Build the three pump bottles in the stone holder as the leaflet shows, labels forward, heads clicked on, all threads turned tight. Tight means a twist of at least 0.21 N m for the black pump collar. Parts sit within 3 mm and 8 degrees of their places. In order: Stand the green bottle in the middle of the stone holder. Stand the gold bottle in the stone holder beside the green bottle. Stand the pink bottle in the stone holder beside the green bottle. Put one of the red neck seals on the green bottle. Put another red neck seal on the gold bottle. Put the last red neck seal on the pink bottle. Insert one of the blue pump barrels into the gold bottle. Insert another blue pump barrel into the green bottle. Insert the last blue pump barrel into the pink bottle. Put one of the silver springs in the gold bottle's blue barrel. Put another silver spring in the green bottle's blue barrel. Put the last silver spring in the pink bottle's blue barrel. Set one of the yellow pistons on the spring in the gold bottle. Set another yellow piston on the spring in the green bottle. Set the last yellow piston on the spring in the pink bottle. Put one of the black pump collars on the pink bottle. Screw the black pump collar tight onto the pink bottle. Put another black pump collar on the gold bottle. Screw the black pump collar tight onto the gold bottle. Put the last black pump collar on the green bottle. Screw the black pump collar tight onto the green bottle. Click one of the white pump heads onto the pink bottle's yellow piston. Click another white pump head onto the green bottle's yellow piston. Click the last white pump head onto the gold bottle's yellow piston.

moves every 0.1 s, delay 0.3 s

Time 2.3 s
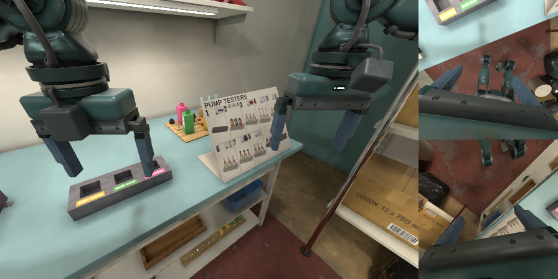C531 R546541313499600500400499500110e607500272 L459545299501600500600499501110e390502273 E500531

hold
R500498500 L500498500
R500494500e500494500 L500494500e500494500
R500488500e500487500 L500488500e500487500
R500482500e500481500 L500482500e500481500
R500478500e500479500 L500478500e500479500
R500473500e499477500 L500473500e501477500
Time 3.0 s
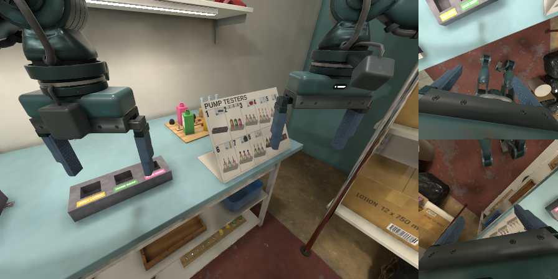C532 R546540314499600500400499499110e608499274 L459543299501600500600499502110e391502271 E500531

R500474500e499477500 L500474500e501477500
R500477500e500478500 L500477500e500478500
R500479500e500479500 L500479500e500479500
R500479500e500479500 L500479500e500479500
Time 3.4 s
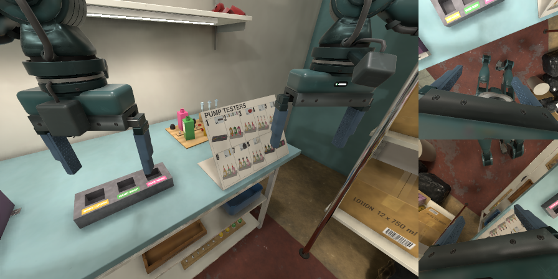C531 R549542315499600500400499500110e610503274 L462546300501600500600499501110e394506273 E500531

R500480500e500479500 L500480500e500479500
R500480500e500479500 L500480500e500479500
R500479500e500479500 L500479500e500479500
R500479500e500479500 L500479500e500479500
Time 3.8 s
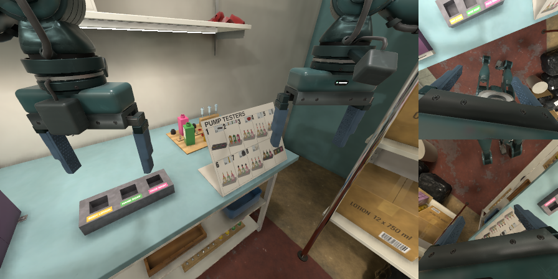C531 R545543311499600500400499500110e606504270 L458546296501600500600499501110e390506270 E500531

R500479500e500479500 L500479500e500479500
R500479500e500479500 L500479500e500479500
R500479500e500479500 L500479500e500479500
R500480500e500480500 L500480500e500479500
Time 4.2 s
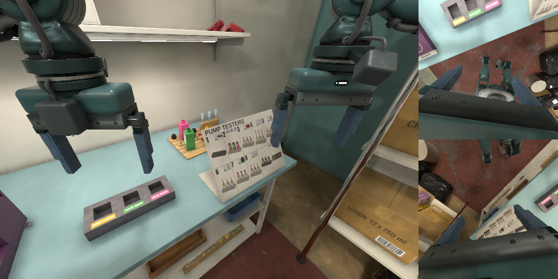C531 R546538314499600500400499501110e606499273 L459542300501600500600499500110e390502275 E500531

R500480500e500480500 L500480500e500479500
R500481500e500480500 L500482500e500480500
R500484500e501481500 L500485500e499481501
R500490500e501486500 L500490500e499486501
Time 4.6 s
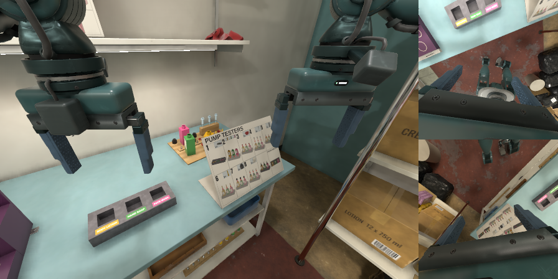C532 R547540314499600500400499500110e607501273 L459543299501600500600499501110e391503273 E500531

hold
hold
hold
hold
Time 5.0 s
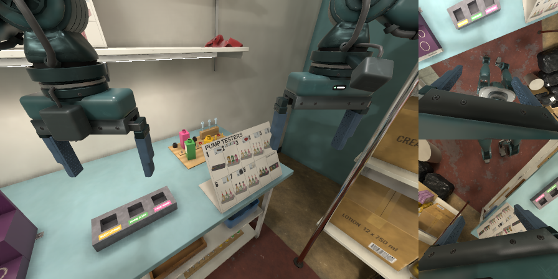C531 R544541312499600500400499500110e605499271 L457544298501600500600499501110e388502271 E500531

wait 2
B500498503
B501496507
B502493513
B503490518
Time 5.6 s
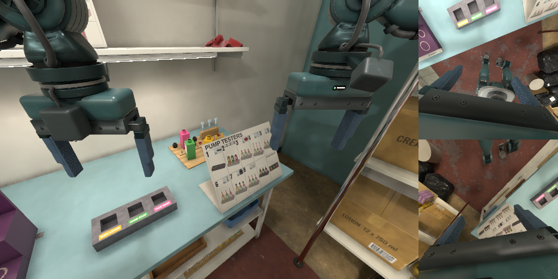C531 R544541312499600500400499500110e605499271 L457544298501600500600499501110e388502271 E500531

B503487522
B504484527
B505481532
B506479536
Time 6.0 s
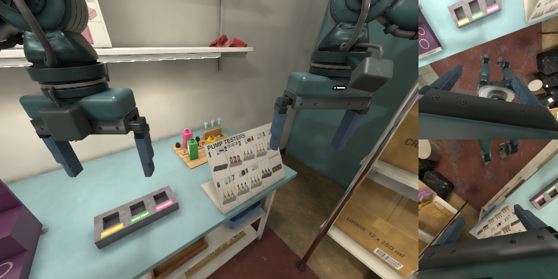C531 R544541313499600500400499499110e605499272 L457544297501600500600499502110e388502270 E500531

B507477540
B507474544
B508472548
B508470552
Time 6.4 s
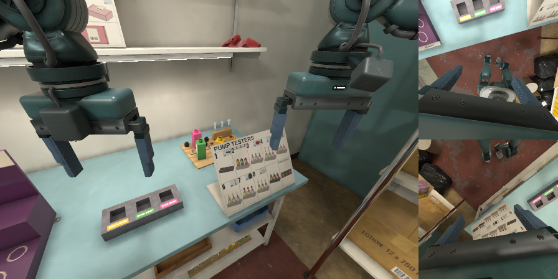C531 R547542316499600500400499498110e609501276 L460546300501600500600499503110e392503273 E500531

B509468555
B510467558
B511465561
B511464563
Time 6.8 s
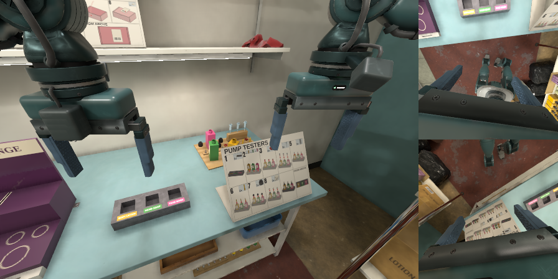C531 R547544319499600500400499499110e608503278 L460548303501600500600499502110e391505277 E500531

B511463565
B511462566
B512461568
B512460569
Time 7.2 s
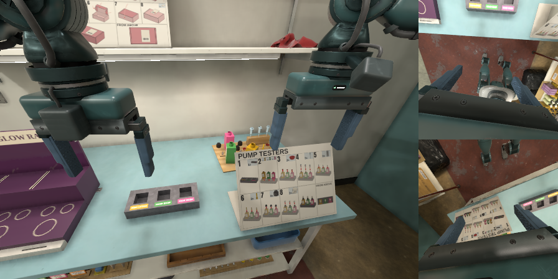C530 R546541317499600500400499498110e607500277 L459545301501600500600499503110e390502273 E500531

B512460569
B512460569
B512460570
B512461569
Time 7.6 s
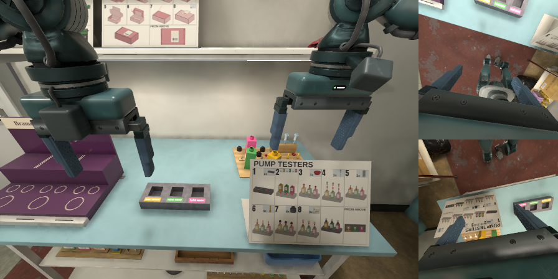C531 R546544319499600500400499497110e608503279 L459548302501600500600499504110e391505274 E500531

B512461568
B512462566
B511463565
B511464563
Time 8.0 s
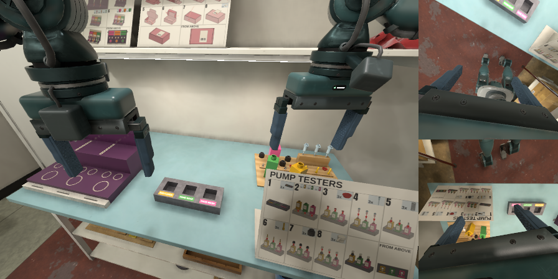C531 R546543315499600500400499498110e607501275 L459546298501600500600499503110e391503271 E500531

B510465561
B510467558
B509469555
B508470551
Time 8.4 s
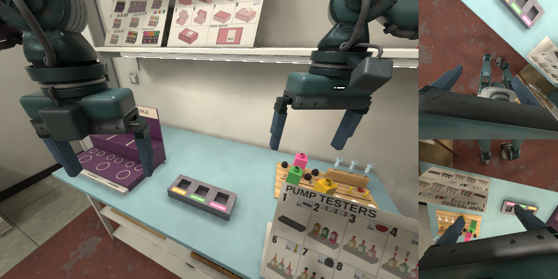C531 R547542317499600500400499499110e609500277 L460545301501600500600499502110e392503274 E500531

B508472548
B507474544
B506477540
B506479536
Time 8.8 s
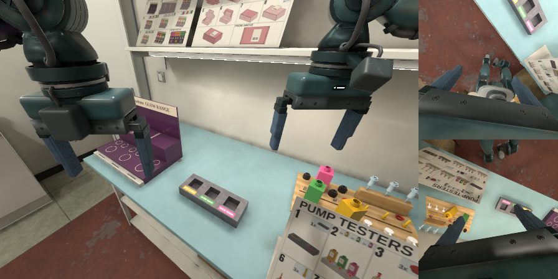C531 R547541314499600500400499499110e608499274 L460544298501600500600499503110e392502271 E500531

B505482532
B504485527
B503487522
B503490517
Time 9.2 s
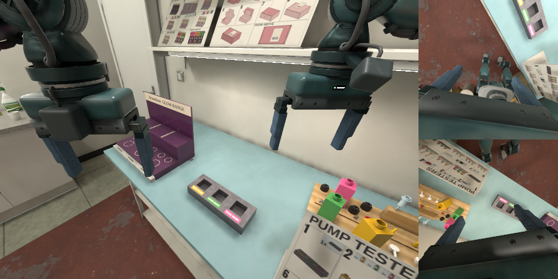C531 R545538314499600500400499500110e606497274 L458542300501600500600499501110e390499273 E500531

B502493512
B501496507
hold
hold
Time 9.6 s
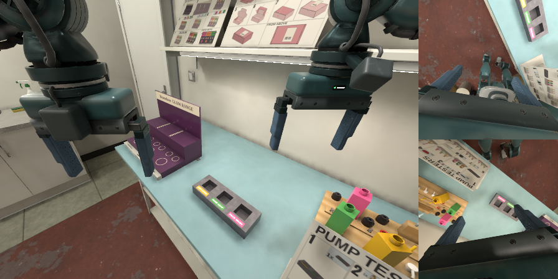C531 R547541313499600500400499498110e608500273 L460545297501600500600499503110e392502269 E500531

hold
hold
hold
E488505
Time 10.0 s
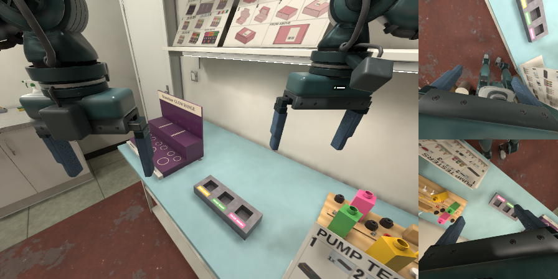C531 R546542313499600500400499499110e608501273 L459546298501600500600499502110e391503271 E500531

E462516
E428530
E400541
E388546
E396542
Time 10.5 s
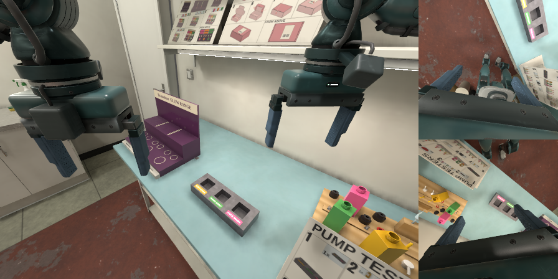C532 R544542315499600500400499497110e607500276 L458545297501600500600499505110e390503268 E497532

E424531
hold
hold
hold
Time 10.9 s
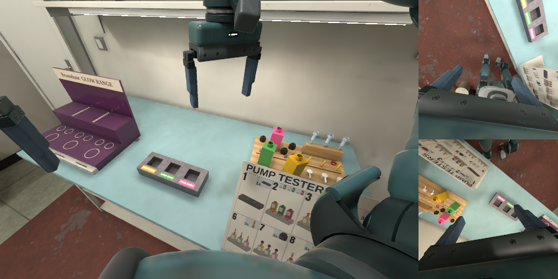C541 R508540325499600500409499459110e581498313 L435543277500600501591499542110e383501225 E472542

hold
hold
hold
hold
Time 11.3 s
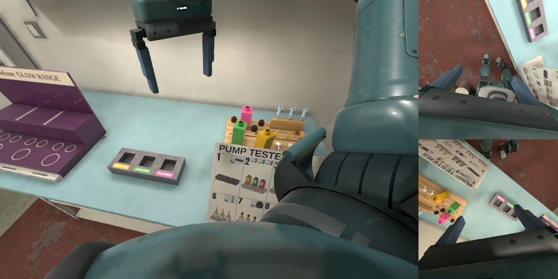C546 R486537326499600500419499441110e559495329 L424540263500600501580499560110e384498202 E464546

R505508506500506500460
R511516514499513500460
R517525521499520499460
R521530526498526499500
R523533528498531500500e523518502
R523534528498534500500e523518500
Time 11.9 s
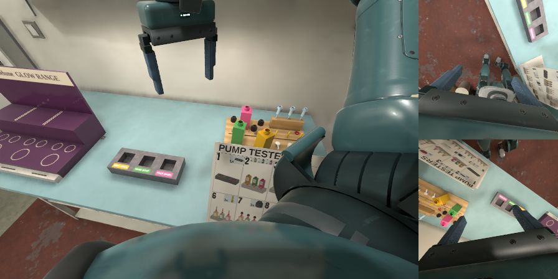C546 R489540330499600499414499449099e563497330 L424540265500600501581499559110e384498203 E464546

R522533527499535500500e520518500
R521532527498535500500e518519500
R520531526498534500500e518523501
R520530526498534501500e518526501
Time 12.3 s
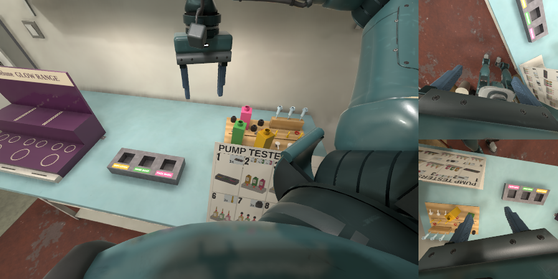C546 R497554340499600496401499490070e571505331 L424540263500600501580499560110e384498201 E464546

R520530525498535501500e516524500
R519530525498535501500e516525499
R518530525499535501500
R519529526499535502500
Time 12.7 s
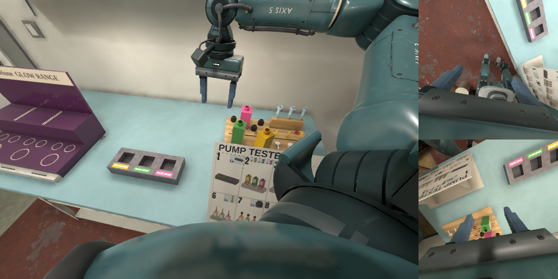C546 R507567352496600494409499541068e579515332 L424540265500600501581499559110e384498203 E464546

R519530526499535502500
R520531526499534502500
R520531527500534502500
R521532529500534502500
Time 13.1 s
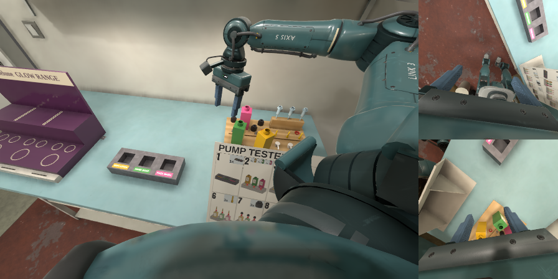C546 R514580362491599494441500580068e585524331 L424540263500600501580499560110e384498201 E464546

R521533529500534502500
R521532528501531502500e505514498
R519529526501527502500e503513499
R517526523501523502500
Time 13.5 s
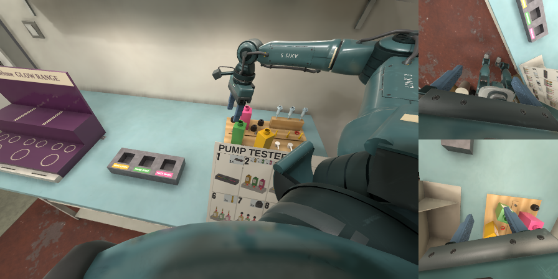C546 R523594374486599498488500599068e588530329 L424540263500600501580499560110e384498201 E464546

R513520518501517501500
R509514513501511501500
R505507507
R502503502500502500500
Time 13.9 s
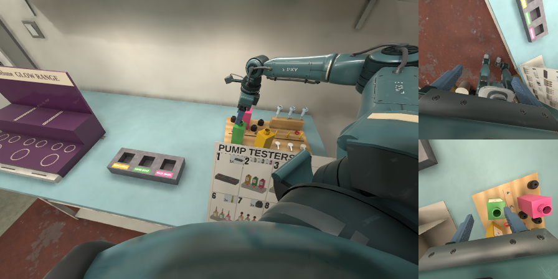C546 R531607385484599505529500596068e589534329 L424540263500600501580499560110e384498201 E464546

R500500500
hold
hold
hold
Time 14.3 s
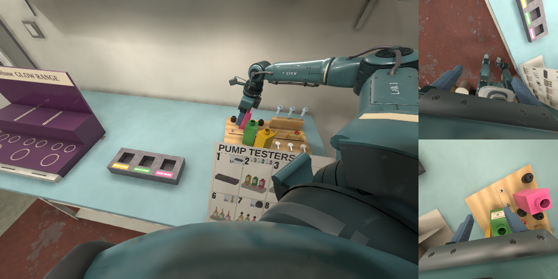C546 R534611389484598507539500592068e588535330 L424540263500600501580499560110e384498201 E464546

hold
R509500500500499500500
R518499500
R526499500500499500500
R527499500
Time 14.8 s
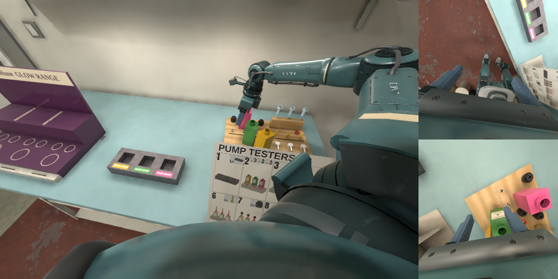C546 R534610389484598507539500592068e588535330 L424540263500600501580499560110e384498201 E464546

R524499501500499500500
R518499500
R509500500
hold
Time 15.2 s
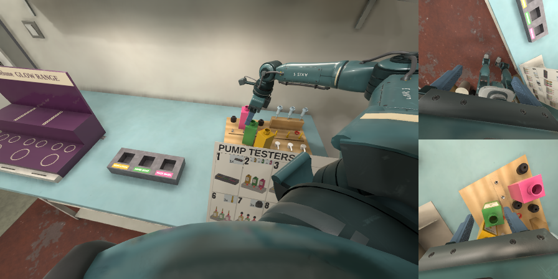C546 R546610389484598507539500592068e594537326 L424540265500600501581499559110e384498203 E464546

hold
hold
hold
hold
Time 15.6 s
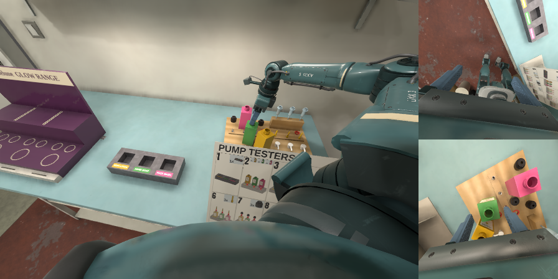C546 R550610389484598507538500593068e596538324 L424540265500600501581499559110e384498203 E464546

hold
R501506500
R501514500500499500500
R501521500
R500524500
R500524499
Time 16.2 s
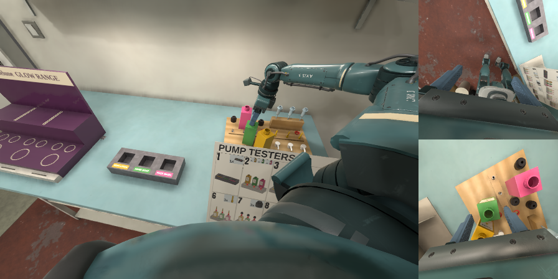C546 R550612389484598507538500593068e596538324 L424540265500600501581499559110e384498203 E464546

R500522499
R500517500
R500512500
R500506500
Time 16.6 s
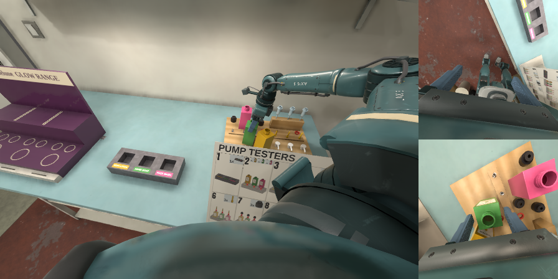C546 R548622388484598506537500593068e593539326 L424540263500600501580499560110e384498201 E464546

hold
hold
R500499500500500500474
hold
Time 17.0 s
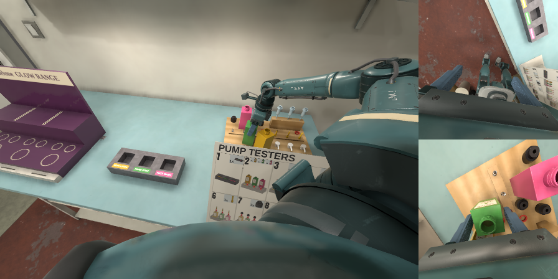C546 R549626388484598507536500593068e591539327 L424540263500600501580499560110e384498201 E464546

hold
hold
hold
hold
hold
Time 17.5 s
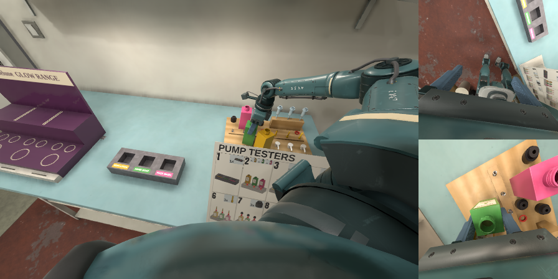C546 R549626389484598507536500593052e592539327 L424540263500600501580499560110e384498201 E464546

R500496500
R499492500500499500500
R494488498500497500500
R486486495500494500500
R472485491500489500500
R458486486500485500500
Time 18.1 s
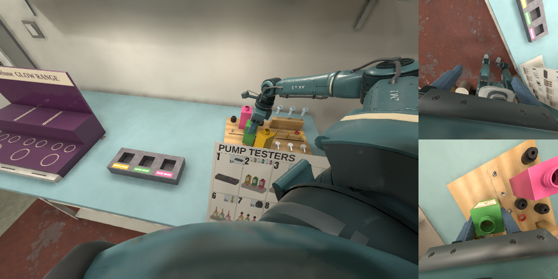C546 R548624389484598507536500593052e592539327 L424540263500600501580499560110e384498201 E464546

R446489482500480500500
R440492480500476500500
R437494478499474500500
R437494478499473500500e463494521
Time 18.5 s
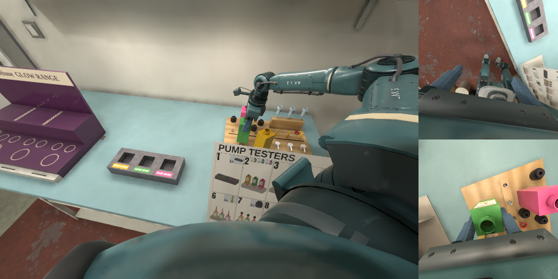C546 R537618385483598504522499598052e590538328 L424540263500600501580499560110e384498201 E464546

R437493478500471501500e459492520
R437493478500470501500
R438494478500470500500
R439494478500471500500
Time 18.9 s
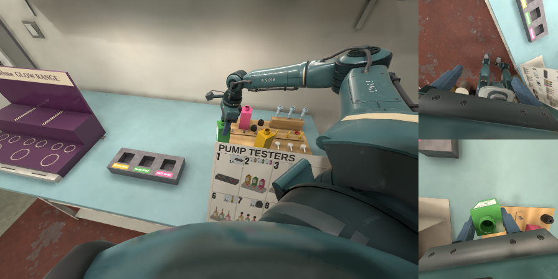C546 R511615376483599497485500599052e577536336 L424540263500600501580499560110e384498201 E464546

R438494478500471501500
R438493479500471501500e442500506
R439494479500472500500e440500501
R438494479500473500500e437502496
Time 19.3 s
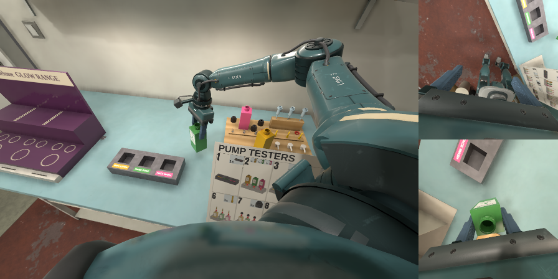C546 R485613367486599491444500583052e556535343 L424540263500600501580499560110e384498201 E464546

R440495479500474500500
R443496481500477501500
R452502483500482501500
R461507487501486501500
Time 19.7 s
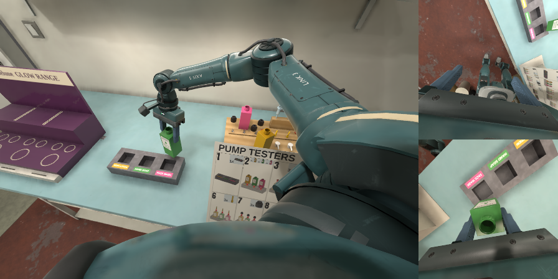C546 R458610358491599485415500552052e531535344 L424540263500600501580499560110e384498201 E464546

R475512491501489500500
R486514496501493500500
R495510499
hold
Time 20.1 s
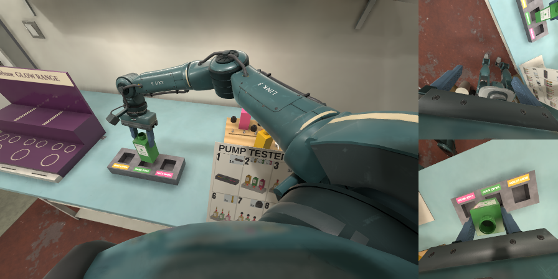C546 R438610353495598483404500527052e510540338 L424541265500600501581499559110e384498203 E464546

hold
hold
hold
hold
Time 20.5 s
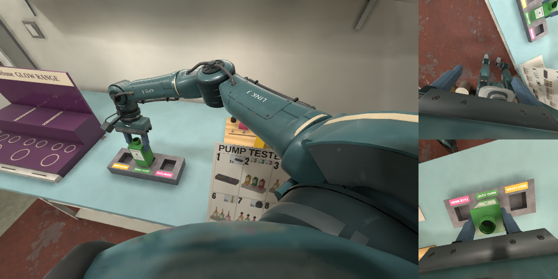C546 R433614350497599484402500520052e504543335 L424540263500600501580499560110e384498201 E464546

hold
R500501502500499500500
R500503504
R500508503
R500513501
R500517500
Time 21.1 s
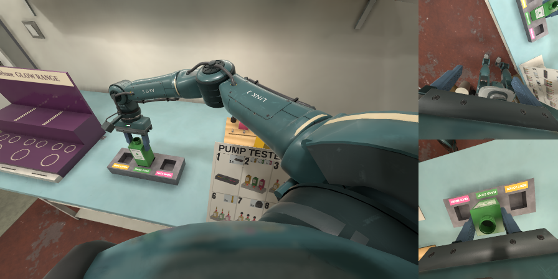C546 R435615352496599484402500520052e504543335 L424541265500600501581499559110e384498203 E464546

R500518500
R500515500
R500511500
hold
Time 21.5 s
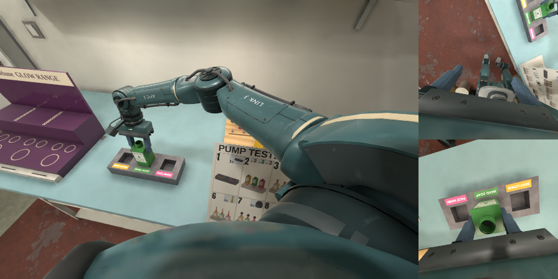C546 R434620351497599484402500519052e502546334 L424540263500600501580499560110e384498201 E464546

hold
hold
R500501500500500500517
hold
hold
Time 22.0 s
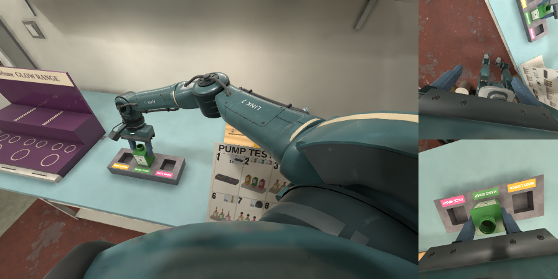C546 R435624353497599484402500520052e502549334 L424541265500600501581499559110e384498203 E464546

hold
hold
hold
R500497500
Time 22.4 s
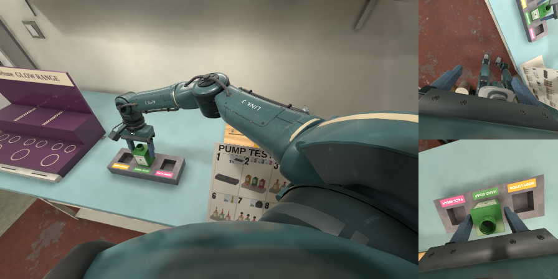C546 R434624351497599484402500519069e501549333 L424540263500600501580499560110e384498201 E464546

R500492500
R500486500500503500500
R501481500499509500500
R505476501498516500500
R512469503498523501500
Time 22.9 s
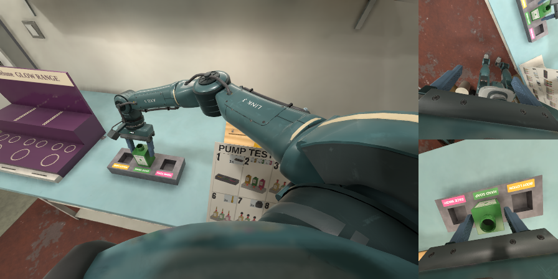C546 R434622351497599484402500519069e502548333 L424540263500600501580499560110e384498201 E464546

R523469504498529501500
R533475506497533502500e549476519
R539486508497535502500e554481515
R541494509497537502500e555484510
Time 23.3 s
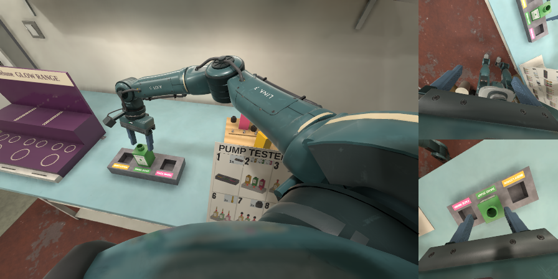C546 R438611353491598484411499546069e510542338 L424541265500600501581499559110e384498203 E464546

R540499508497536502500e552491506
R539500508498536503500e552491502
R539501508498536503500
R538502509499536503500
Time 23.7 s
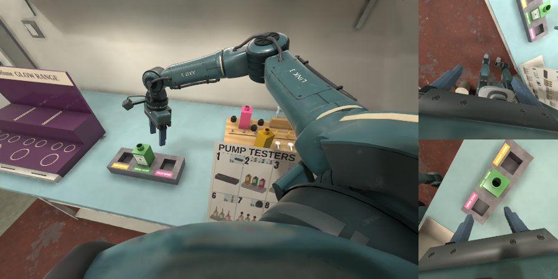C546 R453605355480597488445499584069e531532344 L424540263500600501580499560110e384498201 E464546

R537502509499536503500
R536501509499536503500
R537501509500536503500
R537501509501536502500
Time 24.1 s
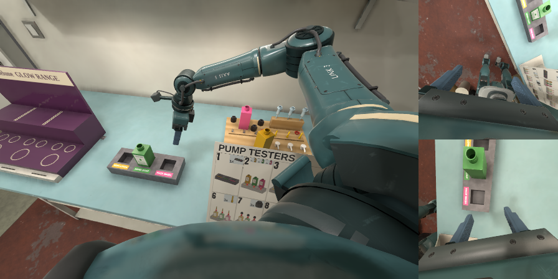C546 R470606358471596499495499600069e552530344 L424540263500600501580499560110e384498201 E464546

R537502509501536502500
R537501510501536503500
R538502509502536502500
R538501509502536502500
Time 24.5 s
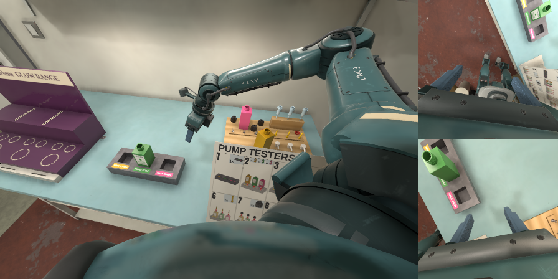C546 R485606362470594516546500589069e568529340 L424540263500600501580499560110e384498201 E464546

R539501510502537502500
R540501510502537501500
R541502509503536500500
R541502508503536500500
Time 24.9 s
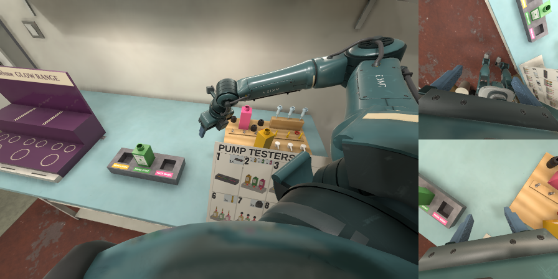C546 R502607366480593532585501553069e581532334 L424540263500600501580499560110e384498201 E464546

R543502508503536500500
R544501507503536500500
R545501507503536499500
R546502507503536498500
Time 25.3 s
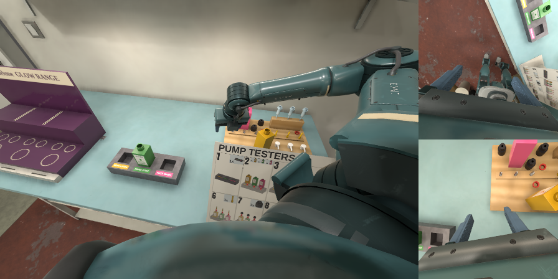C546 R521608370499591541600500501069e589536330 L424540265500600501581499559110e384498203 E464546

R547502507503536498500
R548502506502535498500
R545501506502531498500
R540501505502526498500
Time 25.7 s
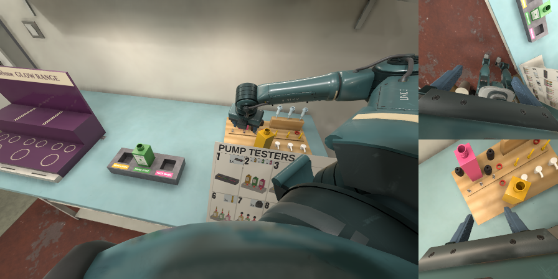C546 R540609373523589540587500450069e594538326 L424540265500600501581499559110e384498203 E464546

R533501504501521498500
R525501503500515498500
R516500502500510499500
R507500500
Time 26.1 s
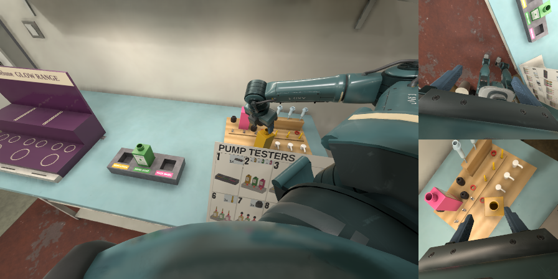C546 R557609374539587529558500419069e597539323 L424540263500600501580499560110e384498201 E464546

hold
hold
hold
hold
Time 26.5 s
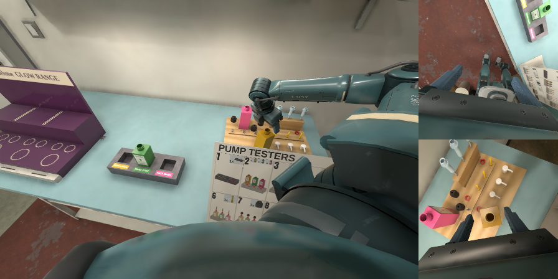C546 R563609375543587524548500412069e598539321 L424540263500600501580499560110e384498201 E464546

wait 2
R500506501
R500514501
R500521501
R500524500500501500500
R500524500
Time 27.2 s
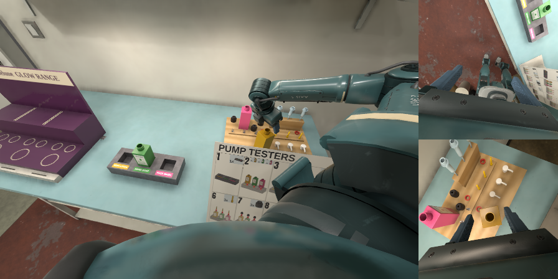C546 R564610375544587523548500412069e598540322 L424540265500600501581499559110e384498203 E464546

R500522500
R500517500
R500512499
R500506499
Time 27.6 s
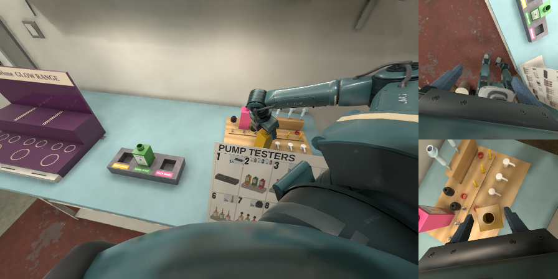C546 R563619375544587523547500412069e595540324 L424540263500600501580499560110e384498201 E464546

R500502500
hold
hold
R500500500500500500473
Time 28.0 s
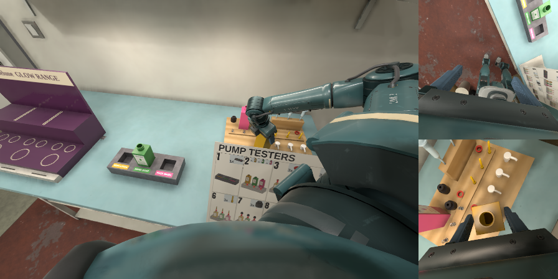C546 R563625375544587523547500412069e593541326 L424540263500600501580499560110e384498201 E464546

hold
hold
hold
hold
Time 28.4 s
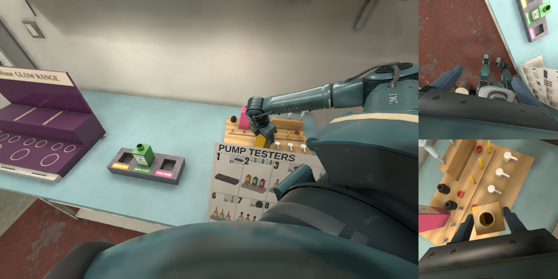C546 R563625375544587524547500412061e593541326 L424540263500600501580499560110e384498201 E464546

hold
R500499500
R500496500
R499492500500499500500
R493488501500497500500
R485485502500494500500
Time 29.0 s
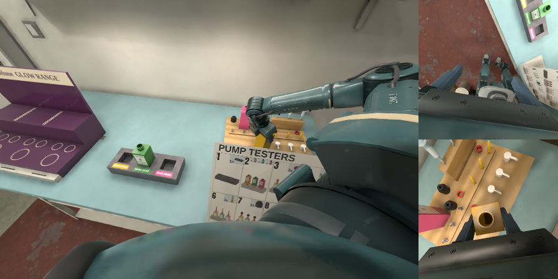C546 R563625375544587523547500412052e593541326 L424540263500600501580499560110e384498201 E464546

R470486503500489500500
R455489504500484500500e480494517
R443492505500480499500e471493523
R436495507500477500500e463493523
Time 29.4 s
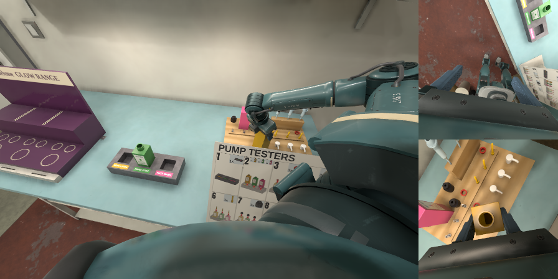C546 R560620375543587525551500414052e593540326 L424540263500600501580499560110e384498201 E464546

R433497510500474500500
R432496513500473501500
R432496515500471501500
R433496517500470501500e461495514
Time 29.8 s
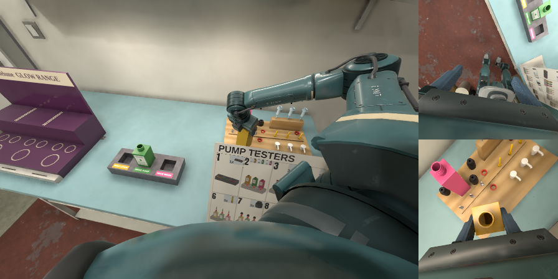C546 R538617378535586536573499432052e582539334 L424541263500600501580499560110e384498201 E464546

R433497519500469500500
R433496520501469500500
R433496518500469501500
R433497516500469501500
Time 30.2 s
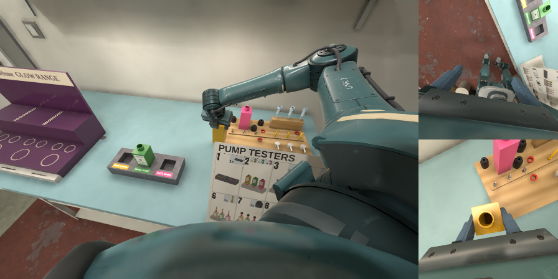C546 R509615384517587547595499468052e565537341 L424540263500600501580499560110e384498201 E464546

R432497513500468501500
R432496510500468501500e459502501
R431496504501468501500
R432495497501469501500
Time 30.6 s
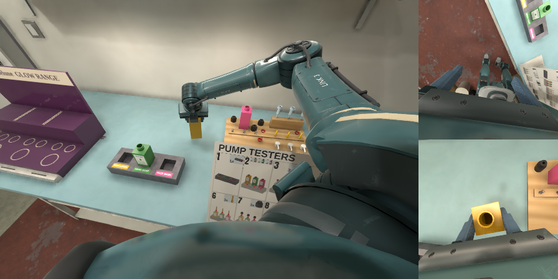C546 R480613392495587549599499513052e549537345 L424540263500600501580499560110e384498201 E464546

R435496484500470500500
R439496473500471500500
R446497462500472501500
R452497454500473501500
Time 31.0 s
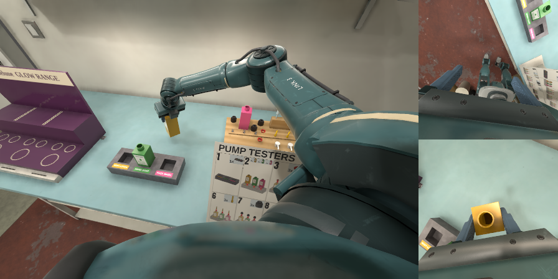C546 R451612394473587542583499556052e531539344 L424540263500600501580499560110e384498201 E464546

R456497451500475501500
R459498452500477500500
R466500458500481500500
R472503465500485500500
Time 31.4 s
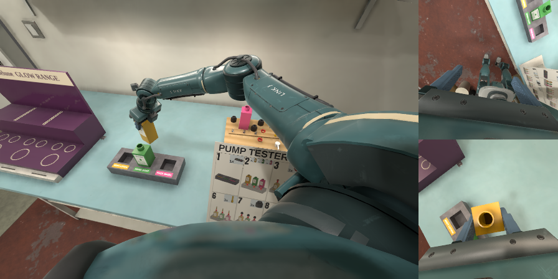C546 R429611381458587527553499585052e519543342 L424540265500600501581499559110e384498203 E464546

R480507475500490500500
R487508484500493500500
R494505492
hold
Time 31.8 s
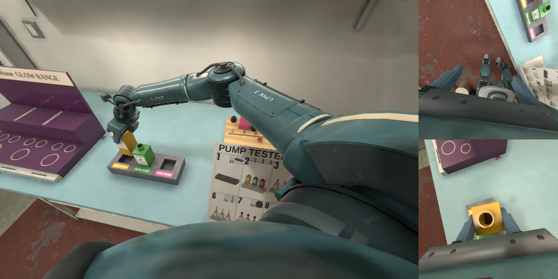C546 R413611363453587514527499596052e509546338 L424540265500600501581499559110e384498203 E464546

hold
hold
hold
hold
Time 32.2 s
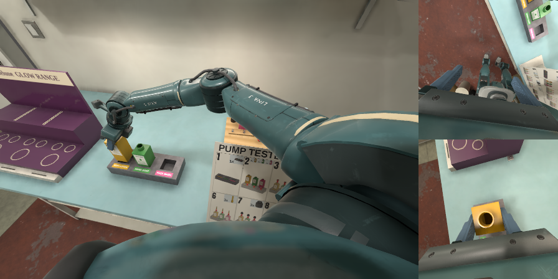C546 R408613357452587511520499598052e505547335 L424540263500600501580499560110e384498201 E464546

hold
R501502500
R501505500
R501510500
R500514500
R500517500
R500518500
R500515500
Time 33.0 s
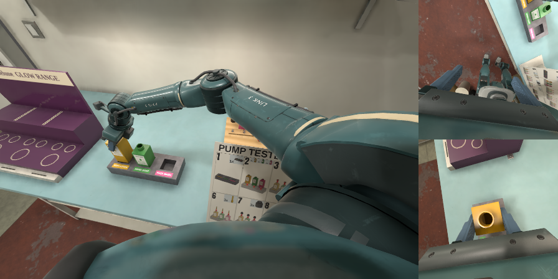C546 R409615357452587511520499598052e505548335 L424540263500600501580499560110e384498201 E464546

R500510500
R500505500
hold
R500501500
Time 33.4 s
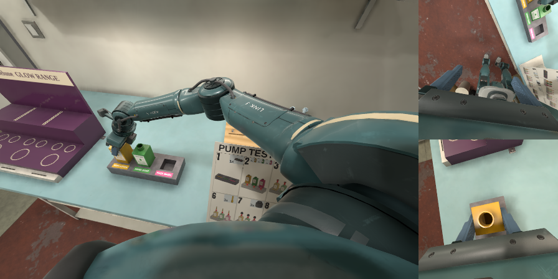C546 R409622357452587511520499598052e504552334 L424540263500600501580499560110e384498201 E464546

hold
R500501500500499500512
hold
hold
hold
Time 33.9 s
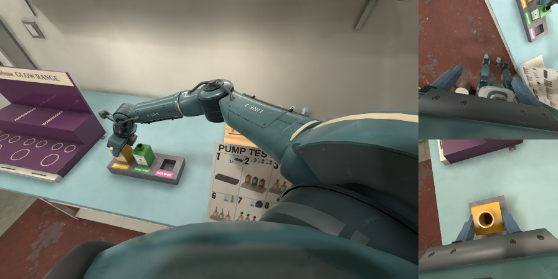C546 R410623359452587511521499598052e505553334 L424540265500600501581499559110e384498203 E464546

R500499500
R500495500
R500490500
R501482501500501500500
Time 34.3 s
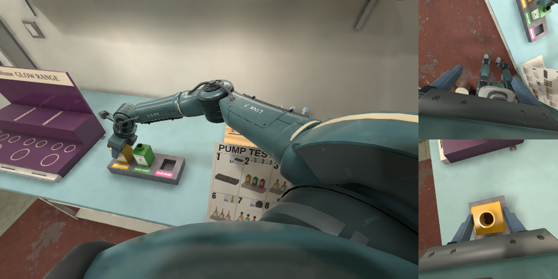C546 R409623357452587510519499598064e504553333 L424540263500600501580499560110e384498201 E464546

R504475502500502500500e507482507
R514468507500503500500e517476512
R527464513499504500500e530474516
R543472520499505500500e544477518
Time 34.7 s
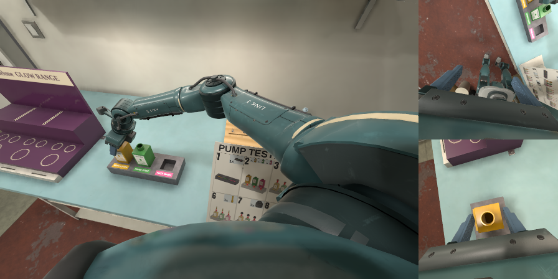C546 R409618357452587511520499598064e505551334 L424540263500600501580499560110e384498201 E464546

R555485526500506500500
R562497528500506500500
R562501528499507500500
R562503529499507500500
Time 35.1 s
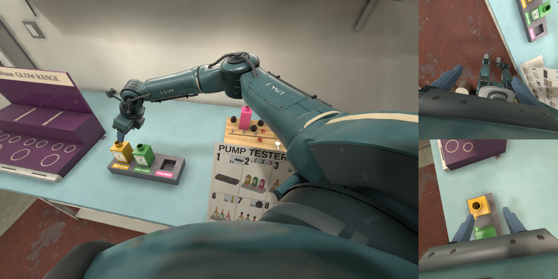C546 R424606365452587514527499596064e518541341 L424541265500600501581499559110e384498203 E464546

R561503529500507500500
R562503529500507499500
R562503529500508499500e547498494
R562503529500508500500e544499492
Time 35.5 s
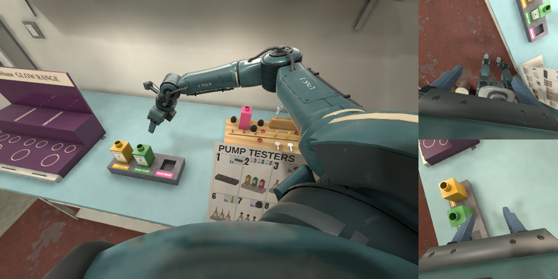C546 R449606375453586518536500593064e541539345 L424541263500600501580499560110e384498201 E464546

R562502529500508500500e543501489
R562502529500507500500e539502488
R562502528500507500500e535501487
R562503528500507499500
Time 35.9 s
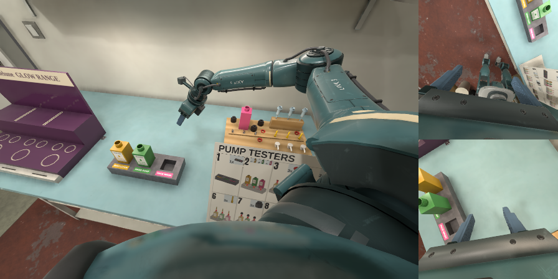C546 R476607387456586524547500588064e561539342 L424541263500600501580499560110e384498201 E464546

R561503529500508499500
R562503529500507500500
R561502529500507500500
R561503528500507500500
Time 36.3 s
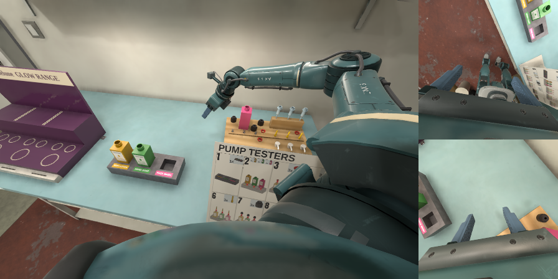C546 R504608400459587529556500583064e578539337 L424540265500600501581499559110e384498203 E464546

R557502526500506500500
R550503522500504499500
R541501520500504499500
R531501515
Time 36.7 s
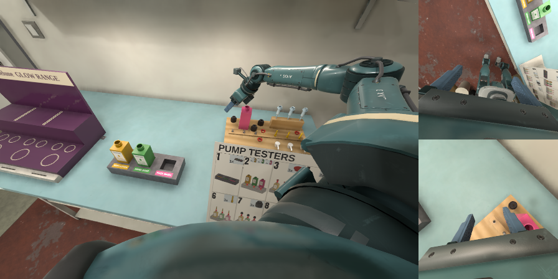C546 R528609411461586532564500577064e585541332 L424540263500600501580499560110e384498201 E464546

R522501510500502500500
R512501505
hold
hold
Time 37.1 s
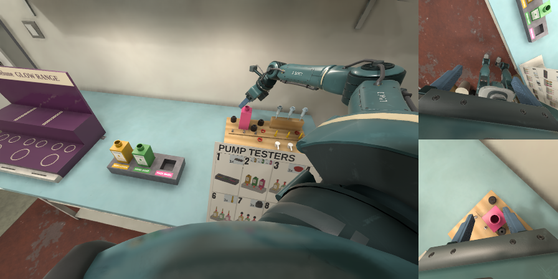C546 R545609418463587533567500574064e587542331 L424540263500600501580499560110e384498201 E464546

hold
hold
hold
hold
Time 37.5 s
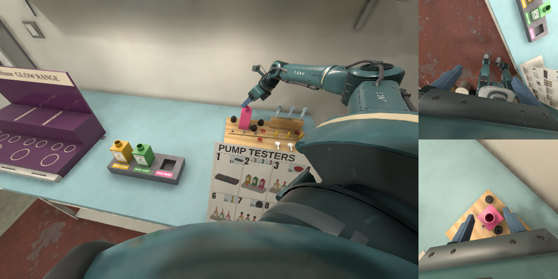C546 R548609419464587534568500573064e587543331 L424540265500600501581499559110e384498203 E464546

R500503500501500500474
R500507500501499500500
R500511499500499500500
R499512500
R499511500
R500510500e496499503
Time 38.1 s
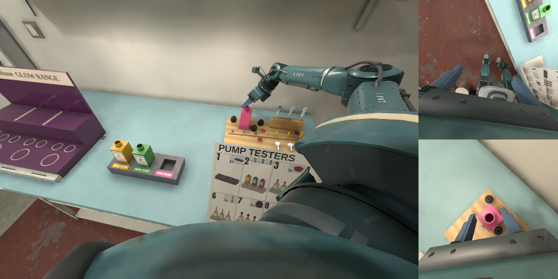C546 R548611419464586535568499574051e587543331 L424540265500600501581499559110e384498203 E464546

Re497498503
hold
hold
hold
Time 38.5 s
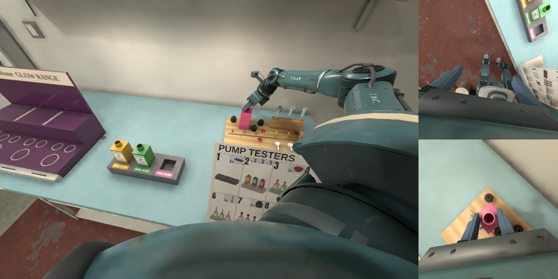C546 R546616419463586534567499574038e585544332 L424540263500600501580499560110e384498201 E464546

R500501500500500500478
hold
R500500500
hold
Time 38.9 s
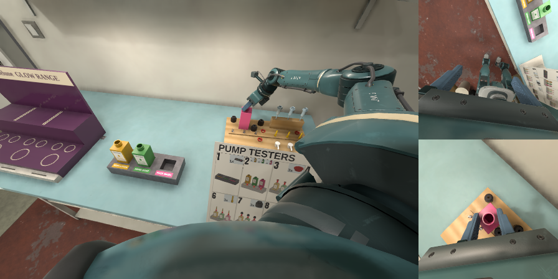C546 R548616419463586534568499574036e586544332 L424540265500600501581499559110e384498203 E464546

R500499500
R500496500
R500492500
R498486498500503500500
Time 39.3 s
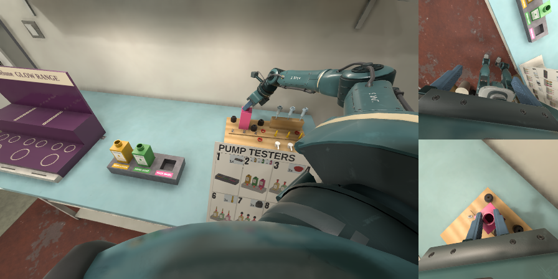C546 R546616419463586534567499574025e585544332 L424540263500600501580499560110e384498201 E464546

R494481495500506500500
R483479488500509500500
R472480479500513500500
R462486472500517500500
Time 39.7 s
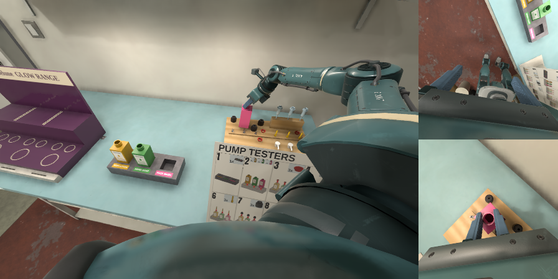C546 R546611418464586535569499572025e586543331 L424540263500600501580499560110e384498201 E464546

R457492467499519501500
R456496465499521501500
R455498465500523500500
R453497464500526500500
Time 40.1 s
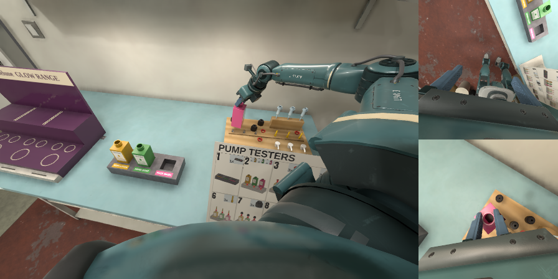C546 R534605409473587542583499556025e592539328 L424540265500600501581499559110e384498203 E464546

R452497463500527501500
R453498462500527501500e457495524
R453498461499527500500e448494525
R453497461500527500500e439496523
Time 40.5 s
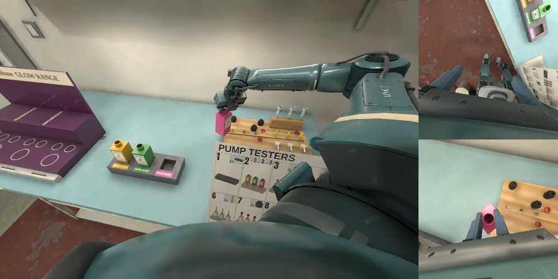C546 R513603393488587549597499525025e585538332 L424540263500600501580499560110e384498201 E464546

R453498461500527500500e434500519
R453498461500527500500e431501513 Le500500500
R453499460499526501500e431504506
R453498460500524500500e431504499
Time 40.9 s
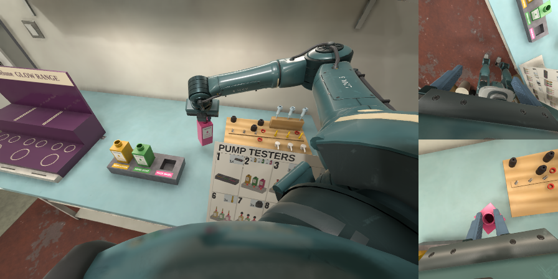C546 R493602377508586550599499486025e564537342 L424540263500600501580499560110e384498201 E464546

R455497462500521500500
R460500466500518500500
R466503472500514501500
R475505480500510501500
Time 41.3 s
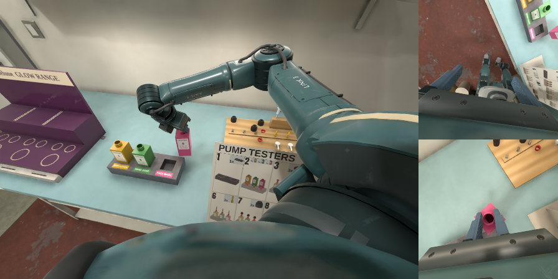C546 R473601360525586544587500451025e535538344 L424540263500600501580499560110e384498201 E464546

R484508486500507500500
R491507493
R496504497500501501500
hold
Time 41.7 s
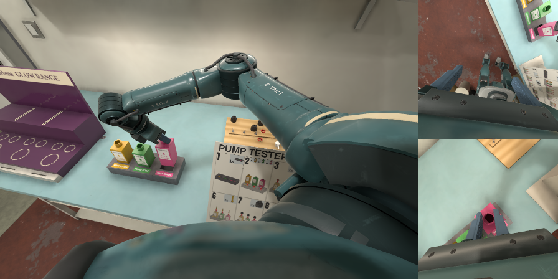C546 R461602351533586539576500435025e516541341 L424540265500600501581499559110e384498203 E464546

R501499500500500500500
hold
hold
hold
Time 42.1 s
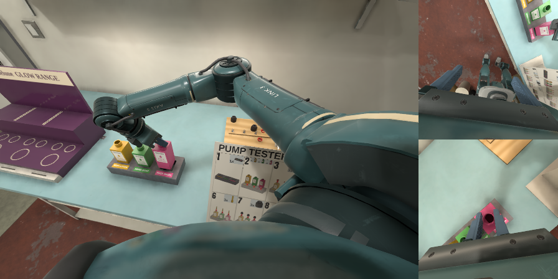C546 R458604348533586538575500434025e512542339 L424540263500600501580499560110e384498201 E464546

R500501500
R501503500500499500500
R501508500
R501513500
R500518500
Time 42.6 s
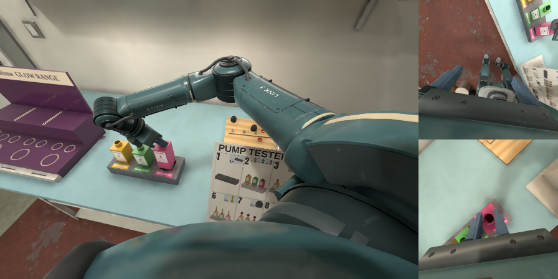C546 R458604348533586538575500434025e512542339 L424540263500600501580499560110e384498201 E464546

R500519500
R500516500
R500510500
R500506499
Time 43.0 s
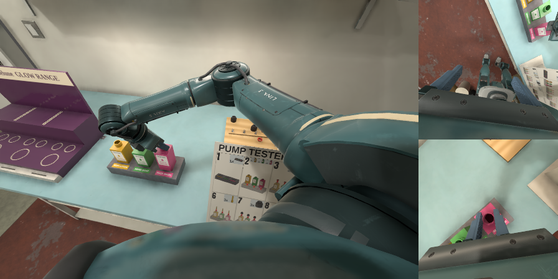C546 R459610348533586538576500435025e512545339 L424540263500600501580499560110e384498201 E464546

hold
R500500500
hold
R500499500500500500513
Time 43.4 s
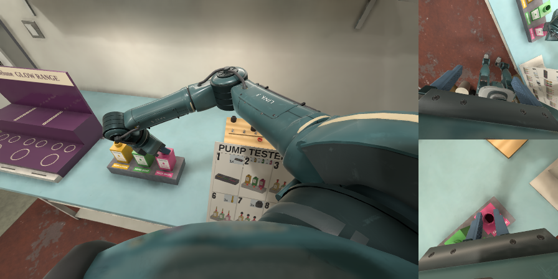C546 R459614348533586539576500435025e511548338 L424540263500600501580499560110e384498201 E464546

hold
R500500500
hold
R500499500
R500495500
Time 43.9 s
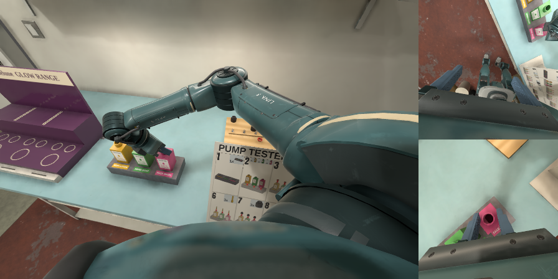C546 R459614348533586539576500435038e511548338 L424540263500600501580499560110e384498201 E464546

R501490500
R504485502500499500500
R510483505500498500500
R524487511500496500500
R539496517500495500500
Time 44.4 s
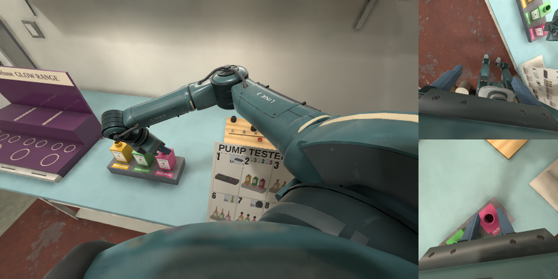C546 R459612348533586539576500435038e512547338 L424540263500600501580499560110e384498201 E464546

R550507521500494500500
R555515523500492500500
R556519523500491500500e559500504
R556519523500492500500e557499499
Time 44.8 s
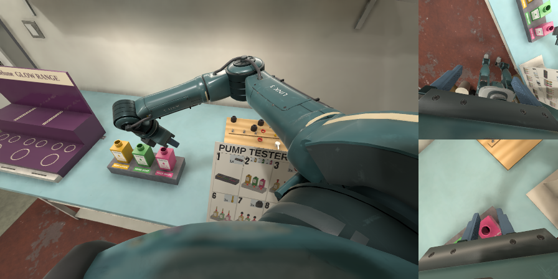C546 R470607354531586540579500438038e524543343 L424540265500600501581499559110e384498203 E464546

R556519524500491500500e559500494
R556519524499491500500e557500490
R557520524500491499500
R556519524500491500500
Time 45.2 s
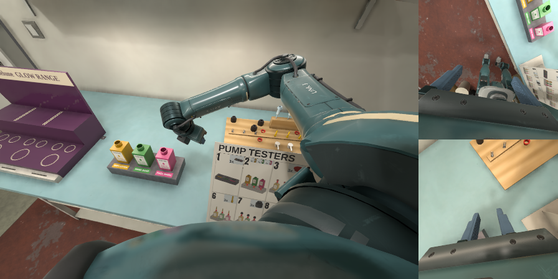C546 R492614362526586544586501449038e548543345 L424540263500600501580499560110e384498201 E464546

R555518523500491500500
R556519523500491500500
R556520524500491500500e539498476
R556520524500491500500e532498477
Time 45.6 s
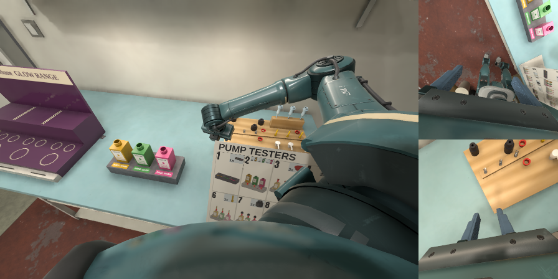C546 R516621372520586546592500461038e572543339 L424539263500600501580499560110e384497201 E464546

R553518523500492500500e527498479
R551517520500493500500e521499482
R544514518501494500500
R537512515501495500500
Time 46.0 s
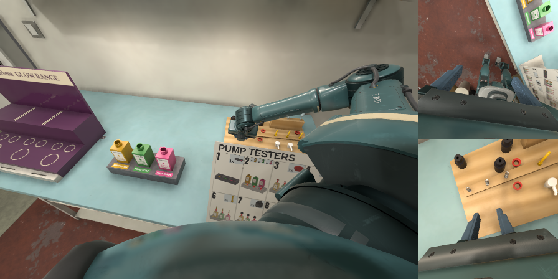C546 R540631382513587548596500474038e589543329 L424540263500600501580499560110e384497201 E464546

R527509512500497500500
R519507508500498500500
R510503504
hold
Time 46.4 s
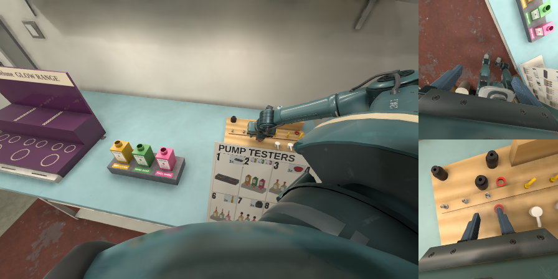C546 R559638390509586550599500483038e596543323 L424540263500600501580499560110e384498201 E464546

hold
hold
hold
hold
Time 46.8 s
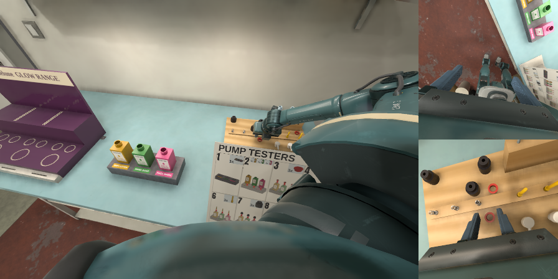C546 R565639392508586550599500485038e597543322 L424540263500600501580499560110e384498201 E464546

hold
R500505501
R500510501500501500500
R500512500
R500510500
R500505500
hold
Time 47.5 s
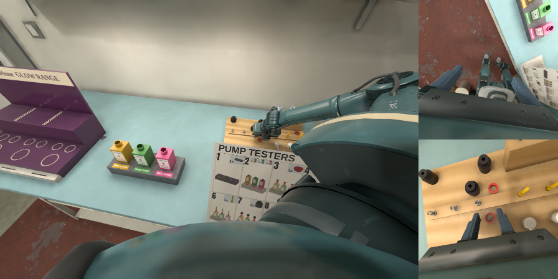C546 R566641393508586550599500483038e597544323 L424541265500600501581499559110e384498203 E464546

hold
R500500500500500500479
hold
hold
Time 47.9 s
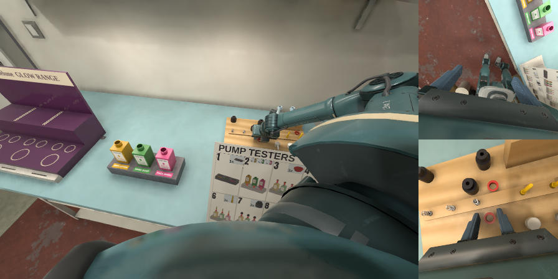C546 R565644393508586550599500484038e595545324 L424540263500600501580499560110e384498201 E464546

hold
hold
hold
R500498500
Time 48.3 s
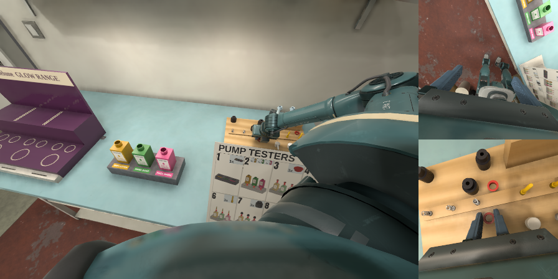C546 R565644393508586550599500484024e595545324 L424540263500600501580499560110e384498201 E464546

R500496500
R498491499
R493487498500499500500
R482483495500498500500
R467481491500497500500
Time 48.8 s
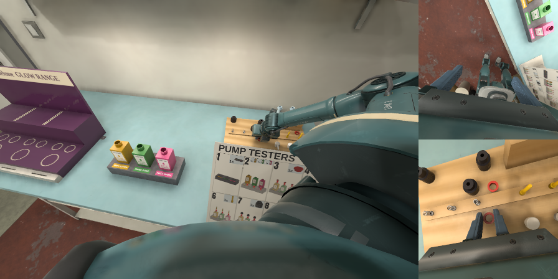C546 R565643392508586550599500484024e595545324 L424540263500600501580499560110e384498201 E464546

R454481486500496500500
R444482483500494500500
R438484482500494500500e480497519
R437485482500494500500
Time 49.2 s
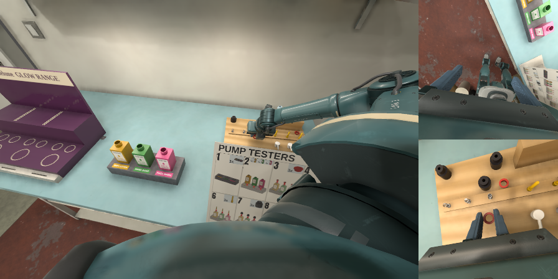C546 R554635389507586550599500487024e596543323 L424540263500600501580499560110e384498201 E464546

R437484482500493500500
R437485480499493500500
R437485481500493500500
R436485481500492500500e458498521
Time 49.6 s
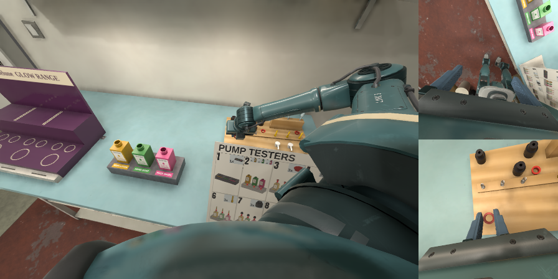C546 R528628382502586551600500496024e588543330 L424540263500600501580499560110e384498201 E464546

R437485481500492500500e455497519
R436484481500492500500e451495517
R437484481500493500500e449495514
R437483481500493500500 Le500500500
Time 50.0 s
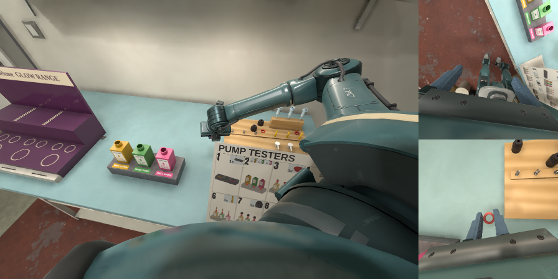C546 R501622374497586551600500507024e573543338 L424540263500600501580499560110e384498201 E464546

R438484481500493500500
R437484481500493501500
R438486481500493500500
R439485482500494500500
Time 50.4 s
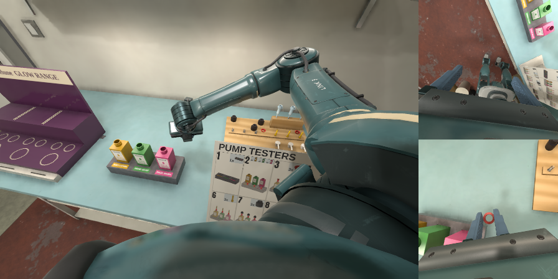C546 R474613366492586550598499518024e551540344 L424539263500600501580499560110e384497201 E464546

R445488483500495501500
R453491485500495501500
R464497489
R475502492500498500500
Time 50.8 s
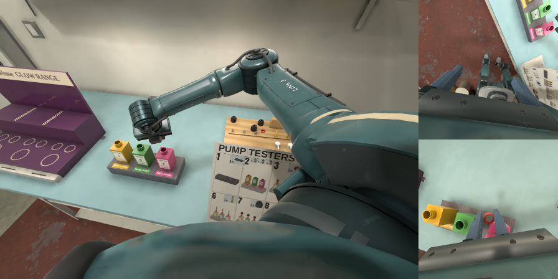C546 R448608358487586549596499527024e528540344 L424540263500600501580499560110e384498201 E464546

R485504495
R494502498
R499501500
hold
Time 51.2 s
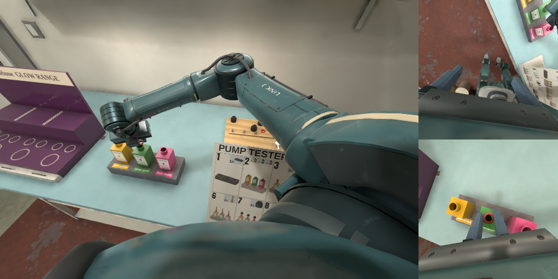C546 R435608355486586548595499530024e515541340 L424540265500600501581499559110e384498203 E464546

hold
hold
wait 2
R500501500
R500503500
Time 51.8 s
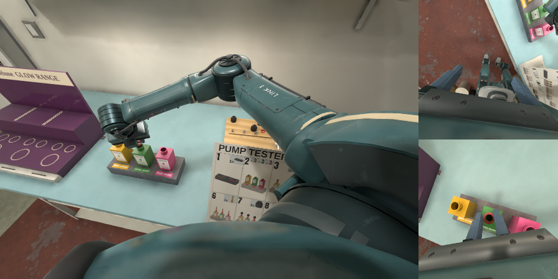C546 R433608354485586548595499531024e512542339 L424540263500600501580499560110e384498201 E464546

R500504500
R500504500
R500504500
R500504500
R500503500
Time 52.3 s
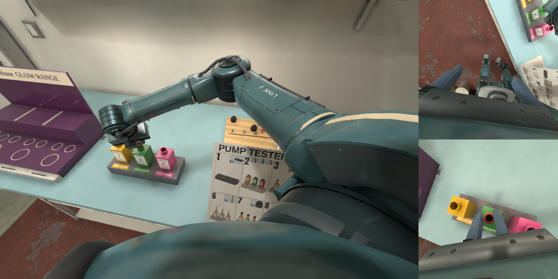C546 R433609354485586548595499531024e512542339 L424540263500600501580499560110e384498201 E464546

R500502500
hold
hold
R500501500500499500512
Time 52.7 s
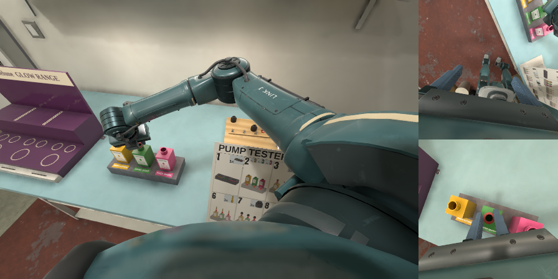C546 R434610355485586548595499530024e513543339 L424540265500600501581499559110e384498203 E464546

hold
hold
hold
R499498500
R500493500
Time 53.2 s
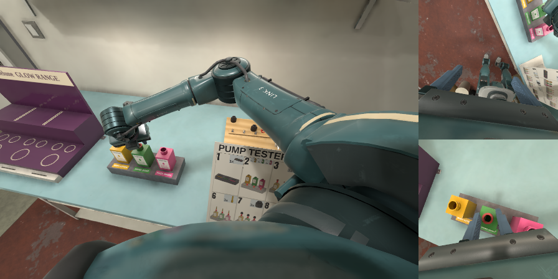C546 R434610355485586549595499531036e513543340 L424540265500600501581499559110e384498203 E464546

R504488502
R511487505500501500500
R523491509e521491508
R537498515500502500500e534492511
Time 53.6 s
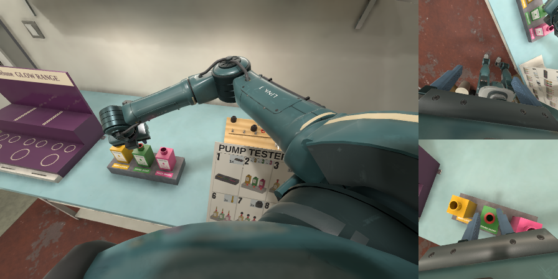C546 R433609354484586548595499532036e512542339 L424540263500600501580499560110e384498201 E464546

R549506520500502500500
R556511523500502500500
R559514524500502500500
R560514525500503500500
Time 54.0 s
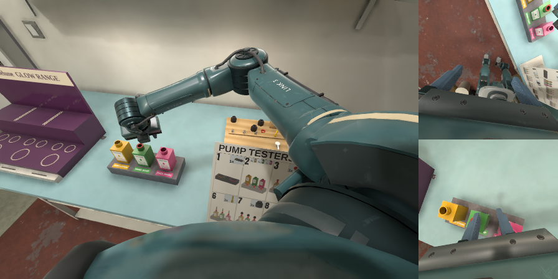C546 R446606360486586549596499529036e522539343 L424541265500600501581499559110e384498203 E464546

R560514524500503499500e553500498
R560514524499503499500e553500493
R559514524499503500500e551502490
R560514524500503500500e548501487
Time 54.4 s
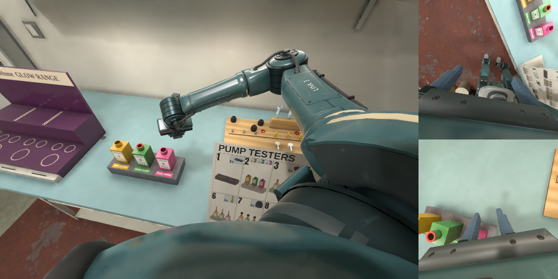C546 R470612369487586549596500526036e545541345 L424540263500600501580499560110e384498201 E464546

R560515524500503500500e545503484
R560513525500503500500e542502482
R560514525500503500500
R561515524500503500500
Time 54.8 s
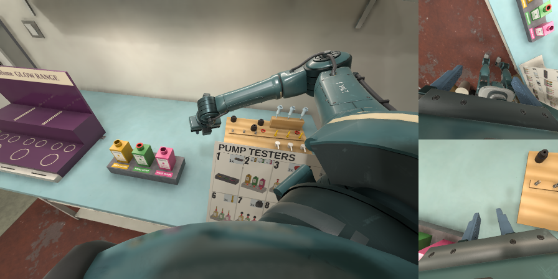C546 R496617378489586549597500523036e566540341 L424540263500600501580499560110e384498201 E464546

R560514524500504500500
R559513524
R560514525500503499500
R560514524500503499500
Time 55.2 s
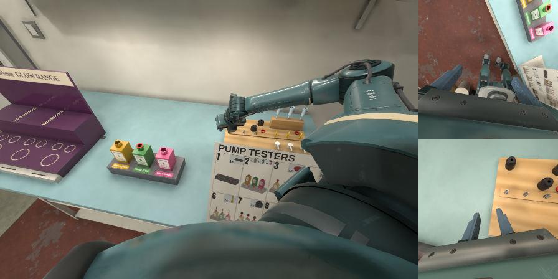C546 R522624389491587549598500518036e584542333 L424540263500600501580499560110e384498201 E464546

R558514523500503500500
R557514523
R551513521501502500500
R544513518501502500500
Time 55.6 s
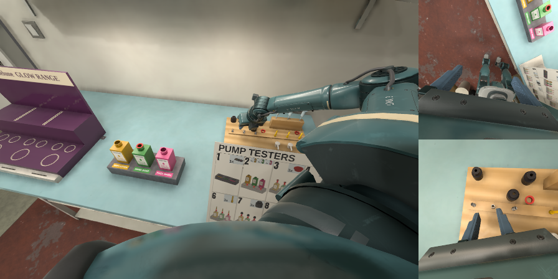C546 R547630399494587549599499514036e593543326 L424540263500600501580499560110e384498201 E464546

R532513513e495501506
R521513508500501499500
R511509506
hold
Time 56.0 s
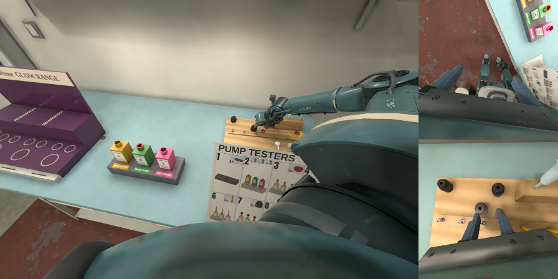C546 R568636407494586550599500511036e595544324 L424540263500600501580499560110e384498201 E464546

R502501501
R500500500
hold
hold
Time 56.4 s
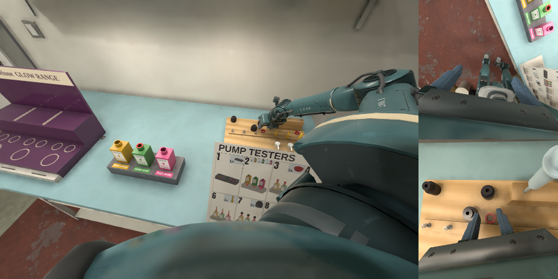C546 R572639409495586550599499511036e592544326 L424540263500600501580499560110e384498201 E464546

hold
hold
R500505499
R500510499500500501500
R500511499
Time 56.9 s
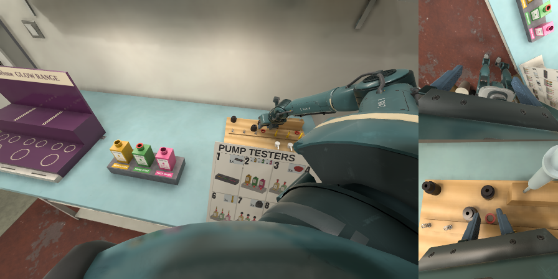C546 R572639409495586550599499511036e592544326 L424540263500600501580499560110e384498201 E464546

R500509500
R500505500
R500502500
hold
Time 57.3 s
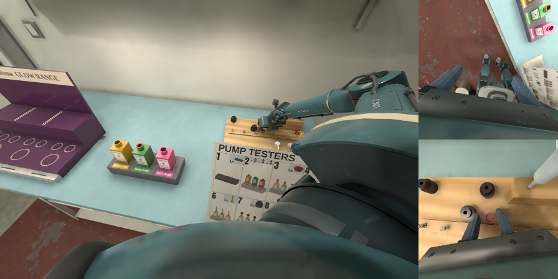C546 R572643408495586550599500511036e591545327 L424540263500600501580499560110e384498201 E464546

hold
R500500500500500500481
hold
hold
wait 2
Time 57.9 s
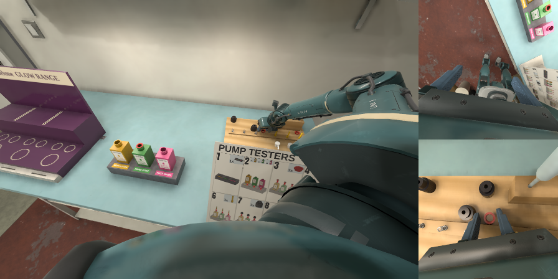C546 R572643409495586550599500511036e590546328 L424540263500600501580499560110e384498201 E464546

hold
R500500500500500500492
R500497500
R499493500
R497487499500499500500
R492481498500497500500
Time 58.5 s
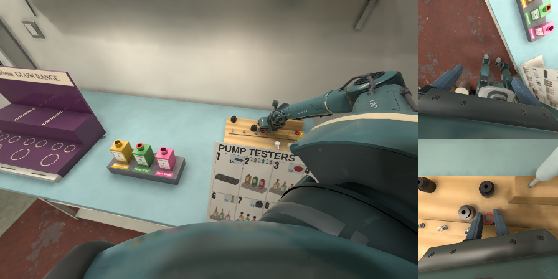C546 R574644409495586550600500510025e591546328 L424540265500600501581499559110e384498203 E464546

R478477493500495500500
R462475489500492500500
R448478485500490500500
R439483481499488500500
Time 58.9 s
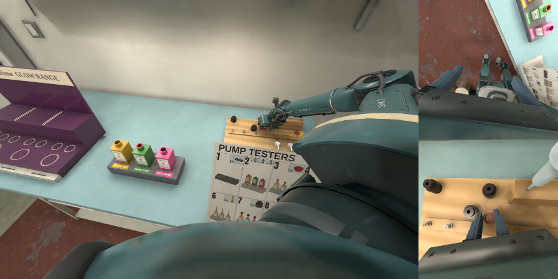C546 R571638408494586550599500512025e593544326 L424540263500600501580499560110e384498201 E464546

R433487479500486500500
R434488480500486500500
R434489479500485500500
R434489479500485500500
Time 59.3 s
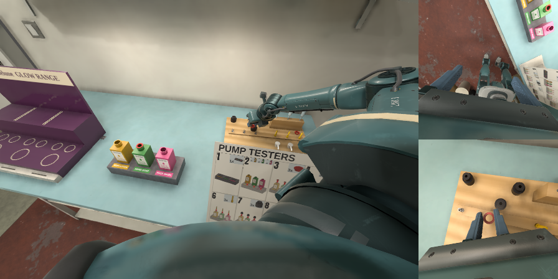C546 R552629402487587548597500526025e595542325 L424540265500600501581499559110e384498203 E464546

R433489479500485501500e474497519
R434489479499484501500e471496519
R434488479500483500500e468495519
R434489478500483500500
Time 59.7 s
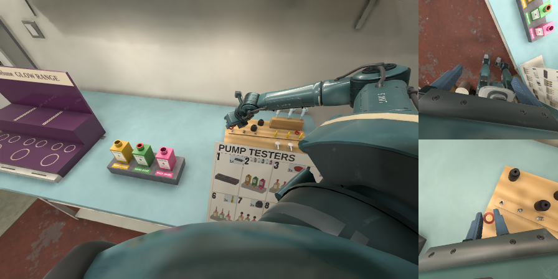C546 R522624393477586545588499547025e588543330 L424540263500600501580499560110e384498201 E464546

R433488479500484500500
R434488479499484500500
R434488478500484500500e454496514
R435488478500484501500e453495511
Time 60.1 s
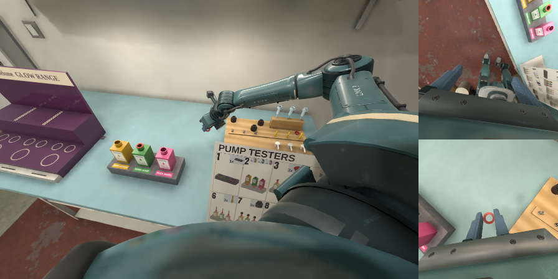C546 R493619385467586538575499566025e574541338 L424540263500600501580499560110e384498201 E464546

R435489478500484501500
R434488479500485500500
R436489479500486500500
R435488479500486501500
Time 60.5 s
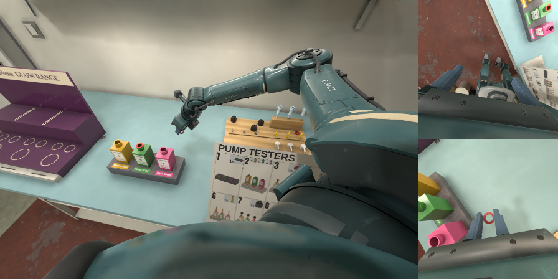C546 R465614376459587529557500582025e555540344 L424540263500600501580499560110e384498201 E464546

R437488479500487501500
R440490480501488500500e446502489
R447493482501490500500e452502486
R455495485500492501500
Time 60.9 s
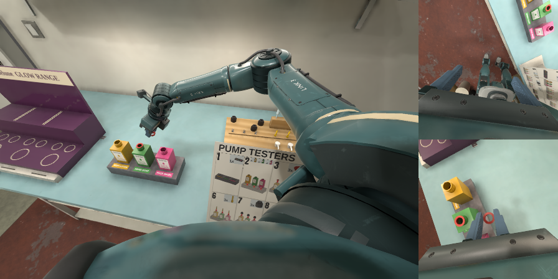C546 R437609367454587519538500593025e532540344 L424540263500600501580499560110e384498201 E464546

R468501490500495501500
R480506494500497500500
R490504497
hold
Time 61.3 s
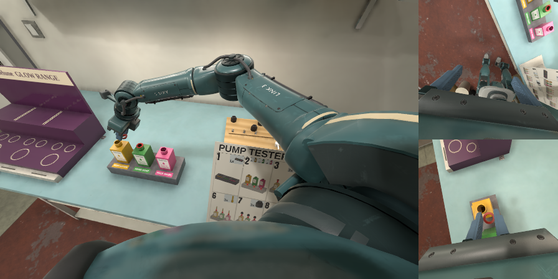C546 R415606361452587512524500597025e513542339 L424540265500600501581499559110e384498203 E464546

hold
hold
hold
hold
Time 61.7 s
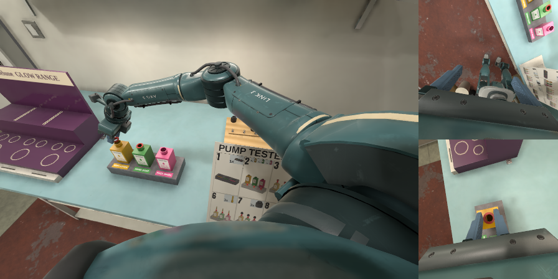C546 R408608357451587510520500598025e506544336 L424540263500600501580499560110e384498201 E464546

hold
R500501500
R500503500501499500500
R500505500
R500505500
R500504500
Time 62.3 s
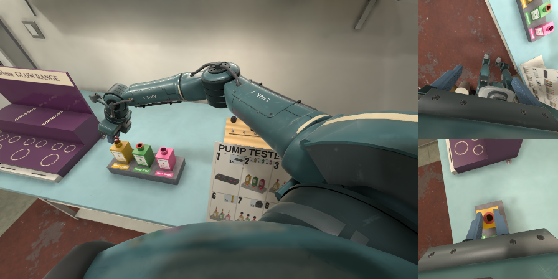C546 R410608359451587511521500598025e507545337 L424540265500600501581499559110e384498203 E464546

R500504500
R500503501
R500502501
hold
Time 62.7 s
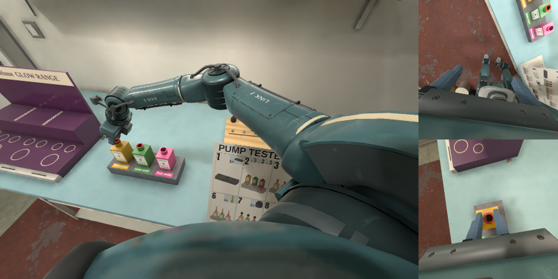C546 R408610357451587511520499598025e506545336 L424540263500600501580499560110e384498201 E464546

hold
R500501500500500500511
hold
hold
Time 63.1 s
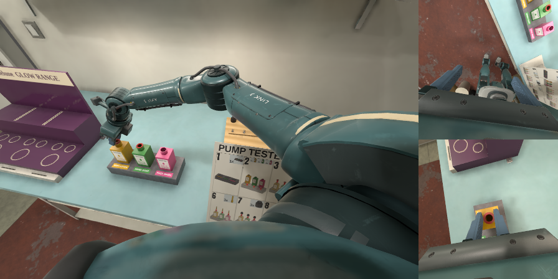C546 R409610359451587511520499598025e507546337 L424540265500600501581499559110e384498203 E464546

hold
R500499500
R500494500
R502487501500501500500
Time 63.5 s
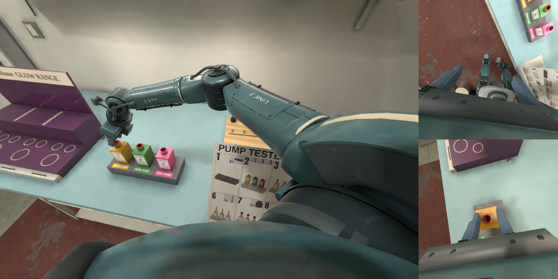C546 R409610359451587511520499598036e507546337 L424540265500600501581499559110e384498203 E464546

R507480502500503500500
R520481505500505500500
R537486510500507500500
R552495513500509500500
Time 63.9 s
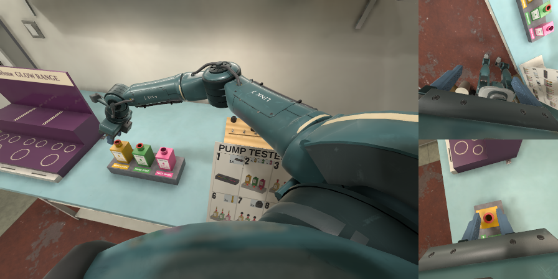C546 R409607358451587511521499598036e507544336 L424540263500600501580499560110e384498201 E464546

R562503515499511500500
R565509516499512500500e558493510
R566511516500512500500e558494505
R566511516500513500500
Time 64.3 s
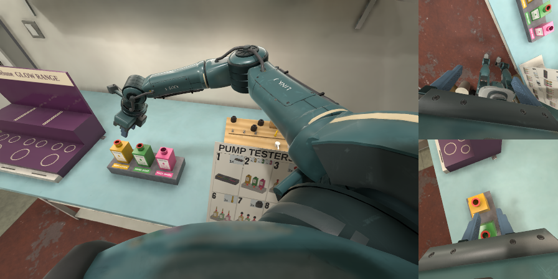C546 R426602362453586517532499595036e521538342 L424540263500600501580499560110e384498201 E464546

R566511516499514500500
R567511517499514499500
R567512516500514499500e553504489
R566511516500515500500e551503485
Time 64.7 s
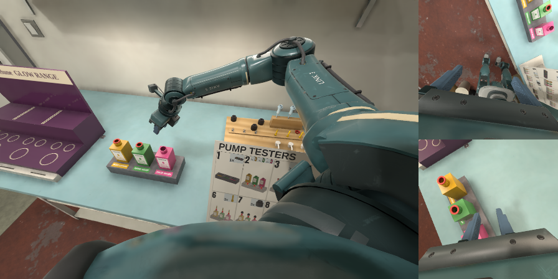C546 R456605370456586526550499587036e547535345 L424539265500600501580499559110e384498203 E464546

R566511516500515500500e547503482
R567512516500515499500e545504479
R566511516500515499500e542504477
R566511516500516500500
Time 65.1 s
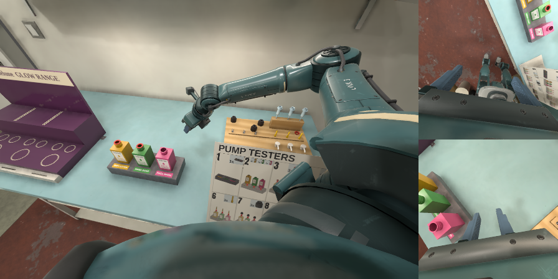C546 R483611375462586534567500574036e569538340 L424540263500600501580499560110e384498201 E464546

R567511516499516500500
R567511516500516500500
R566510516500515500500
R567511516500515499500
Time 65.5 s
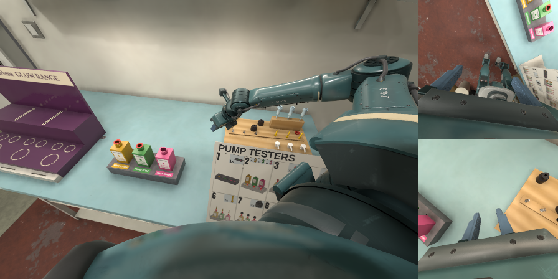C546 R512616381471586542582500557036e587540330 L424540263500600501580499560110e384498201 E464546

R567511516500516499500
R567511515500515500500
R567510515500515500500
R567510515500515500500
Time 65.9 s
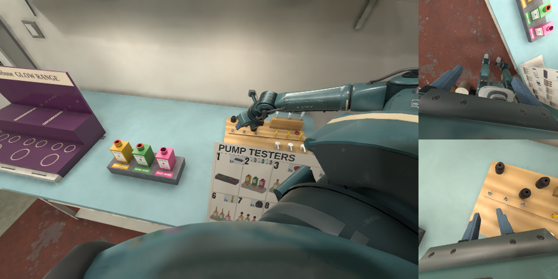C546 R542621389482586547593500536036e601541319 L424540265500600501581499559110e384498203 E464546

R566510516500514500500
R567511516500513499500e503502493
R567511515500513499500e501502497
R566511514500513500500e498501502
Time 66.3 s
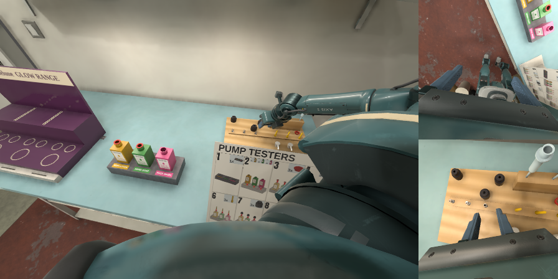C546 R570625394492587550599500515036e607541312 L424540265500600501581499559110e384498203 E464546

R564512514500512500500
R556515512500510500500
R547517510500508500500
R534518508500506499500
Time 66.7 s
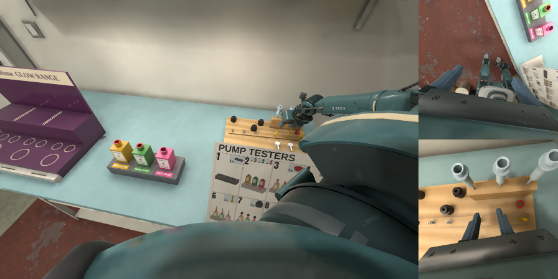C546 R599630400501587550600501496036e607541311 L424540265500600501581499559110e384498203 E464546

R521519505500505499500
R509515502
R503508501
R501502500500501500500
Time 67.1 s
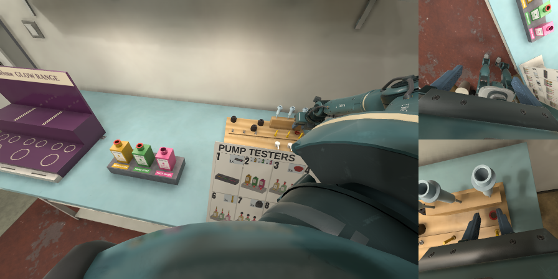C546 R615636404507587549599500486036e601543318 L424540263500600501580499560110e384498201 E464546

R500500500
hold
hold
hold
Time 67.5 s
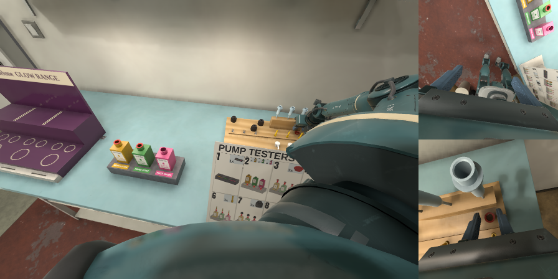C546 R617639404508587549599500484036e598545321 L424540263500600501580499560110e384498201 E464546

hold
R500505500
R500509500
R500511500
R500509500
hold
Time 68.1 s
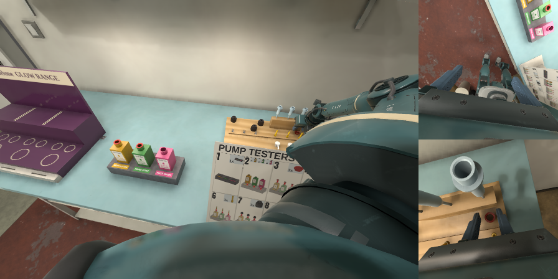C546 R618640404508587549599500483036e598545321 L424540265500600501581499559110e384498203 E464546

R500501500
hold
hold
R500500500500500500481
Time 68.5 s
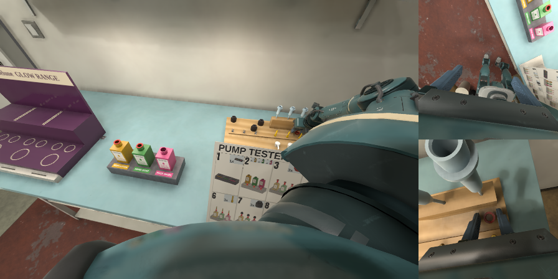C546 R617643405508587549599500484036e596548323 L424540263500600501580499560110e384498201 E464546

hold
hold
hold
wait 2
R500499500
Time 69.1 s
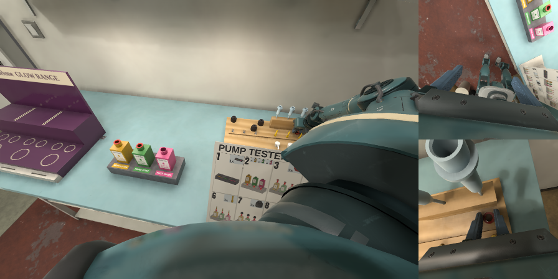C546 R618643405508587549599500483025e596548323 L424540265500600501581499559110e384498203 E464546

R500496500
R499490500500499500500
R497483499500497500500
R490477496500495500500
R479473493500493501500
R469472489500491501500e522489474
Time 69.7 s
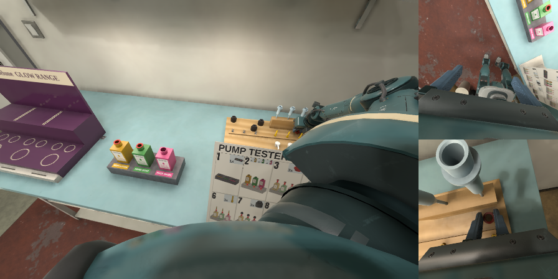C546 R617641405508587549599500485024e597546322 L424540263500600501580499560110e384498201 E464546

R455476484500488500500e518488476 Le500498500
R442481480500485500500
R435486478500483499500
R432488478500483500500
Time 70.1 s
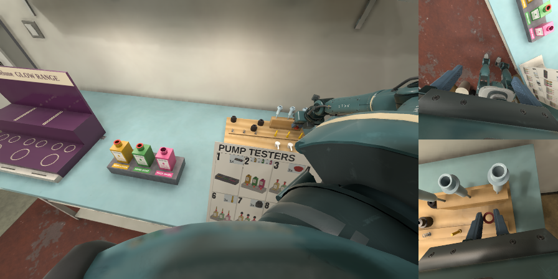C546 R609631401502587550600501494024e605541313 L424540263500600501580499560110e384498201 E464546

R432491476500482500500
R432491476499481500500
R432491476499480501500
R433491476499480501500
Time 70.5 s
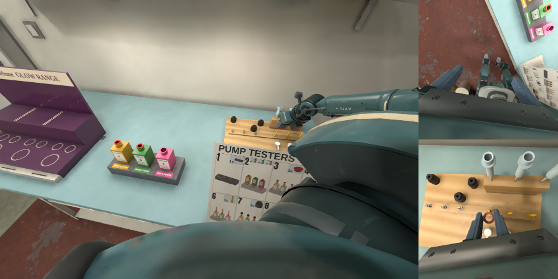C546 R584625393493586550599499516024e610538306 L424541265500600501581499559110e384498203 E464546

R434491475500481500500
R433490475500480500500
R433490476500480500500
R434490476500480500500
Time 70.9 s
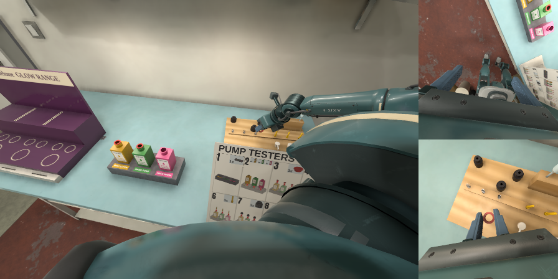C546 R555620384479587545590500543024e609538308 L424541265500600501581499559110e384498203 E464546

R434491475499481500500
R435490475499481501500
R434489476500481501500
R434490476500482500500e463506532
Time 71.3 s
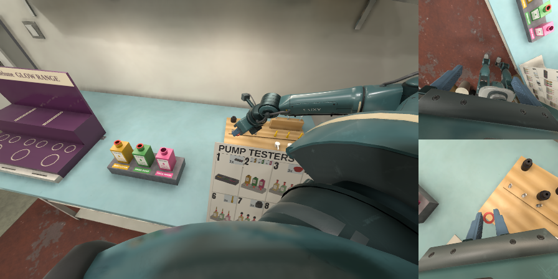C546 R527616374467587538574499567024e603541316 L424541265500600501581499559110e384498203 E464546

R434490475500482500500e458502532
R435489476500483500500
R438490476500484500500
R440491477500486501500
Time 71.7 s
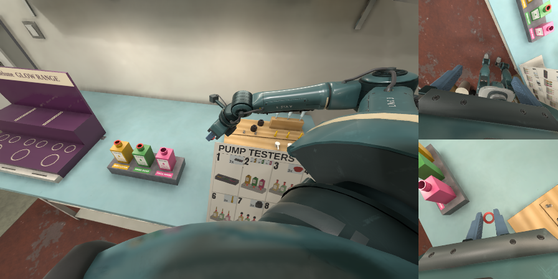C546 R497612363458587526552500585024e589544329 L424541263500600501580499560110e384498201 E464546

R447494480500488501500
R457498484500491500500e460500512
R469503488500494500500
R480505492500496501500
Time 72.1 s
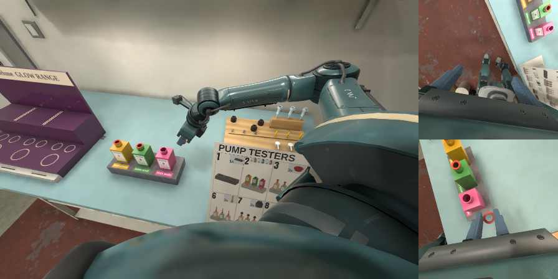C546 R470607353453587516531499595024e569545340 L424540263500600501580499560110e384498201 E464546

R491505497
R498502499500499500500
hold
hold
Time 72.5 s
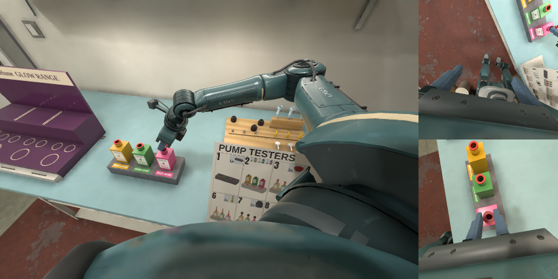C546 R457608349452587511522499598024e556546344 L424540265500600501581499559110e384498203 E464546

hold
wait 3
R500502501
R500504501
R500504500
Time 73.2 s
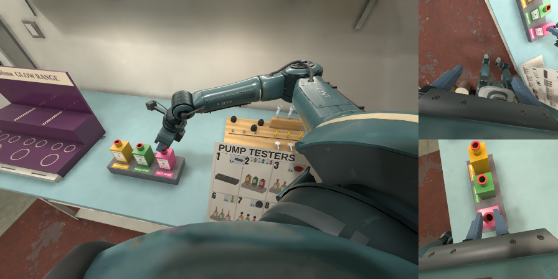C546 R455608347452587510520499598024e555546343 L424540263500600501580499560110e384498201 E464546

R500504500
R500504500
R500503500
R500502500
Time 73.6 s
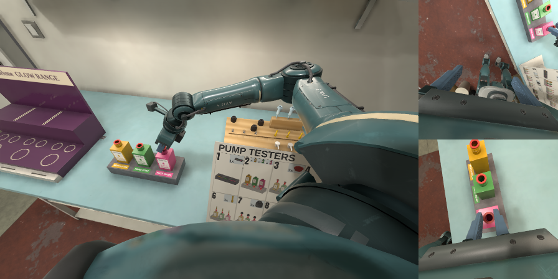C546 R455610347452587510520499598024e555547343 L424540263500600501580499560110e384498201 E464546

hold
hold
R500501500500500500512
hold
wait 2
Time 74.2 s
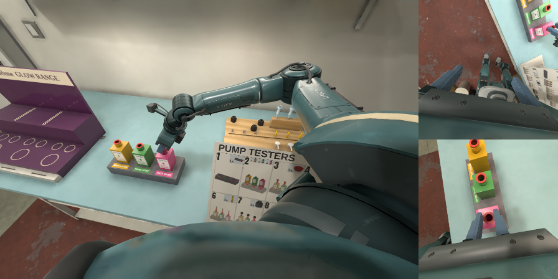C546 R456611349452587511521499598024e555548344 L424540265500600501581499559110e384498203 E464546

R500499500
R500495500
R502490501500501500500
R508486505500502500500
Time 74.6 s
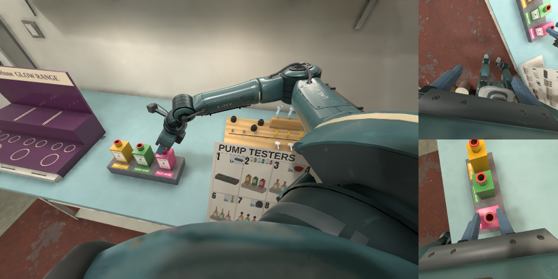C546 R455611347452587510520499598036e555548343 L424540263500600501580499560110e384498201 E464546

R517485510500504500500
R532489518500508500500
R545494525500511500500
R555498530500513500500
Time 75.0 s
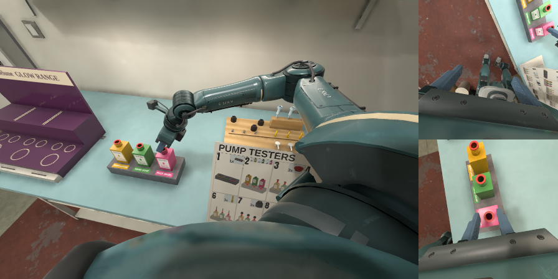C546 R457607348452587511521499598036e556546343 L424540263500600501580499560110e384498201 E464546

R559501533500515500500e546492480
R561502534500517500500
R562502535500518500500
R562503534500518500500
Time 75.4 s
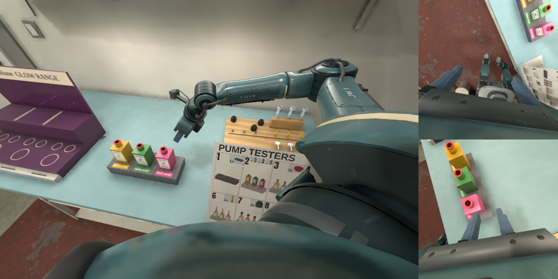C546 R475604358454587518536499593036e573544338 L424540263500600501580499560110e384498201 E464546

R562503535500519499500
R562503535500519499500
R562502535500519500500
R562502534500519500500
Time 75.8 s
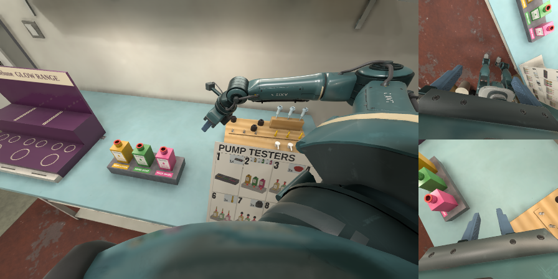C546 R502605373460586530559500581036e591542328 L424540265500600501581499559110e384498203 E464546

R563502534500520500500
R563502534500519500500
R562502534500519499500
R562502533500518499500
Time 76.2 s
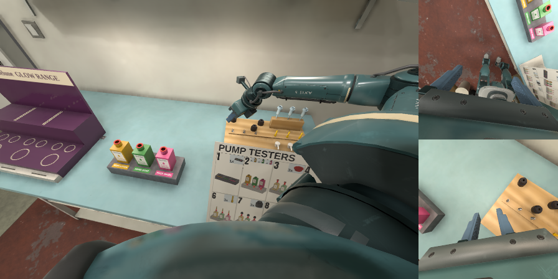C546 R529606387469587539579500561036e601541319 L424540265500600501581499559110e384498203 E464546

R562502533501517500500
R562502533501516500500
R558502531500515500500
R550502527500512499500
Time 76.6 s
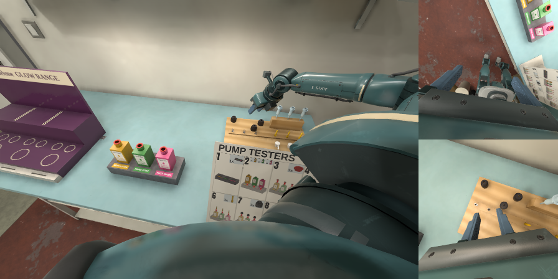C546 R556607401482587546593500537036e604540315 L424540265500600501581499559110e384498203 E464546

R540502521500509499500
R530501516501507499500
R521500511501505500500
R511500506
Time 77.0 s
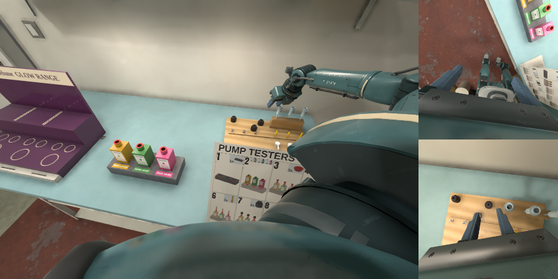C546 R579607413491587549598500518036e602540317 L424540263500600501580499560110e384498201 E464546

hold
hold
hold
hold
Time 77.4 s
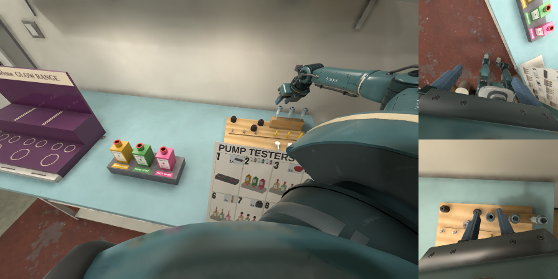C546 R589607418495586550599500510036e600541319 L424540263500600501580499560110e384498201 E464546

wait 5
R500501500
hold
hold
hold
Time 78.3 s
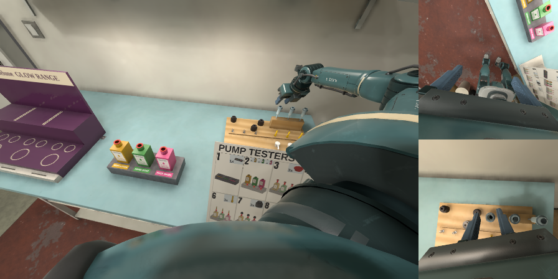C546 R589607418495586550599500510036e600541319 L424540263500600501580499560110e384498201 E464546

R500505500500500500497
R500509500
R500511500
R501509500
R501506500
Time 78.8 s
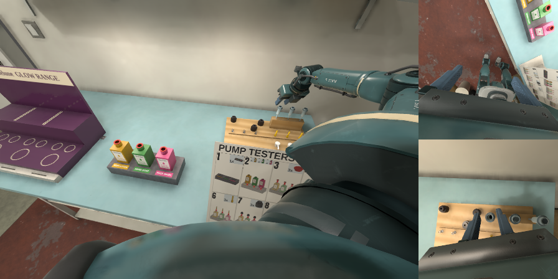C546 R590609418495586550600500510033e601541319 L424540265500600501581499559110e384498203 E464546

hold
hold
hold
hold
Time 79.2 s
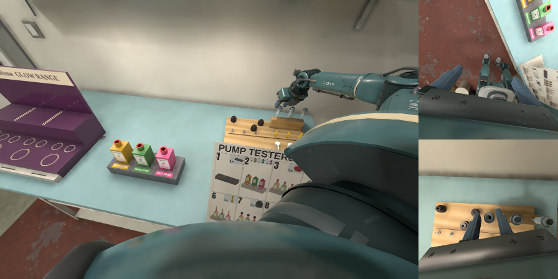C546 R589612418495586550599500510033e599542320 L424540263500600501580499560110e384498201 E464546

hold
R500499500
hold
R500499500
hold
hold
R500500500500500500475
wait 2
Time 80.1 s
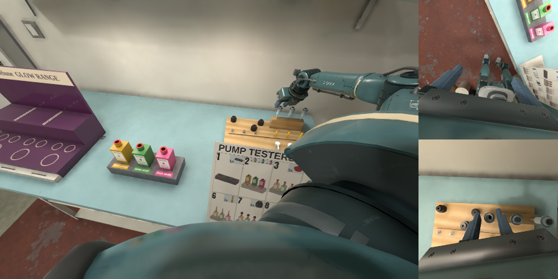C546 R589612418495586550599500510033e599542320 L424540263500600501580499560110e384498201 E464546

hold
hold
hold
R500499500
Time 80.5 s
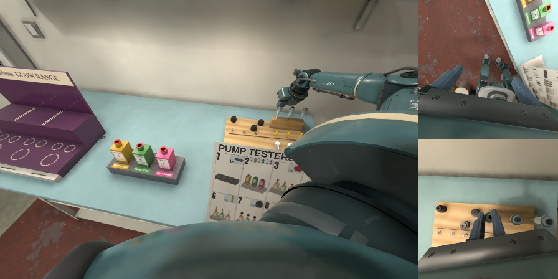C546 R589612418495586550599500510016e599542320 L424540263500600501580499560110e384498201 E464546

R500495500
R500490500
R500482500
R500475500
R500469500
R497465499500499500500
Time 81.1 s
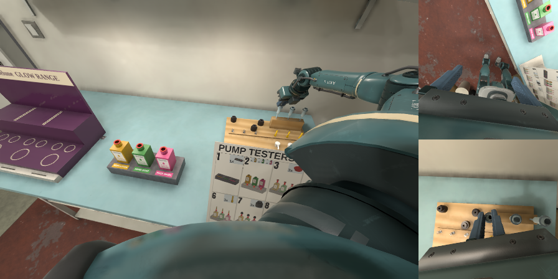C546 R589610418495586550599500510016e599542319 L424540263500600501580499560110e384498201 E464546

R484468495500497500500
R467474490499494500500
R452483484499492500500
R442489480500490500500
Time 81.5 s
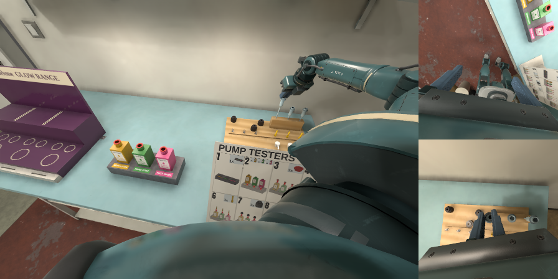C546 R588597418495586550599500511016e602540317 L424540263500600501580499560110e384498201 E464546

R438493479500489500500
R437495479500488500500
R436495479500487500500
R436495479500487500500
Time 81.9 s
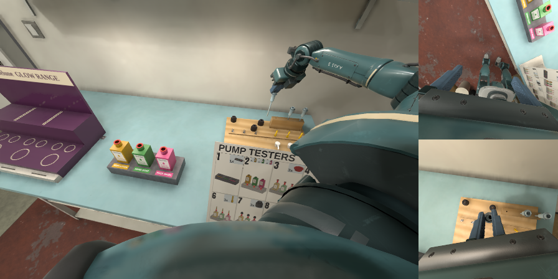C546 R570589412490586549598499522016e603539316 L424540263500600501580499560110e384498201 E464546

R437495478499487501500
R437496478499486501500
R437495478500486500500e480501520
R437495479500486500500e478500521
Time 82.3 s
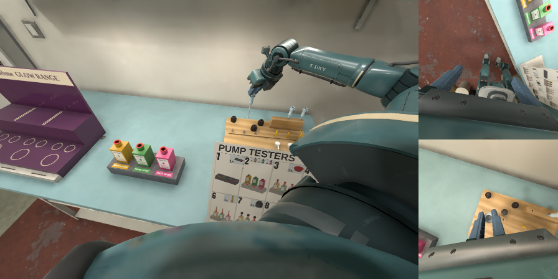C546 R543587403481586547592499539016e600540319 L424540263500600501580499560110e384498201 E464546

R438494479500486500500
R438495478500486500500
R438494478500486501500
R437494477500485501500
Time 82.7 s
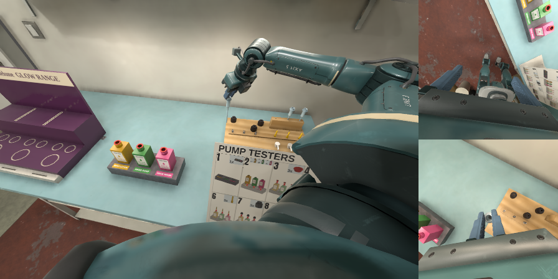C546 R516585394472587542582499557016e591541327 L424541263500600501580499560110e384498201 E464546

R437495478500485500500e460498520
R437495478500486500500e457499518
R438494478500486500500e453498516
R438495477500486500500
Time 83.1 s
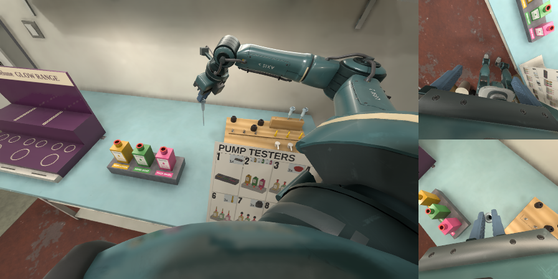C546 R489582385464586535568499573016e577542337 L424540263500600501580499560110e384498201 E464546

R439494478500487501500
R438494477500487501500
R438494478500488501500
R438494478500488500500
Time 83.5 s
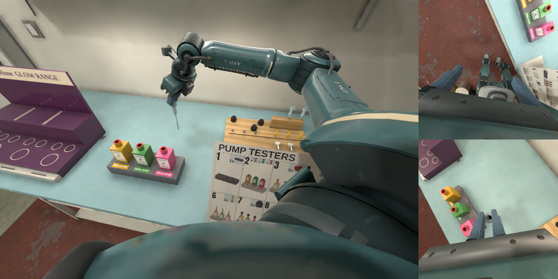C546 R462580375458587526552499586016e557541343 L424540263500600501580499560110e384498201 E464546

R440494479500489500500
R444495480501490501500
R452496483501492501500
R460496486500494501500
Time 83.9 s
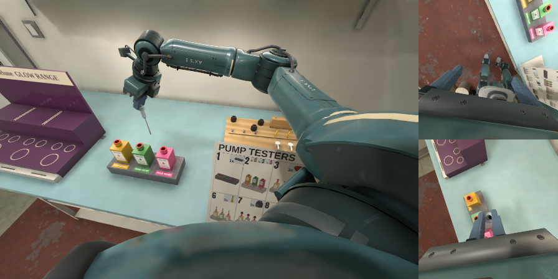C546 R436577366454587518535500594016e534540344 L424540263500600501580499560110e384497201 E464546

R470497489500495501500
R479498492
R489498497500499500500
hold
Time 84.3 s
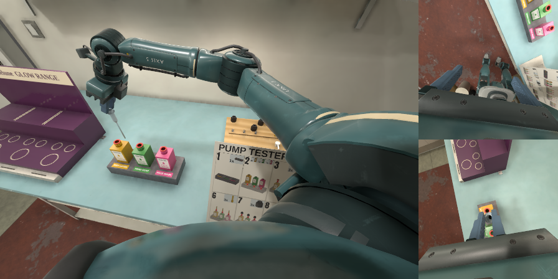C546 R416576360452587512524500597016e514539340 L424540265500600501581499559110e384498203 E464546

hold
hold
hold
hold
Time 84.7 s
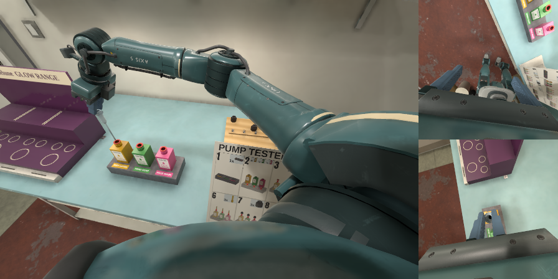C546 R410575358451587511521500598016e508539338 L424540265500600501581499559110e384498203 E464546

hold
R501502500
R501505500
R501509500
R500513500
R500518500
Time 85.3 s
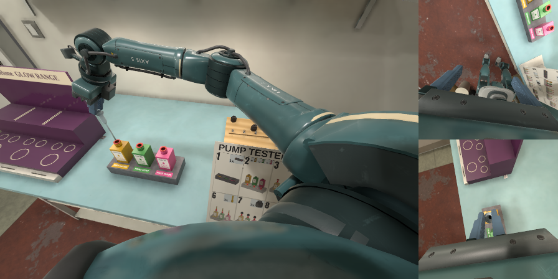C546 R410575358451587511521500598016e509539338 L424540265500600501581499559110e384498203 E464546

R500523500
R500528500
R500532500
R500532500
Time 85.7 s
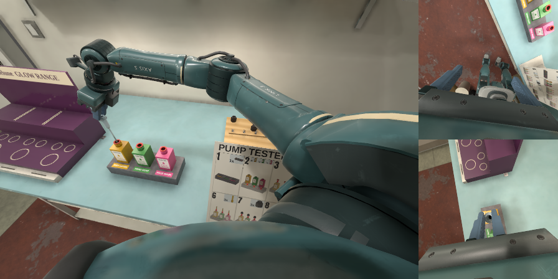C546 R410582358451587511521500598016e509542338 L424540265500600501581499559110e384498203 E464546

R500532500
R500528500
R500525500
R500521500
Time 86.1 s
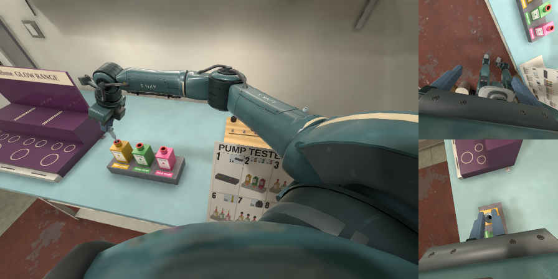C546 R409595357451587510520500598016e509548337 L424540263500600501580499560110e384498201 E464546

R500517500
R500513500
R500509500
hold
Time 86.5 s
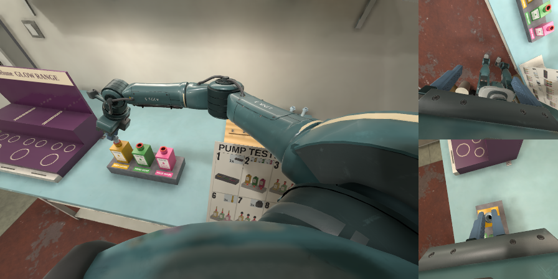C546 R409605357451587510520499598016e508553336 L424540263500600501580499560110e384498201 E464546

hold
hold
hold
R500500500500500500517
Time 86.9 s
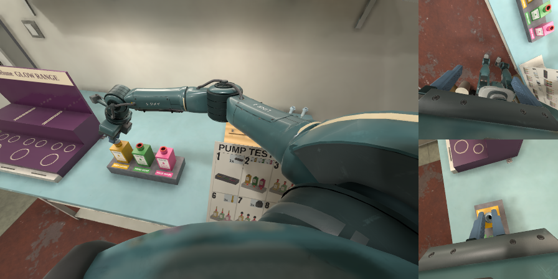C546 R409608357451587511520499598016e508555335 L424540263500600501580499560110e384498201 E464546

hold
hold
hold
R500498500
R500493500
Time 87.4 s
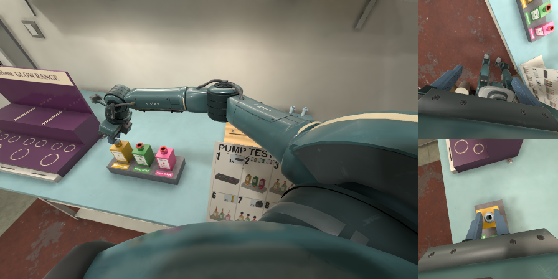C546 R409608357451587511520499598030e508555335 L424540263500600501580499560110e384498201 E464546

R504488501
R511485504500502500500
R524487509500505500500
R539491513500508500500
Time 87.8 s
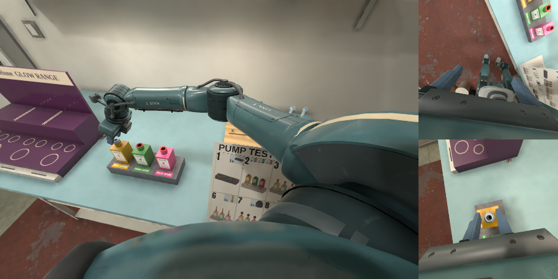C546 R409607357451587510520499598033e508555335 L424540263500600501580499560110e384498201 E464546

R553496517500510500500
R560499520500511500500
R563502521500513499500e558496508
R565503521500514499500e557494504
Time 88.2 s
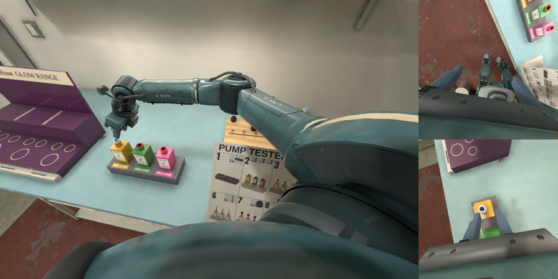C546 R420602362452587514527499596033e520552341 L424540265500600501581499559110e384498203 E464546

R565503521500514500500e558495499
R565503521499515500500e554496495
R566503521499516499500
R565503521500516499500
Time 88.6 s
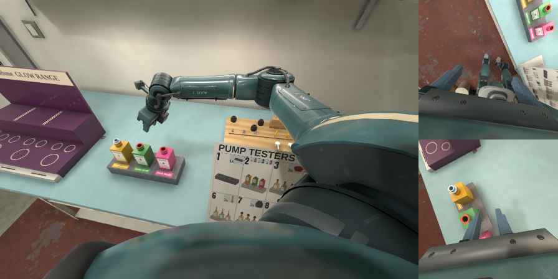C546 R445602368456587523544499590033e543550344 L424540263500600501580499560110e384498201 E464546

R565503521500516500500
R565503522500516500500
R565502521500516500500
R565502521500517500500
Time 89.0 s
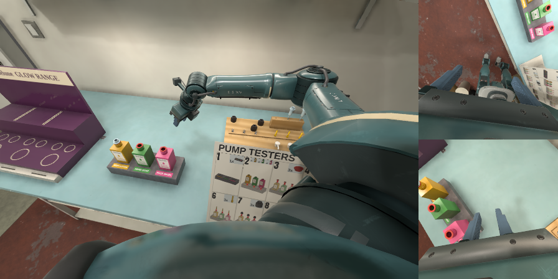C546 R473603377462587532563499577033e566549341 L424540263500600501580499560110e384498201 E464546

R565502521500517500500
R566503521500517499500
R566502521500517499500
R565502520500516500500
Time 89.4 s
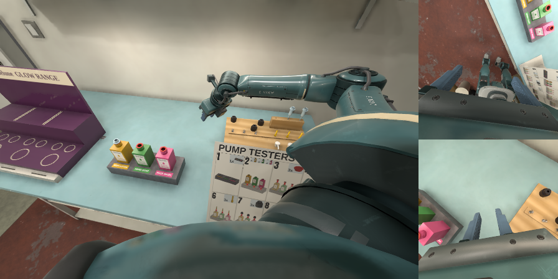C546 R501604386470586541580499560033e584546332 L424540263500600501580499560110e384498201 E464546

R566502521500516500500
R566502521500516500500
R565502520500516500500
R566503520500515499500
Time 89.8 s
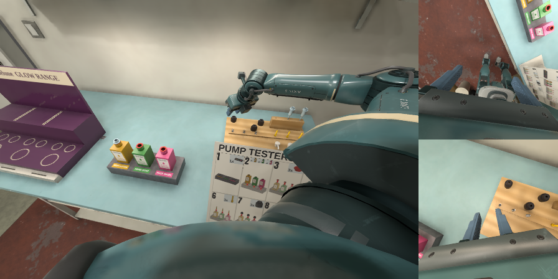C546 R529605394481586547592499538033e596543323 L424540263500600501580499560110e384498201 E464546

R565502520500514500500
R566502519500515500500
R565502519500514500500
R562502518500512499500
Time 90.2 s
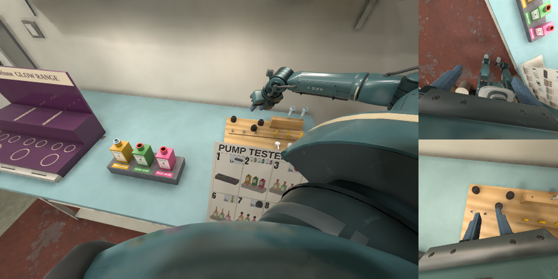C546 R557606403492586550599499516033e602540316 L424540263500600501580499560110e384498201 E464546

R556501517500511499500
R548501515500509500500
R538501512500507500500
R528501508500505500500
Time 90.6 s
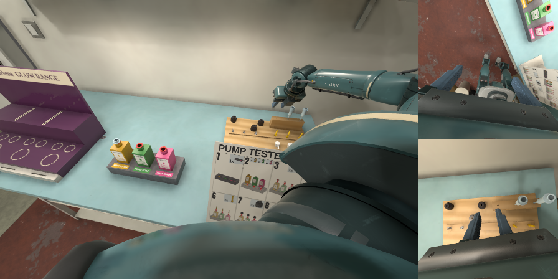C546 R586607411503586550600500496033e605539314 L424540265500600501581499559110e384498203 E464546

R518500505
R508500502501501499500
R501500501
hold
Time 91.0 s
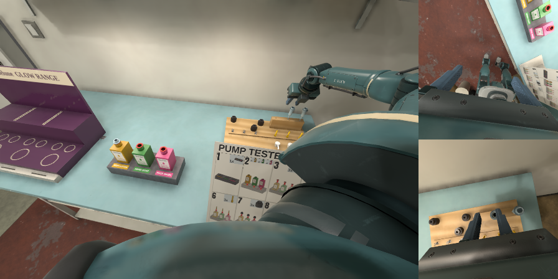C546 R602607416507587549599500486033e602540317 L424540263500600501580499560110e384498201 E464546

hold
hold
hold
hold
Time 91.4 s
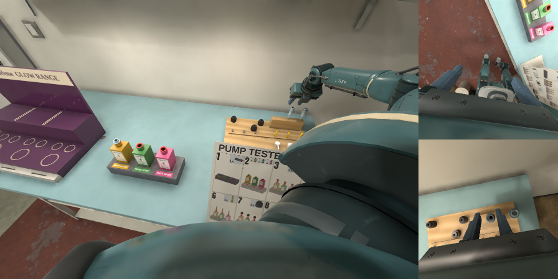C546 R605607416509586550599499484033e603540317 L424540265500600501581499559110e384498203 E464546

hold
hold
R500501500
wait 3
R501505499
R501510499
R501512499
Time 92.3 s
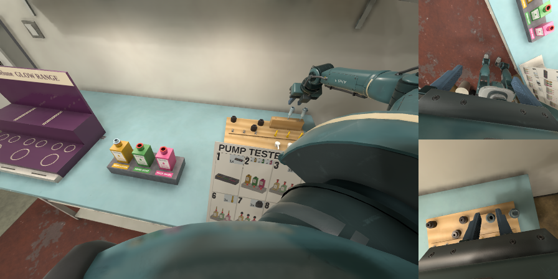C546 R604607416508586550599499485033e602540317 L424540263500600501580499560110e384498201 E464546

R500510500
R500505500
hold
hold
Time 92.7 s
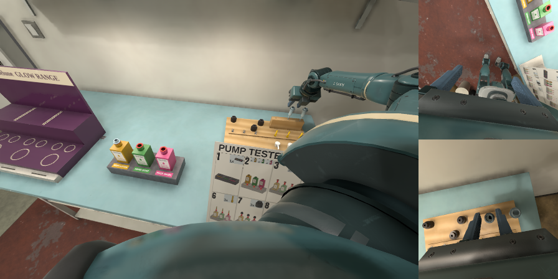C546 R604611416508586550599499485033e601541317 L424540263500600501580499560110e384498201 E464546

R500500500
hold
hold
R500499500
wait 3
R500500500500500500476
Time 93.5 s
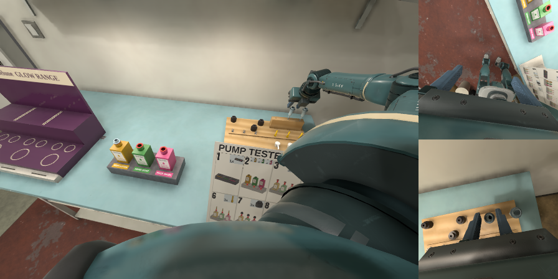C546 R604611416508586550599499485033e601541318 L424540263500600501580499560110e384498201 E464546

hold
hold
hold
hold
hold
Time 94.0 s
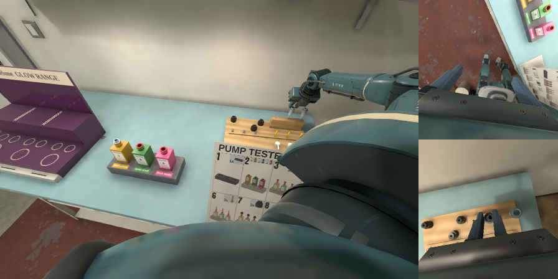C546 R604611416508586550599499485017e601541318 L424540263500600501580499560110e384498201 E464546

R500497500
R500493500
R500486500
R500479500
R500472500
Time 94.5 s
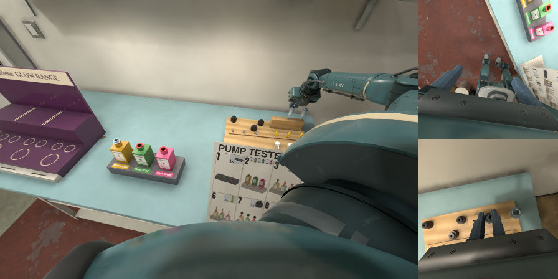C546 R604611416508586550599499485016e601541318 L424540263500600501580499560110e384498201 E464546

R500466500
R490465497500499500500
R474470491500496500500
R458478485500492500500
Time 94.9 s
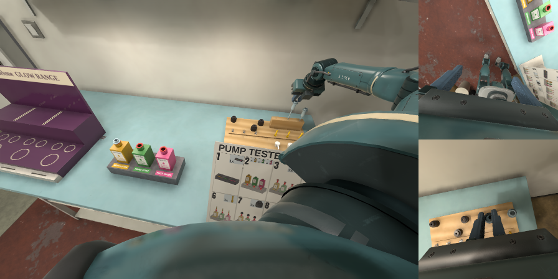C546 R604601416508586550599499485016e603539316 L424540263500600501580499560110e384498201 E464546

R445486480499489500500
R438491478499488501500
R435494477500488501500
R434495476500487500500
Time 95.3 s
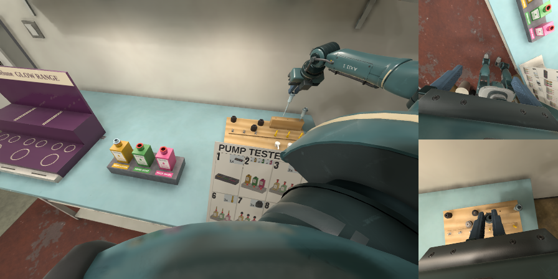C546 R593589411505586551600499492016e606537312 L424540265500600501581499559110e384498203 E464546

R434495476499486500500
R435495477499485501500
R436495477500485501500
R436495476500485500500
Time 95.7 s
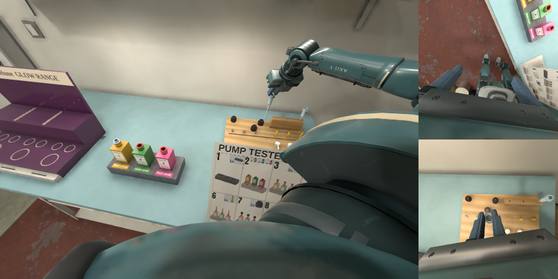C546 R565586402496586551599499510016e607536311 L424540265500600501581499559110e384498203 E464546

R435494476500485500500
R435494476500485500500
R435495476499485500500e476510525
R435494476499484501500e472509526
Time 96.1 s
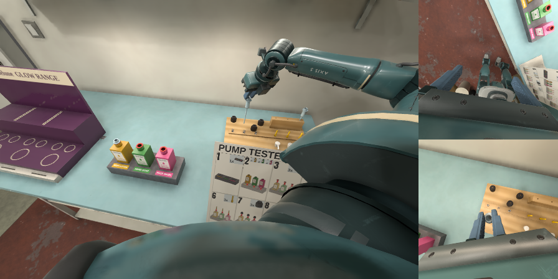C546 R537584392485586548595499532016e603538316 L424540265500600501581499559110e384498203 E464546

R436494476500484501500e468507526
R436495475500485500500e464509526
R436494475500485500500
R435494475500485500500
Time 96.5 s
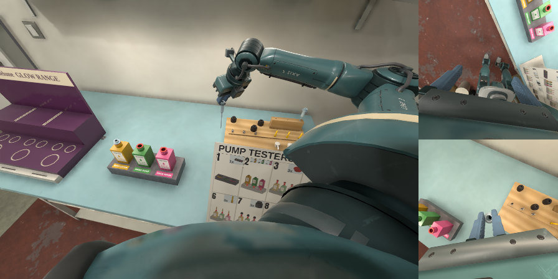C546 R508582382474587543585499553016e592543327 L424541263500600501580499560110e384498201 E464546

R436494476500486501500
R436494475500486501500
R436494475500486500500
R437494476500487500500
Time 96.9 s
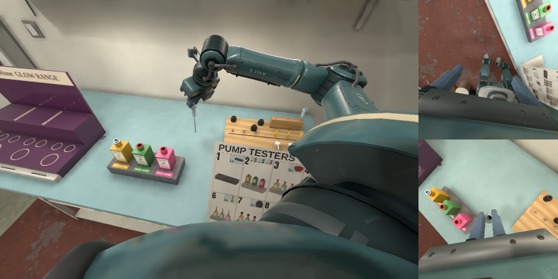C546 R481579371466587536571499570016e574546338 L424540263500600501580499560110e384498201 E464546

R439494476500488501500
R445494478501490501500
R453495481501492500500
R463496486500494500500
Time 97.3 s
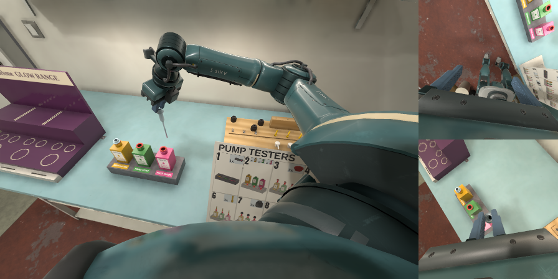C546 R453577361459587528556499583016e551548344 L424540263500600501580499560110e384498201 E464546

R473498490500496501500
R484499494500497501500
R493499497
hold
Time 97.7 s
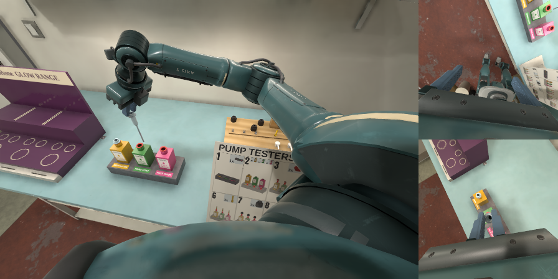C546 R436575355457587524547499588016e533548344 L424540265500600501581499559110e384498203 E464546

hold
hold
hold
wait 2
R500502500
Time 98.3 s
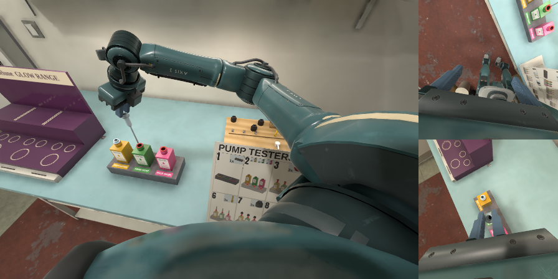C546 R432575353455586523544499590016e528547343 L424540263500600501580499560110e384498201 E464546

R501504500
R501509500
R500513500
R500518500
R500522500
R500528500e504510499
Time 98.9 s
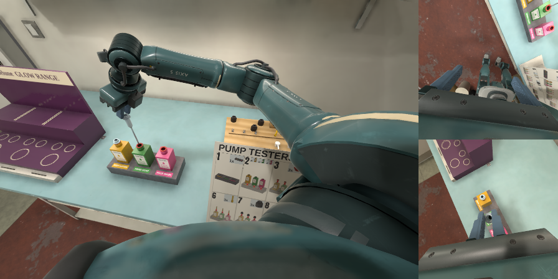C546 R433577354455586523545499589016e529548344 L424540265500600501581499559110e384498203 E464546

R500532500
R500533501
R500532500
R500529500
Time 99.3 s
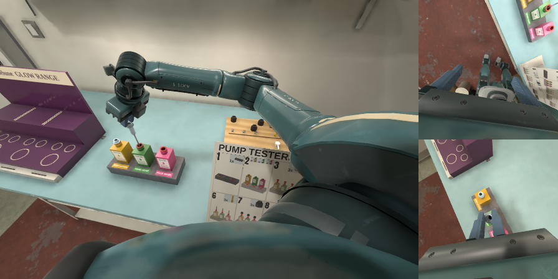C546 R433586354456586523545499589016e530552343 L424540265500600501581499559110e384498203 E464546

R500525500
R500520500
R500517499
R500513500
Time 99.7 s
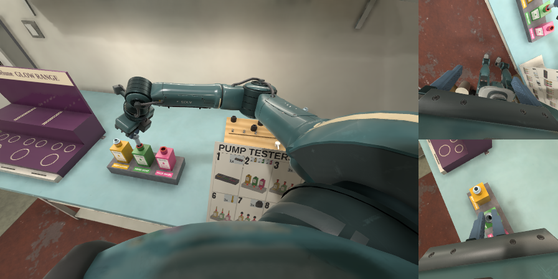C546 R432600353456587523545499590016e530558342 L424540263500600501580499560110e384498201 E464546

R500509500
R501505500
hold
hold
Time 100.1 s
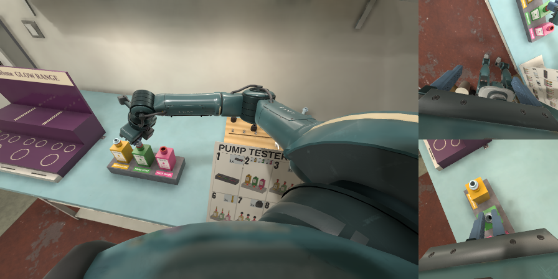C546 R432607353455586523544499590016e531562341 L424540263500600501580499560110e384498201 E464546

hold
R500500500500500500517
hold
hold
hold
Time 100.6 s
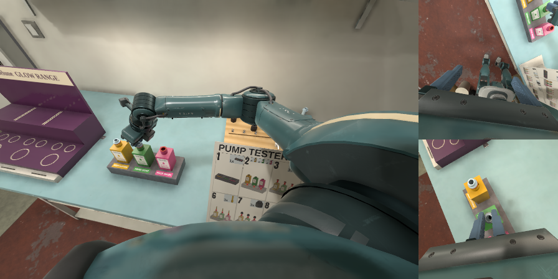C546 R432608353455586523544499590016e531562340 L424540263500600501580499560110e384498201 E464546

hold
hold
R500497500
R500493500
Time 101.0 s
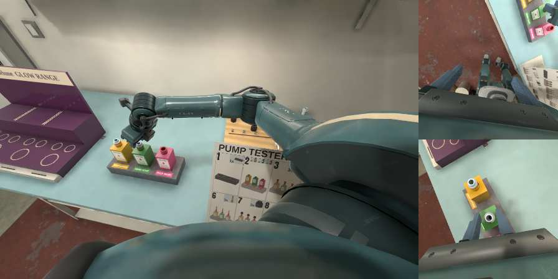C546 R432608353455586523544499590033e531562340 L424540263500600501580499560110e384498201 E464546

R504488502500501500500
R511485505500504500500
R525486509500507500500
R541491514500509500500
R554497519500512500500
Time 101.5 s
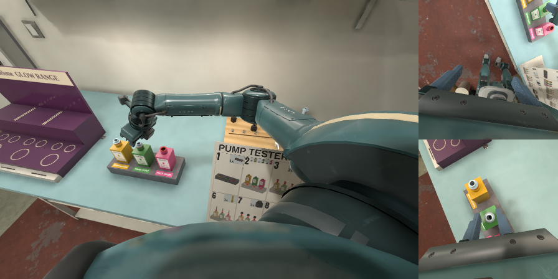C546 R433606353456586524545499589033e531561341 L424540263500600501580499560110e384498201 E464546

R562501522500515500500
R565502524499517500500e556492494
R568503524499518499500e554488491
R567503523500518499500
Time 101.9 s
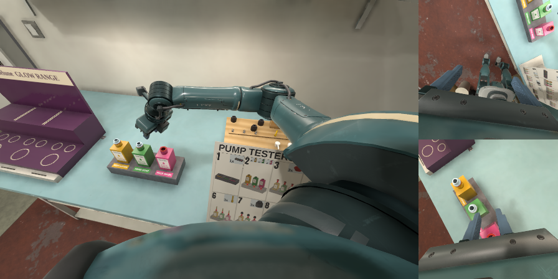C546 R450602360459586530557499582033e547559343 L424540265500600501581499559110e384498203 E464546

R567503523500519499500
R567502524500520500500
R567502524500520500500
R568503523500520500500
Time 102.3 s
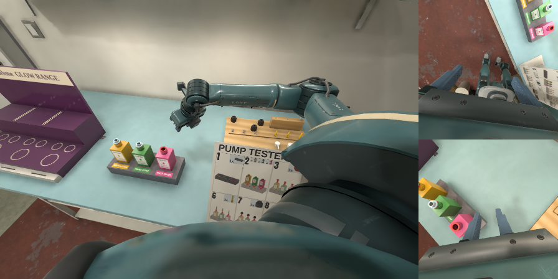C546 R477602368468586539576499565033e569555338 L424540263500600501580499560110e384498201 E464546

R567503522500520500500
R568502523500521499500
R567502523499521499500
R568503523500521500500
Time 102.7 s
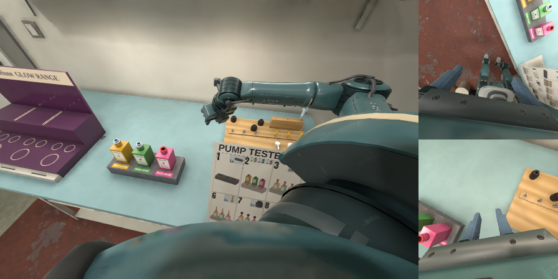C546 R506603378480586547591499540033e587550329 L424540263500600501580499560110e384498201 E464546

R568503522500521500500
R569502522500521499500
R568502522500521499500
R568502521500520500500
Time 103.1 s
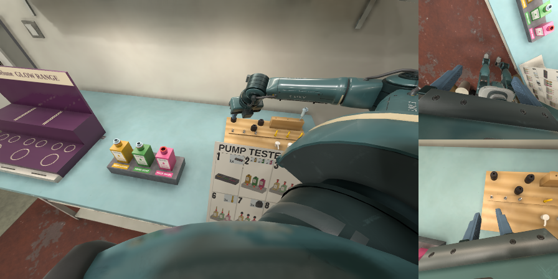C546 R536604388495586550600499510033e600543320 L424540265500600501581499559110e384498203 E464546

R567502521500519500500
R568502521500519500500
R568503521500519500500
R567502521500518499500
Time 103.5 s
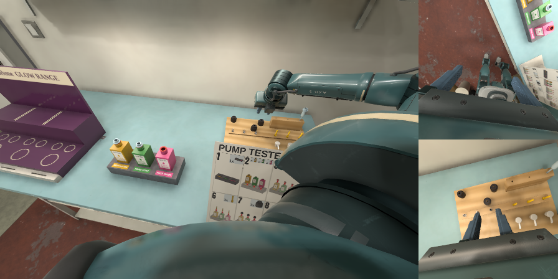C546 R565605397511586549598499480033e605538314 L424540265500600501581499559110e384498203 E464546

R564502520500516499500
R558502518500514500500
R549502516501511500500
R539501513501508499500
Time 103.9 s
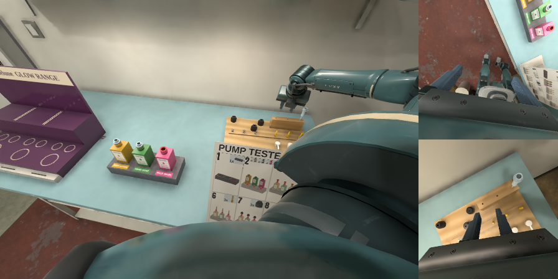C546 R595606405524586544589500454033e605537314 L424540265500600501581499559110e384498203 E464546

R528501509500506499500
R517501506500504500500
R507500503
hold
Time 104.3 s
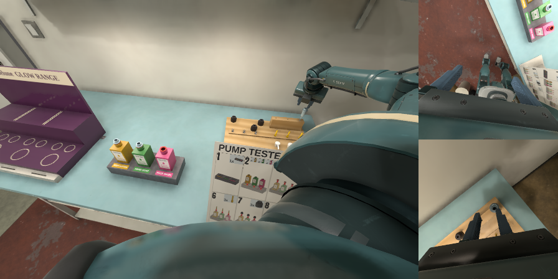C546 R615606412530586540580500440033e601541317 L424540263500600501580499560110e384498201 E464546

hold
R500500500
hold
hold
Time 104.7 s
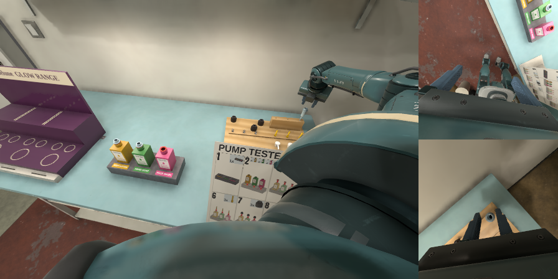C546 R619606413532586539578500437033e600542319 L424540263500600501580499560110e384498201 E464546

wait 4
R500499501
hold
R499499501
hold
R500499500500500499500e500498500
R500499500e500498500
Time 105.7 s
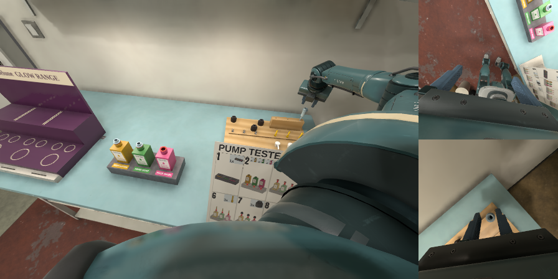C546 R621606413532586539577500436033e601543319 L424540265500600501581499559110e384498203 E464546

R500499501e500499500
Re501500501
R500499500e501498499
R501498500e501498499
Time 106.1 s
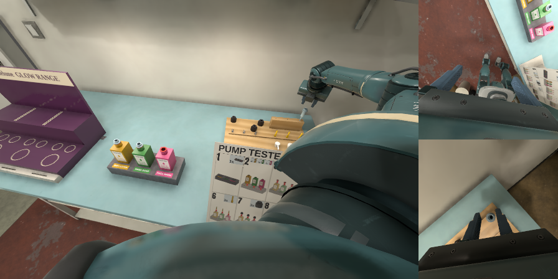C546 R619606414532586539578499437033e600542319 L424540263500600501580499560110e384498201 E464546

Re501499500
Re500498499
R500499501e501498499
Re501497499
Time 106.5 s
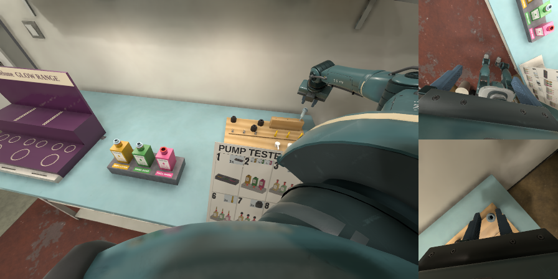C546 R620606414533586539578499437033e600542319 L424540263500600501580499560110e384498201 E464546

Re501499499
Re501498499
Re501498499
hold
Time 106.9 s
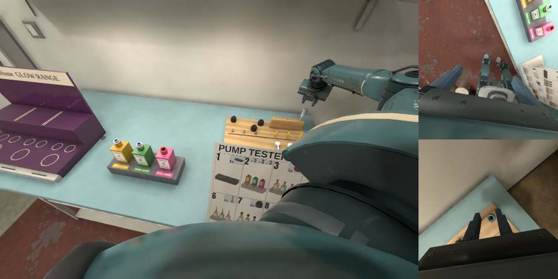C546 R620606414532586539578500437033e599542319 L424540263500600501580499560110e384498201 E464546

hold
R500501500
R500504498
R500507497
R500510498
R500511499500499501500
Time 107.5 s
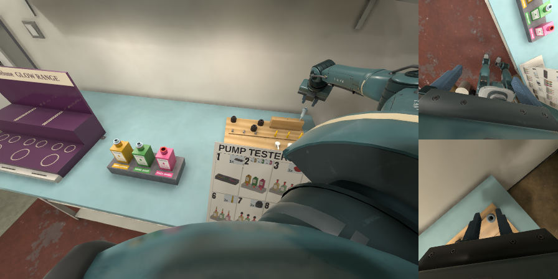C546 R621606413533586539577499436033e600542320 L424540265500600501581499559110e384498203 E464546

R500511500
R500509500500500500500
R499506500
hold
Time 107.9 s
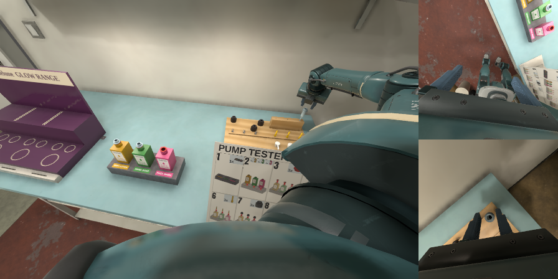C546 R621610413532586539577500437033e600542320 L424540265500600501581499559110e384498203 E464546

R500500500
hold
R500500500500500500475
hold
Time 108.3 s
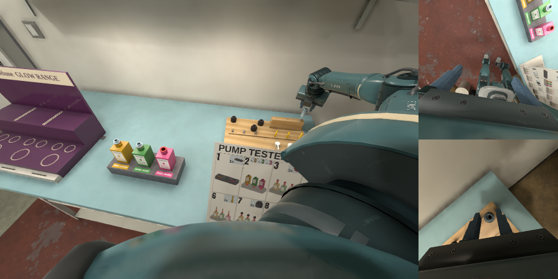C546 R620612413532586539578500437033e599543320 L424540263500600501580499560110e384498201 E464546

hold
hold
hold
hold
R500499500
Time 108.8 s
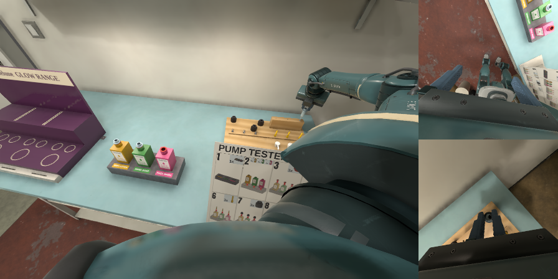C546 R620612413532586539578500437017e599543320 L424540263500600501580499560110e384498201 E464546

R500495500
R500489500
R500482500
R500475500
R500469500
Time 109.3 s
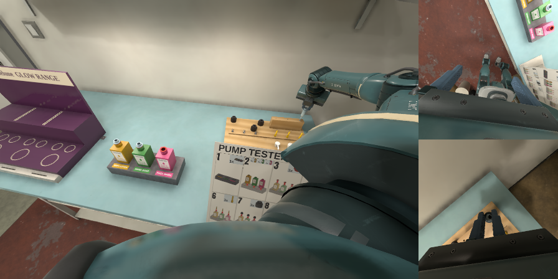C546 R620611413532586539578500437016e599542320 L424540263500600501580499560110e384498201 E464546

R498465499
R485468494500496500500
R468474488500492500500
R454482482500489500500
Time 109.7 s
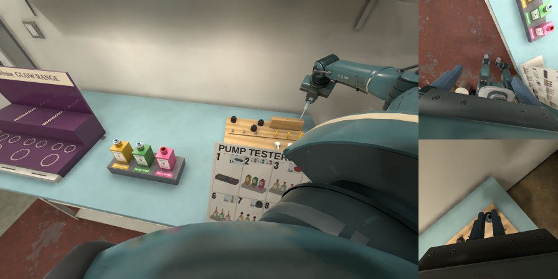C546 R619600413532586539578500437016e601540318 L424540263500600501580499560110e384498201 E464546

R444489478500487500500
R439494476500485501500
R438495475499484501500
R437495475499484500500
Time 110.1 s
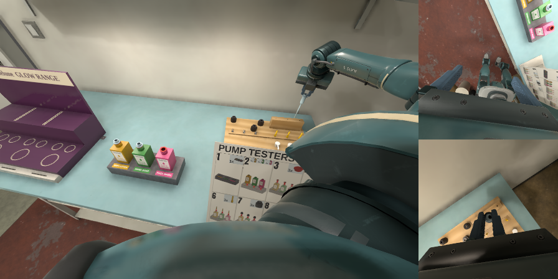C546 R606590407527586543585500447016e606537312 L424540265500600501581499559110e384498203 E464546

R436496476499483500500e501502500
R437496476499482501500e499504503
R437496475499482501500e496504506
R437496475500482500500
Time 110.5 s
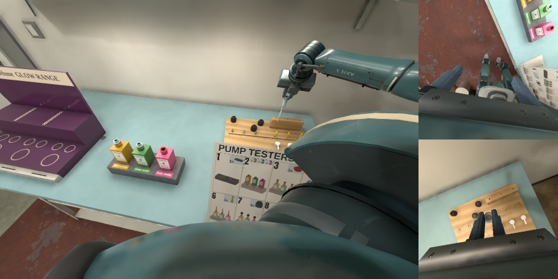C546 R580587397517586548595499467016e609535307 L424540265500600501581499559110e384498203 E464546

R437496475500481500500
R437495475499481501500
R438495475499481500500
R437495475500481500500
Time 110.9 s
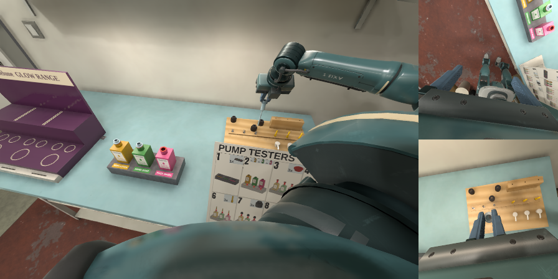C546 R553585387504586551600499493016e608537310 L424540265500600501580499559110e384498203 E464546

R437495474500481500500
R438495474500482501500
R438495474499482501500e468506529
R439494475499482500500e464504529
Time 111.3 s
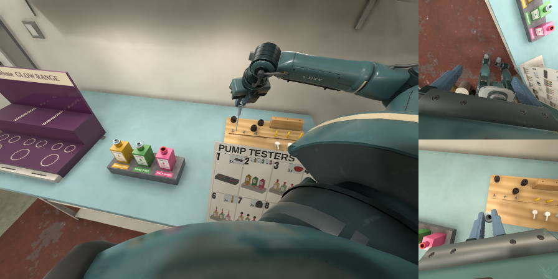C546 R525582376490586550598499522016e600539319 L424540263500600501580499560110e384498201 E464546

R438494475500482500500e460505528
R439495474500483500500e456505526
R440495474500484500500e451503524
R442494475500486500500e450501520
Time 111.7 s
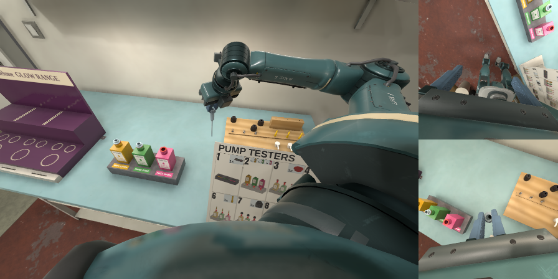C546 R499580365477587545588499547016e587542331 L424540263500600501580499560110e384498201 E464546

R444494476500487501500e451501516 Le500500500
R451495479500489501500
R461498482500491500500
R470496487500494500500
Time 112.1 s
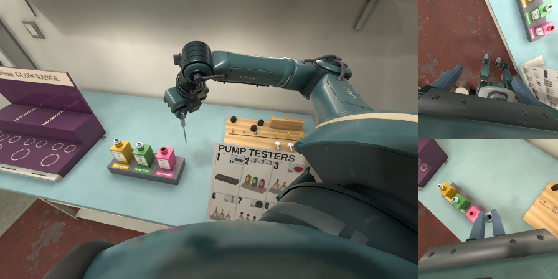C546 R473578355468587538576499565016e566544341 L424540263500600501580499560110e384498201 E464546

R479498491500496501500
R489499496
R497500499500499500500
hold
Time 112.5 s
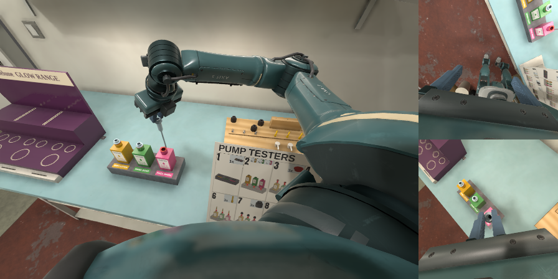C546 R458577348464587534567499574016e550544344 L424540263500600501580499560110e384498201 E464546

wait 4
R500501500
R501504500
R501509500
R501513500
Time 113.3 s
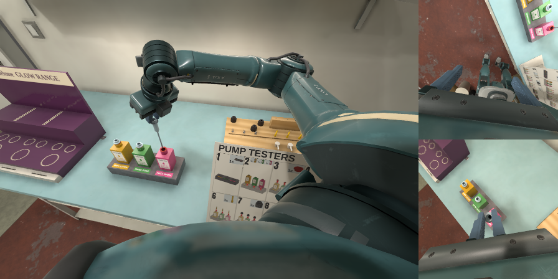C546 R456576347463587534566499575016e547544345 L424540263500600501580499560110e384498201 E464546

R500518500
R500522500
R500527500
R500532500
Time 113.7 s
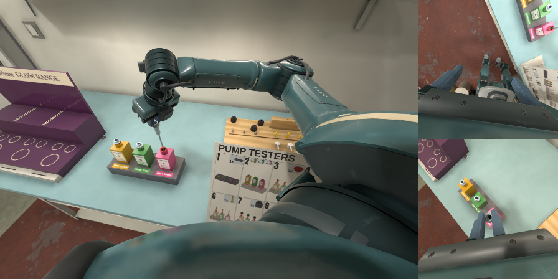C546 R456581348463587534566499575016e548545344 L424540263500600501580499560110e384498201 E464546

R500533500
R500531500
R500528500
R500525500e500509498
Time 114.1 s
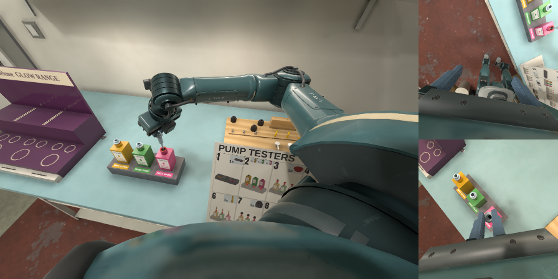C546 R457593349464587534567499574016e550551344 L424541265500600501581499559110e384498203 E464546

R500521500e501506499
R500516500e501505499
R500513500
R500509500
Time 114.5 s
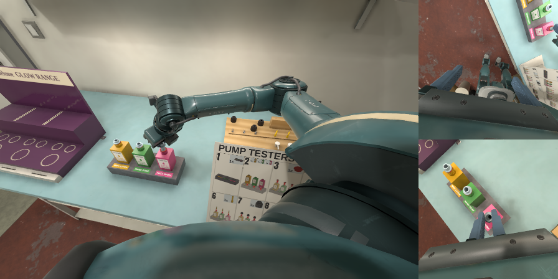C546 R456605348464587534566498575016e549556343 L424540263500600501580499560110e384498201 E464546

R500505500
hold
hold
R500501500500500500517
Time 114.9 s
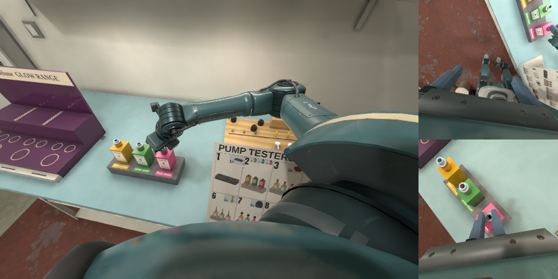C546 R456609348463587534566498575016e549558342 L424540263500600501580499560110e384498201 E464546

hold
hold
hold
hold
hold
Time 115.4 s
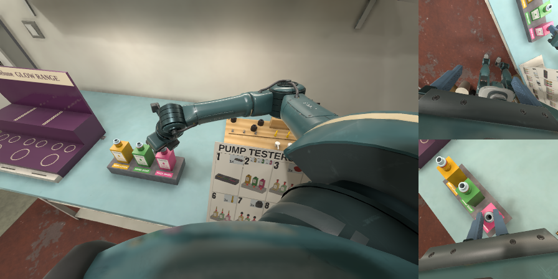C546 R457610349464586535567498574027e550558343 L424540265500600501581499559110e384498203 E464546

R500497500
R500492500
R504489503500501500500
R510489508500503500500
R519495516500506500500
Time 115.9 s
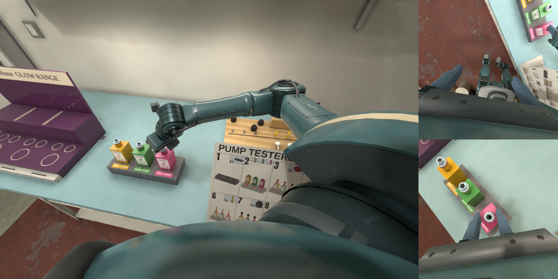C546 R456609348463586534566498575033e549558342 L424540263500600501580499560110e384498201 E464546

R529504524500510500500
R537512531500513500500
R541516534500515500500
R542518534500516500500e528498492
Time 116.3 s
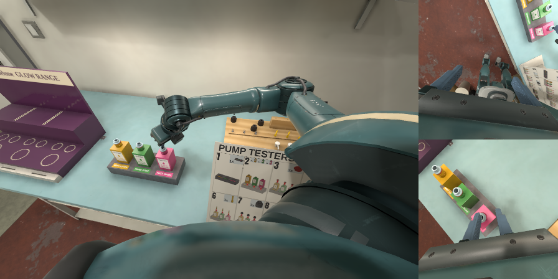C546 R463606354466586537572498570033e554556343 L424540265500600501581499559110e384498203 E464546

R543519535500517500500e525497492
R543519535500518500500e522498492
R543520534500519500500e519501492
R543519534500519500500e515501493
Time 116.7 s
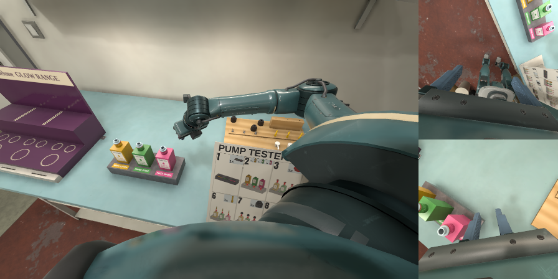C546 R479612367474586543585499553033e566556339 L424540263500600501580499560110e384498201 E464546

R542519534500518500500e513500494
R543519534500518500500e510500495
R543519533500518500500e507501496
R543519533500518500500
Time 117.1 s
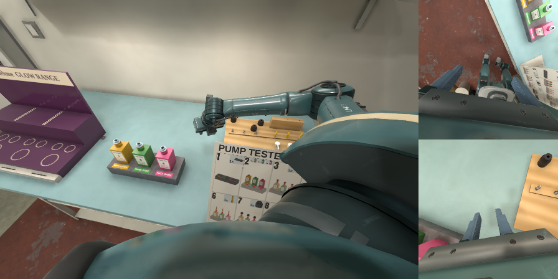C546 R498621382487586549596499528033e574556336 L424540263500600501580499560110e384498201 E464546

R541518532500516500500
R538517530501514500500
R534515527501511500500
R526512520500508499500
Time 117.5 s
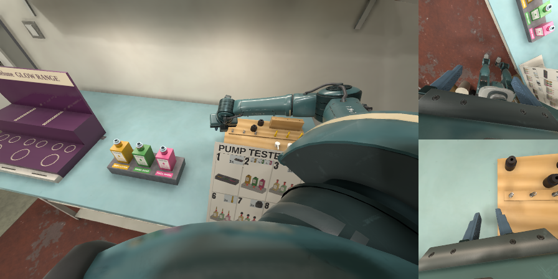C546 R516629396500587550600499502033e578556334 L424540263500600501580499560110e384498201 E464546

R519508515500506500500
R511504509
R505502504500501500500
hold
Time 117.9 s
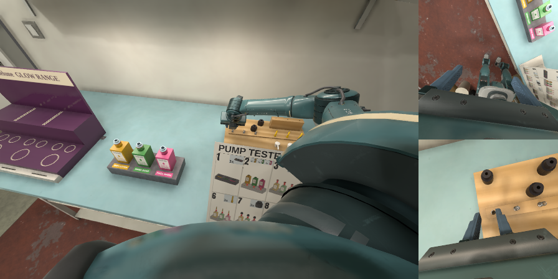C546 R530635406508586550599499487033e578558334 L424540263500600501580499560110e384498201 E464546

hold
hold
hold
hold
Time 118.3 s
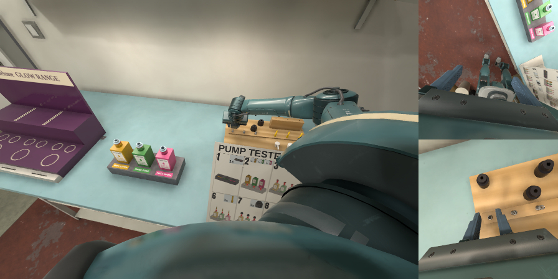C546 R532636408508586550599499485033e577559334 L424540263500600501580499560110e384498201 E464546

hold
R500506500500500500488
R501512499
R501514499
R500511500
R500506500
hold
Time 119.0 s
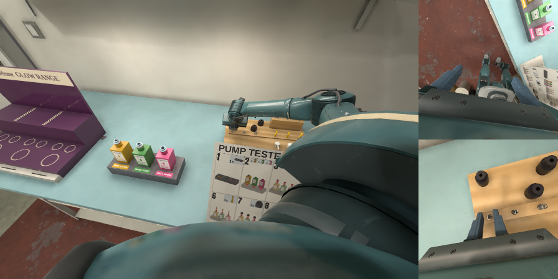C546 R534639408509586550599499484021e578560334 L424541265500600501581499559110e384498203 E464546

hold
hold
R500500500500500500479
hold
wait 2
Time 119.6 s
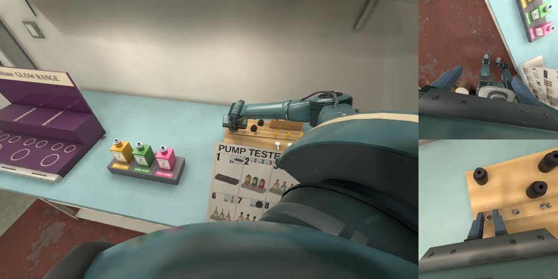C546 R534641408509586550599499484021e577561334 L424541265500600501581499559110e384498203 E464546

hold
hold
R499499500
R499494500
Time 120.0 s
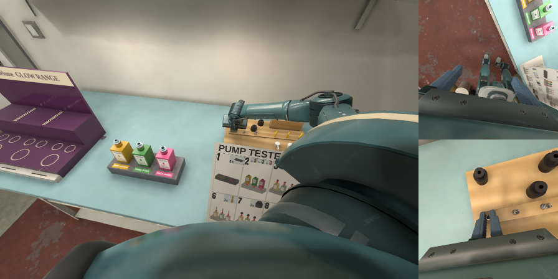C546 R534641408509586550599499484009e577561334 L424541265500600501581499559110e384498203 E464546

R498487500
R494482498500499500500
R485481494500497500500
R472480489500496499500e496493504
R460481484500494499500e489495507
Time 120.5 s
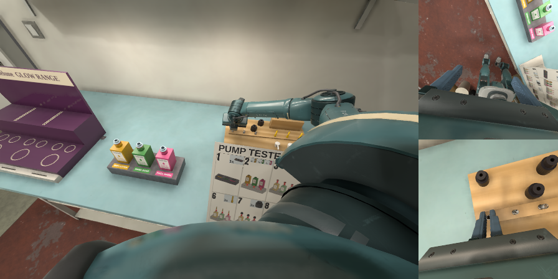C546 R531637407508586550599499485009e577560334 L424540263500600501580499560110e384498201 E464546

R453483481500493500500
R450485479500492500500
R449486479500491500500
R448486479500491500500
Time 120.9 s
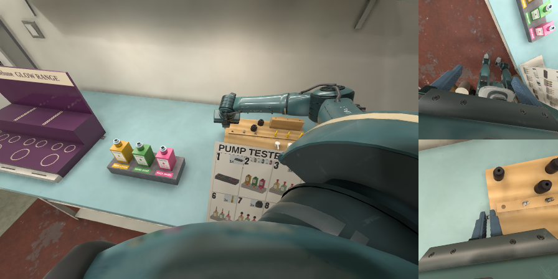C546 R518629402505586550600499492009e575557335 L424540263500600501580499560110e384498201 E464546

R449486480500491500500
R449486480500491500500
R448486479500490500500e468499508
R448486478500490500500
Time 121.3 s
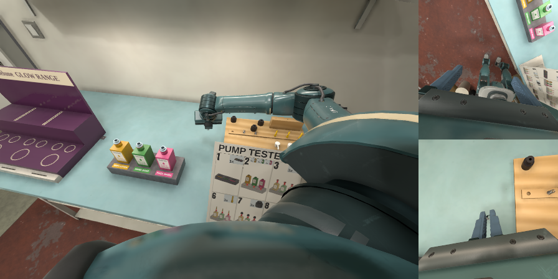C546 R496623393499586551600499505009e566559338 L424540263500600501580499560110e384498201 E464546

R448486479499490501500
R448486479499490500500
R449486479500490500500
R449486478501490500500
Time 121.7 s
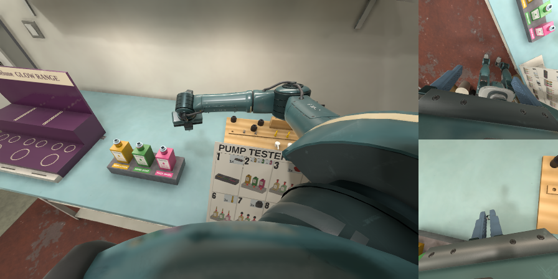C546 R474617384492586550598499519009e553559342 L424540263500600501580499560110e384498201 E464546

R449486479500490501500
R449485479500490501500
R449486479500491500500
R449486479500491500500
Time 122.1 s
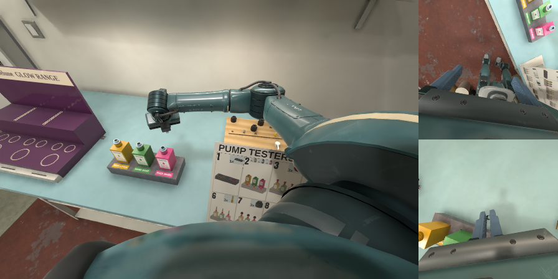C546 R452611375484586548594498533009e537559342 L424540263500600501580499560110e384498201 E464546

R449486479500491500500
R451487479500492501500
R457490481500494501500
R464494485501495500500
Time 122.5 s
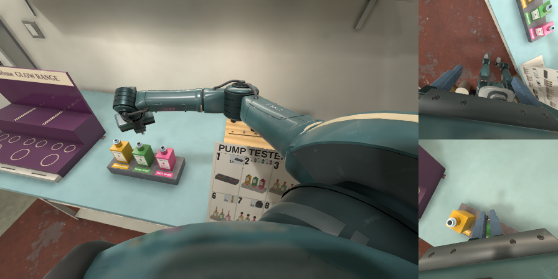C546 R430605367478587545589499546009e519557339 L424540263500600501580499560110e384498201 E464546

R473499489501496500500
R482504492
R492504497500499501500
R498502499
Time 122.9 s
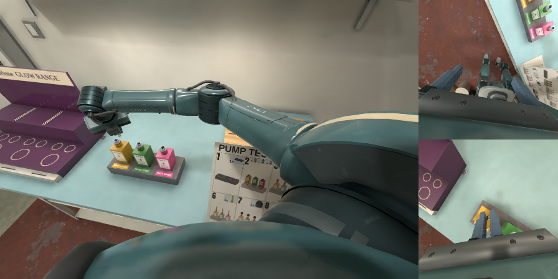C546 R414602361475587543585498553009e504555333 L424540265500600501581499559110e384498203 E464546

hold
R500500500
hold
hold
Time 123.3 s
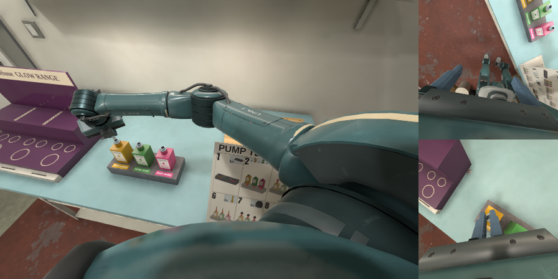C546 R409603358473586543584499555009e499555330 L424540263500600501580499560110e384498201 E464546

hold
R500501500500500499500
R501503500
R501504500
R501505500
R500506500
R500506500
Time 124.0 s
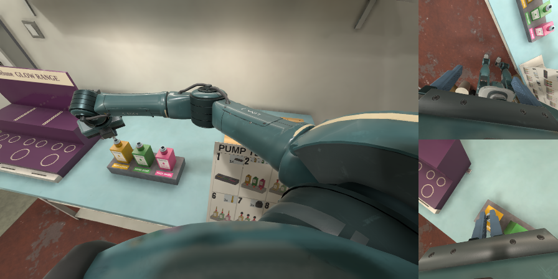C546 R409603358474586543584498555009e498555329 L424540263500600501580499560110e384498201 E464546

R500505500
R500505500
R500504500
hold
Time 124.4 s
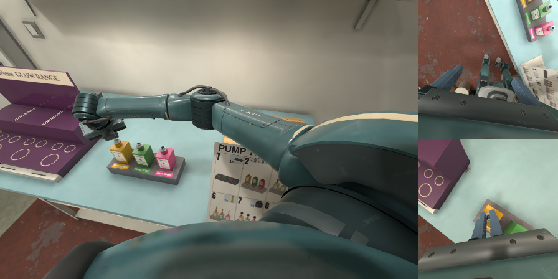C546 R410606358474586543584498555009e498556329 L424540263500600501580499560110e384498201 E464546

hold
hold
R500500500500500500512
hold
hold
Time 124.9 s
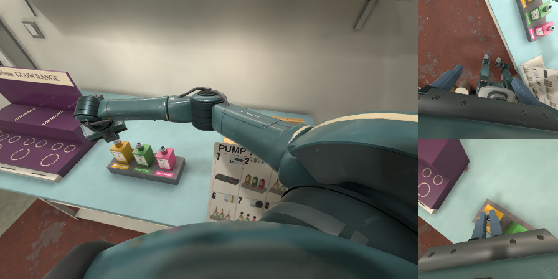C546 R410607358474586543584498555009e498557329 L424540263500600501580499560110e384498201 E464546

hold
R500498500
R500493500
R505489502
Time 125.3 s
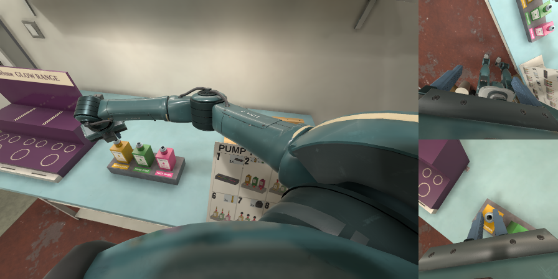C546 R410607358474586543584498555021e498557329 L424540263500600501580499560110e384498201 E464546

R513488504500501500500
R526492509500503500500
R540500515500506500500
R553509520499508500500e546503521
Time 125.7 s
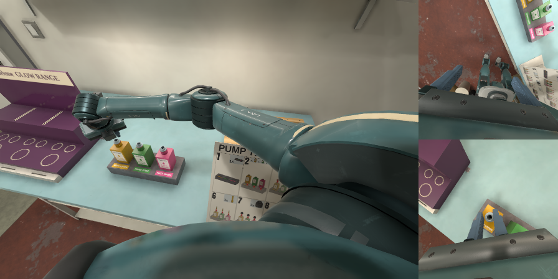C546 R410605358474586543584498555021e499556330 L424540263500600501580499560110e384498201 E464546

R560514522499508500500
R563516523500509500500
R564518523500510500500
R564518523500511499500
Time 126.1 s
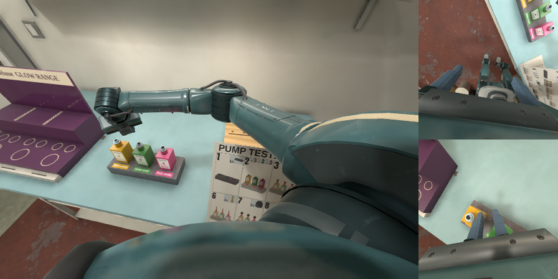C546 R427604365477586545588499548021e514556338 L424540265500600501581499559110e384498203 E464546

R563517523500511499500
R563517522500511500500
R564517523500511500500
R564517523499511500500e546496494
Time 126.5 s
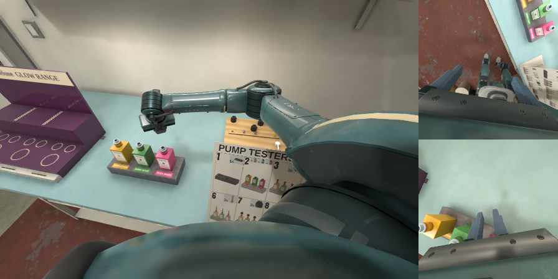C546 R453611373483586548593499535021e537559342 L424540263500600501580499560110e384498201 E464546

R564516523499512500500e542494492
R564516522500512500500e540494490
R563517522500511499500
R564517522500510499500
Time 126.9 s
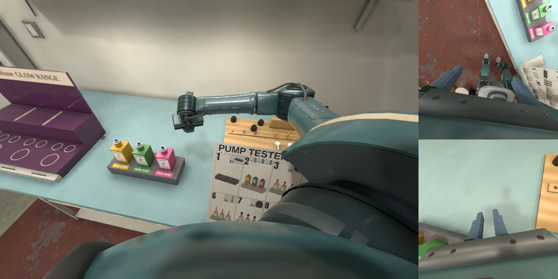C546 R480618383491586550598499520021e557559341 L424540263500600501580499560110e384498201 E464546

R564517522500510500500
R563517522500510500500
R561516522500509500500
R555514520500508500500
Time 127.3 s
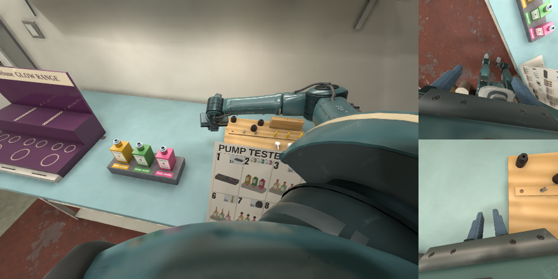C546 R509625393500586550600499503021e575557336 L424541265500600501581499559110e384498203 E464546

R547511516500507500500
R537509513500505500500
R528507510501503500500
R517505506
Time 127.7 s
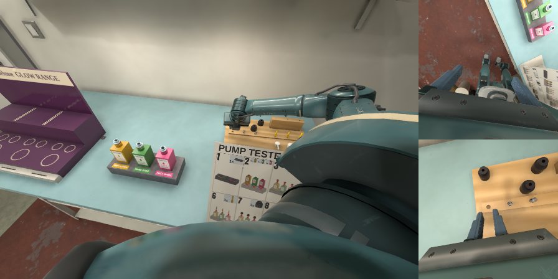C546 R534632401506586550600499490021e584555331 L424540263500600501580499560110e384498201 E464546

R507502502500501499500
hold
hold
hold
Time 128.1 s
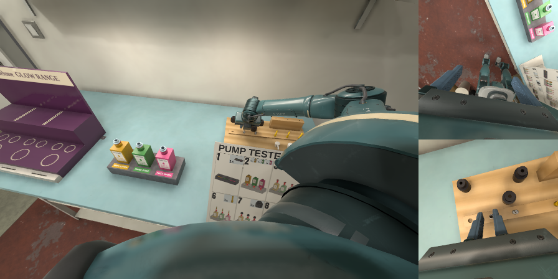C546 R546635405508586550599500485021e587554329 L424540263500600501580499560110e384498201 E464546

hold
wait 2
Re499495502
Re498492503
R500499501e497490504
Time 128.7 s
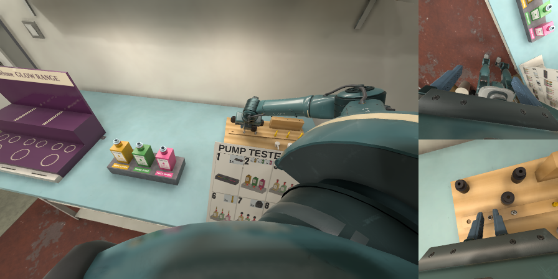C546 R547635405509586550599499484021e587555329 L424540263500600501580499560110e384498201 E464546

Re497490504
Re497490504
R500499500e497491504
Re496490504
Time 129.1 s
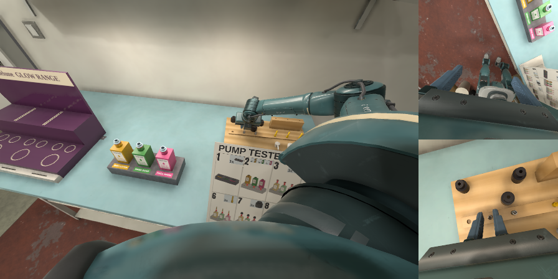C546 R547635405509586550599499484021e586552330 L424541263500600501580499560110e384498201 E464546

Re495489504
hold
hold
hold
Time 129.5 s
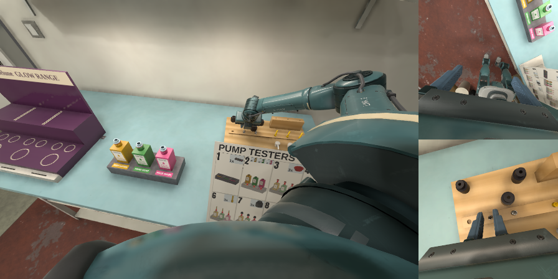C546 R547635405509586550599499484021e584547332 L424540263500600501580499560110e384498201 E464546

hold
R501506500
R502512499
R501514499
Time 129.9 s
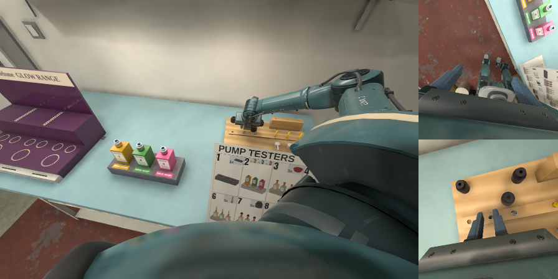C546 R546636405509586550599499484021e583547333 L424541263500600501580499560110e384498201 E464546

R500512500e496501502
Re497500502
R500501500
hold
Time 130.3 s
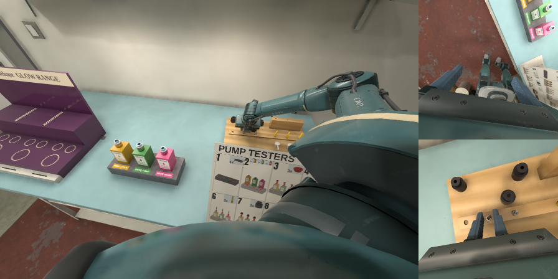C546 R547640405509586550599499484021e582548333 L424541263500600501580499560110e384498201 E464546

hold
R500501500500500501479
hold
hold
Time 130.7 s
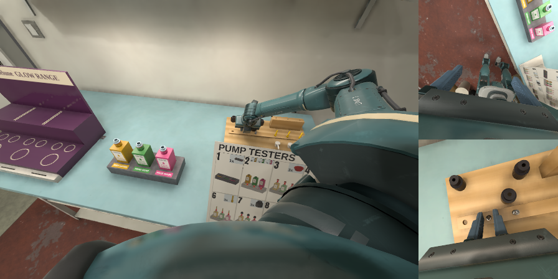C546 R548640406509586550599499483021e582547334 L424540265500600501580499559110e384498203 E464546

hold
R500499500
R500493500
R499487500
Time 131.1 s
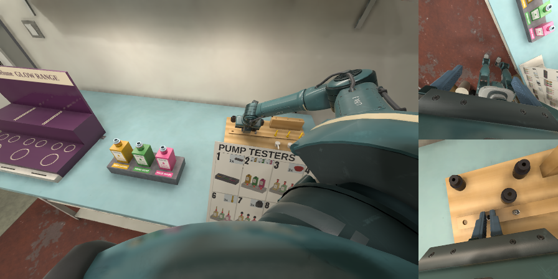C546 R547640405508586550599500484009e581547334 L424540263500600501580499560110e384498201 E464546

R493482497500499500500
R484480493
R470479487500498500500
R457479480e491494506
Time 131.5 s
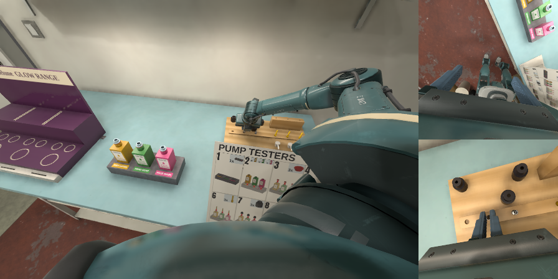C546 R547637405508586550599500484009e583546333 L424540263500600501580499560110e384498201 E464546

R447480476500497500500e484494510
R443481474500497500500e477496513
R442483473500497500500e473497514
R441482472500497500500
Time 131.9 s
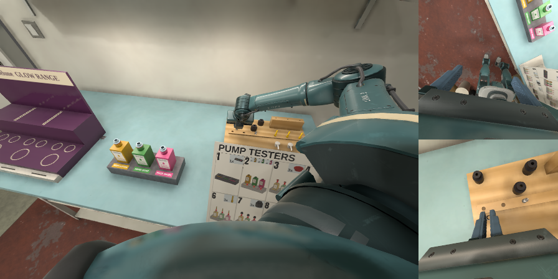C546 R532628398507586550599500487009e582544333 L424540263500600501580499560110e384498201 E464546

R441482472500496500500
R441483473500496500500
R441483472499496500500e457496512
R441482472499496500500e454494510
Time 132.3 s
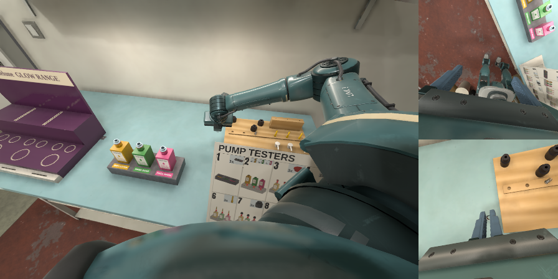C546 R507621387504586551600500492009e571543339 L424541263500600501580499560110e384498201 E464546

R441481473500497500500e450493508
R441483473500497500500
R442482473500496500500
R441481473500496500500
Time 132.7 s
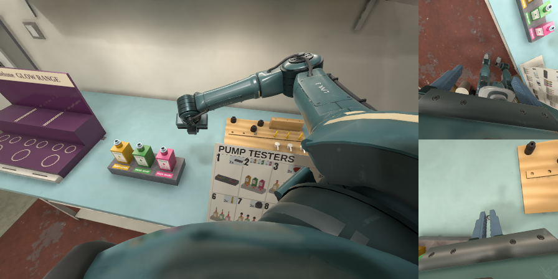C545 R483612376502586550600500497009e555540344 L425539265500600501581499559110e384496203 E464546

R443483473500497500500
R445485474500497501500e449494489
R452488477500497501500
R459491481
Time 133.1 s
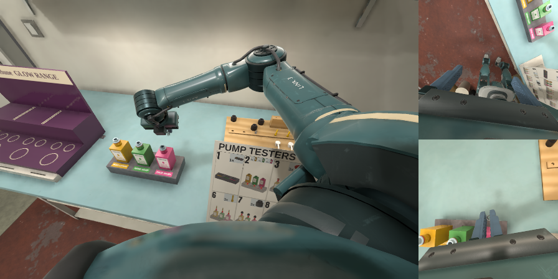C546 R457604364499586550600499502009e531538344 L424539263500600501580499560110e384497201 E464546

R471499486500499500500
R481503491
R491504496500499500500
hold
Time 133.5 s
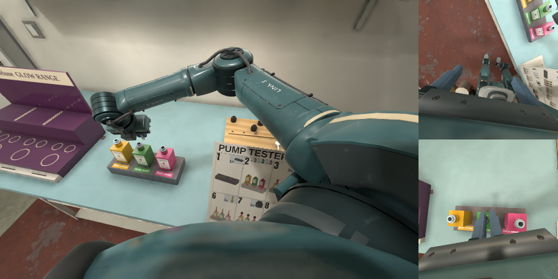C546 R438601356498586550600500505009e513538340 L424540265500600501581499559110e384498203 E464546

hold
hold
R500500500
hold
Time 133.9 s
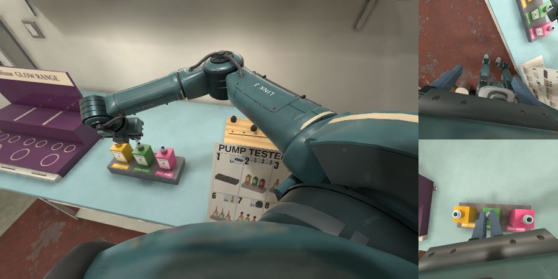C546 R435602355498586550600500505009e508539337 L424540265500600501581499559110e384498203 E464546

hold
R500501500
R499503500
R499505501
R500506501
R500506500
R500505500
R500505500
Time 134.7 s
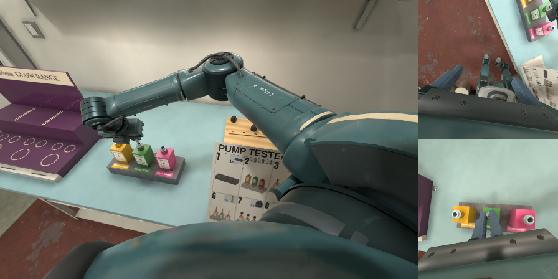C546 R433603353497586550600500506009e507540336 L424540263500600501580499560110e384498201 E464546

R500506500
R500505500
hold
hold
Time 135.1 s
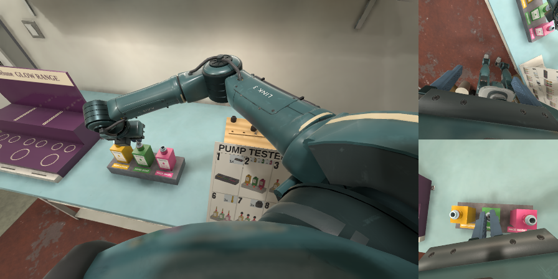C546 R434605353497586550600500506009e507541336 L424540263500600501580499560110e384498201 E464546

hold
R500500500500500500512
hold
hold
hold
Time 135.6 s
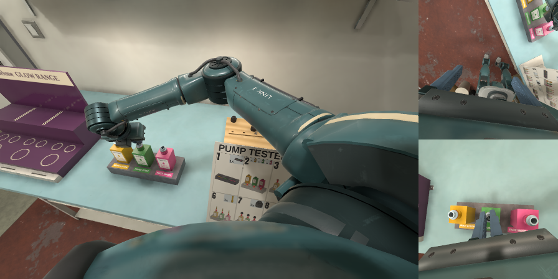C546 R435606355498586550600500505009e508542337 L424540265500600501581499559110e384498203 E464546

R500497500
R500493500
R504489501
R511488504
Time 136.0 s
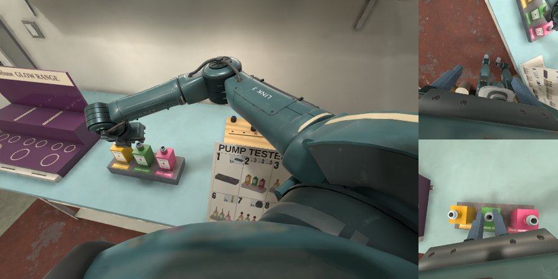C546 R434606353497586550600500506021e507542336 L424540263500600501580499560110e384498201 E464546

R524492510500501500500
R538501516500502500500
R549508520500503500500
R556514522500503500500
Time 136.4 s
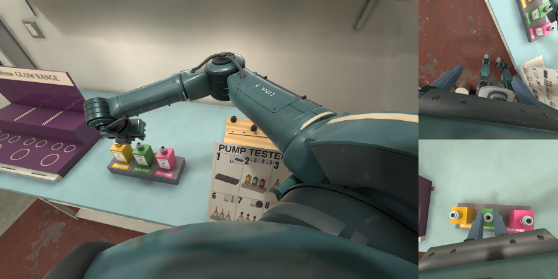C546 R437603355497586550600500505021e510540338 L424540265500600501581499559110e384498203 E464546

R559517523500503500500e554500510
R560518524500503500500
R559516524500503500500
R559517523500503499500
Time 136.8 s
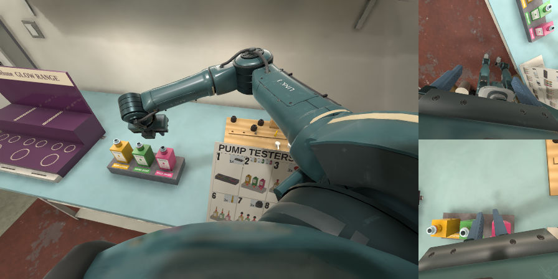C546 R455605362499586551600500503021e527540343 L424540263500600501580499560110e384498201 E464546

R560517523500503499500
R560517523500504500500e550503490
R559517523500504500500e545500488
R560518524500503500500
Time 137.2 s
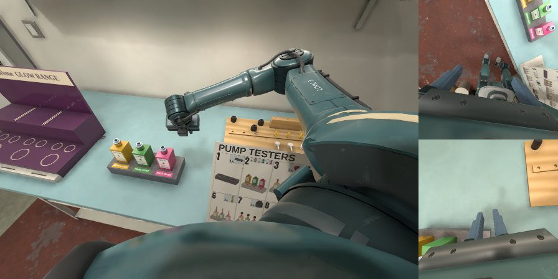C546 R481612372501586551600500498021e550541344 L424540263500600501580499560110e384498201 E464546

R559517524500503500500
R561517524500504499500
R559516523500503500500
R559517523500503500500
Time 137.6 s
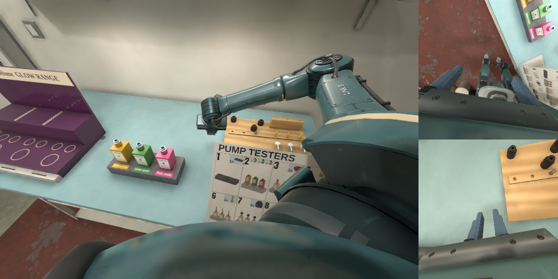C546 R507620382503586550600500493021e572542340 L424540265500600501581499559110e384498203 E464546

R559516523500503500500e523498485
R557516522500503500500
R551514520
R545512517500502500500
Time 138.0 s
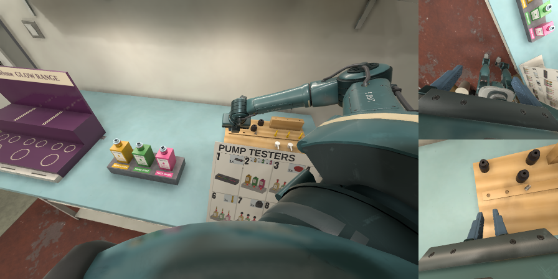C546 R532627391506586550599500489021e585544332 L424540263500600501580499560110e384498201 E464546

R534509514
R525507510501501500500
R515505506501501499500
R507502503
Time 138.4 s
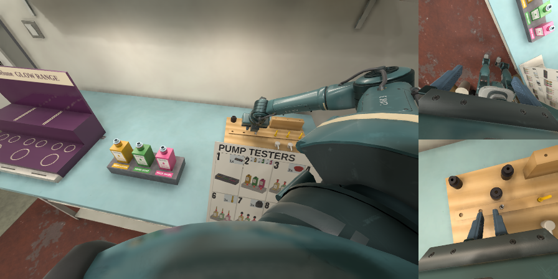C546 R554633400507587550599500486021e591543327 L424540263500600501580499560110e384498201 E464546

R501500501
hold
hold
hold
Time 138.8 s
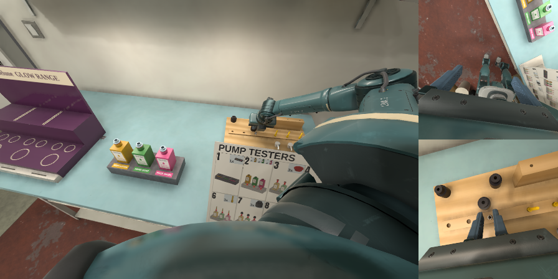C546 R562635403508586550599500484021e592544326 L424540263500600501580499560110e384498201 E464546

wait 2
R500506500
R500512500499500500500
R500514499
R500511500
R500507500
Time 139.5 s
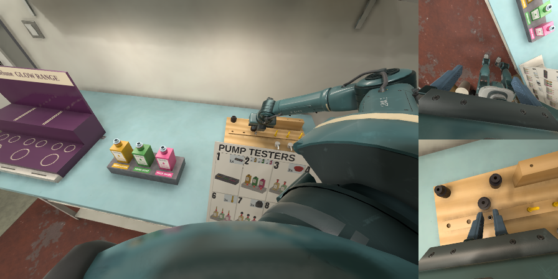C546 R563636403509586550599500483021e593544327 L424540265500600501581499559110e384498203 E464546

hold
R500500500
hold
hold
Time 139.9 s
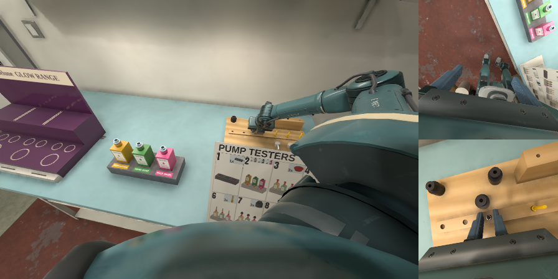C546 R561641403509586550599499484021e590546328 L424540263500600501580499560110e384498201 E464546

hold
R500500500500500500479
hold
hold
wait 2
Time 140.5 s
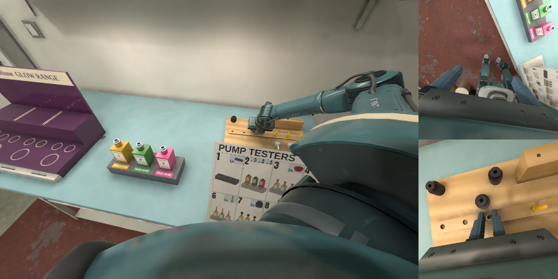C546 R561641403509586550599499484012e590546328 L424540263500600501580499560110e384498201 E464546

hold
R500496500
R500490500
R497484498
R490481495500499500500
R480480490500497500500
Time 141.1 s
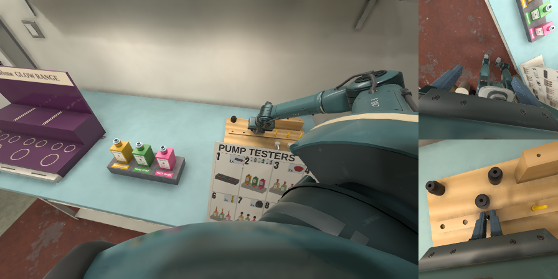C546 R562640403509586550599499484009e590546328 L424540263500600501580499560110e384498201 E464546

R468480484500496500500
R459481479500495500500e499494502
R454482476500494500500
R452483475500494500500
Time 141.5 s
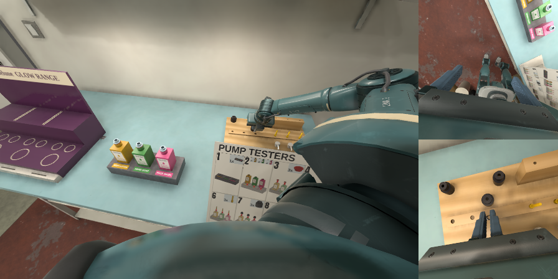C546 R557633400507586550599499486009e593544326 L424540263500600501580499560110e384498201 E464546

R452485475500494500500
R451485475500493501500
R452485475499493500500
R452485475499493500500e477496516
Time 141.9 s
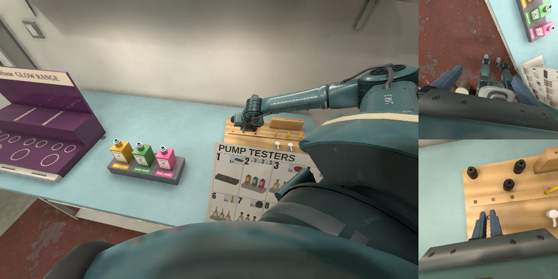C546 R540625391504586550600499493009e592542327 L424540265500600501581499559110e384498203 E464546

R451484475500493500500e475496516
R452484475500493500500e473496516
R452485474500493500500e469497516
R452484475500493500500e466494516
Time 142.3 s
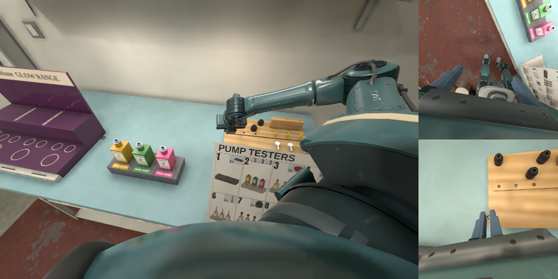C546 R519619381499587550600500503009e585542333 L424540265500600501581499559110e384498203 E464546

R451484474500493500500
R452485475500493500500
R452485475499493500500
R452485475499494500500e458495509
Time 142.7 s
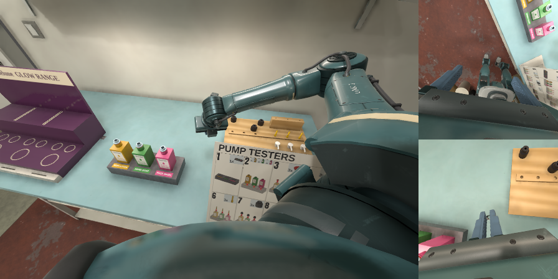C546 R497612369493586550599499515009e571540339 L424540263500600501580499560110e384498201 E464546

R452485475500494501500e456492506
R456487477500495501500
R462491480500496500500
R470495484500497500500
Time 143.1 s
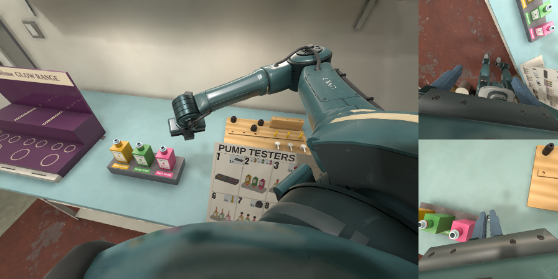C546 R476605359489587549597499524009e553538344 L424540263500600501580499560110e384497201 E464546

R479502489500497500500
R488504494
R495503498
hold
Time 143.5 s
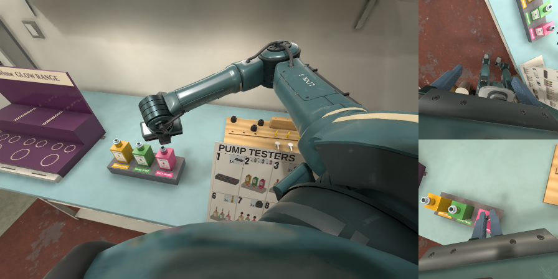C546 R461601351486586548596499529009e538537345 L424540265500600501581499559110e384498203 E464546

hold
hold
hold
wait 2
R500500499
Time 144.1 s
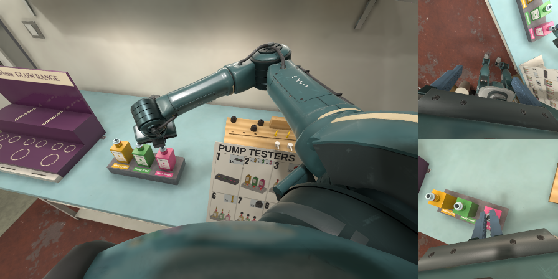C546 R458602350485586548595500531009e535538345 L424540265500600501581499559110e384498203 E464546

R501501499
R501503499
R500504499
R500505499
R500505500
R500505500
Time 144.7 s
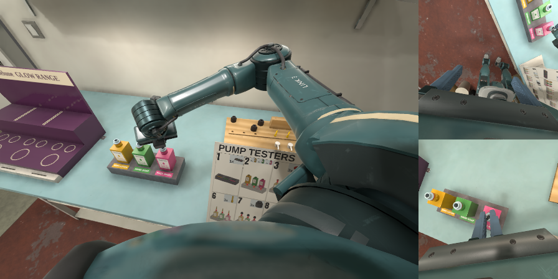C546 R458603350485586548595499531009e535538345 L424540265500600501581499559110e384498203 E464546

R500504500
R500505500
R500505501
R500504500
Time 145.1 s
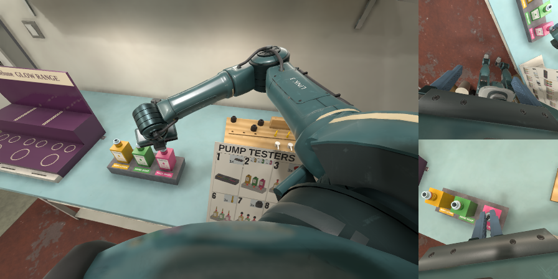C546 R457605348485587548595499532009e534539344 L424540263500600501580499560110e384498201 E464546

hold
hold
hold
R500500500500500500512
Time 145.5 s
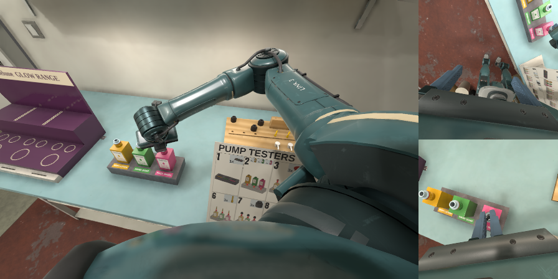C546 R457607348485586548595500532009e533540344 L424540263500600501580499560110e384498201 E464546

hold
hold
hold
R500497500
R500493500
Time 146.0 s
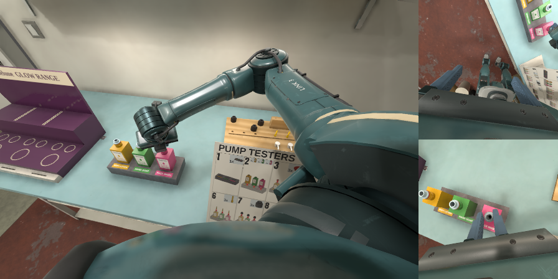C546 R457607348485586548595499532021e533540344 L424540263500600501580499560110e384498201 E464546

R504489502
R511488505500502500500e512491501
R523491510500504500500e521492501
R538499516500505500500e537497501
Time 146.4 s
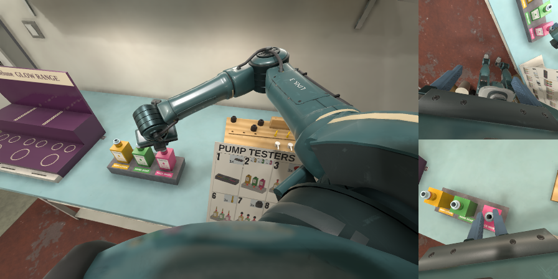C546 R457605348485586548595499532021e533539344 L424540263500600501580499560110e384498201 E464546

R549506520500507500500e546502498
R557512523500509500500e554502495
R560515524500509500500e555506491
R561513524500510500500e554506486
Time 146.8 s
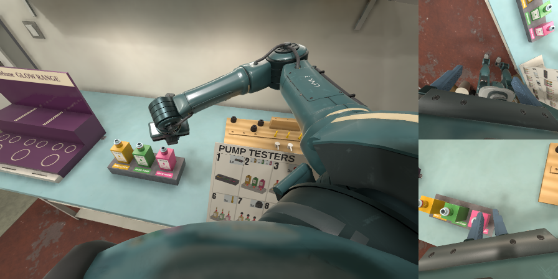C546 R470603354488586549597500525021e544538345 L424541265500600501581499559110e384498203 E464546

R561515523500511500500e550505483
R561515524500511500500e546503480
R561515525500511499500
R561515524500511499500
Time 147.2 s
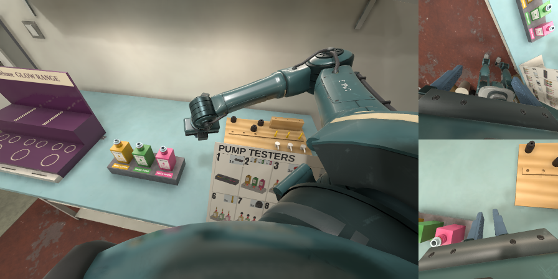C546 R495609363494586550599500512021e566539341 L424541263500600501580499560110e384498201 E464546

R561515524500511500500
R560514524500512500500
R561514524501512500500
R560514524501511500500
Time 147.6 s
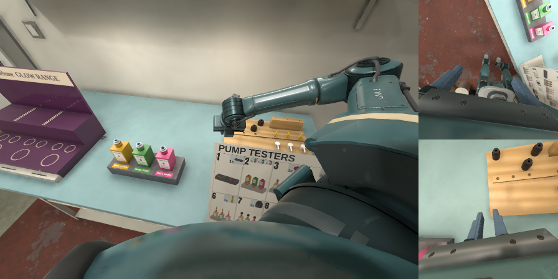C546 R521615373502587550600500496021e585541332 L424540263500600501580499560110e384498201 E464546

R560514524500511500500
R561515524500510499500
R559514524500510499500
R558514522500509500500
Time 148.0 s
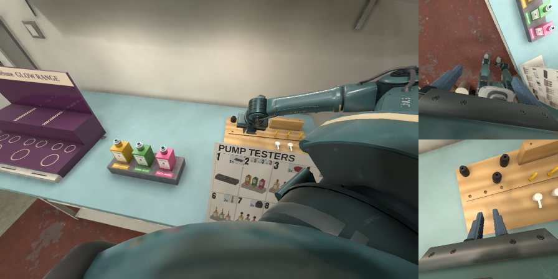C546 R547621383510586549598500479021e597542322 L424540263500600501580499560110e384498201 E464546

R552512520500508500500
R545510517500506500500
R534508514500504500500
R525506510501503500500
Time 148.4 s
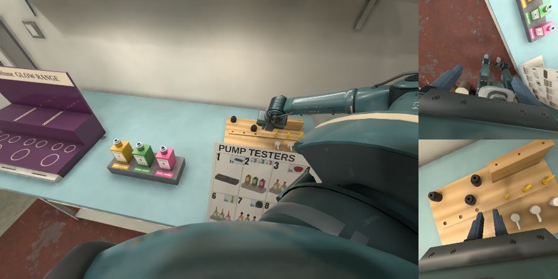C546 R572627393517586547594500465021e602542317 L424540263500600501580499560110e384498201 E464546

R515504506501502500500
R507501503500501500500
hold
hold
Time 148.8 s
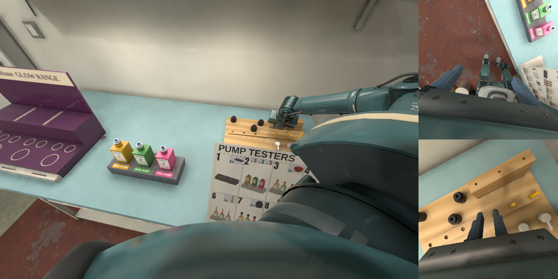C546 R586631398520586546592500460021e602542317 L424540263500600501580499560110e384498201 E464546

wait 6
R499501499
hold
hold
hold
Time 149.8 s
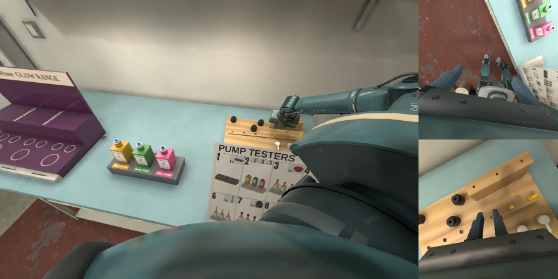C546 R587631399520586546591500459021e602542317 L424540263500600501580499560110e384498201 E464546

R500507500
R500514499
R500516499
R500513500
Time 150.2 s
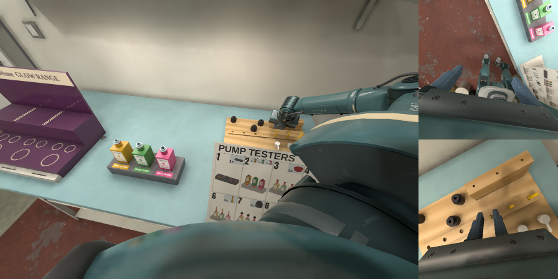C546 R586631398520586546591500459021e602542317 L424540263500600501580499560110e384498201 E464546

R500507500
hold
R500500500
hold
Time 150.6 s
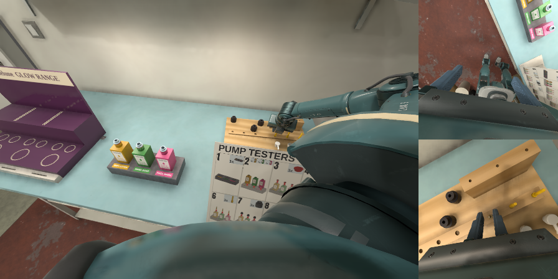C546 R586637398520586546591500459021e599543320 L424540263500600501580499560110e384498201 E464546

R500500500500500500479
hold
hold
hold
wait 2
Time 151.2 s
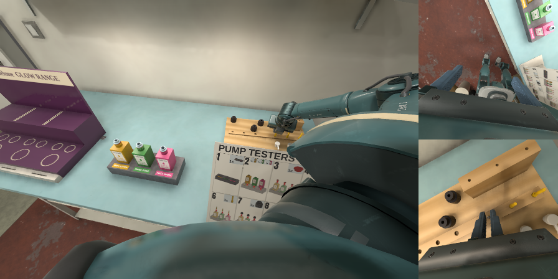C546 R586637398520586546591500459007e599543320 L424540263500600501580499560110e384498201 E464546

R500499500
R500494500
R499487500
R492483498500499500500
R483481496500497499500
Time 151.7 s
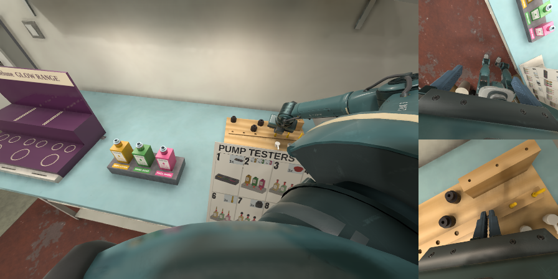C546 R586637398520586546591500459006e599543320 L424540263500600501580499560110e384498201 E464546

R468482493500495499500
R454483490500494500500
R443486487500493500500
R438487486500491500500
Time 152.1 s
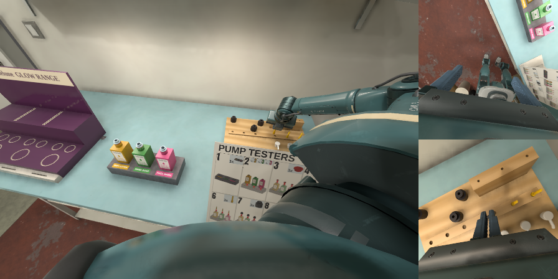C546 R583630397520586547592499461006e602542317 L424541265500600501581499559110e384498203 E464546

R436488486500490500500
R436488486500490500500
R436488486499490500500e478502521
R436488486499489500500e475499522
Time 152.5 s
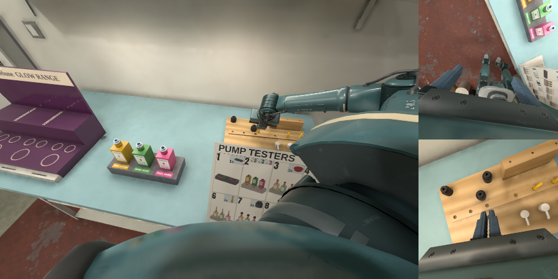C546 R558623392515586549596499472006e600542320 L424541265500600501581499559110e384498203 E464546

R436488486500488500500e472500522
R436488485500488501500e468501522
R436488485500489501500e464500522
R436488485500489500500
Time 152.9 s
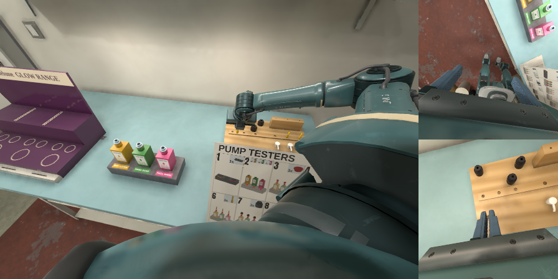C546 R529618386507586550599499489006e590543328 L424540263500600501580499560110e384498201 E464546

R435488485500488500500
R436488485500488500500
R436488485500488500500e455498514
R436487485500488501500e451496512
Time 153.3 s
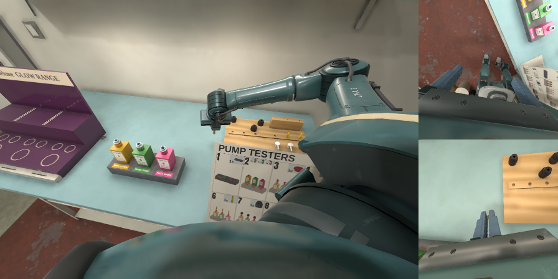C546 R502613380498586551600499505006e575543338 L424540263500600501580499560110e384498201 E464546

R435488485500488501500e450496508
R437488485500488500500e450498505
R436487485500489500500e448496501
R436489484500489500500e448500497
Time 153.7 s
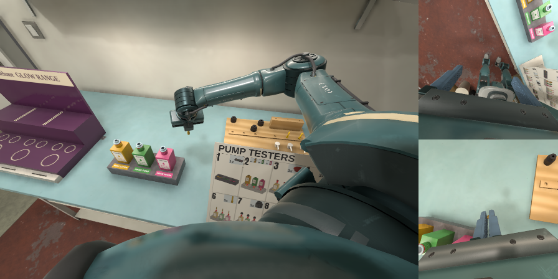C546 R474608374489586549597499523006e555542344 L424541263500600501580499560110e384498201 E464546

R436486484500490501500e448496494
R438489484500490501500
R439488486500490501500
R441488486500491500500
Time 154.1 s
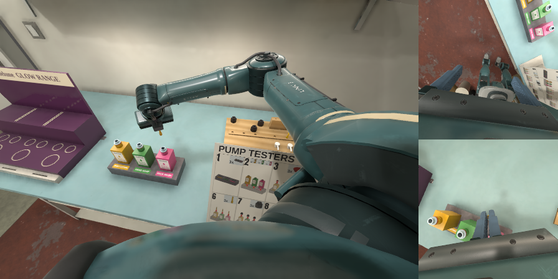C545 R448601368482587547593499538006e534540345 L425539265500600501581499559110e384496203 E464546

R449494487500493500500
R458497490501495501500
R470502493501496501500
R481505496
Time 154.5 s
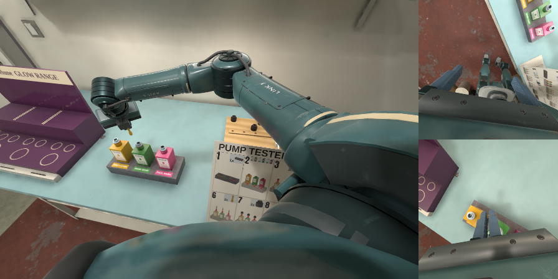C546 R421596361476587543586499551006e511540338 L424539263500600501580499560110e384497201 E464546

R491505498500499500500
R497502500
hold
hold
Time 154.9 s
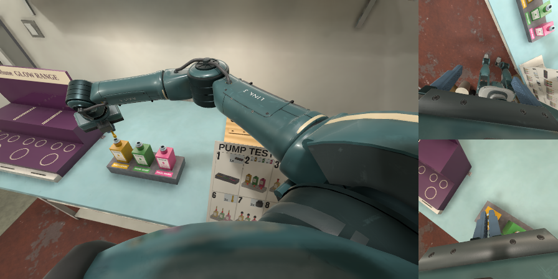C546 R411597360473586543584499554006e500541333 L424539265500600501581499559110e384497203 E464546

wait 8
R501502499
R501504499
R500506500
R500506500
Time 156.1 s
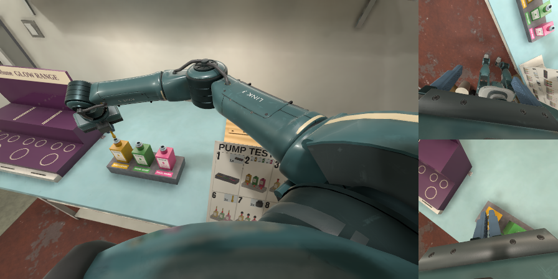C546 R409597358473586543584499555006e498542331 L424539263500600501580499560110e384497201 E464546

R500505500
R500507500
R500509500
R500501500
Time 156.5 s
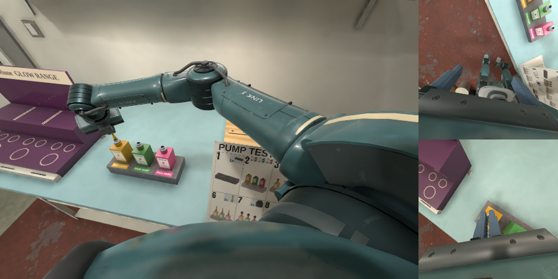C546 R410599358473586543584499555006e498542331 L424539263500600501580499560110e384497201 E464546

hold
hold
hold
R500501500
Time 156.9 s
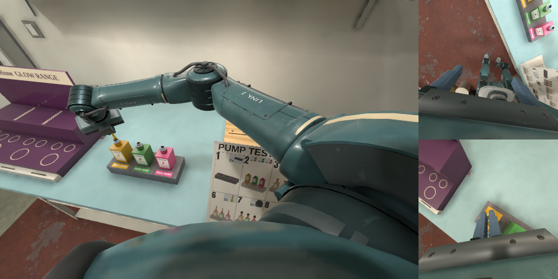C546 R410599360473586544584499554006e499543332 L424539265500600501581499559110e384498203 E464546

hold
hold
R500498499
R500495499
R500494500
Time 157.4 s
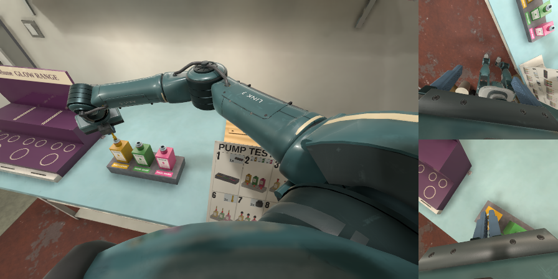C546 R411599360473586543584499554006e499543332 L424539265500600501581499559110e384498203 E464546

hold
hold
hold
hold
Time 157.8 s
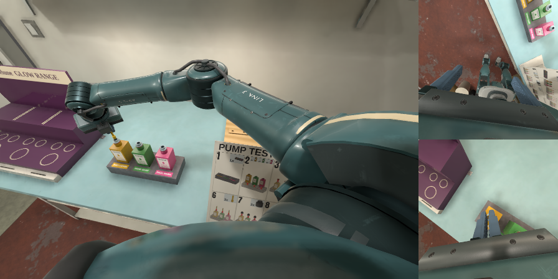C546 R410598358473586543584499555006e498542331 L424539263500600501580499560110e384497201 E464546

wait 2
R500501500
R499503499
R499505499499499500500
R500506500
R500505500500500500500
R500505500
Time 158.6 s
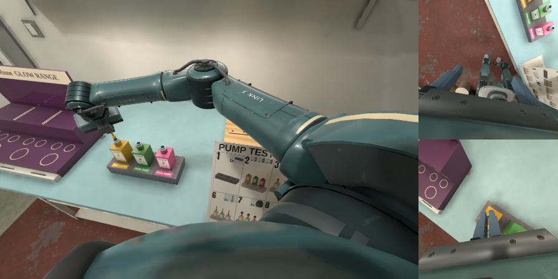C546 R409598358473586543584499555006e498542331 L424539263500600501580499560110e384497201 E464546

R500505500
R500505500
R500505500
R500505500
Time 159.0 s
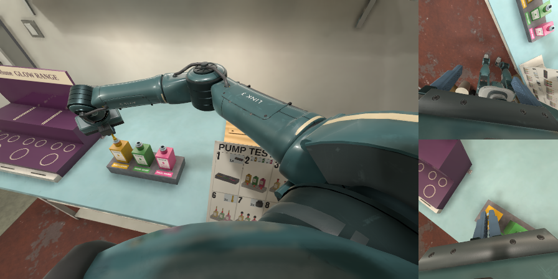C546 R409600358473587542583499555006e498543331 L424539263500600501580499560110e384497201 E464546

R500505501
R500505500
R500504500
R500502500
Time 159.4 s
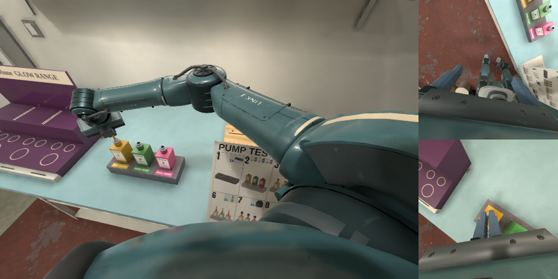C546 R409602358473586542583499555006e498544331 L424539263500600501580499560110e384497201 E464546

hold
hold
R500500500500500500514
hold
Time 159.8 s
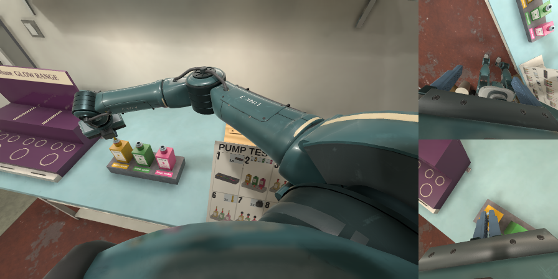C546 R409604358473586542583499555006e498545331 L424539263500600501580499560110e384497201 E464546

hold
hold
hold
hold
R500497500
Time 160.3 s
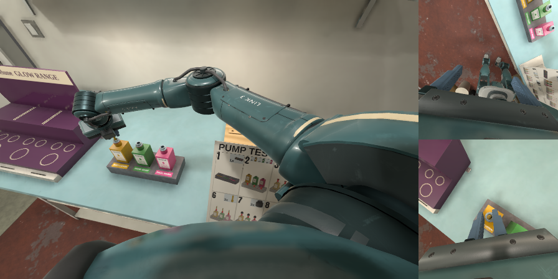C546 R409604358473586542583499555020e498545331 L424539263500600501580499560110e384497201 E464546

R500493500
R503487501500501500500
R507482502500502500500
R519482504500504500500
R536487508500506500500
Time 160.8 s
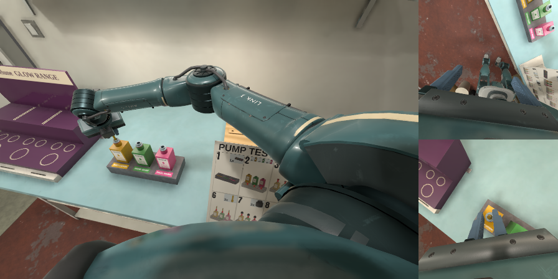C546 R409602358473586542583499555020e498544331 L424539263500600501580499560110e384497201 E464546

R551497512500508500500
R560505514500510500500
R564511514499511500500
R566513514499511499500
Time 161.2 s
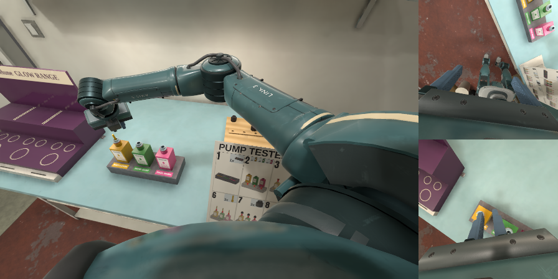C546 R422596362476586544587499549020e506540337 L424539265500600501581499559110e384498203 E464546

R567514515500512499500e553500510
R566514514500513500500
R566514514500513500500
R566514514499514499500
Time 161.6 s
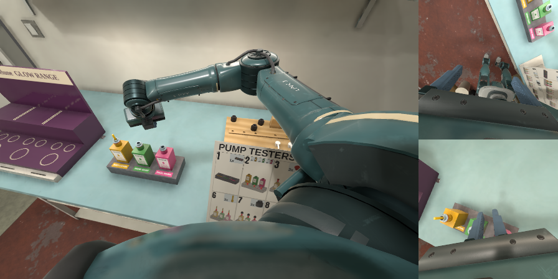C546 R449600367483586547594500534020e529541344 L424539265500600501580499559110e384498203 E464546

R566514514499514499500
R565513514500514499500e549500491
R565513514500514499500e547499488
R564513513500514500500e545501485
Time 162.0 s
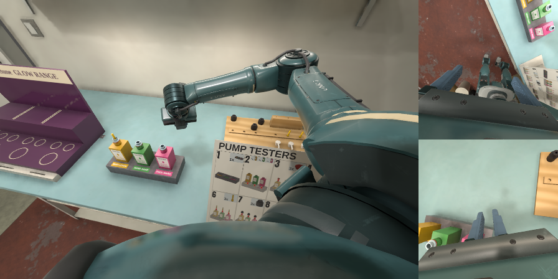C545 R477604373493587550599500514020e550540345 L423538265500600501581499559110e383496204 E464546

R565513513500514500500e545501482
R566512513500514499500
R566513514500514499500
R565513514500513500500
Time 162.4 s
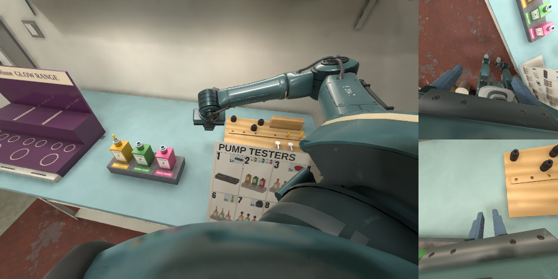C546 R505611378503586550600500495020e571543340 L424540265500600501580499559110e384498203 E464546

R564512513500513500500
R565512513500514500500
R565512513500513500500
R565512513500513500500
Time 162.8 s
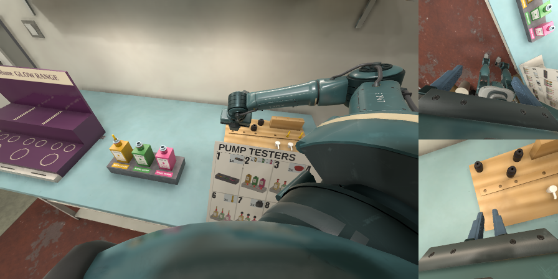C546 R532617383512587549597500476020e587543330 L424540263500600501580499560110e384497201 E464546

R565513513500513499500
R564513512500512499500
R564512512500511500500
R562512512500510500500
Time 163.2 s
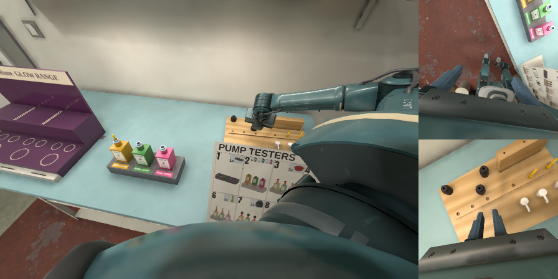C546 R561622389522587545590500456020e599542321 L424540265500600501581499559110e384498203 E464546

R555511511500509500500
R547509509500507500500
R537506507500505500500
R528504505500504499500
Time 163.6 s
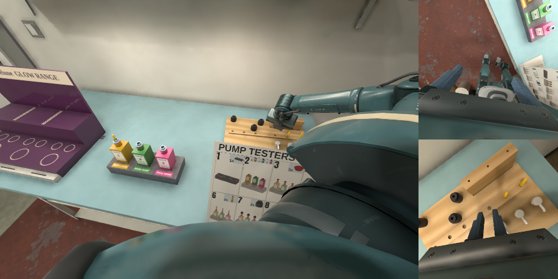C546 R588627393529587541582500443020e603541316 L424540265500600501581499559110e384498203 E464546

R517503504
R507502502501501500500
hold
hold
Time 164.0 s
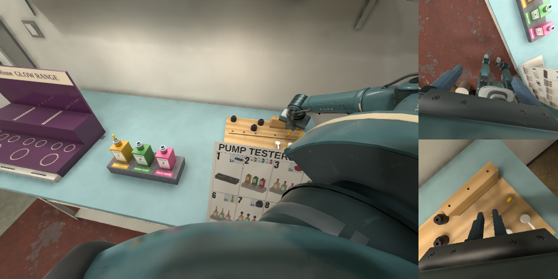C546 R602630396532587538577499437020e604541315 L424540265500600501581499559110e384498203 E464546

hold
hold
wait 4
R499500500
hold
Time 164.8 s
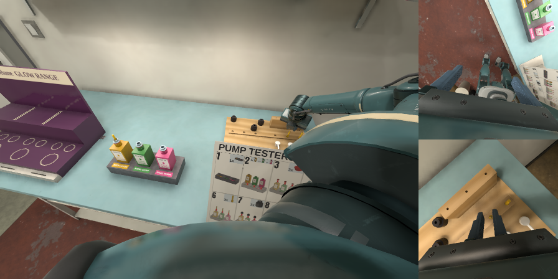C546 R602630396532586539578500437020e603541315 L424540263500600501580499560110e384497201 E464546

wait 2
R500507500
R500514499
R500516499
R499513500
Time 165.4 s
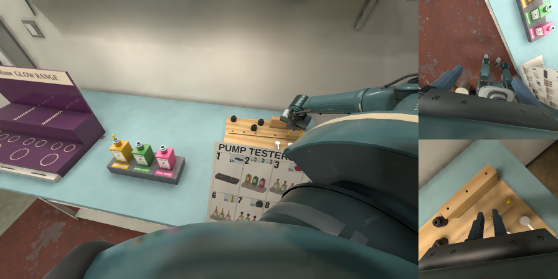C546 R602630396532586539578500437020e603541316 L424540263500600501580499560110e384497201 E464546

R500507500
hold
hold
hold
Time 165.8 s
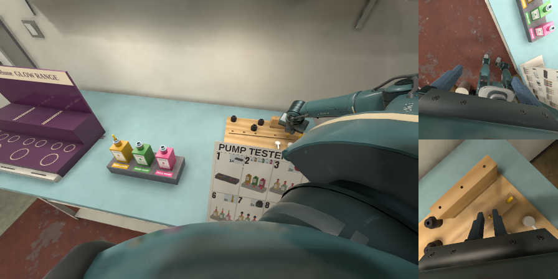C546 R602636396532586539578500437020e601543318 L424540263500600501580499560110e384497201 E464546

hold
hold
R500499501
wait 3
R500500500500500500480
hold
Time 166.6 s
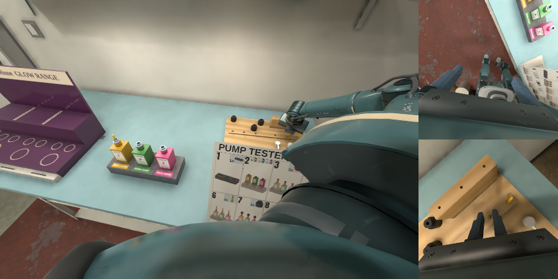C546 R603636396532586539577500436020e601543318 L424540265500600501581499559110e384498203 E464546

hold
hold
hold
hold
R499497500
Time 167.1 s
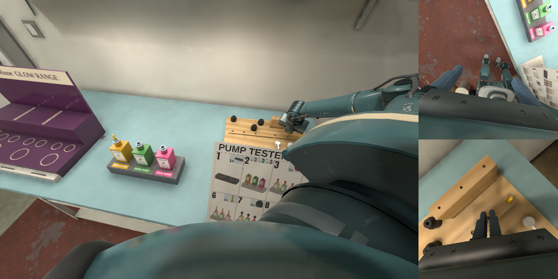C546 R602636396532586539578500437007e601543318 L424540263500600501580499560110e384497201 E464546

R499491500
R495484499
R487480497500499500500
R475481493499498500500
R459482490500497500500
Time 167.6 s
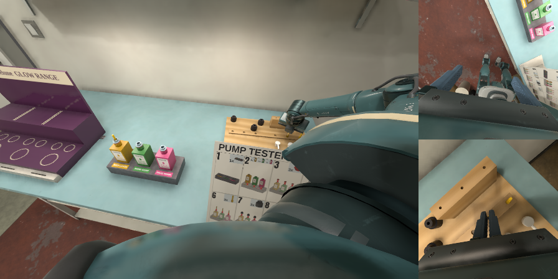C546 R602634396532586539578499437006e601543317 L424540263500600501580499560110e384497201 E464546

R447483486500496500500
R439485484500496500500
R435487484500495500500
R434488484500495500500
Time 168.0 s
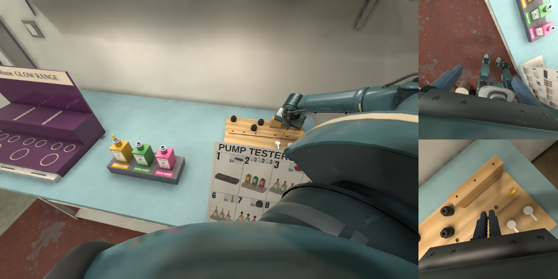C546 R592627393531586540579500439006e604541315 L424540265500600501581499559110e384498203 E464546

R435487484499495500500
R435487483499494500500
R435487483500494500500e473504525
R435488483500494500500
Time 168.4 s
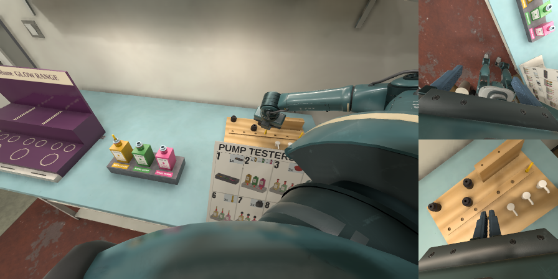C546 R566620387529586542583500444006e601542319 L424540265500600501581499559110e384498203 E464546

R434487484500494500500
R435488483499494500500
R434487483500494500500
R435487483500494501500e450501522
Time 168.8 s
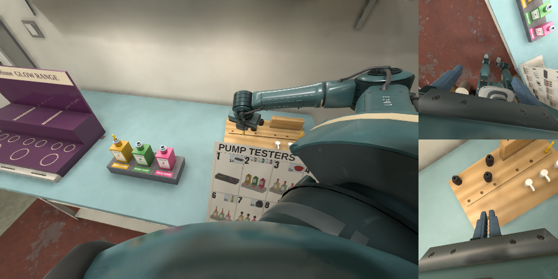C546 R536615380525586544588499452006e588544329 L424540263500600501580499560110e384497201 E464546

R435487483500494501500
R435486483500494500500
R435487483500494500500
R435487483500494500500
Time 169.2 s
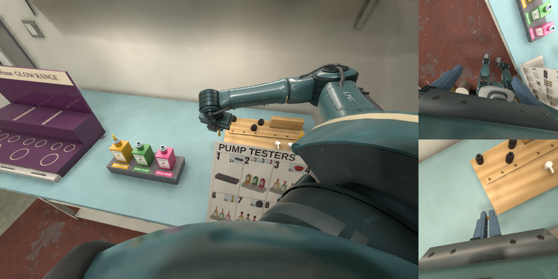C546 R508609373520586546592499460006e569547340 L424540263500600501580499560110e384497201 E464546

R435487483500494500500
R435487483500495501500e441495497
R435487484500495501500
R437487484500495500500
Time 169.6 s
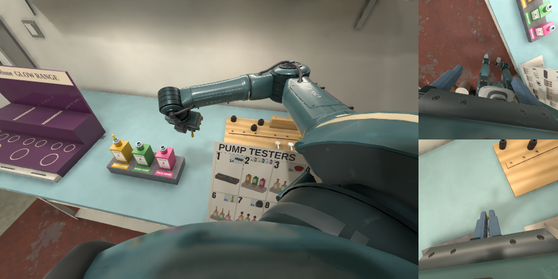C546 R480604366517586548595499469006e545547344 L424540263500600501580499560110e384497201 E464546

R443489484500495500500
R451493487500496501500
R462498491
R474503494501498501500
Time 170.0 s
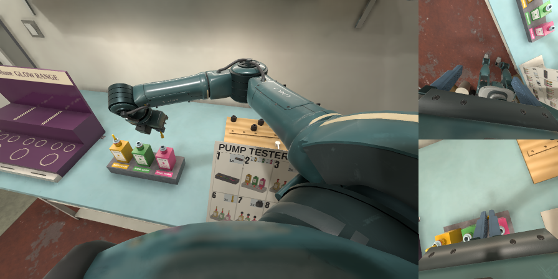C546 R452598359513586548597499475006e519545341 L424539263500600501580499560110e384497201 E464546

R485505496
hold
R499501500
hold
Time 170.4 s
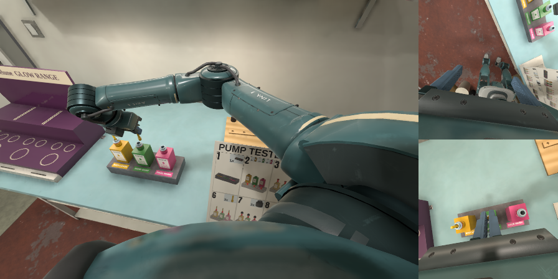C546 R437597356511586549598499479006e504545335 L424540265500600501581499559110e384497203 E464546

hold
hold
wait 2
R500501500
R500503500
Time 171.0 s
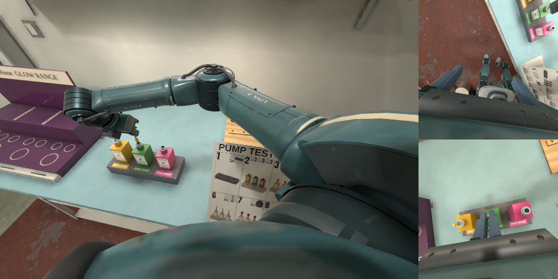C546 R434597354510586550598500480006e502545334 L424539263500600501580499560110e384497201 E464546

R500505500
R500505500
R500505500
R500505500
R500506500
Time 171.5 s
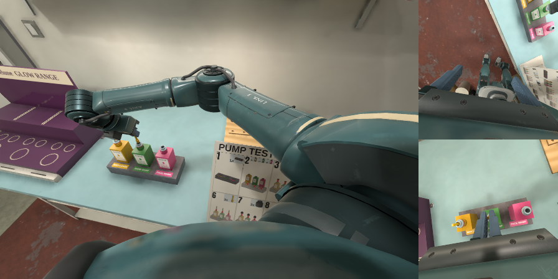C546 R434599354510586550598500480006e502546334 L424539263500600501580499560110e384497201 E464546

R500506499
R500505499
R500505500
R500505500
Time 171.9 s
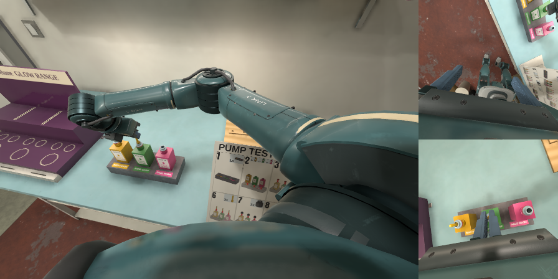C546 R435601355511586550598500479006e503547334 L424540265500600501581499559110e384498203 E464546

R500505500
R500504500
hold
hold
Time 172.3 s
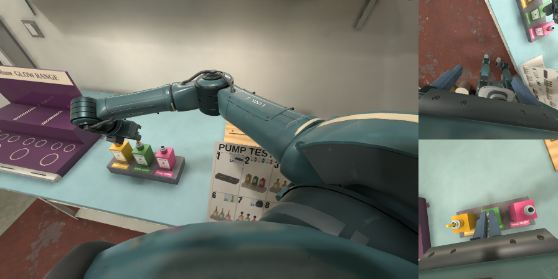C546 R434603354510586550598500480006e502548333 L424539263500600501580499560110e384497201 E464546

hold
R500500500500500499514
hold
hold
hold
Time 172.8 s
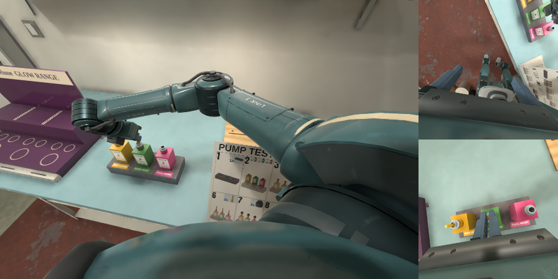C546 R434604354510586550598500480006e502549333 L424539263500600501580499560110e384497201 E464546

R500497500
R500492500
R503486501500501500500
R508481502500502500500
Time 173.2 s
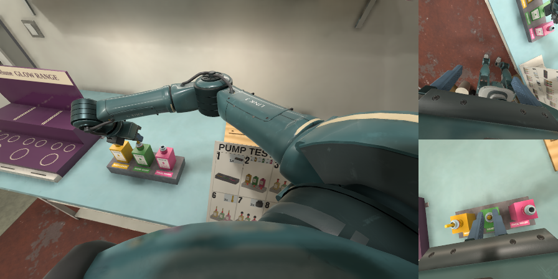C546 R434604354511586550598499480020e502548333 L424539263500600501580499560110e384497201 E464546

R520482505499504500500
R539489509499507500500
R554498513500509500500
R563506515500511500500
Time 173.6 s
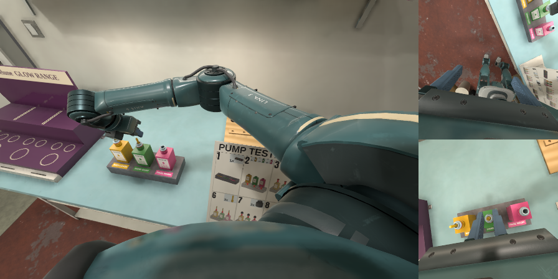C546 R437598355512586549597499477020e504546335 L424540265500600501581499559110e384498203 E464546

R566512515500512500500
R567514515500513500500
R568514515500514499500e556502506
R568514515500514499500
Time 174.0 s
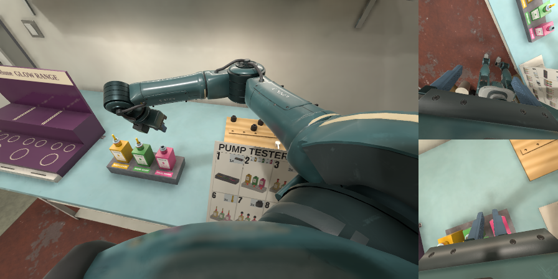C546 R459597359518586547594500465020e520545342 L424539263500600501580499560110e384497201 E464546

R567514515499514499500
R567514514499514499500
R566513515500515500500
R566514514500515500500
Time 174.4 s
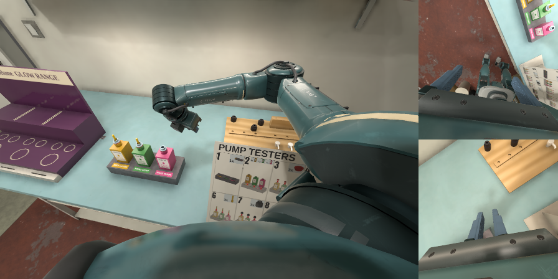C546 R488604366527586543585500447020e544547344 L424540263500600501580499560110e384498201 E464546

R567513514500515500500
R566513514500515499500
R567513515500515499500
R567513515500515500500
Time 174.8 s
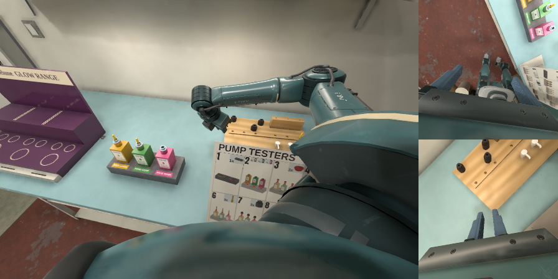C546 R517610371535586536572500430020e567548340 L424540263500600501580499560110e384498201 E464546

R567513514500514500500
R566513514500514500500
R566513514500514500500
R565513514500514500500
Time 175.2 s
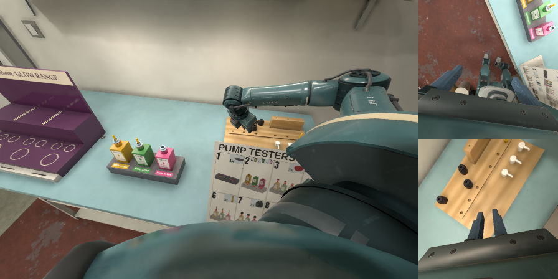C546 R545615377542586527554500416020e584547332 L424540263500600501580499560110e384498201 E464546

R565513514500514500500
R565513514500513499500
R565513514500512499500
R562513514501511500500
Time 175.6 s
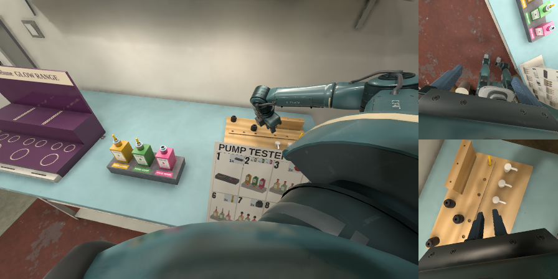C546 R575621384547587517535499406020e595545324 L424540265500600501581499559110e384498203 E464546

R557511512501509500500
R549509511500508500500
R538508509500506500500
R527506507501504500500e494501507
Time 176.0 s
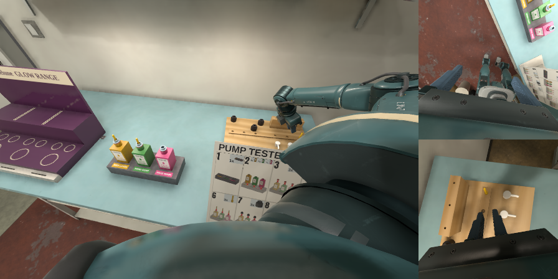C546 R601626389550586509519500402020e597545322 L424540263500600501580499560110e384498201 E464546

R517504504e496500504
hold
hold
hold
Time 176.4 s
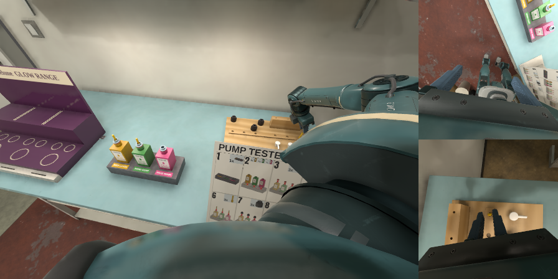C546 R616629392550586505511500401020e595546324 L424540263500600501580499560110e384497201 E464546

hold
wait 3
R500507500500501500500
R500514500
R500516500
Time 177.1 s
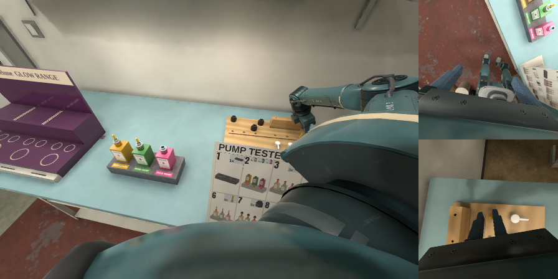C546 R617629392550586506511500401020e595546324 L424540263500600501580499560110e384497201 E464546

R500514499
R500508499
hold
hold
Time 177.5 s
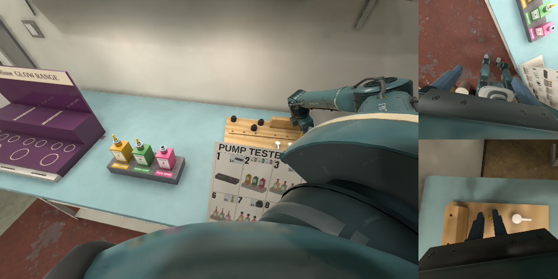C546 R617634392550586505510500401020e593548325 L424540263500600501580499560110e384497201 E464546

hold
R500500501500500500480
hold
hold
hold
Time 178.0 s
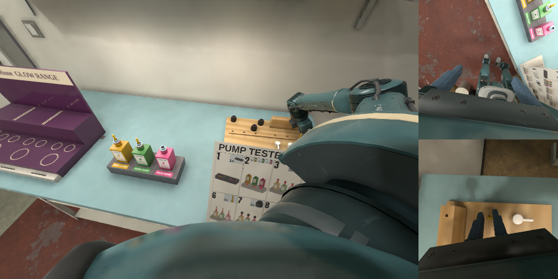C546 R619636392550586505509500400020e593549326 L424540265500600501581499559110e384498203 E464546

hold
hold
R500496500
R500490500
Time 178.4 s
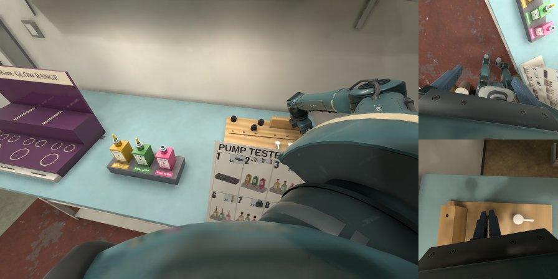C546 R619636392550586505509500400006e593549326 L424540265500600501581499559110e384498203 E464546

R496485499500499500500
R489482497500497500500
R477481494500494500500
R462482490499490500500
R449483487499488500500
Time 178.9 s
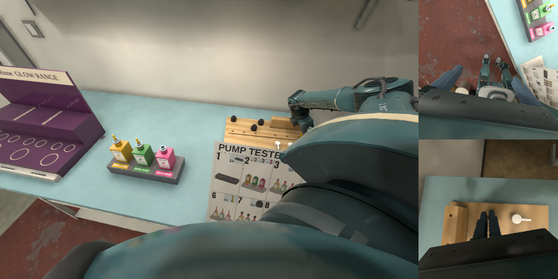C546 R616632392550586506511500401006e594547325 L424540263500600501580499560110e384497201 E464546

R443485484500486500500
R440486483500485500500
R438487483499484500500
R437488483499483500500
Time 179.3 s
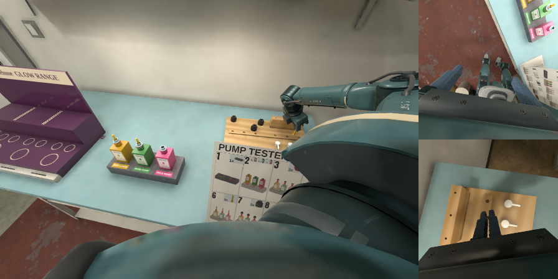C546 R603625388549586511523500403006e599543320 L424540265500600501581499559110e384498203 E464546

R438488483500482500500
R437487483500481500500
R437487483499481500500
R437487484499481500500e481503518
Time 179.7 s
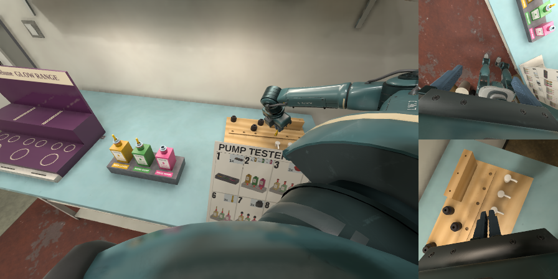C546 R577619382546586523545499411006e600543320 L424540265500600501581499559110e384498203 E464546

R437488484500481501500e476502520
R437487483500481501500
R437488482499481500500
R436487483500480500500
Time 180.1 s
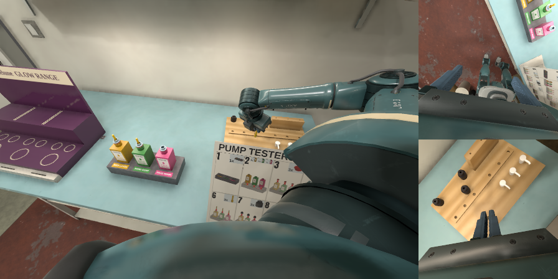C546 R550613375538586534568499427006e594544326 L424540265500600501581499559110e384498203 E464546

R437487483500481500500
R436487482500481500500e458502520
R437487482500482500500e454500518
R437487482500482500500e452499515
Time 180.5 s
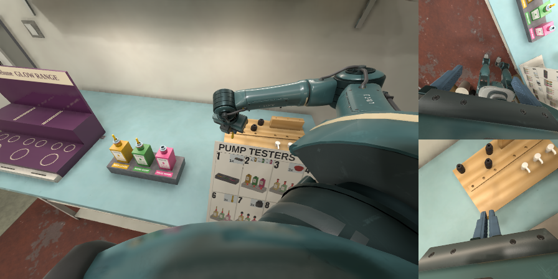C546 R523608368526586543586499449006e581546335 L424540265500600501581499559110e384498203 E464546

R437487482499483501500e452497512
R438487482499484501500e450498508
R440487483500485500500e449499504
R445490484500487500500e453498501
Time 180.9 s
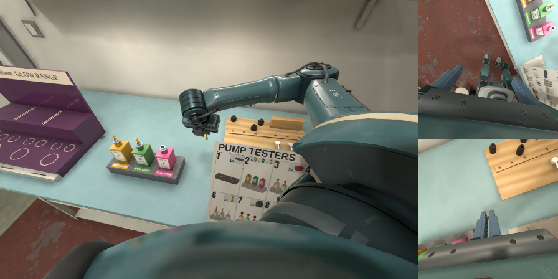C546 R494602360514586549597499475006e560547342 L424539263500600501580499560110e384497201 E464546

R454494486500490501500e462497499
R465498489500492501500
R475503493500494501500
R485505496
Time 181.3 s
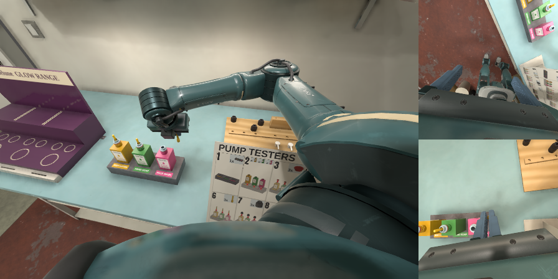C546 R469597353503586550600498497006e539546345 L424540263500600501580499560110e384498201 E464546

R494503498500499500500
hold
hold
hold
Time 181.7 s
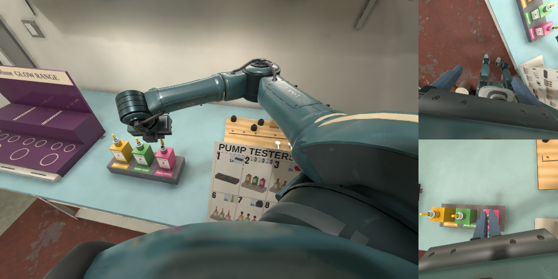C546 R458597351498587550600499504006e530546344 L424540265500600501581499559110e384498203 E464546

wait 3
R500501500
R501502499
R501503499
R500504499
R500505500
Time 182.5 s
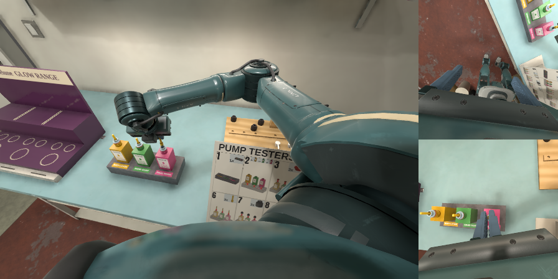C546 R457597349498587550600499506006e529546343 L424539263500600501580499560110e384497201 E464546

R500506500
R500506501
R500506501
R500506500
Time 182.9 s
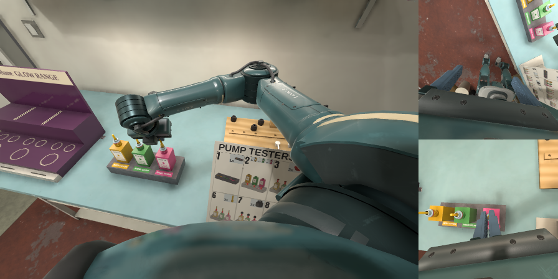C546 R457599349498587550600499506006e529547343 L424539263500600501580499560110e384497201 E464546

R500506500
R500506500
R500505501
R499504501
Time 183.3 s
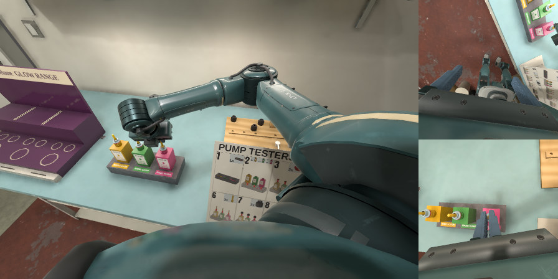C546 R457602349498587550600499506006e529548343 L424539263500600501580499560110e384497201 E464546

hold
hold
hold
R500500500501499500514
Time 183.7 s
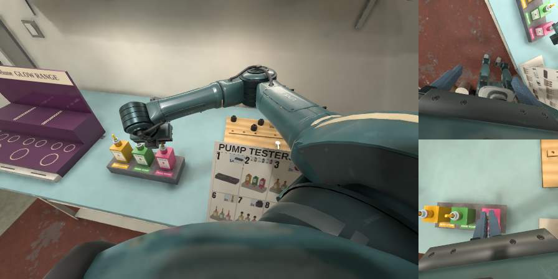C546 R457604349498587550600499506006e529549343 L424539263500600501580499560110e384497201 E464546

hold
R501500500500500500500
hold
R500497500
R500493499
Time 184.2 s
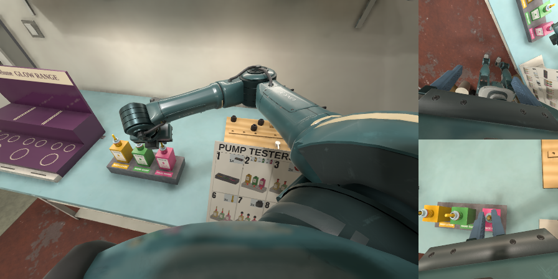C546 R457604349498586551600499506019e529549343 L424539263500600501580499560110e384497201 E464546

R499487499
R500484500
R500479500
R500472500
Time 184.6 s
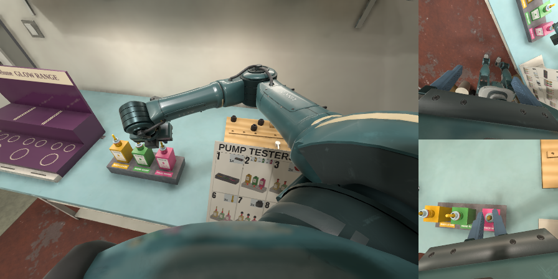C546 R457603349498586550600499506020e529549343 L424539263500600501580499560110e384497201 E464546

R500468501
R500470500
R500475500
R500482500
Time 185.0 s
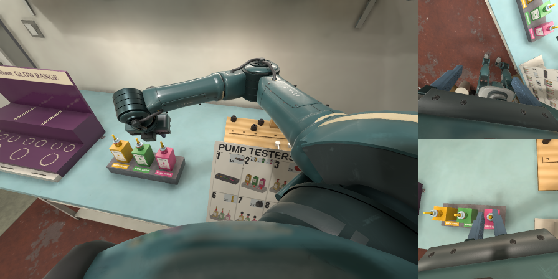C546 R457593349498586551600499506020e529545344 L424539263500600501580499560110e384497201 E464546

R500489500
R500495500
hold
hold
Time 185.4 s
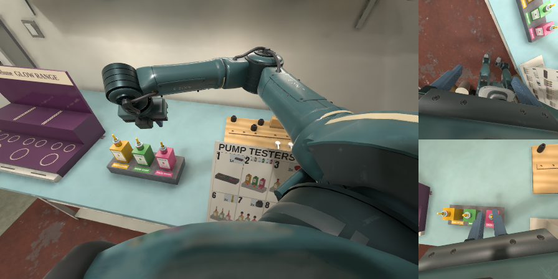C546 R458583350498586550600499505020e530540344 L424540265500600501581499559110e384498203 E464546

hold
B502502501
B509509503
B517518505
B524524507
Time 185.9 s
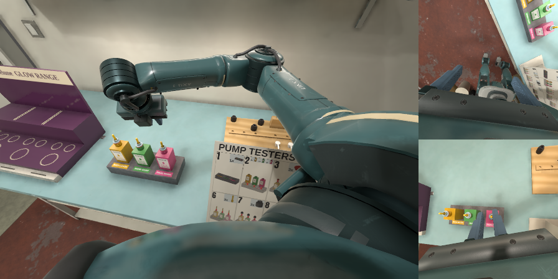C546 R457581349498586550600499506020e529539344 L424539263500600501580499560110e384497201 E464546

B526527508
B524524507
B517517505
B508508502
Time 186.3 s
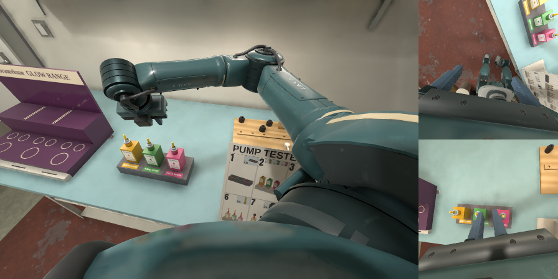C546 R455582350497586550600499507020e529540344 L422540264500600501580499560110e385498202 E464546

hold
hold
hold
hold
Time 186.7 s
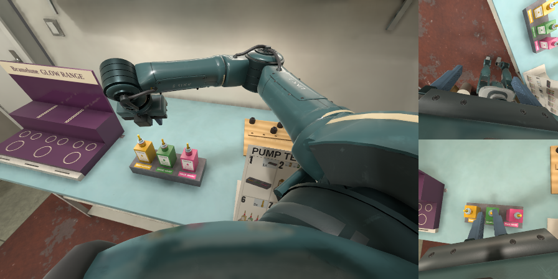C546 R457581353498586550600499505020e529538347 L423539267501600501580499559110e383497205 E464546

hold
hold
hold
R511504505500501500525
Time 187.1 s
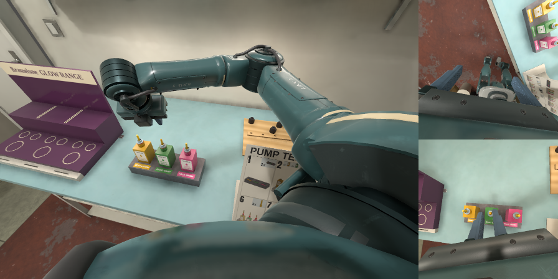C546 R459582350499586550600499504020e531539343 L425540264500600501581499559110e384498203 E464546

R523509511500502500500
R537515517500503500500
R546519521500504500500
R554523525500506500500
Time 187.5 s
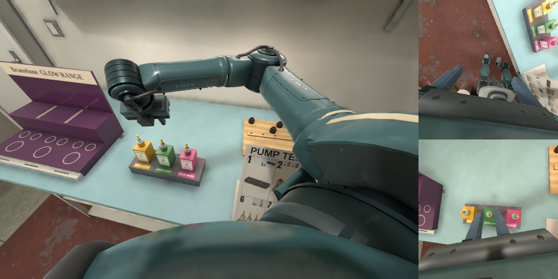C546 R462583351499586551600499504030e533540344 L425540264500600501581499559110e384498203 E464546

R557524527500506500500
R559524527500507500500
R559523527500507500500e553501485
R558523526500507500500
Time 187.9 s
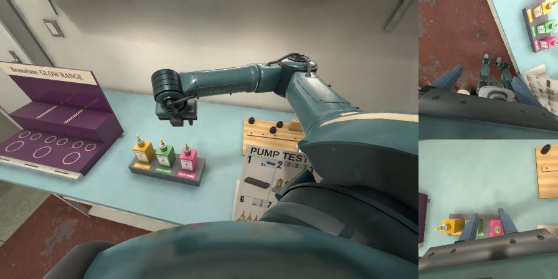C546 R483591360502586550600499497045e552544344 L425540264500600501581499559110e384498203 E464546

R558523527500508500500
R560524527500508500500
R560524527500508500500
R559524527500508500500
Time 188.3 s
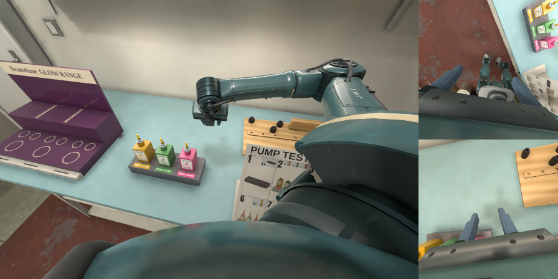C546 R505599370506586550599500488045e572543338 L424538262500600501580499560110e385496199 E464546

R559524527500508499500
R558523526500507499500
R558523527500507500500e516494486
R558523527500507500500
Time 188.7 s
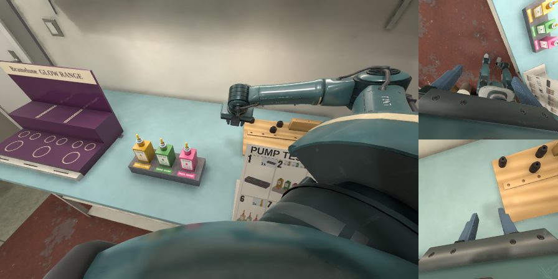C546 R534611382513586548597500475045e591545327 L425539264500600501581499559110e384498203 E464546

R559523527500507500500
R557523525500507500500
R555522525501506500500
R547519522501505500500
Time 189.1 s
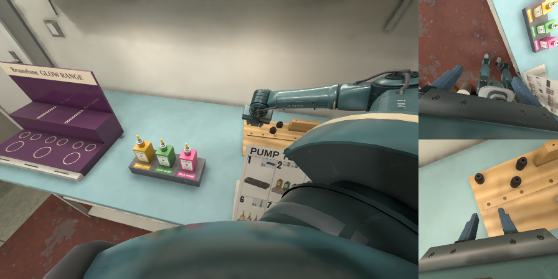C546 R559622393519587546594499465045e598544321 L425540264500600501581499559110e384498203 E464546

R539516518500504500500
R528512513500503500500
R521508509
R510504505
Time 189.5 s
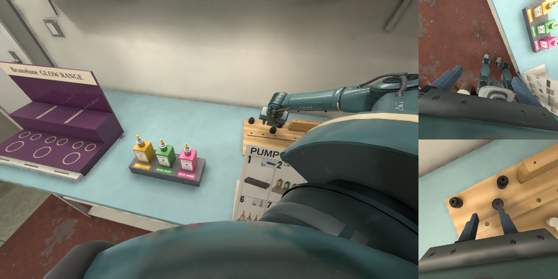C546 R581630402522586545590499457045e599545320 L425540264500600501581499559110e384498203 E464546

hold
hold
hold
R500500500
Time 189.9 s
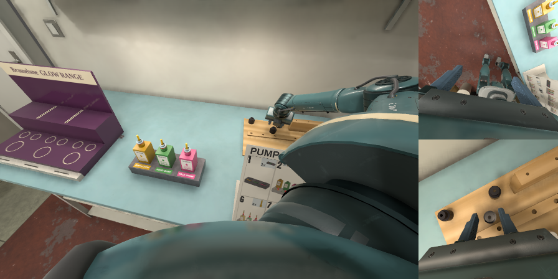C546 R589633406523586545589499455045e597547321 L425540264500600501581499559110e384498203 E464546

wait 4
R500501499
hold
hold
hold
R501505500
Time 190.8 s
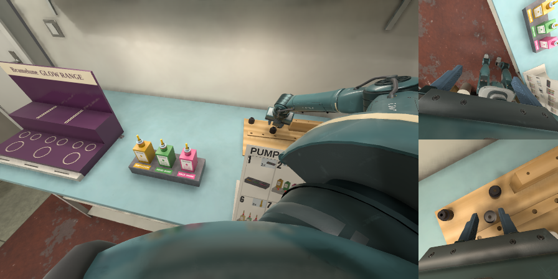C546 R589634405523586545589499455045e597547321 L425540264500600501581499559110e384498203 E464546

R501512500
R500517500
R500517500
R500515500
R501511500
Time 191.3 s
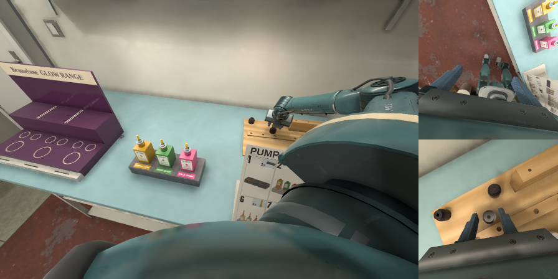C546 R589637405523586545589499455045e596548322 L425540264500600501581499559110e384498203 E464546

R500506500
hold
R500500500
hold
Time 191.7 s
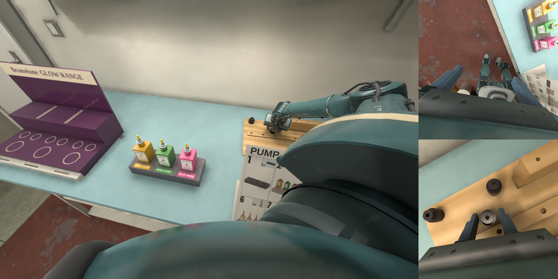C546 R589642406523586545589499455045e594550324 L425540264500600501581499559110e384498203 E464546

R500500500500500500478
hold
hold
hold
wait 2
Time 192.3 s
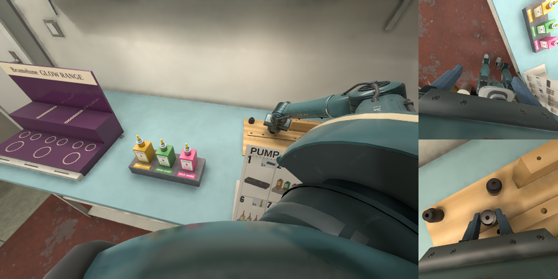C546 R589643406523586545589499455033e594551324 L425540264500600501581499559110e384498203 E464546

hold
R500497500
R499493499
R496488498500499500500
R490484495500497500500
R479481489500495500500
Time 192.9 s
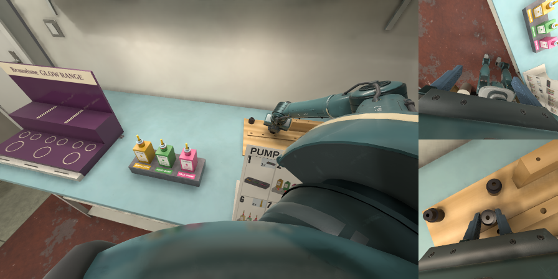C546 R589642405523586545589499455032e594550324 L425540264500600501581499559110e384498203 E464546

R467478482500492501500
R456477475500489500500
R449477471500487500500
R445478470500486500500
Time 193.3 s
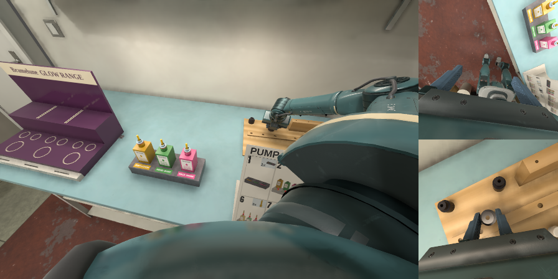C546 R582635402521586546592499460032e597547321 L425540264500600501581499559110e384498203 E464546

R445478470500485500500
R445478469499484500500
R444478469499484500500
R444479469500483501500
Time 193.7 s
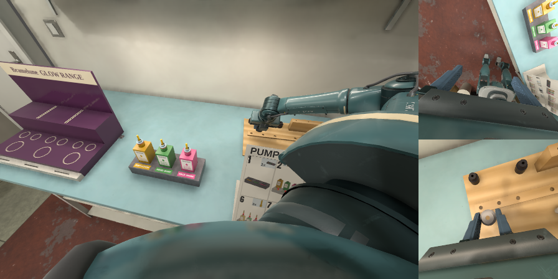C546 R561625390512586550598499479032e601543318 L425540264500600501581499559110e384498203 E464546

R444479468500483501500
R445479469500483500500e486502515
R444479469499484500500e482502518
R444478469499484500500e476502521
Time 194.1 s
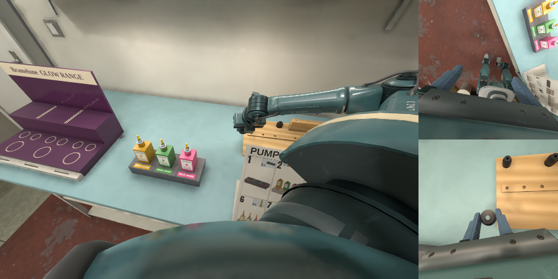C546 R537616377499586551600499503032e600543318 L425540264500600501581499559110e384498203 E464546

R445479468499484500500
R445478469500485500500
R446479468500486500500
R450482471500488500500
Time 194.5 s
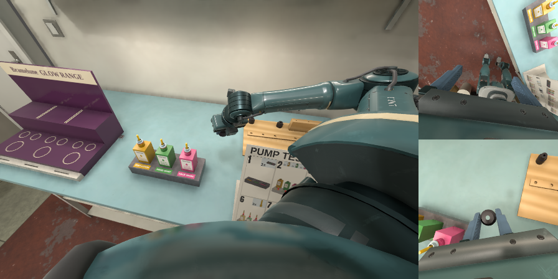C546 R513606365487586549596499526032e593544326 L425540264500600501581499559110e384498203 E464546

R455486474500490501500e462498519
R465494479500492501500
R474502484500494500500
R486511492
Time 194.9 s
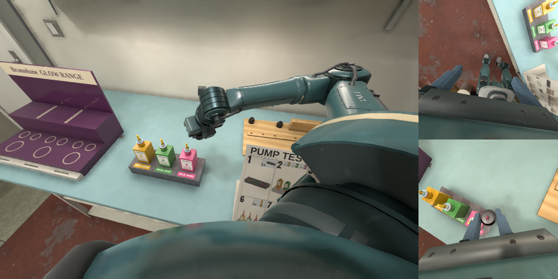C546 R490598352478586545589499545032e578546336 L425540264500600501581499559110e384498203 E464546

R495517498500499500500
R500516500
R500511500
R500506500
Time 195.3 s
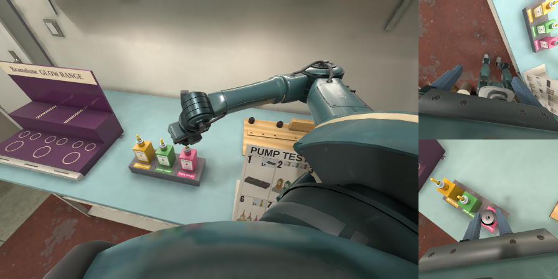C546 R481600347475586544586499551032e566546340 L425539264500600501581499559110e384498203 E464546

hold
hold
hold
hold
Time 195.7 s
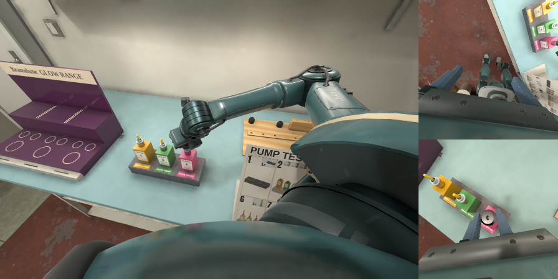C546 R481604347475586544586499551032e566549340 L425539264500600501581499559110e384498203 E464546

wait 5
R500499501
hold
hold
hold
R501502500
R501503499
R501504499
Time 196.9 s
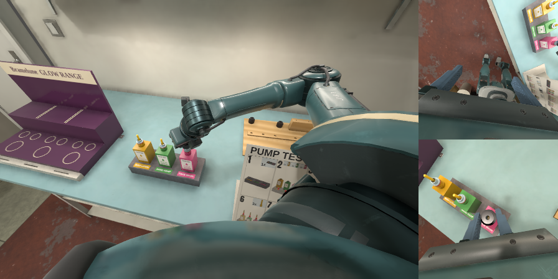C546 R481604347475586544586499551032e566549340 L425539264500600501581499559110e384498203 E464546

R501505500
R500505500
R500505500
R500505500
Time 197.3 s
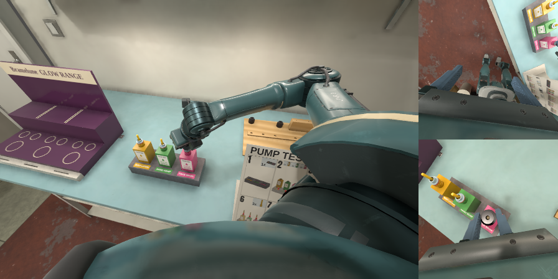C546 R481605347475586544586499551032e566549340 L425539264500600501581499559110e384498203 E464546

R500505500
R500505500
R500505500
R500504500
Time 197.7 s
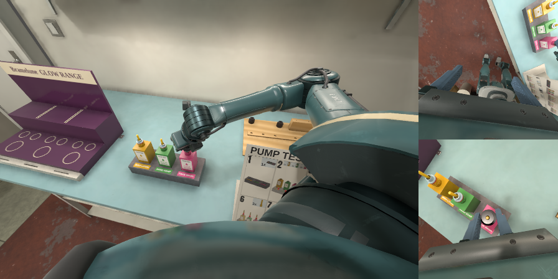C546 R481607347475586544586499551032e567550340 L425539264500600501581499559110e384498203 E464546

R500504499
R500505500
hold
R500501500
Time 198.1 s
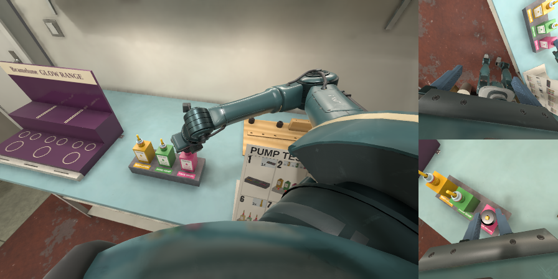C546 R481609347475586544586499551032e566551340 L425539264500600501581499559110e384498203 E464546

hold
hold
hold
R500500500500500500513
hold
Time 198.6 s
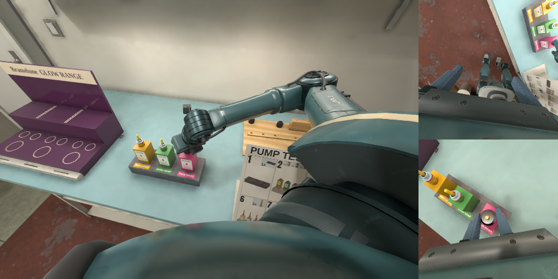C546 R481610347475586544586499551032e566551340 L425539264500600501581499559110e384498203 E464546

hold
hold
R500500500498496499500
R499501499494489496500
R499501499491482492500
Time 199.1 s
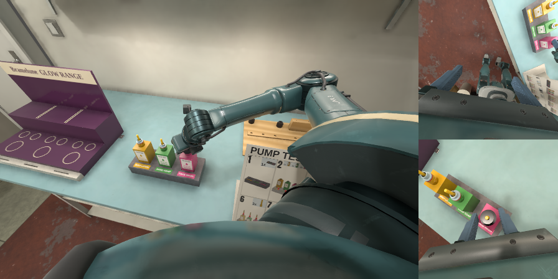C546 R481610347475586544586499551045e566551339 L425539264500600501581499559110e384498203 E464546

R499501498489477489500
R500501498488474488500
R501501498489473487500
R501501498491473486500e482490506
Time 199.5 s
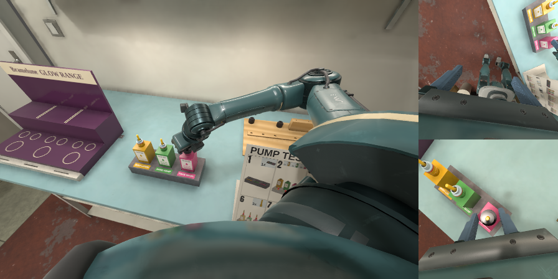C546 R481610347475591533578498563045e567550339 L425539264500600501581499559110e384498203 E464546

R502501498493474485500
R502501499494478486500
R502500500496483489500
R501500501498489493500
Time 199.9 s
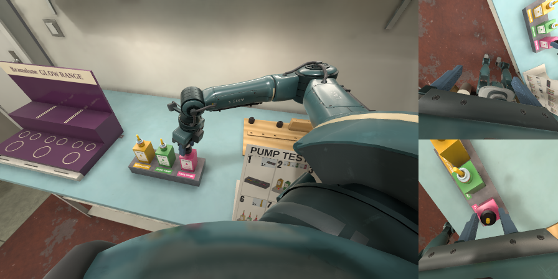C546 R481611346485598509548499588045e563546341 L425539264500600501581499559110e384498203 E464546

hold
R501500500500498499500
hold
R500500500
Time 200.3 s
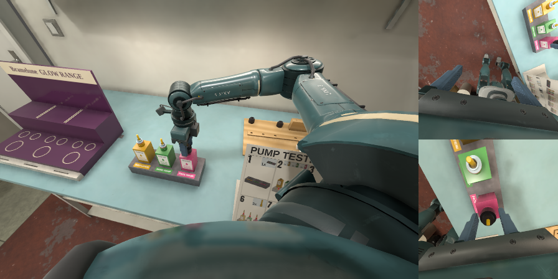C546 R482611345499600500524500597045e555544343 L425539264500600501581499559110e384498203 E464546

R499500500500501500477
hold
R500500500500500500500
hold
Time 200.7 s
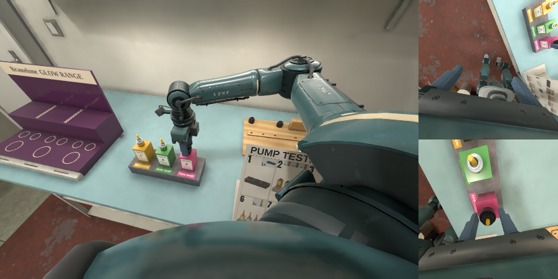C546 R482611345500600500522500598045e555544343 L425539264500600501581499559110e384498203 E464546

hold
hold
R500501500500507500500
R500501500500519500500
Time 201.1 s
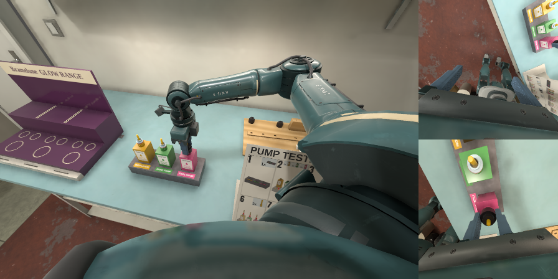C546 R482611345500600500522500598032e555544343 L425539264500600501581499559110e384498203 E464546

R500501500500531500500
R500501500500541500500
R500501500500547500500
R500501500500549500500
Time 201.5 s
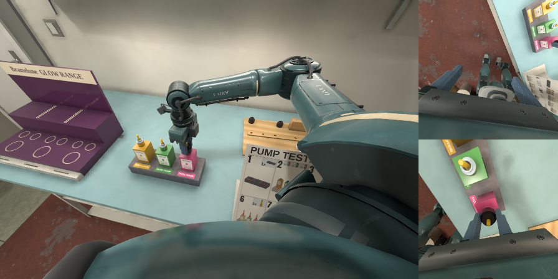C546 R482611346500600500540500592032e555545343 L425539264500600501581499559110e384498203 E464546

R500501500500549500500
R500501500500549500500e500499500
R500501500500550500500
R500501500500549500500
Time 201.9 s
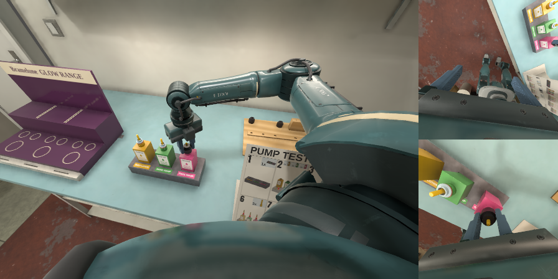C546 R482611345500600500589499546032e555546343 L425539264500600501581499559110e384498203 E464546

R500501500500549500500
R500501500500549501500
R500501500500550501500
R500501500500550500500
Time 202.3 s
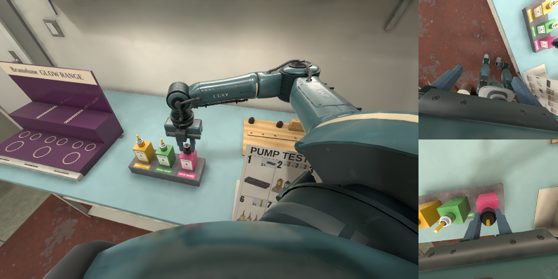C546 R482611345501600500597499476032e555547343 L425540264500600501581499559110e384498203 E464546

R499501501500546500500e500500500
R499501501500538500500
R500501501500526500500
hold
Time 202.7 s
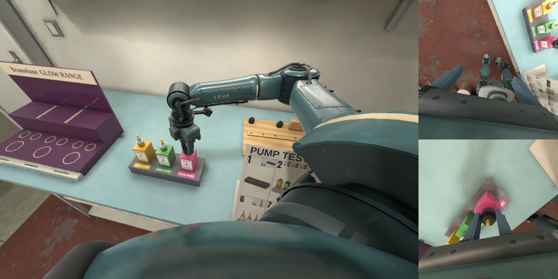C546 R482611345501600500557500418032e555548343 L425540264500600501581499559110e384498203 E464546

hold
hold
R500501501501500500510
hold
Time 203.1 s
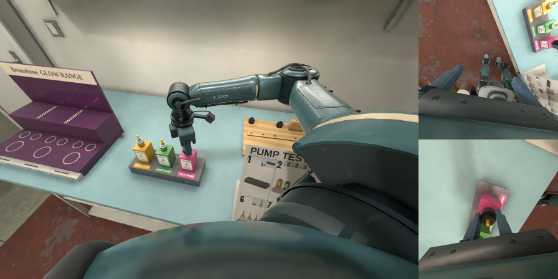C546 R482612345500600500529500404032e555549343 L425540264500600501581499559110e384498203 E464546

R500500500500500500500
hold
R500499500500493500500
R500500500500479500500
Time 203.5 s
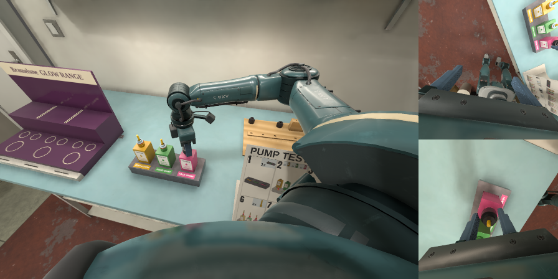C546 R482612346501600501529500404042e555549343 L425540264500600501581499559110e384498203 E464546

R500500500500465500500
R500500500500454500500
R500500500500447500500
R499500500500445501500e500494501
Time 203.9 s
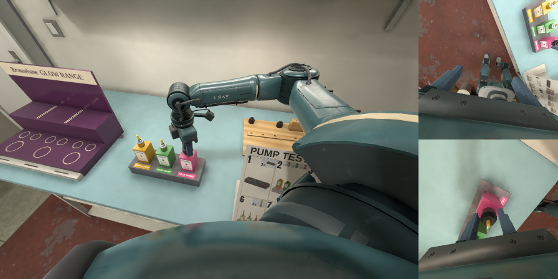C546 R482612345501600500547500412042e555549343 L425540264500600501581499559110e384498203 E464546

R499500500500445501500
R500500500500445500500
R501500500500445500500
R501500500500445500500
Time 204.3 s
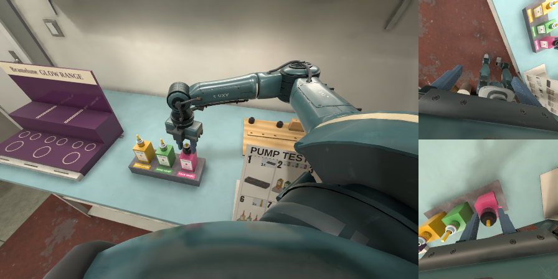C546 R482611346500600500595500469042e555547343 L425540264500600501581499559110e384498203 E464546

R500500500501445500500
R500500500501445500500
R500500500500445500500e500496500
R500500500500446500500
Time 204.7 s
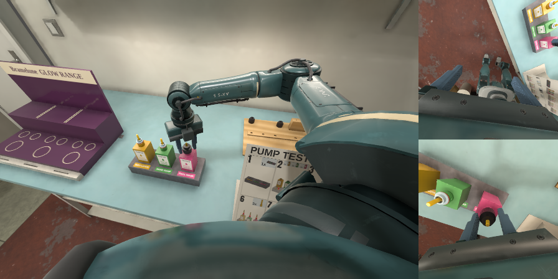C546 R482611346500600500588500548042e555546343 L425539264500600501581499559110e384498203 E464546

R500500500500446500500
R500501500500445500500
R500500500500445500500
R500500500500444500500
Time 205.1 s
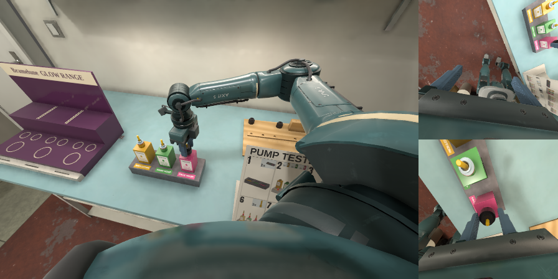C546 R482612346500600501526499596042e555546343 L425541264500600501581499559110e384498203 E464546

R500500500500445500500e499494501
R500500500500445500500
R500499500500445500500
R500499500500445500500
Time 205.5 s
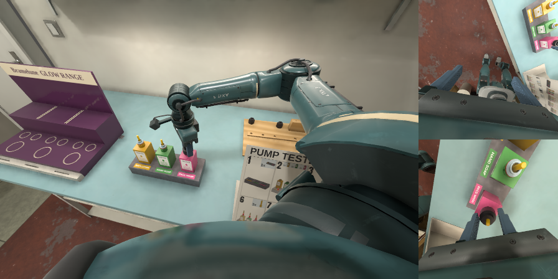C546 R482612345500600500448500585042e555546343 L425540264500600501581499559110e384498203 E464546

R500500500500445500500
R500501500500445500500
R500500500500445500500
R500500500500446500500e500497500
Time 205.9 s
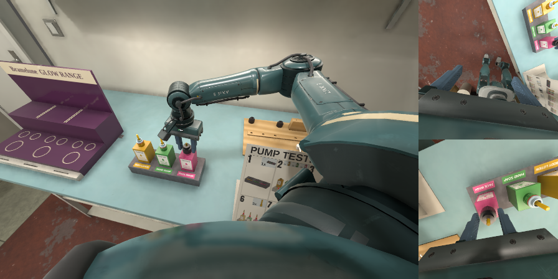C546 R482611346500600501402500521042e555543343 L425539264500600501581499559110e384498203 E464546

R500500500500445500500
R500501500500445500500
R500501500500450500500
R500499500500458500500
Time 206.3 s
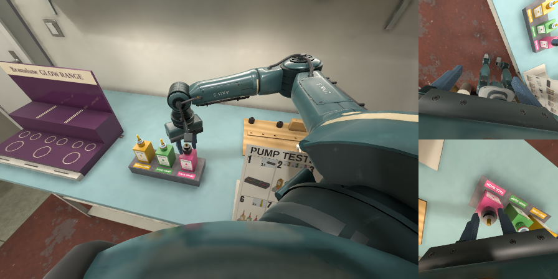C546 R482611345500600500417500444042e555544343 L425539264500600501581499559110e384498203 E464546

R500499500501471500500
R500500500501487500500
R500500500500497500500
hold
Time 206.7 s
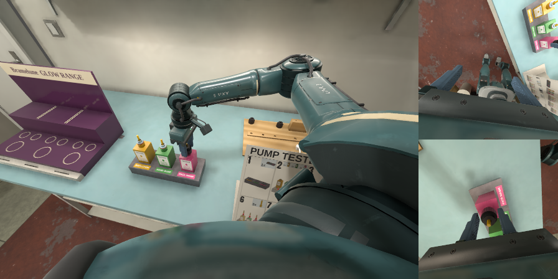C546 R482612345500600500470500405042e555544343 L425540264500600501581499559110e384498203 E464546

hold
R500500500500500500481
hold
hold
hold
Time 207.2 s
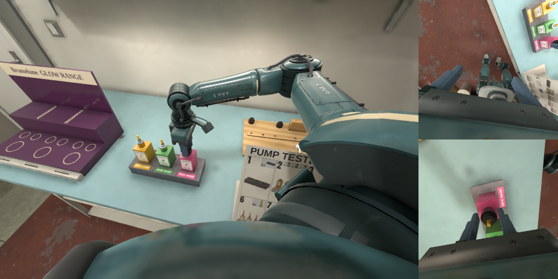C546 R482612345500600500476500403042e555544343 L425540264500600501581499559110e384498203 E464546

hold
hold
R500500500500508500500e500498500
R500500500500521500500
R500500500500535500500
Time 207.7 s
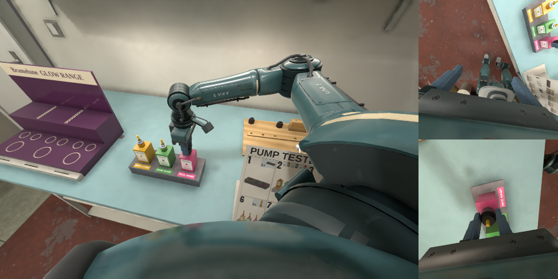C546 R482612345500600500477500403032e555544343 L425540264500600501581499559110e384498203 E464546

R500500501500546500500
R500500501500553500500e499500500
R500500501500555500500
R500501500500555500500
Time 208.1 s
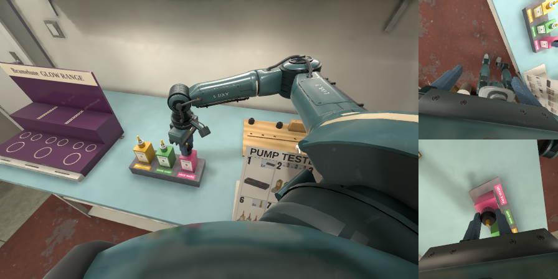C546 R482613345500600500450500413032e555544343 L425541264500600501581499559110e384498203 E464546

R500501500500555500500
R500501500500555500500e501501500
R500501501501555500500
R500500501501547500500
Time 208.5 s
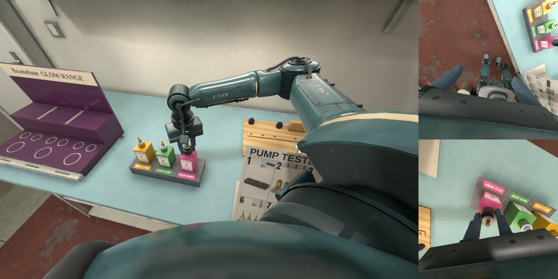C546 R482613345501600500404501474032e555545343 L425541264500600501581499559110e384498203 E464546

R500500501501533501500
R500500501501524501500
R500500501501520501500
R499501501500519500500
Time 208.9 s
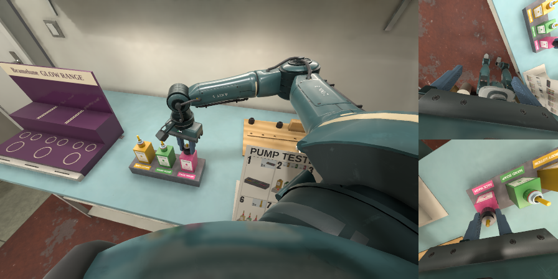C546 R482612345501600500412501547032e554545343 L425540264500600501581499559110e384498203 E464546

R499501501500519500500e500496501
R500500500500496500500e501500500 Le500500500
hold
hold
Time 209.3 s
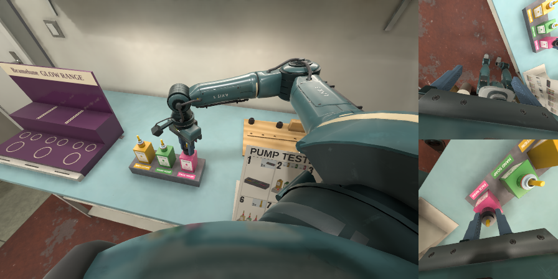C546 R482612345501600500430501572032e555546343 L425540264500600501581499559110e384498203 E464546

hold
hold
R500500500500488500500
R500500500500476500500
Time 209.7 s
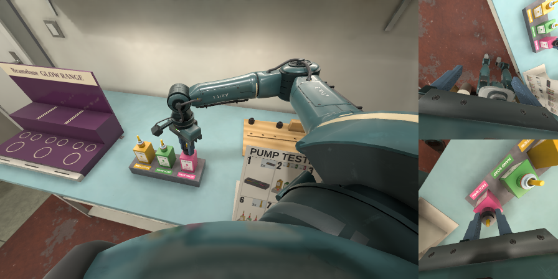C546 R482613345501600500428501569032e555546343 L425541264500600501581499559110e384498203 E464546

R500500500500465500500
R500500500500458500500
R500500500500455500500
R500500500500454500500
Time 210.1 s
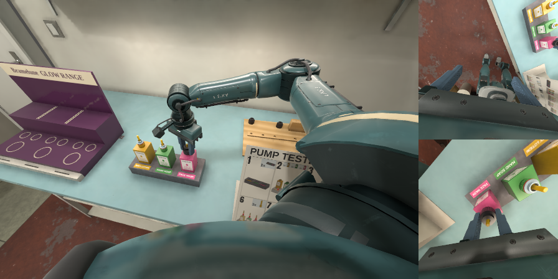C546 R482612345501600500418500557032e555546343 L425541264500600501581499559110e384498203 E464546

R500500500499454500500
R501500500499454500500e500496500
R501500499500454500500
R501500499500455500500
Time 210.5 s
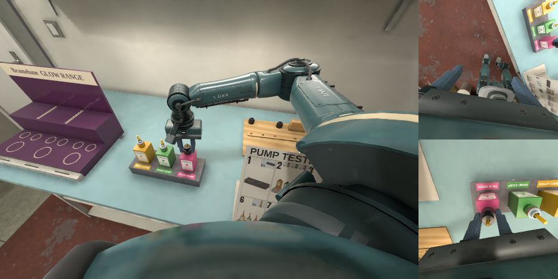C546 R482612345500600501400500497032e555546343 L425541264500600501581499559110e384498203 E464546

R500500500500461499500
R500500500500470499500
R501500500500482499500
hold
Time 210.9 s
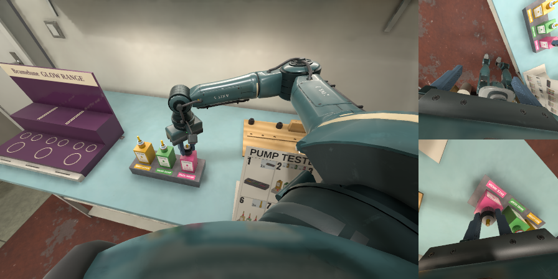C546 R482613345499600500423500436032e555546343 L425541264500600501581499559110e384498203 E464546

hold
hold
R501500500500514499500
R501500500500529499500
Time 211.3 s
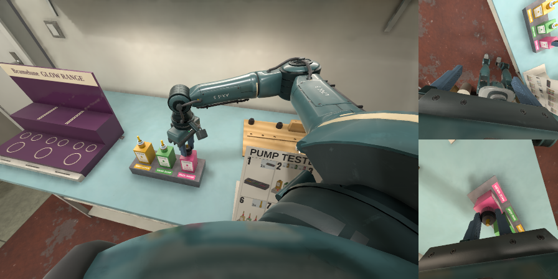C546 R482613345500600500445500417032e555545343 L425541264500600501581499559110e384498203 E464546

R500500500500543499500
R500500500500551499500e498498501
R501500500500555499500
R501500500500556500500
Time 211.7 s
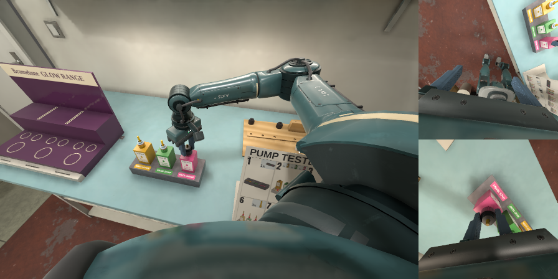C546 R482613345500600500429500429032e555546343 L425541264500600501581499559110e384498203 E464546

R501500500500556500500
R500500500500554499500
R500500500500541499500
R500500500500527500500
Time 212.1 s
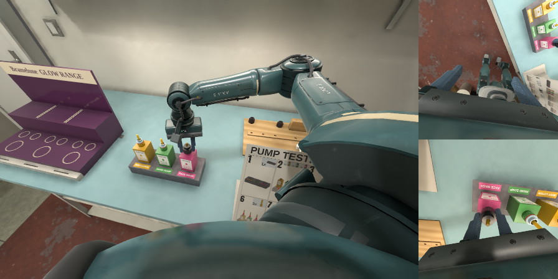C546 R482611345500600500400500499032e555544343 L425539264500600501581499559110e384498203 E464546

R500500500500521500500
R500500500500520500500
R500500500500498500500
hold
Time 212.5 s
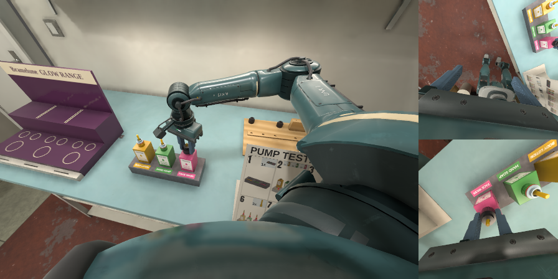C546 R482611345500600500417500556032e555545343 L425540264500600501581499559110e384498203 E464546

R500500500500494500500
hold
hold
R500500500500488500500
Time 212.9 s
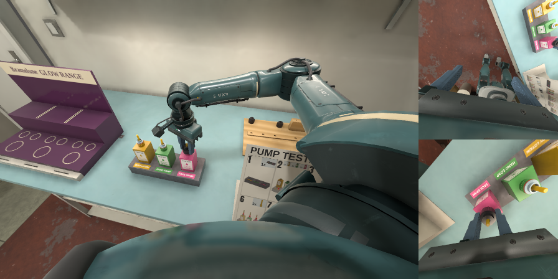C546 R482612345500600500420500560032e555546343 L425540264500600501581499559110e384498203 E464546

R500500500500476500500
R500500500500465500500
R500500500500458500500
R500500500500454500500
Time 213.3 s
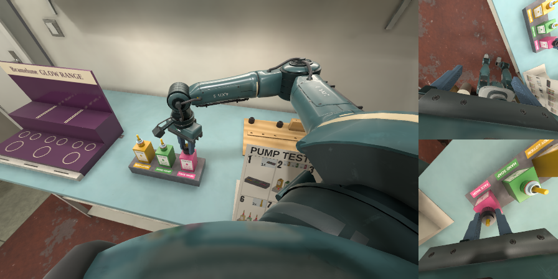C546 R482612345500600500416500555032e555546343 L425540264500600501581499559110e384498203 E464546

R500500500500454500500
R500500500500454500500e500496500
R500500500500454500500
R501500500500454500500
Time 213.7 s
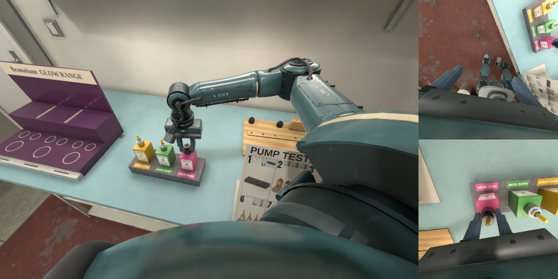C546 R482611345500600500400500501032e555545343 L425540264500600501581499559110e384498203 E464546

R501500500500456500500
R501500500500462500500
R500500500500470499500
R500500500500483499500
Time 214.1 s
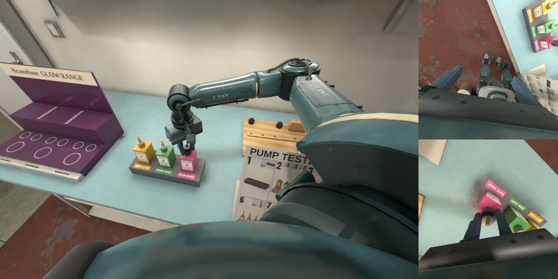C546 R482613345500600500421500438032e555546343 L425541264500600501581499559110e384498203 E464546

R501500500500494499500
R501500500
hold
R501500500500502499500
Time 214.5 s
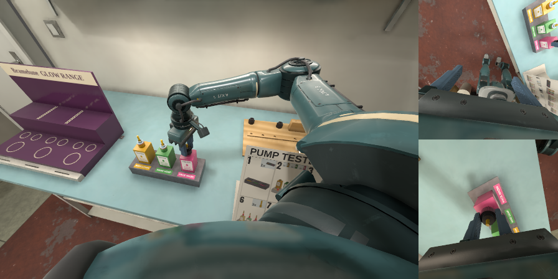C546 R482613345500600500454500411032e555545343 L425541264500600501581499559110e384498203 E464546

R501500500500513499500
R500500500500527500500
R500500500500540500500
R501500500500548499500
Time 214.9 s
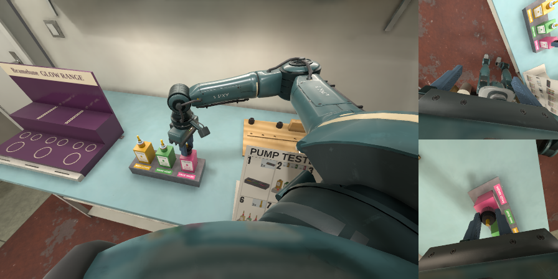C546 R482613345500600500454500411032e555545343 L425541264500600501581499559110e384498203 E464546

R500500500500552499500
R500500500500553500500
R501500500500553500500e500500500
R501500500500553500500
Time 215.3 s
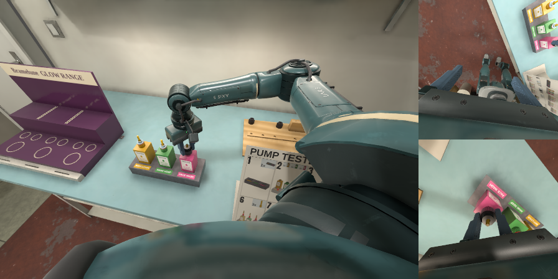C546 R482613345500600500416500446032e555547343 L425541264500600501581499559110e384498203 E464546

R500500500500554500500
R500500500500551500500
R500500500500539500500
R500500500500526500500
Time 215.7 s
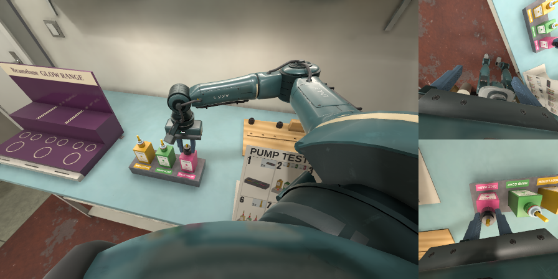C546 R482612345500600500402500520032e555547343 L425541264500600501581499559110e384498203 E464546

R500500500500520500500
R500500500500519500500
R500500500500519500500
R500500500500518500500e500498500
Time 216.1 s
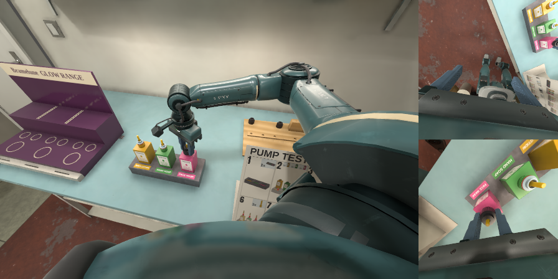C546 R482613345500600500428500570032e555548343 L425540264500600501581499559110e384498203 E464546

R500500500500518500500
R500500500500519500500
R500500500500498500500 L500500500
hold
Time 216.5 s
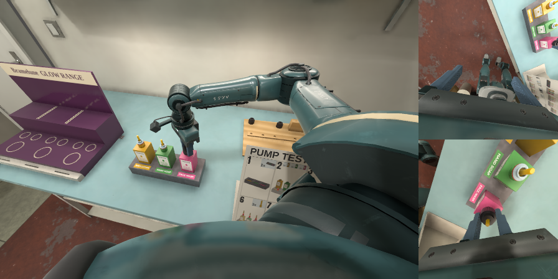C546 R482613345500600500449500586032e555548343 L425540264500600501581499559110e384498203 E464546

hold
hold
hold
R500500500500488500500
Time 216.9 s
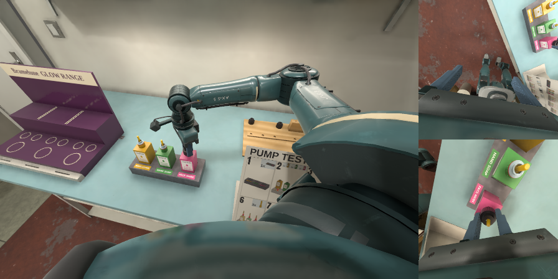C546 R482613345500600500453500588032e555549342 L425541264500600501581499559110e384498203 E464546

R500500500500476500500
R500500500500465500500
R500500500500458500500
R500500500500456500500
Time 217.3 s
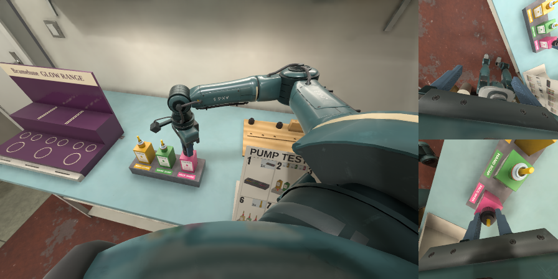C546 R482613345500600500443500582032e555549342 L425541264500600501581499559110e384498203 E464546

R500500500500455500500
R500500500500454500500
R500500500500454500500e499494501
R501500500500455500500
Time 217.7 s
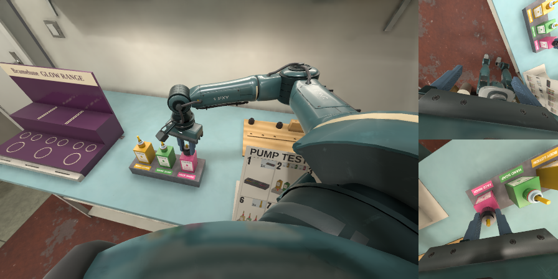C546 R482613345500600500407500536032e555548343 L425541264500600501581499559110e384498203 E464546

R501500500500456500500
R500500500500462500500
R500500500500470500500
R500500500500483500500
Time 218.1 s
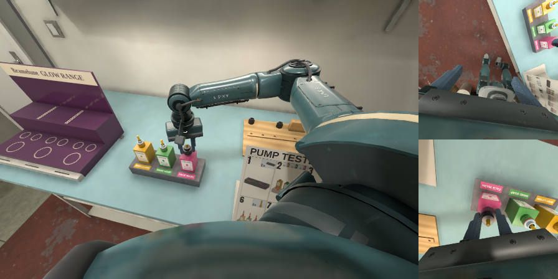C546 R482613345500600500405500470032e555546343 L425541264500600501581499559110e384498203 E464546

R500500500500494500500
hold
hold
R500500500500513499500
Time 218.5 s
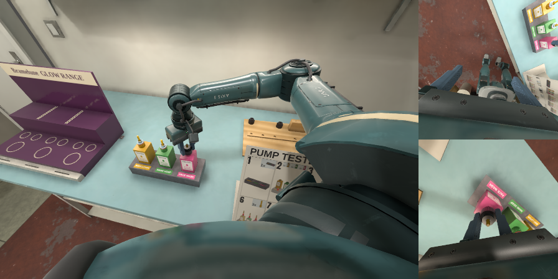C546 R482613345500600500421500439032e555546343 L425541264500600501581499559110e384498203 E464546

R500500500500528499500
R500500500500540500500
R501500500500548500500
R501500500500551500500
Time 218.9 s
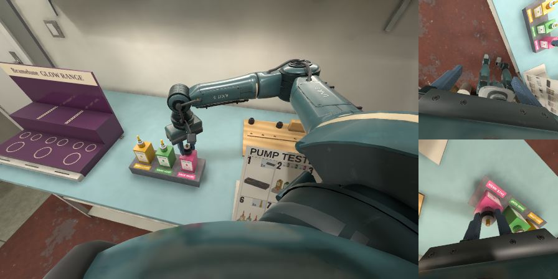C546 R482613345500600500414501449032e555546343 L425541264500600501581499559110e384498203 E464546

R500500500500552500500e500500500
R500500500500552500500
R500500500500552500500
R500500500500552500500
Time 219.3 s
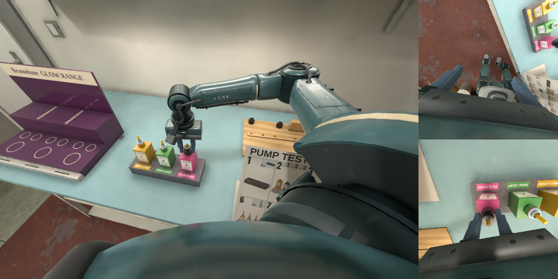C546 R482613345500600500401500516032e555548343 L425541264500600501581499559110e384498203 E464546

R500500500500553500500
R500500500500553500500
R500500500500552500500e500500500
R500500500500552500500
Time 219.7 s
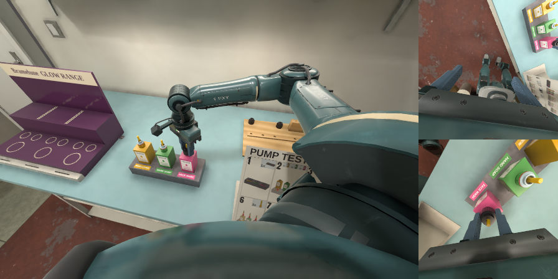C546 R482613345500600500440500580032e555549343 L425541264500600501581499559110e384498203 E464546

R500500500500553500500
R500500500500553500500
R500500500500552500500
R500500500500552500500
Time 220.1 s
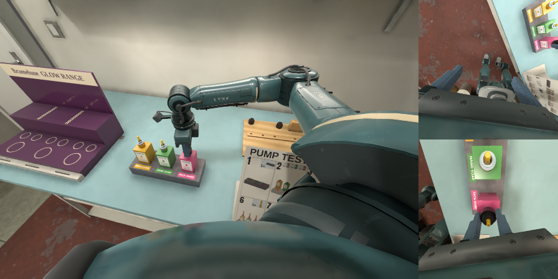C546 R482613345500600500512500599032e555550342 L425541264500600501581499559110e384498203 E464546

R500500500500552500500e500500500
R500500500500553500500
R500500500500553500500
R500500500500552500500
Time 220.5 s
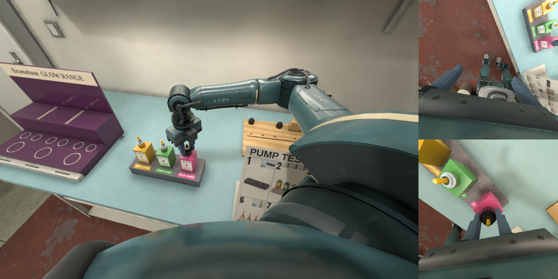C546 R482613345500600500577500563032e556552342 L425541264500600501581499559110e384498203 E464546

R500500500500552500500
R500500500500552500500
R500500500500552499500e499501500
R500500500499552499500
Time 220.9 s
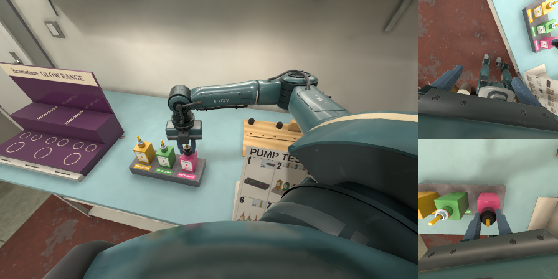C546 R482613345500600500600500492032e556552342 L425541264500600501581499559110e384498203 E464546

R500500500499551500500
R500501500500544500500
R500501500500535500500
R500500500500520500500
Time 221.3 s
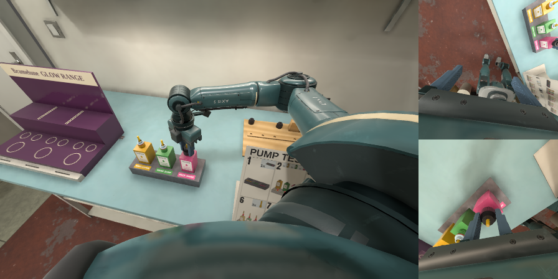C546 R482613345500600500566500425032e556554342 L425541264500600501581499559110e384498203 E464546

R500500500500507500500
hold
hold
R500500500500500500510
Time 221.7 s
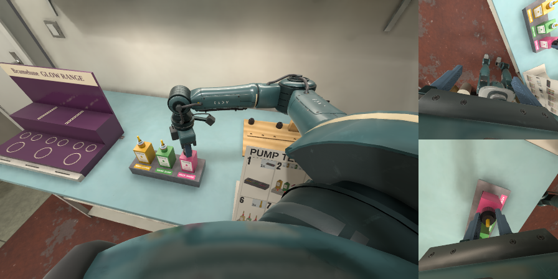C546 R482614345500600500530500405032e556555341 L425541264500600501581499559110e384498203 E464546

hold
hold
hold
R500500500500498500500
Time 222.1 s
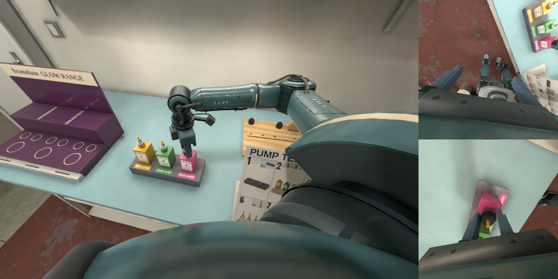C546 R482614345500600500529500404039e556555341 L425541264500600501581499559110e384498203 E464546

R500500500500486500500
R500500500500472500500
R500500500500459500500e501495501
R500500500500450500500
R500500500500446500500
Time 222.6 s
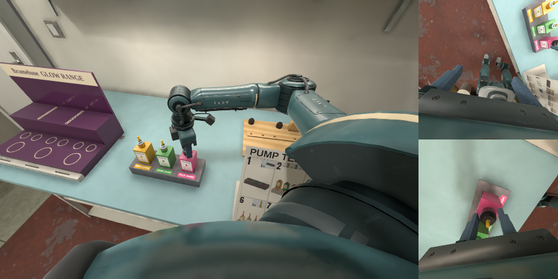C546 R482614345500600500537500407042e556555341 L425541264500600501581499559110e384498203 E464546

R500500500500445500500
R500500500501445500500
R500500500501445500500
R500500500500445500500e501494501
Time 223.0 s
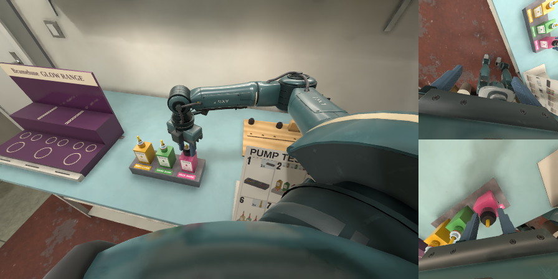C546 R482614345500600500587500451042e556554342 L425541264500600501581499559110e384498203 E464546

R500500500500445500500
R501500500500446500500
R500500500500445500500
R500500500500445500500
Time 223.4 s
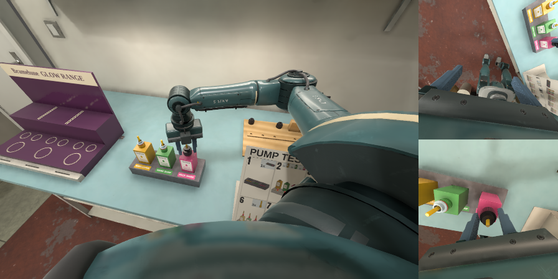C546 R482614345500600500595499530042e555552342 L425541264500600501581499559110e384498203 E464546

R500500500500445500500
R500500500500446500500
R500500500500445500500e500494501
R500500500500445500500
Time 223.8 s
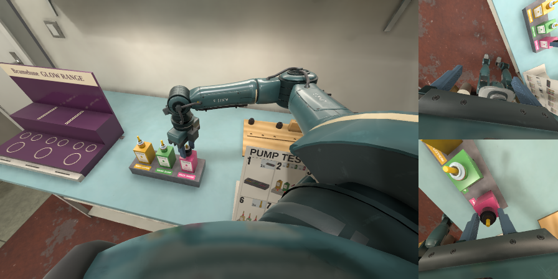C546 R482614345501600500544499590042e555551342 L425541264500600501581499559110e384498203 E464546

R500499500500445500500
R500500500500445500500
R500500500500445500500
R500500500500445500500
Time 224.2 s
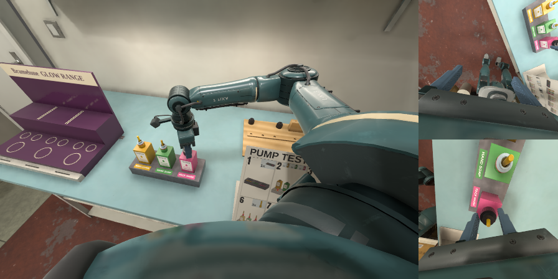C546 R482614345501600501466500594042e555549343 L425541264500600501581499559110e384498203 E464546

R500500500499445500500
R500500500499446500500
R500500500500445500500e499494501
R500500500500445500500
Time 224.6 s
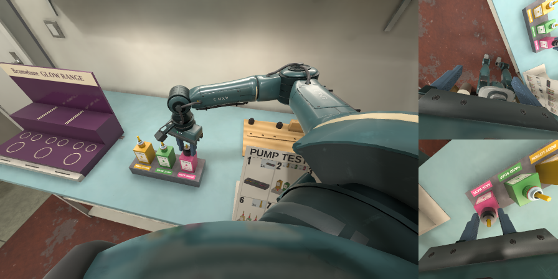C546 R482614345500600501409500541042e555548343 L425541264500600501581499559110e384498203 E464546

R500500500500445500500
R500500500500446500500
R500500500500447500500
R500500500500453500500
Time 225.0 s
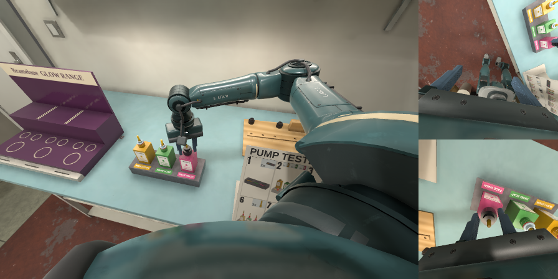C546 R482613345500600500407500462042e555546343 L425541264500600501581499559110e384498203 E464546

R500500500500463500500
R500500500500479500500
hold
hold
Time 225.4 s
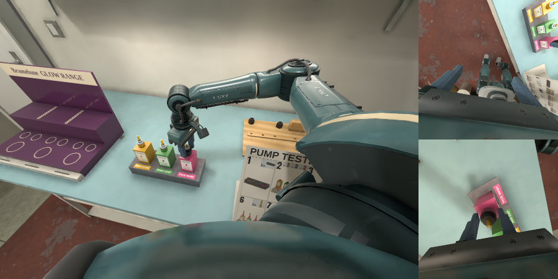C546 R482613345501600500458500409042e555546343 L425541264500600501581499559110e384498203 E464546

hold
R500500500500500500481
hold
hold
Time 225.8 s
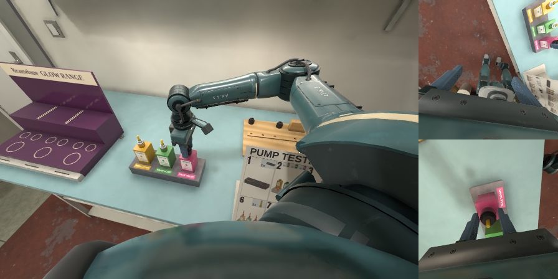C546 R482613345501600500476500403042e555546343 L425541264500600501581499559110e384498203 E464546

hold
R500500500500508500500
R500500500500521500500
R500500500500535500500e500499500
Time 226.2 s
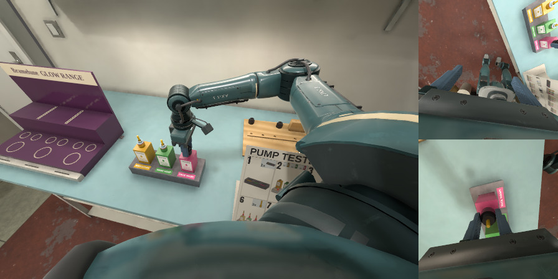C546 R482613345501600500476500403032e555546343 L425541264500600501581499559110e384498203 E464546

R500500500500546500500
R500500500500552500500
R501500501500555500500
R501500501500555500500
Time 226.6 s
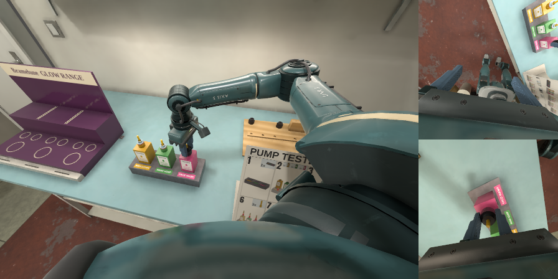C546 R482613345501600500450500413032e555546343 L425541264500600501581499559110e384498203 E464546

R500500500500555500500
R500501500500555499500e500501500
R500501500500555499500
R500500500500556499500
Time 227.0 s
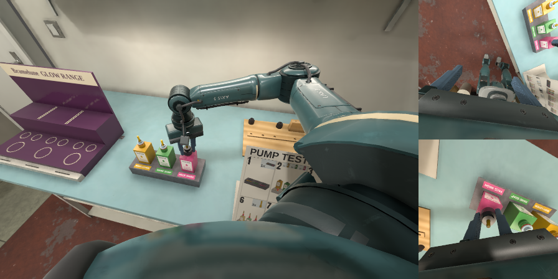C546 R482614345500600500403500474032e555548343 L425541264500600501581499559110e384498203 E464546

R501500500500556500500
R501500500500555500500e500499500
R501500500500555499500
R500501500500555499500
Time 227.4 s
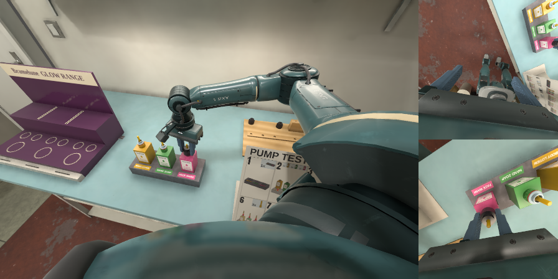C546 R482614345500600500415500552032e555549343 L425541264500600501581499559110e384498203 E464546

R500501500500555499500
R500500500500555500500
R501500500500555500500
R500500500499555500500
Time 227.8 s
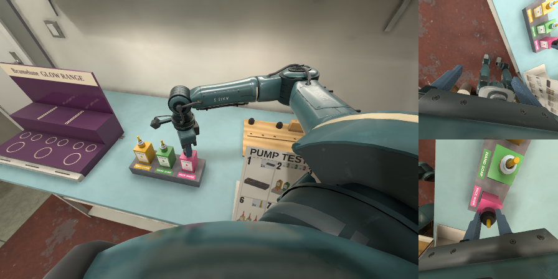C546 R482614345500600500478500598032e555549342 L425541264500600501581499559110e384498203 E464546

R500500500499555500500
R500501499500555499500e499501500
R500500499500555499500
R500500500499556500500
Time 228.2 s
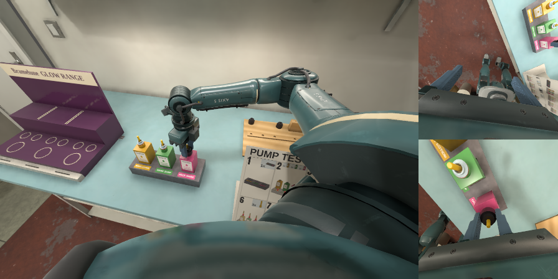C546 R482614345500600500555500583032e556551342 L425541264500600501581499559110e384498203 E464546

R500500500499556500500
R500500500500555500500
R500500500500555500500e500501500
R500500500500555500500
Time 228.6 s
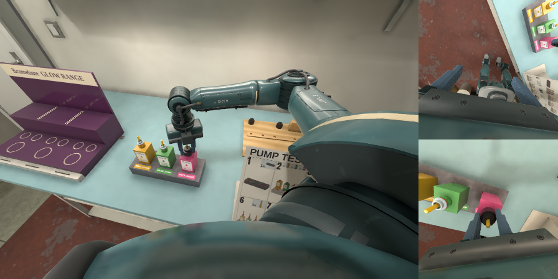C546 R482614345500600500599500517032e556553342 L425541264500600501581499559110e384498203 E464546

R500500500499555500500
R500500500499550500500
R500500500500542500500
R500500500500529500500
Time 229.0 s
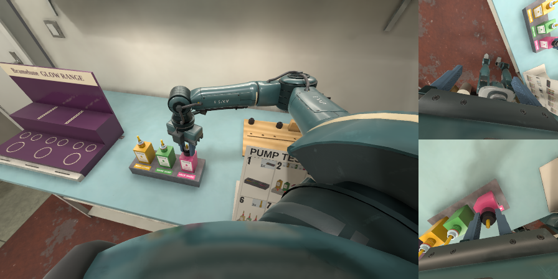C546 R482614345500600500581500441032e556553342 L425541264500600501581499559110e384498203 E464546

R500500500500513500500
R500500500500504500500
hold
hold
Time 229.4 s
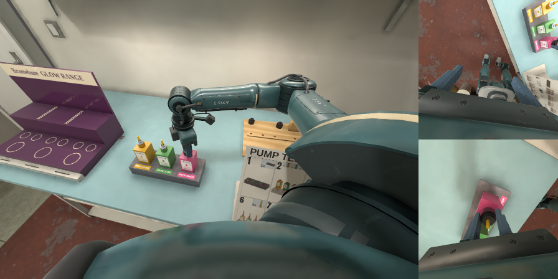C546 R482614345500600500532500405032e556555341 L425541264500600501581499559110e384498203 E464546

R500500500500500500510
hold
hold
hold
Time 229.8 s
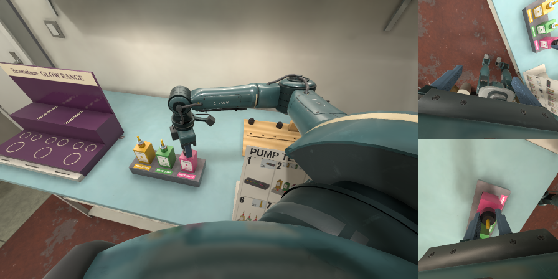C546 R482614345500600500529500404032e556555341 L425541264500600501581499559110e384498203 E464546

R500500500500492500500
R500500500500480500500
R500500500500467500500
R500500500500455500500e499495501
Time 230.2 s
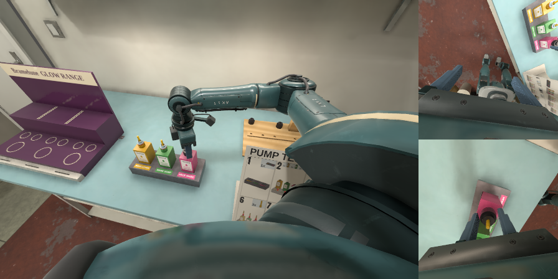C546 R482614345500600500530500405042e556555341 L425541264500600501581499559110e384498203 E464546

R500500500500449500500
R500500500500447500500
R500500500500448500500
R500500500500447501500
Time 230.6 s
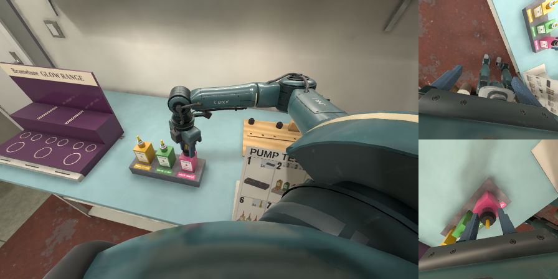C546 R482614345500600500575500434042e556554342 L425541264500600501581499559110e384498203 E464546

R500500500500447501500e500494501
R500500500501447500500
R500500500501448500500
R500500500500447500500
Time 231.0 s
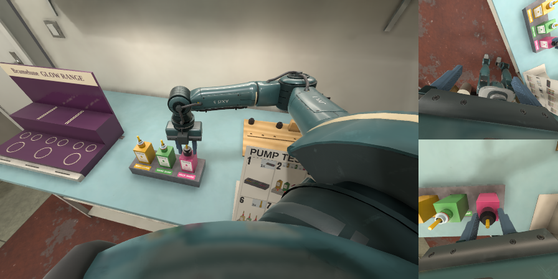C546 R482614345500600500600500505042e556553342 L425541264500600501581499559110e384498203 E464546

R500500500500448500500
R500500500500447500500
R500500500500447500500
R500500500500447500500
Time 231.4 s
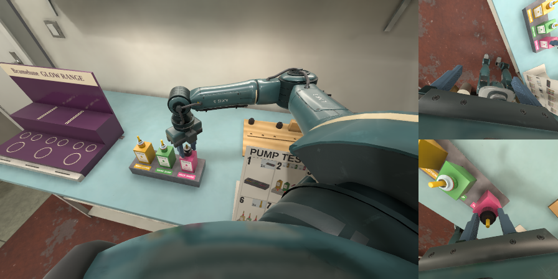C546 R482614345501600500568499573042e555551342 L425541264500600501581499559110e384498203 E464546

R500500500500448500500e500494501
R500500500500447501500
R500500500500447501500
R500500500500447500500
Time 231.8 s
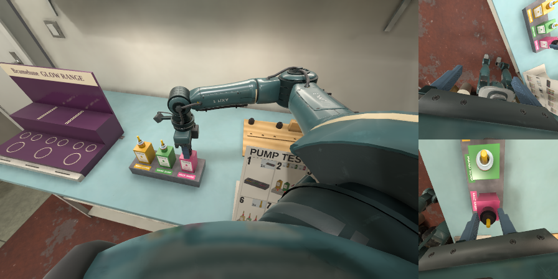C546 R482614345501600500497500600042e555551342 L425541264500600501581499559110e384498203 E464546

R500500500500448500500
R500500500500448500500
R500500500500447500500
R500500500500446500500
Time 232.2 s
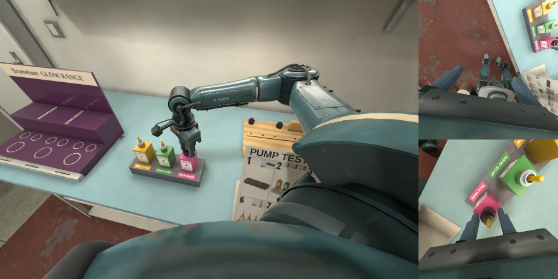C546 R482614345500600500428500569042e555549342 L425541264500600501581499559110e384498203 E464546

R500500500500447500500e498493501
R500500500500447500500
R500500500500447500500
R500500500500447500500
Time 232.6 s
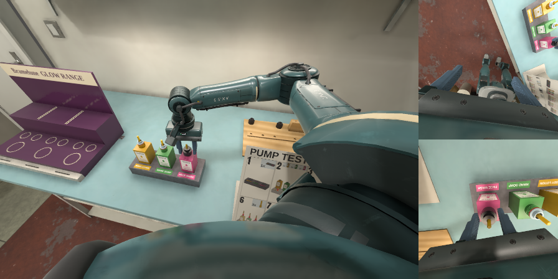C546 R482614345500600500400500499042e555548343 L425541264500600501581499559110e384498203 E464546

R500500500500452500500
R500500500500460500500
R500500500500472500500
R500500500500487500500
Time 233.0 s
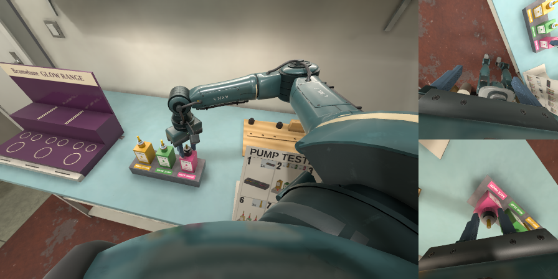C546 R482614345500600500429500429042e555547343 L425541264500600501581499559110e384498203 E464546

hold
hold
R500500500500501500481
hold
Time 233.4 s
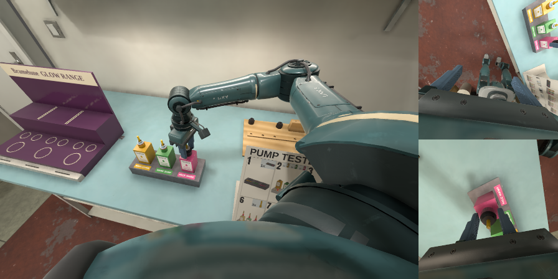C546 R482614345500600500456500410042e555546343 L425541264500600501581499559110e384498203 E464546

hold
hold
R500500500500502500500
R500500500500513500500
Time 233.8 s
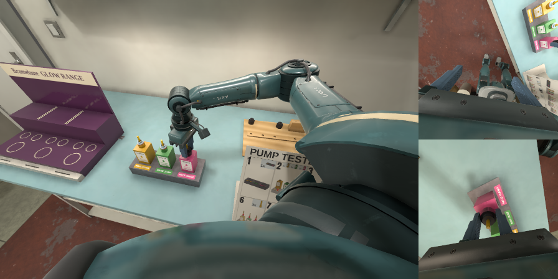C546 R482614345500600500456500410033e555546343 L425541264500600501581499559110e384498203 E464546

R500500500500527500500
R500500500500540500500
R500500500500549500500
R500500500500552500500e500500500
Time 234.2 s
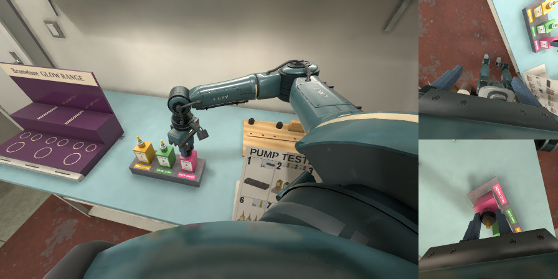C546 R482614345500600500444500417032e555547343 L425541264500600501581499559110e384498203 E464546

R500500500500553500500
R500500500500553500500
R501500501500554500500
R501500501500554500500
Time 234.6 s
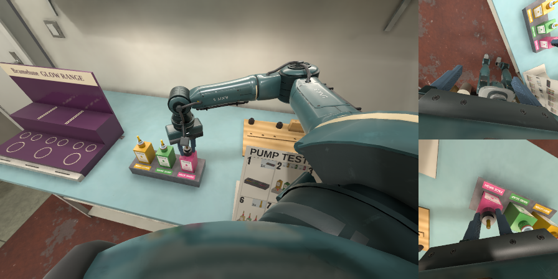C546 R482614345500600500404500473032e555547343 L425541264500600501581499559110e384498203 E464546

R500500500500554499500
R500501500500553499500e499501500
R500501500500553499500
R501500500500553500500
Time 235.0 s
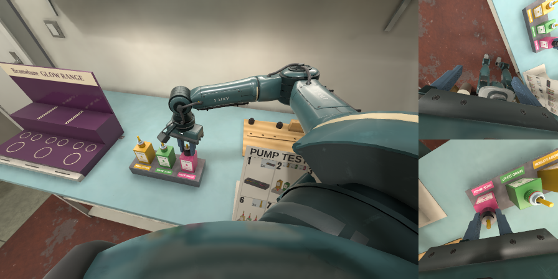C546 R482614345500600500413500549032e556549343 L425541264500600501581499559110e384498203 E464546

R501500500500554500500
R500500500500554500500
R500500500500553499500e500501500
R500500500500553499500
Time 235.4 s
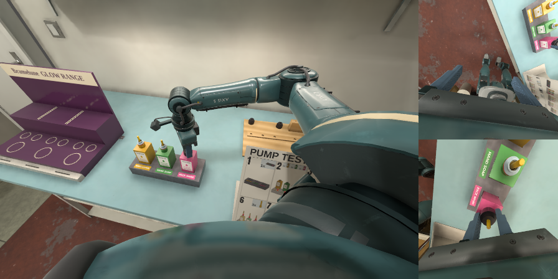C546 R482615345500600500473500596032e555550342 L425541264500600501581499559110e384498203 E464546

R500500500500553500500
R500501500500554500500
R500500500500554500500e500501500
R500500500500553500500
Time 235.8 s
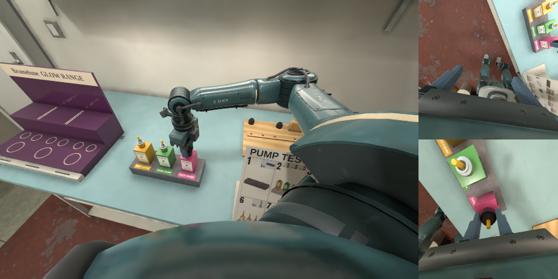C546 R482615345500600500549499587032e555551342 L425541264500600501581499559110e384498203 E464546

R500500500500554500500
R500500500500553500500
R500500500500551500500
R500500500500536500500
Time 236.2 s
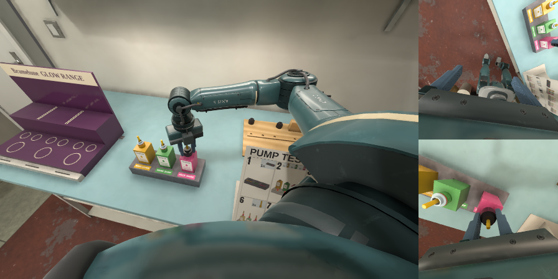C546 R482615345500600500596500527032e556552342 L425541264500600501581499559110e384498203 E464546

R500500500500519500500
R500500500500511500500
R500500500500510500500e498496501
R500500500500509500500
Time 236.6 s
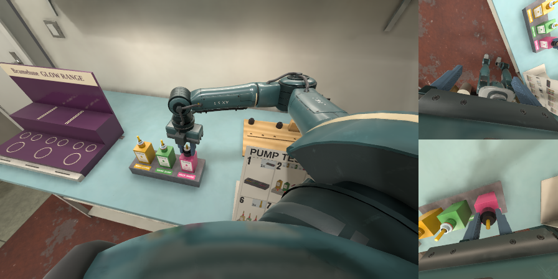C546 R482615345500600500594500467032e556554342 L425541264500600501581499559110e384498203 E464546

R500500500500509500500
R500500500500510500500
R500500500500510500500
R500500500500510500500
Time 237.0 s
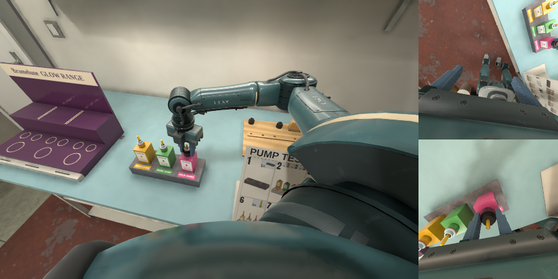C546 R482615345500600500589500454032e556553342 L425541264500600501581499559110e384498203 E464546

R500500500500510500500
R500500500500508500500
R500500500500505500500
R500500500500504500500
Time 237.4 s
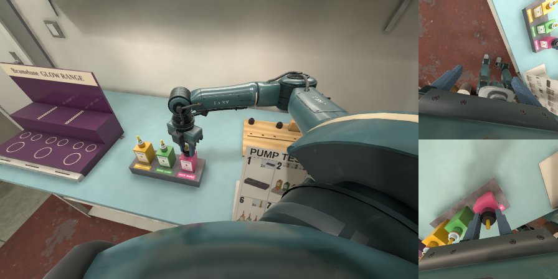C546 R482615345500600500582500442032e556553342 L425541264500600501581499559110e384498203 E464546

R500500500500504500500
R500500500500504500500
R500500500500504500500
R500500500500504500500
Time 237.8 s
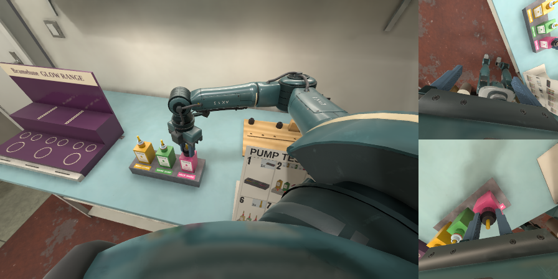C546 R482615345500600500578500437032e556554342 L425541264500600501581499559110e384498203 E464546

R500500500500504500500
R500500500500504500500
R500500500500503500500
R500500500500503500500
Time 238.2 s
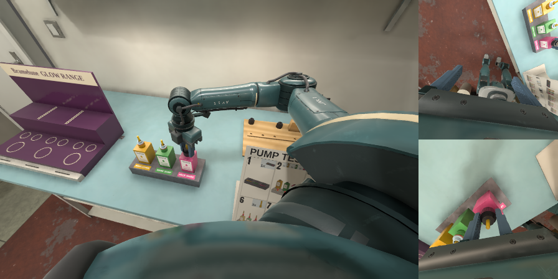C546 R482615345500600500574500433032e556554342 L425541264500600501581499559110e384498203 E464546

R500500500500504500500
R500500500500507500500
R500500500500509500500
R500500500500509500500
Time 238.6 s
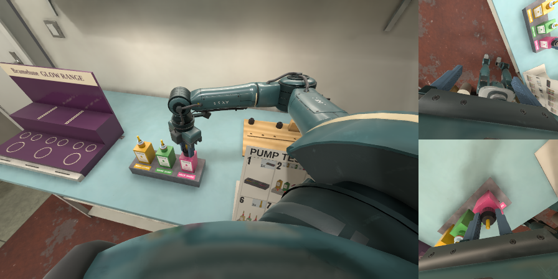C546 R482615345500600500572500430032e556554342 L425541264500600501581499559110e384498203 E464546

R500500500500509500500
R500500500500511500500
R500500500500499500500
hold
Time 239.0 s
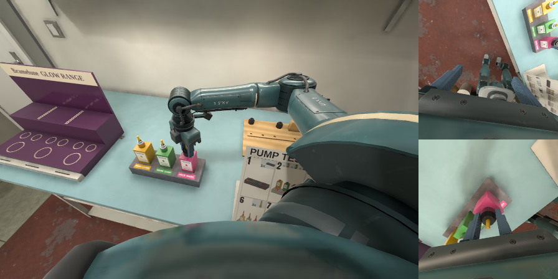C546 R482615345500600500563500423032e556554342 L425541264500600501581499559110e384498203 E464546

hold
hold
hold
R500500500500500500514
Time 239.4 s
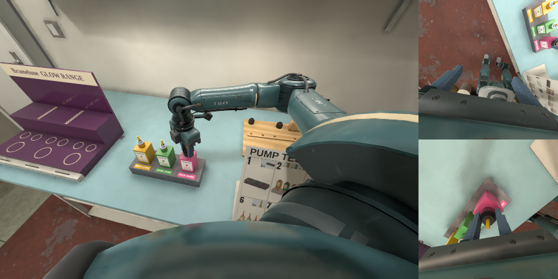C546 R482615345500600500563500422032e556555342 L425541264500600501581499559110e384498203 E464546

hold
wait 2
R500499500
R500495500
R501491501
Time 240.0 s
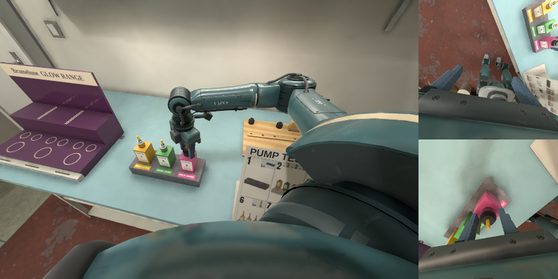C546 R482615345500600500563500422046e556555342 L425541264500600501581499559110e384498203 E464546

R506489506501499499500
R512489512502498498500
R523495523503497496500
R534504534505496495500
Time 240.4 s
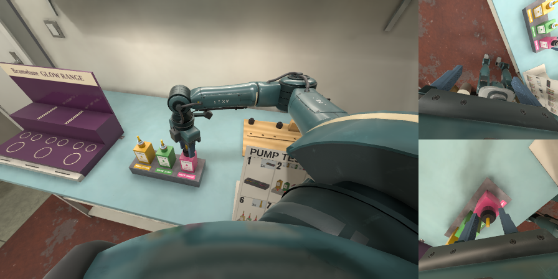C546 R482613345500600500563500422046e556554342 L425541264500600501581499559110e384498203 E464546

R542511542506494493500
R547515547508493492500
R548516548509493491500
R547516548510493491500e519495494
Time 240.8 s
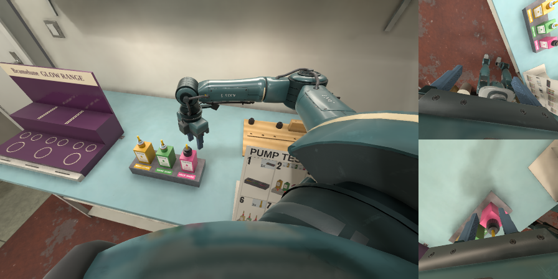C546 R491611354505600505566500425046e562551341 L425541264500600501581499559110e384498203 E464546

R548516549510492491500
R547516549511492492500
R547516549511492492500
R547515549511492492500
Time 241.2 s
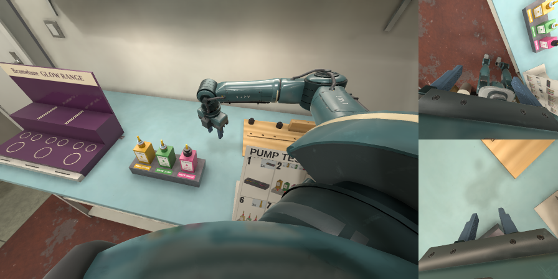C546 R512617374516597518573500432046e571550338 L425541264500600501581499559110e384498203 E464546

R547515549511492492500
R547516549512492493500
R545516548511492494500
R543514546510493495500e500504499
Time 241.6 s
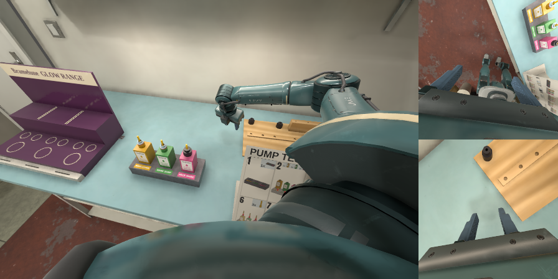C546 R532624394525591534581499441046e577551335 L425541264500600501581499559110e384498203 E464546

R537512540509495496500
R530510533507496497500
R521508524505497498500
R515505518504497499500
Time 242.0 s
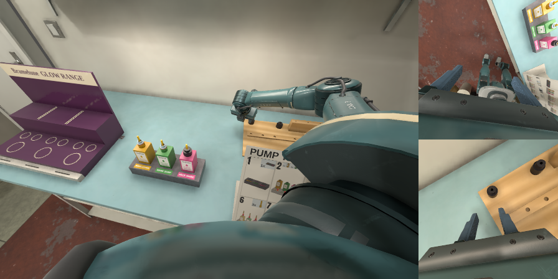C546 R553630414529582549587499450046e578553334 L425541264500600501581499559110e384498203 E464546

R507504510
hold
hold
hold
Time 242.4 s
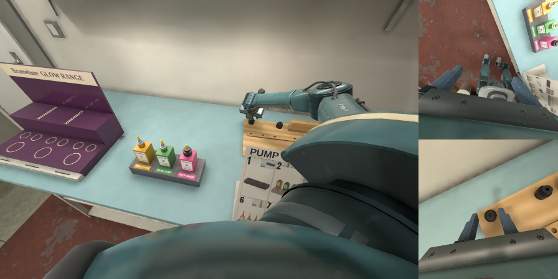C546 R564633425530577557589499455046e576556335 L425541264500600501581499559110e384498203 E464546

hold
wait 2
R501505500
R501512500
R500517500
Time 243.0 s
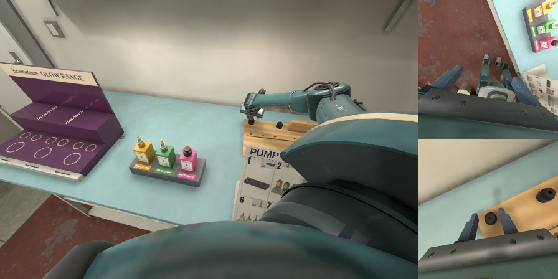C546 R564634426529576558589499455046e575556335 L425541264500600501581499559110e384498203 E464546

R499518500
R500515500
R500511500
R500506500
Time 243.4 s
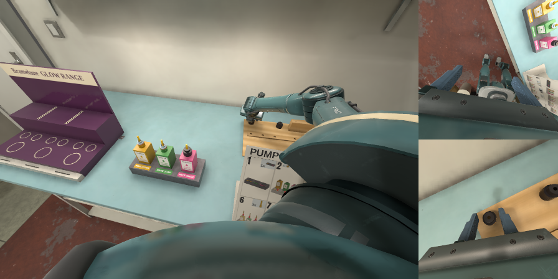C546 R564639426529576558589499455046e574559335 L425541264500600501581499559110e384498203 E464546

hold
hold
hold
hold
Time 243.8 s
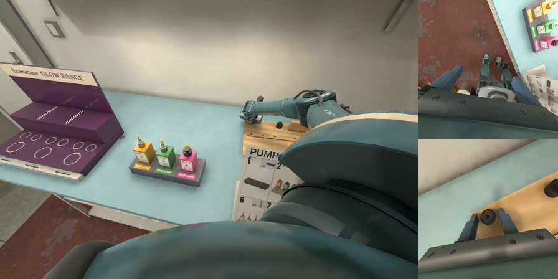C546 R565643426530576558589499455046e571562335 L425541264500600501581499559110e384498203 E464546

R500500500500500500477
hold
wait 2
R500499500
R500497500
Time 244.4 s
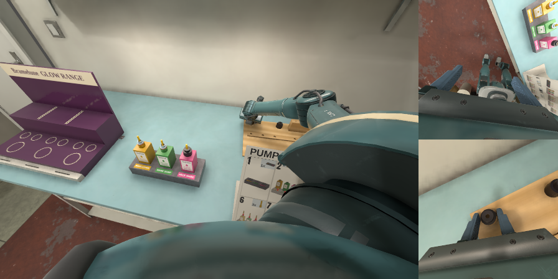C546 R565643426529576558589499455033e571562335 L425541264500600501581499559110e384498203 E464546

R499493500
R495488498
R489483494500499500500
R476480487500498500500
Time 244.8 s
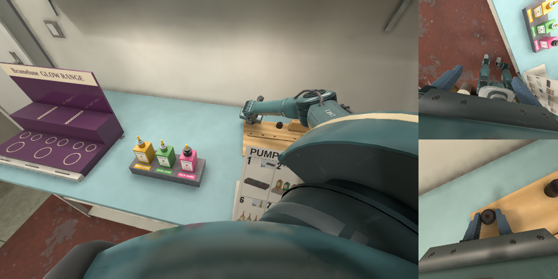C546 R565642426529576558589499455032e571561335 L425541264500600501581499559110e384498203 E464546

R463479480500497500500
R451479474500495500500e504488501
R445480470500494500500e500490502
R441480468500494500500e492494505
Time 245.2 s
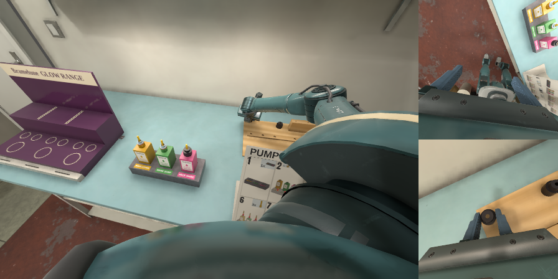C546 R559636423529576558590499457032e575557335 L425541264500600501581499559110e384498203 E464546

R441481468500494500500e488496506
R440481468500494500500
R441482467499493500500
R440481467499493500500
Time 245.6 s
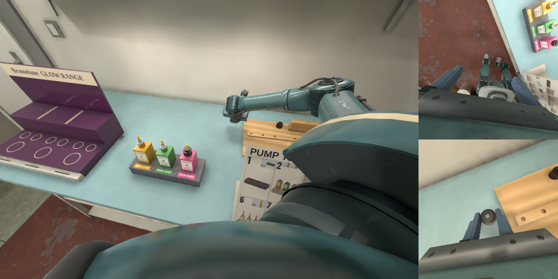C546 R537627412524576561593500464032e575553336 L425541264500600501581499559110e384498203 E464546

R441481468500493500500
R440481468500493500500e466497509
R441481468500493500500
R441480468500493500500
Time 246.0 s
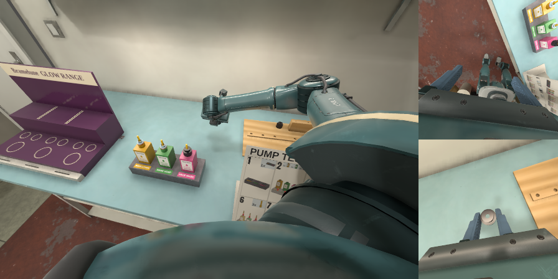C546 R511619398518576562596499473032e567553339 L425541264500600501581499559110e384498203 E464546

R441481468500493500500
R441480469500493500500
R441481468500493500500e451494499
R441481467500494500500
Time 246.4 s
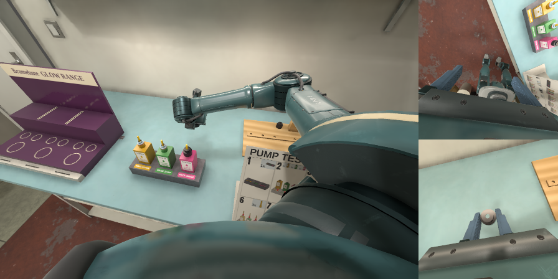C546 R485611385511576564599499483032e551553342 L425541264500600501581499559110e384498203 E464546

R443481468500494500500
R446483470500494500500
R452487474500495501500
R461495479500497501500
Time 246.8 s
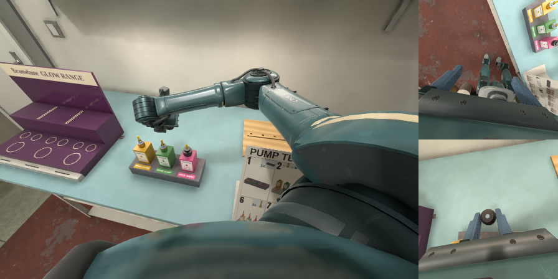C546 R460603372505576565600499493032e530551342 L425541264500600501581499559110e384498203 E464546

R472503484500498500500
R485512491
R495518497
R500517500
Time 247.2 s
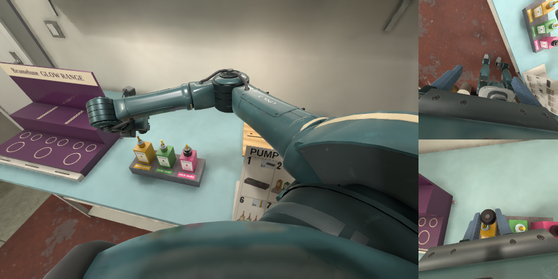C546 R439597361501576565600499500032e512550337 L425541264500600501581499559110e384498203 E464546

R501511501
R500505501
R500502500
hold
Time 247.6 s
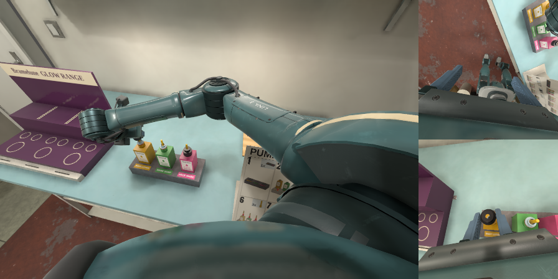C546 R435603359500576565600499501032e508553334 L425541264500600501581499559110e384498203 E464546

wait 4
R501501500
R501501499
R501503498
R501504499
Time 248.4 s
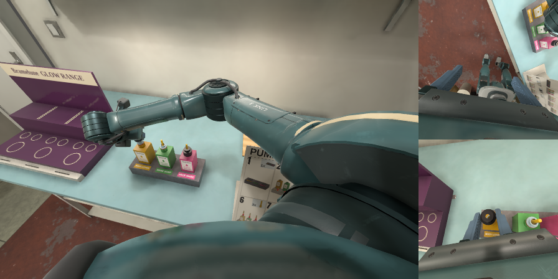C546 R435605359500576565600499501032e508554334 L425541264500600501581499559110e384498203 E464546

R500505499
R500505500
R500505500
R500505500
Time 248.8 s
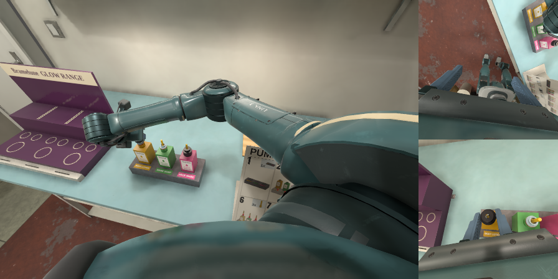C546 R435606358500576565600499501032e508554334 L425541264500600501581499559110e384498203 E464546

R500505500
R500505500
R501505500
R501505500
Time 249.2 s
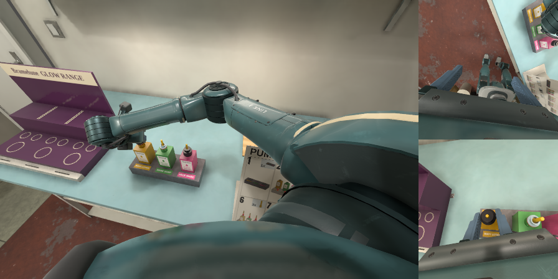C546 R435608358500576565600499501032e508555334 L425541264500600501581499559110e384498203 E464546

R500504500
hold
hold
R500500500500499501513
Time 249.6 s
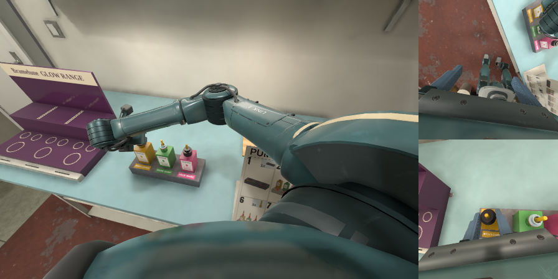C546 R436610358500576565600499501032e508556334 L425541264500600501581499559110e384498203 E464546

hold
R500500500500500500500
R500500500
R500500500499499500500
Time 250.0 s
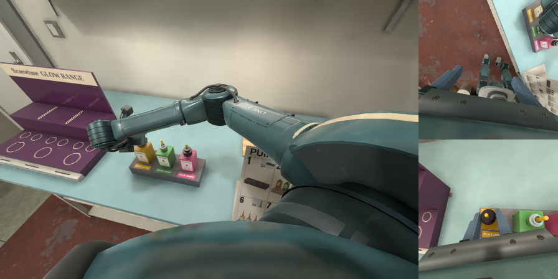C546 R436611358500576565600499501032e508557334 L425541264500600501581499559110e384498203 E464546

R499501500494491499500
R497502500489481498500
R497502499486474497500
R497502498484470495500
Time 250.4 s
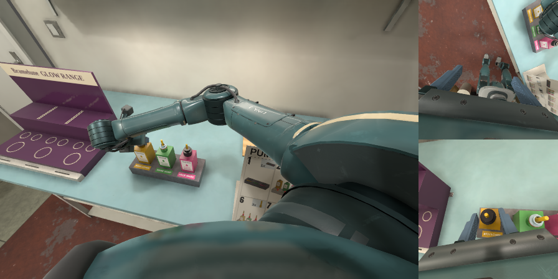C546 R436611358499576565600499502045e508557334 L425541264500600501581499559110e384498203 E464546

R498502497483468493500
R499501498484469491500
R500501498485469489500
R501501498486468488500
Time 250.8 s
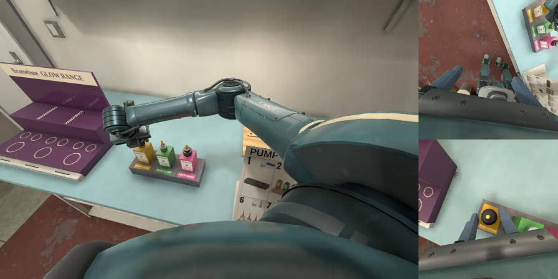C546 R434612358484588546593498536045e517555338 L425541264500600501581499559110e384498203 E464546

R502501498488468486500
R503501499491470486500
R502500499493475488500
R502500500496481491500
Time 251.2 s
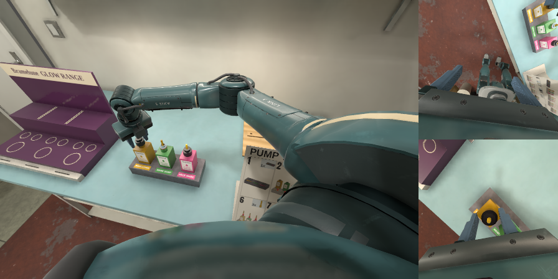C546 R434612357484597516567499574045e517553338 L425541264500600501581499559110e384498203 E464546

R502500500498489495500
hold
hold
hold
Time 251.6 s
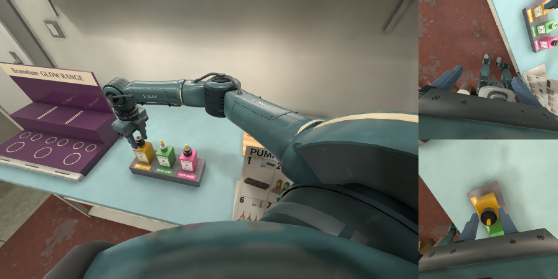C546 R435612357498600501536500593045e507551335 L425541264500600501581499559110e384498203 E464546

hold
hold
R499500500
R499501500500500499500
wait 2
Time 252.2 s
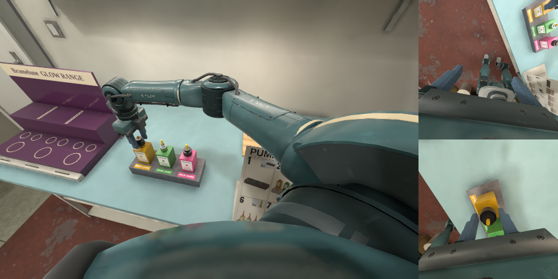C546 R436612357500600500533500594045e507551334 L425541264500600501581499559110e384498203 E464546

hold
R500500501500500500478
hold
hold
hold
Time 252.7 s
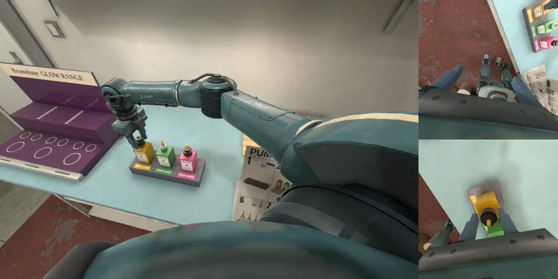C546 R435613357500600500533500594045e506551334 L425541264500600501581499559110e384498203 E464546

hold
hold
R500500500500502500500
R500500500500513500500
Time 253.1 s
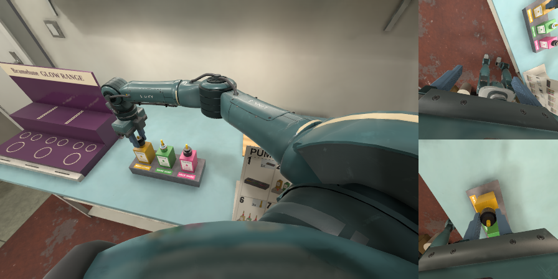C546 R435613357500600500533500594032e506551334 L425541264500600501581499559110e384498203 E464546

R500500500500527500500
R500500500500539500500
R500500500501548500500
R500500500501551500500
R500500500500552501500
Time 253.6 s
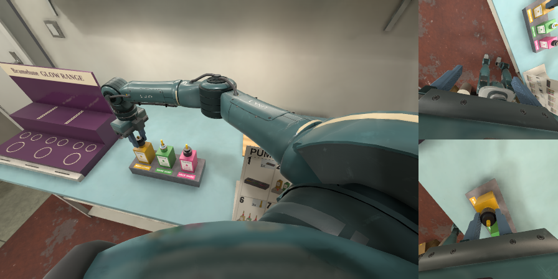C546 R435613357501600500551500586032e506551334 L425541264500600501581499559110e384498203 E464546

R500500500500552501500
R500500500500552500500
R499500500500552500500
R499500500500553500500
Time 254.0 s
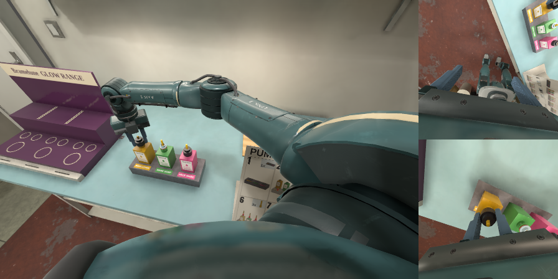C546 R435613357500600500595500531032e506552334 L425541264500600501581499559110e384498203 E464546

R499500500500553500500
R500500500500552501500
R500500500500552501500
R499500500500552501500
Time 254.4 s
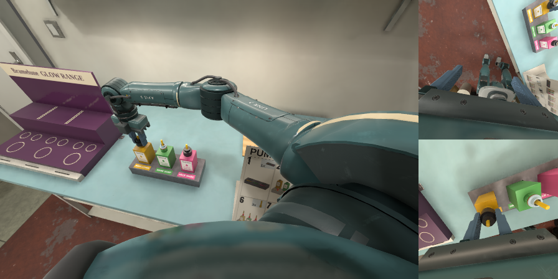C546 R435613357501600501590500456032e506553333 L425541264500600501581499559110e384498203 E464546

R499500500500545501500
R499500500500535501500
R500500501500520500500
hold
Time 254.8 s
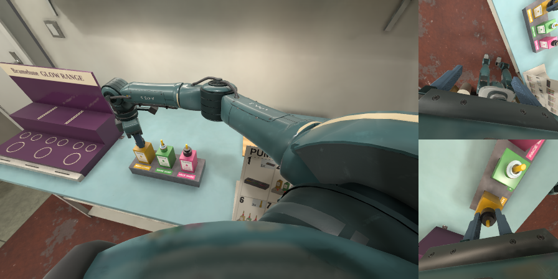C546 R435613357501600500534500406032e506554333 L425541264500600501581499559110e384498203 E464546

hold
hold
hold
hold
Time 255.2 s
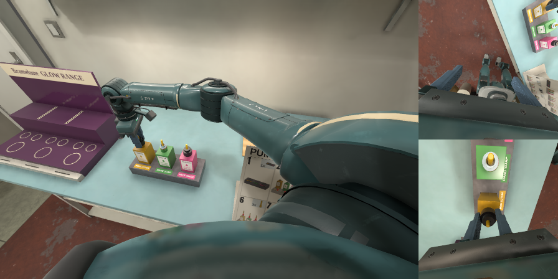C546 R435613357501600500502500400032e506554333 L425541264500600501581499559110e384498203 E464546

R500499500
hold
hold
hold
R500500501500500500510
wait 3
R500500499500493500500
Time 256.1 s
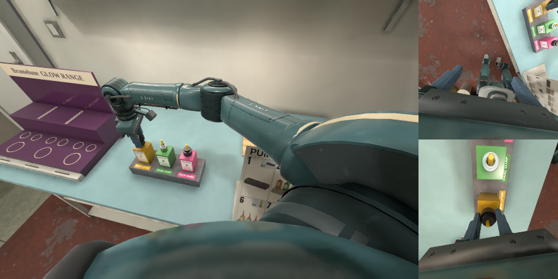C546 R435613357500600500502500400036e506554333 L425541264500600501581499559110e384498203 E464546

R500500499500479500500
R500500500500465500500
R500500500500454500500
R500500500500447500500
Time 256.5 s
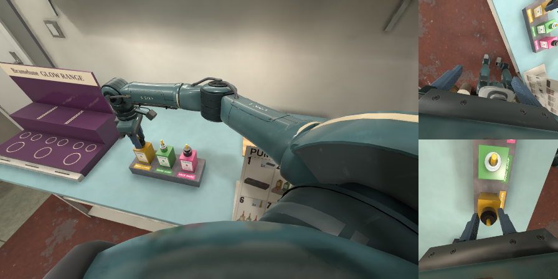C546 R435613357500600500510500401042e506554333 L425541264500600501581499559110e384498203 E464546

R500500500500445500500
R500500500500446501500
R500500500500445501500
R501500500501445500500
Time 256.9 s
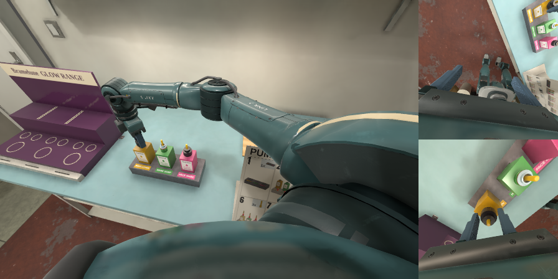C546 R435613357501600500571500430042e506553333 L425541264500600501581499559110e384498203 E464546

R500500500501445500500
R500500500500445500500
R500500500500445500500
R499500500500445500500
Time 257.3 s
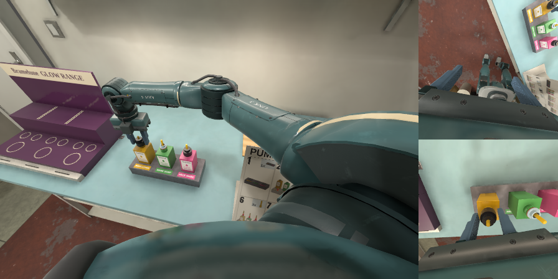C546 R436613357500600501600500503042e506552334 L425541264500600501581499559110e384498203 E464546

R500500500500445500500
R500500500500445500500
R500500500500445500500
R500500500500445500500
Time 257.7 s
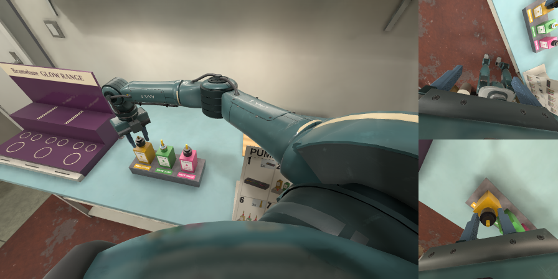C546 R435613357500600500567500574042e506552334 L425541264500600501581499559110e384498203 E464546

R500500500500445500500
R500500500500445500500
R500500500500446500500
R500500500500446500500
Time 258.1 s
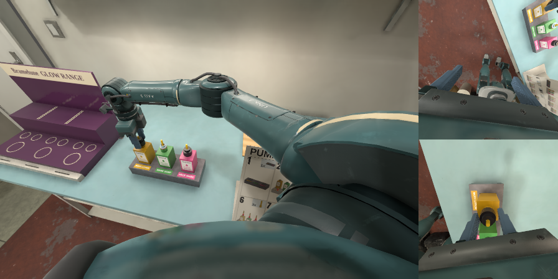C546 R435613357500600500492500600042e506551334 L425541264500600501581499559110e384498203 E464546

R500500500500445500500
R500500500500445500500
R500500500500445500500
R500500500500445500500
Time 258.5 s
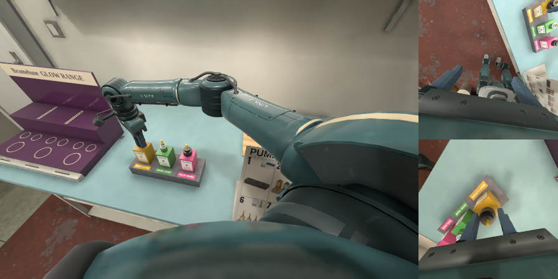C546 R435613357500600500423500564042e506550334 L425541264500600501581499559110e384498203 E464546

R500500500500445500500
R500500500500445500500
R500500500500444500500
R500500500500449500500
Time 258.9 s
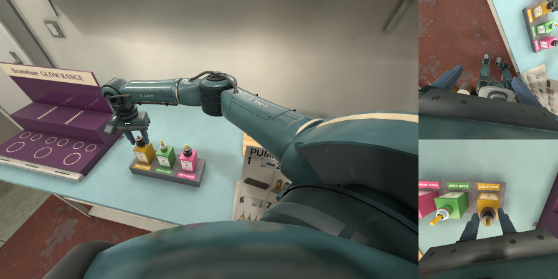C546 R435613357500600500401500488042e506550334 L425541264500600501581499559110e384498203 E464546

R500500500500458500500
R500500500500472500500
R500500500500487500500
hold
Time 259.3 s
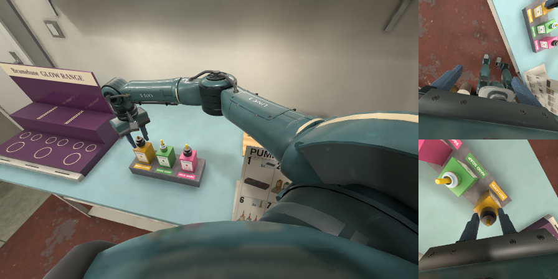C546 R435613357500600500436500423042e506549334 L425541264500600501581499559110e384498203 E464546

hold
R500500500500500500481
hold
hold
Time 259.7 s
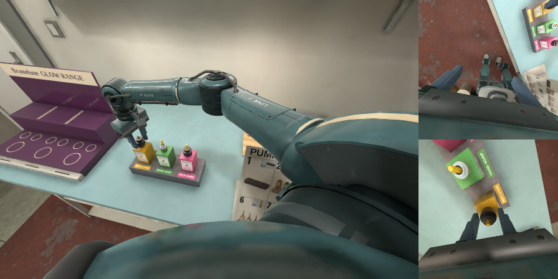C546 R435613357500600500452500413042e506549334 L425541264500600501581499559110e384498203 E464546

hold
R500500500500503500500
R500500500500514500500
R500500500500528500500
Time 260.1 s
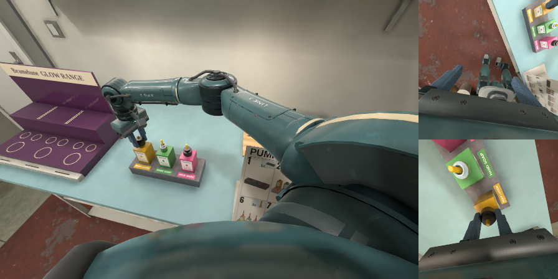C546 R435613357500600500452500412032e506549334 L425541264500600501581499559110e384498203 E464546

R500500500500541500500
R500500500500550500500
R500500500500554500500
R500500500500555500500
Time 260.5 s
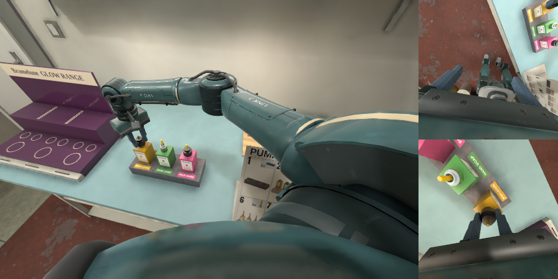C546 R435613357500600500429501429032e506549334 L425541264500600501581499559110e384498203 E464546

R500500500500555500500
R500500500500556501500
R500500500500556501500
R499500500500553500500
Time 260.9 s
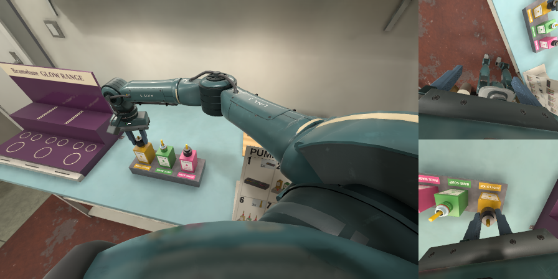C546 R436613357501600500400501500032e506550334 L425541264500600501581499559110e384498203 E464546

R499500500500541500500
R499500500500528501500
R500500501500521501500
R500500500500496500500
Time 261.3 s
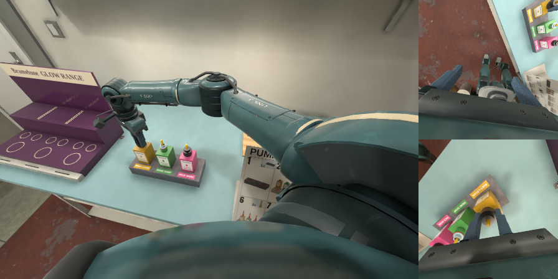C546 R435613357501600500428500569032e506550334 L425541264500600501581499559110e384498203 E464546

hold
hold
hold
hold
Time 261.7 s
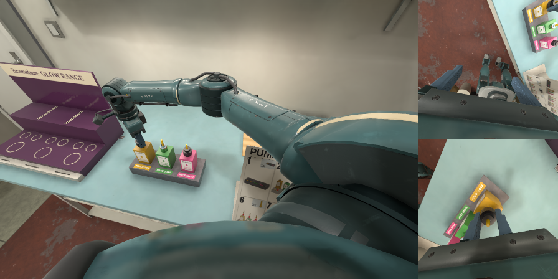C546 R435613357500600500436500577032e506550334 L425541264500600501581499559110e384498203 E464546

R500500500500488500500
R500500500500475500500
R500500500500464500500
R500500500500458500500
R500500500500455500500
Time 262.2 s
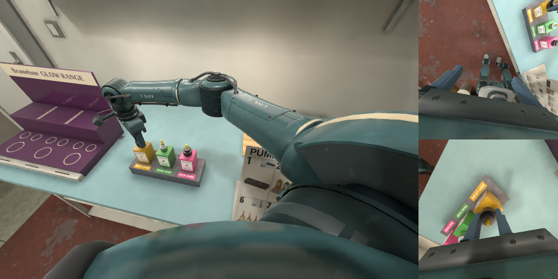C546 R435613357500600500431500572032e506550334 L425541264500600501581499559110e384498203 E464546

R500500500500454500500
R500500500500453500500
R500500500500454500500
R500500500500455500500
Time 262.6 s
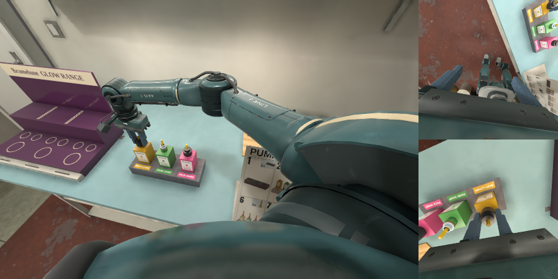C546 R436613357500600500403500523032e506550334 L425541264500600501581499559110e384498203 E464546

R500500500500456500500
R500500500500461500500
R500500500500470500500
R500500500500483500500
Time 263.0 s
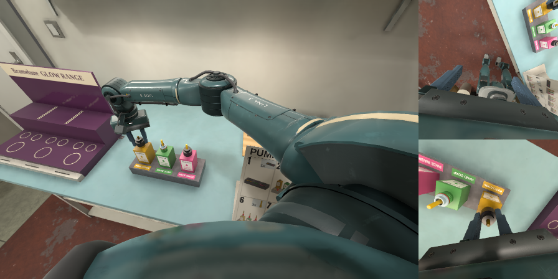C546 R435613357501600500409500458032e506550334 L425541264500600501581499559110e384498203 E464546

hold
hold
R500500500500513500500
R500500500500528500500
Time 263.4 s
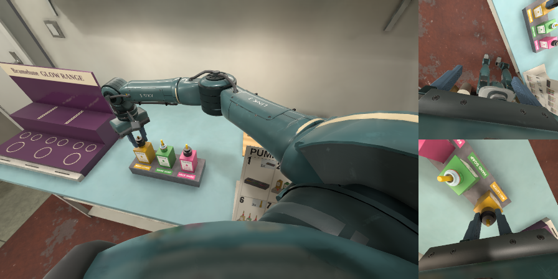C546 R435613357501600500436500423032e506549334 L425541264500600501581499559110e384498203 E464546

R500500500500541500500
R500500500500549500500
R500500500501552500500
R500500500501553500500
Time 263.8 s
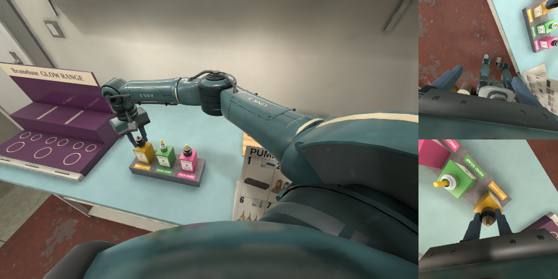C546 R435613357501600500423501436032e506549334 L425541264500600501581499559110e384498203 E464546

R500500500500554500500
R500500500500552500500
R500500500500539500500
R500500500500526500500
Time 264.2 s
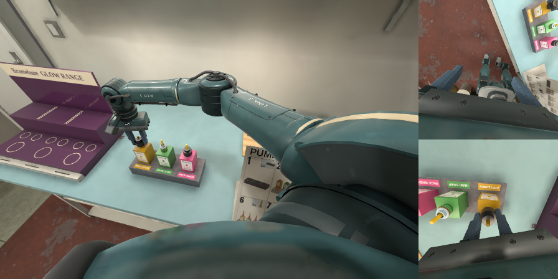C546 R435613357501600500400501504032e506550334 L425541264500600501581499559110e384498203 E464546

R500500500500520500500
R500500500500518500500
R500500500500518500500
R500500500500518500500
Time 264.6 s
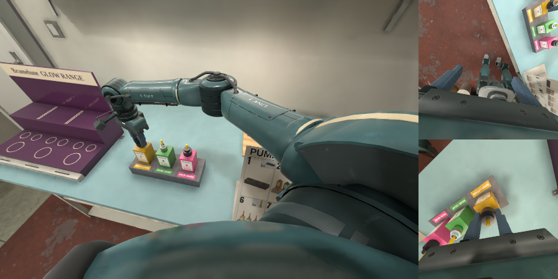C546 R435613357500600500419500558032e506550334 L425541264500600501581499559110e384498203 E464546

R500500500500518500500
R500500500500519500500
R500500500500496500500
hold
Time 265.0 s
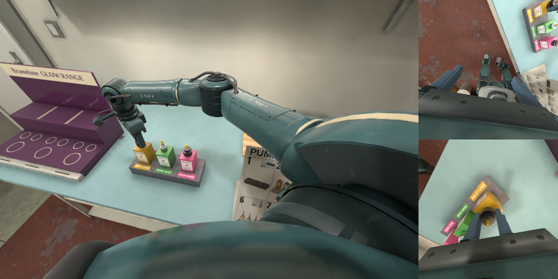C546 R436613357500600500436500577032e506550334 L425541264500600501581499559110e384498203 E464546

hold
hold
R500500500500499500500
R500500500500496500500
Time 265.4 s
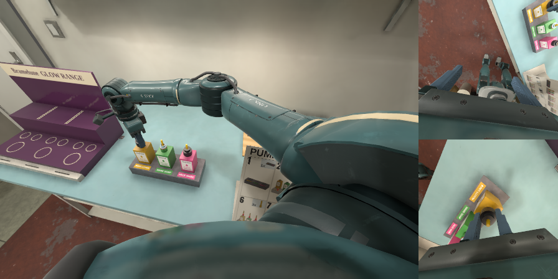C546 R436613357500600500439500579032e506550334 L425541264500600501581499559110e384498203 E464546

R500500500500486500500
R500500500500474500500
R500500500500463500500
R500500500500457500500
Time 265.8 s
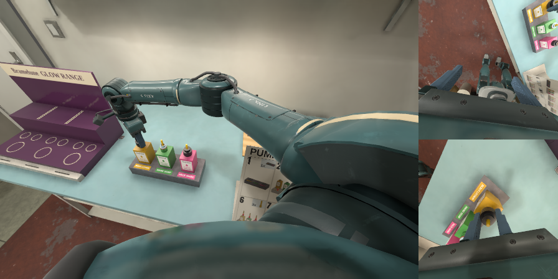C546 R436613357500600500436500577032e506550334 L425541264500600501581499559110e384498203 E464546

R500500500500455500500
R500500500500454500500
R500500500500454500500
R500500500500454500500
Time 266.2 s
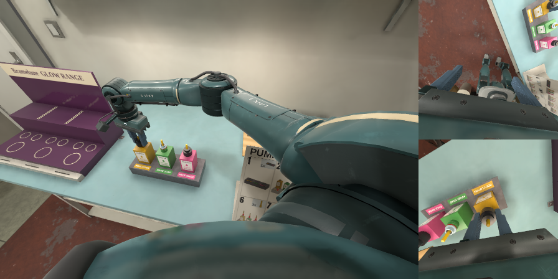C546 R436613357500600500405500532032e506550334 L425541264500600501581499559110e384498203 E464546

R500500500500454500500
R500500500500457500500
R500500500500463500500
R500500500500472500500
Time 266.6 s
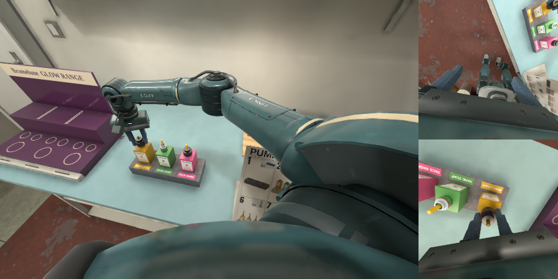C546 R436613357500600500406500466032e506550334 L425541264500600501581499559110e384498203 E464546

R500500500500485500500
R500500500500495500500
hold
hold
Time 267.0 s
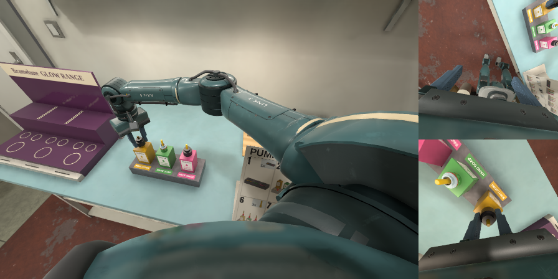C546 R435613357501600500432500427032e506549334 L425541264500600501581499559110e384498203 E464546

hold
R500500500500513500500
R500500500500528500500
R500500500500541500500
R500500500500548500500
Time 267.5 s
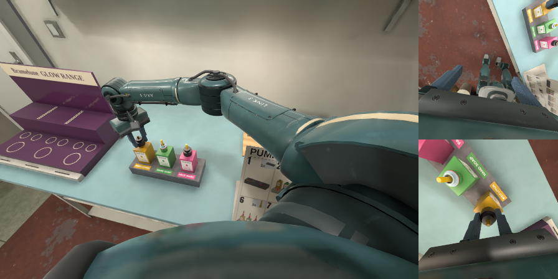C546 R435613357501600500432500427032e506549334 L425541264500600501581499559110e384498203 E464546

R500500500500552500500
R500500500500553500500
R500500500500553500500
R500500500500551500500
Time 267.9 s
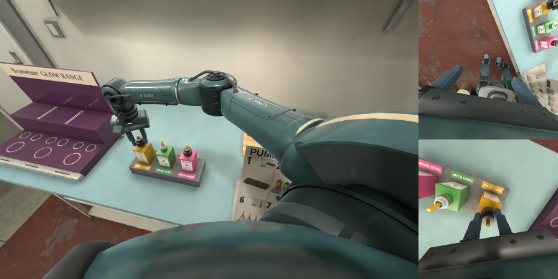C546 R435613357501600500402501480032e506549334 L425541264500600501581499559110e384498203 E464546

R500500500500539500500
R500500500500527500500
R500500500500520500500
R500500500500518500500
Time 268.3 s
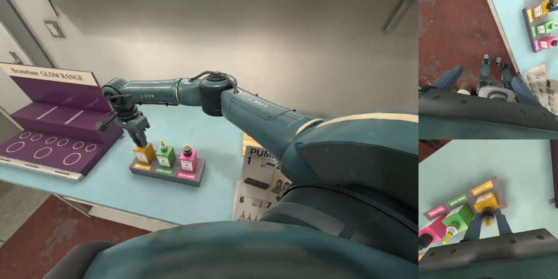C546 R436613357500600500414500551032e506550334 L425541264500600501581499559110e384498203 E464546

R500500500500518500500
R500500500500518500500
R500500500500518500500
R500500500500518500500
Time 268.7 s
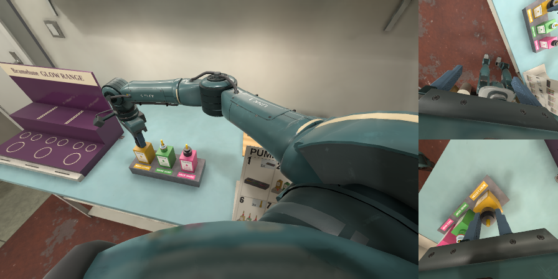C546 R436613357500600500432500573032e506550334 L425541264500600501581499559110e384498203 E464546

R500500500500496500500
R500500500500489500500
hold
hold
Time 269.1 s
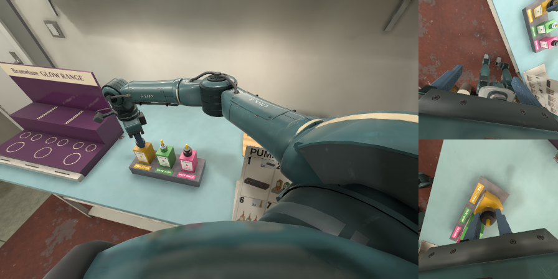C546 R436613357500600500450500587032e506550334 L425541264500600501581499559110e384498203 E464546

hold
R500500500500488500500
R500500500500476500500
R500500500500465500500
R500500500500458500500
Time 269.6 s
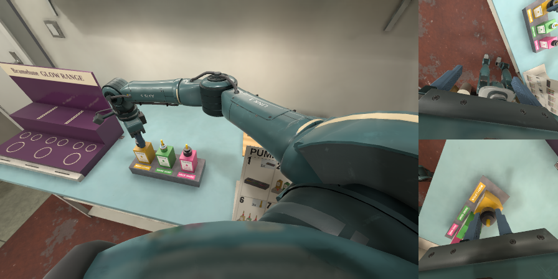C546 R436613357500600500441500580032e506550334 L425541264500600501581499559110e384498203 E464546

R500500500500455500500
R500500500500454500500
R500500500500453500500
R500500500500454500500
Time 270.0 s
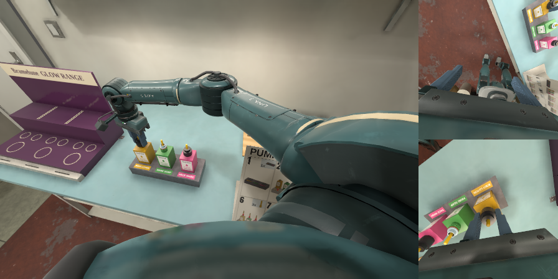C546 R436613357500600500408500540032e506550334 L425541264500600501581499559110e384498203 E464546

R500500500500454500500
R500500500500456500500
R500500500500461500500
R500500500500470500500
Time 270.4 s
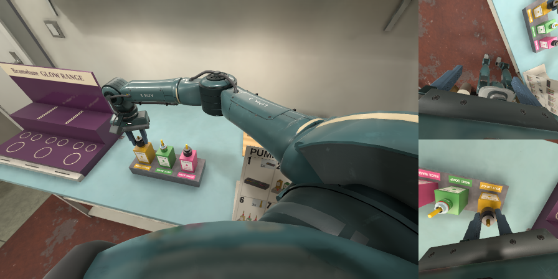C546 R436613357500600500403500474032e506550334 L425541264500600501581499559110e384498203 E464546

R500500500500483500500
hold
hold
R500500500500513500500
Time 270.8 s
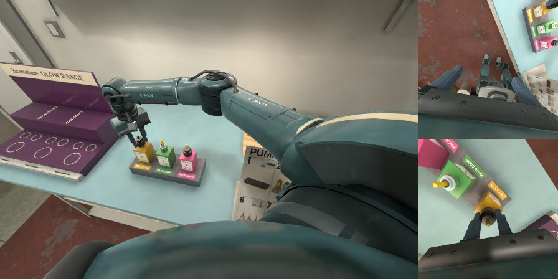C546 R435613357501600500428500430032e506549334 L425541264500600501581499559110e384498203 E464546

R500500500500527500500
R500500500500540500500
R500500500500548500500
R500500500500552500500
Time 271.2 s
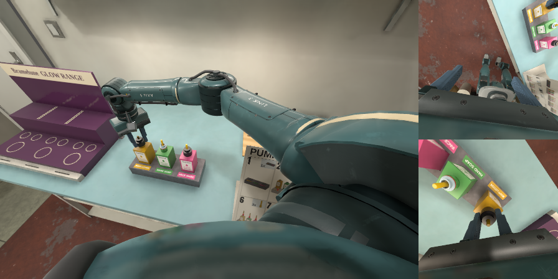C546 R435613357501600500422500438032e506549334 L425541264500600501581499559110e384498203 E464546

R500500500500553500500
R500500500500553500500
R500500500500551500500
R500500500500539500500
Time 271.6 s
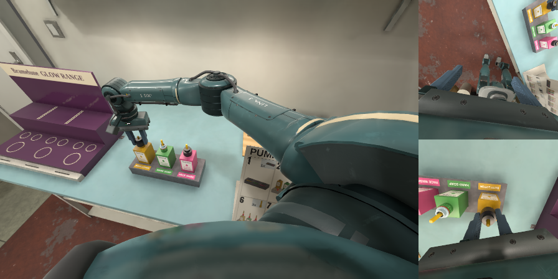C546 R435613357500600500400500502032e506550334 L425541264500600501581499559110e384498203 E464546

R500500500500526500500
R500500500500519500500
R500500500500518500500
R500500500500518500500
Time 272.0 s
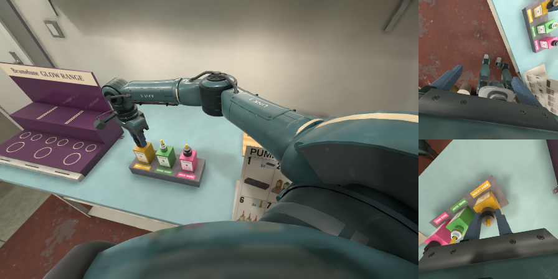C546 R436613357500600500421500561032e506550334 L425541264500600501581499559110e384498203 E464546

R500500500500518500500
R500500500500518500500
R500500500500519500500
R500500500500496500500
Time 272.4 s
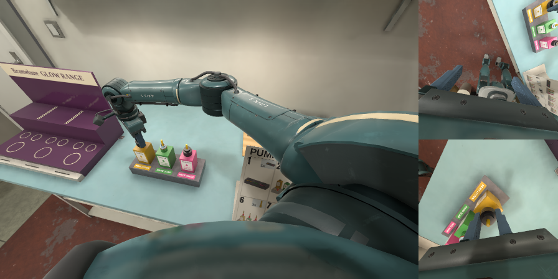C546 R436613357500600500439500579032e506550334 L425541264500600501581499559110e384498203 E464546

hold
hold
hold
hold
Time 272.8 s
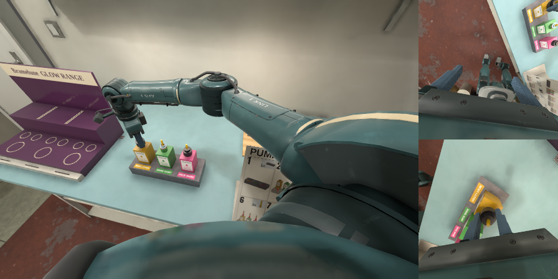C546 R436613357500600500445500583032e506550334 L425541264500600501581499559110e384498203 E464546

R500500500500500500510
hold
hold
hold
R500500500500503500500
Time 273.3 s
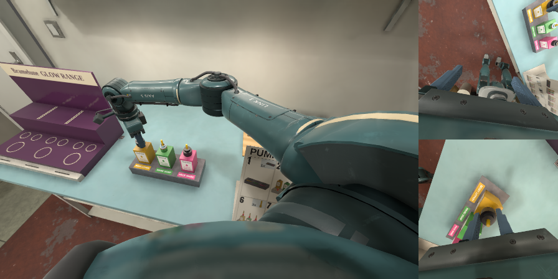C546 R436613357500600500444500583038e506550334 L425541264500600501581499559110e384498203 E464546

R500500500500515500500
R500500500500529500500
R500500500500542500500
R500500500500550500500
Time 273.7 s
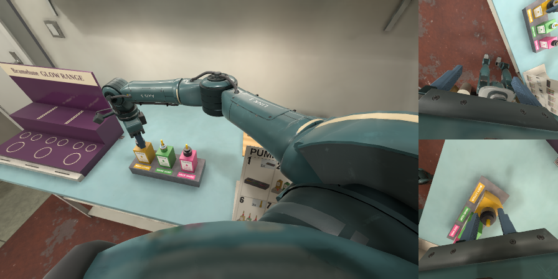C546 R436613357500600500447500585042e506550334 L425541264500600501581499559110e384498203 E464546

R500500500500554500500
R500500500500555500500
R500500500499555500500
R500500500499555500500
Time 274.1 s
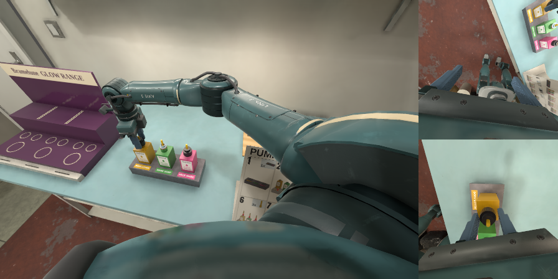C546 R436613357500600500508500600042e506550334 L425541264500600501581499559110e384498203 E464546

R500500500500554499500
R500500500500554499500
R500500499500555500500
R500500500500555500500
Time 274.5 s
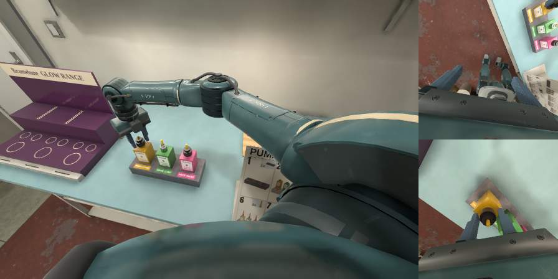C546 R436613357500600500578500563042e506551334 L425541264500600501581499559110e384498203 E464546

R500500500500554500500
R500500500500554500500
R500500500500555500500
R500500500500555500500
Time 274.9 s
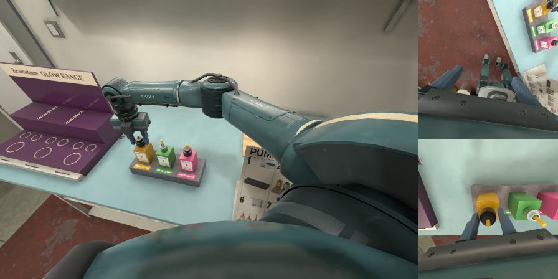C546 R436613357500600500599500488042e506551334 L425541264500600501581499559110e384498203 E464546

R500500500500554500500
R500500500499553500500
R500500500499546500500
R500500500500535500500
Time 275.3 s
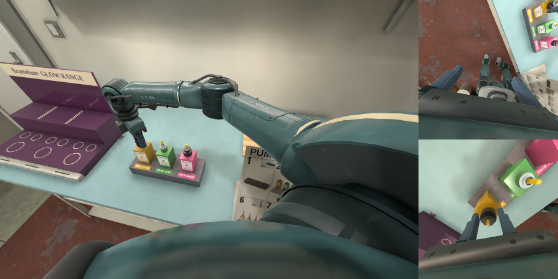C546 R436613357500600501561500421042e506552334 L425541264500600501581499559110e384498203 E464546

R500500500500519500500
hold
hold
R500501500500500499481
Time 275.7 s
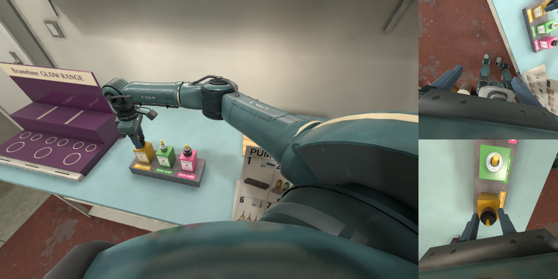C546 R436613357500600500505500400042e506553334 L425541264500600501581499559110e384498203 E464546

hold
hold
hold
hold
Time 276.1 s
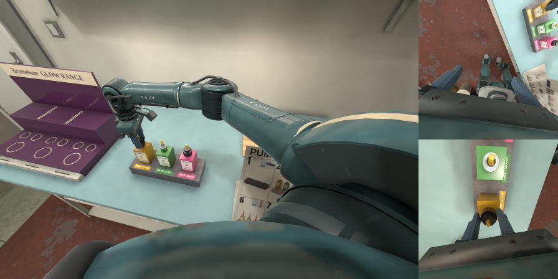C546 R436613357500600500503500400033e506553334 L425541264500600501581499559110e384498203 E464546

R500499500500491500500
R500499500500478501500
R500499500500463501500
R500499500500451500500
R500499500500446500500
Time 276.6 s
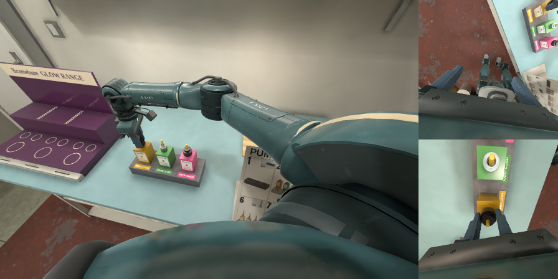C546 R436613357501600500507500400032e506553333 L425541264500600501581499559110e384498203 E464546

R500499500500444500500
R500499500501445500500
R500499500501445500500
R500499500500444500500
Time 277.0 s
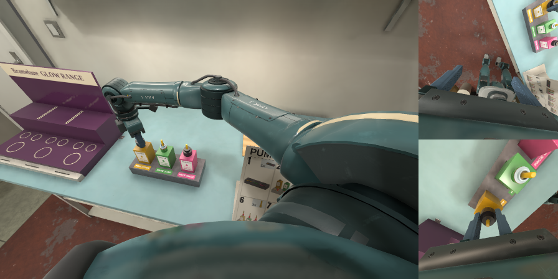C546 R436613357500600500565500424032e506552334 L425541264500600501581499559110e384498203 E464546

R500499500500444500500
R500499500500444500500
R500500500500445500500
R500500500500445501500
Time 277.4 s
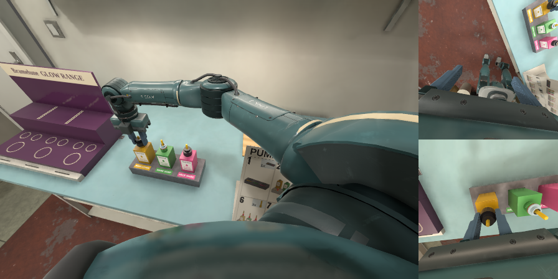C546 R436613357500600500600500495032e506551334 L425541264500600501581499559110e384498203 E464546

R500500500500445501500
R500500500500445500500
R500500500500445500500
R500499500500445500500
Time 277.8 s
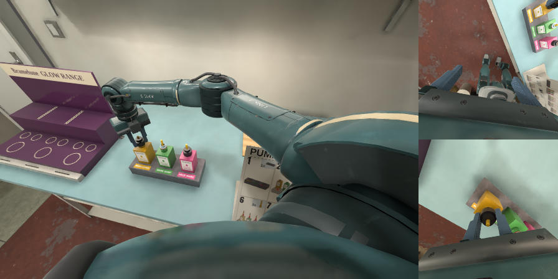C546 R436613357500600500572500569032e506551334 L425541264500600501581499559110e384498203 E464546

R500499500500445501500
R500499500500445501500
R500500500500445500500
R500500500500445500500
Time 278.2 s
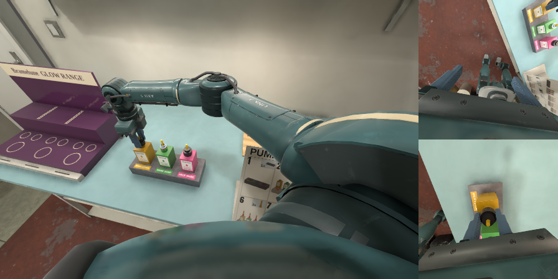C546 R436613357501600500500500600032e506550334 L425541264500600501581499559110e384498203 E464546

R500500500500445500500
R500500500500445500500
R500500500500445500500
R500499500500445500500
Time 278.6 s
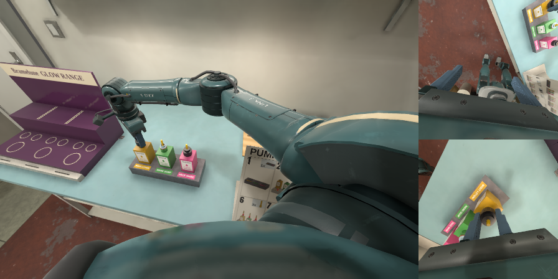C546 R436613357500600500428500569032e506550334 L425541264500600501581499559110e384498203 E464546

R500499500500445500500
R500499500500444500500
R500500500500445500500
R500500500500451500500
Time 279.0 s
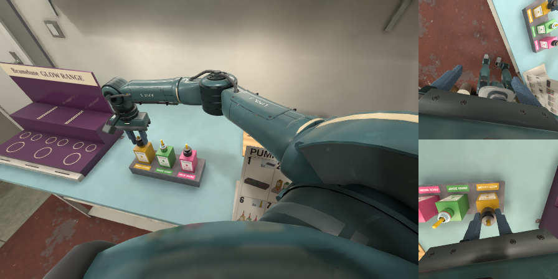C546 R436612357500600500400500496032e506549334 L425541264500600501581499559110e384498203 E464546

R500500500500459500500
R500499500500472500500
R500497500500488500500
R500494500
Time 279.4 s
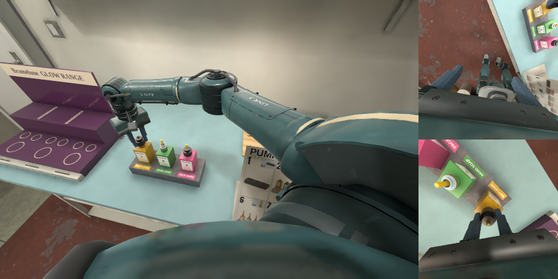C546 R436612357500600500432500427032e506549334 L425541264500600501581499559110e384498203 E464546

R500492500
R500493500
R500496500
hold
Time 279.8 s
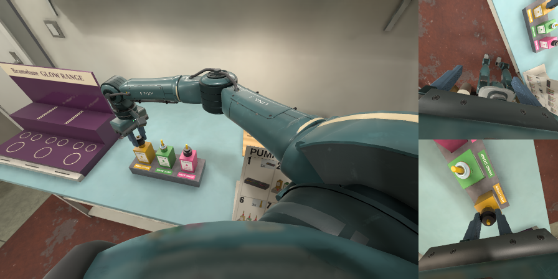C546 R436611357500600500453500412032e506548334 L425541264500600501581499559110e384498203 E464546

hold
hold
R500495500
R500489500
R500482500
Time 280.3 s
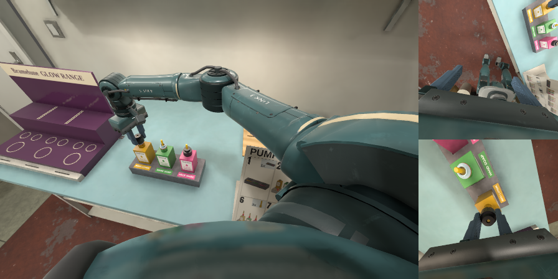C546 R436609357500600500452500412032e506547335 L425541264500600501581499559110e384498203 E464546

R502479501500501500500
R512486507500505500500
R524498513500510500500
R536515520500517500500
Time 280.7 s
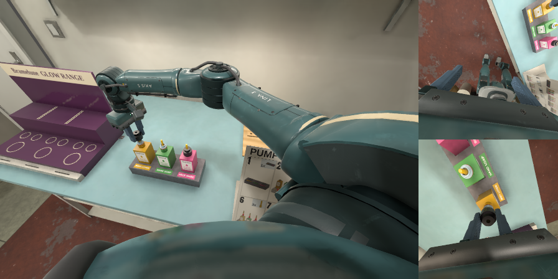C546 R436604357500600500452500412032e507545335 L425541264500600501581499559110e384498203 E464546

R543527524500523500500
R547534527499527500500
R547535527500529500500
R548537527500530500500
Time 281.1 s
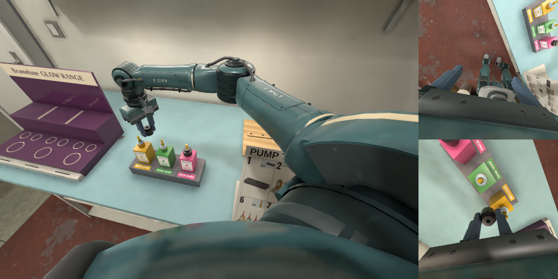C546 R447605363500600501436500423032e516544339 L425541264500600501581499559110e384498203 E464546

R546537526500530500500
R547536527500530499500
R545535526500528499500
R540533522500523500500
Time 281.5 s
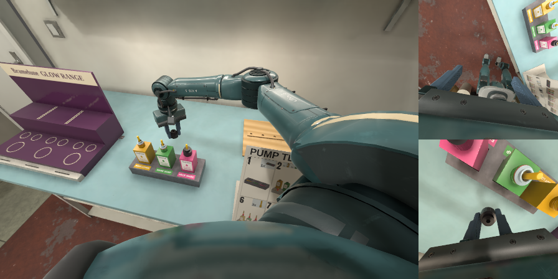C546 R468620374500600500410500457032e532551342 L425541264500600501581499559110e384498203 E464546

R533530518501518500500
R523525514501513500500
R515522509500509500500
R507519504500505500500
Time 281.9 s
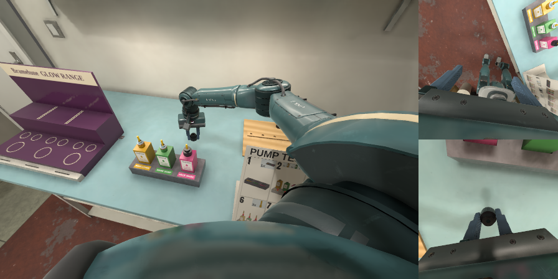C546 R486635384500600500400500493032e542557342 L425541264500600501581499559110e384498203 E464546

R502516501
R500512500
R499508500
R500505500
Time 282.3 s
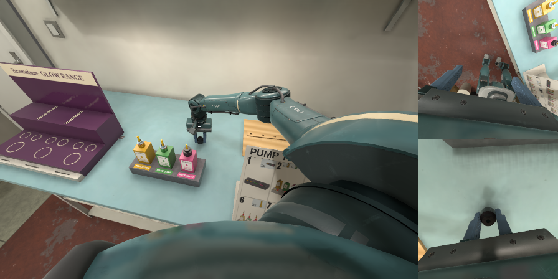C546 R492644387501600500400501505032e544562341 L425541264500600501581499559110e384498203 E464546

R500502500
hold
hold
hold
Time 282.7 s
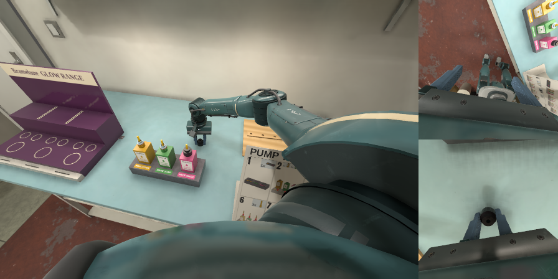C546 R492647387501600500400501505032e542564340 L425541264500600501581499559110e384498203 E464546

R500500500500500500511
hold
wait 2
R500499500
R500494500
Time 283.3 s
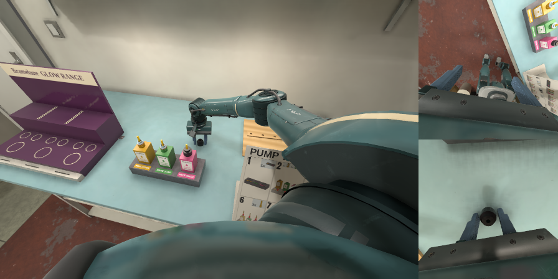C546 R492647387501600501400501505043e542564340 L425541264500600501581499559110e384498203 E464546

R500488500
R498482499
R495477497500501500500
R486471493
R479468488
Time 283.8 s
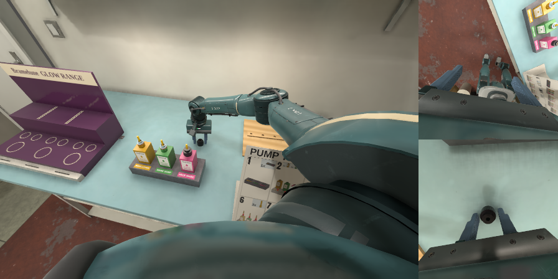C546 R492645387501600501400501505043e543562341 L425541264500600501581499559110e384498203 E464546

R471465484
R467467481500501500500
R464469479
R462470478500501500500
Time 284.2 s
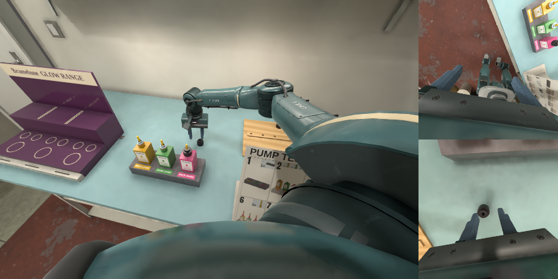C546 R486633384500600501400500506043e544557342 L425541264500600501581499559110e384498203 E464546

R462471479
R461471479499501500500
R462472479
R462472478500501500500
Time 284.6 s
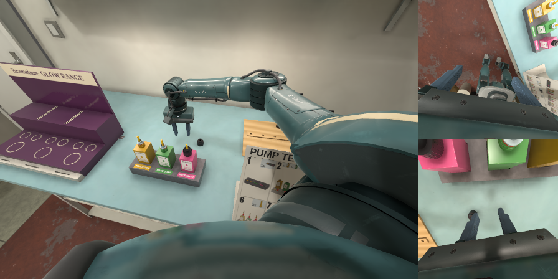C546 R471620376501600501400500507043e537552343 L425541264500600501581499559110e384498203 E464546

R462472478500501500500
R462475478500501500500
R462486479500501500500
R465499480500501500500
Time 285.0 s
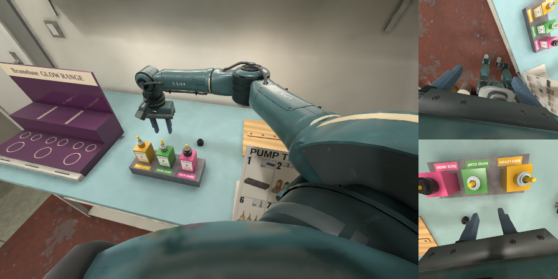C546 R454607367501600501400500509043e524547341 L425541264500600501581499559110e384498203 E464546

R476513487
R488523494
R497526499
R500524500
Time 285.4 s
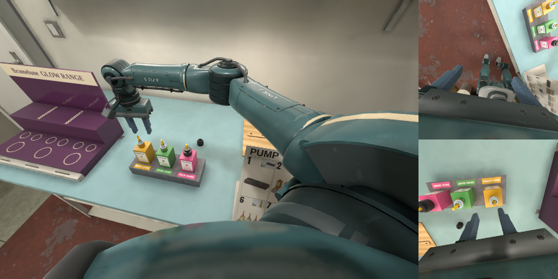C546 R439601358501600500401501510043e509544336 L425541264500600501581499559110e384498203 E464546

R500517500
R500512499
R500506500
hold
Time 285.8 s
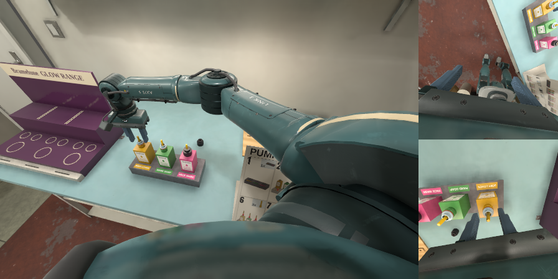C546 R435611357501600500401501510043e506549334 L425541264500600501581499559110e384498203 E464546

hold
hold
R500500500500500500477
hold
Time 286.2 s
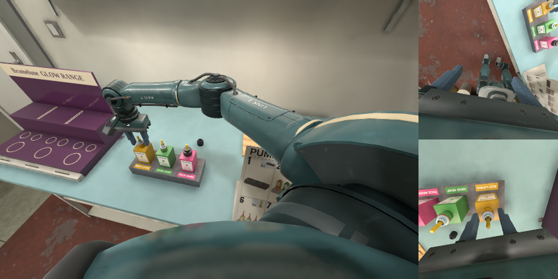C546 R435614357501600501401501510043e506551334 L425541264500600501581499559110e384498203 E464546

hold
hold
hold
hold
hold
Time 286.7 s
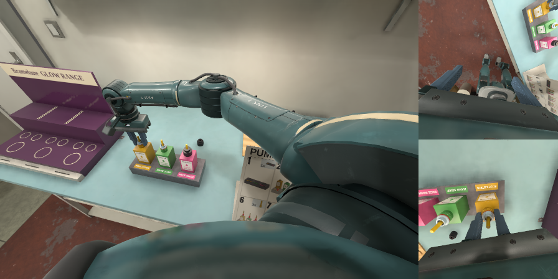C546 R435614357501600501401501510025e506551334 L425541264500600501581499559110e384498203 E464546

hold
R500500500500500500517
hold
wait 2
R500498500
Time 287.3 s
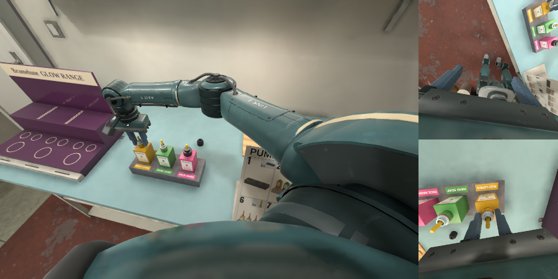C546 R435614357501600501401501510035e506551334 L425541264500600501581499559110e384498203 E464546

R500493500
R500487500
R500480500
R501477500500505500500
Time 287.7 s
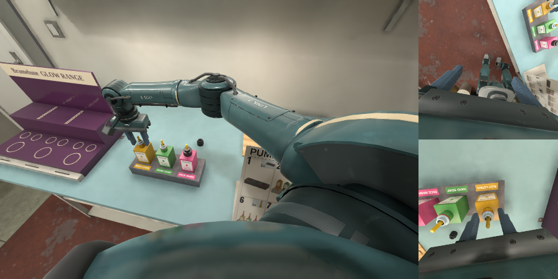C546 R435614357501600501401501510042e506551334 L425541264500600501581499559110e384498203 E464546

R503478499500513500500
R509480498500521500500
R517482496500528500500
R523488495500532500500
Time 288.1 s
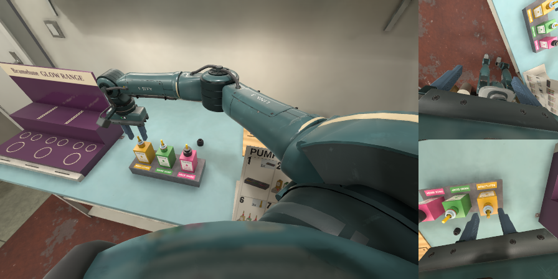C546 R436605357501600501401500515042e506547335 L425541264500600501581499559110e384498203 E464546

R526494494500534500500
R527500494499536500500
R527504494499536500500e528499509
R525508494500534500500
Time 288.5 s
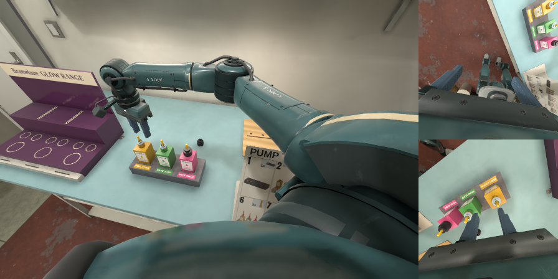C546 R443599355500600501416500554042e514544339 L425541264500600501581499559110e384498203 E464546

R522512495500531500500
R517515496500527500500
R511517497499521500500
R505519499499514500500
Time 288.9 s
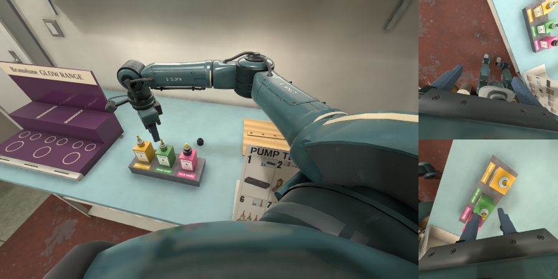C546 R454600352500600501453499588042e527543342 L425540264500600501581499559110e384498203 E464546

R502521500500507500500
R500520500
R500515500
R500509500
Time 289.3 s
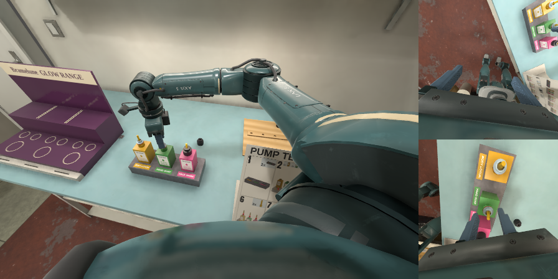C546 R458608351500600500479500598042e532546343 L425540264500600501581499559110e384498203 E464546

hold
hold
hold
hold
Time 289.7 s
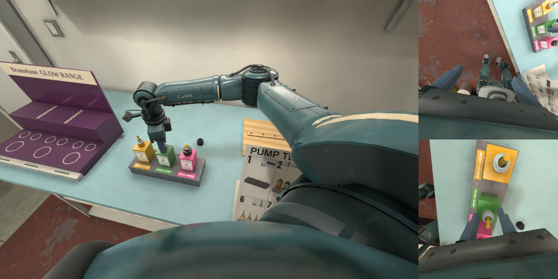C546 R458613351500600501480499598042e532549343 L425540264500600501581499559110e384498203 E464546

R500500500500500500477
hold
hold
hold
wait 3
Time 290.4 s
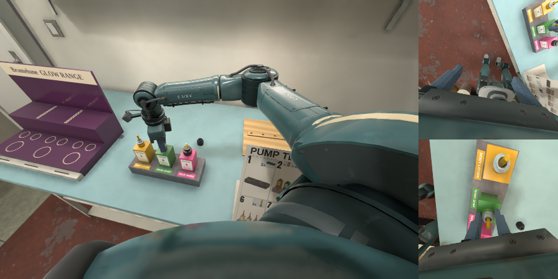C546 R458613351500600501480499598025e532549343 L425540264500600501581499559110e384498203 E464546

hold
R500500500500500500520
hold
hold
hold
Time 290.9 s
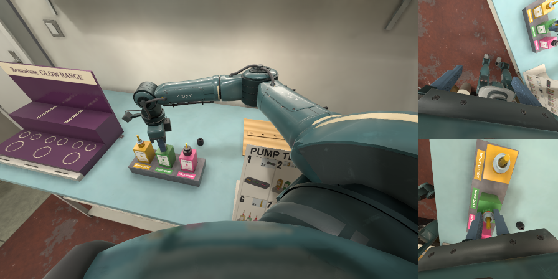C546 R458613351500600501480499598025e532549343 L425540264500600501581499559110e384498203 E464546

hold
hold
R500497500
R500493500
R500486500500501501500
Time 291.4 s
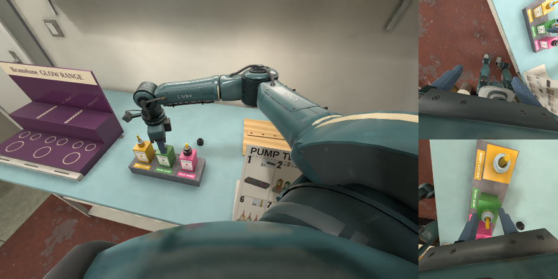C546 R458613351500600501480499598045e532549343 L425540264500600501581499559110e384498203 E464546

R500479500499503502500
R504473506499508505500
R513470516499512508500
R522484527499516511500
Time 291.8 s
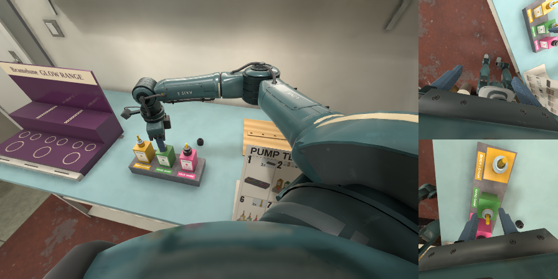C546 R458609351499600501481499598045e532548343 L425540264500600501581499559110e384498203 E464546

R529513534499520513500
R533536539500523515500
R534544541502523515500
R532543539503522515500
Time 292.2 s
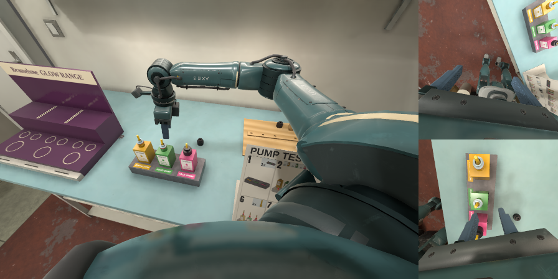C546 R465601359486599501500499600045e543545344 L425540264500600501581499559110e384498203 E464546

R531543538504522514500
R529540535505519512500
R525536530505515509500
R518529522504511507500
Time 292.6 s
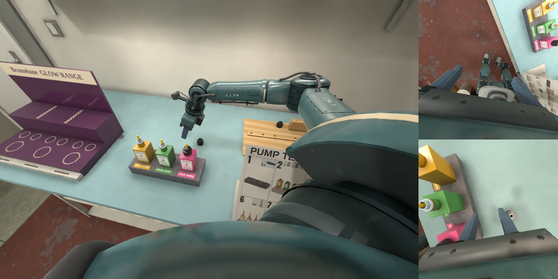C546 R479619375467594512533500594045e563553340 L425540264500600501581499559110e384498203 E464546

R511523514503508505500
R506515507e500504499
R502507502501502501500e499499501
hold
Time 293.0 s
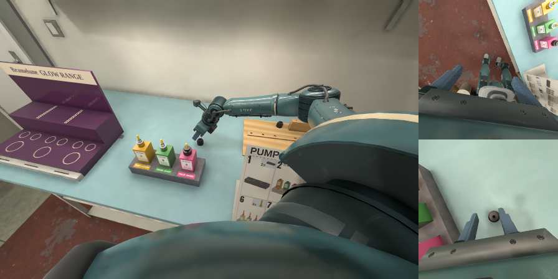C546 R489633387459588526552499585045e571559336 L425540264500600501581499559110e384498203 E464546

R500500500500500500500
hold
hold
hold
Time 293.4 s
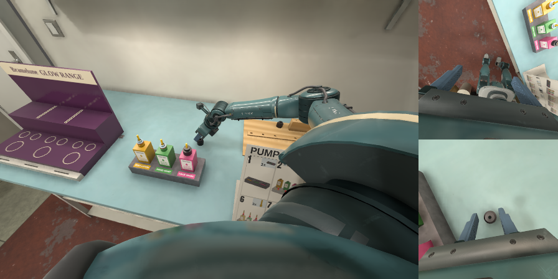C546 R490636388459587528555499584045e571560336 L425540264500600501581499559110e384498203 E464546

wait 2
R500506500
R500512500
R500516500
R500517500
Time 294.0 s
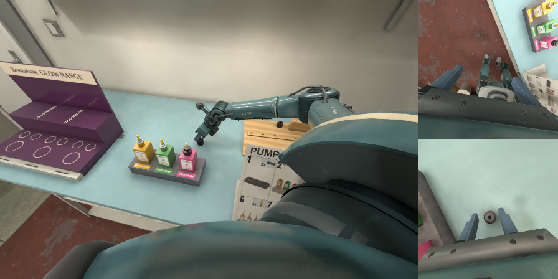C546 R490636388459587528554499584045e571560336 L425540264500600501581499559110e384498203 E464546

R500515500
R500512500
hold
R500502500
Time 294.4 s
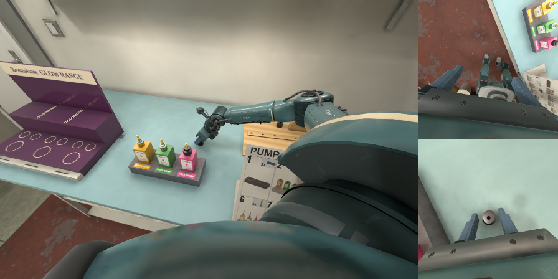C546 R490642388459587528554499584045e569562336 L425540264500600501581499559110e384498203 E464546

hold
hold
R500500500500500500478
hold
hold
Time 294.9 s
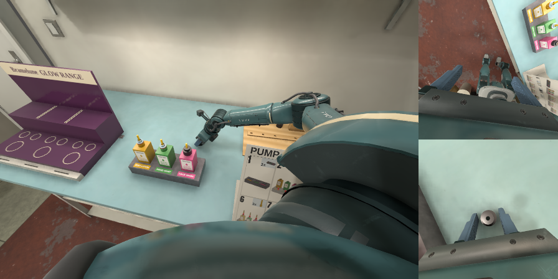C546 R490645388459587528554499584045e568564336 L425540264500600501581499559110e384498203 E464546

hold
hold
hold
hold
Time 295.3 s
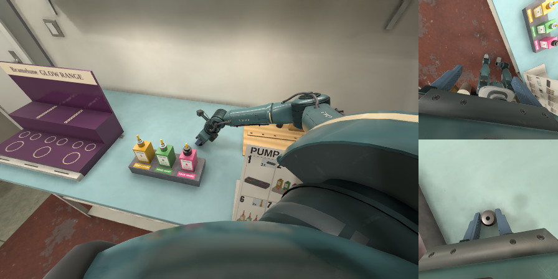C546 R490645388459587528554499584032e568564336 L425540264500600501581499559110e384498203 E464546

R500497500
R500494500
R498489499
R494485497
R487479493
R480474489500499500500
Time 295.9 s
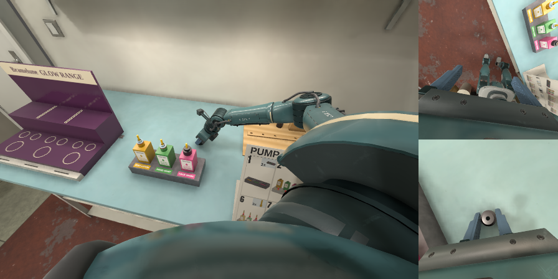C546 R490643388459587528554499584032e568563336 L425540264500600501581499559110e384498203 E464546

R473472484
R467470481500499500500
R464470480500498500500
R463470480
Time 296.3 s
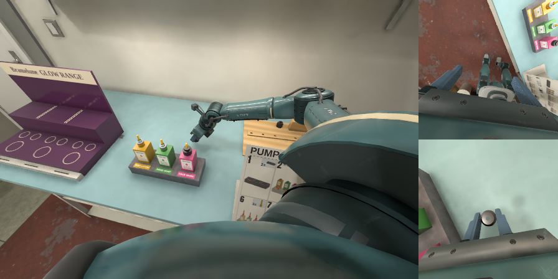C546 R484634385459587528554499584032e568561337 L425540264500600501581499559110e384498203 E464546

R463471479e478493507
R464472479499499500500e475491507
R464471480499498500500
R464472480500498500500
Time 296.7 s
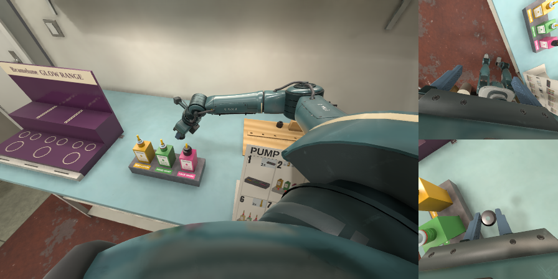C546 R468621376458587527552499585032e562559339 L425540264500600501581499559110e384498203 E464546

R464472480
R464471480500499500500
R466474481500499500500
R468478482500499500500
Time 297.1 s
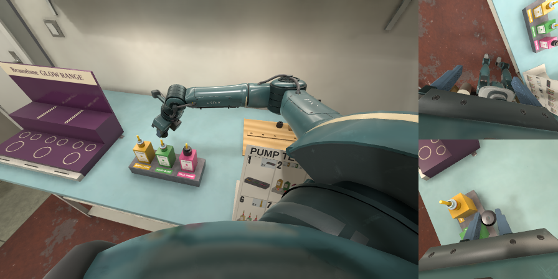C546 R453609368458587526550499586032e551556342 L425540264500600501581499559110e384498203 E464546

R473486484
R479495488500499500500
R488507494
R496516498
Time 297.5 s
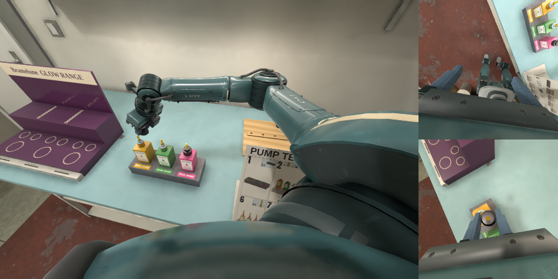C546 R438599360457587525549499587032e537552343 L425540264500600501581499559110e384498203 E464546

R500517499
R501512500
hold
R500502500
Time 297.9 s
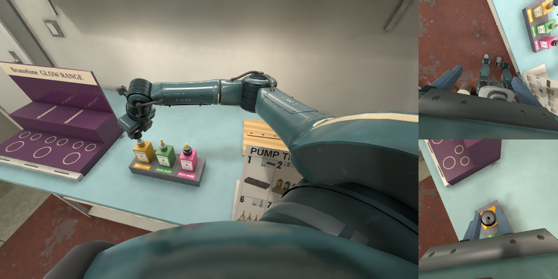C546 R434602358457587525549499587032e532554342 L425540264500600501581499559110e384498203 E464546

hold
R500500500
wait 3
R500501500
R500503499
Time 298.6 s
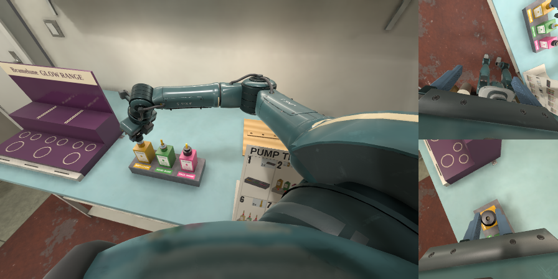C546 R434605358457587525549499587032e532555342 L425540264500600501581499559110e384498203 E464546

R500505499
R500505499
R500506500
R500506500
R500506500
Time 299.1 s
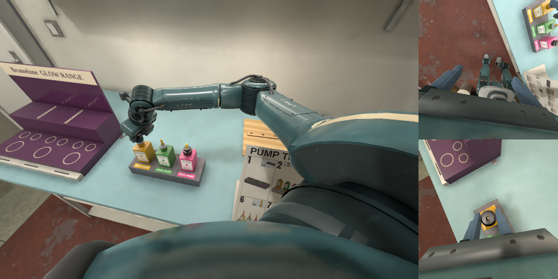C546 R434606358457587525549499587032e532556342 L425540264500600501581499559110e384498203 E464546

R500505500
R500505500
R500505501e500500500
R500505500e500497501
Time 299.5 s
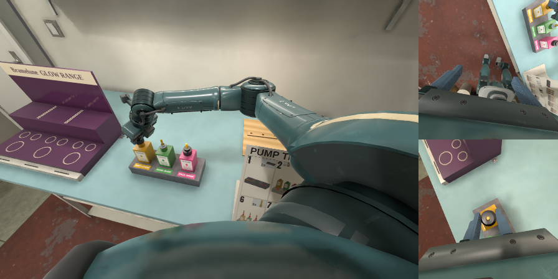C546 R434608358457587525549499587032e532557341 L425540264500600501581499559110e384498203 E464546

R500502500e500500500
Re501501500
hold
hold
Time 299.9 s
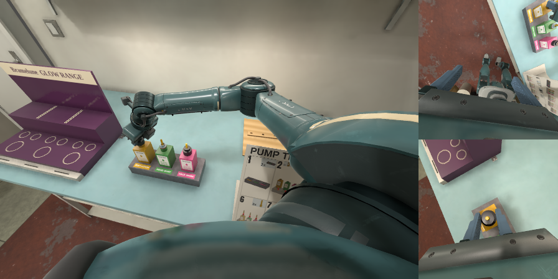C546 R434610358457587525549499587032e531557341 L425540264500600501581499559110e384498203 E464546

hold
R500500500500500500514
hold
hold
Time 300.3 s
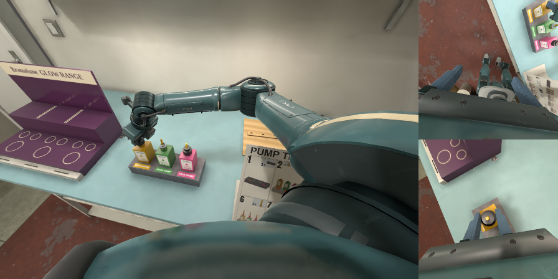C546 R434610358457587525549499587032e532557341 L425540264500600501581499559110e384498203 E464546

hold
R501501500498500495500
R501503500494500487500
R501503499489500480500
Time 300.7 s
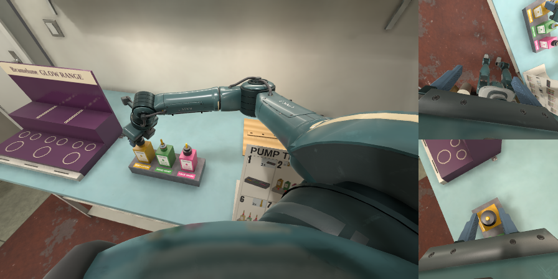C546 R434610358457587525549499587046e532557341 L425540264500600501581499559110e384498203 E464546

R503503498487499475500
R503501498487499476500
R503501498490499481500
R502500499494500488500
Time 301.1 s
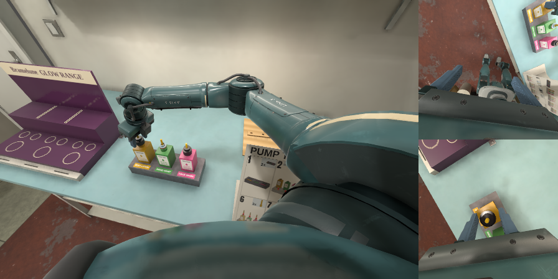C546 R435611358476596514548499587046e523554340 L425540264500600501581499559110e384498203 E464546

R501500500498500494500
hold
R500500500500500500500
R500500500
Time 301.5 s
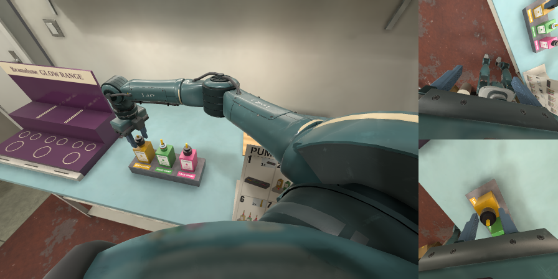C546 R436611357500600501547500588046e507551335 L425540264500600501581499559110e384498203 E464546

R500500500500500500477
hold
hold
hold
hold
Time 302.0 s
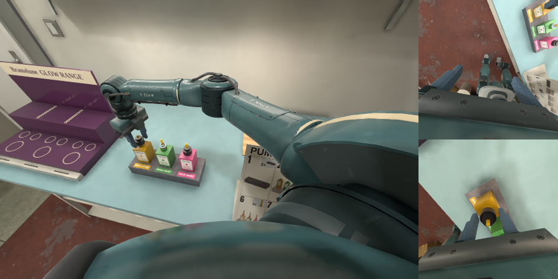C546 R436611357500600500547500588041e506551334 L425540264500600501581499559110e384498203 E464546

hold
R500500500500507500500
R500500500500519500500
R500500500500531500500
R500501500500541500500
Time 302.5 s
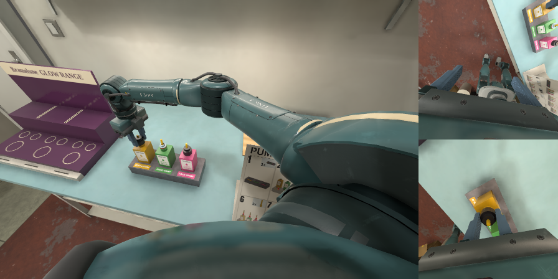C546 R435611357501600500547499588032e506551334 L425540264500600501581499559110e384498203 E464546

R500501500500547500500
R500501500500550500500
R500500500500550500500
R500500500500549500500
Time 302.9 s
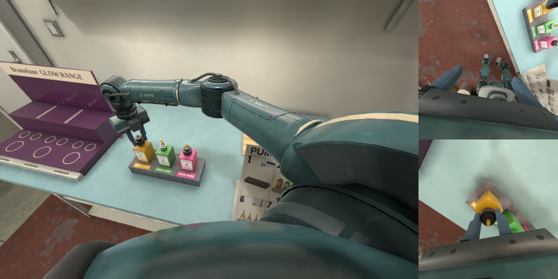C546 R436611357501600500579499562032e506551334 L425540264500600501581499559110e384498203 E464546

R500500500500549500500
R500500500500549500500
R500500500500549500500
R500500500500549500500
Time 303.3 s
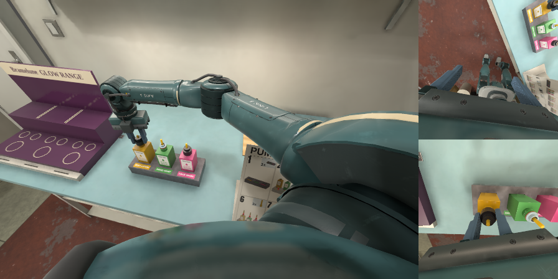C546 R436611357501600500600499494032e506552334 L425540264500600501581499559110e384498203 E464546

R500500500500550500500
R500500500500550500500
R500500500501545500500
R500500500501537500500
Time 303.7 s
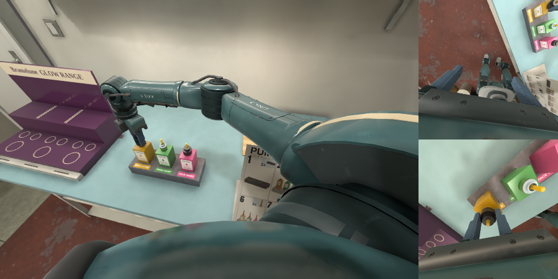C546 R436611357501600500571500430032e506553334 L425540264500600501581499559110e384498203 E464546

R500500501500525500500
R500500501500512500500
hold
hold
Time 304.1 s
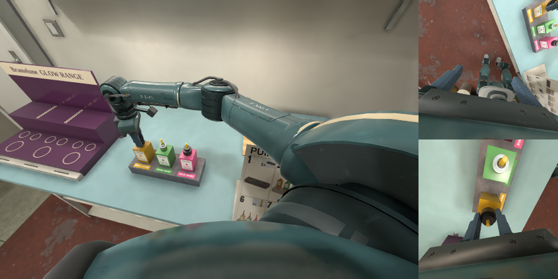C546 R436611356501600501513501401032e506554334 L425540264500600501581499559110e384498203 E464546

R500500501500500500510
hold
hold
hold
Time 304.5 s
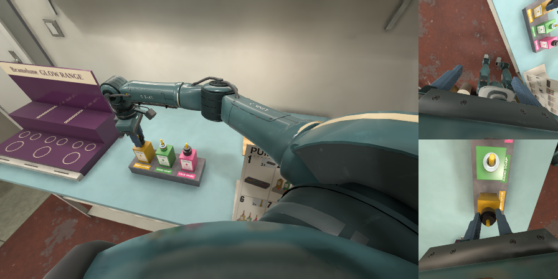C546 R436611357501600500503500400032e506554333 L425540264500600501581499559110e384498203 E464546

R500500499500498500500
R500500499500486500500
R500500500500472500500
R500500501500459500500
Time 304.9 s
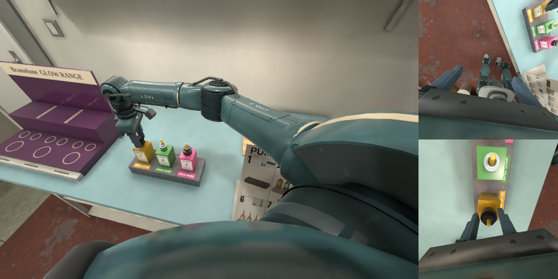C546 R436611357501600500503500400042e506554333 L425540264500600501581499559110e384498203 E464546

R500500500500450500500
R500500500500445500500
R500500500500445500500
R500501500500445500500
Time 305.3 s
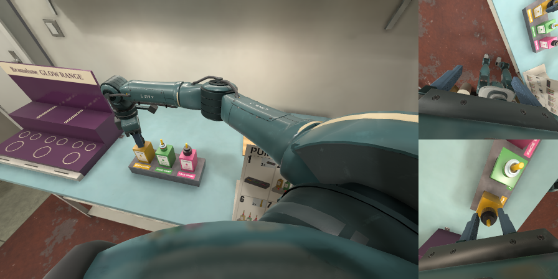C546 R436611357501600500547500412042e506553333 L425540264500600501581499559110e384498203 E464546

R500500500500446500500
R500500500500445500500
R500500500500445500500
R500500500500445500500
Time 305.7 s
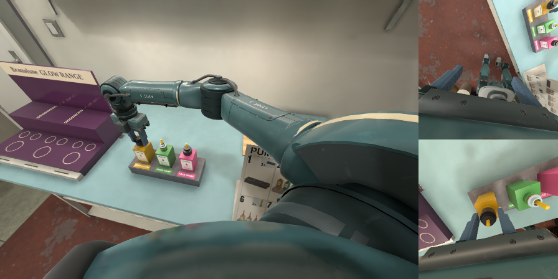C546 R436612357501600500596499473042e506552334 L425540264500600501581499559110e384498203 E464546

R500500500500445500500
R500500500500445500500
R500500500500445500500
R500500500500445500500
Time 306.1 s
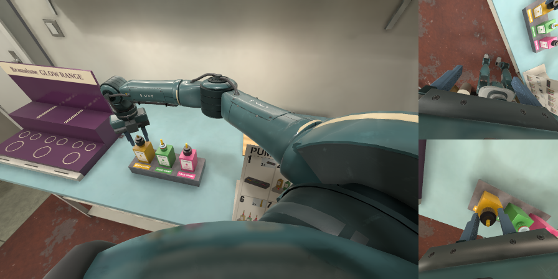C546 R436611357501600501586499551042e506551334 L425540264500600501581499559110e384498203 E464546

R500500500500445500500
R500500500499445500500
R500500500499445500500
R500500500500445500500
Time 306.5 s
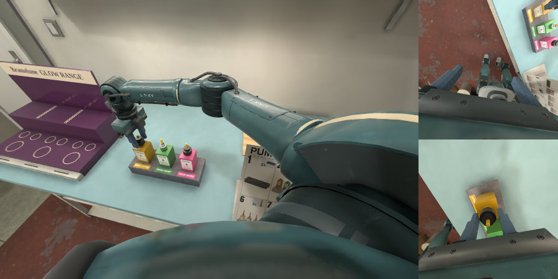C546 R436611357501600501522499598042e506551334 L425540264500600501581499559110e384498203 E464546

R500500500500445500500
R500500500500445500500
R500500500500445500500
R500500500500445500500
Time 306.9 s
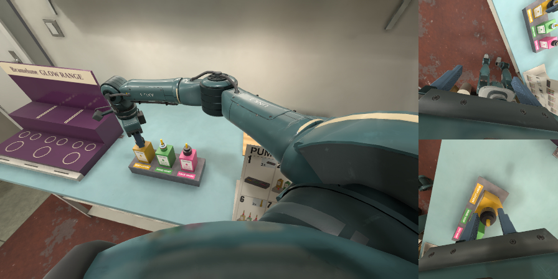C546 R436611357501600500445500584042e506550334 L425540264500600501581499559110e384498203 E464546

R500500500500445500500
R500500500500445500500
R500500500500445500500
R500500500500446500500
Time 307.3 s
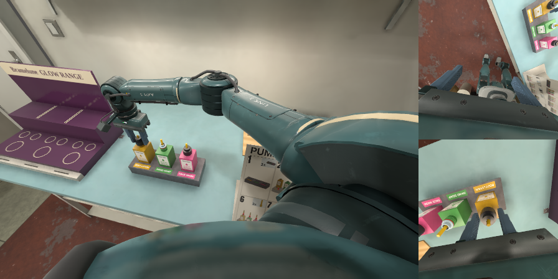C546 R436611357500600501402500518042e506550334 L425540264500600501581499559110e384498203 E464546

R500500500500447500500
R500500500500454500500
R500500500500463499500
R500500500500479499500
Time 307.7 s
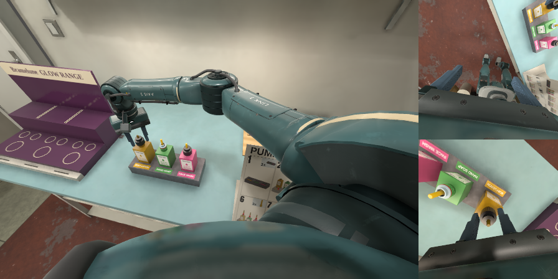C546 R436611357500600501419500442042e506549334 L425540264500600501581499559110e384498203 E464546

R500500500500492500500
R500500500
hold
hold
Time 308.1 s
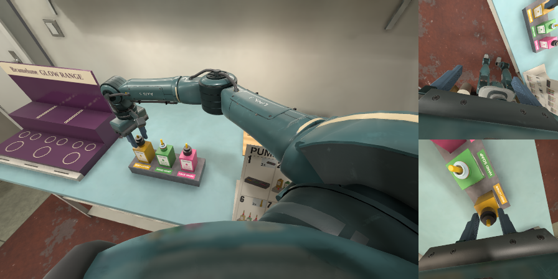C546 R436611357501600500452501412042e506549334 L425540264500600501581499559110e384498203 E464546

hold
hold
R500500499
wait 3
R500500500500500500481
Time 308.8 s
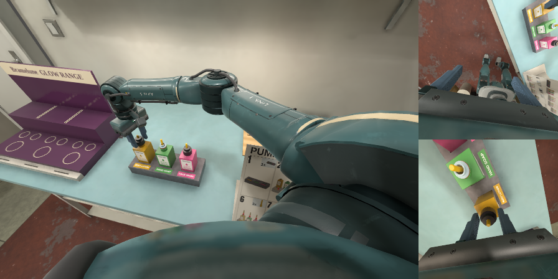C546 R436611357500600500452501412042e506549334 L425540264500600501581499559110e384498203 E464546

hold
hold
hold
hold
hold
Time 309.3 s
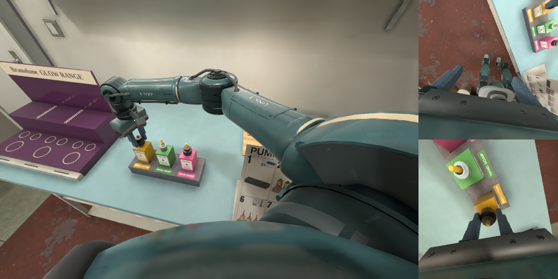C546 R436611356500600501452501412032e506549334 L425540264500600501581499559110e384498203 E464546

R500500500500508500500
R500500500500521500500
R500500500500535500500
R500501500500546500500
R500501500500553500500
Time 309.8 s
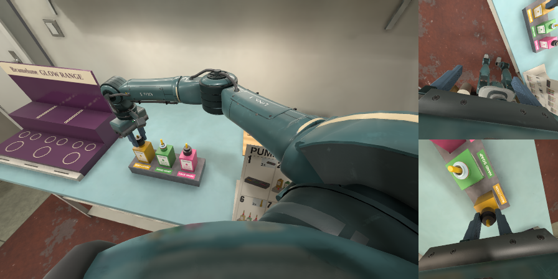C546 R436611356500600501449501414032e506549334 L425540264500600501581499559110e384498203 E464546

R500500500500555500500
R500500500500555500500
R500500500500555500500
R500501500500555500500
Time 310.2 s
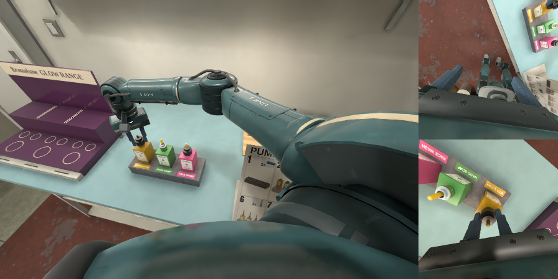C546 R435612356500600500408501461032e506549334 L425540264500600501581499559110e384498203 E464546

R500501500500555500500
R500500500500555500500
R500500500500555500500
R500500500500555500500
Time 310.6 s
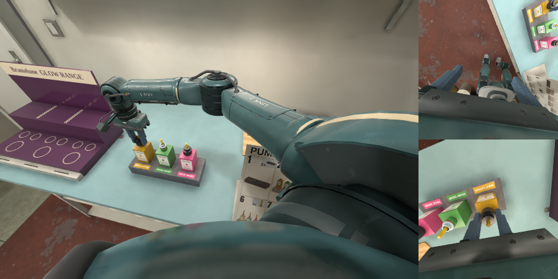C546 R435612357500600500408500539032e506550334 L425540264500600501581499559110e384498203 E464546

R500500500500555500500
R500500500500555500500
R500500500500555500500
R500500500500555500500
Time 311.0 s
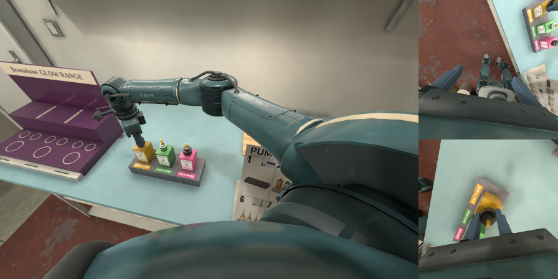C546 R435612357500600500465500594032e506550334 L425540264500600501581499559110e384498203 E464546

R500500500500555500500
R500500500500555500500
R500500500500556500500
R500500500500555500500
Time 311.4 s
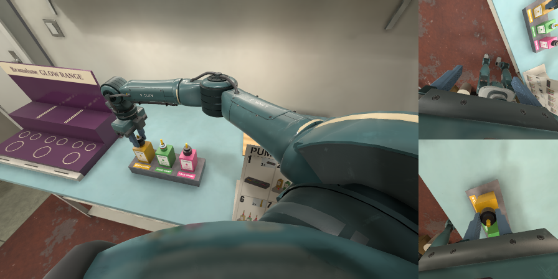C546 R436612357500600501543499590032e506551334 L425540264500600501581499559110e384498203 E464546

R500500500500555500500
R500500500500555500500
R500500500500555500500
R500500500500555500500
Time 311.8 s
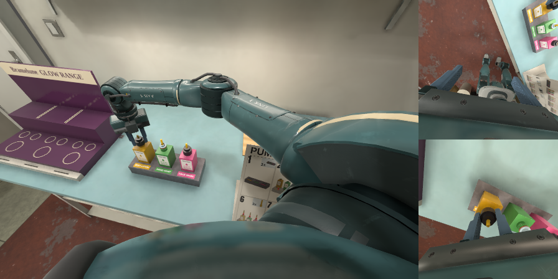C546 R436612357500600500595499531032e506551334 L425540264500600501581499559110e384498203 E464546

R499500500500555500500
R499500500500556500500
R500500500500555500500
R500500500500551501500e502506500
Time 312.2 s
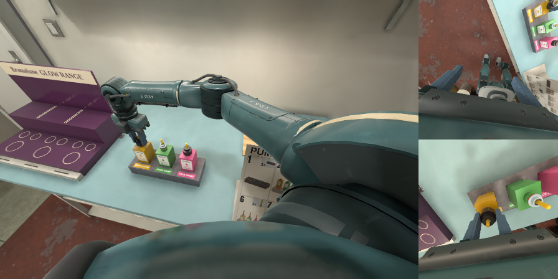C546 R436612357501600500588500453032e506552334 L425540264500600501581499559110e384498203 E464546

R500500500500542501500
R500500500500529500500
R499500500500513500500
hold
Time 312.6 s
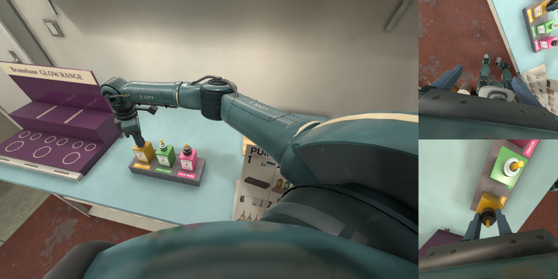C546 R436612357501600500529500404032e506553333 L425540264500600501581499559110e384498203 E464546

hold
R500500500500500501510
hold
hold
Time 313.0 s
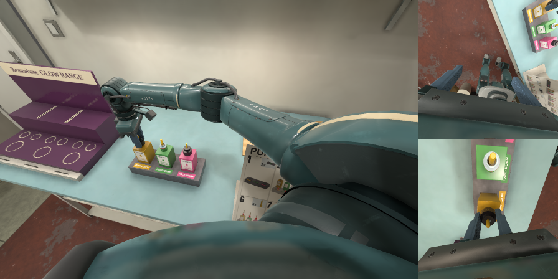C546 R435612357501600500504500400032e506554333 L425540264500600501581499559110e384498203 E464546

hold
R500500500500498500500
R500500500500486500500
R500500500500472500500
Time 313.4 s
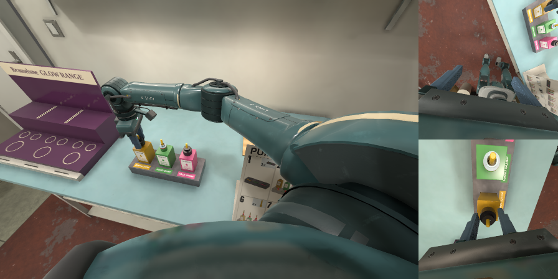C546 R435612357500600500504500400042e506554333 L425540264500600501581499559110e384498203 E464546

R500500500500459500500
R500500500500450500500
R500500500501446500500
R500500500501445500500
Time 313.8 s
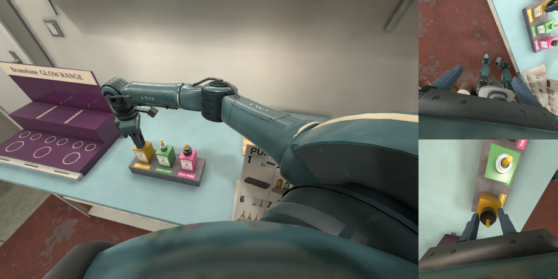C546 R435612356500600500531500405042e506554333 L425540264500600501581499559110e384498203 E464546

R500500500500445500500
R500500500500446500500
R500500500500445500500
R500500500500445500500
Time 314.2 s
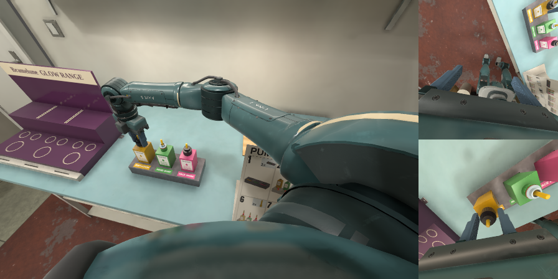C546 R436612357500600501589500455042e506553334 L425540264500600501581499559110e384498203 E464546

R500500500500445500500
R500500500500445500500
R500500500500445500500
R500500500500445500500
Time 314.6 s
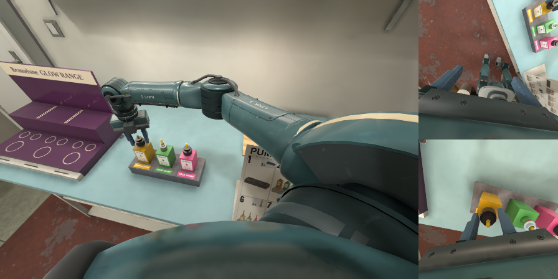C546 R436612357500600500594500533042e506552334 L425540264500600501581499559110e384498203 E464546

R500500500500446500500
R500500500500445500500
R499500500500445500500
R499500500500445500500
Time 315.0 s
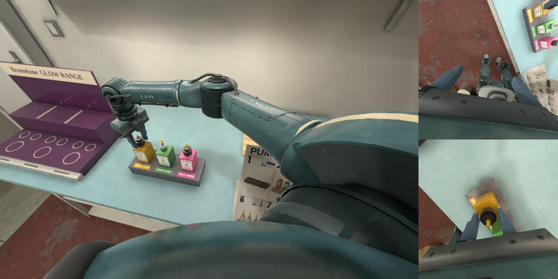C546 R436612357500600500541500591042e506551334 L425540264500600501581499559110e384498203 E464546

R500500500500445500500
R501500500500445500500
R501500500500445500500
R500500500500445500500
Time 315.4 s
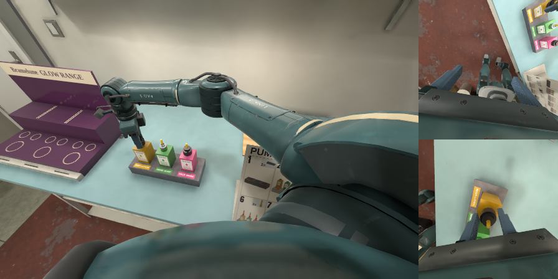C546 R435612357500600500463500593042e506551334 L425540264500600501581499559110e384498203 E464546

R500500500500445500500
R500500500500445500500
R500500500500445500500
R500500500500445500500
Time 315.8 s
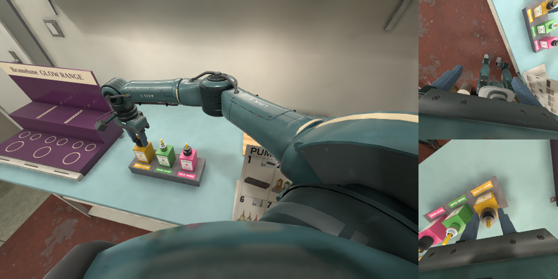C546 R435612357500600501407500537042e506550334 L425540264500600501581499559110e384498203 E464546

R500500500500446500500
R500500500500447500500
R500500500500454500500
R500500500500464500500
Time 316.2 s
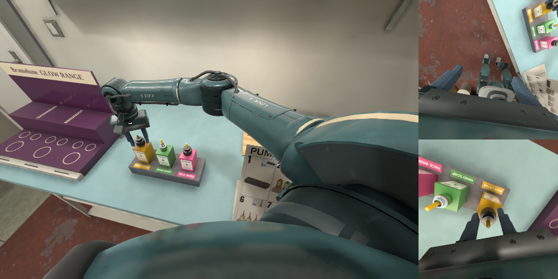C546 R436612356500600501409500459042e506550334 L425540264500600501581499559110e384498203 E464546

R500500500500479500500
hold
hold
hold
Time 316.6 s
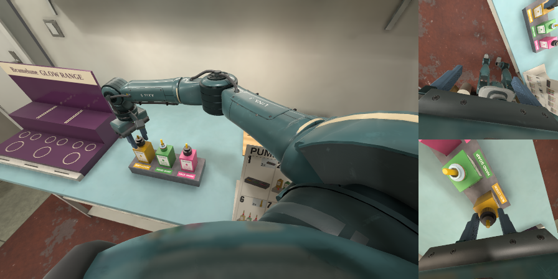C546 R436612356500600500449500414042e506549334 L425540264500600501581499559110e384498203 E464546

R500500500500500500481
hold
hold
hold
hold
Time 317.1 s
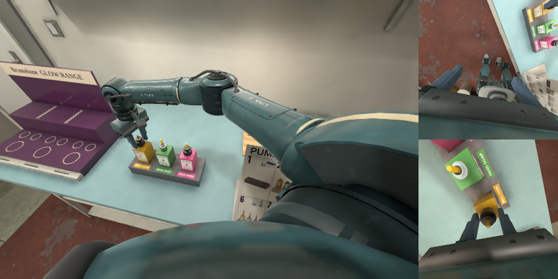C546 R436612356500600500451500413039e506549334 L425540264500600501581499559110e384498203 E464546

hold
R500500500500507500500
R500500500500521500500
R500500500500535500500
R500500500500546500500
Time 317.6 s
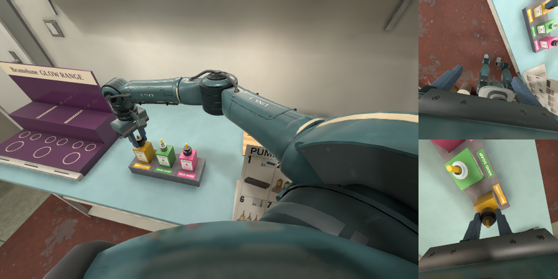C546 R436612356500600500451500413032e506549334 L425540264500600501581499559110e384498203 E464546

R500500500500553500500
R500500500500555500500
R500500500500555500500
R500500500500555500500
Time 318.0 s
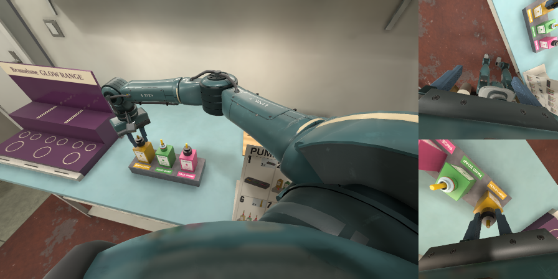C546 R436612356500600501418500443032e506549334 L425540264500600501581499559110e384498203 E464546

R500500500500555500500
R500500500500555500500
R500500500500555500500
R500500500500555500500
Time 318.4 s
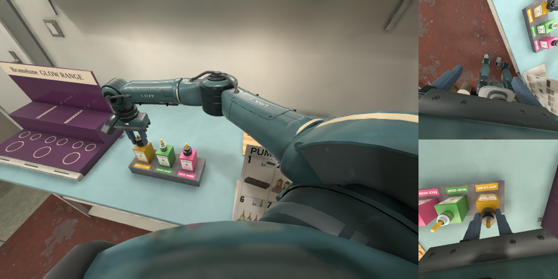C546 R436613356500600501402500520032e506550334 L425540264500600501581499559110e384498203 E464546

R500500500500555500500
R500500500500555500500
R500500500500555500500
R500500500500555500500
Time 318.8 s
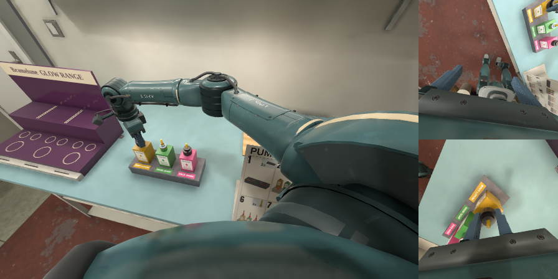C546 R435613357500600501447500585032e506550334 L425540264500600501581499559110e384498203 E464546

R500500500500555500500
R500500500500556501500
R500500500500555501500
R500500500500555500500
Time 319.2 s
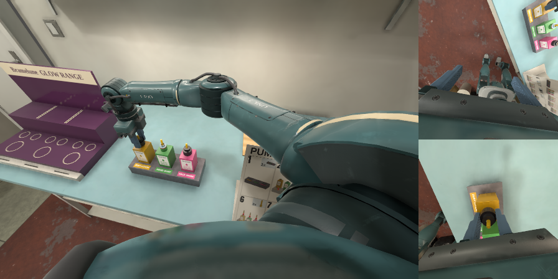C546 R435613357501600501524499597032e506551334 L425540264500600501581499559110e384498203 E464546

R499500500500555500500
R499500500500555500500
R500500500500554500500
R500500500500555501500
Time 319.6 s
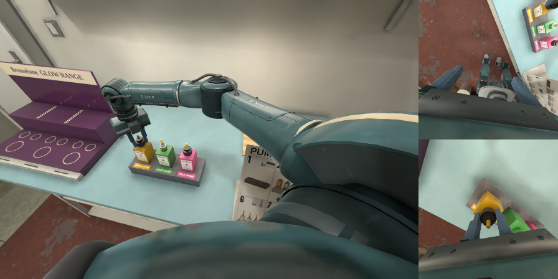C546 R436613357501600500587499550032e506552334 L425540264500600501581499559110e384498203 E464546

R500500500500555501500
R499500500500555500500
R499500500500555500500
R500500500501555500500
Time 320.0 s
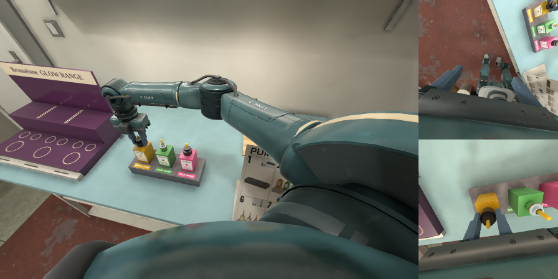C546 R436613357501600500596499472032e506552334 L425540264500600501581499559110e384498203 E464546

R500500500500551501500
R500500500500543501500
R500500500500529500500
R499500500500513500500
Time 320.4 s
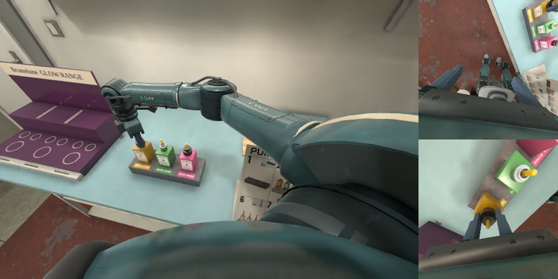C546 R435613356501600501546500411032e506553333 L425540264500600501581499559110e384498203 E464546

hold
R500500500
hold
hold
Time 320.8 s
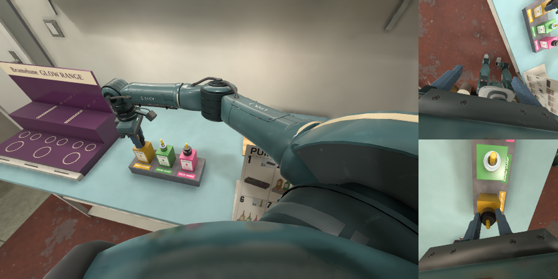C546 R435613356501600500504500400032e506554333 L425540264500600501581499559110e384498203 E464546

R500500500500500500510
hold
hold
hold
R500500500500493500500
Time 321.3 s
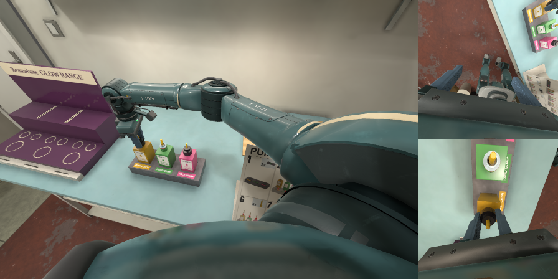C546 R436613356500600500504500400032e506554333 L425540264500600501581499559110e384498203 E464546

R500500500500481500500
R500500500500467500500
R500500500500455500500
R500500500500449500500
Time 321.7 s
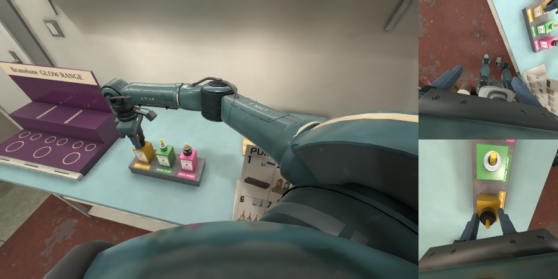C546 R435613356501600500508500400042e506554333 L425540264500600501581499559110e384498203 E464546

R500500500500447500500
R500500500500447500500
R500500500500447500500
R500500500500448500500
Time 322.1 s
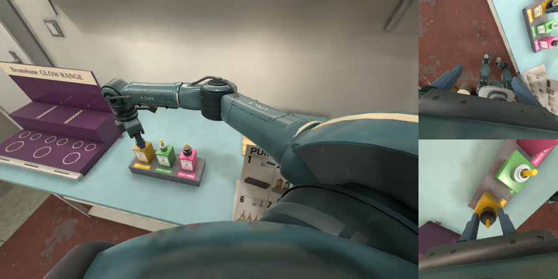C546 R435613356500600500562500422042e506553333 L425540264500600501581499559110e384498203 E464546

R500500500500447500500
R500500500500447500500
R500500500500447500500
R500500500500447500500
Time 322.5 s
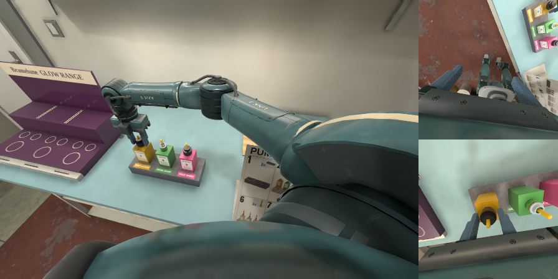C546 R435613356501600500599499488042e506552334 L425540264500600501581499559110e384498203 E464546

R500500500500447500500
R500500500500447500500
R500500500500447500500
R500500500500447500500
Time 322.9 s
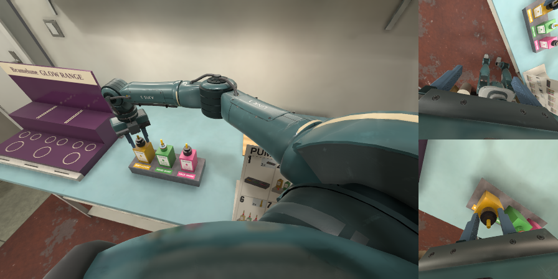C546 R435613356501600501579499561042e506551334 L425540264500600501581499559110e384498203 E464546

R500500500500447500500
R500500500500447500500
R500500500500447500500
R500500500500447500500
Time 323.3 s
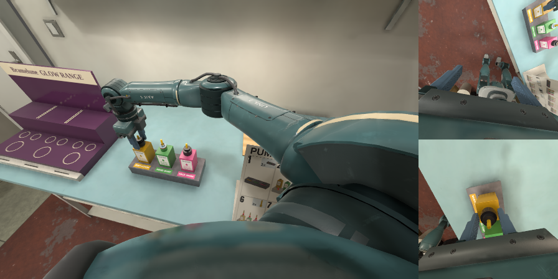C546 R435613356501600501513499599042e506551334 L425540264500600501581499559110e384498203 E464546

R500500500500447500500
R500500500500447500500
R500500500500447500500
R500500500500448499500
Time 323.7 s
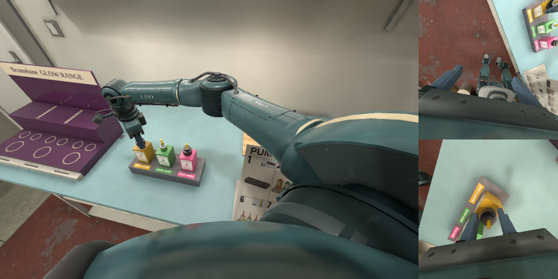C546 R435613356500600501439499580042e506550334 L425540264500600501581499559110e384498203 E464546

R500500500500447499500
R499500500500447500500
R500500500500447500500
R500499500500451500500
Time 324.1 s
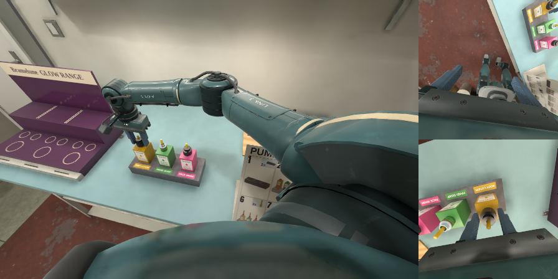C546 R436613356500600501401500515042e506550334 L425540264500600501581499559110e384498203 E464546

R500499500500460500500
R500500501500473500500
R500501500500487500500
hold
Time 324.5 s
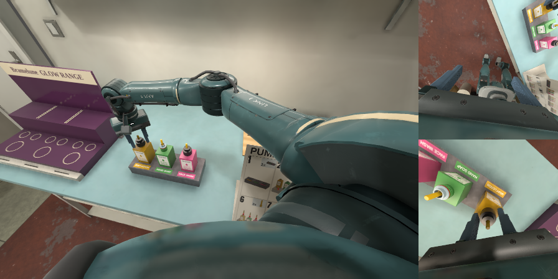C546 R435613356500600501418501442042e506549334 L425540264500600501581499559110e384498203 E464546

hold
hold
R500500500500500499481
hold
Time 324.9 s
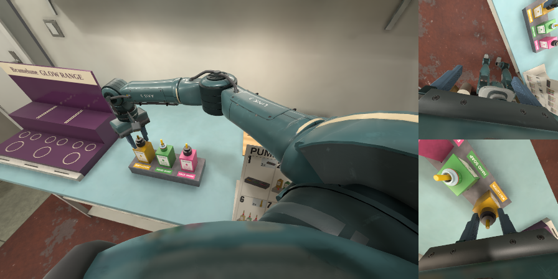C546 R435613356500600501435501424042e506549334 L425540264500600501581499559110e384498203 E464546

R500500500500500500500
hold
R500500500500508500500
R500500500500520500500
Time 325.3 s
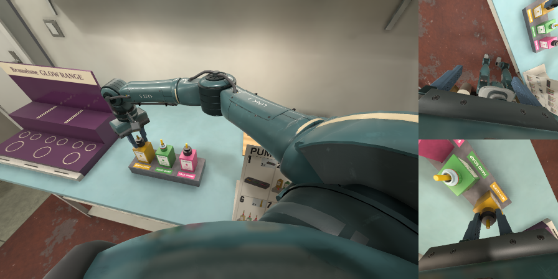C546 R435613356501600501435501424033e505549334 L425540264500600501581499559110e384498203 E464546

R500500500500534500500
R500500500500545500500
R500500500500551500500
R500500500500553500500
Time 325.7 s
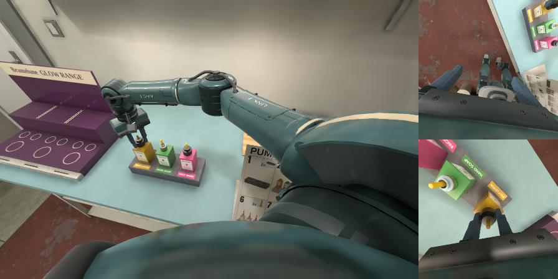C546 R435613356501600501422501438032e506549334 L425540264500600501581499559110e384498203 E464546

R500500500500554500500
R500500500500554500500
R500500500500554500500
R500500500500554501500
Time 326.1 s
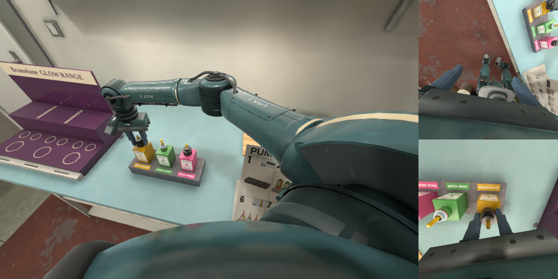C546 R435613357501600501400501508032e506550334 L425540264500600501581499559110e384498203 E464546

R500500500500553501500
R500500500500553500500
R500500500500554500500
R500500500500554500500
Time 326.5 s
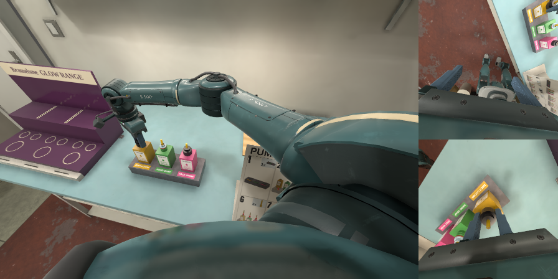C546 R435613357500600501435500576032e506550334 L425540264500600501581499559110e384498203 E464546

R500500500500553500500
R500500500500554500500
R500500500500554500500e501506499
R500500500500553500500
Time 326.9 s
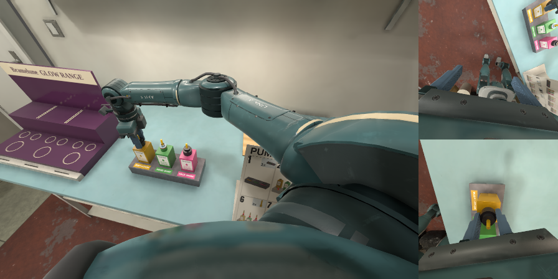C546 R436613357501600500508500600032e506551334 L425540264500600501581499559110e384498203 E464546

R500500500500553500500
R500500500500554500500
R500500500500554500500
R500500500500554500500
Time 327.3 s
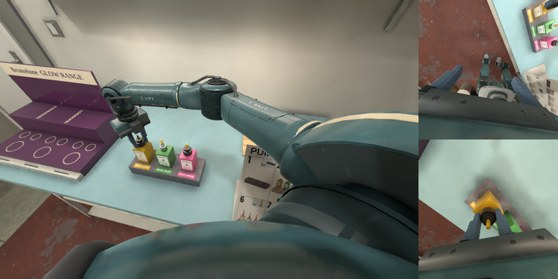C546 R436614357501600500576499565032e506553333 L425540264500600501581499559110e384498203 E464546

R500500500500553500500
R500500500500553500500
R500500500501544500500
R500500500501527500500
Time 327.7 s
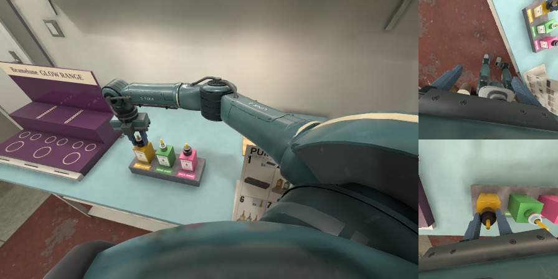C546 R436614357501600500600499492032e506553333 L425540264500600501581499559110e384498203 E464546

R500500500500514500500
R500500500500510500500
R500500500500509500500
R500500500500509500500
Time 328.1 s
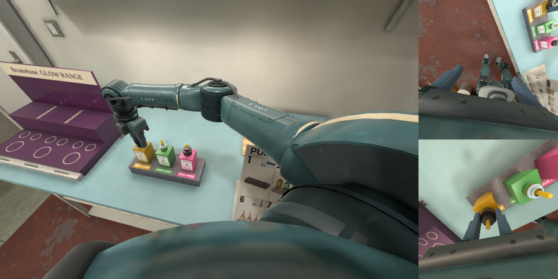C546 R436614357501600501582500442032e506554333 L425540264500600501581499559110e384498203 E464546

R500500500500510500500
R500500500500510500500
R500500500500509500500
R500500500500509500500
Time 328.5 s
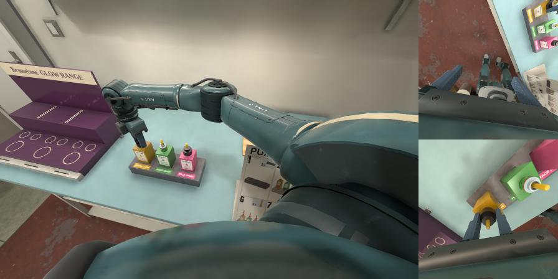C546 R436614357501600500573500432032e506554333 L425540264500600501581499559110e384498203 E464546

R500500500500510500500
R500500500500510500500
R500500500500508500500
R500500500500506500500
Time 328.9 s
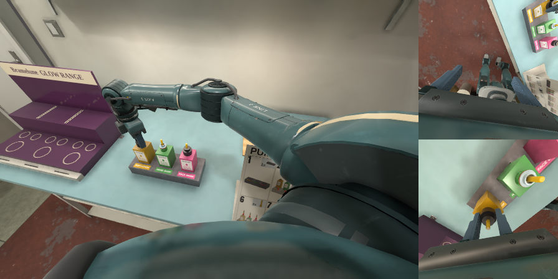C546 R436614357501600500563500422032e506554333 L425540264500600501581499559110e384498203 E464546

R500500500500505500500
R500500500500504500500
R500500500500504500500
R500500500500504500500
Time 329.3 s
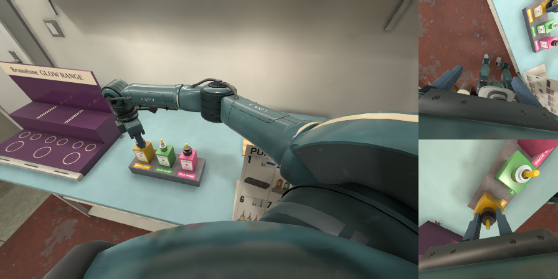C546 R436614357501600500555500417032e506554333 L425540264500600501581499559110e384498203 E464546

R500500500500504500500
R500500500500504500500
R500500500500504500500
R500500500500504500500
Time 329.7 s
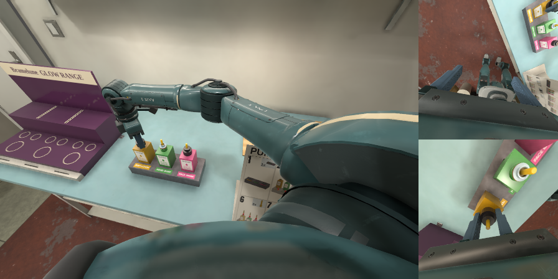C546 R436614357501600500551500414032e506554333 L425540264500600501581499559110e384498203 E464546

R500500500500504500500
R500500500500504500500
R500500500500506500500
R500500500500508500500
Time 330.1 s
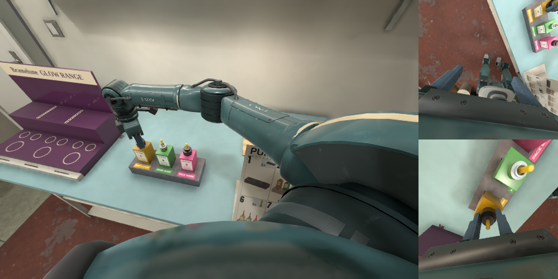C546 R436614357501600500547500412032e506554333 L425540264500600501581499559110e384498203 E464546

R500500500500509500500
R500500500500510500500
R500500500500510500500
R500500500500510500500
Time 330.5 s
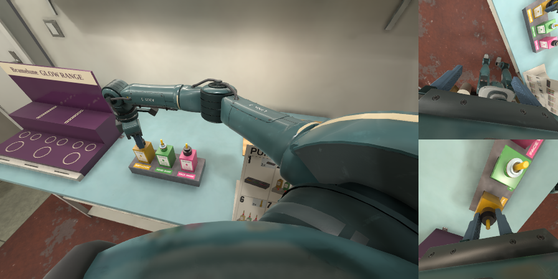C546 R436614357501600500539500408032e506555333 L425540264500600501581499559110e384498203 E464546

R500500500500510500500
R500500500500499500500
hold
hold
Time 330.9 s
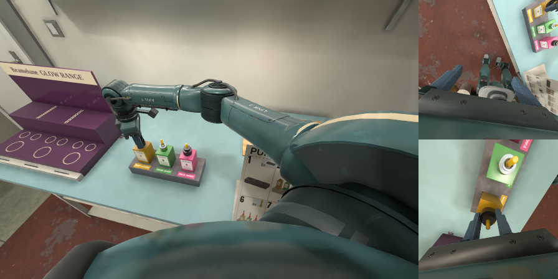C546 R436614357501600500527500404032e506555333 L425540264500600501581499559110e384498203 E464546

hold
hold
R500500500500500500514
hold
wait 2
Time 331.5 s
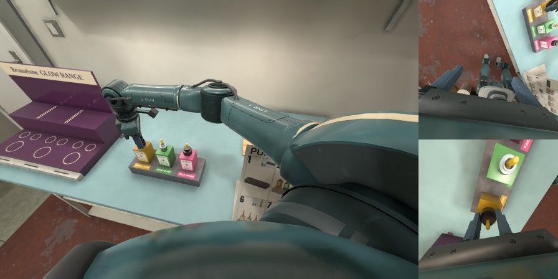C546 R436614357501600500529500404032e506555333 L425540264500600501581499559110e384498203 E464546

R500499500
R500495500
R500490500
R502484501500499499500
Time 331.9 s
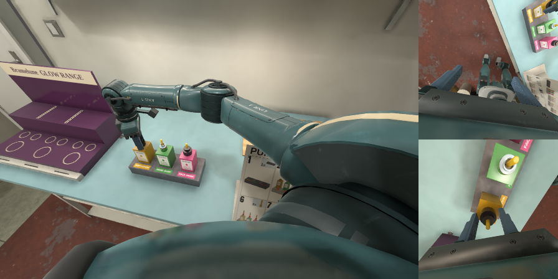C546 R436614357501600500529500404046e506555333 L425540264500600501581499559110e384498203 E464546

R506479502500498499500
R519477507501497498500
R535479513501497497500
R550490519501496496500
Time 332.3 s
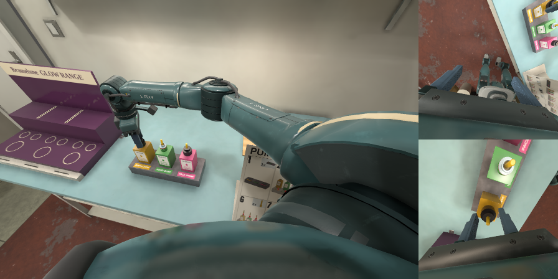C546 R436610357501600500529500404046e506553334 L425540264500600501581499559110e384498203 E464546

R558503522501495496500
R561511523502495495500
R562513524502495495500
R561513523502494495500
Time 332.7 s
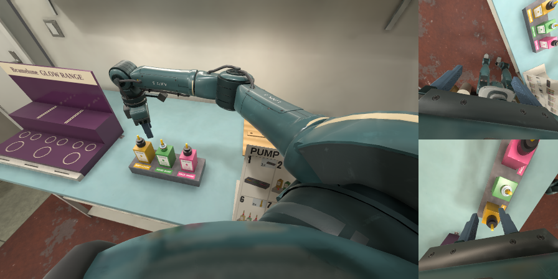C546 R449602361505600502534500406046e518549340 L425540264500600501581499559110e384498203 E464546

R561513524502494494500
R561514523502494494500
R561513524503494494500
R561513524503494495500
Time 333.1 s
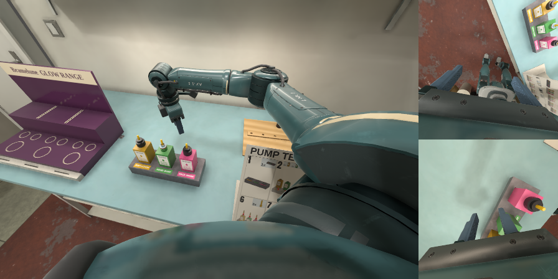C546 R476607371511599506542501409046e540551343 L425540264500600501581499559110e384498203 E464546

R561513523503494495500
R562513524503494494500
R560513524504493494500
R561513524504493495500
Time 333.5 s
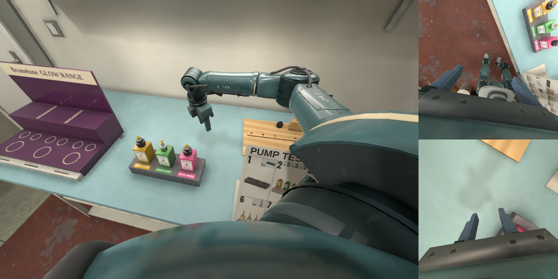C546 R502613380518598511550500413046e558551342 L425540264500600501581499559110e384498203 E464546

R561513524504494495500
R561513524504494495500e528495487
R560513524504494495500e524494488
R561512524504494496500
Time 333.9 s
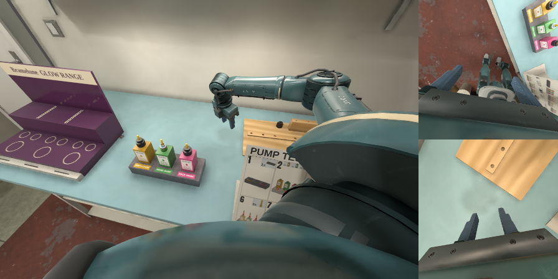C546 R528618390525595517558500419046e573550337 L425540264500600501581499559110e384498203 E464546

R560512524504494496500
R560513524504494496500
R561513524504494496500
R559512523504495496500
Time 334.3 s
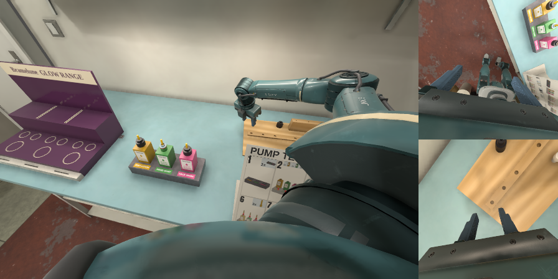C546 R555624399529592525565500424046e584549332 L425540264500600501581499559110e384498203 E464546

R556511522504496497500
R547510519503496498500
R540509516503497498500
R529507512502498498500
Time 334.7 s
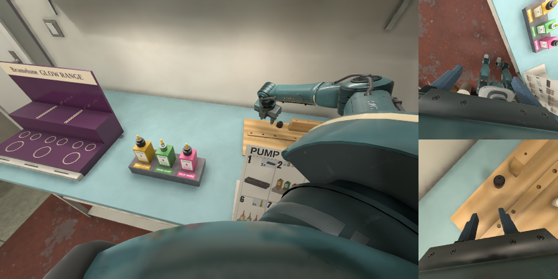C546 R581629409532589532571499430046e589550328 L425540264500600501581499559110e384498203 E464546

R521505509501498499500
R511502505501499500500
R504501502
hold
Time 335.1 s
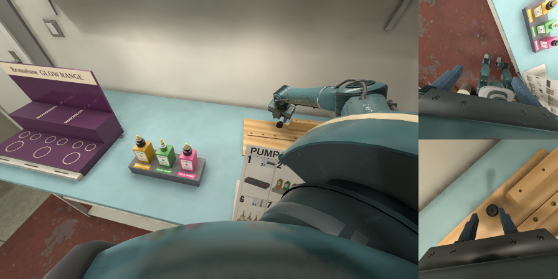C546 R599632415534587537574499433046e588552328 L425540264500600501581499559110e384498203 E464546

hold
hold
hold
hold
R500506500
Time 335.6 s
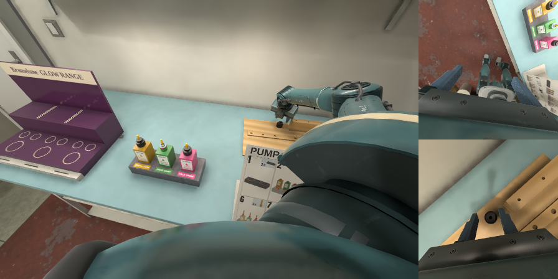C546 R602633417533586538575500434046e587553329 L425540264500600501581499559110e384498203 E464546

R500512499
R500517499
R500517500
R499515500
R500511500
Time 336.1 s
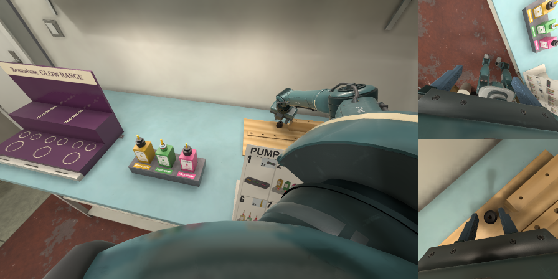C546 R602636417533586538575500434046e586555329 L425540264500600501581499559110e384498203 E464546

R500506500
hold
hold
R500500500500500500477
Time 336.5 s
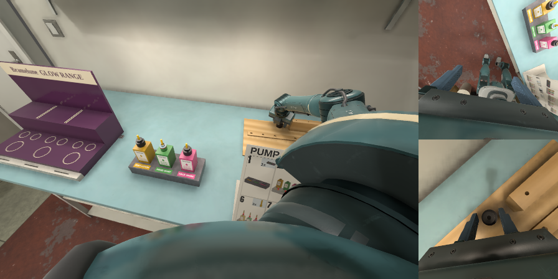C546 R602642417533586538575500434046e583559330 L425540264500600501581499559110e384498203 E464546

hold
hold
hold
hold
R500497500
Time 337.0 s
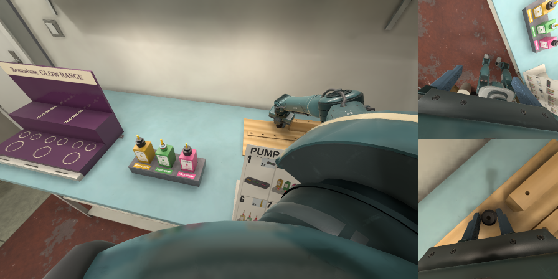C546 R602642417534586538575500434033e582559330 L425540264500600501581499559110e384498203 E464546

R499493500
R496488498500498500500
R489484495500495500500
R476481489500492500500
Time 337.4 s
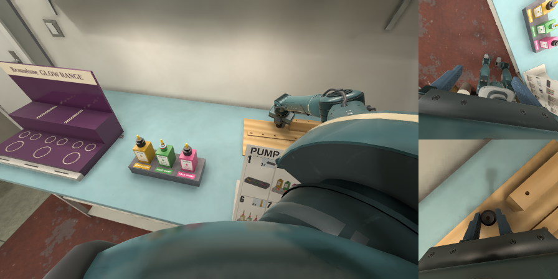C546 R601641417533586538575500434032e583559330 L425540264500600501581499559110e384498203 E464546

R463480484500489500500
R451480478500485500500
R444481475500481500500
R440482473499480500500
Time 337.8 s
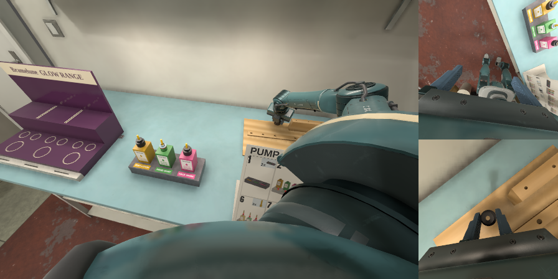C546 R594634414530586541580500441032e589553328 L425540264500600501581499559110e384498203 E464546

R439483473499479500500
R439483472499477500500
R439483472500476501500
R438483472500476501500e499496502
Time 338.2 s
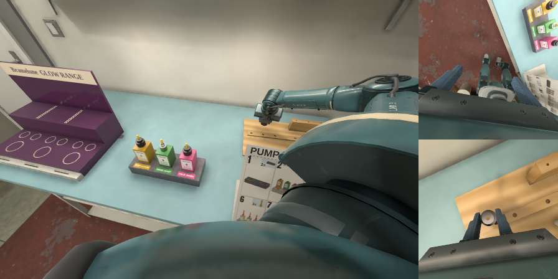C546 R570626403519586547593499464032e596547322 L425540264500600501581499559110e384498203 E464546

R438483472499476500500e495496506
R438482472499476500500
R439483471500476500500
R438482471500475500500
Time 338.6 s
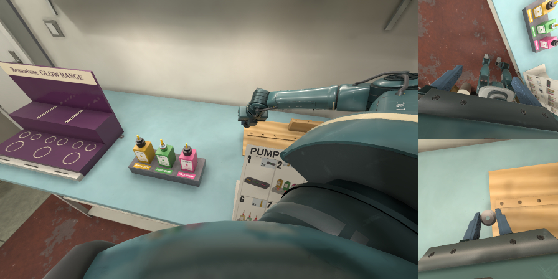C546 R544619392501586551600499498032e598545321 L425540264500600501581499559110e384498203 E464546

R439483470500475500500
R439483470499476500500
R439483470499477500500
R439482471500478501500e470501519
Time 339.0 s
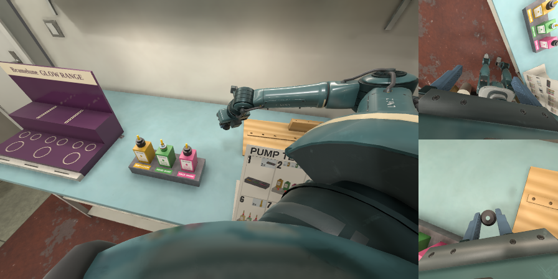C546 R517612380484586548594499534032e593545325 L425540264500600501581499559110e384498203 E464546

R440482470500478501500e466499519
R441482470500479500500e461499519
R441483470500480500500
R446485473500482500500
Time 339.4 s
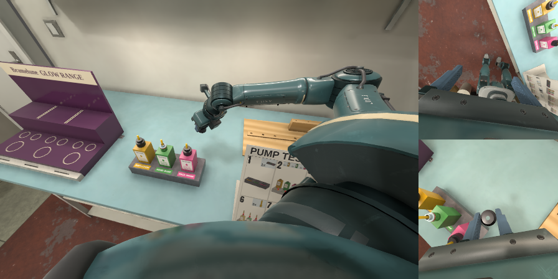C546 R491605368469587540578499563032e582547333 L425540264500600501581499559110e384498203 E464546

R453489476500485500500
R462496481500489501500
R472504485500492501500
R485512492
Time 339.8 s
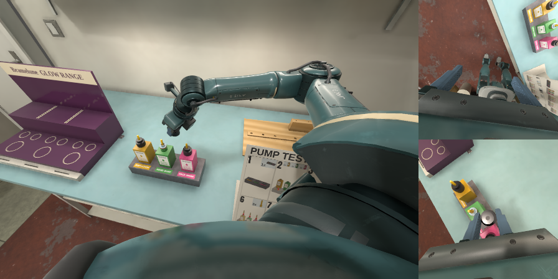C546 R467598357460587529557498582032e565547340 L425540264500600501581499559110e384498203 E464546

R495517498
R500516500
R501512500
hold
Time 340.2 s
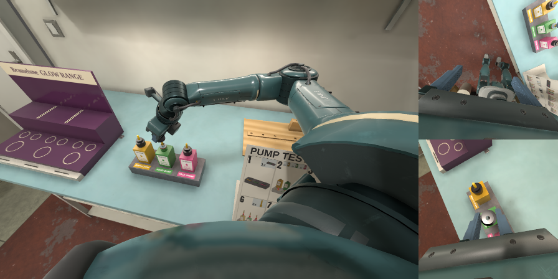C546 R457601352457587525549499587032e555549343 L425540264500600501581499559110e384498203 E464546

R500502500
hold
hold
hold
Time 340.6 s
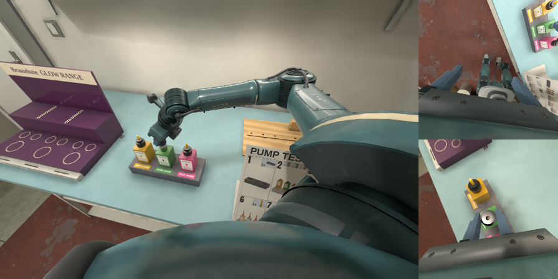C546 R457605352457587525549499587032e554551342 L425540264500600501581499559110e384498203 E464546

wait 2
R501501500
R501503500e501498500
R501505500e500499500
R501505500
R500505500499500500500
R500505500
R500506500
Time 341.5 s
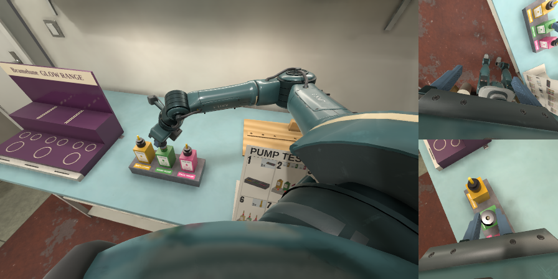C546 R457606352457587525549499587032e555551342 L425540264500600501581499559110e384498203 E464546

R500506500
R500505500
R500505500
R500505500
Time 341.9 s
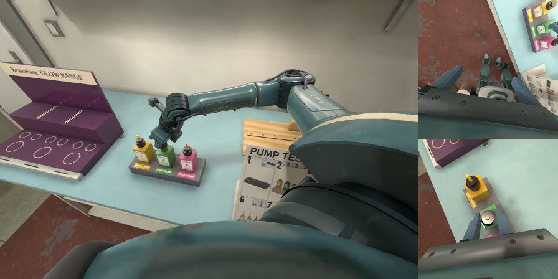C546 R457608352457587525549499587032e555552342 L425540264500600501581499559110e384498203 E464546

hold
hold
hold
R500501500500500500513
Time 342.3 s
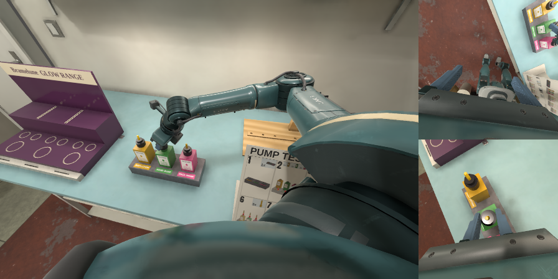C546 R457611352457587525549499587032e554553342 L425540264500600501581499559110e384498203 E464546

hold
R500500500
hold
R500500500499499498500
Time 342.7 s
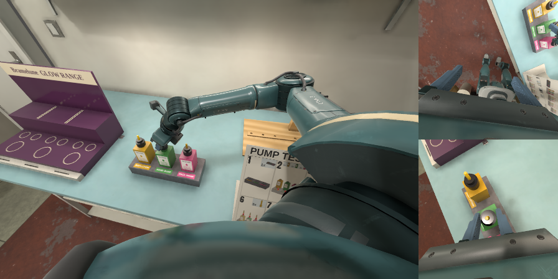C546 R457611352457587525549499587038e554553342 L425540264500600501581499559110e384498203 E464546

R501501500496498491500
R501502499492496483500
R502503499489494477500
R503503498489493474500
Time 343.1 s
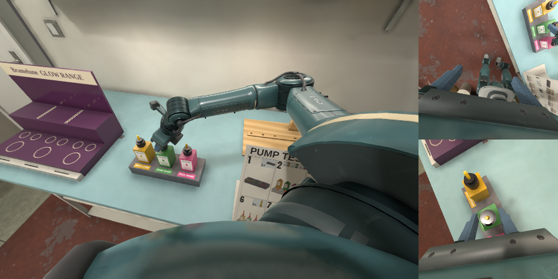C546 R457611352458587524548499588045e554553342 L425540264500600501581499559110e384498203 E464546

R502501498490494477500
R501499499493495482500
R501500500496497490500
R501500500499499497500
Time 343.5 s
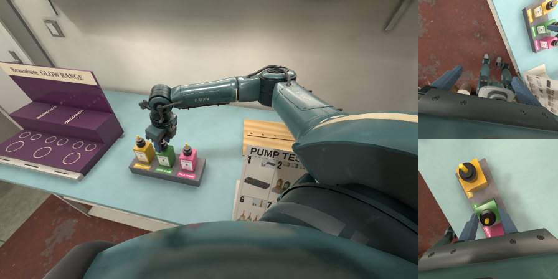C546 R458612351485598508541499591045e540550343 L425540264500600501581499559110e384498203 E464546

hold
hold
R500500500500500500477
hold
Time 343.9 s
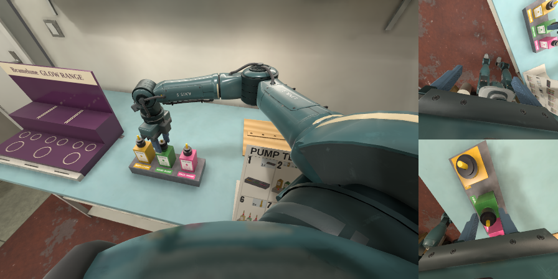C546 R459612351501600500537500593045e532549343 L425540264500600501581499559110e384498203 E464546

hold
hold
hold
hold
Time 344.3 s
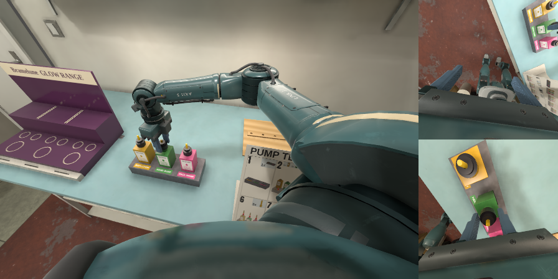C546 R459612351501600500537500593037e532549343 L425540264500600501581499559110e384498203 E464546

R500500500500503500500
R500500500500514500500
R500500500500528500500
R500500500500542500500
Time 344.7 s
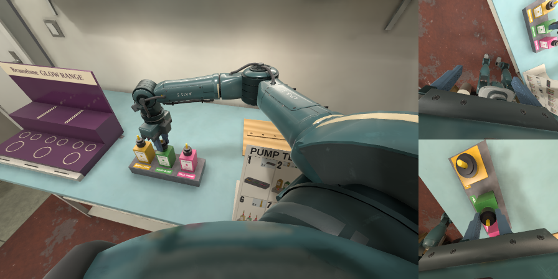C546 R459612351501600500537499593032e532549343 L425540264500600501581499559110e384498203 E464546

R500500500500551500500
R500500500500554500500e501500500
R500500500500555500500
R500500500501555500500
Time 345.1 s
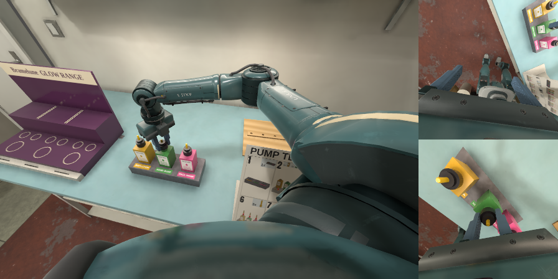C546 R459612351501600500575499566032e532549343 L425540264500600501581499559110e384498203 E464546

R500500500501556500500
R500500500500556500500
R500500500500556500500
R500500500500556500500e499500500
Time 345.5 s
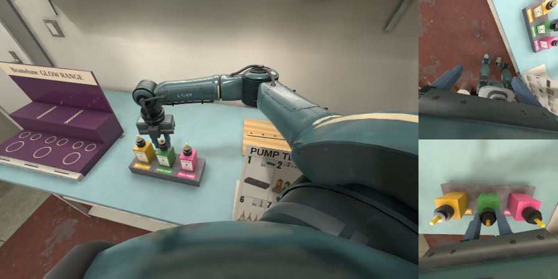C546 R459612351501600501600499491032e532550343 L425540264500600501581499559110e384498203 E464546

R500500500500554500500
R500500500500547500500
R500500500500537500500
R500500500500521500500
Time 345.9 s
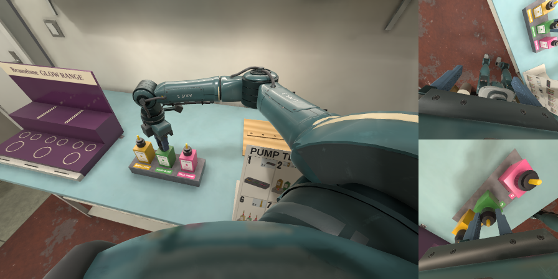C546 R459612351500600500562500421032e532551342 L425540264500600501581499559110e384498203 E464546

hold
hold
hold
R500500500500500500510
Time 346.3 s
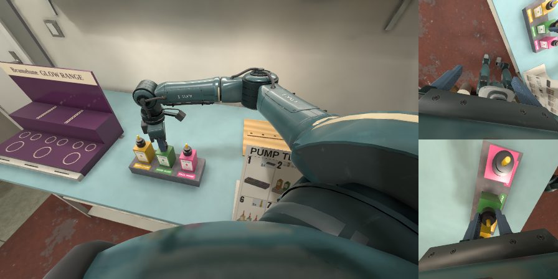C546 R459612351500600500522500402032e532552342 L425540264500600501581499559110e384498203 E464546

hold
hold
hold
R500500500500493500500
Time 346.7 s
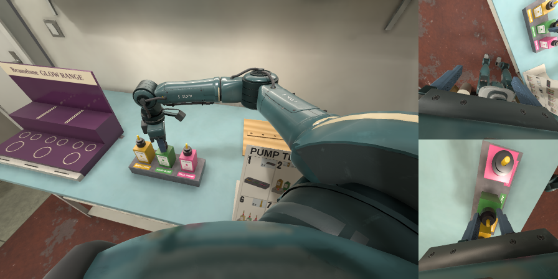C546 R459612351500600500522500402041e532552342 L425540264500600501581499559110e384498203 E464546

R500500500500479500500
R500500500500465500500
R500500500500454500500
R500500500500447500500
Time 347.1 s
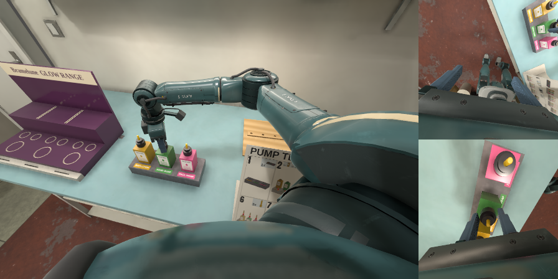C546 R459612351500600500530500404042e532552342 L425540264500600501581499559110e384498203 E464546

R500500500500445500500
R500500500500445500500
R499500500500445500500
R499500500500445500500
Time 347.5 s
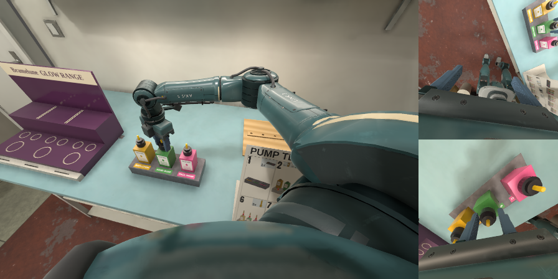C546 R459612351501600500584500445042e532551342 L425540264500600501581499559110e384498203 E464546

R500500500500446500500
R501500500500446500500
R501500500500445500500e500494501
R500500500500445500500
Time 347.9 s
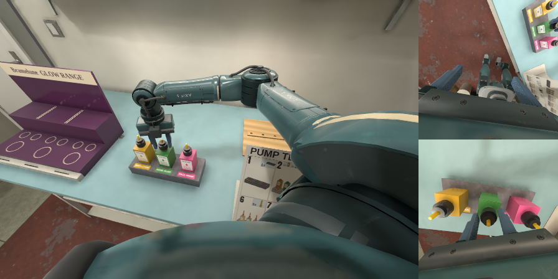C546 R458612351501600500597499523042e531550343 L425540264500600501581499559110e384498203 E464546

R499499500500445500500
R500500500500445500500
R500500500500445500500
R500500500500445500500
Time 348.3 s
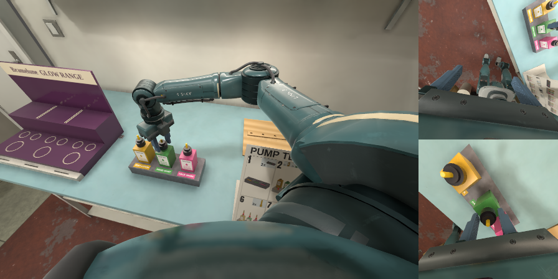C546 R459612351501600501551499586042e531548343 L425540264500600501581499559110e384498203 E464546

R500500500499445500500
R500500500499445500500
R500500500500445500500
R500500500500444500500
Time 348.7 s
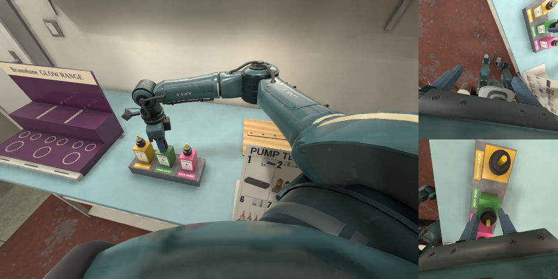C546 R458612351501600501473499596042e531547343 L425540264500600501581499559110e384498203 E464546

R500500500500445500500
R500500501500445500500
R500500500500445500500
R500500500500445500500
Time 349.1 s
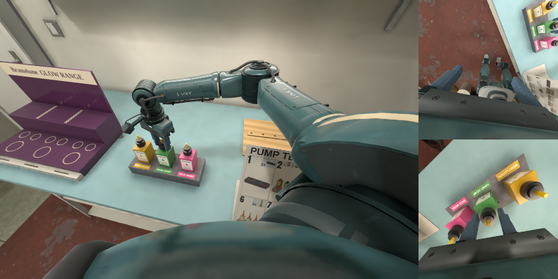C546 R459612351501600500412500547042e531547343 L425540264500600501581499559110e384498203 E464546

R500500500500445500500
R500500500500445500500
R500500500500445500500e500496500
R500500500500449500500
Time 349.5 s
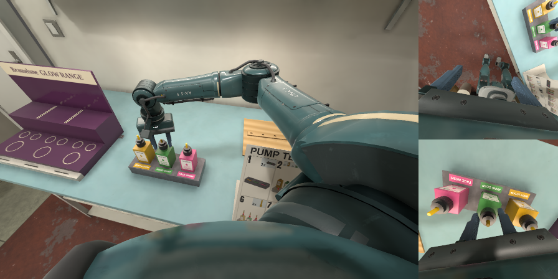C546 R458612351500600501405501468042e531547343 L425540264500600501581499559110e384498203 E464546

R500500500500457500500
R500501500500471499500
R500500500500487500500
R500500500500497500500
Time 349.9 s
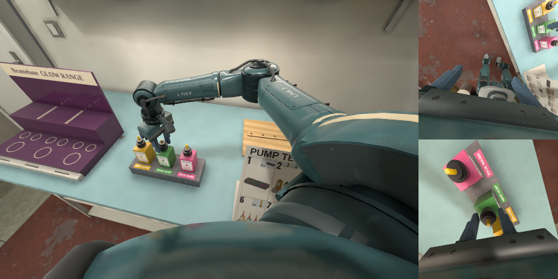C546 R458612351500600501453501412042e531546343 L425541264500600501581499559110e384498203 E464546

hold
hold
R500500500500500500481
hold
hold
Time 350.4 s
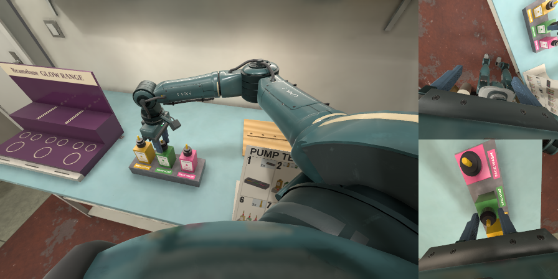C546 R459613351501600501470501404042e531546343 L425541264500600501581499559110e384498203 E464546

hold
hold
hold
R500500500500508500500
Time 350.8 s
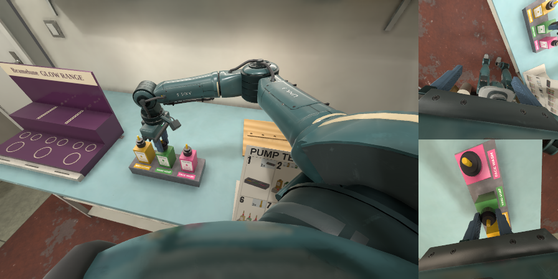C546 R459613351501600501471501404032e531546343 L425541264500600501581499559110e384498203 E464546

R500500500500521500500
R500500500500535500500
R500500500500546500500
R500500500500553500500
R500500500500555500500
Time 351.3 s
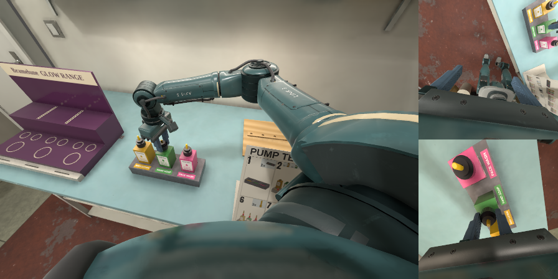C546 R459613351501600501452501412032e531547343 L425541264500600501581499559110e384498203 E464546

R500500500500555500500e501499500
R500500500500555500500
R500500500500555500500
R500500500500555500500
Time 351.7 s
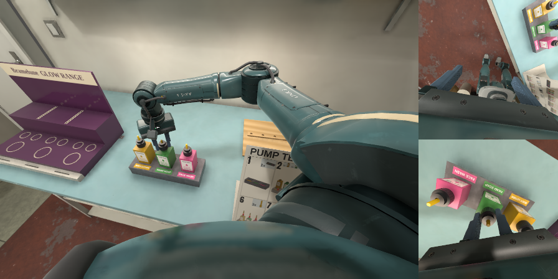C546 R459613351501600500404501471032e531547343 L425541264500600501581499559110e384498203 E464546

R500500500500555500500
R500500500501555500500
R500500500501555500500
R500500500500555500500e501500500
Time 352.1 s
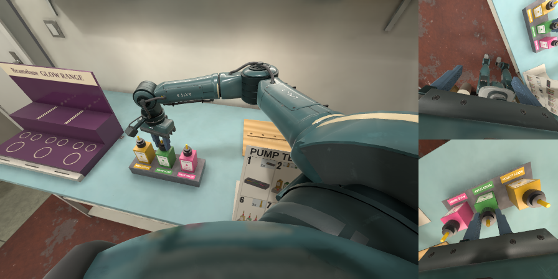C546 R459613351501600500413501549032e531548343 L425541264500600501581499559110e384498203 E464546

R500500500500555500500
R500500500500555500500
R500500500500555500500
R500500500500555500500
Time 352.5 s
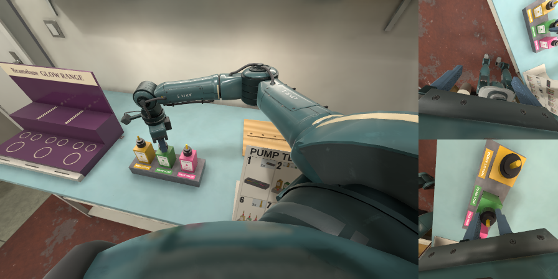C546 R459613351501600500475500597032e531549343 L425541264500600501581499559110e384498203 E464546

R500500500501555500500
R500500500500555500500e499498501
R500500500500555500500
R500500500500555500500
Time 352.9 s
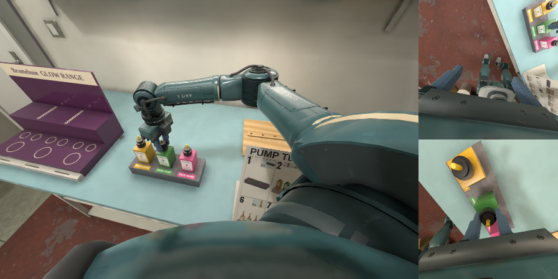C546 R459613351500600500553500585032e532550343 L425541264500600501581499559110e384498203 E464546

R500500500500555500500
R500500500500555500500
R500500500500556500500
R500500500500556500500
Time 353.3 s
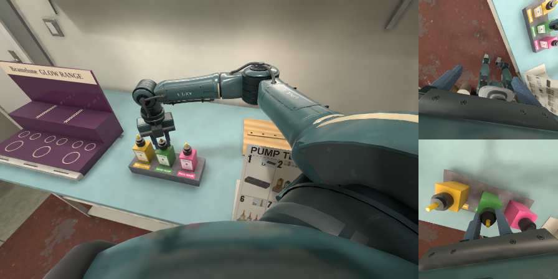C546 R459612351500600500598500521032e532548343 L425539264500600501581499559110e384498203 E464546

R500500500500555500500
R500500500500555500500
R500500500500550500500
R500500500500542500500
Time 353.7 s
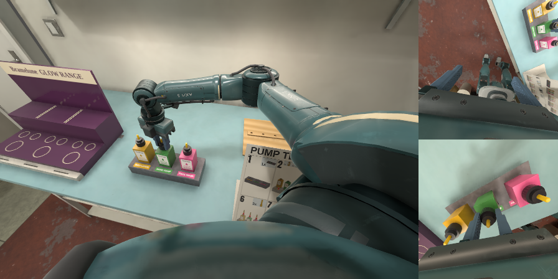C546 R459612351500600501582500443032e532550343 L425539264500600501581499559110e384498203 E464546

R500500500500529500500
R500500500500514500500
hold
hold
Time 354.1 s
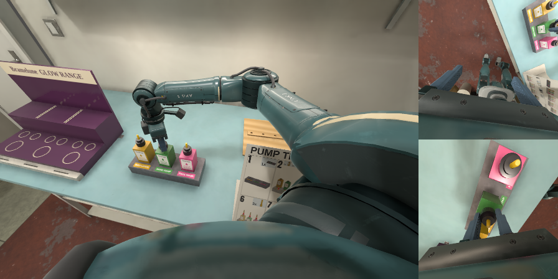C546 R459612351500600501529501404032e532551342 L425539264500600501581499559110e384498203 E464546

R500500500500500500510
hold
hold
hold
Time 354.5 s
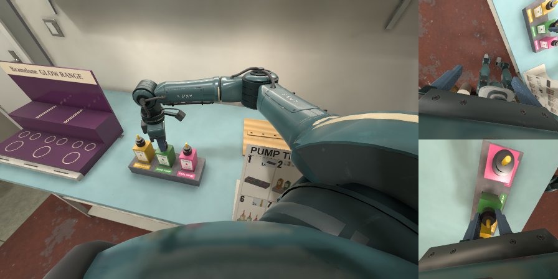C546 R459612351500600501522501402032e532551342 L425539264500600501581499559110e384498203 E464546

R500500500500497500500
R500500500500486500500
R500500500500472500500
R500500500500459500500
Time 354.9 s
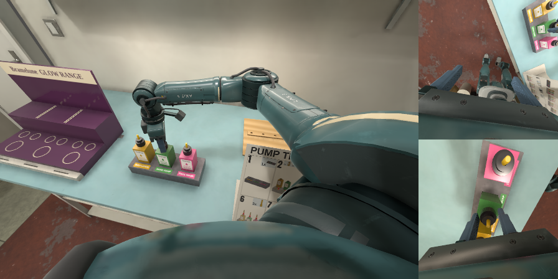C546 R459612351500600501522501403042e532551342 L425539264500600501581499559110e384498203 E464546

R500500500500450500500
R500500500500446500500
R500500500500445500500e500495500
R500500500500445500500
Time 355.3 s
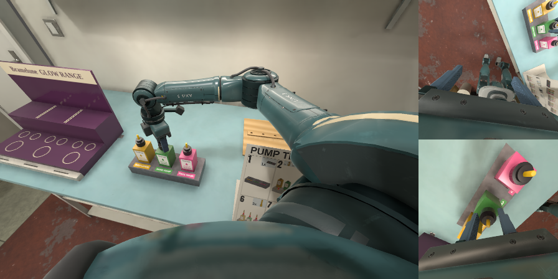C546 R459612351500600501563500423042e532551342 L425539264500600501581499559110e384498203 E464546

R500500500500444500500
R500501500500445500500
R500500500500445500500
R500500500500444500500
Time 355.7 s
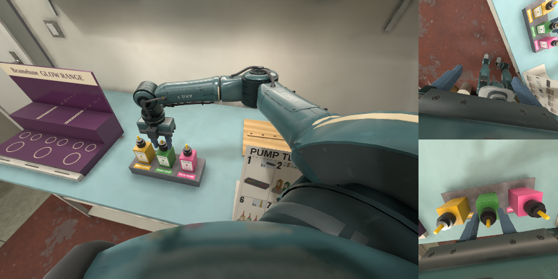C546 R459613351500600500600500493042e532550343 L425540264500600501581499559110e384498203 E464546

R500500500500445500500
R500500500500445500500
R500500500500445500500
R500500500500445500500
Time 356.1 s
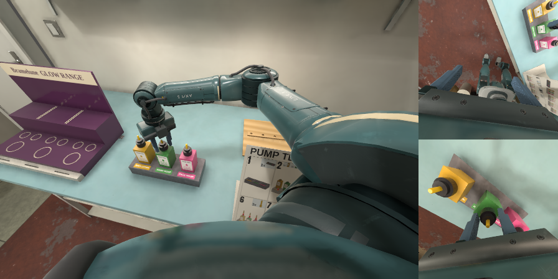C546 R459613351500600500574499568042e532550343 L425540264500600501581499559110e384498203 E464546

R500500500500445500500
R500500500500445500500
R500499500500445500500
R500499500500445500500
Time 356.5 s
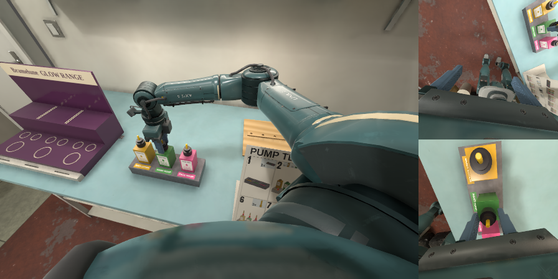C546 R459613351501600500502500600042e532549343 L425540264500600501581499559110e384498203 E464546

R500500500500445500500
R500501500500445500500
R500500500500445500500
R500500500500445500500e499494501
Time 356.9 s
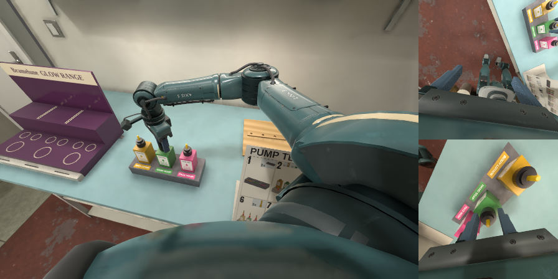C546 R459613351500600501429500571042e532548343 L425540264500600501581499559110e384498203 E464546

R500500500500445499500
R500500500500445499500
R500499500499445500500
R500500500499445500500
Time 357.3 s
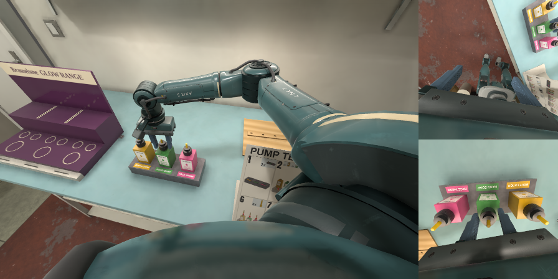C546 R459613351500600501400500498042e532547343 L425540264500600501581499559110e384498203 E464546

R500500500500446500500
R500501500500453500500
R500500500500463500500
R500500500500479500500
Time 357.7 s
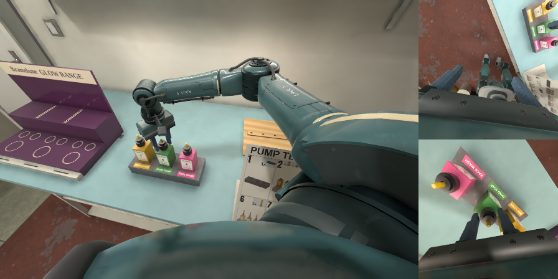C546 R459612351501600500432500426042e531545343 L425539264500600501581499559110e384498203 E464546

hold
hold
hold
R500500500500500500481
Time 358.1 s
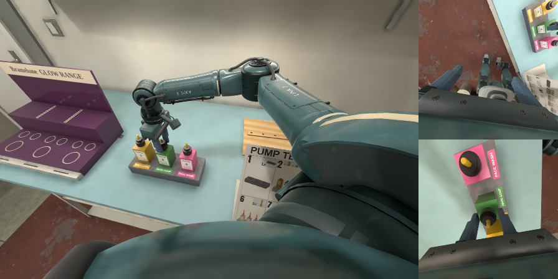C546 R459612351501600500471500404042e531545343 L425539264500600501581499559110e384498203 E464546

hold
hold
hold
hold
hold
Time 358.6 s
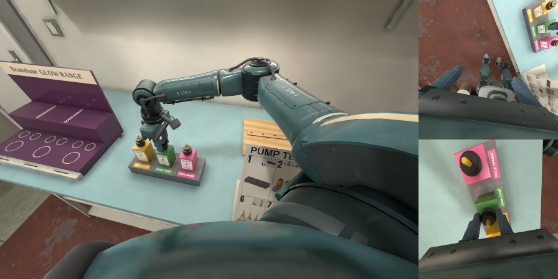C546 R459612351501600500471500404032e531545343 L425539264500600501581499559110e384498203 E464546

R500500500500508500500
R500500500500521500500
R500500500500535500500
R500500500500546500500
R500500500500553500500
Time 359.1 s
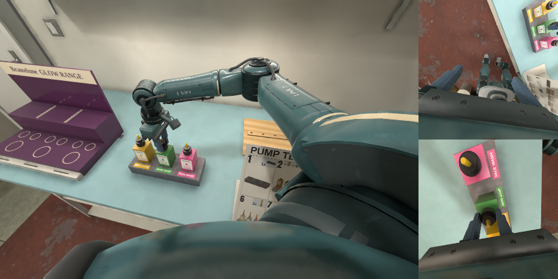C546 R459612351501600500467500406032e531545343 L425539264500600501581499559110e384498203 E464546

R500500500500555500500
R500500500500555500500e499498500
R500500500500555500500
R500500500500556500500
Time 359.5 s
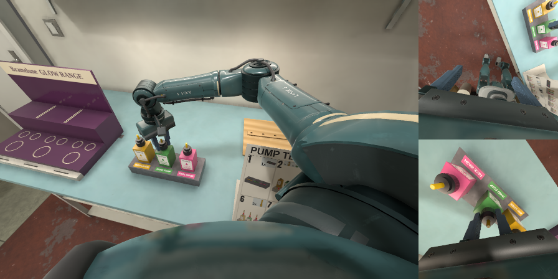C546 R459612351500600500418500443032e531546343 L425539264500600501581499559110e384498203 E464546

R500501500500555500500
R500500500500555500500
R500500500500555500500
R500500500500555500500
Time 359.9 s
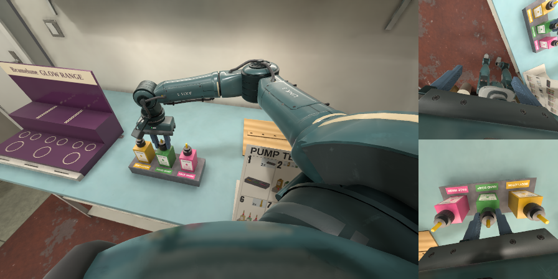C546 R459613351500600500402500520032e531547343 L425540264500600501581499559110e384498203 E464546

R500500500500555500500
R500500500500555500500
R500500500500556500500
R500500500500555500500
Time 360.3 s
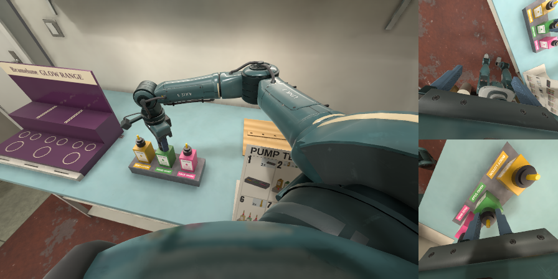C546 R459613351500600500447500585032e532548343 L425540264500600501581499559110e384498203 E464546

R500500500500555500500e499499500
R500500500500555500500
R500500500500555500500
R500500500500555500500
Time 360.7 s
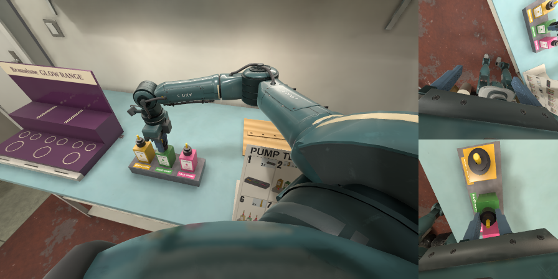C546 R459613351500600501525499597032e532549343 L425540264500600501581499559110e384498203 E464546

R500500500500556500500
R500500500500555500500
R500500500500555500500
R500500500500555500500
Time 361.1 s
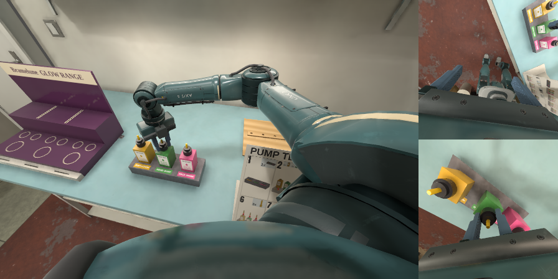C546 R459613351500600501587499549032e532549343 L425540264500600501581499559110e384498203 E464546

R500500500500556500500e500500500
R500500500500555500500
R500500500500555500500
R499500500500551500500
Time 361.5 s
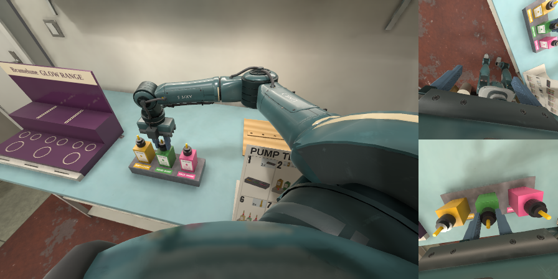C546 R459613351501600500596500471032e532551342 L425540264500600501581499559110e384498203 E464546

R499500500500542500500
R500500500500529500500
hold
R500500500500503500500
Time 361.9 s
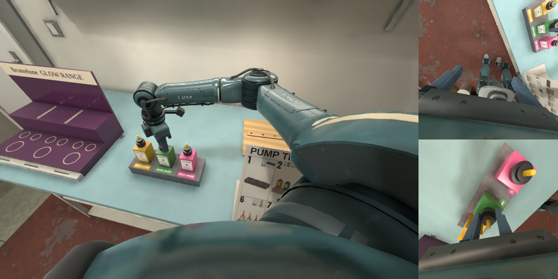C546 R459613351501600500547500412032e532552342 L425540264500600501581499559110e384498203 E464546

hold
hold
R500500500500500500510
hold
hold
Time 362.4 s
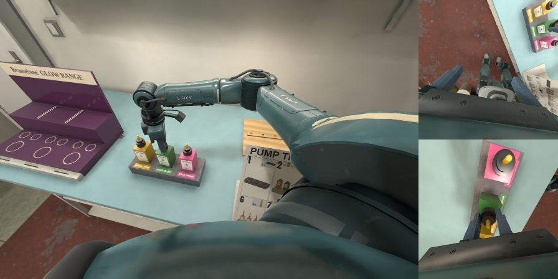C546 R459613351501600500522500403032e532552342 L425540264500600501581499559110e384498203 E464546

hold
R500500500500493500500
R500500500500480500500
R500500500500466500500
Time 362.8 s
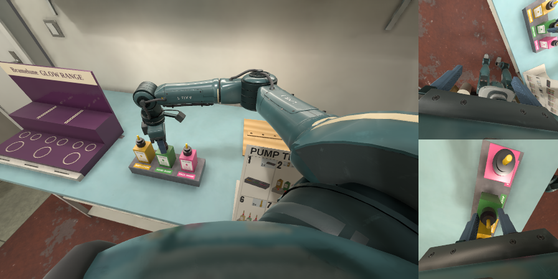C546 R459613351501600500522500403042e532552342 L425540264500600501581499559110e384498203 E464546

R500500500500455500500
R500500500500450501500
R500500500500448501500
R500500500500447500500
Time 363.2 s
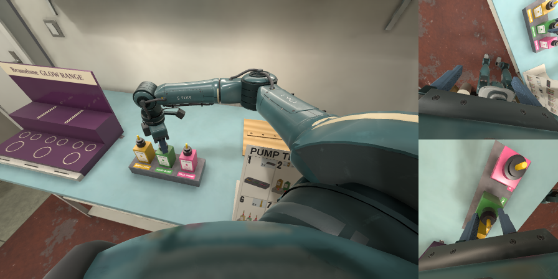C546 R459613351501600500548500412042e532552342 L425540264500600501581499559110e384498203 E464546

R500500500500446500500
R500500500500447500500e498493501
R500500500500447500500
R500500500500447500500
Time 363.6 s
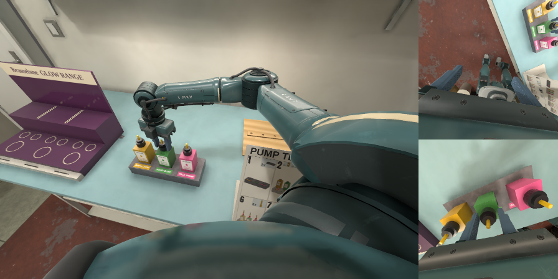C546 R459613351500600500595500469042e532551342 L425540264500600501581499559110e384498203 E464546

R500500500500447500500
R500500500500447500500
R500500500500447500500
R500500500500447500500
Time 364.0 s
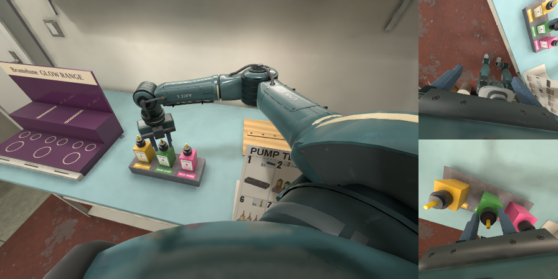C546 R459613351501600500589499545042e531549343 L425540264500600501581499559110e384498203 E464546

R500500500500446500500
R500500500500447500500
R500500500500447500500
R500500500499447500500
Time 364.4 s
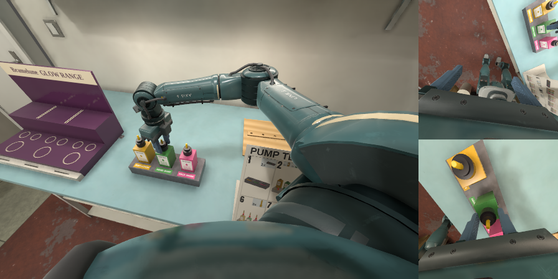C546 R459613351501600501531499595042e531549343 L425540264500600501581499559110e384498203 E464546

R500500500499447500500
R500500500500447500500
R500500500500447500500
R500500500500446500500
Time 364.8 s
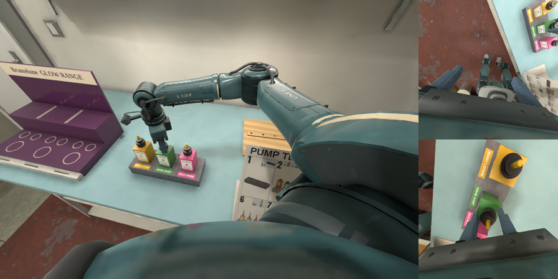C546 R459613351501600500456500590042e531548343 L425540264500600501581499559110e384498203 E464546

R500500500500447500500
R500500500500447500500
R500500500500447500500
R500500500500447500500
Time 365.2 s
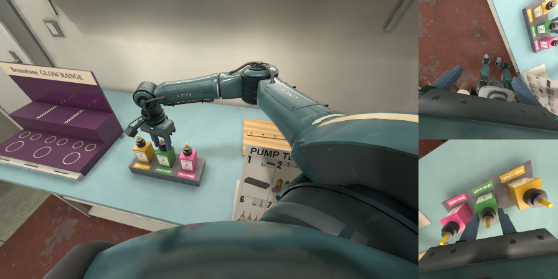C546 R459613351501600500405500533042e531548343 L425540264500600501581499559110e384498203 E464546

R500500500500447500500
R500500500500452500500e500496500
R500500500500460500500
R500500500500472500500
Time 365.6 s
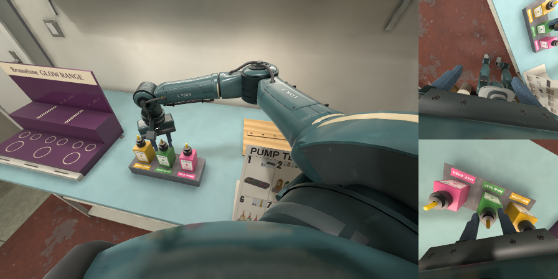C546 R459613351501600501410501456042e531547343 L425540264500600501581499559110e384498203 E464546

hold
R500500500500497500500
hold
hold
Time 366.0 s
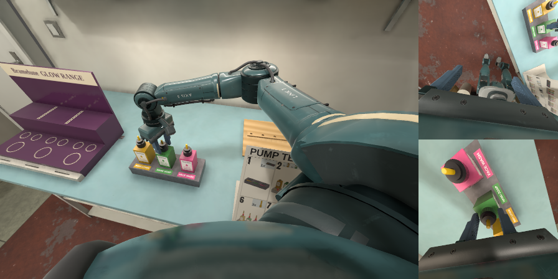C546 R459614351500600501450501414042e531547343 L425541264500600501581499559110e384498203 E464546

R500500500500500500481
hold
hold
hold
hold
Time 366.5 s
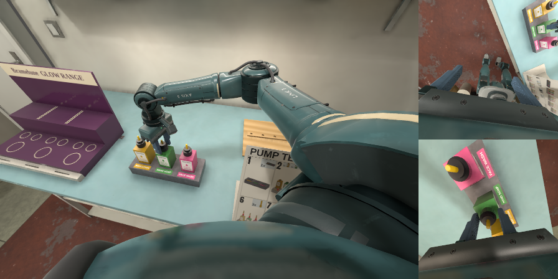C546 R459614351500600501452501412041e531547343 L425541264500600501581499559110e384498203 E464546

hold
R500500500500507500500
R500500500500520500500
R500500500500534500500
R500500500500545500500
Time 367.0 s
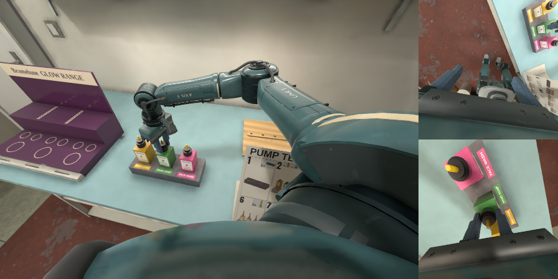C546 R459614351500600501452501412032e531547343 L425541264500600501581499559110e384498203 E464546

R500500500500551500500
R500500500500554500500
R500500500500554500500e500500500
R500500500500554500500
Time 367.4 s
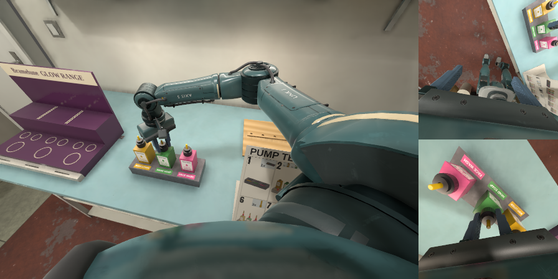C546 R459614351500600501419501442032e531548343 L425541264500600501581499559110e384498203 E464546

R500500500500554500500
R500500500500554500500
R500500500500554500500
R500500500500553500500e501500500
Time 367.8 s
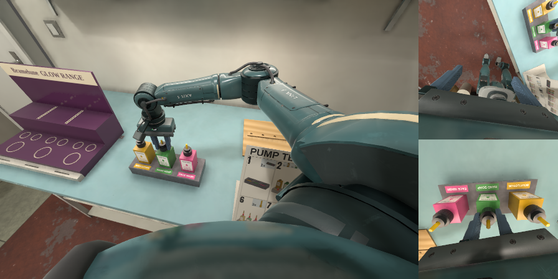C546 R459614351500600501401500517032e531548343 L425541264500600501581499559110e384498203 E464546

R500500500500553500500
R500500500500554500500
R500500500500554500500
R500500500500553500500
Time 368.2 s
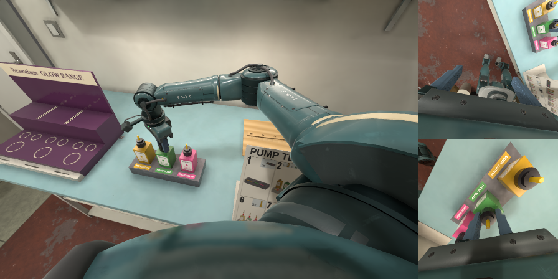C546 R459614351501600501442500582032e531549343 L425541264500600501581499559110e384498203 E464546

R500500500500554500500
R500500500500554500500e501500500
R500500500500554500500
R500500500500554500500
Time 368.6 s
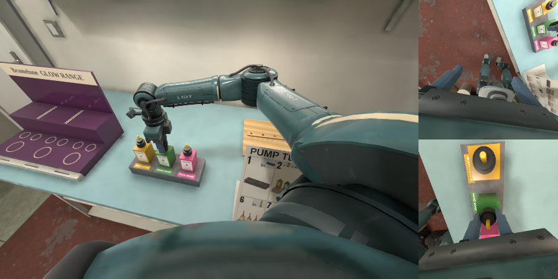C546 R459614351501600500517500599032e531550343 L425540264500600501581499559110e384498203 E464546

R500500500500554500500
R500500500501553500500
R500500500501554500500
R500500500500554500500e501501500
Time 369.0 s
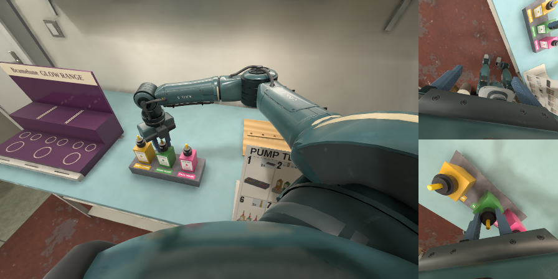C546 R459614351501600500582499557032e531550343 L425540264500600501581499559110e384498203 E464546

R500500500500544500500
R500500500500526500500
R500500500500514500500
R500500500500510500500
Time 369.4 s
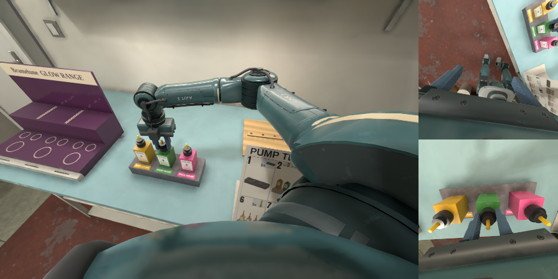C546 R459614351501600500598499482032e532551342 L425540264500600501581499559110e384498203 E464546

R500500500500509500500
R500500500500509500500
R500500500500509500500
R500500500500510500500
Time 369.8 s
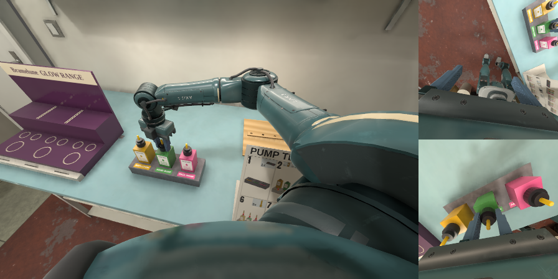C546 R459614351501600500589500454032e532551342 L425540264500600501581499559110e384498203 E464546

R500500500500510500500
R500500500500509500500
R500500500500509500500
R500500500500510500500
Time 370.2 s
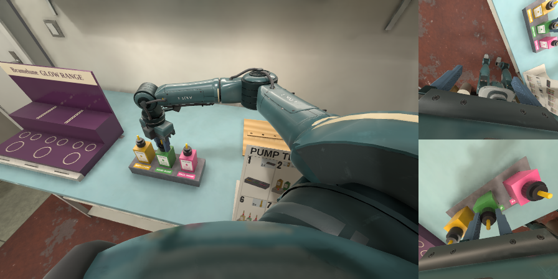C546 R459614351501600500582500443032e532552342 L425540264500600501581499559110e384498203 E464546

R500500500500509500500
R500500500500507500500
R500500500500505500500
R500500500500504500500
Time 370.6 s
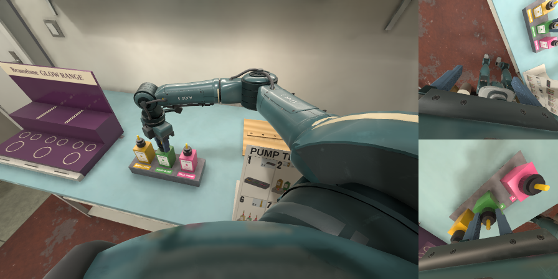C546 R459614351500600500574500432032e532552342 L425540264500600501581499559110e384498203 E464546

R500500500500503500500
R500500500500503500500
R500500500500505500500
R500500500500508500500
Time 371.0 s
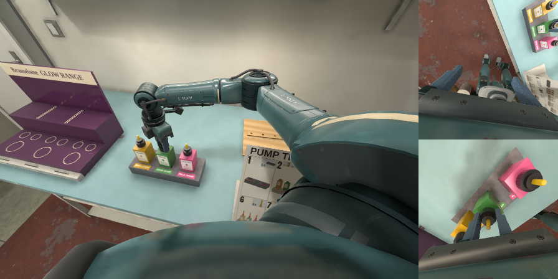C546 R459614351500600500568500427032e532552342 L425540264500600501581499559110e384498203 E464546

R500500500500509500500
R500500500500510500500
R500500500500510500500
R500500500500510500500
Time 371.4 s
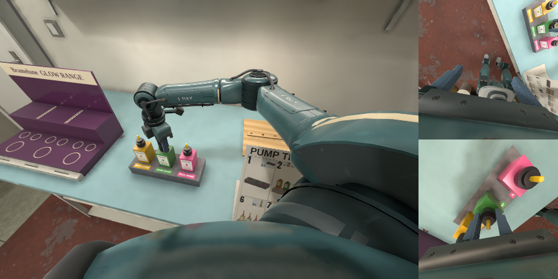C546 R459614351500600500563500422032e532552342 L425540264500600501581499559110e384498203 E464546

R500500500500499500500
R500500500500495500500
hold
hold
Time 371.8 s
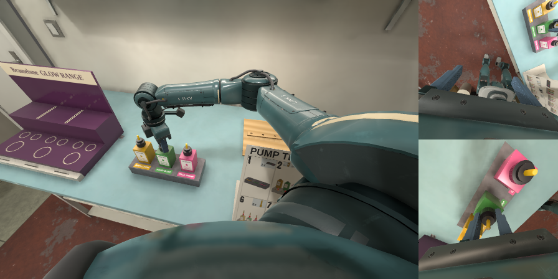C546 R459614351500600500553500415032e532552342 L425540264500600501581499559110e384498203 E464546

hold
R500500500500500500514
hold
hold
hold
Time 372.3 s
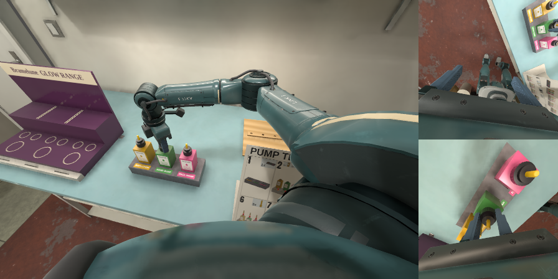C546 R459614351500600500556500417032e532552342 L425540264500600501581499559110e384498203 E464546

R500499500
R500495500
R500490500
R501483500500499500500
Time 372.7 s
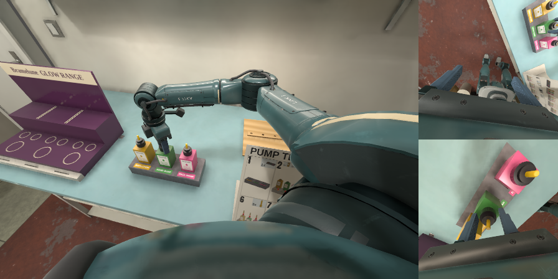C546 R459614351500600500556500417046e532552342 L425540264500600501581499559110e384498203 E464546

R503476501501499499500
R511466503501498498500
R522462504501497498500
R540474507502496498500
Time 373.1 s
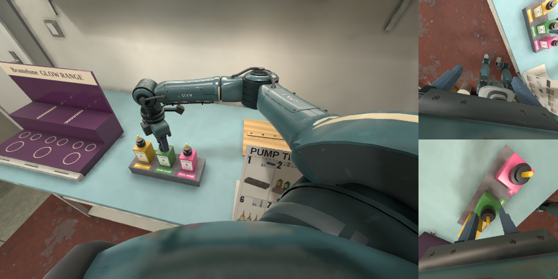C546 R459610351500600500557500418046e532551343 L425540264500600501581499559110e384498203 E464546

R556491510502495497500
R564507511502494496500
R564516511502494496500
R563520511502494497500
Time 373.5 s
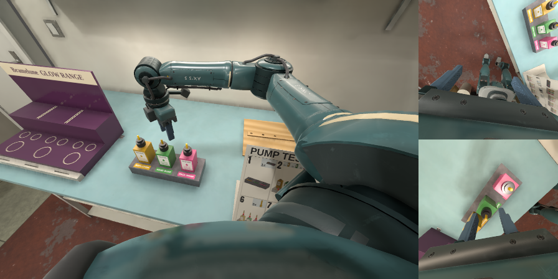C546 R468597352503600503560501420046e541544344 L425540264500600501581499559110e384498203 E464546

R562519511502494497500
R563520511503494496500
R563520511503494496500
R563519511503494497500
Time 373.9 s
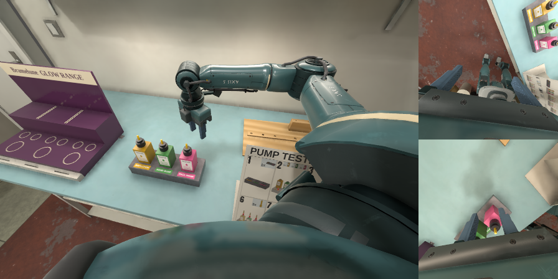C546 R495602356507600506567500426046e565545341 L425540264500600501581499559110e384498203 E464546

R563519512504493497500
R562519512504493497500
R562519511503494497500
R562519511503494497500
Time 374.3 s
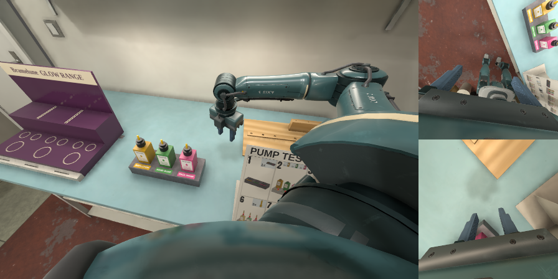C546 R522610360511599511573500432046e586545331 L425540264500600501581499559110e384498203 E464546

R562519511504494497500
R562519512504494497500
R562518512504494498500
R562518511504494498500e516493477
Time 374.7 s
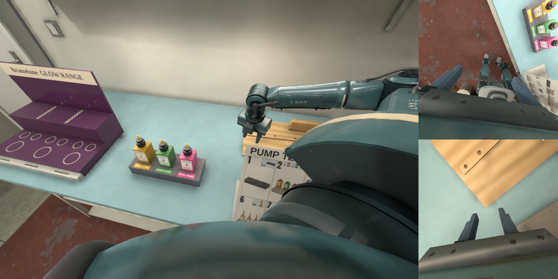C546 R549618365514598517580500439046e601542317 L425540264500600501581499559110e384498203 E464546

R562518511504494498500e512495481
R560518511503495498500e508495486
R557517510503496498500e505496491
R550516509503496499500e504499493
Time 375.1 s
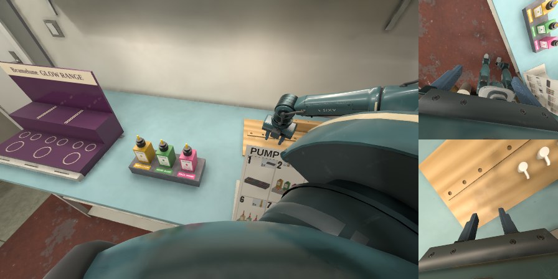C546 R576626369515596524585500447046e609537306 L425540264500600501581499559110e384498203 E464546

R542512508502497499500
R531508506502498499500
R521506504
R511503502
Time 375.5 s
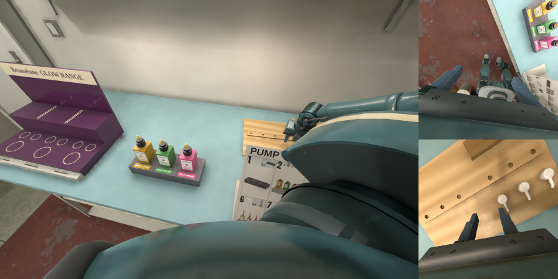C546 R600634373516594529588500453046e612536302 L425540264500600501581499559110e384498203 E464546

hold
hold
hold
hold
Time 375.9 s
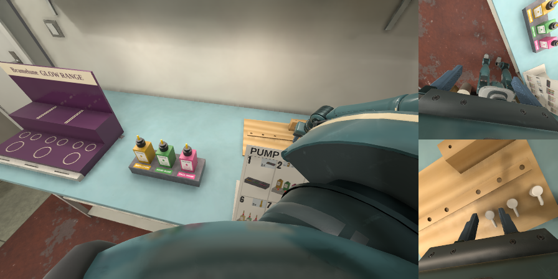C546 R610636375516594531589500455046e612536302 L425540264500600501581499559110e384498203 E464546

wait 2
R500508500500500500489
R500515500
R500516500
R500513500
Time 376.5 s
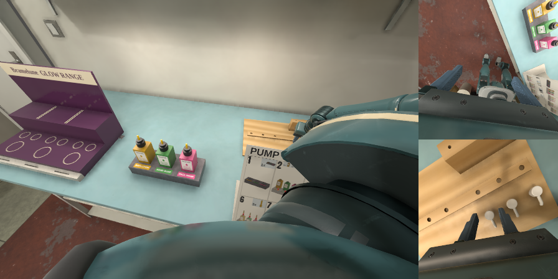C546 R610637375516594531589500454046e612536302 L425540264500600501581499559110e384498203 E464546

R500508500
hold
hold
hold
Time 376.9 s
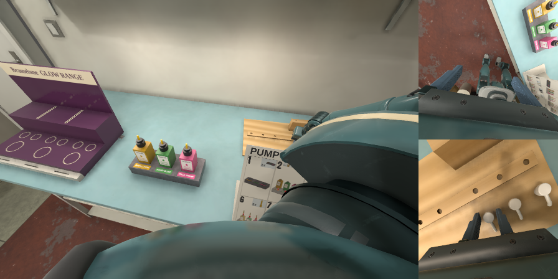C546 R610643375516594531589500455035e610538306 L425540264500600501581499559110e384498203 E464546

R500499500500501500479
hold
R500500500500500500500
hold
hold
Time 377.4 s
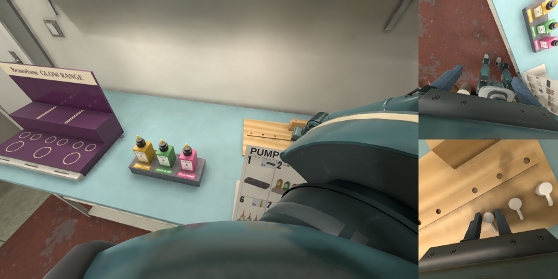C546 R610643375516594531589500454026e610538306 L425540264500600501581499559110e384498203 E464546

hold
R500499500
R500496500
R500492500
R500488500
R496485499
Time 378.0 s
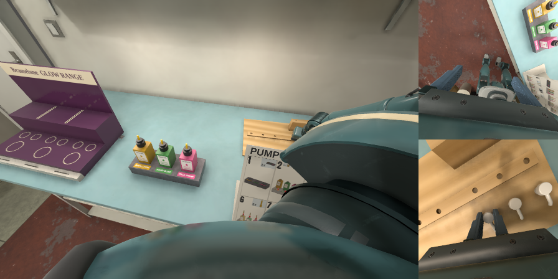C546 R610643375516594531589500454022e610538306 L425540264500600501581499559110e384498203 E464546

R490482498
R478480495
R464479492
R452479489
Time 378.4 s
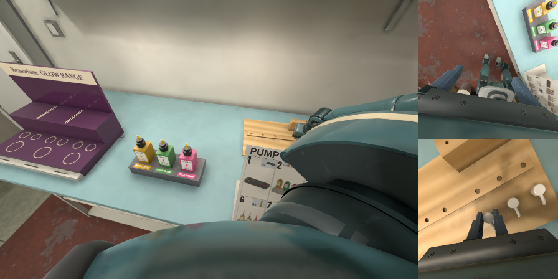C546 R609637374516594531589500454022e611537303 L425540264500600501581499559110e384498203 E464546

R445481486
R441482485
R440483486499501500500
R440483486
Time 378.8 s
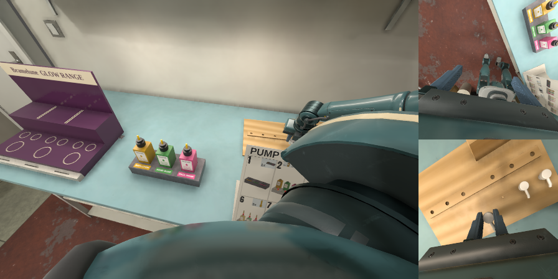C546 R592628371516594531589500454022e613535300 L425540264500600501581499559110e384498203 E464546

R440483485
R440482485500500500500
R440482486
R439483486
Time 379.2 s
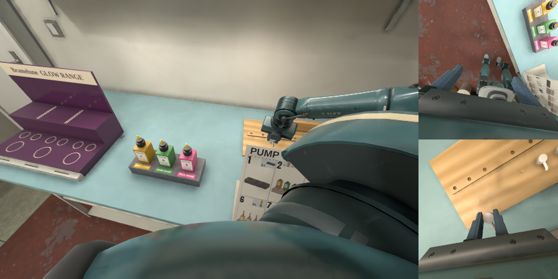C546 R567621365517594530588499453022e610537305 L425540264500600501581499559110e384498203 E464546

R440483485e466511537
R440482485500501500500
R439481486
R440483485
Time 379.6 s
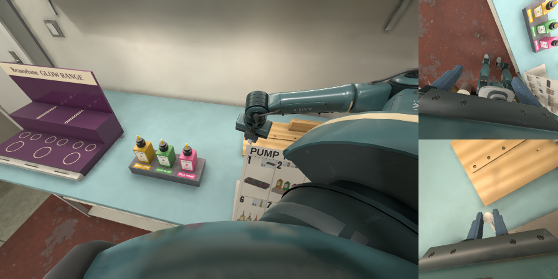C546 R541613359517594530588499453022e601542318 L425540264500600501581499559110e384498203 E464546

R440483486
R441483486e443500526
R443484486e442499520
R449486487e448498514
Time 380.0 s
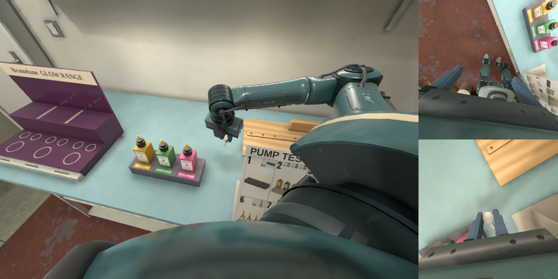C546 R515606354517594530588499452022e582546333 L425540264500600501581499559110e384498203 E464546

R456490489e453501508
R466496492e463503504
R476502494500500501500e476501502
R486504497e487501501
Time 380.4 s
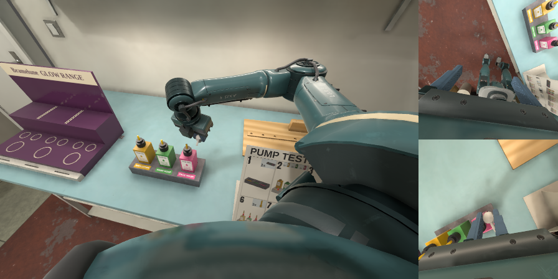C546 R491599348517594530588499452022e558546342 L425540264500600501581499559110e384498203 E464546

R494502499
hold
hold
hold
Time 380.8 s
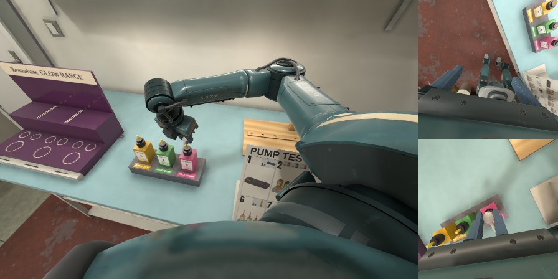C546 R482599347517594530588500452022e546546344 L425540264500600501581499559110e384498203 E464546

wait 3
R500501499
R500503499
R500504499
R500505500
R500505500
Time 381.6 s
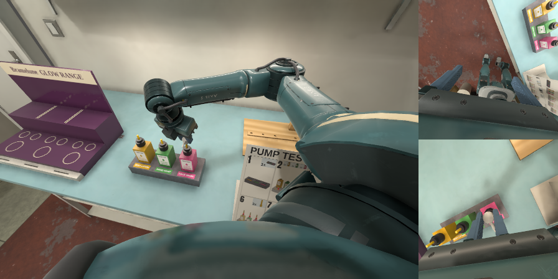C546 R482599346517594530588500452022e546546344 L425540264500600501581499559110e384498203 E464546

R500506500
R501506500
R501508500
R501509500
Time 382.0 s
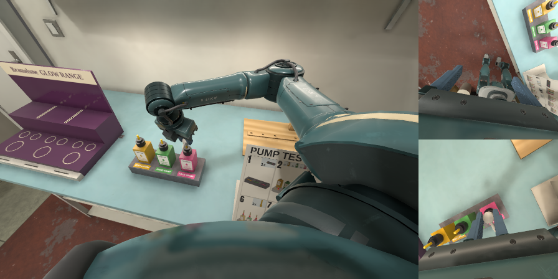C546 R482601346517594531588500452022e546547344 L425540264500600501581499559110e384498203 E464546

R501509500
R501510500
R501510500
R501507500
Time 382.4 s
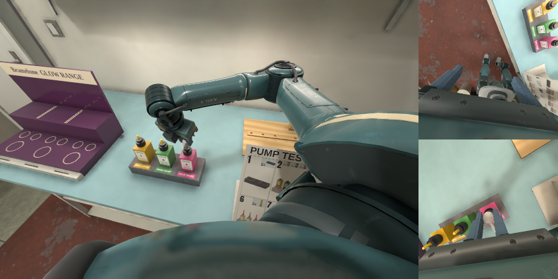C546 R482601347516594531588501452022e546548344 L425540264500600501581499559110e384498203 E464546

R501505500
R501503500
R501500500
R501498500
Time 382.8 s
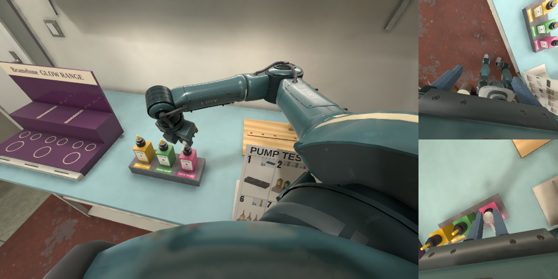C546 R482602347516594531588501452022e546548344 L425540264500600501581499559110e384498203 E464546

R500496500
R500494500500501500500
R500493500
R500494500
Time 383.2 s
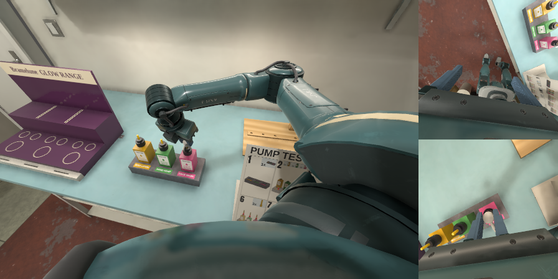C546 R482602346517594530588500452022e546548344 L425540264500600501581499559110e384498203 E464546

hold
R500501500
R500504500
R500506500
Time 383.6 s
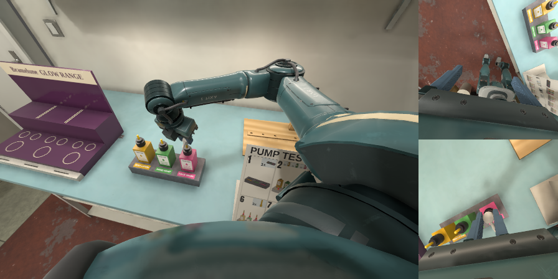C546 R482599346517594530587500451022e546547344 L425540264500600501581499559110e384498203 E464546

R500506500
R500505500
hold
hold
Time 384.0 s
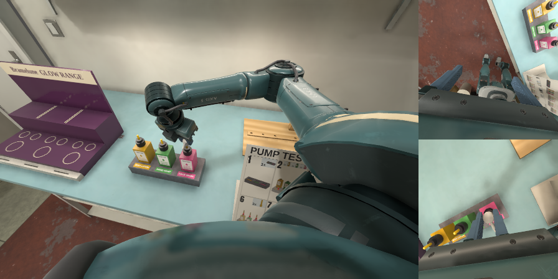C546 R482601346517594530587500452022e546547344 L425540264500600501581499559110e384498203 E464546

hold
R500500500500500500512
hold
hold
hold
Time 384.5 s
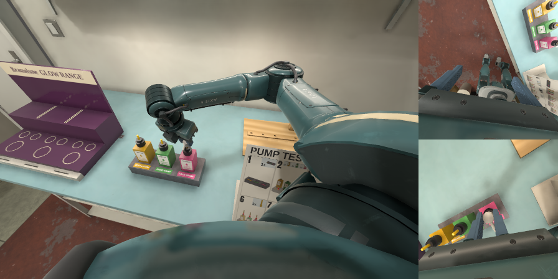C546 R482602346517594530587500452022e546548344 L425540264500600501581499559110e384498203 E464546

R500498500
R500494500
R501489501
R505484501
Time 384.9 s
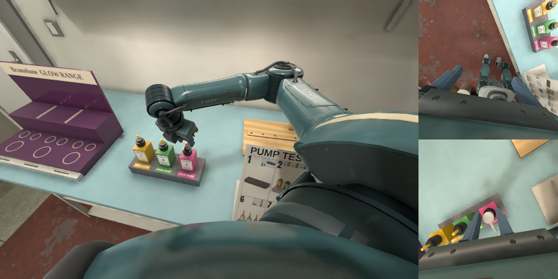C546 R482602346517594530587500452034e546548344 L425540264500600501581499559110e384498203 E464546

R514483503e513483500
R530489506e530482498
R545499510500499500500e549489494
R556510511
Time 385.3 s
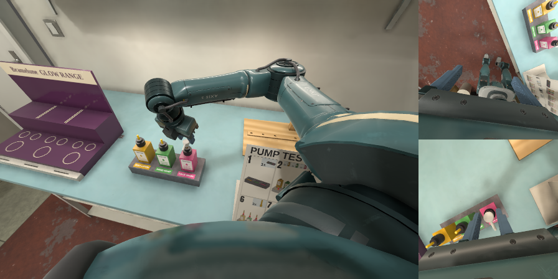C546 R483597346517594530587500451034e547546344 L425540264500600501581499559110e384498203 E464546

R560515512
R561519512
R561520512
R562520512
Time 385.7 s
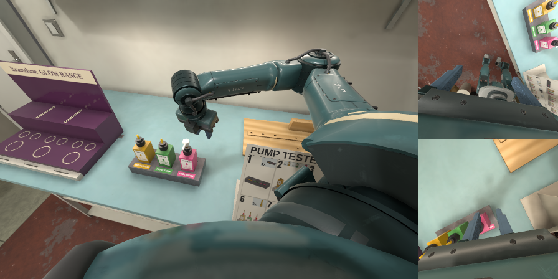C546 R501596350516594531588500452034e565541341 L425539264500600501581499559110e384498203 E464546

R562520512500499499500
R561519513
R561519513
R561520512
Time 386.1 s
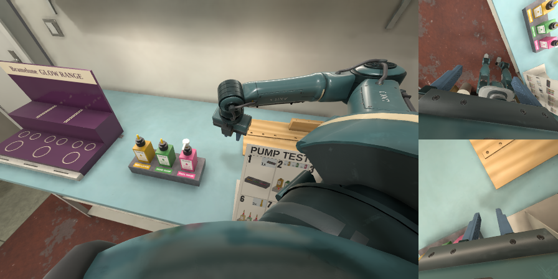C546 R527604354516594530588500452034e591542327 L425539264500600501581499559110e384498203 E464546

R561520512
R561519512500499500500
R561519513
R561519513
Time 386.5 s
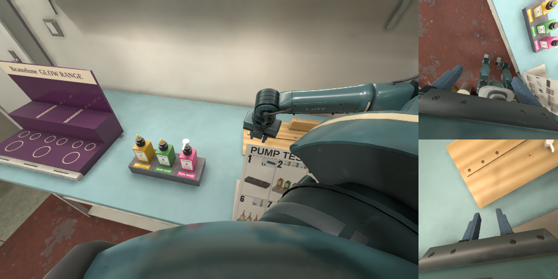C546 R553613359517594530588499453034e607539310 L425539264500600501581499559110e384498203 E464546

R561519512
R561519512
R561519512500499500500
R558519512
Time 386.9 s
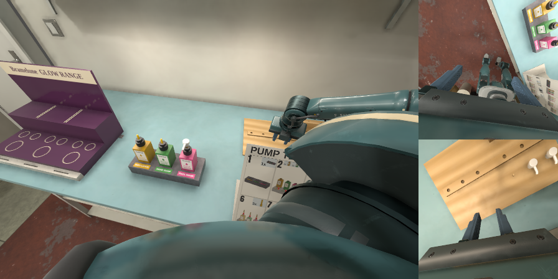C546 R579621364516594530589499454034e614535298 L425539264500600501581499559110e384498203 E464546

R554517511e500504502
R546514509
R537512508
R529510505
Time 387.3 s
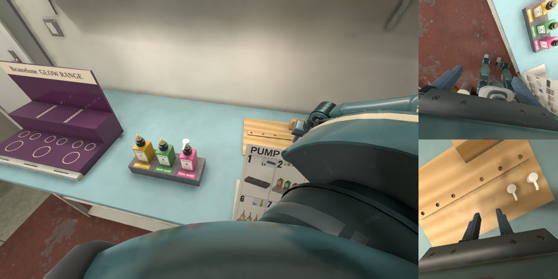C546 R605629368516594530589500455034e615533295 L425539264500600501581499559110e384498203 E464546

R519506504
R509502502
R502500501
hold
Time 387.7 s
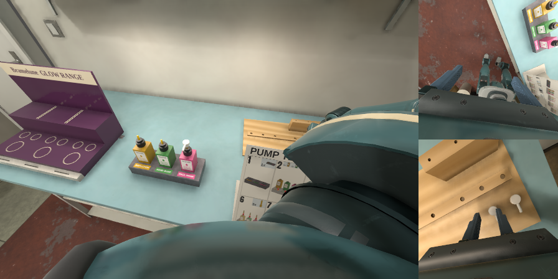C546 R622636371516594530589500455034e614536298 L425540264500600501581499559110e384498203 E464546

R500500500
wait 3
R500508500
R500515500500501500500
R500516500
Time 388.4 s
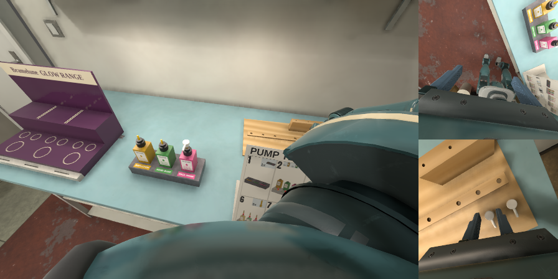C546 R624636372516594530589500455034e614536298 L425540264500600501581499559110e384498203 E464546

R501513500
R500507500
hold
R500500500
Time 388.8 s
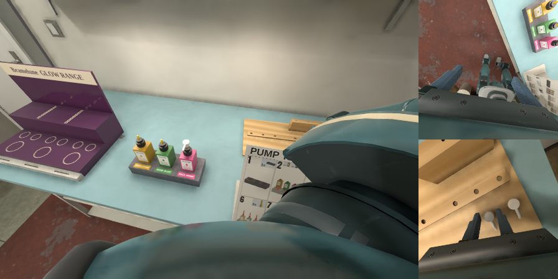C546 R625641372516594530589499454034e612537301 L425540264500600501581499559110e384498203 E464546

hold
R500500500501500500479
R500500500
R500500499500500500500
R500500500
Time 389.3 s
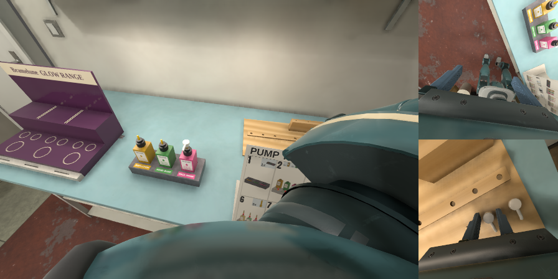C546 R625643372516594530589499454034e611538303 L425540264500600501581499559110e384498203 E464546

hold
R500498500
R500495500
R500490500
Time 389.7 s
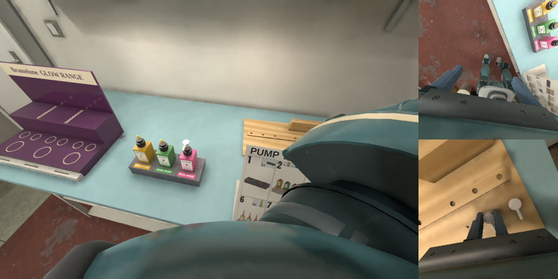C546 R625643372516594531589500454022e612538303 L425540264500600501581499559110e384498203 E464546

R498486500
R492483499
R483480497
R467478495e506494486
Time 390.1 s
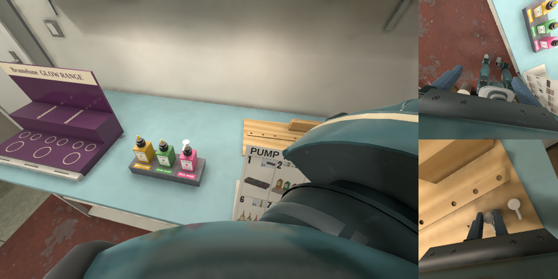C546 R625641372516594531589500454022e612537301 L425540264500600501581499559110e384498203 E464546

R453479493e505498488
R441480493
R437482492
R434482491
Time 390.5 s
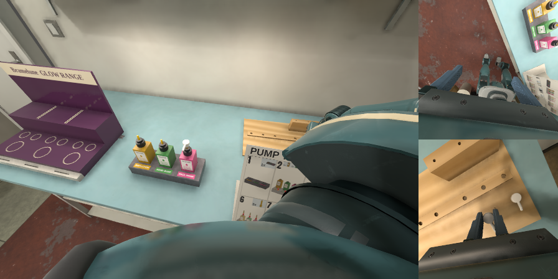C546 R617632370516594531589500454022e615534296 L425540264500600501581499559110e384498203 E464546

R434483491499501500500
R434483491
R434483491
R435482491500500501500
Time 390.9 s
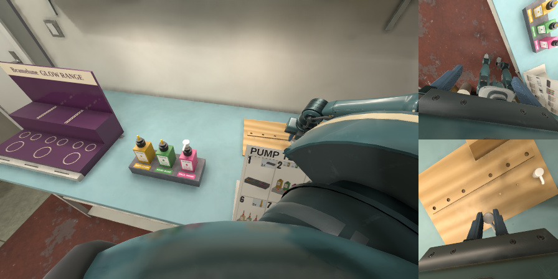C546 R591624368517594531589499454022e615534296 L425540264500600501581499559110e384498203 E464546

R434482490
R434483490
R434483490500501500500
R435483491e458509543
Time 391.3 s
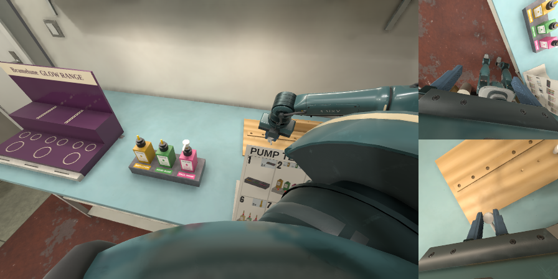C546 R563616364517594531588500453022e609538307 L425540264500600501581499559110e384498203 E464546

R435482491e452506541
R434481492
R435483490
R435483491
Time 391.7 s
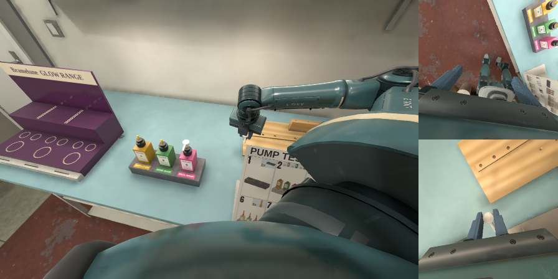C546 R535609361517594531588500452022e595543323 L425540264500600501581499559110e384498203 E464546

R435482491
R434482491
R434482491500501501500e433494511
R435484491
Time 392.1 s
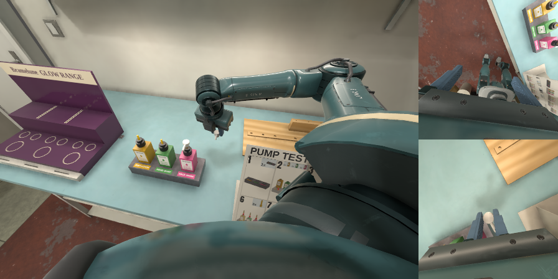C546 R507601358517594531588500452022e571544338 L425540264500600501581499559110e384498203 E464546

R438488490e437490499
R448498492e448488496
R458508494
R474516497
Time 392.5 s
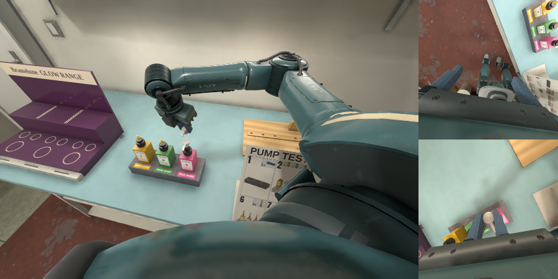C546 R478593354517594530587500451022e543543344 L425540264500600501581499559110e384498203 E464546

R488517499
R497512500500500500500
R500505500
hold
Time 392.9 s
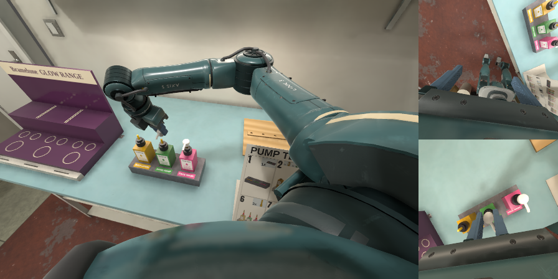C546 R460595352517594530587500451022e525541342 L425539264500600501581499559110e384498203 E464546

hold
hold
R500500500
hold
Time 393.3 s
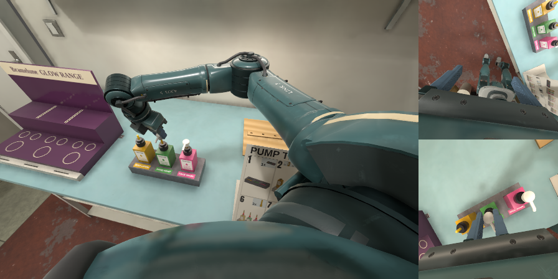C546 R459598352517594530587500451022e524542342 L425540264500600501581499559110e384498203 E464546

hold
R500501500
R501503500500499500500
R501504501
R500505501
R500505500
R500506499
R500507500
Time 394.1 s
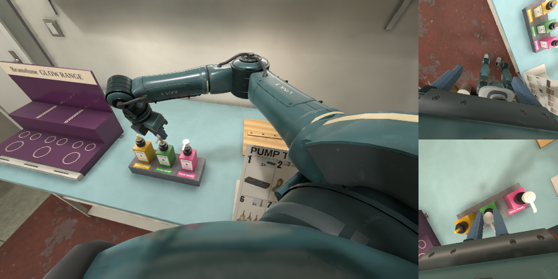C546 R460599352517594530588500452022e524543342 L425540264500600501581499559110e384498203 E464546

R500508500
R501509500
R501509500
R501510500
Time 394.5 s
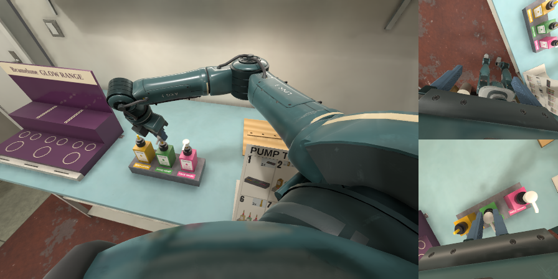C546 R459600352517594531588500452022e524543342 L425540264500600501581499559110e384498203 E464546

R501511500
hold
R501505500
R501503500
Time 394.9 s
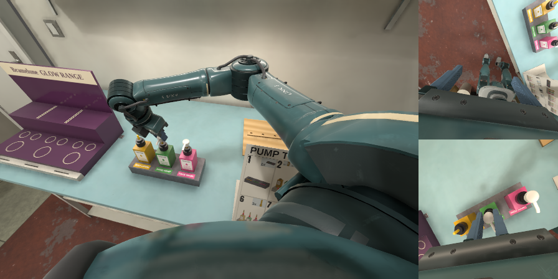C546 R459601352516594531588501452022e524544342 L425540264500600501581499559110e384498203 E464546

R501500500
R501498500
R501496500
R500494500
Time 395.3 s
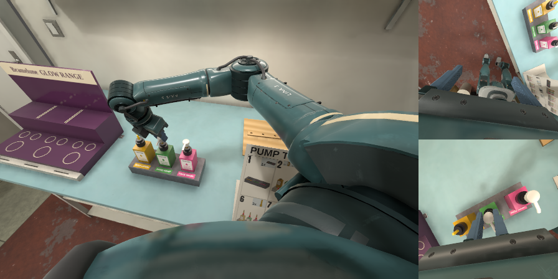C546 R459602352517594531588500452022e524544342 L425540264500600501581499559110e384498203 E464546

R500493500
R500494500
hold
R500501500
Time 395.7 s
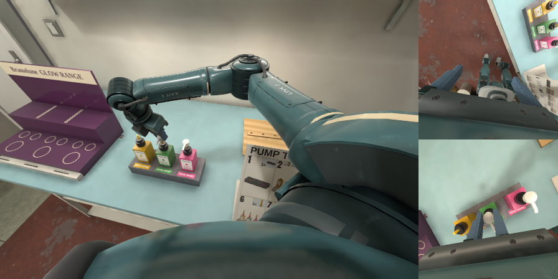C546 R460600352517594530588500452022e524543342 L425539264500600501581499559110e384498203 E464546

R500504500
R500506500
R500506500
R500505500
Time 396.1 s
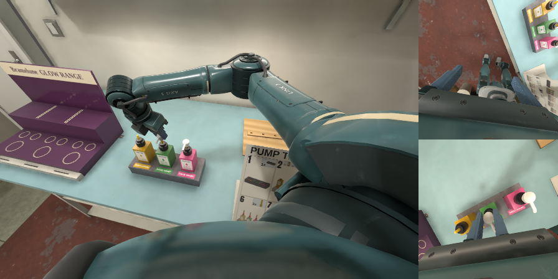C546 R460599352517594530588500452022e524543342 L425539264500600501581499559110e384498203 E464546

hold
hold
hold
R500500500500500500512
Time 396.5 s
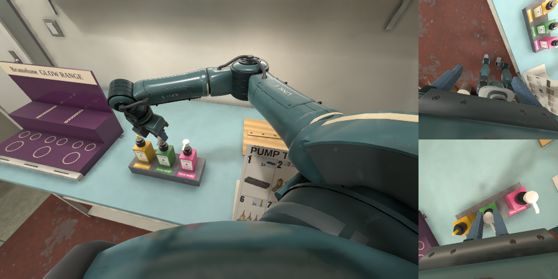C546 R460601352517594530588500452022e524544342 L425540264500600501581499559110e384498203 E464546

hold
hold
hold
R500498500
R500494500
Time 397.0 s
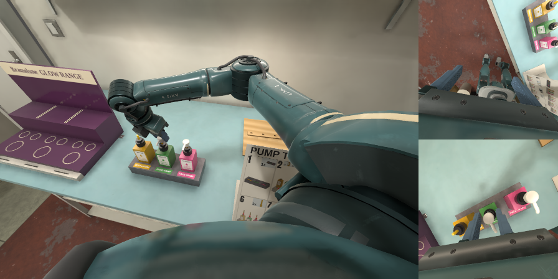C546 R460601352517594530588500452034e524544342 L425540264500600501581499559110e384498203 E464546

R501489501
R505484501
R515482502
R533487504
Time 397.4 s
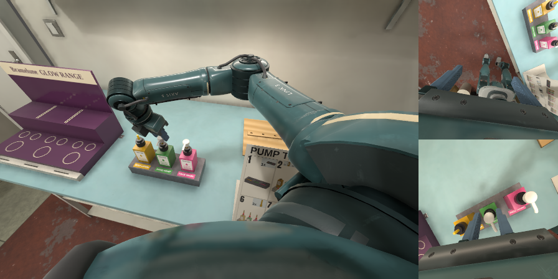C546 R460600352517594530588500452034e524543342 L425540264500600501581499559110e384498203 E464546

R549497506
R560507507
R565514507
R565517507e566502493
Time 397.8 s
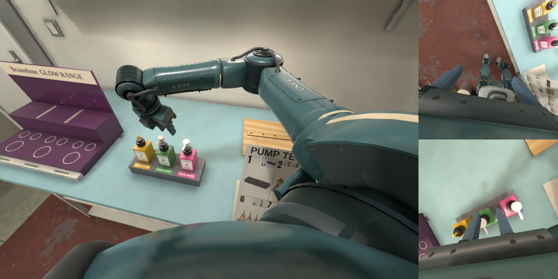C546 R469594353517594531588500452034e531540343 L425540264500600501581499559110e384498203 E464546

R565517507500499500500e565501486
R565517507e566502480
R565517507e561500475
R566517508499500499500
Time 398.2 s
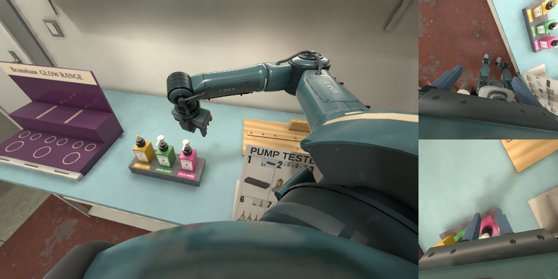C546 R496600355516594531588500452034e558542343 L425540264500600501581499559110e384498203 E464546

R565516508
R565517507
R564517507500499500500
R565517507
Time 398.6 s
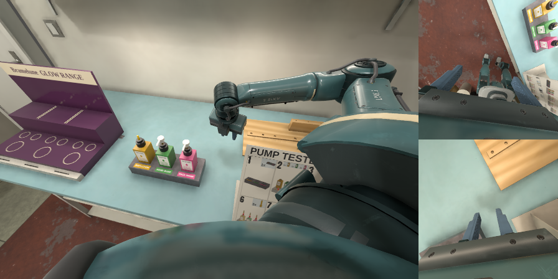C546 R524607358516594530588500453034e585542332 L425540264500600501581499559110e384498203 E464546

R565516508
R565516508
R565516507e522494463
R565517507
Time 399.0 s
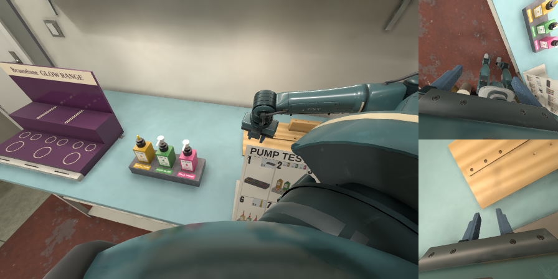C546 R552615360516594530589500454034e605541314 L425540264500600501581499559110e384498203 E464546

R565517508501499500500
R565517507
R565516507
R565516507e503498491
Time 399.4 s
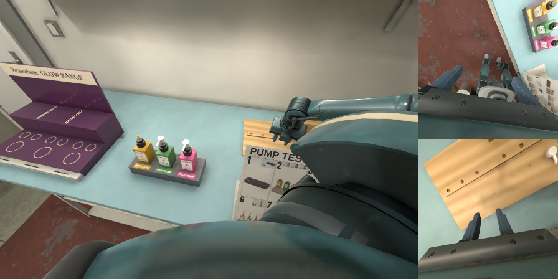C546 R580622363515594530589500454034e614537297 L425540264500600501581499559110e384498203 E464546

R565516508e502503495
R562516508
R558515507500499499500
R551513505
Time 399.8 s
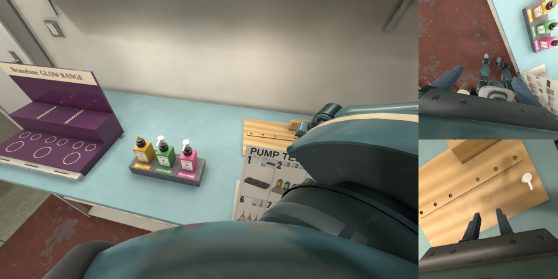C546 R608629365515594531589500455034e617535290 L425540264500600501581499559110e384498203 E464546

R542510505
R531507504e499509505
R520505503
R509502501
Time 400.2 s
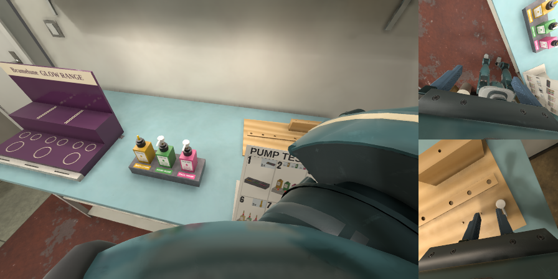C546 R632635367515594531589500455034e616536292 L425540264500600501581499559110e384498203 E464546

R503501500
hold
R500500500
hold
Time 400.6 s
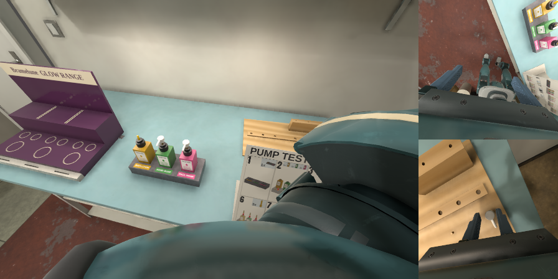C546 R639637368515594531590500456034e615539295 L425540264500600501581499559110e384498203 E464546

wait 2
R500507500
R500514500
R499517501
R500513501
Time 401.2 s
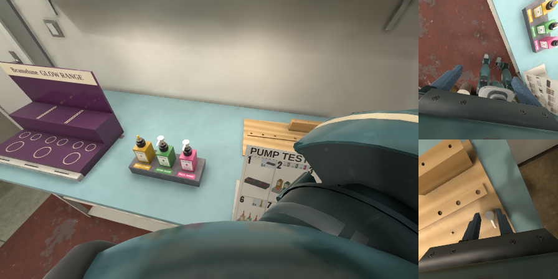C546 R639637368516594531589500455034e615539295 L425540264500600501581499559110e384498203 E464546

R500507500
hold
hold
R500500500
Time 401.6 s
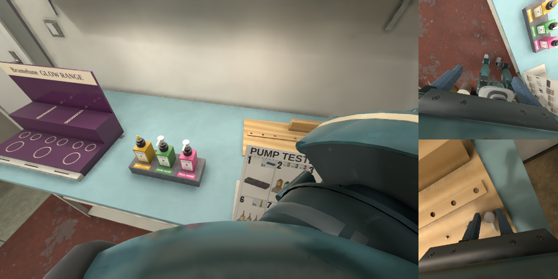C546 R639643368516594531590500455034e613541299 L425540264500600501581499559110e384498203 E464546

R500500500500500501479
hold
R500500500500500500500
hold
hold
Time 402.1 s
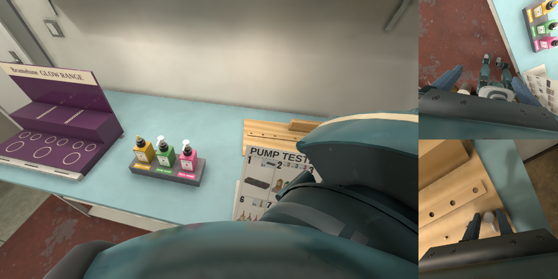C546 R639644368515594531590500455033e613541299 L425540264500600501581499559110e384498203 E464546

hold
R500500500
R500498500
R500495500
R500490500
R499486499
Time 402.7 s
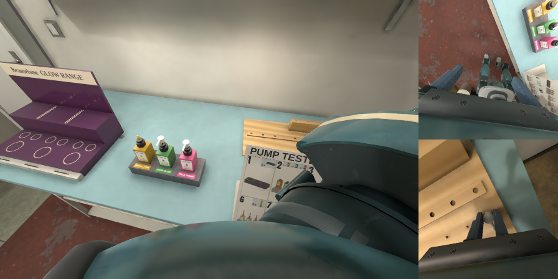C546 R639643368515594531590500455022e613541299 L425540264500600501581499559110e384498203 E464546

R493483498
R483481499
R467480498
R453480497
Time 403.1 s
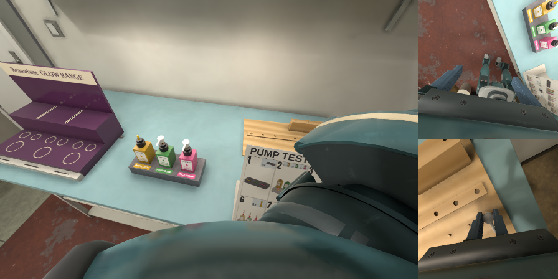C546 R639640368515594531590500455022e614540296 L425540264500600501581499559110e384498203 E464546

R443482496
R437484495e501495496
R435485495e500500500
R435485496500501500500e498504507
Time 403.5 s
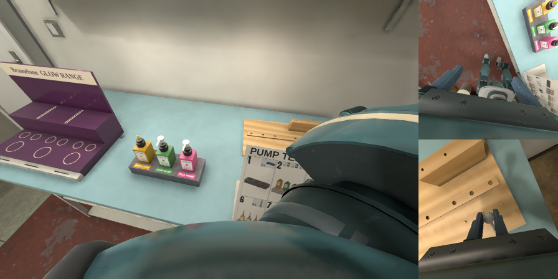C546 R626631368516594531590500455022e616534291 L425540264500600501581499559110e384498203 E464546

R435485496
R435485495
R435485495
R435485495500501501500
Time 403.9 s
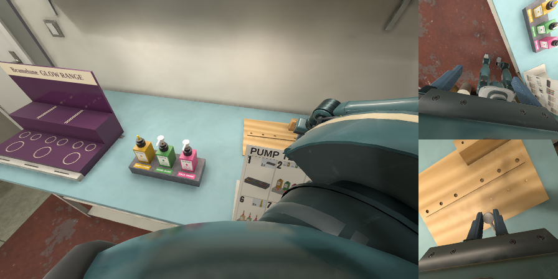C546 R599624366516594531589500455022e616533292 L425540264500600501581499559110e384498203 E464546

R435485495
R435485495
R434484496
R435484495
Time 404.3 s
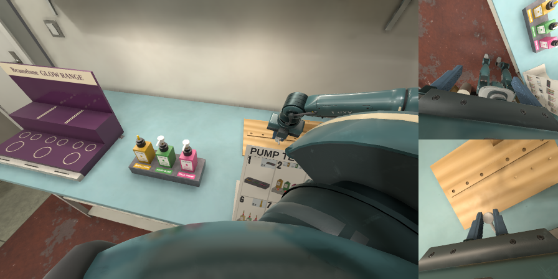C546 R571617365516594531589500454022e612536302 L425540264500600501581499559110e384498203 E464546

R435485495499501500500
R435484495e453507542
R435484495e449506538
R435484496e444503534
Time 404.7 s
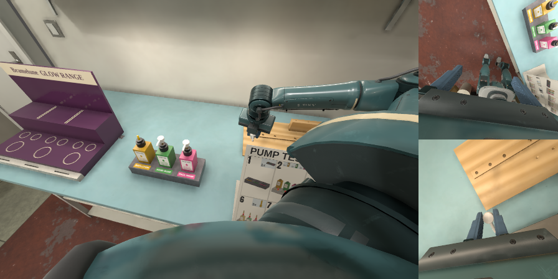C546 R543611363516594531589500454022e601542318 L425540264500600501581499559110e384498203 E464546

R436486495
R436485495
R435484495501501501500
R434484495
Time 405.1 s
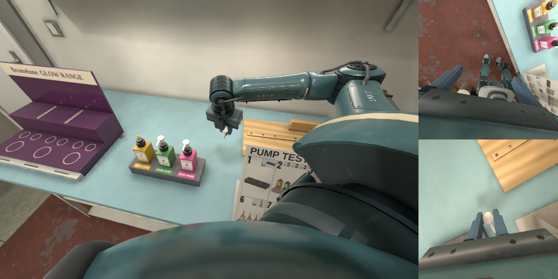C546 R515604362517594530588499453022e579544335 L425540264500600501581499559110e384498203 E464546

R434484495
R435484495500500500500
R436485495
R435485495
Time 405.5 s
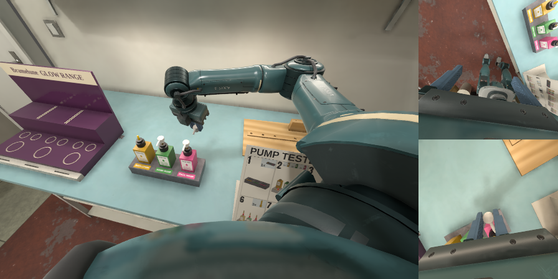C546 R487597360517594531588500452022e552545343 L425540264500600501581499559110e384498203 E464546

R436488495
R439495495
R450508497
R465520498501500501500
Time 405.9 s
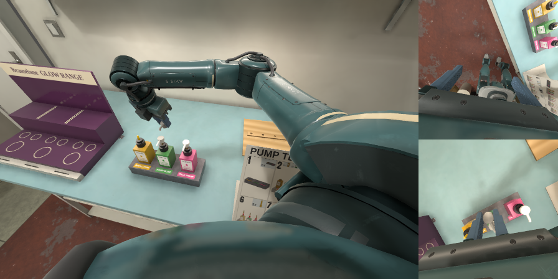C546 R460590359518594530587499452022e524542342 L425540264500600501581499559110e384498203 E464546

R481525500
R492522501
R499513501
R500505501
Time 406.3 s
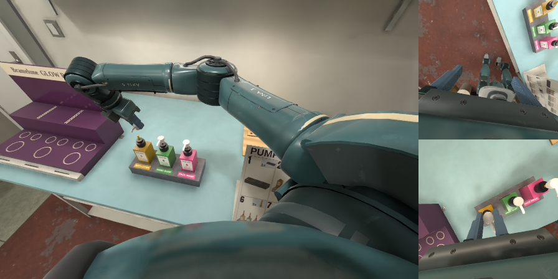C546 R438593358517594530587499451022e503543333 L425540264500600501581499559110e384498203 E464546

hold
hold
hold
hold
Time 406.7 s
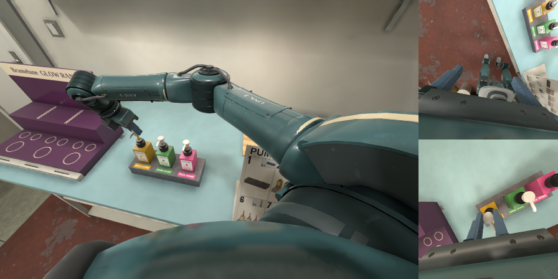C546 R436598358517594531587500452022e501546331 L425540264500600501581499559110e384498203 E464546

hold
R501501500
R501503500500499500500
R501504500
R500505500500499500500
R500506500
R500506500
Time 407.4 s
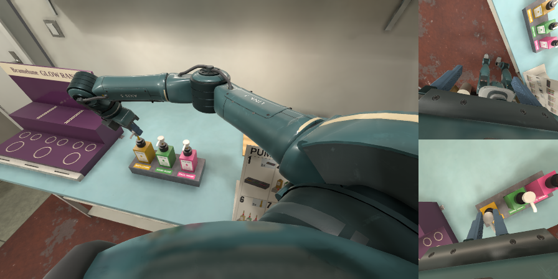C546 R436599358517594531588500452022e501546332 L425540264500600501581499559110e384498203 E464546

R500506499
R500507500
R500508500
R500509500
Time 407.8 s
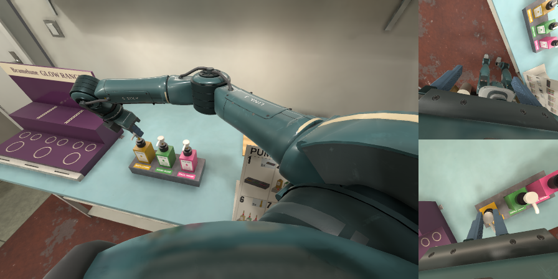C546 R436601358516594531588500453022e501547332 L425540264500600501581499559110e384498203 E464546

R500510500
R501510500
hold
R501504501
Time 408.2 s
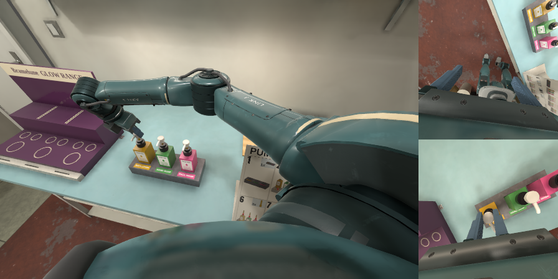C546 R436602358516594532588501453022e501547332 L425540264500600501581499559110e384498203 E464546

R501502501
R500499501
R500497500
R500495500
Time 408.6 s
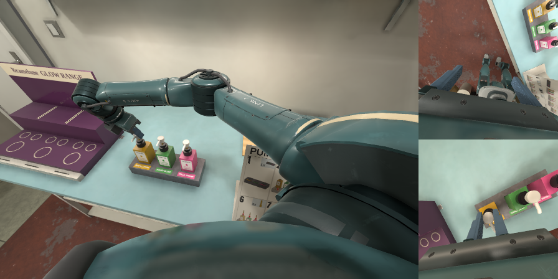C546 R436603358516594532588501453022e501548332 L425540264500600501581499559110e384498203 E464546

R500493500
R500493500
R500494500
hold
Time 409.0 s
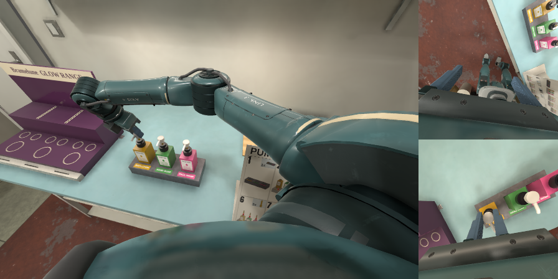C546 R436601358516594531588500453022e501547332 L425540264500600501581499559110e384498203 E464546

R500501500
R500505500
R500507500
R500506500
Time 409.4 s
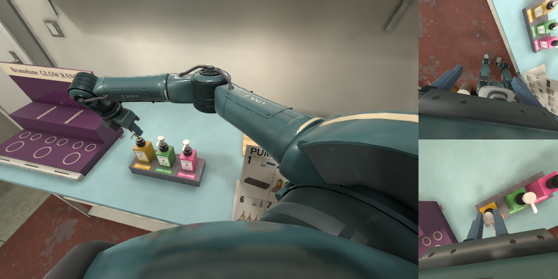C546 R436599358516594531588500453022e501546332 L425540264500600501581499559110e384498203 E464546

R500504500
hold
hold
R500500500500500500538
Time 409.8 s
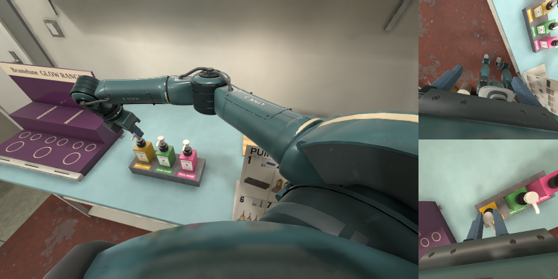C546 R437601358516594531588500453022e501547332 L425540264500600501581499559110e384498203 E464546

hold
hold
hold
hold
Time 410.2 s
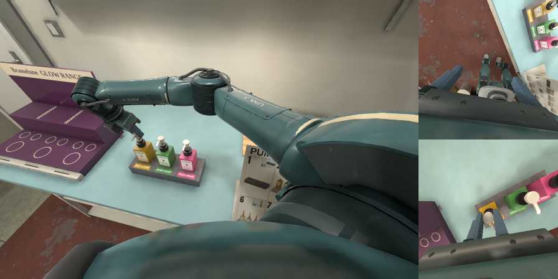C546 R437602358516594531588500453022e501547332 L425540264500600501581499559110e384498203 E464546

hold
hold
R500497500
R500492500
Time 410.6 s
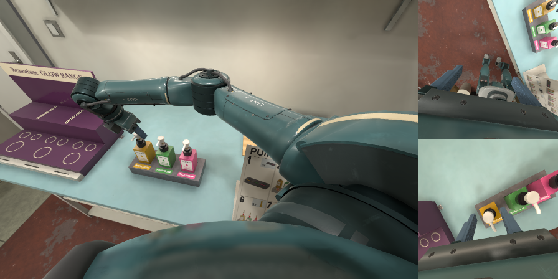C546 R437602358516594531588500453058e501547332 L425540264500600501581499559110e384498203 E464546

R502486503
R504483508
R509480517
R515478528
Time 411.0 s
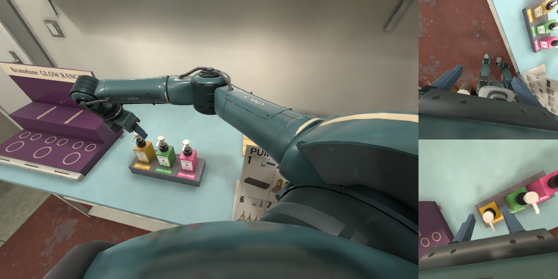C546 R436600358516594531588500453060e501546332 L425540264500600501581499559110e384498203 E464546

R520478536
R522479540
R520482537
R517485533
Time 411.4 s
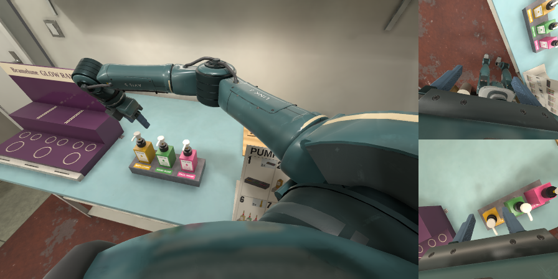C546 R440592365516594531588500453060e505542334 L425540264500600501581499559110e384498203 E464546

R513489525
R510492519500500499500
R506495510
R502498504
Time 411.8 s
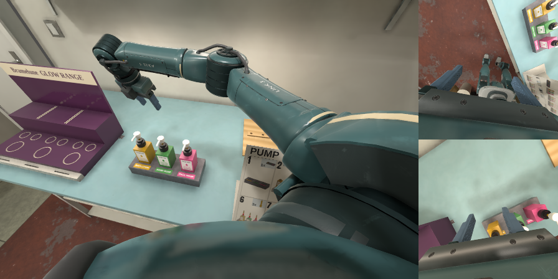C546 R449584380516594530588500453060e510538337 L425540264500600501581499559110e384498203 E464546

hold
hold
hold
hold
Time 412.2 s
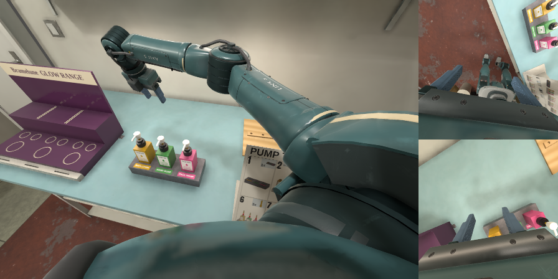C546 R452582385517594530588500453060e510536337 L425540264500600501581499559110e384498203 E464546

hold
hold
hold
hold
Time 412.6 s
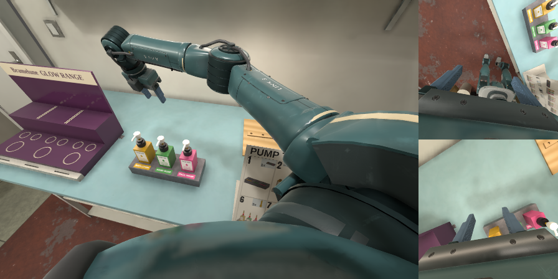C546 R452582385517594530588500453060e510536337 L425540264500600501581499559110e384498203 E464546

hold
hold
hold
hold
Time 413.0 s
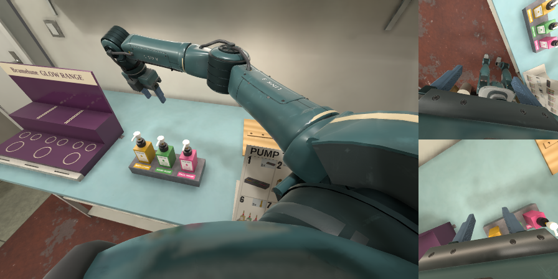C546 R452582385517594530588500453060e510536337 L425540264500600501581499559110e384498203 E464546

done
